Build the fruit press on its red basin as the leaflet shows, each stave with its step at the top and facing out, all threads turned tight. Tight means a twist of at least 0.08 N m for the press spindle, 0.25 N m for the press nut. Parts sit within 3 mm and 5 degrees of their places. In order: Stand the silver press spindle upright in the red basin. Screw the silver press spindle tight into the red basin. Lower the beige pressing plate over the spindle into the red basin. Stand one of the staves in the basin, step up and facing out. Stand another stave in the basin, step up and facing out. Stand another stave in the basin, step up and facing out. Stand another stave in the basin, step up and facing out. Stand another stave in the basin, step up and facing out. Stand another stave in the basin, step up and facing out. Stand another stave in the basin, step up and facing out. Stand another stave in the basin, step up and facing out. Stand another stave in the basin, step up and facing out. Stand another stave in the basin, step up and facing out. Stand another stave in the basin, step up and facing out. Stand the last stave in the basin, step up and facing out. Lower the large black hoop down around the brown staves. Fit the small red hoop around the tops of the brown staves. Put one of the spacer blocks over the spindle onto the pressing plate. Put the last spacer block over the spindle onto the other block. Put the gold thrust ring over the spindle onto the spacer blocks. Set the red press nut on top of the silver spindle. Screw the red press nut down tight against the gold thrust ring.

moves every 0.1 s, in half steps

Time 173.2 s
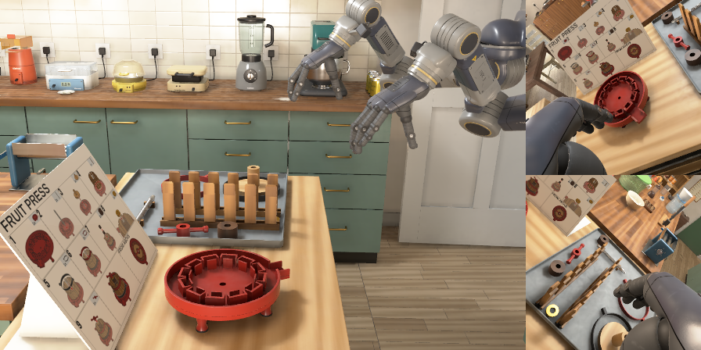C520 R533577607500600500401500486096t515488623i521606624m504606625r487607622l472604602e597572661 L559582518500600500599500514095t515512623i521394624m504394625r487393622l472396602e625577564

R503498498 L503500498
hold
Ri501500500r500489501l500498501
Ri502500500m501500500r500458494l502476507
Rm502500500r502436467l506446496
Rm502500500r503448447l507438468
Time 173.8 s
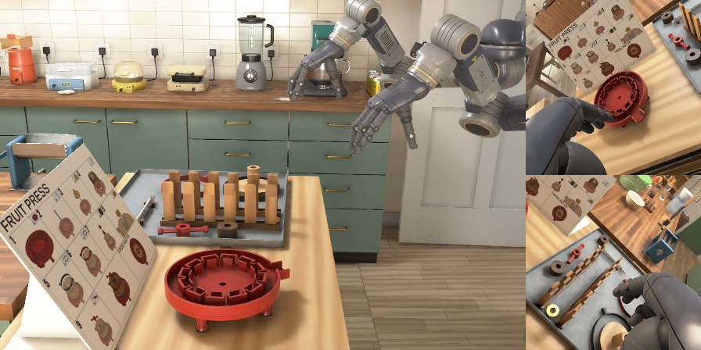C520 R533577607500600500401500486096t515488623i523605624m505606625r488564614l474578609e597572661 L559582518500600500599500514095t515512623i521394624m504394625r487393622l472396602e625577564

Ri501500500r502475456l504461454
Rl502488462
hold
Rr500501495l501501494
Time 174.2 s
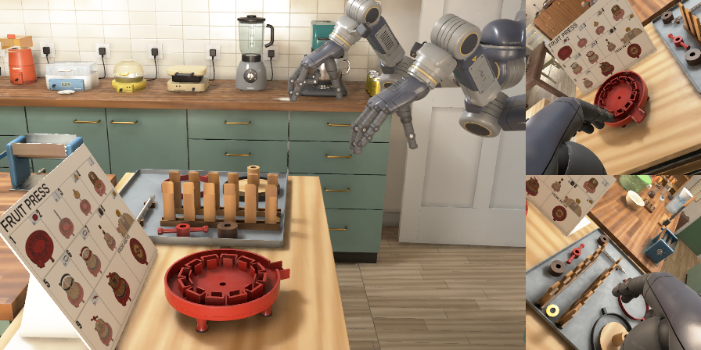C520 R533577607500600500401500486096t515488623i524605624m506606625r490539571l479539562e597572661 L559582518500600500599500514095t515512623i521394624m504394625r487393622l472396602e625577564

Rl500500498 L505496489
L509494476
L516488451
L526482424e457462482
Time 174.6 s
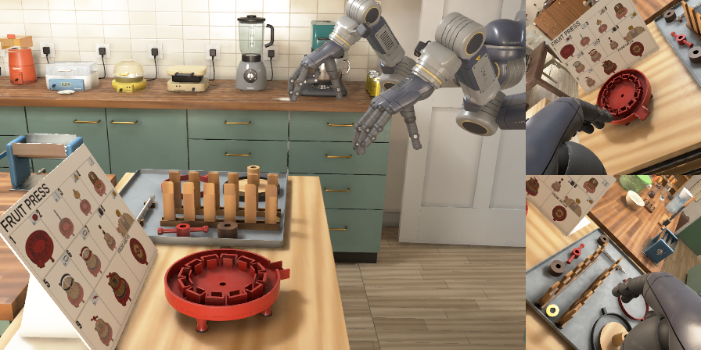C520 R533577608500600500401500486096t515488623i524605624m506606625r490540567l478539560e597572661 L560581513500600500599500514095t515512623i521394624m504394625r487393622l472396602e621575563

L533476399e447434479
L538474386e442410471
L537474388e441406456
L533476396e445412446
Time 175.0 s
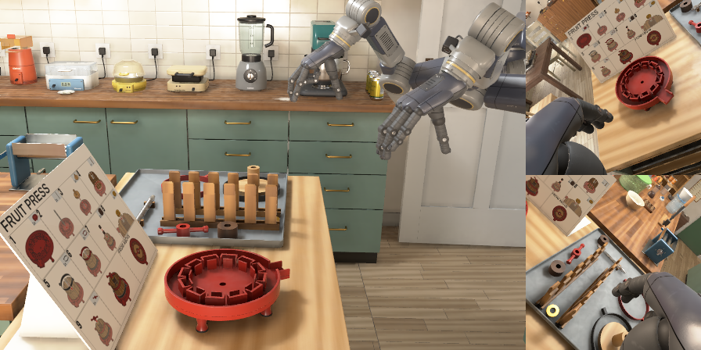C520 R533577607500600500401500486096t515488623i524605624m506606625r490540566l478539560e597573661 L567576490500600500599500514095t515512623i521394624m504394625r487393622l472396602e609557556

L527482418e457438452
L518488447
L512492472
hold
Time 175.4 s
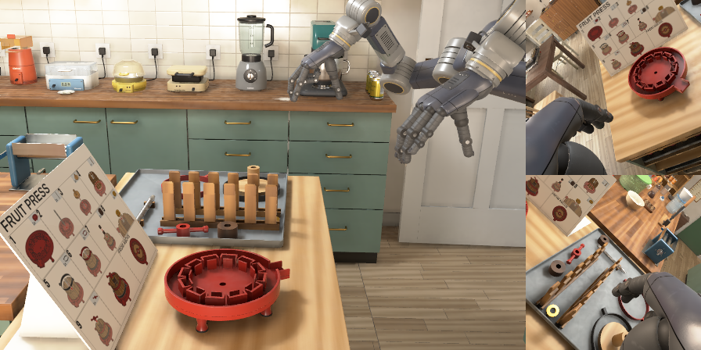C520 R533577607500600500401500486096t515488623i524605624m506606625r490540566l478539560e597573661 L571573477500600500599500514095t515512623i521394624m504394625r487393622l472396602e602548547

hold
hold
hold
hold
L503500498
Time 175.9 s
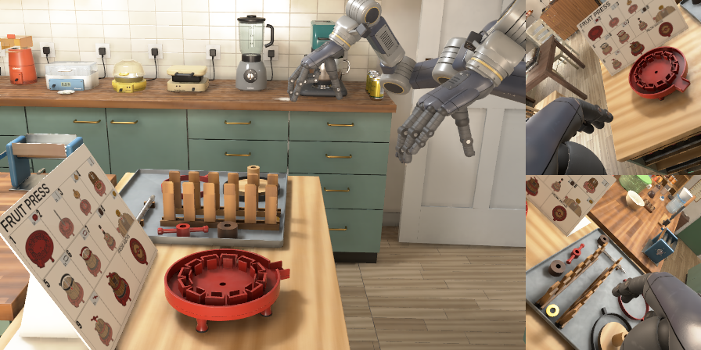C520 R533577607500600500401500486096t515488623i524605624m506606625r490540566l478539560e597573661 L571573477500600500599500514095t515512623i521394624m504394625r487393622l472396602e602548547

L505500496
hold
hold
hold
Le494512495
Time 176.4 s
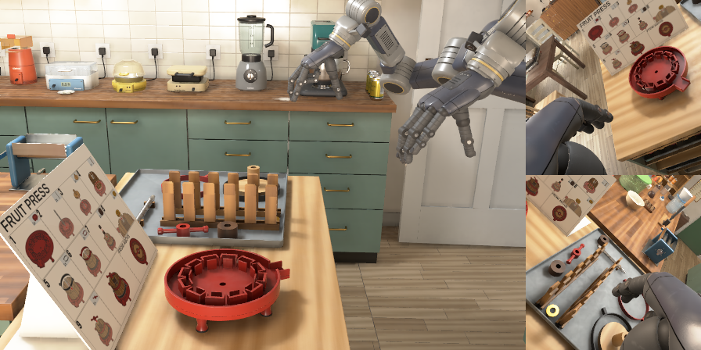C520 R533577607500600500401500486096t515488623i524605624m506606625r490540566l478539560e597572661 L571573477500600500599500514095t515512623i521394624m504394625r487393622l472396602e602548547

Le485530486
Le480540480
hold
hold
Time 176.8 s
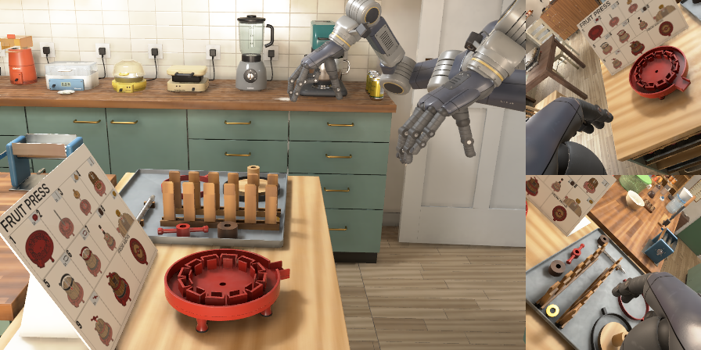C520 R533577607500600500401500486096t515488623i524605624m506606625r490540566l478539560e597573661 L571573477501600500599499514095t515512623i521394624m504394625r487393622l472396602e599554544

hold
hold
B504501503
B511502509
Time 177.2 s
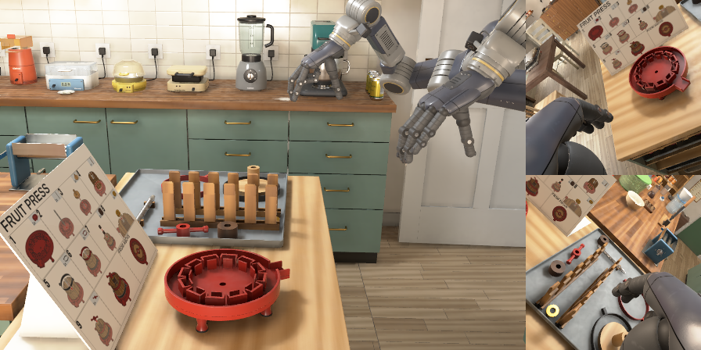C520 R533577607500600500401500485096t515488623i524605624m506606625r490540566l478539560e596573660 L572572477500600500599500514095t515512623i521394624m504394625r487393622l472396602e598554544

B520504515
B529505522
B537507528
B543509533
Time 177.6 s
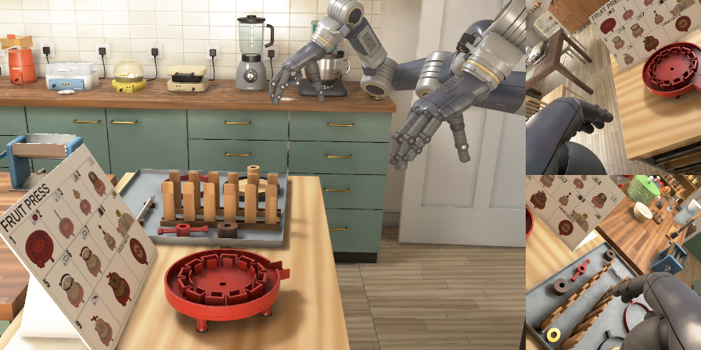C520 R518577594500600500402500479096t515488623i524605624m506606625r490540566l478539560e578573651 L565572466500600500598500521095t515512623i521394624m504394625r487393622l472396602e588554535

B548510536
B550510538
B551511539
B550511539
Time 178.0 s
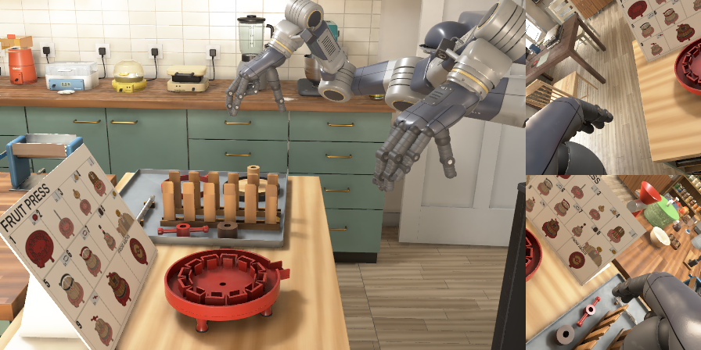C520 R493577568500600500405500468096t515488623i524605624m506606625r490540566l478539560e547572632 L555573446501600500595499532095t515512623i521394624m504394625r487393622l472396602e570554518

L506498498 B548510537
B544509534
B539508529
B531506524
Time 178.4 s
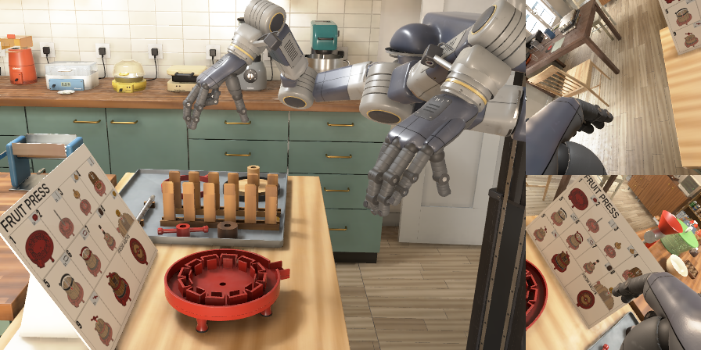C520 R474577541500600500409500458096t515488623i524605624m506606625r490540566l478539560e521573611 L548573427501600500591499542095t515512623i521394624m504394625r487393622l472396602e555553500

B523504517
B514502511
hold
hold
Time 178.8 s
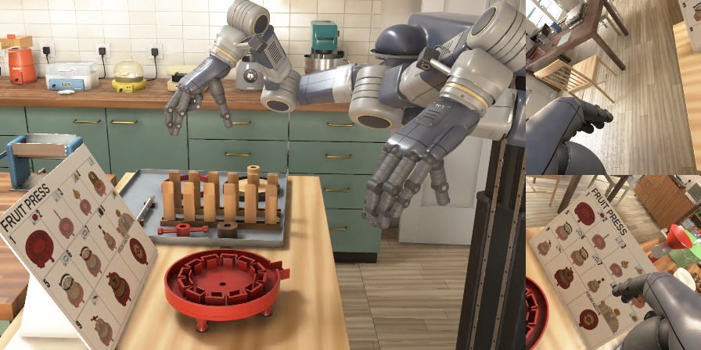C520 R468577532500600500411500455096t515488623i524605624m506606625r490540566l478539560e512573604 L546573420501600500589499545095t515512623i521394624m504394625r487393622l472396602e551553494

hold
hold
hold
hold
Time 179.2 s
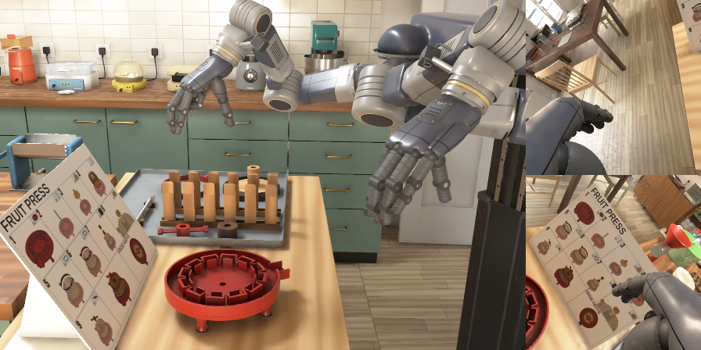C520 R469577533500600500411500455096t515488623i524605624m506606625r490540566l478539560e513573604 L547572421500600500589500545095t515512623i521394624m504394625r487393622l472396602e551553494

hold
hold
hold
hold
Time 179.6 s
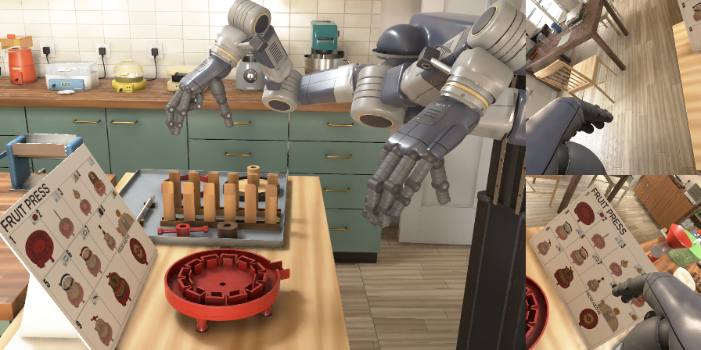C520 R469577533500600500411500455096t515488623i524605624m506606625r490540566l478539560e513573604 L547573421500600500589500545095t515512623i521394624m504394625r487393622l472396602e551554494

R494508509500502500500t500505501i500492501m500495500
R484520522500506500500t500512501i500485501m500488500
R469538545500512500500i500486501m500488500
R454554569500516500500t500513500i500489500m500488500
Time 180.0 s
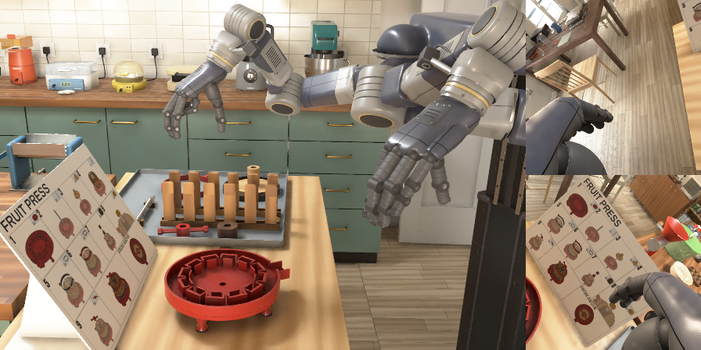C520 R464582538500600500409500459081t515498624i524592626m506596625r490540566l478539560e515576606 L546573421500600500589500545095t515512623i521394624m504394625r487393622l472396602e551553494

R444566583500518500500t500513500i500489500m500488500e538542532
R441570588501520502500t500514500i500489500m500488500e538538529
R439572589501522502500t500513500i500489500m500488500e534538520
R438572588500522503500t500512500i500488500m500488500e530538510
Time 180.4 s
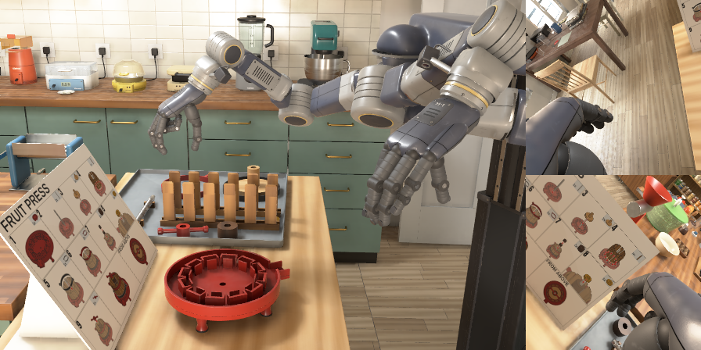C520 R451597557501600500404501473052t515513624i524579626m506582625r490540566l478539560e523585612 L547573421500600500589500545095t515512623i521394624m504394625r487393622l472396602e551554494

R438572588500522503500t500510500i500488500m500488500e525530507
R436572589501522502500t500509500i500494500m500489500e516522501
R437572590501522502500t500502500i500496500m500495500e508518497
R438574588501522502500t500503500m500497500e500512493
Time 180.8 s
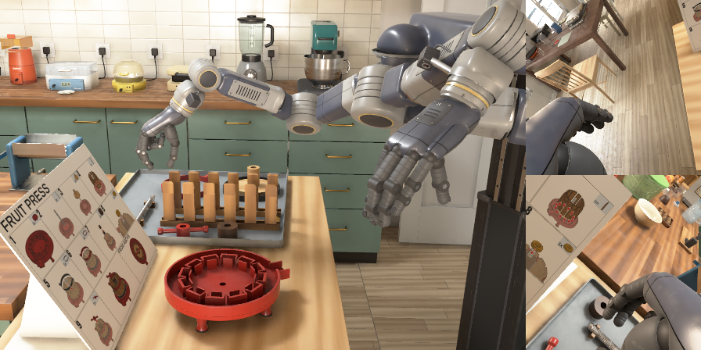C520 R436614577501600500401501490030t515524624i524569626m506569625r490540566l478539560e527591613 L547573421500600500589500545095t515512623i521394624m504394625r487393622l472396602e551553494

R438576585501522502500t500500499i500498500
R442580580500520503500t500508499i500495499m500495499r500500498l501500499
R456588562500516503500t500501500i500499500m500499500r500500499l501500500
R471590538501510502500t500507499i500497499m500497499r500500498l500500499
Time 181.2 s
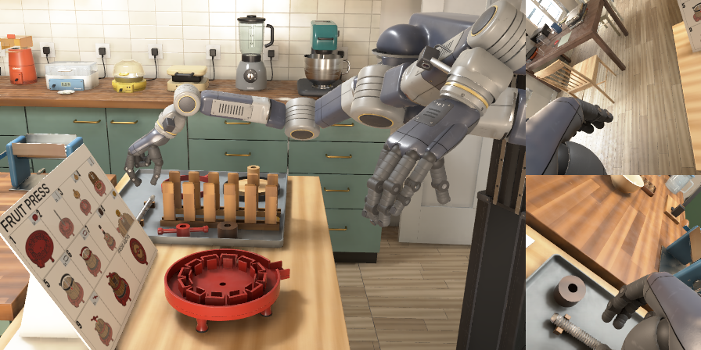C520 R424633594501600499400501504022t515528624i524565625m506566625r490540565l479539559e526593609 L546573421500600500589500545095t515512623i521394624m504394625r487393622l472396602e551553494

R486568518t500498501i500503500m500502500r500500501l500500501
R496540505i500502500
R502518499t500497501
R503504498500502503500t500499500
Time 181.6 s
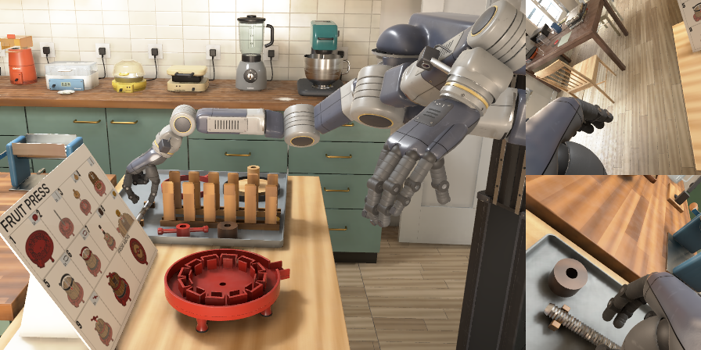C520 R422644597501600500400501506026t515527624i524567625m506567625r490540566l479539560e525597606 L547573421500600500589500545095t515512623i521394624m504394625r487393622l472396602e551553494

R502498496
hold
hold
hold
hold
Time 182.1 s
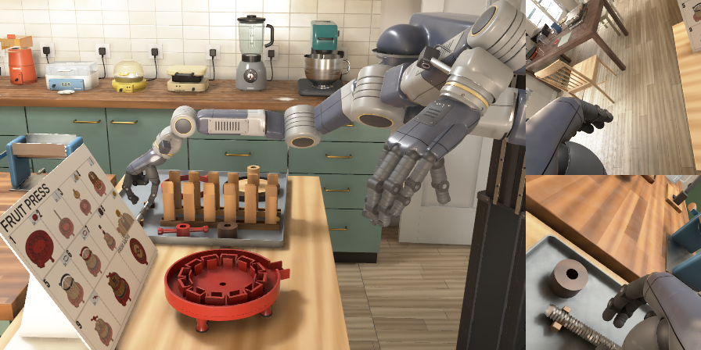C520 R421644597500600500400500507026t515526624i524567625m506568625r490540566l479539560e526597606 L546573421500600500589500545095t515512623i521394624m504394625r487393622l472396602e551553494

hold
R506494498
Re496492505
hold
hold
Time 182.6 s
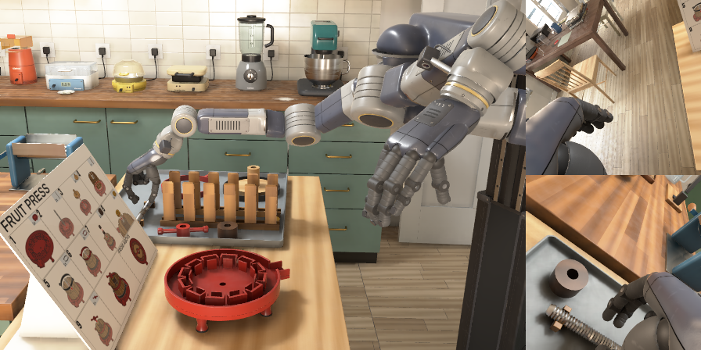C520 R422644597500600500400500507026t515526624i524567625m506568625r490540566l479539560e526596607 L547573421500600500589500545095t515512623i521394624m504394625r487393622l472396602e551553494

hold
R502514496
R501532494t500502500i500498500m500498500
R499540496502498499500t500505499r500500499l500500499
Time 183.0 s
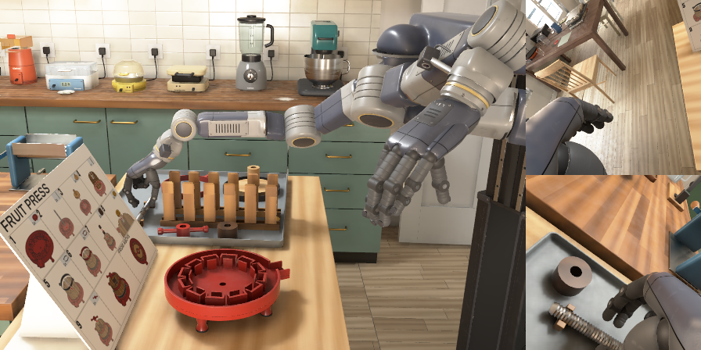C520 R422648596500600500400500507025t515527624i524567625m506567625r490540566l479539560e526597606 L547573421500600500589500545095t515512623i521394624m504394625r487393622l472396602e551553494

R500536497t500503500i500497500m500498500
R503520498t500504500i500495500m500496500
Rm500496500
Rt500503500i500495500m500496500l501500501
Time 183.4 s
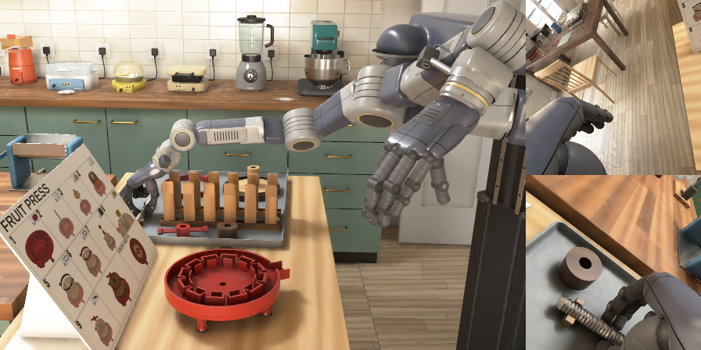C520 R421653596500600500400500506017t515531624i524562626m506563625r490540566l478539559e525599604 L546573421501600500589500545095t515512623i521394624m504394625r487393622l472396602e551553494

Rt500503500i500500499m500496500r500500501
Rt500503500i500500499m501500500
R504498499t500503501m500501500
Rt500503499i499498500m500497499
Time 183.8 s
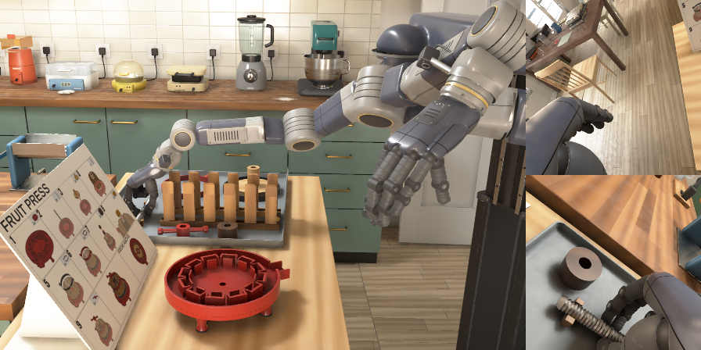C520 R421653596500600500400500506014t515534625i524563625m506563626r490540566l479539560e525599604 L547573421500600500589500545095t515512623i521394624m504394625r487393622l472396602e551553494

Rt501514495i499492498m499490496r500500497l500500498
Rt503525489i498486496m499485494l500500497
R502496499t503527487i498485494m499484492r500500497l501500497
R502482499t503527488i497485495m499484493r500500497l501500497
R503464498r500500497
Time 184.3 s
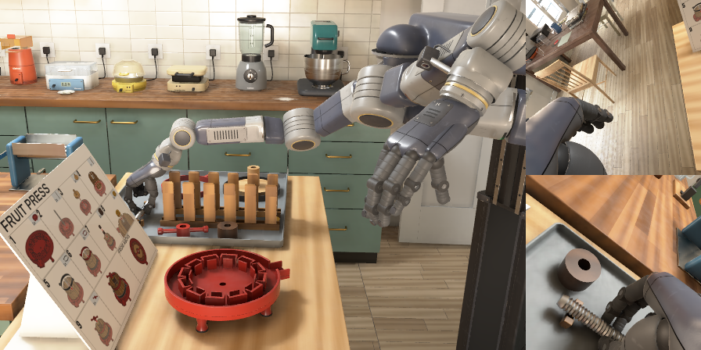C520 R421651596500600500400500506010t515536624i523561625m505561625r490540562l479539556e525598605 L546573421501600500589500545095t515512623i521394624m504394625r487393622l472396602e551553494

R507434490496500501500r500500497l500500498
R512410476490500503500r500500497l500500498
R522406449478496501500e506486518
R532416422468494501500t503528487r500501497l500501498e508496511
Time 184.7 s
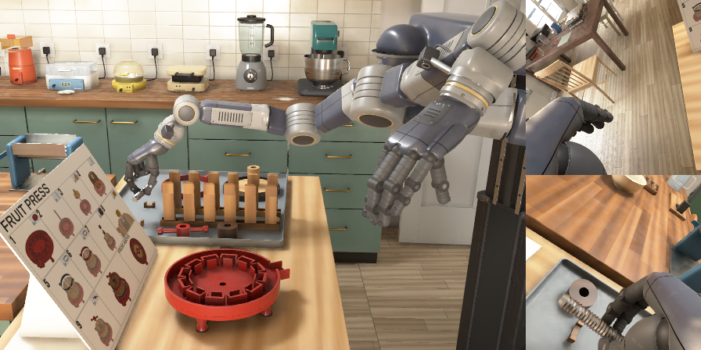C520 R424634588499599488400500504010t515535624i523560625m505560625r490540559l479539554e526596608 L547573421500600500589500545095t515512623i521394624m504394625r487393622l472396602e551553494

R536438404458494501500e513516501
R541458393453492500500e516532488
R544468391453490500500r500501499l500501498e519538481
R546470390453492500500e519540479
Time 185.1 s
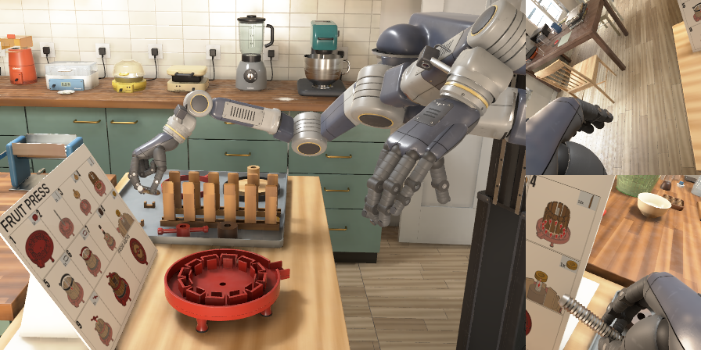C520 R433624563500590456400500498010t515536624i523560625m505560625r490541557l478541552e531602607 L546573421501600500589500545095t515512623i521394624m504394625r487393622l472396602e551553494

R551470391450492497500e524544475
R558470393450492497500r499501499l500501499e526548471
R562470398450492497500e534550468
R566472400450492497500e537550463
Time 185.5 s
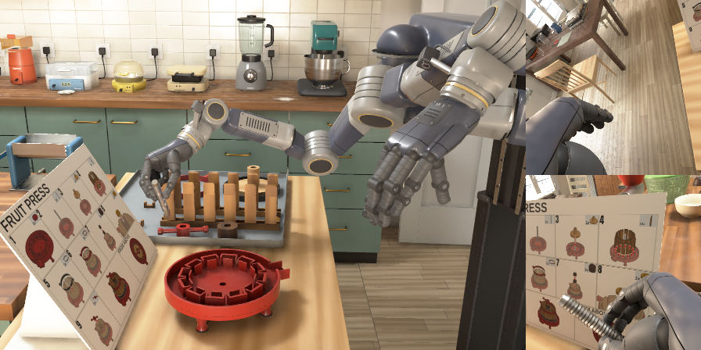C520 R445617539506567426400500493010t515536624i523560625m505560625r490542556l478542551e537613601 L547573421501600500589500545095t515512623i521394624m504394625r487393622l472396602e551554494

R571472404450490497500t502528487r500501499e544550458
R578474406452490495500e550552453
R580472409452492495500e555550450
R584472411452492493500e561546445
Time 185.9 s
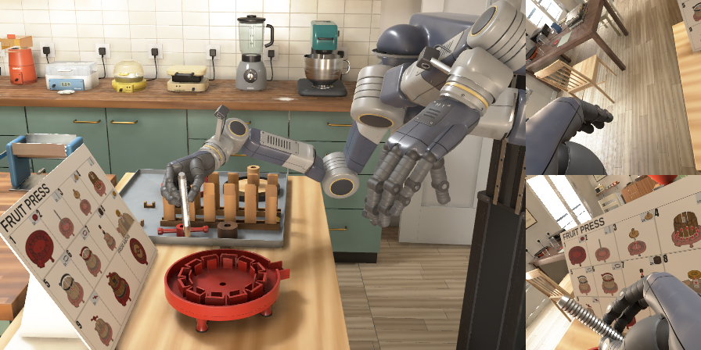C520 R462611518513536408401500486009t514536624i523560625m505560625r490543556l478542550e549624591 L546573421501600500589500545095t515512623i521394624m504394625r487393622l472396602e551554494

R587474412452492493500e566540442
R585480413455492493500
R572508425461492494500
R553536444471494494500
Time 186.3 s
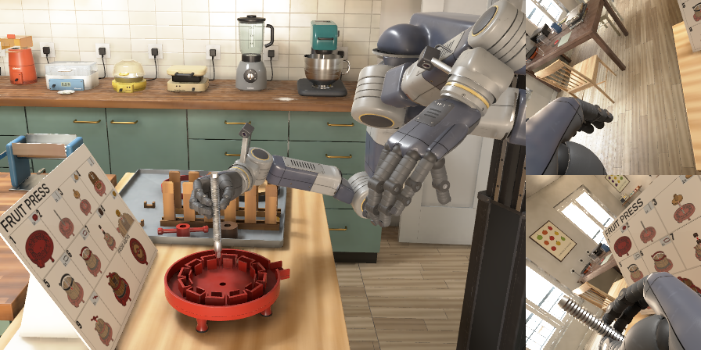C520 R479609501519505402402500481009t514536624i523560625m505560625r490543556l478542550e564632577 L547573421500600500589500545095t515512623i521394624m504394625r487393622l472396602e551553494

R529542472485496496500
R511532492494498499500
R503518500
R503508500
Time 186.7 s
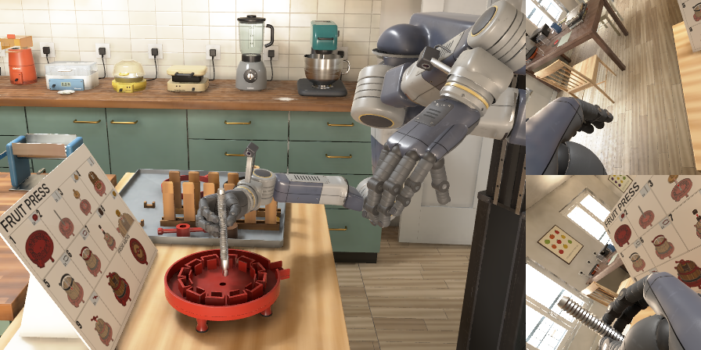C520 R481615498520500402402500480009t514536624i523560625m505560625r490543556l478542550e570634573 L546573421501600500589500545095t515512623i521394624m504394625r487393622l472396602e551554494

hold
hold
hold
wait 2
R502498503
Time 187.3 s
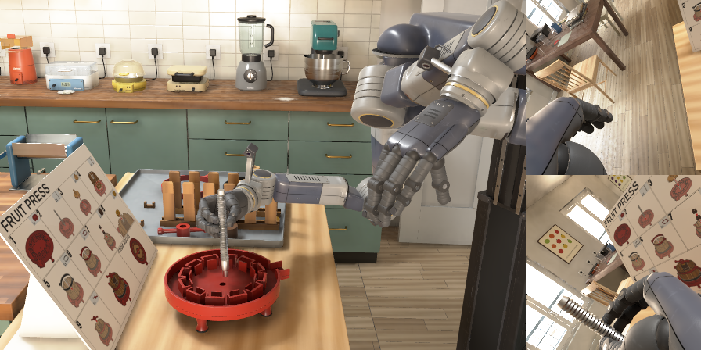C520 R481615498520500402402500480009t514536624i523560625m505560625r490543556l478542550e570634573 L547573421500600500589500545095t515512623i521394624m504394625r487393622l472396602e551553494

hold
R503498500
hold
hold
R500502497498500504500
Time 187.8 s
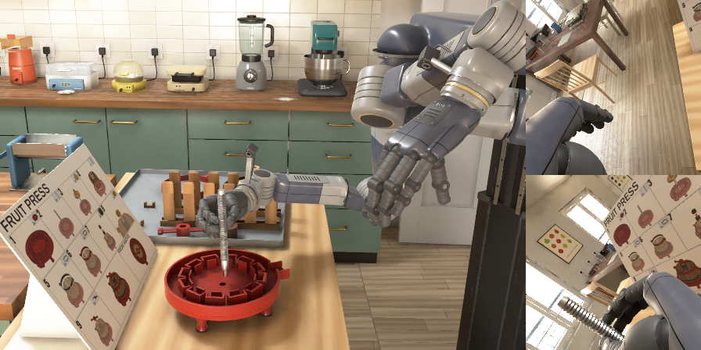C520 R481616498520500402402500480009t514536624i523560625m505560625r490543556l478542550e570634573 L547573421500600500589500545095t515512623i521394624m504394625r487393622l472396602e551553494

R498506497496500505500
R499506498496500505500
R502504499
R503504500
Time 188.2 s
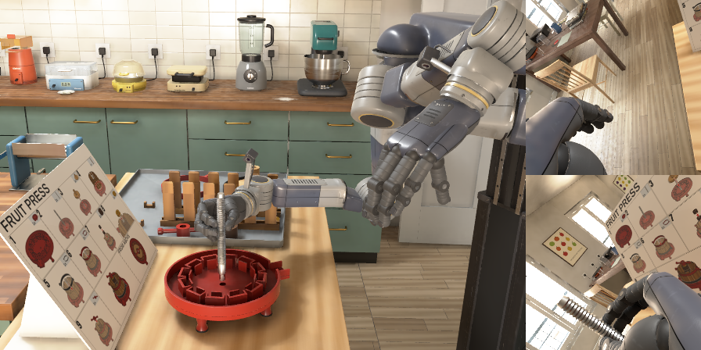C520 R480617498521499402402496480009t514536624i523560625m505560625r490543556l478542550e570633573 L546573421500600500589500545095t515512623i521394624m504394625r487393622l472396602e551553494

R503504500
Rt502527487i499485494m501486493
hold
hold
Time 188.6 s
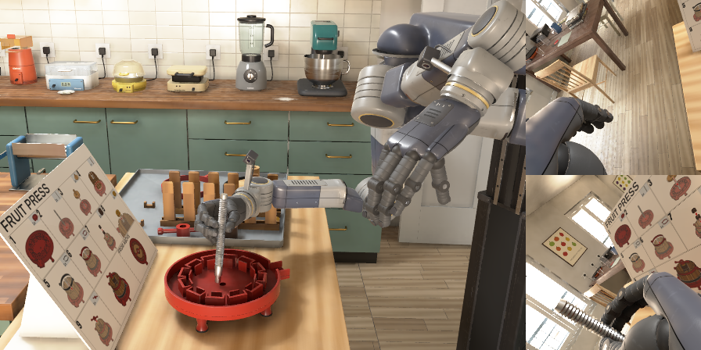C520 R480618498520499402402496480009t514535624i524559625m507560625r490543556l478542550e570634573 L547573421500600500589500545095t515512623i521394624m504394625r487393622l472396602e551553494

R504500499i498488495
R506502501
R506504501
R503506500
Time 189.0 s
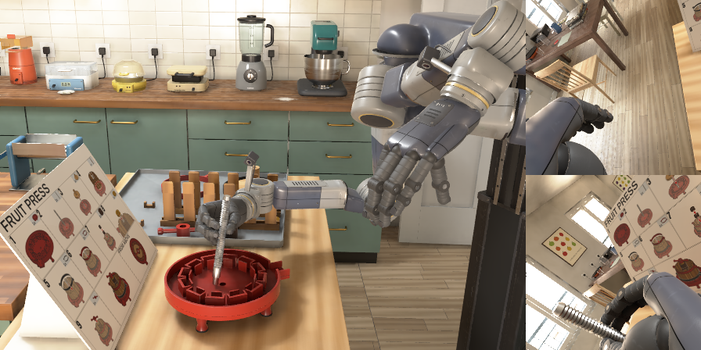C520 R480619498520499402402497480009t513535623i524558624m507560625r490543556l478542550e571634572 L547573421500600500589500545095t515512623i521394624m504394625r487393622l472396602e551553494

R503504500
R503504500t504528488
R503504500
hold
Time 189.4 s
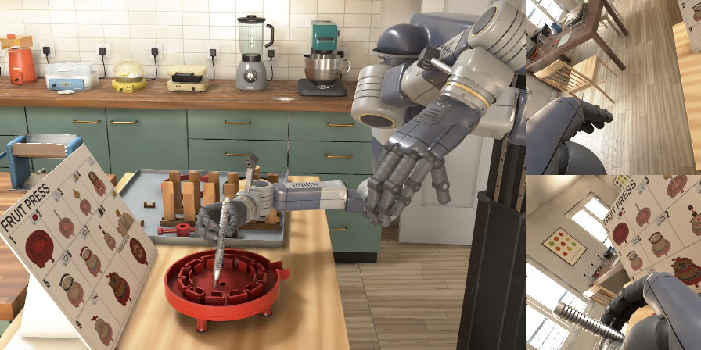C520 R480620498520498402402496480009t514535624i524558624m508560625r490543556l478542550e571634572 L547573421500600500589500545095t515512623i521394624m504394625r487393622l472396602e551553494

R504504499t505529488
R502506499
R502508499
R502498499
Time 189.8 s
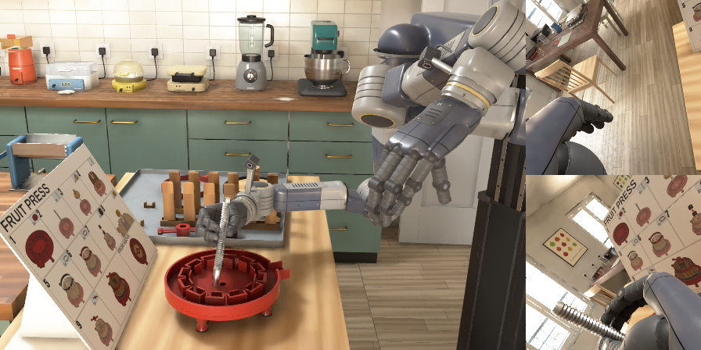C520 R481620498520498402402496480010t515535624i525559625m508561625r490543556l478542550e571634572 L547573421500600500589500545095t515512623i521394624m504394625r487393622l472396602e551554494

hold
hold
hold
Rt505528487m498484492
hold
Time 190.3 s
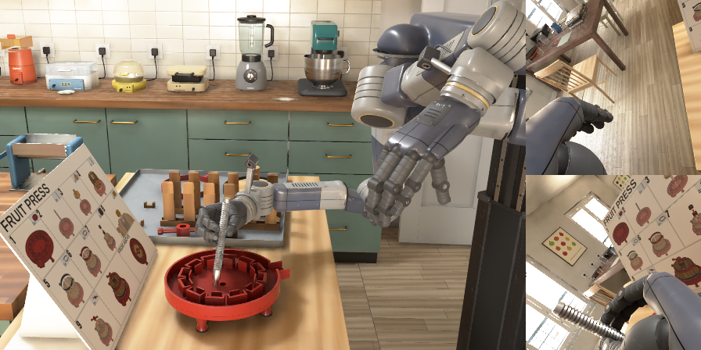C520 R481620498520499402402496480010t514535624i524559625m508561625r490543556l478542550e571634572 L547573421500600500589500545095t515512623i521394624m504394625r487393622l472396602e551554494

R503494500
R501486502
R501478502500500497500
R503476500
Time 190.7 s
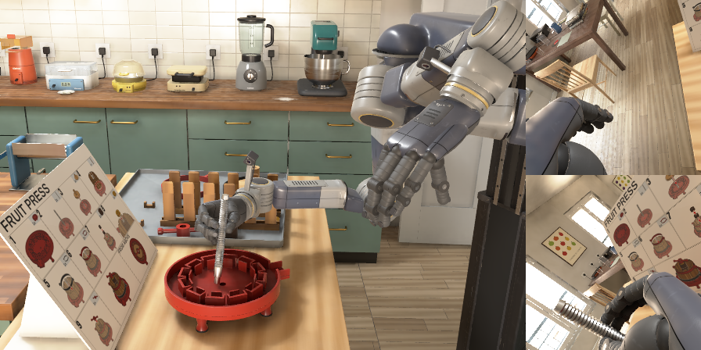C520 R480618498520499402402497480009t515535624i524559625m508560625r490543556l478542550e570634572 L546573421501600500589500545095t515512623i521394624m504394625r487393622l472396602e551554494

R503482500
R503490500t506529487m497484492
hold
hold
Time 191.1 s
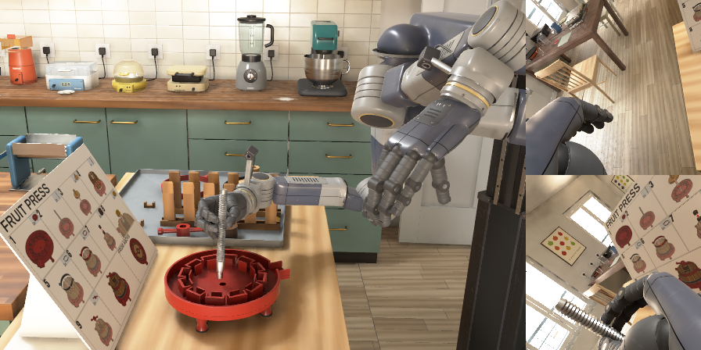C520 R480616498520499402402498480010t516535624i524560625m506560625r490543556l478542550e570634573 L547573421500600500589500545095t515512623i521394624m504394625r487393622l472396602e551553494

hold
R502502499503500498500m499486493
R499504498507500492500
R500504500
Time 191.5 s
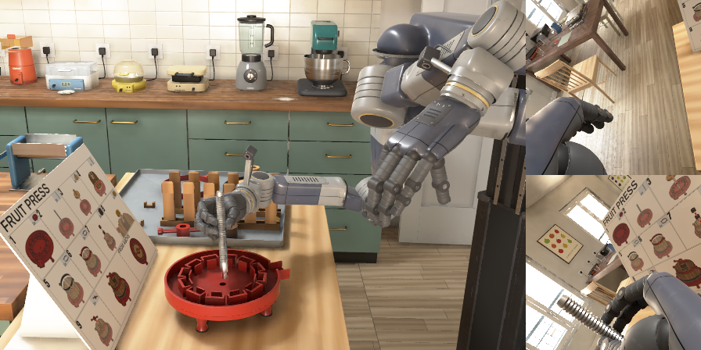C520 R480617498520501402402501480010t516535624i524560625m505559625r490543556l478542550e569633573 L547573421500600500589500545095t515512623i521394624m504394625r487393622l472396602e551553494

R503504500
R504504499
R504504499
hold
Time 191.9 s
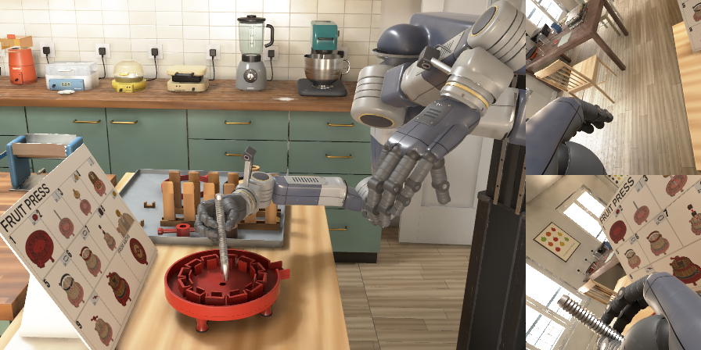C520 R480618498520501402402502480010t516535624i524560625m505559625r490543556l478542550e570633573 L547573421500600500589500545095t515512623i521394624m504394625r487393622l472396602e551553494

hold
Rt504529487m500487494
hold
hold
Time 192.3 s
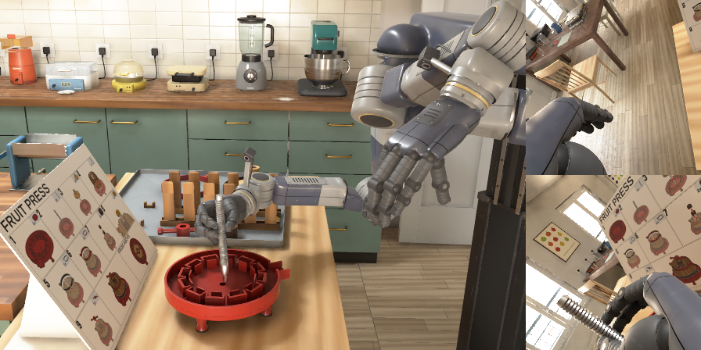C520 R480618498520501402402502480010t516535624i524560625m506559625r490543556l478542550e570634573 L547573421500600500589500545095t515512623i521394624m504394625r487393622l472396602e551553494

R503494500500500503500
R502490499498500507500
R502490499498500507500
R501492502498500507500
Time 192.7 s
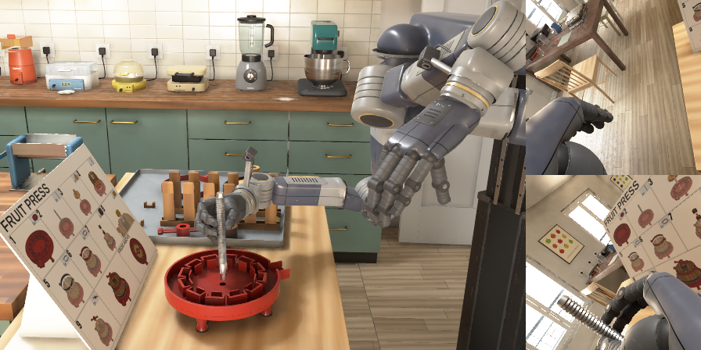C520 R480617498520501402402498480010t516535624i524560625m506559625r490543556l478542550e569633573 L547573421500600500589500545095t515512623i521394624m504394625r487393622l472396602e551553494

R501496502
R503502500500500503500
R504504499
R504504499
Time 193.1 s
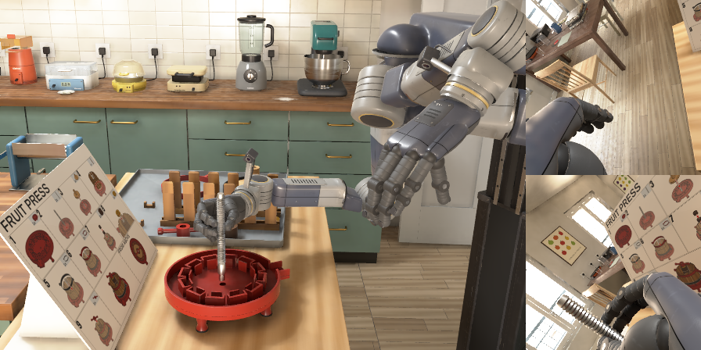C520 R480618498520500402402496480010t516535624i524560625m506559625r490543556l478542550e570633573 L547573421500600500589500545095t515512623i521394624m504394625r487393622l472396602e551553494

hold
Rt503529487
hold
hold
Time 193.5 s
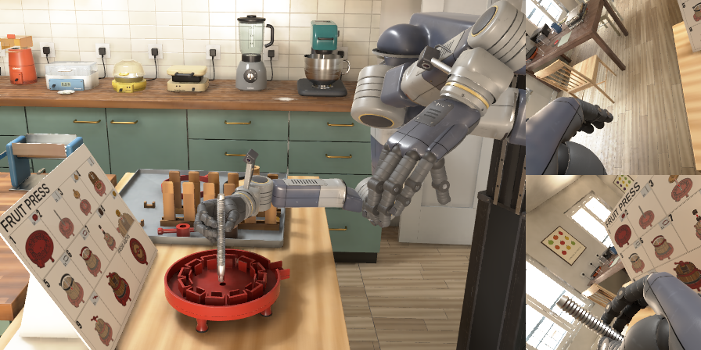C520 R480618498520500402402496480010t516535624i524560625m506560625r490543556l478542550e570634572 L547573421500600500589500545095t515512623i521394624m504394625r487393622l472396602e551553494

R503500500
R504504499
R504506499
R503506500
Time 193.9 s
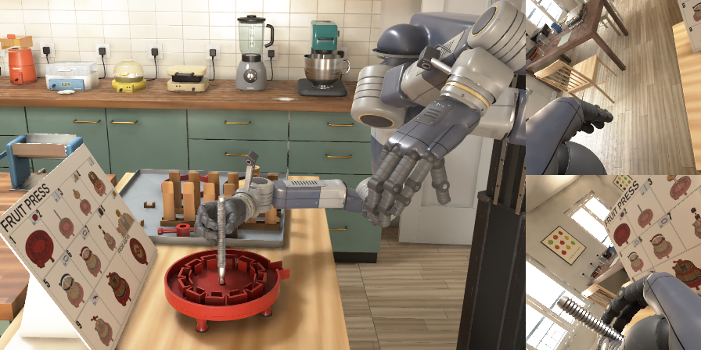C520 R480619498520500402402496480010t516535624i524560625m506560625r490543556l478542550e570634572 L547573421500600500589500545095t515512623i521394624m504394625r487393622l472396602e551553494

R503506500
R503504500
R504504499
R503498500
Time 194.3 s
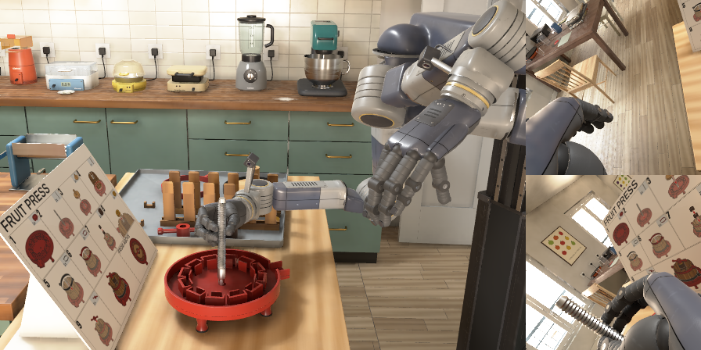C520 R480620498520500402402496480010t516535624i524560625m506560625r490543556l478542550e570634572 L547573421500600500589500545095t515512623i521394624m504394625r487393622l472396602e551553494

hold
hold
hold
hold
hold
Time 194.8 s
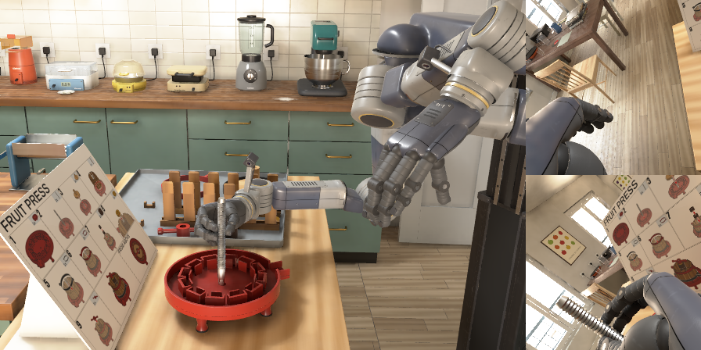C520 R480620498520500402402496480010t516535624i524560625m506560625r490543556l478542550e570634572 L547573421500600500589500545095t515512623i521394624m504394625r487393622l472396602e551554494

R504490499
R503482498
R503478498
R504480499
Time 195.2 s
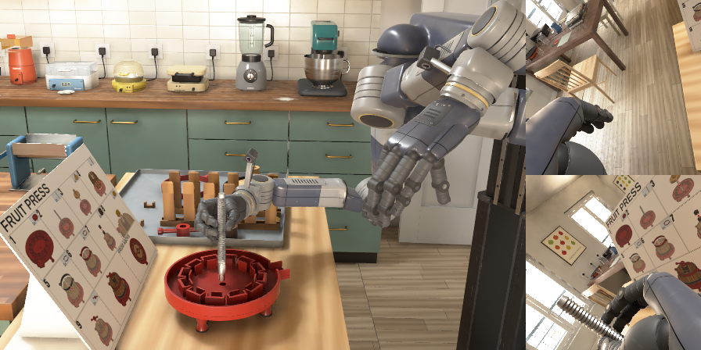C520 R480617498520500402402496480010t516535624i524560625m506560625r490543556l478542550e570634572 L547573421500600500589500545095t515512623i521394624m504394625r487393622l472396602e551554494

hold
hold
hold
R501498502
R500500503500500497500
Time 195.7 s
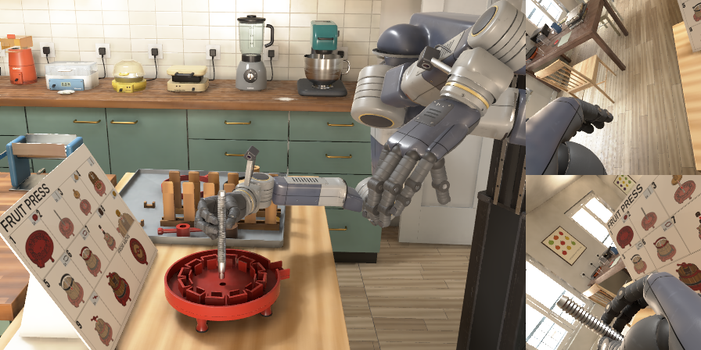C520 R480616498520500402402496480010t516535624i524560625m506560625r490543556l478542550e570634572 L547573421500600500589500545095t515512623i521394624m504394625r487393622l472396602e551553494

R500504503
R501506502
R503504500t502529486i497487495m500487494
R503504498
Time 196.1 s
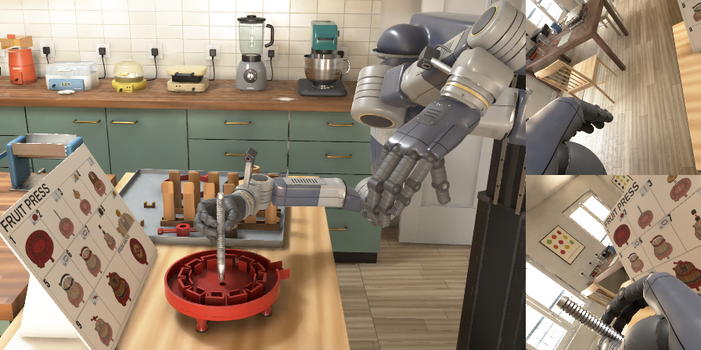C520 R480618498520500402402497480010t515535624i524560625m506560625r490543556l478542550e570634572 L547573421500600500589500545095t515512623i521394624m504394625r487393622l472396602e551553494

hold
hold
hold
R503492500502502496500
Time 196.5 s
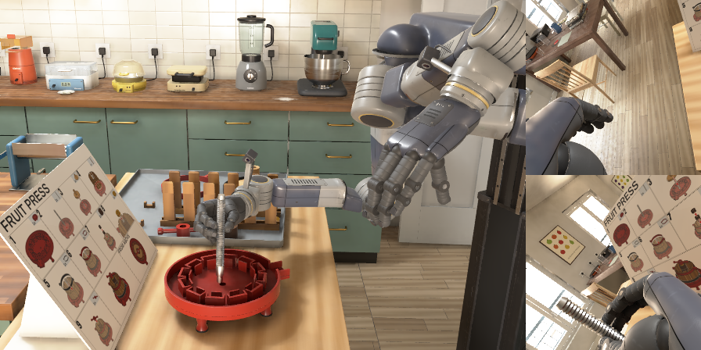C520 R480618498520501402402498480010t515535624i523560625m507560625r490543556l478542550e570634572 L547573421500600500589500545095t515512623i521394624m504394625r487393622l472396602e551553494

R506486501504502492500
R506492501
R504500499
R502506499
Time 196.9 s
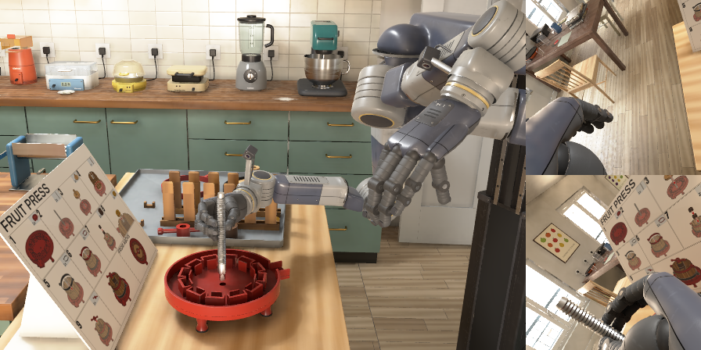C520 R480617498520501402402501480009t515535624i523560625m507560625r490543556l478542550e570634572 L547573421500600500589500545095t515512623i521394624m504394625r487393622l472396602e551553494

R502504499
R503502500
hold
hold
R503496500
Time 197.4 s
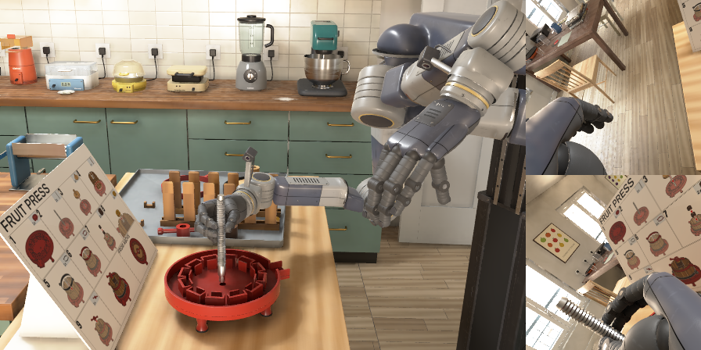C520 R480618498520501402402501480009t515535624i523560625m507560625r490543556l478542550e570634572 L547573421500600500589500545095t515512623i521394624m504394625r487393622l472396602e551553494

hold
R503500500t504529487
R506504501
R506504501
R503504500
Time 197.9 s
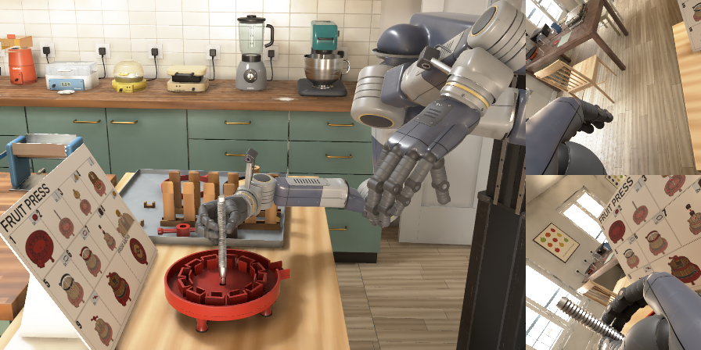C520 R480619498520501402402501480010t515535624i523560625m507560625r490543556l478542550e571634572 L547573421500600500589500545095t515512623i521394624m504394625r487393622l472396602e551553494

R503504500
R503504500
R503504500
R503502500
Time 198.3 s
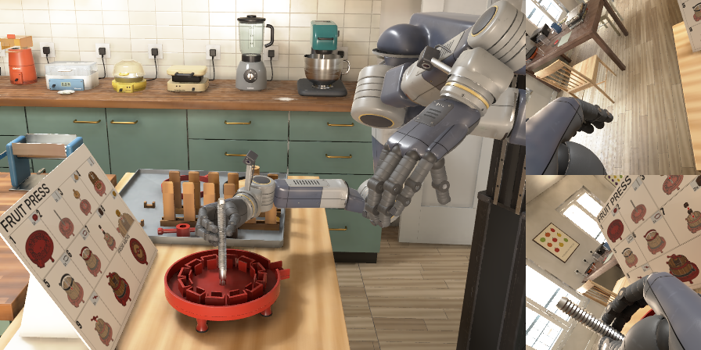C520 R480620498520501402402501480010t515535624i523560625m507560625r490543556l478542550e571634571 L547573421500600500589500545095t515512623i521394624m504394625r487393622l472396602e551553494

R503502500
R503502500
R503502500
R503498500
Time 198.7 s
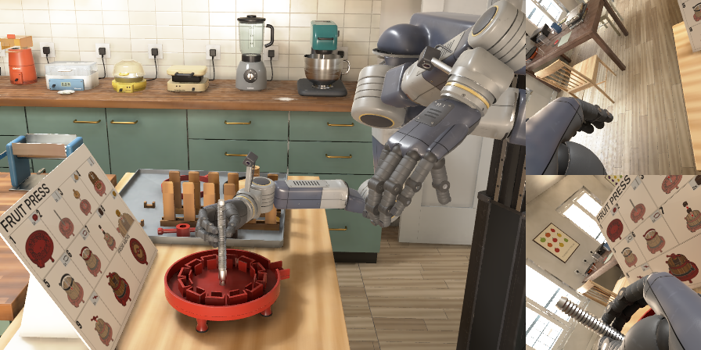C520 R480621498519501402402501481010t515536624i523560625m507560625r490543556l478542550e571634571 L547573421500600500589500545095t515512623i521394624m504394625r487393622l472396602e551553494

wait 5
Rt503522491i499490497m499489495
Rt501508498i500497499m499496499
Rt500499500i500501500m500501500
Rt500498500i499502500m500502500
Rt500497500i499503500m500503500
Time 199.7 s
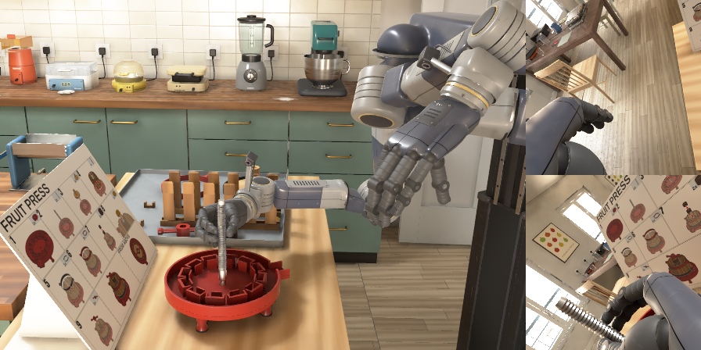C520 R480621498520501402402501480014t515533624i524562625m507562626r490543556l478542550e571634571 L547573421500600500589500545095t515512623i521394624m504394625r487393622l472396602e551553494

Rt500496500i500504500m500504500
Rt500493500i500507500m500506500r500500503l500498504
Ri500504500r500499503l500499503
Rr500498507l501498506
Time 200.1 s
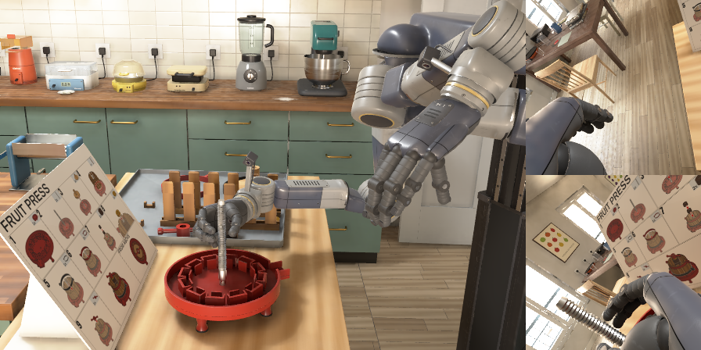C520 R480621498520501402402501480026t515527624i523568625m507568626r490542558l478540553e571634571 L547573421500600500589500545095t515512623i521394624m504394625r487393622l472396602e551553494

Rr500499504l501499502
R503498500500498500500t500498500i500501500l501498503
R503496500507494500500r500500502l501499503
R500490500517488500500
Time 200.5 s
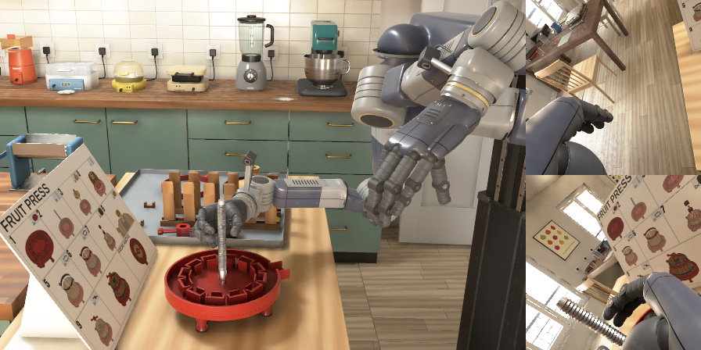C520 R481621498522503402402502478029t515525624i523569625m507569626r490541562l479538557e570634572 L547573421500600500589500545095t515512623i521394624m504394625r487393622l472396602e551553494

R499482498534476502500r500500502
R498476497549464506500r500500502
R496472495562456514500l500501501
R497468492570450521500
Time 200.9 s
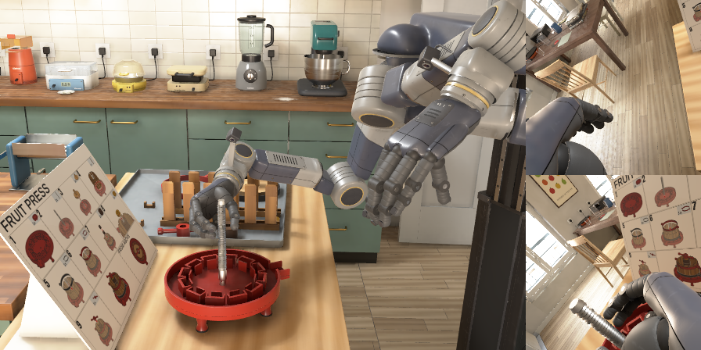C520 R480618498543537418410508456029t515524624i523569625m507569626r490541565l479539559e547626584 L547573421500600500589500545095t515512623i521394624m504394625r487393622l472396602e551553494

R499464488571446530500r500499501
R501462487570444538500
R505462486569444546500
R508464487565442554500
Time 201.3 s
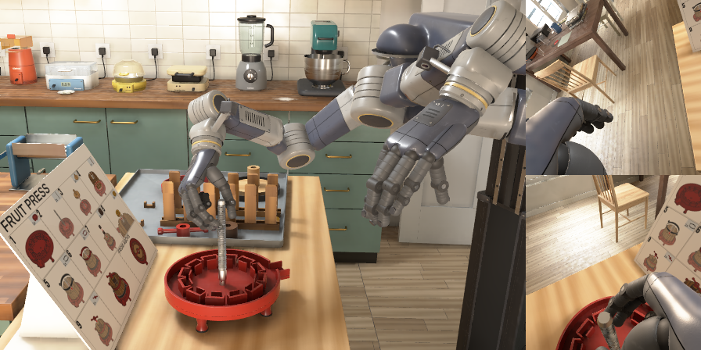C520 R480612498550582472431518429029t515524624i523569625m507569626r490540566l479539559e516601585 L546573421501600500589500545095t515512623i521394624m504394625r487393622l472396602e551553494

R512468489554438560500
R513472491541434559500e455420469
R511480495524422547500e473444480
R509490499510408527500e486472481
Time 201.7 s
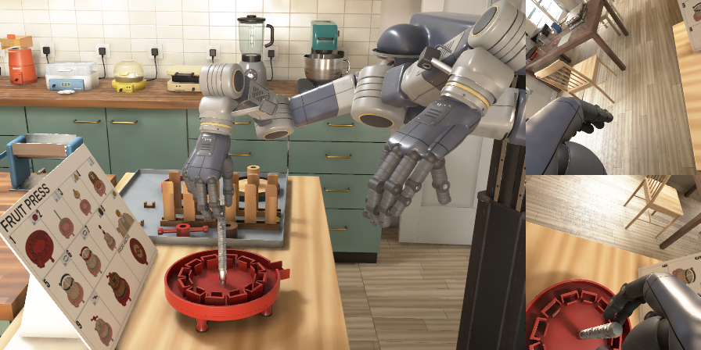C520 R481607497512598518467521408029t515524624i523569625m507569626r490540566l479539559e506583579 L547573421500600500589500545095t515512623i521394624m504394625r487393622l472396602e551553494

R507496500501402512500e491486477
R504498499498398501500
R504498499499398498500
R506498501498398501500e488474457
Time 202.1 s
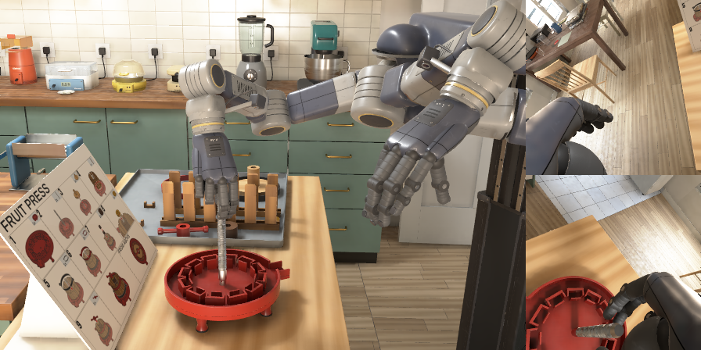C520 R481607498492598519539521410029t515524624i523569625m507569626r490540566l479539559e503580572 L546573421500600500589500545095t515512623i521394624m504394625r487393622l472396602e551553494

R507498502498398501500
R506498501500398500500e489460448
R506500501500398500500e487434455
R502500503500398500500e490416463
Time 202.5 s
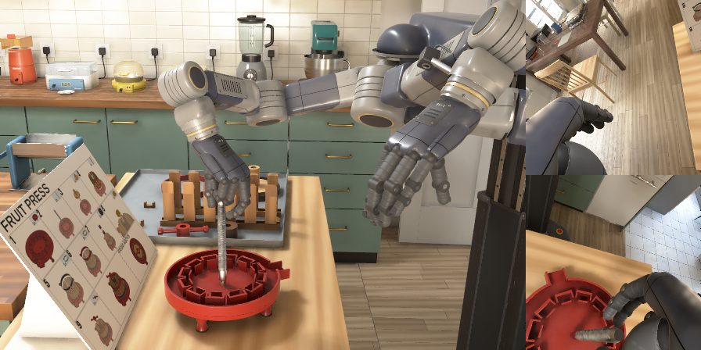C520 R481607497481598508591521464029t515524624i523569625m507569626r490540566l479539559e501570563 L547573421500600500589500545095t515512623i521394624m504394625r487393622l472396602e551553494

R501498504498400501500e494416462
R501496504498402501500t500502500i500499500m499497499e501422457
R502498503500410500500t500504500i500496500e505444459
R502498503500424500500t500501500i500499500m500499500e506458468
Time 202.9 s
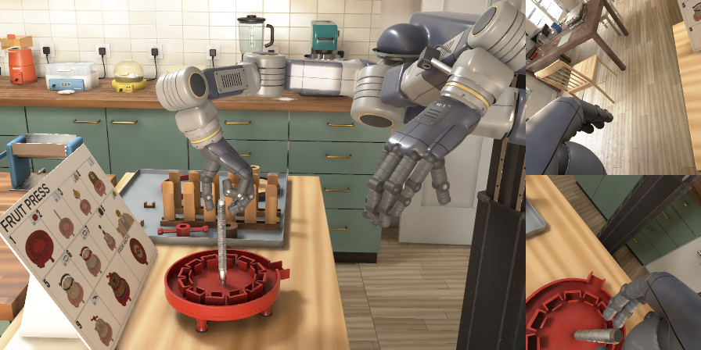C520 R481607498480598493592521534026t515526624i523568625m506567625r490540566l479539559e501554556 L547573421500600500589500545095t515512623i521394624m504394625r487393622l472396602e551554494

R501498502500446500500t500506499i500498499m500497499r500500499
R501498502500466500500t500500501i500499500m500499500r500501500
R503500500500484500500t500505499i500498500m500498499
R503500500t501512497i499494499m500494498r500501498l500500498
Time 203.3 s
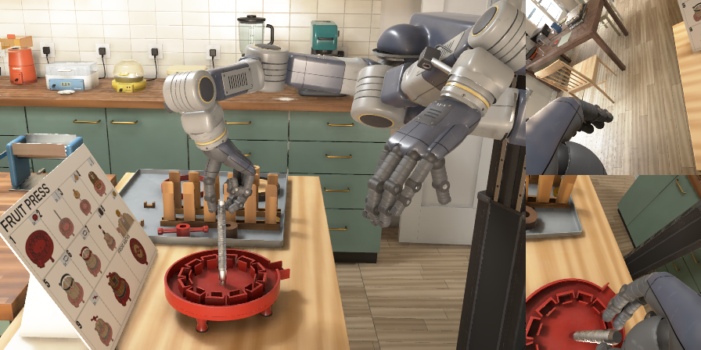C520 R481606498483598487578521559022t515529624i523566625m506565625r490540566l479539559e501551553 L547573421500600500589500545095t515512623i521394624m504394625r487393622l472396602e551553494

R503500500500500500500t500501500i500501501m500501501r500499500l500499500
Rt500505499i500499500m500499500r500500499l500500499
Rt500495501i501501501m500501502r500500501l500500501
R506496501t500496501i501496500m500496501r500500501
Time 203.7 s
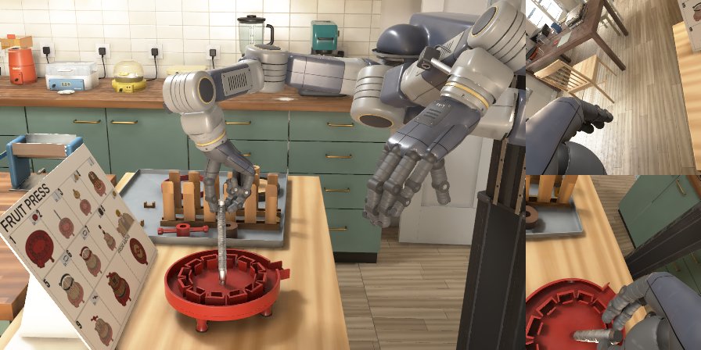C520 R480607497484598487578521559017t515532624i523564625m506563625r490540565l479539559e501551553 L547573421500600500589500545095t515512623i521394624m504394625r487393622l472396602e551553494

R504496499
R503496498i500495500m500495500
R503498498500502500500i500495500m500494500
R503500498500538500500i500495500m500494500e500500503
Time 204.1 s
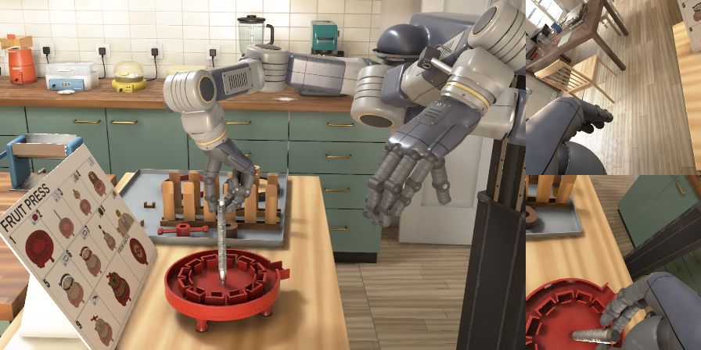C520 R481606497484598488579521558016t515528625i524559625m506558626r490540566l478539559e501551553 L547573421500600500589500545095t515512623i521394624m504394625r487393622l472396602e551553494

R503500498500582500500i500495500m500499500
R502498499500604500500i500495500m500501499e494512536
R500500497500610500500t500503500i499499500m500497499
R500500497500610500500t500508498i499498498m500493497r500500499l501500499e496506555
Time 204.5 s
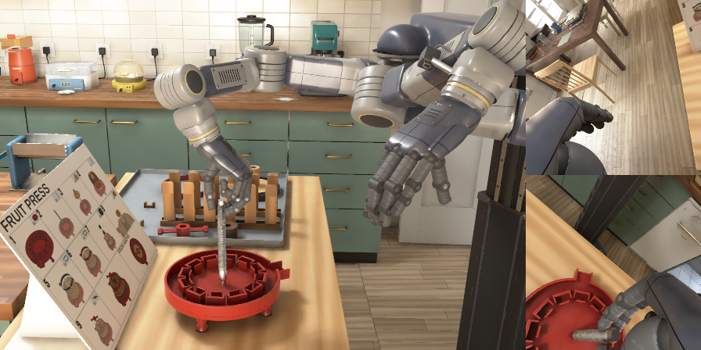C520 R481606497479598502598521493014t515528625i524555626m506559626r490540566l478539559e500553560 L547573421500600500589500545095t515512623i521394624m504394625r487393622l472396602e551553494

R500500497500610500500t501514496i498495497m499490496r500500497l501500497
R498500497498612501500t501517495i498493497m499488495e502496568
R496500498498612501500t501515495r500500497
R496500501500610500500m499488495r500500497l500500498e512480563
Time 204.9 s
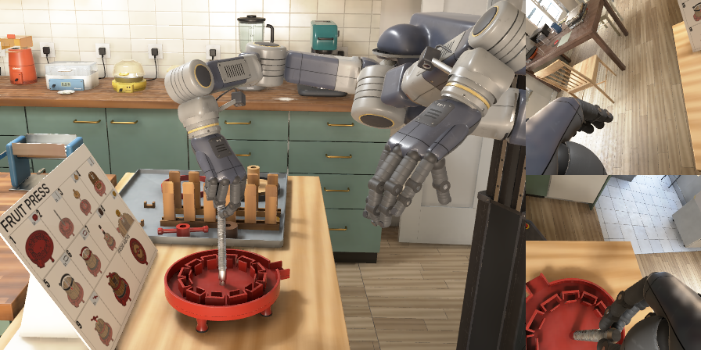C520 R481606496488598517561521423008t516533624i523554625m506558626r490540563l479539557e501552575 L547573421500600500589500545095t515512623i521394624m504394625r487393622l472396602e551553494

R496500501500610500500i499493497m499487494l501500498
R494500502501606502500r500500497l501501498e517456544
R495500504501600502500r500500497l500501498
R496500505501598502500e512468516
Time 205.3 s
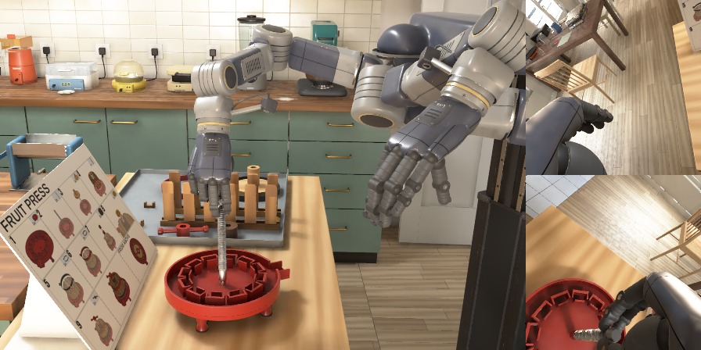C520 R481607496503598521489521403007t516533624i524554624m505558626r490540560l479540554e504543584 L547573421500600500589500545095t515512623i521394624m504394625r487393622l472396602e551553494

R498500507501596502500i498494498r500501497l500500498e505490511
R496500508501596502500e500496497
R499500508503598500500t500513496l500501498e495500484
R499500508503602500500
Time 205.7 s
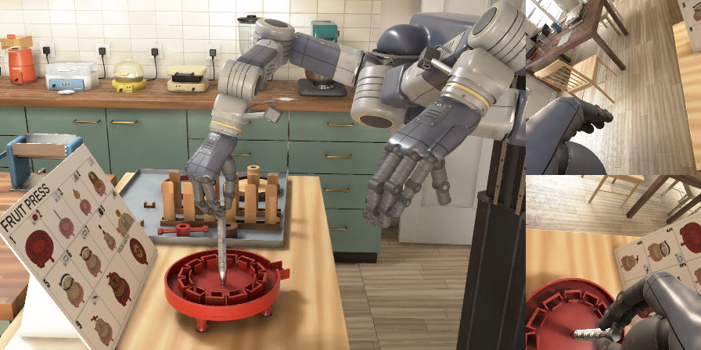C520 R480607496516598513427521435008t516533624i524554625m505558627r491541557l479540552e505541584 L547573421500600500589500545095t515512623i521394624m504394625r487393622l472396602e551554494

R500502510503606500500t499513496r499501499
R501500512503608500500
R503500510503610500500
R503500510503612500500t498513496r500502499l500501500e494490430
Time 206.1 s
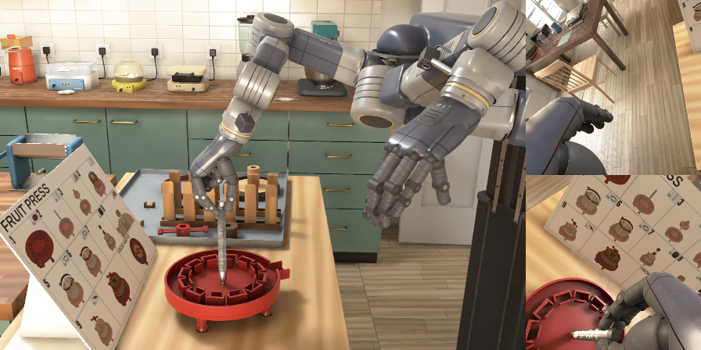C520 R480607496521598497403521508008t516533624i523554625m505557626r490541556l478541551e504538574 L547573420500600500589500545095t515512623i521394624m504394625r487393622l472396602e551554494

R505500511503612500500e495496429
R507500510502610499500e498502432
R509500509502610499500e500506436
R509500506502610499500e501512440
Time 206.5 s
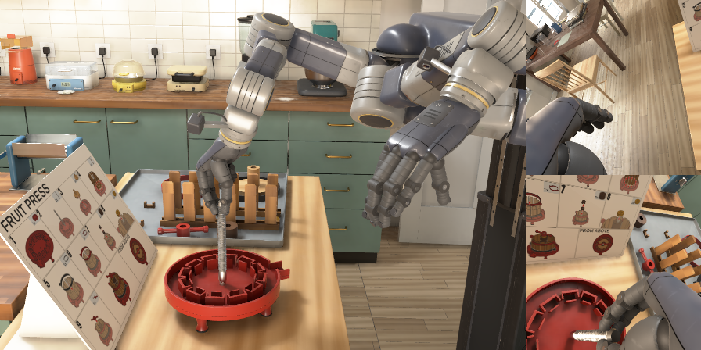C520 R480607497512598482441521578008t516532624i523553625m505557626r490543556l478542551e503537560 L546573421500600500589500545095t515512623i521394624m504394625r487393622l472396602e551553494

R511500505502610499500t498515495e499520448
R510500503502602499500t499511496i499496498m500491496e504508458
R508500501502562499500t500504499i500499500m500497499e506496471
R506498501500522500500t500499500i500501500m500501500
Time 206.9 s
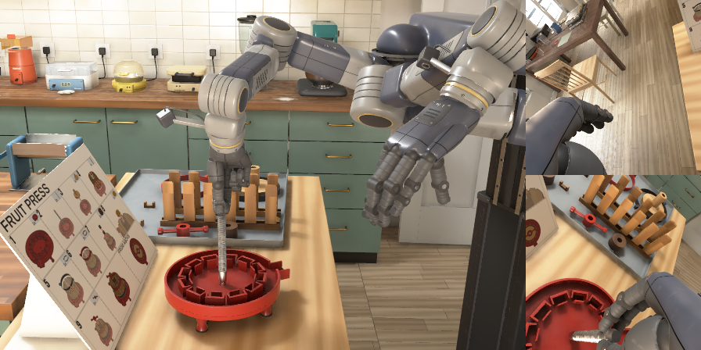C520 R480607497499598480504520598008t516532624i523553624m505557626r490543556l478542551e504538552 L546573421500600500589500545095t515512623i521394624m504394625r487393622l472396602e551553494

Rt500498500i500503500m500503500
Rt500497500i500504500m500504500
Rt500496500i500504500m500505500
Rt500496500i500509500m500507499r500498504l501498503
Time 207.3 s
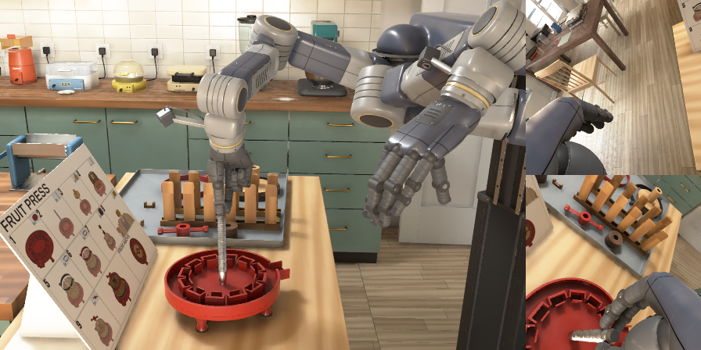C520 R481607497499598479506521598016t516528624i524557625m505561626r490543556l478542551e504538552 L547573421500600500589500545095t515512623i521394624m504394625r487393622l472396602e551553494

Rt500499500l500499503
Rt499502500m501503499r500498507l500499504
Ri500502501r500500504l500499502
Rr500500503l501498504
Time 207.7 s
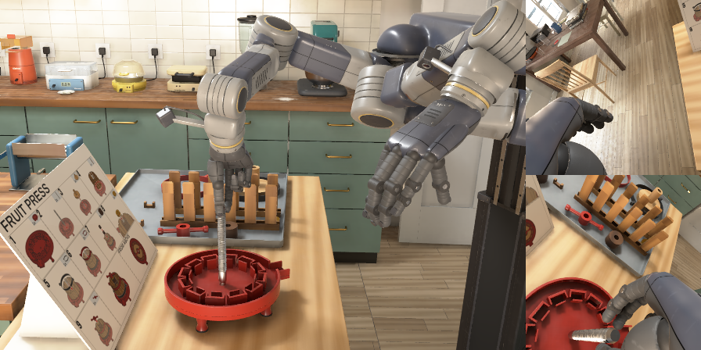C520 R480607497499598479506521598022t515528624i524565625m506566625r490541562l478540555e504538552 L547573421500600500589500545095t515512623i521394624m504394625r487393622l472396602e551553494

Rr500500502
R503500500500492500500r500500502l501499503
R501500502500454500500r500500502
R498498501500412500500r500500502l500500502e502482526
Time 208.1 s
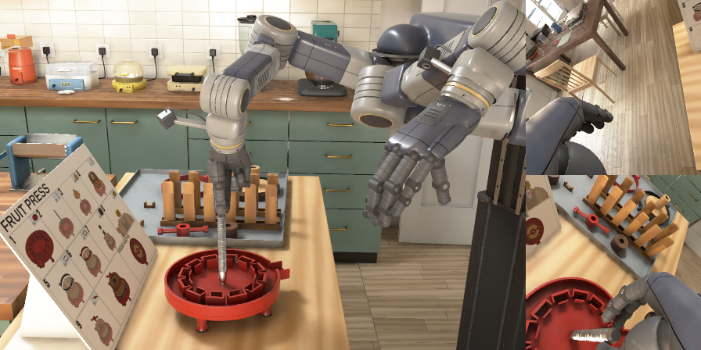C520 R480607497502598479491521597021t515529624i524565626m506566625r490541565l479539559e504537553 L547573421500600500589500545095t515512623i521394624m504394625r487393622l472396602e551553494

R499498498500394500500
R500498500500392500500r500499501e502482543
R499498498500390500500
R500500497500390500500
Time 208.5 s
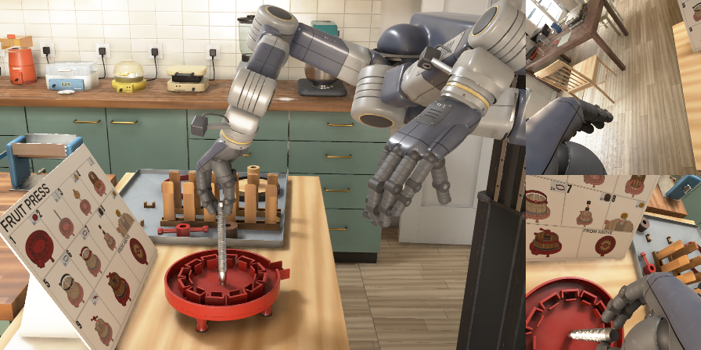C520 R480607497517598488423521560021t515529624i524565626m506566625r490540566l479539560e505533563 L547573421500600500589500545095t515512623i521394624m504394625r487393622l472396602e551553494

R502500496499392498500e495520568
R502498496497392500500
R503498498498392501500e501524566
R505498496500392500500
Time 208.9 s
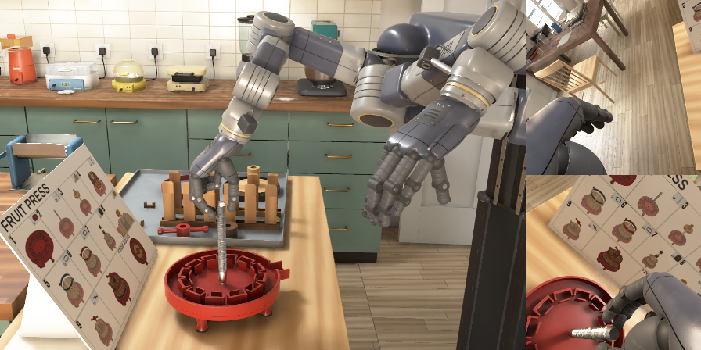C520 R480607497521598504404521483021t515529624i524565626m506566625r490540566l479539560e504537577 L547573421500600500589500545095t515512623i521394624m504394625r487393622l472396602e551553494

R505500496500394500500e501538549
R505500496498398501500
R506498498498400501500e498546524
R506498498500400500500
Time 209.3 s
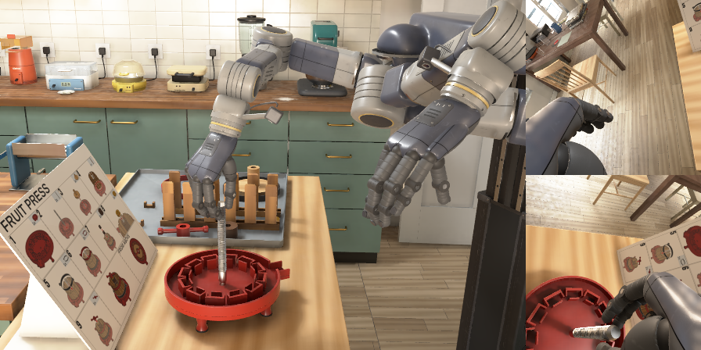C520 R480607497512598517444521420021t515529624i524565626m506566625r490540566l479539560e504546586 L547573421500600500589500545095t515512623i521394624m504394625r487393622l472396602e551553494

R506498498500400500500e492550496
R507500500500398500500
R507500500500394500500e487542462
R506500501500392500500
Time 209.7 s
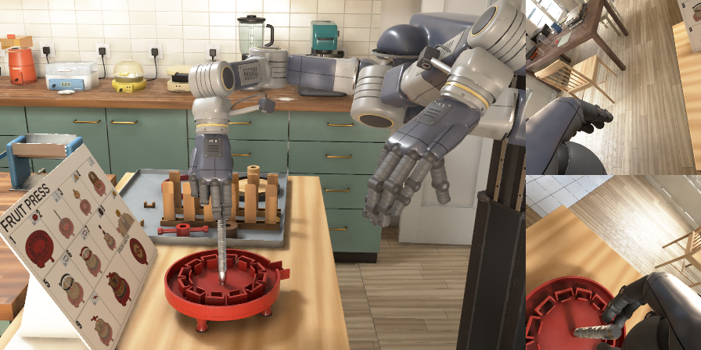C520 R481607497497598521516521404021t515529624i524565626m506566625r490540566l479539560e502556583 L547573421500600500589500545095t515512623i521394624m504394625r487393622l472396602e551554494

R506498501500390500500e488518439
R507498502500390500500
R507498502500390500500e492490429 Le500500500
R505500504500390500500
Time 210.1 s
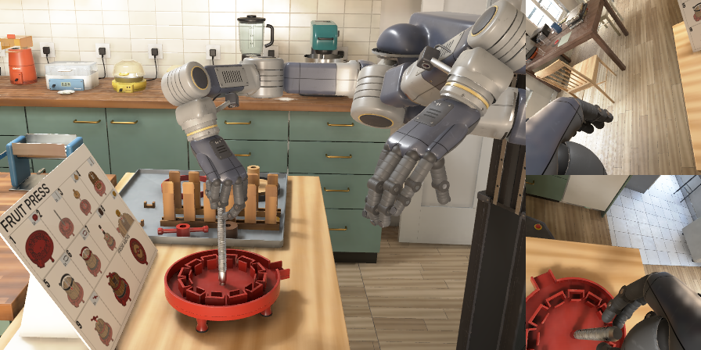C520 R481607497483598511582520447021t515529624i524565626m506566625r490540566l479539560e500558569 L547573421500600500589500545095t515512623i521394624m504394625r487393622l472396602e551553494

R502498503498390501500e500482428
R502498503500390500500
R502498503501390502500e506484441
R501498504501390502500e509474454
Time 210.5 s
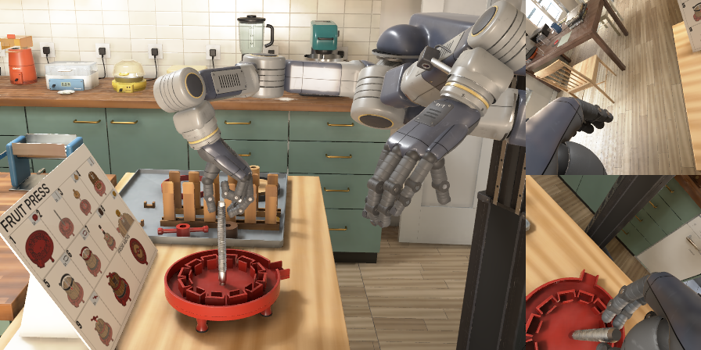C520 R481607497481598494595520525021t515529624i524565626m506566625r490540566l479539560e501555556 L547573421500600500589500545095t515512623i521394624m504394625r487393622l472396602e551553494

R501498504501416502500
R502498503500460500500
hold
hold
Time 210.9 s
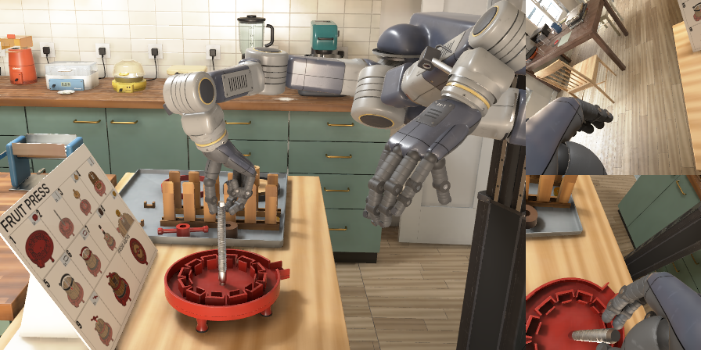C520 R481607497484598487578520559021t515529624i524565626m506566625r490540566l479539560e501552553 L547573421500600500589500545095t515512623i521394624m504394625r487393622l472396602e551553494

R503500500
hold
Rt500504500i500495500m500496500
Ri500494500
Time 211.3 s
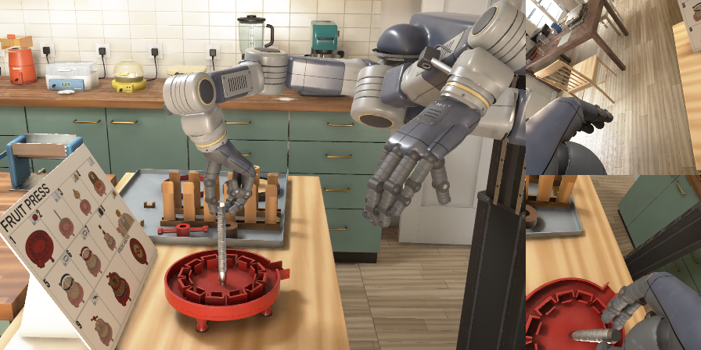C520 R481607497484598487578520559018t515530624i524563626m506564625r490540566l479539560e501552553 L547573421500600500589500545095t515512623i521394624m504394625r487393622l472396602e551553494

R503498500t500504500i500494500m500495500
Rt500499500i500494500m500495500
Ri500494500m500495500
Ri500494500m500495500
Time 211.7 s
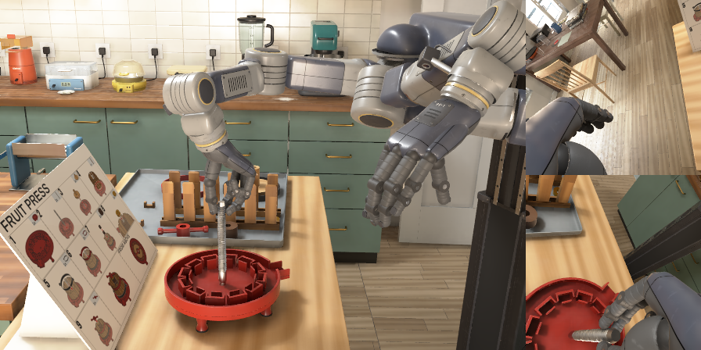C520 R481607497484598487578520559012t515530624i524556626m506559625r490540566l479539560e501552553 L547573421500600500589500545095t515512623i521394624m504394625r487393622l472396602e551553494

Rt500501500m500499500
Rt501508498i499496498m500497498r500500499l500500499
Rt501515496i498494497m499495497r500500497l501500497
Rt501516495i498494496m499494496
Rt501511497i499495498m499495498r500500497l501501497
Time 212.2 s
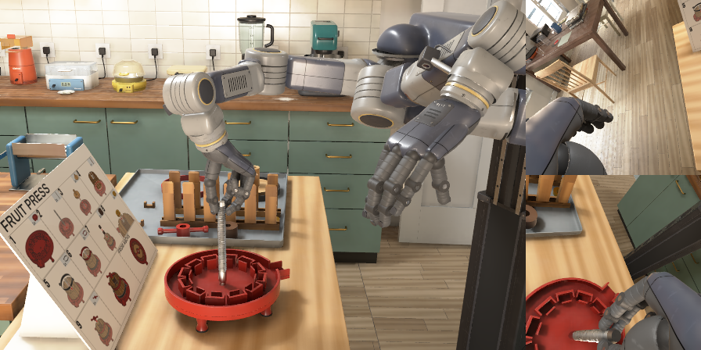C520 R481607497484598488578520559008t515533624i523554625m506558625r490540564l479539558e501552553 L547573421500600500589500545095t515512623i521394624m504394625r487393622l472396602e551553494

Rr500500497l501500497
R504496499500508500500m500494498r500500497
R504498499501546502500r500500497l500500498
R506498498501588502500t501510497r500500497l500500498e496510525
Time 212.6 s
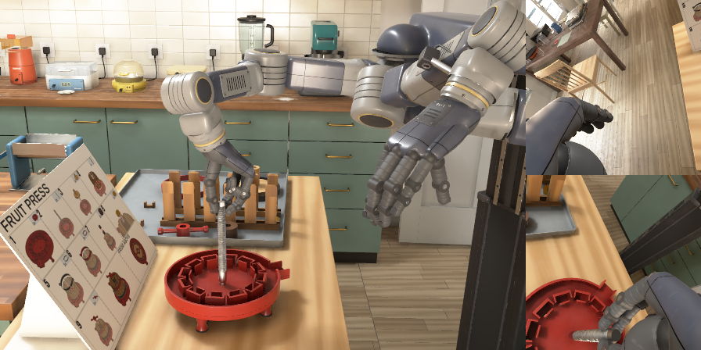C520 R481607497482598491586520547008t515533624i524554625m506558625r490540560l479539555e501553554 L547573421500600500589500545095t515512623i521394624m504394625r487393622l472396602e551553494

R503498498498606501500
R502500496498608501500t501511497i498495498m500494497r500501498l500501498e496510552
R500500497500610500500t501513496i498494497m500493496
R500500497500610500500t502514495i498493497m500492496r499501498e501504566
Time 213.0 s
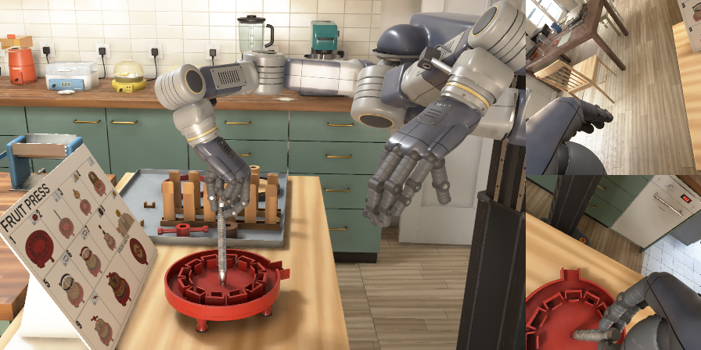C520 R481607497481598507593521469008t514533624i523554625m506559625r491540558l479540552e500555565 L547573421500600500589500545095t515512623i521394624m504394625r487393622l472396602e551554494

R499500498498610501500t502515495m500491496r499501499l500501499
R497498500501610502500t503515495e509494570
R497500500501610502500r500502499l500501499
R496500501501610502500e513468552
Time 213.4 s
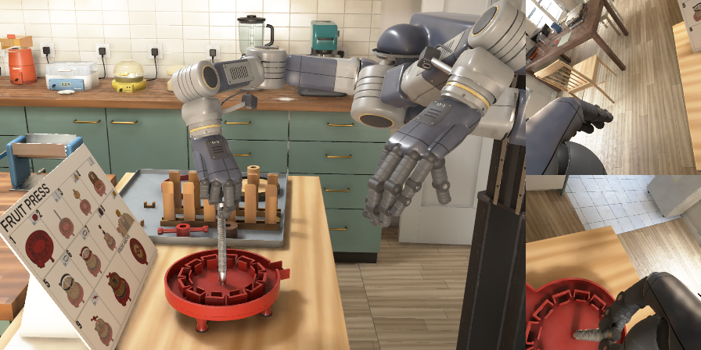C520 R481607496492598520540521411008t514533624i524554625m507559625r490541557l478541551e502554579 L547573421500600500589500545095t515512623i521394624m504394625r487393622l472396602e551553494

R497500502500608503500
R495500504501604502500e516446528
R496500505501600502500
R498500507501598502500e508460497
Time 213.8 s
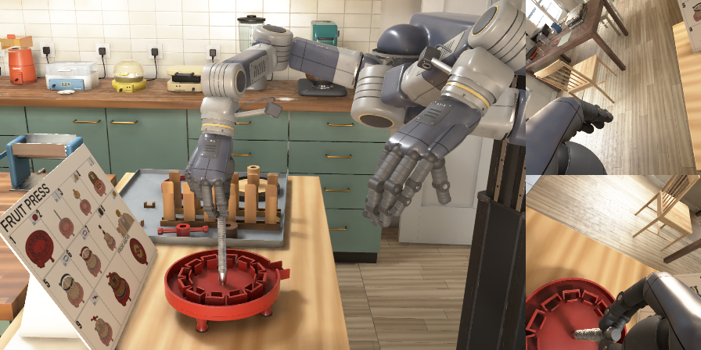C520 R481607496509598519464521409008t514534624i524554625m507559625r490543556l478541551e505543586 L547573421500600500589500545095t515512623i521394624m504394625r487393622l472396602e551553494

R498500507503598500500e500486490
R499500508503598500500
R500500510503600500500e492494466
R500500510503606500500e489504454
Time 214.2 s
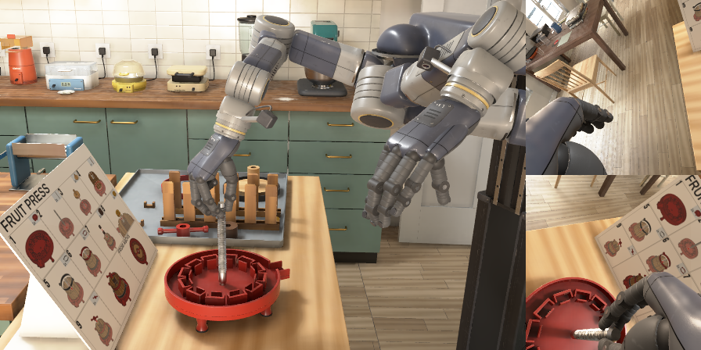C520 R480607496520598508412521457008t515534624i524555625m507559625r490543556l478541551e505540582 L547573421500600500589500545095t515512623i521394624m504394625r487393622l472396602e551553494

R501500509503610500500e490496438
R503500510506610501500e492490432
R504500509504610499500e494496430
R504500509503610500500e496498431
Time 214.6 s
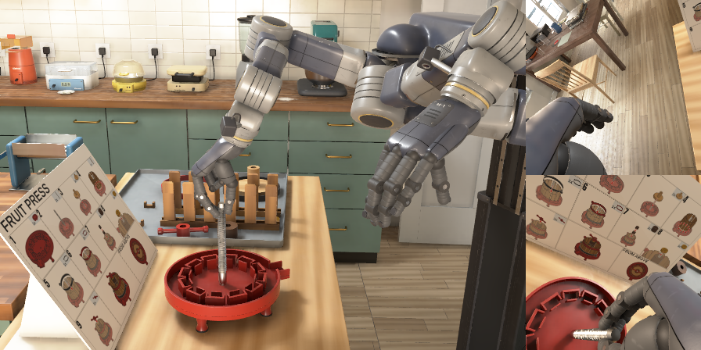C520 R480608496520598491410522537008t515533624i524554625m507559625r490543556l478541551e503539569 L547573421500600500589500545095t515512623i521394624m504394625r487393622l472396602e551553494

R507500510503610500500e500498433
R506500508502610499500e501508440
R508500507502608499500e499518448
R509500506502608499500e503506450
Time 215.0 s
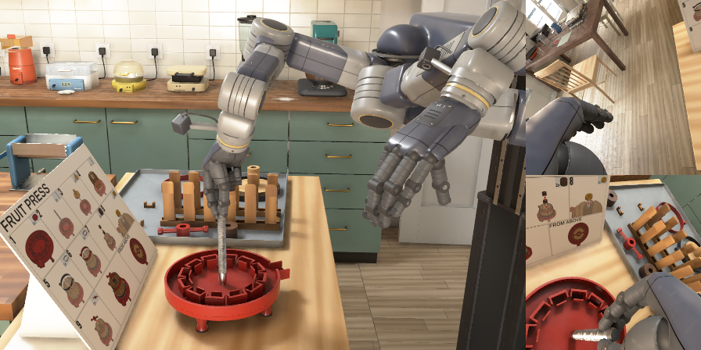C520 R480608497507598480466521592008t515533624i524554625m507558625r490543556l478541551e503540556 L547573421500600500589500545095t515512623i521394624m504394625r487393622l472396602e551554494

R508498504502588499500t501508498i499496499m499495498e507494462
R507498502500544500500t500501500i500499500m500499500e505494479
R505498504500512500500t500499500i500502500m500502500
Rt500498500i500503500m501504500
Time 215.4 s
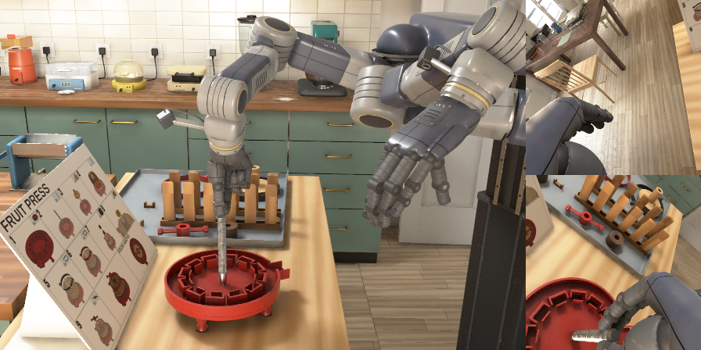C520 R480608497499598480506520598011t515531624i524554625m507558625r490543556l478541551e504538552 L547573421500600500589500545095t515512623i521394624m504394625r487393622l472396602e551553494

Rt500497500i500504500m500505500
Rt500498499i500504500m500505500
Rt500498499
Ri500502500
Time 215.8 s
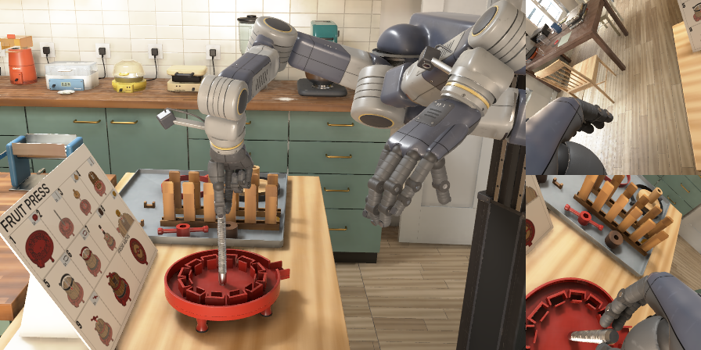C520 R481608498499598480506520598019t515528624i524559625m507564625r490543556l478541551e504538552 L547573421500600500589500545095t515512623i521394624m504394625r487393622l472396602e551553494

Rt500500501i500505500r500499502l500499501
Rt500502500i500505500l500499503
Rt500502500r500498506
Rt500501500r500499504l501499505
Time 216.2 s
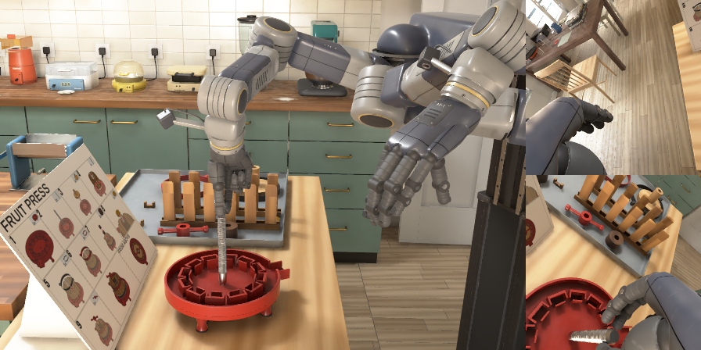C520 R481608497499598480506520598021t515528624i524564625m507564625r490541559l478540553e504538552 L547573421500600500589500545095t515512623i521394624m504394625r487393622l472396602e551553494

R502498499500480500500i500501500
R500498500500436500500r500500502l500500503
R500498500498402501500r500499503l500500502e502478530
R498498501498392501500l500500502
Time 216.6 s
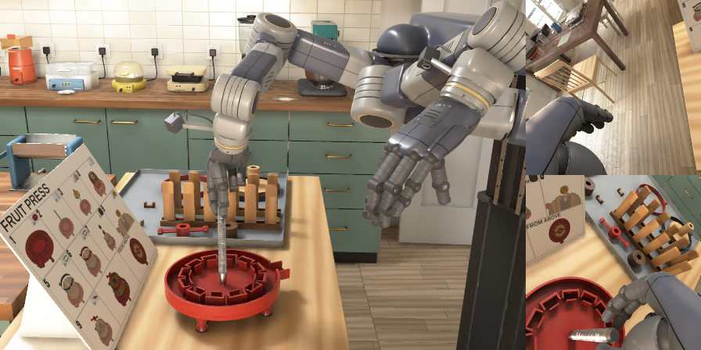C520 R480608497508598481465521591021t515528624i524565625m507564625r490540563l478540557e504536556 L547573421500600500589500545095t515512623i521394624m504394625r487393622l472396602e551554494

R500498500500392500500r500500502e503480545
R500498497500392500500r500500502
R500500497500390500500l501500501
R502500496500390500500r500500501e495526568
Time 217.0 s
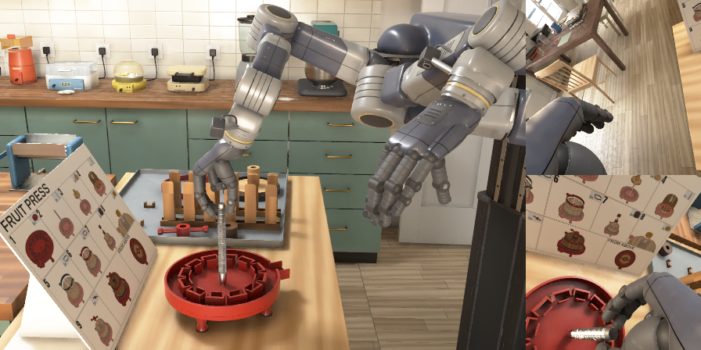C520 R480608497520598493409521535021t515528624i524565625m507564625r490540566l479540559e505533568 L547573421500600500589500545095t515512623i521394624m504394625r487393622l472396602e551553494

R502498496500392500500
R502498496499392498500e500530562
R505500496500392500500
R506500498498396501500e501538546
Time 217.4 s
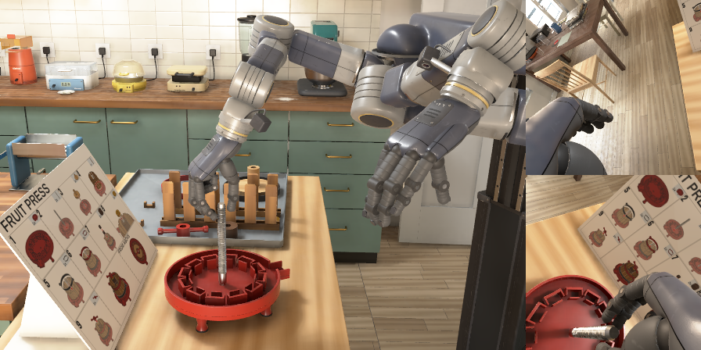C520 R480608497519598510412521457021t515528624i524565625m507564625r490540566l479540559e504540581 L547573421500600500589500545095t515512623i521394624m504394625r487393622l472396602e551553494

R506500498497400500500
R505498496500402500500
R506498498500400500500e494550505
R506500498500398500500
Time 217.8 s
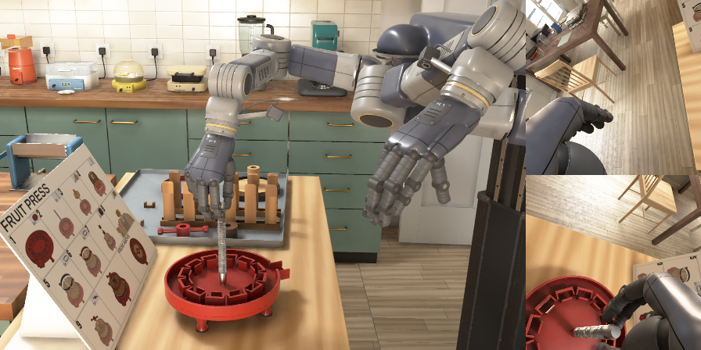C520 R481608497508598520466521408021t515528624i524565625m507564625r490540566l479540559e504550586 L547573421500600500589500545095t515512623i521394624m504394625r487393622l472396602e551553494

R506500498498396501500e489544475
R507498500500392500500
R507498502500390500500e485528446
R507500502500390500500
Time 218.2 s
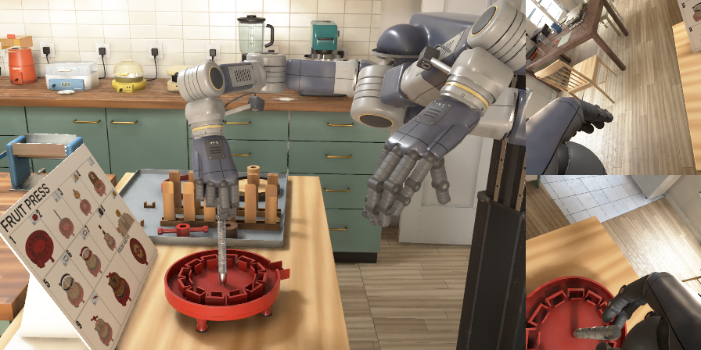C520 R481608497491598519543521412021t515528624i524565625m507564625r490540566l479540559e501559579 L547573421500600500589500545095t515512623i521394624m504394625r487393622l472396602e551553494

R506498501500390500500e489498431
R507498502500390500500e494484428 Le500500500
R505498504498390501500
R502498503498390501500e501490430
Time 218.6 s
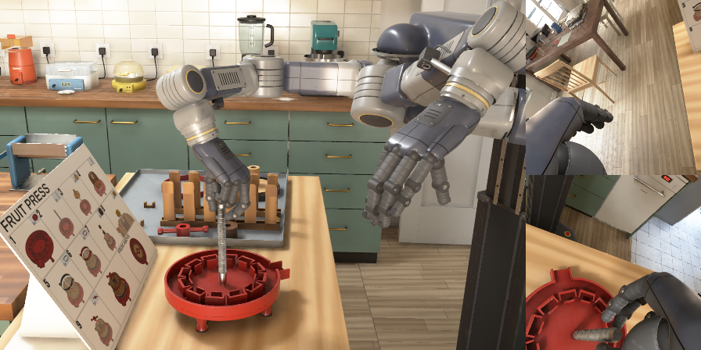C520 R481608497481598505594520473021t515528624i524565625m507564625r490540566l479540559e500558565 L547573421500600500589500545095t515512623i521394624m504394625r487393622l472396602e551553494

R502498503501392502500
R501498504501392502500e506482444
R501500504501396502500e508474460
R501498502501432502500
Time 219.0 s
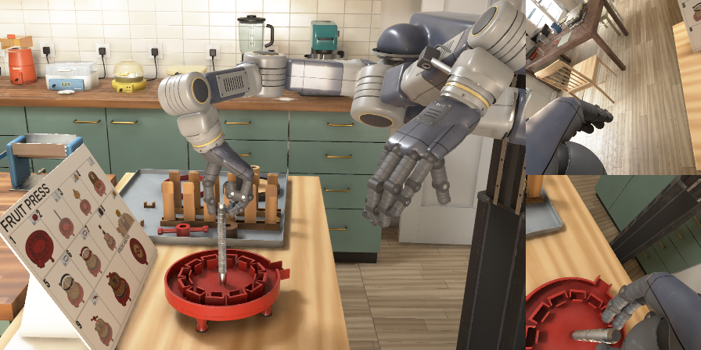C520 R481608497482598489584521549021t515528624i524565625m507564625r490540566l479540559e501553554 L547573421500600500589500545095t515512623i521394624m504394625r487393622l472396602e551553494

R501498502500474500500
R501498502
hold
Rt500503500i500497500m500497500
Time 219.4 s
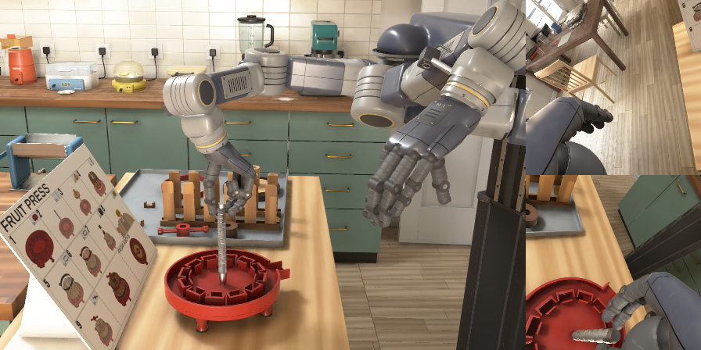C520 R481608497484598487578520559021t515528624i524565625m507564625r490540566l479540559e501553553 L547573421500600500589500545095t515512623i521394624m504394625r487393622l472396602e551553494

Rt500505500i500496500m500496500
Ri500495500m500496500
Rt500504500i500495500m500496500
Rt500499500i500495500m500496500
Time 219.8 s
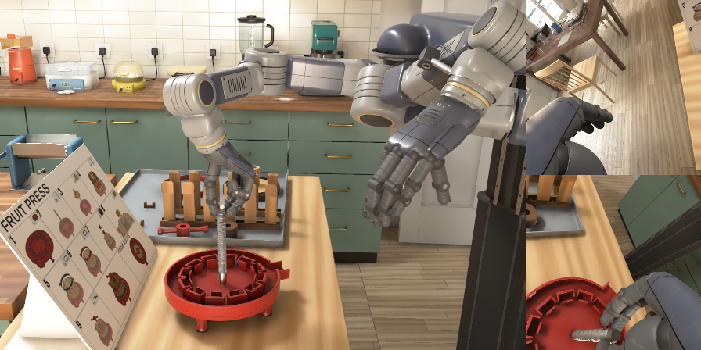C520 R481608497484598487578521559013t515532625i524560625m507560625r490540566l479540559e501553553 L547573421500600500589500545095t515512623i521394624m504394625r487393622l472396602e551553494

Ri500495500m500496500
Ri500495500m500501500
Ri500495500
Rt500502500m499499500
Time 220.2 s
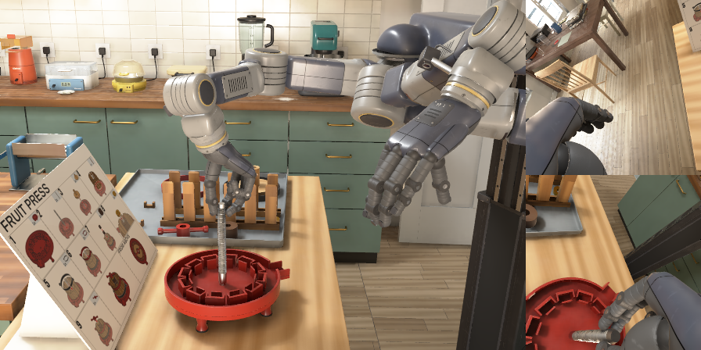C520 R481608497484598487578520559012t515530625i524555626m507560625r490540566l479540559e501553553 L547573421500600500589500545095t515512623i521394624m504394625r487393622l472396602e551553494

Rt500507499i499498499m499496499r500500499
Rt500509497i499497498m499494498r500500497l500500497
Rt500509497
Rt501510497i499495498m500495498r500500497
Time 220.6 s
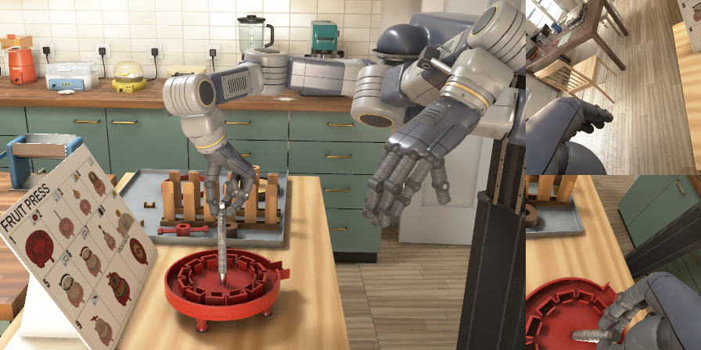C520 R481608497484598487578520559009t515532624i524554625m506558625r490540564l479540557e501553553 L547573421500600500589500545095t515512623i521394624m504394625r487393622l472396602e551553494

Rt501511497m500494498r500500497l500500498
R503498500500506500500i498495498r500500497l501500498
R504498499501542502500t500511497r500500497l501501498
R505500496501584502500m500493497r500500497l500501498e498512524
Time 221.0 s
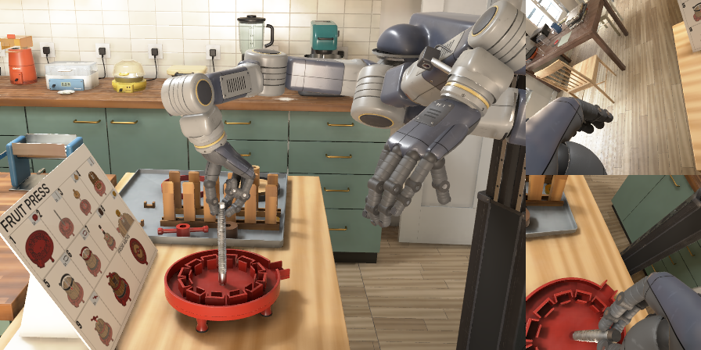C520 R481608497482598490585520548008t515533624i523554625m506558625r490540560l479540555e501554554 L547573421500600500589500545095t515512623i521394624m504394625r487393622l472396602e551553494

R503500498500604500500
R502500496498608501500r500501498l500500498e496510552
R500500497500610500500t502513496i499494498m499492497r500501498l500501498
R498500497500610500500t502515495m499491496e501506566
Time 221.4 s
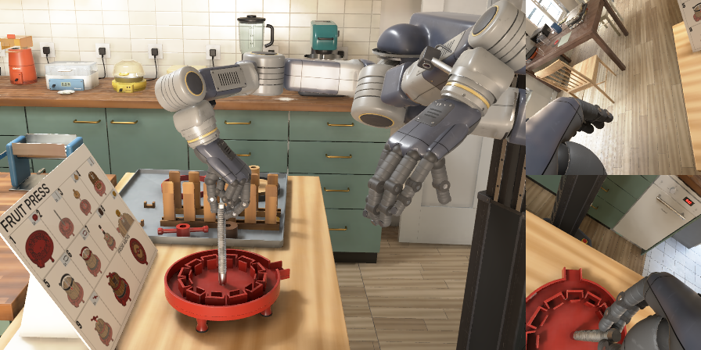C520 R481608497481598506594520471008t514533624i523554625m506558625r491540558l479541552e500556564 L547573421500600500589500545095t515512623i521394624m504394625r487393622l472396602e551553494

R498500497501610502500t502516495i499493498m499490496r499501499
R496500498500610503500i498493497l500501499e508490568
R496500501500610503500i498492497m500489495r499501499
R496500501501610502500i498493497r500502499l500500499e514470557
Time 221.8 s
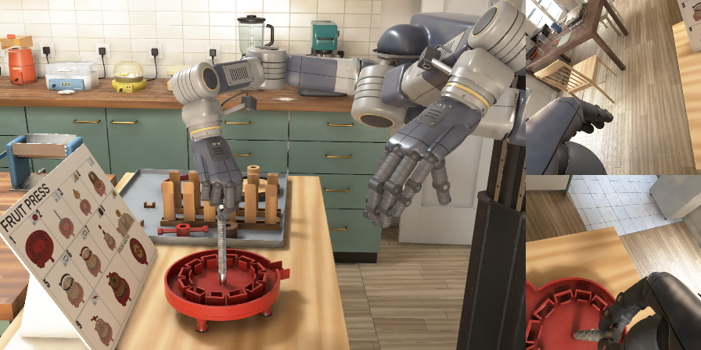C520 R481608497492598519542521412007t515534624i524553625m506559626r490541557l478542551e502554579 L547573421500600500589500545095t515512623i521394624m504394625r487393622l472396602e551554494

R494500502501608502500
R494500505500606503500e515448531
R495500506500602503500e515438514
R496500508501598502500e509456499
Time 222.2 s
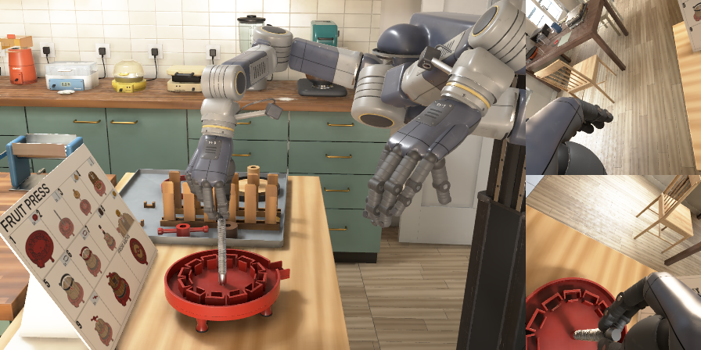C520 R481608496508598519466520408007t515534624i524553625m506559626r490543556l478542551e505543586 L547573421500600500589500545095t515512623i521394624m504394625r487393622l472396602e551553494

R496502508503596500500e500488490
R497502510503598500500e496490478
R498500511503602500500e497476465
R498502511503606500500e497468448
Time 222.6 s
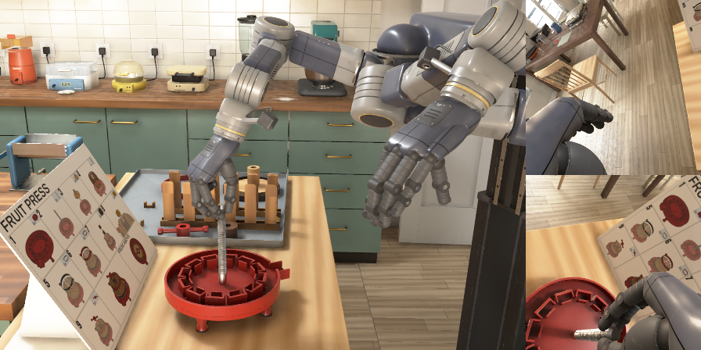C520 R480608496520598508413521456007t516534624i524554625m506559626r490543556l478542551e505539582 L547573421500600500589500545095t515512623i521394624m504394625r487393622l472396602e551553494

R501502512504610499500e496474436
R501500512504610499500e495484429
R504500512504610499500e495496429
R504500512503610500500e495504432
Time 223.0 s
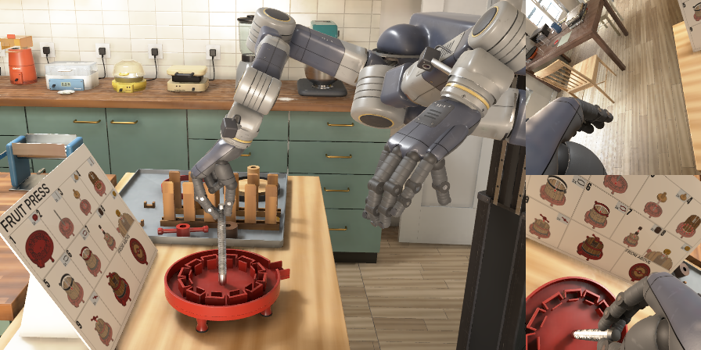C520 R480608496520598491409522535007t516534624i524553625m506559625r490543556l478542551e504535568 L547573420500600500589500545095t515512623i521394624m504394625r487393622l472396602e551553494

R505500511503610500500e496512436
R507500510504610499500e501508437
R509500509503610498500e501512444
R509500506502610499500e500520456
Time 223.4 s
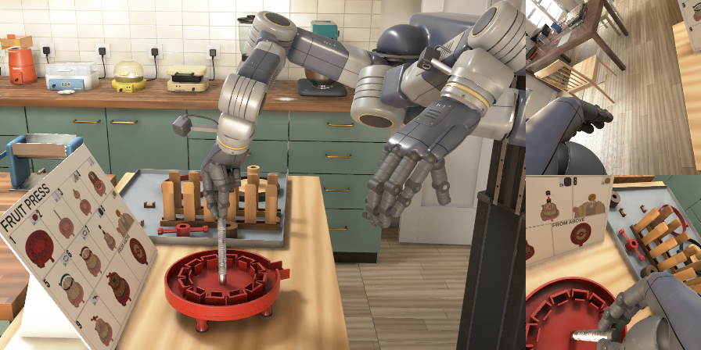C520 R480609497507598480465521591007t516533624i524553625m506558625r490543556l478542551e504537556 L547573421500600500589500545095t515512623i521394624m504394625r487393622l472396602e551553494

R509500506502592499500t500510497i499496499m500493497e498522467
R508498504502548499500t500502500i500499500m500499500
Rt500499500i500501500m500502500
R505500504500500500500t500498500i500503500m500503500
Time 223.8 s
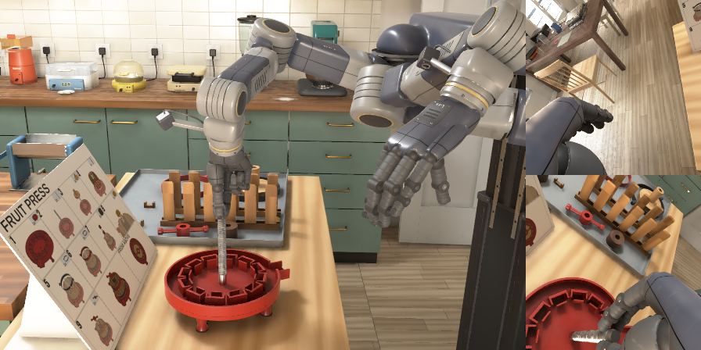C520 R480609497499598480506521598010t515531625i524553625m506558626r490543556l478542551e504539552 L546573421500600500589500545095t515512623i521394624m504394625r487393622l472396602e551553494

R504500502t500497500i500504500m500504500
Rt500496499i501509500m500506500r500499501l500499501
Ri500509500r500499502
Rr500498506l501498505
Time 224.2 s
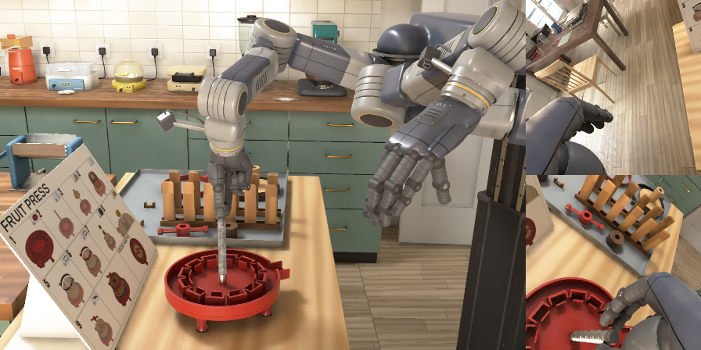C520 R480609498499598479505521598021t516527624i525561625m506564625r490542557l478541551e504539552 L547573421500600500589500545095t515512623i521394624m504394625r487393622l472396602e551553494

Rt499502500r500499504l501499504
Rl501499506
Ri500501500r500498503
Rr500498503l500499504
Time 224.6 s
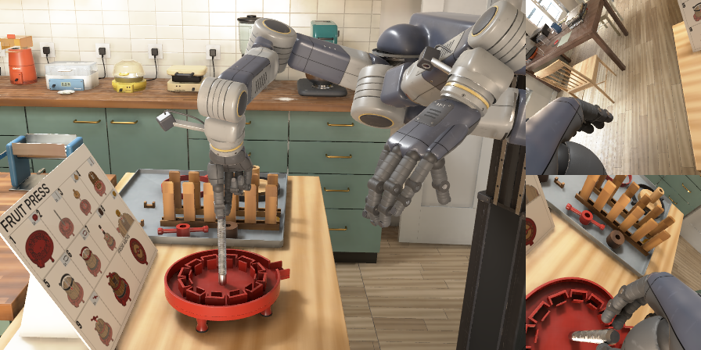C520 R480609497499598479505521598021t515528624i524564625m506565625r490540561l479539557e504539552 L547573421500600500589500545095t515512623i521394624m504394625r487393622l472396602e551553494

R503498500500484500500r500499503l500500502
R500498500500440500500r500500502
R497498500500404500500e502480530
R500498500498394501500r500501501
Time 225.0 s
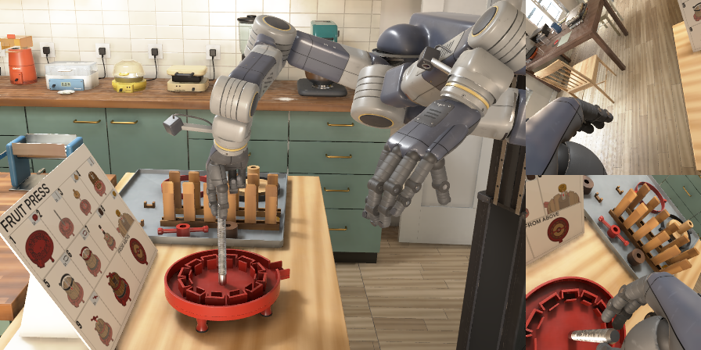C520 R480609497508598481466521592021t515529624i524565625m506565625r490539565l478539559e504537555 L547573421500600500589500545095t515512623i521394624m504394625r487393622l472396602e551553494

R500498500498392501500r500501501e501482546
R500498497500390500500
R500498497500390500500e503494558
R502500496500392500500e497520564
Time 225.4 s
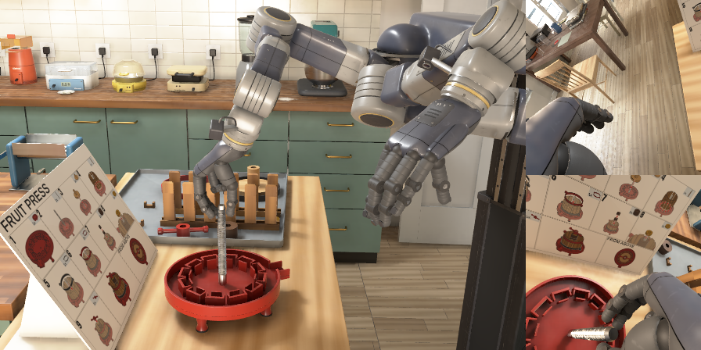C520 R480609497520598492409521537021t515529624i524565625m506565625r490540566l478539559e504534567 L547573421500600500589500545095t515512623i521394624m504394625r487393622l472396602e551553494

R502500496500392500500
R502500496499392498500
R503498498499392498500e503532558
R506498498498396501500
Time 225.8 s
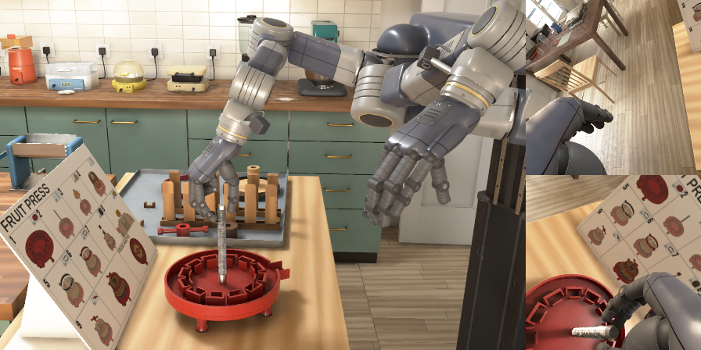C520 R480609497520598509412522458021t515529624i524565625m506565625r490540566l478539559e504541581 L547573421500600500589500545095t515512623i521394624m504394625r487393622l472396602e551553494

R506498498498400501500e500542534
R505500496500400500500
R505500496500400500500e495550506
R506500498500398500500
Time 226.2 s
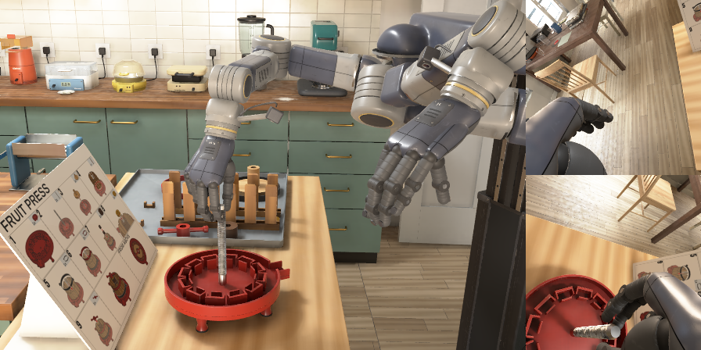C520 R480609497508598520465521409021t515529624i524565625m506565625r490540566l478539559e504551586 L547573421500600500589500545095t515512623i521394624m504394625r487393622l472396602e551553494

R507498500498396501500
R508498501498394501500e487540462
R507498502500392500500e487522448
R506500501500390500500
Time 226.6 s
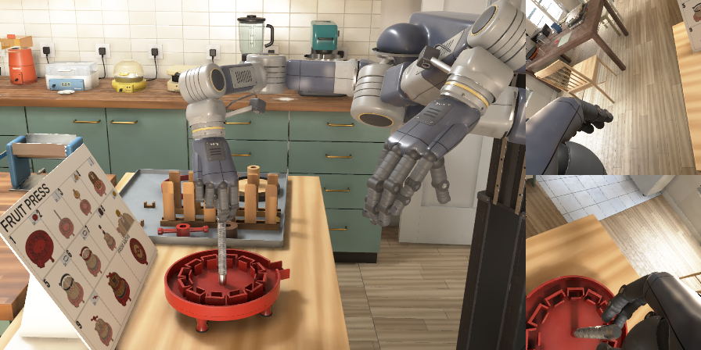C520 R481609497492598519541521411021t515529624i524565625m506565625r490540566l478539559e501559579 L547573421500600500589500545095t515512623i521394624m504394625r487393622l472396602e551553494

R506500501500390500500e488500429
R506498501500390500500e495480429
R505498504500390500500
R504498505500390500500
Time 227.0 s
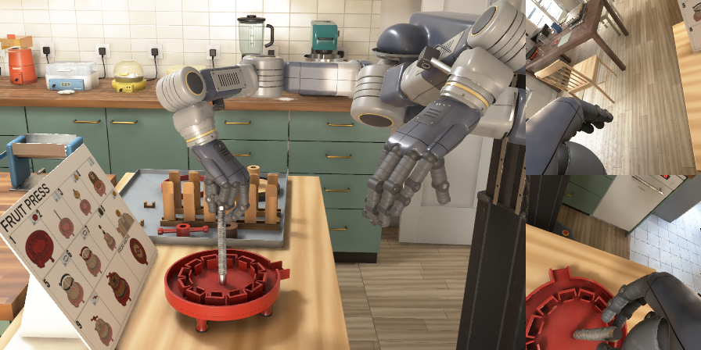C520 R481609497481598506593520471021t515529624i524565625m506565625r490540566l478539559e500558565 L547573421500600500589500545095t515512623i521394624m504394625r487393622l472396602e551553494

R502498503500390503500e504486438
R501498504500390503500
R501498504501394502500e506478454
R502498503502428499500
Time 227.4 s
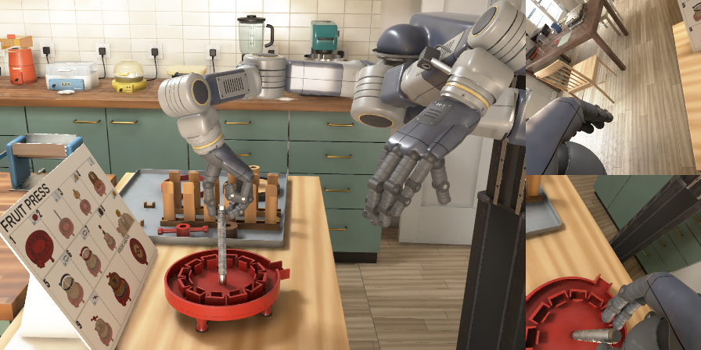C520 R481609497482598489585521548021t515529624i524565625m506565625r490540566l478539559e501554554 L547573421500600500589500545095t515512623i521394624m504394625r487393622l472396602e551553494

R501498502500472500500
hold
hold
hold
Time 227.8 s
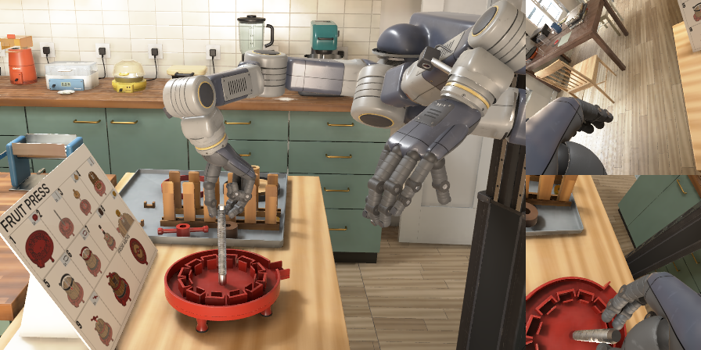C520 R481609497484598487578521559021t515529624i524565625m506565625r490540566l478539559e501554553 L547573421500600500589500545095t515512623i521394624m504394625r487393622l472396602e551553494

hold
Rt500504500i500496500m500495500
hold
Rt500504500i500496500m500495500
Rt500499500i500495500m500495500
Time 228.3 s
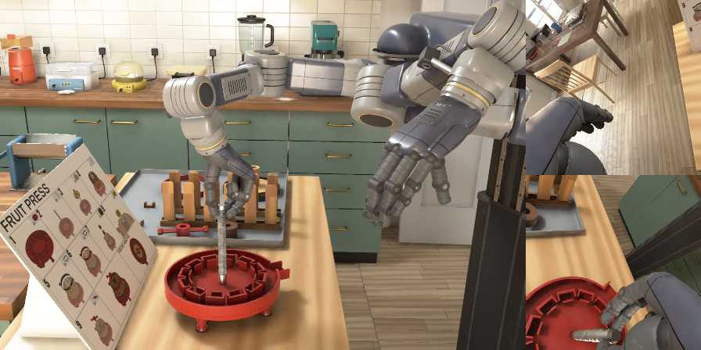C520 R481609497484598487578521559014t515531624i524561625m506560625r490540566l478539559e501554553 L547573421500600500589500545095t515512623i521394624m504394625r487393622l472396602e551553494

Rm500495500
Ri500495500m500499500
Ri500495500
Ri500495500m500501499
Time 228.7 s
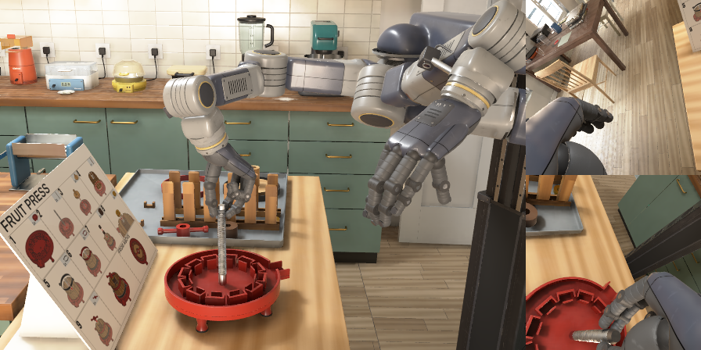C520 R481609497484598487578521558013t515530624i524556625m507559626r490540566l478539559e501554553 L547573421500600500589500545095t515512623i521394624m504394625r487393622l472396602e551553494

Ri499495500
Rt501505499i499498499m500496499
Rt501511498i498496498m499493498r500500497l501500498
R504498499t501508498i499498498m499495498
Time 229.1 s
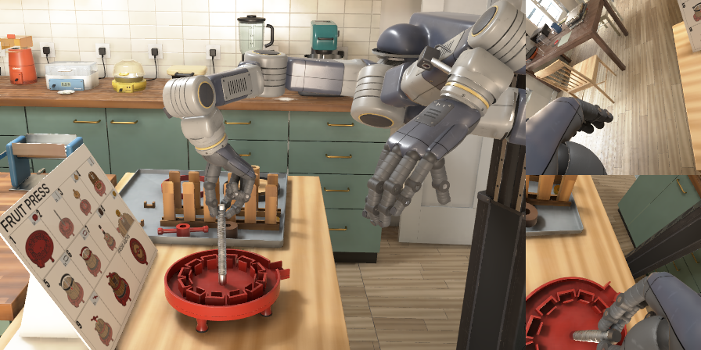C520 R481609497484598487578521558009t515532624i524553625m506558626r490540565l479539559e501554553 L547573421500600500589500545095t515512623i521394624m504394625r487393622l472396602e551553494

Rt501508498i499497499m500495498r500500497l501500497
Rt501509497i499496498m500494497r500500497
R504498499500516500500t500510497m500493497r500500497l500500498e499498496
R506498498501560502500t500511497i499495498m500492497r500500497l500500498
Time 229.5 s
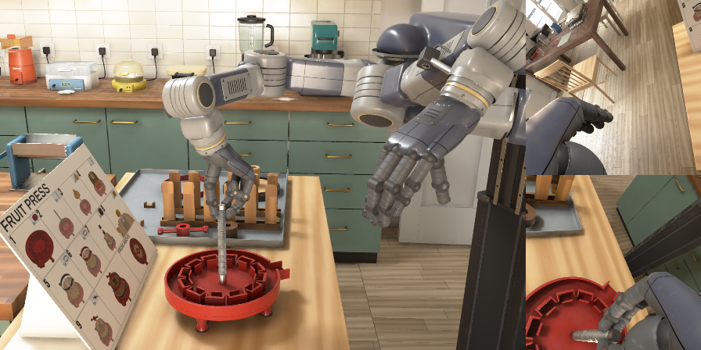C520 R481609497483598488581520555008t515532624i523553625m506558625r490540561l479540556e501553553 L547573421500600500589500545095t515512623i521394624m504394625r487393622l472396602e551553494

R505498496501596502500r500500497l500500498e497512530
R504500495500608500500l500501498
R502500496500608500500m499491496r500501498l500501498e497512554
R500500497498610501500t501513496i498495498m499490496l500501498
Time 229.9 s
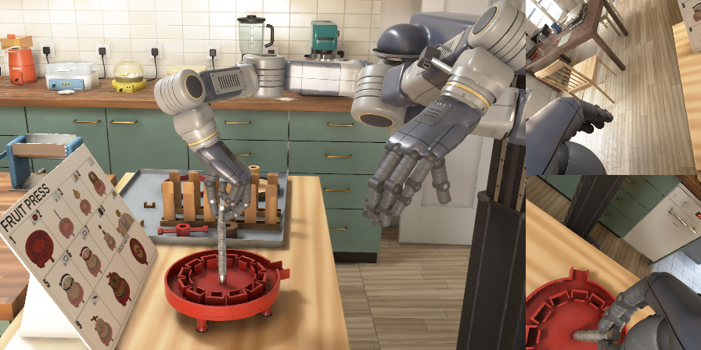C520 R481609497480598504596520483008t515533624i524553625m507559626r490540558l479540553e500556562 L547572421500600500589500545095t515512623i521394624m504394625r487393622l472396602e551553494

R499500496498610501500t501515495i498494498m499489495r499501498l500501498e501500566
R498500497500610500500t501516495r499501499
R496500498501610502500e509488563
R494500499501610502500t501515495r500502499l500501499
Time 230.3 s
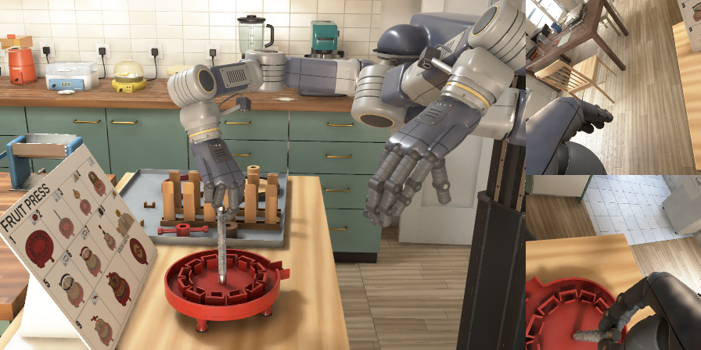C520 R481609496490598518552521417007t515533624i523553625m507559626r490541557l478541552e501555577 L547573421500600500589500545095t515512623i521394624m504394625r487393622l472396602e551553494

R494500502501608502500e515468554
R495500504501606502500
R494500505501604502500e517432523
R495500506501598502500e514436505
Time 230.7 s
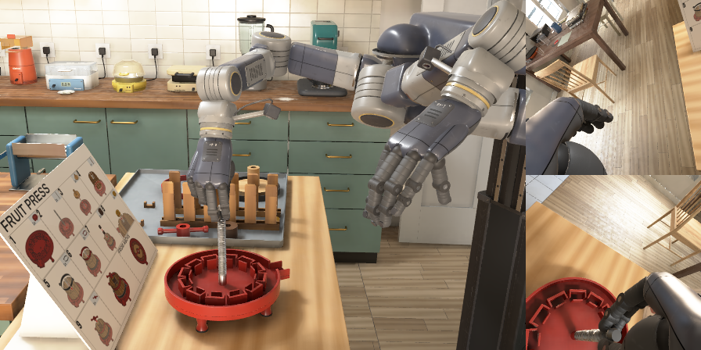C520 R481609496506598520477521405008t515533624i523553625m507559626r490543556l478542551e504545585 L547573421500600500589500545095t515512623i521394624m504394625r487393622l472396602e551553494

R496500508501594502500e506468495
R497500510503596500500m499487494e499492488
R497500510503598500500e496490474
R498500511504602502500e495476456
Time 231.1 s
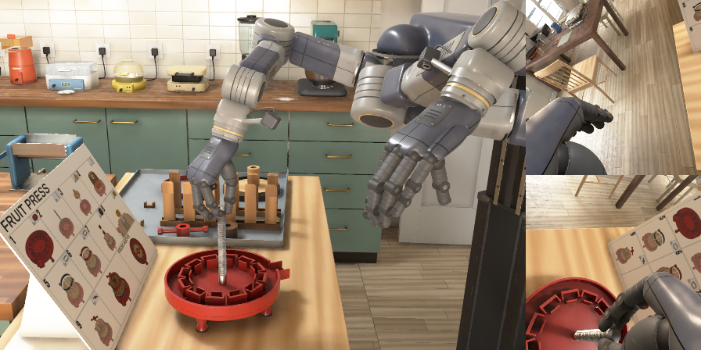C520 R480609496518598510420521444008t515533624i523553625m507559626r490543556l478542551e505540583 L546573420500600500589500545095t515512623i521394624m504394625r487393622l472396602e551553494

R499500513506606501500e496470444
R499500513504610499500e494478435
R502500513504612499500e495488432
R503500515504612499500t505515495i499496498e495498429
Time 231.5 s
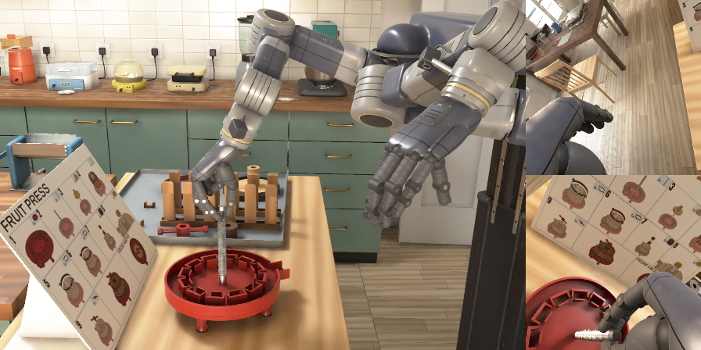C520 R480609496521598494405522520007t510534623i523551625m508560626r490543556l478542551e504535571 L547573420500600500589500545095t515512623i521394624m504394625r487393622l472396602e551553494

R505500514504610499500t507514495e496506431
R508498514504610499500t509515496e499506434
R509498513504612499500t510515496i500499500e501508440
R511498512503612498500m497484493e500516446
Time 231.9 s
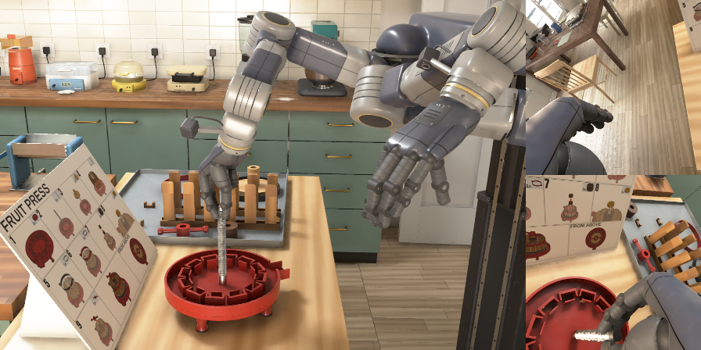C520 R480609496510598480451522585006t512534624i523550624m508560626r490543556l478542551e504536558 L546573420500600500589500545095t515512623i521394624m504394625r487393622l472396602e551553494

R511500509503610498500m498485493e498526457
R511498509503580498500t501507498i500501500m499493497e497524472
R511498505502536499500t496499500m501501500e499512486
Rt494498500i500502500m501503501
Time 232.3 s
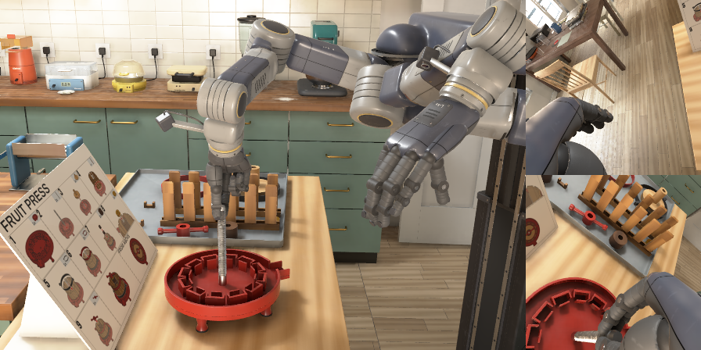C520 R480609497498598479505521598006t517533624i523549624m507559626r490543556l478542551e504539552 L546573421501600500589500545095t515512623i521394624m504394625r487393622l472396602e551553494

Rt495497499i500504500m501505500
Rt496497499i500505500m501505500
Rt499496499i501511500m500505499r500499502l500499502
Rt501496500i501512501m499503500r500499504
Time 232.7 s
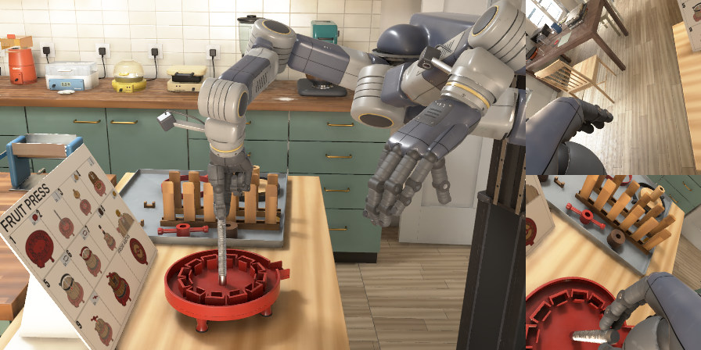C520 R480609497498598479506521598017t513529624i524556624m508564626r490543556l478542551e504540552 L547573421500600500589500545095t515512623i521394624m504394625r487393622l472396602e551553494

Ri500512501l501498505
Rt502501501i500505501m499500500r500499506l501497504
Ri500500501l501498505
R501498502500472500500i500498500r500499505l500499504
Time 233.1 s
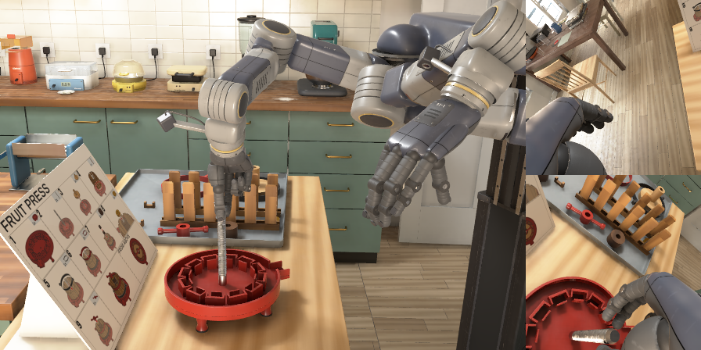C520 R480609497499598479505521598024t515527624i524566625m507566626r490541563l479539557e504540552 L547573421500600500589500545095t515512623i521394624m504394625r487393622l472396602e551553494

R500498500500426500500r500499503
R499498498500398500500t500501500r500500502e502478530
R500498500500392500500r500500501
R500498500500392500500e503482548
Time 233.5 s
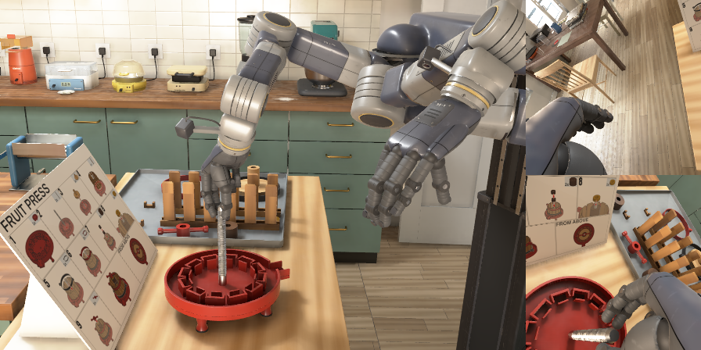C520 R480609497512598483443521580022t515528625i524565625m507566625r490540566l478539559e504536559 L547573421500600500589500545095t515512623i521394624m504394625r487393622l472396602e551553494

R500500497500392500500
R500498497500390500500e503494558
R502500496499390498500e498520568
R502498496500392500500
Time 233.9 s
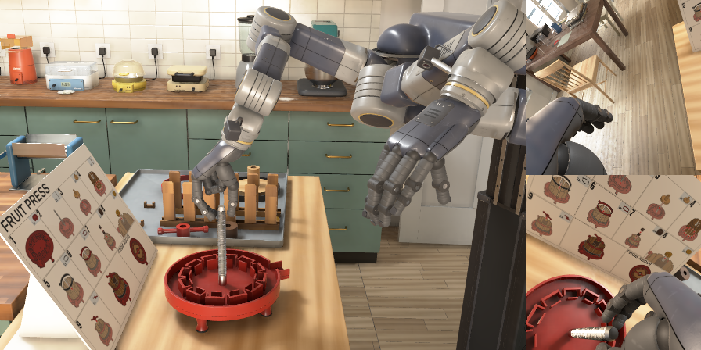C520 R480609497521598498403522511022t515529625i524565625m507566625r490540566l478539559e504536572 L547573421500600500589500545095t515512623i521394624m504394625r487393622l472396602e551553494

R503500498498392501500
R505498496498394501500
R505498496500398500500e501538542
R505500496500400500500
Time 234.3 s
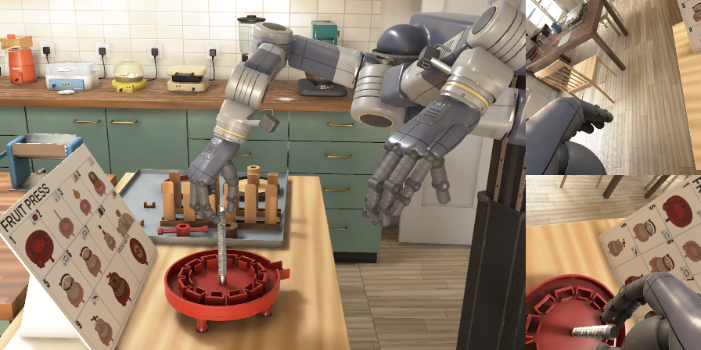C520 R480609497516598514424521438022t515529625i524565625m507566625r490540566l478539559e504544584 L547573421500600500589500545095t515512623i521394624m504394625r487393622l472396602e551553494

R506500498499400498500
R504500499500400500500e494550502
R504498499498398501500
R507498500498394501500e490544473
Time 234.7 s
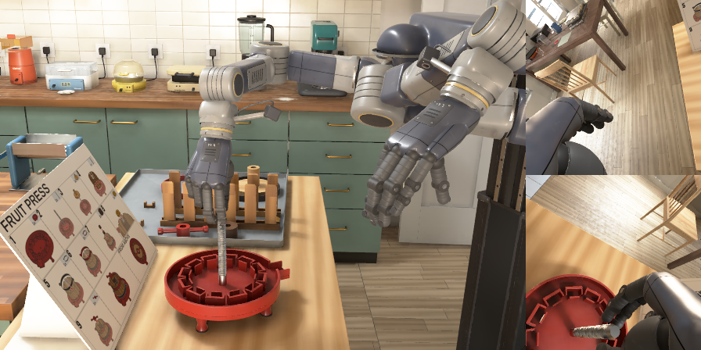C520 R480609497503598521488521403022t515529625i524565625m507566625r490540566l478539559e503555586 L547573421500600500589500545095t515512623i521394624m504394625r487393622l472396602e551553494

R508498501500392500500
R507498500500392500500e486524441
R507500500500390500500e488508432
R507500502500390500500e489494431
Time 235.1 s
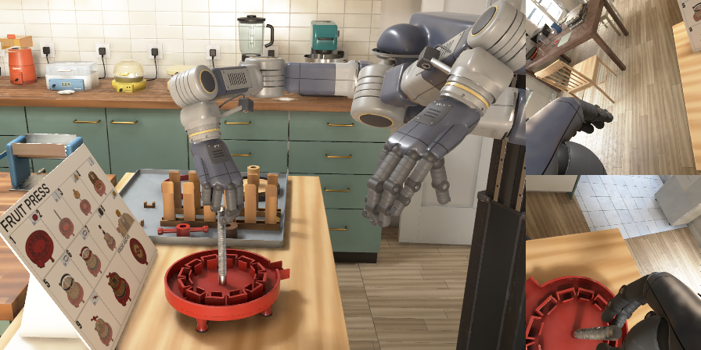C520 R481609497487598516563520425022t515529625i524565625m507566625r490540566l478539559e501560575 L547573421500600500589500545095t515512623i521394624m504394625r487393622l472396602e551553494

R505498504498390501500e494486428
R504498505498390501500
R504498505501390502500e502490432
R502498503501390502500
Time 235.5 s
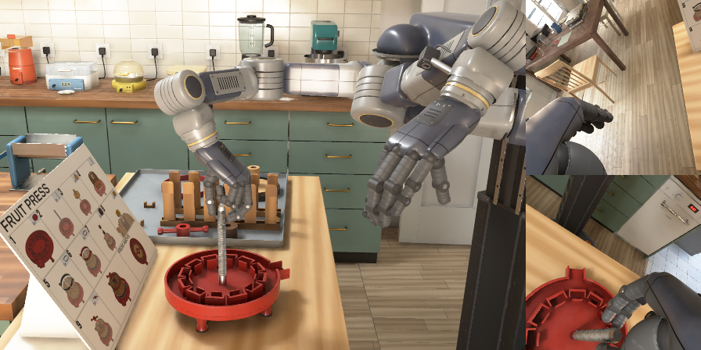C520 R481609497480598500598520497022t515529625i524565625m507566625r490540566l478539559e500558561 L547573421500600500589500545095t515512623i521394624m504394625r487393622l472396602e551553494

R500498503501390502500e506484444
R501498504501402502500e506472461
R501498502500442500500
R503498500500480500500
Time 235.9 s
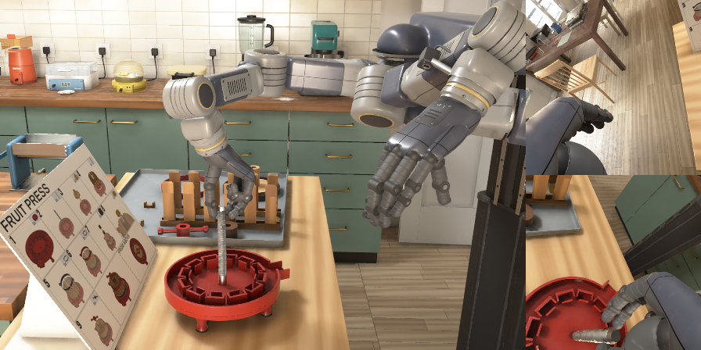C520 R481609497484598487579520558022t515529625i524565625m507566625r490540566l478539559e501553553 L547573421500600500589500545095t515512623i521394624m504394625r487393622l472396602e551553494

hold
hold
hold
Rt500501500m500499500
Rt500505500i500496500m500494500
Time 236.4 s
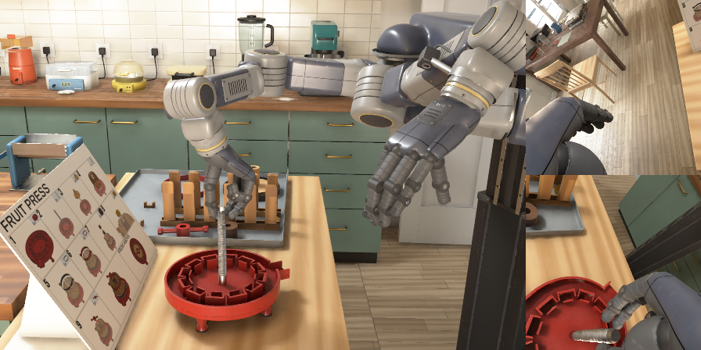C520 R481609497484598487578521559021t515529625i524565625m507565625r490540566l478539559e501553553 L547573421500600500589500545095t515512623i521394624m504394625r487393622l472396602e551553494

hold
Rt500505500m500494500
Rt500500499i500496500m499494499
Ri500496500m500494499
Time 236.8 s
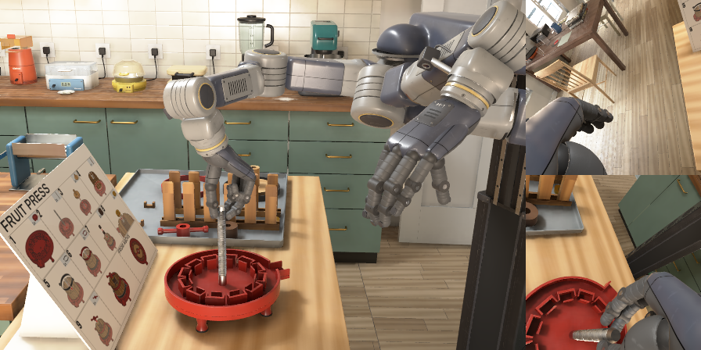C520 R481609497484598487578521559013t515531625i524560625m506559626r490540566l478539559e501553553 L547573421500600500589500545095t515512623i521394624m504394625r487393622l472396602e551553494

Ri500496500m500499499
Ri500495500
Ri500496500
Rt500500501i500495500
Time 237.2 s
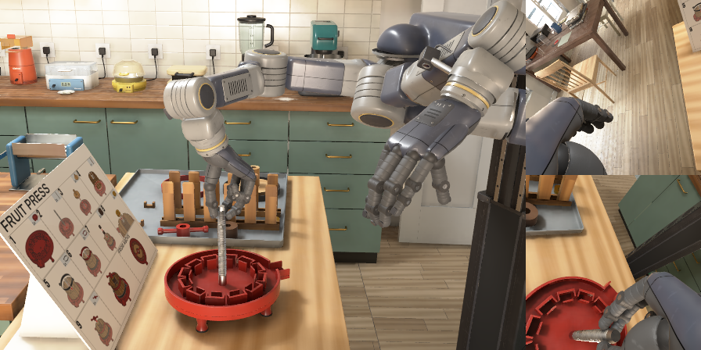C520 R481609497484598487578521559012t515530624i524555626m507559625r490540566l478539559e501553553 L547573421500600500589500545095t515512623i521394624m504394625r487393622l472396602e551553494

Rt500501500i499499500
Rt501512497i498495498m499494498r500500498l501500499
Rt502517495i498493497m499492497r500500497l501501497
R503498500500526500500t502518494i498492496m499492496
R503498498500566500500t502518494i498491496m500491496r500500497e498508514
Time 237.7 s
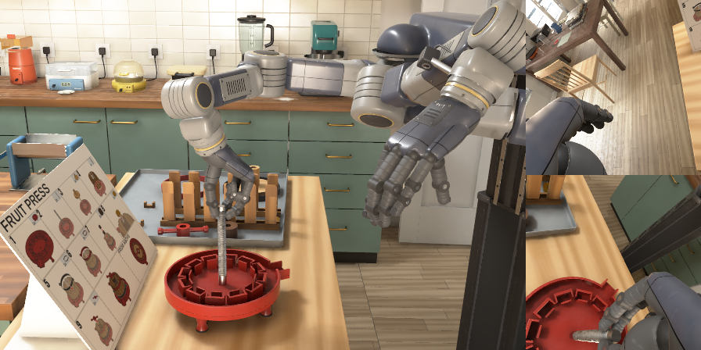C520 R481609497482598490586520547008t514533624i523553625m506558625r490540563l479540557e501554553 L547573421500600500589500545095t515512623i521394624m504394625r487393622l472396602e551553494

R505498496500590500500t502519493i498491496m499489495r500500497l501500498
R505498496500596500500t504518494i498492497l500500498e497510540
R504498495498596501500t507521493i498492497m499486494r500500497l500500498
R504498495501596502500t510523492i498492497m499484493l500500498
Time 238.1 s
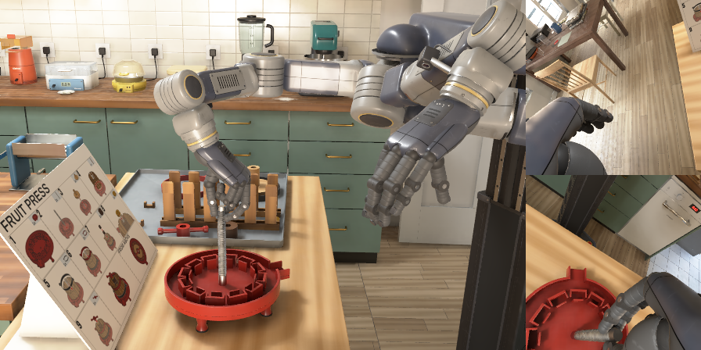C520 R481609497480598505595520478005t509535623i523550624m506560626r490540560l479540554e500556562 L547573421500600500589500545095t515512623i521394624m504394625r487393622l472396602e551553494

R501498494500596500500t512525490i498492496m499482491r500501497l500501498e501504556
R500498493498596501500m499481491l500501498
R500498493500598503500t512525490i498493497m501479489r500501498l500501498e506492560
R499498496501598502500
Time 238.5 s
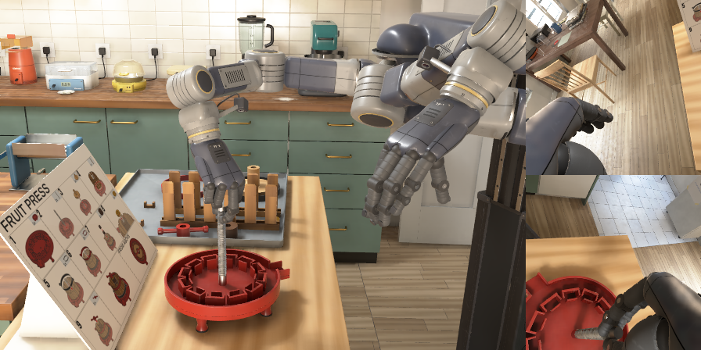C520 R481609497489598517556521420002t510537623i523546623m504561626r490541557l478541552e501556575 L547573421500600500589500545095t515512623i521394624m504394625r487393622l472396602e551553494

R499498496501596502500t512523491i498495498m500480491r499501499l500501499e510480547
R498498494501596502500m502477488
R498498494500572500500m502480490r499501499e509472526
R498498494500534500500t506522490i498494497m499479491r500501499
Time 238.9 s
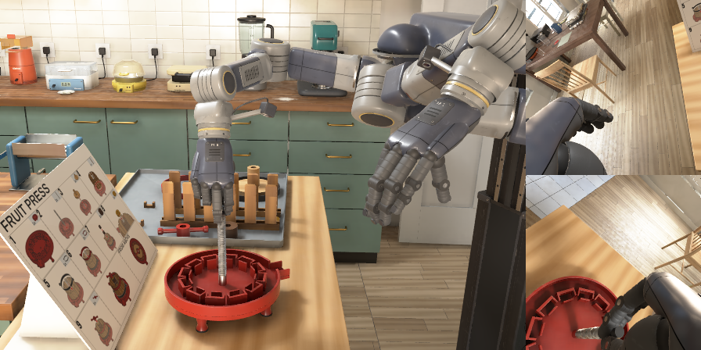C520 R481609497500598520503520402000t514538623i522545622m503562627r490542556l478542551e503551585 L547572421500600500589500545095t515512623i521394624m504394625r487393622l472396602e551553494

Ri499497499
R495498496t504524489i499496498m502480491
hold
hold
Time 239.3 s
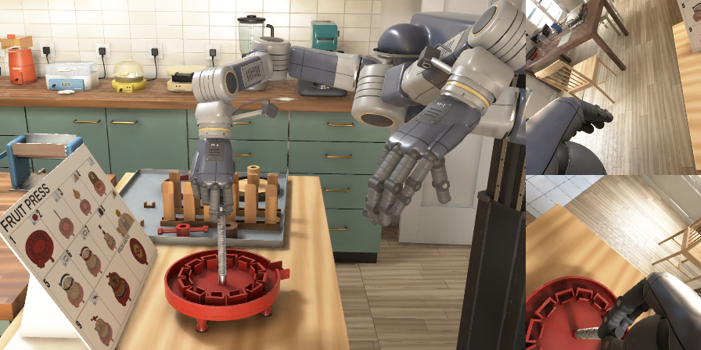C520 R481609497500598520501520402000t513538623i523544622m502560627r490543556l478542551e503551585 L547573421500600500589500545095t515512623i521394624m504394625r487393622l472396602e551553494

R502500499500500500500
Rt503524489
hold
hold
hold
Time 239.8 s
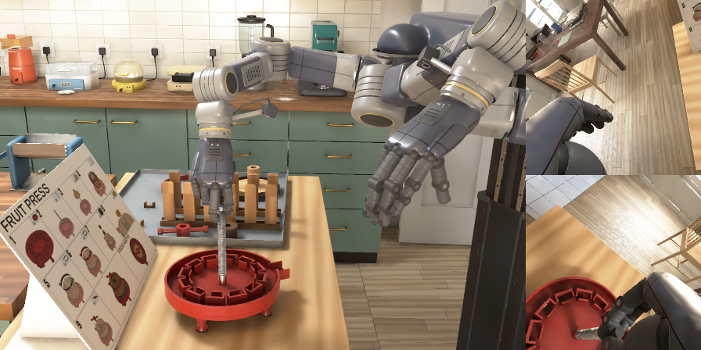C520 R481609497500598519501519402000t513538623i523544622m501560627r490543556l478542551e504551586 L547573421500600500589500545095t515512623i521394624m504394625r487393622l472396602e551553494

R503498498500500500500t502524489
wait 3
Rt501516494i499498499m504485494
Rt500503499i500500499m501497499
Rt500498500i501502500m499501500
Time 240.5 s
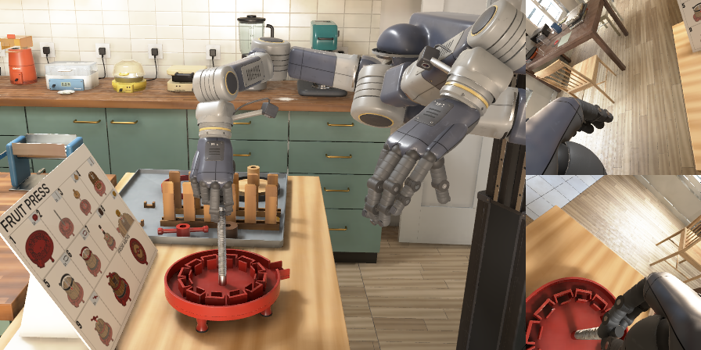C520 R481609497500598518500518402000t513537623i523545622m502561627r490543556l478542551e504551587 L547573421500600500589500545095t515512623i521394624m504394625r487393622l472396602e551553494

R503500498t499497499i501503500m498502499
Rt500497500i501504501m499503500
Rt500496500i501508501m500505500r500500501l500500501
Rt502489501i502519502m502509499r500500503l501498503
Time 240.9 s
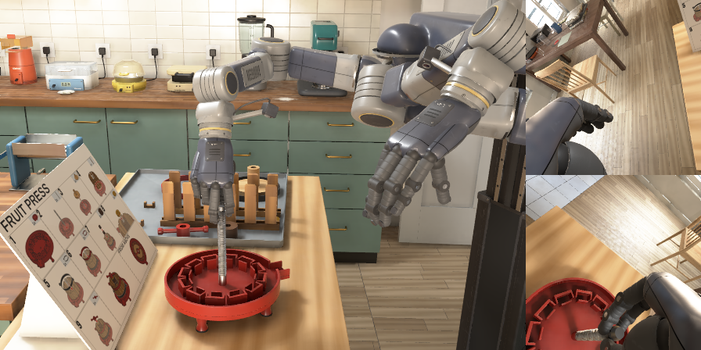C520 R482609497501598518501518402009t513533623i524550622m501565627r490543557l478542551e504551586 L547573421500600500589500545095t515512623i521394624m504394625r487393622l472396602e551553494

Rt502490501i500524502m503506499r500499503l500499503
Rt502493501i499522502m504503499r500498506l501498505
Ri499508502r500499504
R503494500i500499501m503499500r500500504l500500503
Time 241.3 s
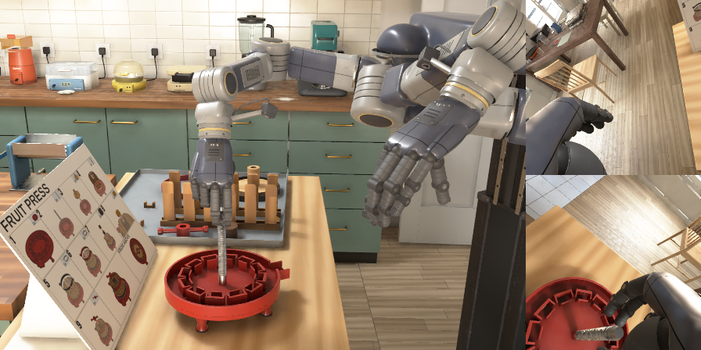C520 R481609497501598519501519402032t515524624i524573625m505570626r490541562l479539557e504551586 L547573421500600500589500545095t515512623i521394624m504394625r487393622l472396602e551553494

R500480500504498502500r500500502l500500502
R497462502506500501500t500494500i500504500m501506500r500500502l500500502
R499440513502504499500t500490500i500509500m500510500r500500502l501499502
R504436539499510496500r500500502e515470531
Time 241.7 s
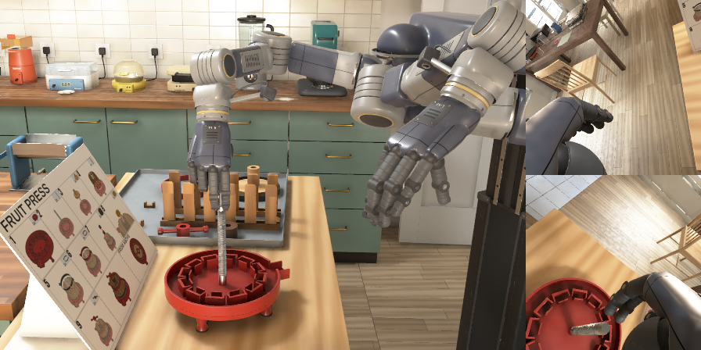C520 R481600499501598520499520402043t515518624i524576626m506576626r490541565l479539559e504547586 L546573421500600500589500545095t515512623i521394624m504394625r487393622l472396602e551553494

R507470581497520490500r500499501e530484572
R509508615495530486500r500499501e546508603
R510524629492532486500e558522609
R510526629492532486500
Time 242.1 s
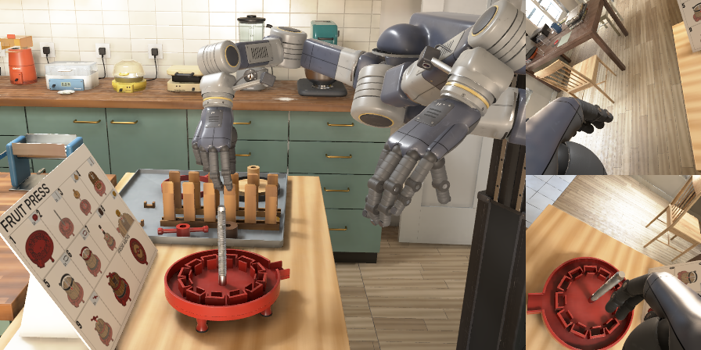C520 R482601524514598514480517403050t515514624i524579625m506579626r490540566l479539559e514547607 L547573421500600500589500545095t515512623i521394624m504394625r487393622l472396602e551553494

R511526626492532486500
R511524623493532488500e585528586
R512524625493532488500e588522572
R512524625491532487500e590532563
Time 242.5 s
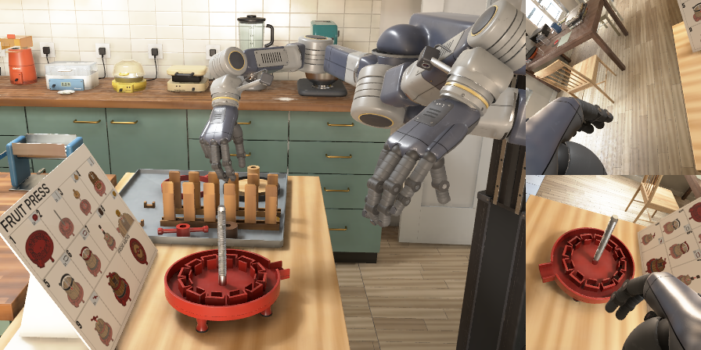C520 R485606551526597503458514410050t515514624i524579625m506579626r490540566l479539559e533554627 L547572421500600500589500545095t515512623i521394624m504394625r487393622l472396602e551553494

R512524628489532488500e593536553
R512524628490532490500e590530541
R512524628489532491500e587530531
R512524625489530491500e581532523
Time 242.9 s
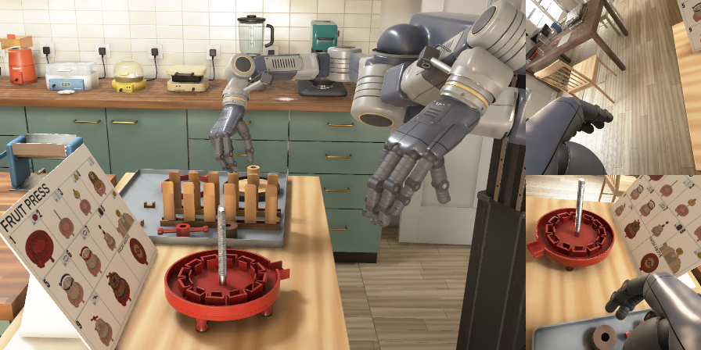C520 R487612579532594486438509422050t515514624i524579625m506579626r490540566l479539559e554561637 L547572421500600500589500545095t515512623i521394624m504394625r487393622l472396602e551553494

R513524627490530493500e567528513
R512524618490530493500e555528507
R512518591491522494500e536482506
R510514567493516498500e511420505 Le501500502
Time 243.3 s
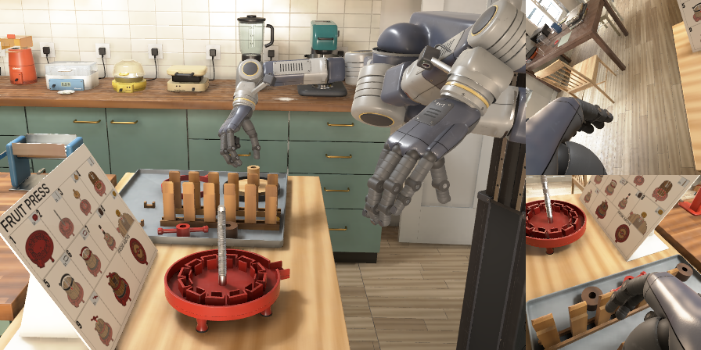C520 R489617602532590472424507435050t515514624i524579625m506579626r490540566l479539559e567564639 L547572421500600500589500545095t515512623i521394624m504394625r487393622l472396602e551553494

R506510562494516499500e500410500
R507510567494518499500e495440496
R511516589490524497500e495466496
R512522615488530497500e494498499
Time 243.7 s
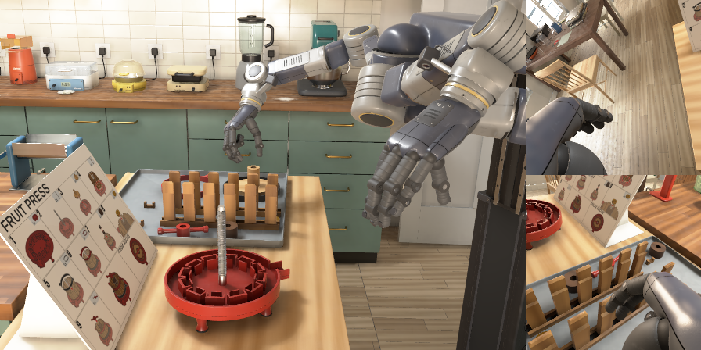C520 R490620619528588461415505448050t515514624i524579625m506579626r490540566l479539559e567550639 L547573421500600500589500545095t515512623i521394624m504394625r487393622l472396602e551553494

R514524628486532498500e492532503
R515526625487530499500e494566505
R515530608488526501500e492584499
R513536585490522500500e475586493
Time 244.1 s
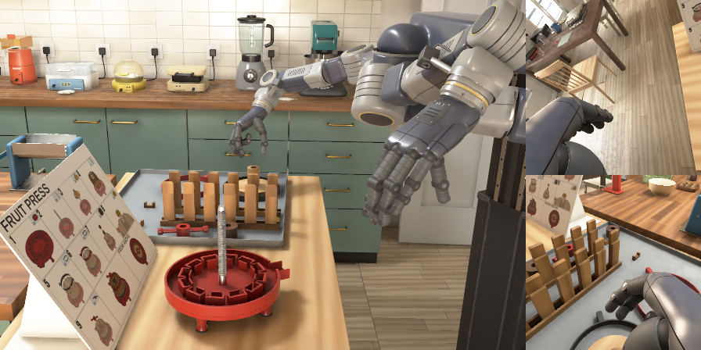C520 R492627645518583447405500467050t515514624i524579625m506579626r490540566l479539559e566562639 L547572421500600500589500545095t515512623i521394624m504394625r487393622l472396602e551553494

R509538546494512499500e477568489
R504534512499504498500e481544491
R502518499e491522494
R503504498
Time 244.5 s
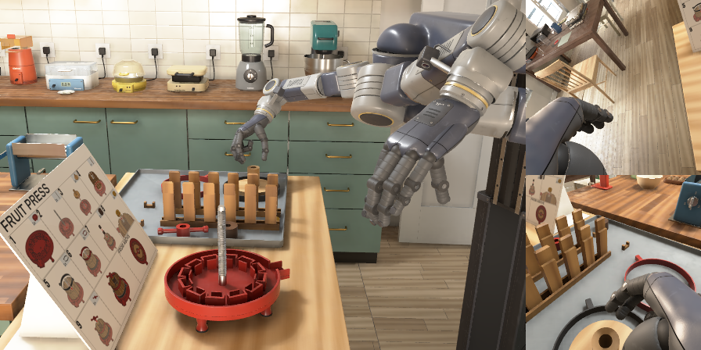C520 R493633649517582445404500471050t515514624i524579625m506579626r490540566l479539559e563572637 L546573421500600500589500545095t515512623i521394624m504394625r487393622l472396602e551553494

hold
hold
hold
hold
R502498496
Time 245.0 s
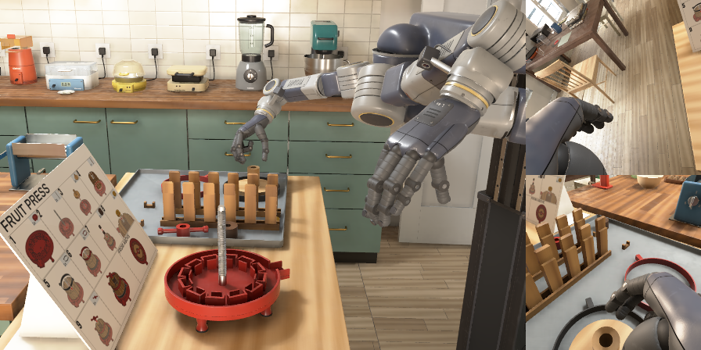C520 R493633649517582445404500471050t515514624i524579625m506579626r490540566l479539559e563572637 L547573421500600500589500545095t515512623i521394624m504394625r487393622l472396602e551553494

hold
hold
R502496499
hold
hold
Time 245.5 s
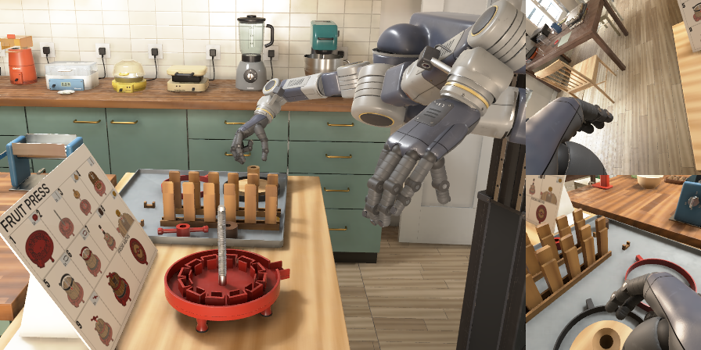C520 R492632648517582445404500471050t515514624i524579625m506579626r490540566l479539559e563572637 L547573421500600500589500545095t515512623i521394624m504394625r487393622l472396602e551553494

hold
Re498520497
Re502532493
Re500532493
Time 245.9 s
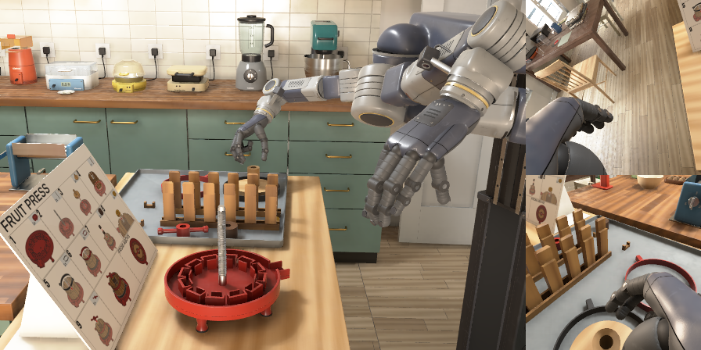C520 R492632648517582445404500471050t515514624i524579625m506579626r490540566l479539559e563576637 L547573421500600500589500545095t515512623i521394624m504394625r487393622l472396602e551553494

Re497530492
R503498498e496530491
Re493528490
Re490526490
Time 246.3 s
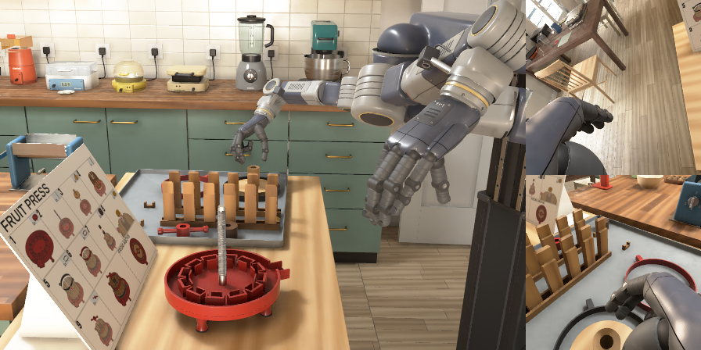C520 R492632648517582445404500471050t515514624i524579625m506579626r490540566l479539559e563582635 L547573421500600500589500545095t515512623i521394624m504394625r487393622l472396602e551553494

Re489526488
Re486526488
Re485524489
Re485522489
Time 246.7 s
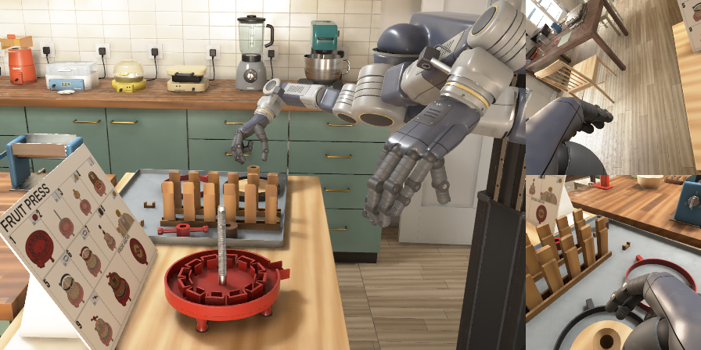C520 R492632648517582445404500471050t515514624i524579625m506579626r490540566l479539559e561588632 L547573421500600500589500545095t515512623i521394624m504394625r487393622l472396602e551553494

hold
hold
hold
R503516498
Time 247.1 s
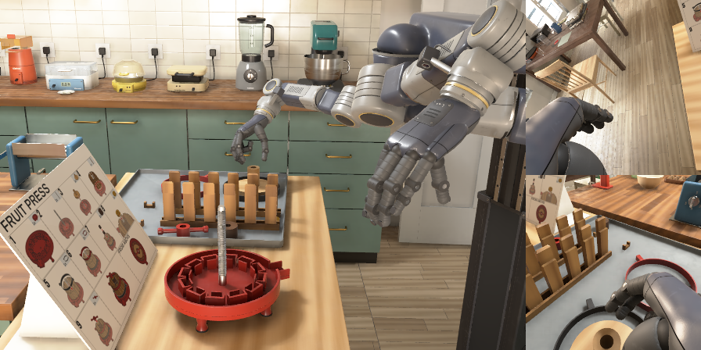C520 R492633648517582445404500471050t515514624i524579625m506579626r490540566l479539559e561589631 L547573421500600500589500545095t515512623i521394624m504394625r487393622l472396602e551553494

R503534498t500501500m500499499
R503540498t501506500i499497500m500497499r500500499
R503534500t500504500i500496500m500496500r500501500
R504520499t500505500i500495500m500495500r500501500
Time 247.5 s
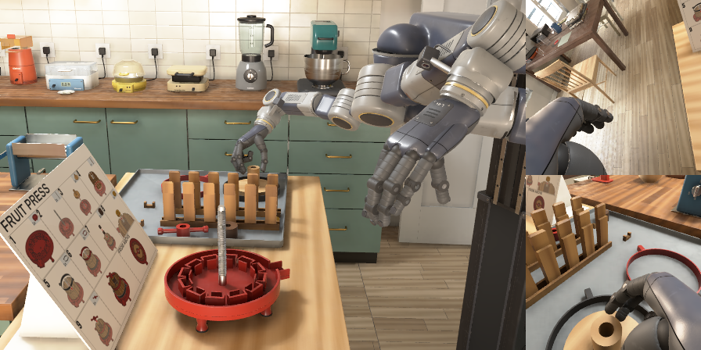C520 R493641648517582445404500471043t515518624i524576625m506576625r490540566l479539559e558591630 L546573421500600500589500545095t515512623i521394624m504394625r487393622l472396602e551553494

Rt500504500i500495500m500496500r500500501
Ri500495500m500495500
Rt500503500i500495500m500495500
R502498499t500503500i500495500m500495500
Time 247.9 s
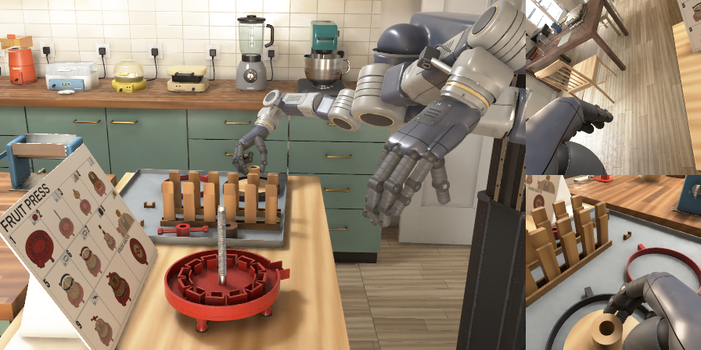C520 R493641648517582445404500471033t515522624i524570626m506570625r490540567l479539559e558592630 L547573421500600500589500545095t515512623i521394624m504394625r487393622l472396602e551553494

Rt500504500i500494500m500495500
Rt500504500i500494500m500501500
Ri500498499m500499499r500500499
Rt501511497i499495498m500495498r500500497l500501498
Rt501519495i498491497m500491497l501500497
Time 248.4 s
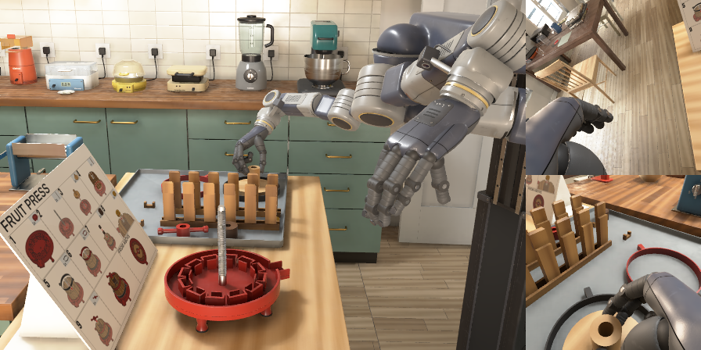C520 R493641648517582445404500471029t515524624i524568625m506568625r490540566l479539559e558591630 L547573421500600500589500545095t515512623i521394624m504394625r487393622l472396602e551553494

Rt501519494i498490497m500491497r500500497
R503494498t502519495i499488497m500491497r500500497l501500497
R503482498r500500497
R502462496r500500497l500500498
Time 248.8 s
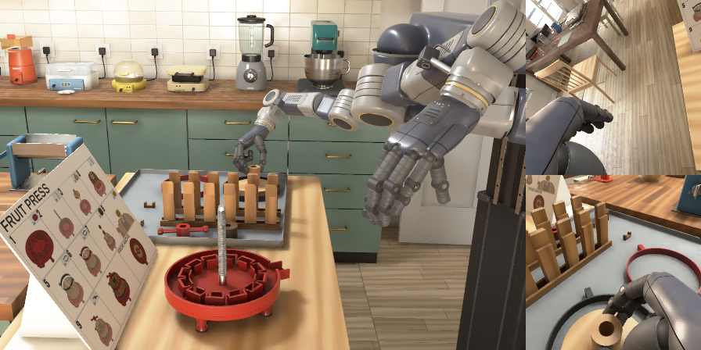C520 R493640648517582445404500471027t515525624i525568625m506567624r490540562l479539555e559592630 L546573421501600500589500545095t515512623i521394624m504394625r487393622l472396602e551553494

R500428490i498489497r500500497l500500498
R502400479e531488512
R501390454r500501497l500501498e537494510
R497394428e529510499
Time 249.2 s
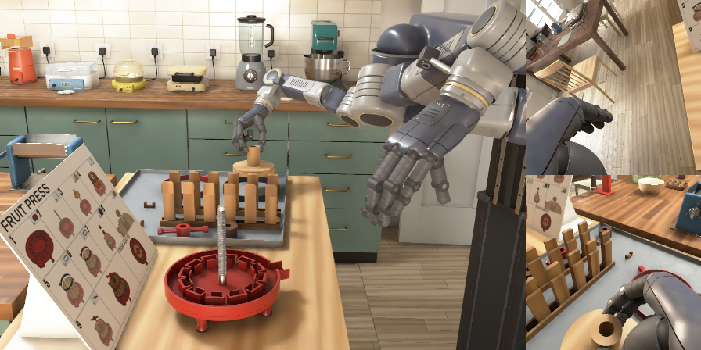C520 R492621643517582446404501471027t515525624i524568625m506567624r491540559l479540553e566590632 L547573421500600500589500545095t515512623i521394624m504394625r487393622l472396602e551553494

R492412402e511538482
R492434384r499501499l500501499e503550473
R492454374497500500500
R493464372
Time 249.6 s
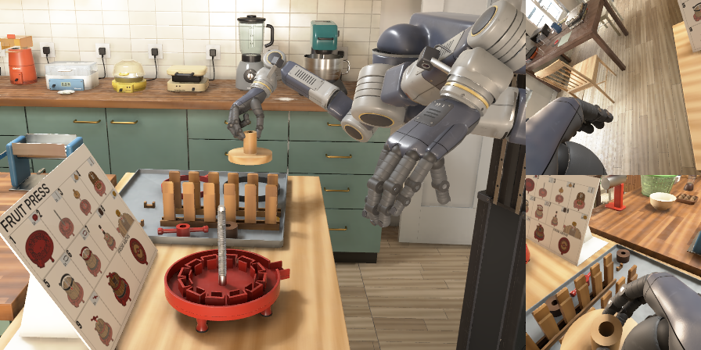C520 R490606619517582446404501471027t515525624i524568625m506567624r490541557l479541552e568599627 L546573421501600500589500545095t515512623i521394624m504394625r487393622l472396602e551553494

R492468370t503519495r500501499l500501499e484542467
R490468368e472538466
R490470368e471526474
R492470370e470514482
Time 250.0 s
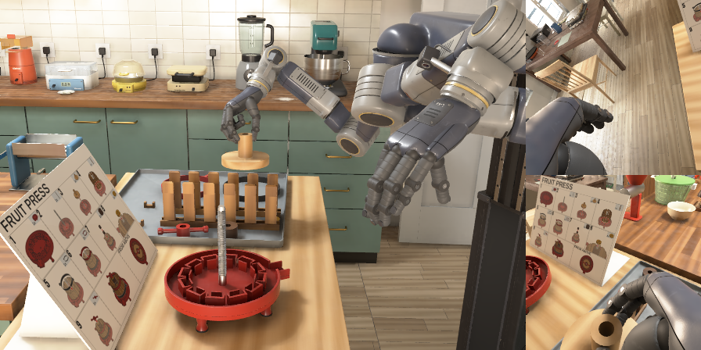C520 R488600591517582445404500471027t515525624i524568625m506567624r490542556l478542551e563607621 L547573421500600500589500545095t515512623i521394624m504394625r487393622l472396602e551553494

R493470369e463506487
R493468369e455498489
R493468372e446490490
R493468372e437482489
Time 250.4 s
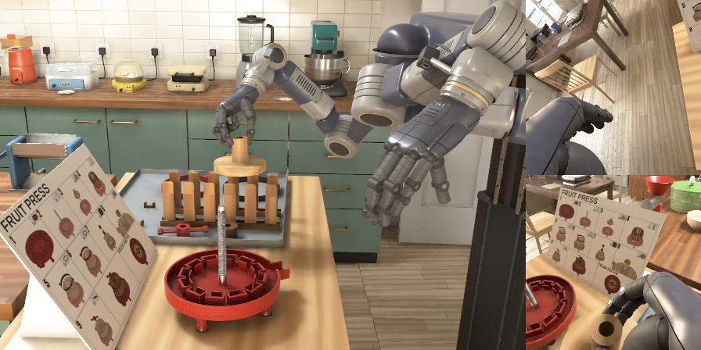C520 R485594562517582445404501471027t515525624i524568625m506567624r490542556l478542551e554606618 L547573421500600500589500545095t515512623i521394624m504394625r487393622l472396602e551553494

R492470370e427476484
R492470370e417470479
R492468370e410460472
R492468370
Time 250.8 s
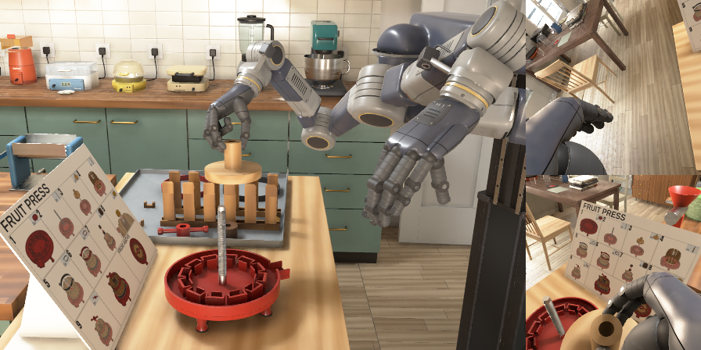C520 R483588533517582445404501471027t515525624i524568625m506567624r490542556l478542551e536599614 L546573421500600500589500545095t515512623i521394624m504394625r487393622l472396602e551553494

R492468370
R493472372
R494486383t504519495i498488497m500492498r500501500e430462435
R495500402e450474442
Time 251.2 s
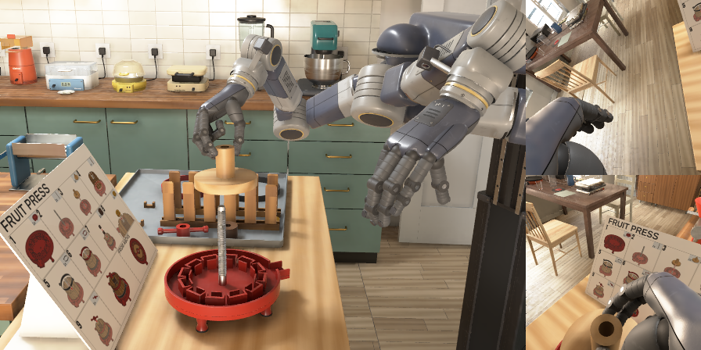C520 R481583505517582445404501471027t515525624i524568625m506567624r490542556l478542551e517590600 L546573421500600500589500545095t515512623i521394624m504394625r487393622l472396602e551553494

R497514442
R499524478
R500520500
R502508503
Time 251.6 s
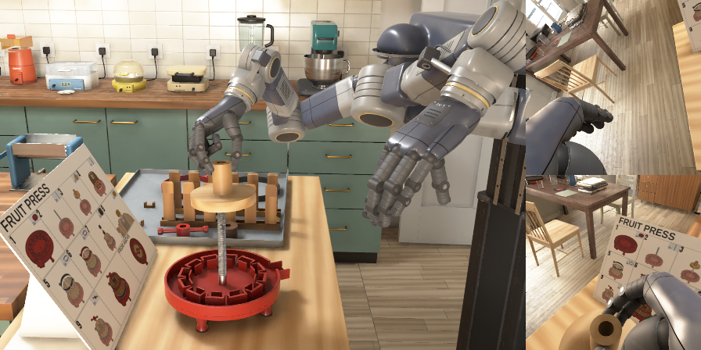C520 R480587497517582445404500471027t516525624i524568626m506566625r490543556l478542551e515591596 L547573421500600500589500545095t515512623i521394624m504394625r487393622l472396602e551553494

hold
hold
hold
R502500499504500502500
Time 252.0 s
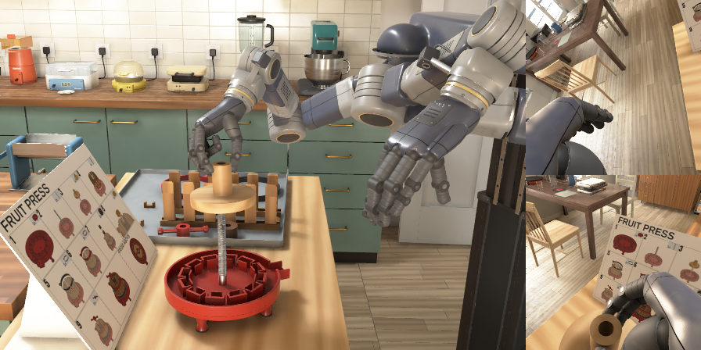C520 R480587498517582445404500471027t516525624i524568626m506566625r490543556l478542551e515591596 L547573421500600500589500545095t515512623i521394624m504394625r487393622l472396602e551553494

R503502500506500505500
R503504500508500507500
R503504500509500506500
R503510500
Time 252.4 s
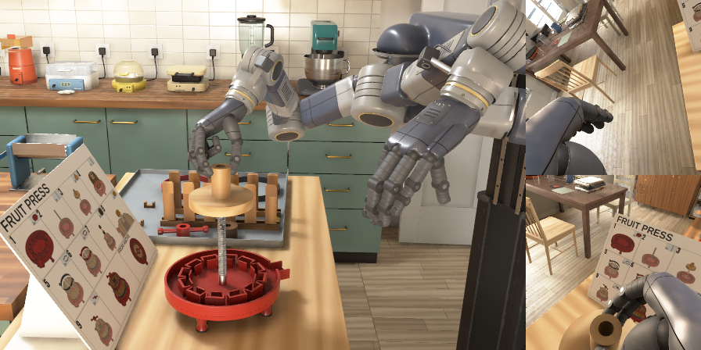C520 R480589498513585450404498471027t516525624i524568626m506566625r490543556l478542551e514590595 L547573421500600500589500545095t515512623i521394624m504394625r487393622l472396602e551553494

R504518499
R504530499
R503540500e518524507
R503556500e524534509
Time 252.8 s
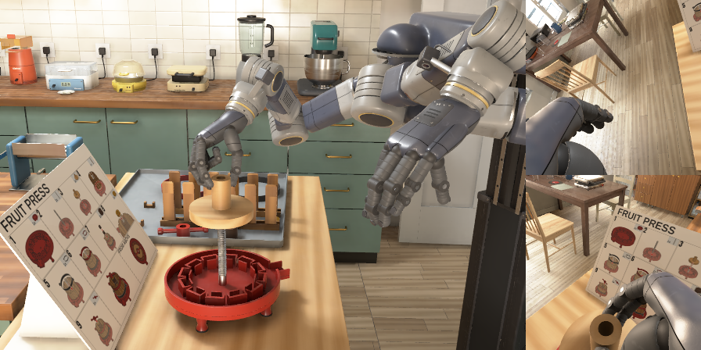C520 R480595498513586450404498471027t516525624i524568626m506566625r490543556l478542551e517594596 L547573421500600500589500545095t515512623i521394624m504394625r487393622l472396602e551553494

R503570500e532544506
R503578500e538548504
R504578499e540546503
R504578499e540544500
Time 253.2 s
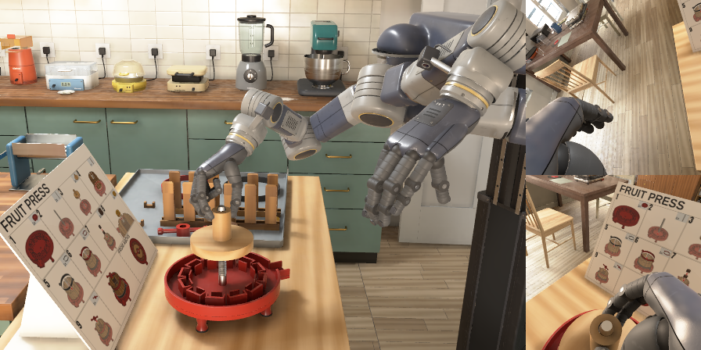C520 R480612498513586450404498471027t516525624i524568626m506566625r490543556l478542551e525604597 L546573421500600500589500545095t515512623i521394624m504394625r487393622l472396602e551553494

R503578500e540540500
R503570500e536534498
R503558500e528526497
R502540499e519516499
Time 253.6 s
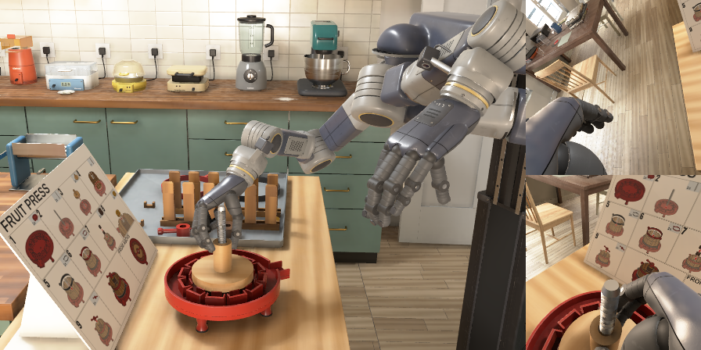C520 R480628498513586450404498471027t516525624i524568626m506566625r490543556l478542551e533611598 L547573421500600500589500545095t515512623i521394624m504394625r487393622l472396602e551553494

R503522500
R504508499t501519495m499493498
hold
hold
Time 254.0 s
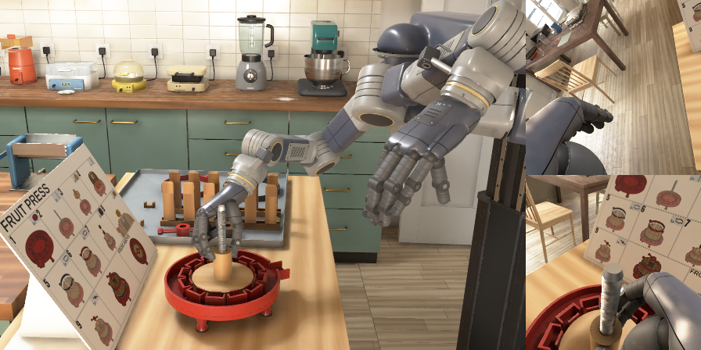C520 R480631498513586450404498471027t515525624i524568626m506566625r490543556l478542551e535613597 L547573421500600500589500545095t515512623i521394624m504394625r487393622l472396602e551553494

Rt501510498i499494499m500497499
Rt501500500i501500500m501500500
Rt500498500i500501500m501502500
Rt500497500i500503500m500503500
Rt500497500i499504500m500504500
Rt500493500i500508500m500509500r500499502l500499501
Rt500494500r500500504l501497503
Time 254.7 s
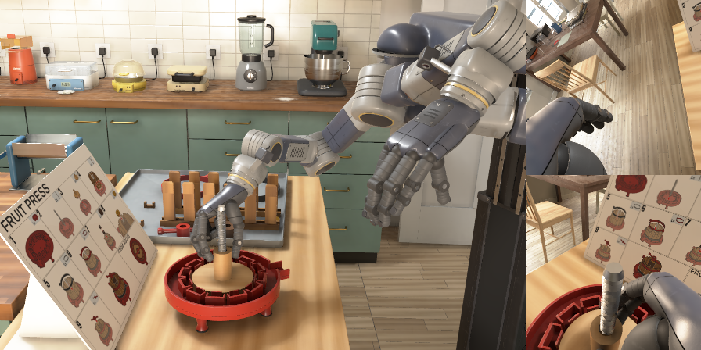C520 R480631498513586450404498471037t516520624i524573626m506571625r490543557l478542551e534613597 L547573421500600500589500545095t515512623i521394624m504394625r487393622l472396602e551553494

Ri500504499r500499504l500499504
Rt499499500r500497504l500499503
Rr500497504l500501504
R501492504r500499505l501499505
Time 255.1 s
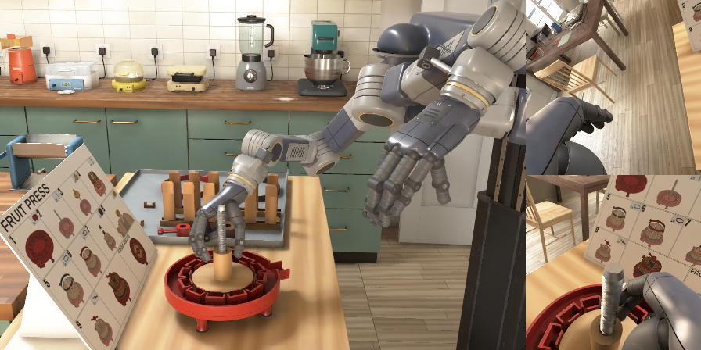C520 R480631498513586450404498471046t515516624i524577625m506577625r490540562l478540555e535613597 L547573421500600500589500545095t515512623i521394624m504394625r487393622l472396602e551553494

R498480511
R499464533501494502500t500509500i500492500m500492500
R500450562504484502500t500512500i500489500m500488500r500500501
R505456591507470502500t500511500i500489500
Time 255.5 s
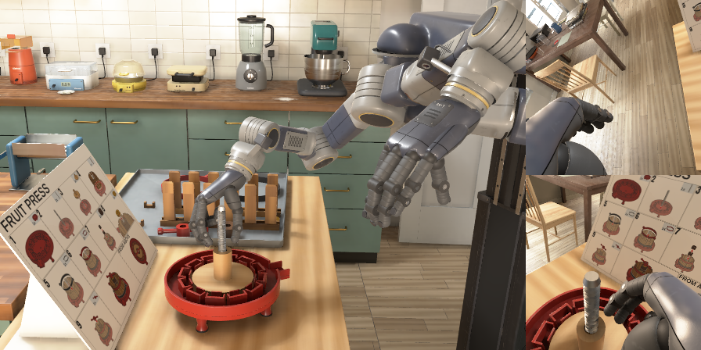C520 R479624505515587452406498466033t515523624i524571625m506571625r490540566l479539559e534609603 L547573421500600500589500545095t515512623i521394624m504394625r487393622l472396602e551553494

R514476614510454503500t500504499i499499500m500498499
R519492625511446505500t500501500i499498500m500498500
R522496625510442507500t500503499m500498500
R523496627510440507500t501511498i499494499m500493499r500500498l500501498
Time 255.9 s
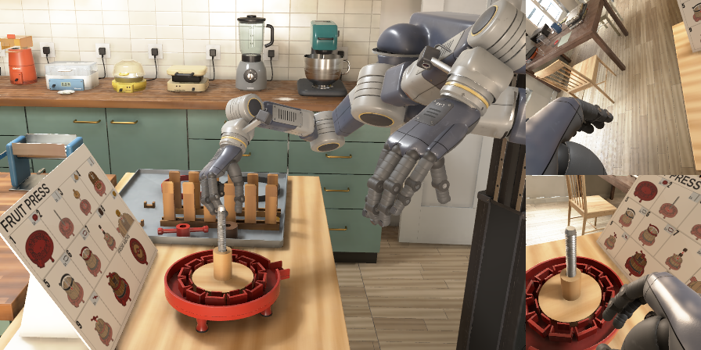C520 R483622532527591467425498434023t515528624i523566625m506565625r490540566l479539559e542602616 L547573421500600500589500545095t515512623i521394624m504394625r487393622l472396602e551553494

R523496627510440507500t500501500i501500500m500499500r499500500l500500501e520466537
R523496627509442509500t501506499i500497499m500497499r500500499l500500499e514464532
R523498627508442511500t499495502i501501501m500503501r500500501l500500501e510468527
R525498623505442511500e507470522
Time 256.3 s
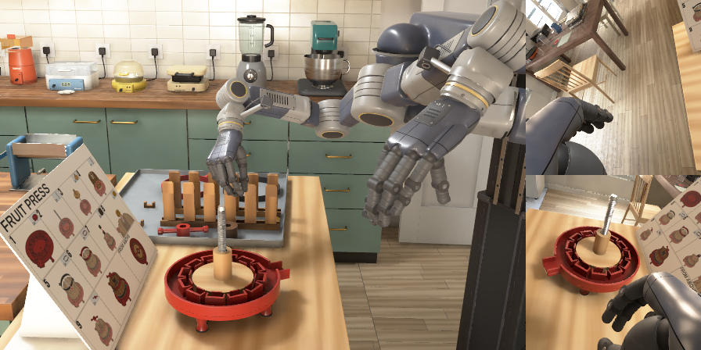C520 R488621561530595486460499408014t516534623i523563625m506562624r490540565l479539559e547596624 L547573421500600500589500545095t515512623i521394624m504394625r487393622l472396602e551553494

R524498614504446509500e504470519
R519498590504458509500t500498500e501472514
R514498559504472505500
R509498533504484502500
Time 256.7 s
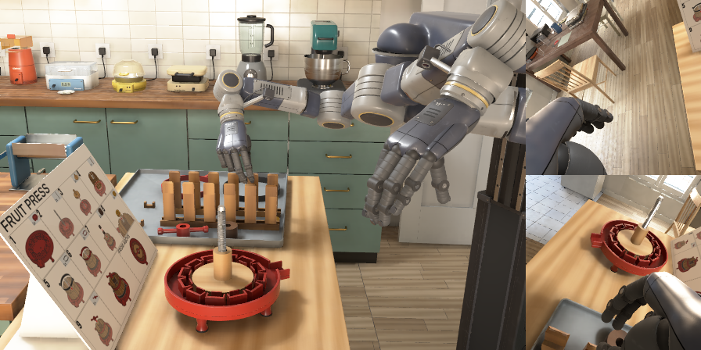C520 R491621581526597497491499400020t515529624i524565626m506565625r490540566l478539559e549590627 L547573421500600500589500545095t515512623i521394624m504394625r487393622l472396602e551553494

hold
R502500503500498500500
R503500500
hold
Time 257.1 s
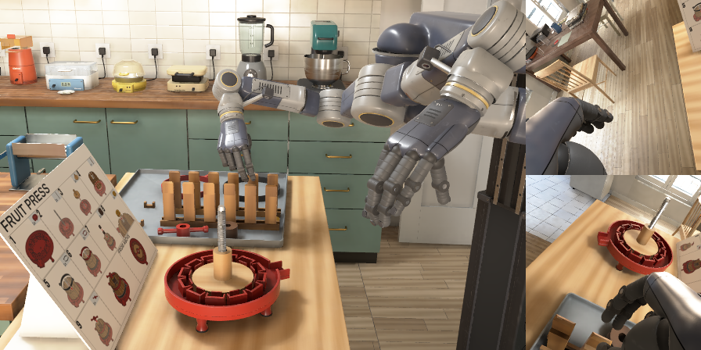C520 R491621583526597498494500400021t515529624i524565626m506565625r490540566l478539559e548590627 L547573421500600500589500545095t515512623i521394624m504394625r487393622l472396602e551553494

R504500499501500504500
R506506498502500513500
R509514499503500525500
R513524501503500538500
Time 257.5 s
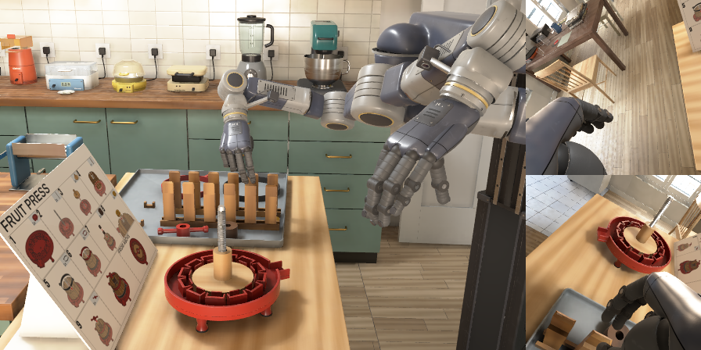C520 R492623583516599500494501400021t515529624i524565626m506565625r490540566l478539559e553592628 L546573421501600500589500545095t515512623i521394624m504394625r487393622l472396602e551553494

R511530502502502533500t500505500i500494500m500495500
R507532500500500517500
R503524498t500505500i500494500m500495500
R502512499t500505500i500494500m500495500
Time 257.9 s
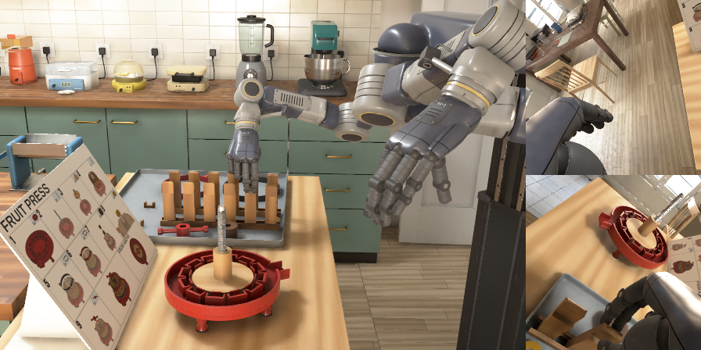C520 R492630583500600500494500400011t515534624i524559626m506560625r490540566l478539559e561599626 L547572421500600500589500545095t515512623i521394624m504394625r487393622l472396602e551553494

Rt500504500i500494500m500495500
Rt500504500i500494500m500495500
Rt500499500i499499499m500495500
Rt500504499i499496499m500499499
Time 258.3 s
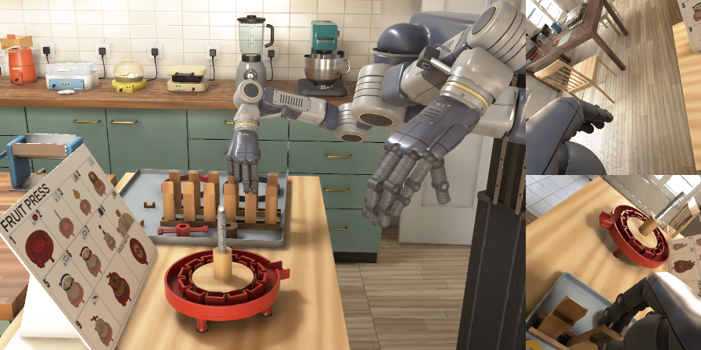C520 R492630583500600500494500400005t515535625i524555626m506555626r490540566l478539559e561599626 L547573421500600500589500545095t515512623i521394624m504394625r487393622l472396602e551553494

Rt501510497i498495498m500497498r500500499l500500499
Rt502517495i498493498m499496497r500500497l501500497
R502490499501502502500t502517494i498492497m499494497e498492507
R503476498i498491497m499493497r500500497e494486509
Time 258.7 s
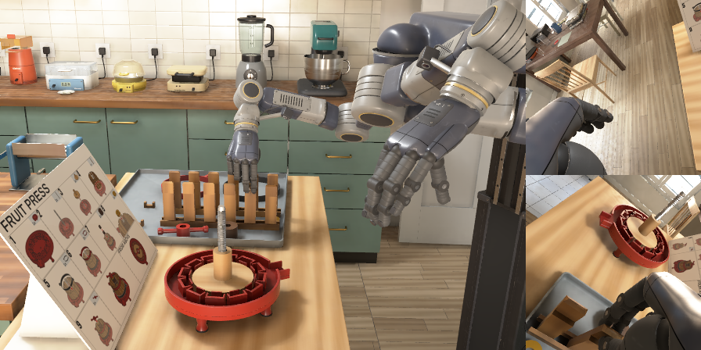C520 R492630583500600500493500400003t515537625i523555626m506555625r490540563l479540557e561599627 L546573421500600500589500545095t515512623i521394624m504394625r487393622l472396602e551553494

R503464478500514500500r500500497l501500498e498492504
R505460442500536500500l500500498e503504498
R507464411500554500500r500500497l500500498e506514491
R509470390500566500500r500500497l500500498e498518487
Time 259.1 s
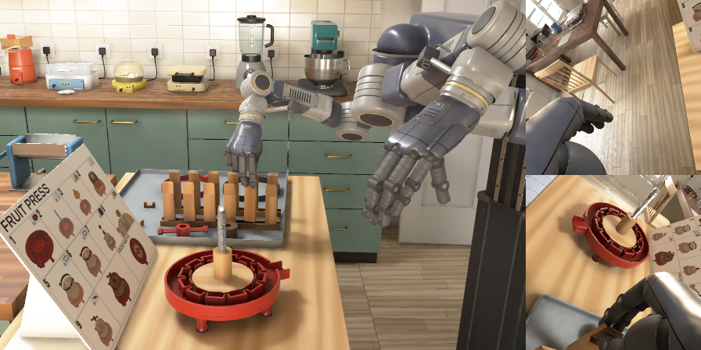C520 R492622572500600501470501405003t515537624i524555626m506555625r490540560l479540555e562599626 L547573421500600500589500545095t515512623i521394624m504394625r487393622l472396602e551553494

R508474382500570500500e476532473
R508476385500570500500t501515495r500501498l500501498e449546451
R506476389500570500500e424532447
R505476392500570503500e397502447
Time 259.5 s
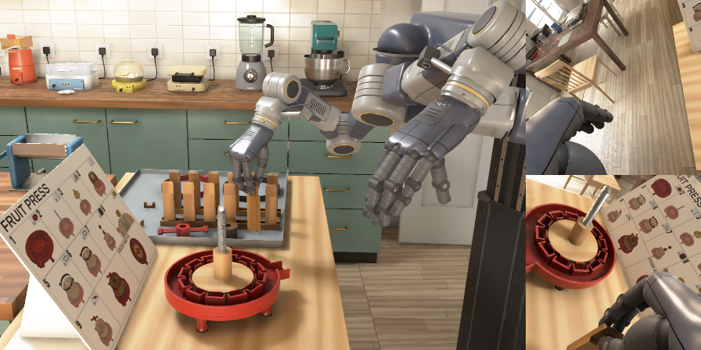C520 R494617547501600501426502433003t514537624i523554626m506555625r490540558l479540552e551606618 L547573421500600500589500545095t515512623i521394624m504394625r487393622l472396602e551553494

R506476394500568503500r500501499l500501499
R506476396500566500500e357466409
R506478399500564500500e354436396
R505478402500562503500r499501499l500501499e367414386
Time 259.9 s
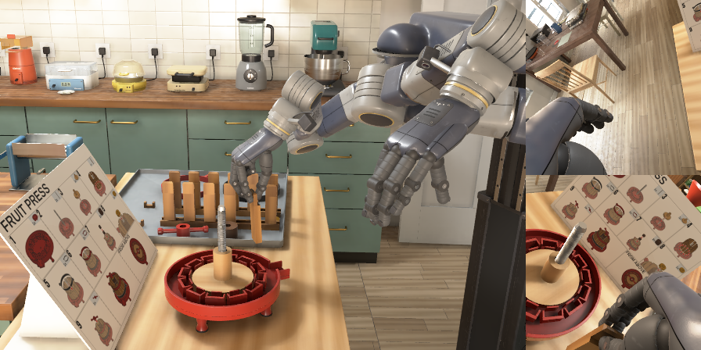C520 R494612525501600501403501477003t514537624i523554626m506555625r490541557l478541552e521598600 L546573421500600500589500545095t515512623i521394624m504394625r487393622l472396602e551553494

R506478406500558503500e393410375
R507480408500556500500e413388375
R509480404500558500500e432350369
R507476401500564503500e460342358
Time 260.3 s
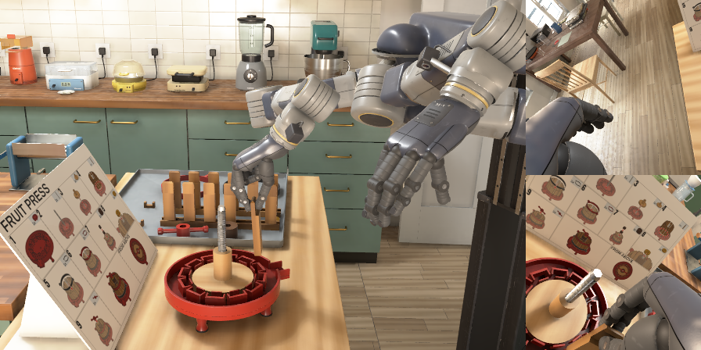C520 R495608504501600501402500520003t514537624i523554626m506555625r490542556l478542551e501572572 L547573421500600500589500545095t515512623i521394624m504394625r487393622l472396602e551553494

R504488403498564501500e493388359 Le499502498
R502510412498556501500e513438379
R500526443498538501500e515466422
R497528480e510480466
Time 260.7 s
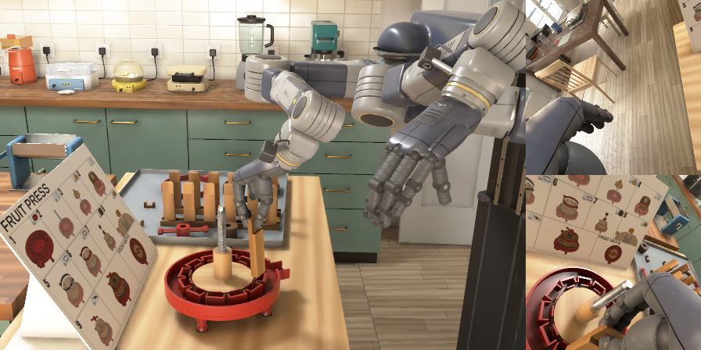C520 R495610486500600501418499557003t514537624i523554626m506555626r490542556l478542551e502555546 L547573420500600500589500545095t515512623i521394624m504394625r487393622l472396602e551553494

R498520501e502488496
R499510506499500498500e502484499
hold
R503500500
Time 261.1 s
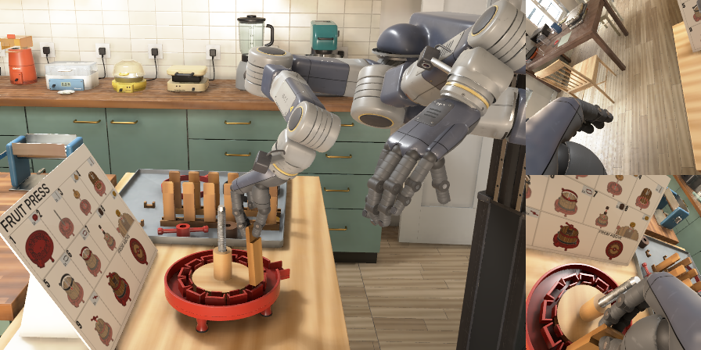C520 R495613486500600501419500558003t514537624i523554626m506555626r490542556l478542551e503551545 L547573421500600500589500545095t515512623i521394624m504394625r487393622l472396602e551553494

hold
hold
hold
hold
hold
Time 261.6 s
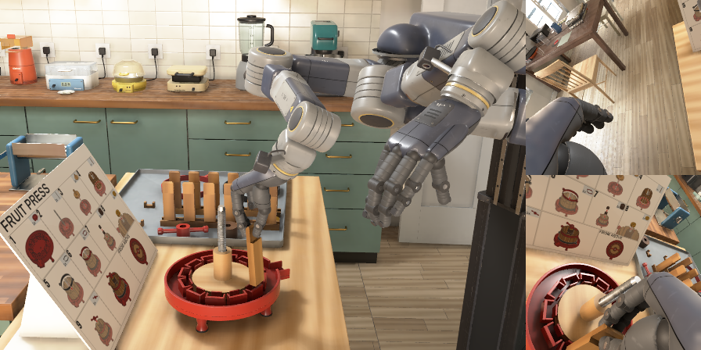C520 R495613486500600500419500558003t514537624i523554626m506555626r490542556l478542551e503552545 L547573421500600500589500545095t515512623i521394624m504394625r487393622l472396602e551553494

R504500505
hold
hold
hold
R501498502500502503500
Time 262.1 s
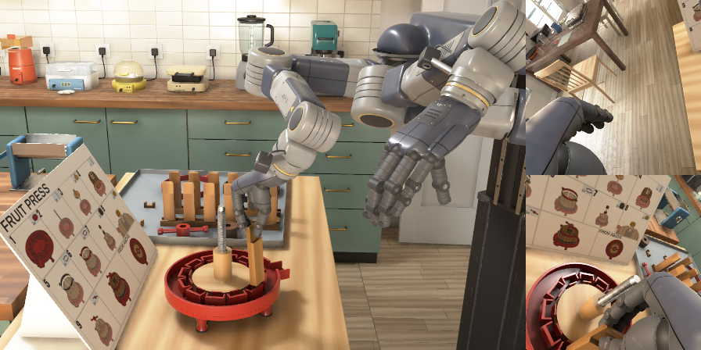C520 R495613486500600500419500558003t514537624i523554626m506555626r490542556l478542551e503552545 L547573421500600500589500545095t515512623i521394624m504394625r487393622l472396602e551553494

R503498500499506508500e505488489
R503498500500506510500
R502498499500506510500e505486489
R502500499e504484492
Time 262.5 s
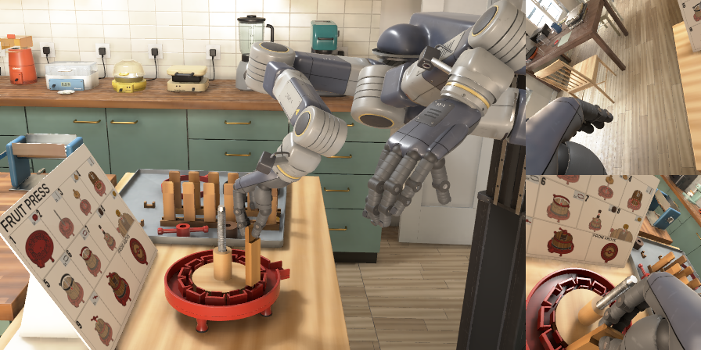C520 R495613486493600500422495562003t514537624i523554626m506555626r490542556l478542551e504549543 L547573421500600500589500545095t515512623i521394624m504394625r487393622l472396602e551553494

R503506500500502503500e504486492
R501510502e502494496
R501510502e502496496
R503510500e502496496
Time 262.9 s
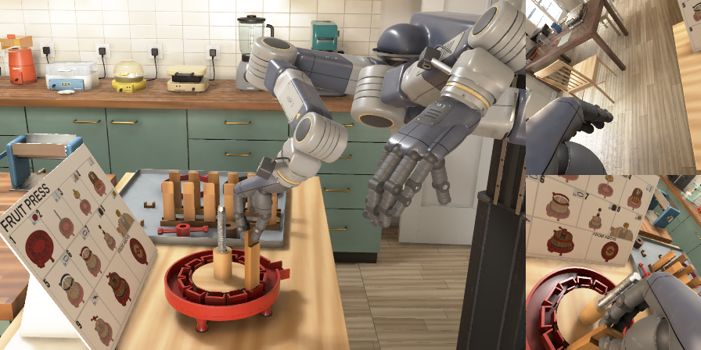C520 R494615486493600500422494562003t514537624i523554626m506555626r490542556l478542551e504547542 L547573421500600500589500545095t515512623i521394624m504394625r487393622l472396602e551553494

R503510500e502496496
R503508500
R503508500
R501510502
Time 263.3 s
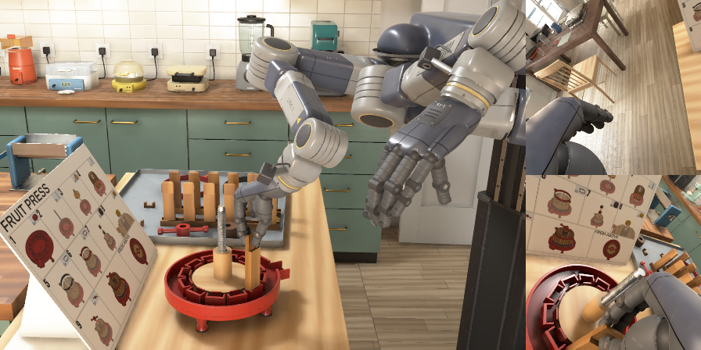C520 R495618486493600500422494562003t514537624i523554626m506555626r490542556l478542551e505547542 L547573421500600500589500545095t515512623i521394624m504394625r487393622l472396602e551553494

R501512502
R501510502
R503508500t501510497i499494498m500495497r500501500
R503506500t500503499i500498499m500498499r500501500
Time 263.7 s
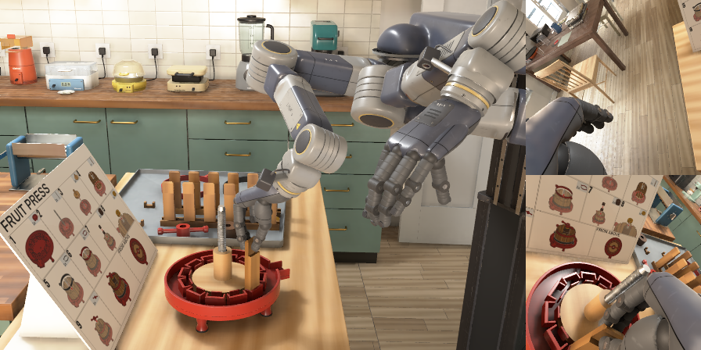C520 R495620486493600500422494562003t514536624i524554626m506555625r490542556l478542551e504549541 L547573421500600500589500545095t515512623i521394624m504394625r487393622l472396602e551553494

Rt500499500i500501500m500501500r500499500
Rt500498500i500503500m500502500r500499500
Rt500497500i500504500m500504500
Rt500496500i499505500m500505500
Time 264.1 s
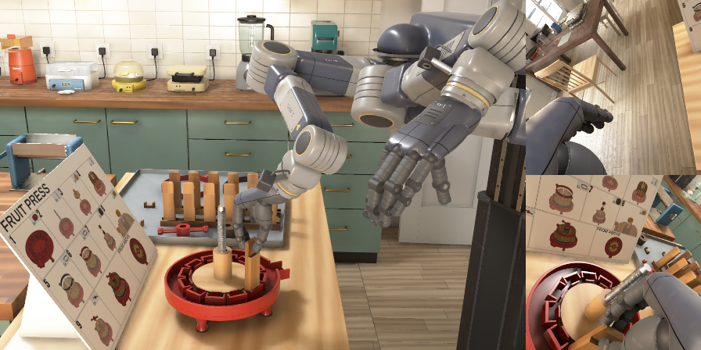C520 R495620486493600500422494562009t514534625i524558626m506559625r490542556l478542551e504549541 L547573421500600500589500545095t515512623i521394624m504394625r487393622l472396602e551553494

Rt501493500i499509500m500507500r500498503l500499501
Rt501496500i500507499r500499506l500498503
Rr500499505l501498506
Rr500500503l501499504
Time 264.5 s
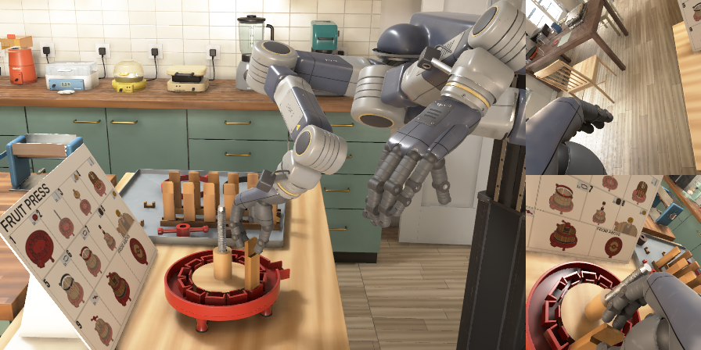C520 R495620486493600500422494562021t515529625i523565625m506565625r490540561l478540555e504549541 L547573421500600500589500545095t515512623i521394624m504394625r487393622l472396602e551553494

Rr500500502l501498503
Rr500500502l501499503
Rr500500502
Ri500499500r500500502l500500502
Rr500500502
Rr500500502l500500501
Re496516505
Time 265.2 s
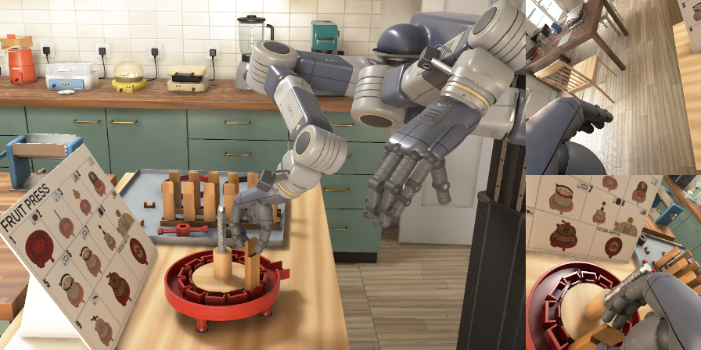C520 R495620486493600500422494562021t515529625i524564625m506565625r490540565l479539559e504549541 L547573421500600500589500545095t515512623i521394624m504394625r487393622l472396602e551553494

Re495532504
R501498502e495532506
R501484502e500500503
R504466505500498500500e502464506
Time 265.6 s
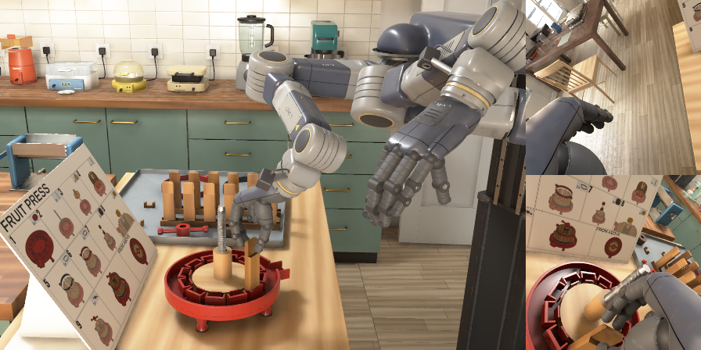C520 R494619486493600500422495562021t515529625i524564625m506565625r490540566l479539559e504553543 L547573421500600500589500545095t515512623i521394624m504394625r487393622l472396602e551553494

R505446521498486501500e503430528
R507442544497472502500e498424566
R509468577496452501500e494446614
R511498603494436499500e497476658
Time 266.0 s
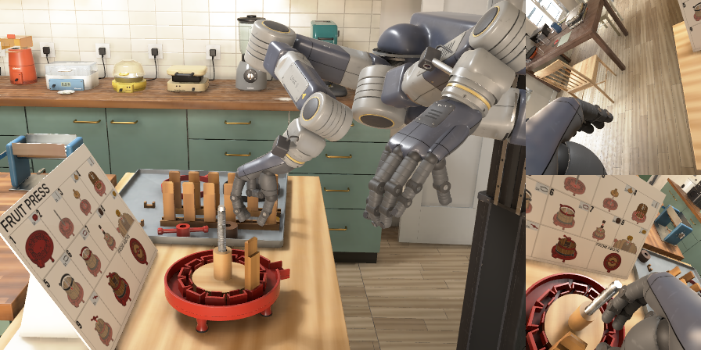C520 R495609495492600496410495544021t515529625i524564625m506565625r490540566l479539559e503539557 L547573420500600500589500545095t515512623i521394624m504394625r487393622l472396602e551553494

R514514607494434499500e508502677
R515514598493438498500e528536688
R513512589493442498500e555554690
R511512586494444499500
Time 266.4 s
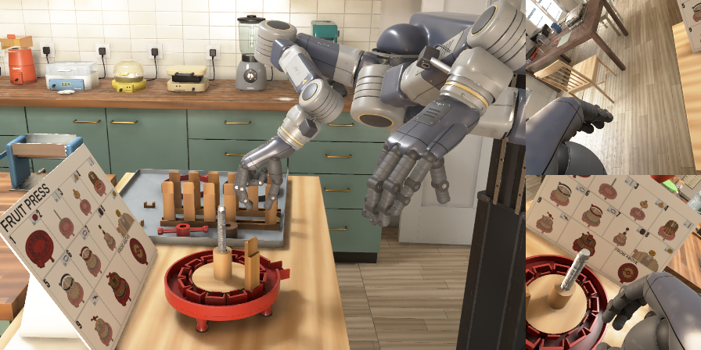C520 R498612517497599489400497498021t515529625i524564625m506565625r490540566l479539559e509544598 L546573421500600500589500545095t515512623i521394624m504394625r487393622l472396602e551553494

R511512586494444499500
R513510579496450498500
R511506566495458496500
R507506557496462495500e601476557
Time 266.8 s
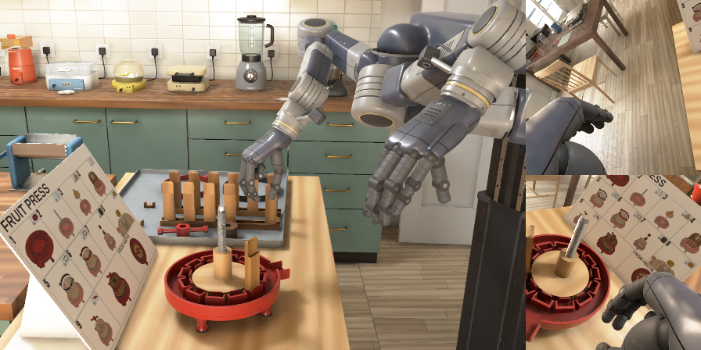C520 R500615534504599485408498461021t515529625i524564625m506565625r490540566l479539559e536543627 L547572421500600500589500545095t515512623i521394624m504394625r487393622l472396602e551553494

R505506554498464497500e589484544
R505506554496466498500e577488528
R505506551497466500500
R504506549499468498500
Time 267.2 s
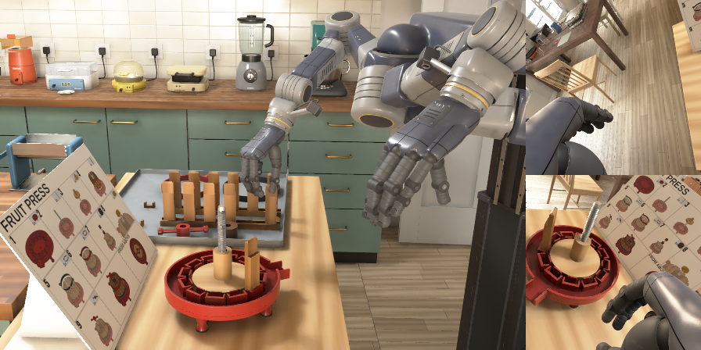C520 R501616546510598485421498438021t515529625i524564625m506565625r490540566l479539559e554540634 L547573421501600500589499545095t515512623i521394624m504394625r487393622l472396602e551554494

R505506548499468498500
R509506546498466497500
R509508560499456496500e533574515
R512510581499444496500e524568509
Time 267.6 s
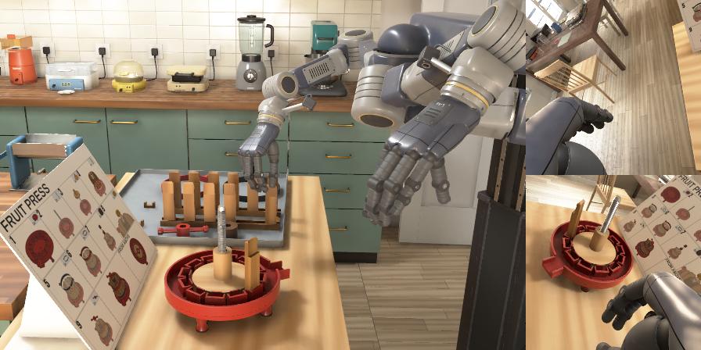C520 R502618558516598487441499420021t515529625i524564625m506565625r490540566l479539559e563554638 L547573421500600500589500545095t515512623i521394624m504394625r487393622l472396602e551553494

R512512591498436494500e504554502
R513512592498434494500e483532497
R512510581501442494500e468516494
R510506557502458496500e468504494
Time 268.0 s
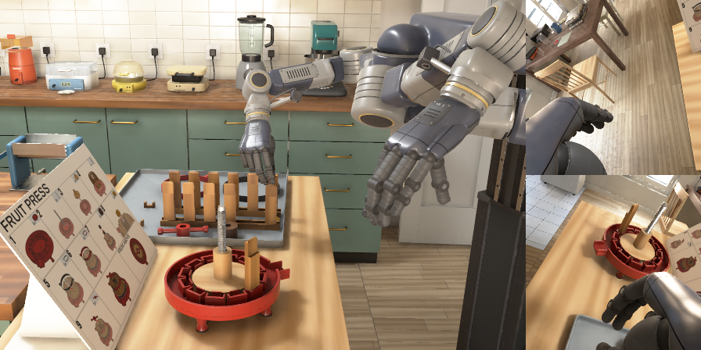C520 R504621577524597494482499402021t515529625i524564625m506565625r490540566l479539559e563562639 L546573421500600500589500545095t515512623i521394624m504394625r487393622l472396602e551553494

R506504532502474496500
R505502514
hold
hold
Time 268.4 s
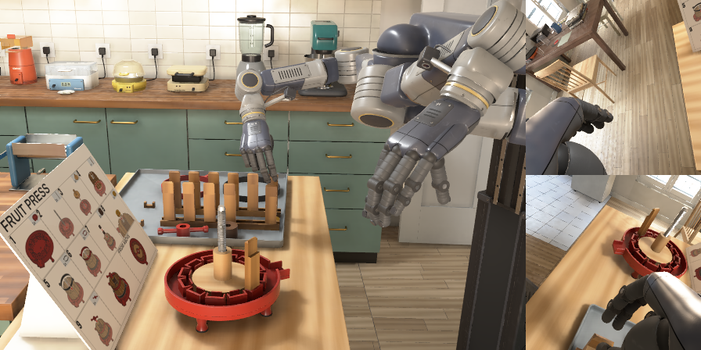C520 R505621582526597498493499400021t515529625i524564625m506565625r490540566l479539559e560562638 L547573421500600500589500545095t515512623i521394624m504394625r487393622l472396602e551553494

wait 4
R503498498
hold
hold
R502516499
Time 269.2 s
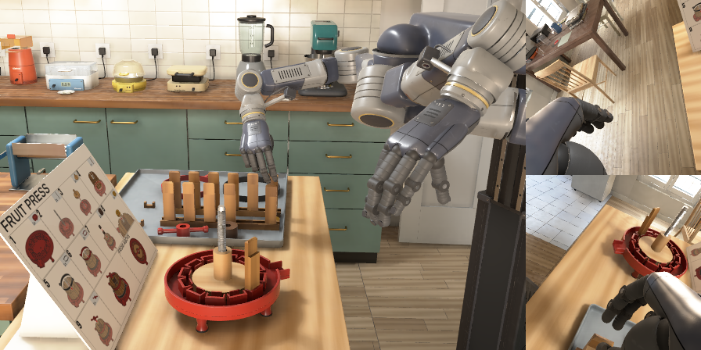C520 R505622582526597498493500400021t515529625i524564625m506565625r490540566l479539559e560562638 L547573421500600500589500545095t515512623i521394624m504394625r487393622l472396602e551554494

R500532500501498502500
R500524500e499542496
Re504564492
R504498499500500500500e506572488
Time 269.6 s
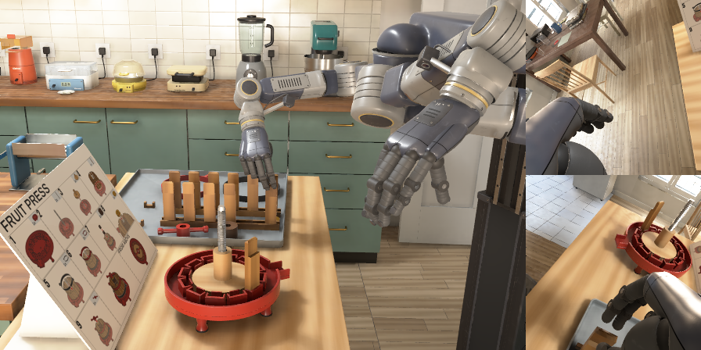C520 R504626582525597498494500400021t515529625i524564625m506565625r490540566l479539559e561571637 L546573421501600500589500545095t515512623i521394624m504394625r487393622l472396602e551553494

R504498499e503572483
Re502572479
Re496570474
R502500499t500505500i500497500m500495500e496562474
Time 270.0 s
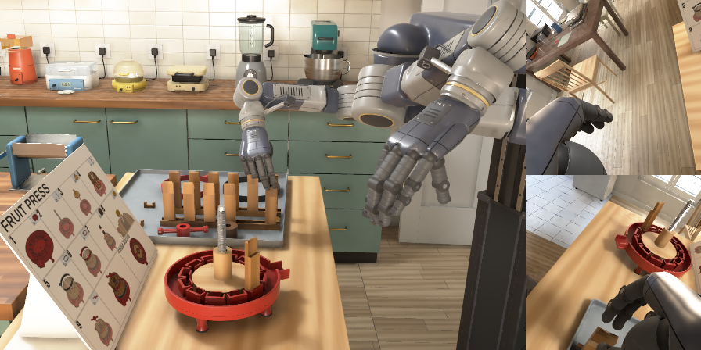C520 R505626582525597498494500400021t515529625i524564625m506565625r490540566l479539559e562587633 L547573421500600500589500545095t515512623i521394624m504394625r487393622l472396602e551553494

R502516499t500506500i500496500e497544480
R503528498i500496500m500495500
R504520499t500505500i500496500m500494500
R503506500t500505500i500496500m500495500
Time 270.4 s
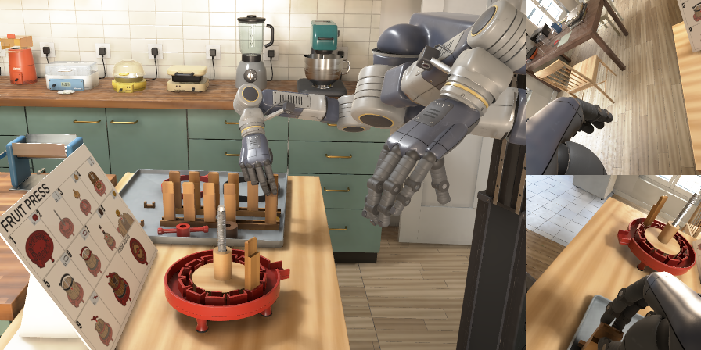C520 R505630582526597498494500400008t515536625i524559625m506558626r490540566l479539559e562594630 L547573421501600500589500545095t515512623i521394624m504394625r487393622l472396602e551553494

Rt500505500i500495500m500494500
Rt500500499i500495500m500499499
Rt500500499i500495500
Rt500508498i500499499m500496498
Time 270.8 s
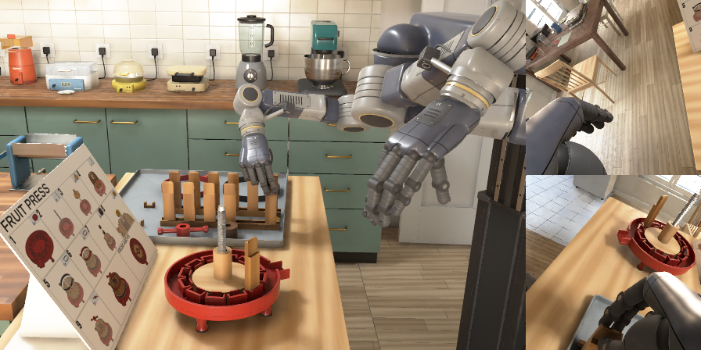C520 R504630582526597498494500400006t515535625i524555626m506556625r490540566l479539559e562594630 L547573421500600500589500545095t515512623i521394624m504394625r487393622l472396602e551553494

Rt501515496i499498498m500494498r500500497l500501498
R503496498t502519494i498496497m499492497l501500497
R503484498t502516494i498494497r500500497l501500497
R503466498500502500500t501515495i499493498m499491496r500500497l501501497
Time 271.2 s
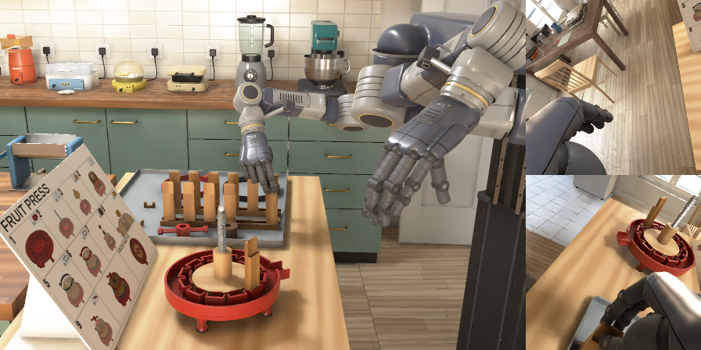C520 R504628582526597498494500400003t515538624i523557625m506556626r490540563l479539557e562593630 L546573421500600500589500545095t515512623i521394624m504394625r487393622l472396602e551554494

R501440487500510500500r500500497l501500498
R499422468500522500500r500500497l500500498
R497432438500544500500r500500497l500500498
R492452412500562500500
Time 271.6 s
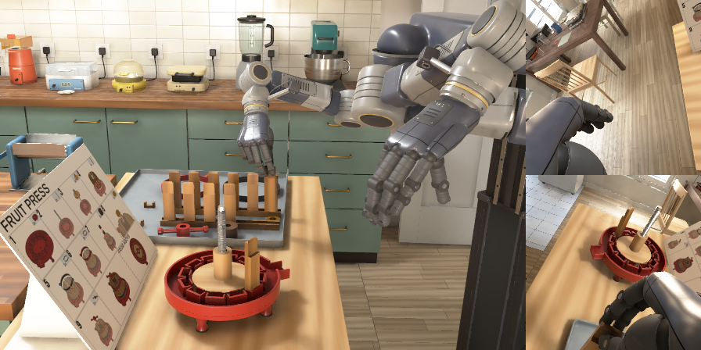C520 R503614572524597493469500405003t515538625i524557625m506556626r490540559l479540554e561591631 L547573421500600500589500545095t515512623i521394624m504394625r487393622l472396602e551553494

R491460403500572500500r500501497l500501498
R490462401500574500500
R490464405500570500500
R493464409498566501500r500501499l500501499e455460506
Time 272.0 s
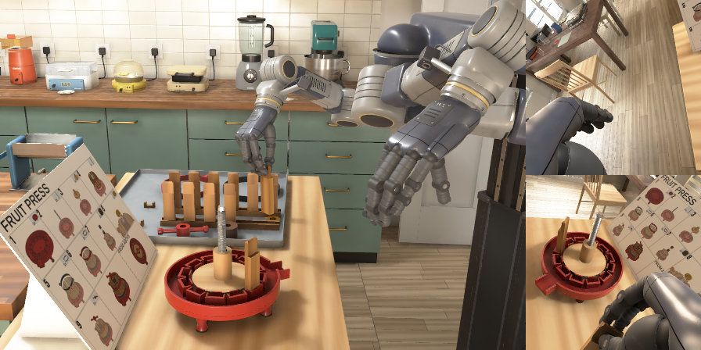C520 R500606551518597482425501434003t515538625i524557625m506556626r490541557l479540552e559590631 L547573421500600500589500545095t515512623i521394624m504394625r487393622l472396602e551554494

R492466412498564501500e430442502
R495468415500562500500
R493468413500562500500r499501499l500501499
R492466412498564501500
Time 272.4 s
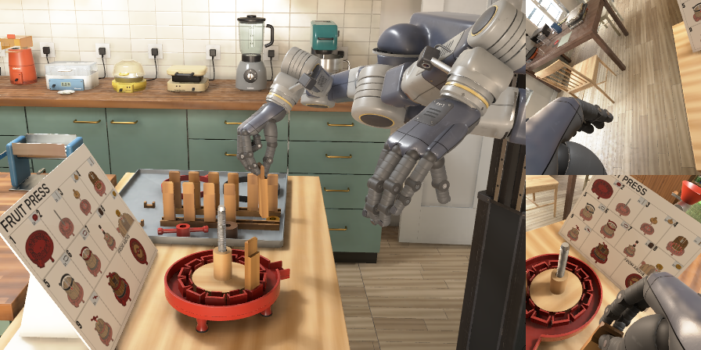C520 R498599532507597476403501475003t515538625i524557625m506556626r490542556l478542551e537577627 L547573421500600500589500545095t515512623i521394624m504394625r487393622l472396602e551554494

R493464409498566501500e346420387
R493464406498568501500e358390354
R492462402501570502500e387360332
R493460399501572502500e427358316
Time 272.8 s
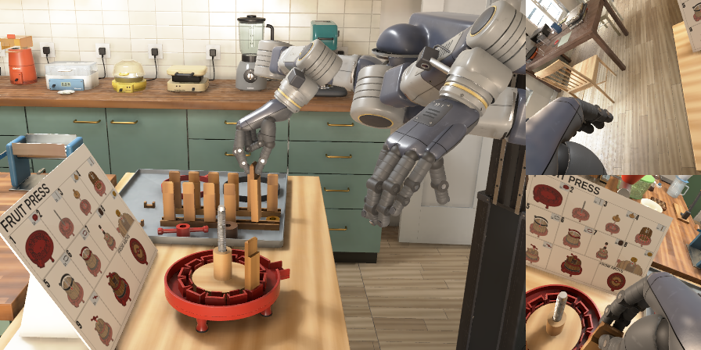C520 R495592511494597476403500526003t515538625i524557625m506556626r490542556l478542551e507554597 L546573421501600500589500545095t515512623i521394624m504394625r487393622l472396602e551554494

R493458396498574501500e466382312
R495458395498574501500e495412318
R493460396498572501500e517442327
R492476402498568501500e529470343
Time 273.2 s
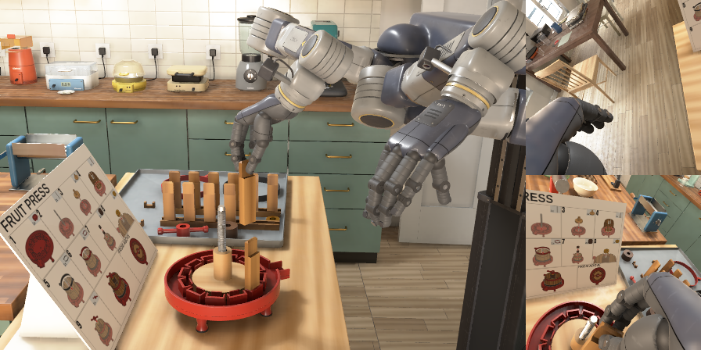C520 R492583489481597482432500573003t515538625i524557625m506556626r490542556l478542551e505533557 L547573421500600500589500545095t515512623i521394624m504394625r487393622l472396602e551554494

R491498413500564500500e540482359
R490538438498550501500e534504394
R490586470497530502500e511534440
R492612499498514501500t501514495i498493497m500491495r500501500e497540472
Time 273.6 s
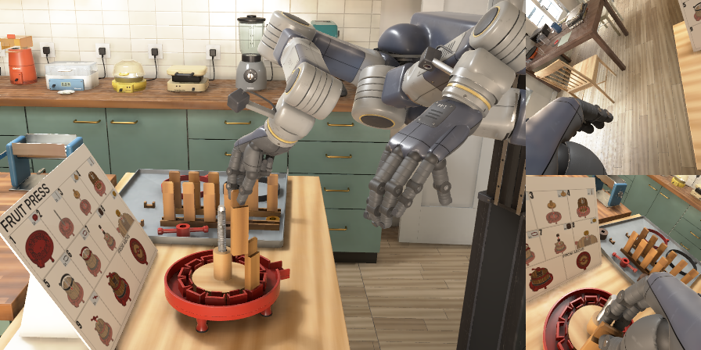C520 R490596477476597490459500591003t515538625i524557625m506556626r490542556l478542551e511534534 L547573420500600500589500545095t515512623i521394624m504394625r487393622l472396602e551553494

R493608515e491538491
R496582515e489538498
R498550511e491526501
R501524504
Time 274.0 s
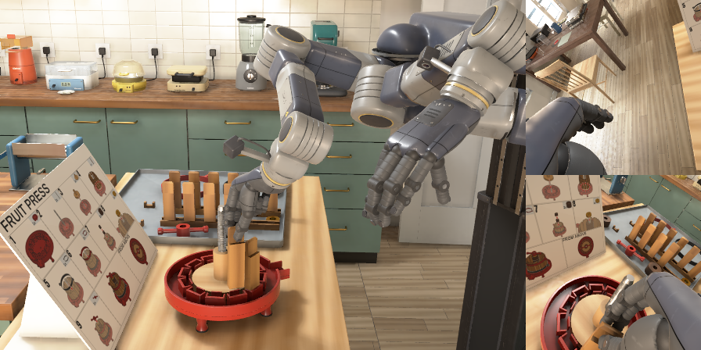C520 R488612480476597490459500591003t515538625i523556625m507555625r490543556l478542551e509541533 L547573421500600500589500545095t515512623i521394624m504394625r487393622l472396602e551553494

R501510502
hold
R501500502
hold
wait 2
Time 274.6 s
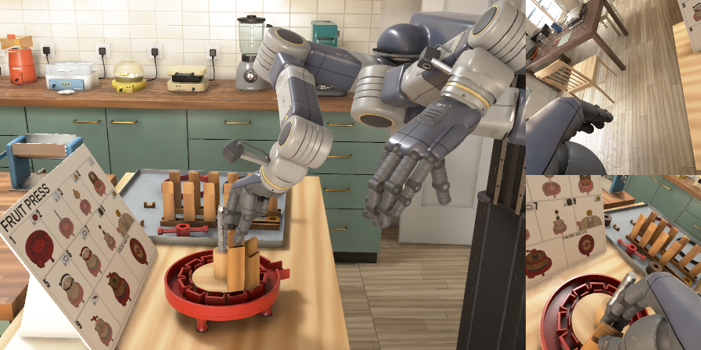C520 R488613480476597489459500591003t515538625i523556625m507555625r490543556l478542551e509542533 L547573421500600500589500545095t515512623i521394624m504394625r487393622l472396602e551553494

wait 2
R504496502
hold
R502498503
hold
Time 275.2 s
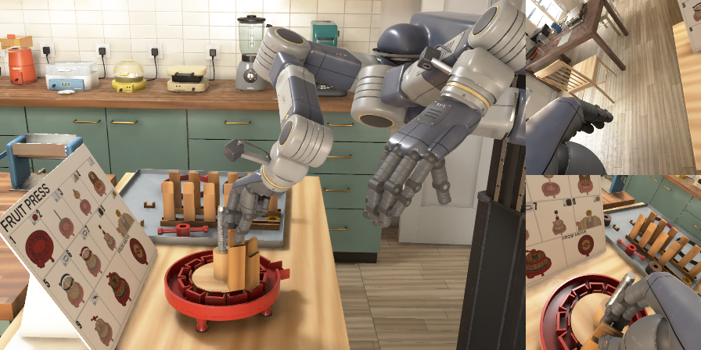C520 R489613480476597489459500591003t515538625i523556625m507555625r490543556l478542551e509542533 L547573421500600500589500545095t515512623i521394624m504394625r487393622l472396602e551553494

hold
hold
R501500502502496499500
R500502503502492499500
R499504506500492497500
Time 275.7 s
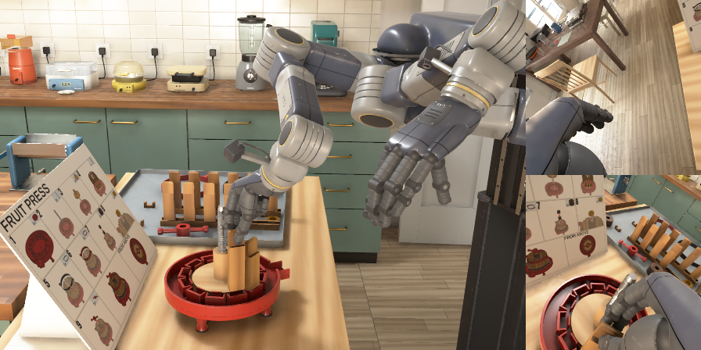C520 R488613480477597489456499590003t515538625i523556625m507555625r490543556l478542551e509542534 L547573421500600500589500545095t515512623i521394624m504394625r487393622l472396602e551553494

R501504504500494497500
R501504502
R501508502
R501510502
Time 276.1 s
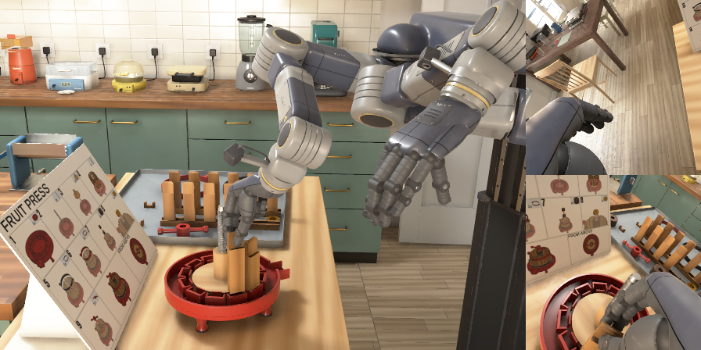C520 R488615481479597489454500589003t515538625i523556625m507555625r490543556l478542551e508542534 L547573421500600500589500545095t515512623i521394624m504394625r487393622l472396602e551553494

R503510500
R503510500
R503510500i499494498m499491496
R501510502
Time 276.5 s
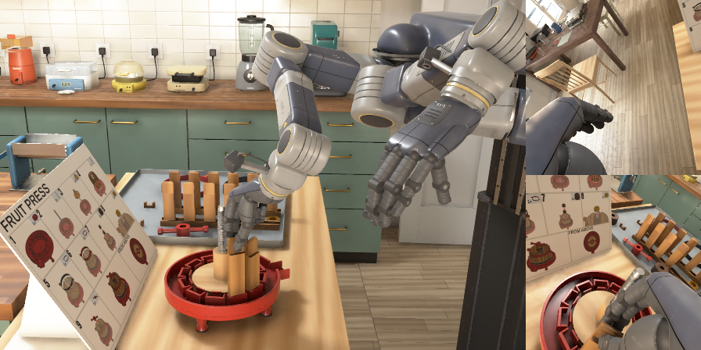C520 R488617481479597489454500589003t515538625i523556625m507555625r490543556l478542551e508544534 L547573421500600500589500545095t515512623i521394624m504394625r487393622l472396602e551553494

R501510502
R501510502
R503510500
R504510502
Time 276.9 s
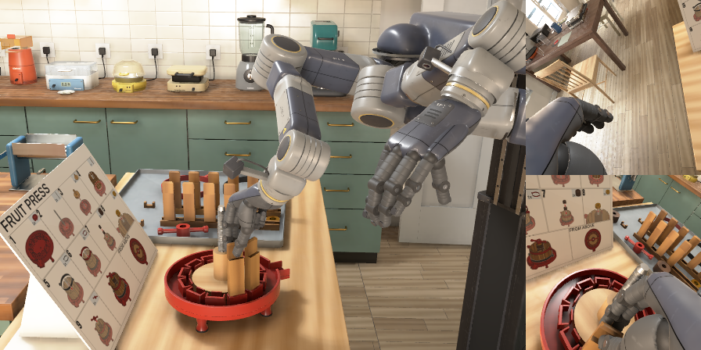C520 R488620481478597489454500589003t515538625i523557625m507555625r490543556l478542551e508546534 L547573421500600500589500545095t515512623i521394624m504394625r487393622l472396602e551553494

R504506502t500507498i500497499m499495498
R501502502t499500500i500499500m500499500
Rt500498500i500502500m500502500
R503502500t500498500i500503500m500503500
Rt500497500i500504500m500504500
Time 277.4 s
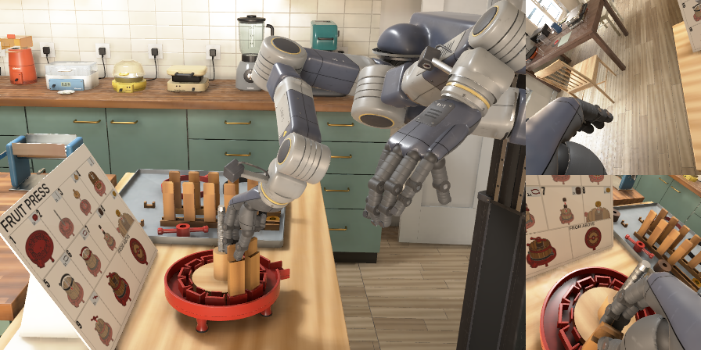C520 R488621481479597489454500589007t515535625i523558625m507557626r490543556l478542551e508546534 L547573421500600500589500545095t515512623i521394624m504394625r487393622l472396602e551553494

Rt500493500i500508500m500508500r500499502l500499501
Ri500505500r500497503l501497503
Rr500498506l500498504
Rr500499504l501498506
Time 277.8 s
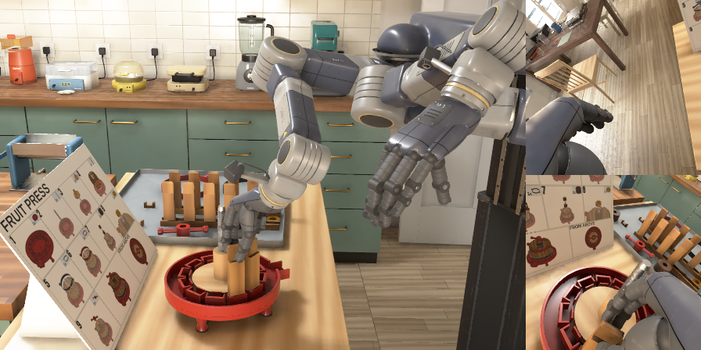C520 R488621481479597489454500589021t515529625i524565625m507565626r490540559l478540553e508546534 L547573421500600500589500545095t515512623i521394624m504394625r487393622l472396602e551553494

R501498502r500500503
Rr500500502l501500504
Rr500500502
Rr500500502l500500502
Rr500500502
Rr500500502
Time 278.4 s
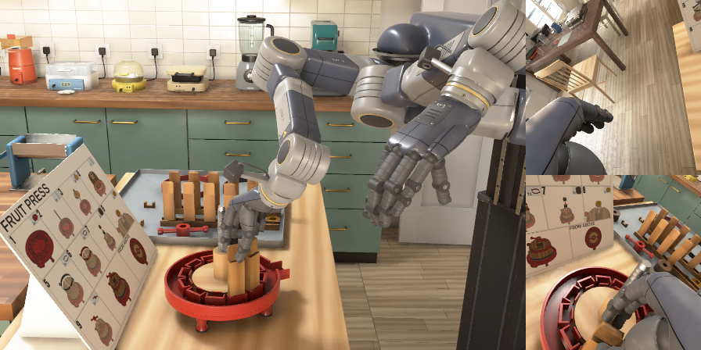C520 R488621481479597489454500589021t515528625i524565625m507565626r490540564l478539559e508546534 L547573421500600500589500545095t515512623i521394624m504394625r487393622l472396602e551553494

R503490500r500500502e503490498
R503474500
R500446507
R497412520500502500500e502452526
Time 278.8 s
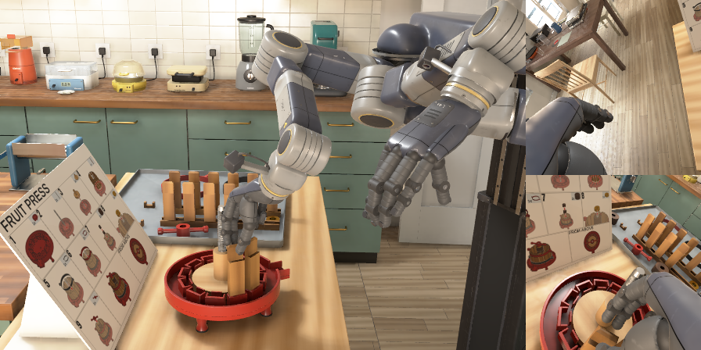C520 R488615481478597489454500589021t515528625i524565625m507565626r490540566l478539560e508542535 L547573421500600500589500545095t515512623i521394624m504394625r487393622l472396602e551553494

R493404548500506497500e499442546
R485420585504512495500e493448572
R478456613504518492500e489464593
R473496626503520490500e488484598
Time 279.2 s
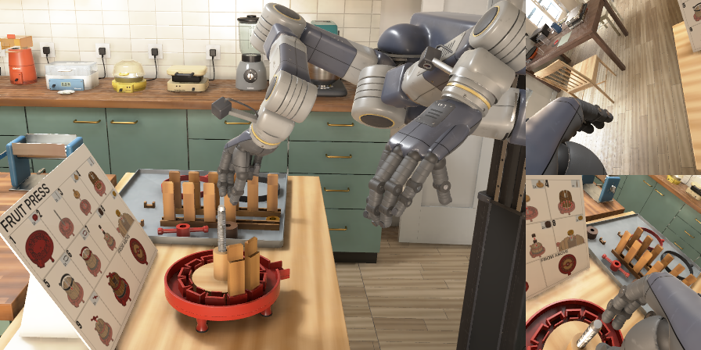C520 R485599498481598492462500592021t515528625i524565625m507565626r490540566l478539560e507531550 L547573421500600500589500545095t515512623i521394624m504394625r487393622l472396602e551553494

R474522631503520490500e487504601
R474532631504520492500e487526604
R476536629504520492500e491542606
R476536629503520490500e499552607
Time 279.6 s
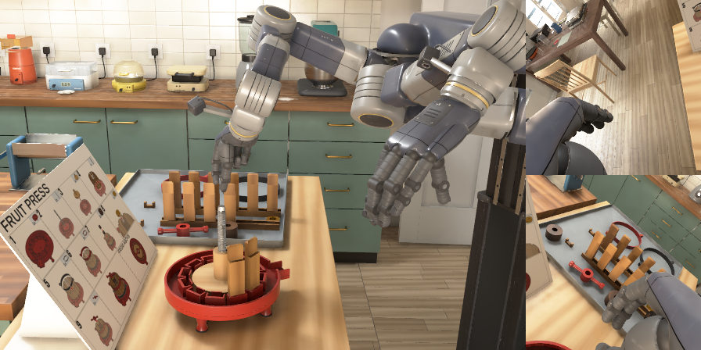C520 R478605526487599497476500597021t515528625i524565625m507565626r490540566l478539560e504535574 L547573421500600500589500545095t515512623i521394624m504394625r487393622l472396602e551553494

R474534628501520492500e510548602
R474534628502520493500e520542595
R476534629502518493500e527530584
R474534628501518492500e532518574
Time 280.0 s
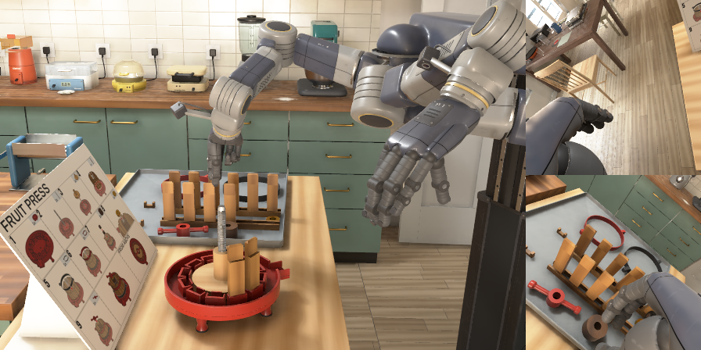C520 R472613555493600499491500600021t515528625i524565625m507565626r490540566l478539560e509544596 L547573421500600500589500545095t515512623i521394624m504394625r487393622l472396602e551553494

R477534624501520492500e531508559
R479530614501518492500e529502546
R483522592501514494500e521502532
R488514561500510497500e511508519
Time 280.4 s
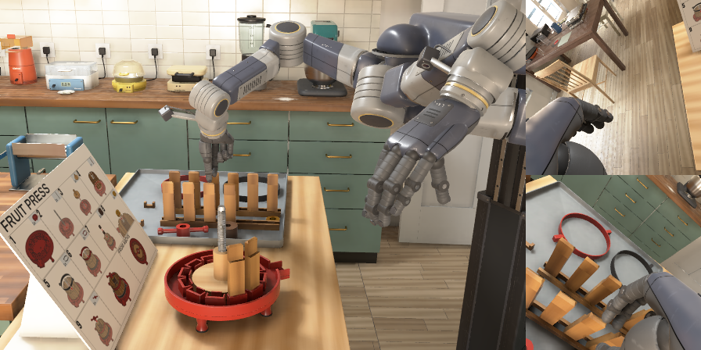C520 R467620580500600500504500600021t515528625i524565625m507565626r490540566l478539560e515545608 L547573421500600500589500545095t515512623i521394624m504394625r487393622l472396602e551553494

R495508534e504508509
Re500502500
hold
hold
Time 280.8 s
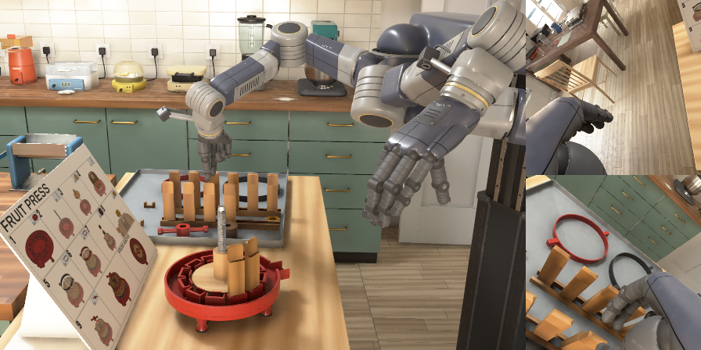C520 R466622584500600500506500600021t515528625i524565625m507565626r490540566l478539560e516545609 L547573421501600500589500545095t515512623i521394624m504394625r487393622l472396602e551554494

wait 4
R503498498
hold
hold
hold
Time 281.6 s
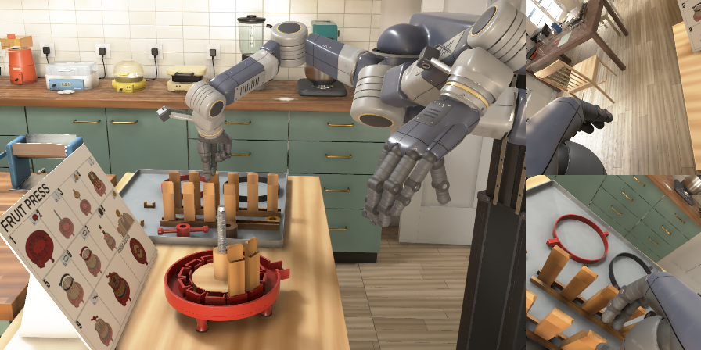C520 R466621584500600500506500600021t515528625i524565625m507565626r490540566l478539560e516545609 L547573421500600500589500545095t515512623i521394624m504394625r487393622l472396602e551553494

R502514499500502500500
R500532497t500506499i500496500m500495499
R500538497t500507499i500495500m500494499
R502534499i500495500m500494500
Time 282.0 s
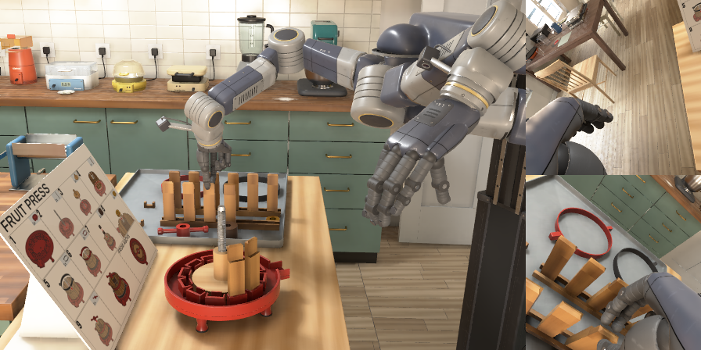C520 R466628584500600500507500600012t515534624i524561625m507560625r490540566l478539560e515549609 L546573421500600500589500545095t515512623i521394624m504394625r487393622l472396602e551553494

R503520500t500504500i500495500m500496500
R504506499t500503500i500495500m500496500
Rt500503500i500495500m500495500
Rt499500500i500495500m499495500
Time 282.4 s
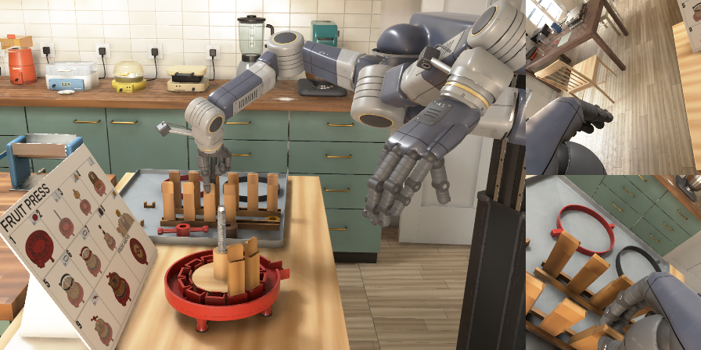C520 R466630584500600500507500600006t515535625i524556626m507556626r490540566l478539560e515551608 L547573421500600500589500545095t515512623i521394624m504394625r487393622l472396602e551553494

Rt500503499i500498499m499499499
Rt501509497i499497498m499498498r500500498l501500498
Rt502516494i499496497m500497497r500500497
R503494500i498495498m500495497l501500497
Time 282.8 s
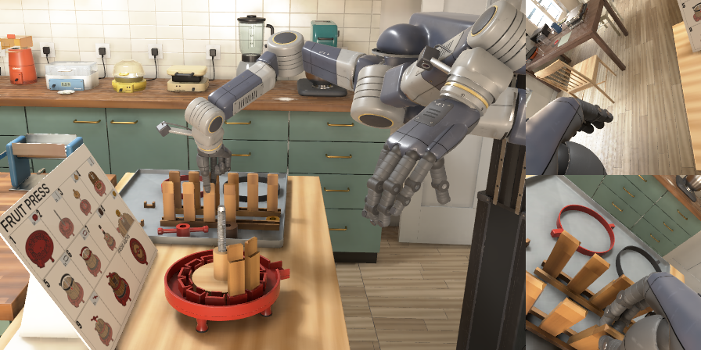C520 R466630584500600500507500600004t515537624i524556625m506556625r490540564l479539558e515551608 L546573421500600500589500545095t515512623i521394624m504394625r487393622l472396602e551553494

R503480498t501513496i498493498r500500497l501500497
R502460496500498500500m499494497r500500497e498478494
R497432482500488500500l501500498
R489412461500472500500r500500497l500500498e502468493
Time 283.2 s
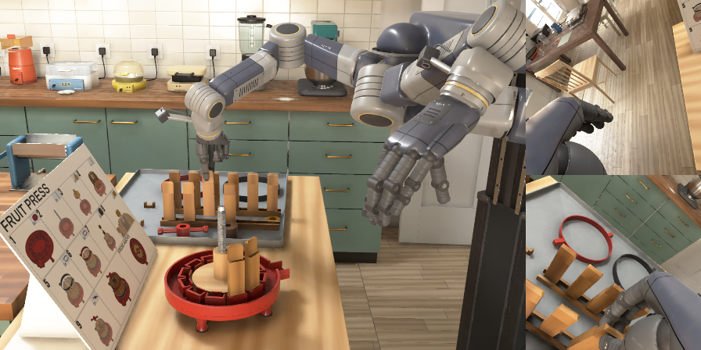C520 R465619582500600500500500600003t515538624i523556626m506556625r490540561l480539555e515546608 L546573421500600500589500545095t515512623i521394624m504394625r487393622l472396602e551553494

R480424433500448500500e493492488
R469452411500430500500m500494498r500501497l500500498e483504477
R465478402500424500500e480504473
R467492400500422500500e482502471
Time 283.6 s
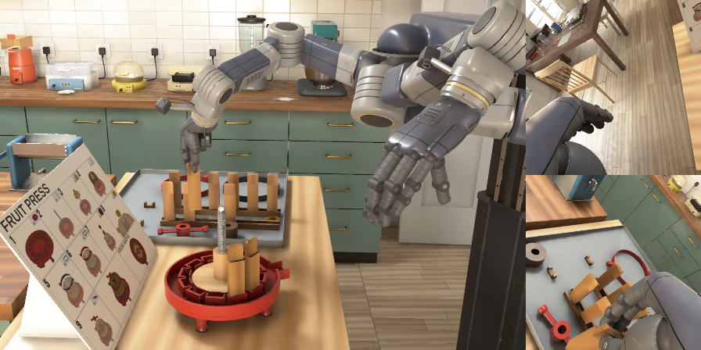C520 R458610562501600500450500587003t515537624i523556626m506556625r490541558l479539553e513545604 L547573421500600500589500545095t515512623i521394624m504394625r487393622l472396602e551553494

R468498402500422500500r500501498l500501499e484502475
R472498401498422501500e487502479
R481498403498422501500e490502483
R489498404498422501500r499501499l500501499e493506490
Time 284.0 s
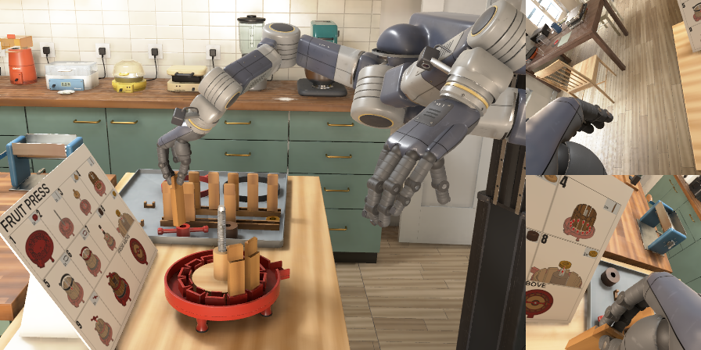C520 R452610541501600501410500544003t515537624i523556626m506556625r490541557l479540552e510545599 L547573421500600500589500545095t515512623i521394624m504394625r487393622l472396602e551553494

R498498405498422501500e494508492
R506498404498422501500e493510490
R518498405498420501500e493514490
R526498407497420500500e494520495
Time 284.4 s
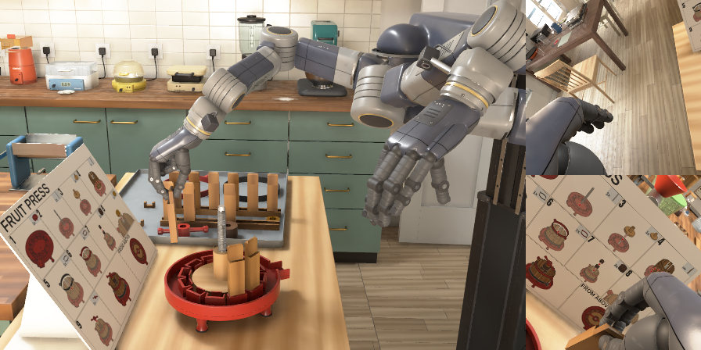C520 R453610520500600501401501485003t515537624i523556626m506556625r490542556l478541551e509546597 L546573421500600500589500545095t515512623i521394624m504394625r487393622l472396602e551553494

R535498410497422500500e492524493
R544498411498422501500e491520487
R551500411497422500500e487524479
R557500411497422500500e486528473
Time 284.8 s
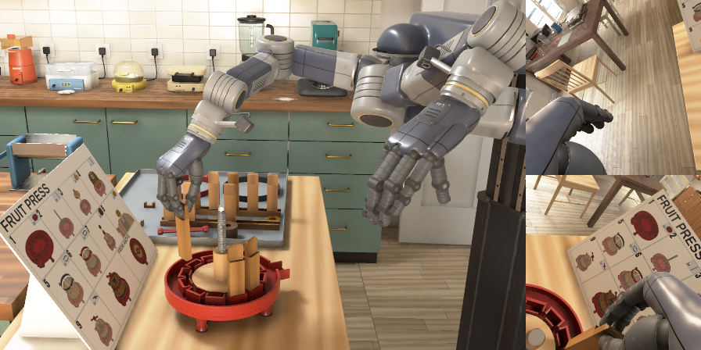C520 R463610501500600501427501432003t515537624i523556626m506556625r490542556l478541551e507551594 L547573421500600500589500545095t515512623i521394624m504394625r487393622l472396602e551553494

R559498412497422500500
R559498412499424498500
R557498419500428500500
R551500428498434501500e485536442
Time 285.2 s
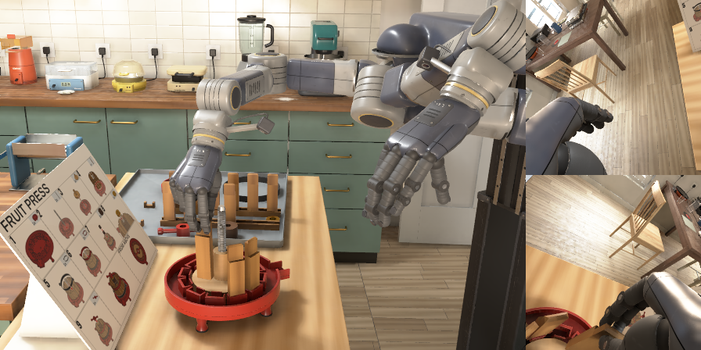C520 R475610482500600500474500403003t515537624i523556626m506556625r490542556l478541551e503559584 L546573421500600500589500545095t515512623i521394624m504394625r487393622l472396602e551553494

R536508454498456501500e490522455
R520516480500480500500
R509514496500492500500
hold
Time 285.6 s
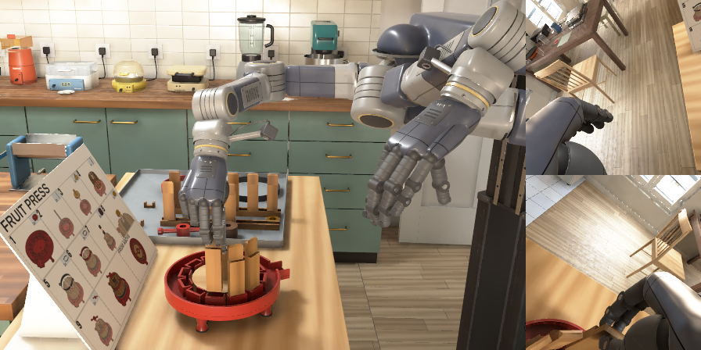C520 R479613478500600500490500401003t515537624i523556626m506556625r490542556l478541551e501562578 L547573421500600500589500545095t515512623i521394624m504394625r487393622l472396602e551554494

hold
hold
hold
R504500502497500500500
R506500508493500500500
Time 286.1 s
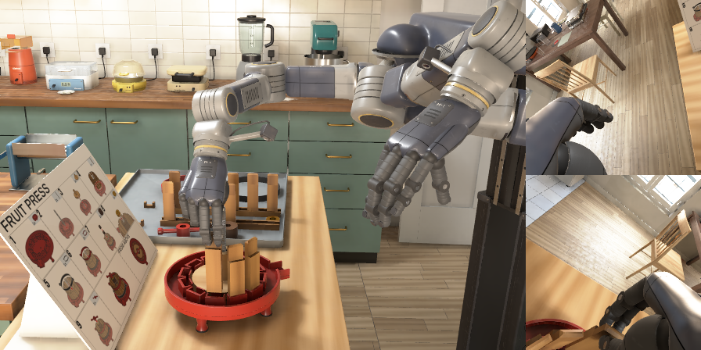C520 R479613478500600499490499401003t515537624i523556626m506556625r490542556l478541551e501563579 L547573421500600500589500545095t515512623i521394624m504394625r487393622l472396602e551553494

R506502508491500501500
R505506504
R503510500
R504510499
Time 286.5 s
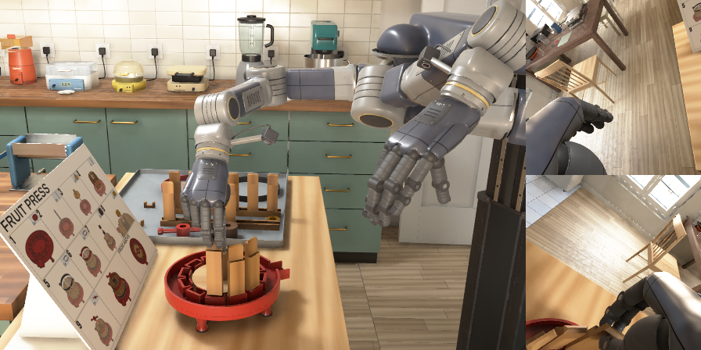C520 R479615479500600496490496401003t515537624i523556626m506556625r490542556l478541551e502566582 L547573421500600500589500545095t515512623i521394624m504394625r487393622l472396602e551553494

R504510499
R504510499
R503510500t500512496i499493497m500494497r500501499l500501500
R503510500
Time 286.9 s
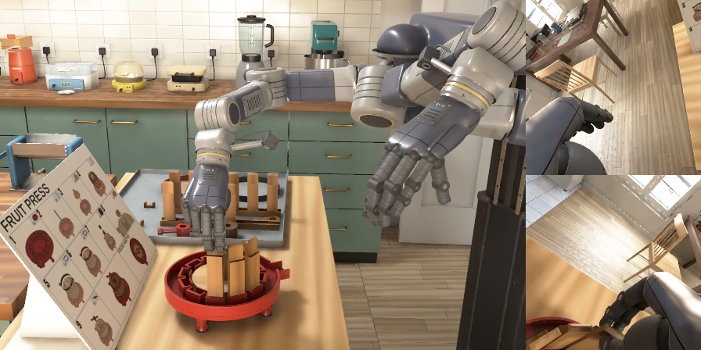C520 R479617479500600496490496401003t515537624i523555625m506556625r490542556l478541551e502567582 L547573421500600500589500545095t515512623i521394624m504394625r487393622l472396602e551553494

R503510500
R502510499
R502510499
R504510499t500510497i499495498m500495498
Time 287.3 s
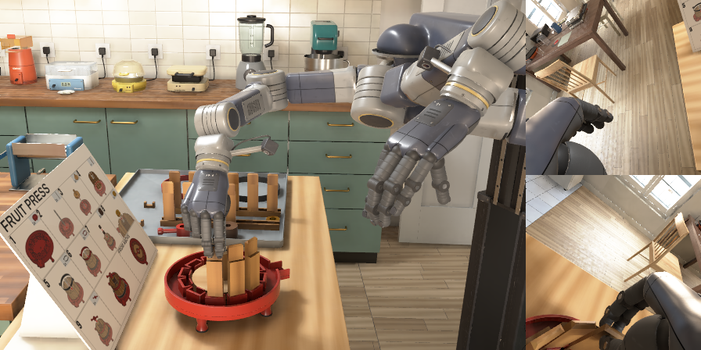C520 R479620479500600496490496401003t515537624i523555625m506556625r490543556l478542551e503569581 L547573421500600500589500545095t515512623i521394624m504394625r487393622l472396602e551553494

Rt500504499i500498499m500498499
R503500500t500499500i500501500m500501500
Rt500498500i500502500m500502500
Rt500497500i500503500m500503500
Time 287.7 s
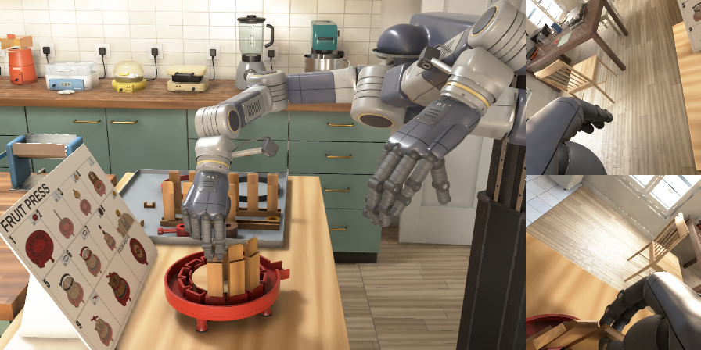C520 R479620479500600496490496401007t514535624i523557625m507558625r490543556l478542551e503569581 L547573421500600500589500545095t515512623i521394624m504394625r487393622l472396602e551553494

Rt500496500i500504500m500504500
Rt500494500i500507500m500507500r500499502l500500502
Rr500498506l501498505
Rr500499504l500499503
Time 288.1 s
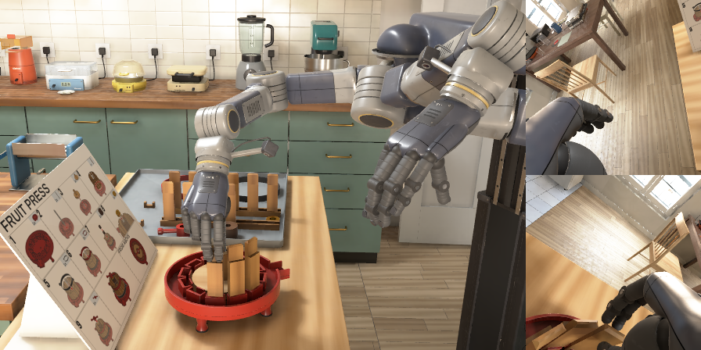C520 R479620479500600496490496401019t514530624i524564625m507564625r490541559l478541554e503569581 L547573421500600500589500545095t515512623i521394624m504394625r487393622l472396602e551554494

Rt501499500r500499507l501498505
Rl501499504
Rr500499505
Rr500500502
Rr500500501l500500501
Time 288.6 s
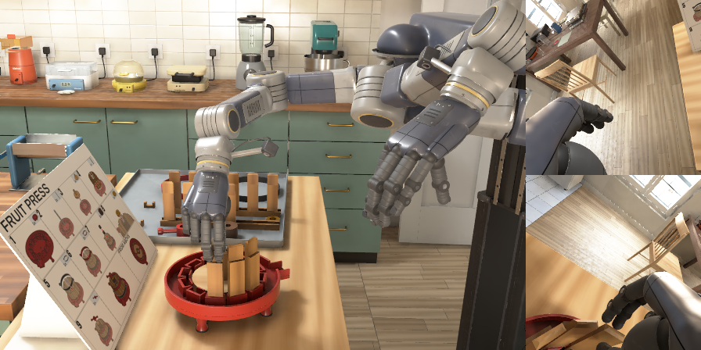C520 R479620479500600496490496401021t515529624i524564625m507565625r490540566l479539559e503569581 L547573421500600500589500545095t515512623i521394624m504394625r487393622l472396602e551553494

hold
hold
R503484500
R503464500e497476500
R503432510
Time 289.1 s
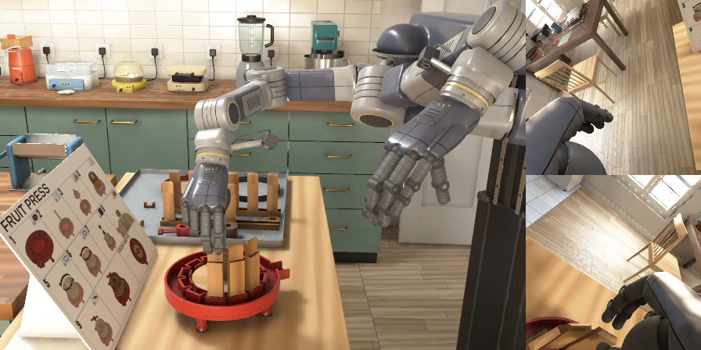C520 R479615479500600496490496401021t515529624i524564625m507565625r490540566l478539559e502567582 L546573421500600500589500545095t515512623i521394624m504394625r487393622l472396602e551553494

R503406525
R505410561e511462546
R504432596502500499500e523472575
R503472622502498499500e537496592
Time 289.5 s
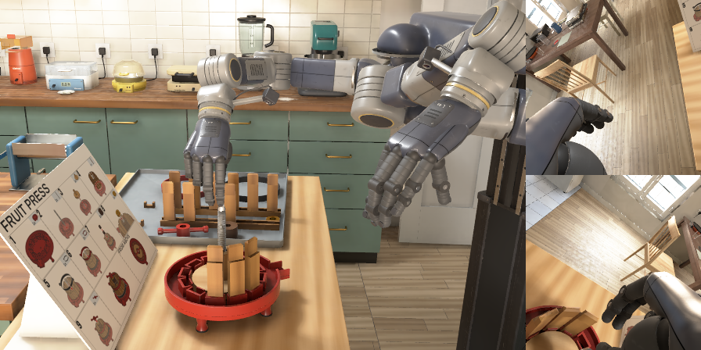C520 R479598495499600496490496401021t515529624i524564625m507565625r490540566l478539559e505559593 L547573421500600500589500545095t515512623i521394624m504394625r487393622l472396602e551553494

R502508632e550520595
R504528634502498499500e559538591
R502536632e566542583
R504540631503498498500e570536575
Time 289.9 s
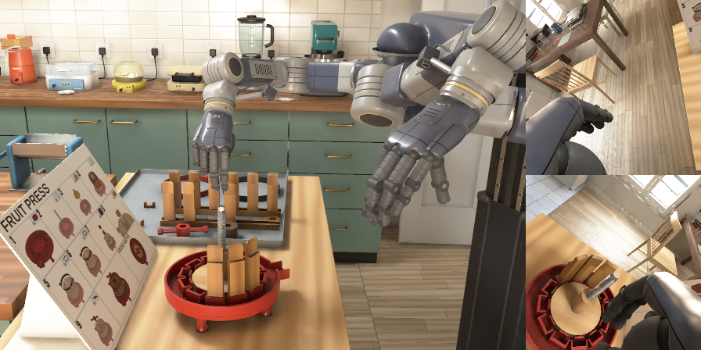C520 R479605525500600497491497400021t515529624i524564625m507565625r490540566l478539559e519565614 L547573421500600500589500545095t515512623i521394624m504394625r487393622l472396602e551553494

R506538630e573532566
R504536628503498500500e573530556
R504538631503498500500e570528545
R502538632e566524536
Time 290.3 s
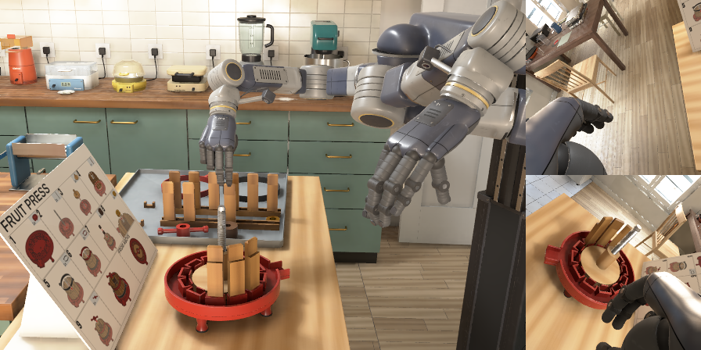C520 R479613554500600498492498400021t515529624i524564625m507565625r490540566l478539559e536572627 L547573421500600500589500545095t515512623i521394624m504394625r487393622l472396602e551554494

R503536629e560520528
R504534621504498499500e550516521
R503530609e538510514
R502520580e523506508
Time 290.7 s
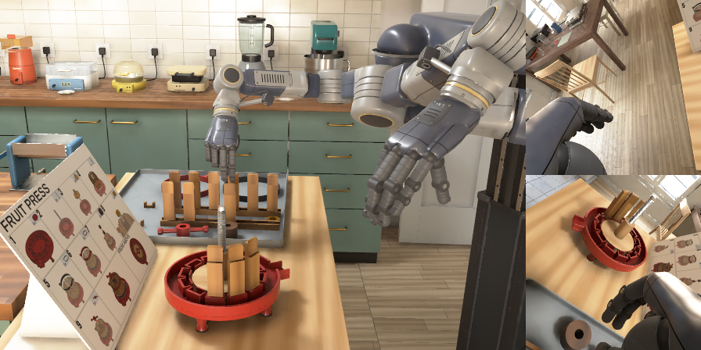C520 R479620579500600499493499400021t515529624i524564625m507565625r490540566l478539559e548576632 L547573421500600500589500545095t515512623i521394624m504394625r487393622l472396602e551553494

R504512549e512504503
R504506522e503500500
R502500506
hold
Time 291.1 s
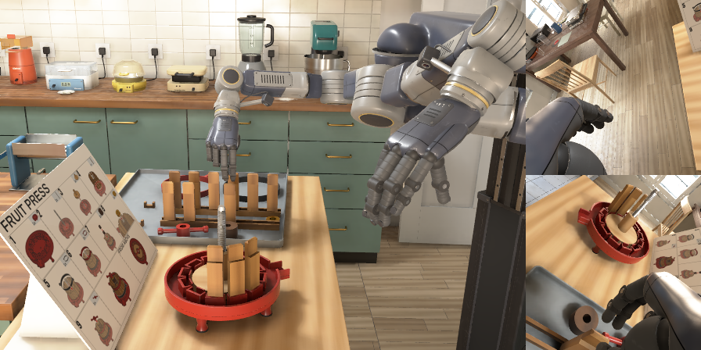C520 R479622584500600500493500400021t515529624i524564625m507565625r490540566l478539559e550577633 L547573421500600500589500545095t515512623i521394624m504394625r487393622l472396602e551553494

hold
R502504499500500493500
R499510498499500481500
R494520499499498468500
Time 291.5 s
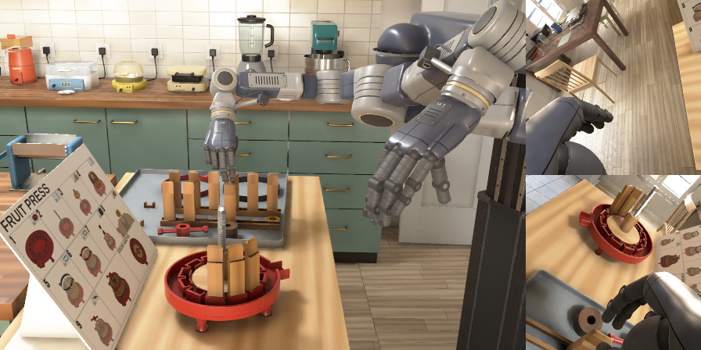C520 R479623584510599499493500400021t515529624i524564625m507565625r490540566l478539559e547576632 L547573421500600500589500545095t515512623i521394624m504394625r487393622l472396602e551553494

R493528500499498461500t500504500i500497500m500496500
R494532499498500474500i500496500m500495500
R502530499t500504500i500496500
R506518501t500504500i500496500m500495500
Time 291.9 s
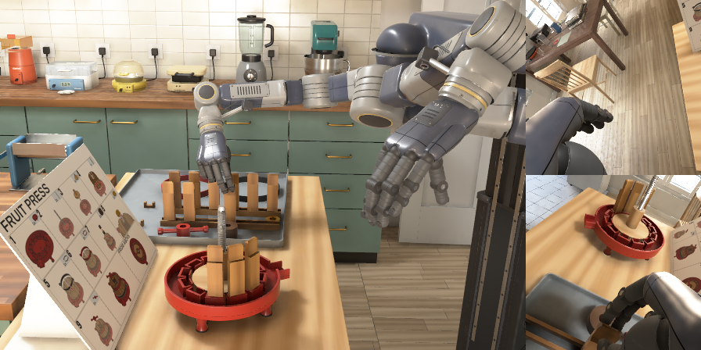C520 R479630584526597498494500400012t515533624i524561625m507560625r490540566l478539559e538578627 L546573421501600500589499545095t515512623i521394624m504394625r487393622l472396602e551553494

R506504501t500504500i500496500m500495500
R504498499500500500500t500504500i500496500m500495500
Rt500504500i500495500m500495500
Rt500499500i500495500m499500500
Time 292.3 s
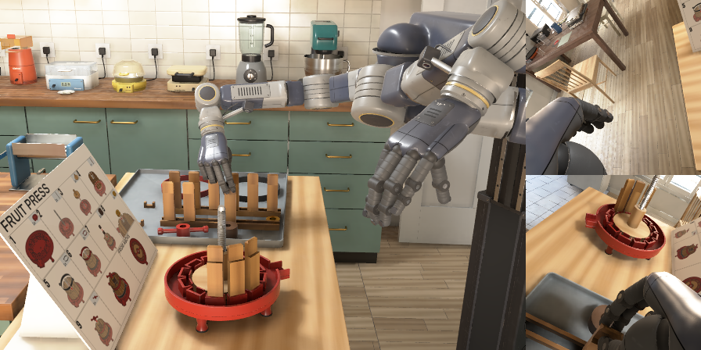C520 R479630584526597498494500400005t515536625i524556626m507556626r490540566l478539559e538579627 L547573421500600500589500545095t515512623i521394624m504394625r487393622l472396602e551553494

hold
Rt500507498i499499499m499497498
R503496500t501514496i499497498m500494497r500500497l501500498
R502484499t501518494i499495497m500492496e497486502
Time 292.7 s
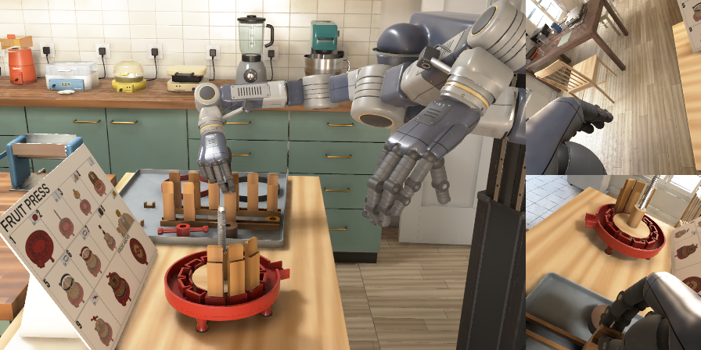C520 R479630584526597498494500400004t515537624i524556625m506556625r490540564l479539558e538578627 L547573421500600500589500545095t515512623i521394624m504394625r487393622l472396602e551553494

R502466493500502500500t501515495m500492497r500500497l501500497
R508444474500514500500r500500497l501500497
R517430448500528500500
R525448415500544500500i498494498r500500497l500500498e535488521
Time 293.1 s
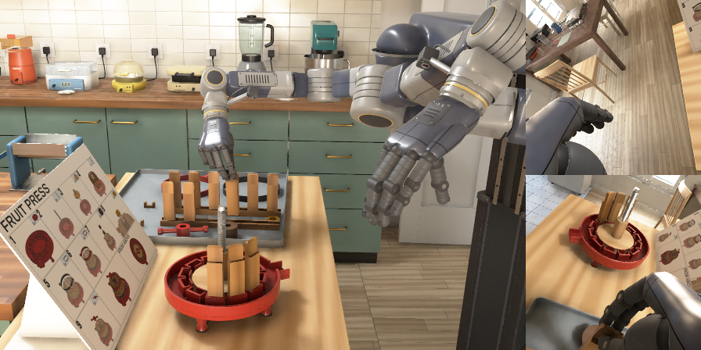C520 R480618576525597495479500402003t515537624i524555625m507555626r490540561l479539555e541575630 L546573421501600500589500545095t515512623i521394624m504394625r487393622l472396602e551553494

R530472389500558500500t501514495r500501497l500500498e540494520
R532486378500566500500e531492515
R531488376500566500500r500501497l500501498e513474511
R527488391498558501500e490448503
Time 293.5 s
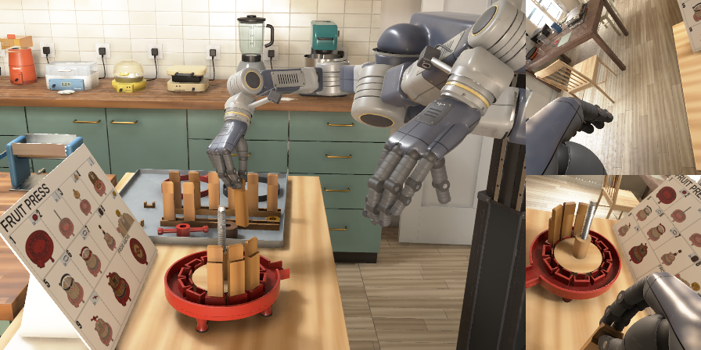C520 R487615550521597485436501423003t516537624i523556625m507555626r490541558l479540553e547571633 L547573421500600500589500545095t515512623i521394624m504394625r487393622l472396602e551553494

R523490406498548501500
R523492413498544501500r500501499l500501499
R525492415500544500500e444484471 Le501500502
R525492415500544500500e429508458 Le501500502
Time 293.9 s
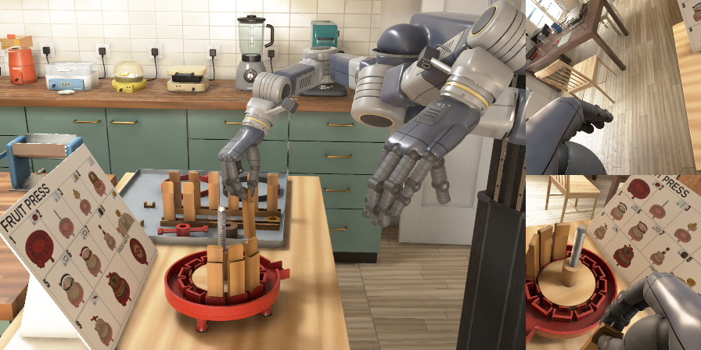C520 R491613531514597479415501448003t516537624i523556625m507555626r490542557l478541552e538561630 L547573421500600500589500545095t515512623i521394624m504394625r487393622l472396602e551553494

R523492413498546501500m499492496r499501499l500501499
R523490406500550503500
R524488398501554502500
R526488394500556500500e382500339
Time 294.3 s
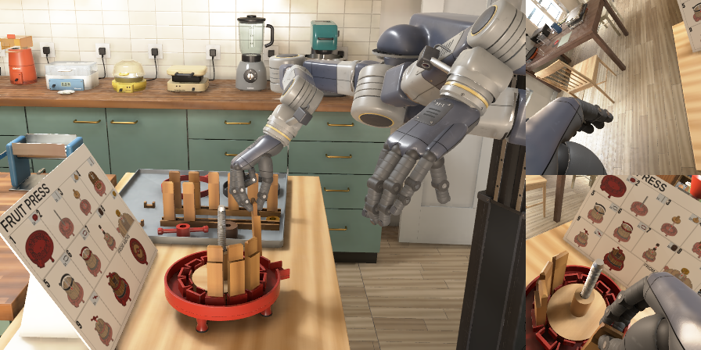C520 R496611510505597475401501483003t516537624i523556625m506555625r489543556l478542551e516563610 L546573421500600500589500545095t515512623i521394624m504394625r487393622l472396602e551553494

R528488396498556501500e405494316
R521496420500544503500
R511510457501524502500
R505514486
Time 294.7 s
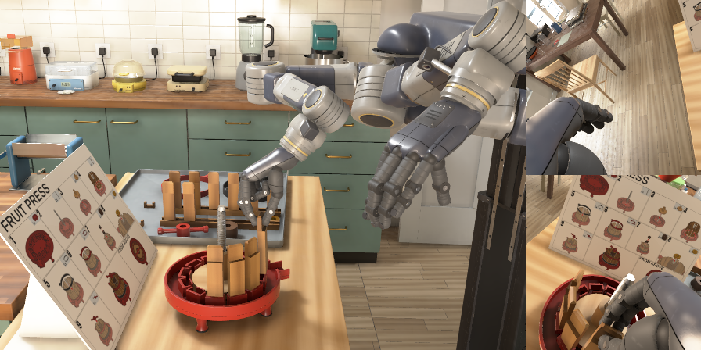C520 R499612495497597475400500510003t516537624i523556625m506555625r489543556l478542551e502564580 L547573420500600500589500545095t515512623i521394624m504394625r487393622l472396602e551553494

R503508500500502500500
hold
R502500499
hold
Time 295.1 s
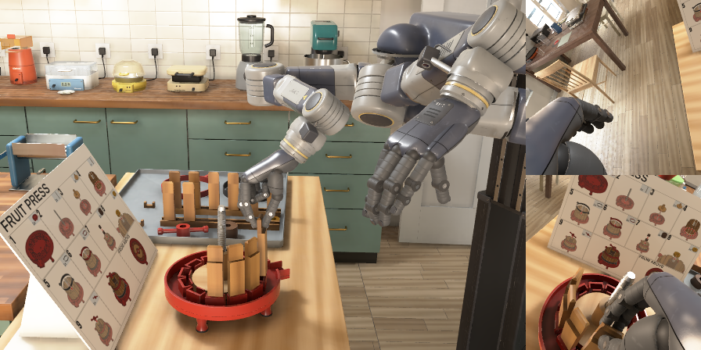C520 R498613495497597475400500510003t516537624i523556625m506555625r489543556l478542551e502564579 L547573421500600500589500545095t515512623i521394624m504394625r487393622l472396602e551553494

hold
hold
R501500502501498502500
R499500498504496505500
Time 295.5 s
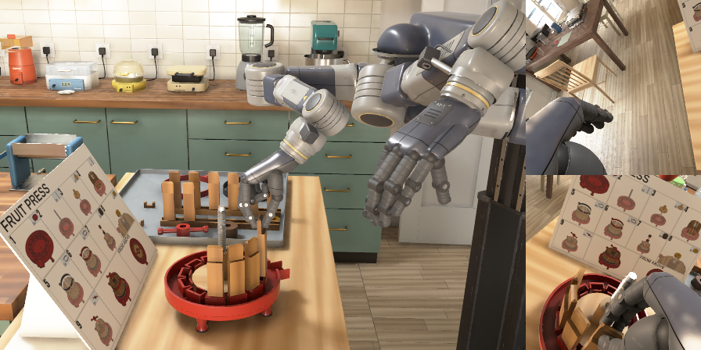C520 R498613495497597475400499509003t516537624i523556625m506555625r489543556l478542551e502564579 L547573421500600500589500545095t515512623i521394624m504394625r487393622l472396602e551553494

R498502497504496505500
R500508497
R502510499
R503510500
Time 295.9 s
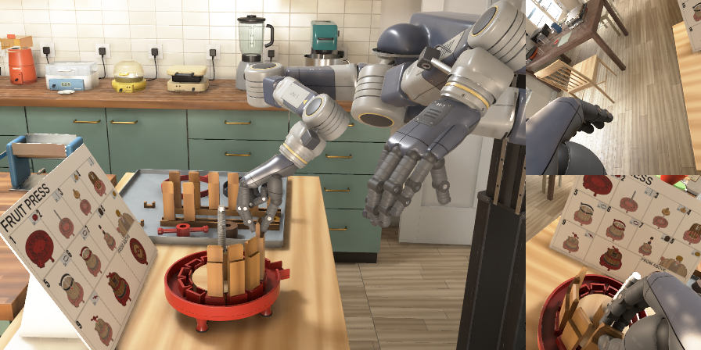C520 R498615495495597476400497507003t516537624i523556625m506555625r489543556l478542551e502565578 L547573421500600500589500545095t515512623i521394624m504394625r487393622l472396602e551553494

R503510500
R503510500
R503510500
R503510500
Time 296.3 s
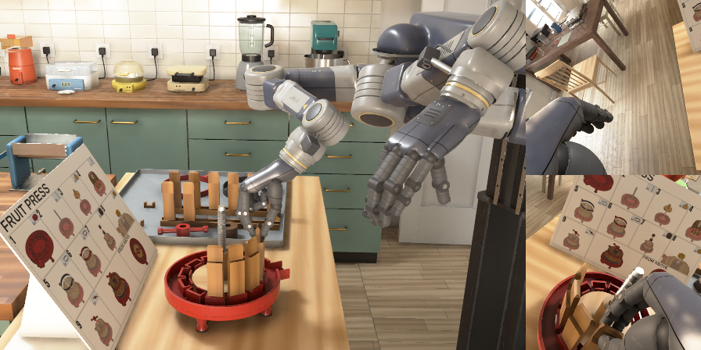C520 R498618495495597476400497507003t516537624i523556625m506555625r489543556l478542551e502566579 L547573421500600500589500545095t515512623i521394624m504394625r487393622l472396602e551553494

R503510500
R503510500
R503510500
R503508500t501510497i499495498m499494497e500500500
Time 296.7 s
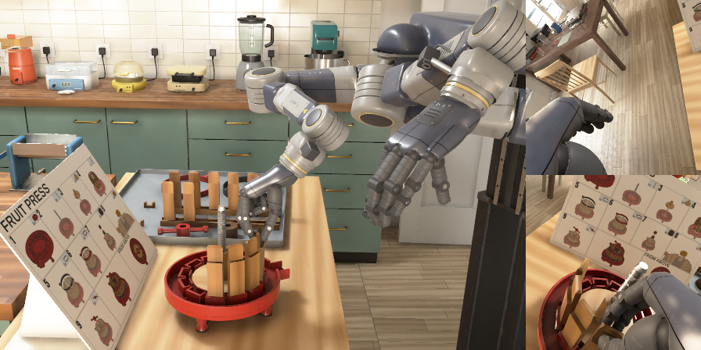C520 R498620495495597476400497508003t516537624i523556625m506555625r489543556l478542551e502568579 L547573421500600500589500545095t515512623i521394624m504394625r487393622l472396602e551553494

R503504500t500503499i500498499m500498499e498494501
R502502499t500499500i500501500m500501500
R503500498500498500500t500498500i500502500m500502500
Rt500497500i500504500m500504500
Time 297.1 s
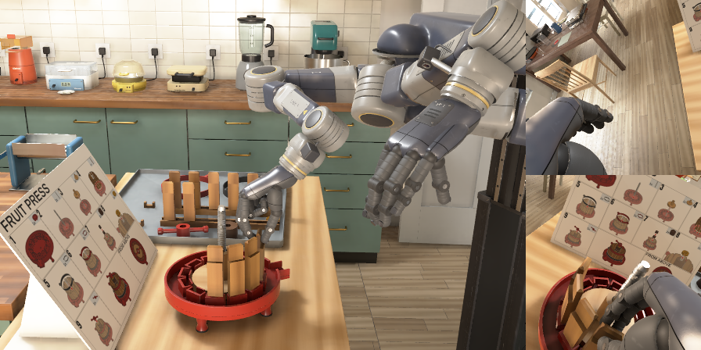C520 R498620495496597476400497507007t516535624i523558625m506557625r489543556l478542551e502567579 L547573421500600500589500545095t515512623i521394624m504394625r487393622l472396602e551553494

R503500500t500496500i500505500m500504500
Rt500494500i500506500m500508500r500500503l501498503
Ri500505500r500499504l500499503
Rr500498507l501498506
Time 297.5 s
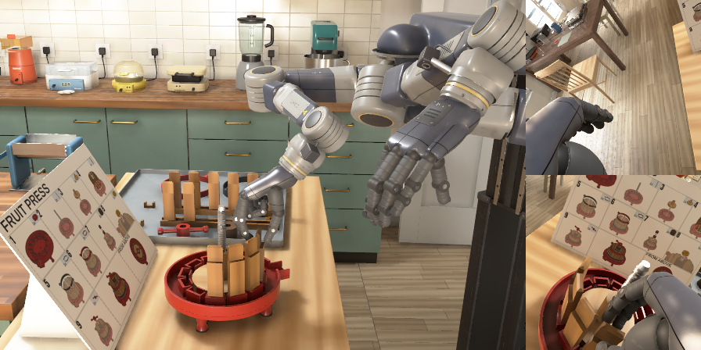C520 R498621495496597476400497507020t515529624i523564625m506564625r490542559l478541553e502567579 L547573421500600500589500545095t515512623i521394624m504394625r487393622l472396602e551553494

Rr500499504l500499504
Rr500501504
Rr500500502l500500502
Rr500500502
Rl501500502
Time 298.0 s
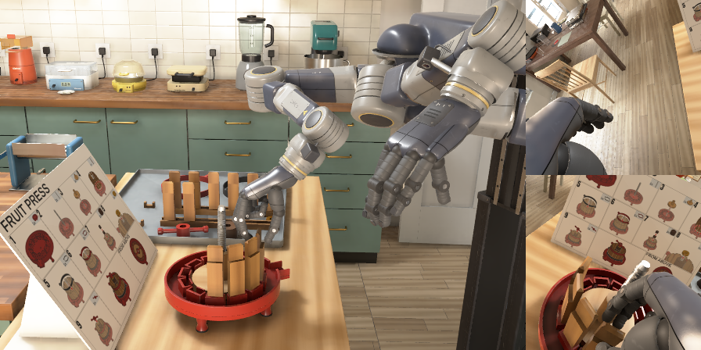C520 R498621495496597476400497507021t515529624i524565625m506565625r490541564l478540558e502567579 L547573421500600500589500545095t515512623i521394624m504394625r487393622l472396602e551553494

Rr500500501
R503496500r500499501
R503484500
R501468502r500499501
R495448514500494500500
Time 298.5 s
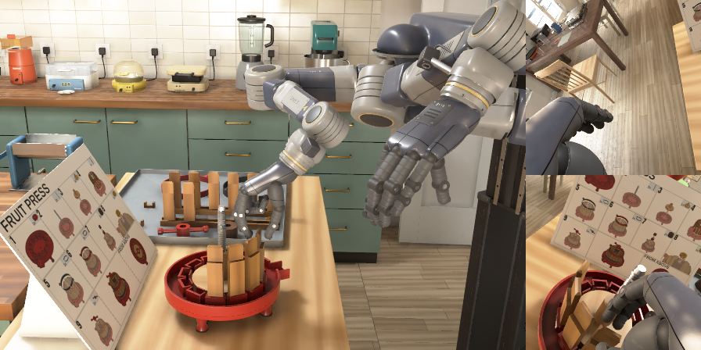C520 R498617495495597476400497507021t515529624i524565625m506565625r490540566l479540559e502566579 L547573421500600500589500545095t515512623i521394624m504394625r487393622l472396602e551553494

R486438532503484500500e513464558
R470464567504466499500e539472615
R454498596507452500500e571488661
R449512609507446500500e595496656
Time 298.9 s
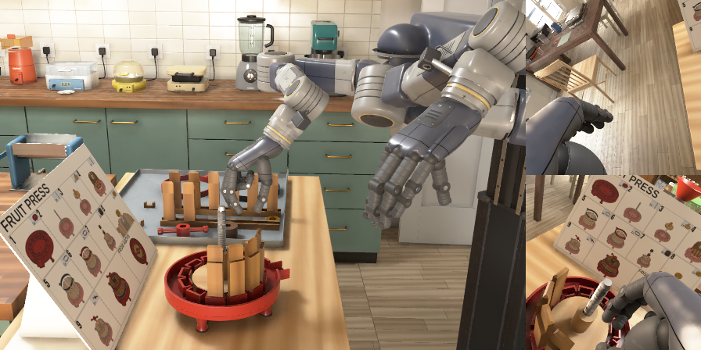C520 R491610508501598480401498483021t516529624i524565625m506565625r490540566l479540559e510560602 L547573421500600500589500545095t515512623i521394624m504394625r487393622l472396602e551553494

R450514608507446500500e599486628
R453514599507450502500e590474593 Le500500500
R456512589505452504500e574482564 Le500502500
R458510585506454505500
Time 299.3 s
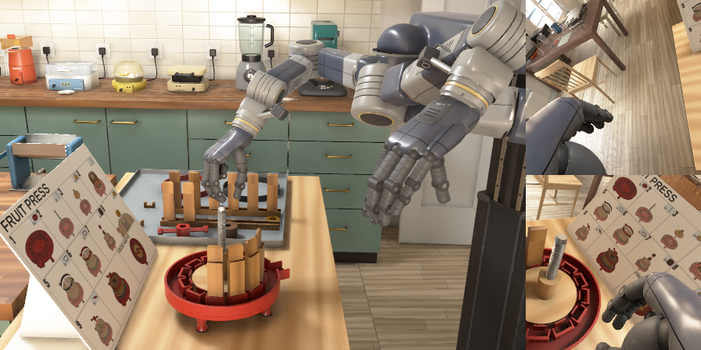C520 R480613531507599486415499447021t516529624i523565625m506565625r490540566l479540559e530556624 L547573421500600500589500545095t515512623i521394624m504394625r487393622l472396602e551553494

R458510585506456505500
R459510587505456504500
R457512593505452506500
R454514603506446508500
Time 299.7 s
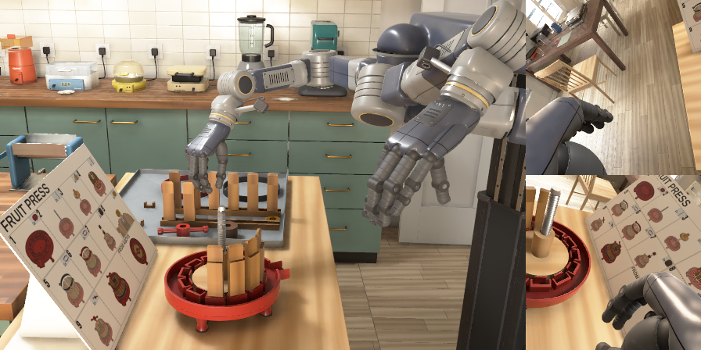C520 R470616551507600493437498422021t516529624i523565625m506565625r490540566l479540559e538565630 L547573421500600500589500545095t515512623i521394624m504394625r487393622l472396602e551553494

R452514607506442508500
R452514607506442508500
R454514600506446508500e457508472
R457512591506452508500e452492468
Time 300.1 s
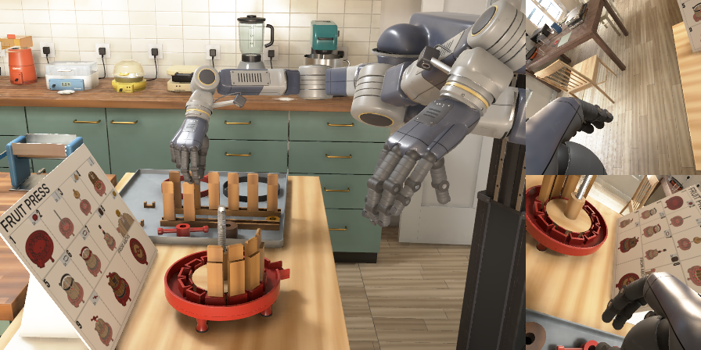C520 R459620575503600498475499403021t516529624i524565625m506565625r490540566l479540559e534572626 L546573421500600500589500545095t515512623i521394624m504394625r487393622l472396602e551553494

R468506568505464506500
R484504542502478503500
R494502519502490503500
R500498507501496502500
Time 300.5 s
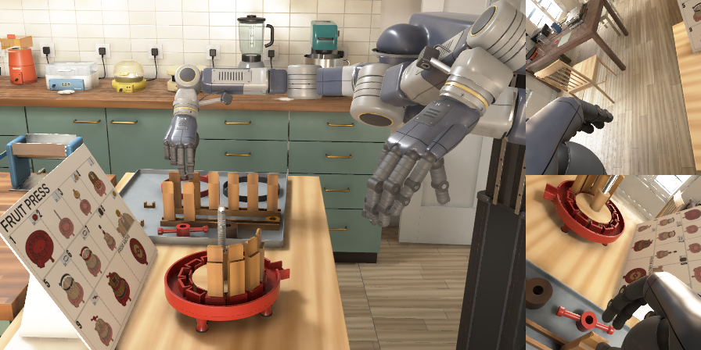C520 R454621585500600499493499400021t516529624i524565625m506565625r490540566l479540559e528571621 L546573421500600500589500545095t515512623i521394624m504394625r487393622l472396602e551553494

hold
hold
R502518499503502500500
R502536499t499504500i500497500m500496500
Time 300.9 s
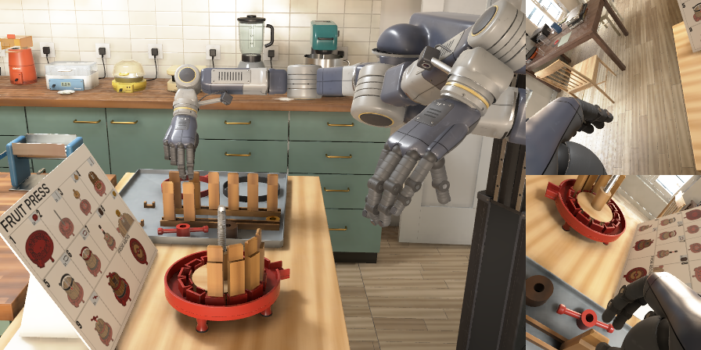C520 R454623586500600500493500400021t516529624i524565625m506565625r490540566l479540559e527571621 L547573421500600500589500545095t515512623i521394624m504394625r487393622l472396602e551553494

R502540499t499505500i500496500m500495500
R502536499i500496500m500495500
R503522498t500505500i500496500m500495500
Rt500504500i500496500m500495500
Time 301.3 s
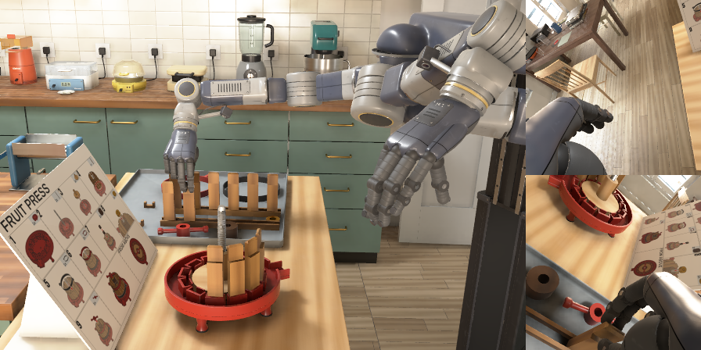C520 R453630585500600500493500400011t515534624i524560625m506560626r490540566l479540559e527576620 L546573421501600500589500545095t515512623i521394624m504394625r487393622l472396602e551553494

Rt500504500i500495500m500495500
Rt500505500i500495500m500494500
Rt501500500i500495500m500500499
Rt500502499i500499500m500498499
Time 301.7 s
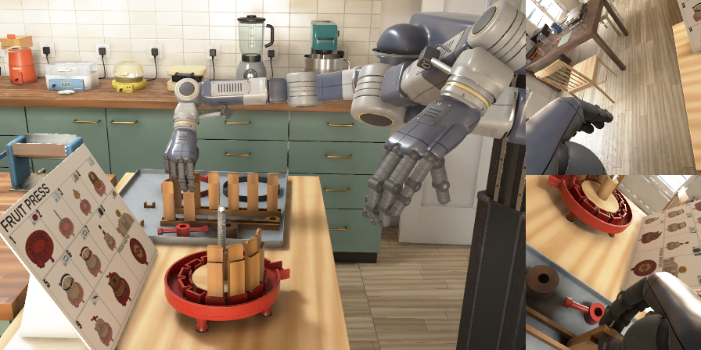C520 R453630585500600500493500400005t515535625i524556626m506556626r490540566l479540559e527576620 L547573421500600500589500545095t515512623i521394624m504394625r487393622l472396602e551553494

Rt501508497i499498499m500496498r500500499
R503496500t501514495i499496498m500493497r500500497l500500498
R503482500t502517494i499494497m499492496l501500497e498486501
R505464494500502500500r500500497e502478506
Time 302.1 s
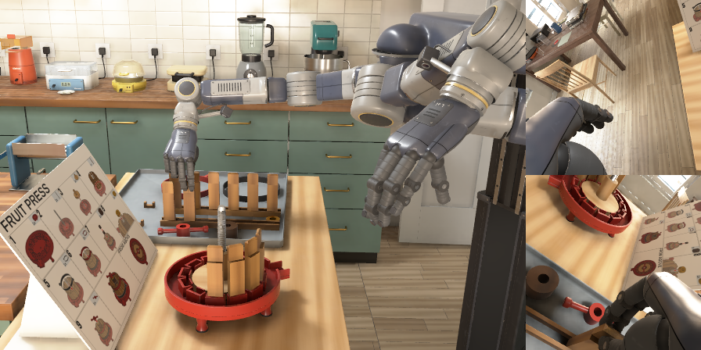C520 R453629586500600500493500400003t515537624i524556625m507555625r490540564l479540557e527574620 L546573421501600500589500545095t515512623i521394624m504394625r487393622l472396602e551553494

R516444474500510500500t501515495m499493497r500500497l501501498e515478517
R531432450500518500500l500500498e530478528
R547448421500530500500i498493498r500500497l500500498e542482534
R559472395500540500500e541492529
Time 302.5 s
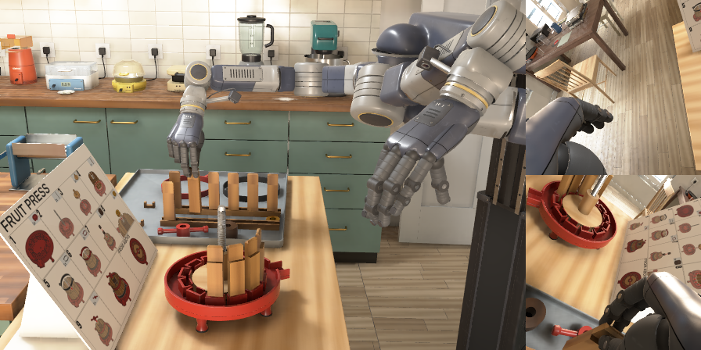C520 R459618575500600501479501402003t515537624i524556625m506555626r490540561l479540555e533570626 L547573421501600500589500545095t515512623i521394624m504394625r487393622l472396602e551553494

R565484383500544500500r500501497l500501498e535488524
R565486383498544501500e518474514
R563486387497542500500e497458502
R561486391497540500500i499493497r500501498l500501498
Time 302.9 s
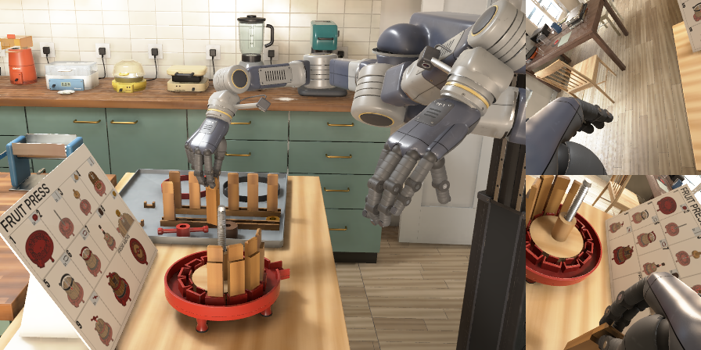C520 R472614550500600501449501414003t515538624i523556626m506555626r490541558l478541553e537563629 L547573421500600500589500545095t515512623i521394624m504394625r487393622l472396602e551553494

R559488395499540498500e461462477 Le500502500
R559488397499540498500e444506461 Le500500500
R559490395500540500500r500501499e425532438
R560488389498544501500e407510414
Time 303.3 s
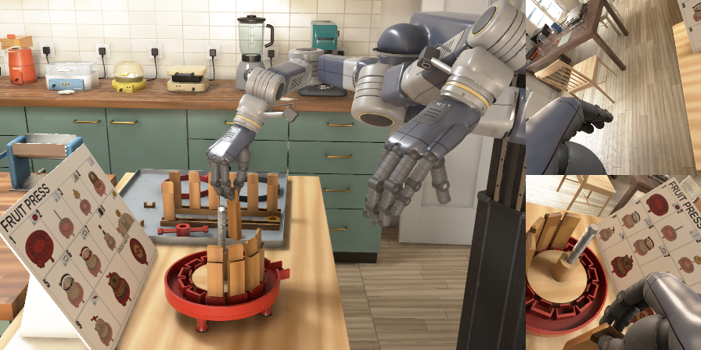C520 R485612527501600501426501433003t515537624i524556625m506556626r490542556l478542551e526562621 L547572421500600500589500545095t515512623i521394624m504394625r487393622l472396602e551553494

R559486390498544501500
R556486397500540500500
R544494421500530500500
R523510456501518502500
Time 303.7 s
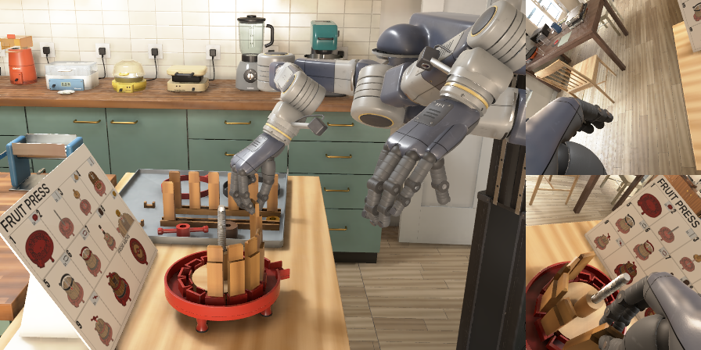C520 R496610506500600500410500456003t515537624i524556625m506556626r490542556l478542551e507561596 L546573421501600500589500545095t515512623i521394624m504394625r487393622l472396602e551553494

R508516484500508500500
R505508496
hold
R503500500
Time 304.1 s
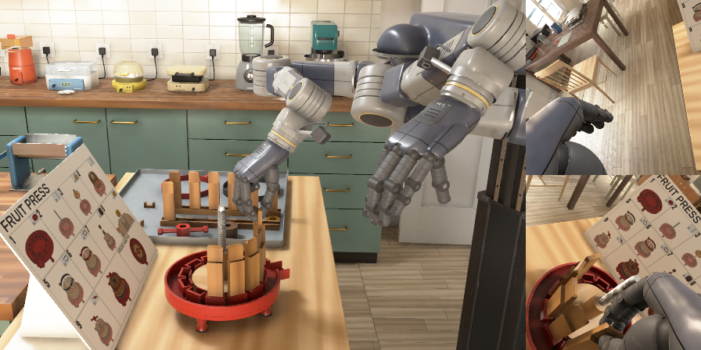C520 R497613504500600500409500459003t515537624i524556625m506556626r490542556l478542551e505562592 L547573421500600500589500545095t515512623i521394624m504394625r487393622l472396602e551553494

hold
hold
hold
R502500499500500503500
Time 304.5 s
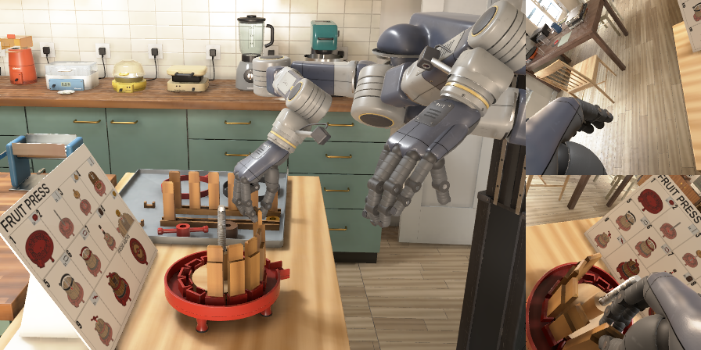C520 R497613504500600500409500459003t515537624i524556625m506556626r490542556l478542551e505562592 L547573421500600500589500545095t515512623i521394624m504394625r487393622l472396602e551553494

R499502498501498504500
R498504497501496504500
R500506497e499496496
R502508499
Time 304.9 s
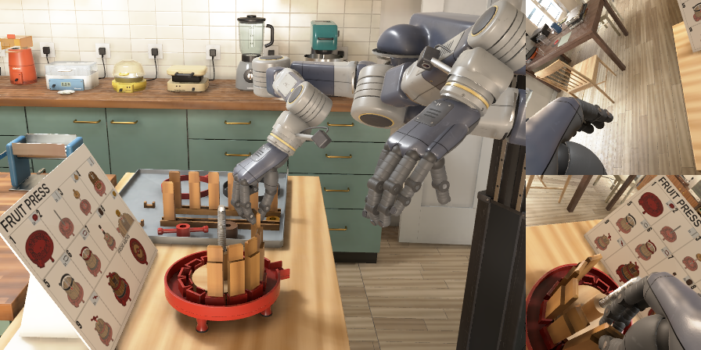C520 R496614503498600500409498458003t515537624i524556625m506556626r490542556l478542551e505562592 L547573421500600500589500545095t515512623i521394624m504394625r487393622l472396602e551554494

R503510500
R503510500
R504510499
R504510499
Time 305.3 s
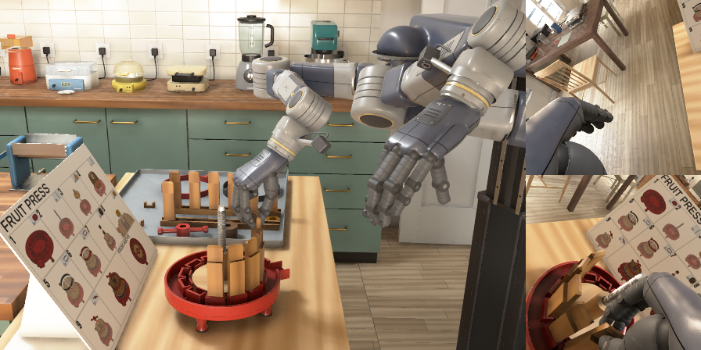C520 R496616503498600500409498458003t515537624i524556625m506556626r490542556l478542551e505563592 L547573421500600500589500545095t515512623i521394624m504394625r487393622l472396602e551554494

R503510500
R503510500t500514495r500501500
R502510499
R502510499
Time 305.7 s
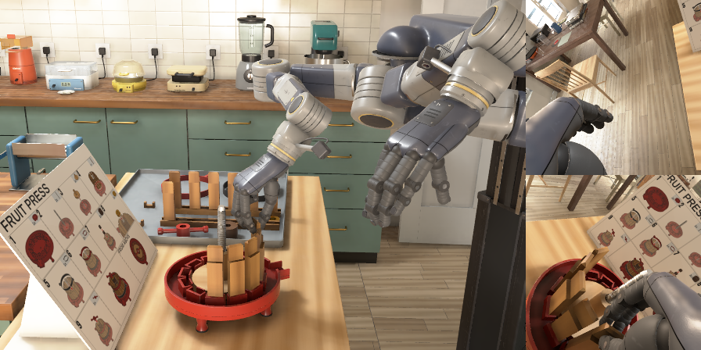C520 R496619503498600500409498458003t515537624i524556625m506556626r490543556l478542551e505565592 L547573421500600500589500545095t515512623i521394624m504394625r487393622l472396602e551554494

R503510500t501511497i499494498m500494497
Rt500504499i500498499m500498499
Rt500499500i500501500m500501500
Rt500498500i500502500m500502500
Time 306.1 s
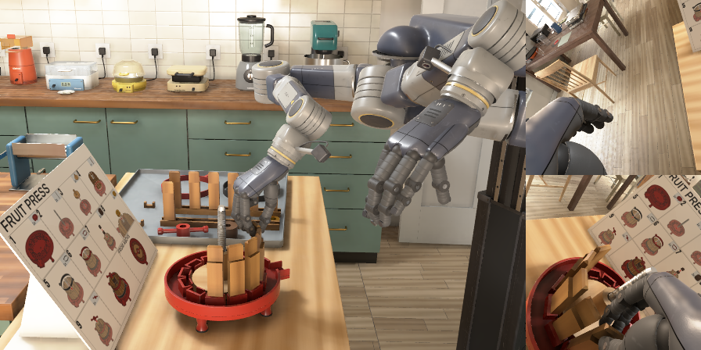C520 R496620503498600500409498458006t515536624i524557625m506557626r490543556l478542551e505565592 L547573421500600500589500545095t515512623i521394624m504394625r487393622l472396602e551554494

R502502499t500497500i500503500m500503500
Rt500496500i500504500m500504500
Rt500494500i500507500m500508500r500500503l500500502
Rm500506500r500500504l500499503
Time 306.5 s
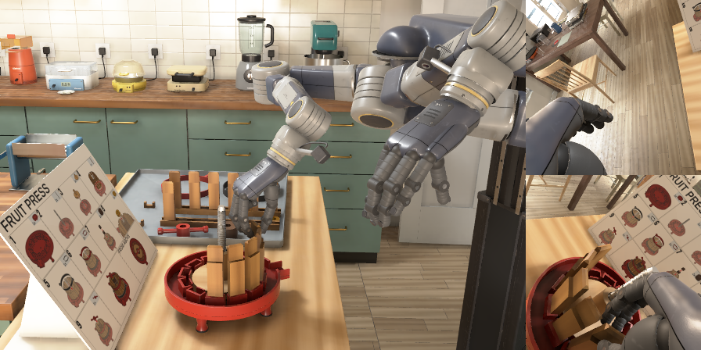C520 R496621503498600500409498458017t515531624i524562625m507563626r490543558l478542552e505566592 L547573421500600500589500545095t515512623i521394624m504394625r487393622l472396602e551554494

Rr500496505l501497504
Rr500498505l501498505
R503498500r500500504l500500503
Rr500501503l500500503
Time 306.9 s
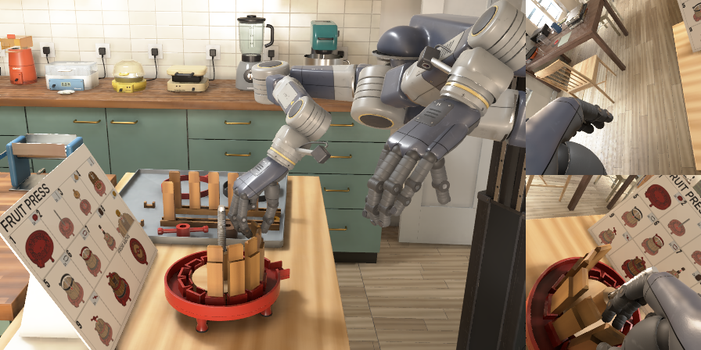C520 R496621503498600500409498458021t515529624i524565625m507565626r490541563l478540557e505566592 L547573421500600500589500545095t515512623i521394624m504394625r487393622l472396602e551554494

Rr500500502
hold
Rr500499501l501500501
R503496500r500500501
R503484500
R503470500l500500501
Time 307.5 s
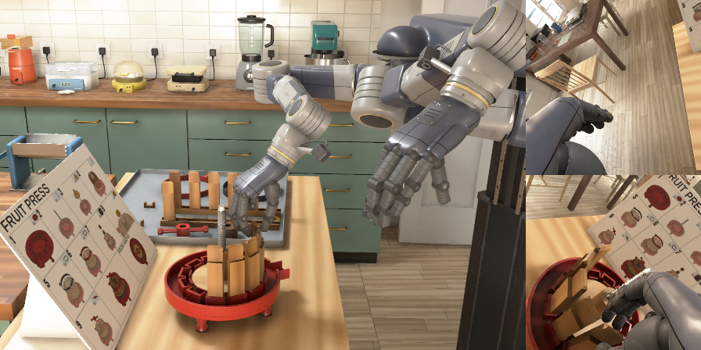C520 R496619503498600500409498458021t515529624i524565625m507565626r490540566l479539559e505565592 L547573421500600500589500545095t515512623i521394624m504394625r487393622l472396602e551554494

R503450515500510500500
R503438535500522500500e502466513
R501462569500542500500e511474529
R500496604500562500500e521496542
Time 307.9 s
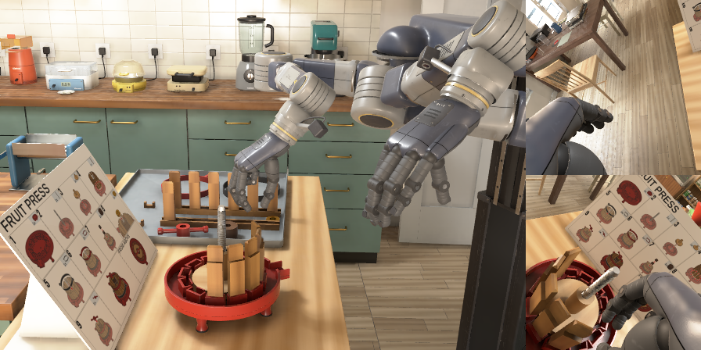C520 R496609512498600500403498474021t515529624i524565625m507565626r490541566l479539560e507559596 L547573421500600500589500545095t515512623i521394624m504394625r487393622l472396602e551554494

R499512620500572500500e526510553
R500516622502574499500e528496552
R500516622502574499500e533454548
R500516622502574499500e538436549
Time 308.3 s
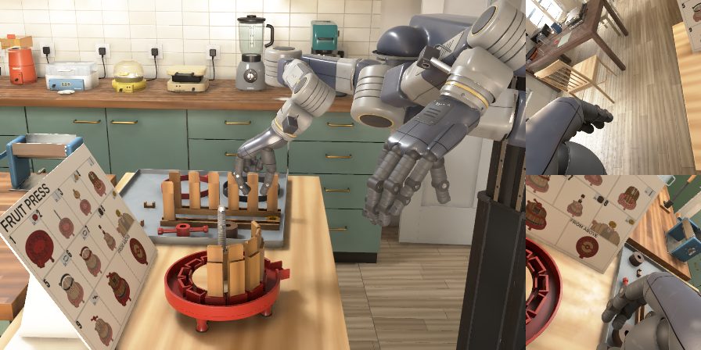C520 R495613538499600501404499529021t515529624i524565625m507565626r490541566l479539560e514556608 L546573421500600500589500545095t515512623i521394624m504394625r487393622l472396602e551554494

R501514623502574499500e545438549
R501514623500574500500e550446545
R500514622500574500500e551464542
R499514620500574500500e550474538
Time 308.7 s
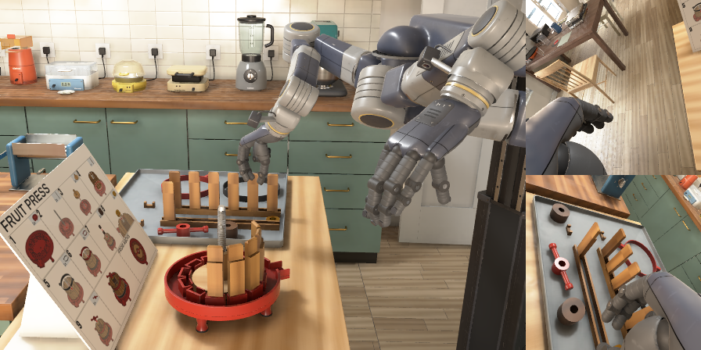C520 R495616565500600500434499575021t515529624i524565625m507565626r490541566l479539560e525545619 L547573421500600500589500545095t515512623i521394624m504394625r487393622l472396602e551554494

R500514622500572500500e552482534
R500514619500572500500e550496535
R501512610500568500500e544506530
R500510599502560499500
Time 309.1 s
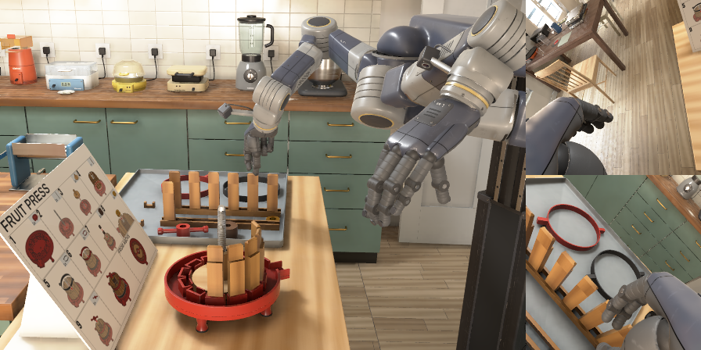C520 R494620591500600499483501599021t515529624i524565625m507565626r490541566l479539560e537543627 L547573421500600500589500545095t515512623i521394624m504394625r487393622l472396602e551554494

R500506572503542500500
R502504543501526502500
R504502519500514500500
hold
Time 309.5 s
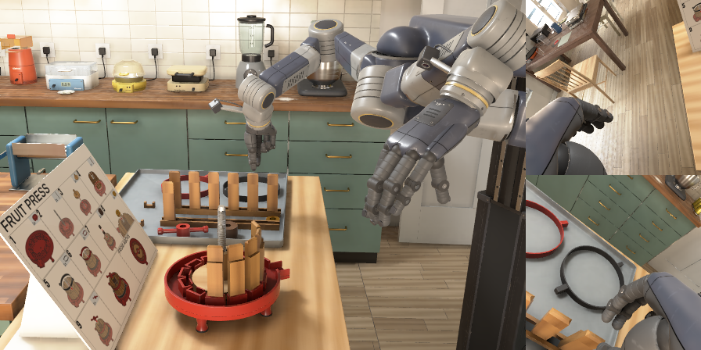C520 R494621603500600500507500600021t515529624i524565625m507565626r490541566l479539560e541545630 L547573421500600500589500545095t515512623i521394624m504394625r487393622l472396602e551554494

hold
hold
R500506497
R499516498
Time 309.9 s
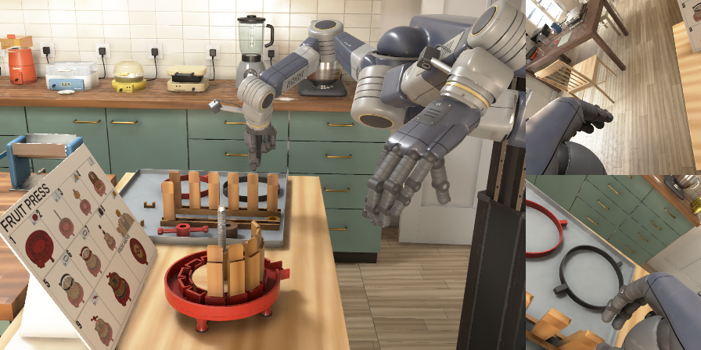C520 R494622603500600500507500600021t515529624i524565625m507565626r490541566l479539560e541546630 L547573421500600500589500545095t515512623i521394624m504394625r487393622l472396602e551554494

R499528498
R498536497501500502500t500505500i500497500m500495499
R500532497i500496500m500494499e488514497
R502522499t500505500i500496500m500494500
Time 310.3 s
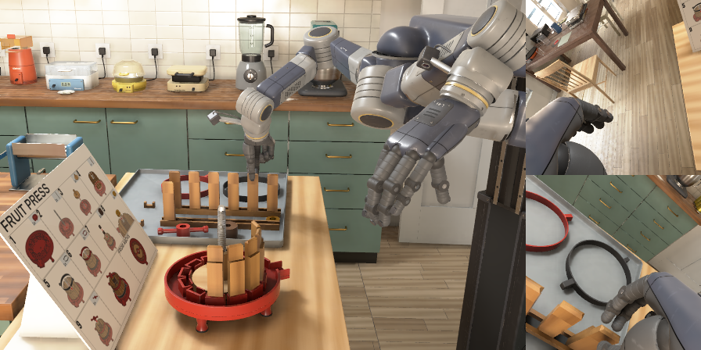C520 R493629603500600500507500600015t515532625i524562625m507561625r490541566l479539560e538550629 L546573421500600500589500545095t515512623i521394624m504394625r487393622l472396602e551554494

Rt500505500i500495500m500495500
R504500499t500505500i500496500m500495500
Rt500505500i500495500m500495500
Rt500500499i500495500m500499500
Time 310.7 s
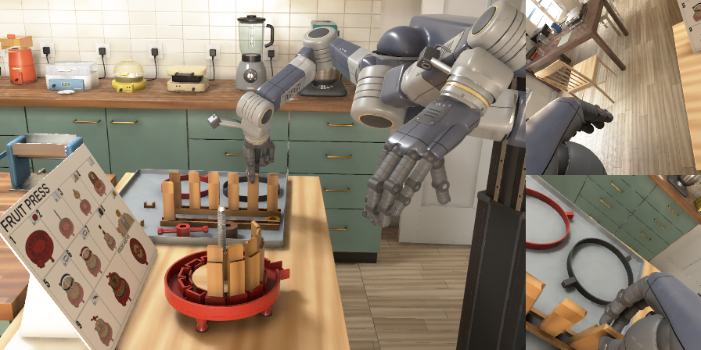C520 R493630603500600500507500600006t515536625i524557625m507556626r490541566l479539560e538550629 L547573421500600500589500545095t515512623i521394624m504394625r487393622l472396602e551554494

Rt500500499i500495500
Rt501506498i499499499m499497498
Rt501513497i499498499m499494498r500500498l500500498
R502496499t502518495i498496498m499492497r500500497
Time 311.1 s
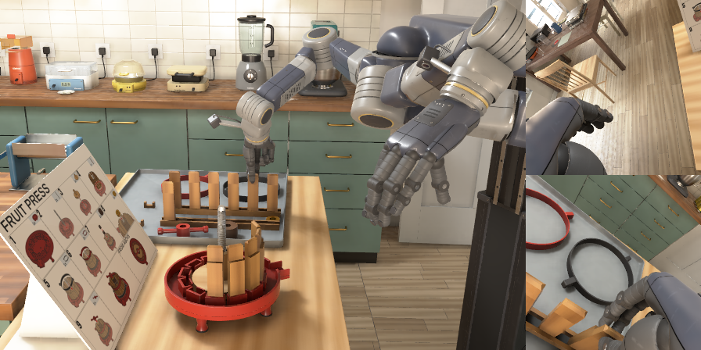C520 R493630603500600500507500600004t515536624i524556625m506556625r490541565l479539559e538550629 L546573421500600500589500545095t515512623i521394624m504394625r487393622l472396602e551554494

R502484499i498494498l501500497
R502464496500498500500i498493497m500492496r500500497l501501497
R499436486500492500500m500491496r500500497
R492416469500480500500l500500498e500452490
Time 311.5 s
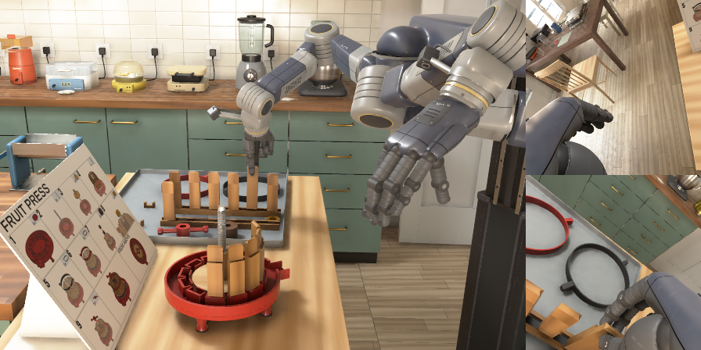C520 R492622601500600500504500600003t515538624i523557625m507556626r491541562l479540556e539546629 L546573421501600500589500545095t515512623i521394624m504394625r487393622l472396602e551554494

R478424437500460500500r499500497l500500498e481466481
R465446404500442500500e458496474
R456472389500430500500r500501497l500501498
R453490385500426500500e444518464
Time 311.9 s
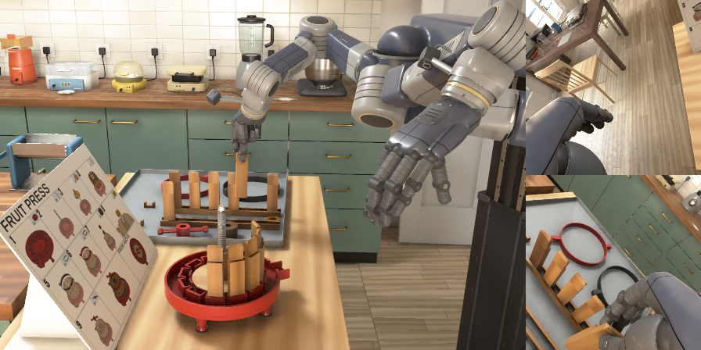C520 R485610583500600501464499593003t515538624i523556625m507556626r490541559l479540554e532543623 L547573421500600500589500545095t515512623i521394624m504394625r487393622l472396602e551554494

R457498383500426500500t501514495r500501498l500501498e445516459
R461498382498426501500e452508458
R465498382498426501500
R470498381498426501500r500501499l500501499
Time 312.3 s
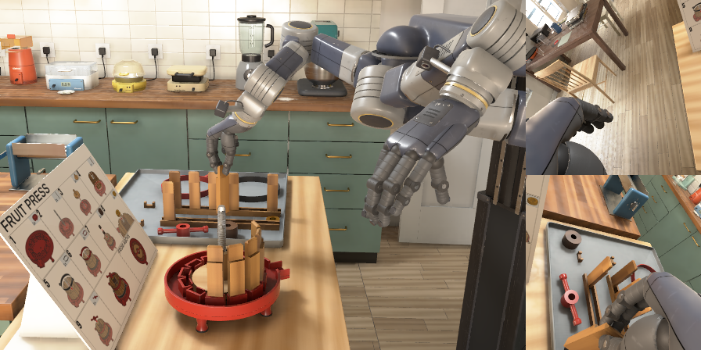C520 R476610557500600501420500560003t515538624i523556625m507556626r490542557l478541552e521545614 L546573421500600500589500545095t515512623i521394624m504394625r487393622l472396602e551554494

R474498380498426501500
R479498379500426500500
R485498377500426500500
R489498377498426501500e469516458
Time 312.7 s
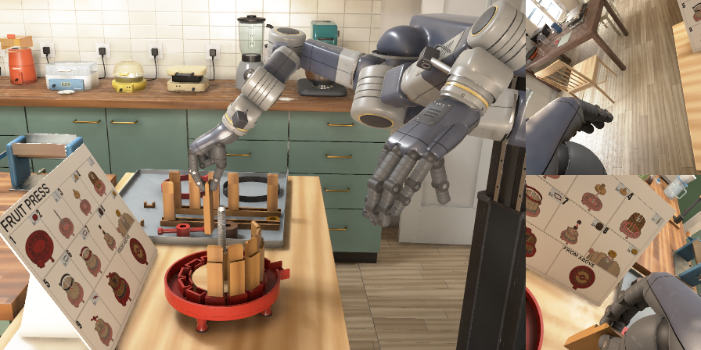C520 R470610531500600502400500508003t515538624i523556625m507556626r490542556l478542551e513548605 L546573421500600500589500545095t515512623i521394624m504394625r487393622l472396602e551554494

R496498376497426500500e470514452
R501498376497426500500e471516450
R502498374498426501500e470518442
R502498377498428501500e471524437
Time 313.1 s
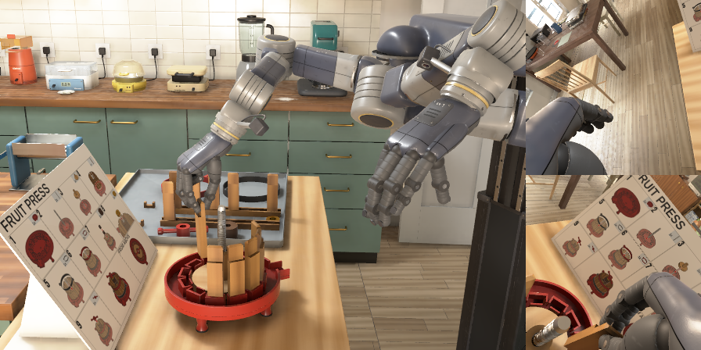C520 R470610503500600502412501453003t515538624i523556625m507556626r490542556l478542551e506551593 L547573421500600500589500545095t515512623i521394624m504394625r487393622l472396602e551554494

R502498384497432500500e474526434
R503500399497440500500t500514495r499501500e480526438
R504508438497462500500
R504516475498484501500
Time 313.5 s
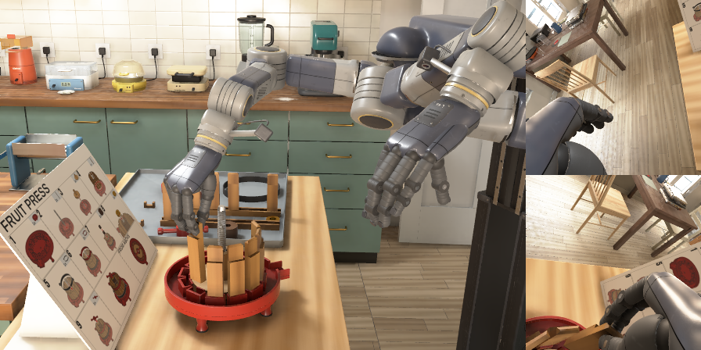C520 R470610482500600501439501420003t515538624i523556625m507556626r490543556l478542551e502556580 L546573421500600500589500545095t515512623i521394624m504394625r487393622l472396602e551554494

R504514495498494501500
R502506499
hold
hold
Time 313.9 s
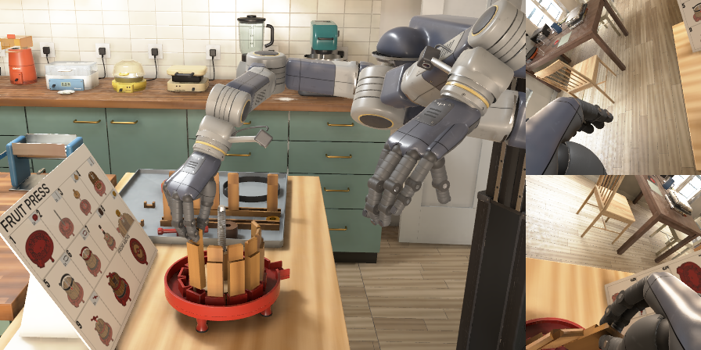C520 R470612482500600500442500419003t515538624i523556625m507556626r489543556l478542551e502558580 L547573421500600500589500545095t515512623i521394624m504394625r487393622l472396602e551554494

hold
R504500502498498501500
R508502504499494506500
R508504504499494506500
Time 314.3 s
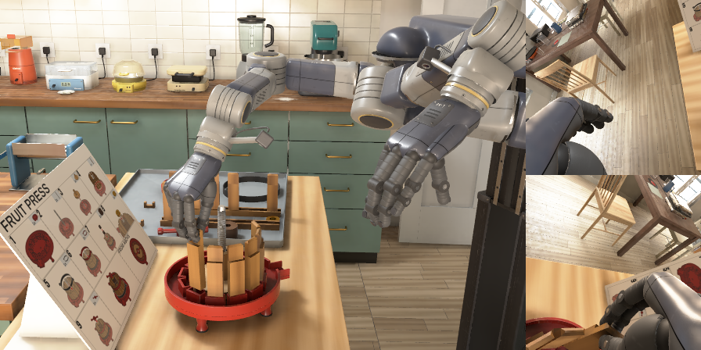C520 R470613482498600500443499418003t515538624i523556625m507556626r489543556l478542551e502558581 L547573421500600500589500545095t515512623i521394624m504394625r487393622l472396602e551554494

R504506502
R503510500t499514495i500494498m499491495
R503510500
R503510500
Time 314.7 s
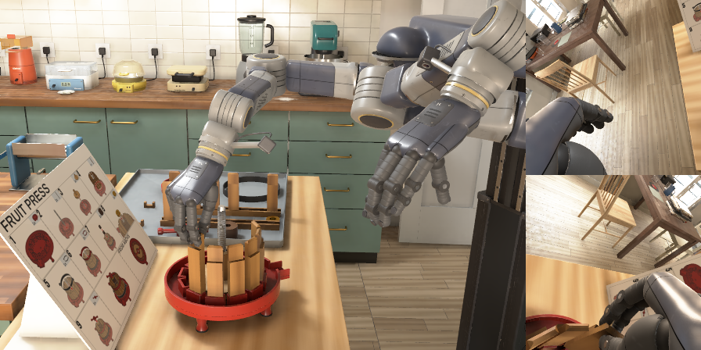C520 R471615482497600500444498417003t515538624i524556625m507556626r489543556l478542551e502560582 L547573421500600500589500545095t515512623i521394624m504394625r487393622l472396602e551554494

R503510500
R503510500
R504508499
R503508498
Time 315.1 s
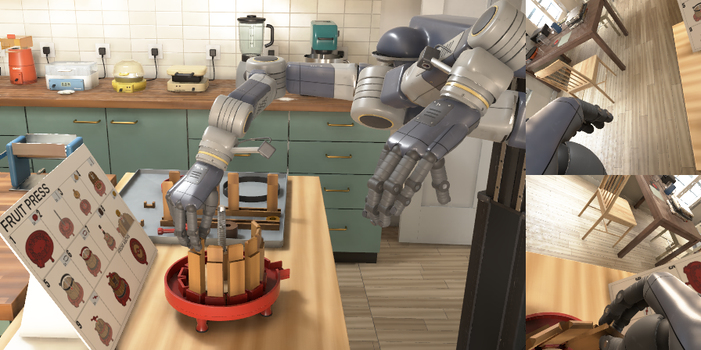C520 R471618482497600500444498417003t515538624i524556625m507556626r489543556l478542551e502561582 L547573421500600500589500545095t515512623i521394624m504394625r487393622l472396602e551554494

R502510499
R503510500
R503510500t500511496i499496498m499492496
R503506500t500504499i499498500m500497499
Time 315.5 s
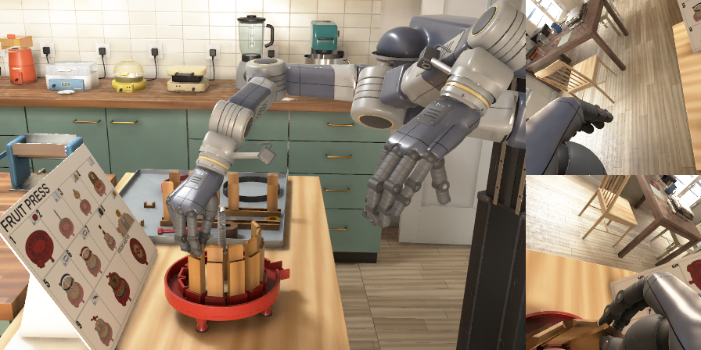C520 R471620482497600500444498417003t515538624i524556625m507556626r489543556l478542551e502563581 L547573421500600500589500545095t515512623i521394624m504394625r487393622l472396602e551554494

Rt500499500i500501500m500501500
Rt500498500i500502500m500502500
Rt500497500i500504500m500503500
Rt500496500i500505500m500504500
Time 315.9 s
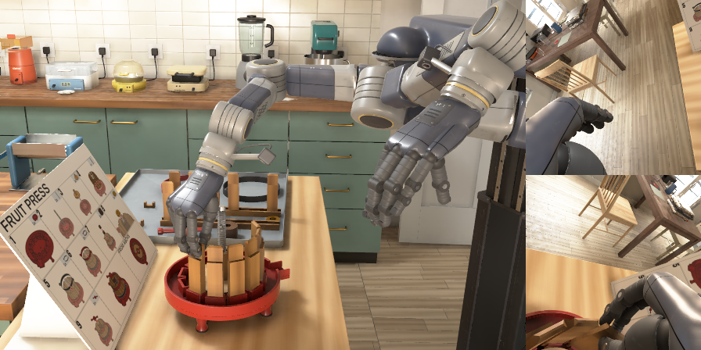C520 R471620482497600500444498417008t515535625i524558625m507558626r489543556l478542551e502563581 L547573421500600500589500545095t515512623i521394624m504394625r487393622l472396602e551554494

Rt500493500i500506500m500508500r500500503l500500502
Rt500495500m500506500r500498506l501498505
Rr500499504l501497505
Rr500498506l501498505
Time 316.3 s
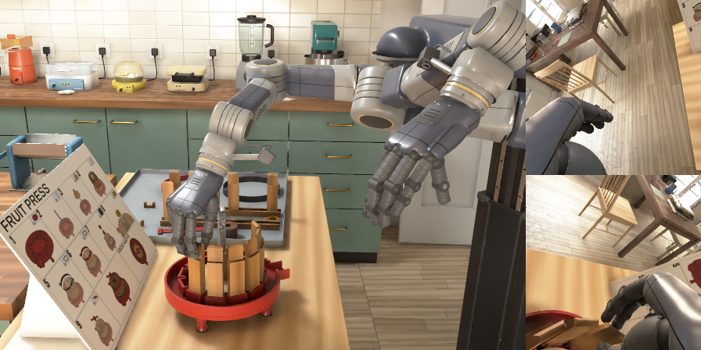C520 R471620482497600500444498417020t514529625i524564625m507565626r490542561l478540555e502563581 L547573421500600500589500545095t515512623i521394624m504394625r487393622l472396602e551554494

Rr501498503l500500502
Ri499501500r500498503l500500502
Rr500500502l500500502
hold
hold
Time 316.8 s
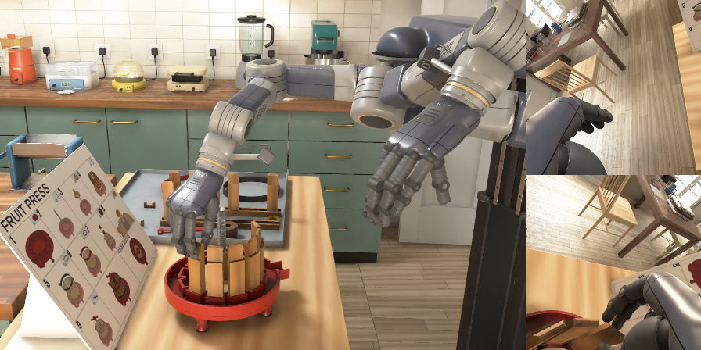C520 R470620482497600500444498417021t514529625i523565625m507565626r490540566l478540559e502563581 L547573421500600500589500545095t515512623i521394624m504394625r487393622l472396602e551554494

R503484500
R501468502e499478498
R499448513500510500500
R495438531500524500500
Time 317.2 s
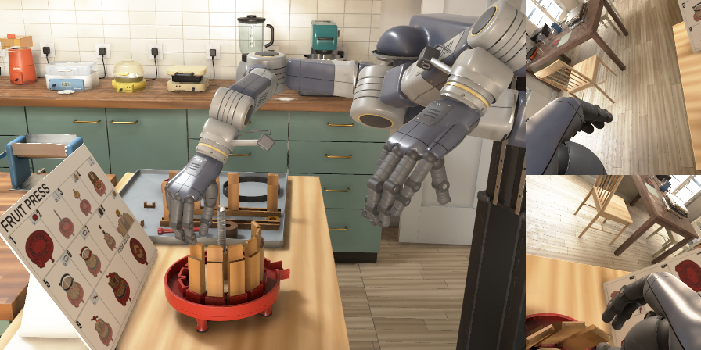C520 R470612484497600500440498420021t515529625i523565625m507565626r490540566l478540559e502558582 L547573421501600500589500545095t515512623i521394624m504394625r487393622l472396602e551554494

R486462562500544500500
R477494591500564500500e515472541
R474510601500572500500e516480543
R473512599500572500500e514488532
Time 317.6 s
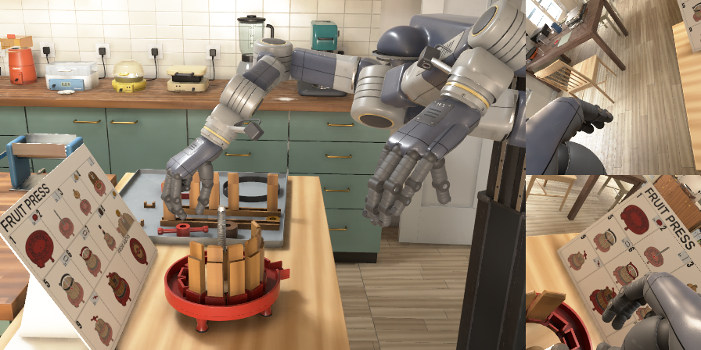C520 R464611504497600500410497456021t515529625i523565625m507565626r490540566l478540559e505552591 L547573421500600500589500545095t515512623i521394624m504394625r487393622l472396602e551554494

R473514599502572499500e511496525
R473512599502574499500e509496519
R475512598500574500500e507500517
R473510599500572500500e505500511
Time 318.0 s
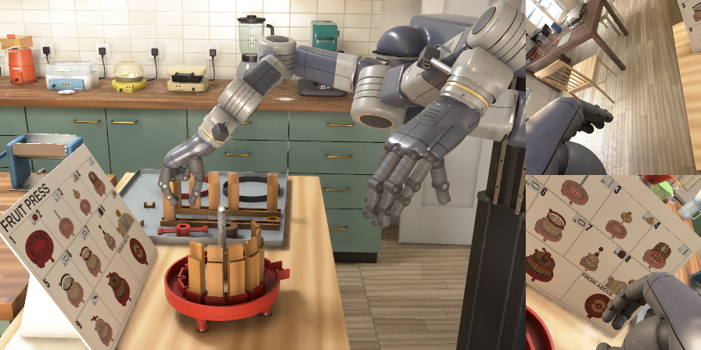C520 R458613525498600501401498511021t515529625i523565625m507565626r490540566l478540559e508552597 L547573421500600500589500545095t515512623i521394624m504394625r487393622l472396602e551554494

R474512601500572497500e504504509
R474512601500574497500e502508506
R474512601500574500500e501512504
R475512598500572500500e501514504
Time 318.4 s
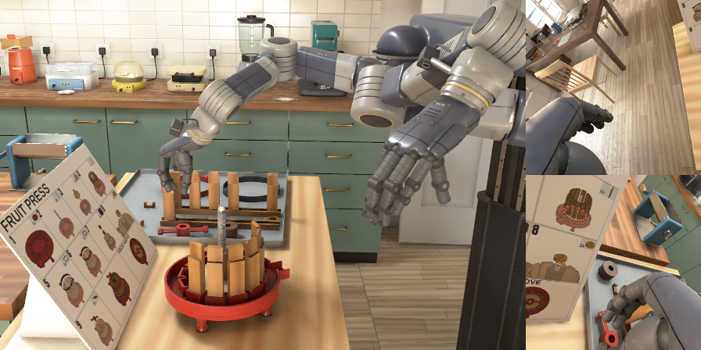C520 R452616548500600501421499562021t515529625i523565625m507565626r490540566l478540559e509553600 L547573421500600500589500545095t515512623i521394624m504394625r487393622l472396602e551554494

R475512598500572500500e498512497
R474510601500572500500
R476510599500572500500
R475510598501572502500
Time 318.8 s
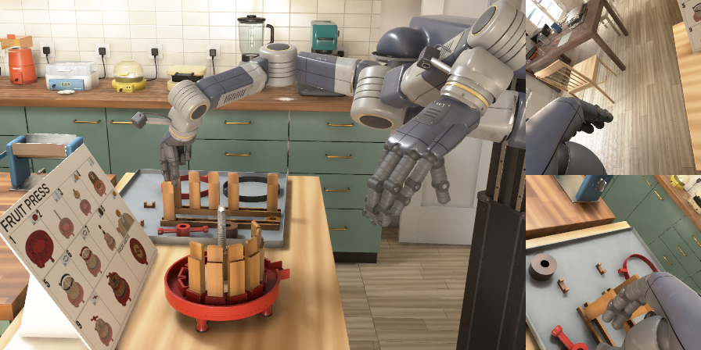C520 R445619570500600500466500594021t514529625i523565625m507565626r490540566l478540559e509557601 L547573421500600500589500545095t515512623i521394624m504394625r487393622l472396602e551554494

R476510589501566502500e489516481
R481508579500556500500e487512479
R489504555500540500500e492506479
R494502532501526502500e491508484
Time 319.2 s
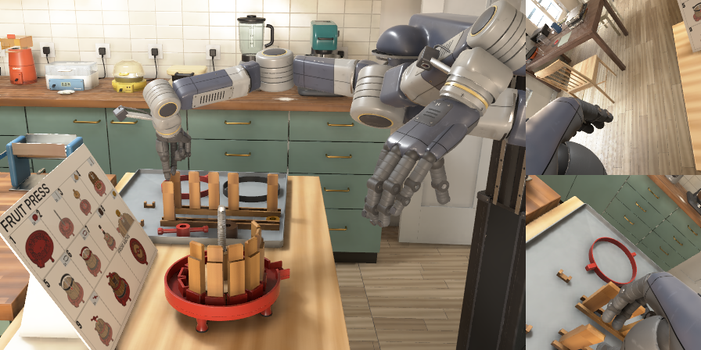C520 R441621585500600499503501600021t515529625i523565625m507565626r490540566l478540559e508559598 L546573421501600500589500545095t515512623i521394624m504394625r487393622l472396602e551553494

R499498513
hold
hold
R503498500500500500500
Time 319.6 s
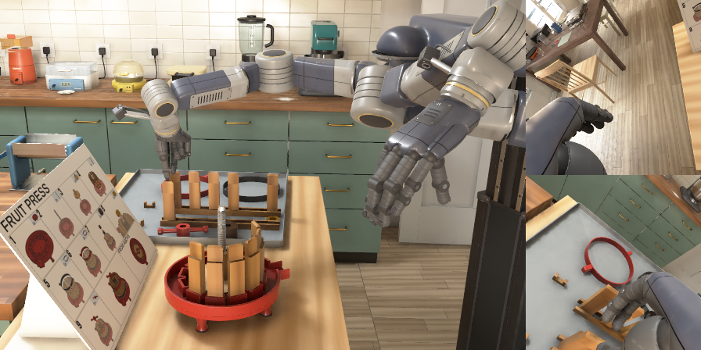C520 R441621586500600500506500600021t514529625i523565625m507565626r490540566l478540559e507560597 L547573421500600500589500545095t515512623i521394624m504394625r487393622l472396602e551554494

hold
hold
R499514496
R498532494t500505500i500496500m499495500
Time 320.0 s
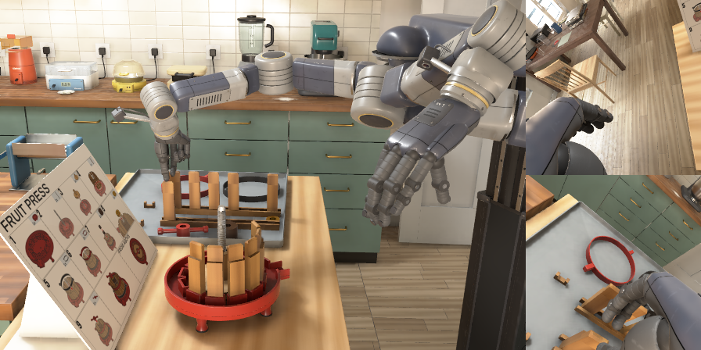C520 R440624586500600500506500600021t515529625i523565625m507565626r490540566l478540559e507561596 L547573421500600500589500545095t515512623i521394624m504394625r487393622l472396602e551554494

R501540494t500506500m499494500
R502536499t500506500i500495500m500494500
R503520500t500506500i500495500m500494500
R504506499t500505500i500495500m500494500
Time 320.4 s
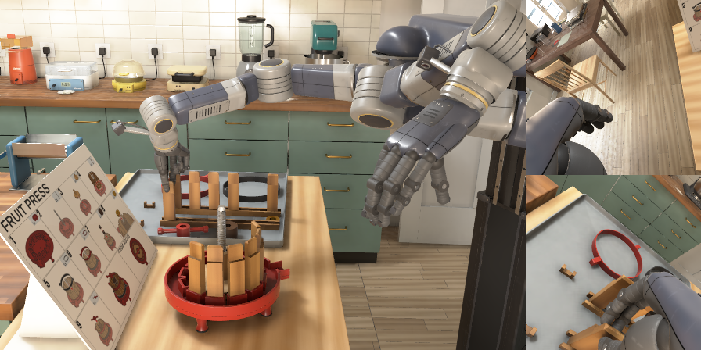C520 R440630586500600500506500600007t515536625i523559625m506557626r490540566l478540559e507565595 L546573421501600500589500545095t515512623i521394624m504394625r487393622l472396602e551554494

Rt500506500i500495500m500494500
Rt500501499i500495500m500499499
Rt500505499i500499500m500497499
Rt501510497i499497499m500495497
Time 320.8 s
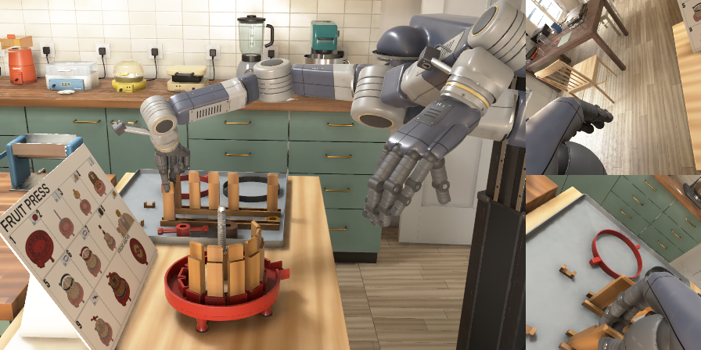C520 R440630586500600500506500600005t515536625i524556626m506556626r490540566l478540559e507565595 L547573421500600500589500545095t515512623i521394624m504394625r487393622l472396602e551554494

Rt502516495i499496498m499492497r500500497l501500498
R503496498t502519494i499493497m499491496
R503482498t502518494r500500497l501501497
R504466495500498500500t502517494m499490495r500500497
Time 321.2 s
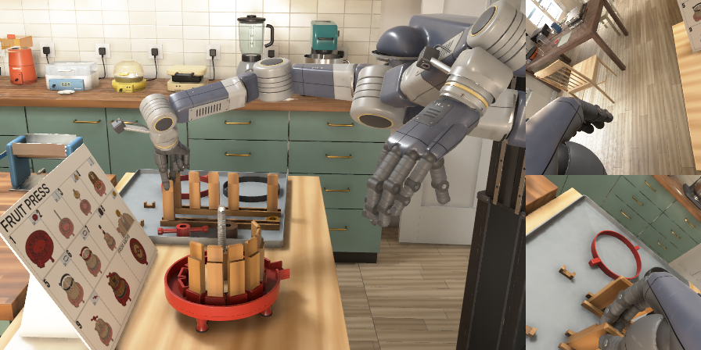C520 R440628586500600500506500600003t515538625i524556626m506556626r490540563l479540557e507565595 L546573421501600500589500545095t515512623i521394624m504394625r487393622l472396602e551554494

R509444476500488500500l501500498e501466504
R515432449500476500500r500500497l500500498e504458505
R523448416500458500500e499470498
R529474387500444500500r500501497l500500498e495482489
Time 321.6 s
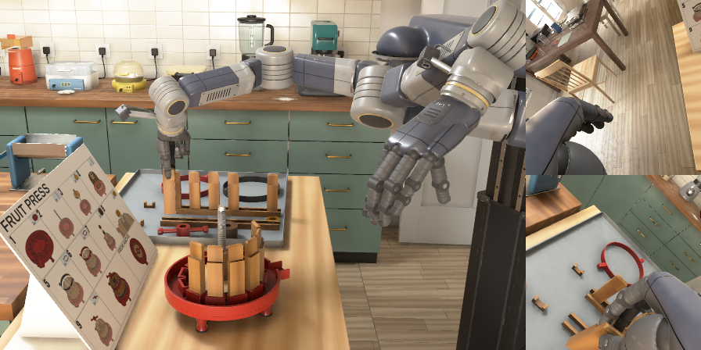C520 R443617572500600500481500598003t515538625i524557626m505556626r490540560l479540554e507557596 L547572421500600500589500545095t515512623i521394624m504394625r487393622l472396602e551554494

R529486377500438500500e493486483
R531490376500438500500i498492497r500501497l500501498e491490477
R531490376500438500500e488488467
R531488376500438500500e487488462
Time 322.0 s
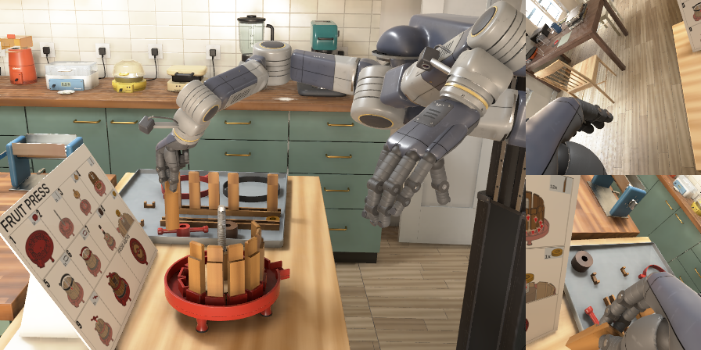C520 R449615544500600501438499579003t515538625i524557626m505556626r490541557l478541552e505554591 L546573421500600500589500545095t515512623i521394624m504394625r487393622l472396602e551554494

R531486376499436498500t501516494r500501499l500501498e487494462
R529486374497436500500e488492459
R531490376498438501500e486498451
R530490379500440500500e488500449
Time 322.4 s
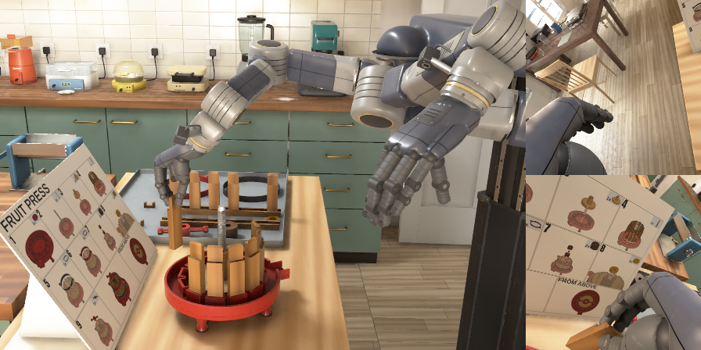C520 R456613517500600500409500541003t515538625i524556625m505555626r490542556l478542551e503552582 L547573421500600500589500545095t515512623i521394624m504394625r487393622l472396602e551554494

R528490386500442500500e490500453
R527492401498450501500e493500460
R527498438498470501500
R526504474499486498500
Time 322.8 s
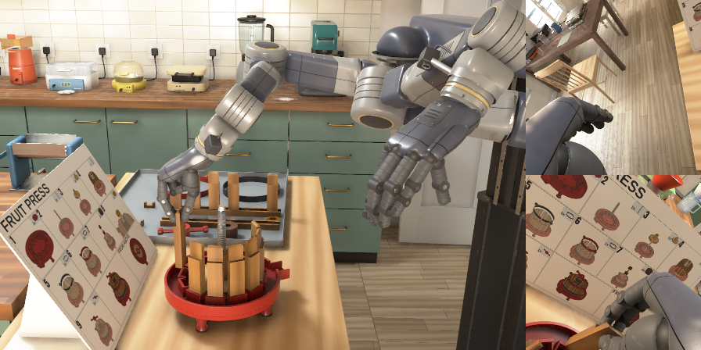C520 R461612499500600501401500511003t515538625i524556625m505555626r490542556l478542550e501552574 L547573421500600500589500545095t515512623i521394624m504394625r487393622l472396602e551554494

R517504493
R507502500498500501500
hold
hold
hold
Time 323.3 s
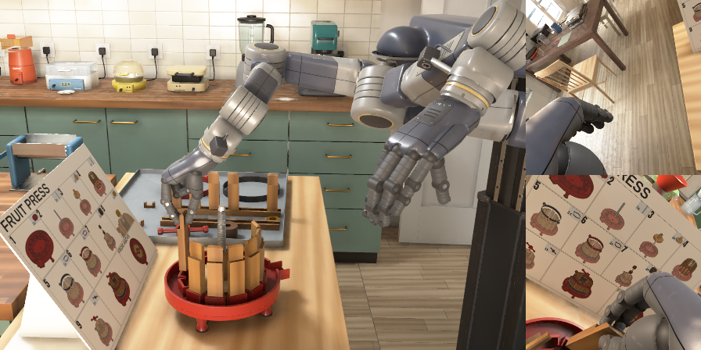C520 R462613499500600500401500510003t515538625i524556625m505555626r490542556l478542550e501553574 L547573421500600500589500545095t515512623i521394624m504394625r487393622l472396602e551554494

R504498499
R506498498500494500500
R508500497500490500500
R506506498501494502500m500491496r499501500
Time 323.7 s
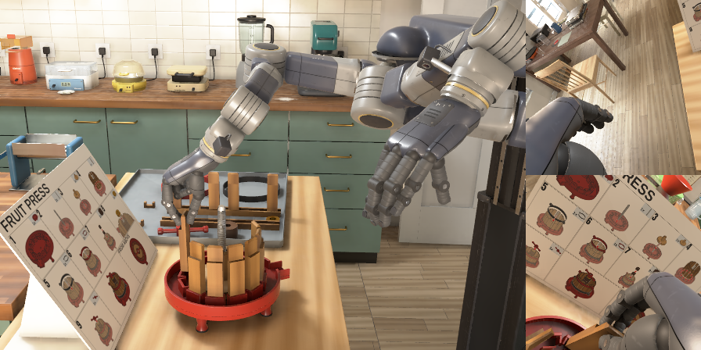C520 R463613498500600500400500506003t515538625i524556625m505555626r490542556l478542550e501553575 L547573421500600500589500545095t515512623i521394624m504394625r487393622l472396602e551554494

R503510498
R503510498
R503508500
R503508500
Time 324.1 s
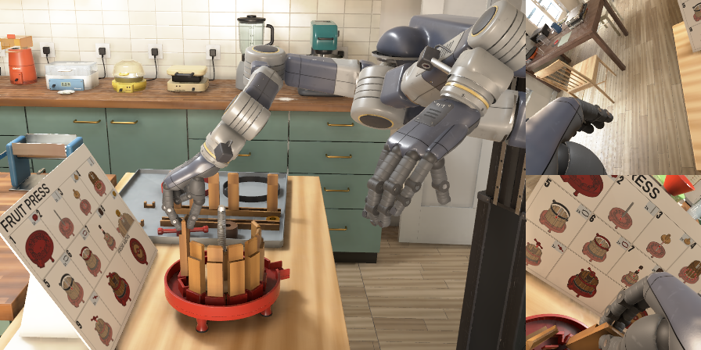C520 R463616498499600501400499506003t515538625i524556625m506556626r489543556l478542550e501554574 L547573421500600500589500545095t515512623i521394624m504394625r487393622l472396602e551554494

R503510500
R503510500
R503510500
R503510500
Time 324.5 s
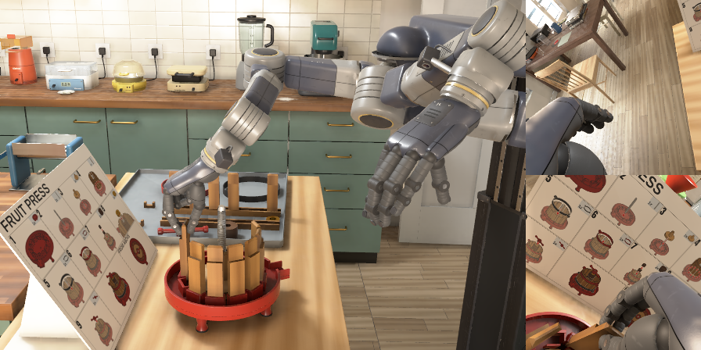C520 R463618498499600501400499506003t515538625i524556625m506556626r489543556l478542550e501556574 L547573421500600500589500545095t515512623i521394624m504394625r487393622l472396602e551554494

R503510500
R503508500
R502506499t500509497i499496498m500495498e499502496
R502504499t500501500i500499500m500499500e499500496
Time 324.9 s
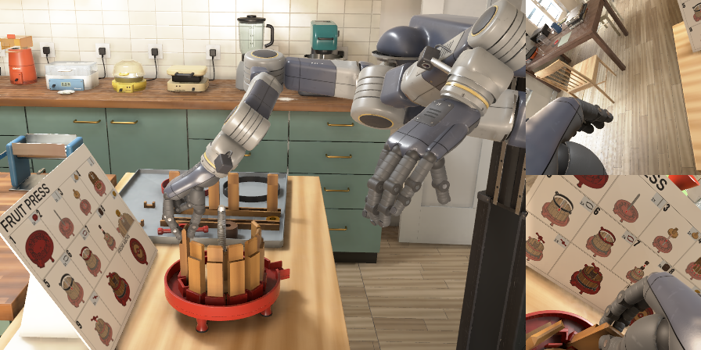C520 R463620498499600500400499506004t515537625i523557625m506556626r489543556l478542550e501557574 L547573421500600500589500545095t515512623i521394624m504394625r487393622l472396602e551554494

Rt500499500i500502500m500501500e500500500
Rt500498500i500503500m500503500
Rt500497500i500504500m500504500
Rt500493499i500507500m500508499r500499502l500499501
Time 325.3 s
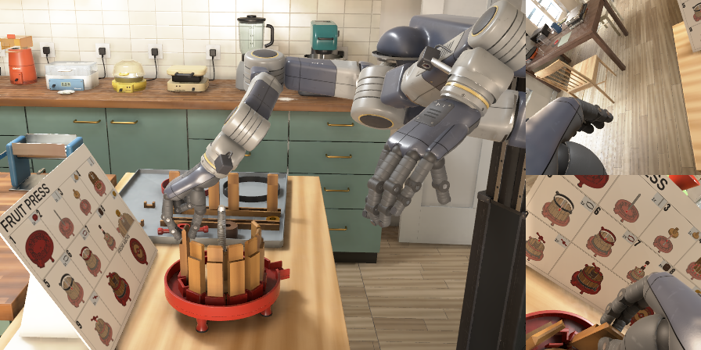C520 R463620498499600500400499506010t514534625i524560625m506559627r489543556l478542550e501557574 L547573421500600500589500545095t515512623i521394624m504394625r487393622l472396602e551554494

Rt500493499m500507499r501497503l500499503
Rr500498506l501498506
Ri500501500r500500504l501499504
Rr500500503l501498504
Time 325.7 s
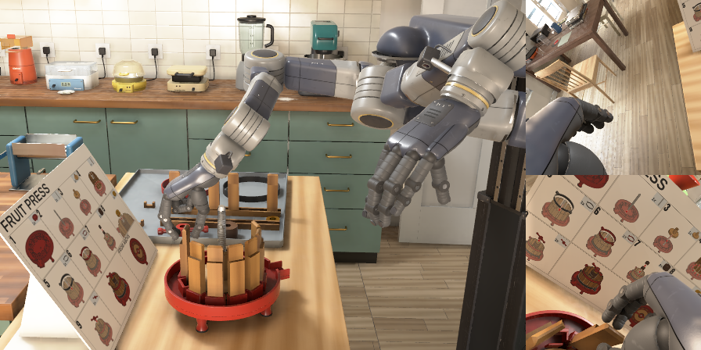C520 R463620498499600500400499506022t514528624i524565625m506565626r490541562l478540556e501557574 L547573421500600500589500545095t515512623i521394624m504394625r487393622l472396602e551554494

Rt501500500r500500502l501499503
Rr500500502
Rr500500502
Rr500500502l500500502
Rr500500502
R503492500
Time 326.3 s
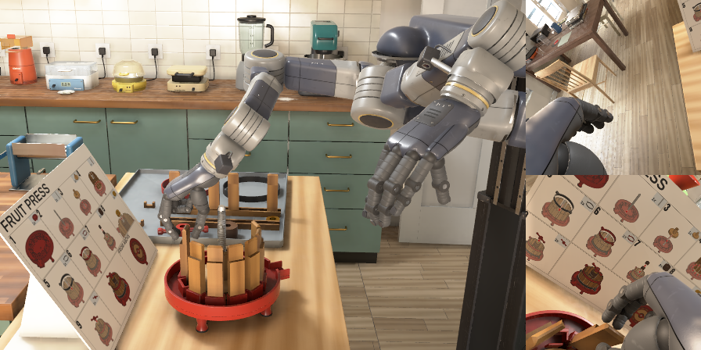C520 R463620498499600500400499506022t515528624i524565625m506565626r490541565l479539560e501557574 L547573421500600500589500545095t515512623i521394624m504394625r487393622l472396602e551554494

R503478500
R507460512500494500500
R510442537500484500500e512468553
R515450568500470500500e526466597
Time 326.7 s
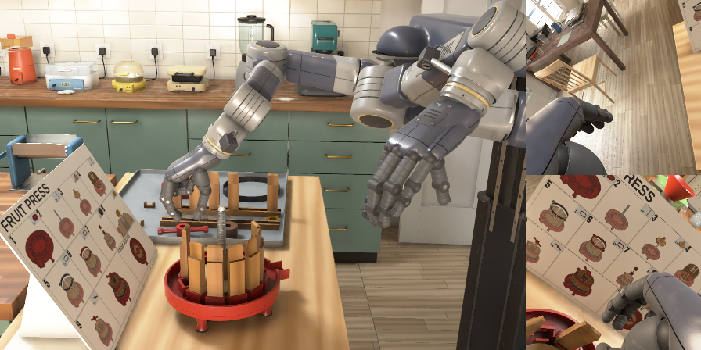C520 R464611503499600500400499497022t515528624i523565625m506565626r490541566l479539560e502553580 L546573420500600500589499545095t515512623i521394624m504394625r487393622l472396602e551554494

R520480602499456498500e548490636
R524506624499448498500e572512656
R524512628499446498500e593518650
R525514623500448500500e604516629
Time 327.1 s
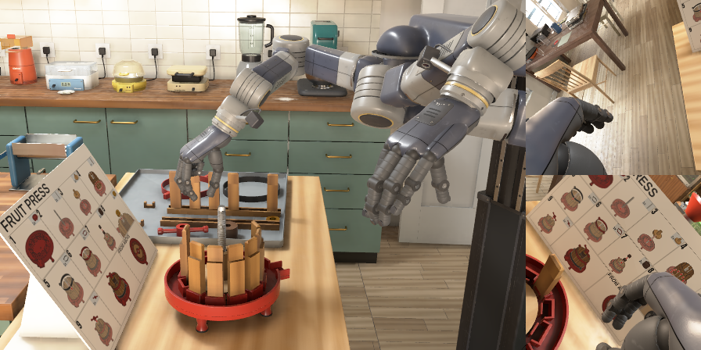C520 R468612530499600500408499460022t515528624i523565625m506565626r490541566l479539560e517552611 L547573421500600500589500545095t515512623i521394624m504394625r487393622l472396602e551553494

R524514614500450500500e606514604
R522512608500452500500e598512577
R520510605500454500500
R520512605502454499500
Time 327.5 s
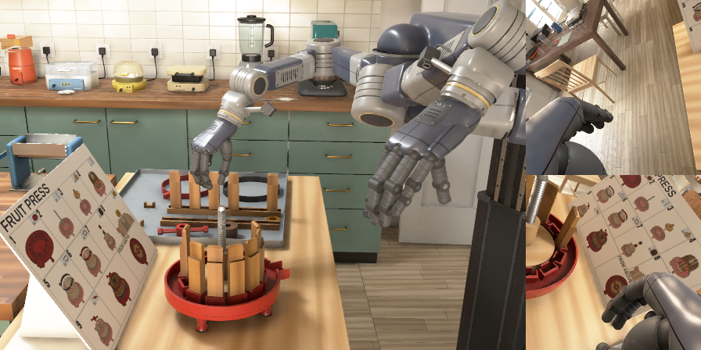C520 R473615554499600500428499430022t515528624i523565625m506565626r490541566l479539560e540556631 L547573421500600500589500545095t515512623i521394624m504394625r487393622l472396602e551553494

R521512611502452499500
R522514615500450500500
R523514619500448500500
R525514623502444499500e522532503
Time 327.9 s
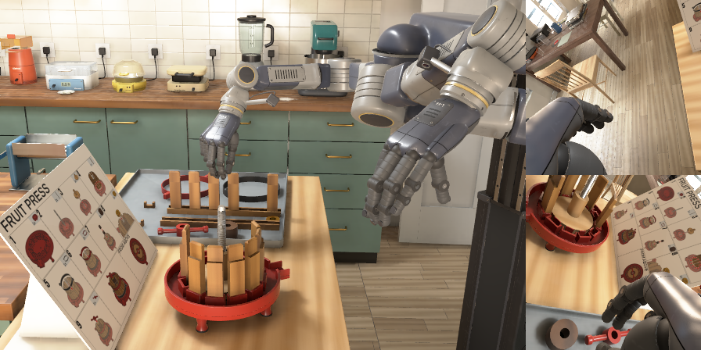C520 R477618580499600499459499409022t515529624i523565625m506565626r490541566l479539560e555569636 L547573421500600500589500545095t515512623i521394624m504394625r487393622l472396602e551553494

R523512617502446499500e508514501
R521510606502452499500e493508498
R517508584502462499500e488500497
R513506555503474498500e485496496
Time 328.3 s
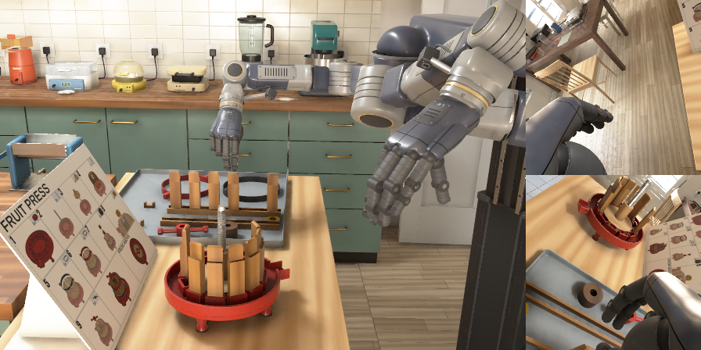C520 R480621601499600498489498401022t515529624i523565625m506565626r490541566l479539560e556571636 L546573421500600500589500545095t515512623i521394624m504394625r487393622l472396602e551554494

R508502529504486499500e486492498
R504500509e492496499
R503498500502498499500
hold
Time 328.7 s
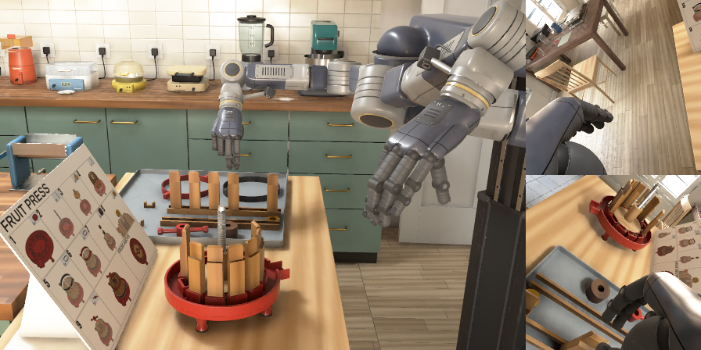C520 R481621603500600500494500400022t515529624i523565625m506565626r490541566l479539560e555571636 L547573421500600500589500545095t515512623i521394624m504394625r487393622l472396602e551554494

hold
R503504500
R503512500
R500524500
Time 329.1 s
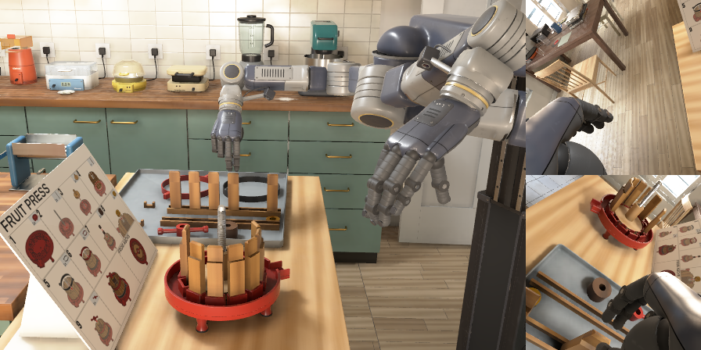C520 R481623604500600500494500400022t515529624i523565625m506565626r490541566l479539560e555571636 L547573421500600500589500545095t515512623i521394624m504394625r487393622l472396602e551554494

R500536500i500499500m500499500
R502536499501502502500t500504500i500495500m500494500
R503526500
R503514500500500500500t500504500i500495500m500494500
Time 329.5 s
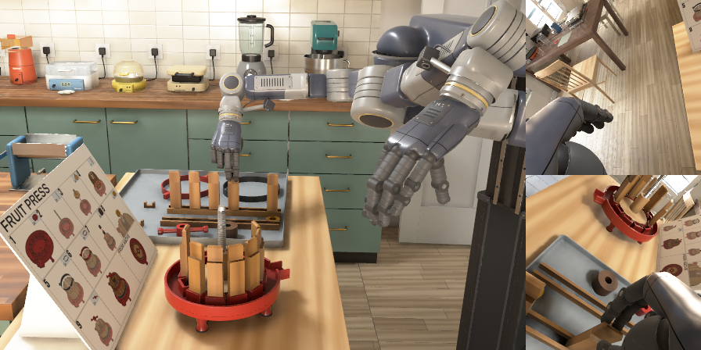C520 R480630604500600500493500400014t515532624i524560625m506560626r490541566l479539560e555575635 L546573421500600500589500545095t515512623i521394624m504394625r487393622l472396602e551554494

Rt500504500i500495500m500494500
Ri500495500m500494500
Rt500504500i500494500m500494499
Rt500504500i500494500m500497499
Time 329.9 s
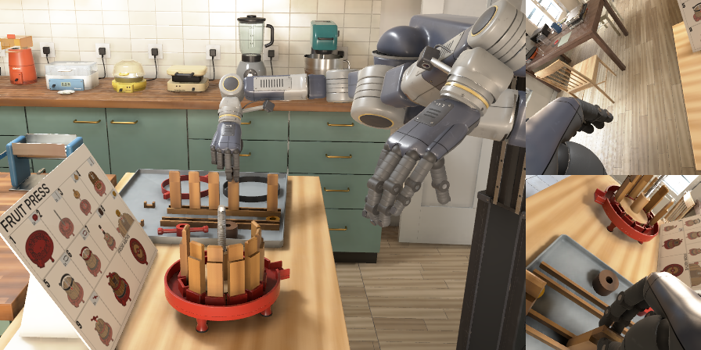C520 R480630604500600500493500400006t515534625i524555626m506555626r490541566l479539560e554576635 L547573421500600500589500545095t515512623i521394624m504394625r487393622l472396602e551554494

Rt500501500i500498500
Rt500507498i499498498m500496498r500500499l500500499
Rt501513495i498496497m500494497r500500497l501500497
R503490498t501515495i498494497m499493497e498490501
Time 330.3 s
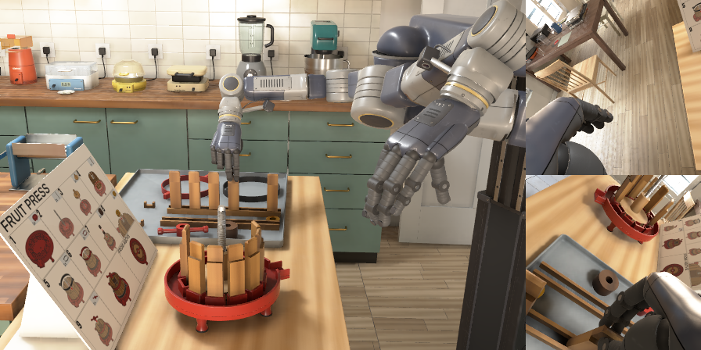C520 R480630604500600500493500400004t515536624i523554625m507554625r490541564l479539558e554576635 L547573421500600500589500545095t515512623i521394624m504394625r487393622l472396602e551554494

R503474498r500500497e500484503
R508464474500506500500i499493498m499492497r500500497l501500497e506482505
R516462437500512500500e515486507
R520464406500516500500r500500497e514492505
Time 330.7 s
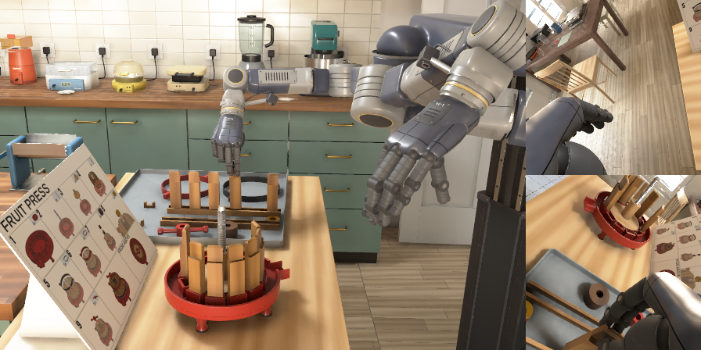C520 R482623595500600500487500401003t515536624i523554625m506554626r490541561l479539555e556572636 L547573421500600500589500545095t515512623i521394624m504394625r487393622l472396602e551553494

R522470385500520500500t501514495r500501497l500500498e511492505
R525474375500524500500e502488503
R527476374500524500500e487482499
R525476375498524501500r500501498l500501498e471474494
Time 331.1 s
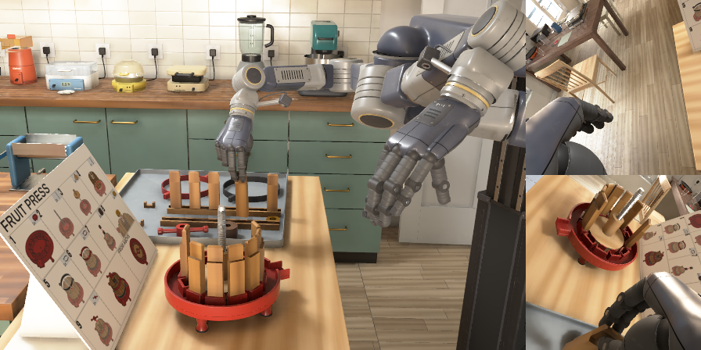C520 R487618568500600501470501405003t515536624i523554626m506554626r490541558l479539553e556569637 L547573421500600500589500545095t515512623i521394624m504394625r487393622l472396602e551554494

R525476375498524501500e459468491
R527476374498524501500e439454480
R527476374500522500500r499501499l500501499
R525476375500522500500
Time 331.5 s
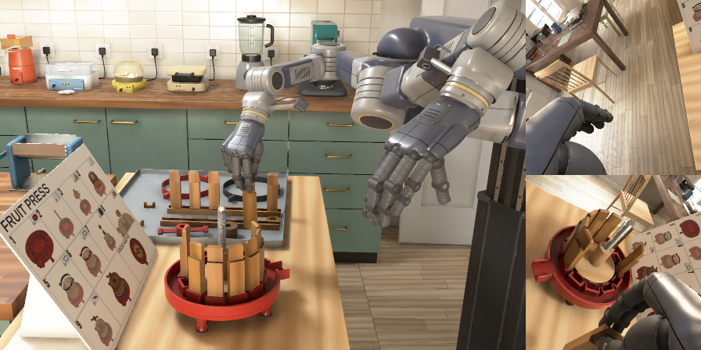C520 R492613540500600501454501411003t515536624i523554626m506554626r490542556l478540551e543559632 L547573421500600500589500545095t515512623i521394624m504394625r487393622l472396602e551554494

R524474373498524501500
R516484379498522501500
R501498393498518501500
R491508420e430492432
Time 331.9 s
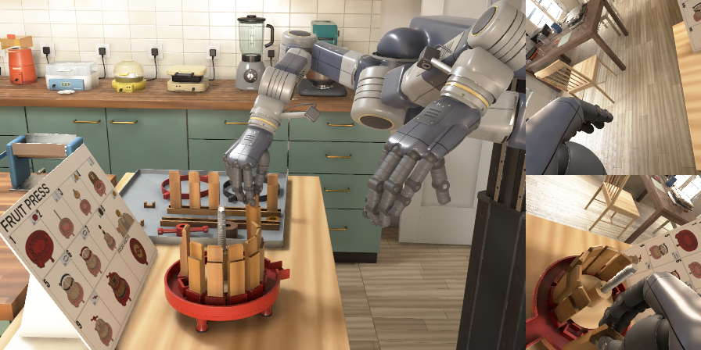C520 R494611516500600501442501418003t515536624i523554626m506554626r490543556l478541551e522550616 L547573421500600500589500545095t515512623i521394624m504394625r487393622l472396602e551554494

R486510453497504500500
R490508480
R498504494500502500500
hold
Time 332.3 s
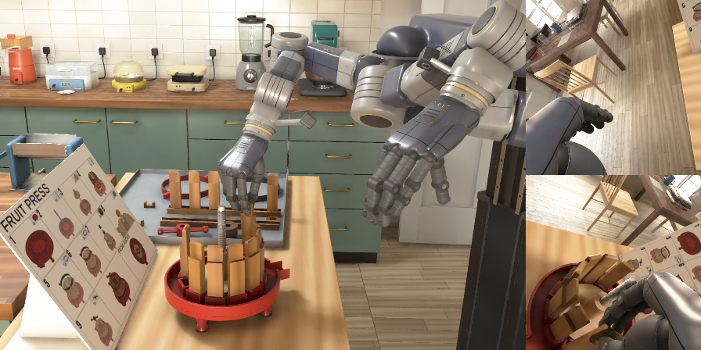C520 R492612511500600500441501419003t515536624i523554626m506554626r490543556l478541551e516551610 L547573421500600500589500545095t515512623i521394624m504394625r487393622l472396602e551554494

R502498499
hold
hold
hold
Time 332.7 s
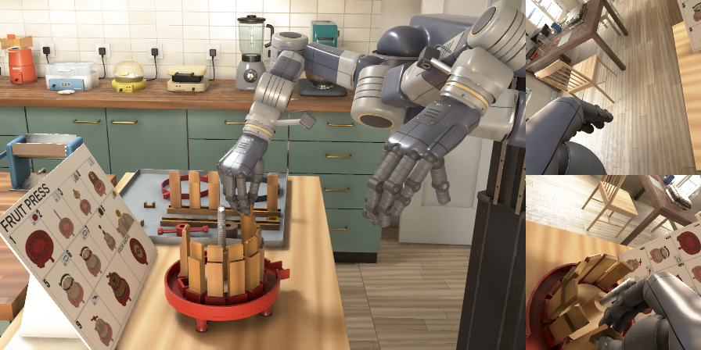C520 R491612511500600500441501419003t515536624i523554626m506554626r490543556l478541551e516551610 L547573421500600500589500545095t515512623i521394624m504394625r487393622l472396602e551554494

R502500499498498501500
R500500497496496505500
R500502497495496506500
R499502496496496505500
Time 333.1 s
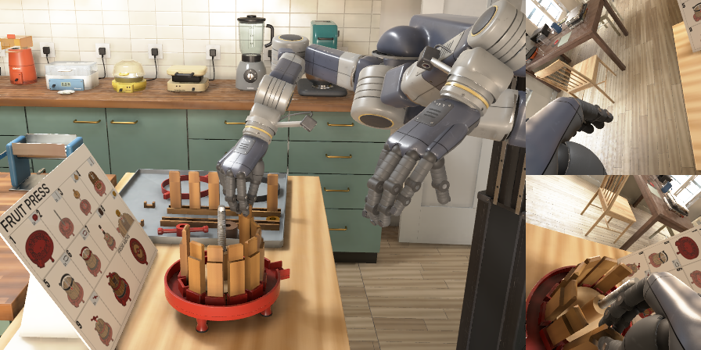C520 R491613510497600497443496418003t515536624i523554626m506554626r490543556l478541551e517552611 L547573421500600500589500545095t515512623i521394624m504394625r487393622l472396602e551554494

R502504496498496504500
R503506498
R502510499
R502510499
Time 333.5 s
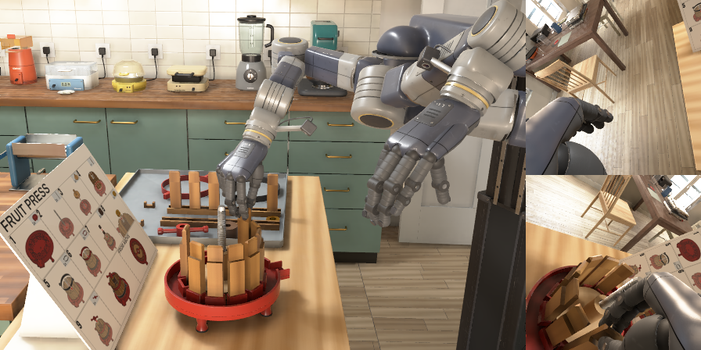C520 R490615510496600497445495417003t515536624i523554626m506554626r490543556l478541551e517554611 L547573421500600500589500545095t515512623i521394624m504394625r487393622l472396602e551554494

R504510499
R504510499
R504510499
R502508499
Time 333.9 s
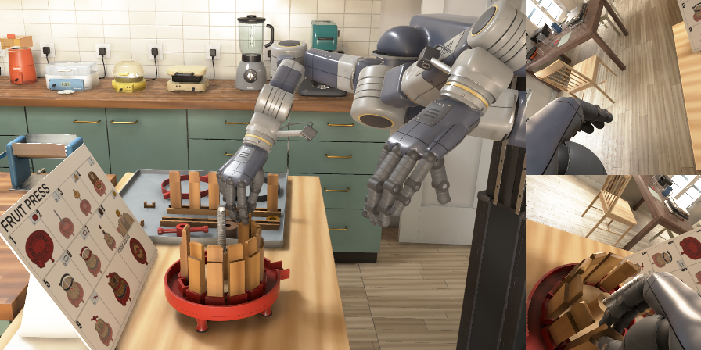C520 R491617510496600497445495417003t515536624i523554626m506554626r490543556l478541551e516556611 L547573421500600500589500545095t515512623i521394624m504394625r487393622l472396602e551554494

R502508499
R504510499
R504510499
R502510499t501510497i499495498m500494497l500501500e496500495
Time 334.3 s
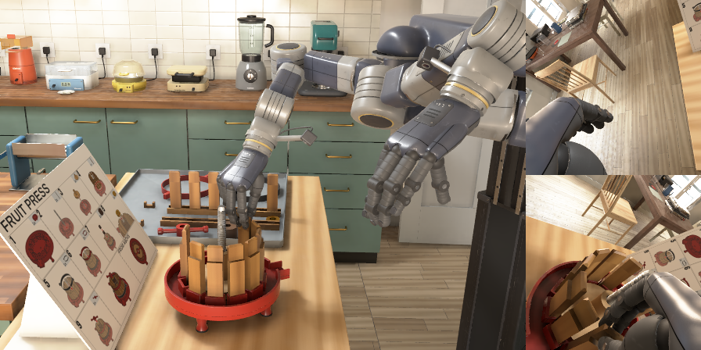C520 R491620510496600497445495417003t515536624i523554626m506554626r490543556l478541551e516557611 L547573421500600500589500545095t515512623i521394624m504394625r487393622l472396602e551554494

R502506499t500503499i500498499m500498499
Rt500499500i500501500m500501500l500499500
Rt500498500i500502500m499502500l500499500
Rt500497500i500504500m500504500
Rt500496500i500505500m500504500
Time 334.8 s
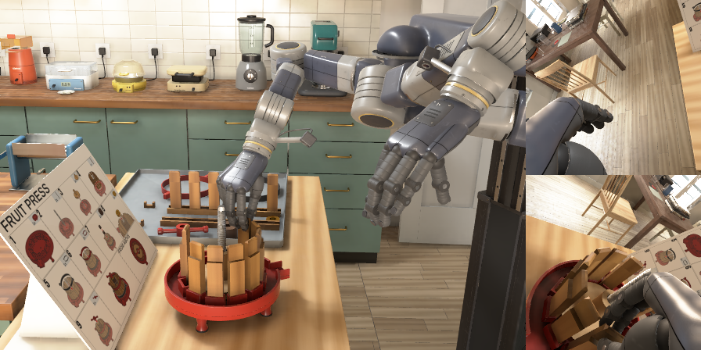C520 R490620510496600497445495417008t515533624i524556625m506556626r489543556l478541551e516557611 L547573421500600500589500545095t515512623i521394624m504394625r487393622l472396602e551554494

Rt500493500i500509500m500510500r500498503l501499503
Rt500497500i500507500r501497504
Rm500505499r500498506l501499506
hold
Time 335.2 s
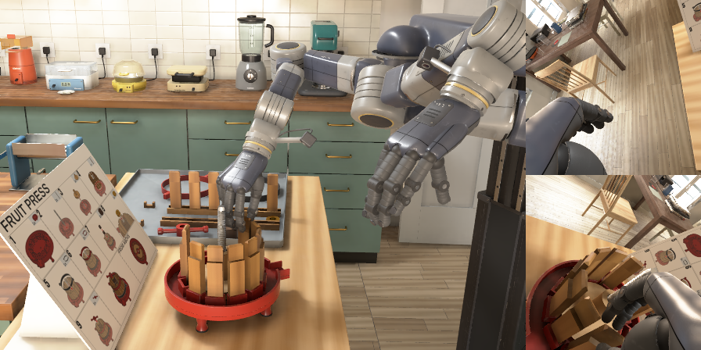C520 R490620510496600497445495417021t515528624i524565625m506565626r490540560l478539555e516557611 L547573421500600500589500545095t515512623i521394624m504394625r487393622l472396602e551554494

Rr500500503
Rr500500502l500500502
Rr500500502
Rr500500502l501500502
Rr500500502
R503496500
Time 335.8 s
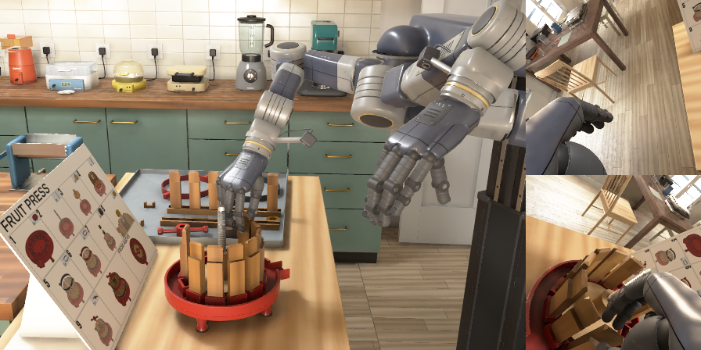C520 R490620510496600497445495417021t515529624i524565625m506565625r490540565l479539559e516557611 L547573421500600500589500545095t515512623i521394624m504394625r487393622l472396602e551554494

R503484500
R504468502500504500500
R507450520500518500500
R511440542500534500500
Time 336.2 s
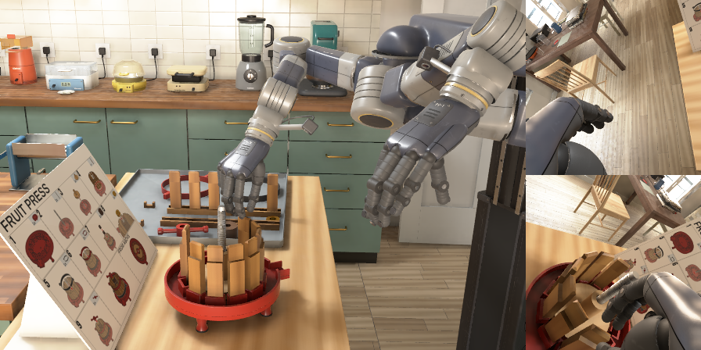C520 R491612513496600497437495423021t515529624i524565625m506565625r490540566l479539560e518553612 L546573421501600500589500545095t515512623i521394624m504394625r487393622l472396602e551554494

R516460565500552500500e534468530
R519488580502566499500e532480531
R518502586500572497500e529490526
R517504587500574497500e523492518
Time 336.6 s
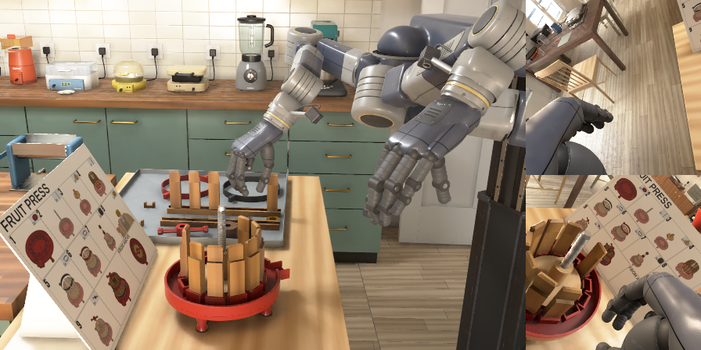C520 R494609531496600499408496462021t515529624i524565625m506565625r490540566l479539560e525549620 L547572421500600500589500545095t515512623i521394624m504394625r487393622l472396602e551554494

R517506587502574499500e517492513
R519506587502574499500e513494508
R519506587502574499500e511498512
R519506587502572499500e510500507
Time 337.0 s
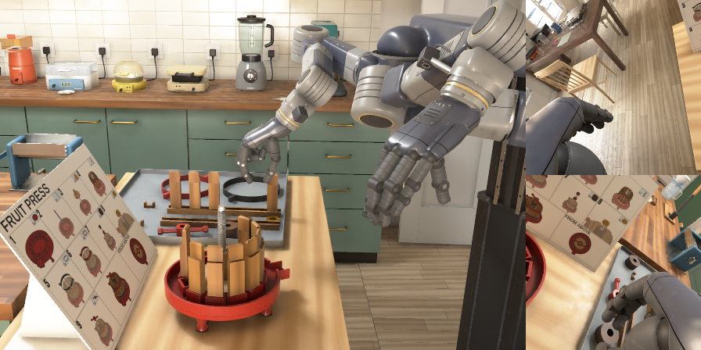C520 R498611550497600500401497517021t515529624i524565625m506565625r490540566l479539560e530548623 L547573421500600500589500545095t515512623i521394624m504394625r487393622l472396602e551554494

R518508589500572497500e514502509
R518508589500574497500e515506511
R518508589500574497500e520490510
R519506587502574499500e523468511
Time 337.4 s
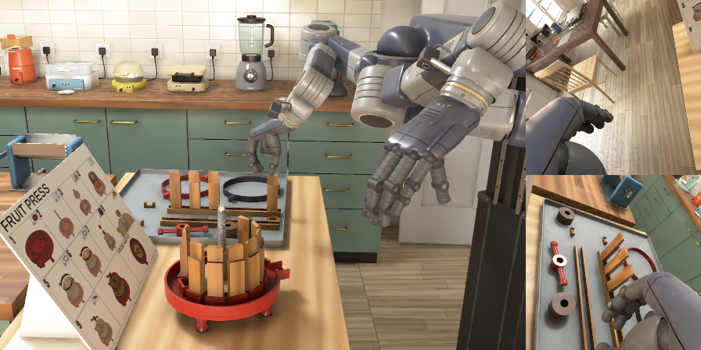C520 R501612570498600500425499566021t515529624i524565625m506565625r490540566l479539560e535547627 L546573421500600500589500545095t515512623i521394624m504394625r487393622l472396602e551554494

R519504587502574499500e527464510
R519506587500572497500e533482515
R518506589499572498500e539486516
R519508587500572500500e537496517
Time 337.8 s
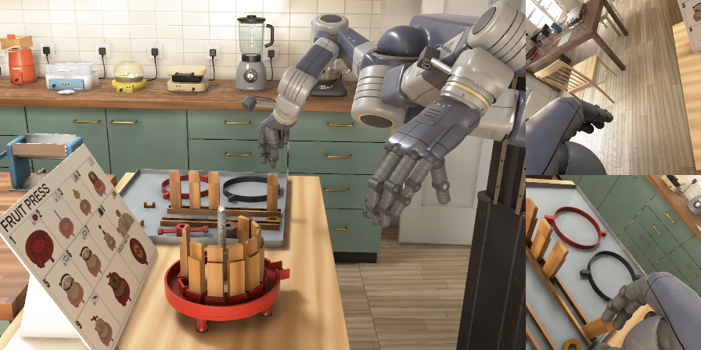C520 R504614590499600500471500596021t515529624i524565625m506565625r490540566l479539560e543542630 L547573421500600500589500545095t515512623i521394624m504394625r487393622l472396602e551554494

R517514581500566500500e531500512
R514524567500556500500e521500509
R510528540500534500500e506498501
R506528515500514500500e492504496
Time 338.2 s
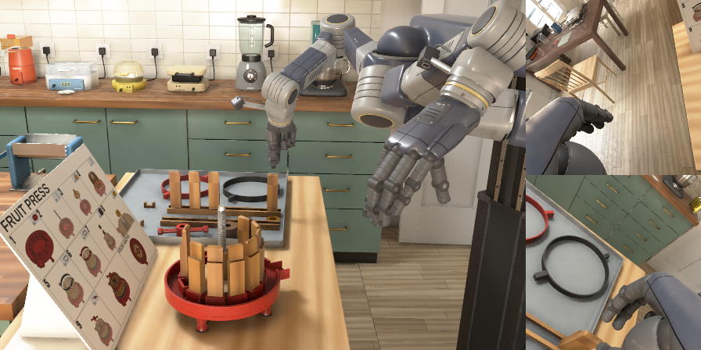C520 R507620602500600500505500600021t515529624i524565625m506565625r490540566l479539560e549542632 L547573421500600500589500545095t515512623i521394624m504394625r487393622l472396602e551554494

R504516502
hold
hold
R503498500
R503500500
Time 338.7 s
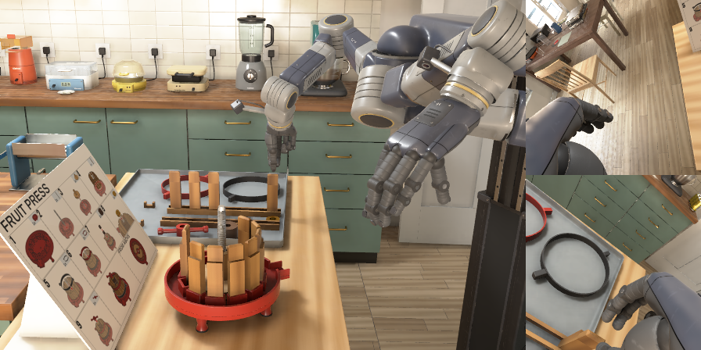C520 R507621602500600500506500600021t515529624i524565625m506565625r490540566l479539560e548542632 L547573421500600500589500545095t515512623i521394624m504394625r487393622l472396602e551554494

R502508499
R500516497
R499528498
R499536498t500504500i500496500m500496500
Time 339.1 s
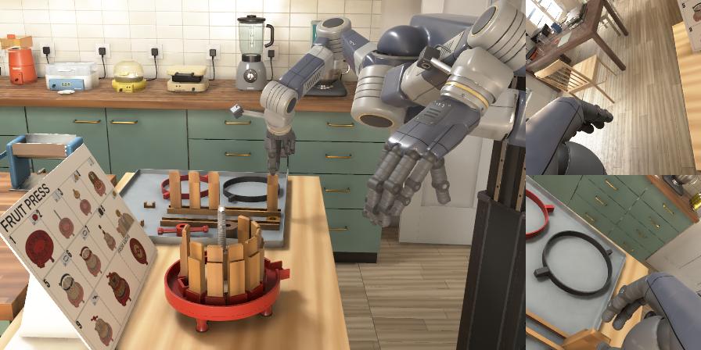C520 R506625602500600500506500600021t515529624i524565625m506565625r490540566l479539560e547545632 L547573421500600500589500545095t515512623i521394624m504394625r487393622l472396602e551554494

R500532497i500495500
R502522499t500504500i500495500m500496500
Rt500504500i500495500m500495500
R504500499t500504500i500495500
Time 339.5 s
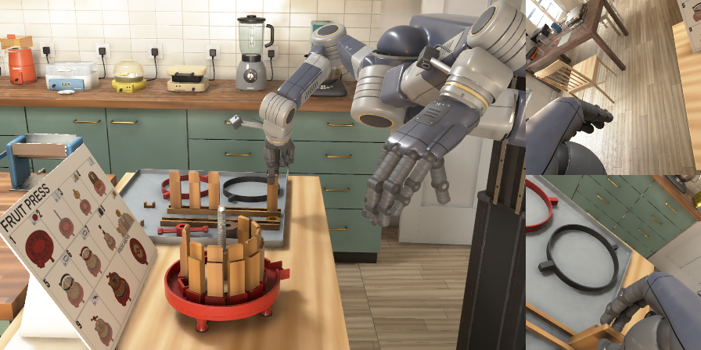C520 R506630602500600500506500600011t515533624i524560626m506560625r490540566l479539560e545549632 L546573421501600500589500545095t515512623i521394624m504394625r487393622l472396602e551554494

Rt500504500i500494500m500495500
Rt500504500i500494500m500495500
Rt499499500i500499500m500495500
Rt500504499i499498499m500499499
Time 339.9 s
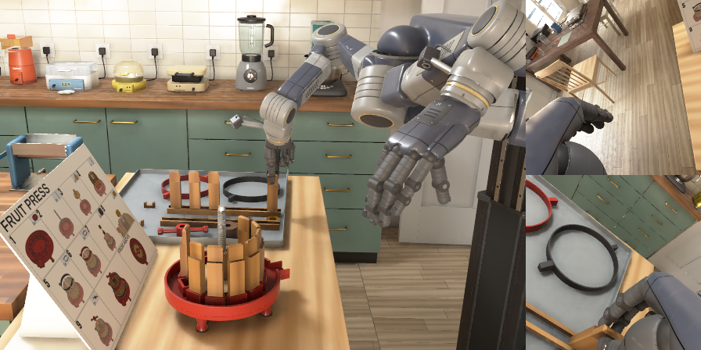C520 R506630602500600500506500600005t515535625i524555626m506555626r490540566l479539560e545549632 L547573421500600500589500545095t515512623i521394624m504394625r487393622l472396602e551554494

Rt501511496i499496498m500498498r500500498l500500498
R502498499t502517494i498493497m500497497r500500497
R502484499m499495497l501500497e499486496
R501464494502498499500t501514495i498492497m499493497r500500497e498474494
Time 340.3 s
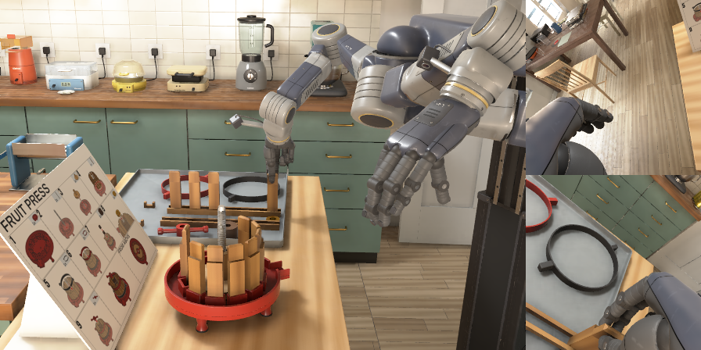C520 R506629602500600500506500600003t515537624i523555626m507556625r490540563l479539558e545547632 L546573421500600500589500545095t515512623i521394624m504394625r487393622l472396602e551554494

R488442477502488499500r500500497l501501497e489468488
R469432454500476500500e475464479
R447450425500462500500r500500497l500500498e446490470
R431472402500448500500r500501497l500500498
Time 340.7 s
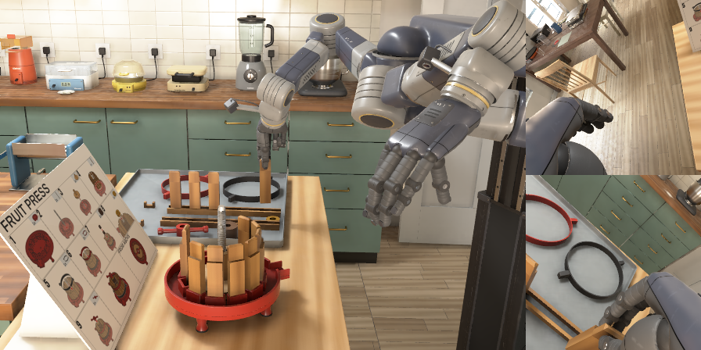C520 R499617592500600500488500599003t515537624i523555626m506555625r490540560l479540555e539542628 L547573421500600500589500545095t515512623i521394624m504394625r487393622l472396602e551554494

R425484394500442500500
R426488393498442501500r500501498l500501498
R430486390498442501500e434520444
R433486388498442501500e440522445
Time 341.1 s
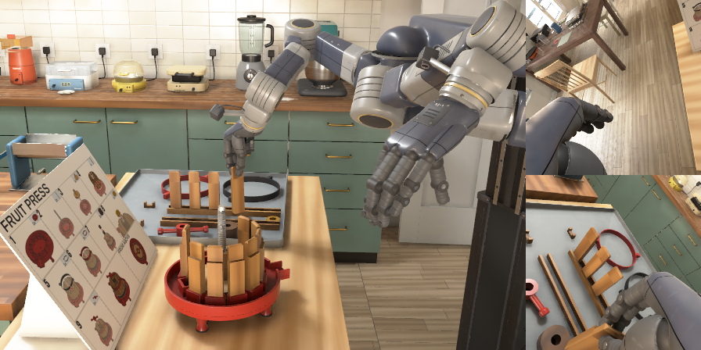C520 R482614568501600500447500585003t515537624i523555626m506555625r490541558l479541552e523545616 L546573421501600500589500545095t515512623i521394624m504394625r487393622l472396602e551554494

R436486388498442501500r500501499l500501499e447510442
R439486386500442503500e454502440
R444484383500440503500e459510444
R449484379498440501500r499501499
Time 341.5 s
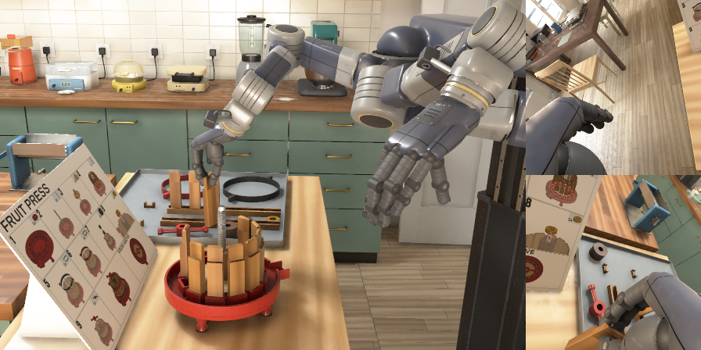C520 R468611543500600501415500553003t515537624i523555626m506555625r490542557l478542551e512547603 L547573421500600500589500545095t515512623i521394624m504394625r487393622l472396602e551554494

R453486378498442501500
R459486376498440501500
R465484374498440501500e473508436
R468484375498440501500e476506433
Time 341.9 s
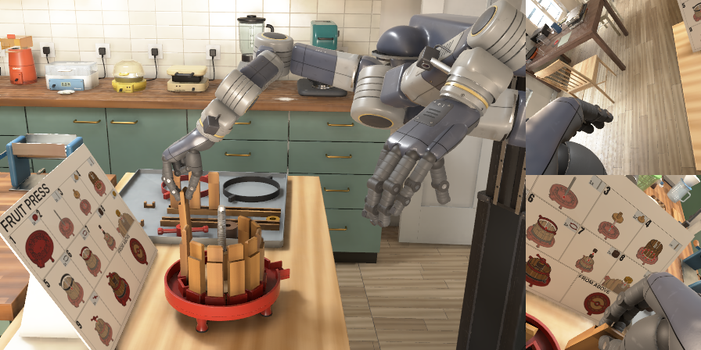C520 R459609516501600501401501511003t515537624i523555626m506555625r490542556l478542551e505549589 L546573421500600500589500545095t515512623i521394624m504394625r487393622l472396602e551554494

R471486372498440501500e479510431
R480492378497442502500e482518431
R514510408497450502500e489522458
R548526447498460501500e496524491
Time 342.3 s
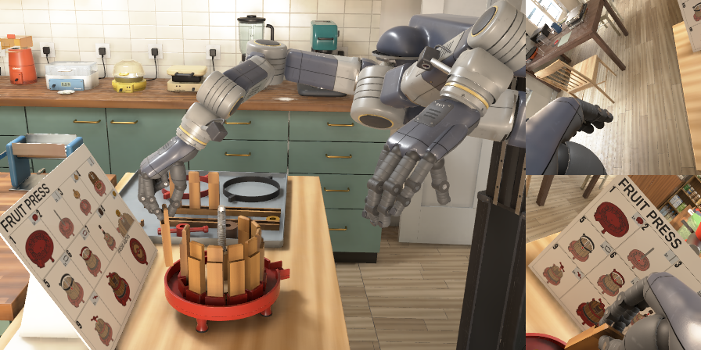C520 R456608490501600501405501469003t515537624i523555626m506555625r490542556l478542551e501552576 L546573421500600500589500545095t515512623i521394624m504394625r487393622l472396602e551554494

R551526485498478501500e500518510
R536518506498492501500e501510512
R519508509e501502509
hold
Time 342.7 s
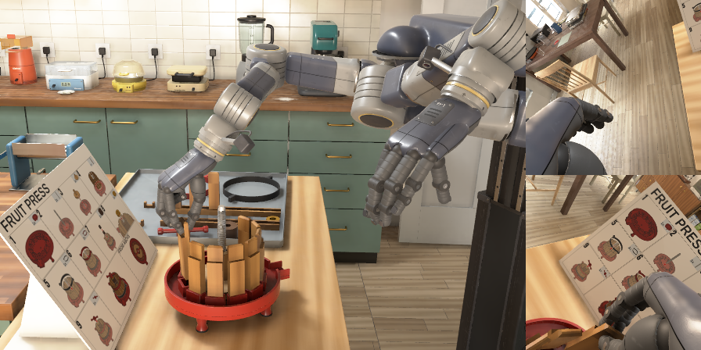C520 R464612489500600500409500459003t515537624i523555626m506555625r490542556l478542551e501554578 L547572421500600500589500545095t515512623i521394624m504394625r487393622l472396602e551554494

R503500500
hold
hold
hold
hold
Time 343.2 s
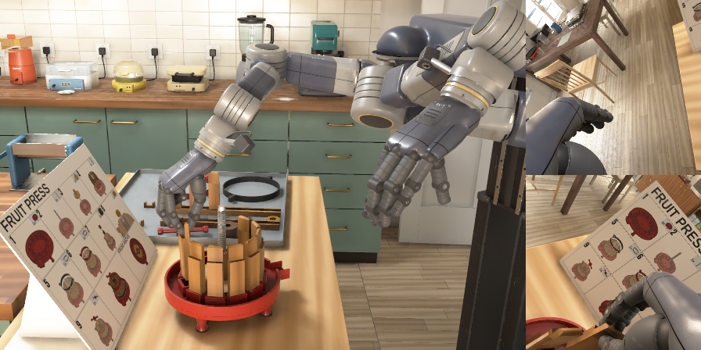C520 R464613489500600500409500459003t515537624i523555626m506555625r490542556l478542551e502554578 L547573421500600500589500545095t515512623i521394624m504394625r487393622l472396602e551554494

hold
R504500499498502501500
R507502500495504506500
R508504501
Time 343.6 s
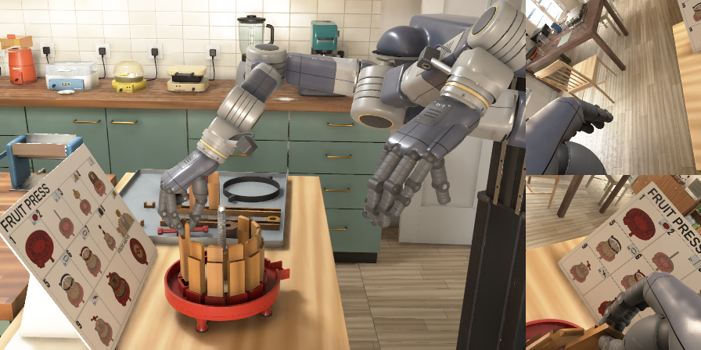C520 R464613489497600498408497461003t515537624i523555626m506555625r490542556l478542551e502554579 L547573421500600500589500545095t515512623i521394624m504394625r487393622l472396602e551554494

R506506501498502504500
R504510499
R503510498
R503510498
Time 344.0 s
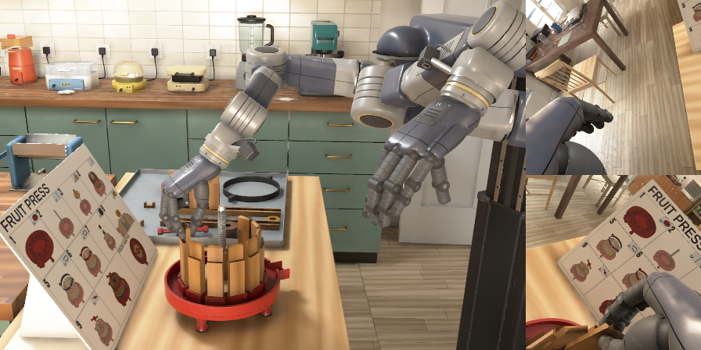C520 R464615489496600498408496461003t515537624i523555626m506555625r490542556l478542551e502556579 L547573421500600500589500545095t515512623i521394624m504394625r487393622l472396602e551554494

R503510500
R503510500
R503508500
R503508500
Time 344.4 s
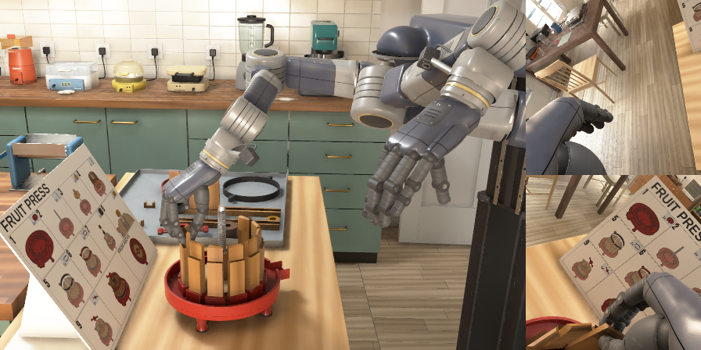C520 R464618489496600498408496461003t515537624i523555626m506555625r490542556l478542551e501557579 L547573421500600500589500545095t515512623i521394624m504394625r487393622l472396602e551554494

R503510500
R503510500
R503510500t501510497i499494498m500495497
R502506499t500504499i500498499m500498499
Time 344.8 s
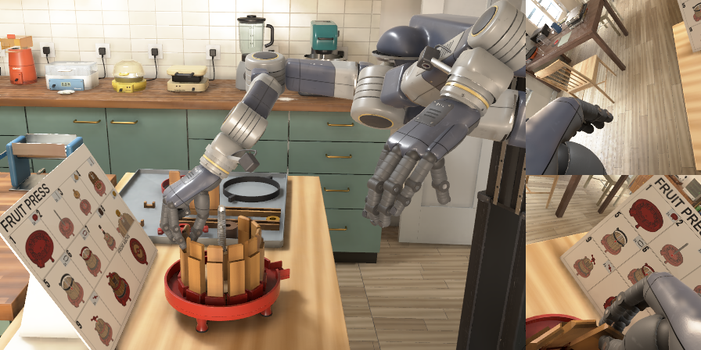C520 R464620489496600498408496461003t515537624i524555626m506555625r490542556l478542551e501559579 L547573421500600500589500545095t515512623i521394624m504394625r487393622l472396602e551554494

Rt500499500i500501500m500501500
Rt500498500i500502500m500502500
R503500500t500497500i500503500m500503500
Rt500496500i500504500m500504500
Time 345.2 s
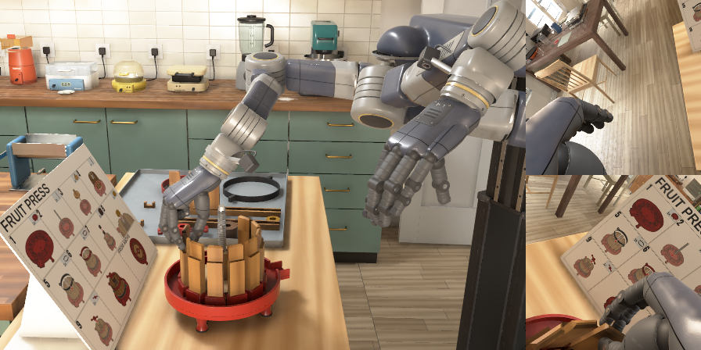C520 R464621489496600498408496461009t515534624i524558626m506558625r490542556l478542551e501559579 L547573421500600500589500545095t515512623i521394624m504394625r487393622l472396602e551554494

Rt500494500i500508500m500507500r500498503l500499503
Rt500496500r500498506
Rr501498506l501497504
Rt500499500r500500503l501499504
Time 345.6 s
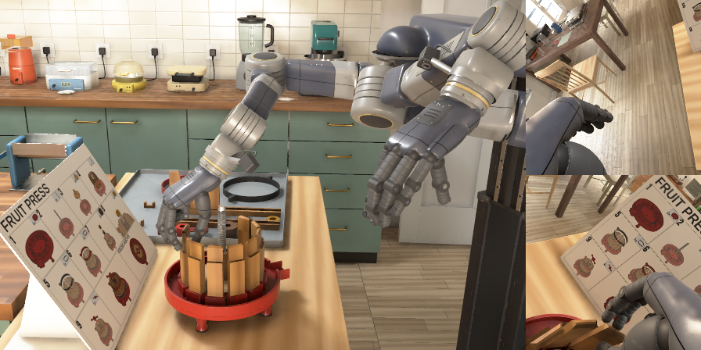C520 R464621489496600498408496461020t515530624i524565626m506564625r490540562l478539555e501559579 L547573421500600500589500545095t515512623i521394624m504394625r487393622l472396602e551554494

Rr500500502l501499504
Rr500500502
Rr500500502
Rr500500502l500500502
Rr500500502l500500501
R503496500
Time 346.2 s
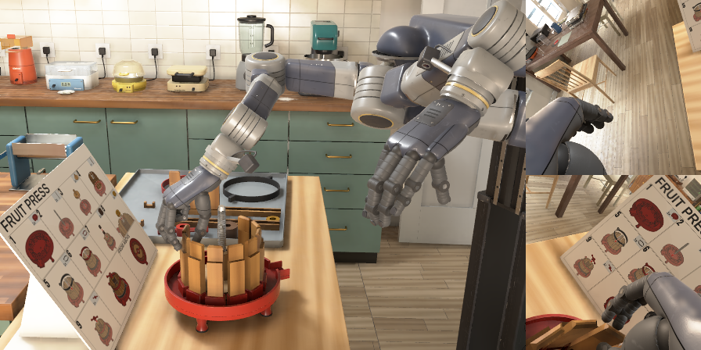C520 R464621489496600498408496461021t515529624i524565626m506564625r490540565l479539559e501559579 L547573421500600500589500545095t515512623i521394624m504394625r487393622l472396602e551554494

R503486500
R503470500500498500500e501478502
R505450514500496500500
R505436534500490500500
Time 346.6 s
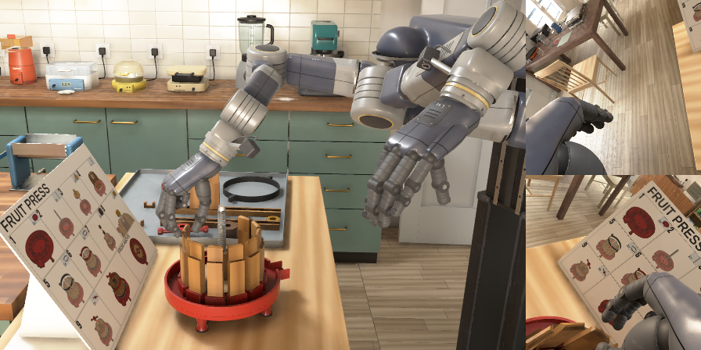C520 R465613491496600497409496459021t515529624i524565626m506565625r490540566l479539559e502555581 L547573421500600500589500545095t515512623i521394624m504394625r487393622l472396602e551554494

R505458571500480500500
R506492607502472499500e541504611
R507512624500466497500e559514625
R506514627500464497500e571518617
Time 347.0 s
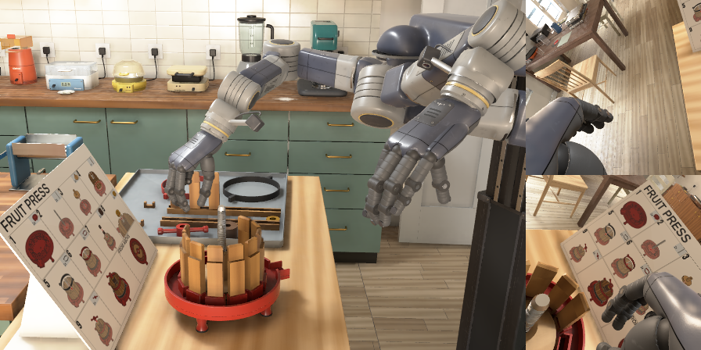C520 R465611515498600497420497440021t515529624i524565626m506565625r490540566l479539559e511554603 L547573421500600500589500545095t515512623i521394624m504394625r487393622l472396602e551553494

R508514626502466499500e576522601
R507512621502466499500e577534588
R507512621502464499500e578542572
R507514624502464499500e574544557
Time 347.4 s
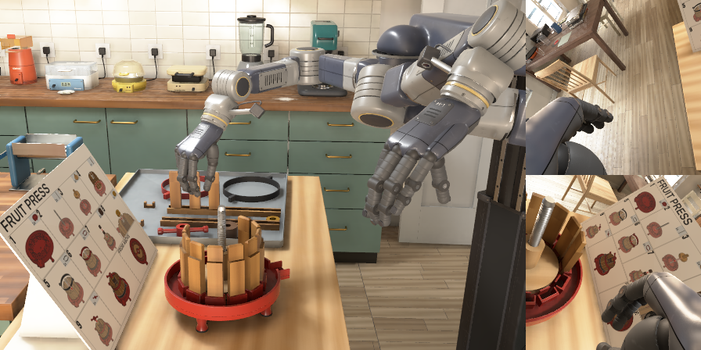C520 R466614542499600498438498421021t515529624i524565626m506565625r490540566l479539559e529561623 L547573421500600500589500545095t515512623i521394624m504394625r487393622l472396602e551553494

R505514625502464499500
R507512624503464500500
R507512624503464500500e540534518
R507512624503464500500e524520509
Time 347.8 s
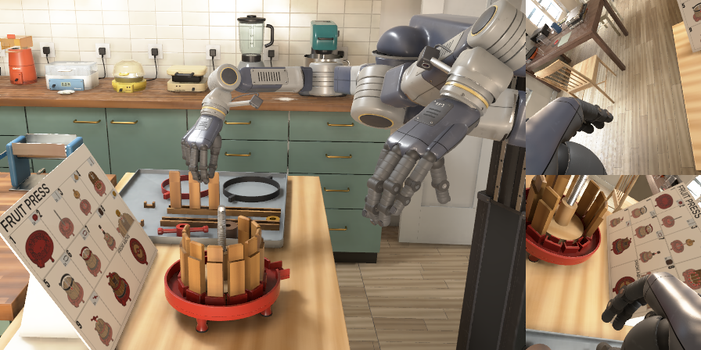C520 R467617570499600498461498408021t515529624i524565626m506565625r490540566l479539559e542571631 L547573421500600500589500545095t515512623i521394624m504394625r487393622l472396602e551554494

R505514622504464499500e512514503
R507514621504466499500e503506500
R507512614502468499500e493496498
R506508600502470499500
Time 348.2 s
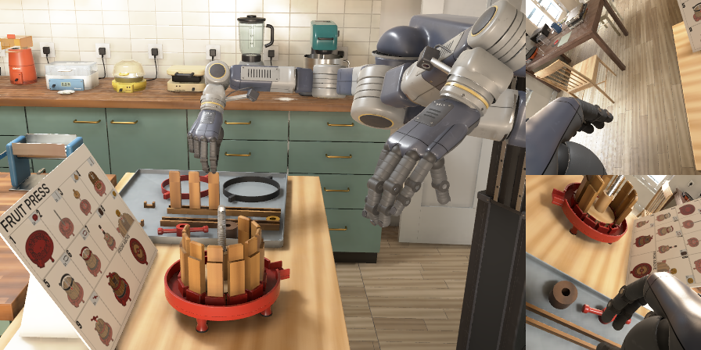C520 R468620596500600498484498401021t515529624i524565626m506565625r490540566l479539559e545572632 L547573421500600500589500545095t515512623i521394624m504394625r487393622l472396602e551554494

R505506571504478499500
R503504545504486499500
R503500520
hold
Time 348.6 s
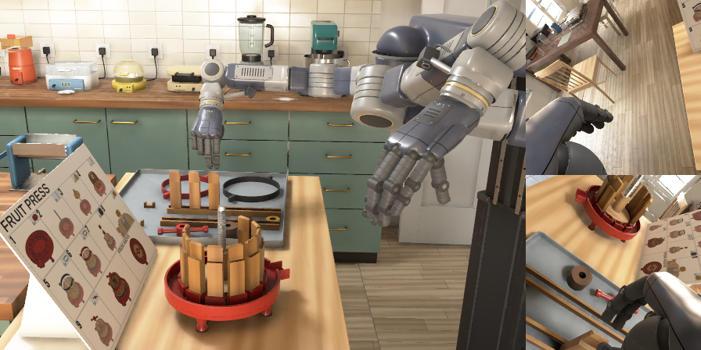C520 R468621605500600499493499400021t515529624i524565626m506565625r490540566l479539559e542572631 L546573421500600500589500545095t515512623i521394624m504394625r487393622l472396602e551554494

hold
hold
R503508500
R501518502
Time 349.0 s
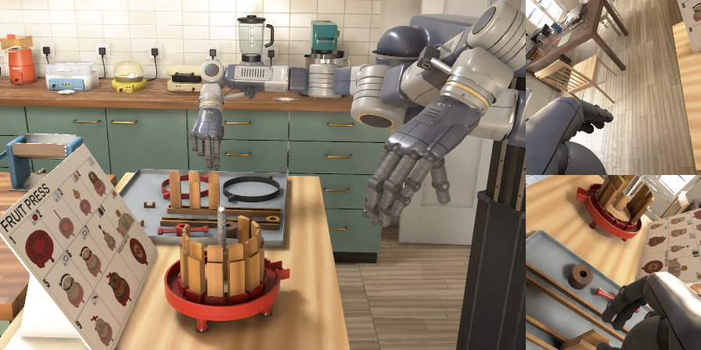C520 R468622605500600500493500400021t515529624i524565626m506565625r490540566l479539559e542572631 L547573421500600500589500545095t515512623i521394624m504394625r487393622l472396602e551554494

R500528500
R500536497t500504500i500495500m500496500
R502532499i500494500e499510496
R503522500t500504500i500494500m500495500
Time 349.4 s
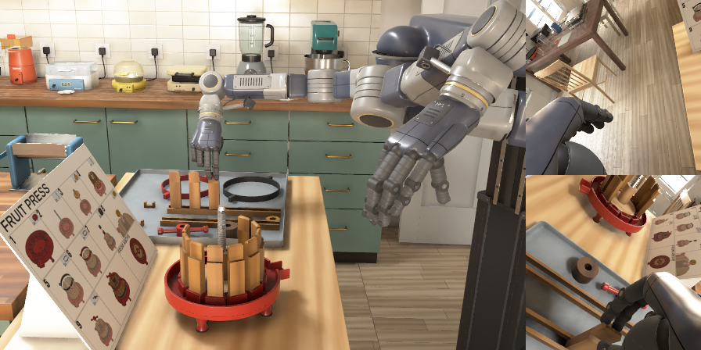C520 R467629605500600500493500400014t515532624i524560626m506561625r490540566l479539559e541575630 L546573421500600500589500545095t515512623i521394624m504394625r487393622l472396602e551554494

R503508500t500504500i500494499m500495500
Rt500504500i500494499m500495500
Rt500504500i500494500m500495500
Rt500502500i500497500m500495500
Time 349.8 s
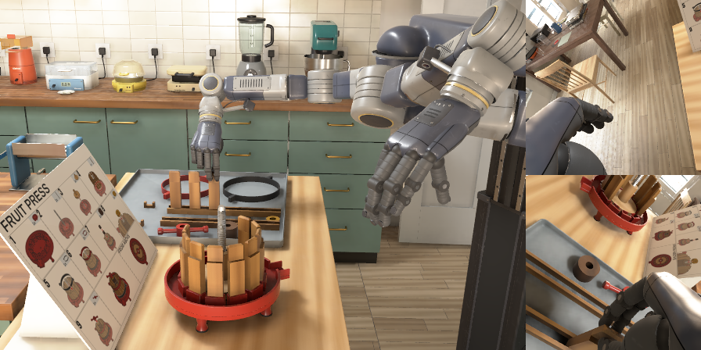C520 R467630605500600500493500400006t515535625i524555626m506556625r490540566l479539559e541576630 L547573421500600500589500545095t515512623i521394624m504394625r487393622l472396602e551554494

Rt500499500i500501500m500497500
Rt501506498i499498499m500499499
Rt501513496i499495498m500497498r500500497l500500498
R504496499t501517495i498493498m499495497l501500497
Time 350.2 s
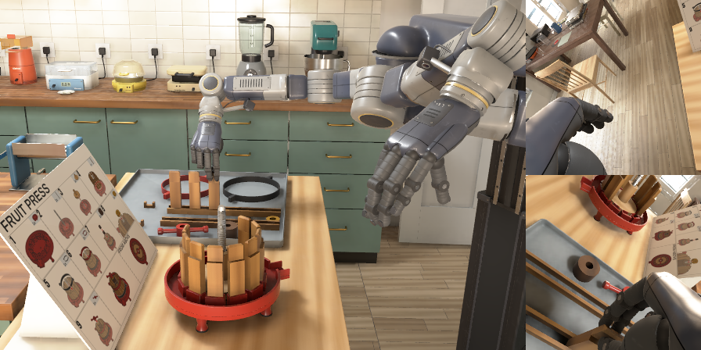C520 R467630605500600500493500400004t515536624i524555625m507555625r490540564l478539558e541575630 L546573421500600500589500545095t515512623i521394624m504394625r487393622l472396602e551554494

R503482498t501514495i498493497r500500497
R502464493501498502500t501514495i498492497m499493496r500500497l501501497
R502444469501492502500r500500497
R501432437500482500500m500493497l500500498
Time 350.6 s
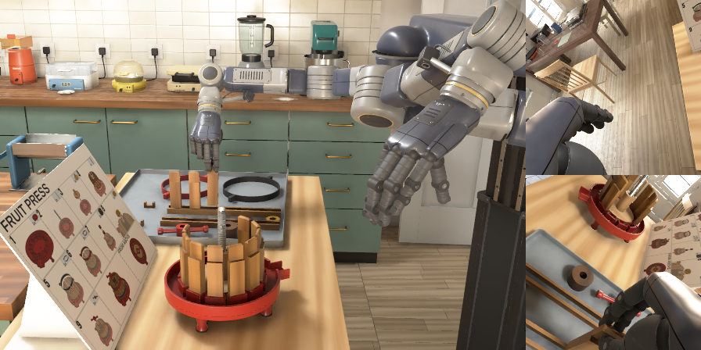C520 R467621600500600501498501400003t515537624i524555625m506555625r490540561l479540555e541573630 L547573421500600500589500545095t515512623i521394624m504394625r487393622l472396602e551554494

R500450401500470500500r500500497l500500498e456474480
R498476375500462500500e441484466
R496488366499460498500r500501497l500501498e431492454
R497488364499460498500e426492443
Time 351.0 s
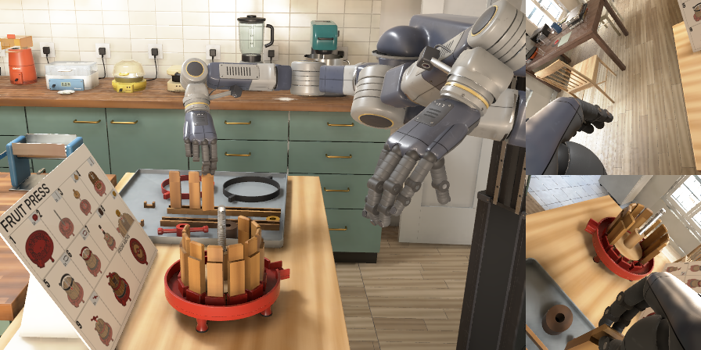C520 R466616573500600500526500403003t515537624i524555625m506555625r490540558l479540553e530569623 L546573421500600500589500545095t515512623i521394624m504394625r487393622l472396602e551554494

R498488365500460500500e427494434
R499488367500460500500r500501499l500501499e426492423
R499488367498460501500e428494412
R498490365498460501500e429492396
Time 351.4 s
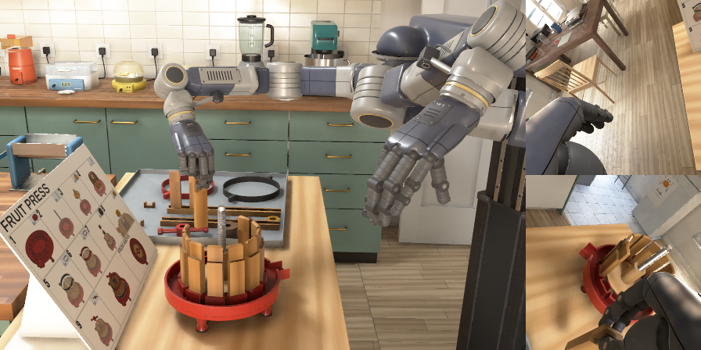C520 R465614544500600500554500416003t515537624i524555625m506555625r490541557l478541552e514567607 L547573421500600500589500545095t515512623i521394624m504394625r487393622l472396602e551554494

R498490365498460501500r499501499l500501499e434490382
R499488367500460500500e444484370
R499488374501462502500
R500490388500466503500
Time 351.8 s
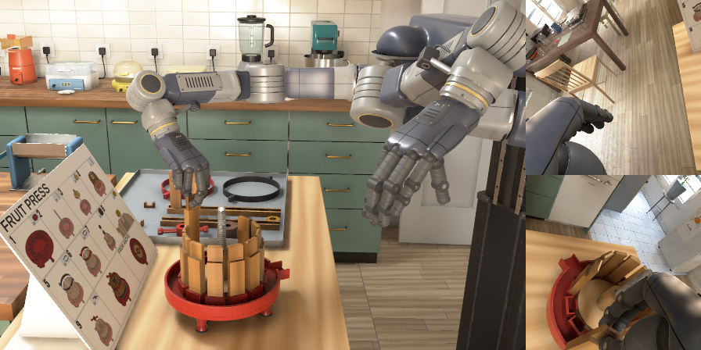C520 R464612516500600501577500436003t515537624i524555625m506555625r490542556l478542551e502564580 L546573421500600500589500545095t515512623i521394624m504394625r487393622l472396602e551554494

R509498424498480501500
R516504461500492500500
R515504487
R508502497
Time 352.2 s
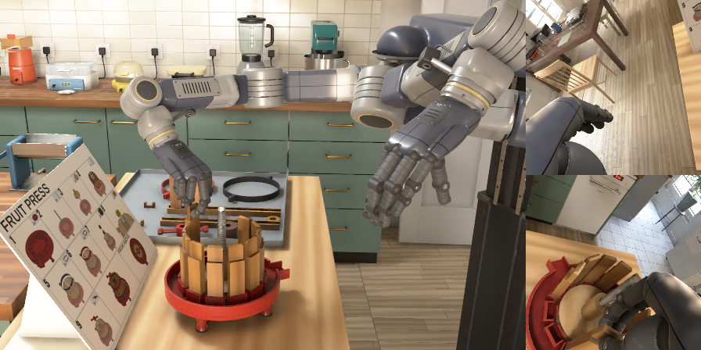C520 R466613507500600501581500441003t515537624i524555625m506555625r490542556l478542551e500564568 L547573421500600500589500545095t515512623i521394624m504394625r487393622l472396602e551554494

R504500499498500501500
hold
hold
hold
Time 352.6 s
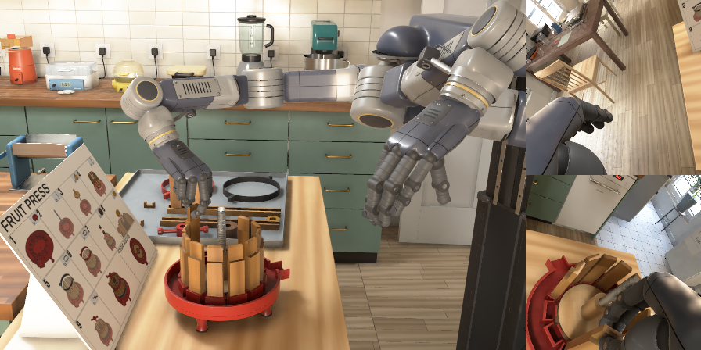C520 R466613507500600500581500441003t515537624i524555625m506555625r490542556l478542551e500564569 L547573421500600500589500545095t515512623i521394624m504394625r487393622l472396602e551554494

hold
R504500499502502499500
R506502498
R506506498502502499500
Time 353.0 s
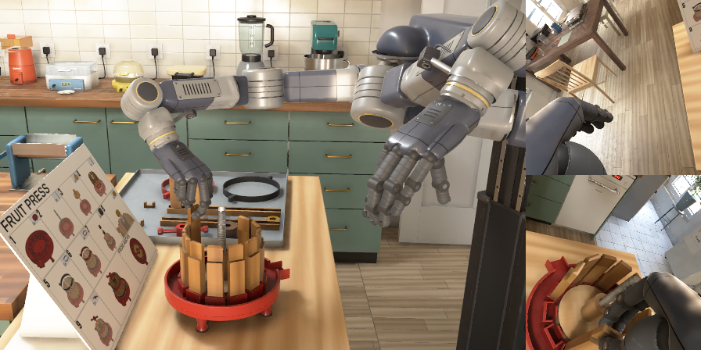C520 R467613507501600501580500440003t515537624i524555625m506555625r490542556l478542551e500565568 L547573421500600500589500545095t515512623i521394624m504394625r487393622l472396602e551554494

R504508499
R504510499
R504510499
R504510499
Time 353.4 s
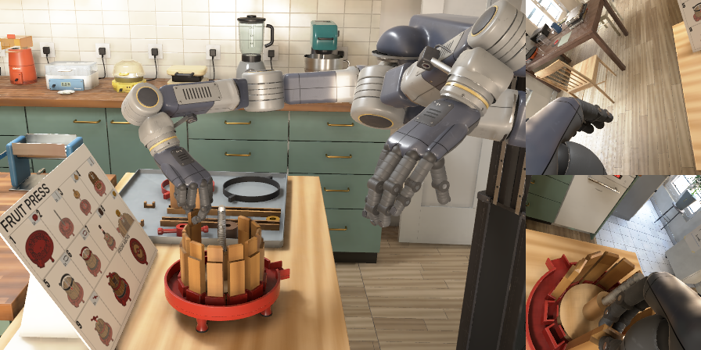C520 R467616507501600501580500440003t515537624i524555625m506555625r490542556l478542551e500566568 L547573421500600500589500545095t515512623i521394624m504394625r487393622l472396602e551554494

R503510500
R503508500
R503508500e500500493
R504510499e498496494
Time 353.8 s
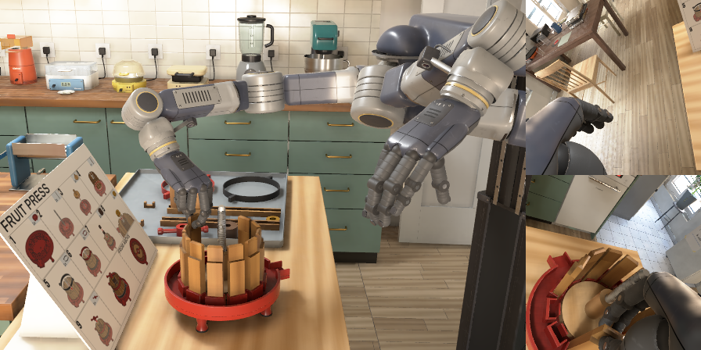C520 R467618507501600501580500440003t515537624i524555625m506555625r490542556l478542551e500567568 L547573421500600500589500545095t515512623i521394624m504394625r487393622l472396602e551553494

R504510499e500504493
R503508500e500506493
R503506500t501507498i499496499m500496498
R504504499t500501500i500499500m500499500
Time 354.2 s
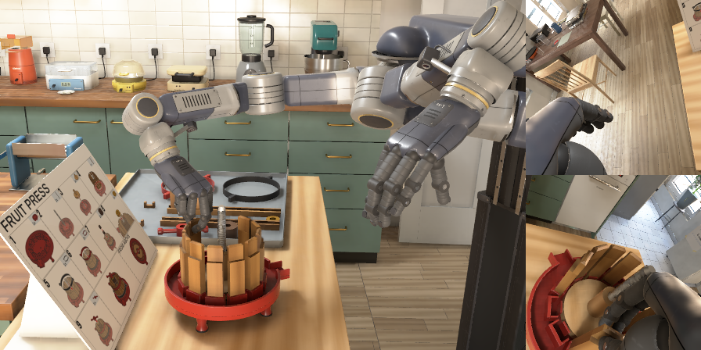C520 R467620507501600501580500440004t515536624i524555626m506555625r490542556l478542551e500567568 L547573421500600500589500545095t515512623i521394624m504394625r487393622l472396602e551554494

R504500499t500499500i500501500m500501500
Rt500498500i500503500m500503500
Rt500497500i500504500m500504500
Rt500493500i500509500m500509500r500499502l500499501
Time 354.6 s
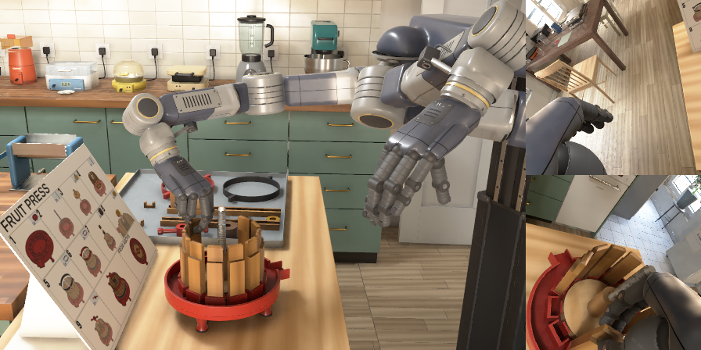C520 R467621507501600501580500440010t515533624i524558626m506559626r490542556l478542551e500568568 L547573421500600500589500545095t515512623i521394624m504394625r487393622l472396602e551554494

Rt500495500m500507500r500499504l500499502
Rr500498507l501498505
Rr500499506l501499503
Rl501498505
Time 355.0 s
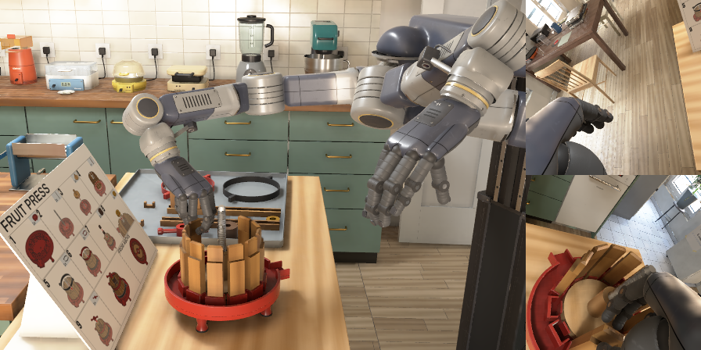C520 R467621507501600501580500440021t515529624i524565626m506565625r490540563l478540555e500568568 L547573421500600500589500545095t515512623i521394624m504394625r487393622l472396602e551554494

Rr500501503l501499504
Rr500500502
Rr500500502
Rl500500501
hold
R503492500
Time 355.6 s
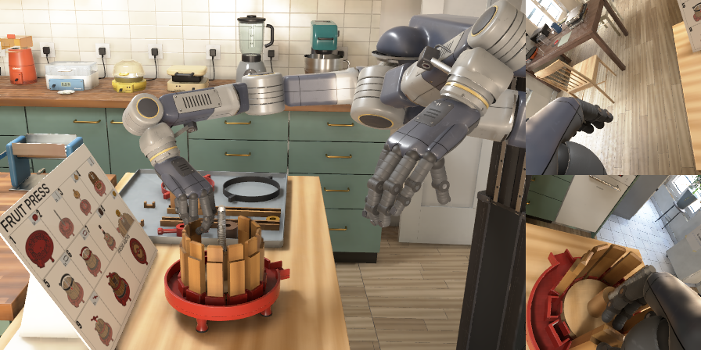C520 R467621507501600501580500440021t515529624i524565626m506565625r490540566l479539559e500568568 L547573421500600500589500545095t515512623i521394624m504394625r487393622l472396602e551554494

R503478500
R503460508500502500500
R503440520500506500500
R498444548500514500500
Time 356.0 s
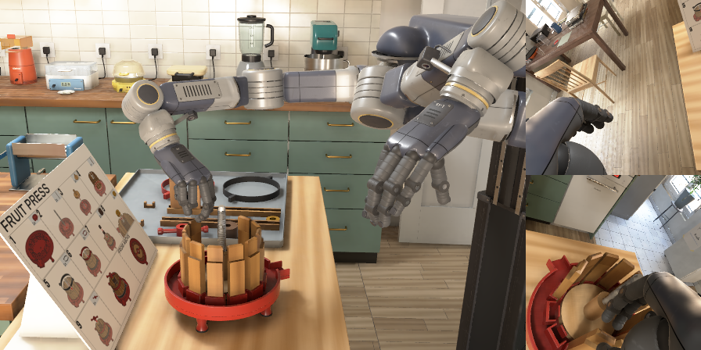C520 R466613509501600501579500438021t515529624i524565626m506565625r490540566l479539559e500564571 L547573421500600500589500545095t515512623i521394624m504394625r487393622l472396602e551554494

R494476586500524500500e514494584
R489506614500532500500e525504606
R488516625500536500500e535514606
R488516625500536500500e540516595
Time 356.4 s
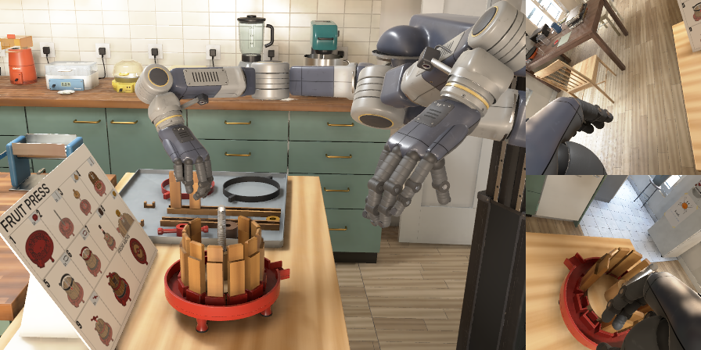C520 R464611532501600501563500422021t515529624i524565626m506565625r490540566l479539559e506565593 L547573421501600500589500545095t515512623i521394624m504394625r487393622l472396602e551554494

R489514620500534500500e543510583
R490514619500534500500e542512571
R489512620500536500500e543512563
R489514620500536500500e546508556
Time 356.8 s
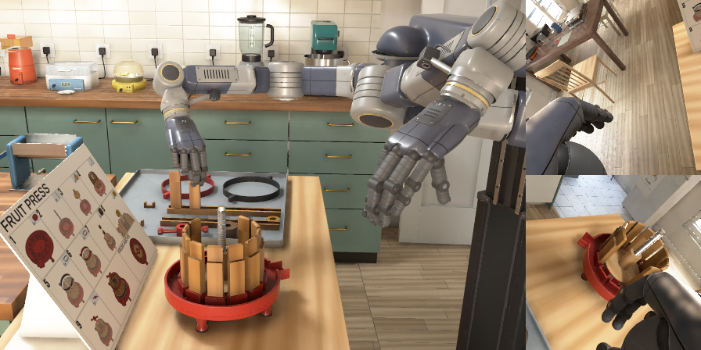C520 R460615559501600500540500408021t515529624i524565626m506565625r490540566l479539559e516567610 L547573421500600500589500545095t515512623i521394624m504394625r487393622l472396602e551554494

R489516620501534502500e541506546
R487514621501534502500e537504537
R487514621501534502500e531504529
R489512614501534502500e524504522
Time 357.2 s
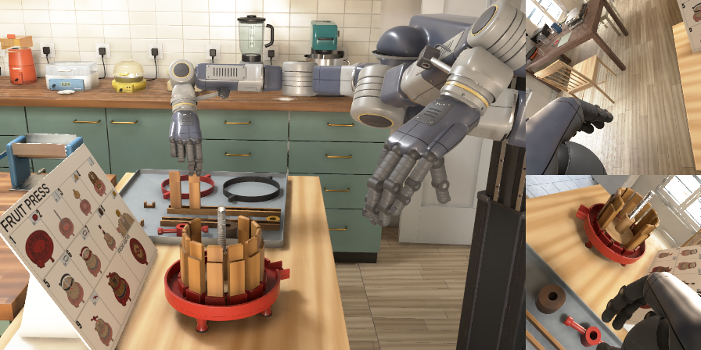C520 R457618586500600500514500401021t515529624i524565626m506565625r490540566l479539559e525569620 L547573421500600500589500545095t515512623i521394624m504394625r487393622l472396602e551554494

R491510603501530502500e515502514
R493508585501524502500e505496506
R497506557500516500500
R500502530501510502500
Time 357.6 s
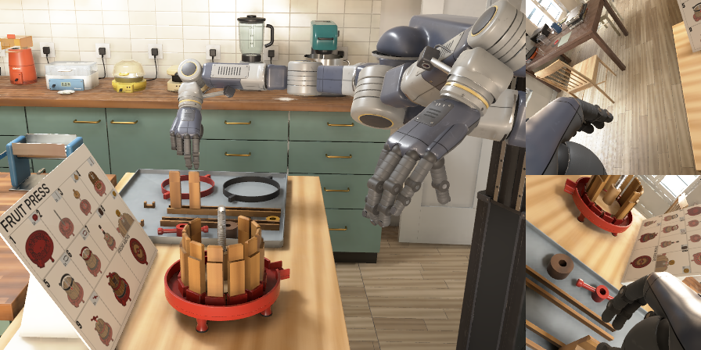C520 R455621605500600499496499400021t515529624i524565626m506565625r490540566l479539559e527569622 L547573421500600500589500545095t515512623i521394624m504394625r487393622l472396602e551554494

R501498509
hold
hold
hold
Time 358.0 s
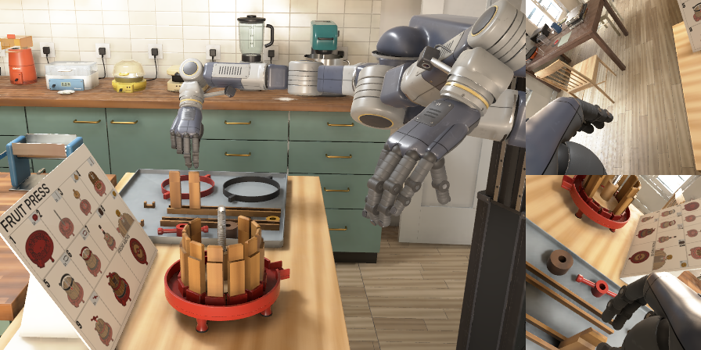C520 R454621606499600500494500400021t515529624i524565626m506565625r490540566l479539559e528569622 L547573421500600500589500545095t515512623i521394624m504394625r487393622l472396602e551554493

R503508498
R503518498
R503528498
R503536498t500504500i500495500m500495500
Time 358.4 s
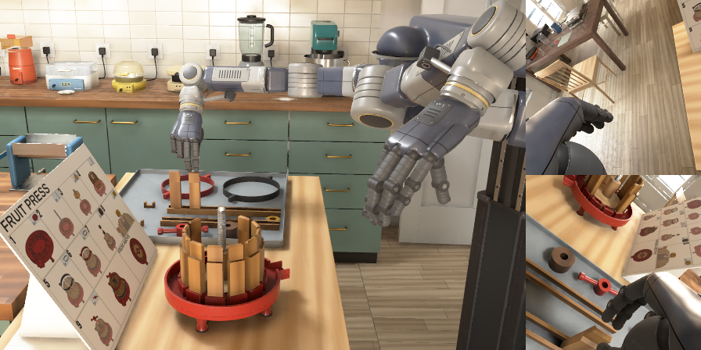C520 R454625606499600500494500400021t515529624i524565626m506565625r490540566l479539559e528571622 L547573421500600500589500545095t515512623i521394624m504394625r487393622l472396602e551554494

R503532498t500505500i500494500
R503520498t500505500i500494500m500494500
R504510499500502500500t500504500i500493500m500494500
Rt500504500i500494500m500494500
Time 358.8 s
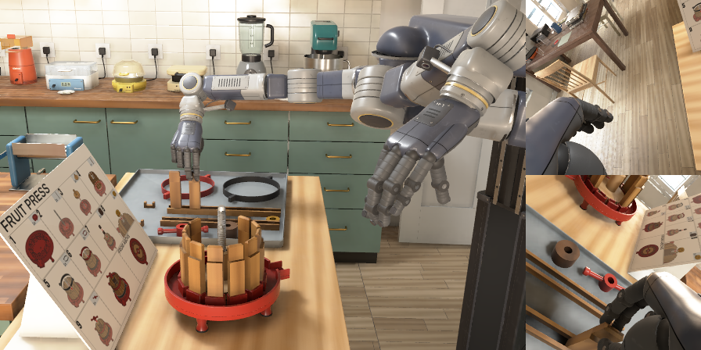C520 R454630605500600500493500400009t515534624i524558626m506558626r490540566l479539559e528574621 L546573421500600500589500545095t515512623i521394624m504394625r487393622l472396602e551554494

R503498500500500500500t500504500i500493500m500494500
R502496499t500499500
Rt501506498i499496498m500498498
Rt501512496i498495497m499496497r500500497l500500498
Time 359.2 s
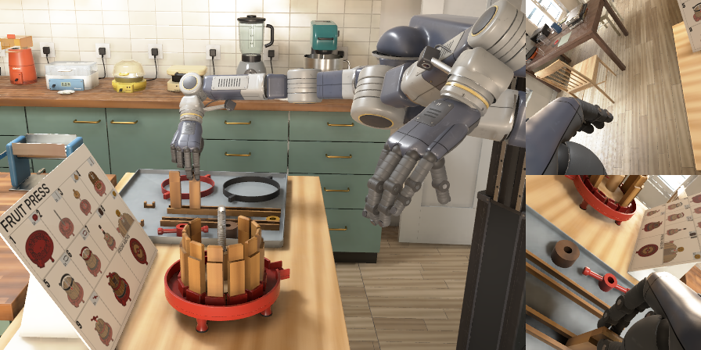C520 R454630606500600500493500400005t515533625i524553626m507554626r490540566l479539559e527574621 L547573421500600500589500545095t515512623i521394624m504394625r487393622l472396602e551554494

Rt502518494i498495497m499495497l501500497
R504496499i498494497r500500497
R503482498t502515495i498492497m500494497r500500497l501501497
R506468491m500493497
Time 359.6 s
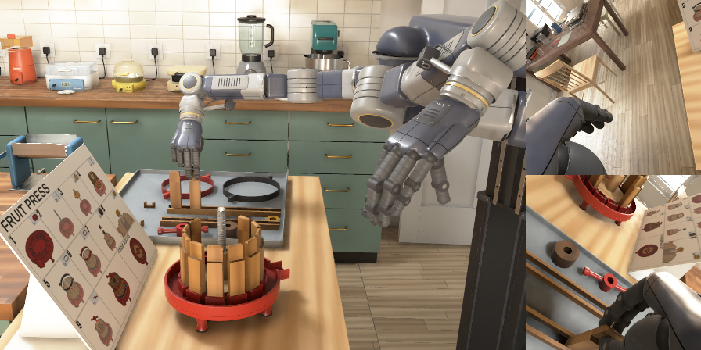C520 R454629606500600500493500400003t515536624i524554626m506555625r490540562l479539556e527573621 L546573421500600500589500545095t515512623i521394624m504394625r487393622l472396602e551554494

R519460461r500500497l500500498e519484519
R533458426r500501497l500500498e533486528
R543460399500502500500
R548466386r500501497l500501498
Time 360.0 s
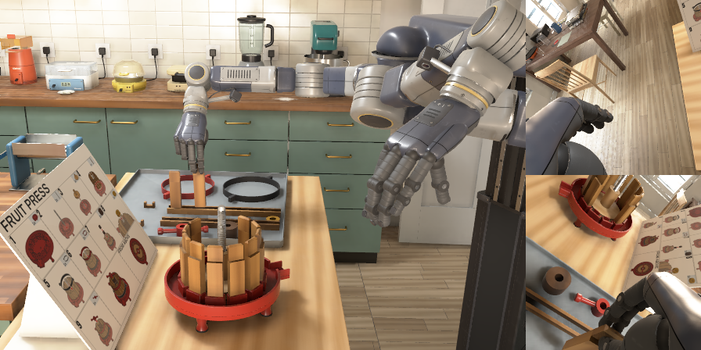C520 R460621591500600501493501400003t515536624i524554626m506555625r490541559l479540553e534571626 L547573421500600500589500545095t515512623i521394624m504394625r487393622l472396602e551554494

R550468382499502498500e518496511
R550470379e506490505
R550470379497502500500r500501499l500501499e493490498
R549468380498502501500e488490494
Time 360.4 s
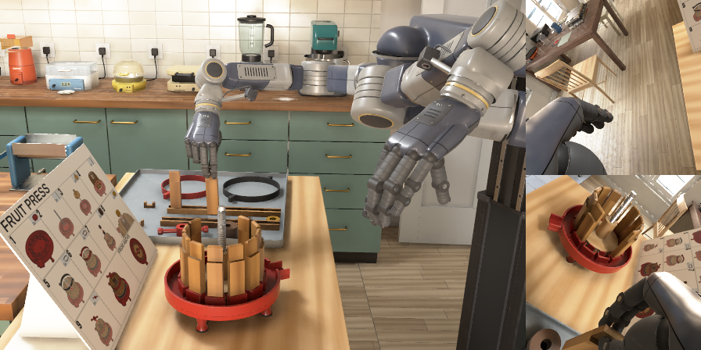C520 R470614565500600501491501400003t515536624i524554626m507555625r490541557l478541552e536569628 L547573421501600500589500545095t515512623i521394624m504394625r487393622l472396602e551554494

R549466380500502500500e475482486
R549470380500502500500r500501499e465478479
R545480378e457476472
R535490378497502500500e447482457
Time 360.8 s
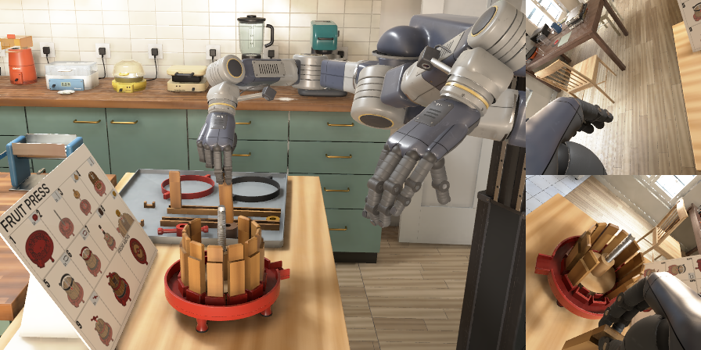C520 R480608539500600501490501401003t515536624i524554626m507555625r490543556l478542551e529564624 L547573421500600500589500545095t515512623i521394624m504394625r487393622l472396602e551554494

R522506385e439492448
R513520399e443500443
R505520429e459506454
R500512460
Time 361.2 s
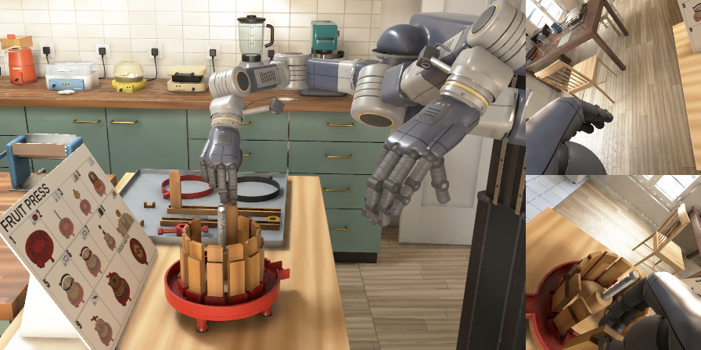C520 R483611517501600500490501401003t515536624i524554626m507555625r490543556l478542551e518563613 L546572421500600500589500545095t515512623i521394624m504394625r487393622l472396602e551553494

R500508483
R501502494
hold
hold
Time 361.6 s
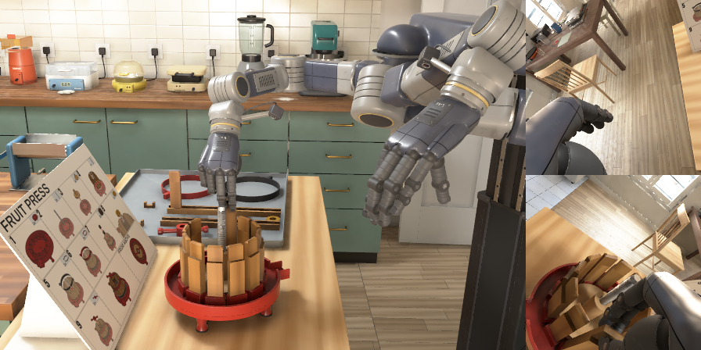C520 R483613515500600500489500401003t515536624i524554626m507555625r490543556l478542551e516563611 L547573421500600500589500545095t515512623i521394624m504394625r487393622l472396602e551553494

hold
R503500498500500503500
R504500492500500507500
R503502490499500508500
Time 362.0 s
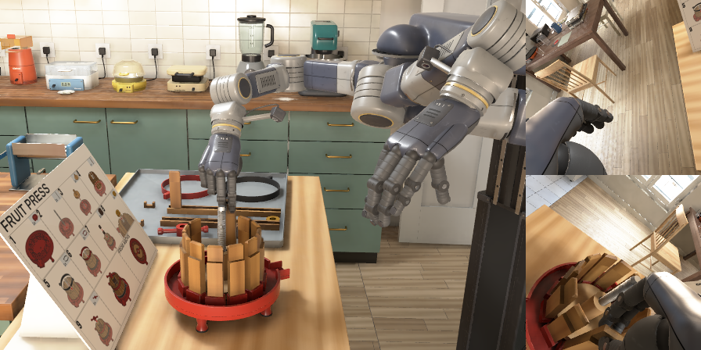C520 R482613514497600500489499401003t515536624i524554626m507555625r490543556l478542551e516563611 L547573421500600500589500545095t515512623i521394624m504394625r487393622l472396602e551553494

R502504493499500506500
R503508498
R503510498
R503510498
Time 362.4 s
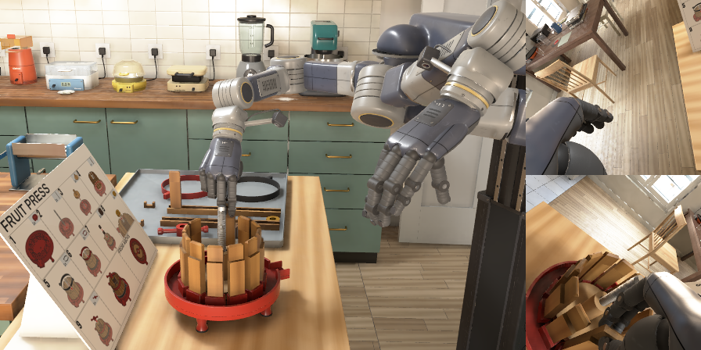C520 R482615513496600499489499401003t515536624i524554626m507555625r490543556l478542551e516564611 L547573421500600500589500545095t515512623i521394624m504394625r487393622l472396602e551553494

R504510499
R504508499
R503508500
R503510500
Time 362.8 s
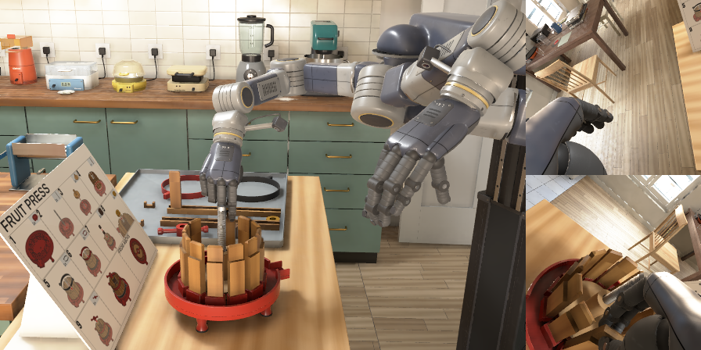C520 R482618514496600499489499401003t515536624i524554626m507555626r490543556l478542551e516566611 L547573421500600500589500545095t515512623i521394624m504394625r487393622l472396602e551553494

R503510500
R503510498
R503510498e496502495
R502508499t500509498i499496499m499496498e496502495
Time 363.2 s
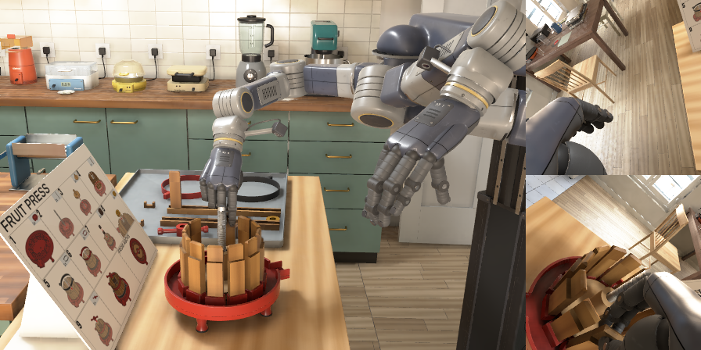C520 R482620513496600499489499401003t515536624i524554626m506555626r490543556l478542551e516567611 L547573421500600500589500545095t515512623i521394624m504394625r487393622l472396602e551553494

Rt500501500i500499500m500499500e498502497
R504500499t500499500i500501500m500501500
Rt500498500i500502500m500503500
Rt500497499i500504499m500504499
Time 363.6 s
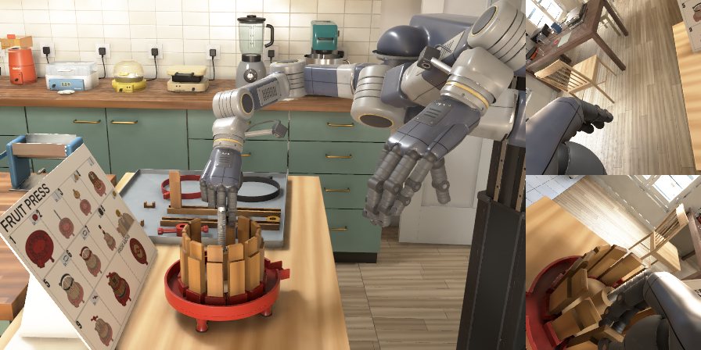C520 R482620513496600499489499401008t515534625i524556626m506557626r490543556l478542551e516567611 L547573421500600500589500545095t515512623i521394624m504394625r487393622l472396602e551554494

Rt500494500i500509500m500508500r500499501l500499501
Rt500494500m500508500r500497503l500499504
Rt500497500i500506500r500498506l500499503
Rm500502500r500499504l501499505
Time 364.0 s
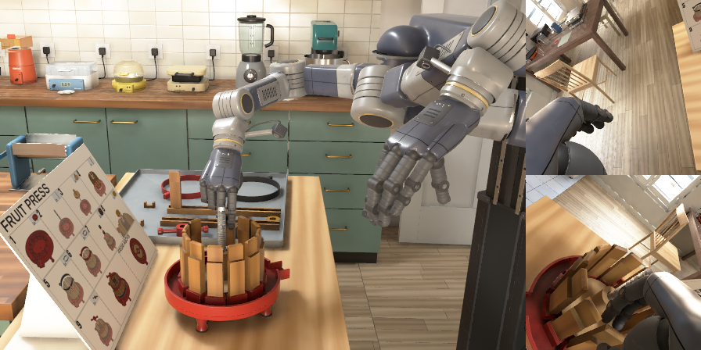C520 R482621514496600499489499401021t514529624i524564626m506565625r490540560l478540554e516567611 L547573421500600500589500545095t515512623i521394624m504394625r487393622l472396602e551554494

Rr500500503l501499504
Rr500500502l501499504
Rr500500502
Rr500500502
Rr500500502l500500501
Rr500500502
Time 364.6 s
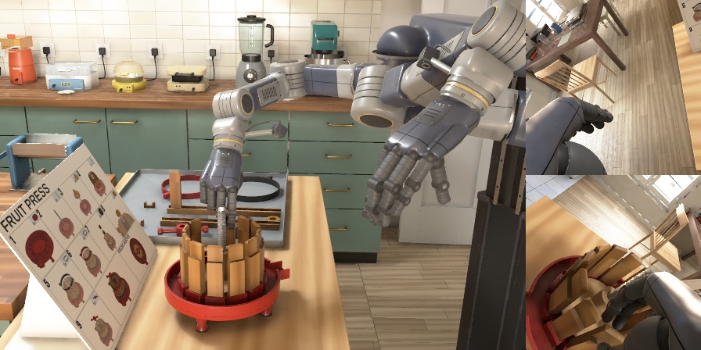C520 R482621513496600499489499401021t515529624i524565625m506565625r490540564l479539559e516567611 L547573421500600500589500545095t515512623i521394624m504394625r487393622l472396602e551554494

R502494499r500500502
R502480499
R499462508
R491442529500500503500e511476515
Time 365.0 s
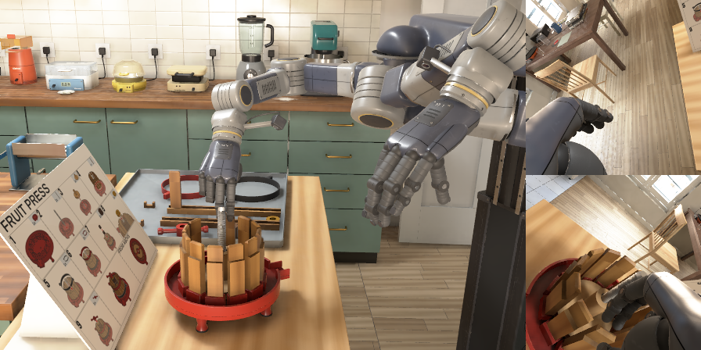C520 R482615515495600499489499401021t515529624i524565625m506565625r490540566l479539560e517566611 L546573421500600500589500545095t515512623i521394624m504394625r487393622l472396602e551554494

R480442557501500504500e523478528
R468470588502498506500e538498542
R457496611500498507500e545512544
R452506617500498507500e548522542
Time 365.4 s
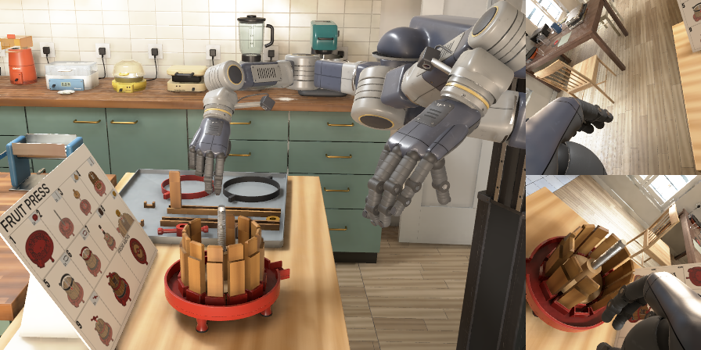C520 R473610536490600500490499400021t515529624i524565625m506565625r490540566l479539560e525564620 L547573421500600500589500545095t515512623i521394624m504394625r487393622l472396602e551554494

R452506614501498509500e540518530
R454506613503498508500e535516524
R455508615503500508500e529514519
R455506615503500508500e522512513
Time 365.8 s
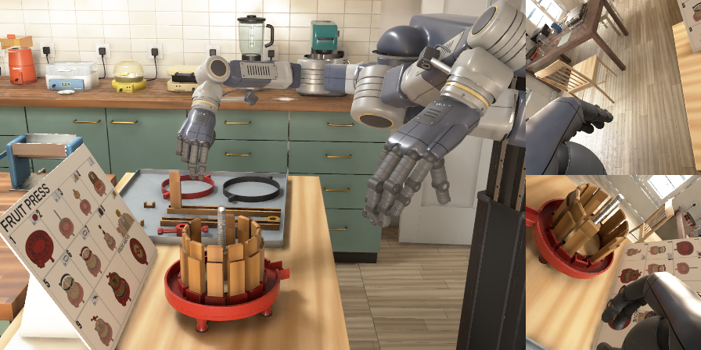C520 R462612561485599501491499400021t515529624i524565625m506565625r490540566l479539560e533568626 L547573421500600500589500545095t515512623i521394624m504394625r487393622l472396602e551554494

R455506615503498508500e512512506
R452506614501498509500e503508500
R453508616501498509500e495502496
R455506615503498508500e486496491
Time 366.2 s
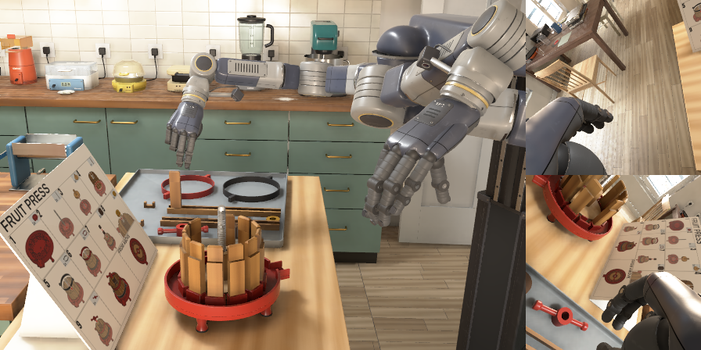C520 R451613587479598501493499400021t515529624i524565625m506565625r490540566l479539560e535570627 L546573421500600500589500545095t515512623i521394624m504394625r487393622l472396602e551554494

R458510608503498508500e477494485
R461518596503500508500
R470524574502500506500
R485530541
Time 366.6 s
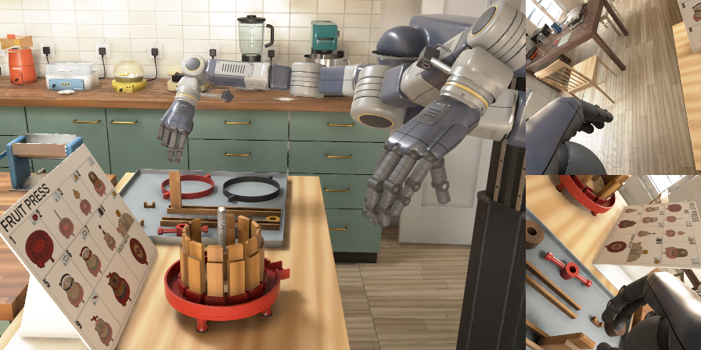C520 R443618606475597501494499400021t515529624i524565625m506565625r490540566l479539560e530570623 L546573421500600500589500545095t515512623i521394624m504394625r487393622l472396602e551554494

R497526512
R503512500
hold
R504498499501500502500
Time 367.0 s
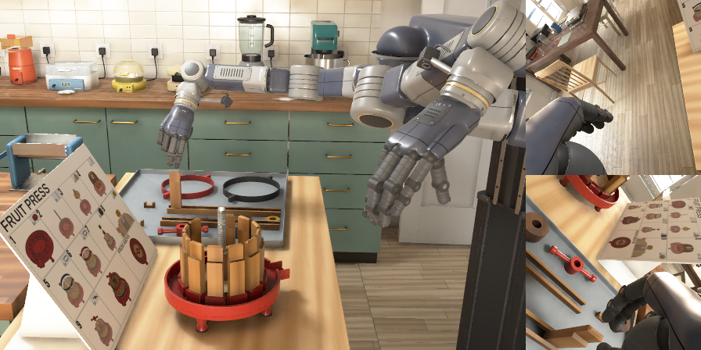C520 R442621607474597501494500400021t515529624i524565625m506565625r490540566l479539560e529572622 L547573421500600500589500545095t515512623i521394624m504394625r487393622l472396602e551554493

hold
hold
R500514497
R500532497t500503500i500496500m500495500
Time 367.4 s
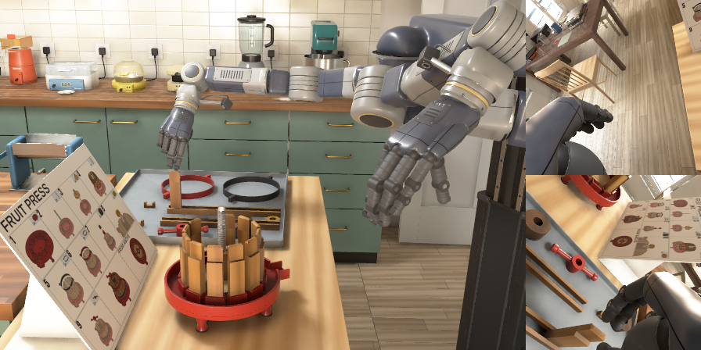C520 R442624607474597502494500400021t515529624i524565625m506565625r490540566l479539560e529573622 L547573421500600500589500545095t515512623i521394624m504394625r487393622l472396602e551554494

R502540496t500504500i500495500
R503536498i500495500m500494500
R504520499t500504500i500495500m500494500
R504506499t500503500i500495500m500494500
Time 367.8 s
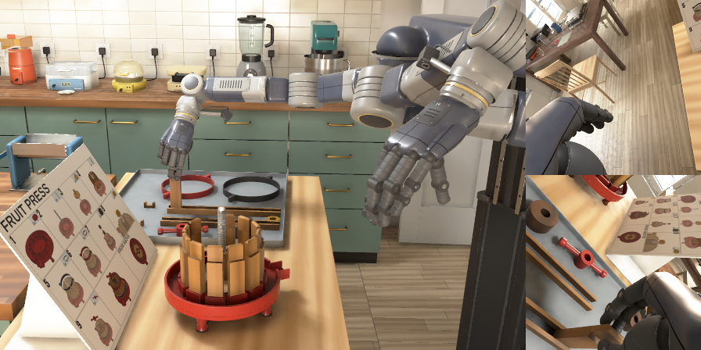C520 R442630606474597502494500400009t515534624i524559626m506557626r490540566l479539560e528577621 L546573421501600500589500545095t515512623i521394624m504394625r487393622l472396602e551554494

Rt500504501i500494500m500494500
Ri500494500m500494500
Rt500499500i500494500m500500499
Rt501507498i499498499m500497498
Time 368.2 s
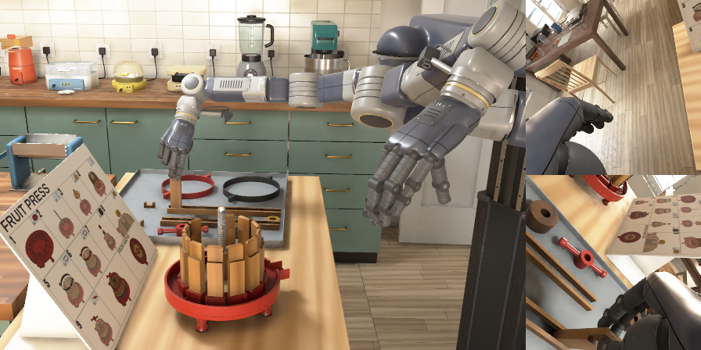C520 R442630606474597502494500400006t515533625i525553626m507554626r490540566l479539560e528577621 L547573421500600500589500545095t515512623i521394624m504394625r487393622l472396602e551554494

Rt502513495i498497498m499495497r500500497l500500498
R503496500t502518494i498496497m499493497l501500497
R503482498t502516495i498494497e497484502
R506466491500498500500i499492497m500491496r500500497l501501497
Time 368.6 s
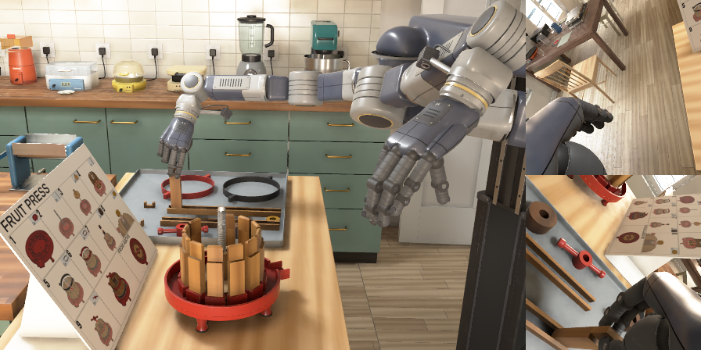C520 R442628606474597502494500400003t515536624i523555625m506554626r490540563l479539557e528575621 L546573421501600500589500545095t515512623i521394624m504394625r487393622l472396602e551554494

R516458458500492500500
R528458420500486500500t501515495r500500497l500500498
R536462394501482502500r500500497l500500498e513498511
R541466380500480500500e506494505
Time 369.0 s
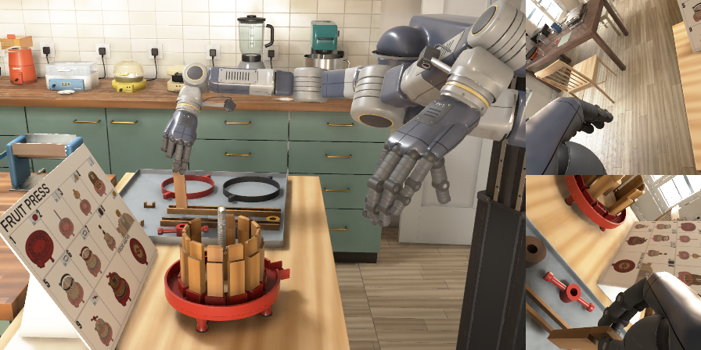C520 R448620588474596499505501400003t515536625i524554625m507553626r491540559l479540554e532574624 L547573421500600500589500545095t515512623i521394624m504394625r487393622l472396602e551554493

R543468377499478498500r500501497l500501498e495494496
R542470378499478498500e489494491
R542470378498478501500e477490485
R543470377500478500500r499501499l500501498e469488478
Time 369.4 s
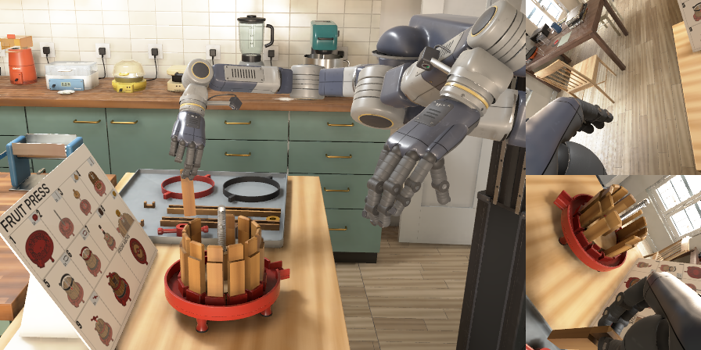C520 R457613561474597495522501402003t515536624i524554625m507553626r491541557l479541552e529571623 L546573421501600500589500545095t515512623i521394624m504394625r487393622l472396602e551554494

R541468376500480500500e464488472
R541468376497480500500e458492464
R543478377497480500500i498493498r500501499e453490455
R545490378500482500500e456494453
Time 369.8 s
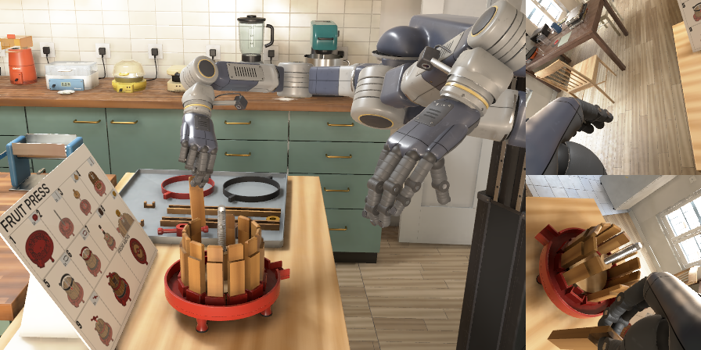C520 R466608533476597491536501407003t515536624i524554626m507553626r490542556l478542551e521569615 L547573421500600500589500545095t515512623i521394624m504394625r487393622l472396602e551554494

R545506388500488500500e461502454
R542518402498492501500e469508458
R532520432e479506471
R519514461e486508478
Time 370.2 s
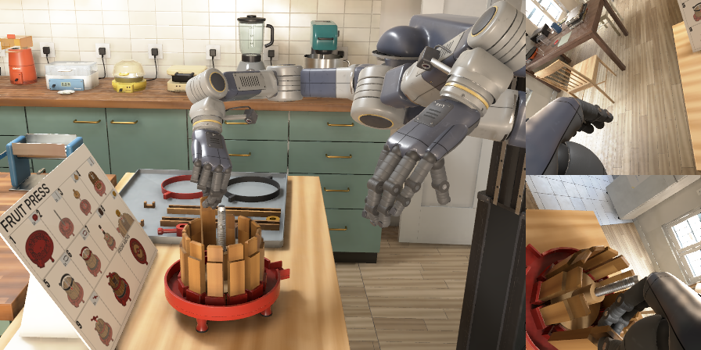C520 R473612515476597490541501409003t515536625i524554626m507553626r490542556l478542551e514569607 L547573421500600500589500545095t515512623i521394624m504394625r487393622l472396602e551554494

R510508483e493510488
Re498500497
R504500499
hold
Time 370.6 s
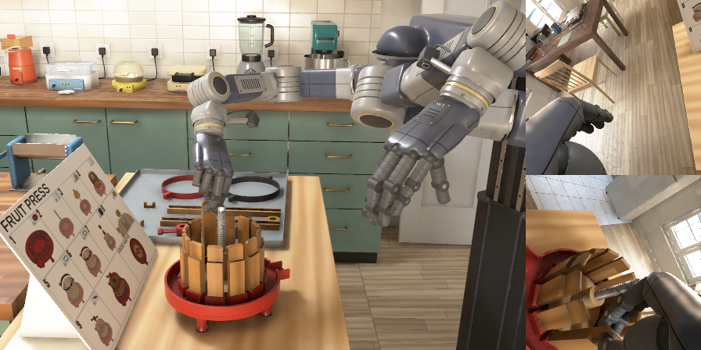C520 R474613514476596490541500409003t515536625i524554626m507553626r490542556l478542551e513569606 L547573421500600500589500545095t515512623i521394624m504394625r487393622l472396602e551554494

hold
R503498498
R504500495500498500500
R506500491497494500500
R506502491
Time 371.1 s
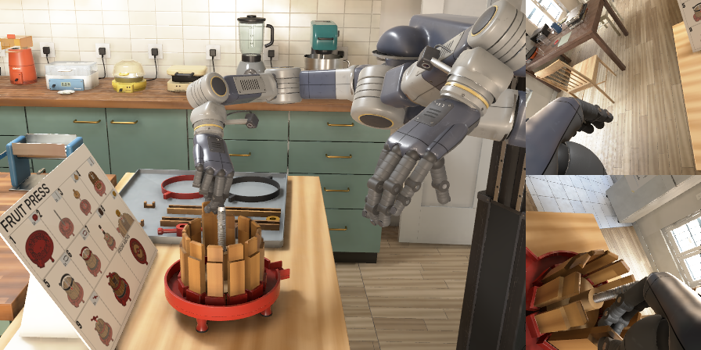C520 R474613512476596488543499410003t515536625i524554626m507553626r490542556l478542551e513570605 L547573421500600500589500545095t515512623i521394624m504394625r487393622l472396602e551554494

R504506495498498501500
R503508500
R503510500
R504510499
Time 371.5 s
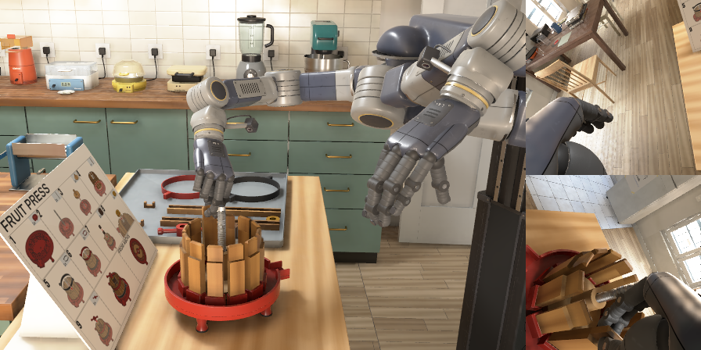C520 R474615512476596487543499410003t515536625i524554626m507553626r490542556l478542551e513572605 L547573421500600500589500545095t515512623i521394624m504394625r487393622l472396602e551554494

R504510499
R503510500
R502510499
R502508499
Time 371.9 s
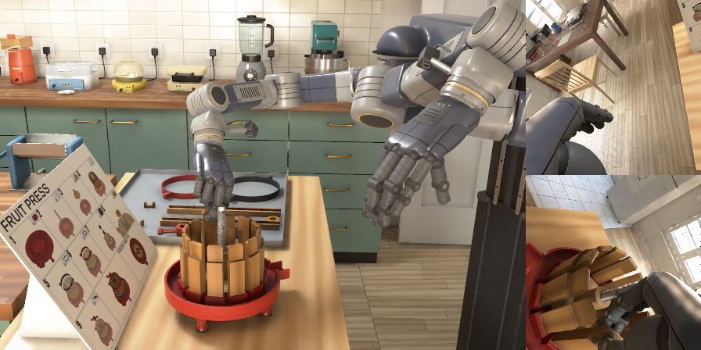C520 R474618512476596487543499410003t515536625i524554626m507553626r490542556l478542551e513573605 L547573421500600500589500545095t515512623i521394624m504394625r487393622l472396602e551554494

R504508499
R504510499
R504510499t501512497i498495498m499493497r500501500
Rt500504499i499498499m499498499
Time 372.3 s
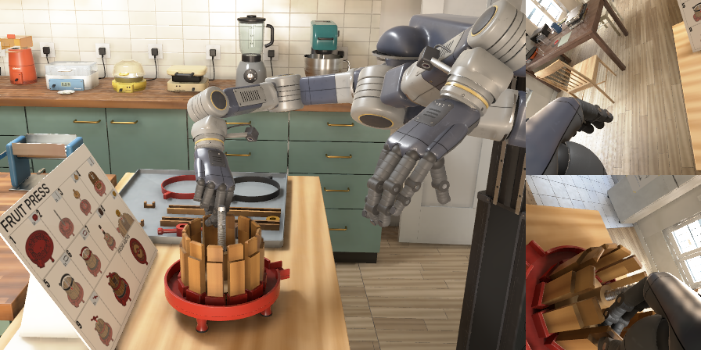C520 R474620512476596487543499410003t515535625i524554626m508553626r490543556l478542551e514575605 L547573421500600500589500545095t515512623i521394624m504394625r487393622l472396602e551554494

R502500499t500499500i500501500m500501500r500499500
R502500499t500498500i501502500m500502500r500499500
Rt500497500i500503500m501503500
Rt500496500i500504500m500504500
Rt500493500i500510500m500510500r500500503l500499503
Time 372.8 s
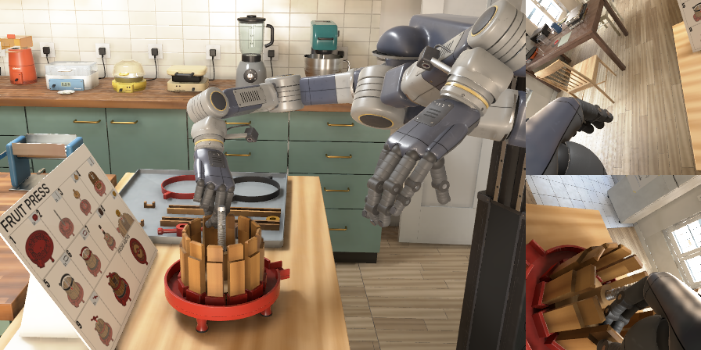C520 R474620512476596487543499410010t515532625i524557626m508557626r490542556l478542551e514575605 L547573421500600500589500545095t515512623i521394624m504394625r487393622l472396602e551554494

Rt500496500i500508500m499508500r500499503
Rt500499499r500499507l501498506
Rl500499503
hold
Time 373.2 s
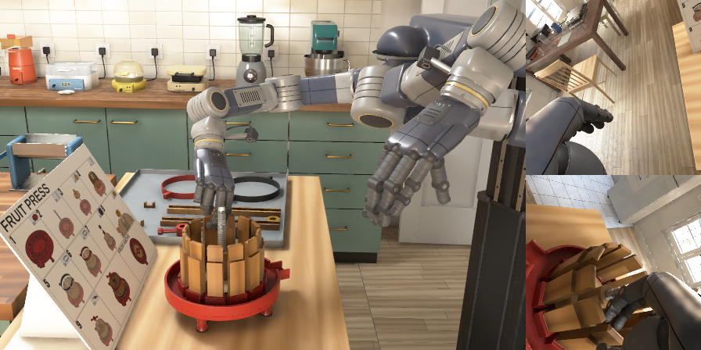C520 R474620512476596487543499410021t515529624i524565626m507565626r490541562l479539556e514575605 L547573421500600500589500545095t515512623i521394624m504394625r487393622l472396602e551554494

Rr500500502l500500502
Rr500500502
hold
Rr500500502l500500502
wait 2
Rl501500501
Li501500500r500508501l500501501
Li502500500m501500500r500538496l502520507
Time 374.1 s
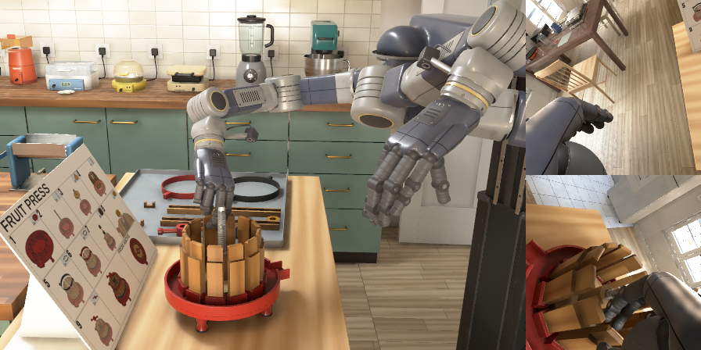C520 R474620512476596487543499410021t515529624i524565626m507565626r490541566l479539560e514575605 L547573421500600500589500545095t515512623i521394624m504394625r488395622l472396602e551554494

Lm502500500r502563471l505552499
Li502500500r502555450l507563471
Lr502528451l505543452
Lr501505472l502514460
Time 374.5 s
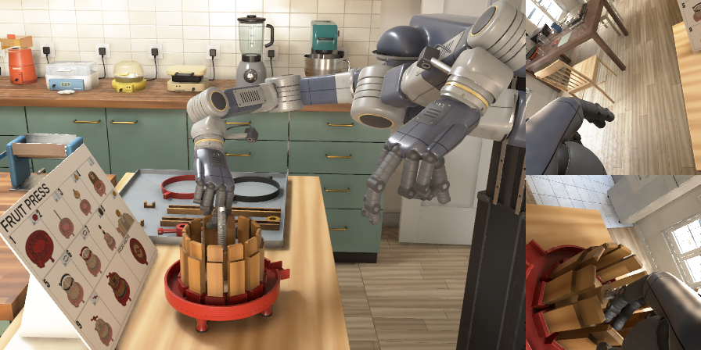C520 R474620512476596487543499410021t515529624i524565626m507565626r490541566l479539560e514575605 L547573421500600500589500545095t515512623i524395624m506394625r490460577l479462579e551554494

Ll500500484
Lr500499497l501500498
R504490499 Lr500500498l501500498
R504476499
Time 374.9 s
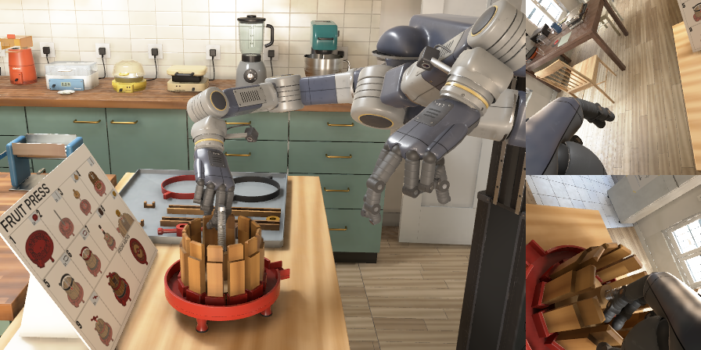C520 R474620512476596487543499410021t515529624i524565626m507565626r490541566l479539560e514575605 L546573421500600500589500545095t515512623i524395624m506394625r490459567l479462562e551554494

R500458503502510499500t500497500i500502499m499503499e495468504 Ll500499497
R495440511504528492500
R490446520505546486500
R484474526504560485500e512460523
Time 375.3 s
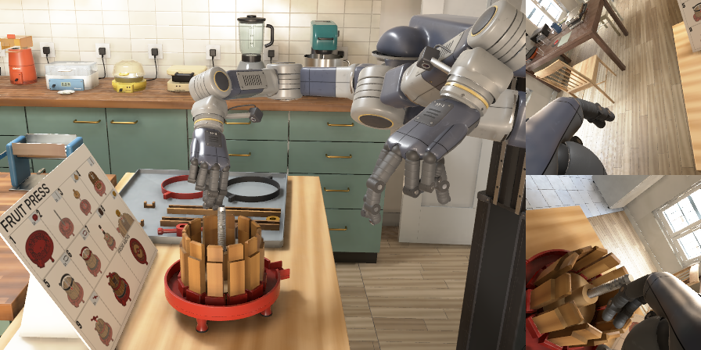C520 R472609515480598494525499403026t515526624i524567625m506568625r490541566l479539560e514567607 L547573421500600500589500545095t515512623i524395624m506394625r490460566l479461560e551554494

R482498530501568482500
R480506534500572480500
R480506534497572480500e517474523
R482506533494570482500e518472521
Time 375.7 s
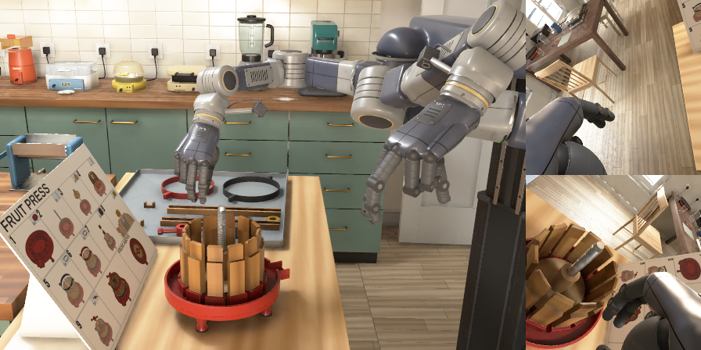C520 R468610523494600502472500404026t515526624i524567625m506568625r490541566l479539560e518560613 L546572421500600500589500545095t515512623i524395624m506394625r490460566l479461560e551554494

R482506533491570484500e519470519
R483506535488572484500
R483506535487572485500
R483510535485572486500
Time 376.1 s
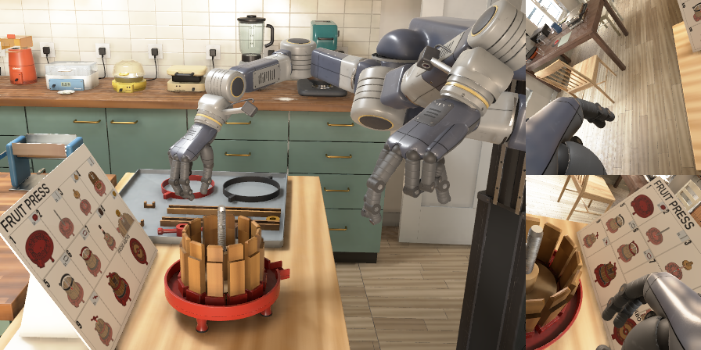C520 R464612530505600493426499432026t515526624i524567625m506568625r490541566l479539560e522554618 L547573421500600500589500545095t515512623i524395624m506394625r490460566l479461560e551554493

R484528536485572489500
R484548536483572490500
R488570531484560495500
R493588520488542497500e500556503 Le498502501
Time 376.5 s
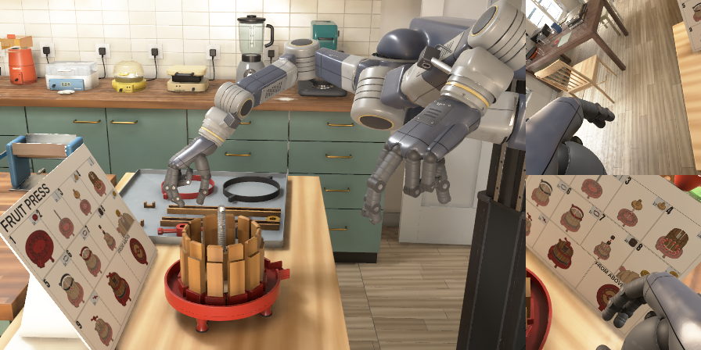C520 R460622537505597478403500477026t515526624i524567625m506568625r490541566l479539560e525558620 L547573421500600500589500545095t515512623i524395624m506394625r490460566l479461560e551554493

R498584511493526498500e498558497
R501560504498512501500e496540495
R503532500e498524497 Le501498502
hold
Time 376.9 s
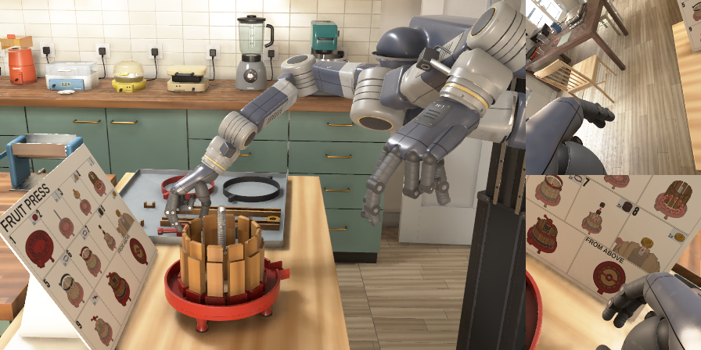C520 R459636539503597474401500489026t515526624i524567625m506568625r490541566l479539560e525567620 L546573421501600500589500545095t515512623i524395624m506394625r490460566l479461560e551554493

R503498500500500500500
hold
hold
R503498498 B499499496
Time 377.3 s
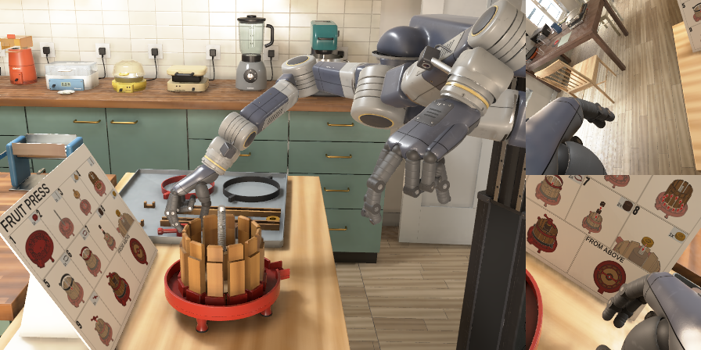C520 R459636539503597474401500489026t515526624i524567625m506568625r490541566l479539560e525567620 L547573421500600500589500545095t515512623i524395624m506394625r490460566l479461560e551554494

B496496484
B493492467
B489489452
B486486441
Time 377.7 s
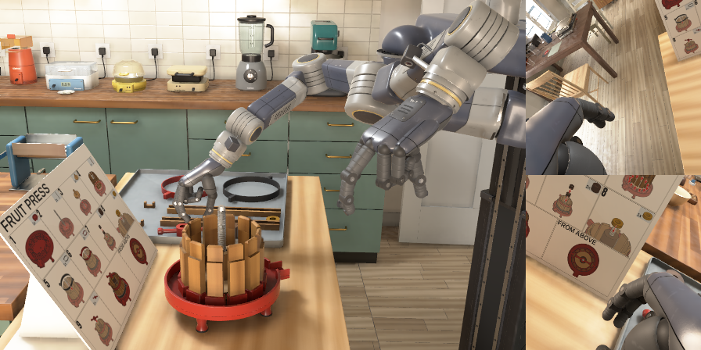C520 R462636556501597475400500498026t515526624i524567625m506568625r490541566l479539560e535567632 L538573431500600500593499537095t515512623i524395624m506394625r490460566l479461560e550554504

B485485435
B485485435
B486486440
B488488450
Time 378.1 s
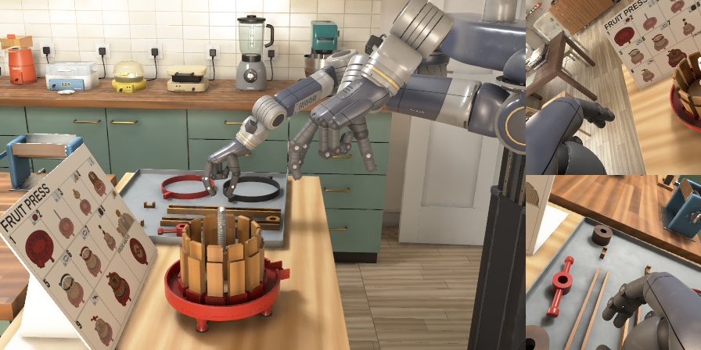C520 R475636595496597474402500517026t515526624i524567625m506568625r490541566l479539560e561567654 L525572458500600500598500518095t515512623i524395624m506394625r490460566l479461560e550554526

B492491463
B496495479
B499498490
B502495484
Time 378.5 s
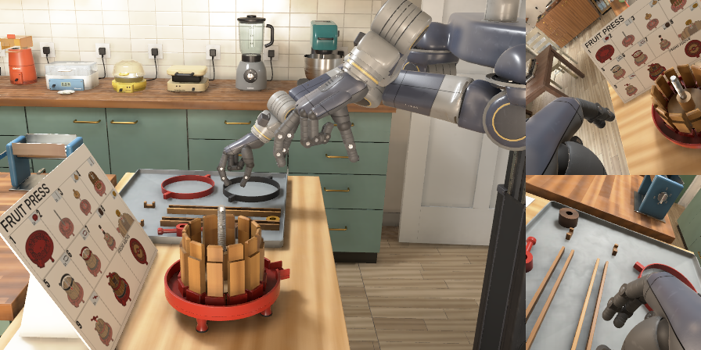C520 R481636609494597475403500525026t515526624i524567625m506568625r490541566l479539560e571567662 L521572468500600500599500510095t515512623i524395624m506394625r490460566l479461560e551554534

B504490468
B506485452
B506481442
B507478436
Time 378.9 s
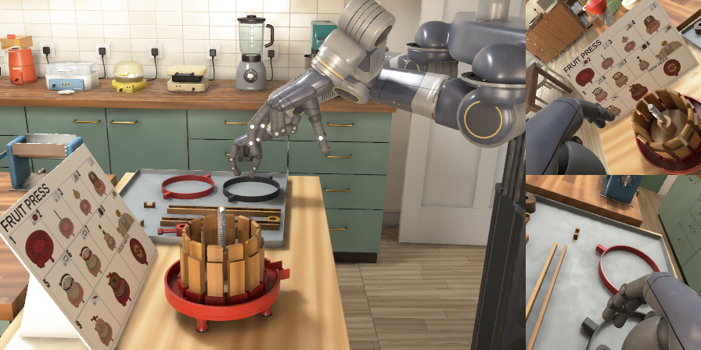C520 R488636633491597476407500538026t515526624i524567625m506568625r490541566l479539560e585567674 L509573488500600500600500497095t515512623i524395624m506394625r490460566l479461560e548554550

B507478435
B506481440
B505485451
B504489465
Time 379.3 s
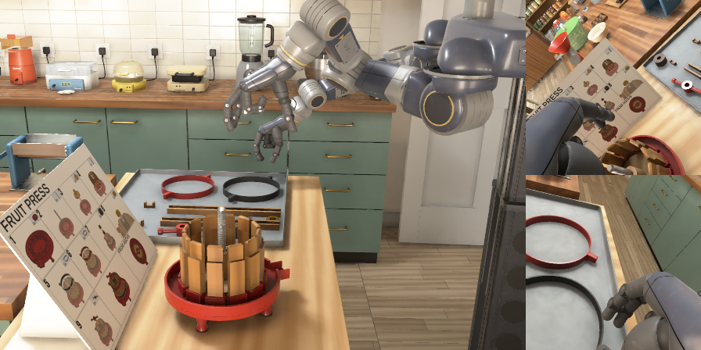C520 R504637665486597478416500554026t515526624i524567625m506568625r490541566l479539560e606567687 L498572519500600499598499479095t515512623i524395624m506394625r490460566l479461560e547554572

B502494481
hold
hold
hold
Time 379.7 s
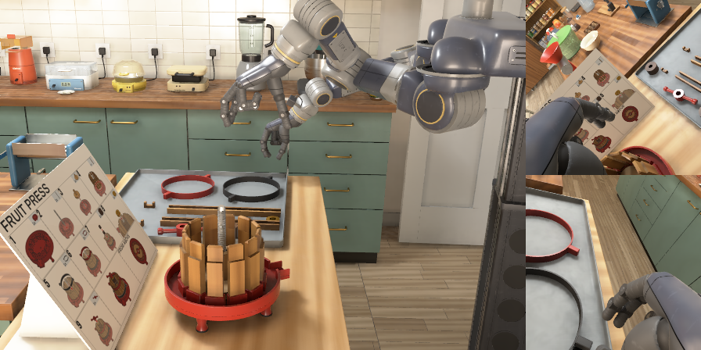C520 R507636670485597479417500556026t515526624i524567625m506568625r490541566l479539560e610567689 L497573523500600500597500476095t515512623i524395624m506394625r490460566l479461560e547553576

hold
hold
hold
L499496496500498503500
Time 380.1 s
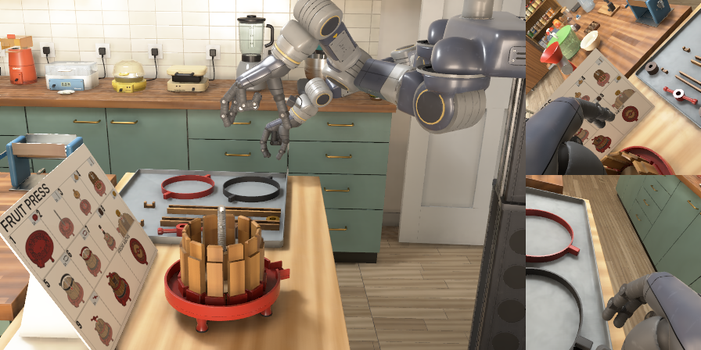C520 R507636670486597478417500556026t515526624i524567625m506568625r490541566l479539560e610567689 L497573524500600500597500476095t515512623i524395624m506394625r490460566l479461560e548554576

L493488490500496507500e494504495
R501496494 L483476487501494512500e485514493
L475464486500492517500e475522486
L469454485498490524500e475530486
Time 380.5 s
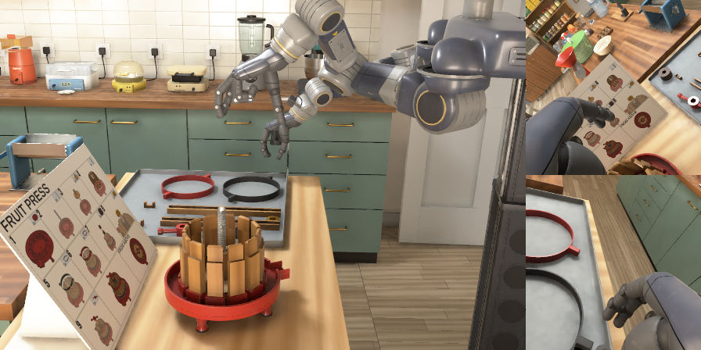C520 R507636669485597479417500556026t515526624i524567625m506568625r490541566l479539560e610567689 L493568522492600499598508480095t515512623i524395624m506394625r490460566l479461560e545556574

L468442486498490531500e471532481
L466430490499490536500e467538475
L465424496497492537500e463544470
L466420505496496538500e460548462
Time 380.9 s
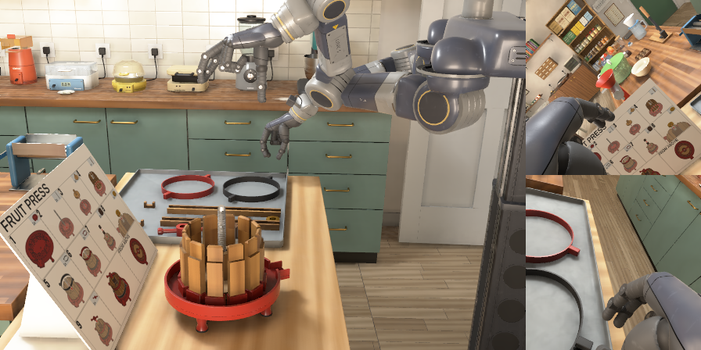C520 R507636670485597479417500556026t515526624i524567625m506568625r490541566l479539560e610567689 L484553520467594495594532487095t515512623i524395624m506394625r490460566l479461560e537564569

L470418520497502540500e457550452
L473424537496508538500e459558448
L479438555492514533500e463560443
L484456573490520527500e467562438
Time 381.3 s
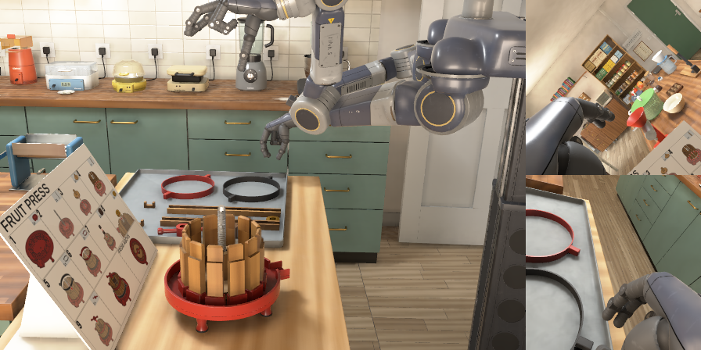C520 R507636669486597479417500556026t515526624i524567625m506568625r490541566l479539560e610567689 L476536529443582493581555480095t515512623i524395624m506394625r490460566l479461560e529575557

L489482590490526520500e471562427
L494512601489532508500e476564423
L499540600492532499500e482558421
L498558586494524492500e484552417
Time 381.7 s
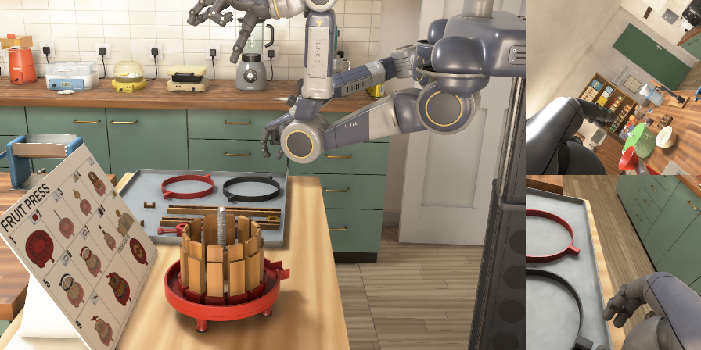C520 R507636670486597479417500556026t515526624i524567625m506568625r490541566l479539560e610567689 L474537550436577499570558459095t515512623i524395624m506394625r490460566l479461560e523588541

L496568565499516488500e488544412
L496580552501512482500e494538418
L499594543504508475500e500534418
L503606535504506472500e505532419
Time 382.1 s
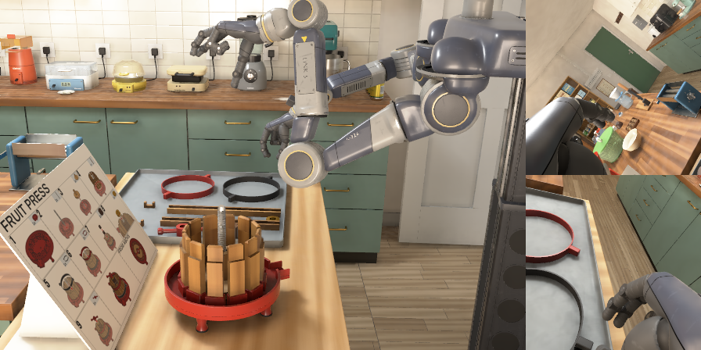C520 R507636669486597479417500556026t515526624i524567625m506568625r490541566l479539560e610567689 L473555564447585503574548453095t515512623i524395624m506394625r490460566l479461560e521596523

L510614527505504466500e509530424
L514616519506500464500e512526429
L520614510506498464500e516522437
L525610504506498464500e519522444
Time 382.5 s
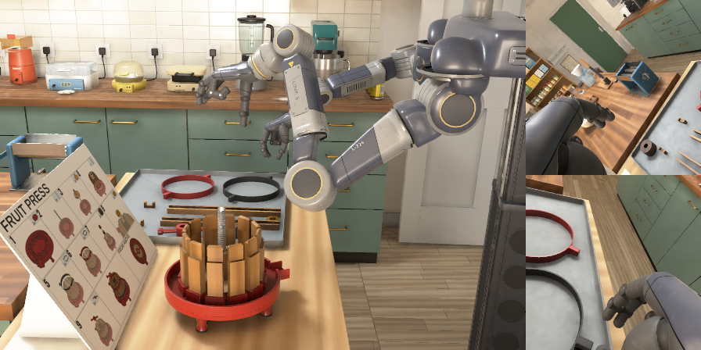C520 R507636670486597479417500556026t515526624i524567625m506568625r490541566l479539560e610567689 L477581569471595506584529454095t515512623i524395624m506394625r490460566l479461560e524602507

L528600502506496464500e517518453
L529588499505494466500e518514460
L529574496503492470500e515512467
L526560496502494476500e513508473
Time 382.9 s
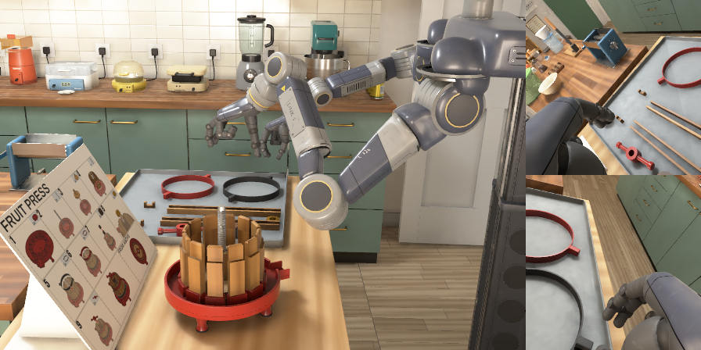C520 R507636669486597479417500556026t515526624i524567625m506568625r490541566l479539560e610567689 L484602569495599509590509458095t515512623i524395624m506394625r490460566l479461560e528606498

L521546495503496480500e510508480
L516532495502496486500e508506487
L510518497e504502492
L505506496500500497500
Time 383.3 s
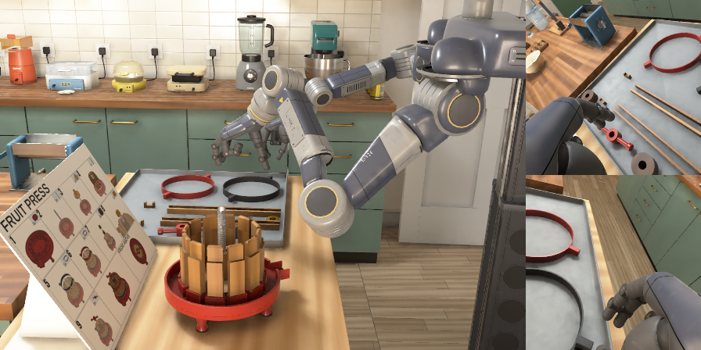C520 R507636669486597479417500556026t515526624i524567625m506568625r490541566l479539560e610567689 L488609569505599511592499461095t515512623i524395624m506394625r490460566l479461560e530607495

hold
hold
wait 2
L502498499
L502496499
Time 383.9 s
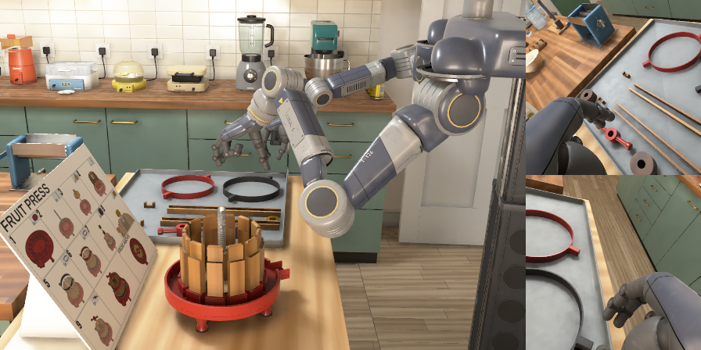C520 R507636669486597479417500556026t515526624i524567625m506568625r490541566l479539560e610567689 L488610569506599511592499461095t515512623i524395624m506394625r490460566l479461560e530607495

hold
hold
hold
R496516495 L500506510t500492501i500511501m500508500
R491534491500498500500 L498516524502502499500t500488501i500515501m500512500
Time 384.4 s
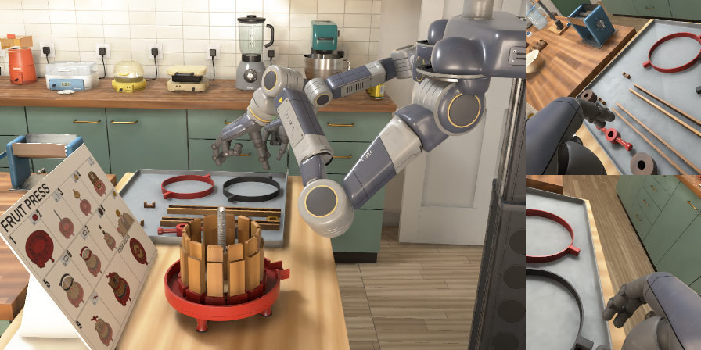C520 R507638669486597479417500556026t515526624i524567625m506568625r490541566l479539560e610568688 L488610570506599511592499461095t515511623i524397625m506395625r490460566l479461560e530607496

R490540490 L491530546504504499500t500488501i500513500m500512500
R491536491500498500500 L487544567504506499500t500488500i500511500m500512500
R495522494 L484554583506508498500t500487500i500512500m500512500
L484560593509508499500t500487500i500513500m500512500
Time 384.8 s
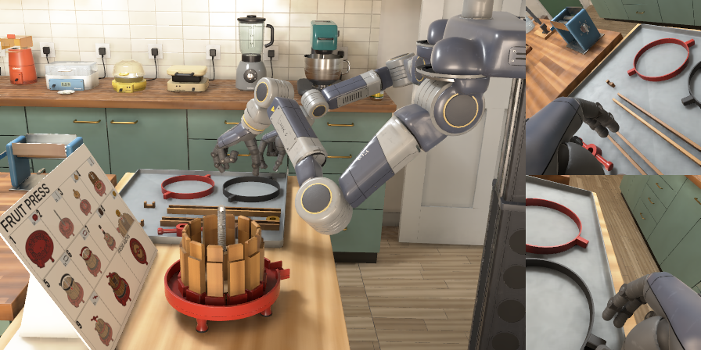C520 R505645668486597478417501555026t515526624i524567625m506568625r490541566l479539560e607574687 L484619584508599513590498456065t515494624i524415625m506412625r490460566l479461560e530608503

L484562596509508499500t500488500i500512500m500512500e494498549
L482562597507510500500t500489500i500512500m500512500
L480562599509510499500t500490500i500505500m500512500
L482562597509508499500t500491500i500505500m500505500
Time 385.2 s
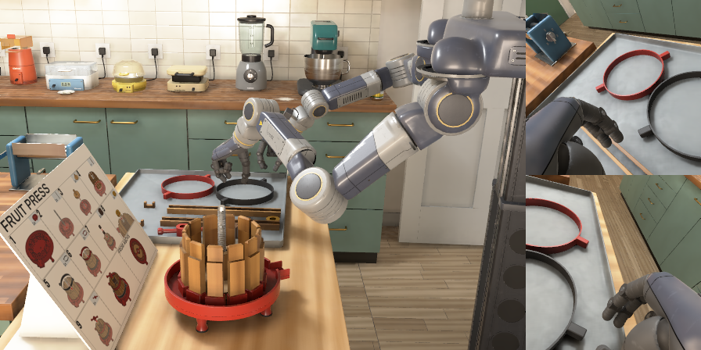C520 R505645668486597478417500555026t515526624i524567625m506568625r490541566l479539560e607574687 L480633606512598518587499450037t515480624i524429625m506427625r490460566l479461560e528607515

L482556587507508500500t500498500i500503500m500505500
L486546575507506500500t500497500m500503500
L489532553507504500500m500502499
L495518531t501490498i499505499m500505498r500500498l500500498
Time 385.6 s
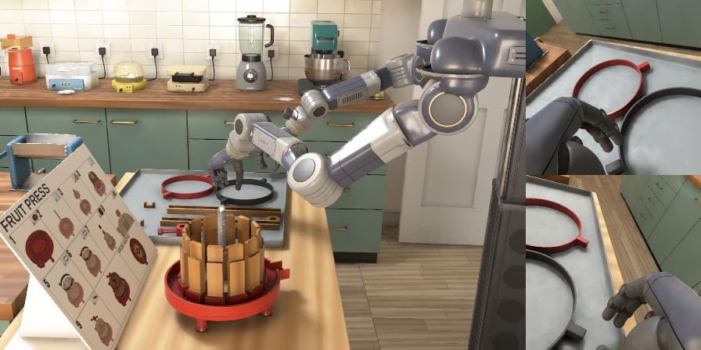C520 R505645668486597478417500555026t515526624i524567625m506568625r490541566l479539560e607574687 L477644623514597521584499446028t515476624i524432625m506432625r490460566l479461560e528604528

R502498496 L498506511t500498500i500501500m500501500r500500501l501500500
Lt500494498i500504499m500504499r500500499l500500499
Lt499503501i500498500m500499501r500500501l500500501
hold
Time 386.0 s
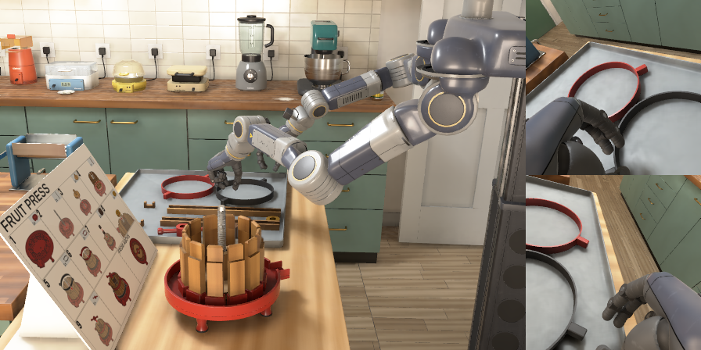C520 R505645668486597478417500555026t515526624i524567625m506568625r490541566l479539560e607574687 L477645625514597522584500446021t515471624i523435625m506434625r490460565l478461559e528604529

hold
R493498488 L493498488500502500500
R484498475e473502497 L487498475
R482498469 L482498469
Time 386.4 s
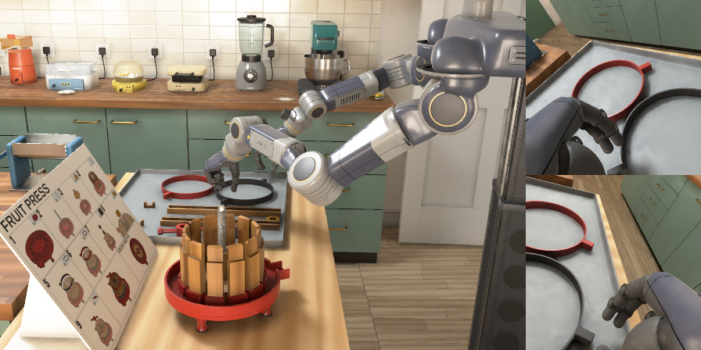C520 R502645665486597478416500555026t515526624i524567625m506568625r490541566l479539560e605574687 L474645622514597521583500445025t515473624i523433625m506433625r490460566l478461559e528604528

R484498472 L484500472
R491498481 L491500481
hold
R502498499
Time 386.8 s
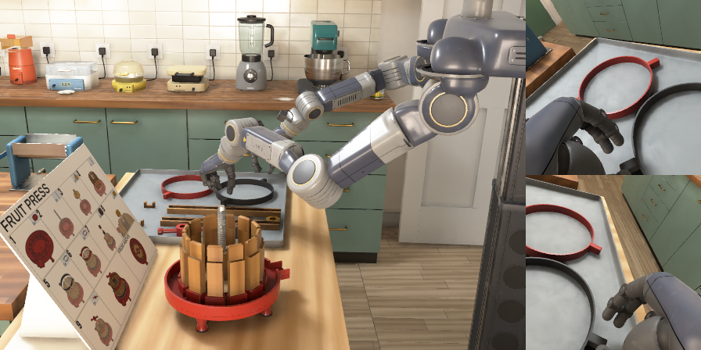C520 R501645662486597478417500555026t515526624i524567625m506568625r490541566l479539560e602575687 L472645619514597522583500445025t515473624i523433625m506433625r490460566l478461559e528605526

hold
hold
L500506497
R500500497 L499516498
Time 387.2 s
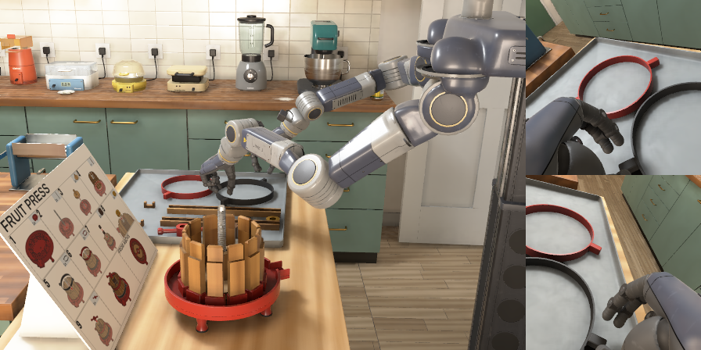C520 R501645662486597478417500555026t515526624i524567625m506568625r490541566l479539560e602575687 L472646619514597522583500445025t515473624i523433625m506433625r490460566l478461559e528605526

R503516498 L499530498
R503532498501500502500t500503500i500497500m500497500 L502536499t500496500i500503500m500503500e502502503
R503538498t500504500i500496500m500496500 L502530499t501495499i500501500m500501500
R503534498t500501500i499501500m501500500 L499520496t501490498i500503500m500504499r500499498l501500498
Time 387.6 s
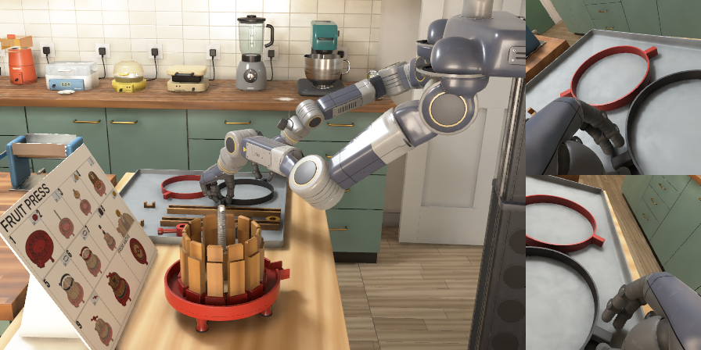C520 R501652662485597478417500555021t515529624i524564625m506565625r490541566l479539560e602580685 L472653619514597521583500445020t515470624i523435625m506435625r490460566l478461559e528606526

R503520498t500505499i499499499m500498499r500500499l500500499 L502510496t500499500i500499500m501500500r500500501l501500500
Rt500501500i500499500m500498500r500499500l500499500 Lt500495499i500503500m500503499r500500499l501500499
Rt500504499i500498500m500498500r500500499l500500499 Lt501490497i500505499m500505499r500500497l500500498
Rt501507498i500496499m500496499r500500497l500500498 Lr500500497l501500497
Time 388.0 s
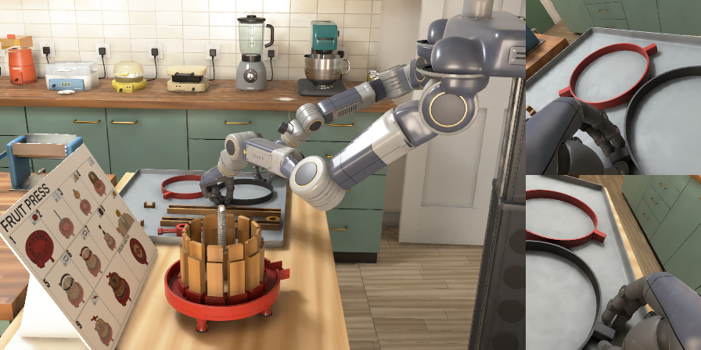C520 R501654662485597478417500555017t515532623i524564625m506564625r490540566l479539559e602582685 L472654619514597522583500445009t516463623i523438625m506438624r490460563l479461557e529606526

Rt501513497i499494499m500494498l501500497 Lt501490496i499505498m500505498r500500497
Rt501512497i499494499m500494498r500500497l501500497 Lt501491497i499504499m500505498r500500497l501499498
R500498497t501510497i499495499m500495498r500500497 Lt501490497i499505499m500506498l500500498
Rt501509497i499494499m500495499l500500498 Lr500500497l500500498
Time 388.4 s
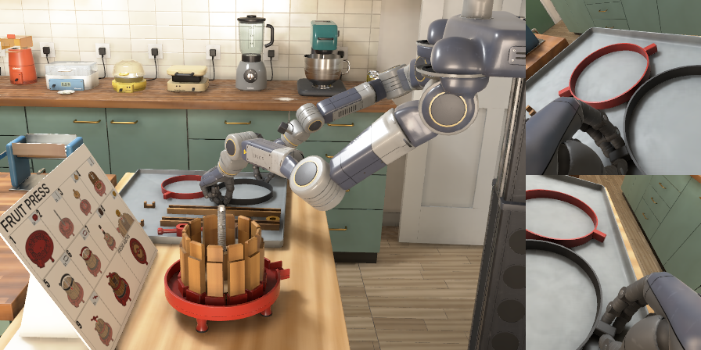C520 R501654662485597478417500555008t516537622i523561624m506560624r491540562l479539556e602582685 L472654619514597521583500445007t516462622i523439625m506439624r490460560l479460555e529606526

Rt501510497r500500497l500500498 Lr500499497l500500498
Ri499494498m499494498l500500498 Lt501489496i500506498m499507497l500499498
Rt501511497i499493498r500500497l500501498 Lr500499498l500499498
Rt501512496l500501498 Lr500499498
R502496496m500494498r499501498 L502496496
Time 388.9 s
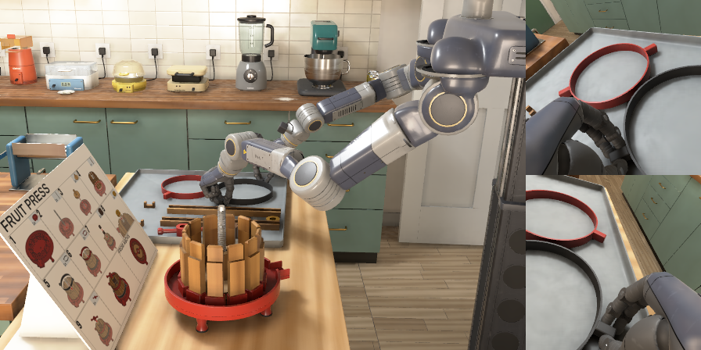C520 R501654662485597478417500555007t515537623i523560625m506559624r491540558l479540553e602582685 L472654619514597522583500445007t516462623i524440624m506439624r490459557l479459552e529606526

R502482496e492484503 L502482496m500507498r499499499l500499499
R499466491i499492498l500501499e490472507 L502464489
R493452463500492500500r500501499 L506450454500492500500
R486444431500484500500 L510444416500484500500t501488496r500499499
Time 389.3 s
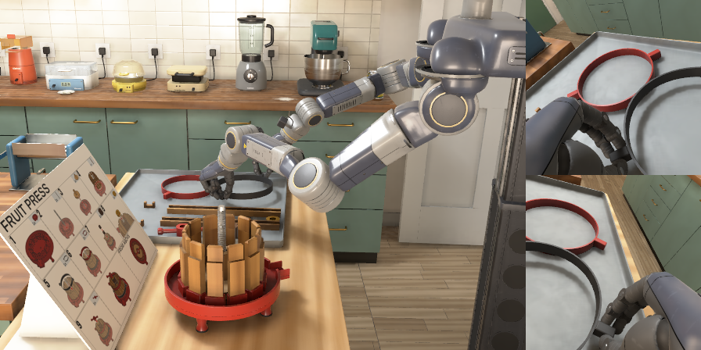C520 R500648659486596478415500553007t515537623i523560625m506559624r490541557l478541552e600577686 L472648615513597522585500447007t516462623i524440624m506440625r490458556l478458551e528607522

R483442409502480499500 L512446392502480499500
R478448399502478499500t501513496m500494498r500501499l500501499e444474491 L515450382502480499500e525528422
R477452398500478500500e436474487 L516452379499480498500e528524427
R477450398498478501500e435476483 L515452382499478498500e531522438
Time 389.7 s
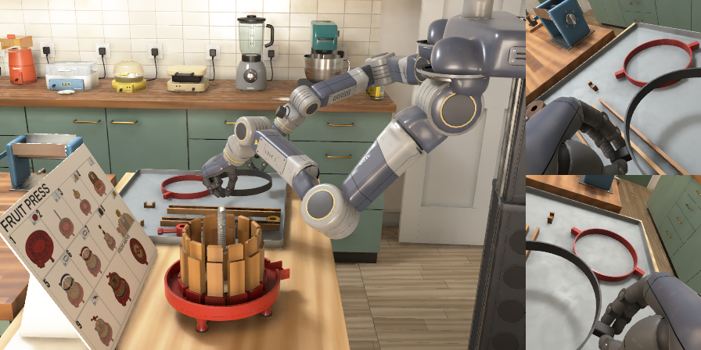C520 R495636638490597477408500539007t515537623i523560625m506559625r490542556l478542551e589572684 L475637591510597524592501461007t516462623i524440624m506440625r490457556l478458551e534614505

R478450399500478500500e433476477 L517452384499478498500e533520444
R479450397500478500500e430476472 L518452385499480498500e532516449
R478450395500478500500e429476468 L518452385499478498500e530512453
R478452395498478501500e429476460 L518452385499478498500e528508457
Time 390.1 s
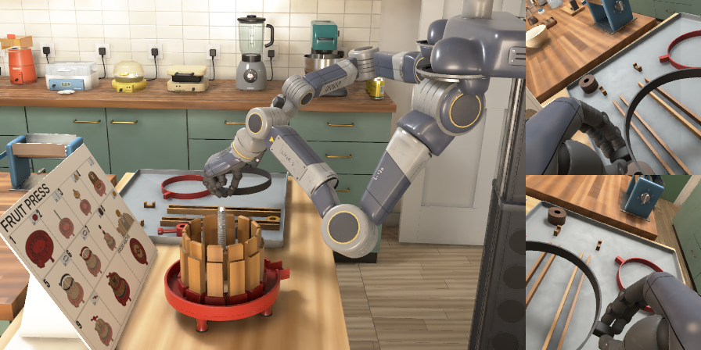C520 R490626615494597475403500523007t515537623i523560625m506559625r490542556l478542551e574567678 L478626566505597525597501477007t516462623i524440624m506440625r490457556l478458551e542618493

R478452395498478501500e430476455 L516450387499480498500e526504461
R478450395500478500500e431478449 L517452388499480498500e523502463
R476450393500478500500e433480442 L519452390499478498500e520498463
R476450393498478501500e437480437 L519452390499478498500e516494464
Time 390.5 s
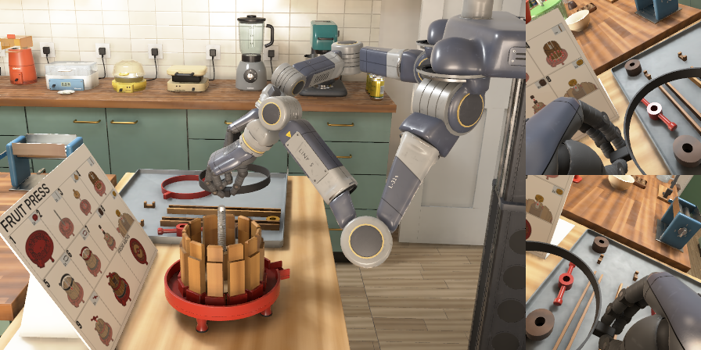C520 R485615592499597475400500507007t515537623i523560625m506559625r490542556l478542551e559561667 L481616541501597526600500494007t516462623i524440624m506440625r490457556l478458551e549619485

R478450392498478501500e440480432 L517450391500478500500e511490465
R478450392500478503500e443482425 L518450393500480500500e508486464
R477450391500478503500e447484420 L516450394499480498500m500508497e506482464
R477450391500478500500e452484414 L516450394499478498500e504478462
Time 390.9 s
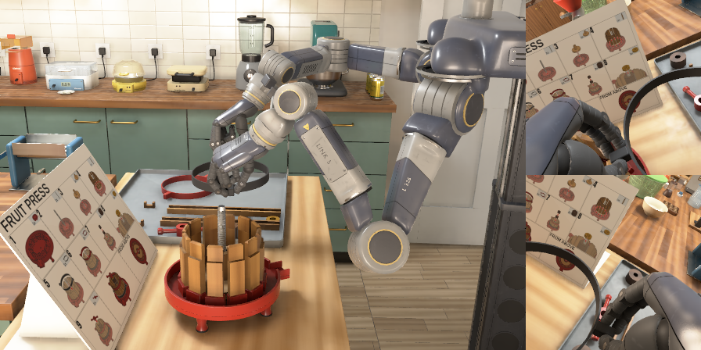C520 R480605568502597475401500490007t515537623i523560625m506559625r490542556l478542551e547557651 L484605517497597526599501510007t516462623i524440624m506440625r490457556l478458551e552617477

R478452392500478500500e457486407 L519450397500478500500e503476460
R479452389498478501500e464488403 L517450398500478500500e508468447
R479454387498478501500e469490394 L516454397500478500500e523450423
R479462387498478501500e478494385 L517462398500480497500e547442411
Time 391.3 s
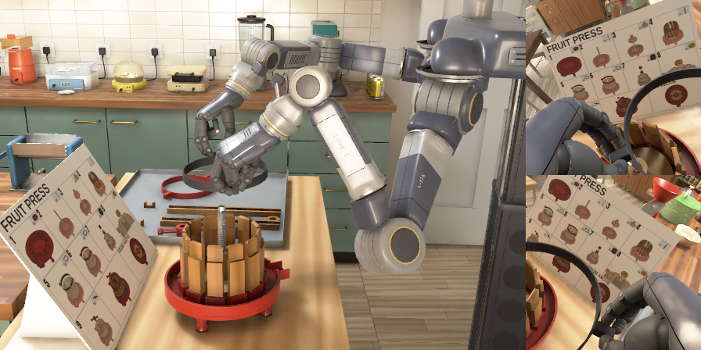C520 R474595543508597476404501473007t515537623i523560625m506559625r490542556l478542551e539553630 L487595494492597525596501527007t516462623i524440624m506440625r490457556l478458551e555610465

R482490387498480501500 L518492400502480499500e568460428
R483526396500480503500 L515526409500480500500e574500468
R488566427500486503500 L511562437500484500500e563540511
R493586463498492501500 L506582468
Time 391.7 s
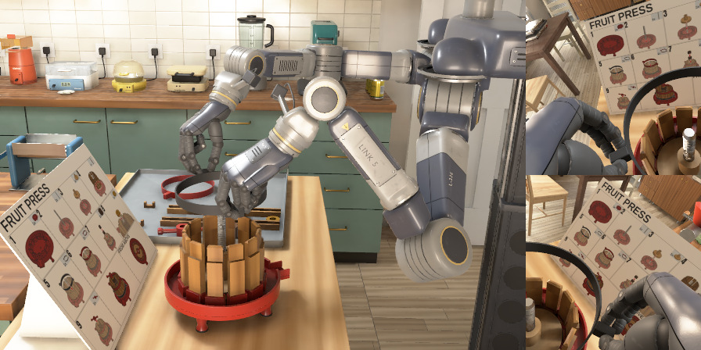C520 R470600521511597477409501459007t515537623i523560625m506559625r490542556l478542551e537558607 L491601474490596524591500541007t515462623i524440624m506440625r490457556l478458551e570609457

R497574490 L502572493498498501500
R501546502 L502544503e517538537
R504522505 L504520505
R504508502 L502508503500500500500
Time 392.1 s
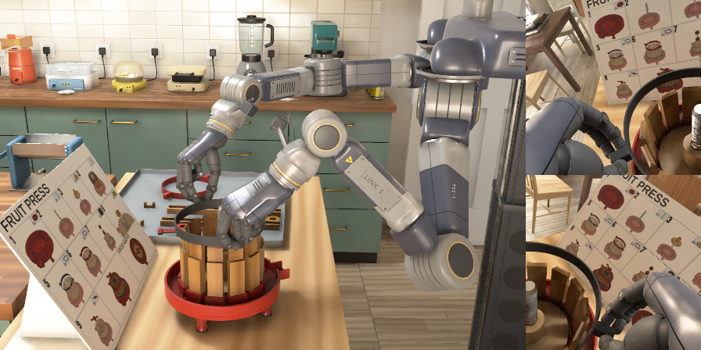C520 R469612519511597477409500458007t515537623i523560625m506559625r490542556l478542551e538564604 L491612473489597524591500541007t516462623i524440624m506440625r490457556l478458551e576617464

hold
hold
hold
hold
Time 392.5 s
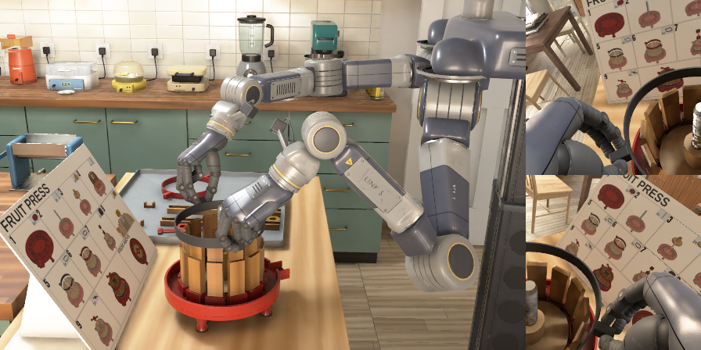C520 R469612519511597477409500458007t515537623i523560625m506559625r490542556l478542551e538564604 L490613472489597524591500542007t516462623i524440624m506440625r490457556l478458551e576618465

R506498505500500503500 L505496506498500501500
R509498509498500507500 L509496509496500505500
R510500510495500506500 L508498511498500507500
R507504510 L506502508
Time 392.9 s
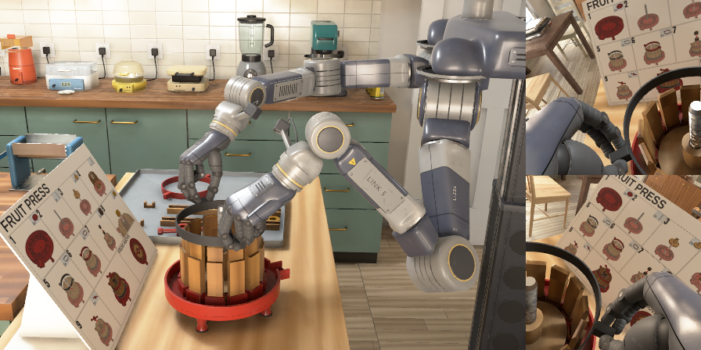C520 R470612520508597475409496458007t515537623i523560625m506559625r490542556l478542551e537565608 L491612474487597522591503542007t516462623i524440624m506440625r490457556l478458551e577619466

R505508504 L504506505
R504510499 L503510500
R504508499 L503510500t502487496m499508496
R504508502 L504510502
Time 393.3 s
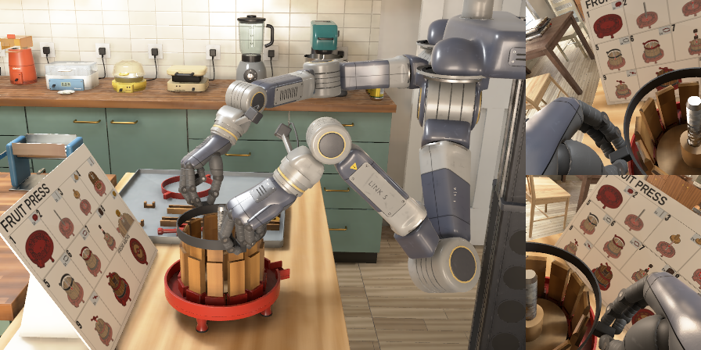C520 R470615520508596475409496458007t515537623i523560625m506559625r490542556l478542551e537566609 L491615474486597522591503542007t516462623i524440624m506440625r490457556l478458551e578621468

R504508502 L502508503498500501500
R504508502 L502508503
R504508502 L502508503
R504510502 L503508500
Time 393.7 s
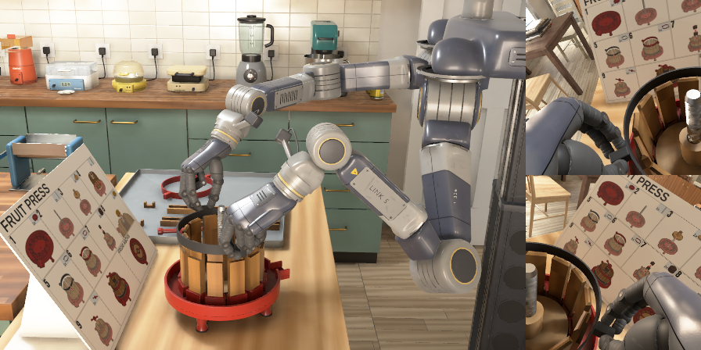C520 R470617521508596475409496458007t515537623i523560625m506559625r490542556l478542551e537568609 L491617474486597522591504542007t516462623i524440624m506440625r490457556l478458551e579622470

R504510502 L503508500
R504508502 L504510502
R504508502 L502508503
R504508502 L502508503
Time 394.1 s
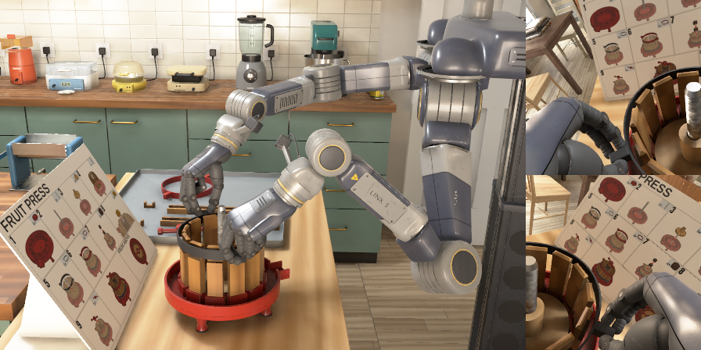C520 R470620521508596475409496458007t515537623i523560625m506559625r490542556l478542551e538569609 L491620474486597522591504542007t516462623i524440624m506440625r490457556l478458551e581624472

R503508500 L504508502
R503508500 L503508500
R504508502e500498497 L501508502
R504508502 L502510503
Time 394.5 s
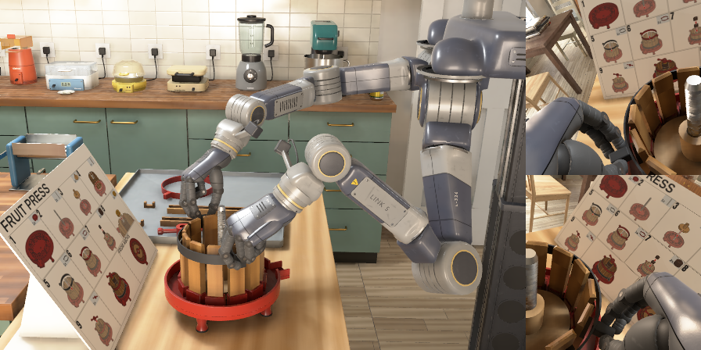C520 R470622521508596475409496458007t515537623i523560625m506559625r490542556l478542551e538570608 L491622474486597522591504542007t516462623i524440624m506440625r490457556l478458551e582625474

R504508502 L504510502
R504508502 L504506502
hold
hold
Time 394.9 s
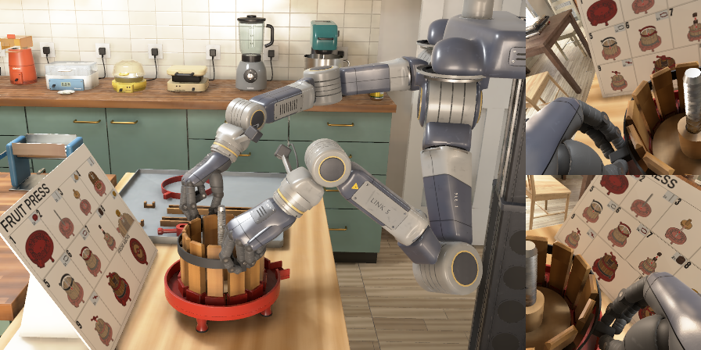C520 R470624521508596475409496458007t515537623i523560625m506559625r490542556l478542551e538571608 L491624474486597522591504542007t516462623i524440624m506440625r490457556l478458551e582626476

hold
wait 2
R506496505 L504498505
hold
hold
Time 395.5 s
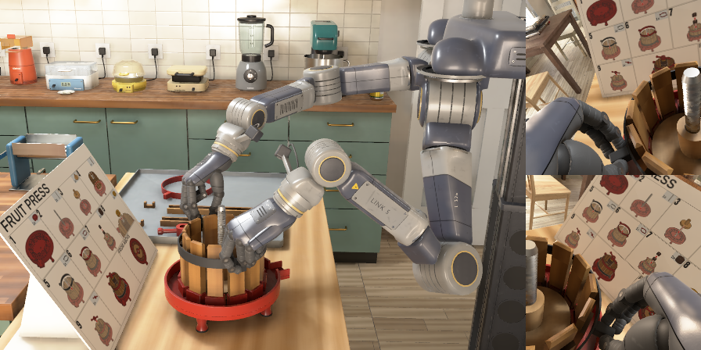C520 R470624521508596475409496458007t515537623i523560625m506559625r490542556l478542551e538570609 L491624474486597522591504542007t516462623i524440624m506440625r490457556l478458551e582626476

hold
R504510502 L502508503
R504522502 L502522503
R504534502 L501534502e507520540
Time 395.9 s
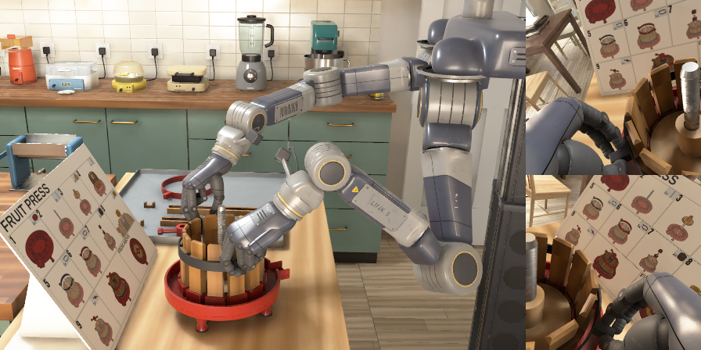C520 R470626521508596475409496458007t515537623i523560625m506559625r490542556l478542551e538572609 L491627474486597522591504542007t516462623i524440624m506440625r490457556l478458551e583627478

R504542502 L504542502e508522549
R504544502 L502544503e509520550
R504538502 L504538502e504518546
R504528502 L502528503e502512533
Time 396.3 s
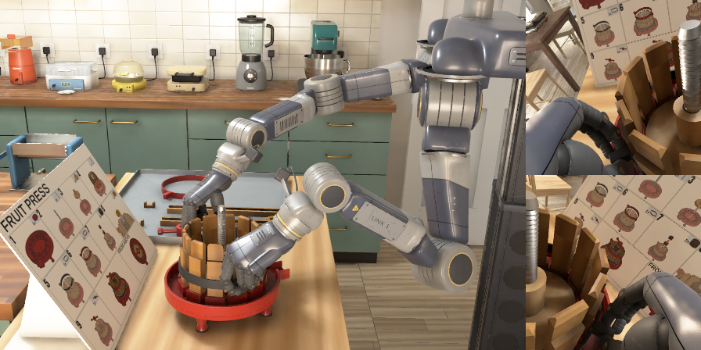C520 R470636521508596474409496458007t515537623i523560625m506559625r490542556l478542551e539577607 L491636474486597522591504542007t516462623i524440624m506440625r490457556l478458551e585632489

R504516502 L502516503i499504499m500509495
R504504502 L502506503
Ri499491496r500501500
hold
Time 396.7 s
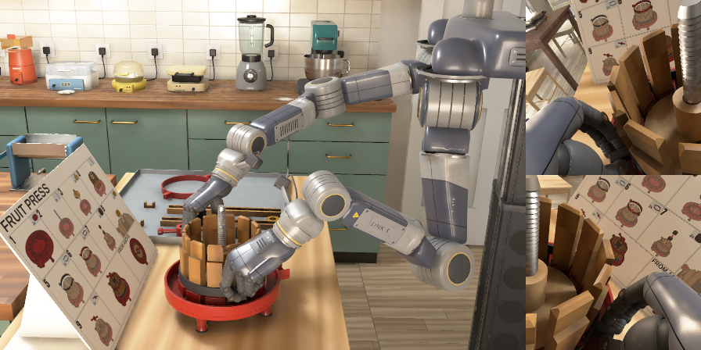C520 R470638521508596475409496458007t516537623i523560625m506559625r490542556l478542551e539578606 L491639474486597522591504542007t516462623i523439625m506440624r490457556l478458551e586633492

R502498503
hold
Rt500509497i499494498m500495498 Lt502490497i499504499m500507497
Rt500503499i500498499m500498499 Lt501497499i500501500m500502499
Rt500499500i500501500m500501500 Lt500501500i500499500m500499500
Rt500498500i500502500m500502500 Lt500502500i500498500m500498500
R504498502t500497500i500503500m500503500 Lt500503500i500497500m500497500
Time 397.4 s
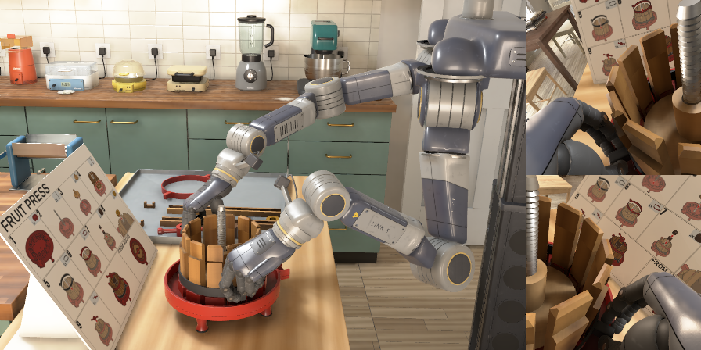C520 R470638521508596475409496458010t516536624i524561625m506561625r490543556l478542551e539578606 L491639474486597522591504542010t515464624i523438625m507438625r490457556l478458551e586633492

Rt500496500i500504500m500504500 Lt500504500i500496500m500496500
Rt500493500i500505500m500506500r500498503l500498504 Lt500508500i500494500m500495500r500500503l501502502
Rt499493500r500497504l500499503 Li500493500m500497500r500501503l501502505
Rr500499505l501498506 Lt500506501i500494501r500502507l500501504
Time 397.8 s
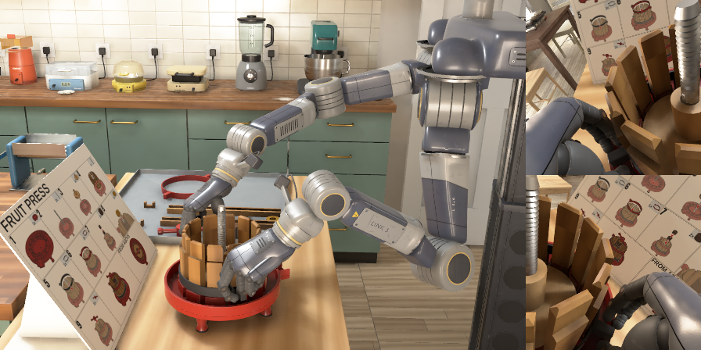C520 R470638521508596475409496458022t516529624i524566625m506566625r490541558l478541553e539578606 L491638475486597522591504542022t515470623i523432625m507433625r490458558l479460553e586633492

Rt499497500r500499503 Li500499501m500500501r500501504l500501503
R502496503t500499501l500500503 L503496500i500503501r500501503l500500502
R502482503t500499501r500500502l500500502 L503482500r500500502
R500468510500504500500r500500502l500500502 L503464500i500502500r500500502l501500502
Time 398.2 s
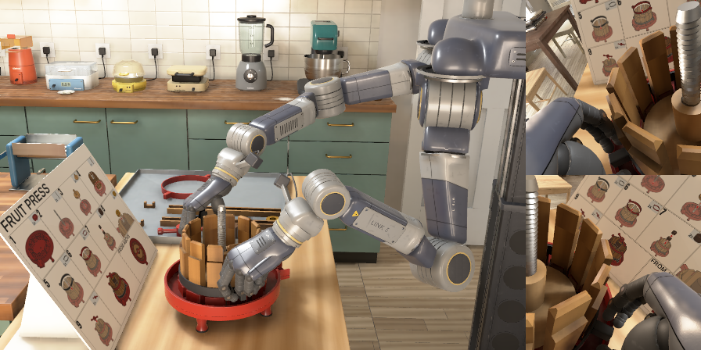C520 R470637521508596474409496458026t515527624i524567625m506567625r490540562l478540557e539577607 L491637474486597522591504542025t515474624i523432626m507433626r490459563l478460557e585632490

R484472546499520498500 L504432502i500501499r500500502
R465486588498536497500r500500502e495484551 L502402503r500500502l500500502
R452496614496546498500r500500502e496486560 L498382507500502500500r500500502l500500502
R448504625496550498500l501499501e501494556 L489378513500504500500
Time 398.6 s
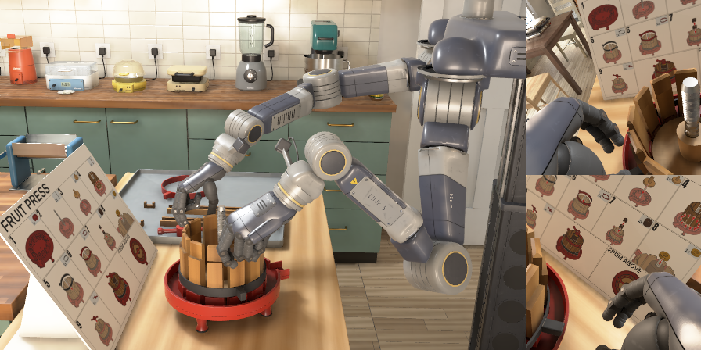C520 R463633537502596472402497481026t515526624i524567625m506567625r490540564l478540559e538574617 L491618475486597522591504541025t515474624i523433625m507433626r490459565l478461559e577625475

R446510626495552496500r500500502e504498546 L465394533499514498500
R447510623493552498500e504498536 L438420558495524496500
R450508618494550499500 L417456576495530496500
R456508606496546498500 L407484586495534496500e414448501
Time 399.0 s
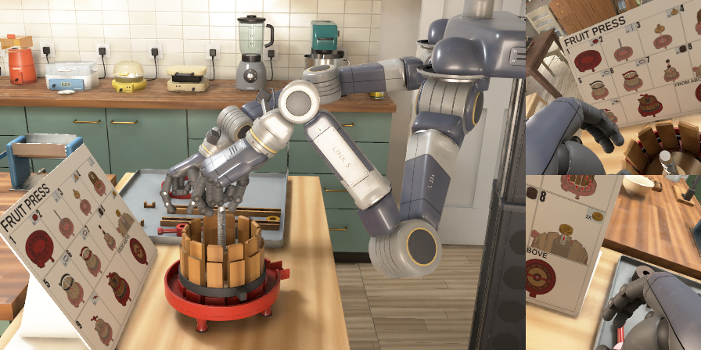C520 R450635564492594468402499520026t515526624i524567625m506567625r490540566l479539560e539573627 L478600486492597521596503526025t515474624i523433625m507433626r490459566l478461560e557609463

R468506578497534500500 L405498590493536498500e419454512
R483502547498520501500 L405502590493536500500e421454523
R495498521 L405504587493534500500
L405504587493534500500
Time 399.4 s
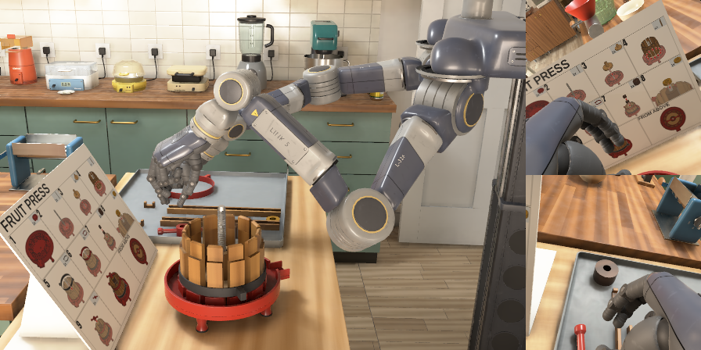C520 R445637576487594468407500537026t515526624i524567625m506567625r490540566l479539560e539574628 L457600505500599517600501500025t515474624i523433625m507433626r490459566l478461560e539598468

R504498502 L405502590492536503500
L403502588492536503500
L411504582492532503500
L423504571492528503500
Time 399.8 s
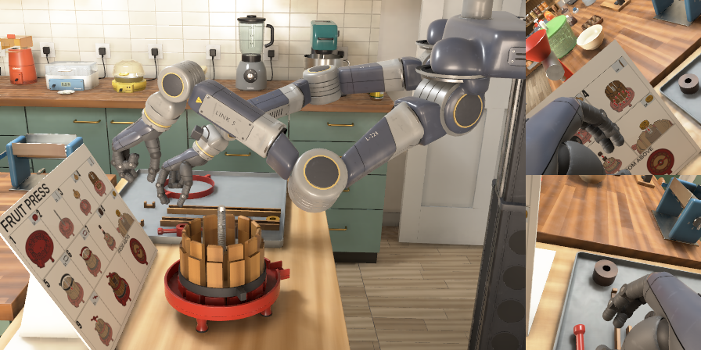C520 R444637576487594469407500537026t515526624i524567625m506567625r490540566l479539560e540574628 L436601524504599511596499473025t515474624i523433625m507433626r490459566l478461560e522586482

L445504550495520504500
L467502529498512504500
R504496499 L485502511
hold
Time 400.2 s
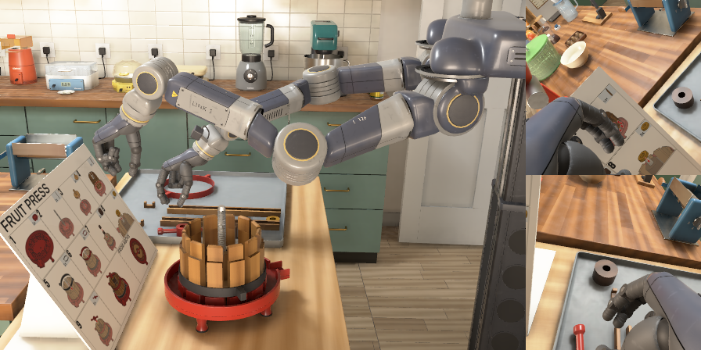C520 R445637576487594469407500537026t515526624i524567625m506567625r490540566l479539560e539574628 L427601532504600508593500463025t515474624i523433625m507433626r490459566l478461560e517579491

hold
hold
hold
hold
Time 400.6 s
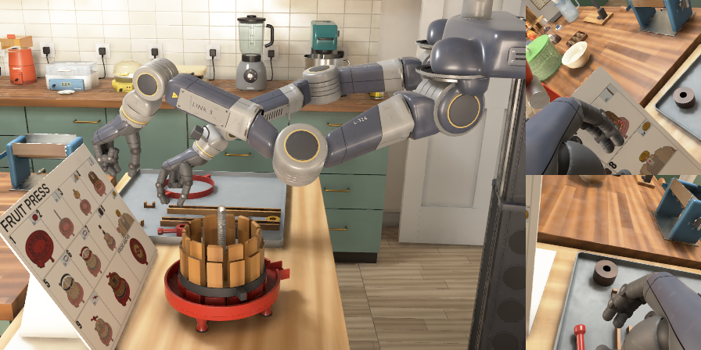C520 R444636576487594469407500537026t515526624i524567625m506567625r490540566l479539560e539574628 L427602531503600508593500463025t515474624i523433625m507433626r490459566l478461560e517579491

B501497498
B503488494
B506476489
B509463483
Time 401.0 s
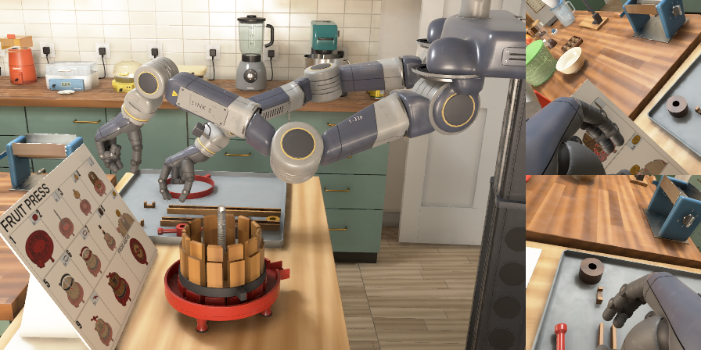C520 R445636586487594470408499539026t515526624i524567625m506567625r490540566l479539560e541574635 L426602542503600509592500461025t515474624i523433625m507433626r490459566l478461560e516579498

L505496516 B511453477
B513445473
B514441472
B514440472
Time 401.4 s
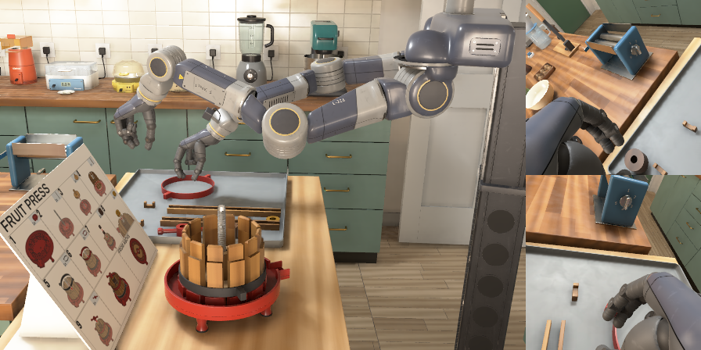C520 R449637628484594470411500547026t515526624i524567625m506567625r490540566l479539560e548574665 L426602585504600508589500454025t515474624i523433625m507433626r490459566l478461560e512579531

B513442472
B512447474
B511454477
B509464482
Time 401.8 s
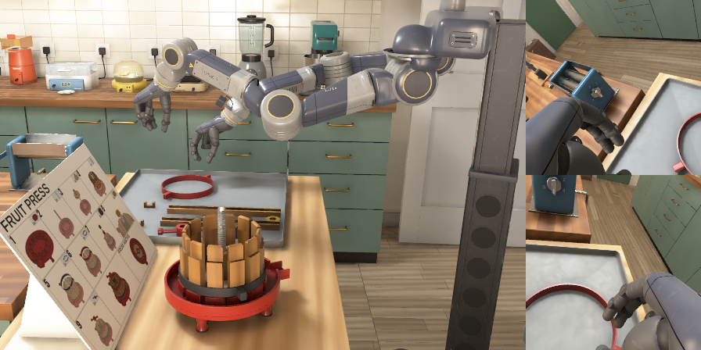C520 R455636663482594471415500553026t515526624i524567625m506567625r490540566l479539560e557574694 L430601623504600507585500447025t515474624i523433625m507433626r490459566l478461560e511579563

B506475488
B503488494
R502498489
hold
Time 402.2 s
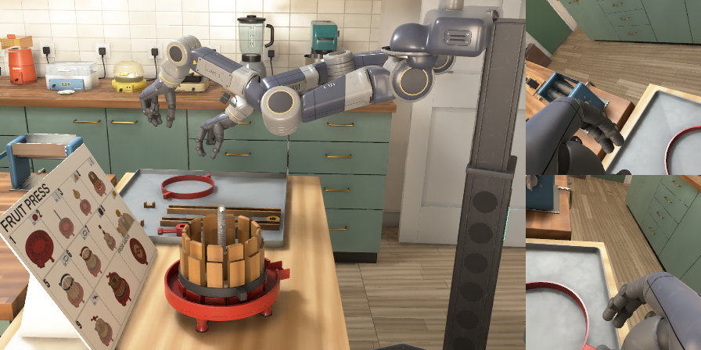C520 R457636670481594471416500554026t515526624i524567625m506567625r490540566l479539560e560574703 L431601630505600507584500446025t515474624i523433625m507433626r490459566l478461560e511579572

hold
L504498505500502500500
hold
hold
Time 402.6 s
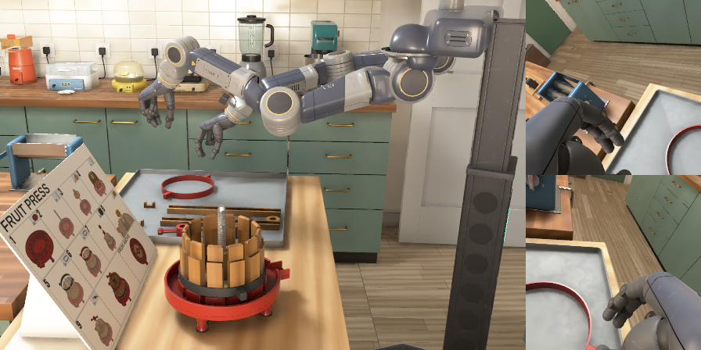C520 R457637670481594472416500554026t515526624i524567625m506567625r490540566l479539560e560574702 L431601630505600508584500445025t515474624i523433625m507433626r490459566l478461560e511579572

hold
hold
hold
R502514499 L503512500
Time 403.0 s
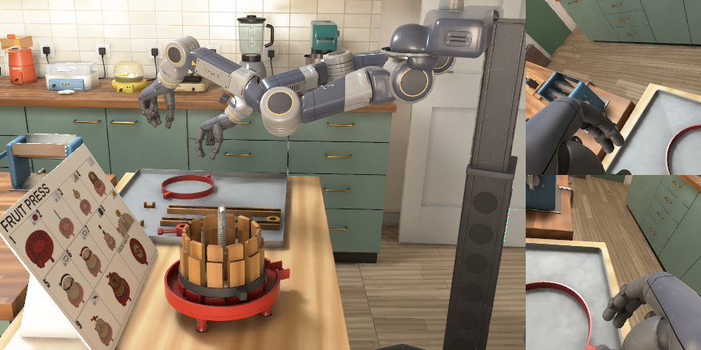C520 R457637669481594472416500554026t515526624i524567625m506567625r490540566l479539560e560574702 L430602629505600508584500445025t515474624i523433625m507433626r490459566l478461560e511579572

R501532502 L504532502
R502538499 L504562502
R500534500 L503588500
R502520499 L502610499
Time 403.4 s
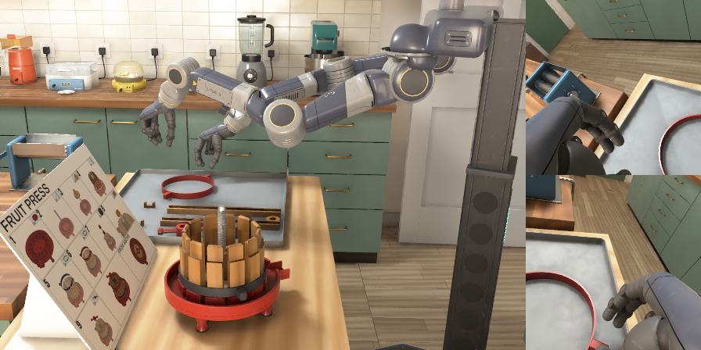C520 R456645669482594472416500554026t515526624i524567625m506567625r490540566l479539560e560578699 L430618630505600508584500445025t515474624i523433625m507433626r490459566l478461560e513586572

R504504499500502500500 L502620499
L503614500
L504598502e513528511
L503568500
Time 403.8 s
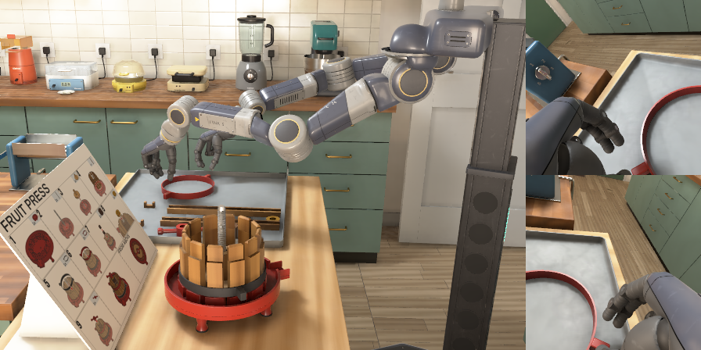C520 R456645669481594472417500555026t515526624i524567625m506567625r490540566l479539560e560579699 L430642629505600507583500445025t515474624i523433625m507433626r490459566l478461560e517596574

R504498502 L504540499
L503516500
hold
hold
hold
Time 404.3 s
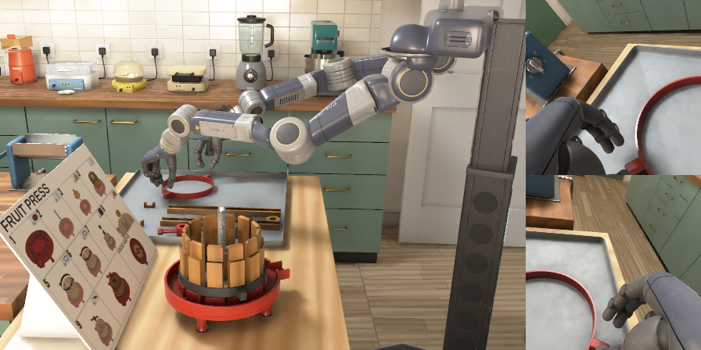C520 R456645669481594472417500555026t515526624i524567625m506567625r490540566l479539560e560579699 L430645629505600508584500445025t515474624i523433625m507433626r490459566l478461560e518597575

hold
R508516501 L507516500
R513532501498498501500t500504500i500497500m500496500 L509534499t500496500i500503500m500504500
R512540499t500504499i500499500m500499500r500500499 L507540500t500496499i500501500m500502499
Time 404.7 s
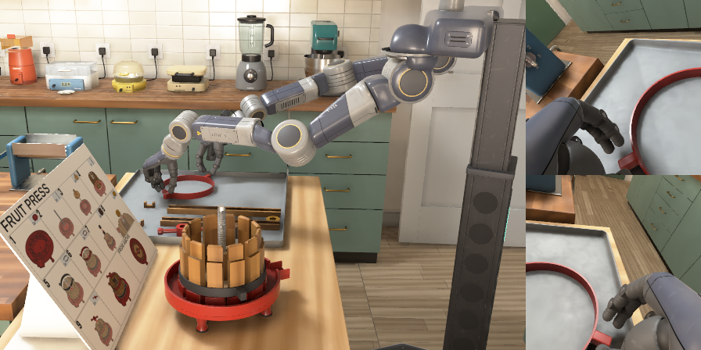C520 R457650669481594471416500554023t515528625i524566625m506565625r490540566l479539560e560581699 L431650629505600508584500445022t515472624i523434625m507435626r490459566l478461560e519599575

R506536501t501509498i500497500m500497499r500500498l500501498 L506534501t500491498i500503499m499505498r500500498l500500498
R504520499t500501500i500501500m500500501r499500500l500501500 L506522501t500499500i501500500m500501500r500501500l501500500
R506504501t500505499i500498499m500497499r500500499l500500499 L504506499498498501500t500495499i500503500m500504500r500500499l501500499
Rt501509498i499495499m500495499r500500497l500500498 Lt501490497i499505499m500505498r500500497l501500498
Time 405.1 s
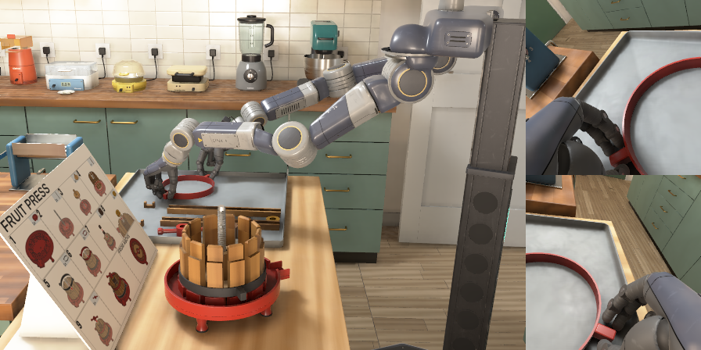C520 R457654669481594471416500554016t515533623i523564624m506563625r490540565l479539559e561583697 L431654629505600507584500446014t515467623i524436625m506438625r490460565l479461559e520600576

Rt501511497m500494498r500500497 L503496500500500500500t500498500i500503500m500503500r500500501l500500501
Rt501510497i499495499m500495498r500500497l501500497 Lt500505502i500503501
R503498500t501509497i500496499m500495498r500500497l501501498 L503496500t500504501i501497501m500499501
Rl501501498 Lt500496499i500501500m500502499r500500499l500500499
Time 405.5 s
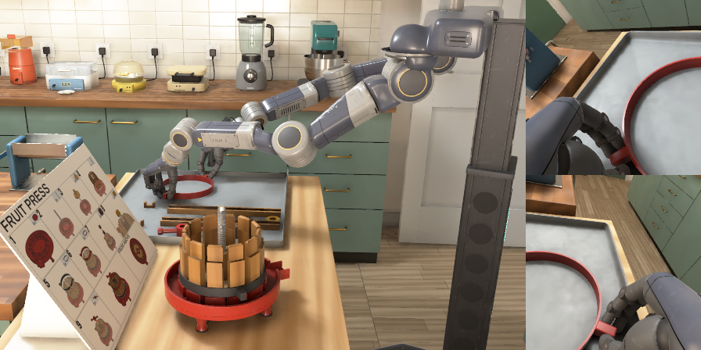C520 R457654669481594471416500554008t516538622i523561624m507561624r490540561l479540555e561584697 L431654629505600507584500446014t515468624i524438625m506439625r490460566l479461560e520600576

Rt501510497i500495499m499494499r500500497l500500498 Lt501485496i499506498m499507498r500500497l500500497
Rl500500498 Lt501483495i499508498m499508497l501500497
Rt501511496m499494498r500501497l500500498 Lm499508497r500500497l501499497
Rt501512496i499494498m500493497l500501498 Li499506498m500508497r500500497
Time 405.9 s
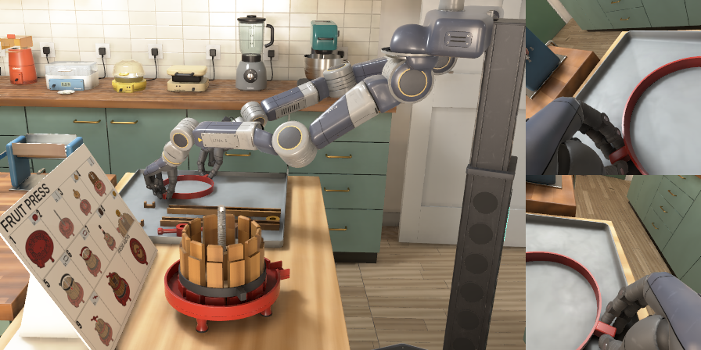C520 R457654669481594471416500554008t516538623i523560624m506560624r490541558l479540553e561584697 L431654629505600507584500445007t515463623i524441625m506441625r490460562l479460556e520600576

Rl500501498 Ll500500498
Rr499501499 Lt501486495r500500497l500500498
Li499506498l500500498
hold
Rr500501499l500501499 Lr500499498l500499498
R504496499 L504496502
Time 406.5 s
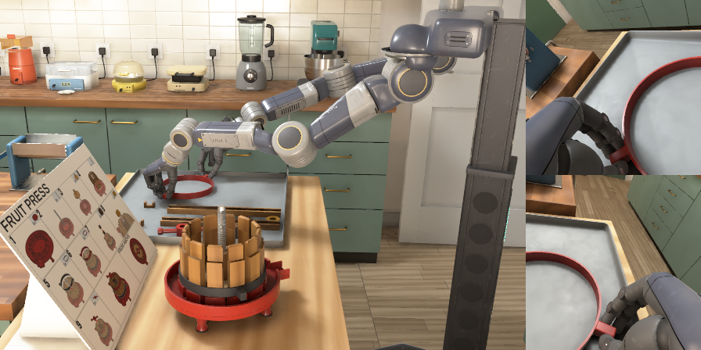C520 R457654669481594471416500554007t516538623i523560624m506560624r490542556l478542551e561584697 L431654629505600507584500445007t515463623i523441625m506441625r490460558l479460553e520600576

R506484501e497488502 L504482502
R508466504 L509466506r499499498l500499499
R527446523 L527446523
R548434542500502500500 L548434542
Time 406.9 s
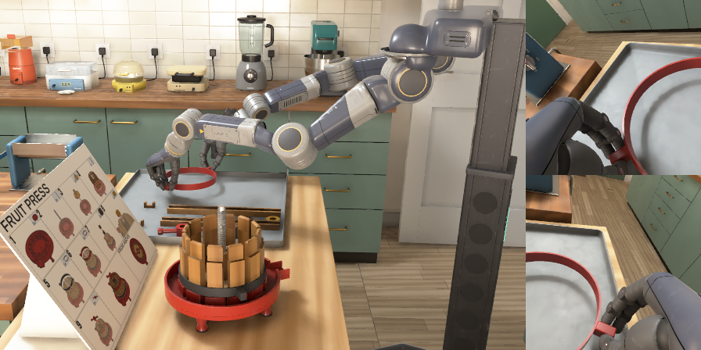C520 R461646672481594471416500555007t516538623i523560624m506560624r490542556l478542551e562580703 L434646632505600507584500445007t515463623i523441625m506441625r490459556l478458551e520600574

R564430557e540462592 L563428558500502500500m499509496r500498499
R572432564e553464593 L568432566
R573434566e556464583 L570434568
R572434564500502500500e559464574 L568434566500502500500
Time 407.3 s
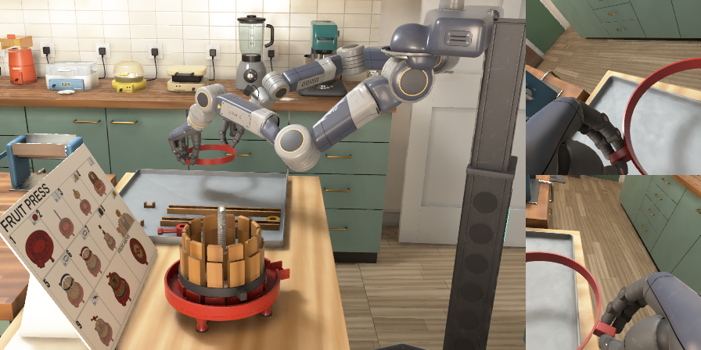C520 R475631686480594472417499556007t516538623i523560624m506560624r490542556l478542551e573571724 L448632646504600507583500445007t515463623i523441625m506441625r490457556l478458551e521602574

R572434564e567464568 L567434565e487484519
R572434564499500498500e569464561 L567434565
R570434565499500498500e571466552 L570434565499502498500
R570434565e574464547 L570434565
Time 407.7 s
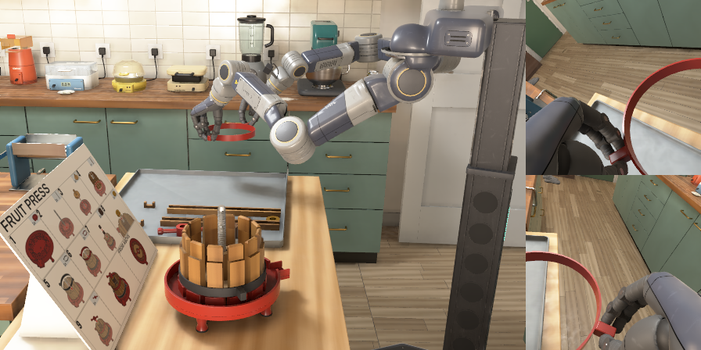C520 R490618700480594472418499557007t516538623i523560624m506560624r490542556l478542551e589563738 L462618661505600507583500444007t515463623i523441625m505441625r490457556l478458551e519598579

R572434564499502498500 L568434566502502499500
R572434564 L567434565502502499500
R570432562e586468529 L567434565500502500500
R569432564500500500500e583468521 L568436562500502500500
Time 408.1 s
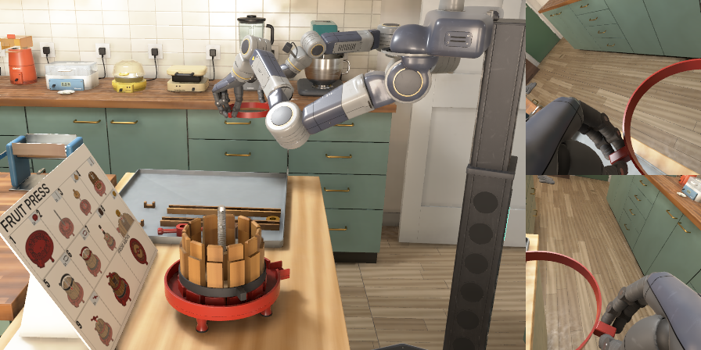C520 R505604715480594472418500557007t516538623i523560624m506560624r490542556l478542551e608556746 L477604676505600507582500443007t515463623i523441625m505441625r490457556l478458551e516592589

R566436560500502500500e581472515 L565438559500502500500
R562442554e568478508 L560444555
R546456539e550486503 L544458540
R527470523 L527472523
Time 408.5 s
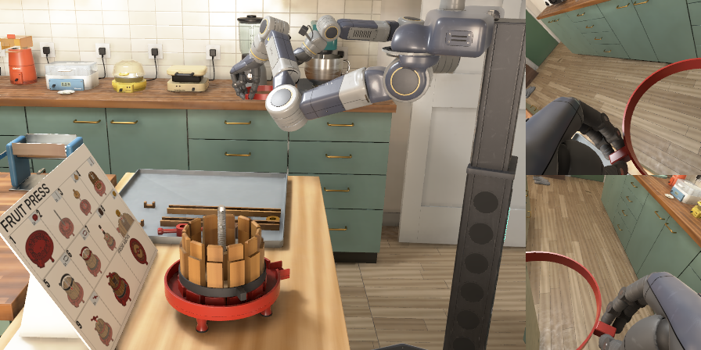C520 R517593726480594472419500558007t516538623i523560624m506560624r490542556l478542551e624551748 L488593687505600507582500442007t515463623i523441625m505441625r490457556l478458551e515584600

R511486509 L510486507502502499500
L502496499
hold
R502496496
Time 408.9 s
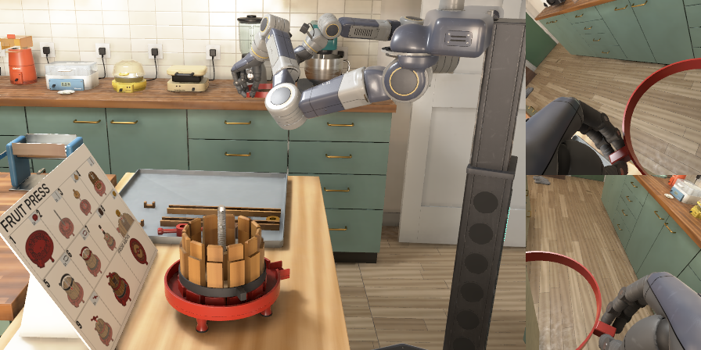C520 R517592726480594472419500558007t516538623i523560624m506560624r490542556l478542551e625551748 L489592688505600507581500442007t515463623i523441625m505441625r490457556l478458551e516583602

hold
hold
L502498496
R499498496 L501498494
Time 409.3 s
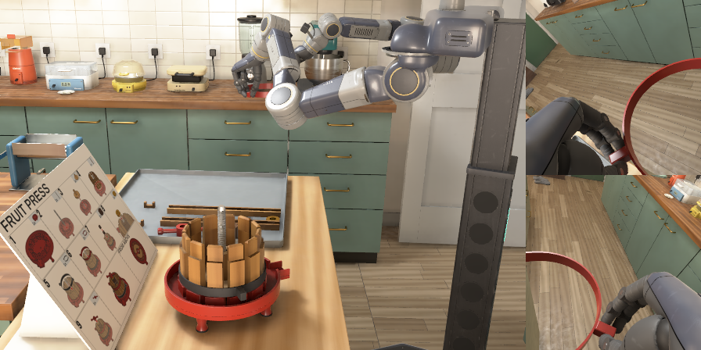C520 R518592726480594472419500558007t516538623i523560624m506560624r490542556l478542551e626550748 L489592688505600507581500441007t515463623i523441625m505441625r490457556l478458551e516583602

hold
hold
hold
hold
B499503507
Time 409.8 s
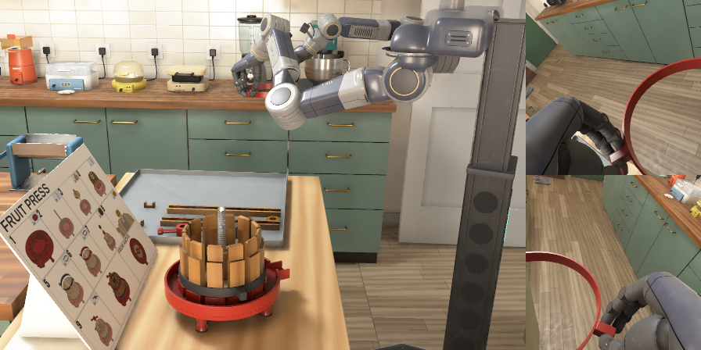C520 R517592726480594472419500558007t516538623i523560624m506560624r490542556l478542551e625550748 L489592687505600507581500442007t515463623i523441625m505441625r490457556l478458551e516583602

B498508521
B496514536
B494520548
B492524558
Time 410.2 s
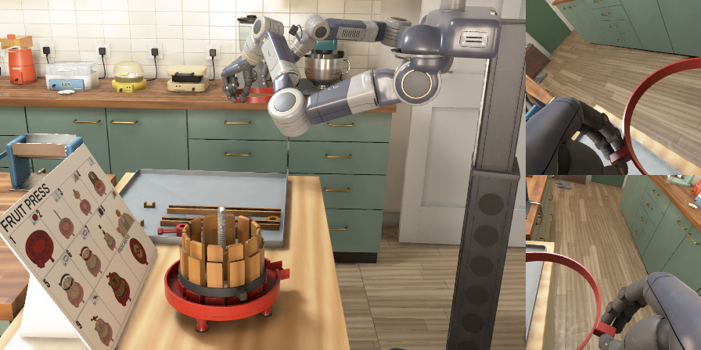C520 R504592705484594469412500548007t516538623i523560624m506560624r490542556l478542551e611550742 L480592663504600507588500452007t515463623i523441625m505441625r490457556l478458551e517583585

R503496490 B491527566
B490528570
B490528571
B490527569
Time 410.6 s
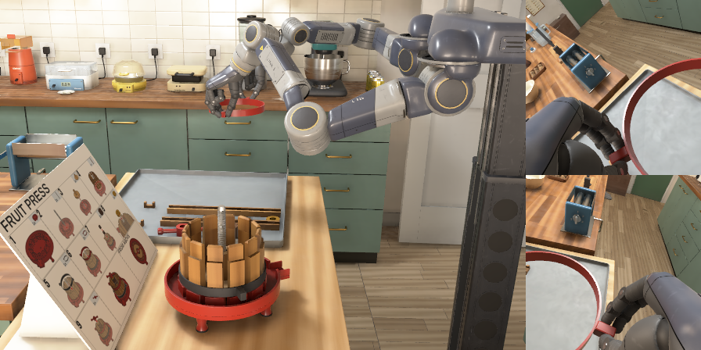C520 R487592664491594467404500528007t516538623i523560624m506560624r490542556l478542551e585550724 L473592618503600509596500472007t515463623i523441625m505441625r490457556l478458551e525583551

B491525564
B492522556
B494518545
B496513531
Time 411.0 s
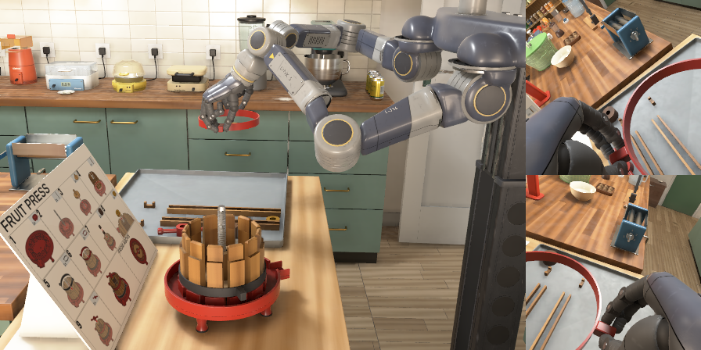C520 R481592632496594466401500512007t516538623i523560624m506560624r490542556l478542551e567550705 L474592584501600509599500487007t515463623i523441625m505441625r490457556l478458551e538583524

B498506516
B501503508
B504504513
B507509527
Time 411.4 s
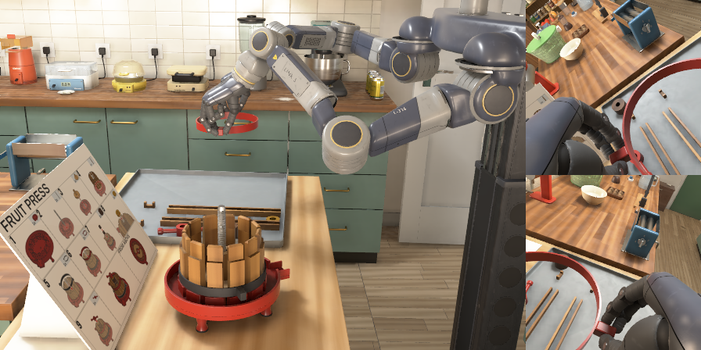C520 R479592626497594465400500508007t516538623i523560624m506560624r490542556l478542551e561550700 L474592578501600508600500491007t515463623i523441625m505441625r490457556l478458551e540583518

B510514542
B514519553
B516523562
L504498495 B517525569
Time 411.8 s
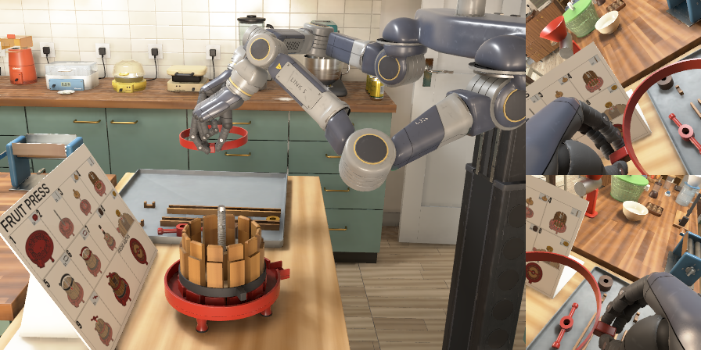C520 R469592588503594466400500491007t516538623i523560624m506560624r490542556l478542551e539550680 L472593540499600509600500509007t515463623i523441625m505441625r490457556l478458551e548583497

B517525572
Lm500509495 B517525571
B516524568
B514521561
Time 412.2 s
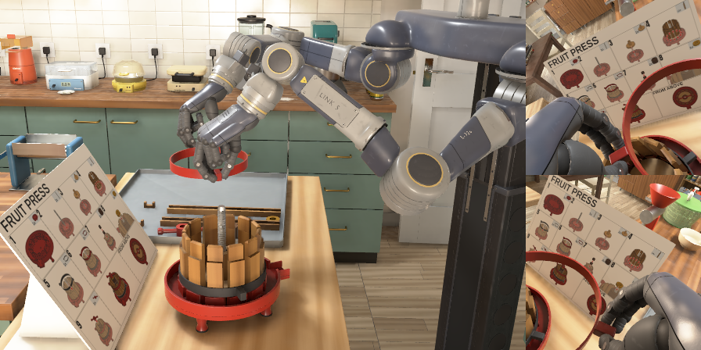C520 R466592544511594467405500470007t516538623i523560624m506560624r490542556l478542551e516550648 L480592498497600509596500530007t515463623i523441625m506442625r490457556l478458551e563583470

B512518552
B510514541
B507509527
B503504512
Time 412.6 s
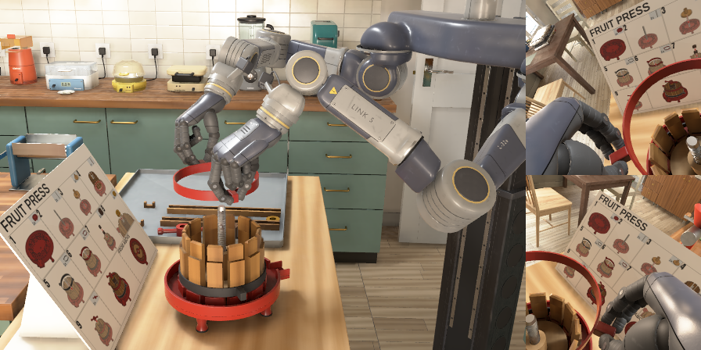C520 R469592520514594469408500460007t516538623i523560624m506560624r490542556l478542551e505550626 L488592476496600509592500540007t515463623i523441625m506442625r490457556l478458551e574583456

hold
hold
hold
hold
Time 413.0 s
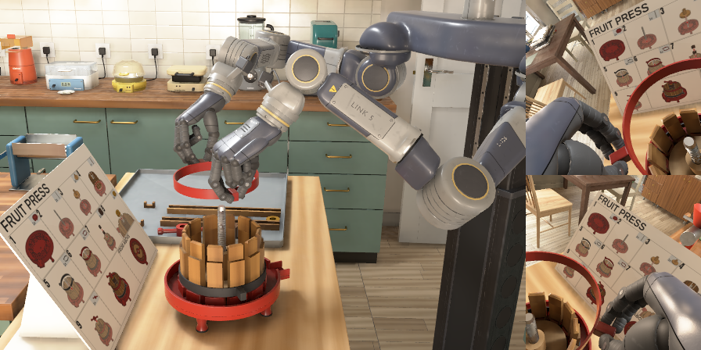C520 R469592522514594468408500460007t516538623i523560624m506560624r490542556l478542551e505550626 L487592478497600508592500540007t515463623i523441625m506442625r490457556l478458551e575583456

hold
hold
hold
hold
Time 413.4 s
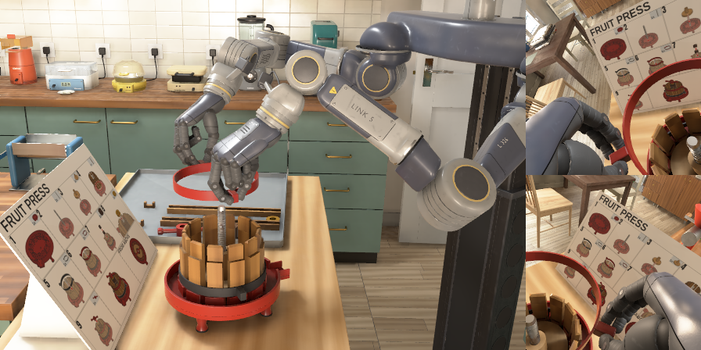C520 R469592521514594469408500460007t516538623i523560624m506560624r490542556l478542551e505550625 L487592477496600508592500540007t515463623i523441625m506442625r490457556l478458551e575583456

R506514498 L507514500
R508536494 L509536496
R510564490500498500500 L513566491500498500500
R513582488e492540489 L516582488
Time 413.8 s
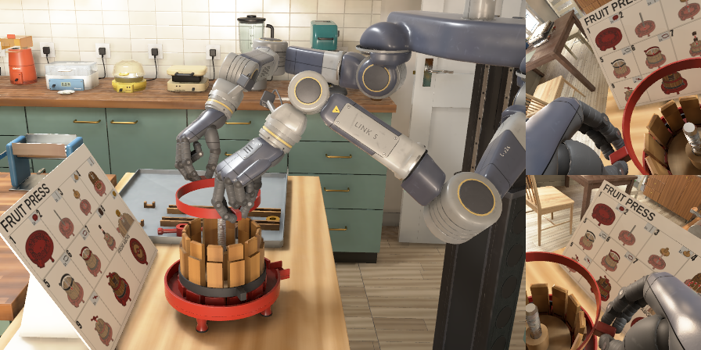C520 R470603520514594468409500459007t516538623i523560624m506560624r490542556l478542551e504555625 L489603476497600508591500540007t515463623i523441625m506442625r490457556l478458551e578589456

R511570492501498502500e494530492 L511570492501498502500
R506542498 L508544497
R506520501 L506520501
R504506502 L504506502
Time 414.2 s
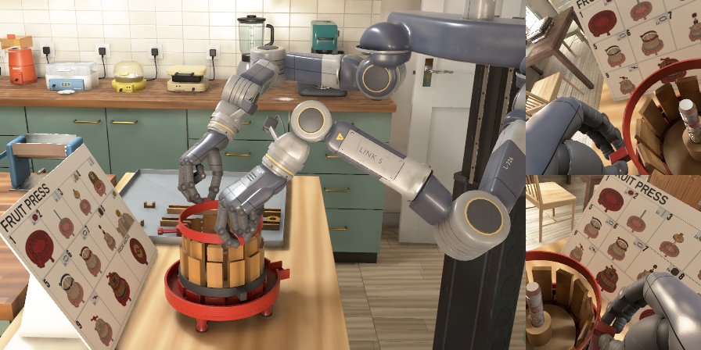C520 R471612519514594469409500458007t516538623i523560624m506560624r490542556l478542551e503560624 L490612475496600508591500541007t515463623i523441625m506442625r490457556l478458551e582596456

hold
hold
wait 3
R503498498 L503498498
hold
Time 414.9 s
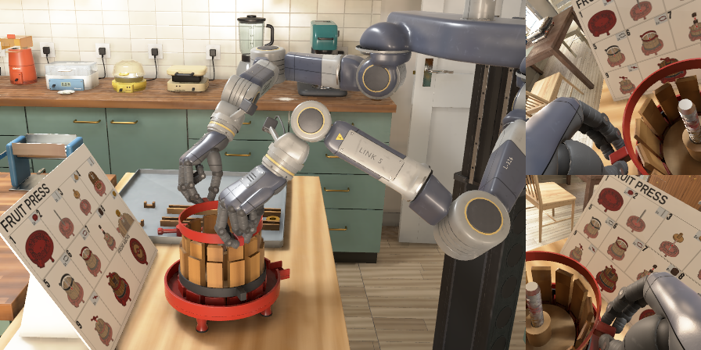C520 R470612519514594469409500458007t516538623i523560624m506560624r490542556l478542551e503561624 L490612475496600508591500541007t515463623i523441625m506442625r490457556l478458551e582596456

hold
R504498499
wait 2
R506496501 L506498501
R506496501500498503500 L508498501500498503500
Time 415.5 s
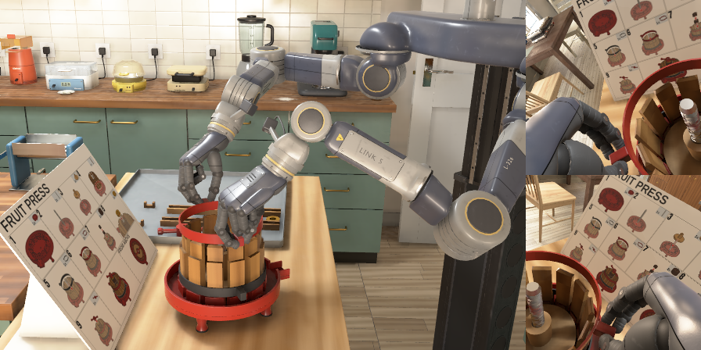C520 R471612519514594469409500458007t516538623i523560624m506560624r490542556l478542551e503561624 L490612475496600508591500541007t515463623i523441625m506442625r490457556l478458551e583596456

R506500501 L508502501
R504508499 L506508501
R503510500 L504510499
R503510500 L502510499
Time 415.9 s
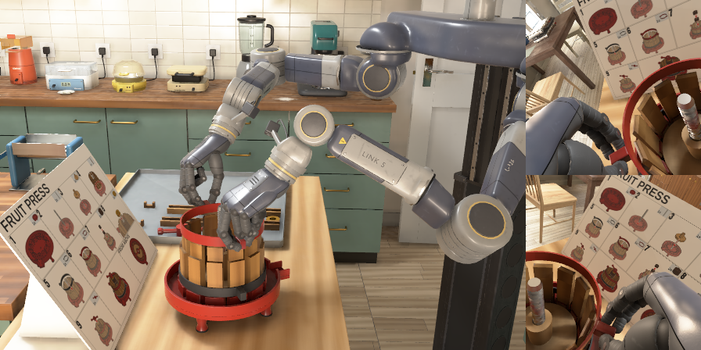C520 R471613519513594469409499458007t516538623i523560624m506560624r490542556l478542551e504562624 L491614475495600508591501542007t515463623i523441625m506442625r490457556l478458551e584598456

R503510500 L503508500
R504508499 L503508500
R504508499 L504508499
R504508499 L504510499
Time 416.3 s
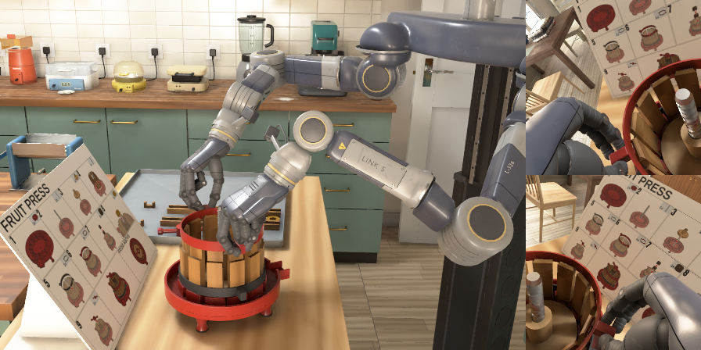C520 R471616519513594469409499458007t516538623i523560624m506560624r490542556l478542551e504563624 L491616475495600508591501542007t515463623i523441625m506442625r490457556l478458551e584599457

R503508500 L503510500
R503508500 L503510500
R503510500e497500492 L503508500
R503510500 L504508499e505500496
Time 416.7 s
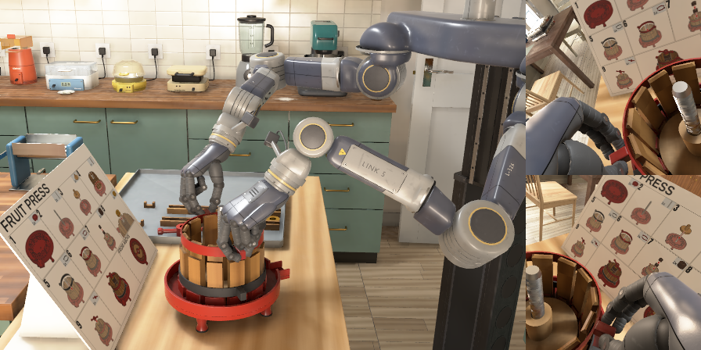C520 R471619519513594469409499458007t516538623i523560624m506560624r490542556l478542551e504564624 L491619475495600508591501542007t515463623i523441625m506442625r490457556l478458551e585601457

R504508499 L504510499
R504508499 L503510500
R503510500 L503508500
L503504500
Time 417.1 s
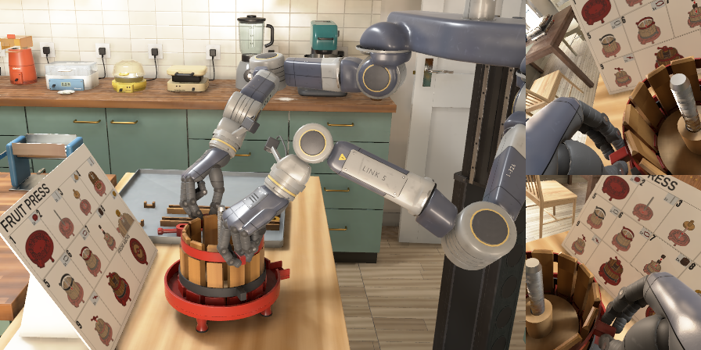C520 R471621519513594469409499458007t516538623i523560624m506560624r490542556l478542551e504566624 L491621475495600508591501542007t515463623i523441625m506442625r490457556l478458551e586601457

hold
Lt500486495i499505498
hold
Rt500509497i499495499m500494498 Lt500489496i499504499m500507497
Rt500504499i500498499m500498499 Lt500496499i500502500m500503499
Rt500499500i500501500m500501500 Lt500501500i500499500m500499500
Rt500498500i500502500m500502500 Lt500502500i500498500m500498500
Rt500497500i500503500m500503500 Lt500503500i500497500m500497500
Rt500496500i500504500m500504500 Lt500504500i500496500m500496500
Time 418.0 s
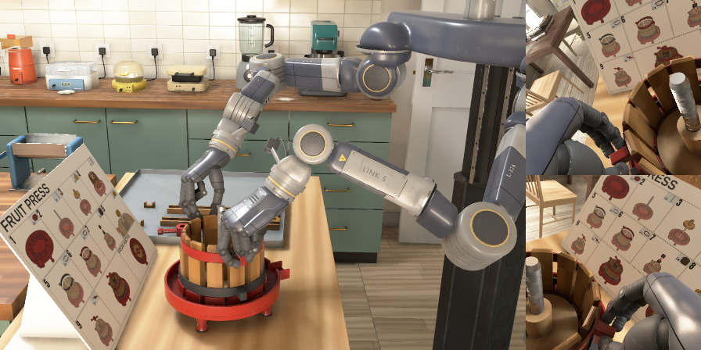C520 R471621519513594469409499458012t516535623i523562625m507562624r490542556l478542551e504566624 L491622475495600508591501542011t515466624i523439625m506439625r490457556l478458551e586601457

Rt500496500i500503500 Lt500506500i500495500m500494500r500501502l500500502
Rt500494500m500503500r500498503l500499501 Lt500506500r500502506l501502505
Rt500495501i500501501r500498506l501498505 Li500497500r500502504l500501503
Rt499496501i500501501m500502501r500499505l500498504 Lr500503504l501502505
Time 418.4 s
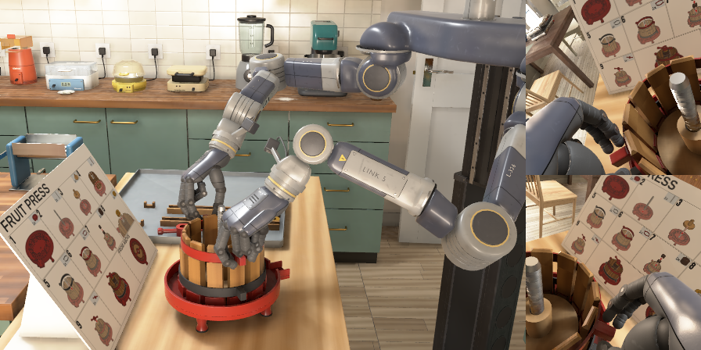C520 R471621519513594469409499458021t516529623i523566625m507566624r490541559l478541552e504566624 L491622475495600508591501542023t515472624i523434625m506433625r490459560l478460555e586601457

Rt499497501i500501501r500500503l501498506 Lr500502504l500501504
R504488499r500500502 L503486500
R504476502t500496500i500503500m500503500r500500502l501499504 L506472498
R507478530507498502500t500489500i500512500m500511500r500500502 L531460488r500499501l501500501
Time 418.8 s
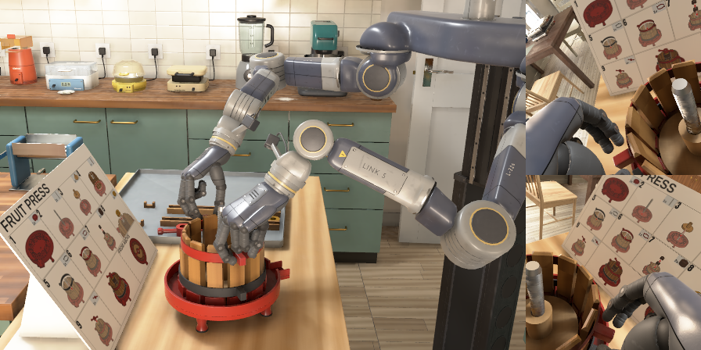C520 R471619519513594469409499458026t515526624i523567626m507568625r490541563l479539558e504564624 L491619475495600508591501542024t515473624i523433625m506433625r490461564l478461559e586600456

R513488565512494506500t500482500i500519500m500518500r500500502 L563456474r500499501
R519504590516492508500r500500502e536476560 L589456462r500499501
R521520606519490509500t500490500r500500502e548476566 L606458455r500500501e566512464
R520528612519490509500e555480569 L613462452r500500501e571514465
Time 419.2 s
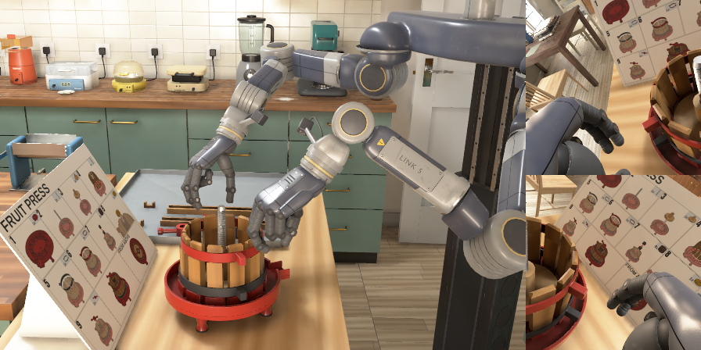C520 R474620538509598481412499453061t515509624i523585626m507585625r490541565l479539559e512559637 L508609467494600508591502542024t515473624i523433625m506433625r490460565l479461560e596602450

R520532612520490510500e562484564 L612464450e572514472
R520538609520490510500e563488558 L611464451e569512479
R518546603519490509500 L611464451e569508482
R515560581515492507500 L613466452e568506485
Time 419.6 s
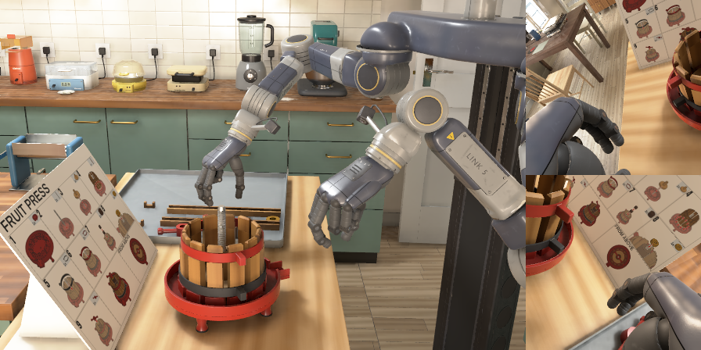C520 R477629563502600495416499446063t515507624i523586626m507586625r490541566l479539559e526557651 L532602457494599508591502542024t515473624i523433625m506433625r490460566l479461560e612605445

R511572552509496506500 L611464451e575496480
R506562525505498504500 L603466454e588474471
R503540508 L591470458e598460468
R503518500 L568480470e582460477
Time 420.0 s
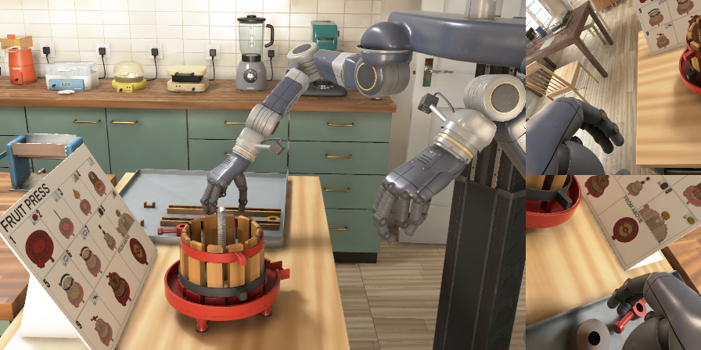C520 R478642570500600499417500444063t515507624i523586626m507586625r490541566l479539559e530564654 L554594447494600508591502542024t515473624i523433625m506433625r490460566l479461560e631602440

R502504499 L543486484e557470486
L521492492e530482493
hold
hold
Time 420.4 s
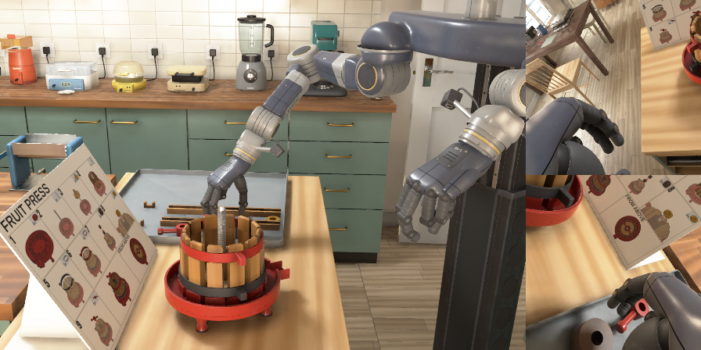C520 R478642570500600500417500444063t515507624i523586626m507586625r490541566l479539559e530565653 L559593445494600508591502542024t515473624i523433625m506433625r490460566l479461560e639597439

hold
hold
hold
R504516502
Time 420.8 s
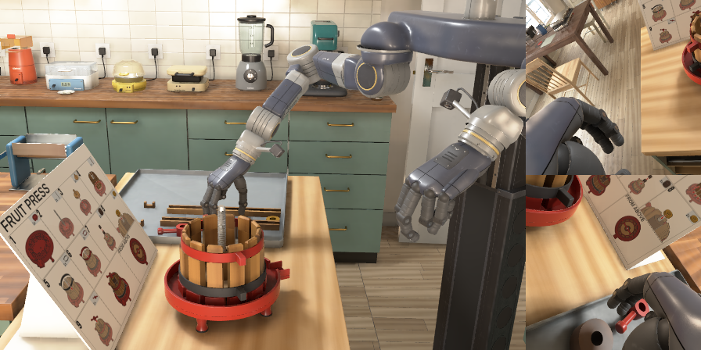C520 R478643570500600500417499444063t515507624i523586626m507586625r490541566l479539559e530565653 L559593445495600508591501542024t515473624i523433625m506433625r490460566l479461560e639597438

R504532502t500503500i500497500m500498500
R504538502t500505500i500499500
R503536500t500504500i500498500m500497500
R503522500t500505500i500496500m500495500
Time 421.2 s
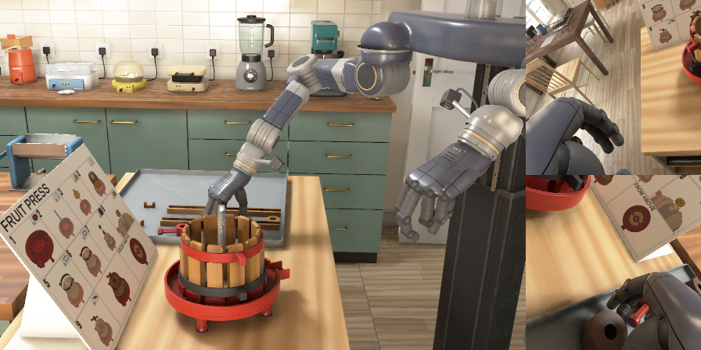C520 R479651570500600500417500444057t515511624i523584626m507583625r490541566l479539559e531572653 L559593445495600508591501542024t515473624i523433625m506433625r490460566l479461560e639597438

Rt500504500m500495500
Rt500504500i500496500m500495500
Rt500504500i500495500m500495500
Rt500504500i500495500m500495500
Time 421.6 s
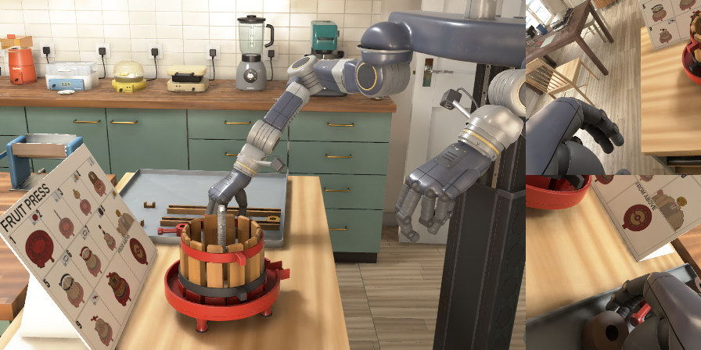C520 R479651570500600500417500444046t515516624i523578626m507577626r490541566l479539559e531573653 L559593445495600508591501542024t515473624i523433625m506433625r490460566l479461560e639597438

Rt500504500i500495500m500495500
Rt500499500i500494500m500500499
Ri500494500
Rt500503499i500498499m500498499
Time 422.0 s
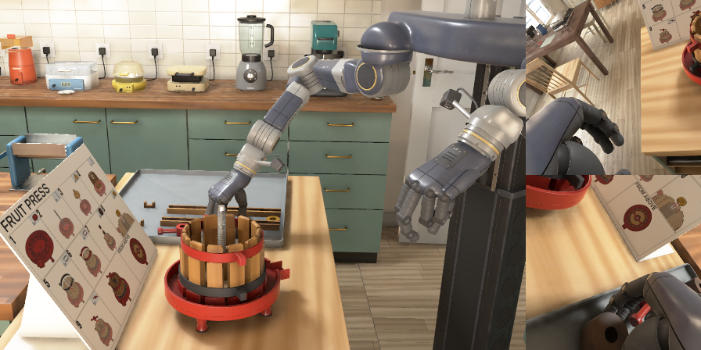C520 R479651570500600500417500444045t515514625i523573626m507576625r490541566l479539559e531573653 L559593445495600508591501542024t515473624i523433625m506433625r490460566l479461560e639597438

Rt501512498i500497499m500494499r500500499l500501499
Rt501519497i500495499m499491499r500500497l501500497
R501496502t501519497i499492498m499491498
R503484500i499491498r500500497l501500497
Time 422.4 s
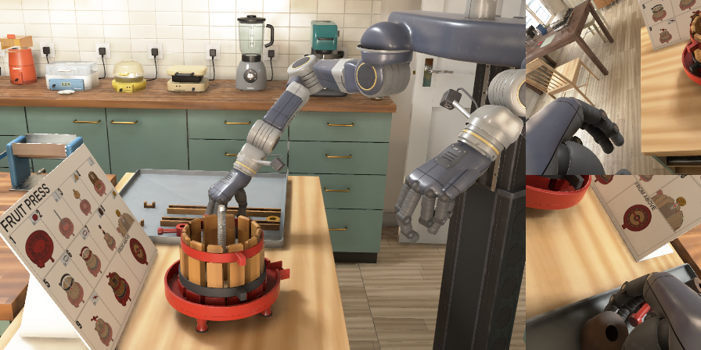C520 R479650570500600500417500444041t515518624i524574625m506575625r490540563l479539557e531572653 L559593445495600508591501542024t515473624i523433625m506433625r490460566l479461560e639597438

R502466496i499490498m500490497r500500497l500500497
R503438483
R502416466502500499500i499491499m500491498r500500497l500500498e468442486
R504414435r500500497l500501498e445450466
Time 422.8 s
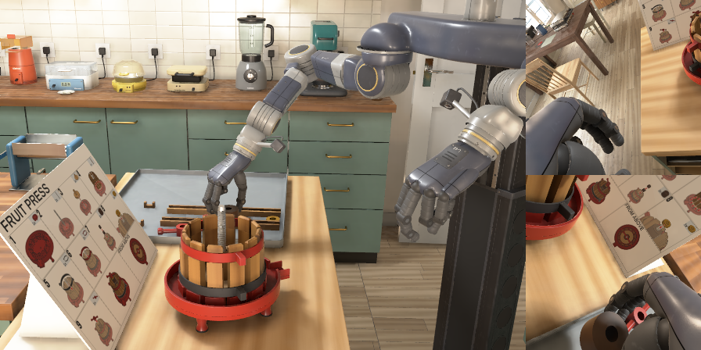C520 R479636565500600500417500444041t515518624i524573626m506574625r490540560l479539554e528564652 L559593445495600508591501542024t515473624i523433625m506433625r490460566l479461560e639598438

R504420408e427468444
R505424395e421472426
R505428392r500501498l500501499e422468413
R504428393e430466408
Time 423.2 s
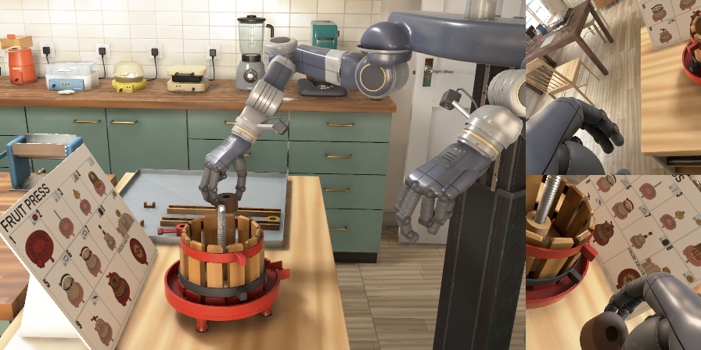C520 R479620541500600500417500444041t515518624i523573626m506574625r490541557l479540552e512557637 L559593445495600508591501542024t515473624i523433625m506433625r490460566l479461560e639597438

R505426395e439470403
R506426394r499501499l500501499e449466396
R505428395e459460394
R504428393
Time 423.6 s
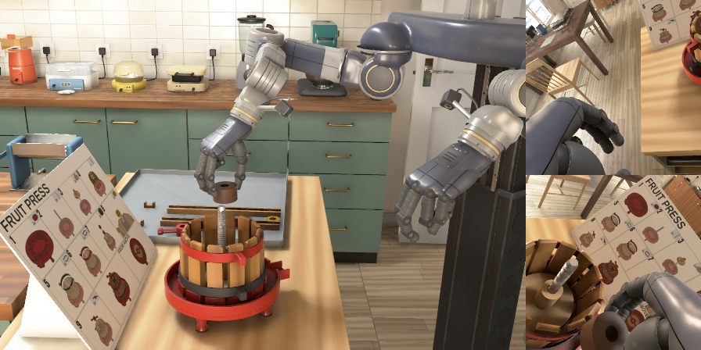C520 R480604518500600501417501444041t515518624i523573626m506574625r490542556l478542551e500549615 L559593445495600508591501542024t515473624i523433625m506433625r490460566l479461560e639598438

R505428395
R505444402
R504466418e495482415
R503494450e498494447
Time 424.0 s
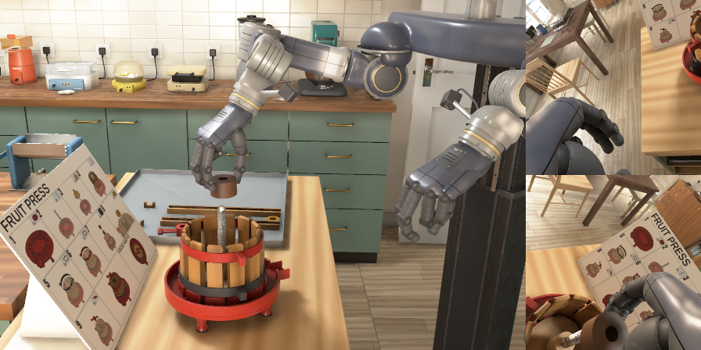C520 R481594497501600501417501444041t515518624i523573626m506574625r490542556l478542551e497544593 L559593444495600508591501542024t515473624i523433625m506433625r490460566l479461560e639597438

R503516483
R500518500
R501508504498500501500
R501502504498500501500
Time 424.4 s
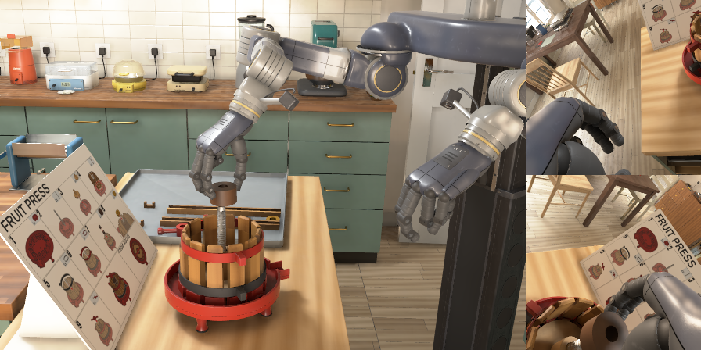C520 R481597496500600500417500444041t515518624i523573626m506574625r490542556l478542551e497545591 L559593445495600508591501542024t515473624i523433625m506433625r490460566l479461560e639598438

hold
hold
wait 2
R501498504
R499500506
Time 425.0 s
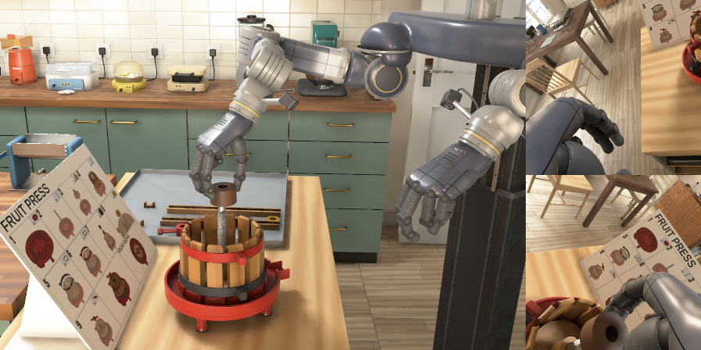C520 R481597497500600500417500444041t515518624i523573626m506574625r490542556l478542551e497545591 L559593445495600508591501542024t515473624i523433625m506433625r490460566l479461560e639598438

hold
hold
hold
R500502500501500502500
R500506500502500506500
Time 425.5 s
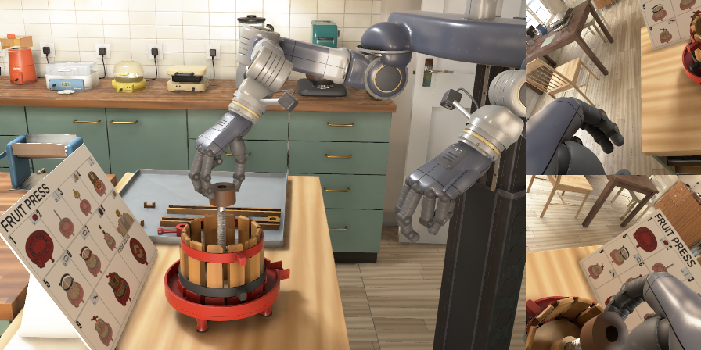C520 R481598497500600500417500444041t515518624i523573626m506574625r490542556l478542551e497545591 L559593445495600508591501542024t515473624i523433625m506433625r490460566l479461560e639598438

R500512500
R501520502
R502530503
R502540503
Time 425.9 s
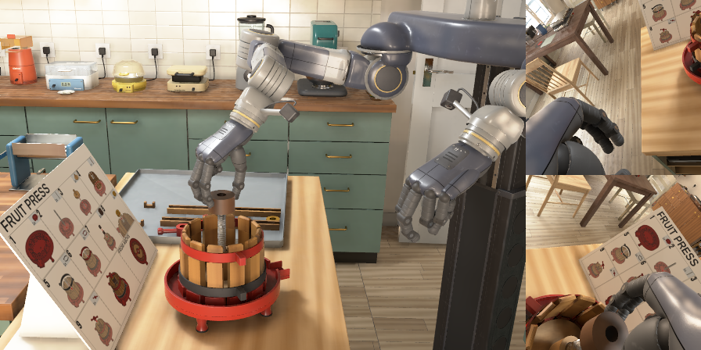C520 R480602496497600501417498444041t515518624i523573626m506574625r490542556l478542551e496548590 L559593445495600508591501542024t515473624i523433625m506433625r490460566l479461560e639598438

R500556503e496524495
R501568502e496528495
R502566503i499491498m500490497r500501499e496532495
R502558503
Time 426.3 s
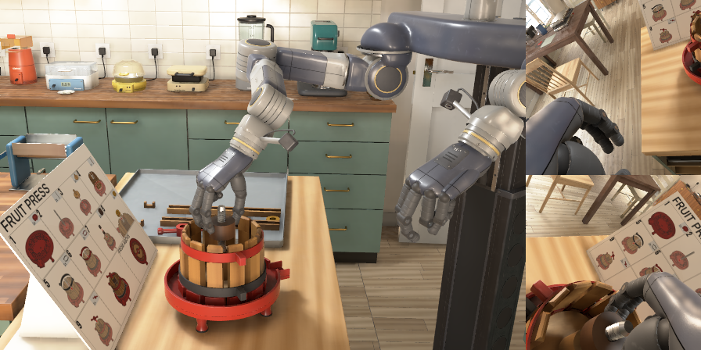C520 R480616497498600501417498444041t515518624i523573626m506574625r490542556l478542551e496554590 L559593445495600508591501542024t515473624i523433625m506433625r490460566l479461560e639598438

R502540503
R502522503
R502508503
R501502502
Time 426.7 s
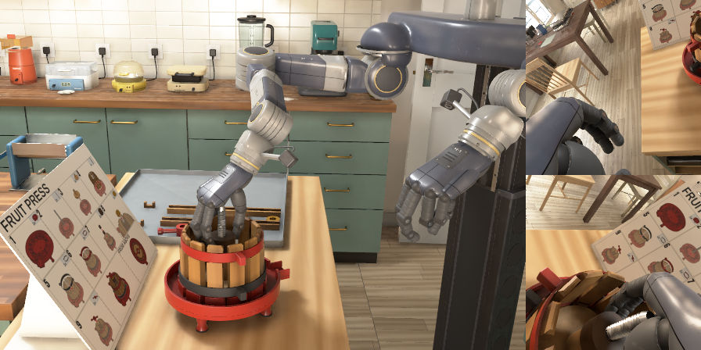C520 R480622497497600501417498444041t515518624i523573626m506574625r490543556l478542551e495557589 L559593445495600508591501542024t515473624i523433625m506433625r490460566l479461560e639598438

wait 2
Rt501513498i499494499m500493498
Rt500505500i500498500m500497500
Rt500499500i500501500m500501500
Rt500498500i500502500m500502500
R502500503t500497500i500503500m500503500
Rt500496500i500504500m500504500
Rt500494500i500508500m500507500r500500503l500499504
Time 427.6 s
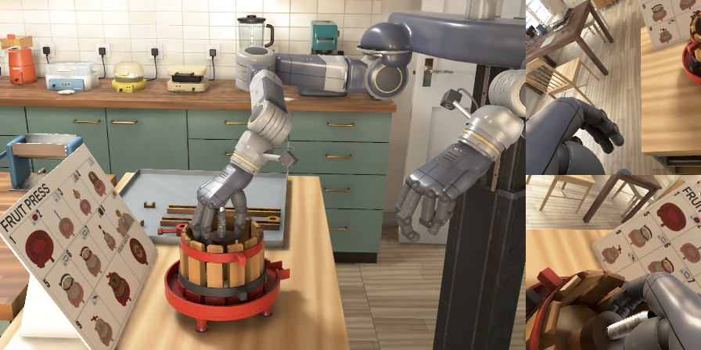C520 R480622497497600501417498444048t515514624i523577626m506578625r490543556l478542551e495557589 L559593445495600508591501542024t515473624i523433625m506433625r490460566l479461560e639598438

Rt500496500r500499503l500499503
Rr500498507l501498506
R501498502r500499503l501499503
R501496502l500500503
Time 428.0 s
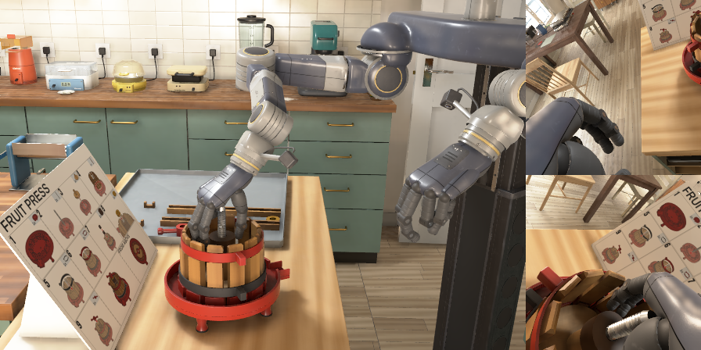C520 R480622497497600501417498444058t515510624i523583626m506583625r490541562l478540556e495558589 L559593445495600508591501542024t515473624i523433625m506433625r490460566l479461560e639598438

R501482502r500500502l500500502
R501460502
R499428506e504458505
R493404515499504498500t500498500i500503500m500503500r500500502l501500501e506444515
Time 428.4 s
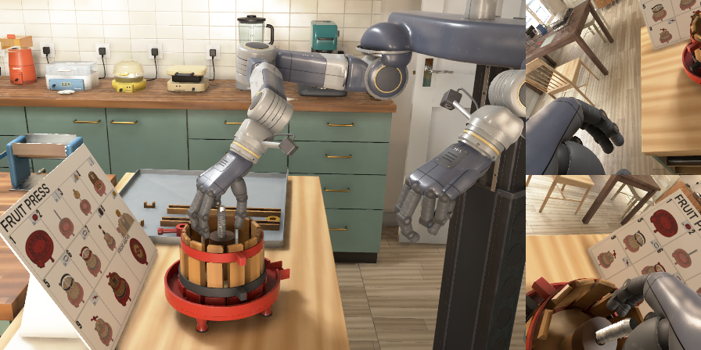C520 R480614497497600501417498444059t515510624i523583626m506583625r490541563l478539558e496553590 L559593445495600508591501542024t515473624i523433625m506433625r490460566l479461560e639598438

R475420551494514495500r500500502
R456454589490524493500m500502500l501500501
R443500611487532492500r500500501e513516599
R439536616484534492500r500499501e520530602
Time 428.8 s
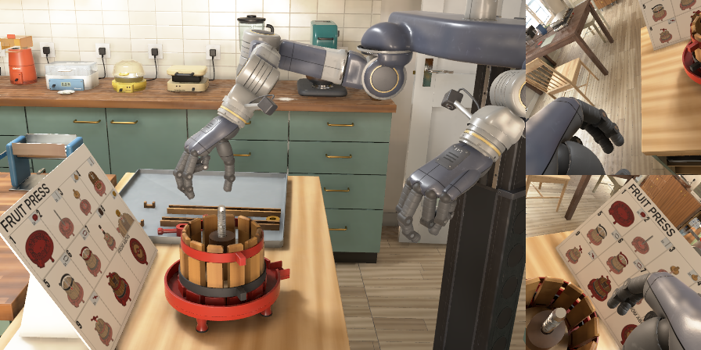C520 R472603513501600494409499459063t515508624i523586626m506586625r490541565l479539559e498549607 L560593445495599508591501542024t515473624i523433625m506433625r490460566l479461560e639598438

R437552613482534493500e526540597
R435552612484532495500e532548588
R432552607483532497500e536548580
R427552603483534497500e535548561
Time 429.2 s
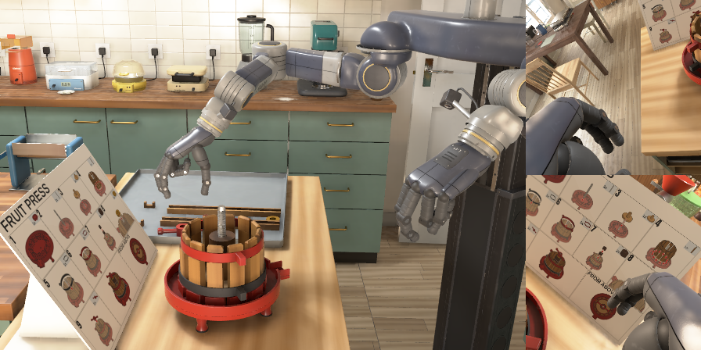C520 R457615536502598480401499483063t515508624i523586626m506586625r490540566l479539559e505559627 L559593445495600508591501542024t515473624i523433625m506433625r490460566l479461560e639598439

R422552599483534497500e531550546
R416552596483534500500e528548534
R413552591482534503500e521546522
R409550586482534503500e513546508
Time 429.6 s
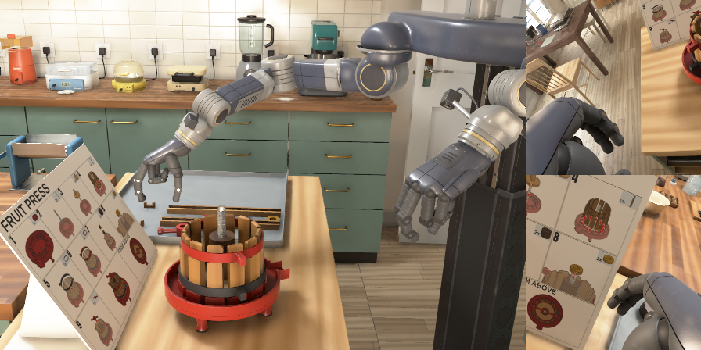C520 R438627557497594467400499509063t515508624i523586626m506586625r490540566l479539559e512569636 L559593445495600508591501542024t515473624i523433625m506433625r490460566l479461560e639598438

R406550581482534503500e505548494
R405550577484534505500e496544481
R410548571485532506500e490540473
R419540562488528507500e485534466
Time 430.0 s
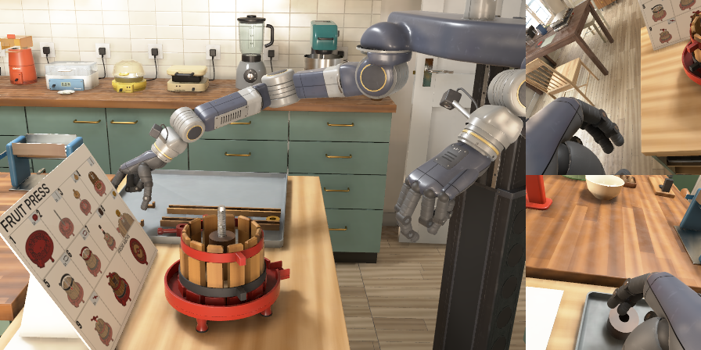C520 R416638574485589458406500533063t515508624i523586626m506586625r490540566l479539559e512579633 L559593445495600508591501542024t515473624i523433625m506433625r490460566l479461560e639598438

R441528545491522504500e488524469
R464516526494514505500e491514477
R485504511
hold
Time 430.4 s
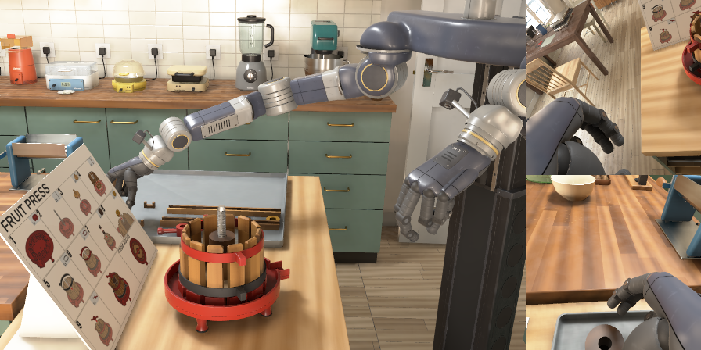C520 R407643581479587455410500544063t515508624i523586626m506586625r490540566l479539559e510582629 L559593445495600508591501542024t515473624i523433625m506433625r490460566l479461560e639597439

R502496499
hold
R502500499
R503516498
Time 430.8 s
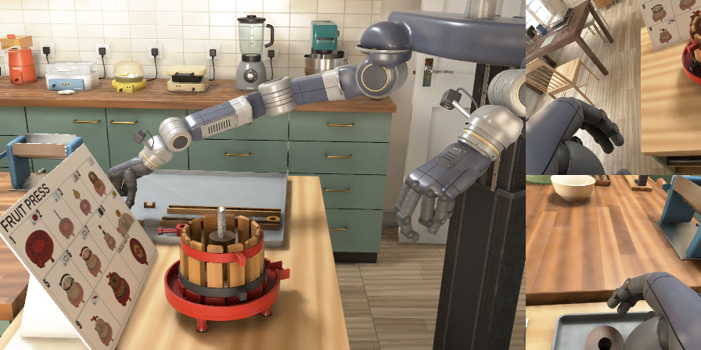C520 R407643581478587455410500544063t515508624i523586626m506586625r490540566l479539559e510582629 L559593445495600508591501542024t515473624i523433625m506433625r490460566l479461560e639597439

R506532498t500503500i500497500m500498500
R504538499500502500500t500504500i500499500
R503536500t500503500i500498500m500497500
R503522500t500504500i500496500m500495500
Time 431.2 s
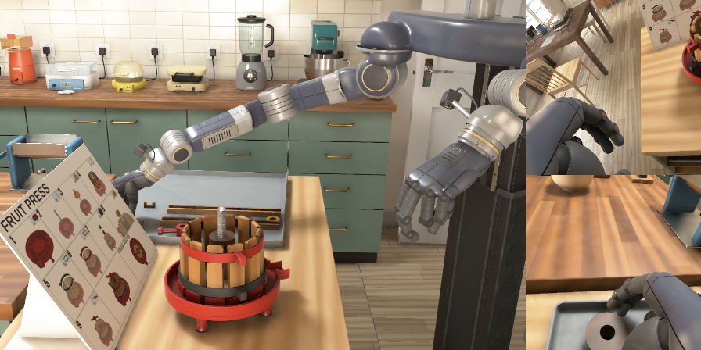C520 R407652580478587455410500544058t515511624i523584626m506583625r490540566l479539559e510587626 L559593445495600508591501542024t515473624i523433625m506433625r490460566l479461560e639597439

R503506500t500504500m500495500
Rt500504500i500496500m500495500
Rt500504500i500495500m500495500
Rt500504500i500495500m500495500
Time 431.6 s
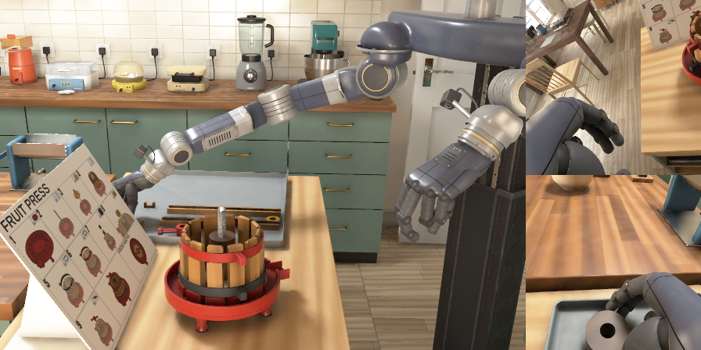C520 R407652580478587455410500544047t515515625i523578626m506577625r490540566l479539559e510587626 L559593445495600508591501542024t515473624i523433625m506433625r490460566l479461560e639597439

Rt500504500i500495500m500495500
Rt500499500i500494500m500499500
Ri500494500
Rt500501500i500499500m500499500
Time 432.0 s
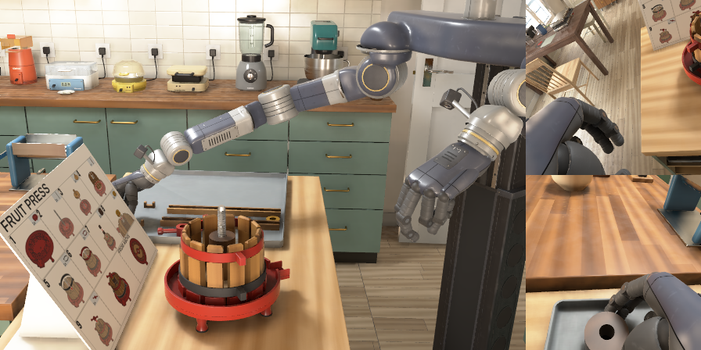C520 R407652580478587455410500544045t515514625i523573626m506575625r490540566l479539559e510587626 L559593445495600508591501542024t515473624i523433625m506433625r490460566l479461560e639597439

Rt501509499i500498499m500496499r500500499
Rt501517497i500495498m500493498r500500497l500500497
R503494500t501520496i499492498m500492497
R503482500t501518497m500492498r500500497
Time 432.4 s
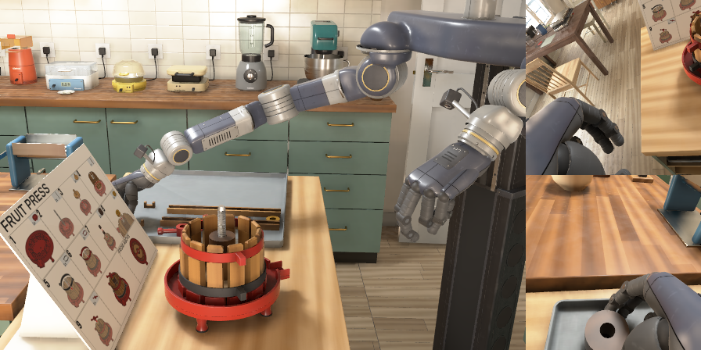C520 R407651580478587455410500544041t515518624i524574625m506574625r490540563l479539557e510587626 L559593445495600508591501542024t515473624i523433625m506433625r490460566l479461560e639597439

R506462498i499490498m500491498r500500497l501501498e498480511
R521436487l501501498e501466524
R542416472r500500497l501501498
R571420451r500500497l500500498
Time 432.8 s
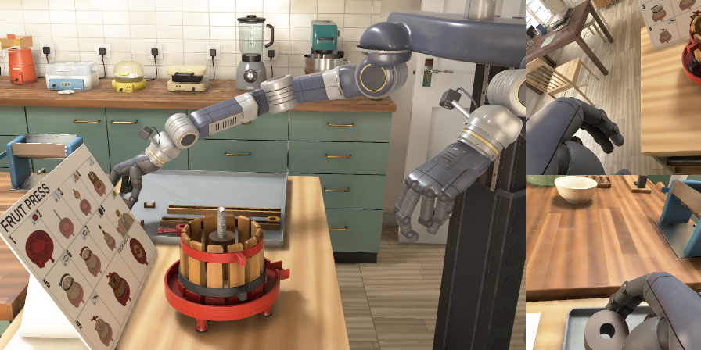C520 R413637576477587456410500545041t515518624i524573625m506574625r490540560l479541555e512581632 L559593445495600508591501542024t515473624i523433625m506433625r490460566l479461560e639598438

R592434435e517482530
R600444427r500501497l500500498e509482519
R602446426e501484509
R599446422e494488499
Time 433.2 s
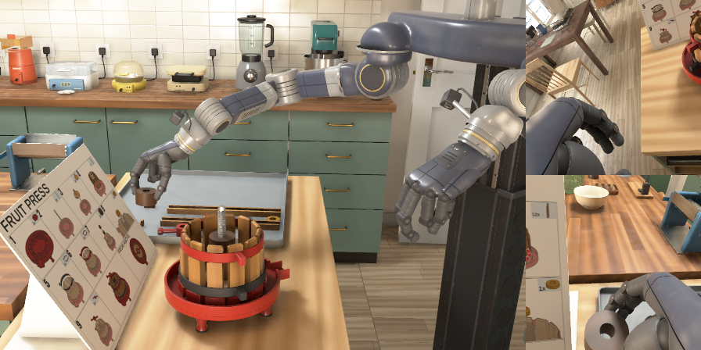C520 R434624561477587456411499545041t515518624i524573625m506573625r490541557l479541552e514578637 L559593445495600508591501542024t515473624i523433625m506433625r490460566l479461560e639598438

R597444419r500501499l500501499e483488483
R592444413e470486465
R587444409e459478451
R584444404t502518497r499502499l500501499e452476434
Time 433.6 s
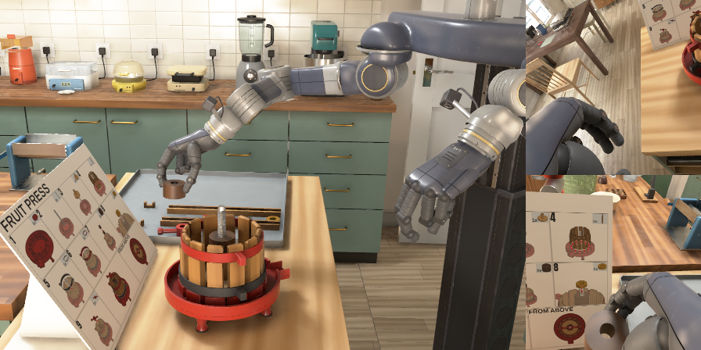C520 R454612542477586455411499545041t515518624i524573625m506573625r490541556l478542552e509574631 L559593445495600508591501542024t515473624i523433625m506433625r490460566l479461560e639597438

R577444399e449478416
R572444395e449472396
R568446393e455468384
R565446393e465466377
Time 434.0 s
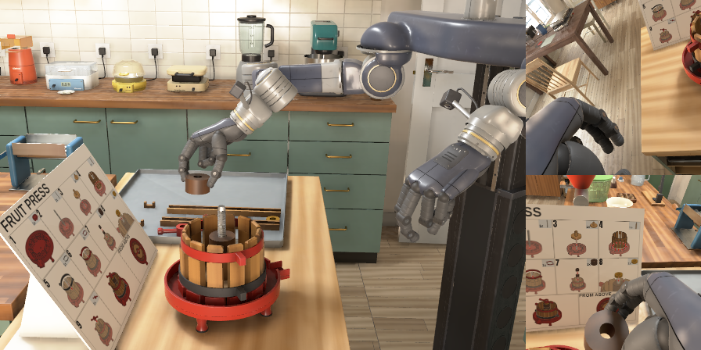C520 R469600519477587455411500545040t515518624i524573625m506573625r490543556l478542551e498568610 L559593445495600508591501542024t515473624i523433625m506433625r490460566l479461560e639597438

R561446394e476466376
R557460401e489476387
R549478415e500486398
R532504449
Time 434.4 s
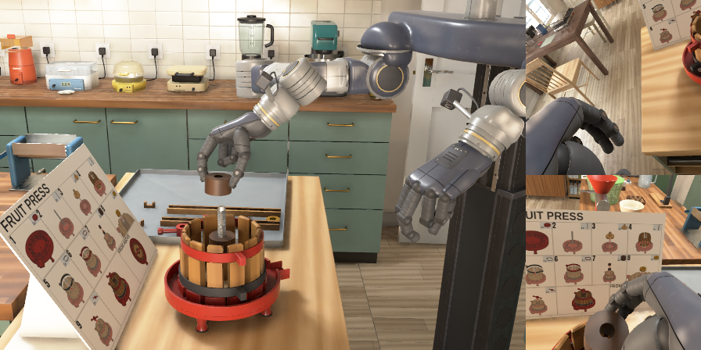C520 R480594498478587455410500544040t515518624i524573625m506573625r490543556l478542551e495562584 L559593444495600508591501542024t515473624i523433625m506433625r490460566l479461560e639597438

R513522483
R501518502
R501508504
hold
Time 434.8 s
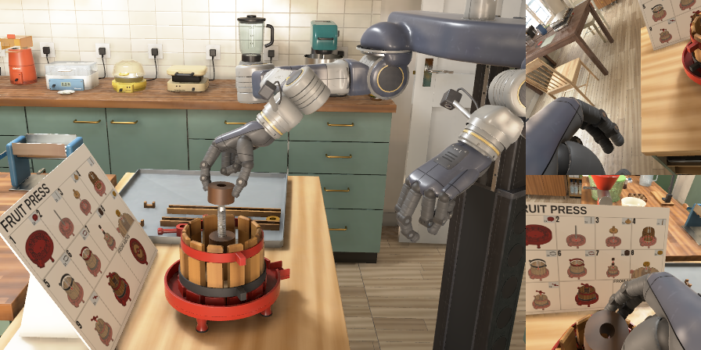C520 R481597497478587455410500545040t515518624i524573625m506573625r490543556l478542551e496564582 L559593445495600508591501542024t515473624i523433625m506433625r490460566l479461560e639598438

R501500502
hold
hold
R501500504503500498500
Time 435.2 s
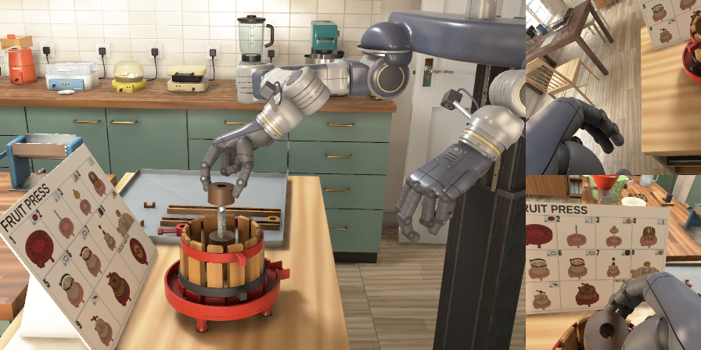C520 R481597497478587456410500544040t515518624i524573625m506573625r490543556l478542551e496564582 L559593445495600508591501542024t515473624i523433625m506433625r490460566l479461560e639598438

R501504504508500497500
R501506504508500497500
R501506504508500497500
R501512504
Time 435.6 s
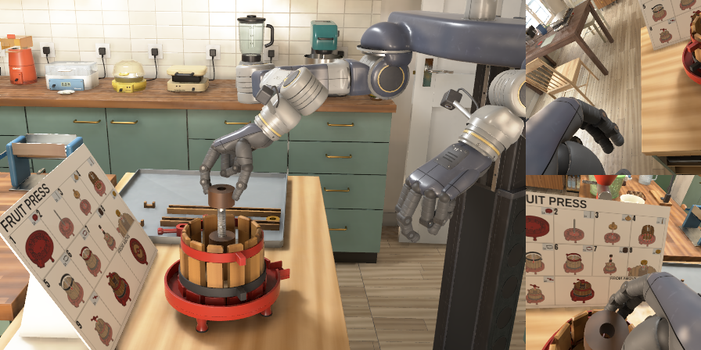C520 R481599498480590461410500544040t515518624i524573625m506573625r490543556l478542551e496564580 L559593445495600508591501542024t515473624i523433625m506433625r490460566l479461560e639598438

R501520504
R501532504e501514502
R500542503e501516502
R501550502e501522504
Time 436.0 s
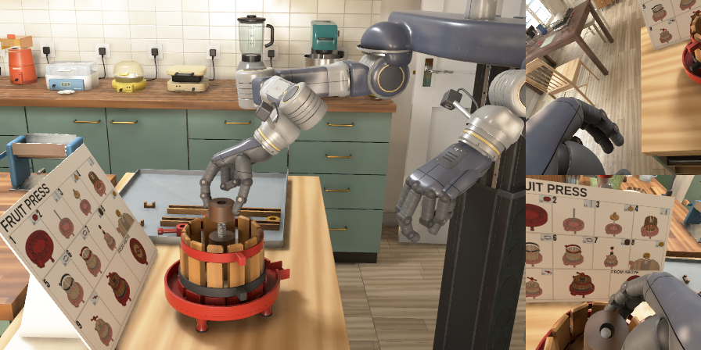C520 R481607498480590461410500544040t515518624i524573625m506573625r490543556l478542551e496567581 L559593445495600508591501542024t515473624i523433625m506433625r490460566l479461560e639598439

R501554502
R502542503
R502524503
R502510503
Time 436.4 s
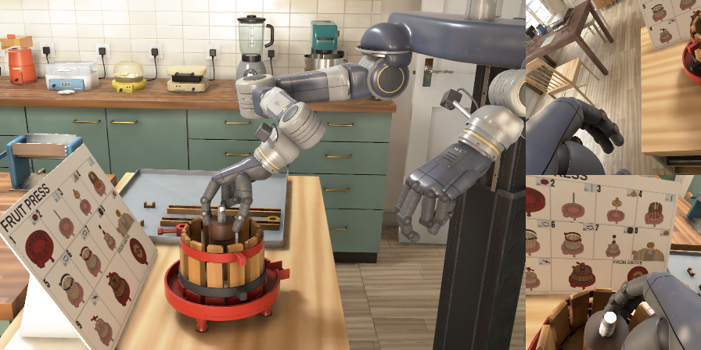C520 R481615498480590461410500544040t515518624i524573625m506573625r490543556l478542551e497572581 L559593445495600508591501542024t515473624i523433625m506433625r490460566l479461560e639598438

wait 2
Rt501513498i498493499m500494499
Rt500505500i499497500m500498500
Rt500499500i500501500m500501500
Rt500498500i501502500m500502500
Rt500497500i500503500m500503500
Rt500496500i500504500m500504500
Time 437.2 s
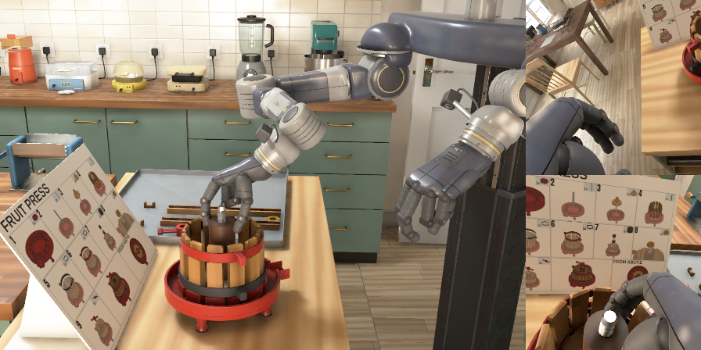C520 R481615498480590461410500544045t516515625i524576625m506576625r490543556l478542551e497572581 L559593445495600508591501542024t515473624i523433625m506433625r490460566l479461560e639598438

Rt500493500i500508500m500508500r500498504l501498503
Rt500495500r500499504l501497504
Rr500498507l500498504
Ri499501500l501498503
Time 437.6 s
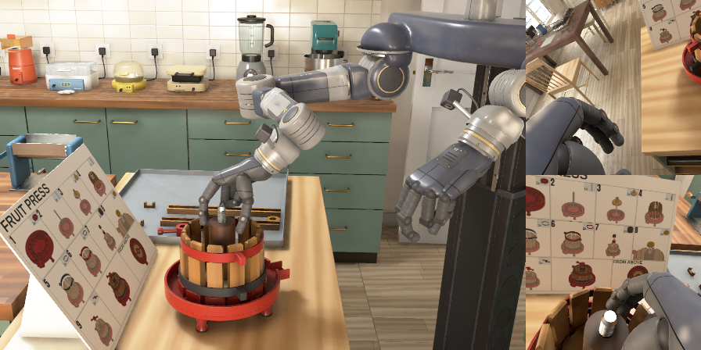C520 R481615498480590461410500544059t516509625i524583625m506583625r490541560l478540555e497572581 L559593445495600508591501542024t515473624i523433625m506433625r490460566l479461560e639598438

R501496502t499500500r500500504l501498503
R501484502r500500502l501499503
R501464504t500505500i500496500m500496500r500500503l500501503
R503434515502498499500i500495500m500495500l500501502e494462509
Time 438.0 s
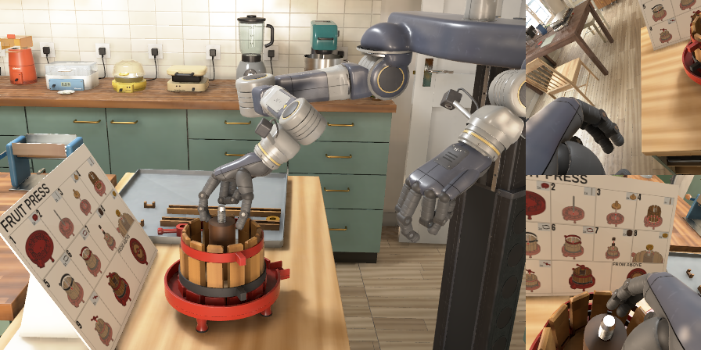C520 R481612498480590461410500544058t515510625i523583625m506583625r490541565l479538558e496571581 L559593445495600508591501542024t515473624i523433625m506433625r490460566l479461560e639598438

R506420532503496498500t500504500e494454522
R512460568509492496500i500499500m500499500e494476559
R517514604512490493500t500507499i500497500m500496499r500500499l500500499e500506592
R519546620514488492500t500501500i500499500m500499500r500499500l501500500e509518610
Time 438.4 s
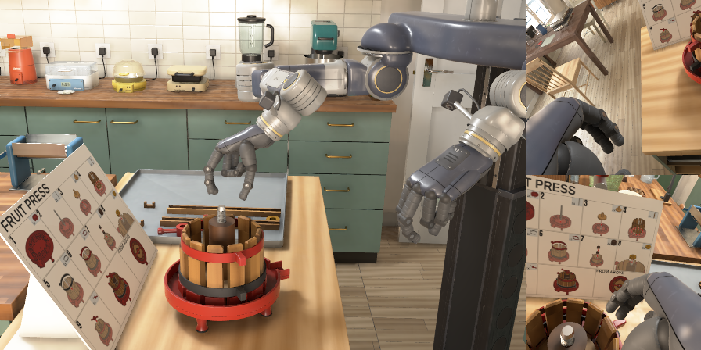C520 R483604512485593465408500539049t515515625i523579625m506578625r490540566l479539559e496566594 L560593444495599508591501542024t515473624i523433625m506433625r490460566l479461560e639598438

R521556621515488494500t500507499i500496499m500496499r500500499l500500499
R523560619515488494500t500498500i500501500m500502500r500500501l500500501
R523558617515488494500e541514616
R522556615516488495500e550502612
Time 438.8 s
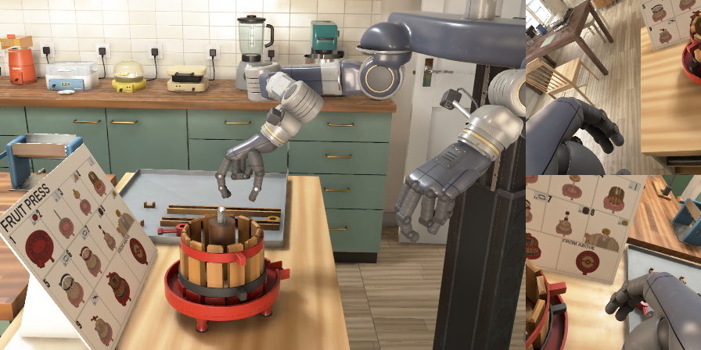C520 R488617539492596475405500531046t515517624i523577625m506578625r490540566l478539559e502570619 L559593445495600508591501542024t515473624i523433625m506433625r490460566l479461560e639598438

R522556615516488495500e561498611
R522558615516488495500e572494606
R522558615516488495500e583484603
R522556615516488495500e590472593
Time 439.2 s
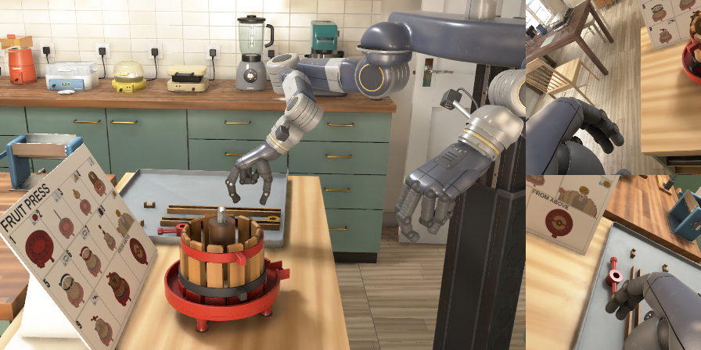C520 R493630564497599486402500521048t515516624i523578625m506579625r490540566l478539560e518568643 L559593445495600508591501542024t515473624i523433625m506433625r490460566l479461560e639598438

R522556615515488497500e598466580
R522552608515488497500e594466565
R520546595513490498500e577468545
R514532567509494499500
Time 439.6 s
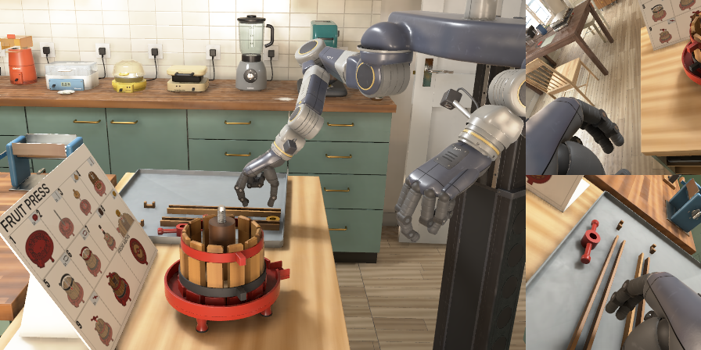C520 R497642588500600497401500512048t515516624i523578625m506579625r490540566l478539560e538561658 L559593445495600508591501542024t515473624i523433625m506433625r490460566l479461560e639598438

R510518540506496501500
R504508519503498500500
R501502509
hold
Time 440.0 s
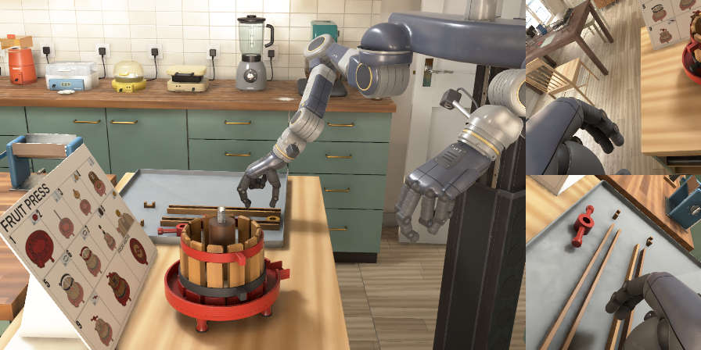C520 R498644593500600500401500510048t515516624i523578625m506579625r490540566l478539560e543559660 L559593445495600508591501542024t515473624i523433625m506433625r490460566l479461560e639598438

hold
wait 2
R502500499
hold
R502500499
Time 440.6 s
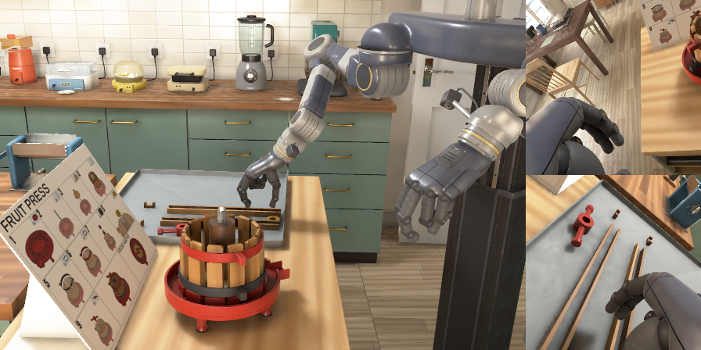C520 R498645593500600500401500510048t515516624i523578625m506579625r490540566l478539560e543559660 L559593445495600508591501542024t515473624i523433625m506433625r490460566l479461560e639598438

hold
hold
hold
R503510498 Le505498506
R505524496
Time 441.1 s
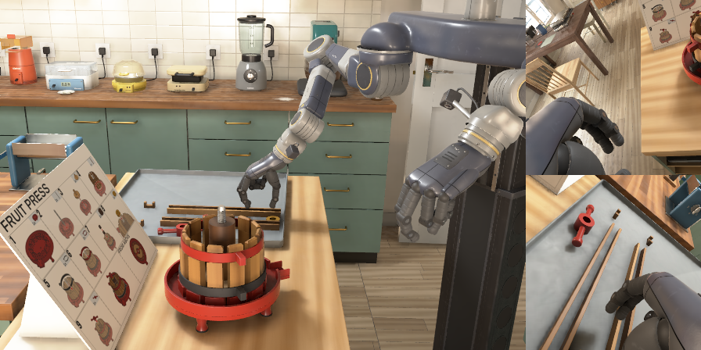C520 R498646593500600500401500511048t515516624i523578625m506579625r490540566l478539560e543560660 L559592445495600508591501542024t515473624i523433625m506433625r490460566l479461560e639597439

R505532496
R505532496
R503526500
R501518502
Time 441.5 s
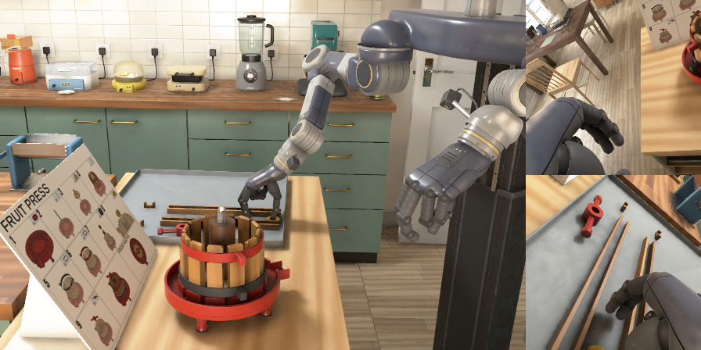C520 R499652592500600500401500510048t515516624i523578625m506579625r490540566l478539560e542567659 L559593445495600508591501542024t515473624i523433625m506433625r490460566l479461560e639597439

R494510502
R485502503
R481498504
R478498507e485488493
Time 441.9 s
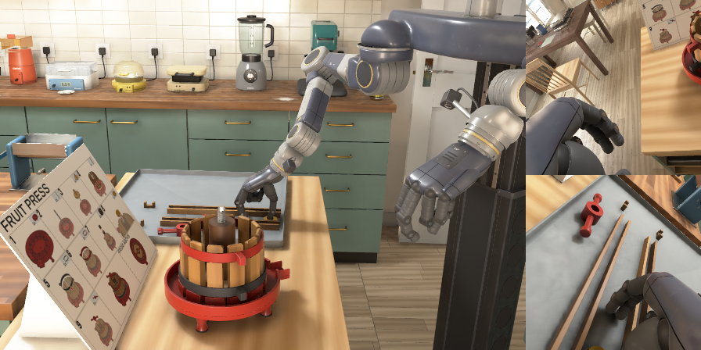C520 R496654593500600500401500511048t515515624i523578625m506579625r490540566l478539560e541567659 L559593445495600508591501542024t515473624i523433625m506433625r490460566l479461560e639597439

R479498505
R482498503
R492488503
R504476502
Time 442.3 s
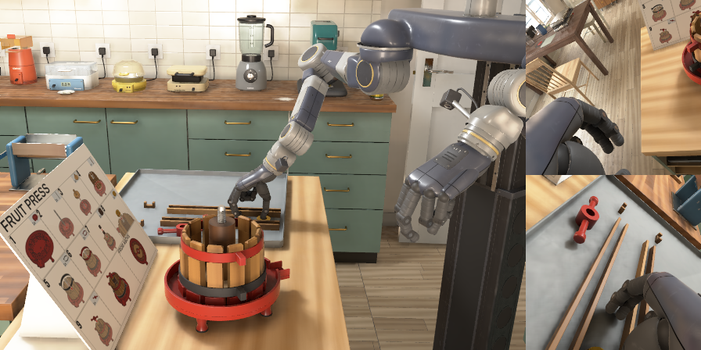C520 R492653594500600500401500510048t515515624i523578625m506579625r490540566l478539560e539565658 L559593445495600508591501542024t515473624i523433625m506433625r490460566l479461560e640597439

R523472498
R536476496
R538486497
R532494499502500499500
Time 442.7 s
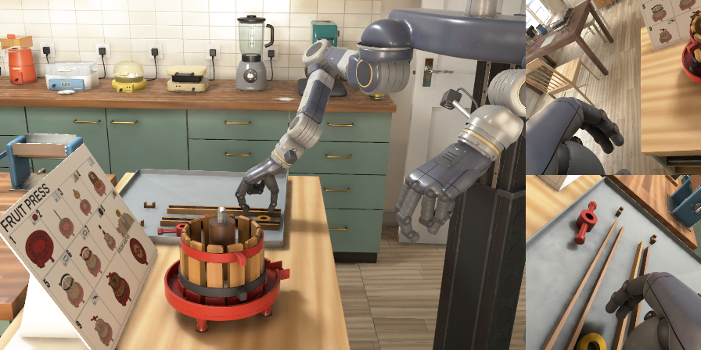C520 R498648593500600500401500511048t515515624i523578625m506579625r490540566l478539560e543563660 L559593445495600508591501542024t515473624i523433625m506433625r490460566l479461560e640597439

R519498499
R509498499500500500500e496498498
hold
hold
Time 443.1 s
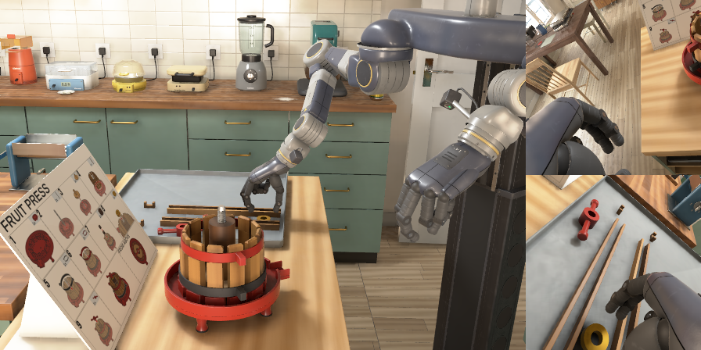C520 R500648593500600500401500511048t515515624i523578625m506579625r490540566l478539560e543563660 L559593445495600508591501542024t515473624i523433625m506433625r490460566l479461560e640597439

R501500502
hold
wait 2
R503512500
R504524499t500502500i500498500m500498500
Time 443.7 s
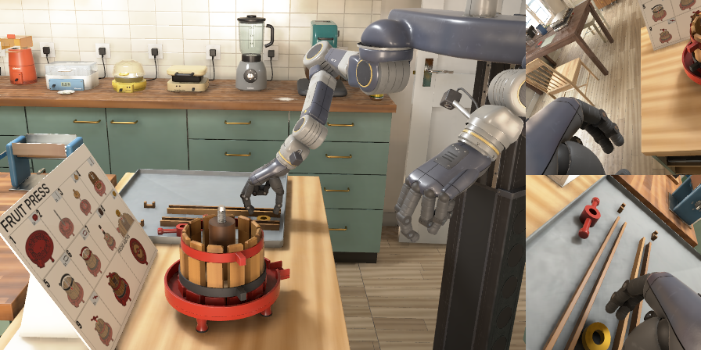C520 R500650593500600500401500511048t515515624i523578625m506579625r490540566l478539560e543564660 L559593445495600508591501542024t515473624i523433625m506433625r490460566l479461560e640597439

R504528499t500505500m500499500r500500499l501500499
R503526500t500503500i500497500m500498500l501500500
R503516500t500505500i500495500m500496500
Rt500504500i500495500
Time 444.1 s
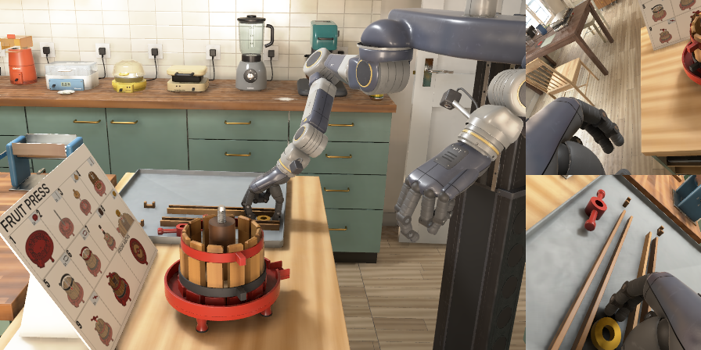C520 R501654593500600500401500511040t515520624i523574625m506575625r490540566l479539559e543569659 L559593445495600508591501542024t515473624i523433625m506433625r490460566l479461560e640597439

Ri500495500m500496500
Rt500504500i500495500m500496500
Ri500495500m500496501
Rt500504500i500495500m500496501
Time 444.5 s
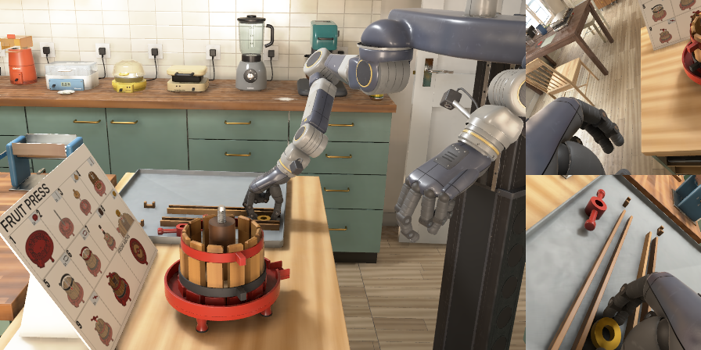C520 R501654593500600500401500511032t515523624i524569626m506570625r490540566l479539560e543569659 L559593445495600508591501542024t515473624i523433625m506433625r490460566l479461560e640597439

Rt500499500i500500499m500496500
Rm500494500
Ri500501500m500494500
Rt500506499i500497500m500499499
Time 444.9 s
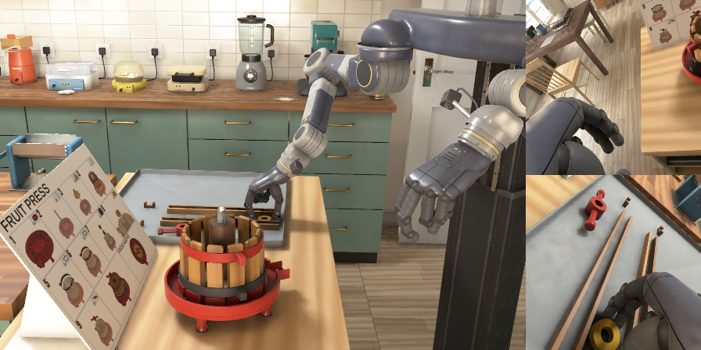C520 R501654593500600500401500511031t515521625i524569625m506566626r490540566l479539560e543569659 L559593445495600508591501542024t515473624i523433625m506433625r490460566l479461560e640597439

Rt500512498i500495500m500499499r500500498l500500498
R501498502t500508499i500496500m500501499r500500497
R500484500m500499499l500500497
R500466493t501506499i499495499m500497499r500500497l501500497e487474499
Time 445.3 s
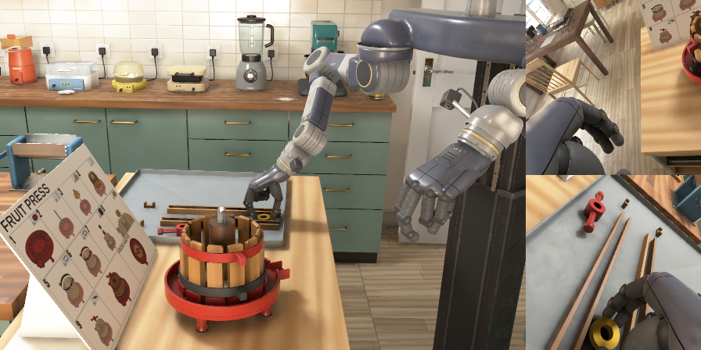C520 R500652592500600500401500511028t515525624i524569626m506567625r490540563l479539557e543568659 L559593445495600508591501542024t515473624i523433625m506433625r490460566l479461560e640597439

R494448465t501507499r500500497
R486438431t501508498i499494498l501501498
R479434404t501509498m500497499r500500497l500501498
R477434391t502511498i499494499m500496499l500500498e387520419
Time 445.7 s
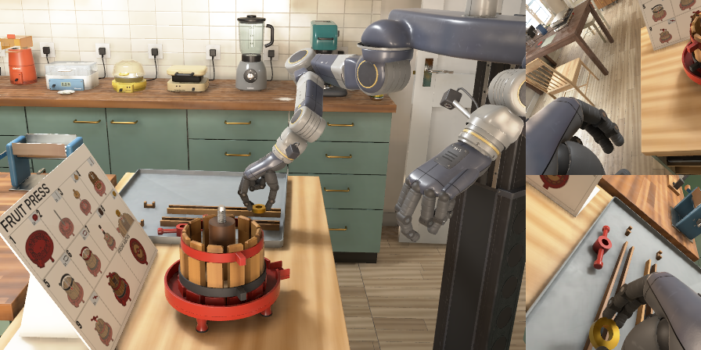C520 R497638576500600500401500511027t515525624i524568625m506567625r490540560l479540554e529568652 L559593445495600508591501542024t515473624i523433625m506433625r490460566l479461560e640597439

R479434387i499493499r500501497l500500498e387514399
R479434387l500501498e399508388
R479432387r500501498e413500381
R481432385e426490378
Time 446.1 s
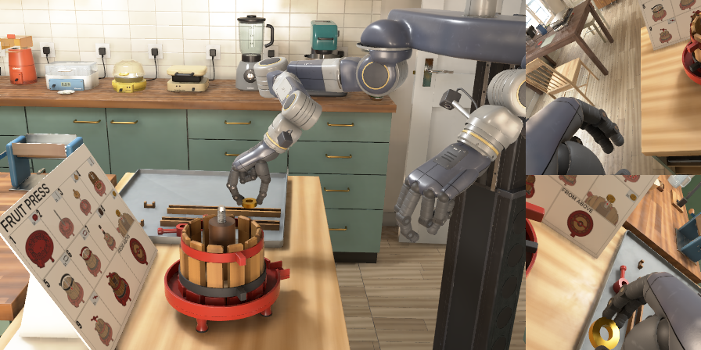C520 R492624551501600500401501511027t516525624i524568626m506566625r490541557l478541552e507569629 L559593445495600508591501542024t515473624i523433625m506433625r490460566l479461560e640597439

R481432385e440478378
R479432387i499493498r500501499l500501499
R477434388
R479434389e480440388 Le500502500
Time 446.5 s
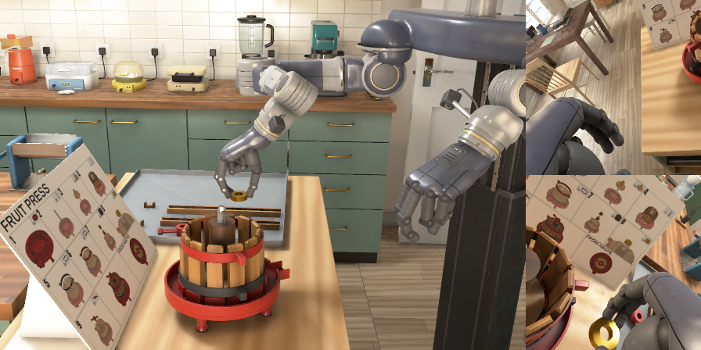C520 R487610525501600501401501511027t516525624i524568626m506566625r490542556l478542551e496564602 L559593445495600508591501542024t515473624i523433625m506433625r490460566l479461560e640597439

R479432389r499502499e491430390
R479434389e502450394
R480450395e511468400
R481468410
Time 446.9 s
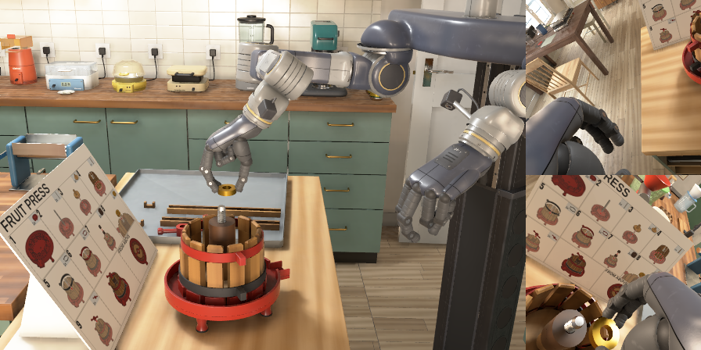C520 R482597501501600501401501511027t516525624i524568626m506566625r490543556l478542551e496552578 L560593445495600508591501542024t515473624i523433625m506433625r490460566l479461560e640597439

R488494447
R495518484
R498520501
R499508506
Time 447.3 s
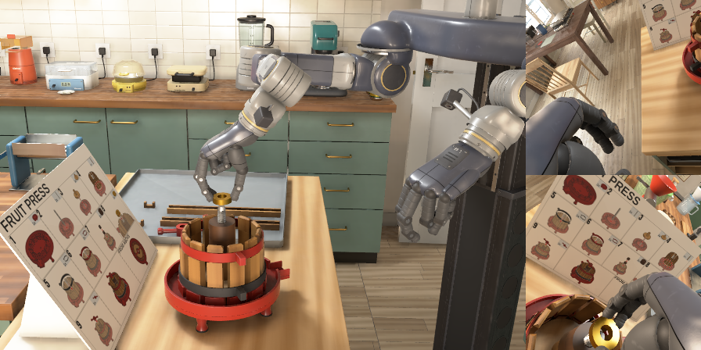C520 R481600496501600500401501511027t516525624i524568626m506566625r490543556l478542551e498553571 L559593445495600508591501542024t515473624i523433625m506433625r490460566l479461560e639597439

R501502504
hold
hold
hold
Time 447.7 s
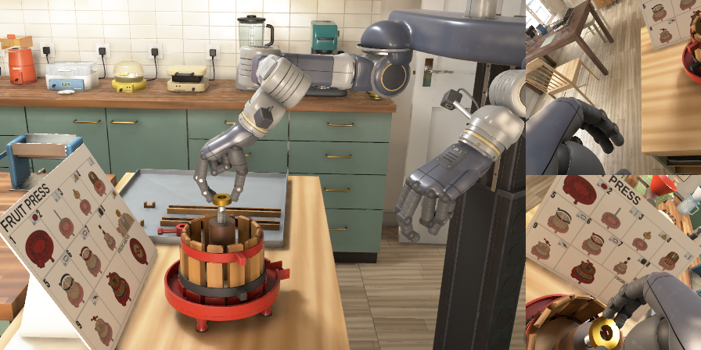C520 R481600496500600500401500511027t516525624i524568626m506566625r490543556l478542551e498553572 L559593444495600508591501542024t515473624i523433625m506433625r490460566l479461560e639597439

hold
hold
R500498507
hold
hold
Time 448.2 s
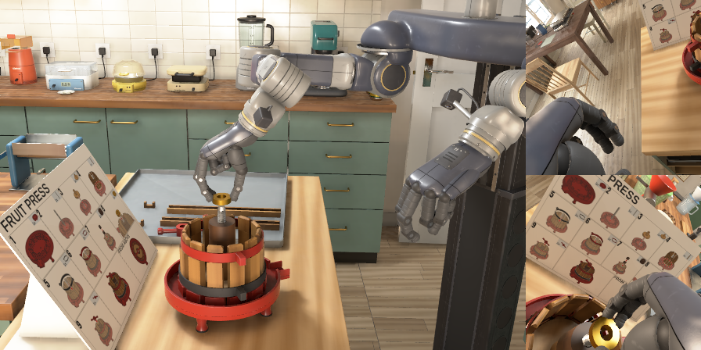C520 R481600497500600500401500511027t516525624i524568626m506566625r490543556l478542551e498553572 L559593445495600508591501542024t515473624i523433625m506433625r490460566l479461560e639597439

hold
R501502504498500501500
R502504506497500502500
R502504506497500502500
R500506507497500502500
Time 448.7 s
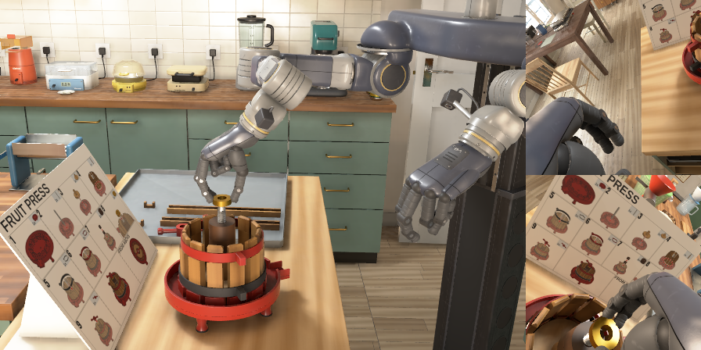C520 R481601497499600499401499511027t516525624i524568626m506566625r490543556l478542551e497554573 L559593445495600508591501542024t515473624i523433625m506433625r490460566l479461560e639597439

R501512504
R502520503
R501528502
R500534503
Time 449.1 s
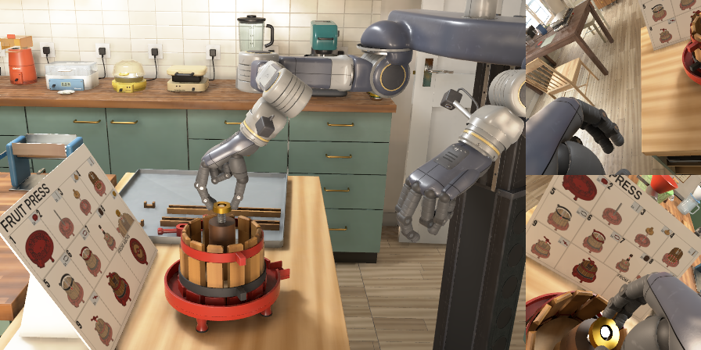C520 R481606497499600498401499511027t516525624i524568626m506566625r490543556l478542551e497557574 L559593445495600508591501542024t515473624i523433625m506433625r490460566l479461560e639597439

R500530503e498512501
R502520503e500506500
R502508503e500504497
Re500502497
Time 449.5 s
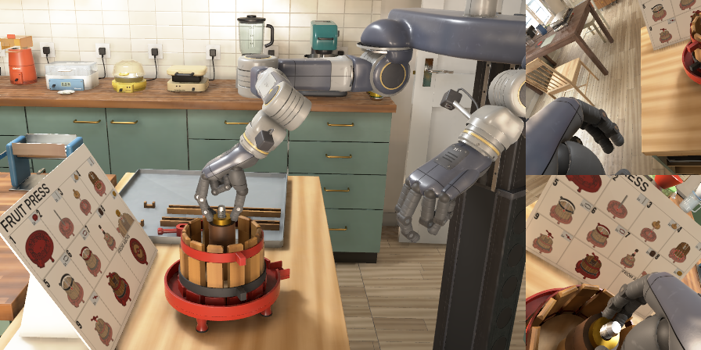C520 R481611498499600498401499511027t516525624i524568626m506566625r490543556l478542551e497559574 L559593445495600508591501542024t515473624i523433625m506433625r490460566l479461560e640597439

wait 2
R501500502t500505499i499496499m500499500
Rt501500500i500500501m500499500
Rt500498500i500502500m500502500
Rt500497500i500503500m500503500
Rt500496500i500504499m500504500
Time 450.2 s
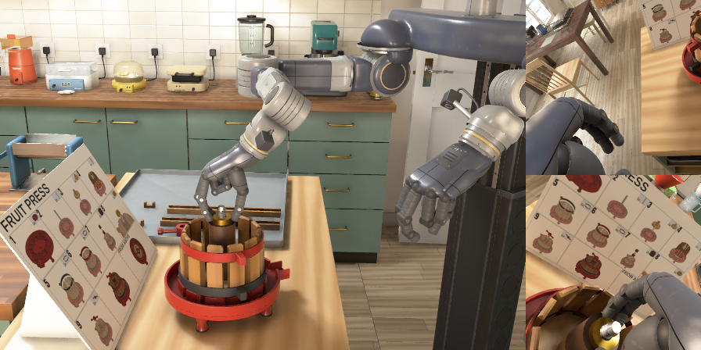C520 R481611497499600498401499511031t516523625i524570626m506568625r490543556l478542551e497559574 L559593445495600508591501542024t515473624i523433625m506433625r490460566l479461560e640597439

Rt500493500i500507500m500509500r500499502l500499501
Rt500495500i500506500r501496504l501497503
Rm500507500r500499505l500499504
Rm500502500r500499503l500499503
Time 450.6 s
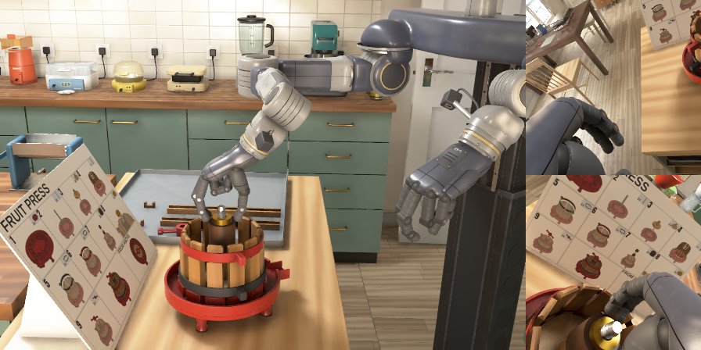C520 R481611497499600498401499511045t516517625i524577626m506577625r490541559l478540553e497559574 L559593445495600508591501542024t515473624i523433625m506433625r490460566l479461560e640597439

Rr500501505l500501504
R501490504l501499505
R501476504
R496466515500504500500t499499500i500501500m500501500r500500502
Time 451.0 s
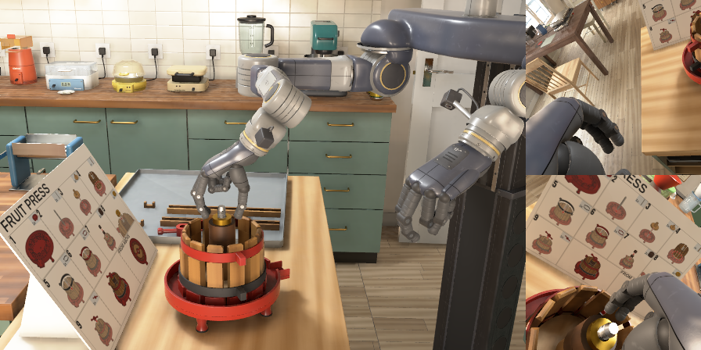C520 R481608498499600498401499511045t516517624i524577626m506577625r490541564l479539559e497558574 L559593445495600508591501542024t515473624i523433625m506433625r490460566l479461560e640597439

R487462537500512500500
R474482566500520500500r500499501e494488542
R464518593500528500500r500499501e492506560
R459544607502534499500e492526570
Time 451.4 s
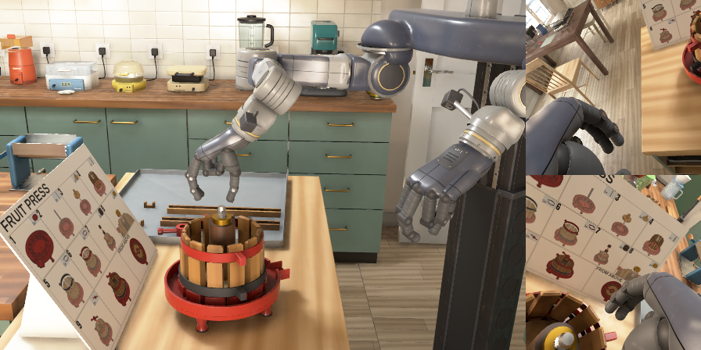C520 R475606511498600498403499525047t515516624i524578626m506578625r490541565l479539559e496556583 L560593444495599508591501542024t515473624i523433625m506433625r490460566l479461560e640597439

R458554608500536497500e498532568
R458554608502536499500e502530568
R459554610502534499500e506526570
R459552607500534500500
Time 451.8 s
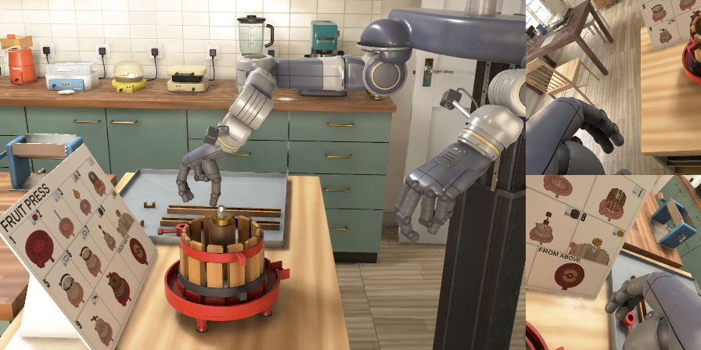C520 R465618534499600499413500550047t515516625i524578626m506578625r490540566l479539559e496563599 L559593445495600508591501542024t515473624i523433625m506433625r490460566l479461560e640597439

R459552607500534500500
R458552608503534500500e516526555
R458554608502534499500e518522551
R460554598500532500500e517524540
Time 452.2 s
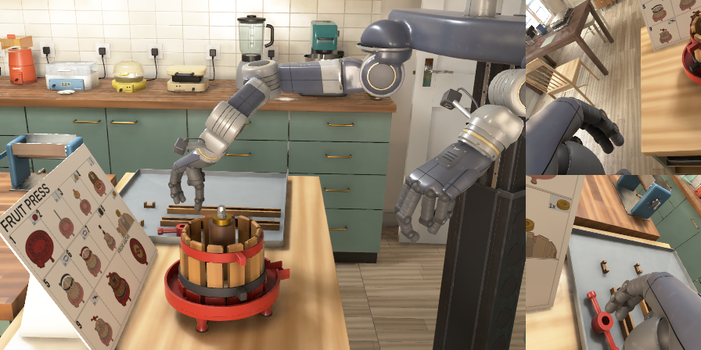C520 R456630558500600499429500571047t515516624i524578626m506578625r490540566l479539559e500569613 L559593445495600508591501542024t515473624i523433625m506433625r490460566l479461560e640597439

R467556584500528500500e513528525
R478550558501520502500e509526513
R491538529501510502500e505518504
R499524508
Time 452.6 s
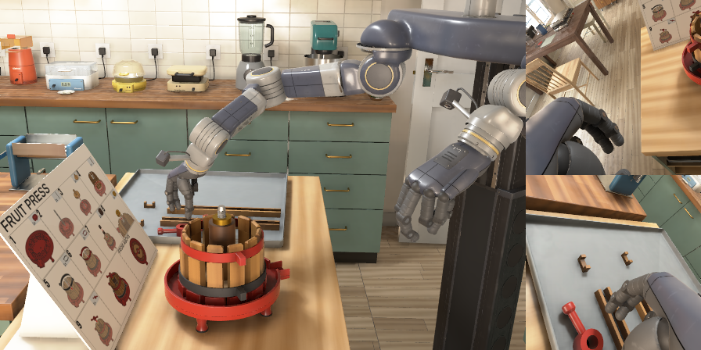C520 R450641571500600500441500581047t515516624i524578626m506578625r490540566l479539559e502574617 L559593445495600508591501542024t515473624i523433625m506433625r490460566l479461560e640597439

R503510500
R503502500
hold
hold
hold
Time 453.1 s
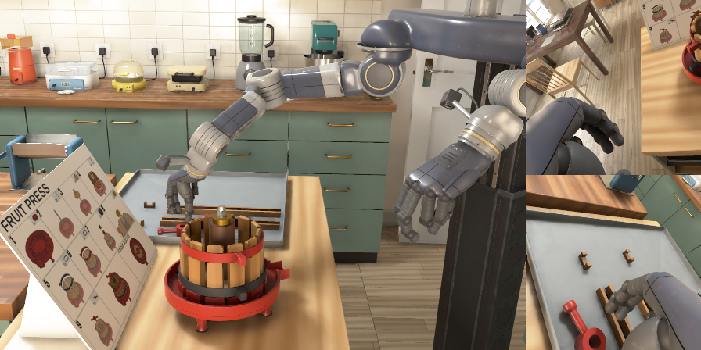C520 R450643571500600500441500581047t515516624i524578626m506578625r490540566l479539559e502575617 L559593445495600508591501542024t515473624i523433625m506433625r490460566l479461560e640597439

hold
R502498499
R503498498
R503498498
hold
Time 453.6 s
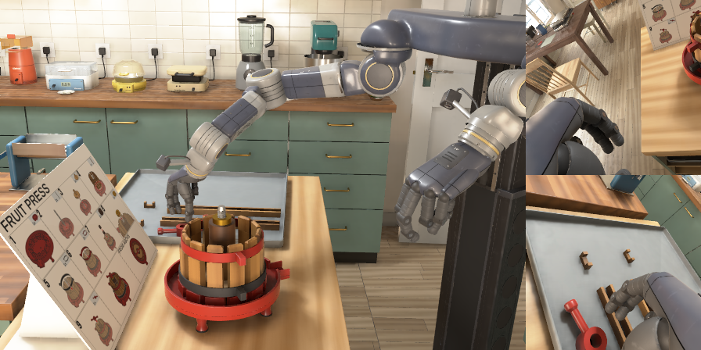C520 R450643570499600500441500581047t515516624i524578626m506578625r490540566l479539559e502575617 L559593445495600508591501542024t515473624i523433625m506433625r490460566l479461560e640597439

hold
hold
R501508502
R500518503
R501530504
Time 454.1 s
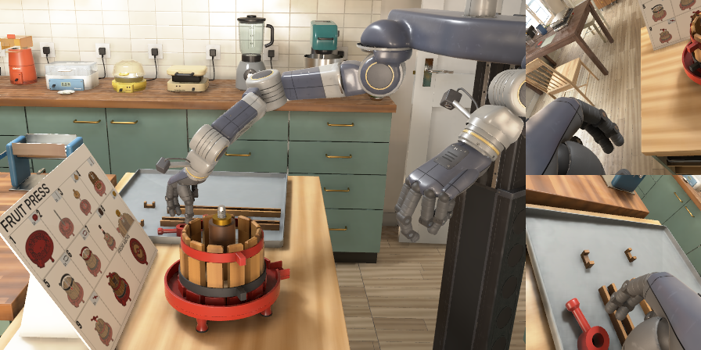C520 R450645571499600500441500581047t515516624i524578626m506578625r490540566l479539559e502576617 L559593445495600508591501542024t515473624i523433625m506433625r490460566l479461560e640597439

R502538503t500501500i500499500
R501534502t501506499i500497499m500497499
R501522502500500500500t500504500i500496500m500496500
R503512500t500505500i500495500m500495500
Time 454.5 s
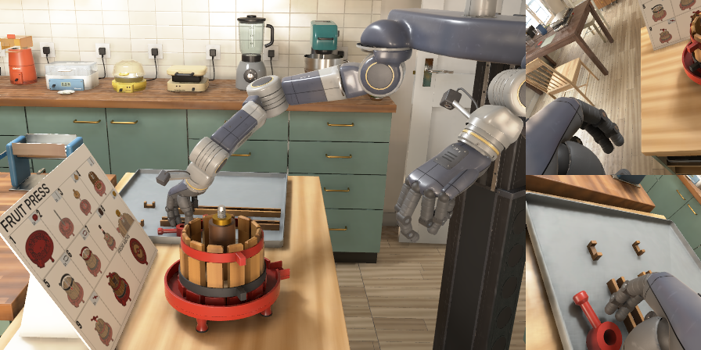C520 R450652571500600500441500581041t515520624i524575625m506576625r490540566l479539559e503580616 L559593445495600508591501542024t515473624i523433625m506433625r490460566l479461560e640597439

Rt500503500i500495500m500496500
R501498502t500504500i500494500m500495500
Rt500499500i500494500m500495500
R501498502i500495500m500495500
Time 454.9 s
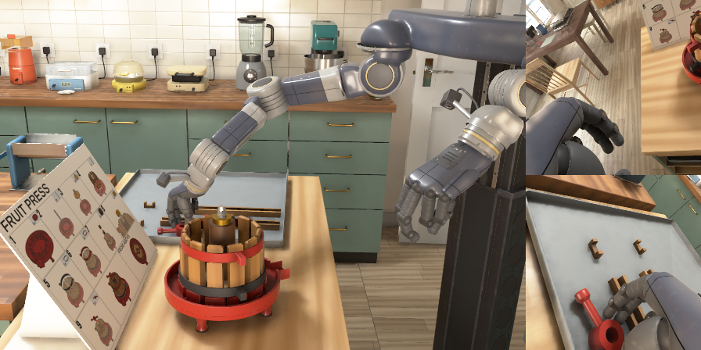C520 R450652571500600500441500581033t515522624i524569626m506570625r490540566l479539559e503580615 L559593445495600508591501542024t515473624i523433625m506433625r490460566l479461560e640597439

Ri500494500m500495500
Ri500495500m500495500
Ri500495500m500495500
Ri500499500m500495500
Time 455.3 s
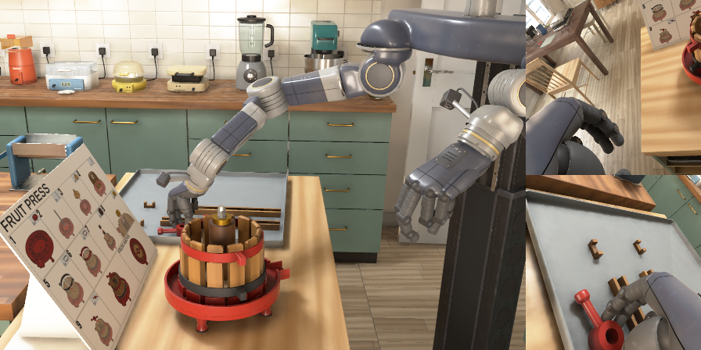C520 R450652571500600500441500581029t515520624i524563626m506564625r490540566l479539559e503580616 L559593445495600508591501542024t515473624i523433625m506433625r490460566l479461560e640597439

Rm500498500
Rt500508499i499496499m500498499
Rt501514498i499493498m500496498r500500497l500500498
Rt501517497i499492498m499494497l501500497
R503496500m499493497r500500497
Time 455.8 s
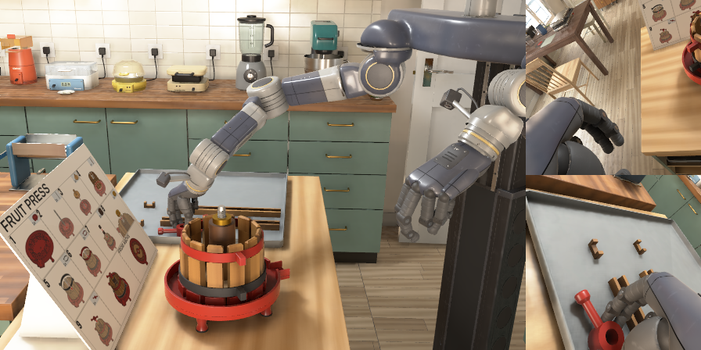C520 R450652571500600500441500581026t515522624i524562625m506563625r490540564l479539558e503580615 L559593445495600508591501542024t515473624i523433625m506433625r490460566l479461560e640597439

R503482500t501517496i498491497m499491497r500500497l501501497
R504464495500496500500r500500497e494478502
R513444471500480500500t501519495i498490496m500490496l500500498e490464500
R528430440500460500500t501520495i499489497r500500497l500500498e489458498
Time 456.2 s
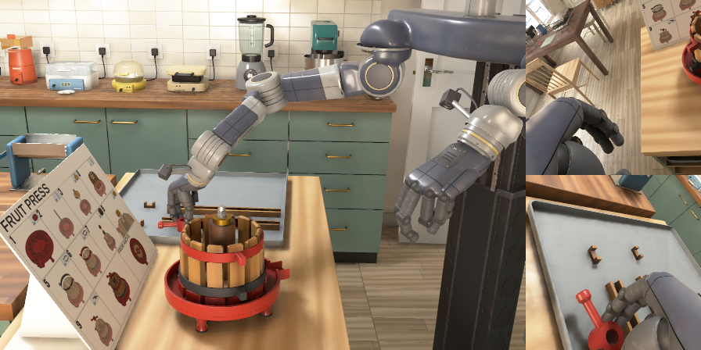C520 R451646568500600500436500577025t515522624i523561625m506563625r490540560l479540555e502576616 L559593445495600508591501542024t515473624i523433625m506433625r490460566l479461560e640597439

R537422416500444500500t501521495l500500498e487458489
R542422405500436500500m500490496r500501497l500501498e488458487
R543422399500434500500l500501498e486454478
R543422399500434500500e487454475
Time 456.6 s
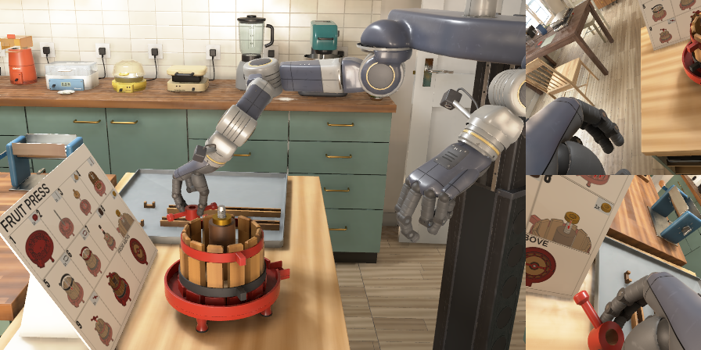C520 R460629548499600500408499540024t514522624i525561626m507563625r491541557l479540552e499566614 L559593445495600508591501542024t515473624i523433625m506433625r490460566l479461560e640597439

R543422399499434498500r499501499l500501499e489460471
R544422401499434498500e490464473
R544422401499432498500e492462469
R544422401500432500500t503521494r500501499e492466466
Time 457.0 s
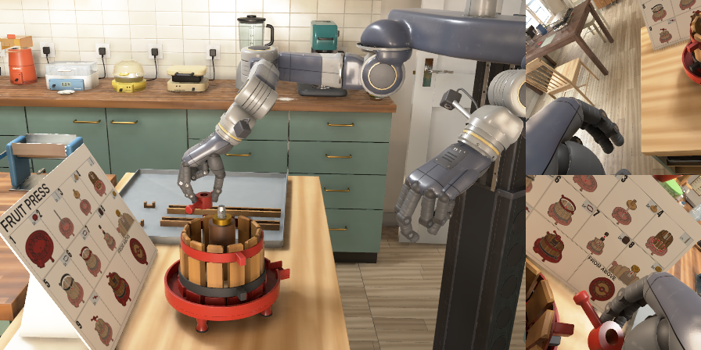C520 R469612525500600501401500490024t514522624i525560626m507563626r490542557l478541551e497557607 L559593445495600508591501542024t515473624i523433625m506433625r490460566l479461560e640597439

R541422400498434501500e493470460
R541426400499434498500e494474455
R539438407499438498500e495484452
R535458420498446501500e495498456
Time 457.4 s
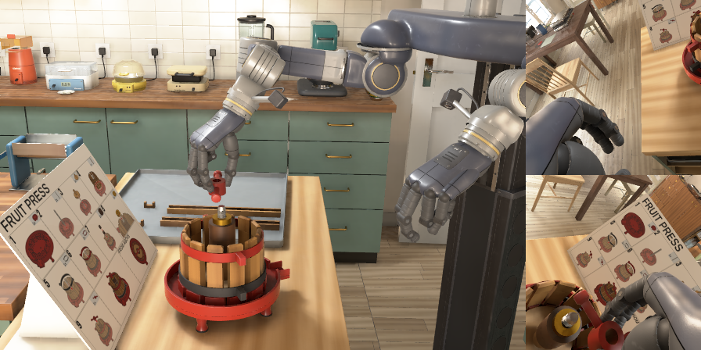C520 R478597503500600501418501443024t515522624i525561626m507563626r490542556l478541551e496551598 L559593445495600508591501542024t515473624i523433625m506433625r490460566l479461560e640597439

R522490452498466501500e497508472
R510516483499486498500e498516494
R503518500
R501508504
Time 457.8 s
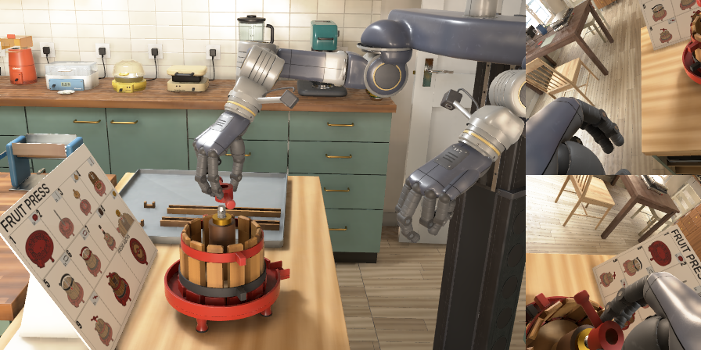C520 R481598496500600501428501431024t515522624i525561626m507563626r490542556l478541551e496553594 L559593445495600508591501542024t515473624i523433625m506433625r490460566l479461560e640597439

R501500504498500501500
hold
R501498502
hold
hold
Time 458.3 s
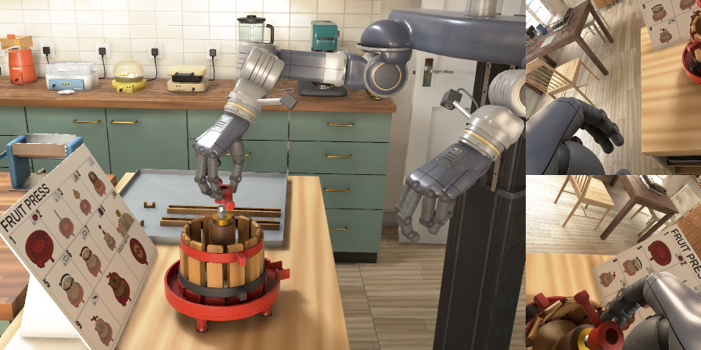C520 R481598497500600500428500431024t515522624i525561626m507563626r490542556l478541551e496554594 L559593445495600508591501542024t515473624i523433625m506433625r490460566l479461560e640597439

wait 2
R501498504
hold
R502498503
hold
Rt502521495i497489496m499489495r500501500
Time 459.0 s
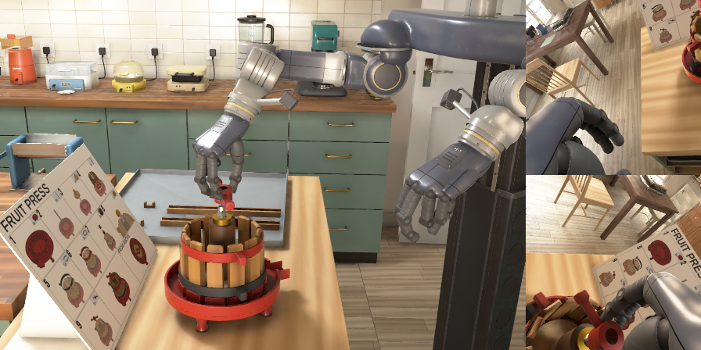C520 R481598497500600500428500431024t515522624i525561626m507563626r490542556l478541551e496554595 L559593445495600508591501542024t515473624i523433625m506433625r490460566l479461560e640597439

R501498502
R499502498496500501500
R498504497494500502500
R500506500
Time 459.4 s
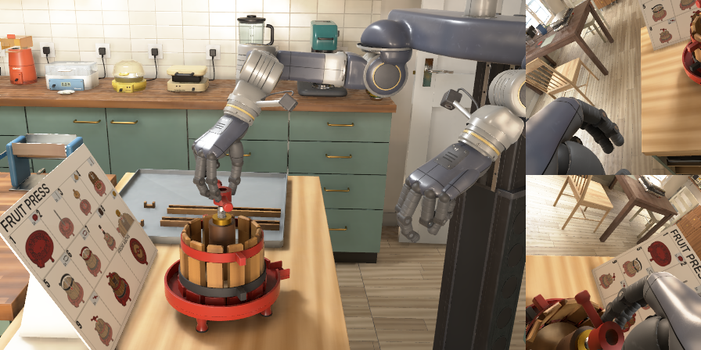C520 R480599496499600498428498431024t515522624i524561626m506562625r490543556l478541551e496555595 L559593445495600508591501542024t515473624i523433625m506433625r490460566l479461560e640597439

R501506502498500501500
R501508502
R501508502
R502508503
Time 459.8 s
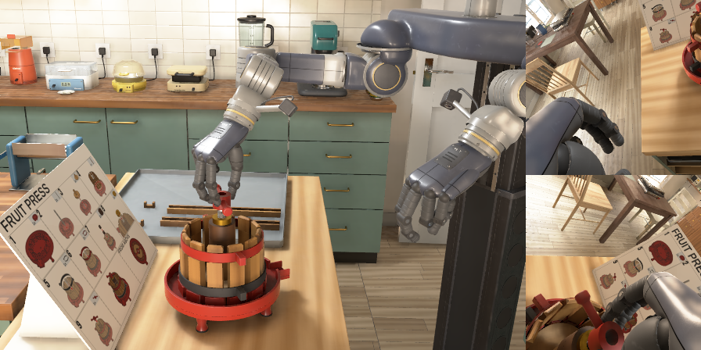C520 R480601496499600497428497431024t515522624i524561626m506562625r490543556l478541551e495557595 L559593445495600508591501542024t515473624i523433625m506433625r490460566l479461560e640597439

R502508503
R502508503
hold
hold
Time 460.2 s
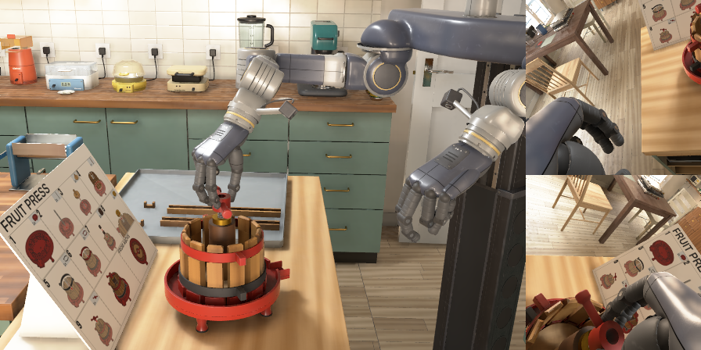C520 R480602496499600497428497431024t515523624i524561626m506563625r490543556l478541551e495557595 L560593445495600508591501542024t515473624i523433625m506433625r490460566l479461560e640597439

hold
R501506504500538500500e499488468
R499506506500578500500
R500506507500592500500e503484419
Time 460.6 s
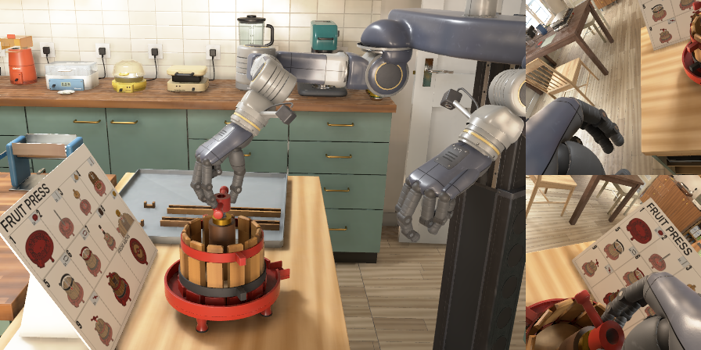C520 R480602496498600497408497461024t515523624i524561626m506563625r490543556l478541551e495555589 L559593445495600508591501542024t515473624i523433625m506433625r490460566l479461560e640597439

R500506507502594499500
R499506508503594500500e515496405
R501506509501586502500t501516497i499491497m500492497
R501506509501554502500t500505499i500497499m500497499
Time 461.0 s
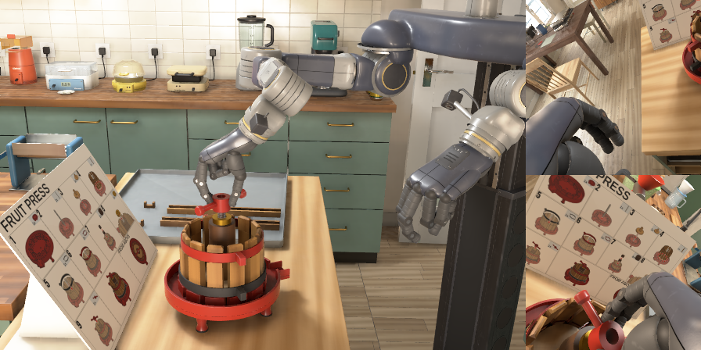C520 R479602497496600498403497524025t515522624i524561626m506563625r490543556l478541551e498554571 L560593444495600508591501542024t515473624i523433625m506433625r490460566l479461560e640597439

R500506507502520499500t500499500i500501500m500501500
Rt500498500i499503500m500502500
Rt500498500i499504500m500504500
Rt500497500i500504500m500504500
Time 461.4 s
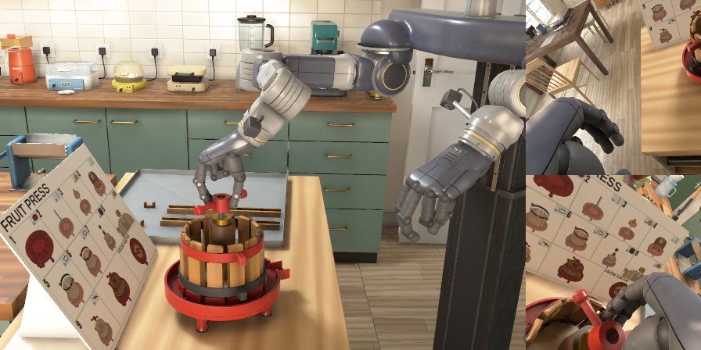C520 R479603497497600499404497527031t515519625i524564626m507566625r490543556l478541551e499555568 L559593445495600508591501542024t515473624i523433625m506433625r490460566l479461560e640597439

Rt500490499i500517499m500514500r500498503l500499501
Rt500482500i500523500m500520500r500497504l500498505
Rt500485500i500521500m500520500r500498507l500499504
Rt500493500l500499503
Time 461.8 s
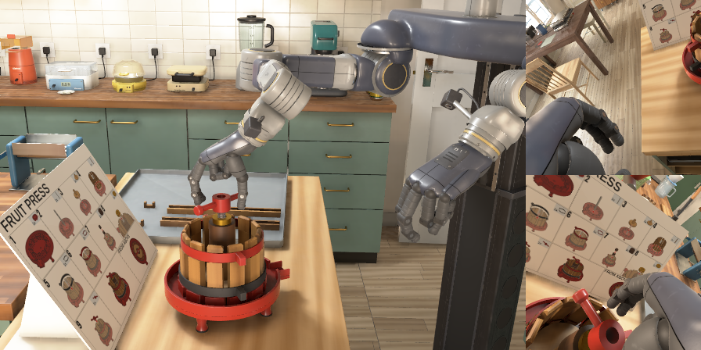C520 R479603497497600499404497527069t515503625i524587626m507587625r490540562l478540555e499555568 L559593445495600508591501542024t515473624i523433625m506433625r490460566l479461560e640597439

Rr500500504l501500502
Rt500502500
Rr500500502l501500502
Rr500500502l500500502
R502498503501500502500
R504496502501502509500l500500502
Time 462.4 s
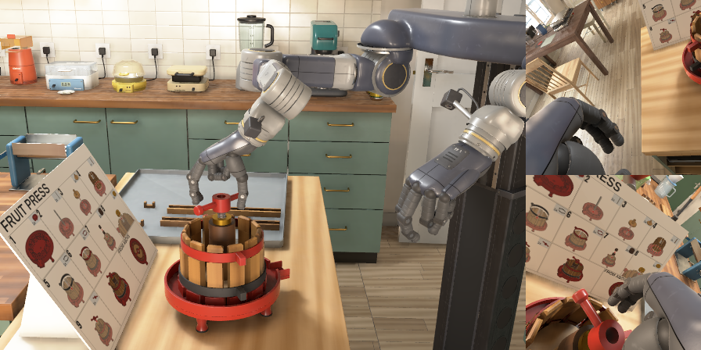C520 R479603497497600500404497527070t515504624i524589626m507589625r490540566l479539558e499554568 L559593445495600508591501542024t515473624i523433625m506433625r490460566l479461560e640597439

R507492500505500516500
R512488499509500526500e509482476
R513488501511500529500e514478468
R513488501509500526500e515474469
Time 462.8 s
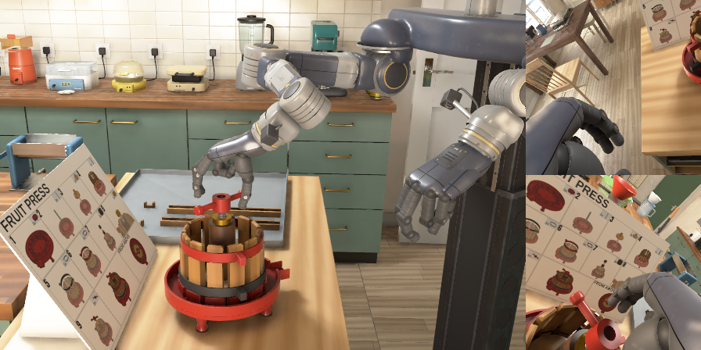C520 R481601497480598505406479527070t515504624i524589626m507589625r490540566l479539560e501551563 L559593445495600508591501542024t515473624i523433625m506433625r490460566l479461560e640597439

R506490498507500520500e514474475
R485494479504500512500e516484468
R463498460e517500463
R446498467e511504475
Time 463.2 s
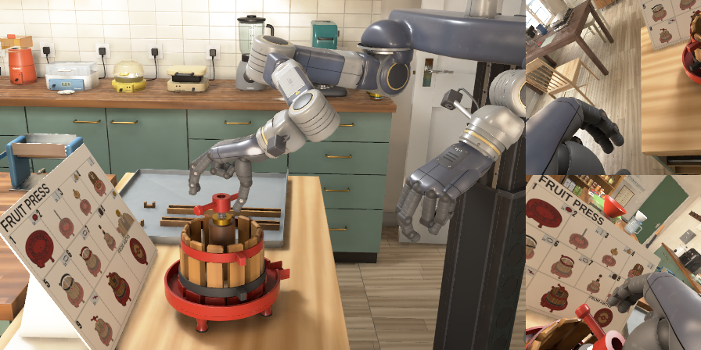C520 R477600492470595509409469526070t515504624i524589626m507589625r490540566l479539560e504548557 L560593445495600508591501542024t515473624i523433625m506433625r490460566l479461560e640597439

R435500488
R436500517
R444500541
R462500560
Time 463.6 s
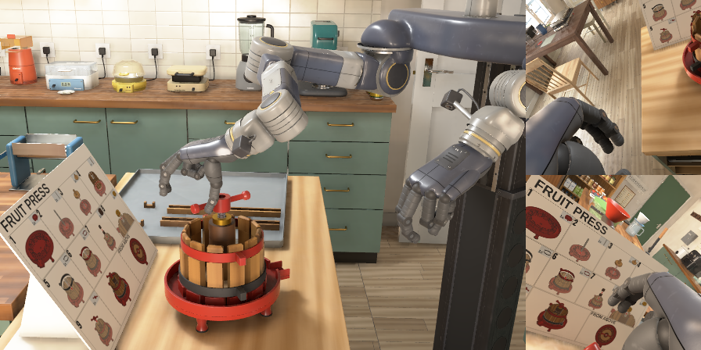C520 R464600493471595509409469526072t515502624i524589626m507589625r490540566l479539560e502548560 L559593444495600508591501542024t515473624i523433625m506433625r490460566l479461560e640597439

R483500572e479488563
R512500571
R535500561t499502500
R555500541t498501500
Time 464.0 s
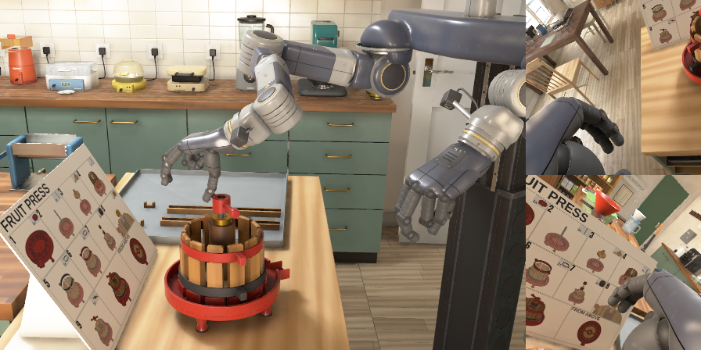C520 R465600507470595508409469526069t516505625i524589626m507589625r490540566l479539560e498546573 L559593445495600508591501542024t515473624i523433625m506433625r490460566l479461560e640597439

R567500520e500498500
R568500492e509490471
R561500468t498498500e518480447
R544500448t499497500e523488433
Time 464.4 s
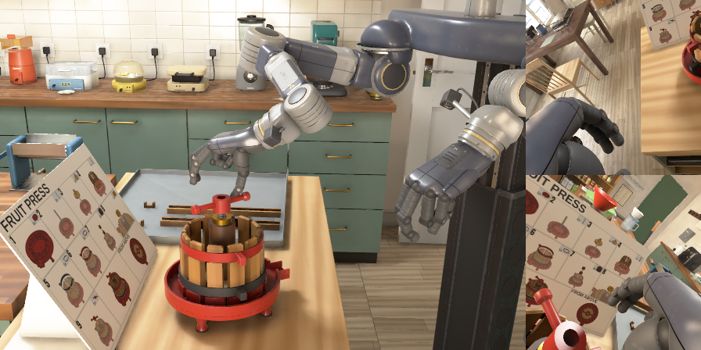C520 R479600506470595508409469526067t514507625i524589626m507589625r490540566l479539560e500544569 L559593445495600508591501542024t515473624i523433625m506433625r490460566l479461560e640597439

R521500437t500496500e523504433
R494500435e520514443
R470500442e517516455
R447500462t503498500e512510472
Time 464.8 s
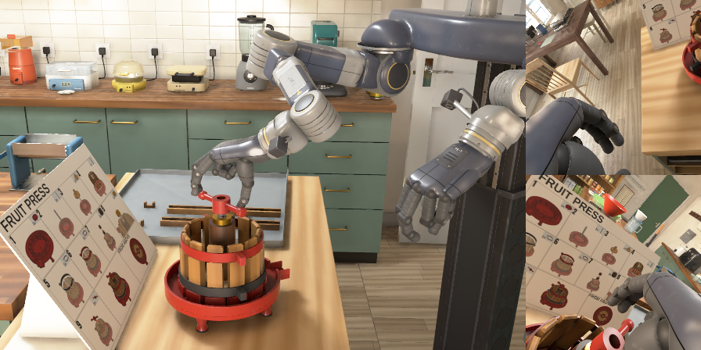C520 R478601492471595509409469526071t512503624i524589626m507589625r490540566l479539560e504545557 L560593444495600508591501542024t515473624i523433625m506433625r490460566l479461560e640597439

R435500483e503510490
R433500510t504501500e492506513
R440500534t503502500e485498531
R457498556t502504500e479492550
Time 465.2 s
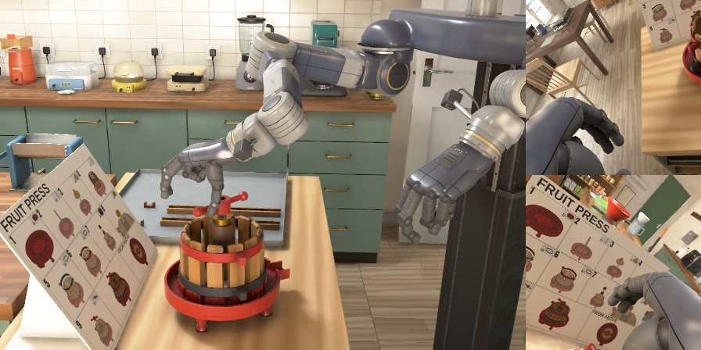C520 R465601492471595509408469526074t516501624i524589626m507589625r490540566l479539560e503546559 L560593444495600508591501542024t515473624i523433625m506433625r490460566l479461560e640597439

R478498568t500504500e478492558
R503498572t499505500e481490559
R528500566t498504500e486488552
R550502548t497502500e494490532
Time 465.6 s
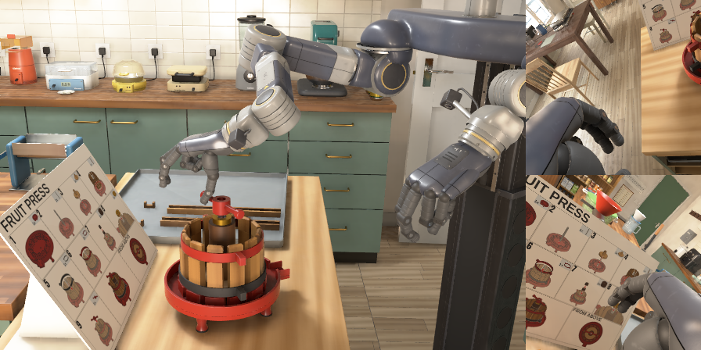C520 R464601507470595508409469526068t518506624i524589626m507589625r490540566l479539560e499543572 L559593445495600508591501542024t515473624i523433625m506433625r490460566l479461560e640597439

R566502526t496500500
R569500499
R563500474t497498500
R549502452t498497500e516508441
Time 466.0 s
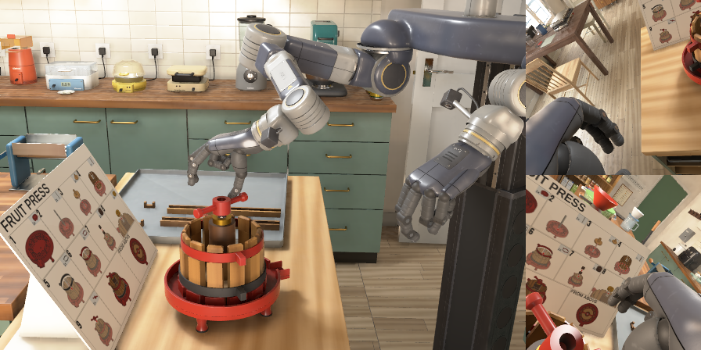C520 R478601507470595508409469526066t514508624i524589626m507589625r490540566l479539560e500543570 L559593445495600508591501542024t515473624i523433625m506433625r490460566l479461560e640597439

R530502439t499496500e522508432
R502500434t501496500e521514440
R475500439t502496500e519516449
R453500455t503497500e514512465
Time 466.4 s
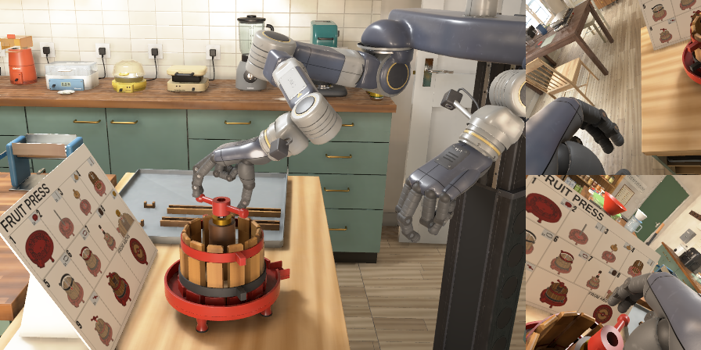C520 R479602493470595509409469526071t512504624i524589626m507589625r490540566l479539560e504546557 L560593444495600508591501542024t515473624i523433625m506433625r490460566l479461560e640597439

R439498475t504499500e507506485
R434498504e494506509
R437500529t503502500e486502528
R451500551t502503500e480494544
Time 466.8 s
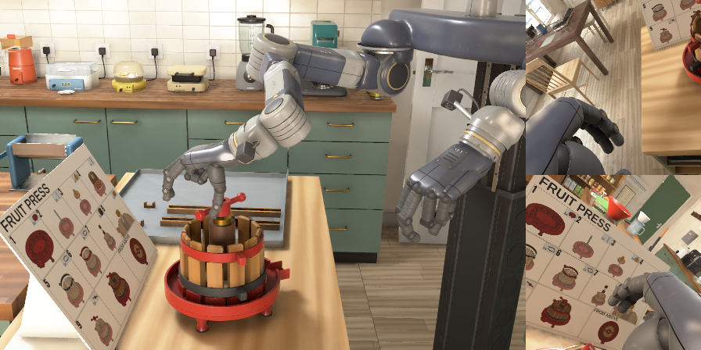C520 R465602492471595509408469526074t516500624i524589626m507589625r490540566l479539560e504547558 L560593444495600508591501542024t515473624i523433625m506433625r490460566l479461560e640597439

R470498564t501504500e479490555
R498498571t499504500e481488559
R522500568t498504500e486488555
R546500553t497503500e491492539
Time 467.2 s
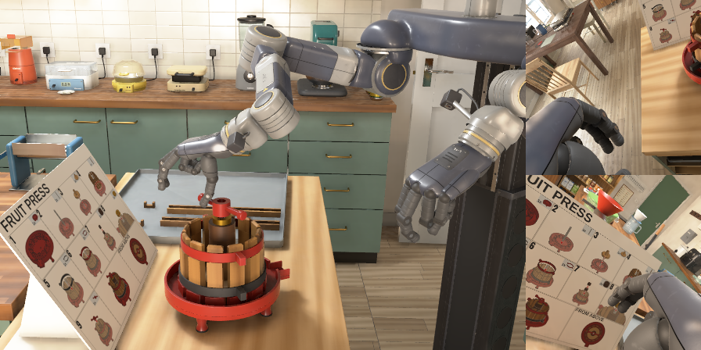C520 R463602506470595508409469526070t518505624i524589626m507589625r490540566l479539560e499544571 L559593445495600508591501542024t515473624i523433625m506433625r490460566l479461560e640597439

R559500536e497492517
R540500518t497499500e499498506
R515500507
Rt499498500
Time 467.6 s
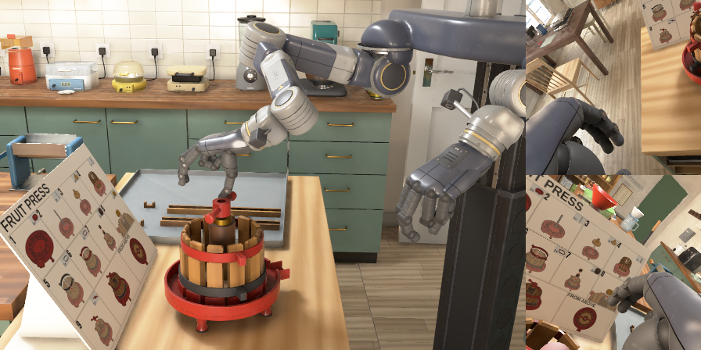C520 R471602510470595508409469526067t515507624i524589626m507589625r490540566l479539560e499543574 L560593445495600508591501542024t515473624i523433625m506433625r490460566l479461560e640597439

Rt499497500
hold
Rt499497500
R516500495t500497500
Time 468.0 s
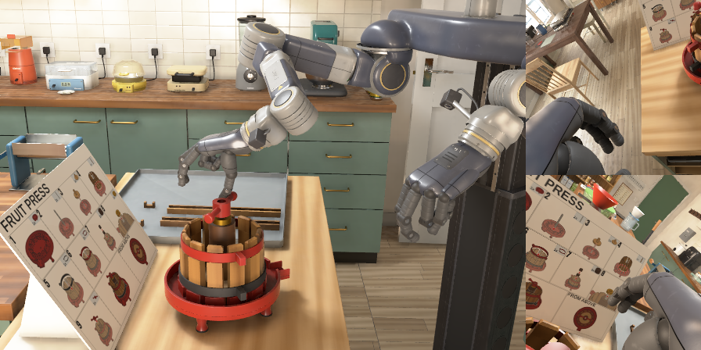C520 R471602510470595509409469526069t515506624i524589626m507589625r490540566l479539560e499543574 L559593445495600508591501542024t515473624i523433625m506433625r490460566l479461560e639597439

R544500485t500497500
R555500467t500496500
R547500449e518506437
R524500438t501497500
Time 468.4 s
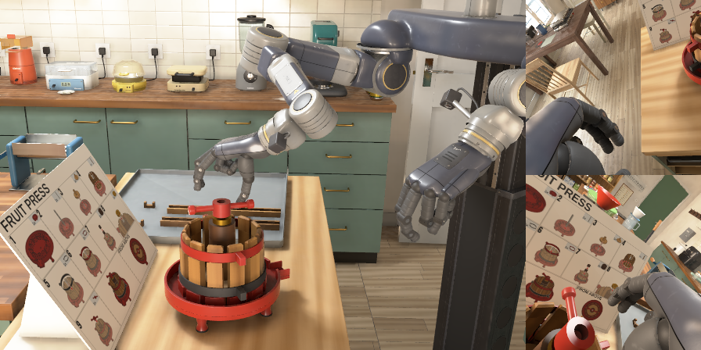C520 R481603503470595509408469526070t514504624i524589626m507589625r490540566l479539560e501544565 L559593445495600508591501542024t515473624i523433625m506433625r490460566l479461560e640597439

R496500434
R469500444
R448500459t502499500
R438500483t503501500e505504489
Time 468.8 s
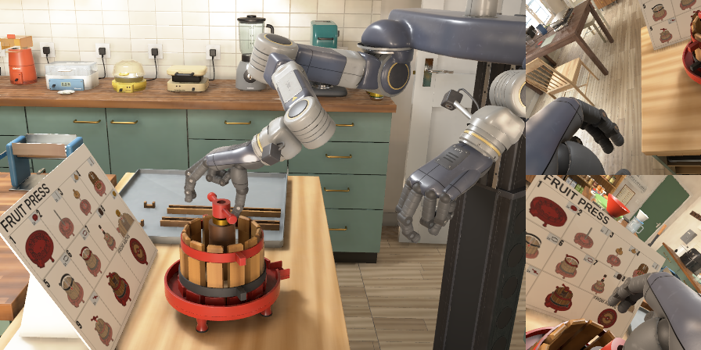C520 R475603490471595509408469526073t513501624i524589626m507589625r490540566l479539560e505547555 L560593444495600508591501542024t515473624i523433625m506433625r490460566l479461560e640597439

R434498508
R439498532t502503501
R453500554t501504501
R477500567t500505501e478490558
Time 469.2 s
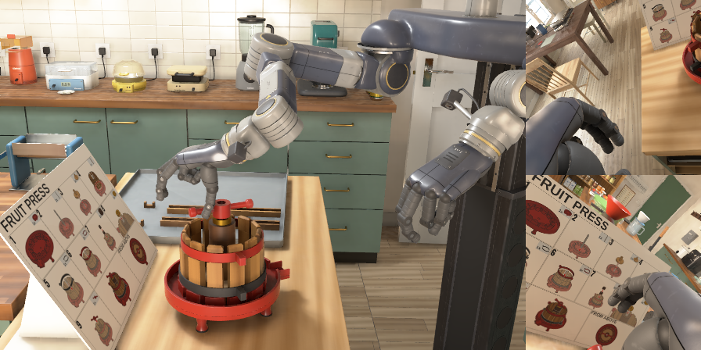C520 R463603495471595509408469526073t517501625i524589626m507589625r490540566l479539560e502547561 L560593444495600508591501542024t515473624i523433625m506433625r490460566l479461560e640597439

R502498573t499505500e482482560
R528500566t498504500e486488552
R551500552t497503499e492494536
R564500527e499496508
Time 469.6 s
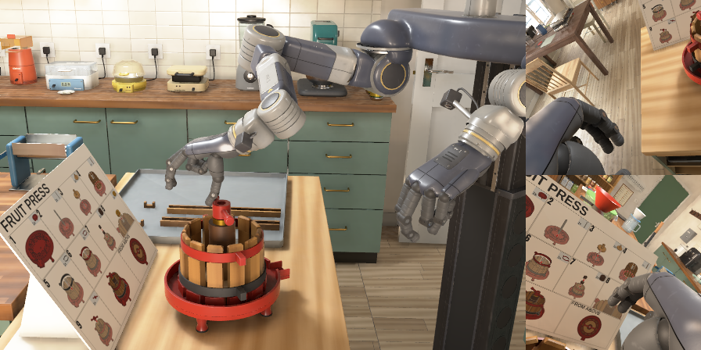C520 R467603509470595508409469526067t517507625i524589626m507589625r490540566l479539560e499544573 L559593445495600508591501542024t515473624i523433625m506433625r490460566l479461560e640597439

R570502501t497499499e504502482
R563502474t498496500e511506455
R550502453e516508441
R528500440t500495500e520512436
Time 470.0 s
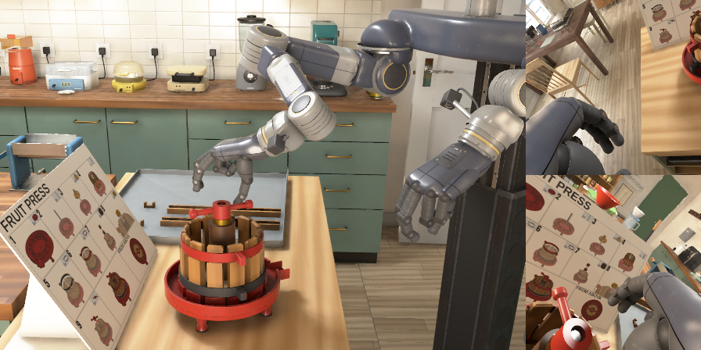C520 R480604504470595509409469526067t514507624i524589626m507589625r490540566l479539560e501544566 L559593445495600508591501542024t515473624i523433625m506433625r490460566l479461560e640597439

R503500433t500496500e523514436
R492500449t501496500
R493498478t502497500
R499498498t502499500
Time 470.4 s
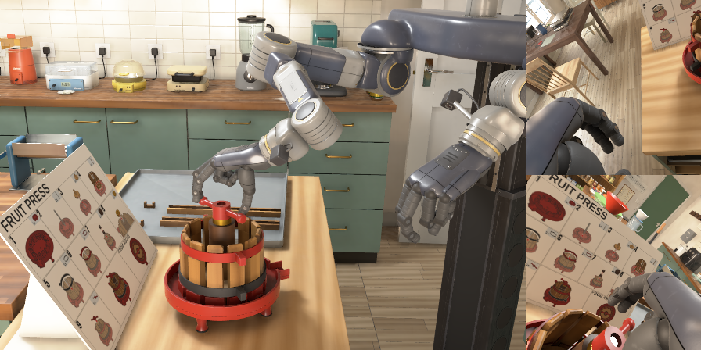C520 R480604493470595509409469526072t513503624i524589626m507589625r490540566l479539560e504546557 L559593444495600508591501542024t515473624i523433625m506433625r490460566l479461560e640597439

hold
Rt502501500
R498498501t502501500
R495500496t502502500
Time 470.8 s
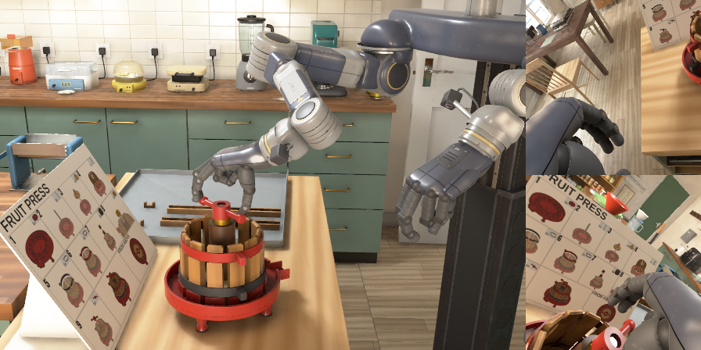C520 R480604493470595509409469526072t514502624i524589626m507589625r490540566l479539560e504546557 L560593445495600508591501542024t515473624i523433625m506433625r490460566l479461560e640597439

R494500495
R494498495
R492498496t502502500
R492498496
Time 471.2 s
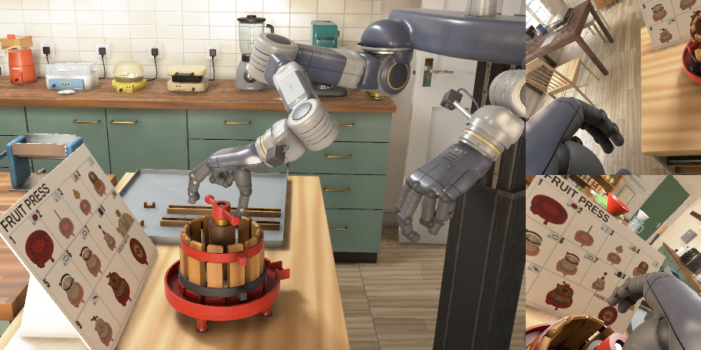C520 R478604492470595509409469526071t515503624i524589626m507589625r490540566l479539560e505547556 L559593444495600508591501542024t515473624i523433625m506433625r490460566l479461560e640597439

R492498496t502502500
R490498497
R490498497t501502501
R490498497
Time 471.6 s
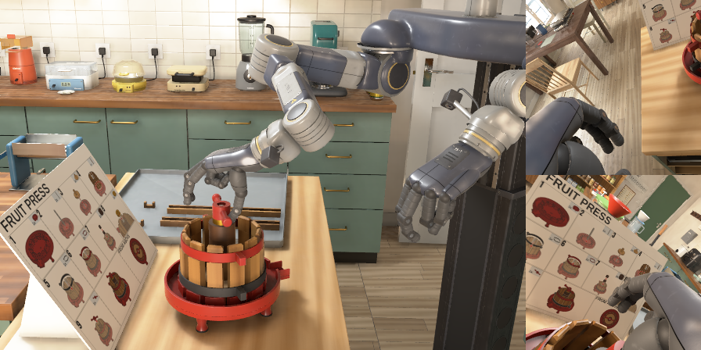C520 R476604490470595509408469526071t515504624i524589626m507589625r490540566l479539560e505547555 L559593444495600508591501542024t515473624i523433625m506433625r490460566l479461560e640597439

R489498498
R490500500
R488500501t502503500
R488500501
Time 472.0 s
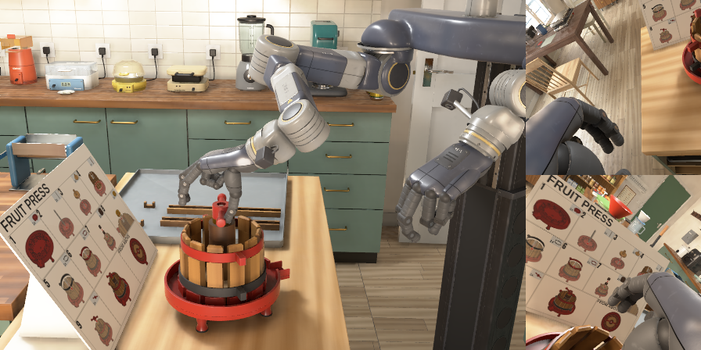C520 R474604489470595509408469526071t515503625i524589626m507589625r490540566l479539560e505548555 L560593445495600508591501542024t515473624i523433625m506433625r490460566l479461560e640597439

R487500502t502504500
R487498502
R485498503t502506500
R485500503
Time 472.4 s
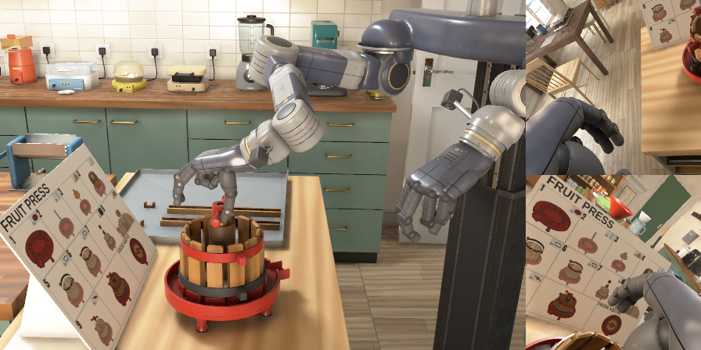C520 R472604489471595509408469526074t514500624i524589626m507589625r490540566l479539560e505548555 L560593444495600508591501542024t515473624i523433625m506433625r490460566l479461560e640597439

R486500505t503509501
R485498506t504510501
R483498507t504511501
R484500509t504513501e500496500
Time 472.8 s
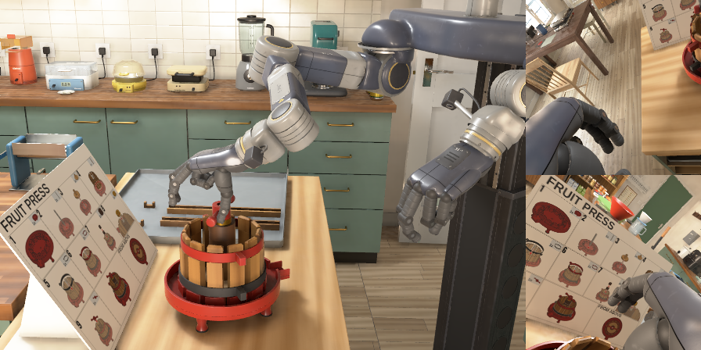C520 R470604489471595509408470525076t514499624i524589626m507589625r490540566l479539560e505548555 L560593444494600508591502542024t515473624i523433625m506433625r490460566l479461560e640597439

R483500510t504514501
R481498511t504515501
R479498513t504516501
R498500501500502500500t504518501
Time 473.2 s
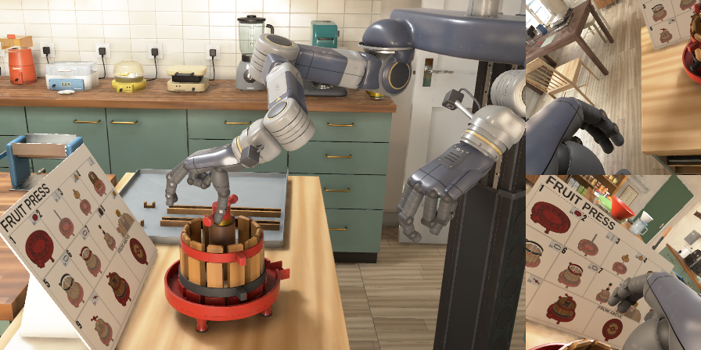C520 R468604490471595508408470525076t515498624i524589626m507589625r490540566l479539560e504547556 L560593444494599508591502542024t515473624i523433625m506433625r490460566l479461560e640597439

Rt504519501
R498500504500502503500t504518500
Rt503516500
R495498506t503517500
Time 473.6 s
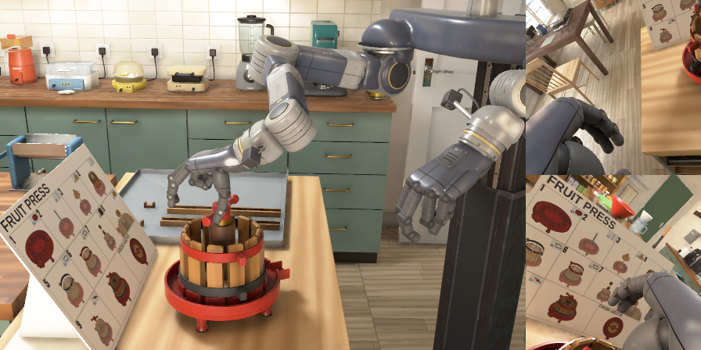C520 R469604489471595508408470526071t516503624i524589626m507589625r490540566l479539560e505548555 L560593444495600508591501542024t515473624i523433625m506433625r490460566l479461560e639597439

hold
R496498505500502503500
R506496508498504504500t502516499
R516496508
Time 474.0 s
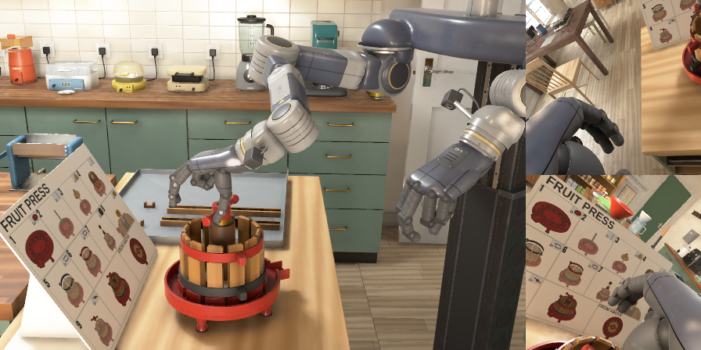C520 R470604489470595508409469527068t516507625i524589626m507589625r490540566l479539560e505548555 L560593444495600508591501542024t515473624i523433625m506433625r490460566l479461560e639597439

R520496510500502503500t501513499
R511492509t500509500
R484482505502500499500t499504500
R462466503t498500500
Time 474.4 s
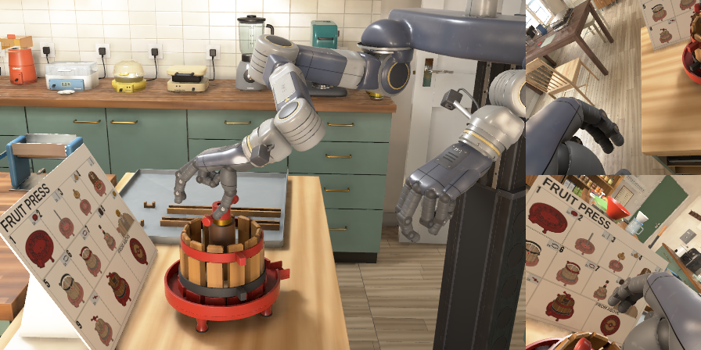C520 R471602489470595508409469527060t517514624i524589626m507589625r490540566l479539560e505547555 L560593445495600508591501542024t515473624i523433625m506433625r490460566l479461560e640597439

R460444510t498499500e501470512
R454434521t498494500e498460524
R434436538t499490500
R420446546
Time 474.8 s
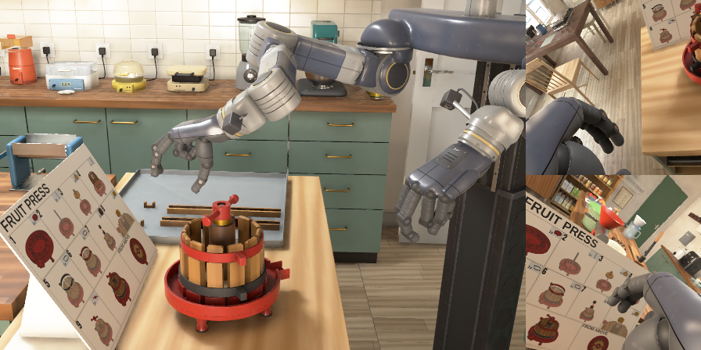C520 R460589493470595509409469527064t515510624i524589626m507589625r490540566l479539560e504540560 L559593444495600508591501542024t515473624i523433625m506433625r490460566l479461560e640597439

R420454546
R434464538t500497500
R457476526e497490517
R478486514t500499500
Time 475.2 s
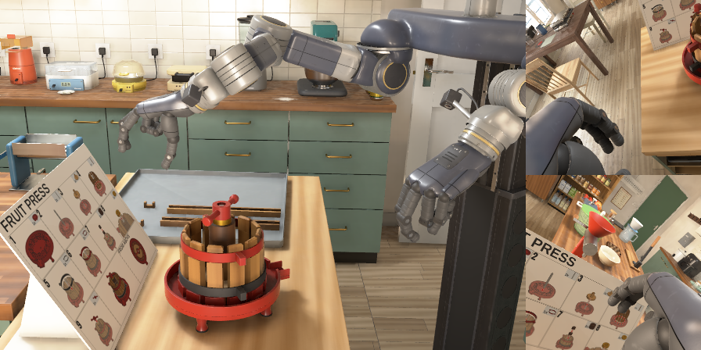C520 R445582501471595509409469527070t515504624i524589626m507589625r490540566l479539560e502538567 L559593445495600508591501542024t515473624i523433625m506433625r490460566l479461560e640597439

R492492506
hold
hold
hold
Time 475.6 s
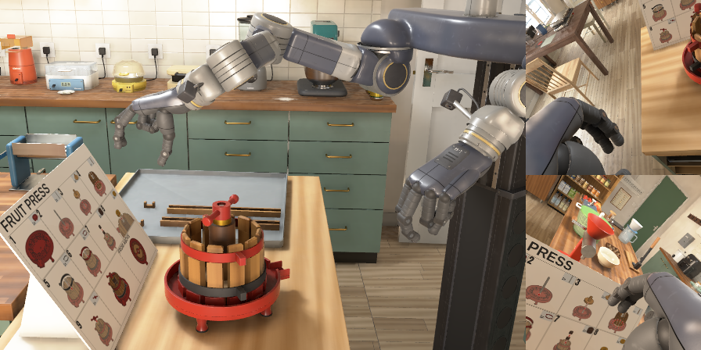C520 R444581501470595509409469527070t515504624i524589626m507589625r490540566l479539560e502537567 L559593445495600508591501542024t515473624i523433625m506433625r490460566l479461560e640597439

hold
hold
hold
hold
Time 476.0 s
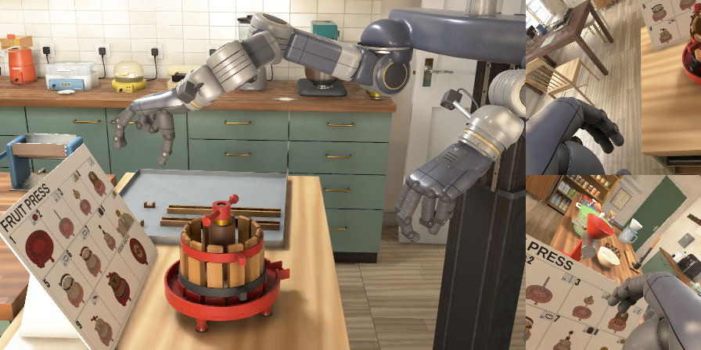C520 R444581501470595509409469527070t515504624i524589626m507589625r490540566l479539560e502537567 L559593445495600508591501542024t515473624i523433625m506433625r490460566l479461560e640597439

hold
hold
hold
hold
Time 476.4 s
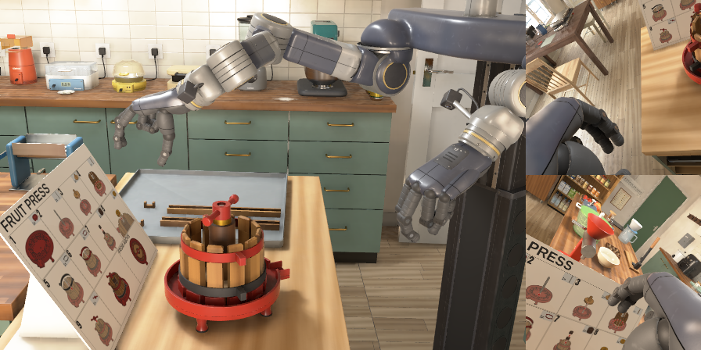C520 R444581501470595509409469527070t515504624i524589626m507589625r490540566l479539560e502537567 L559593445495600508591501542024t515473624i523433625m506433625r490460566l479461560e640597439

done
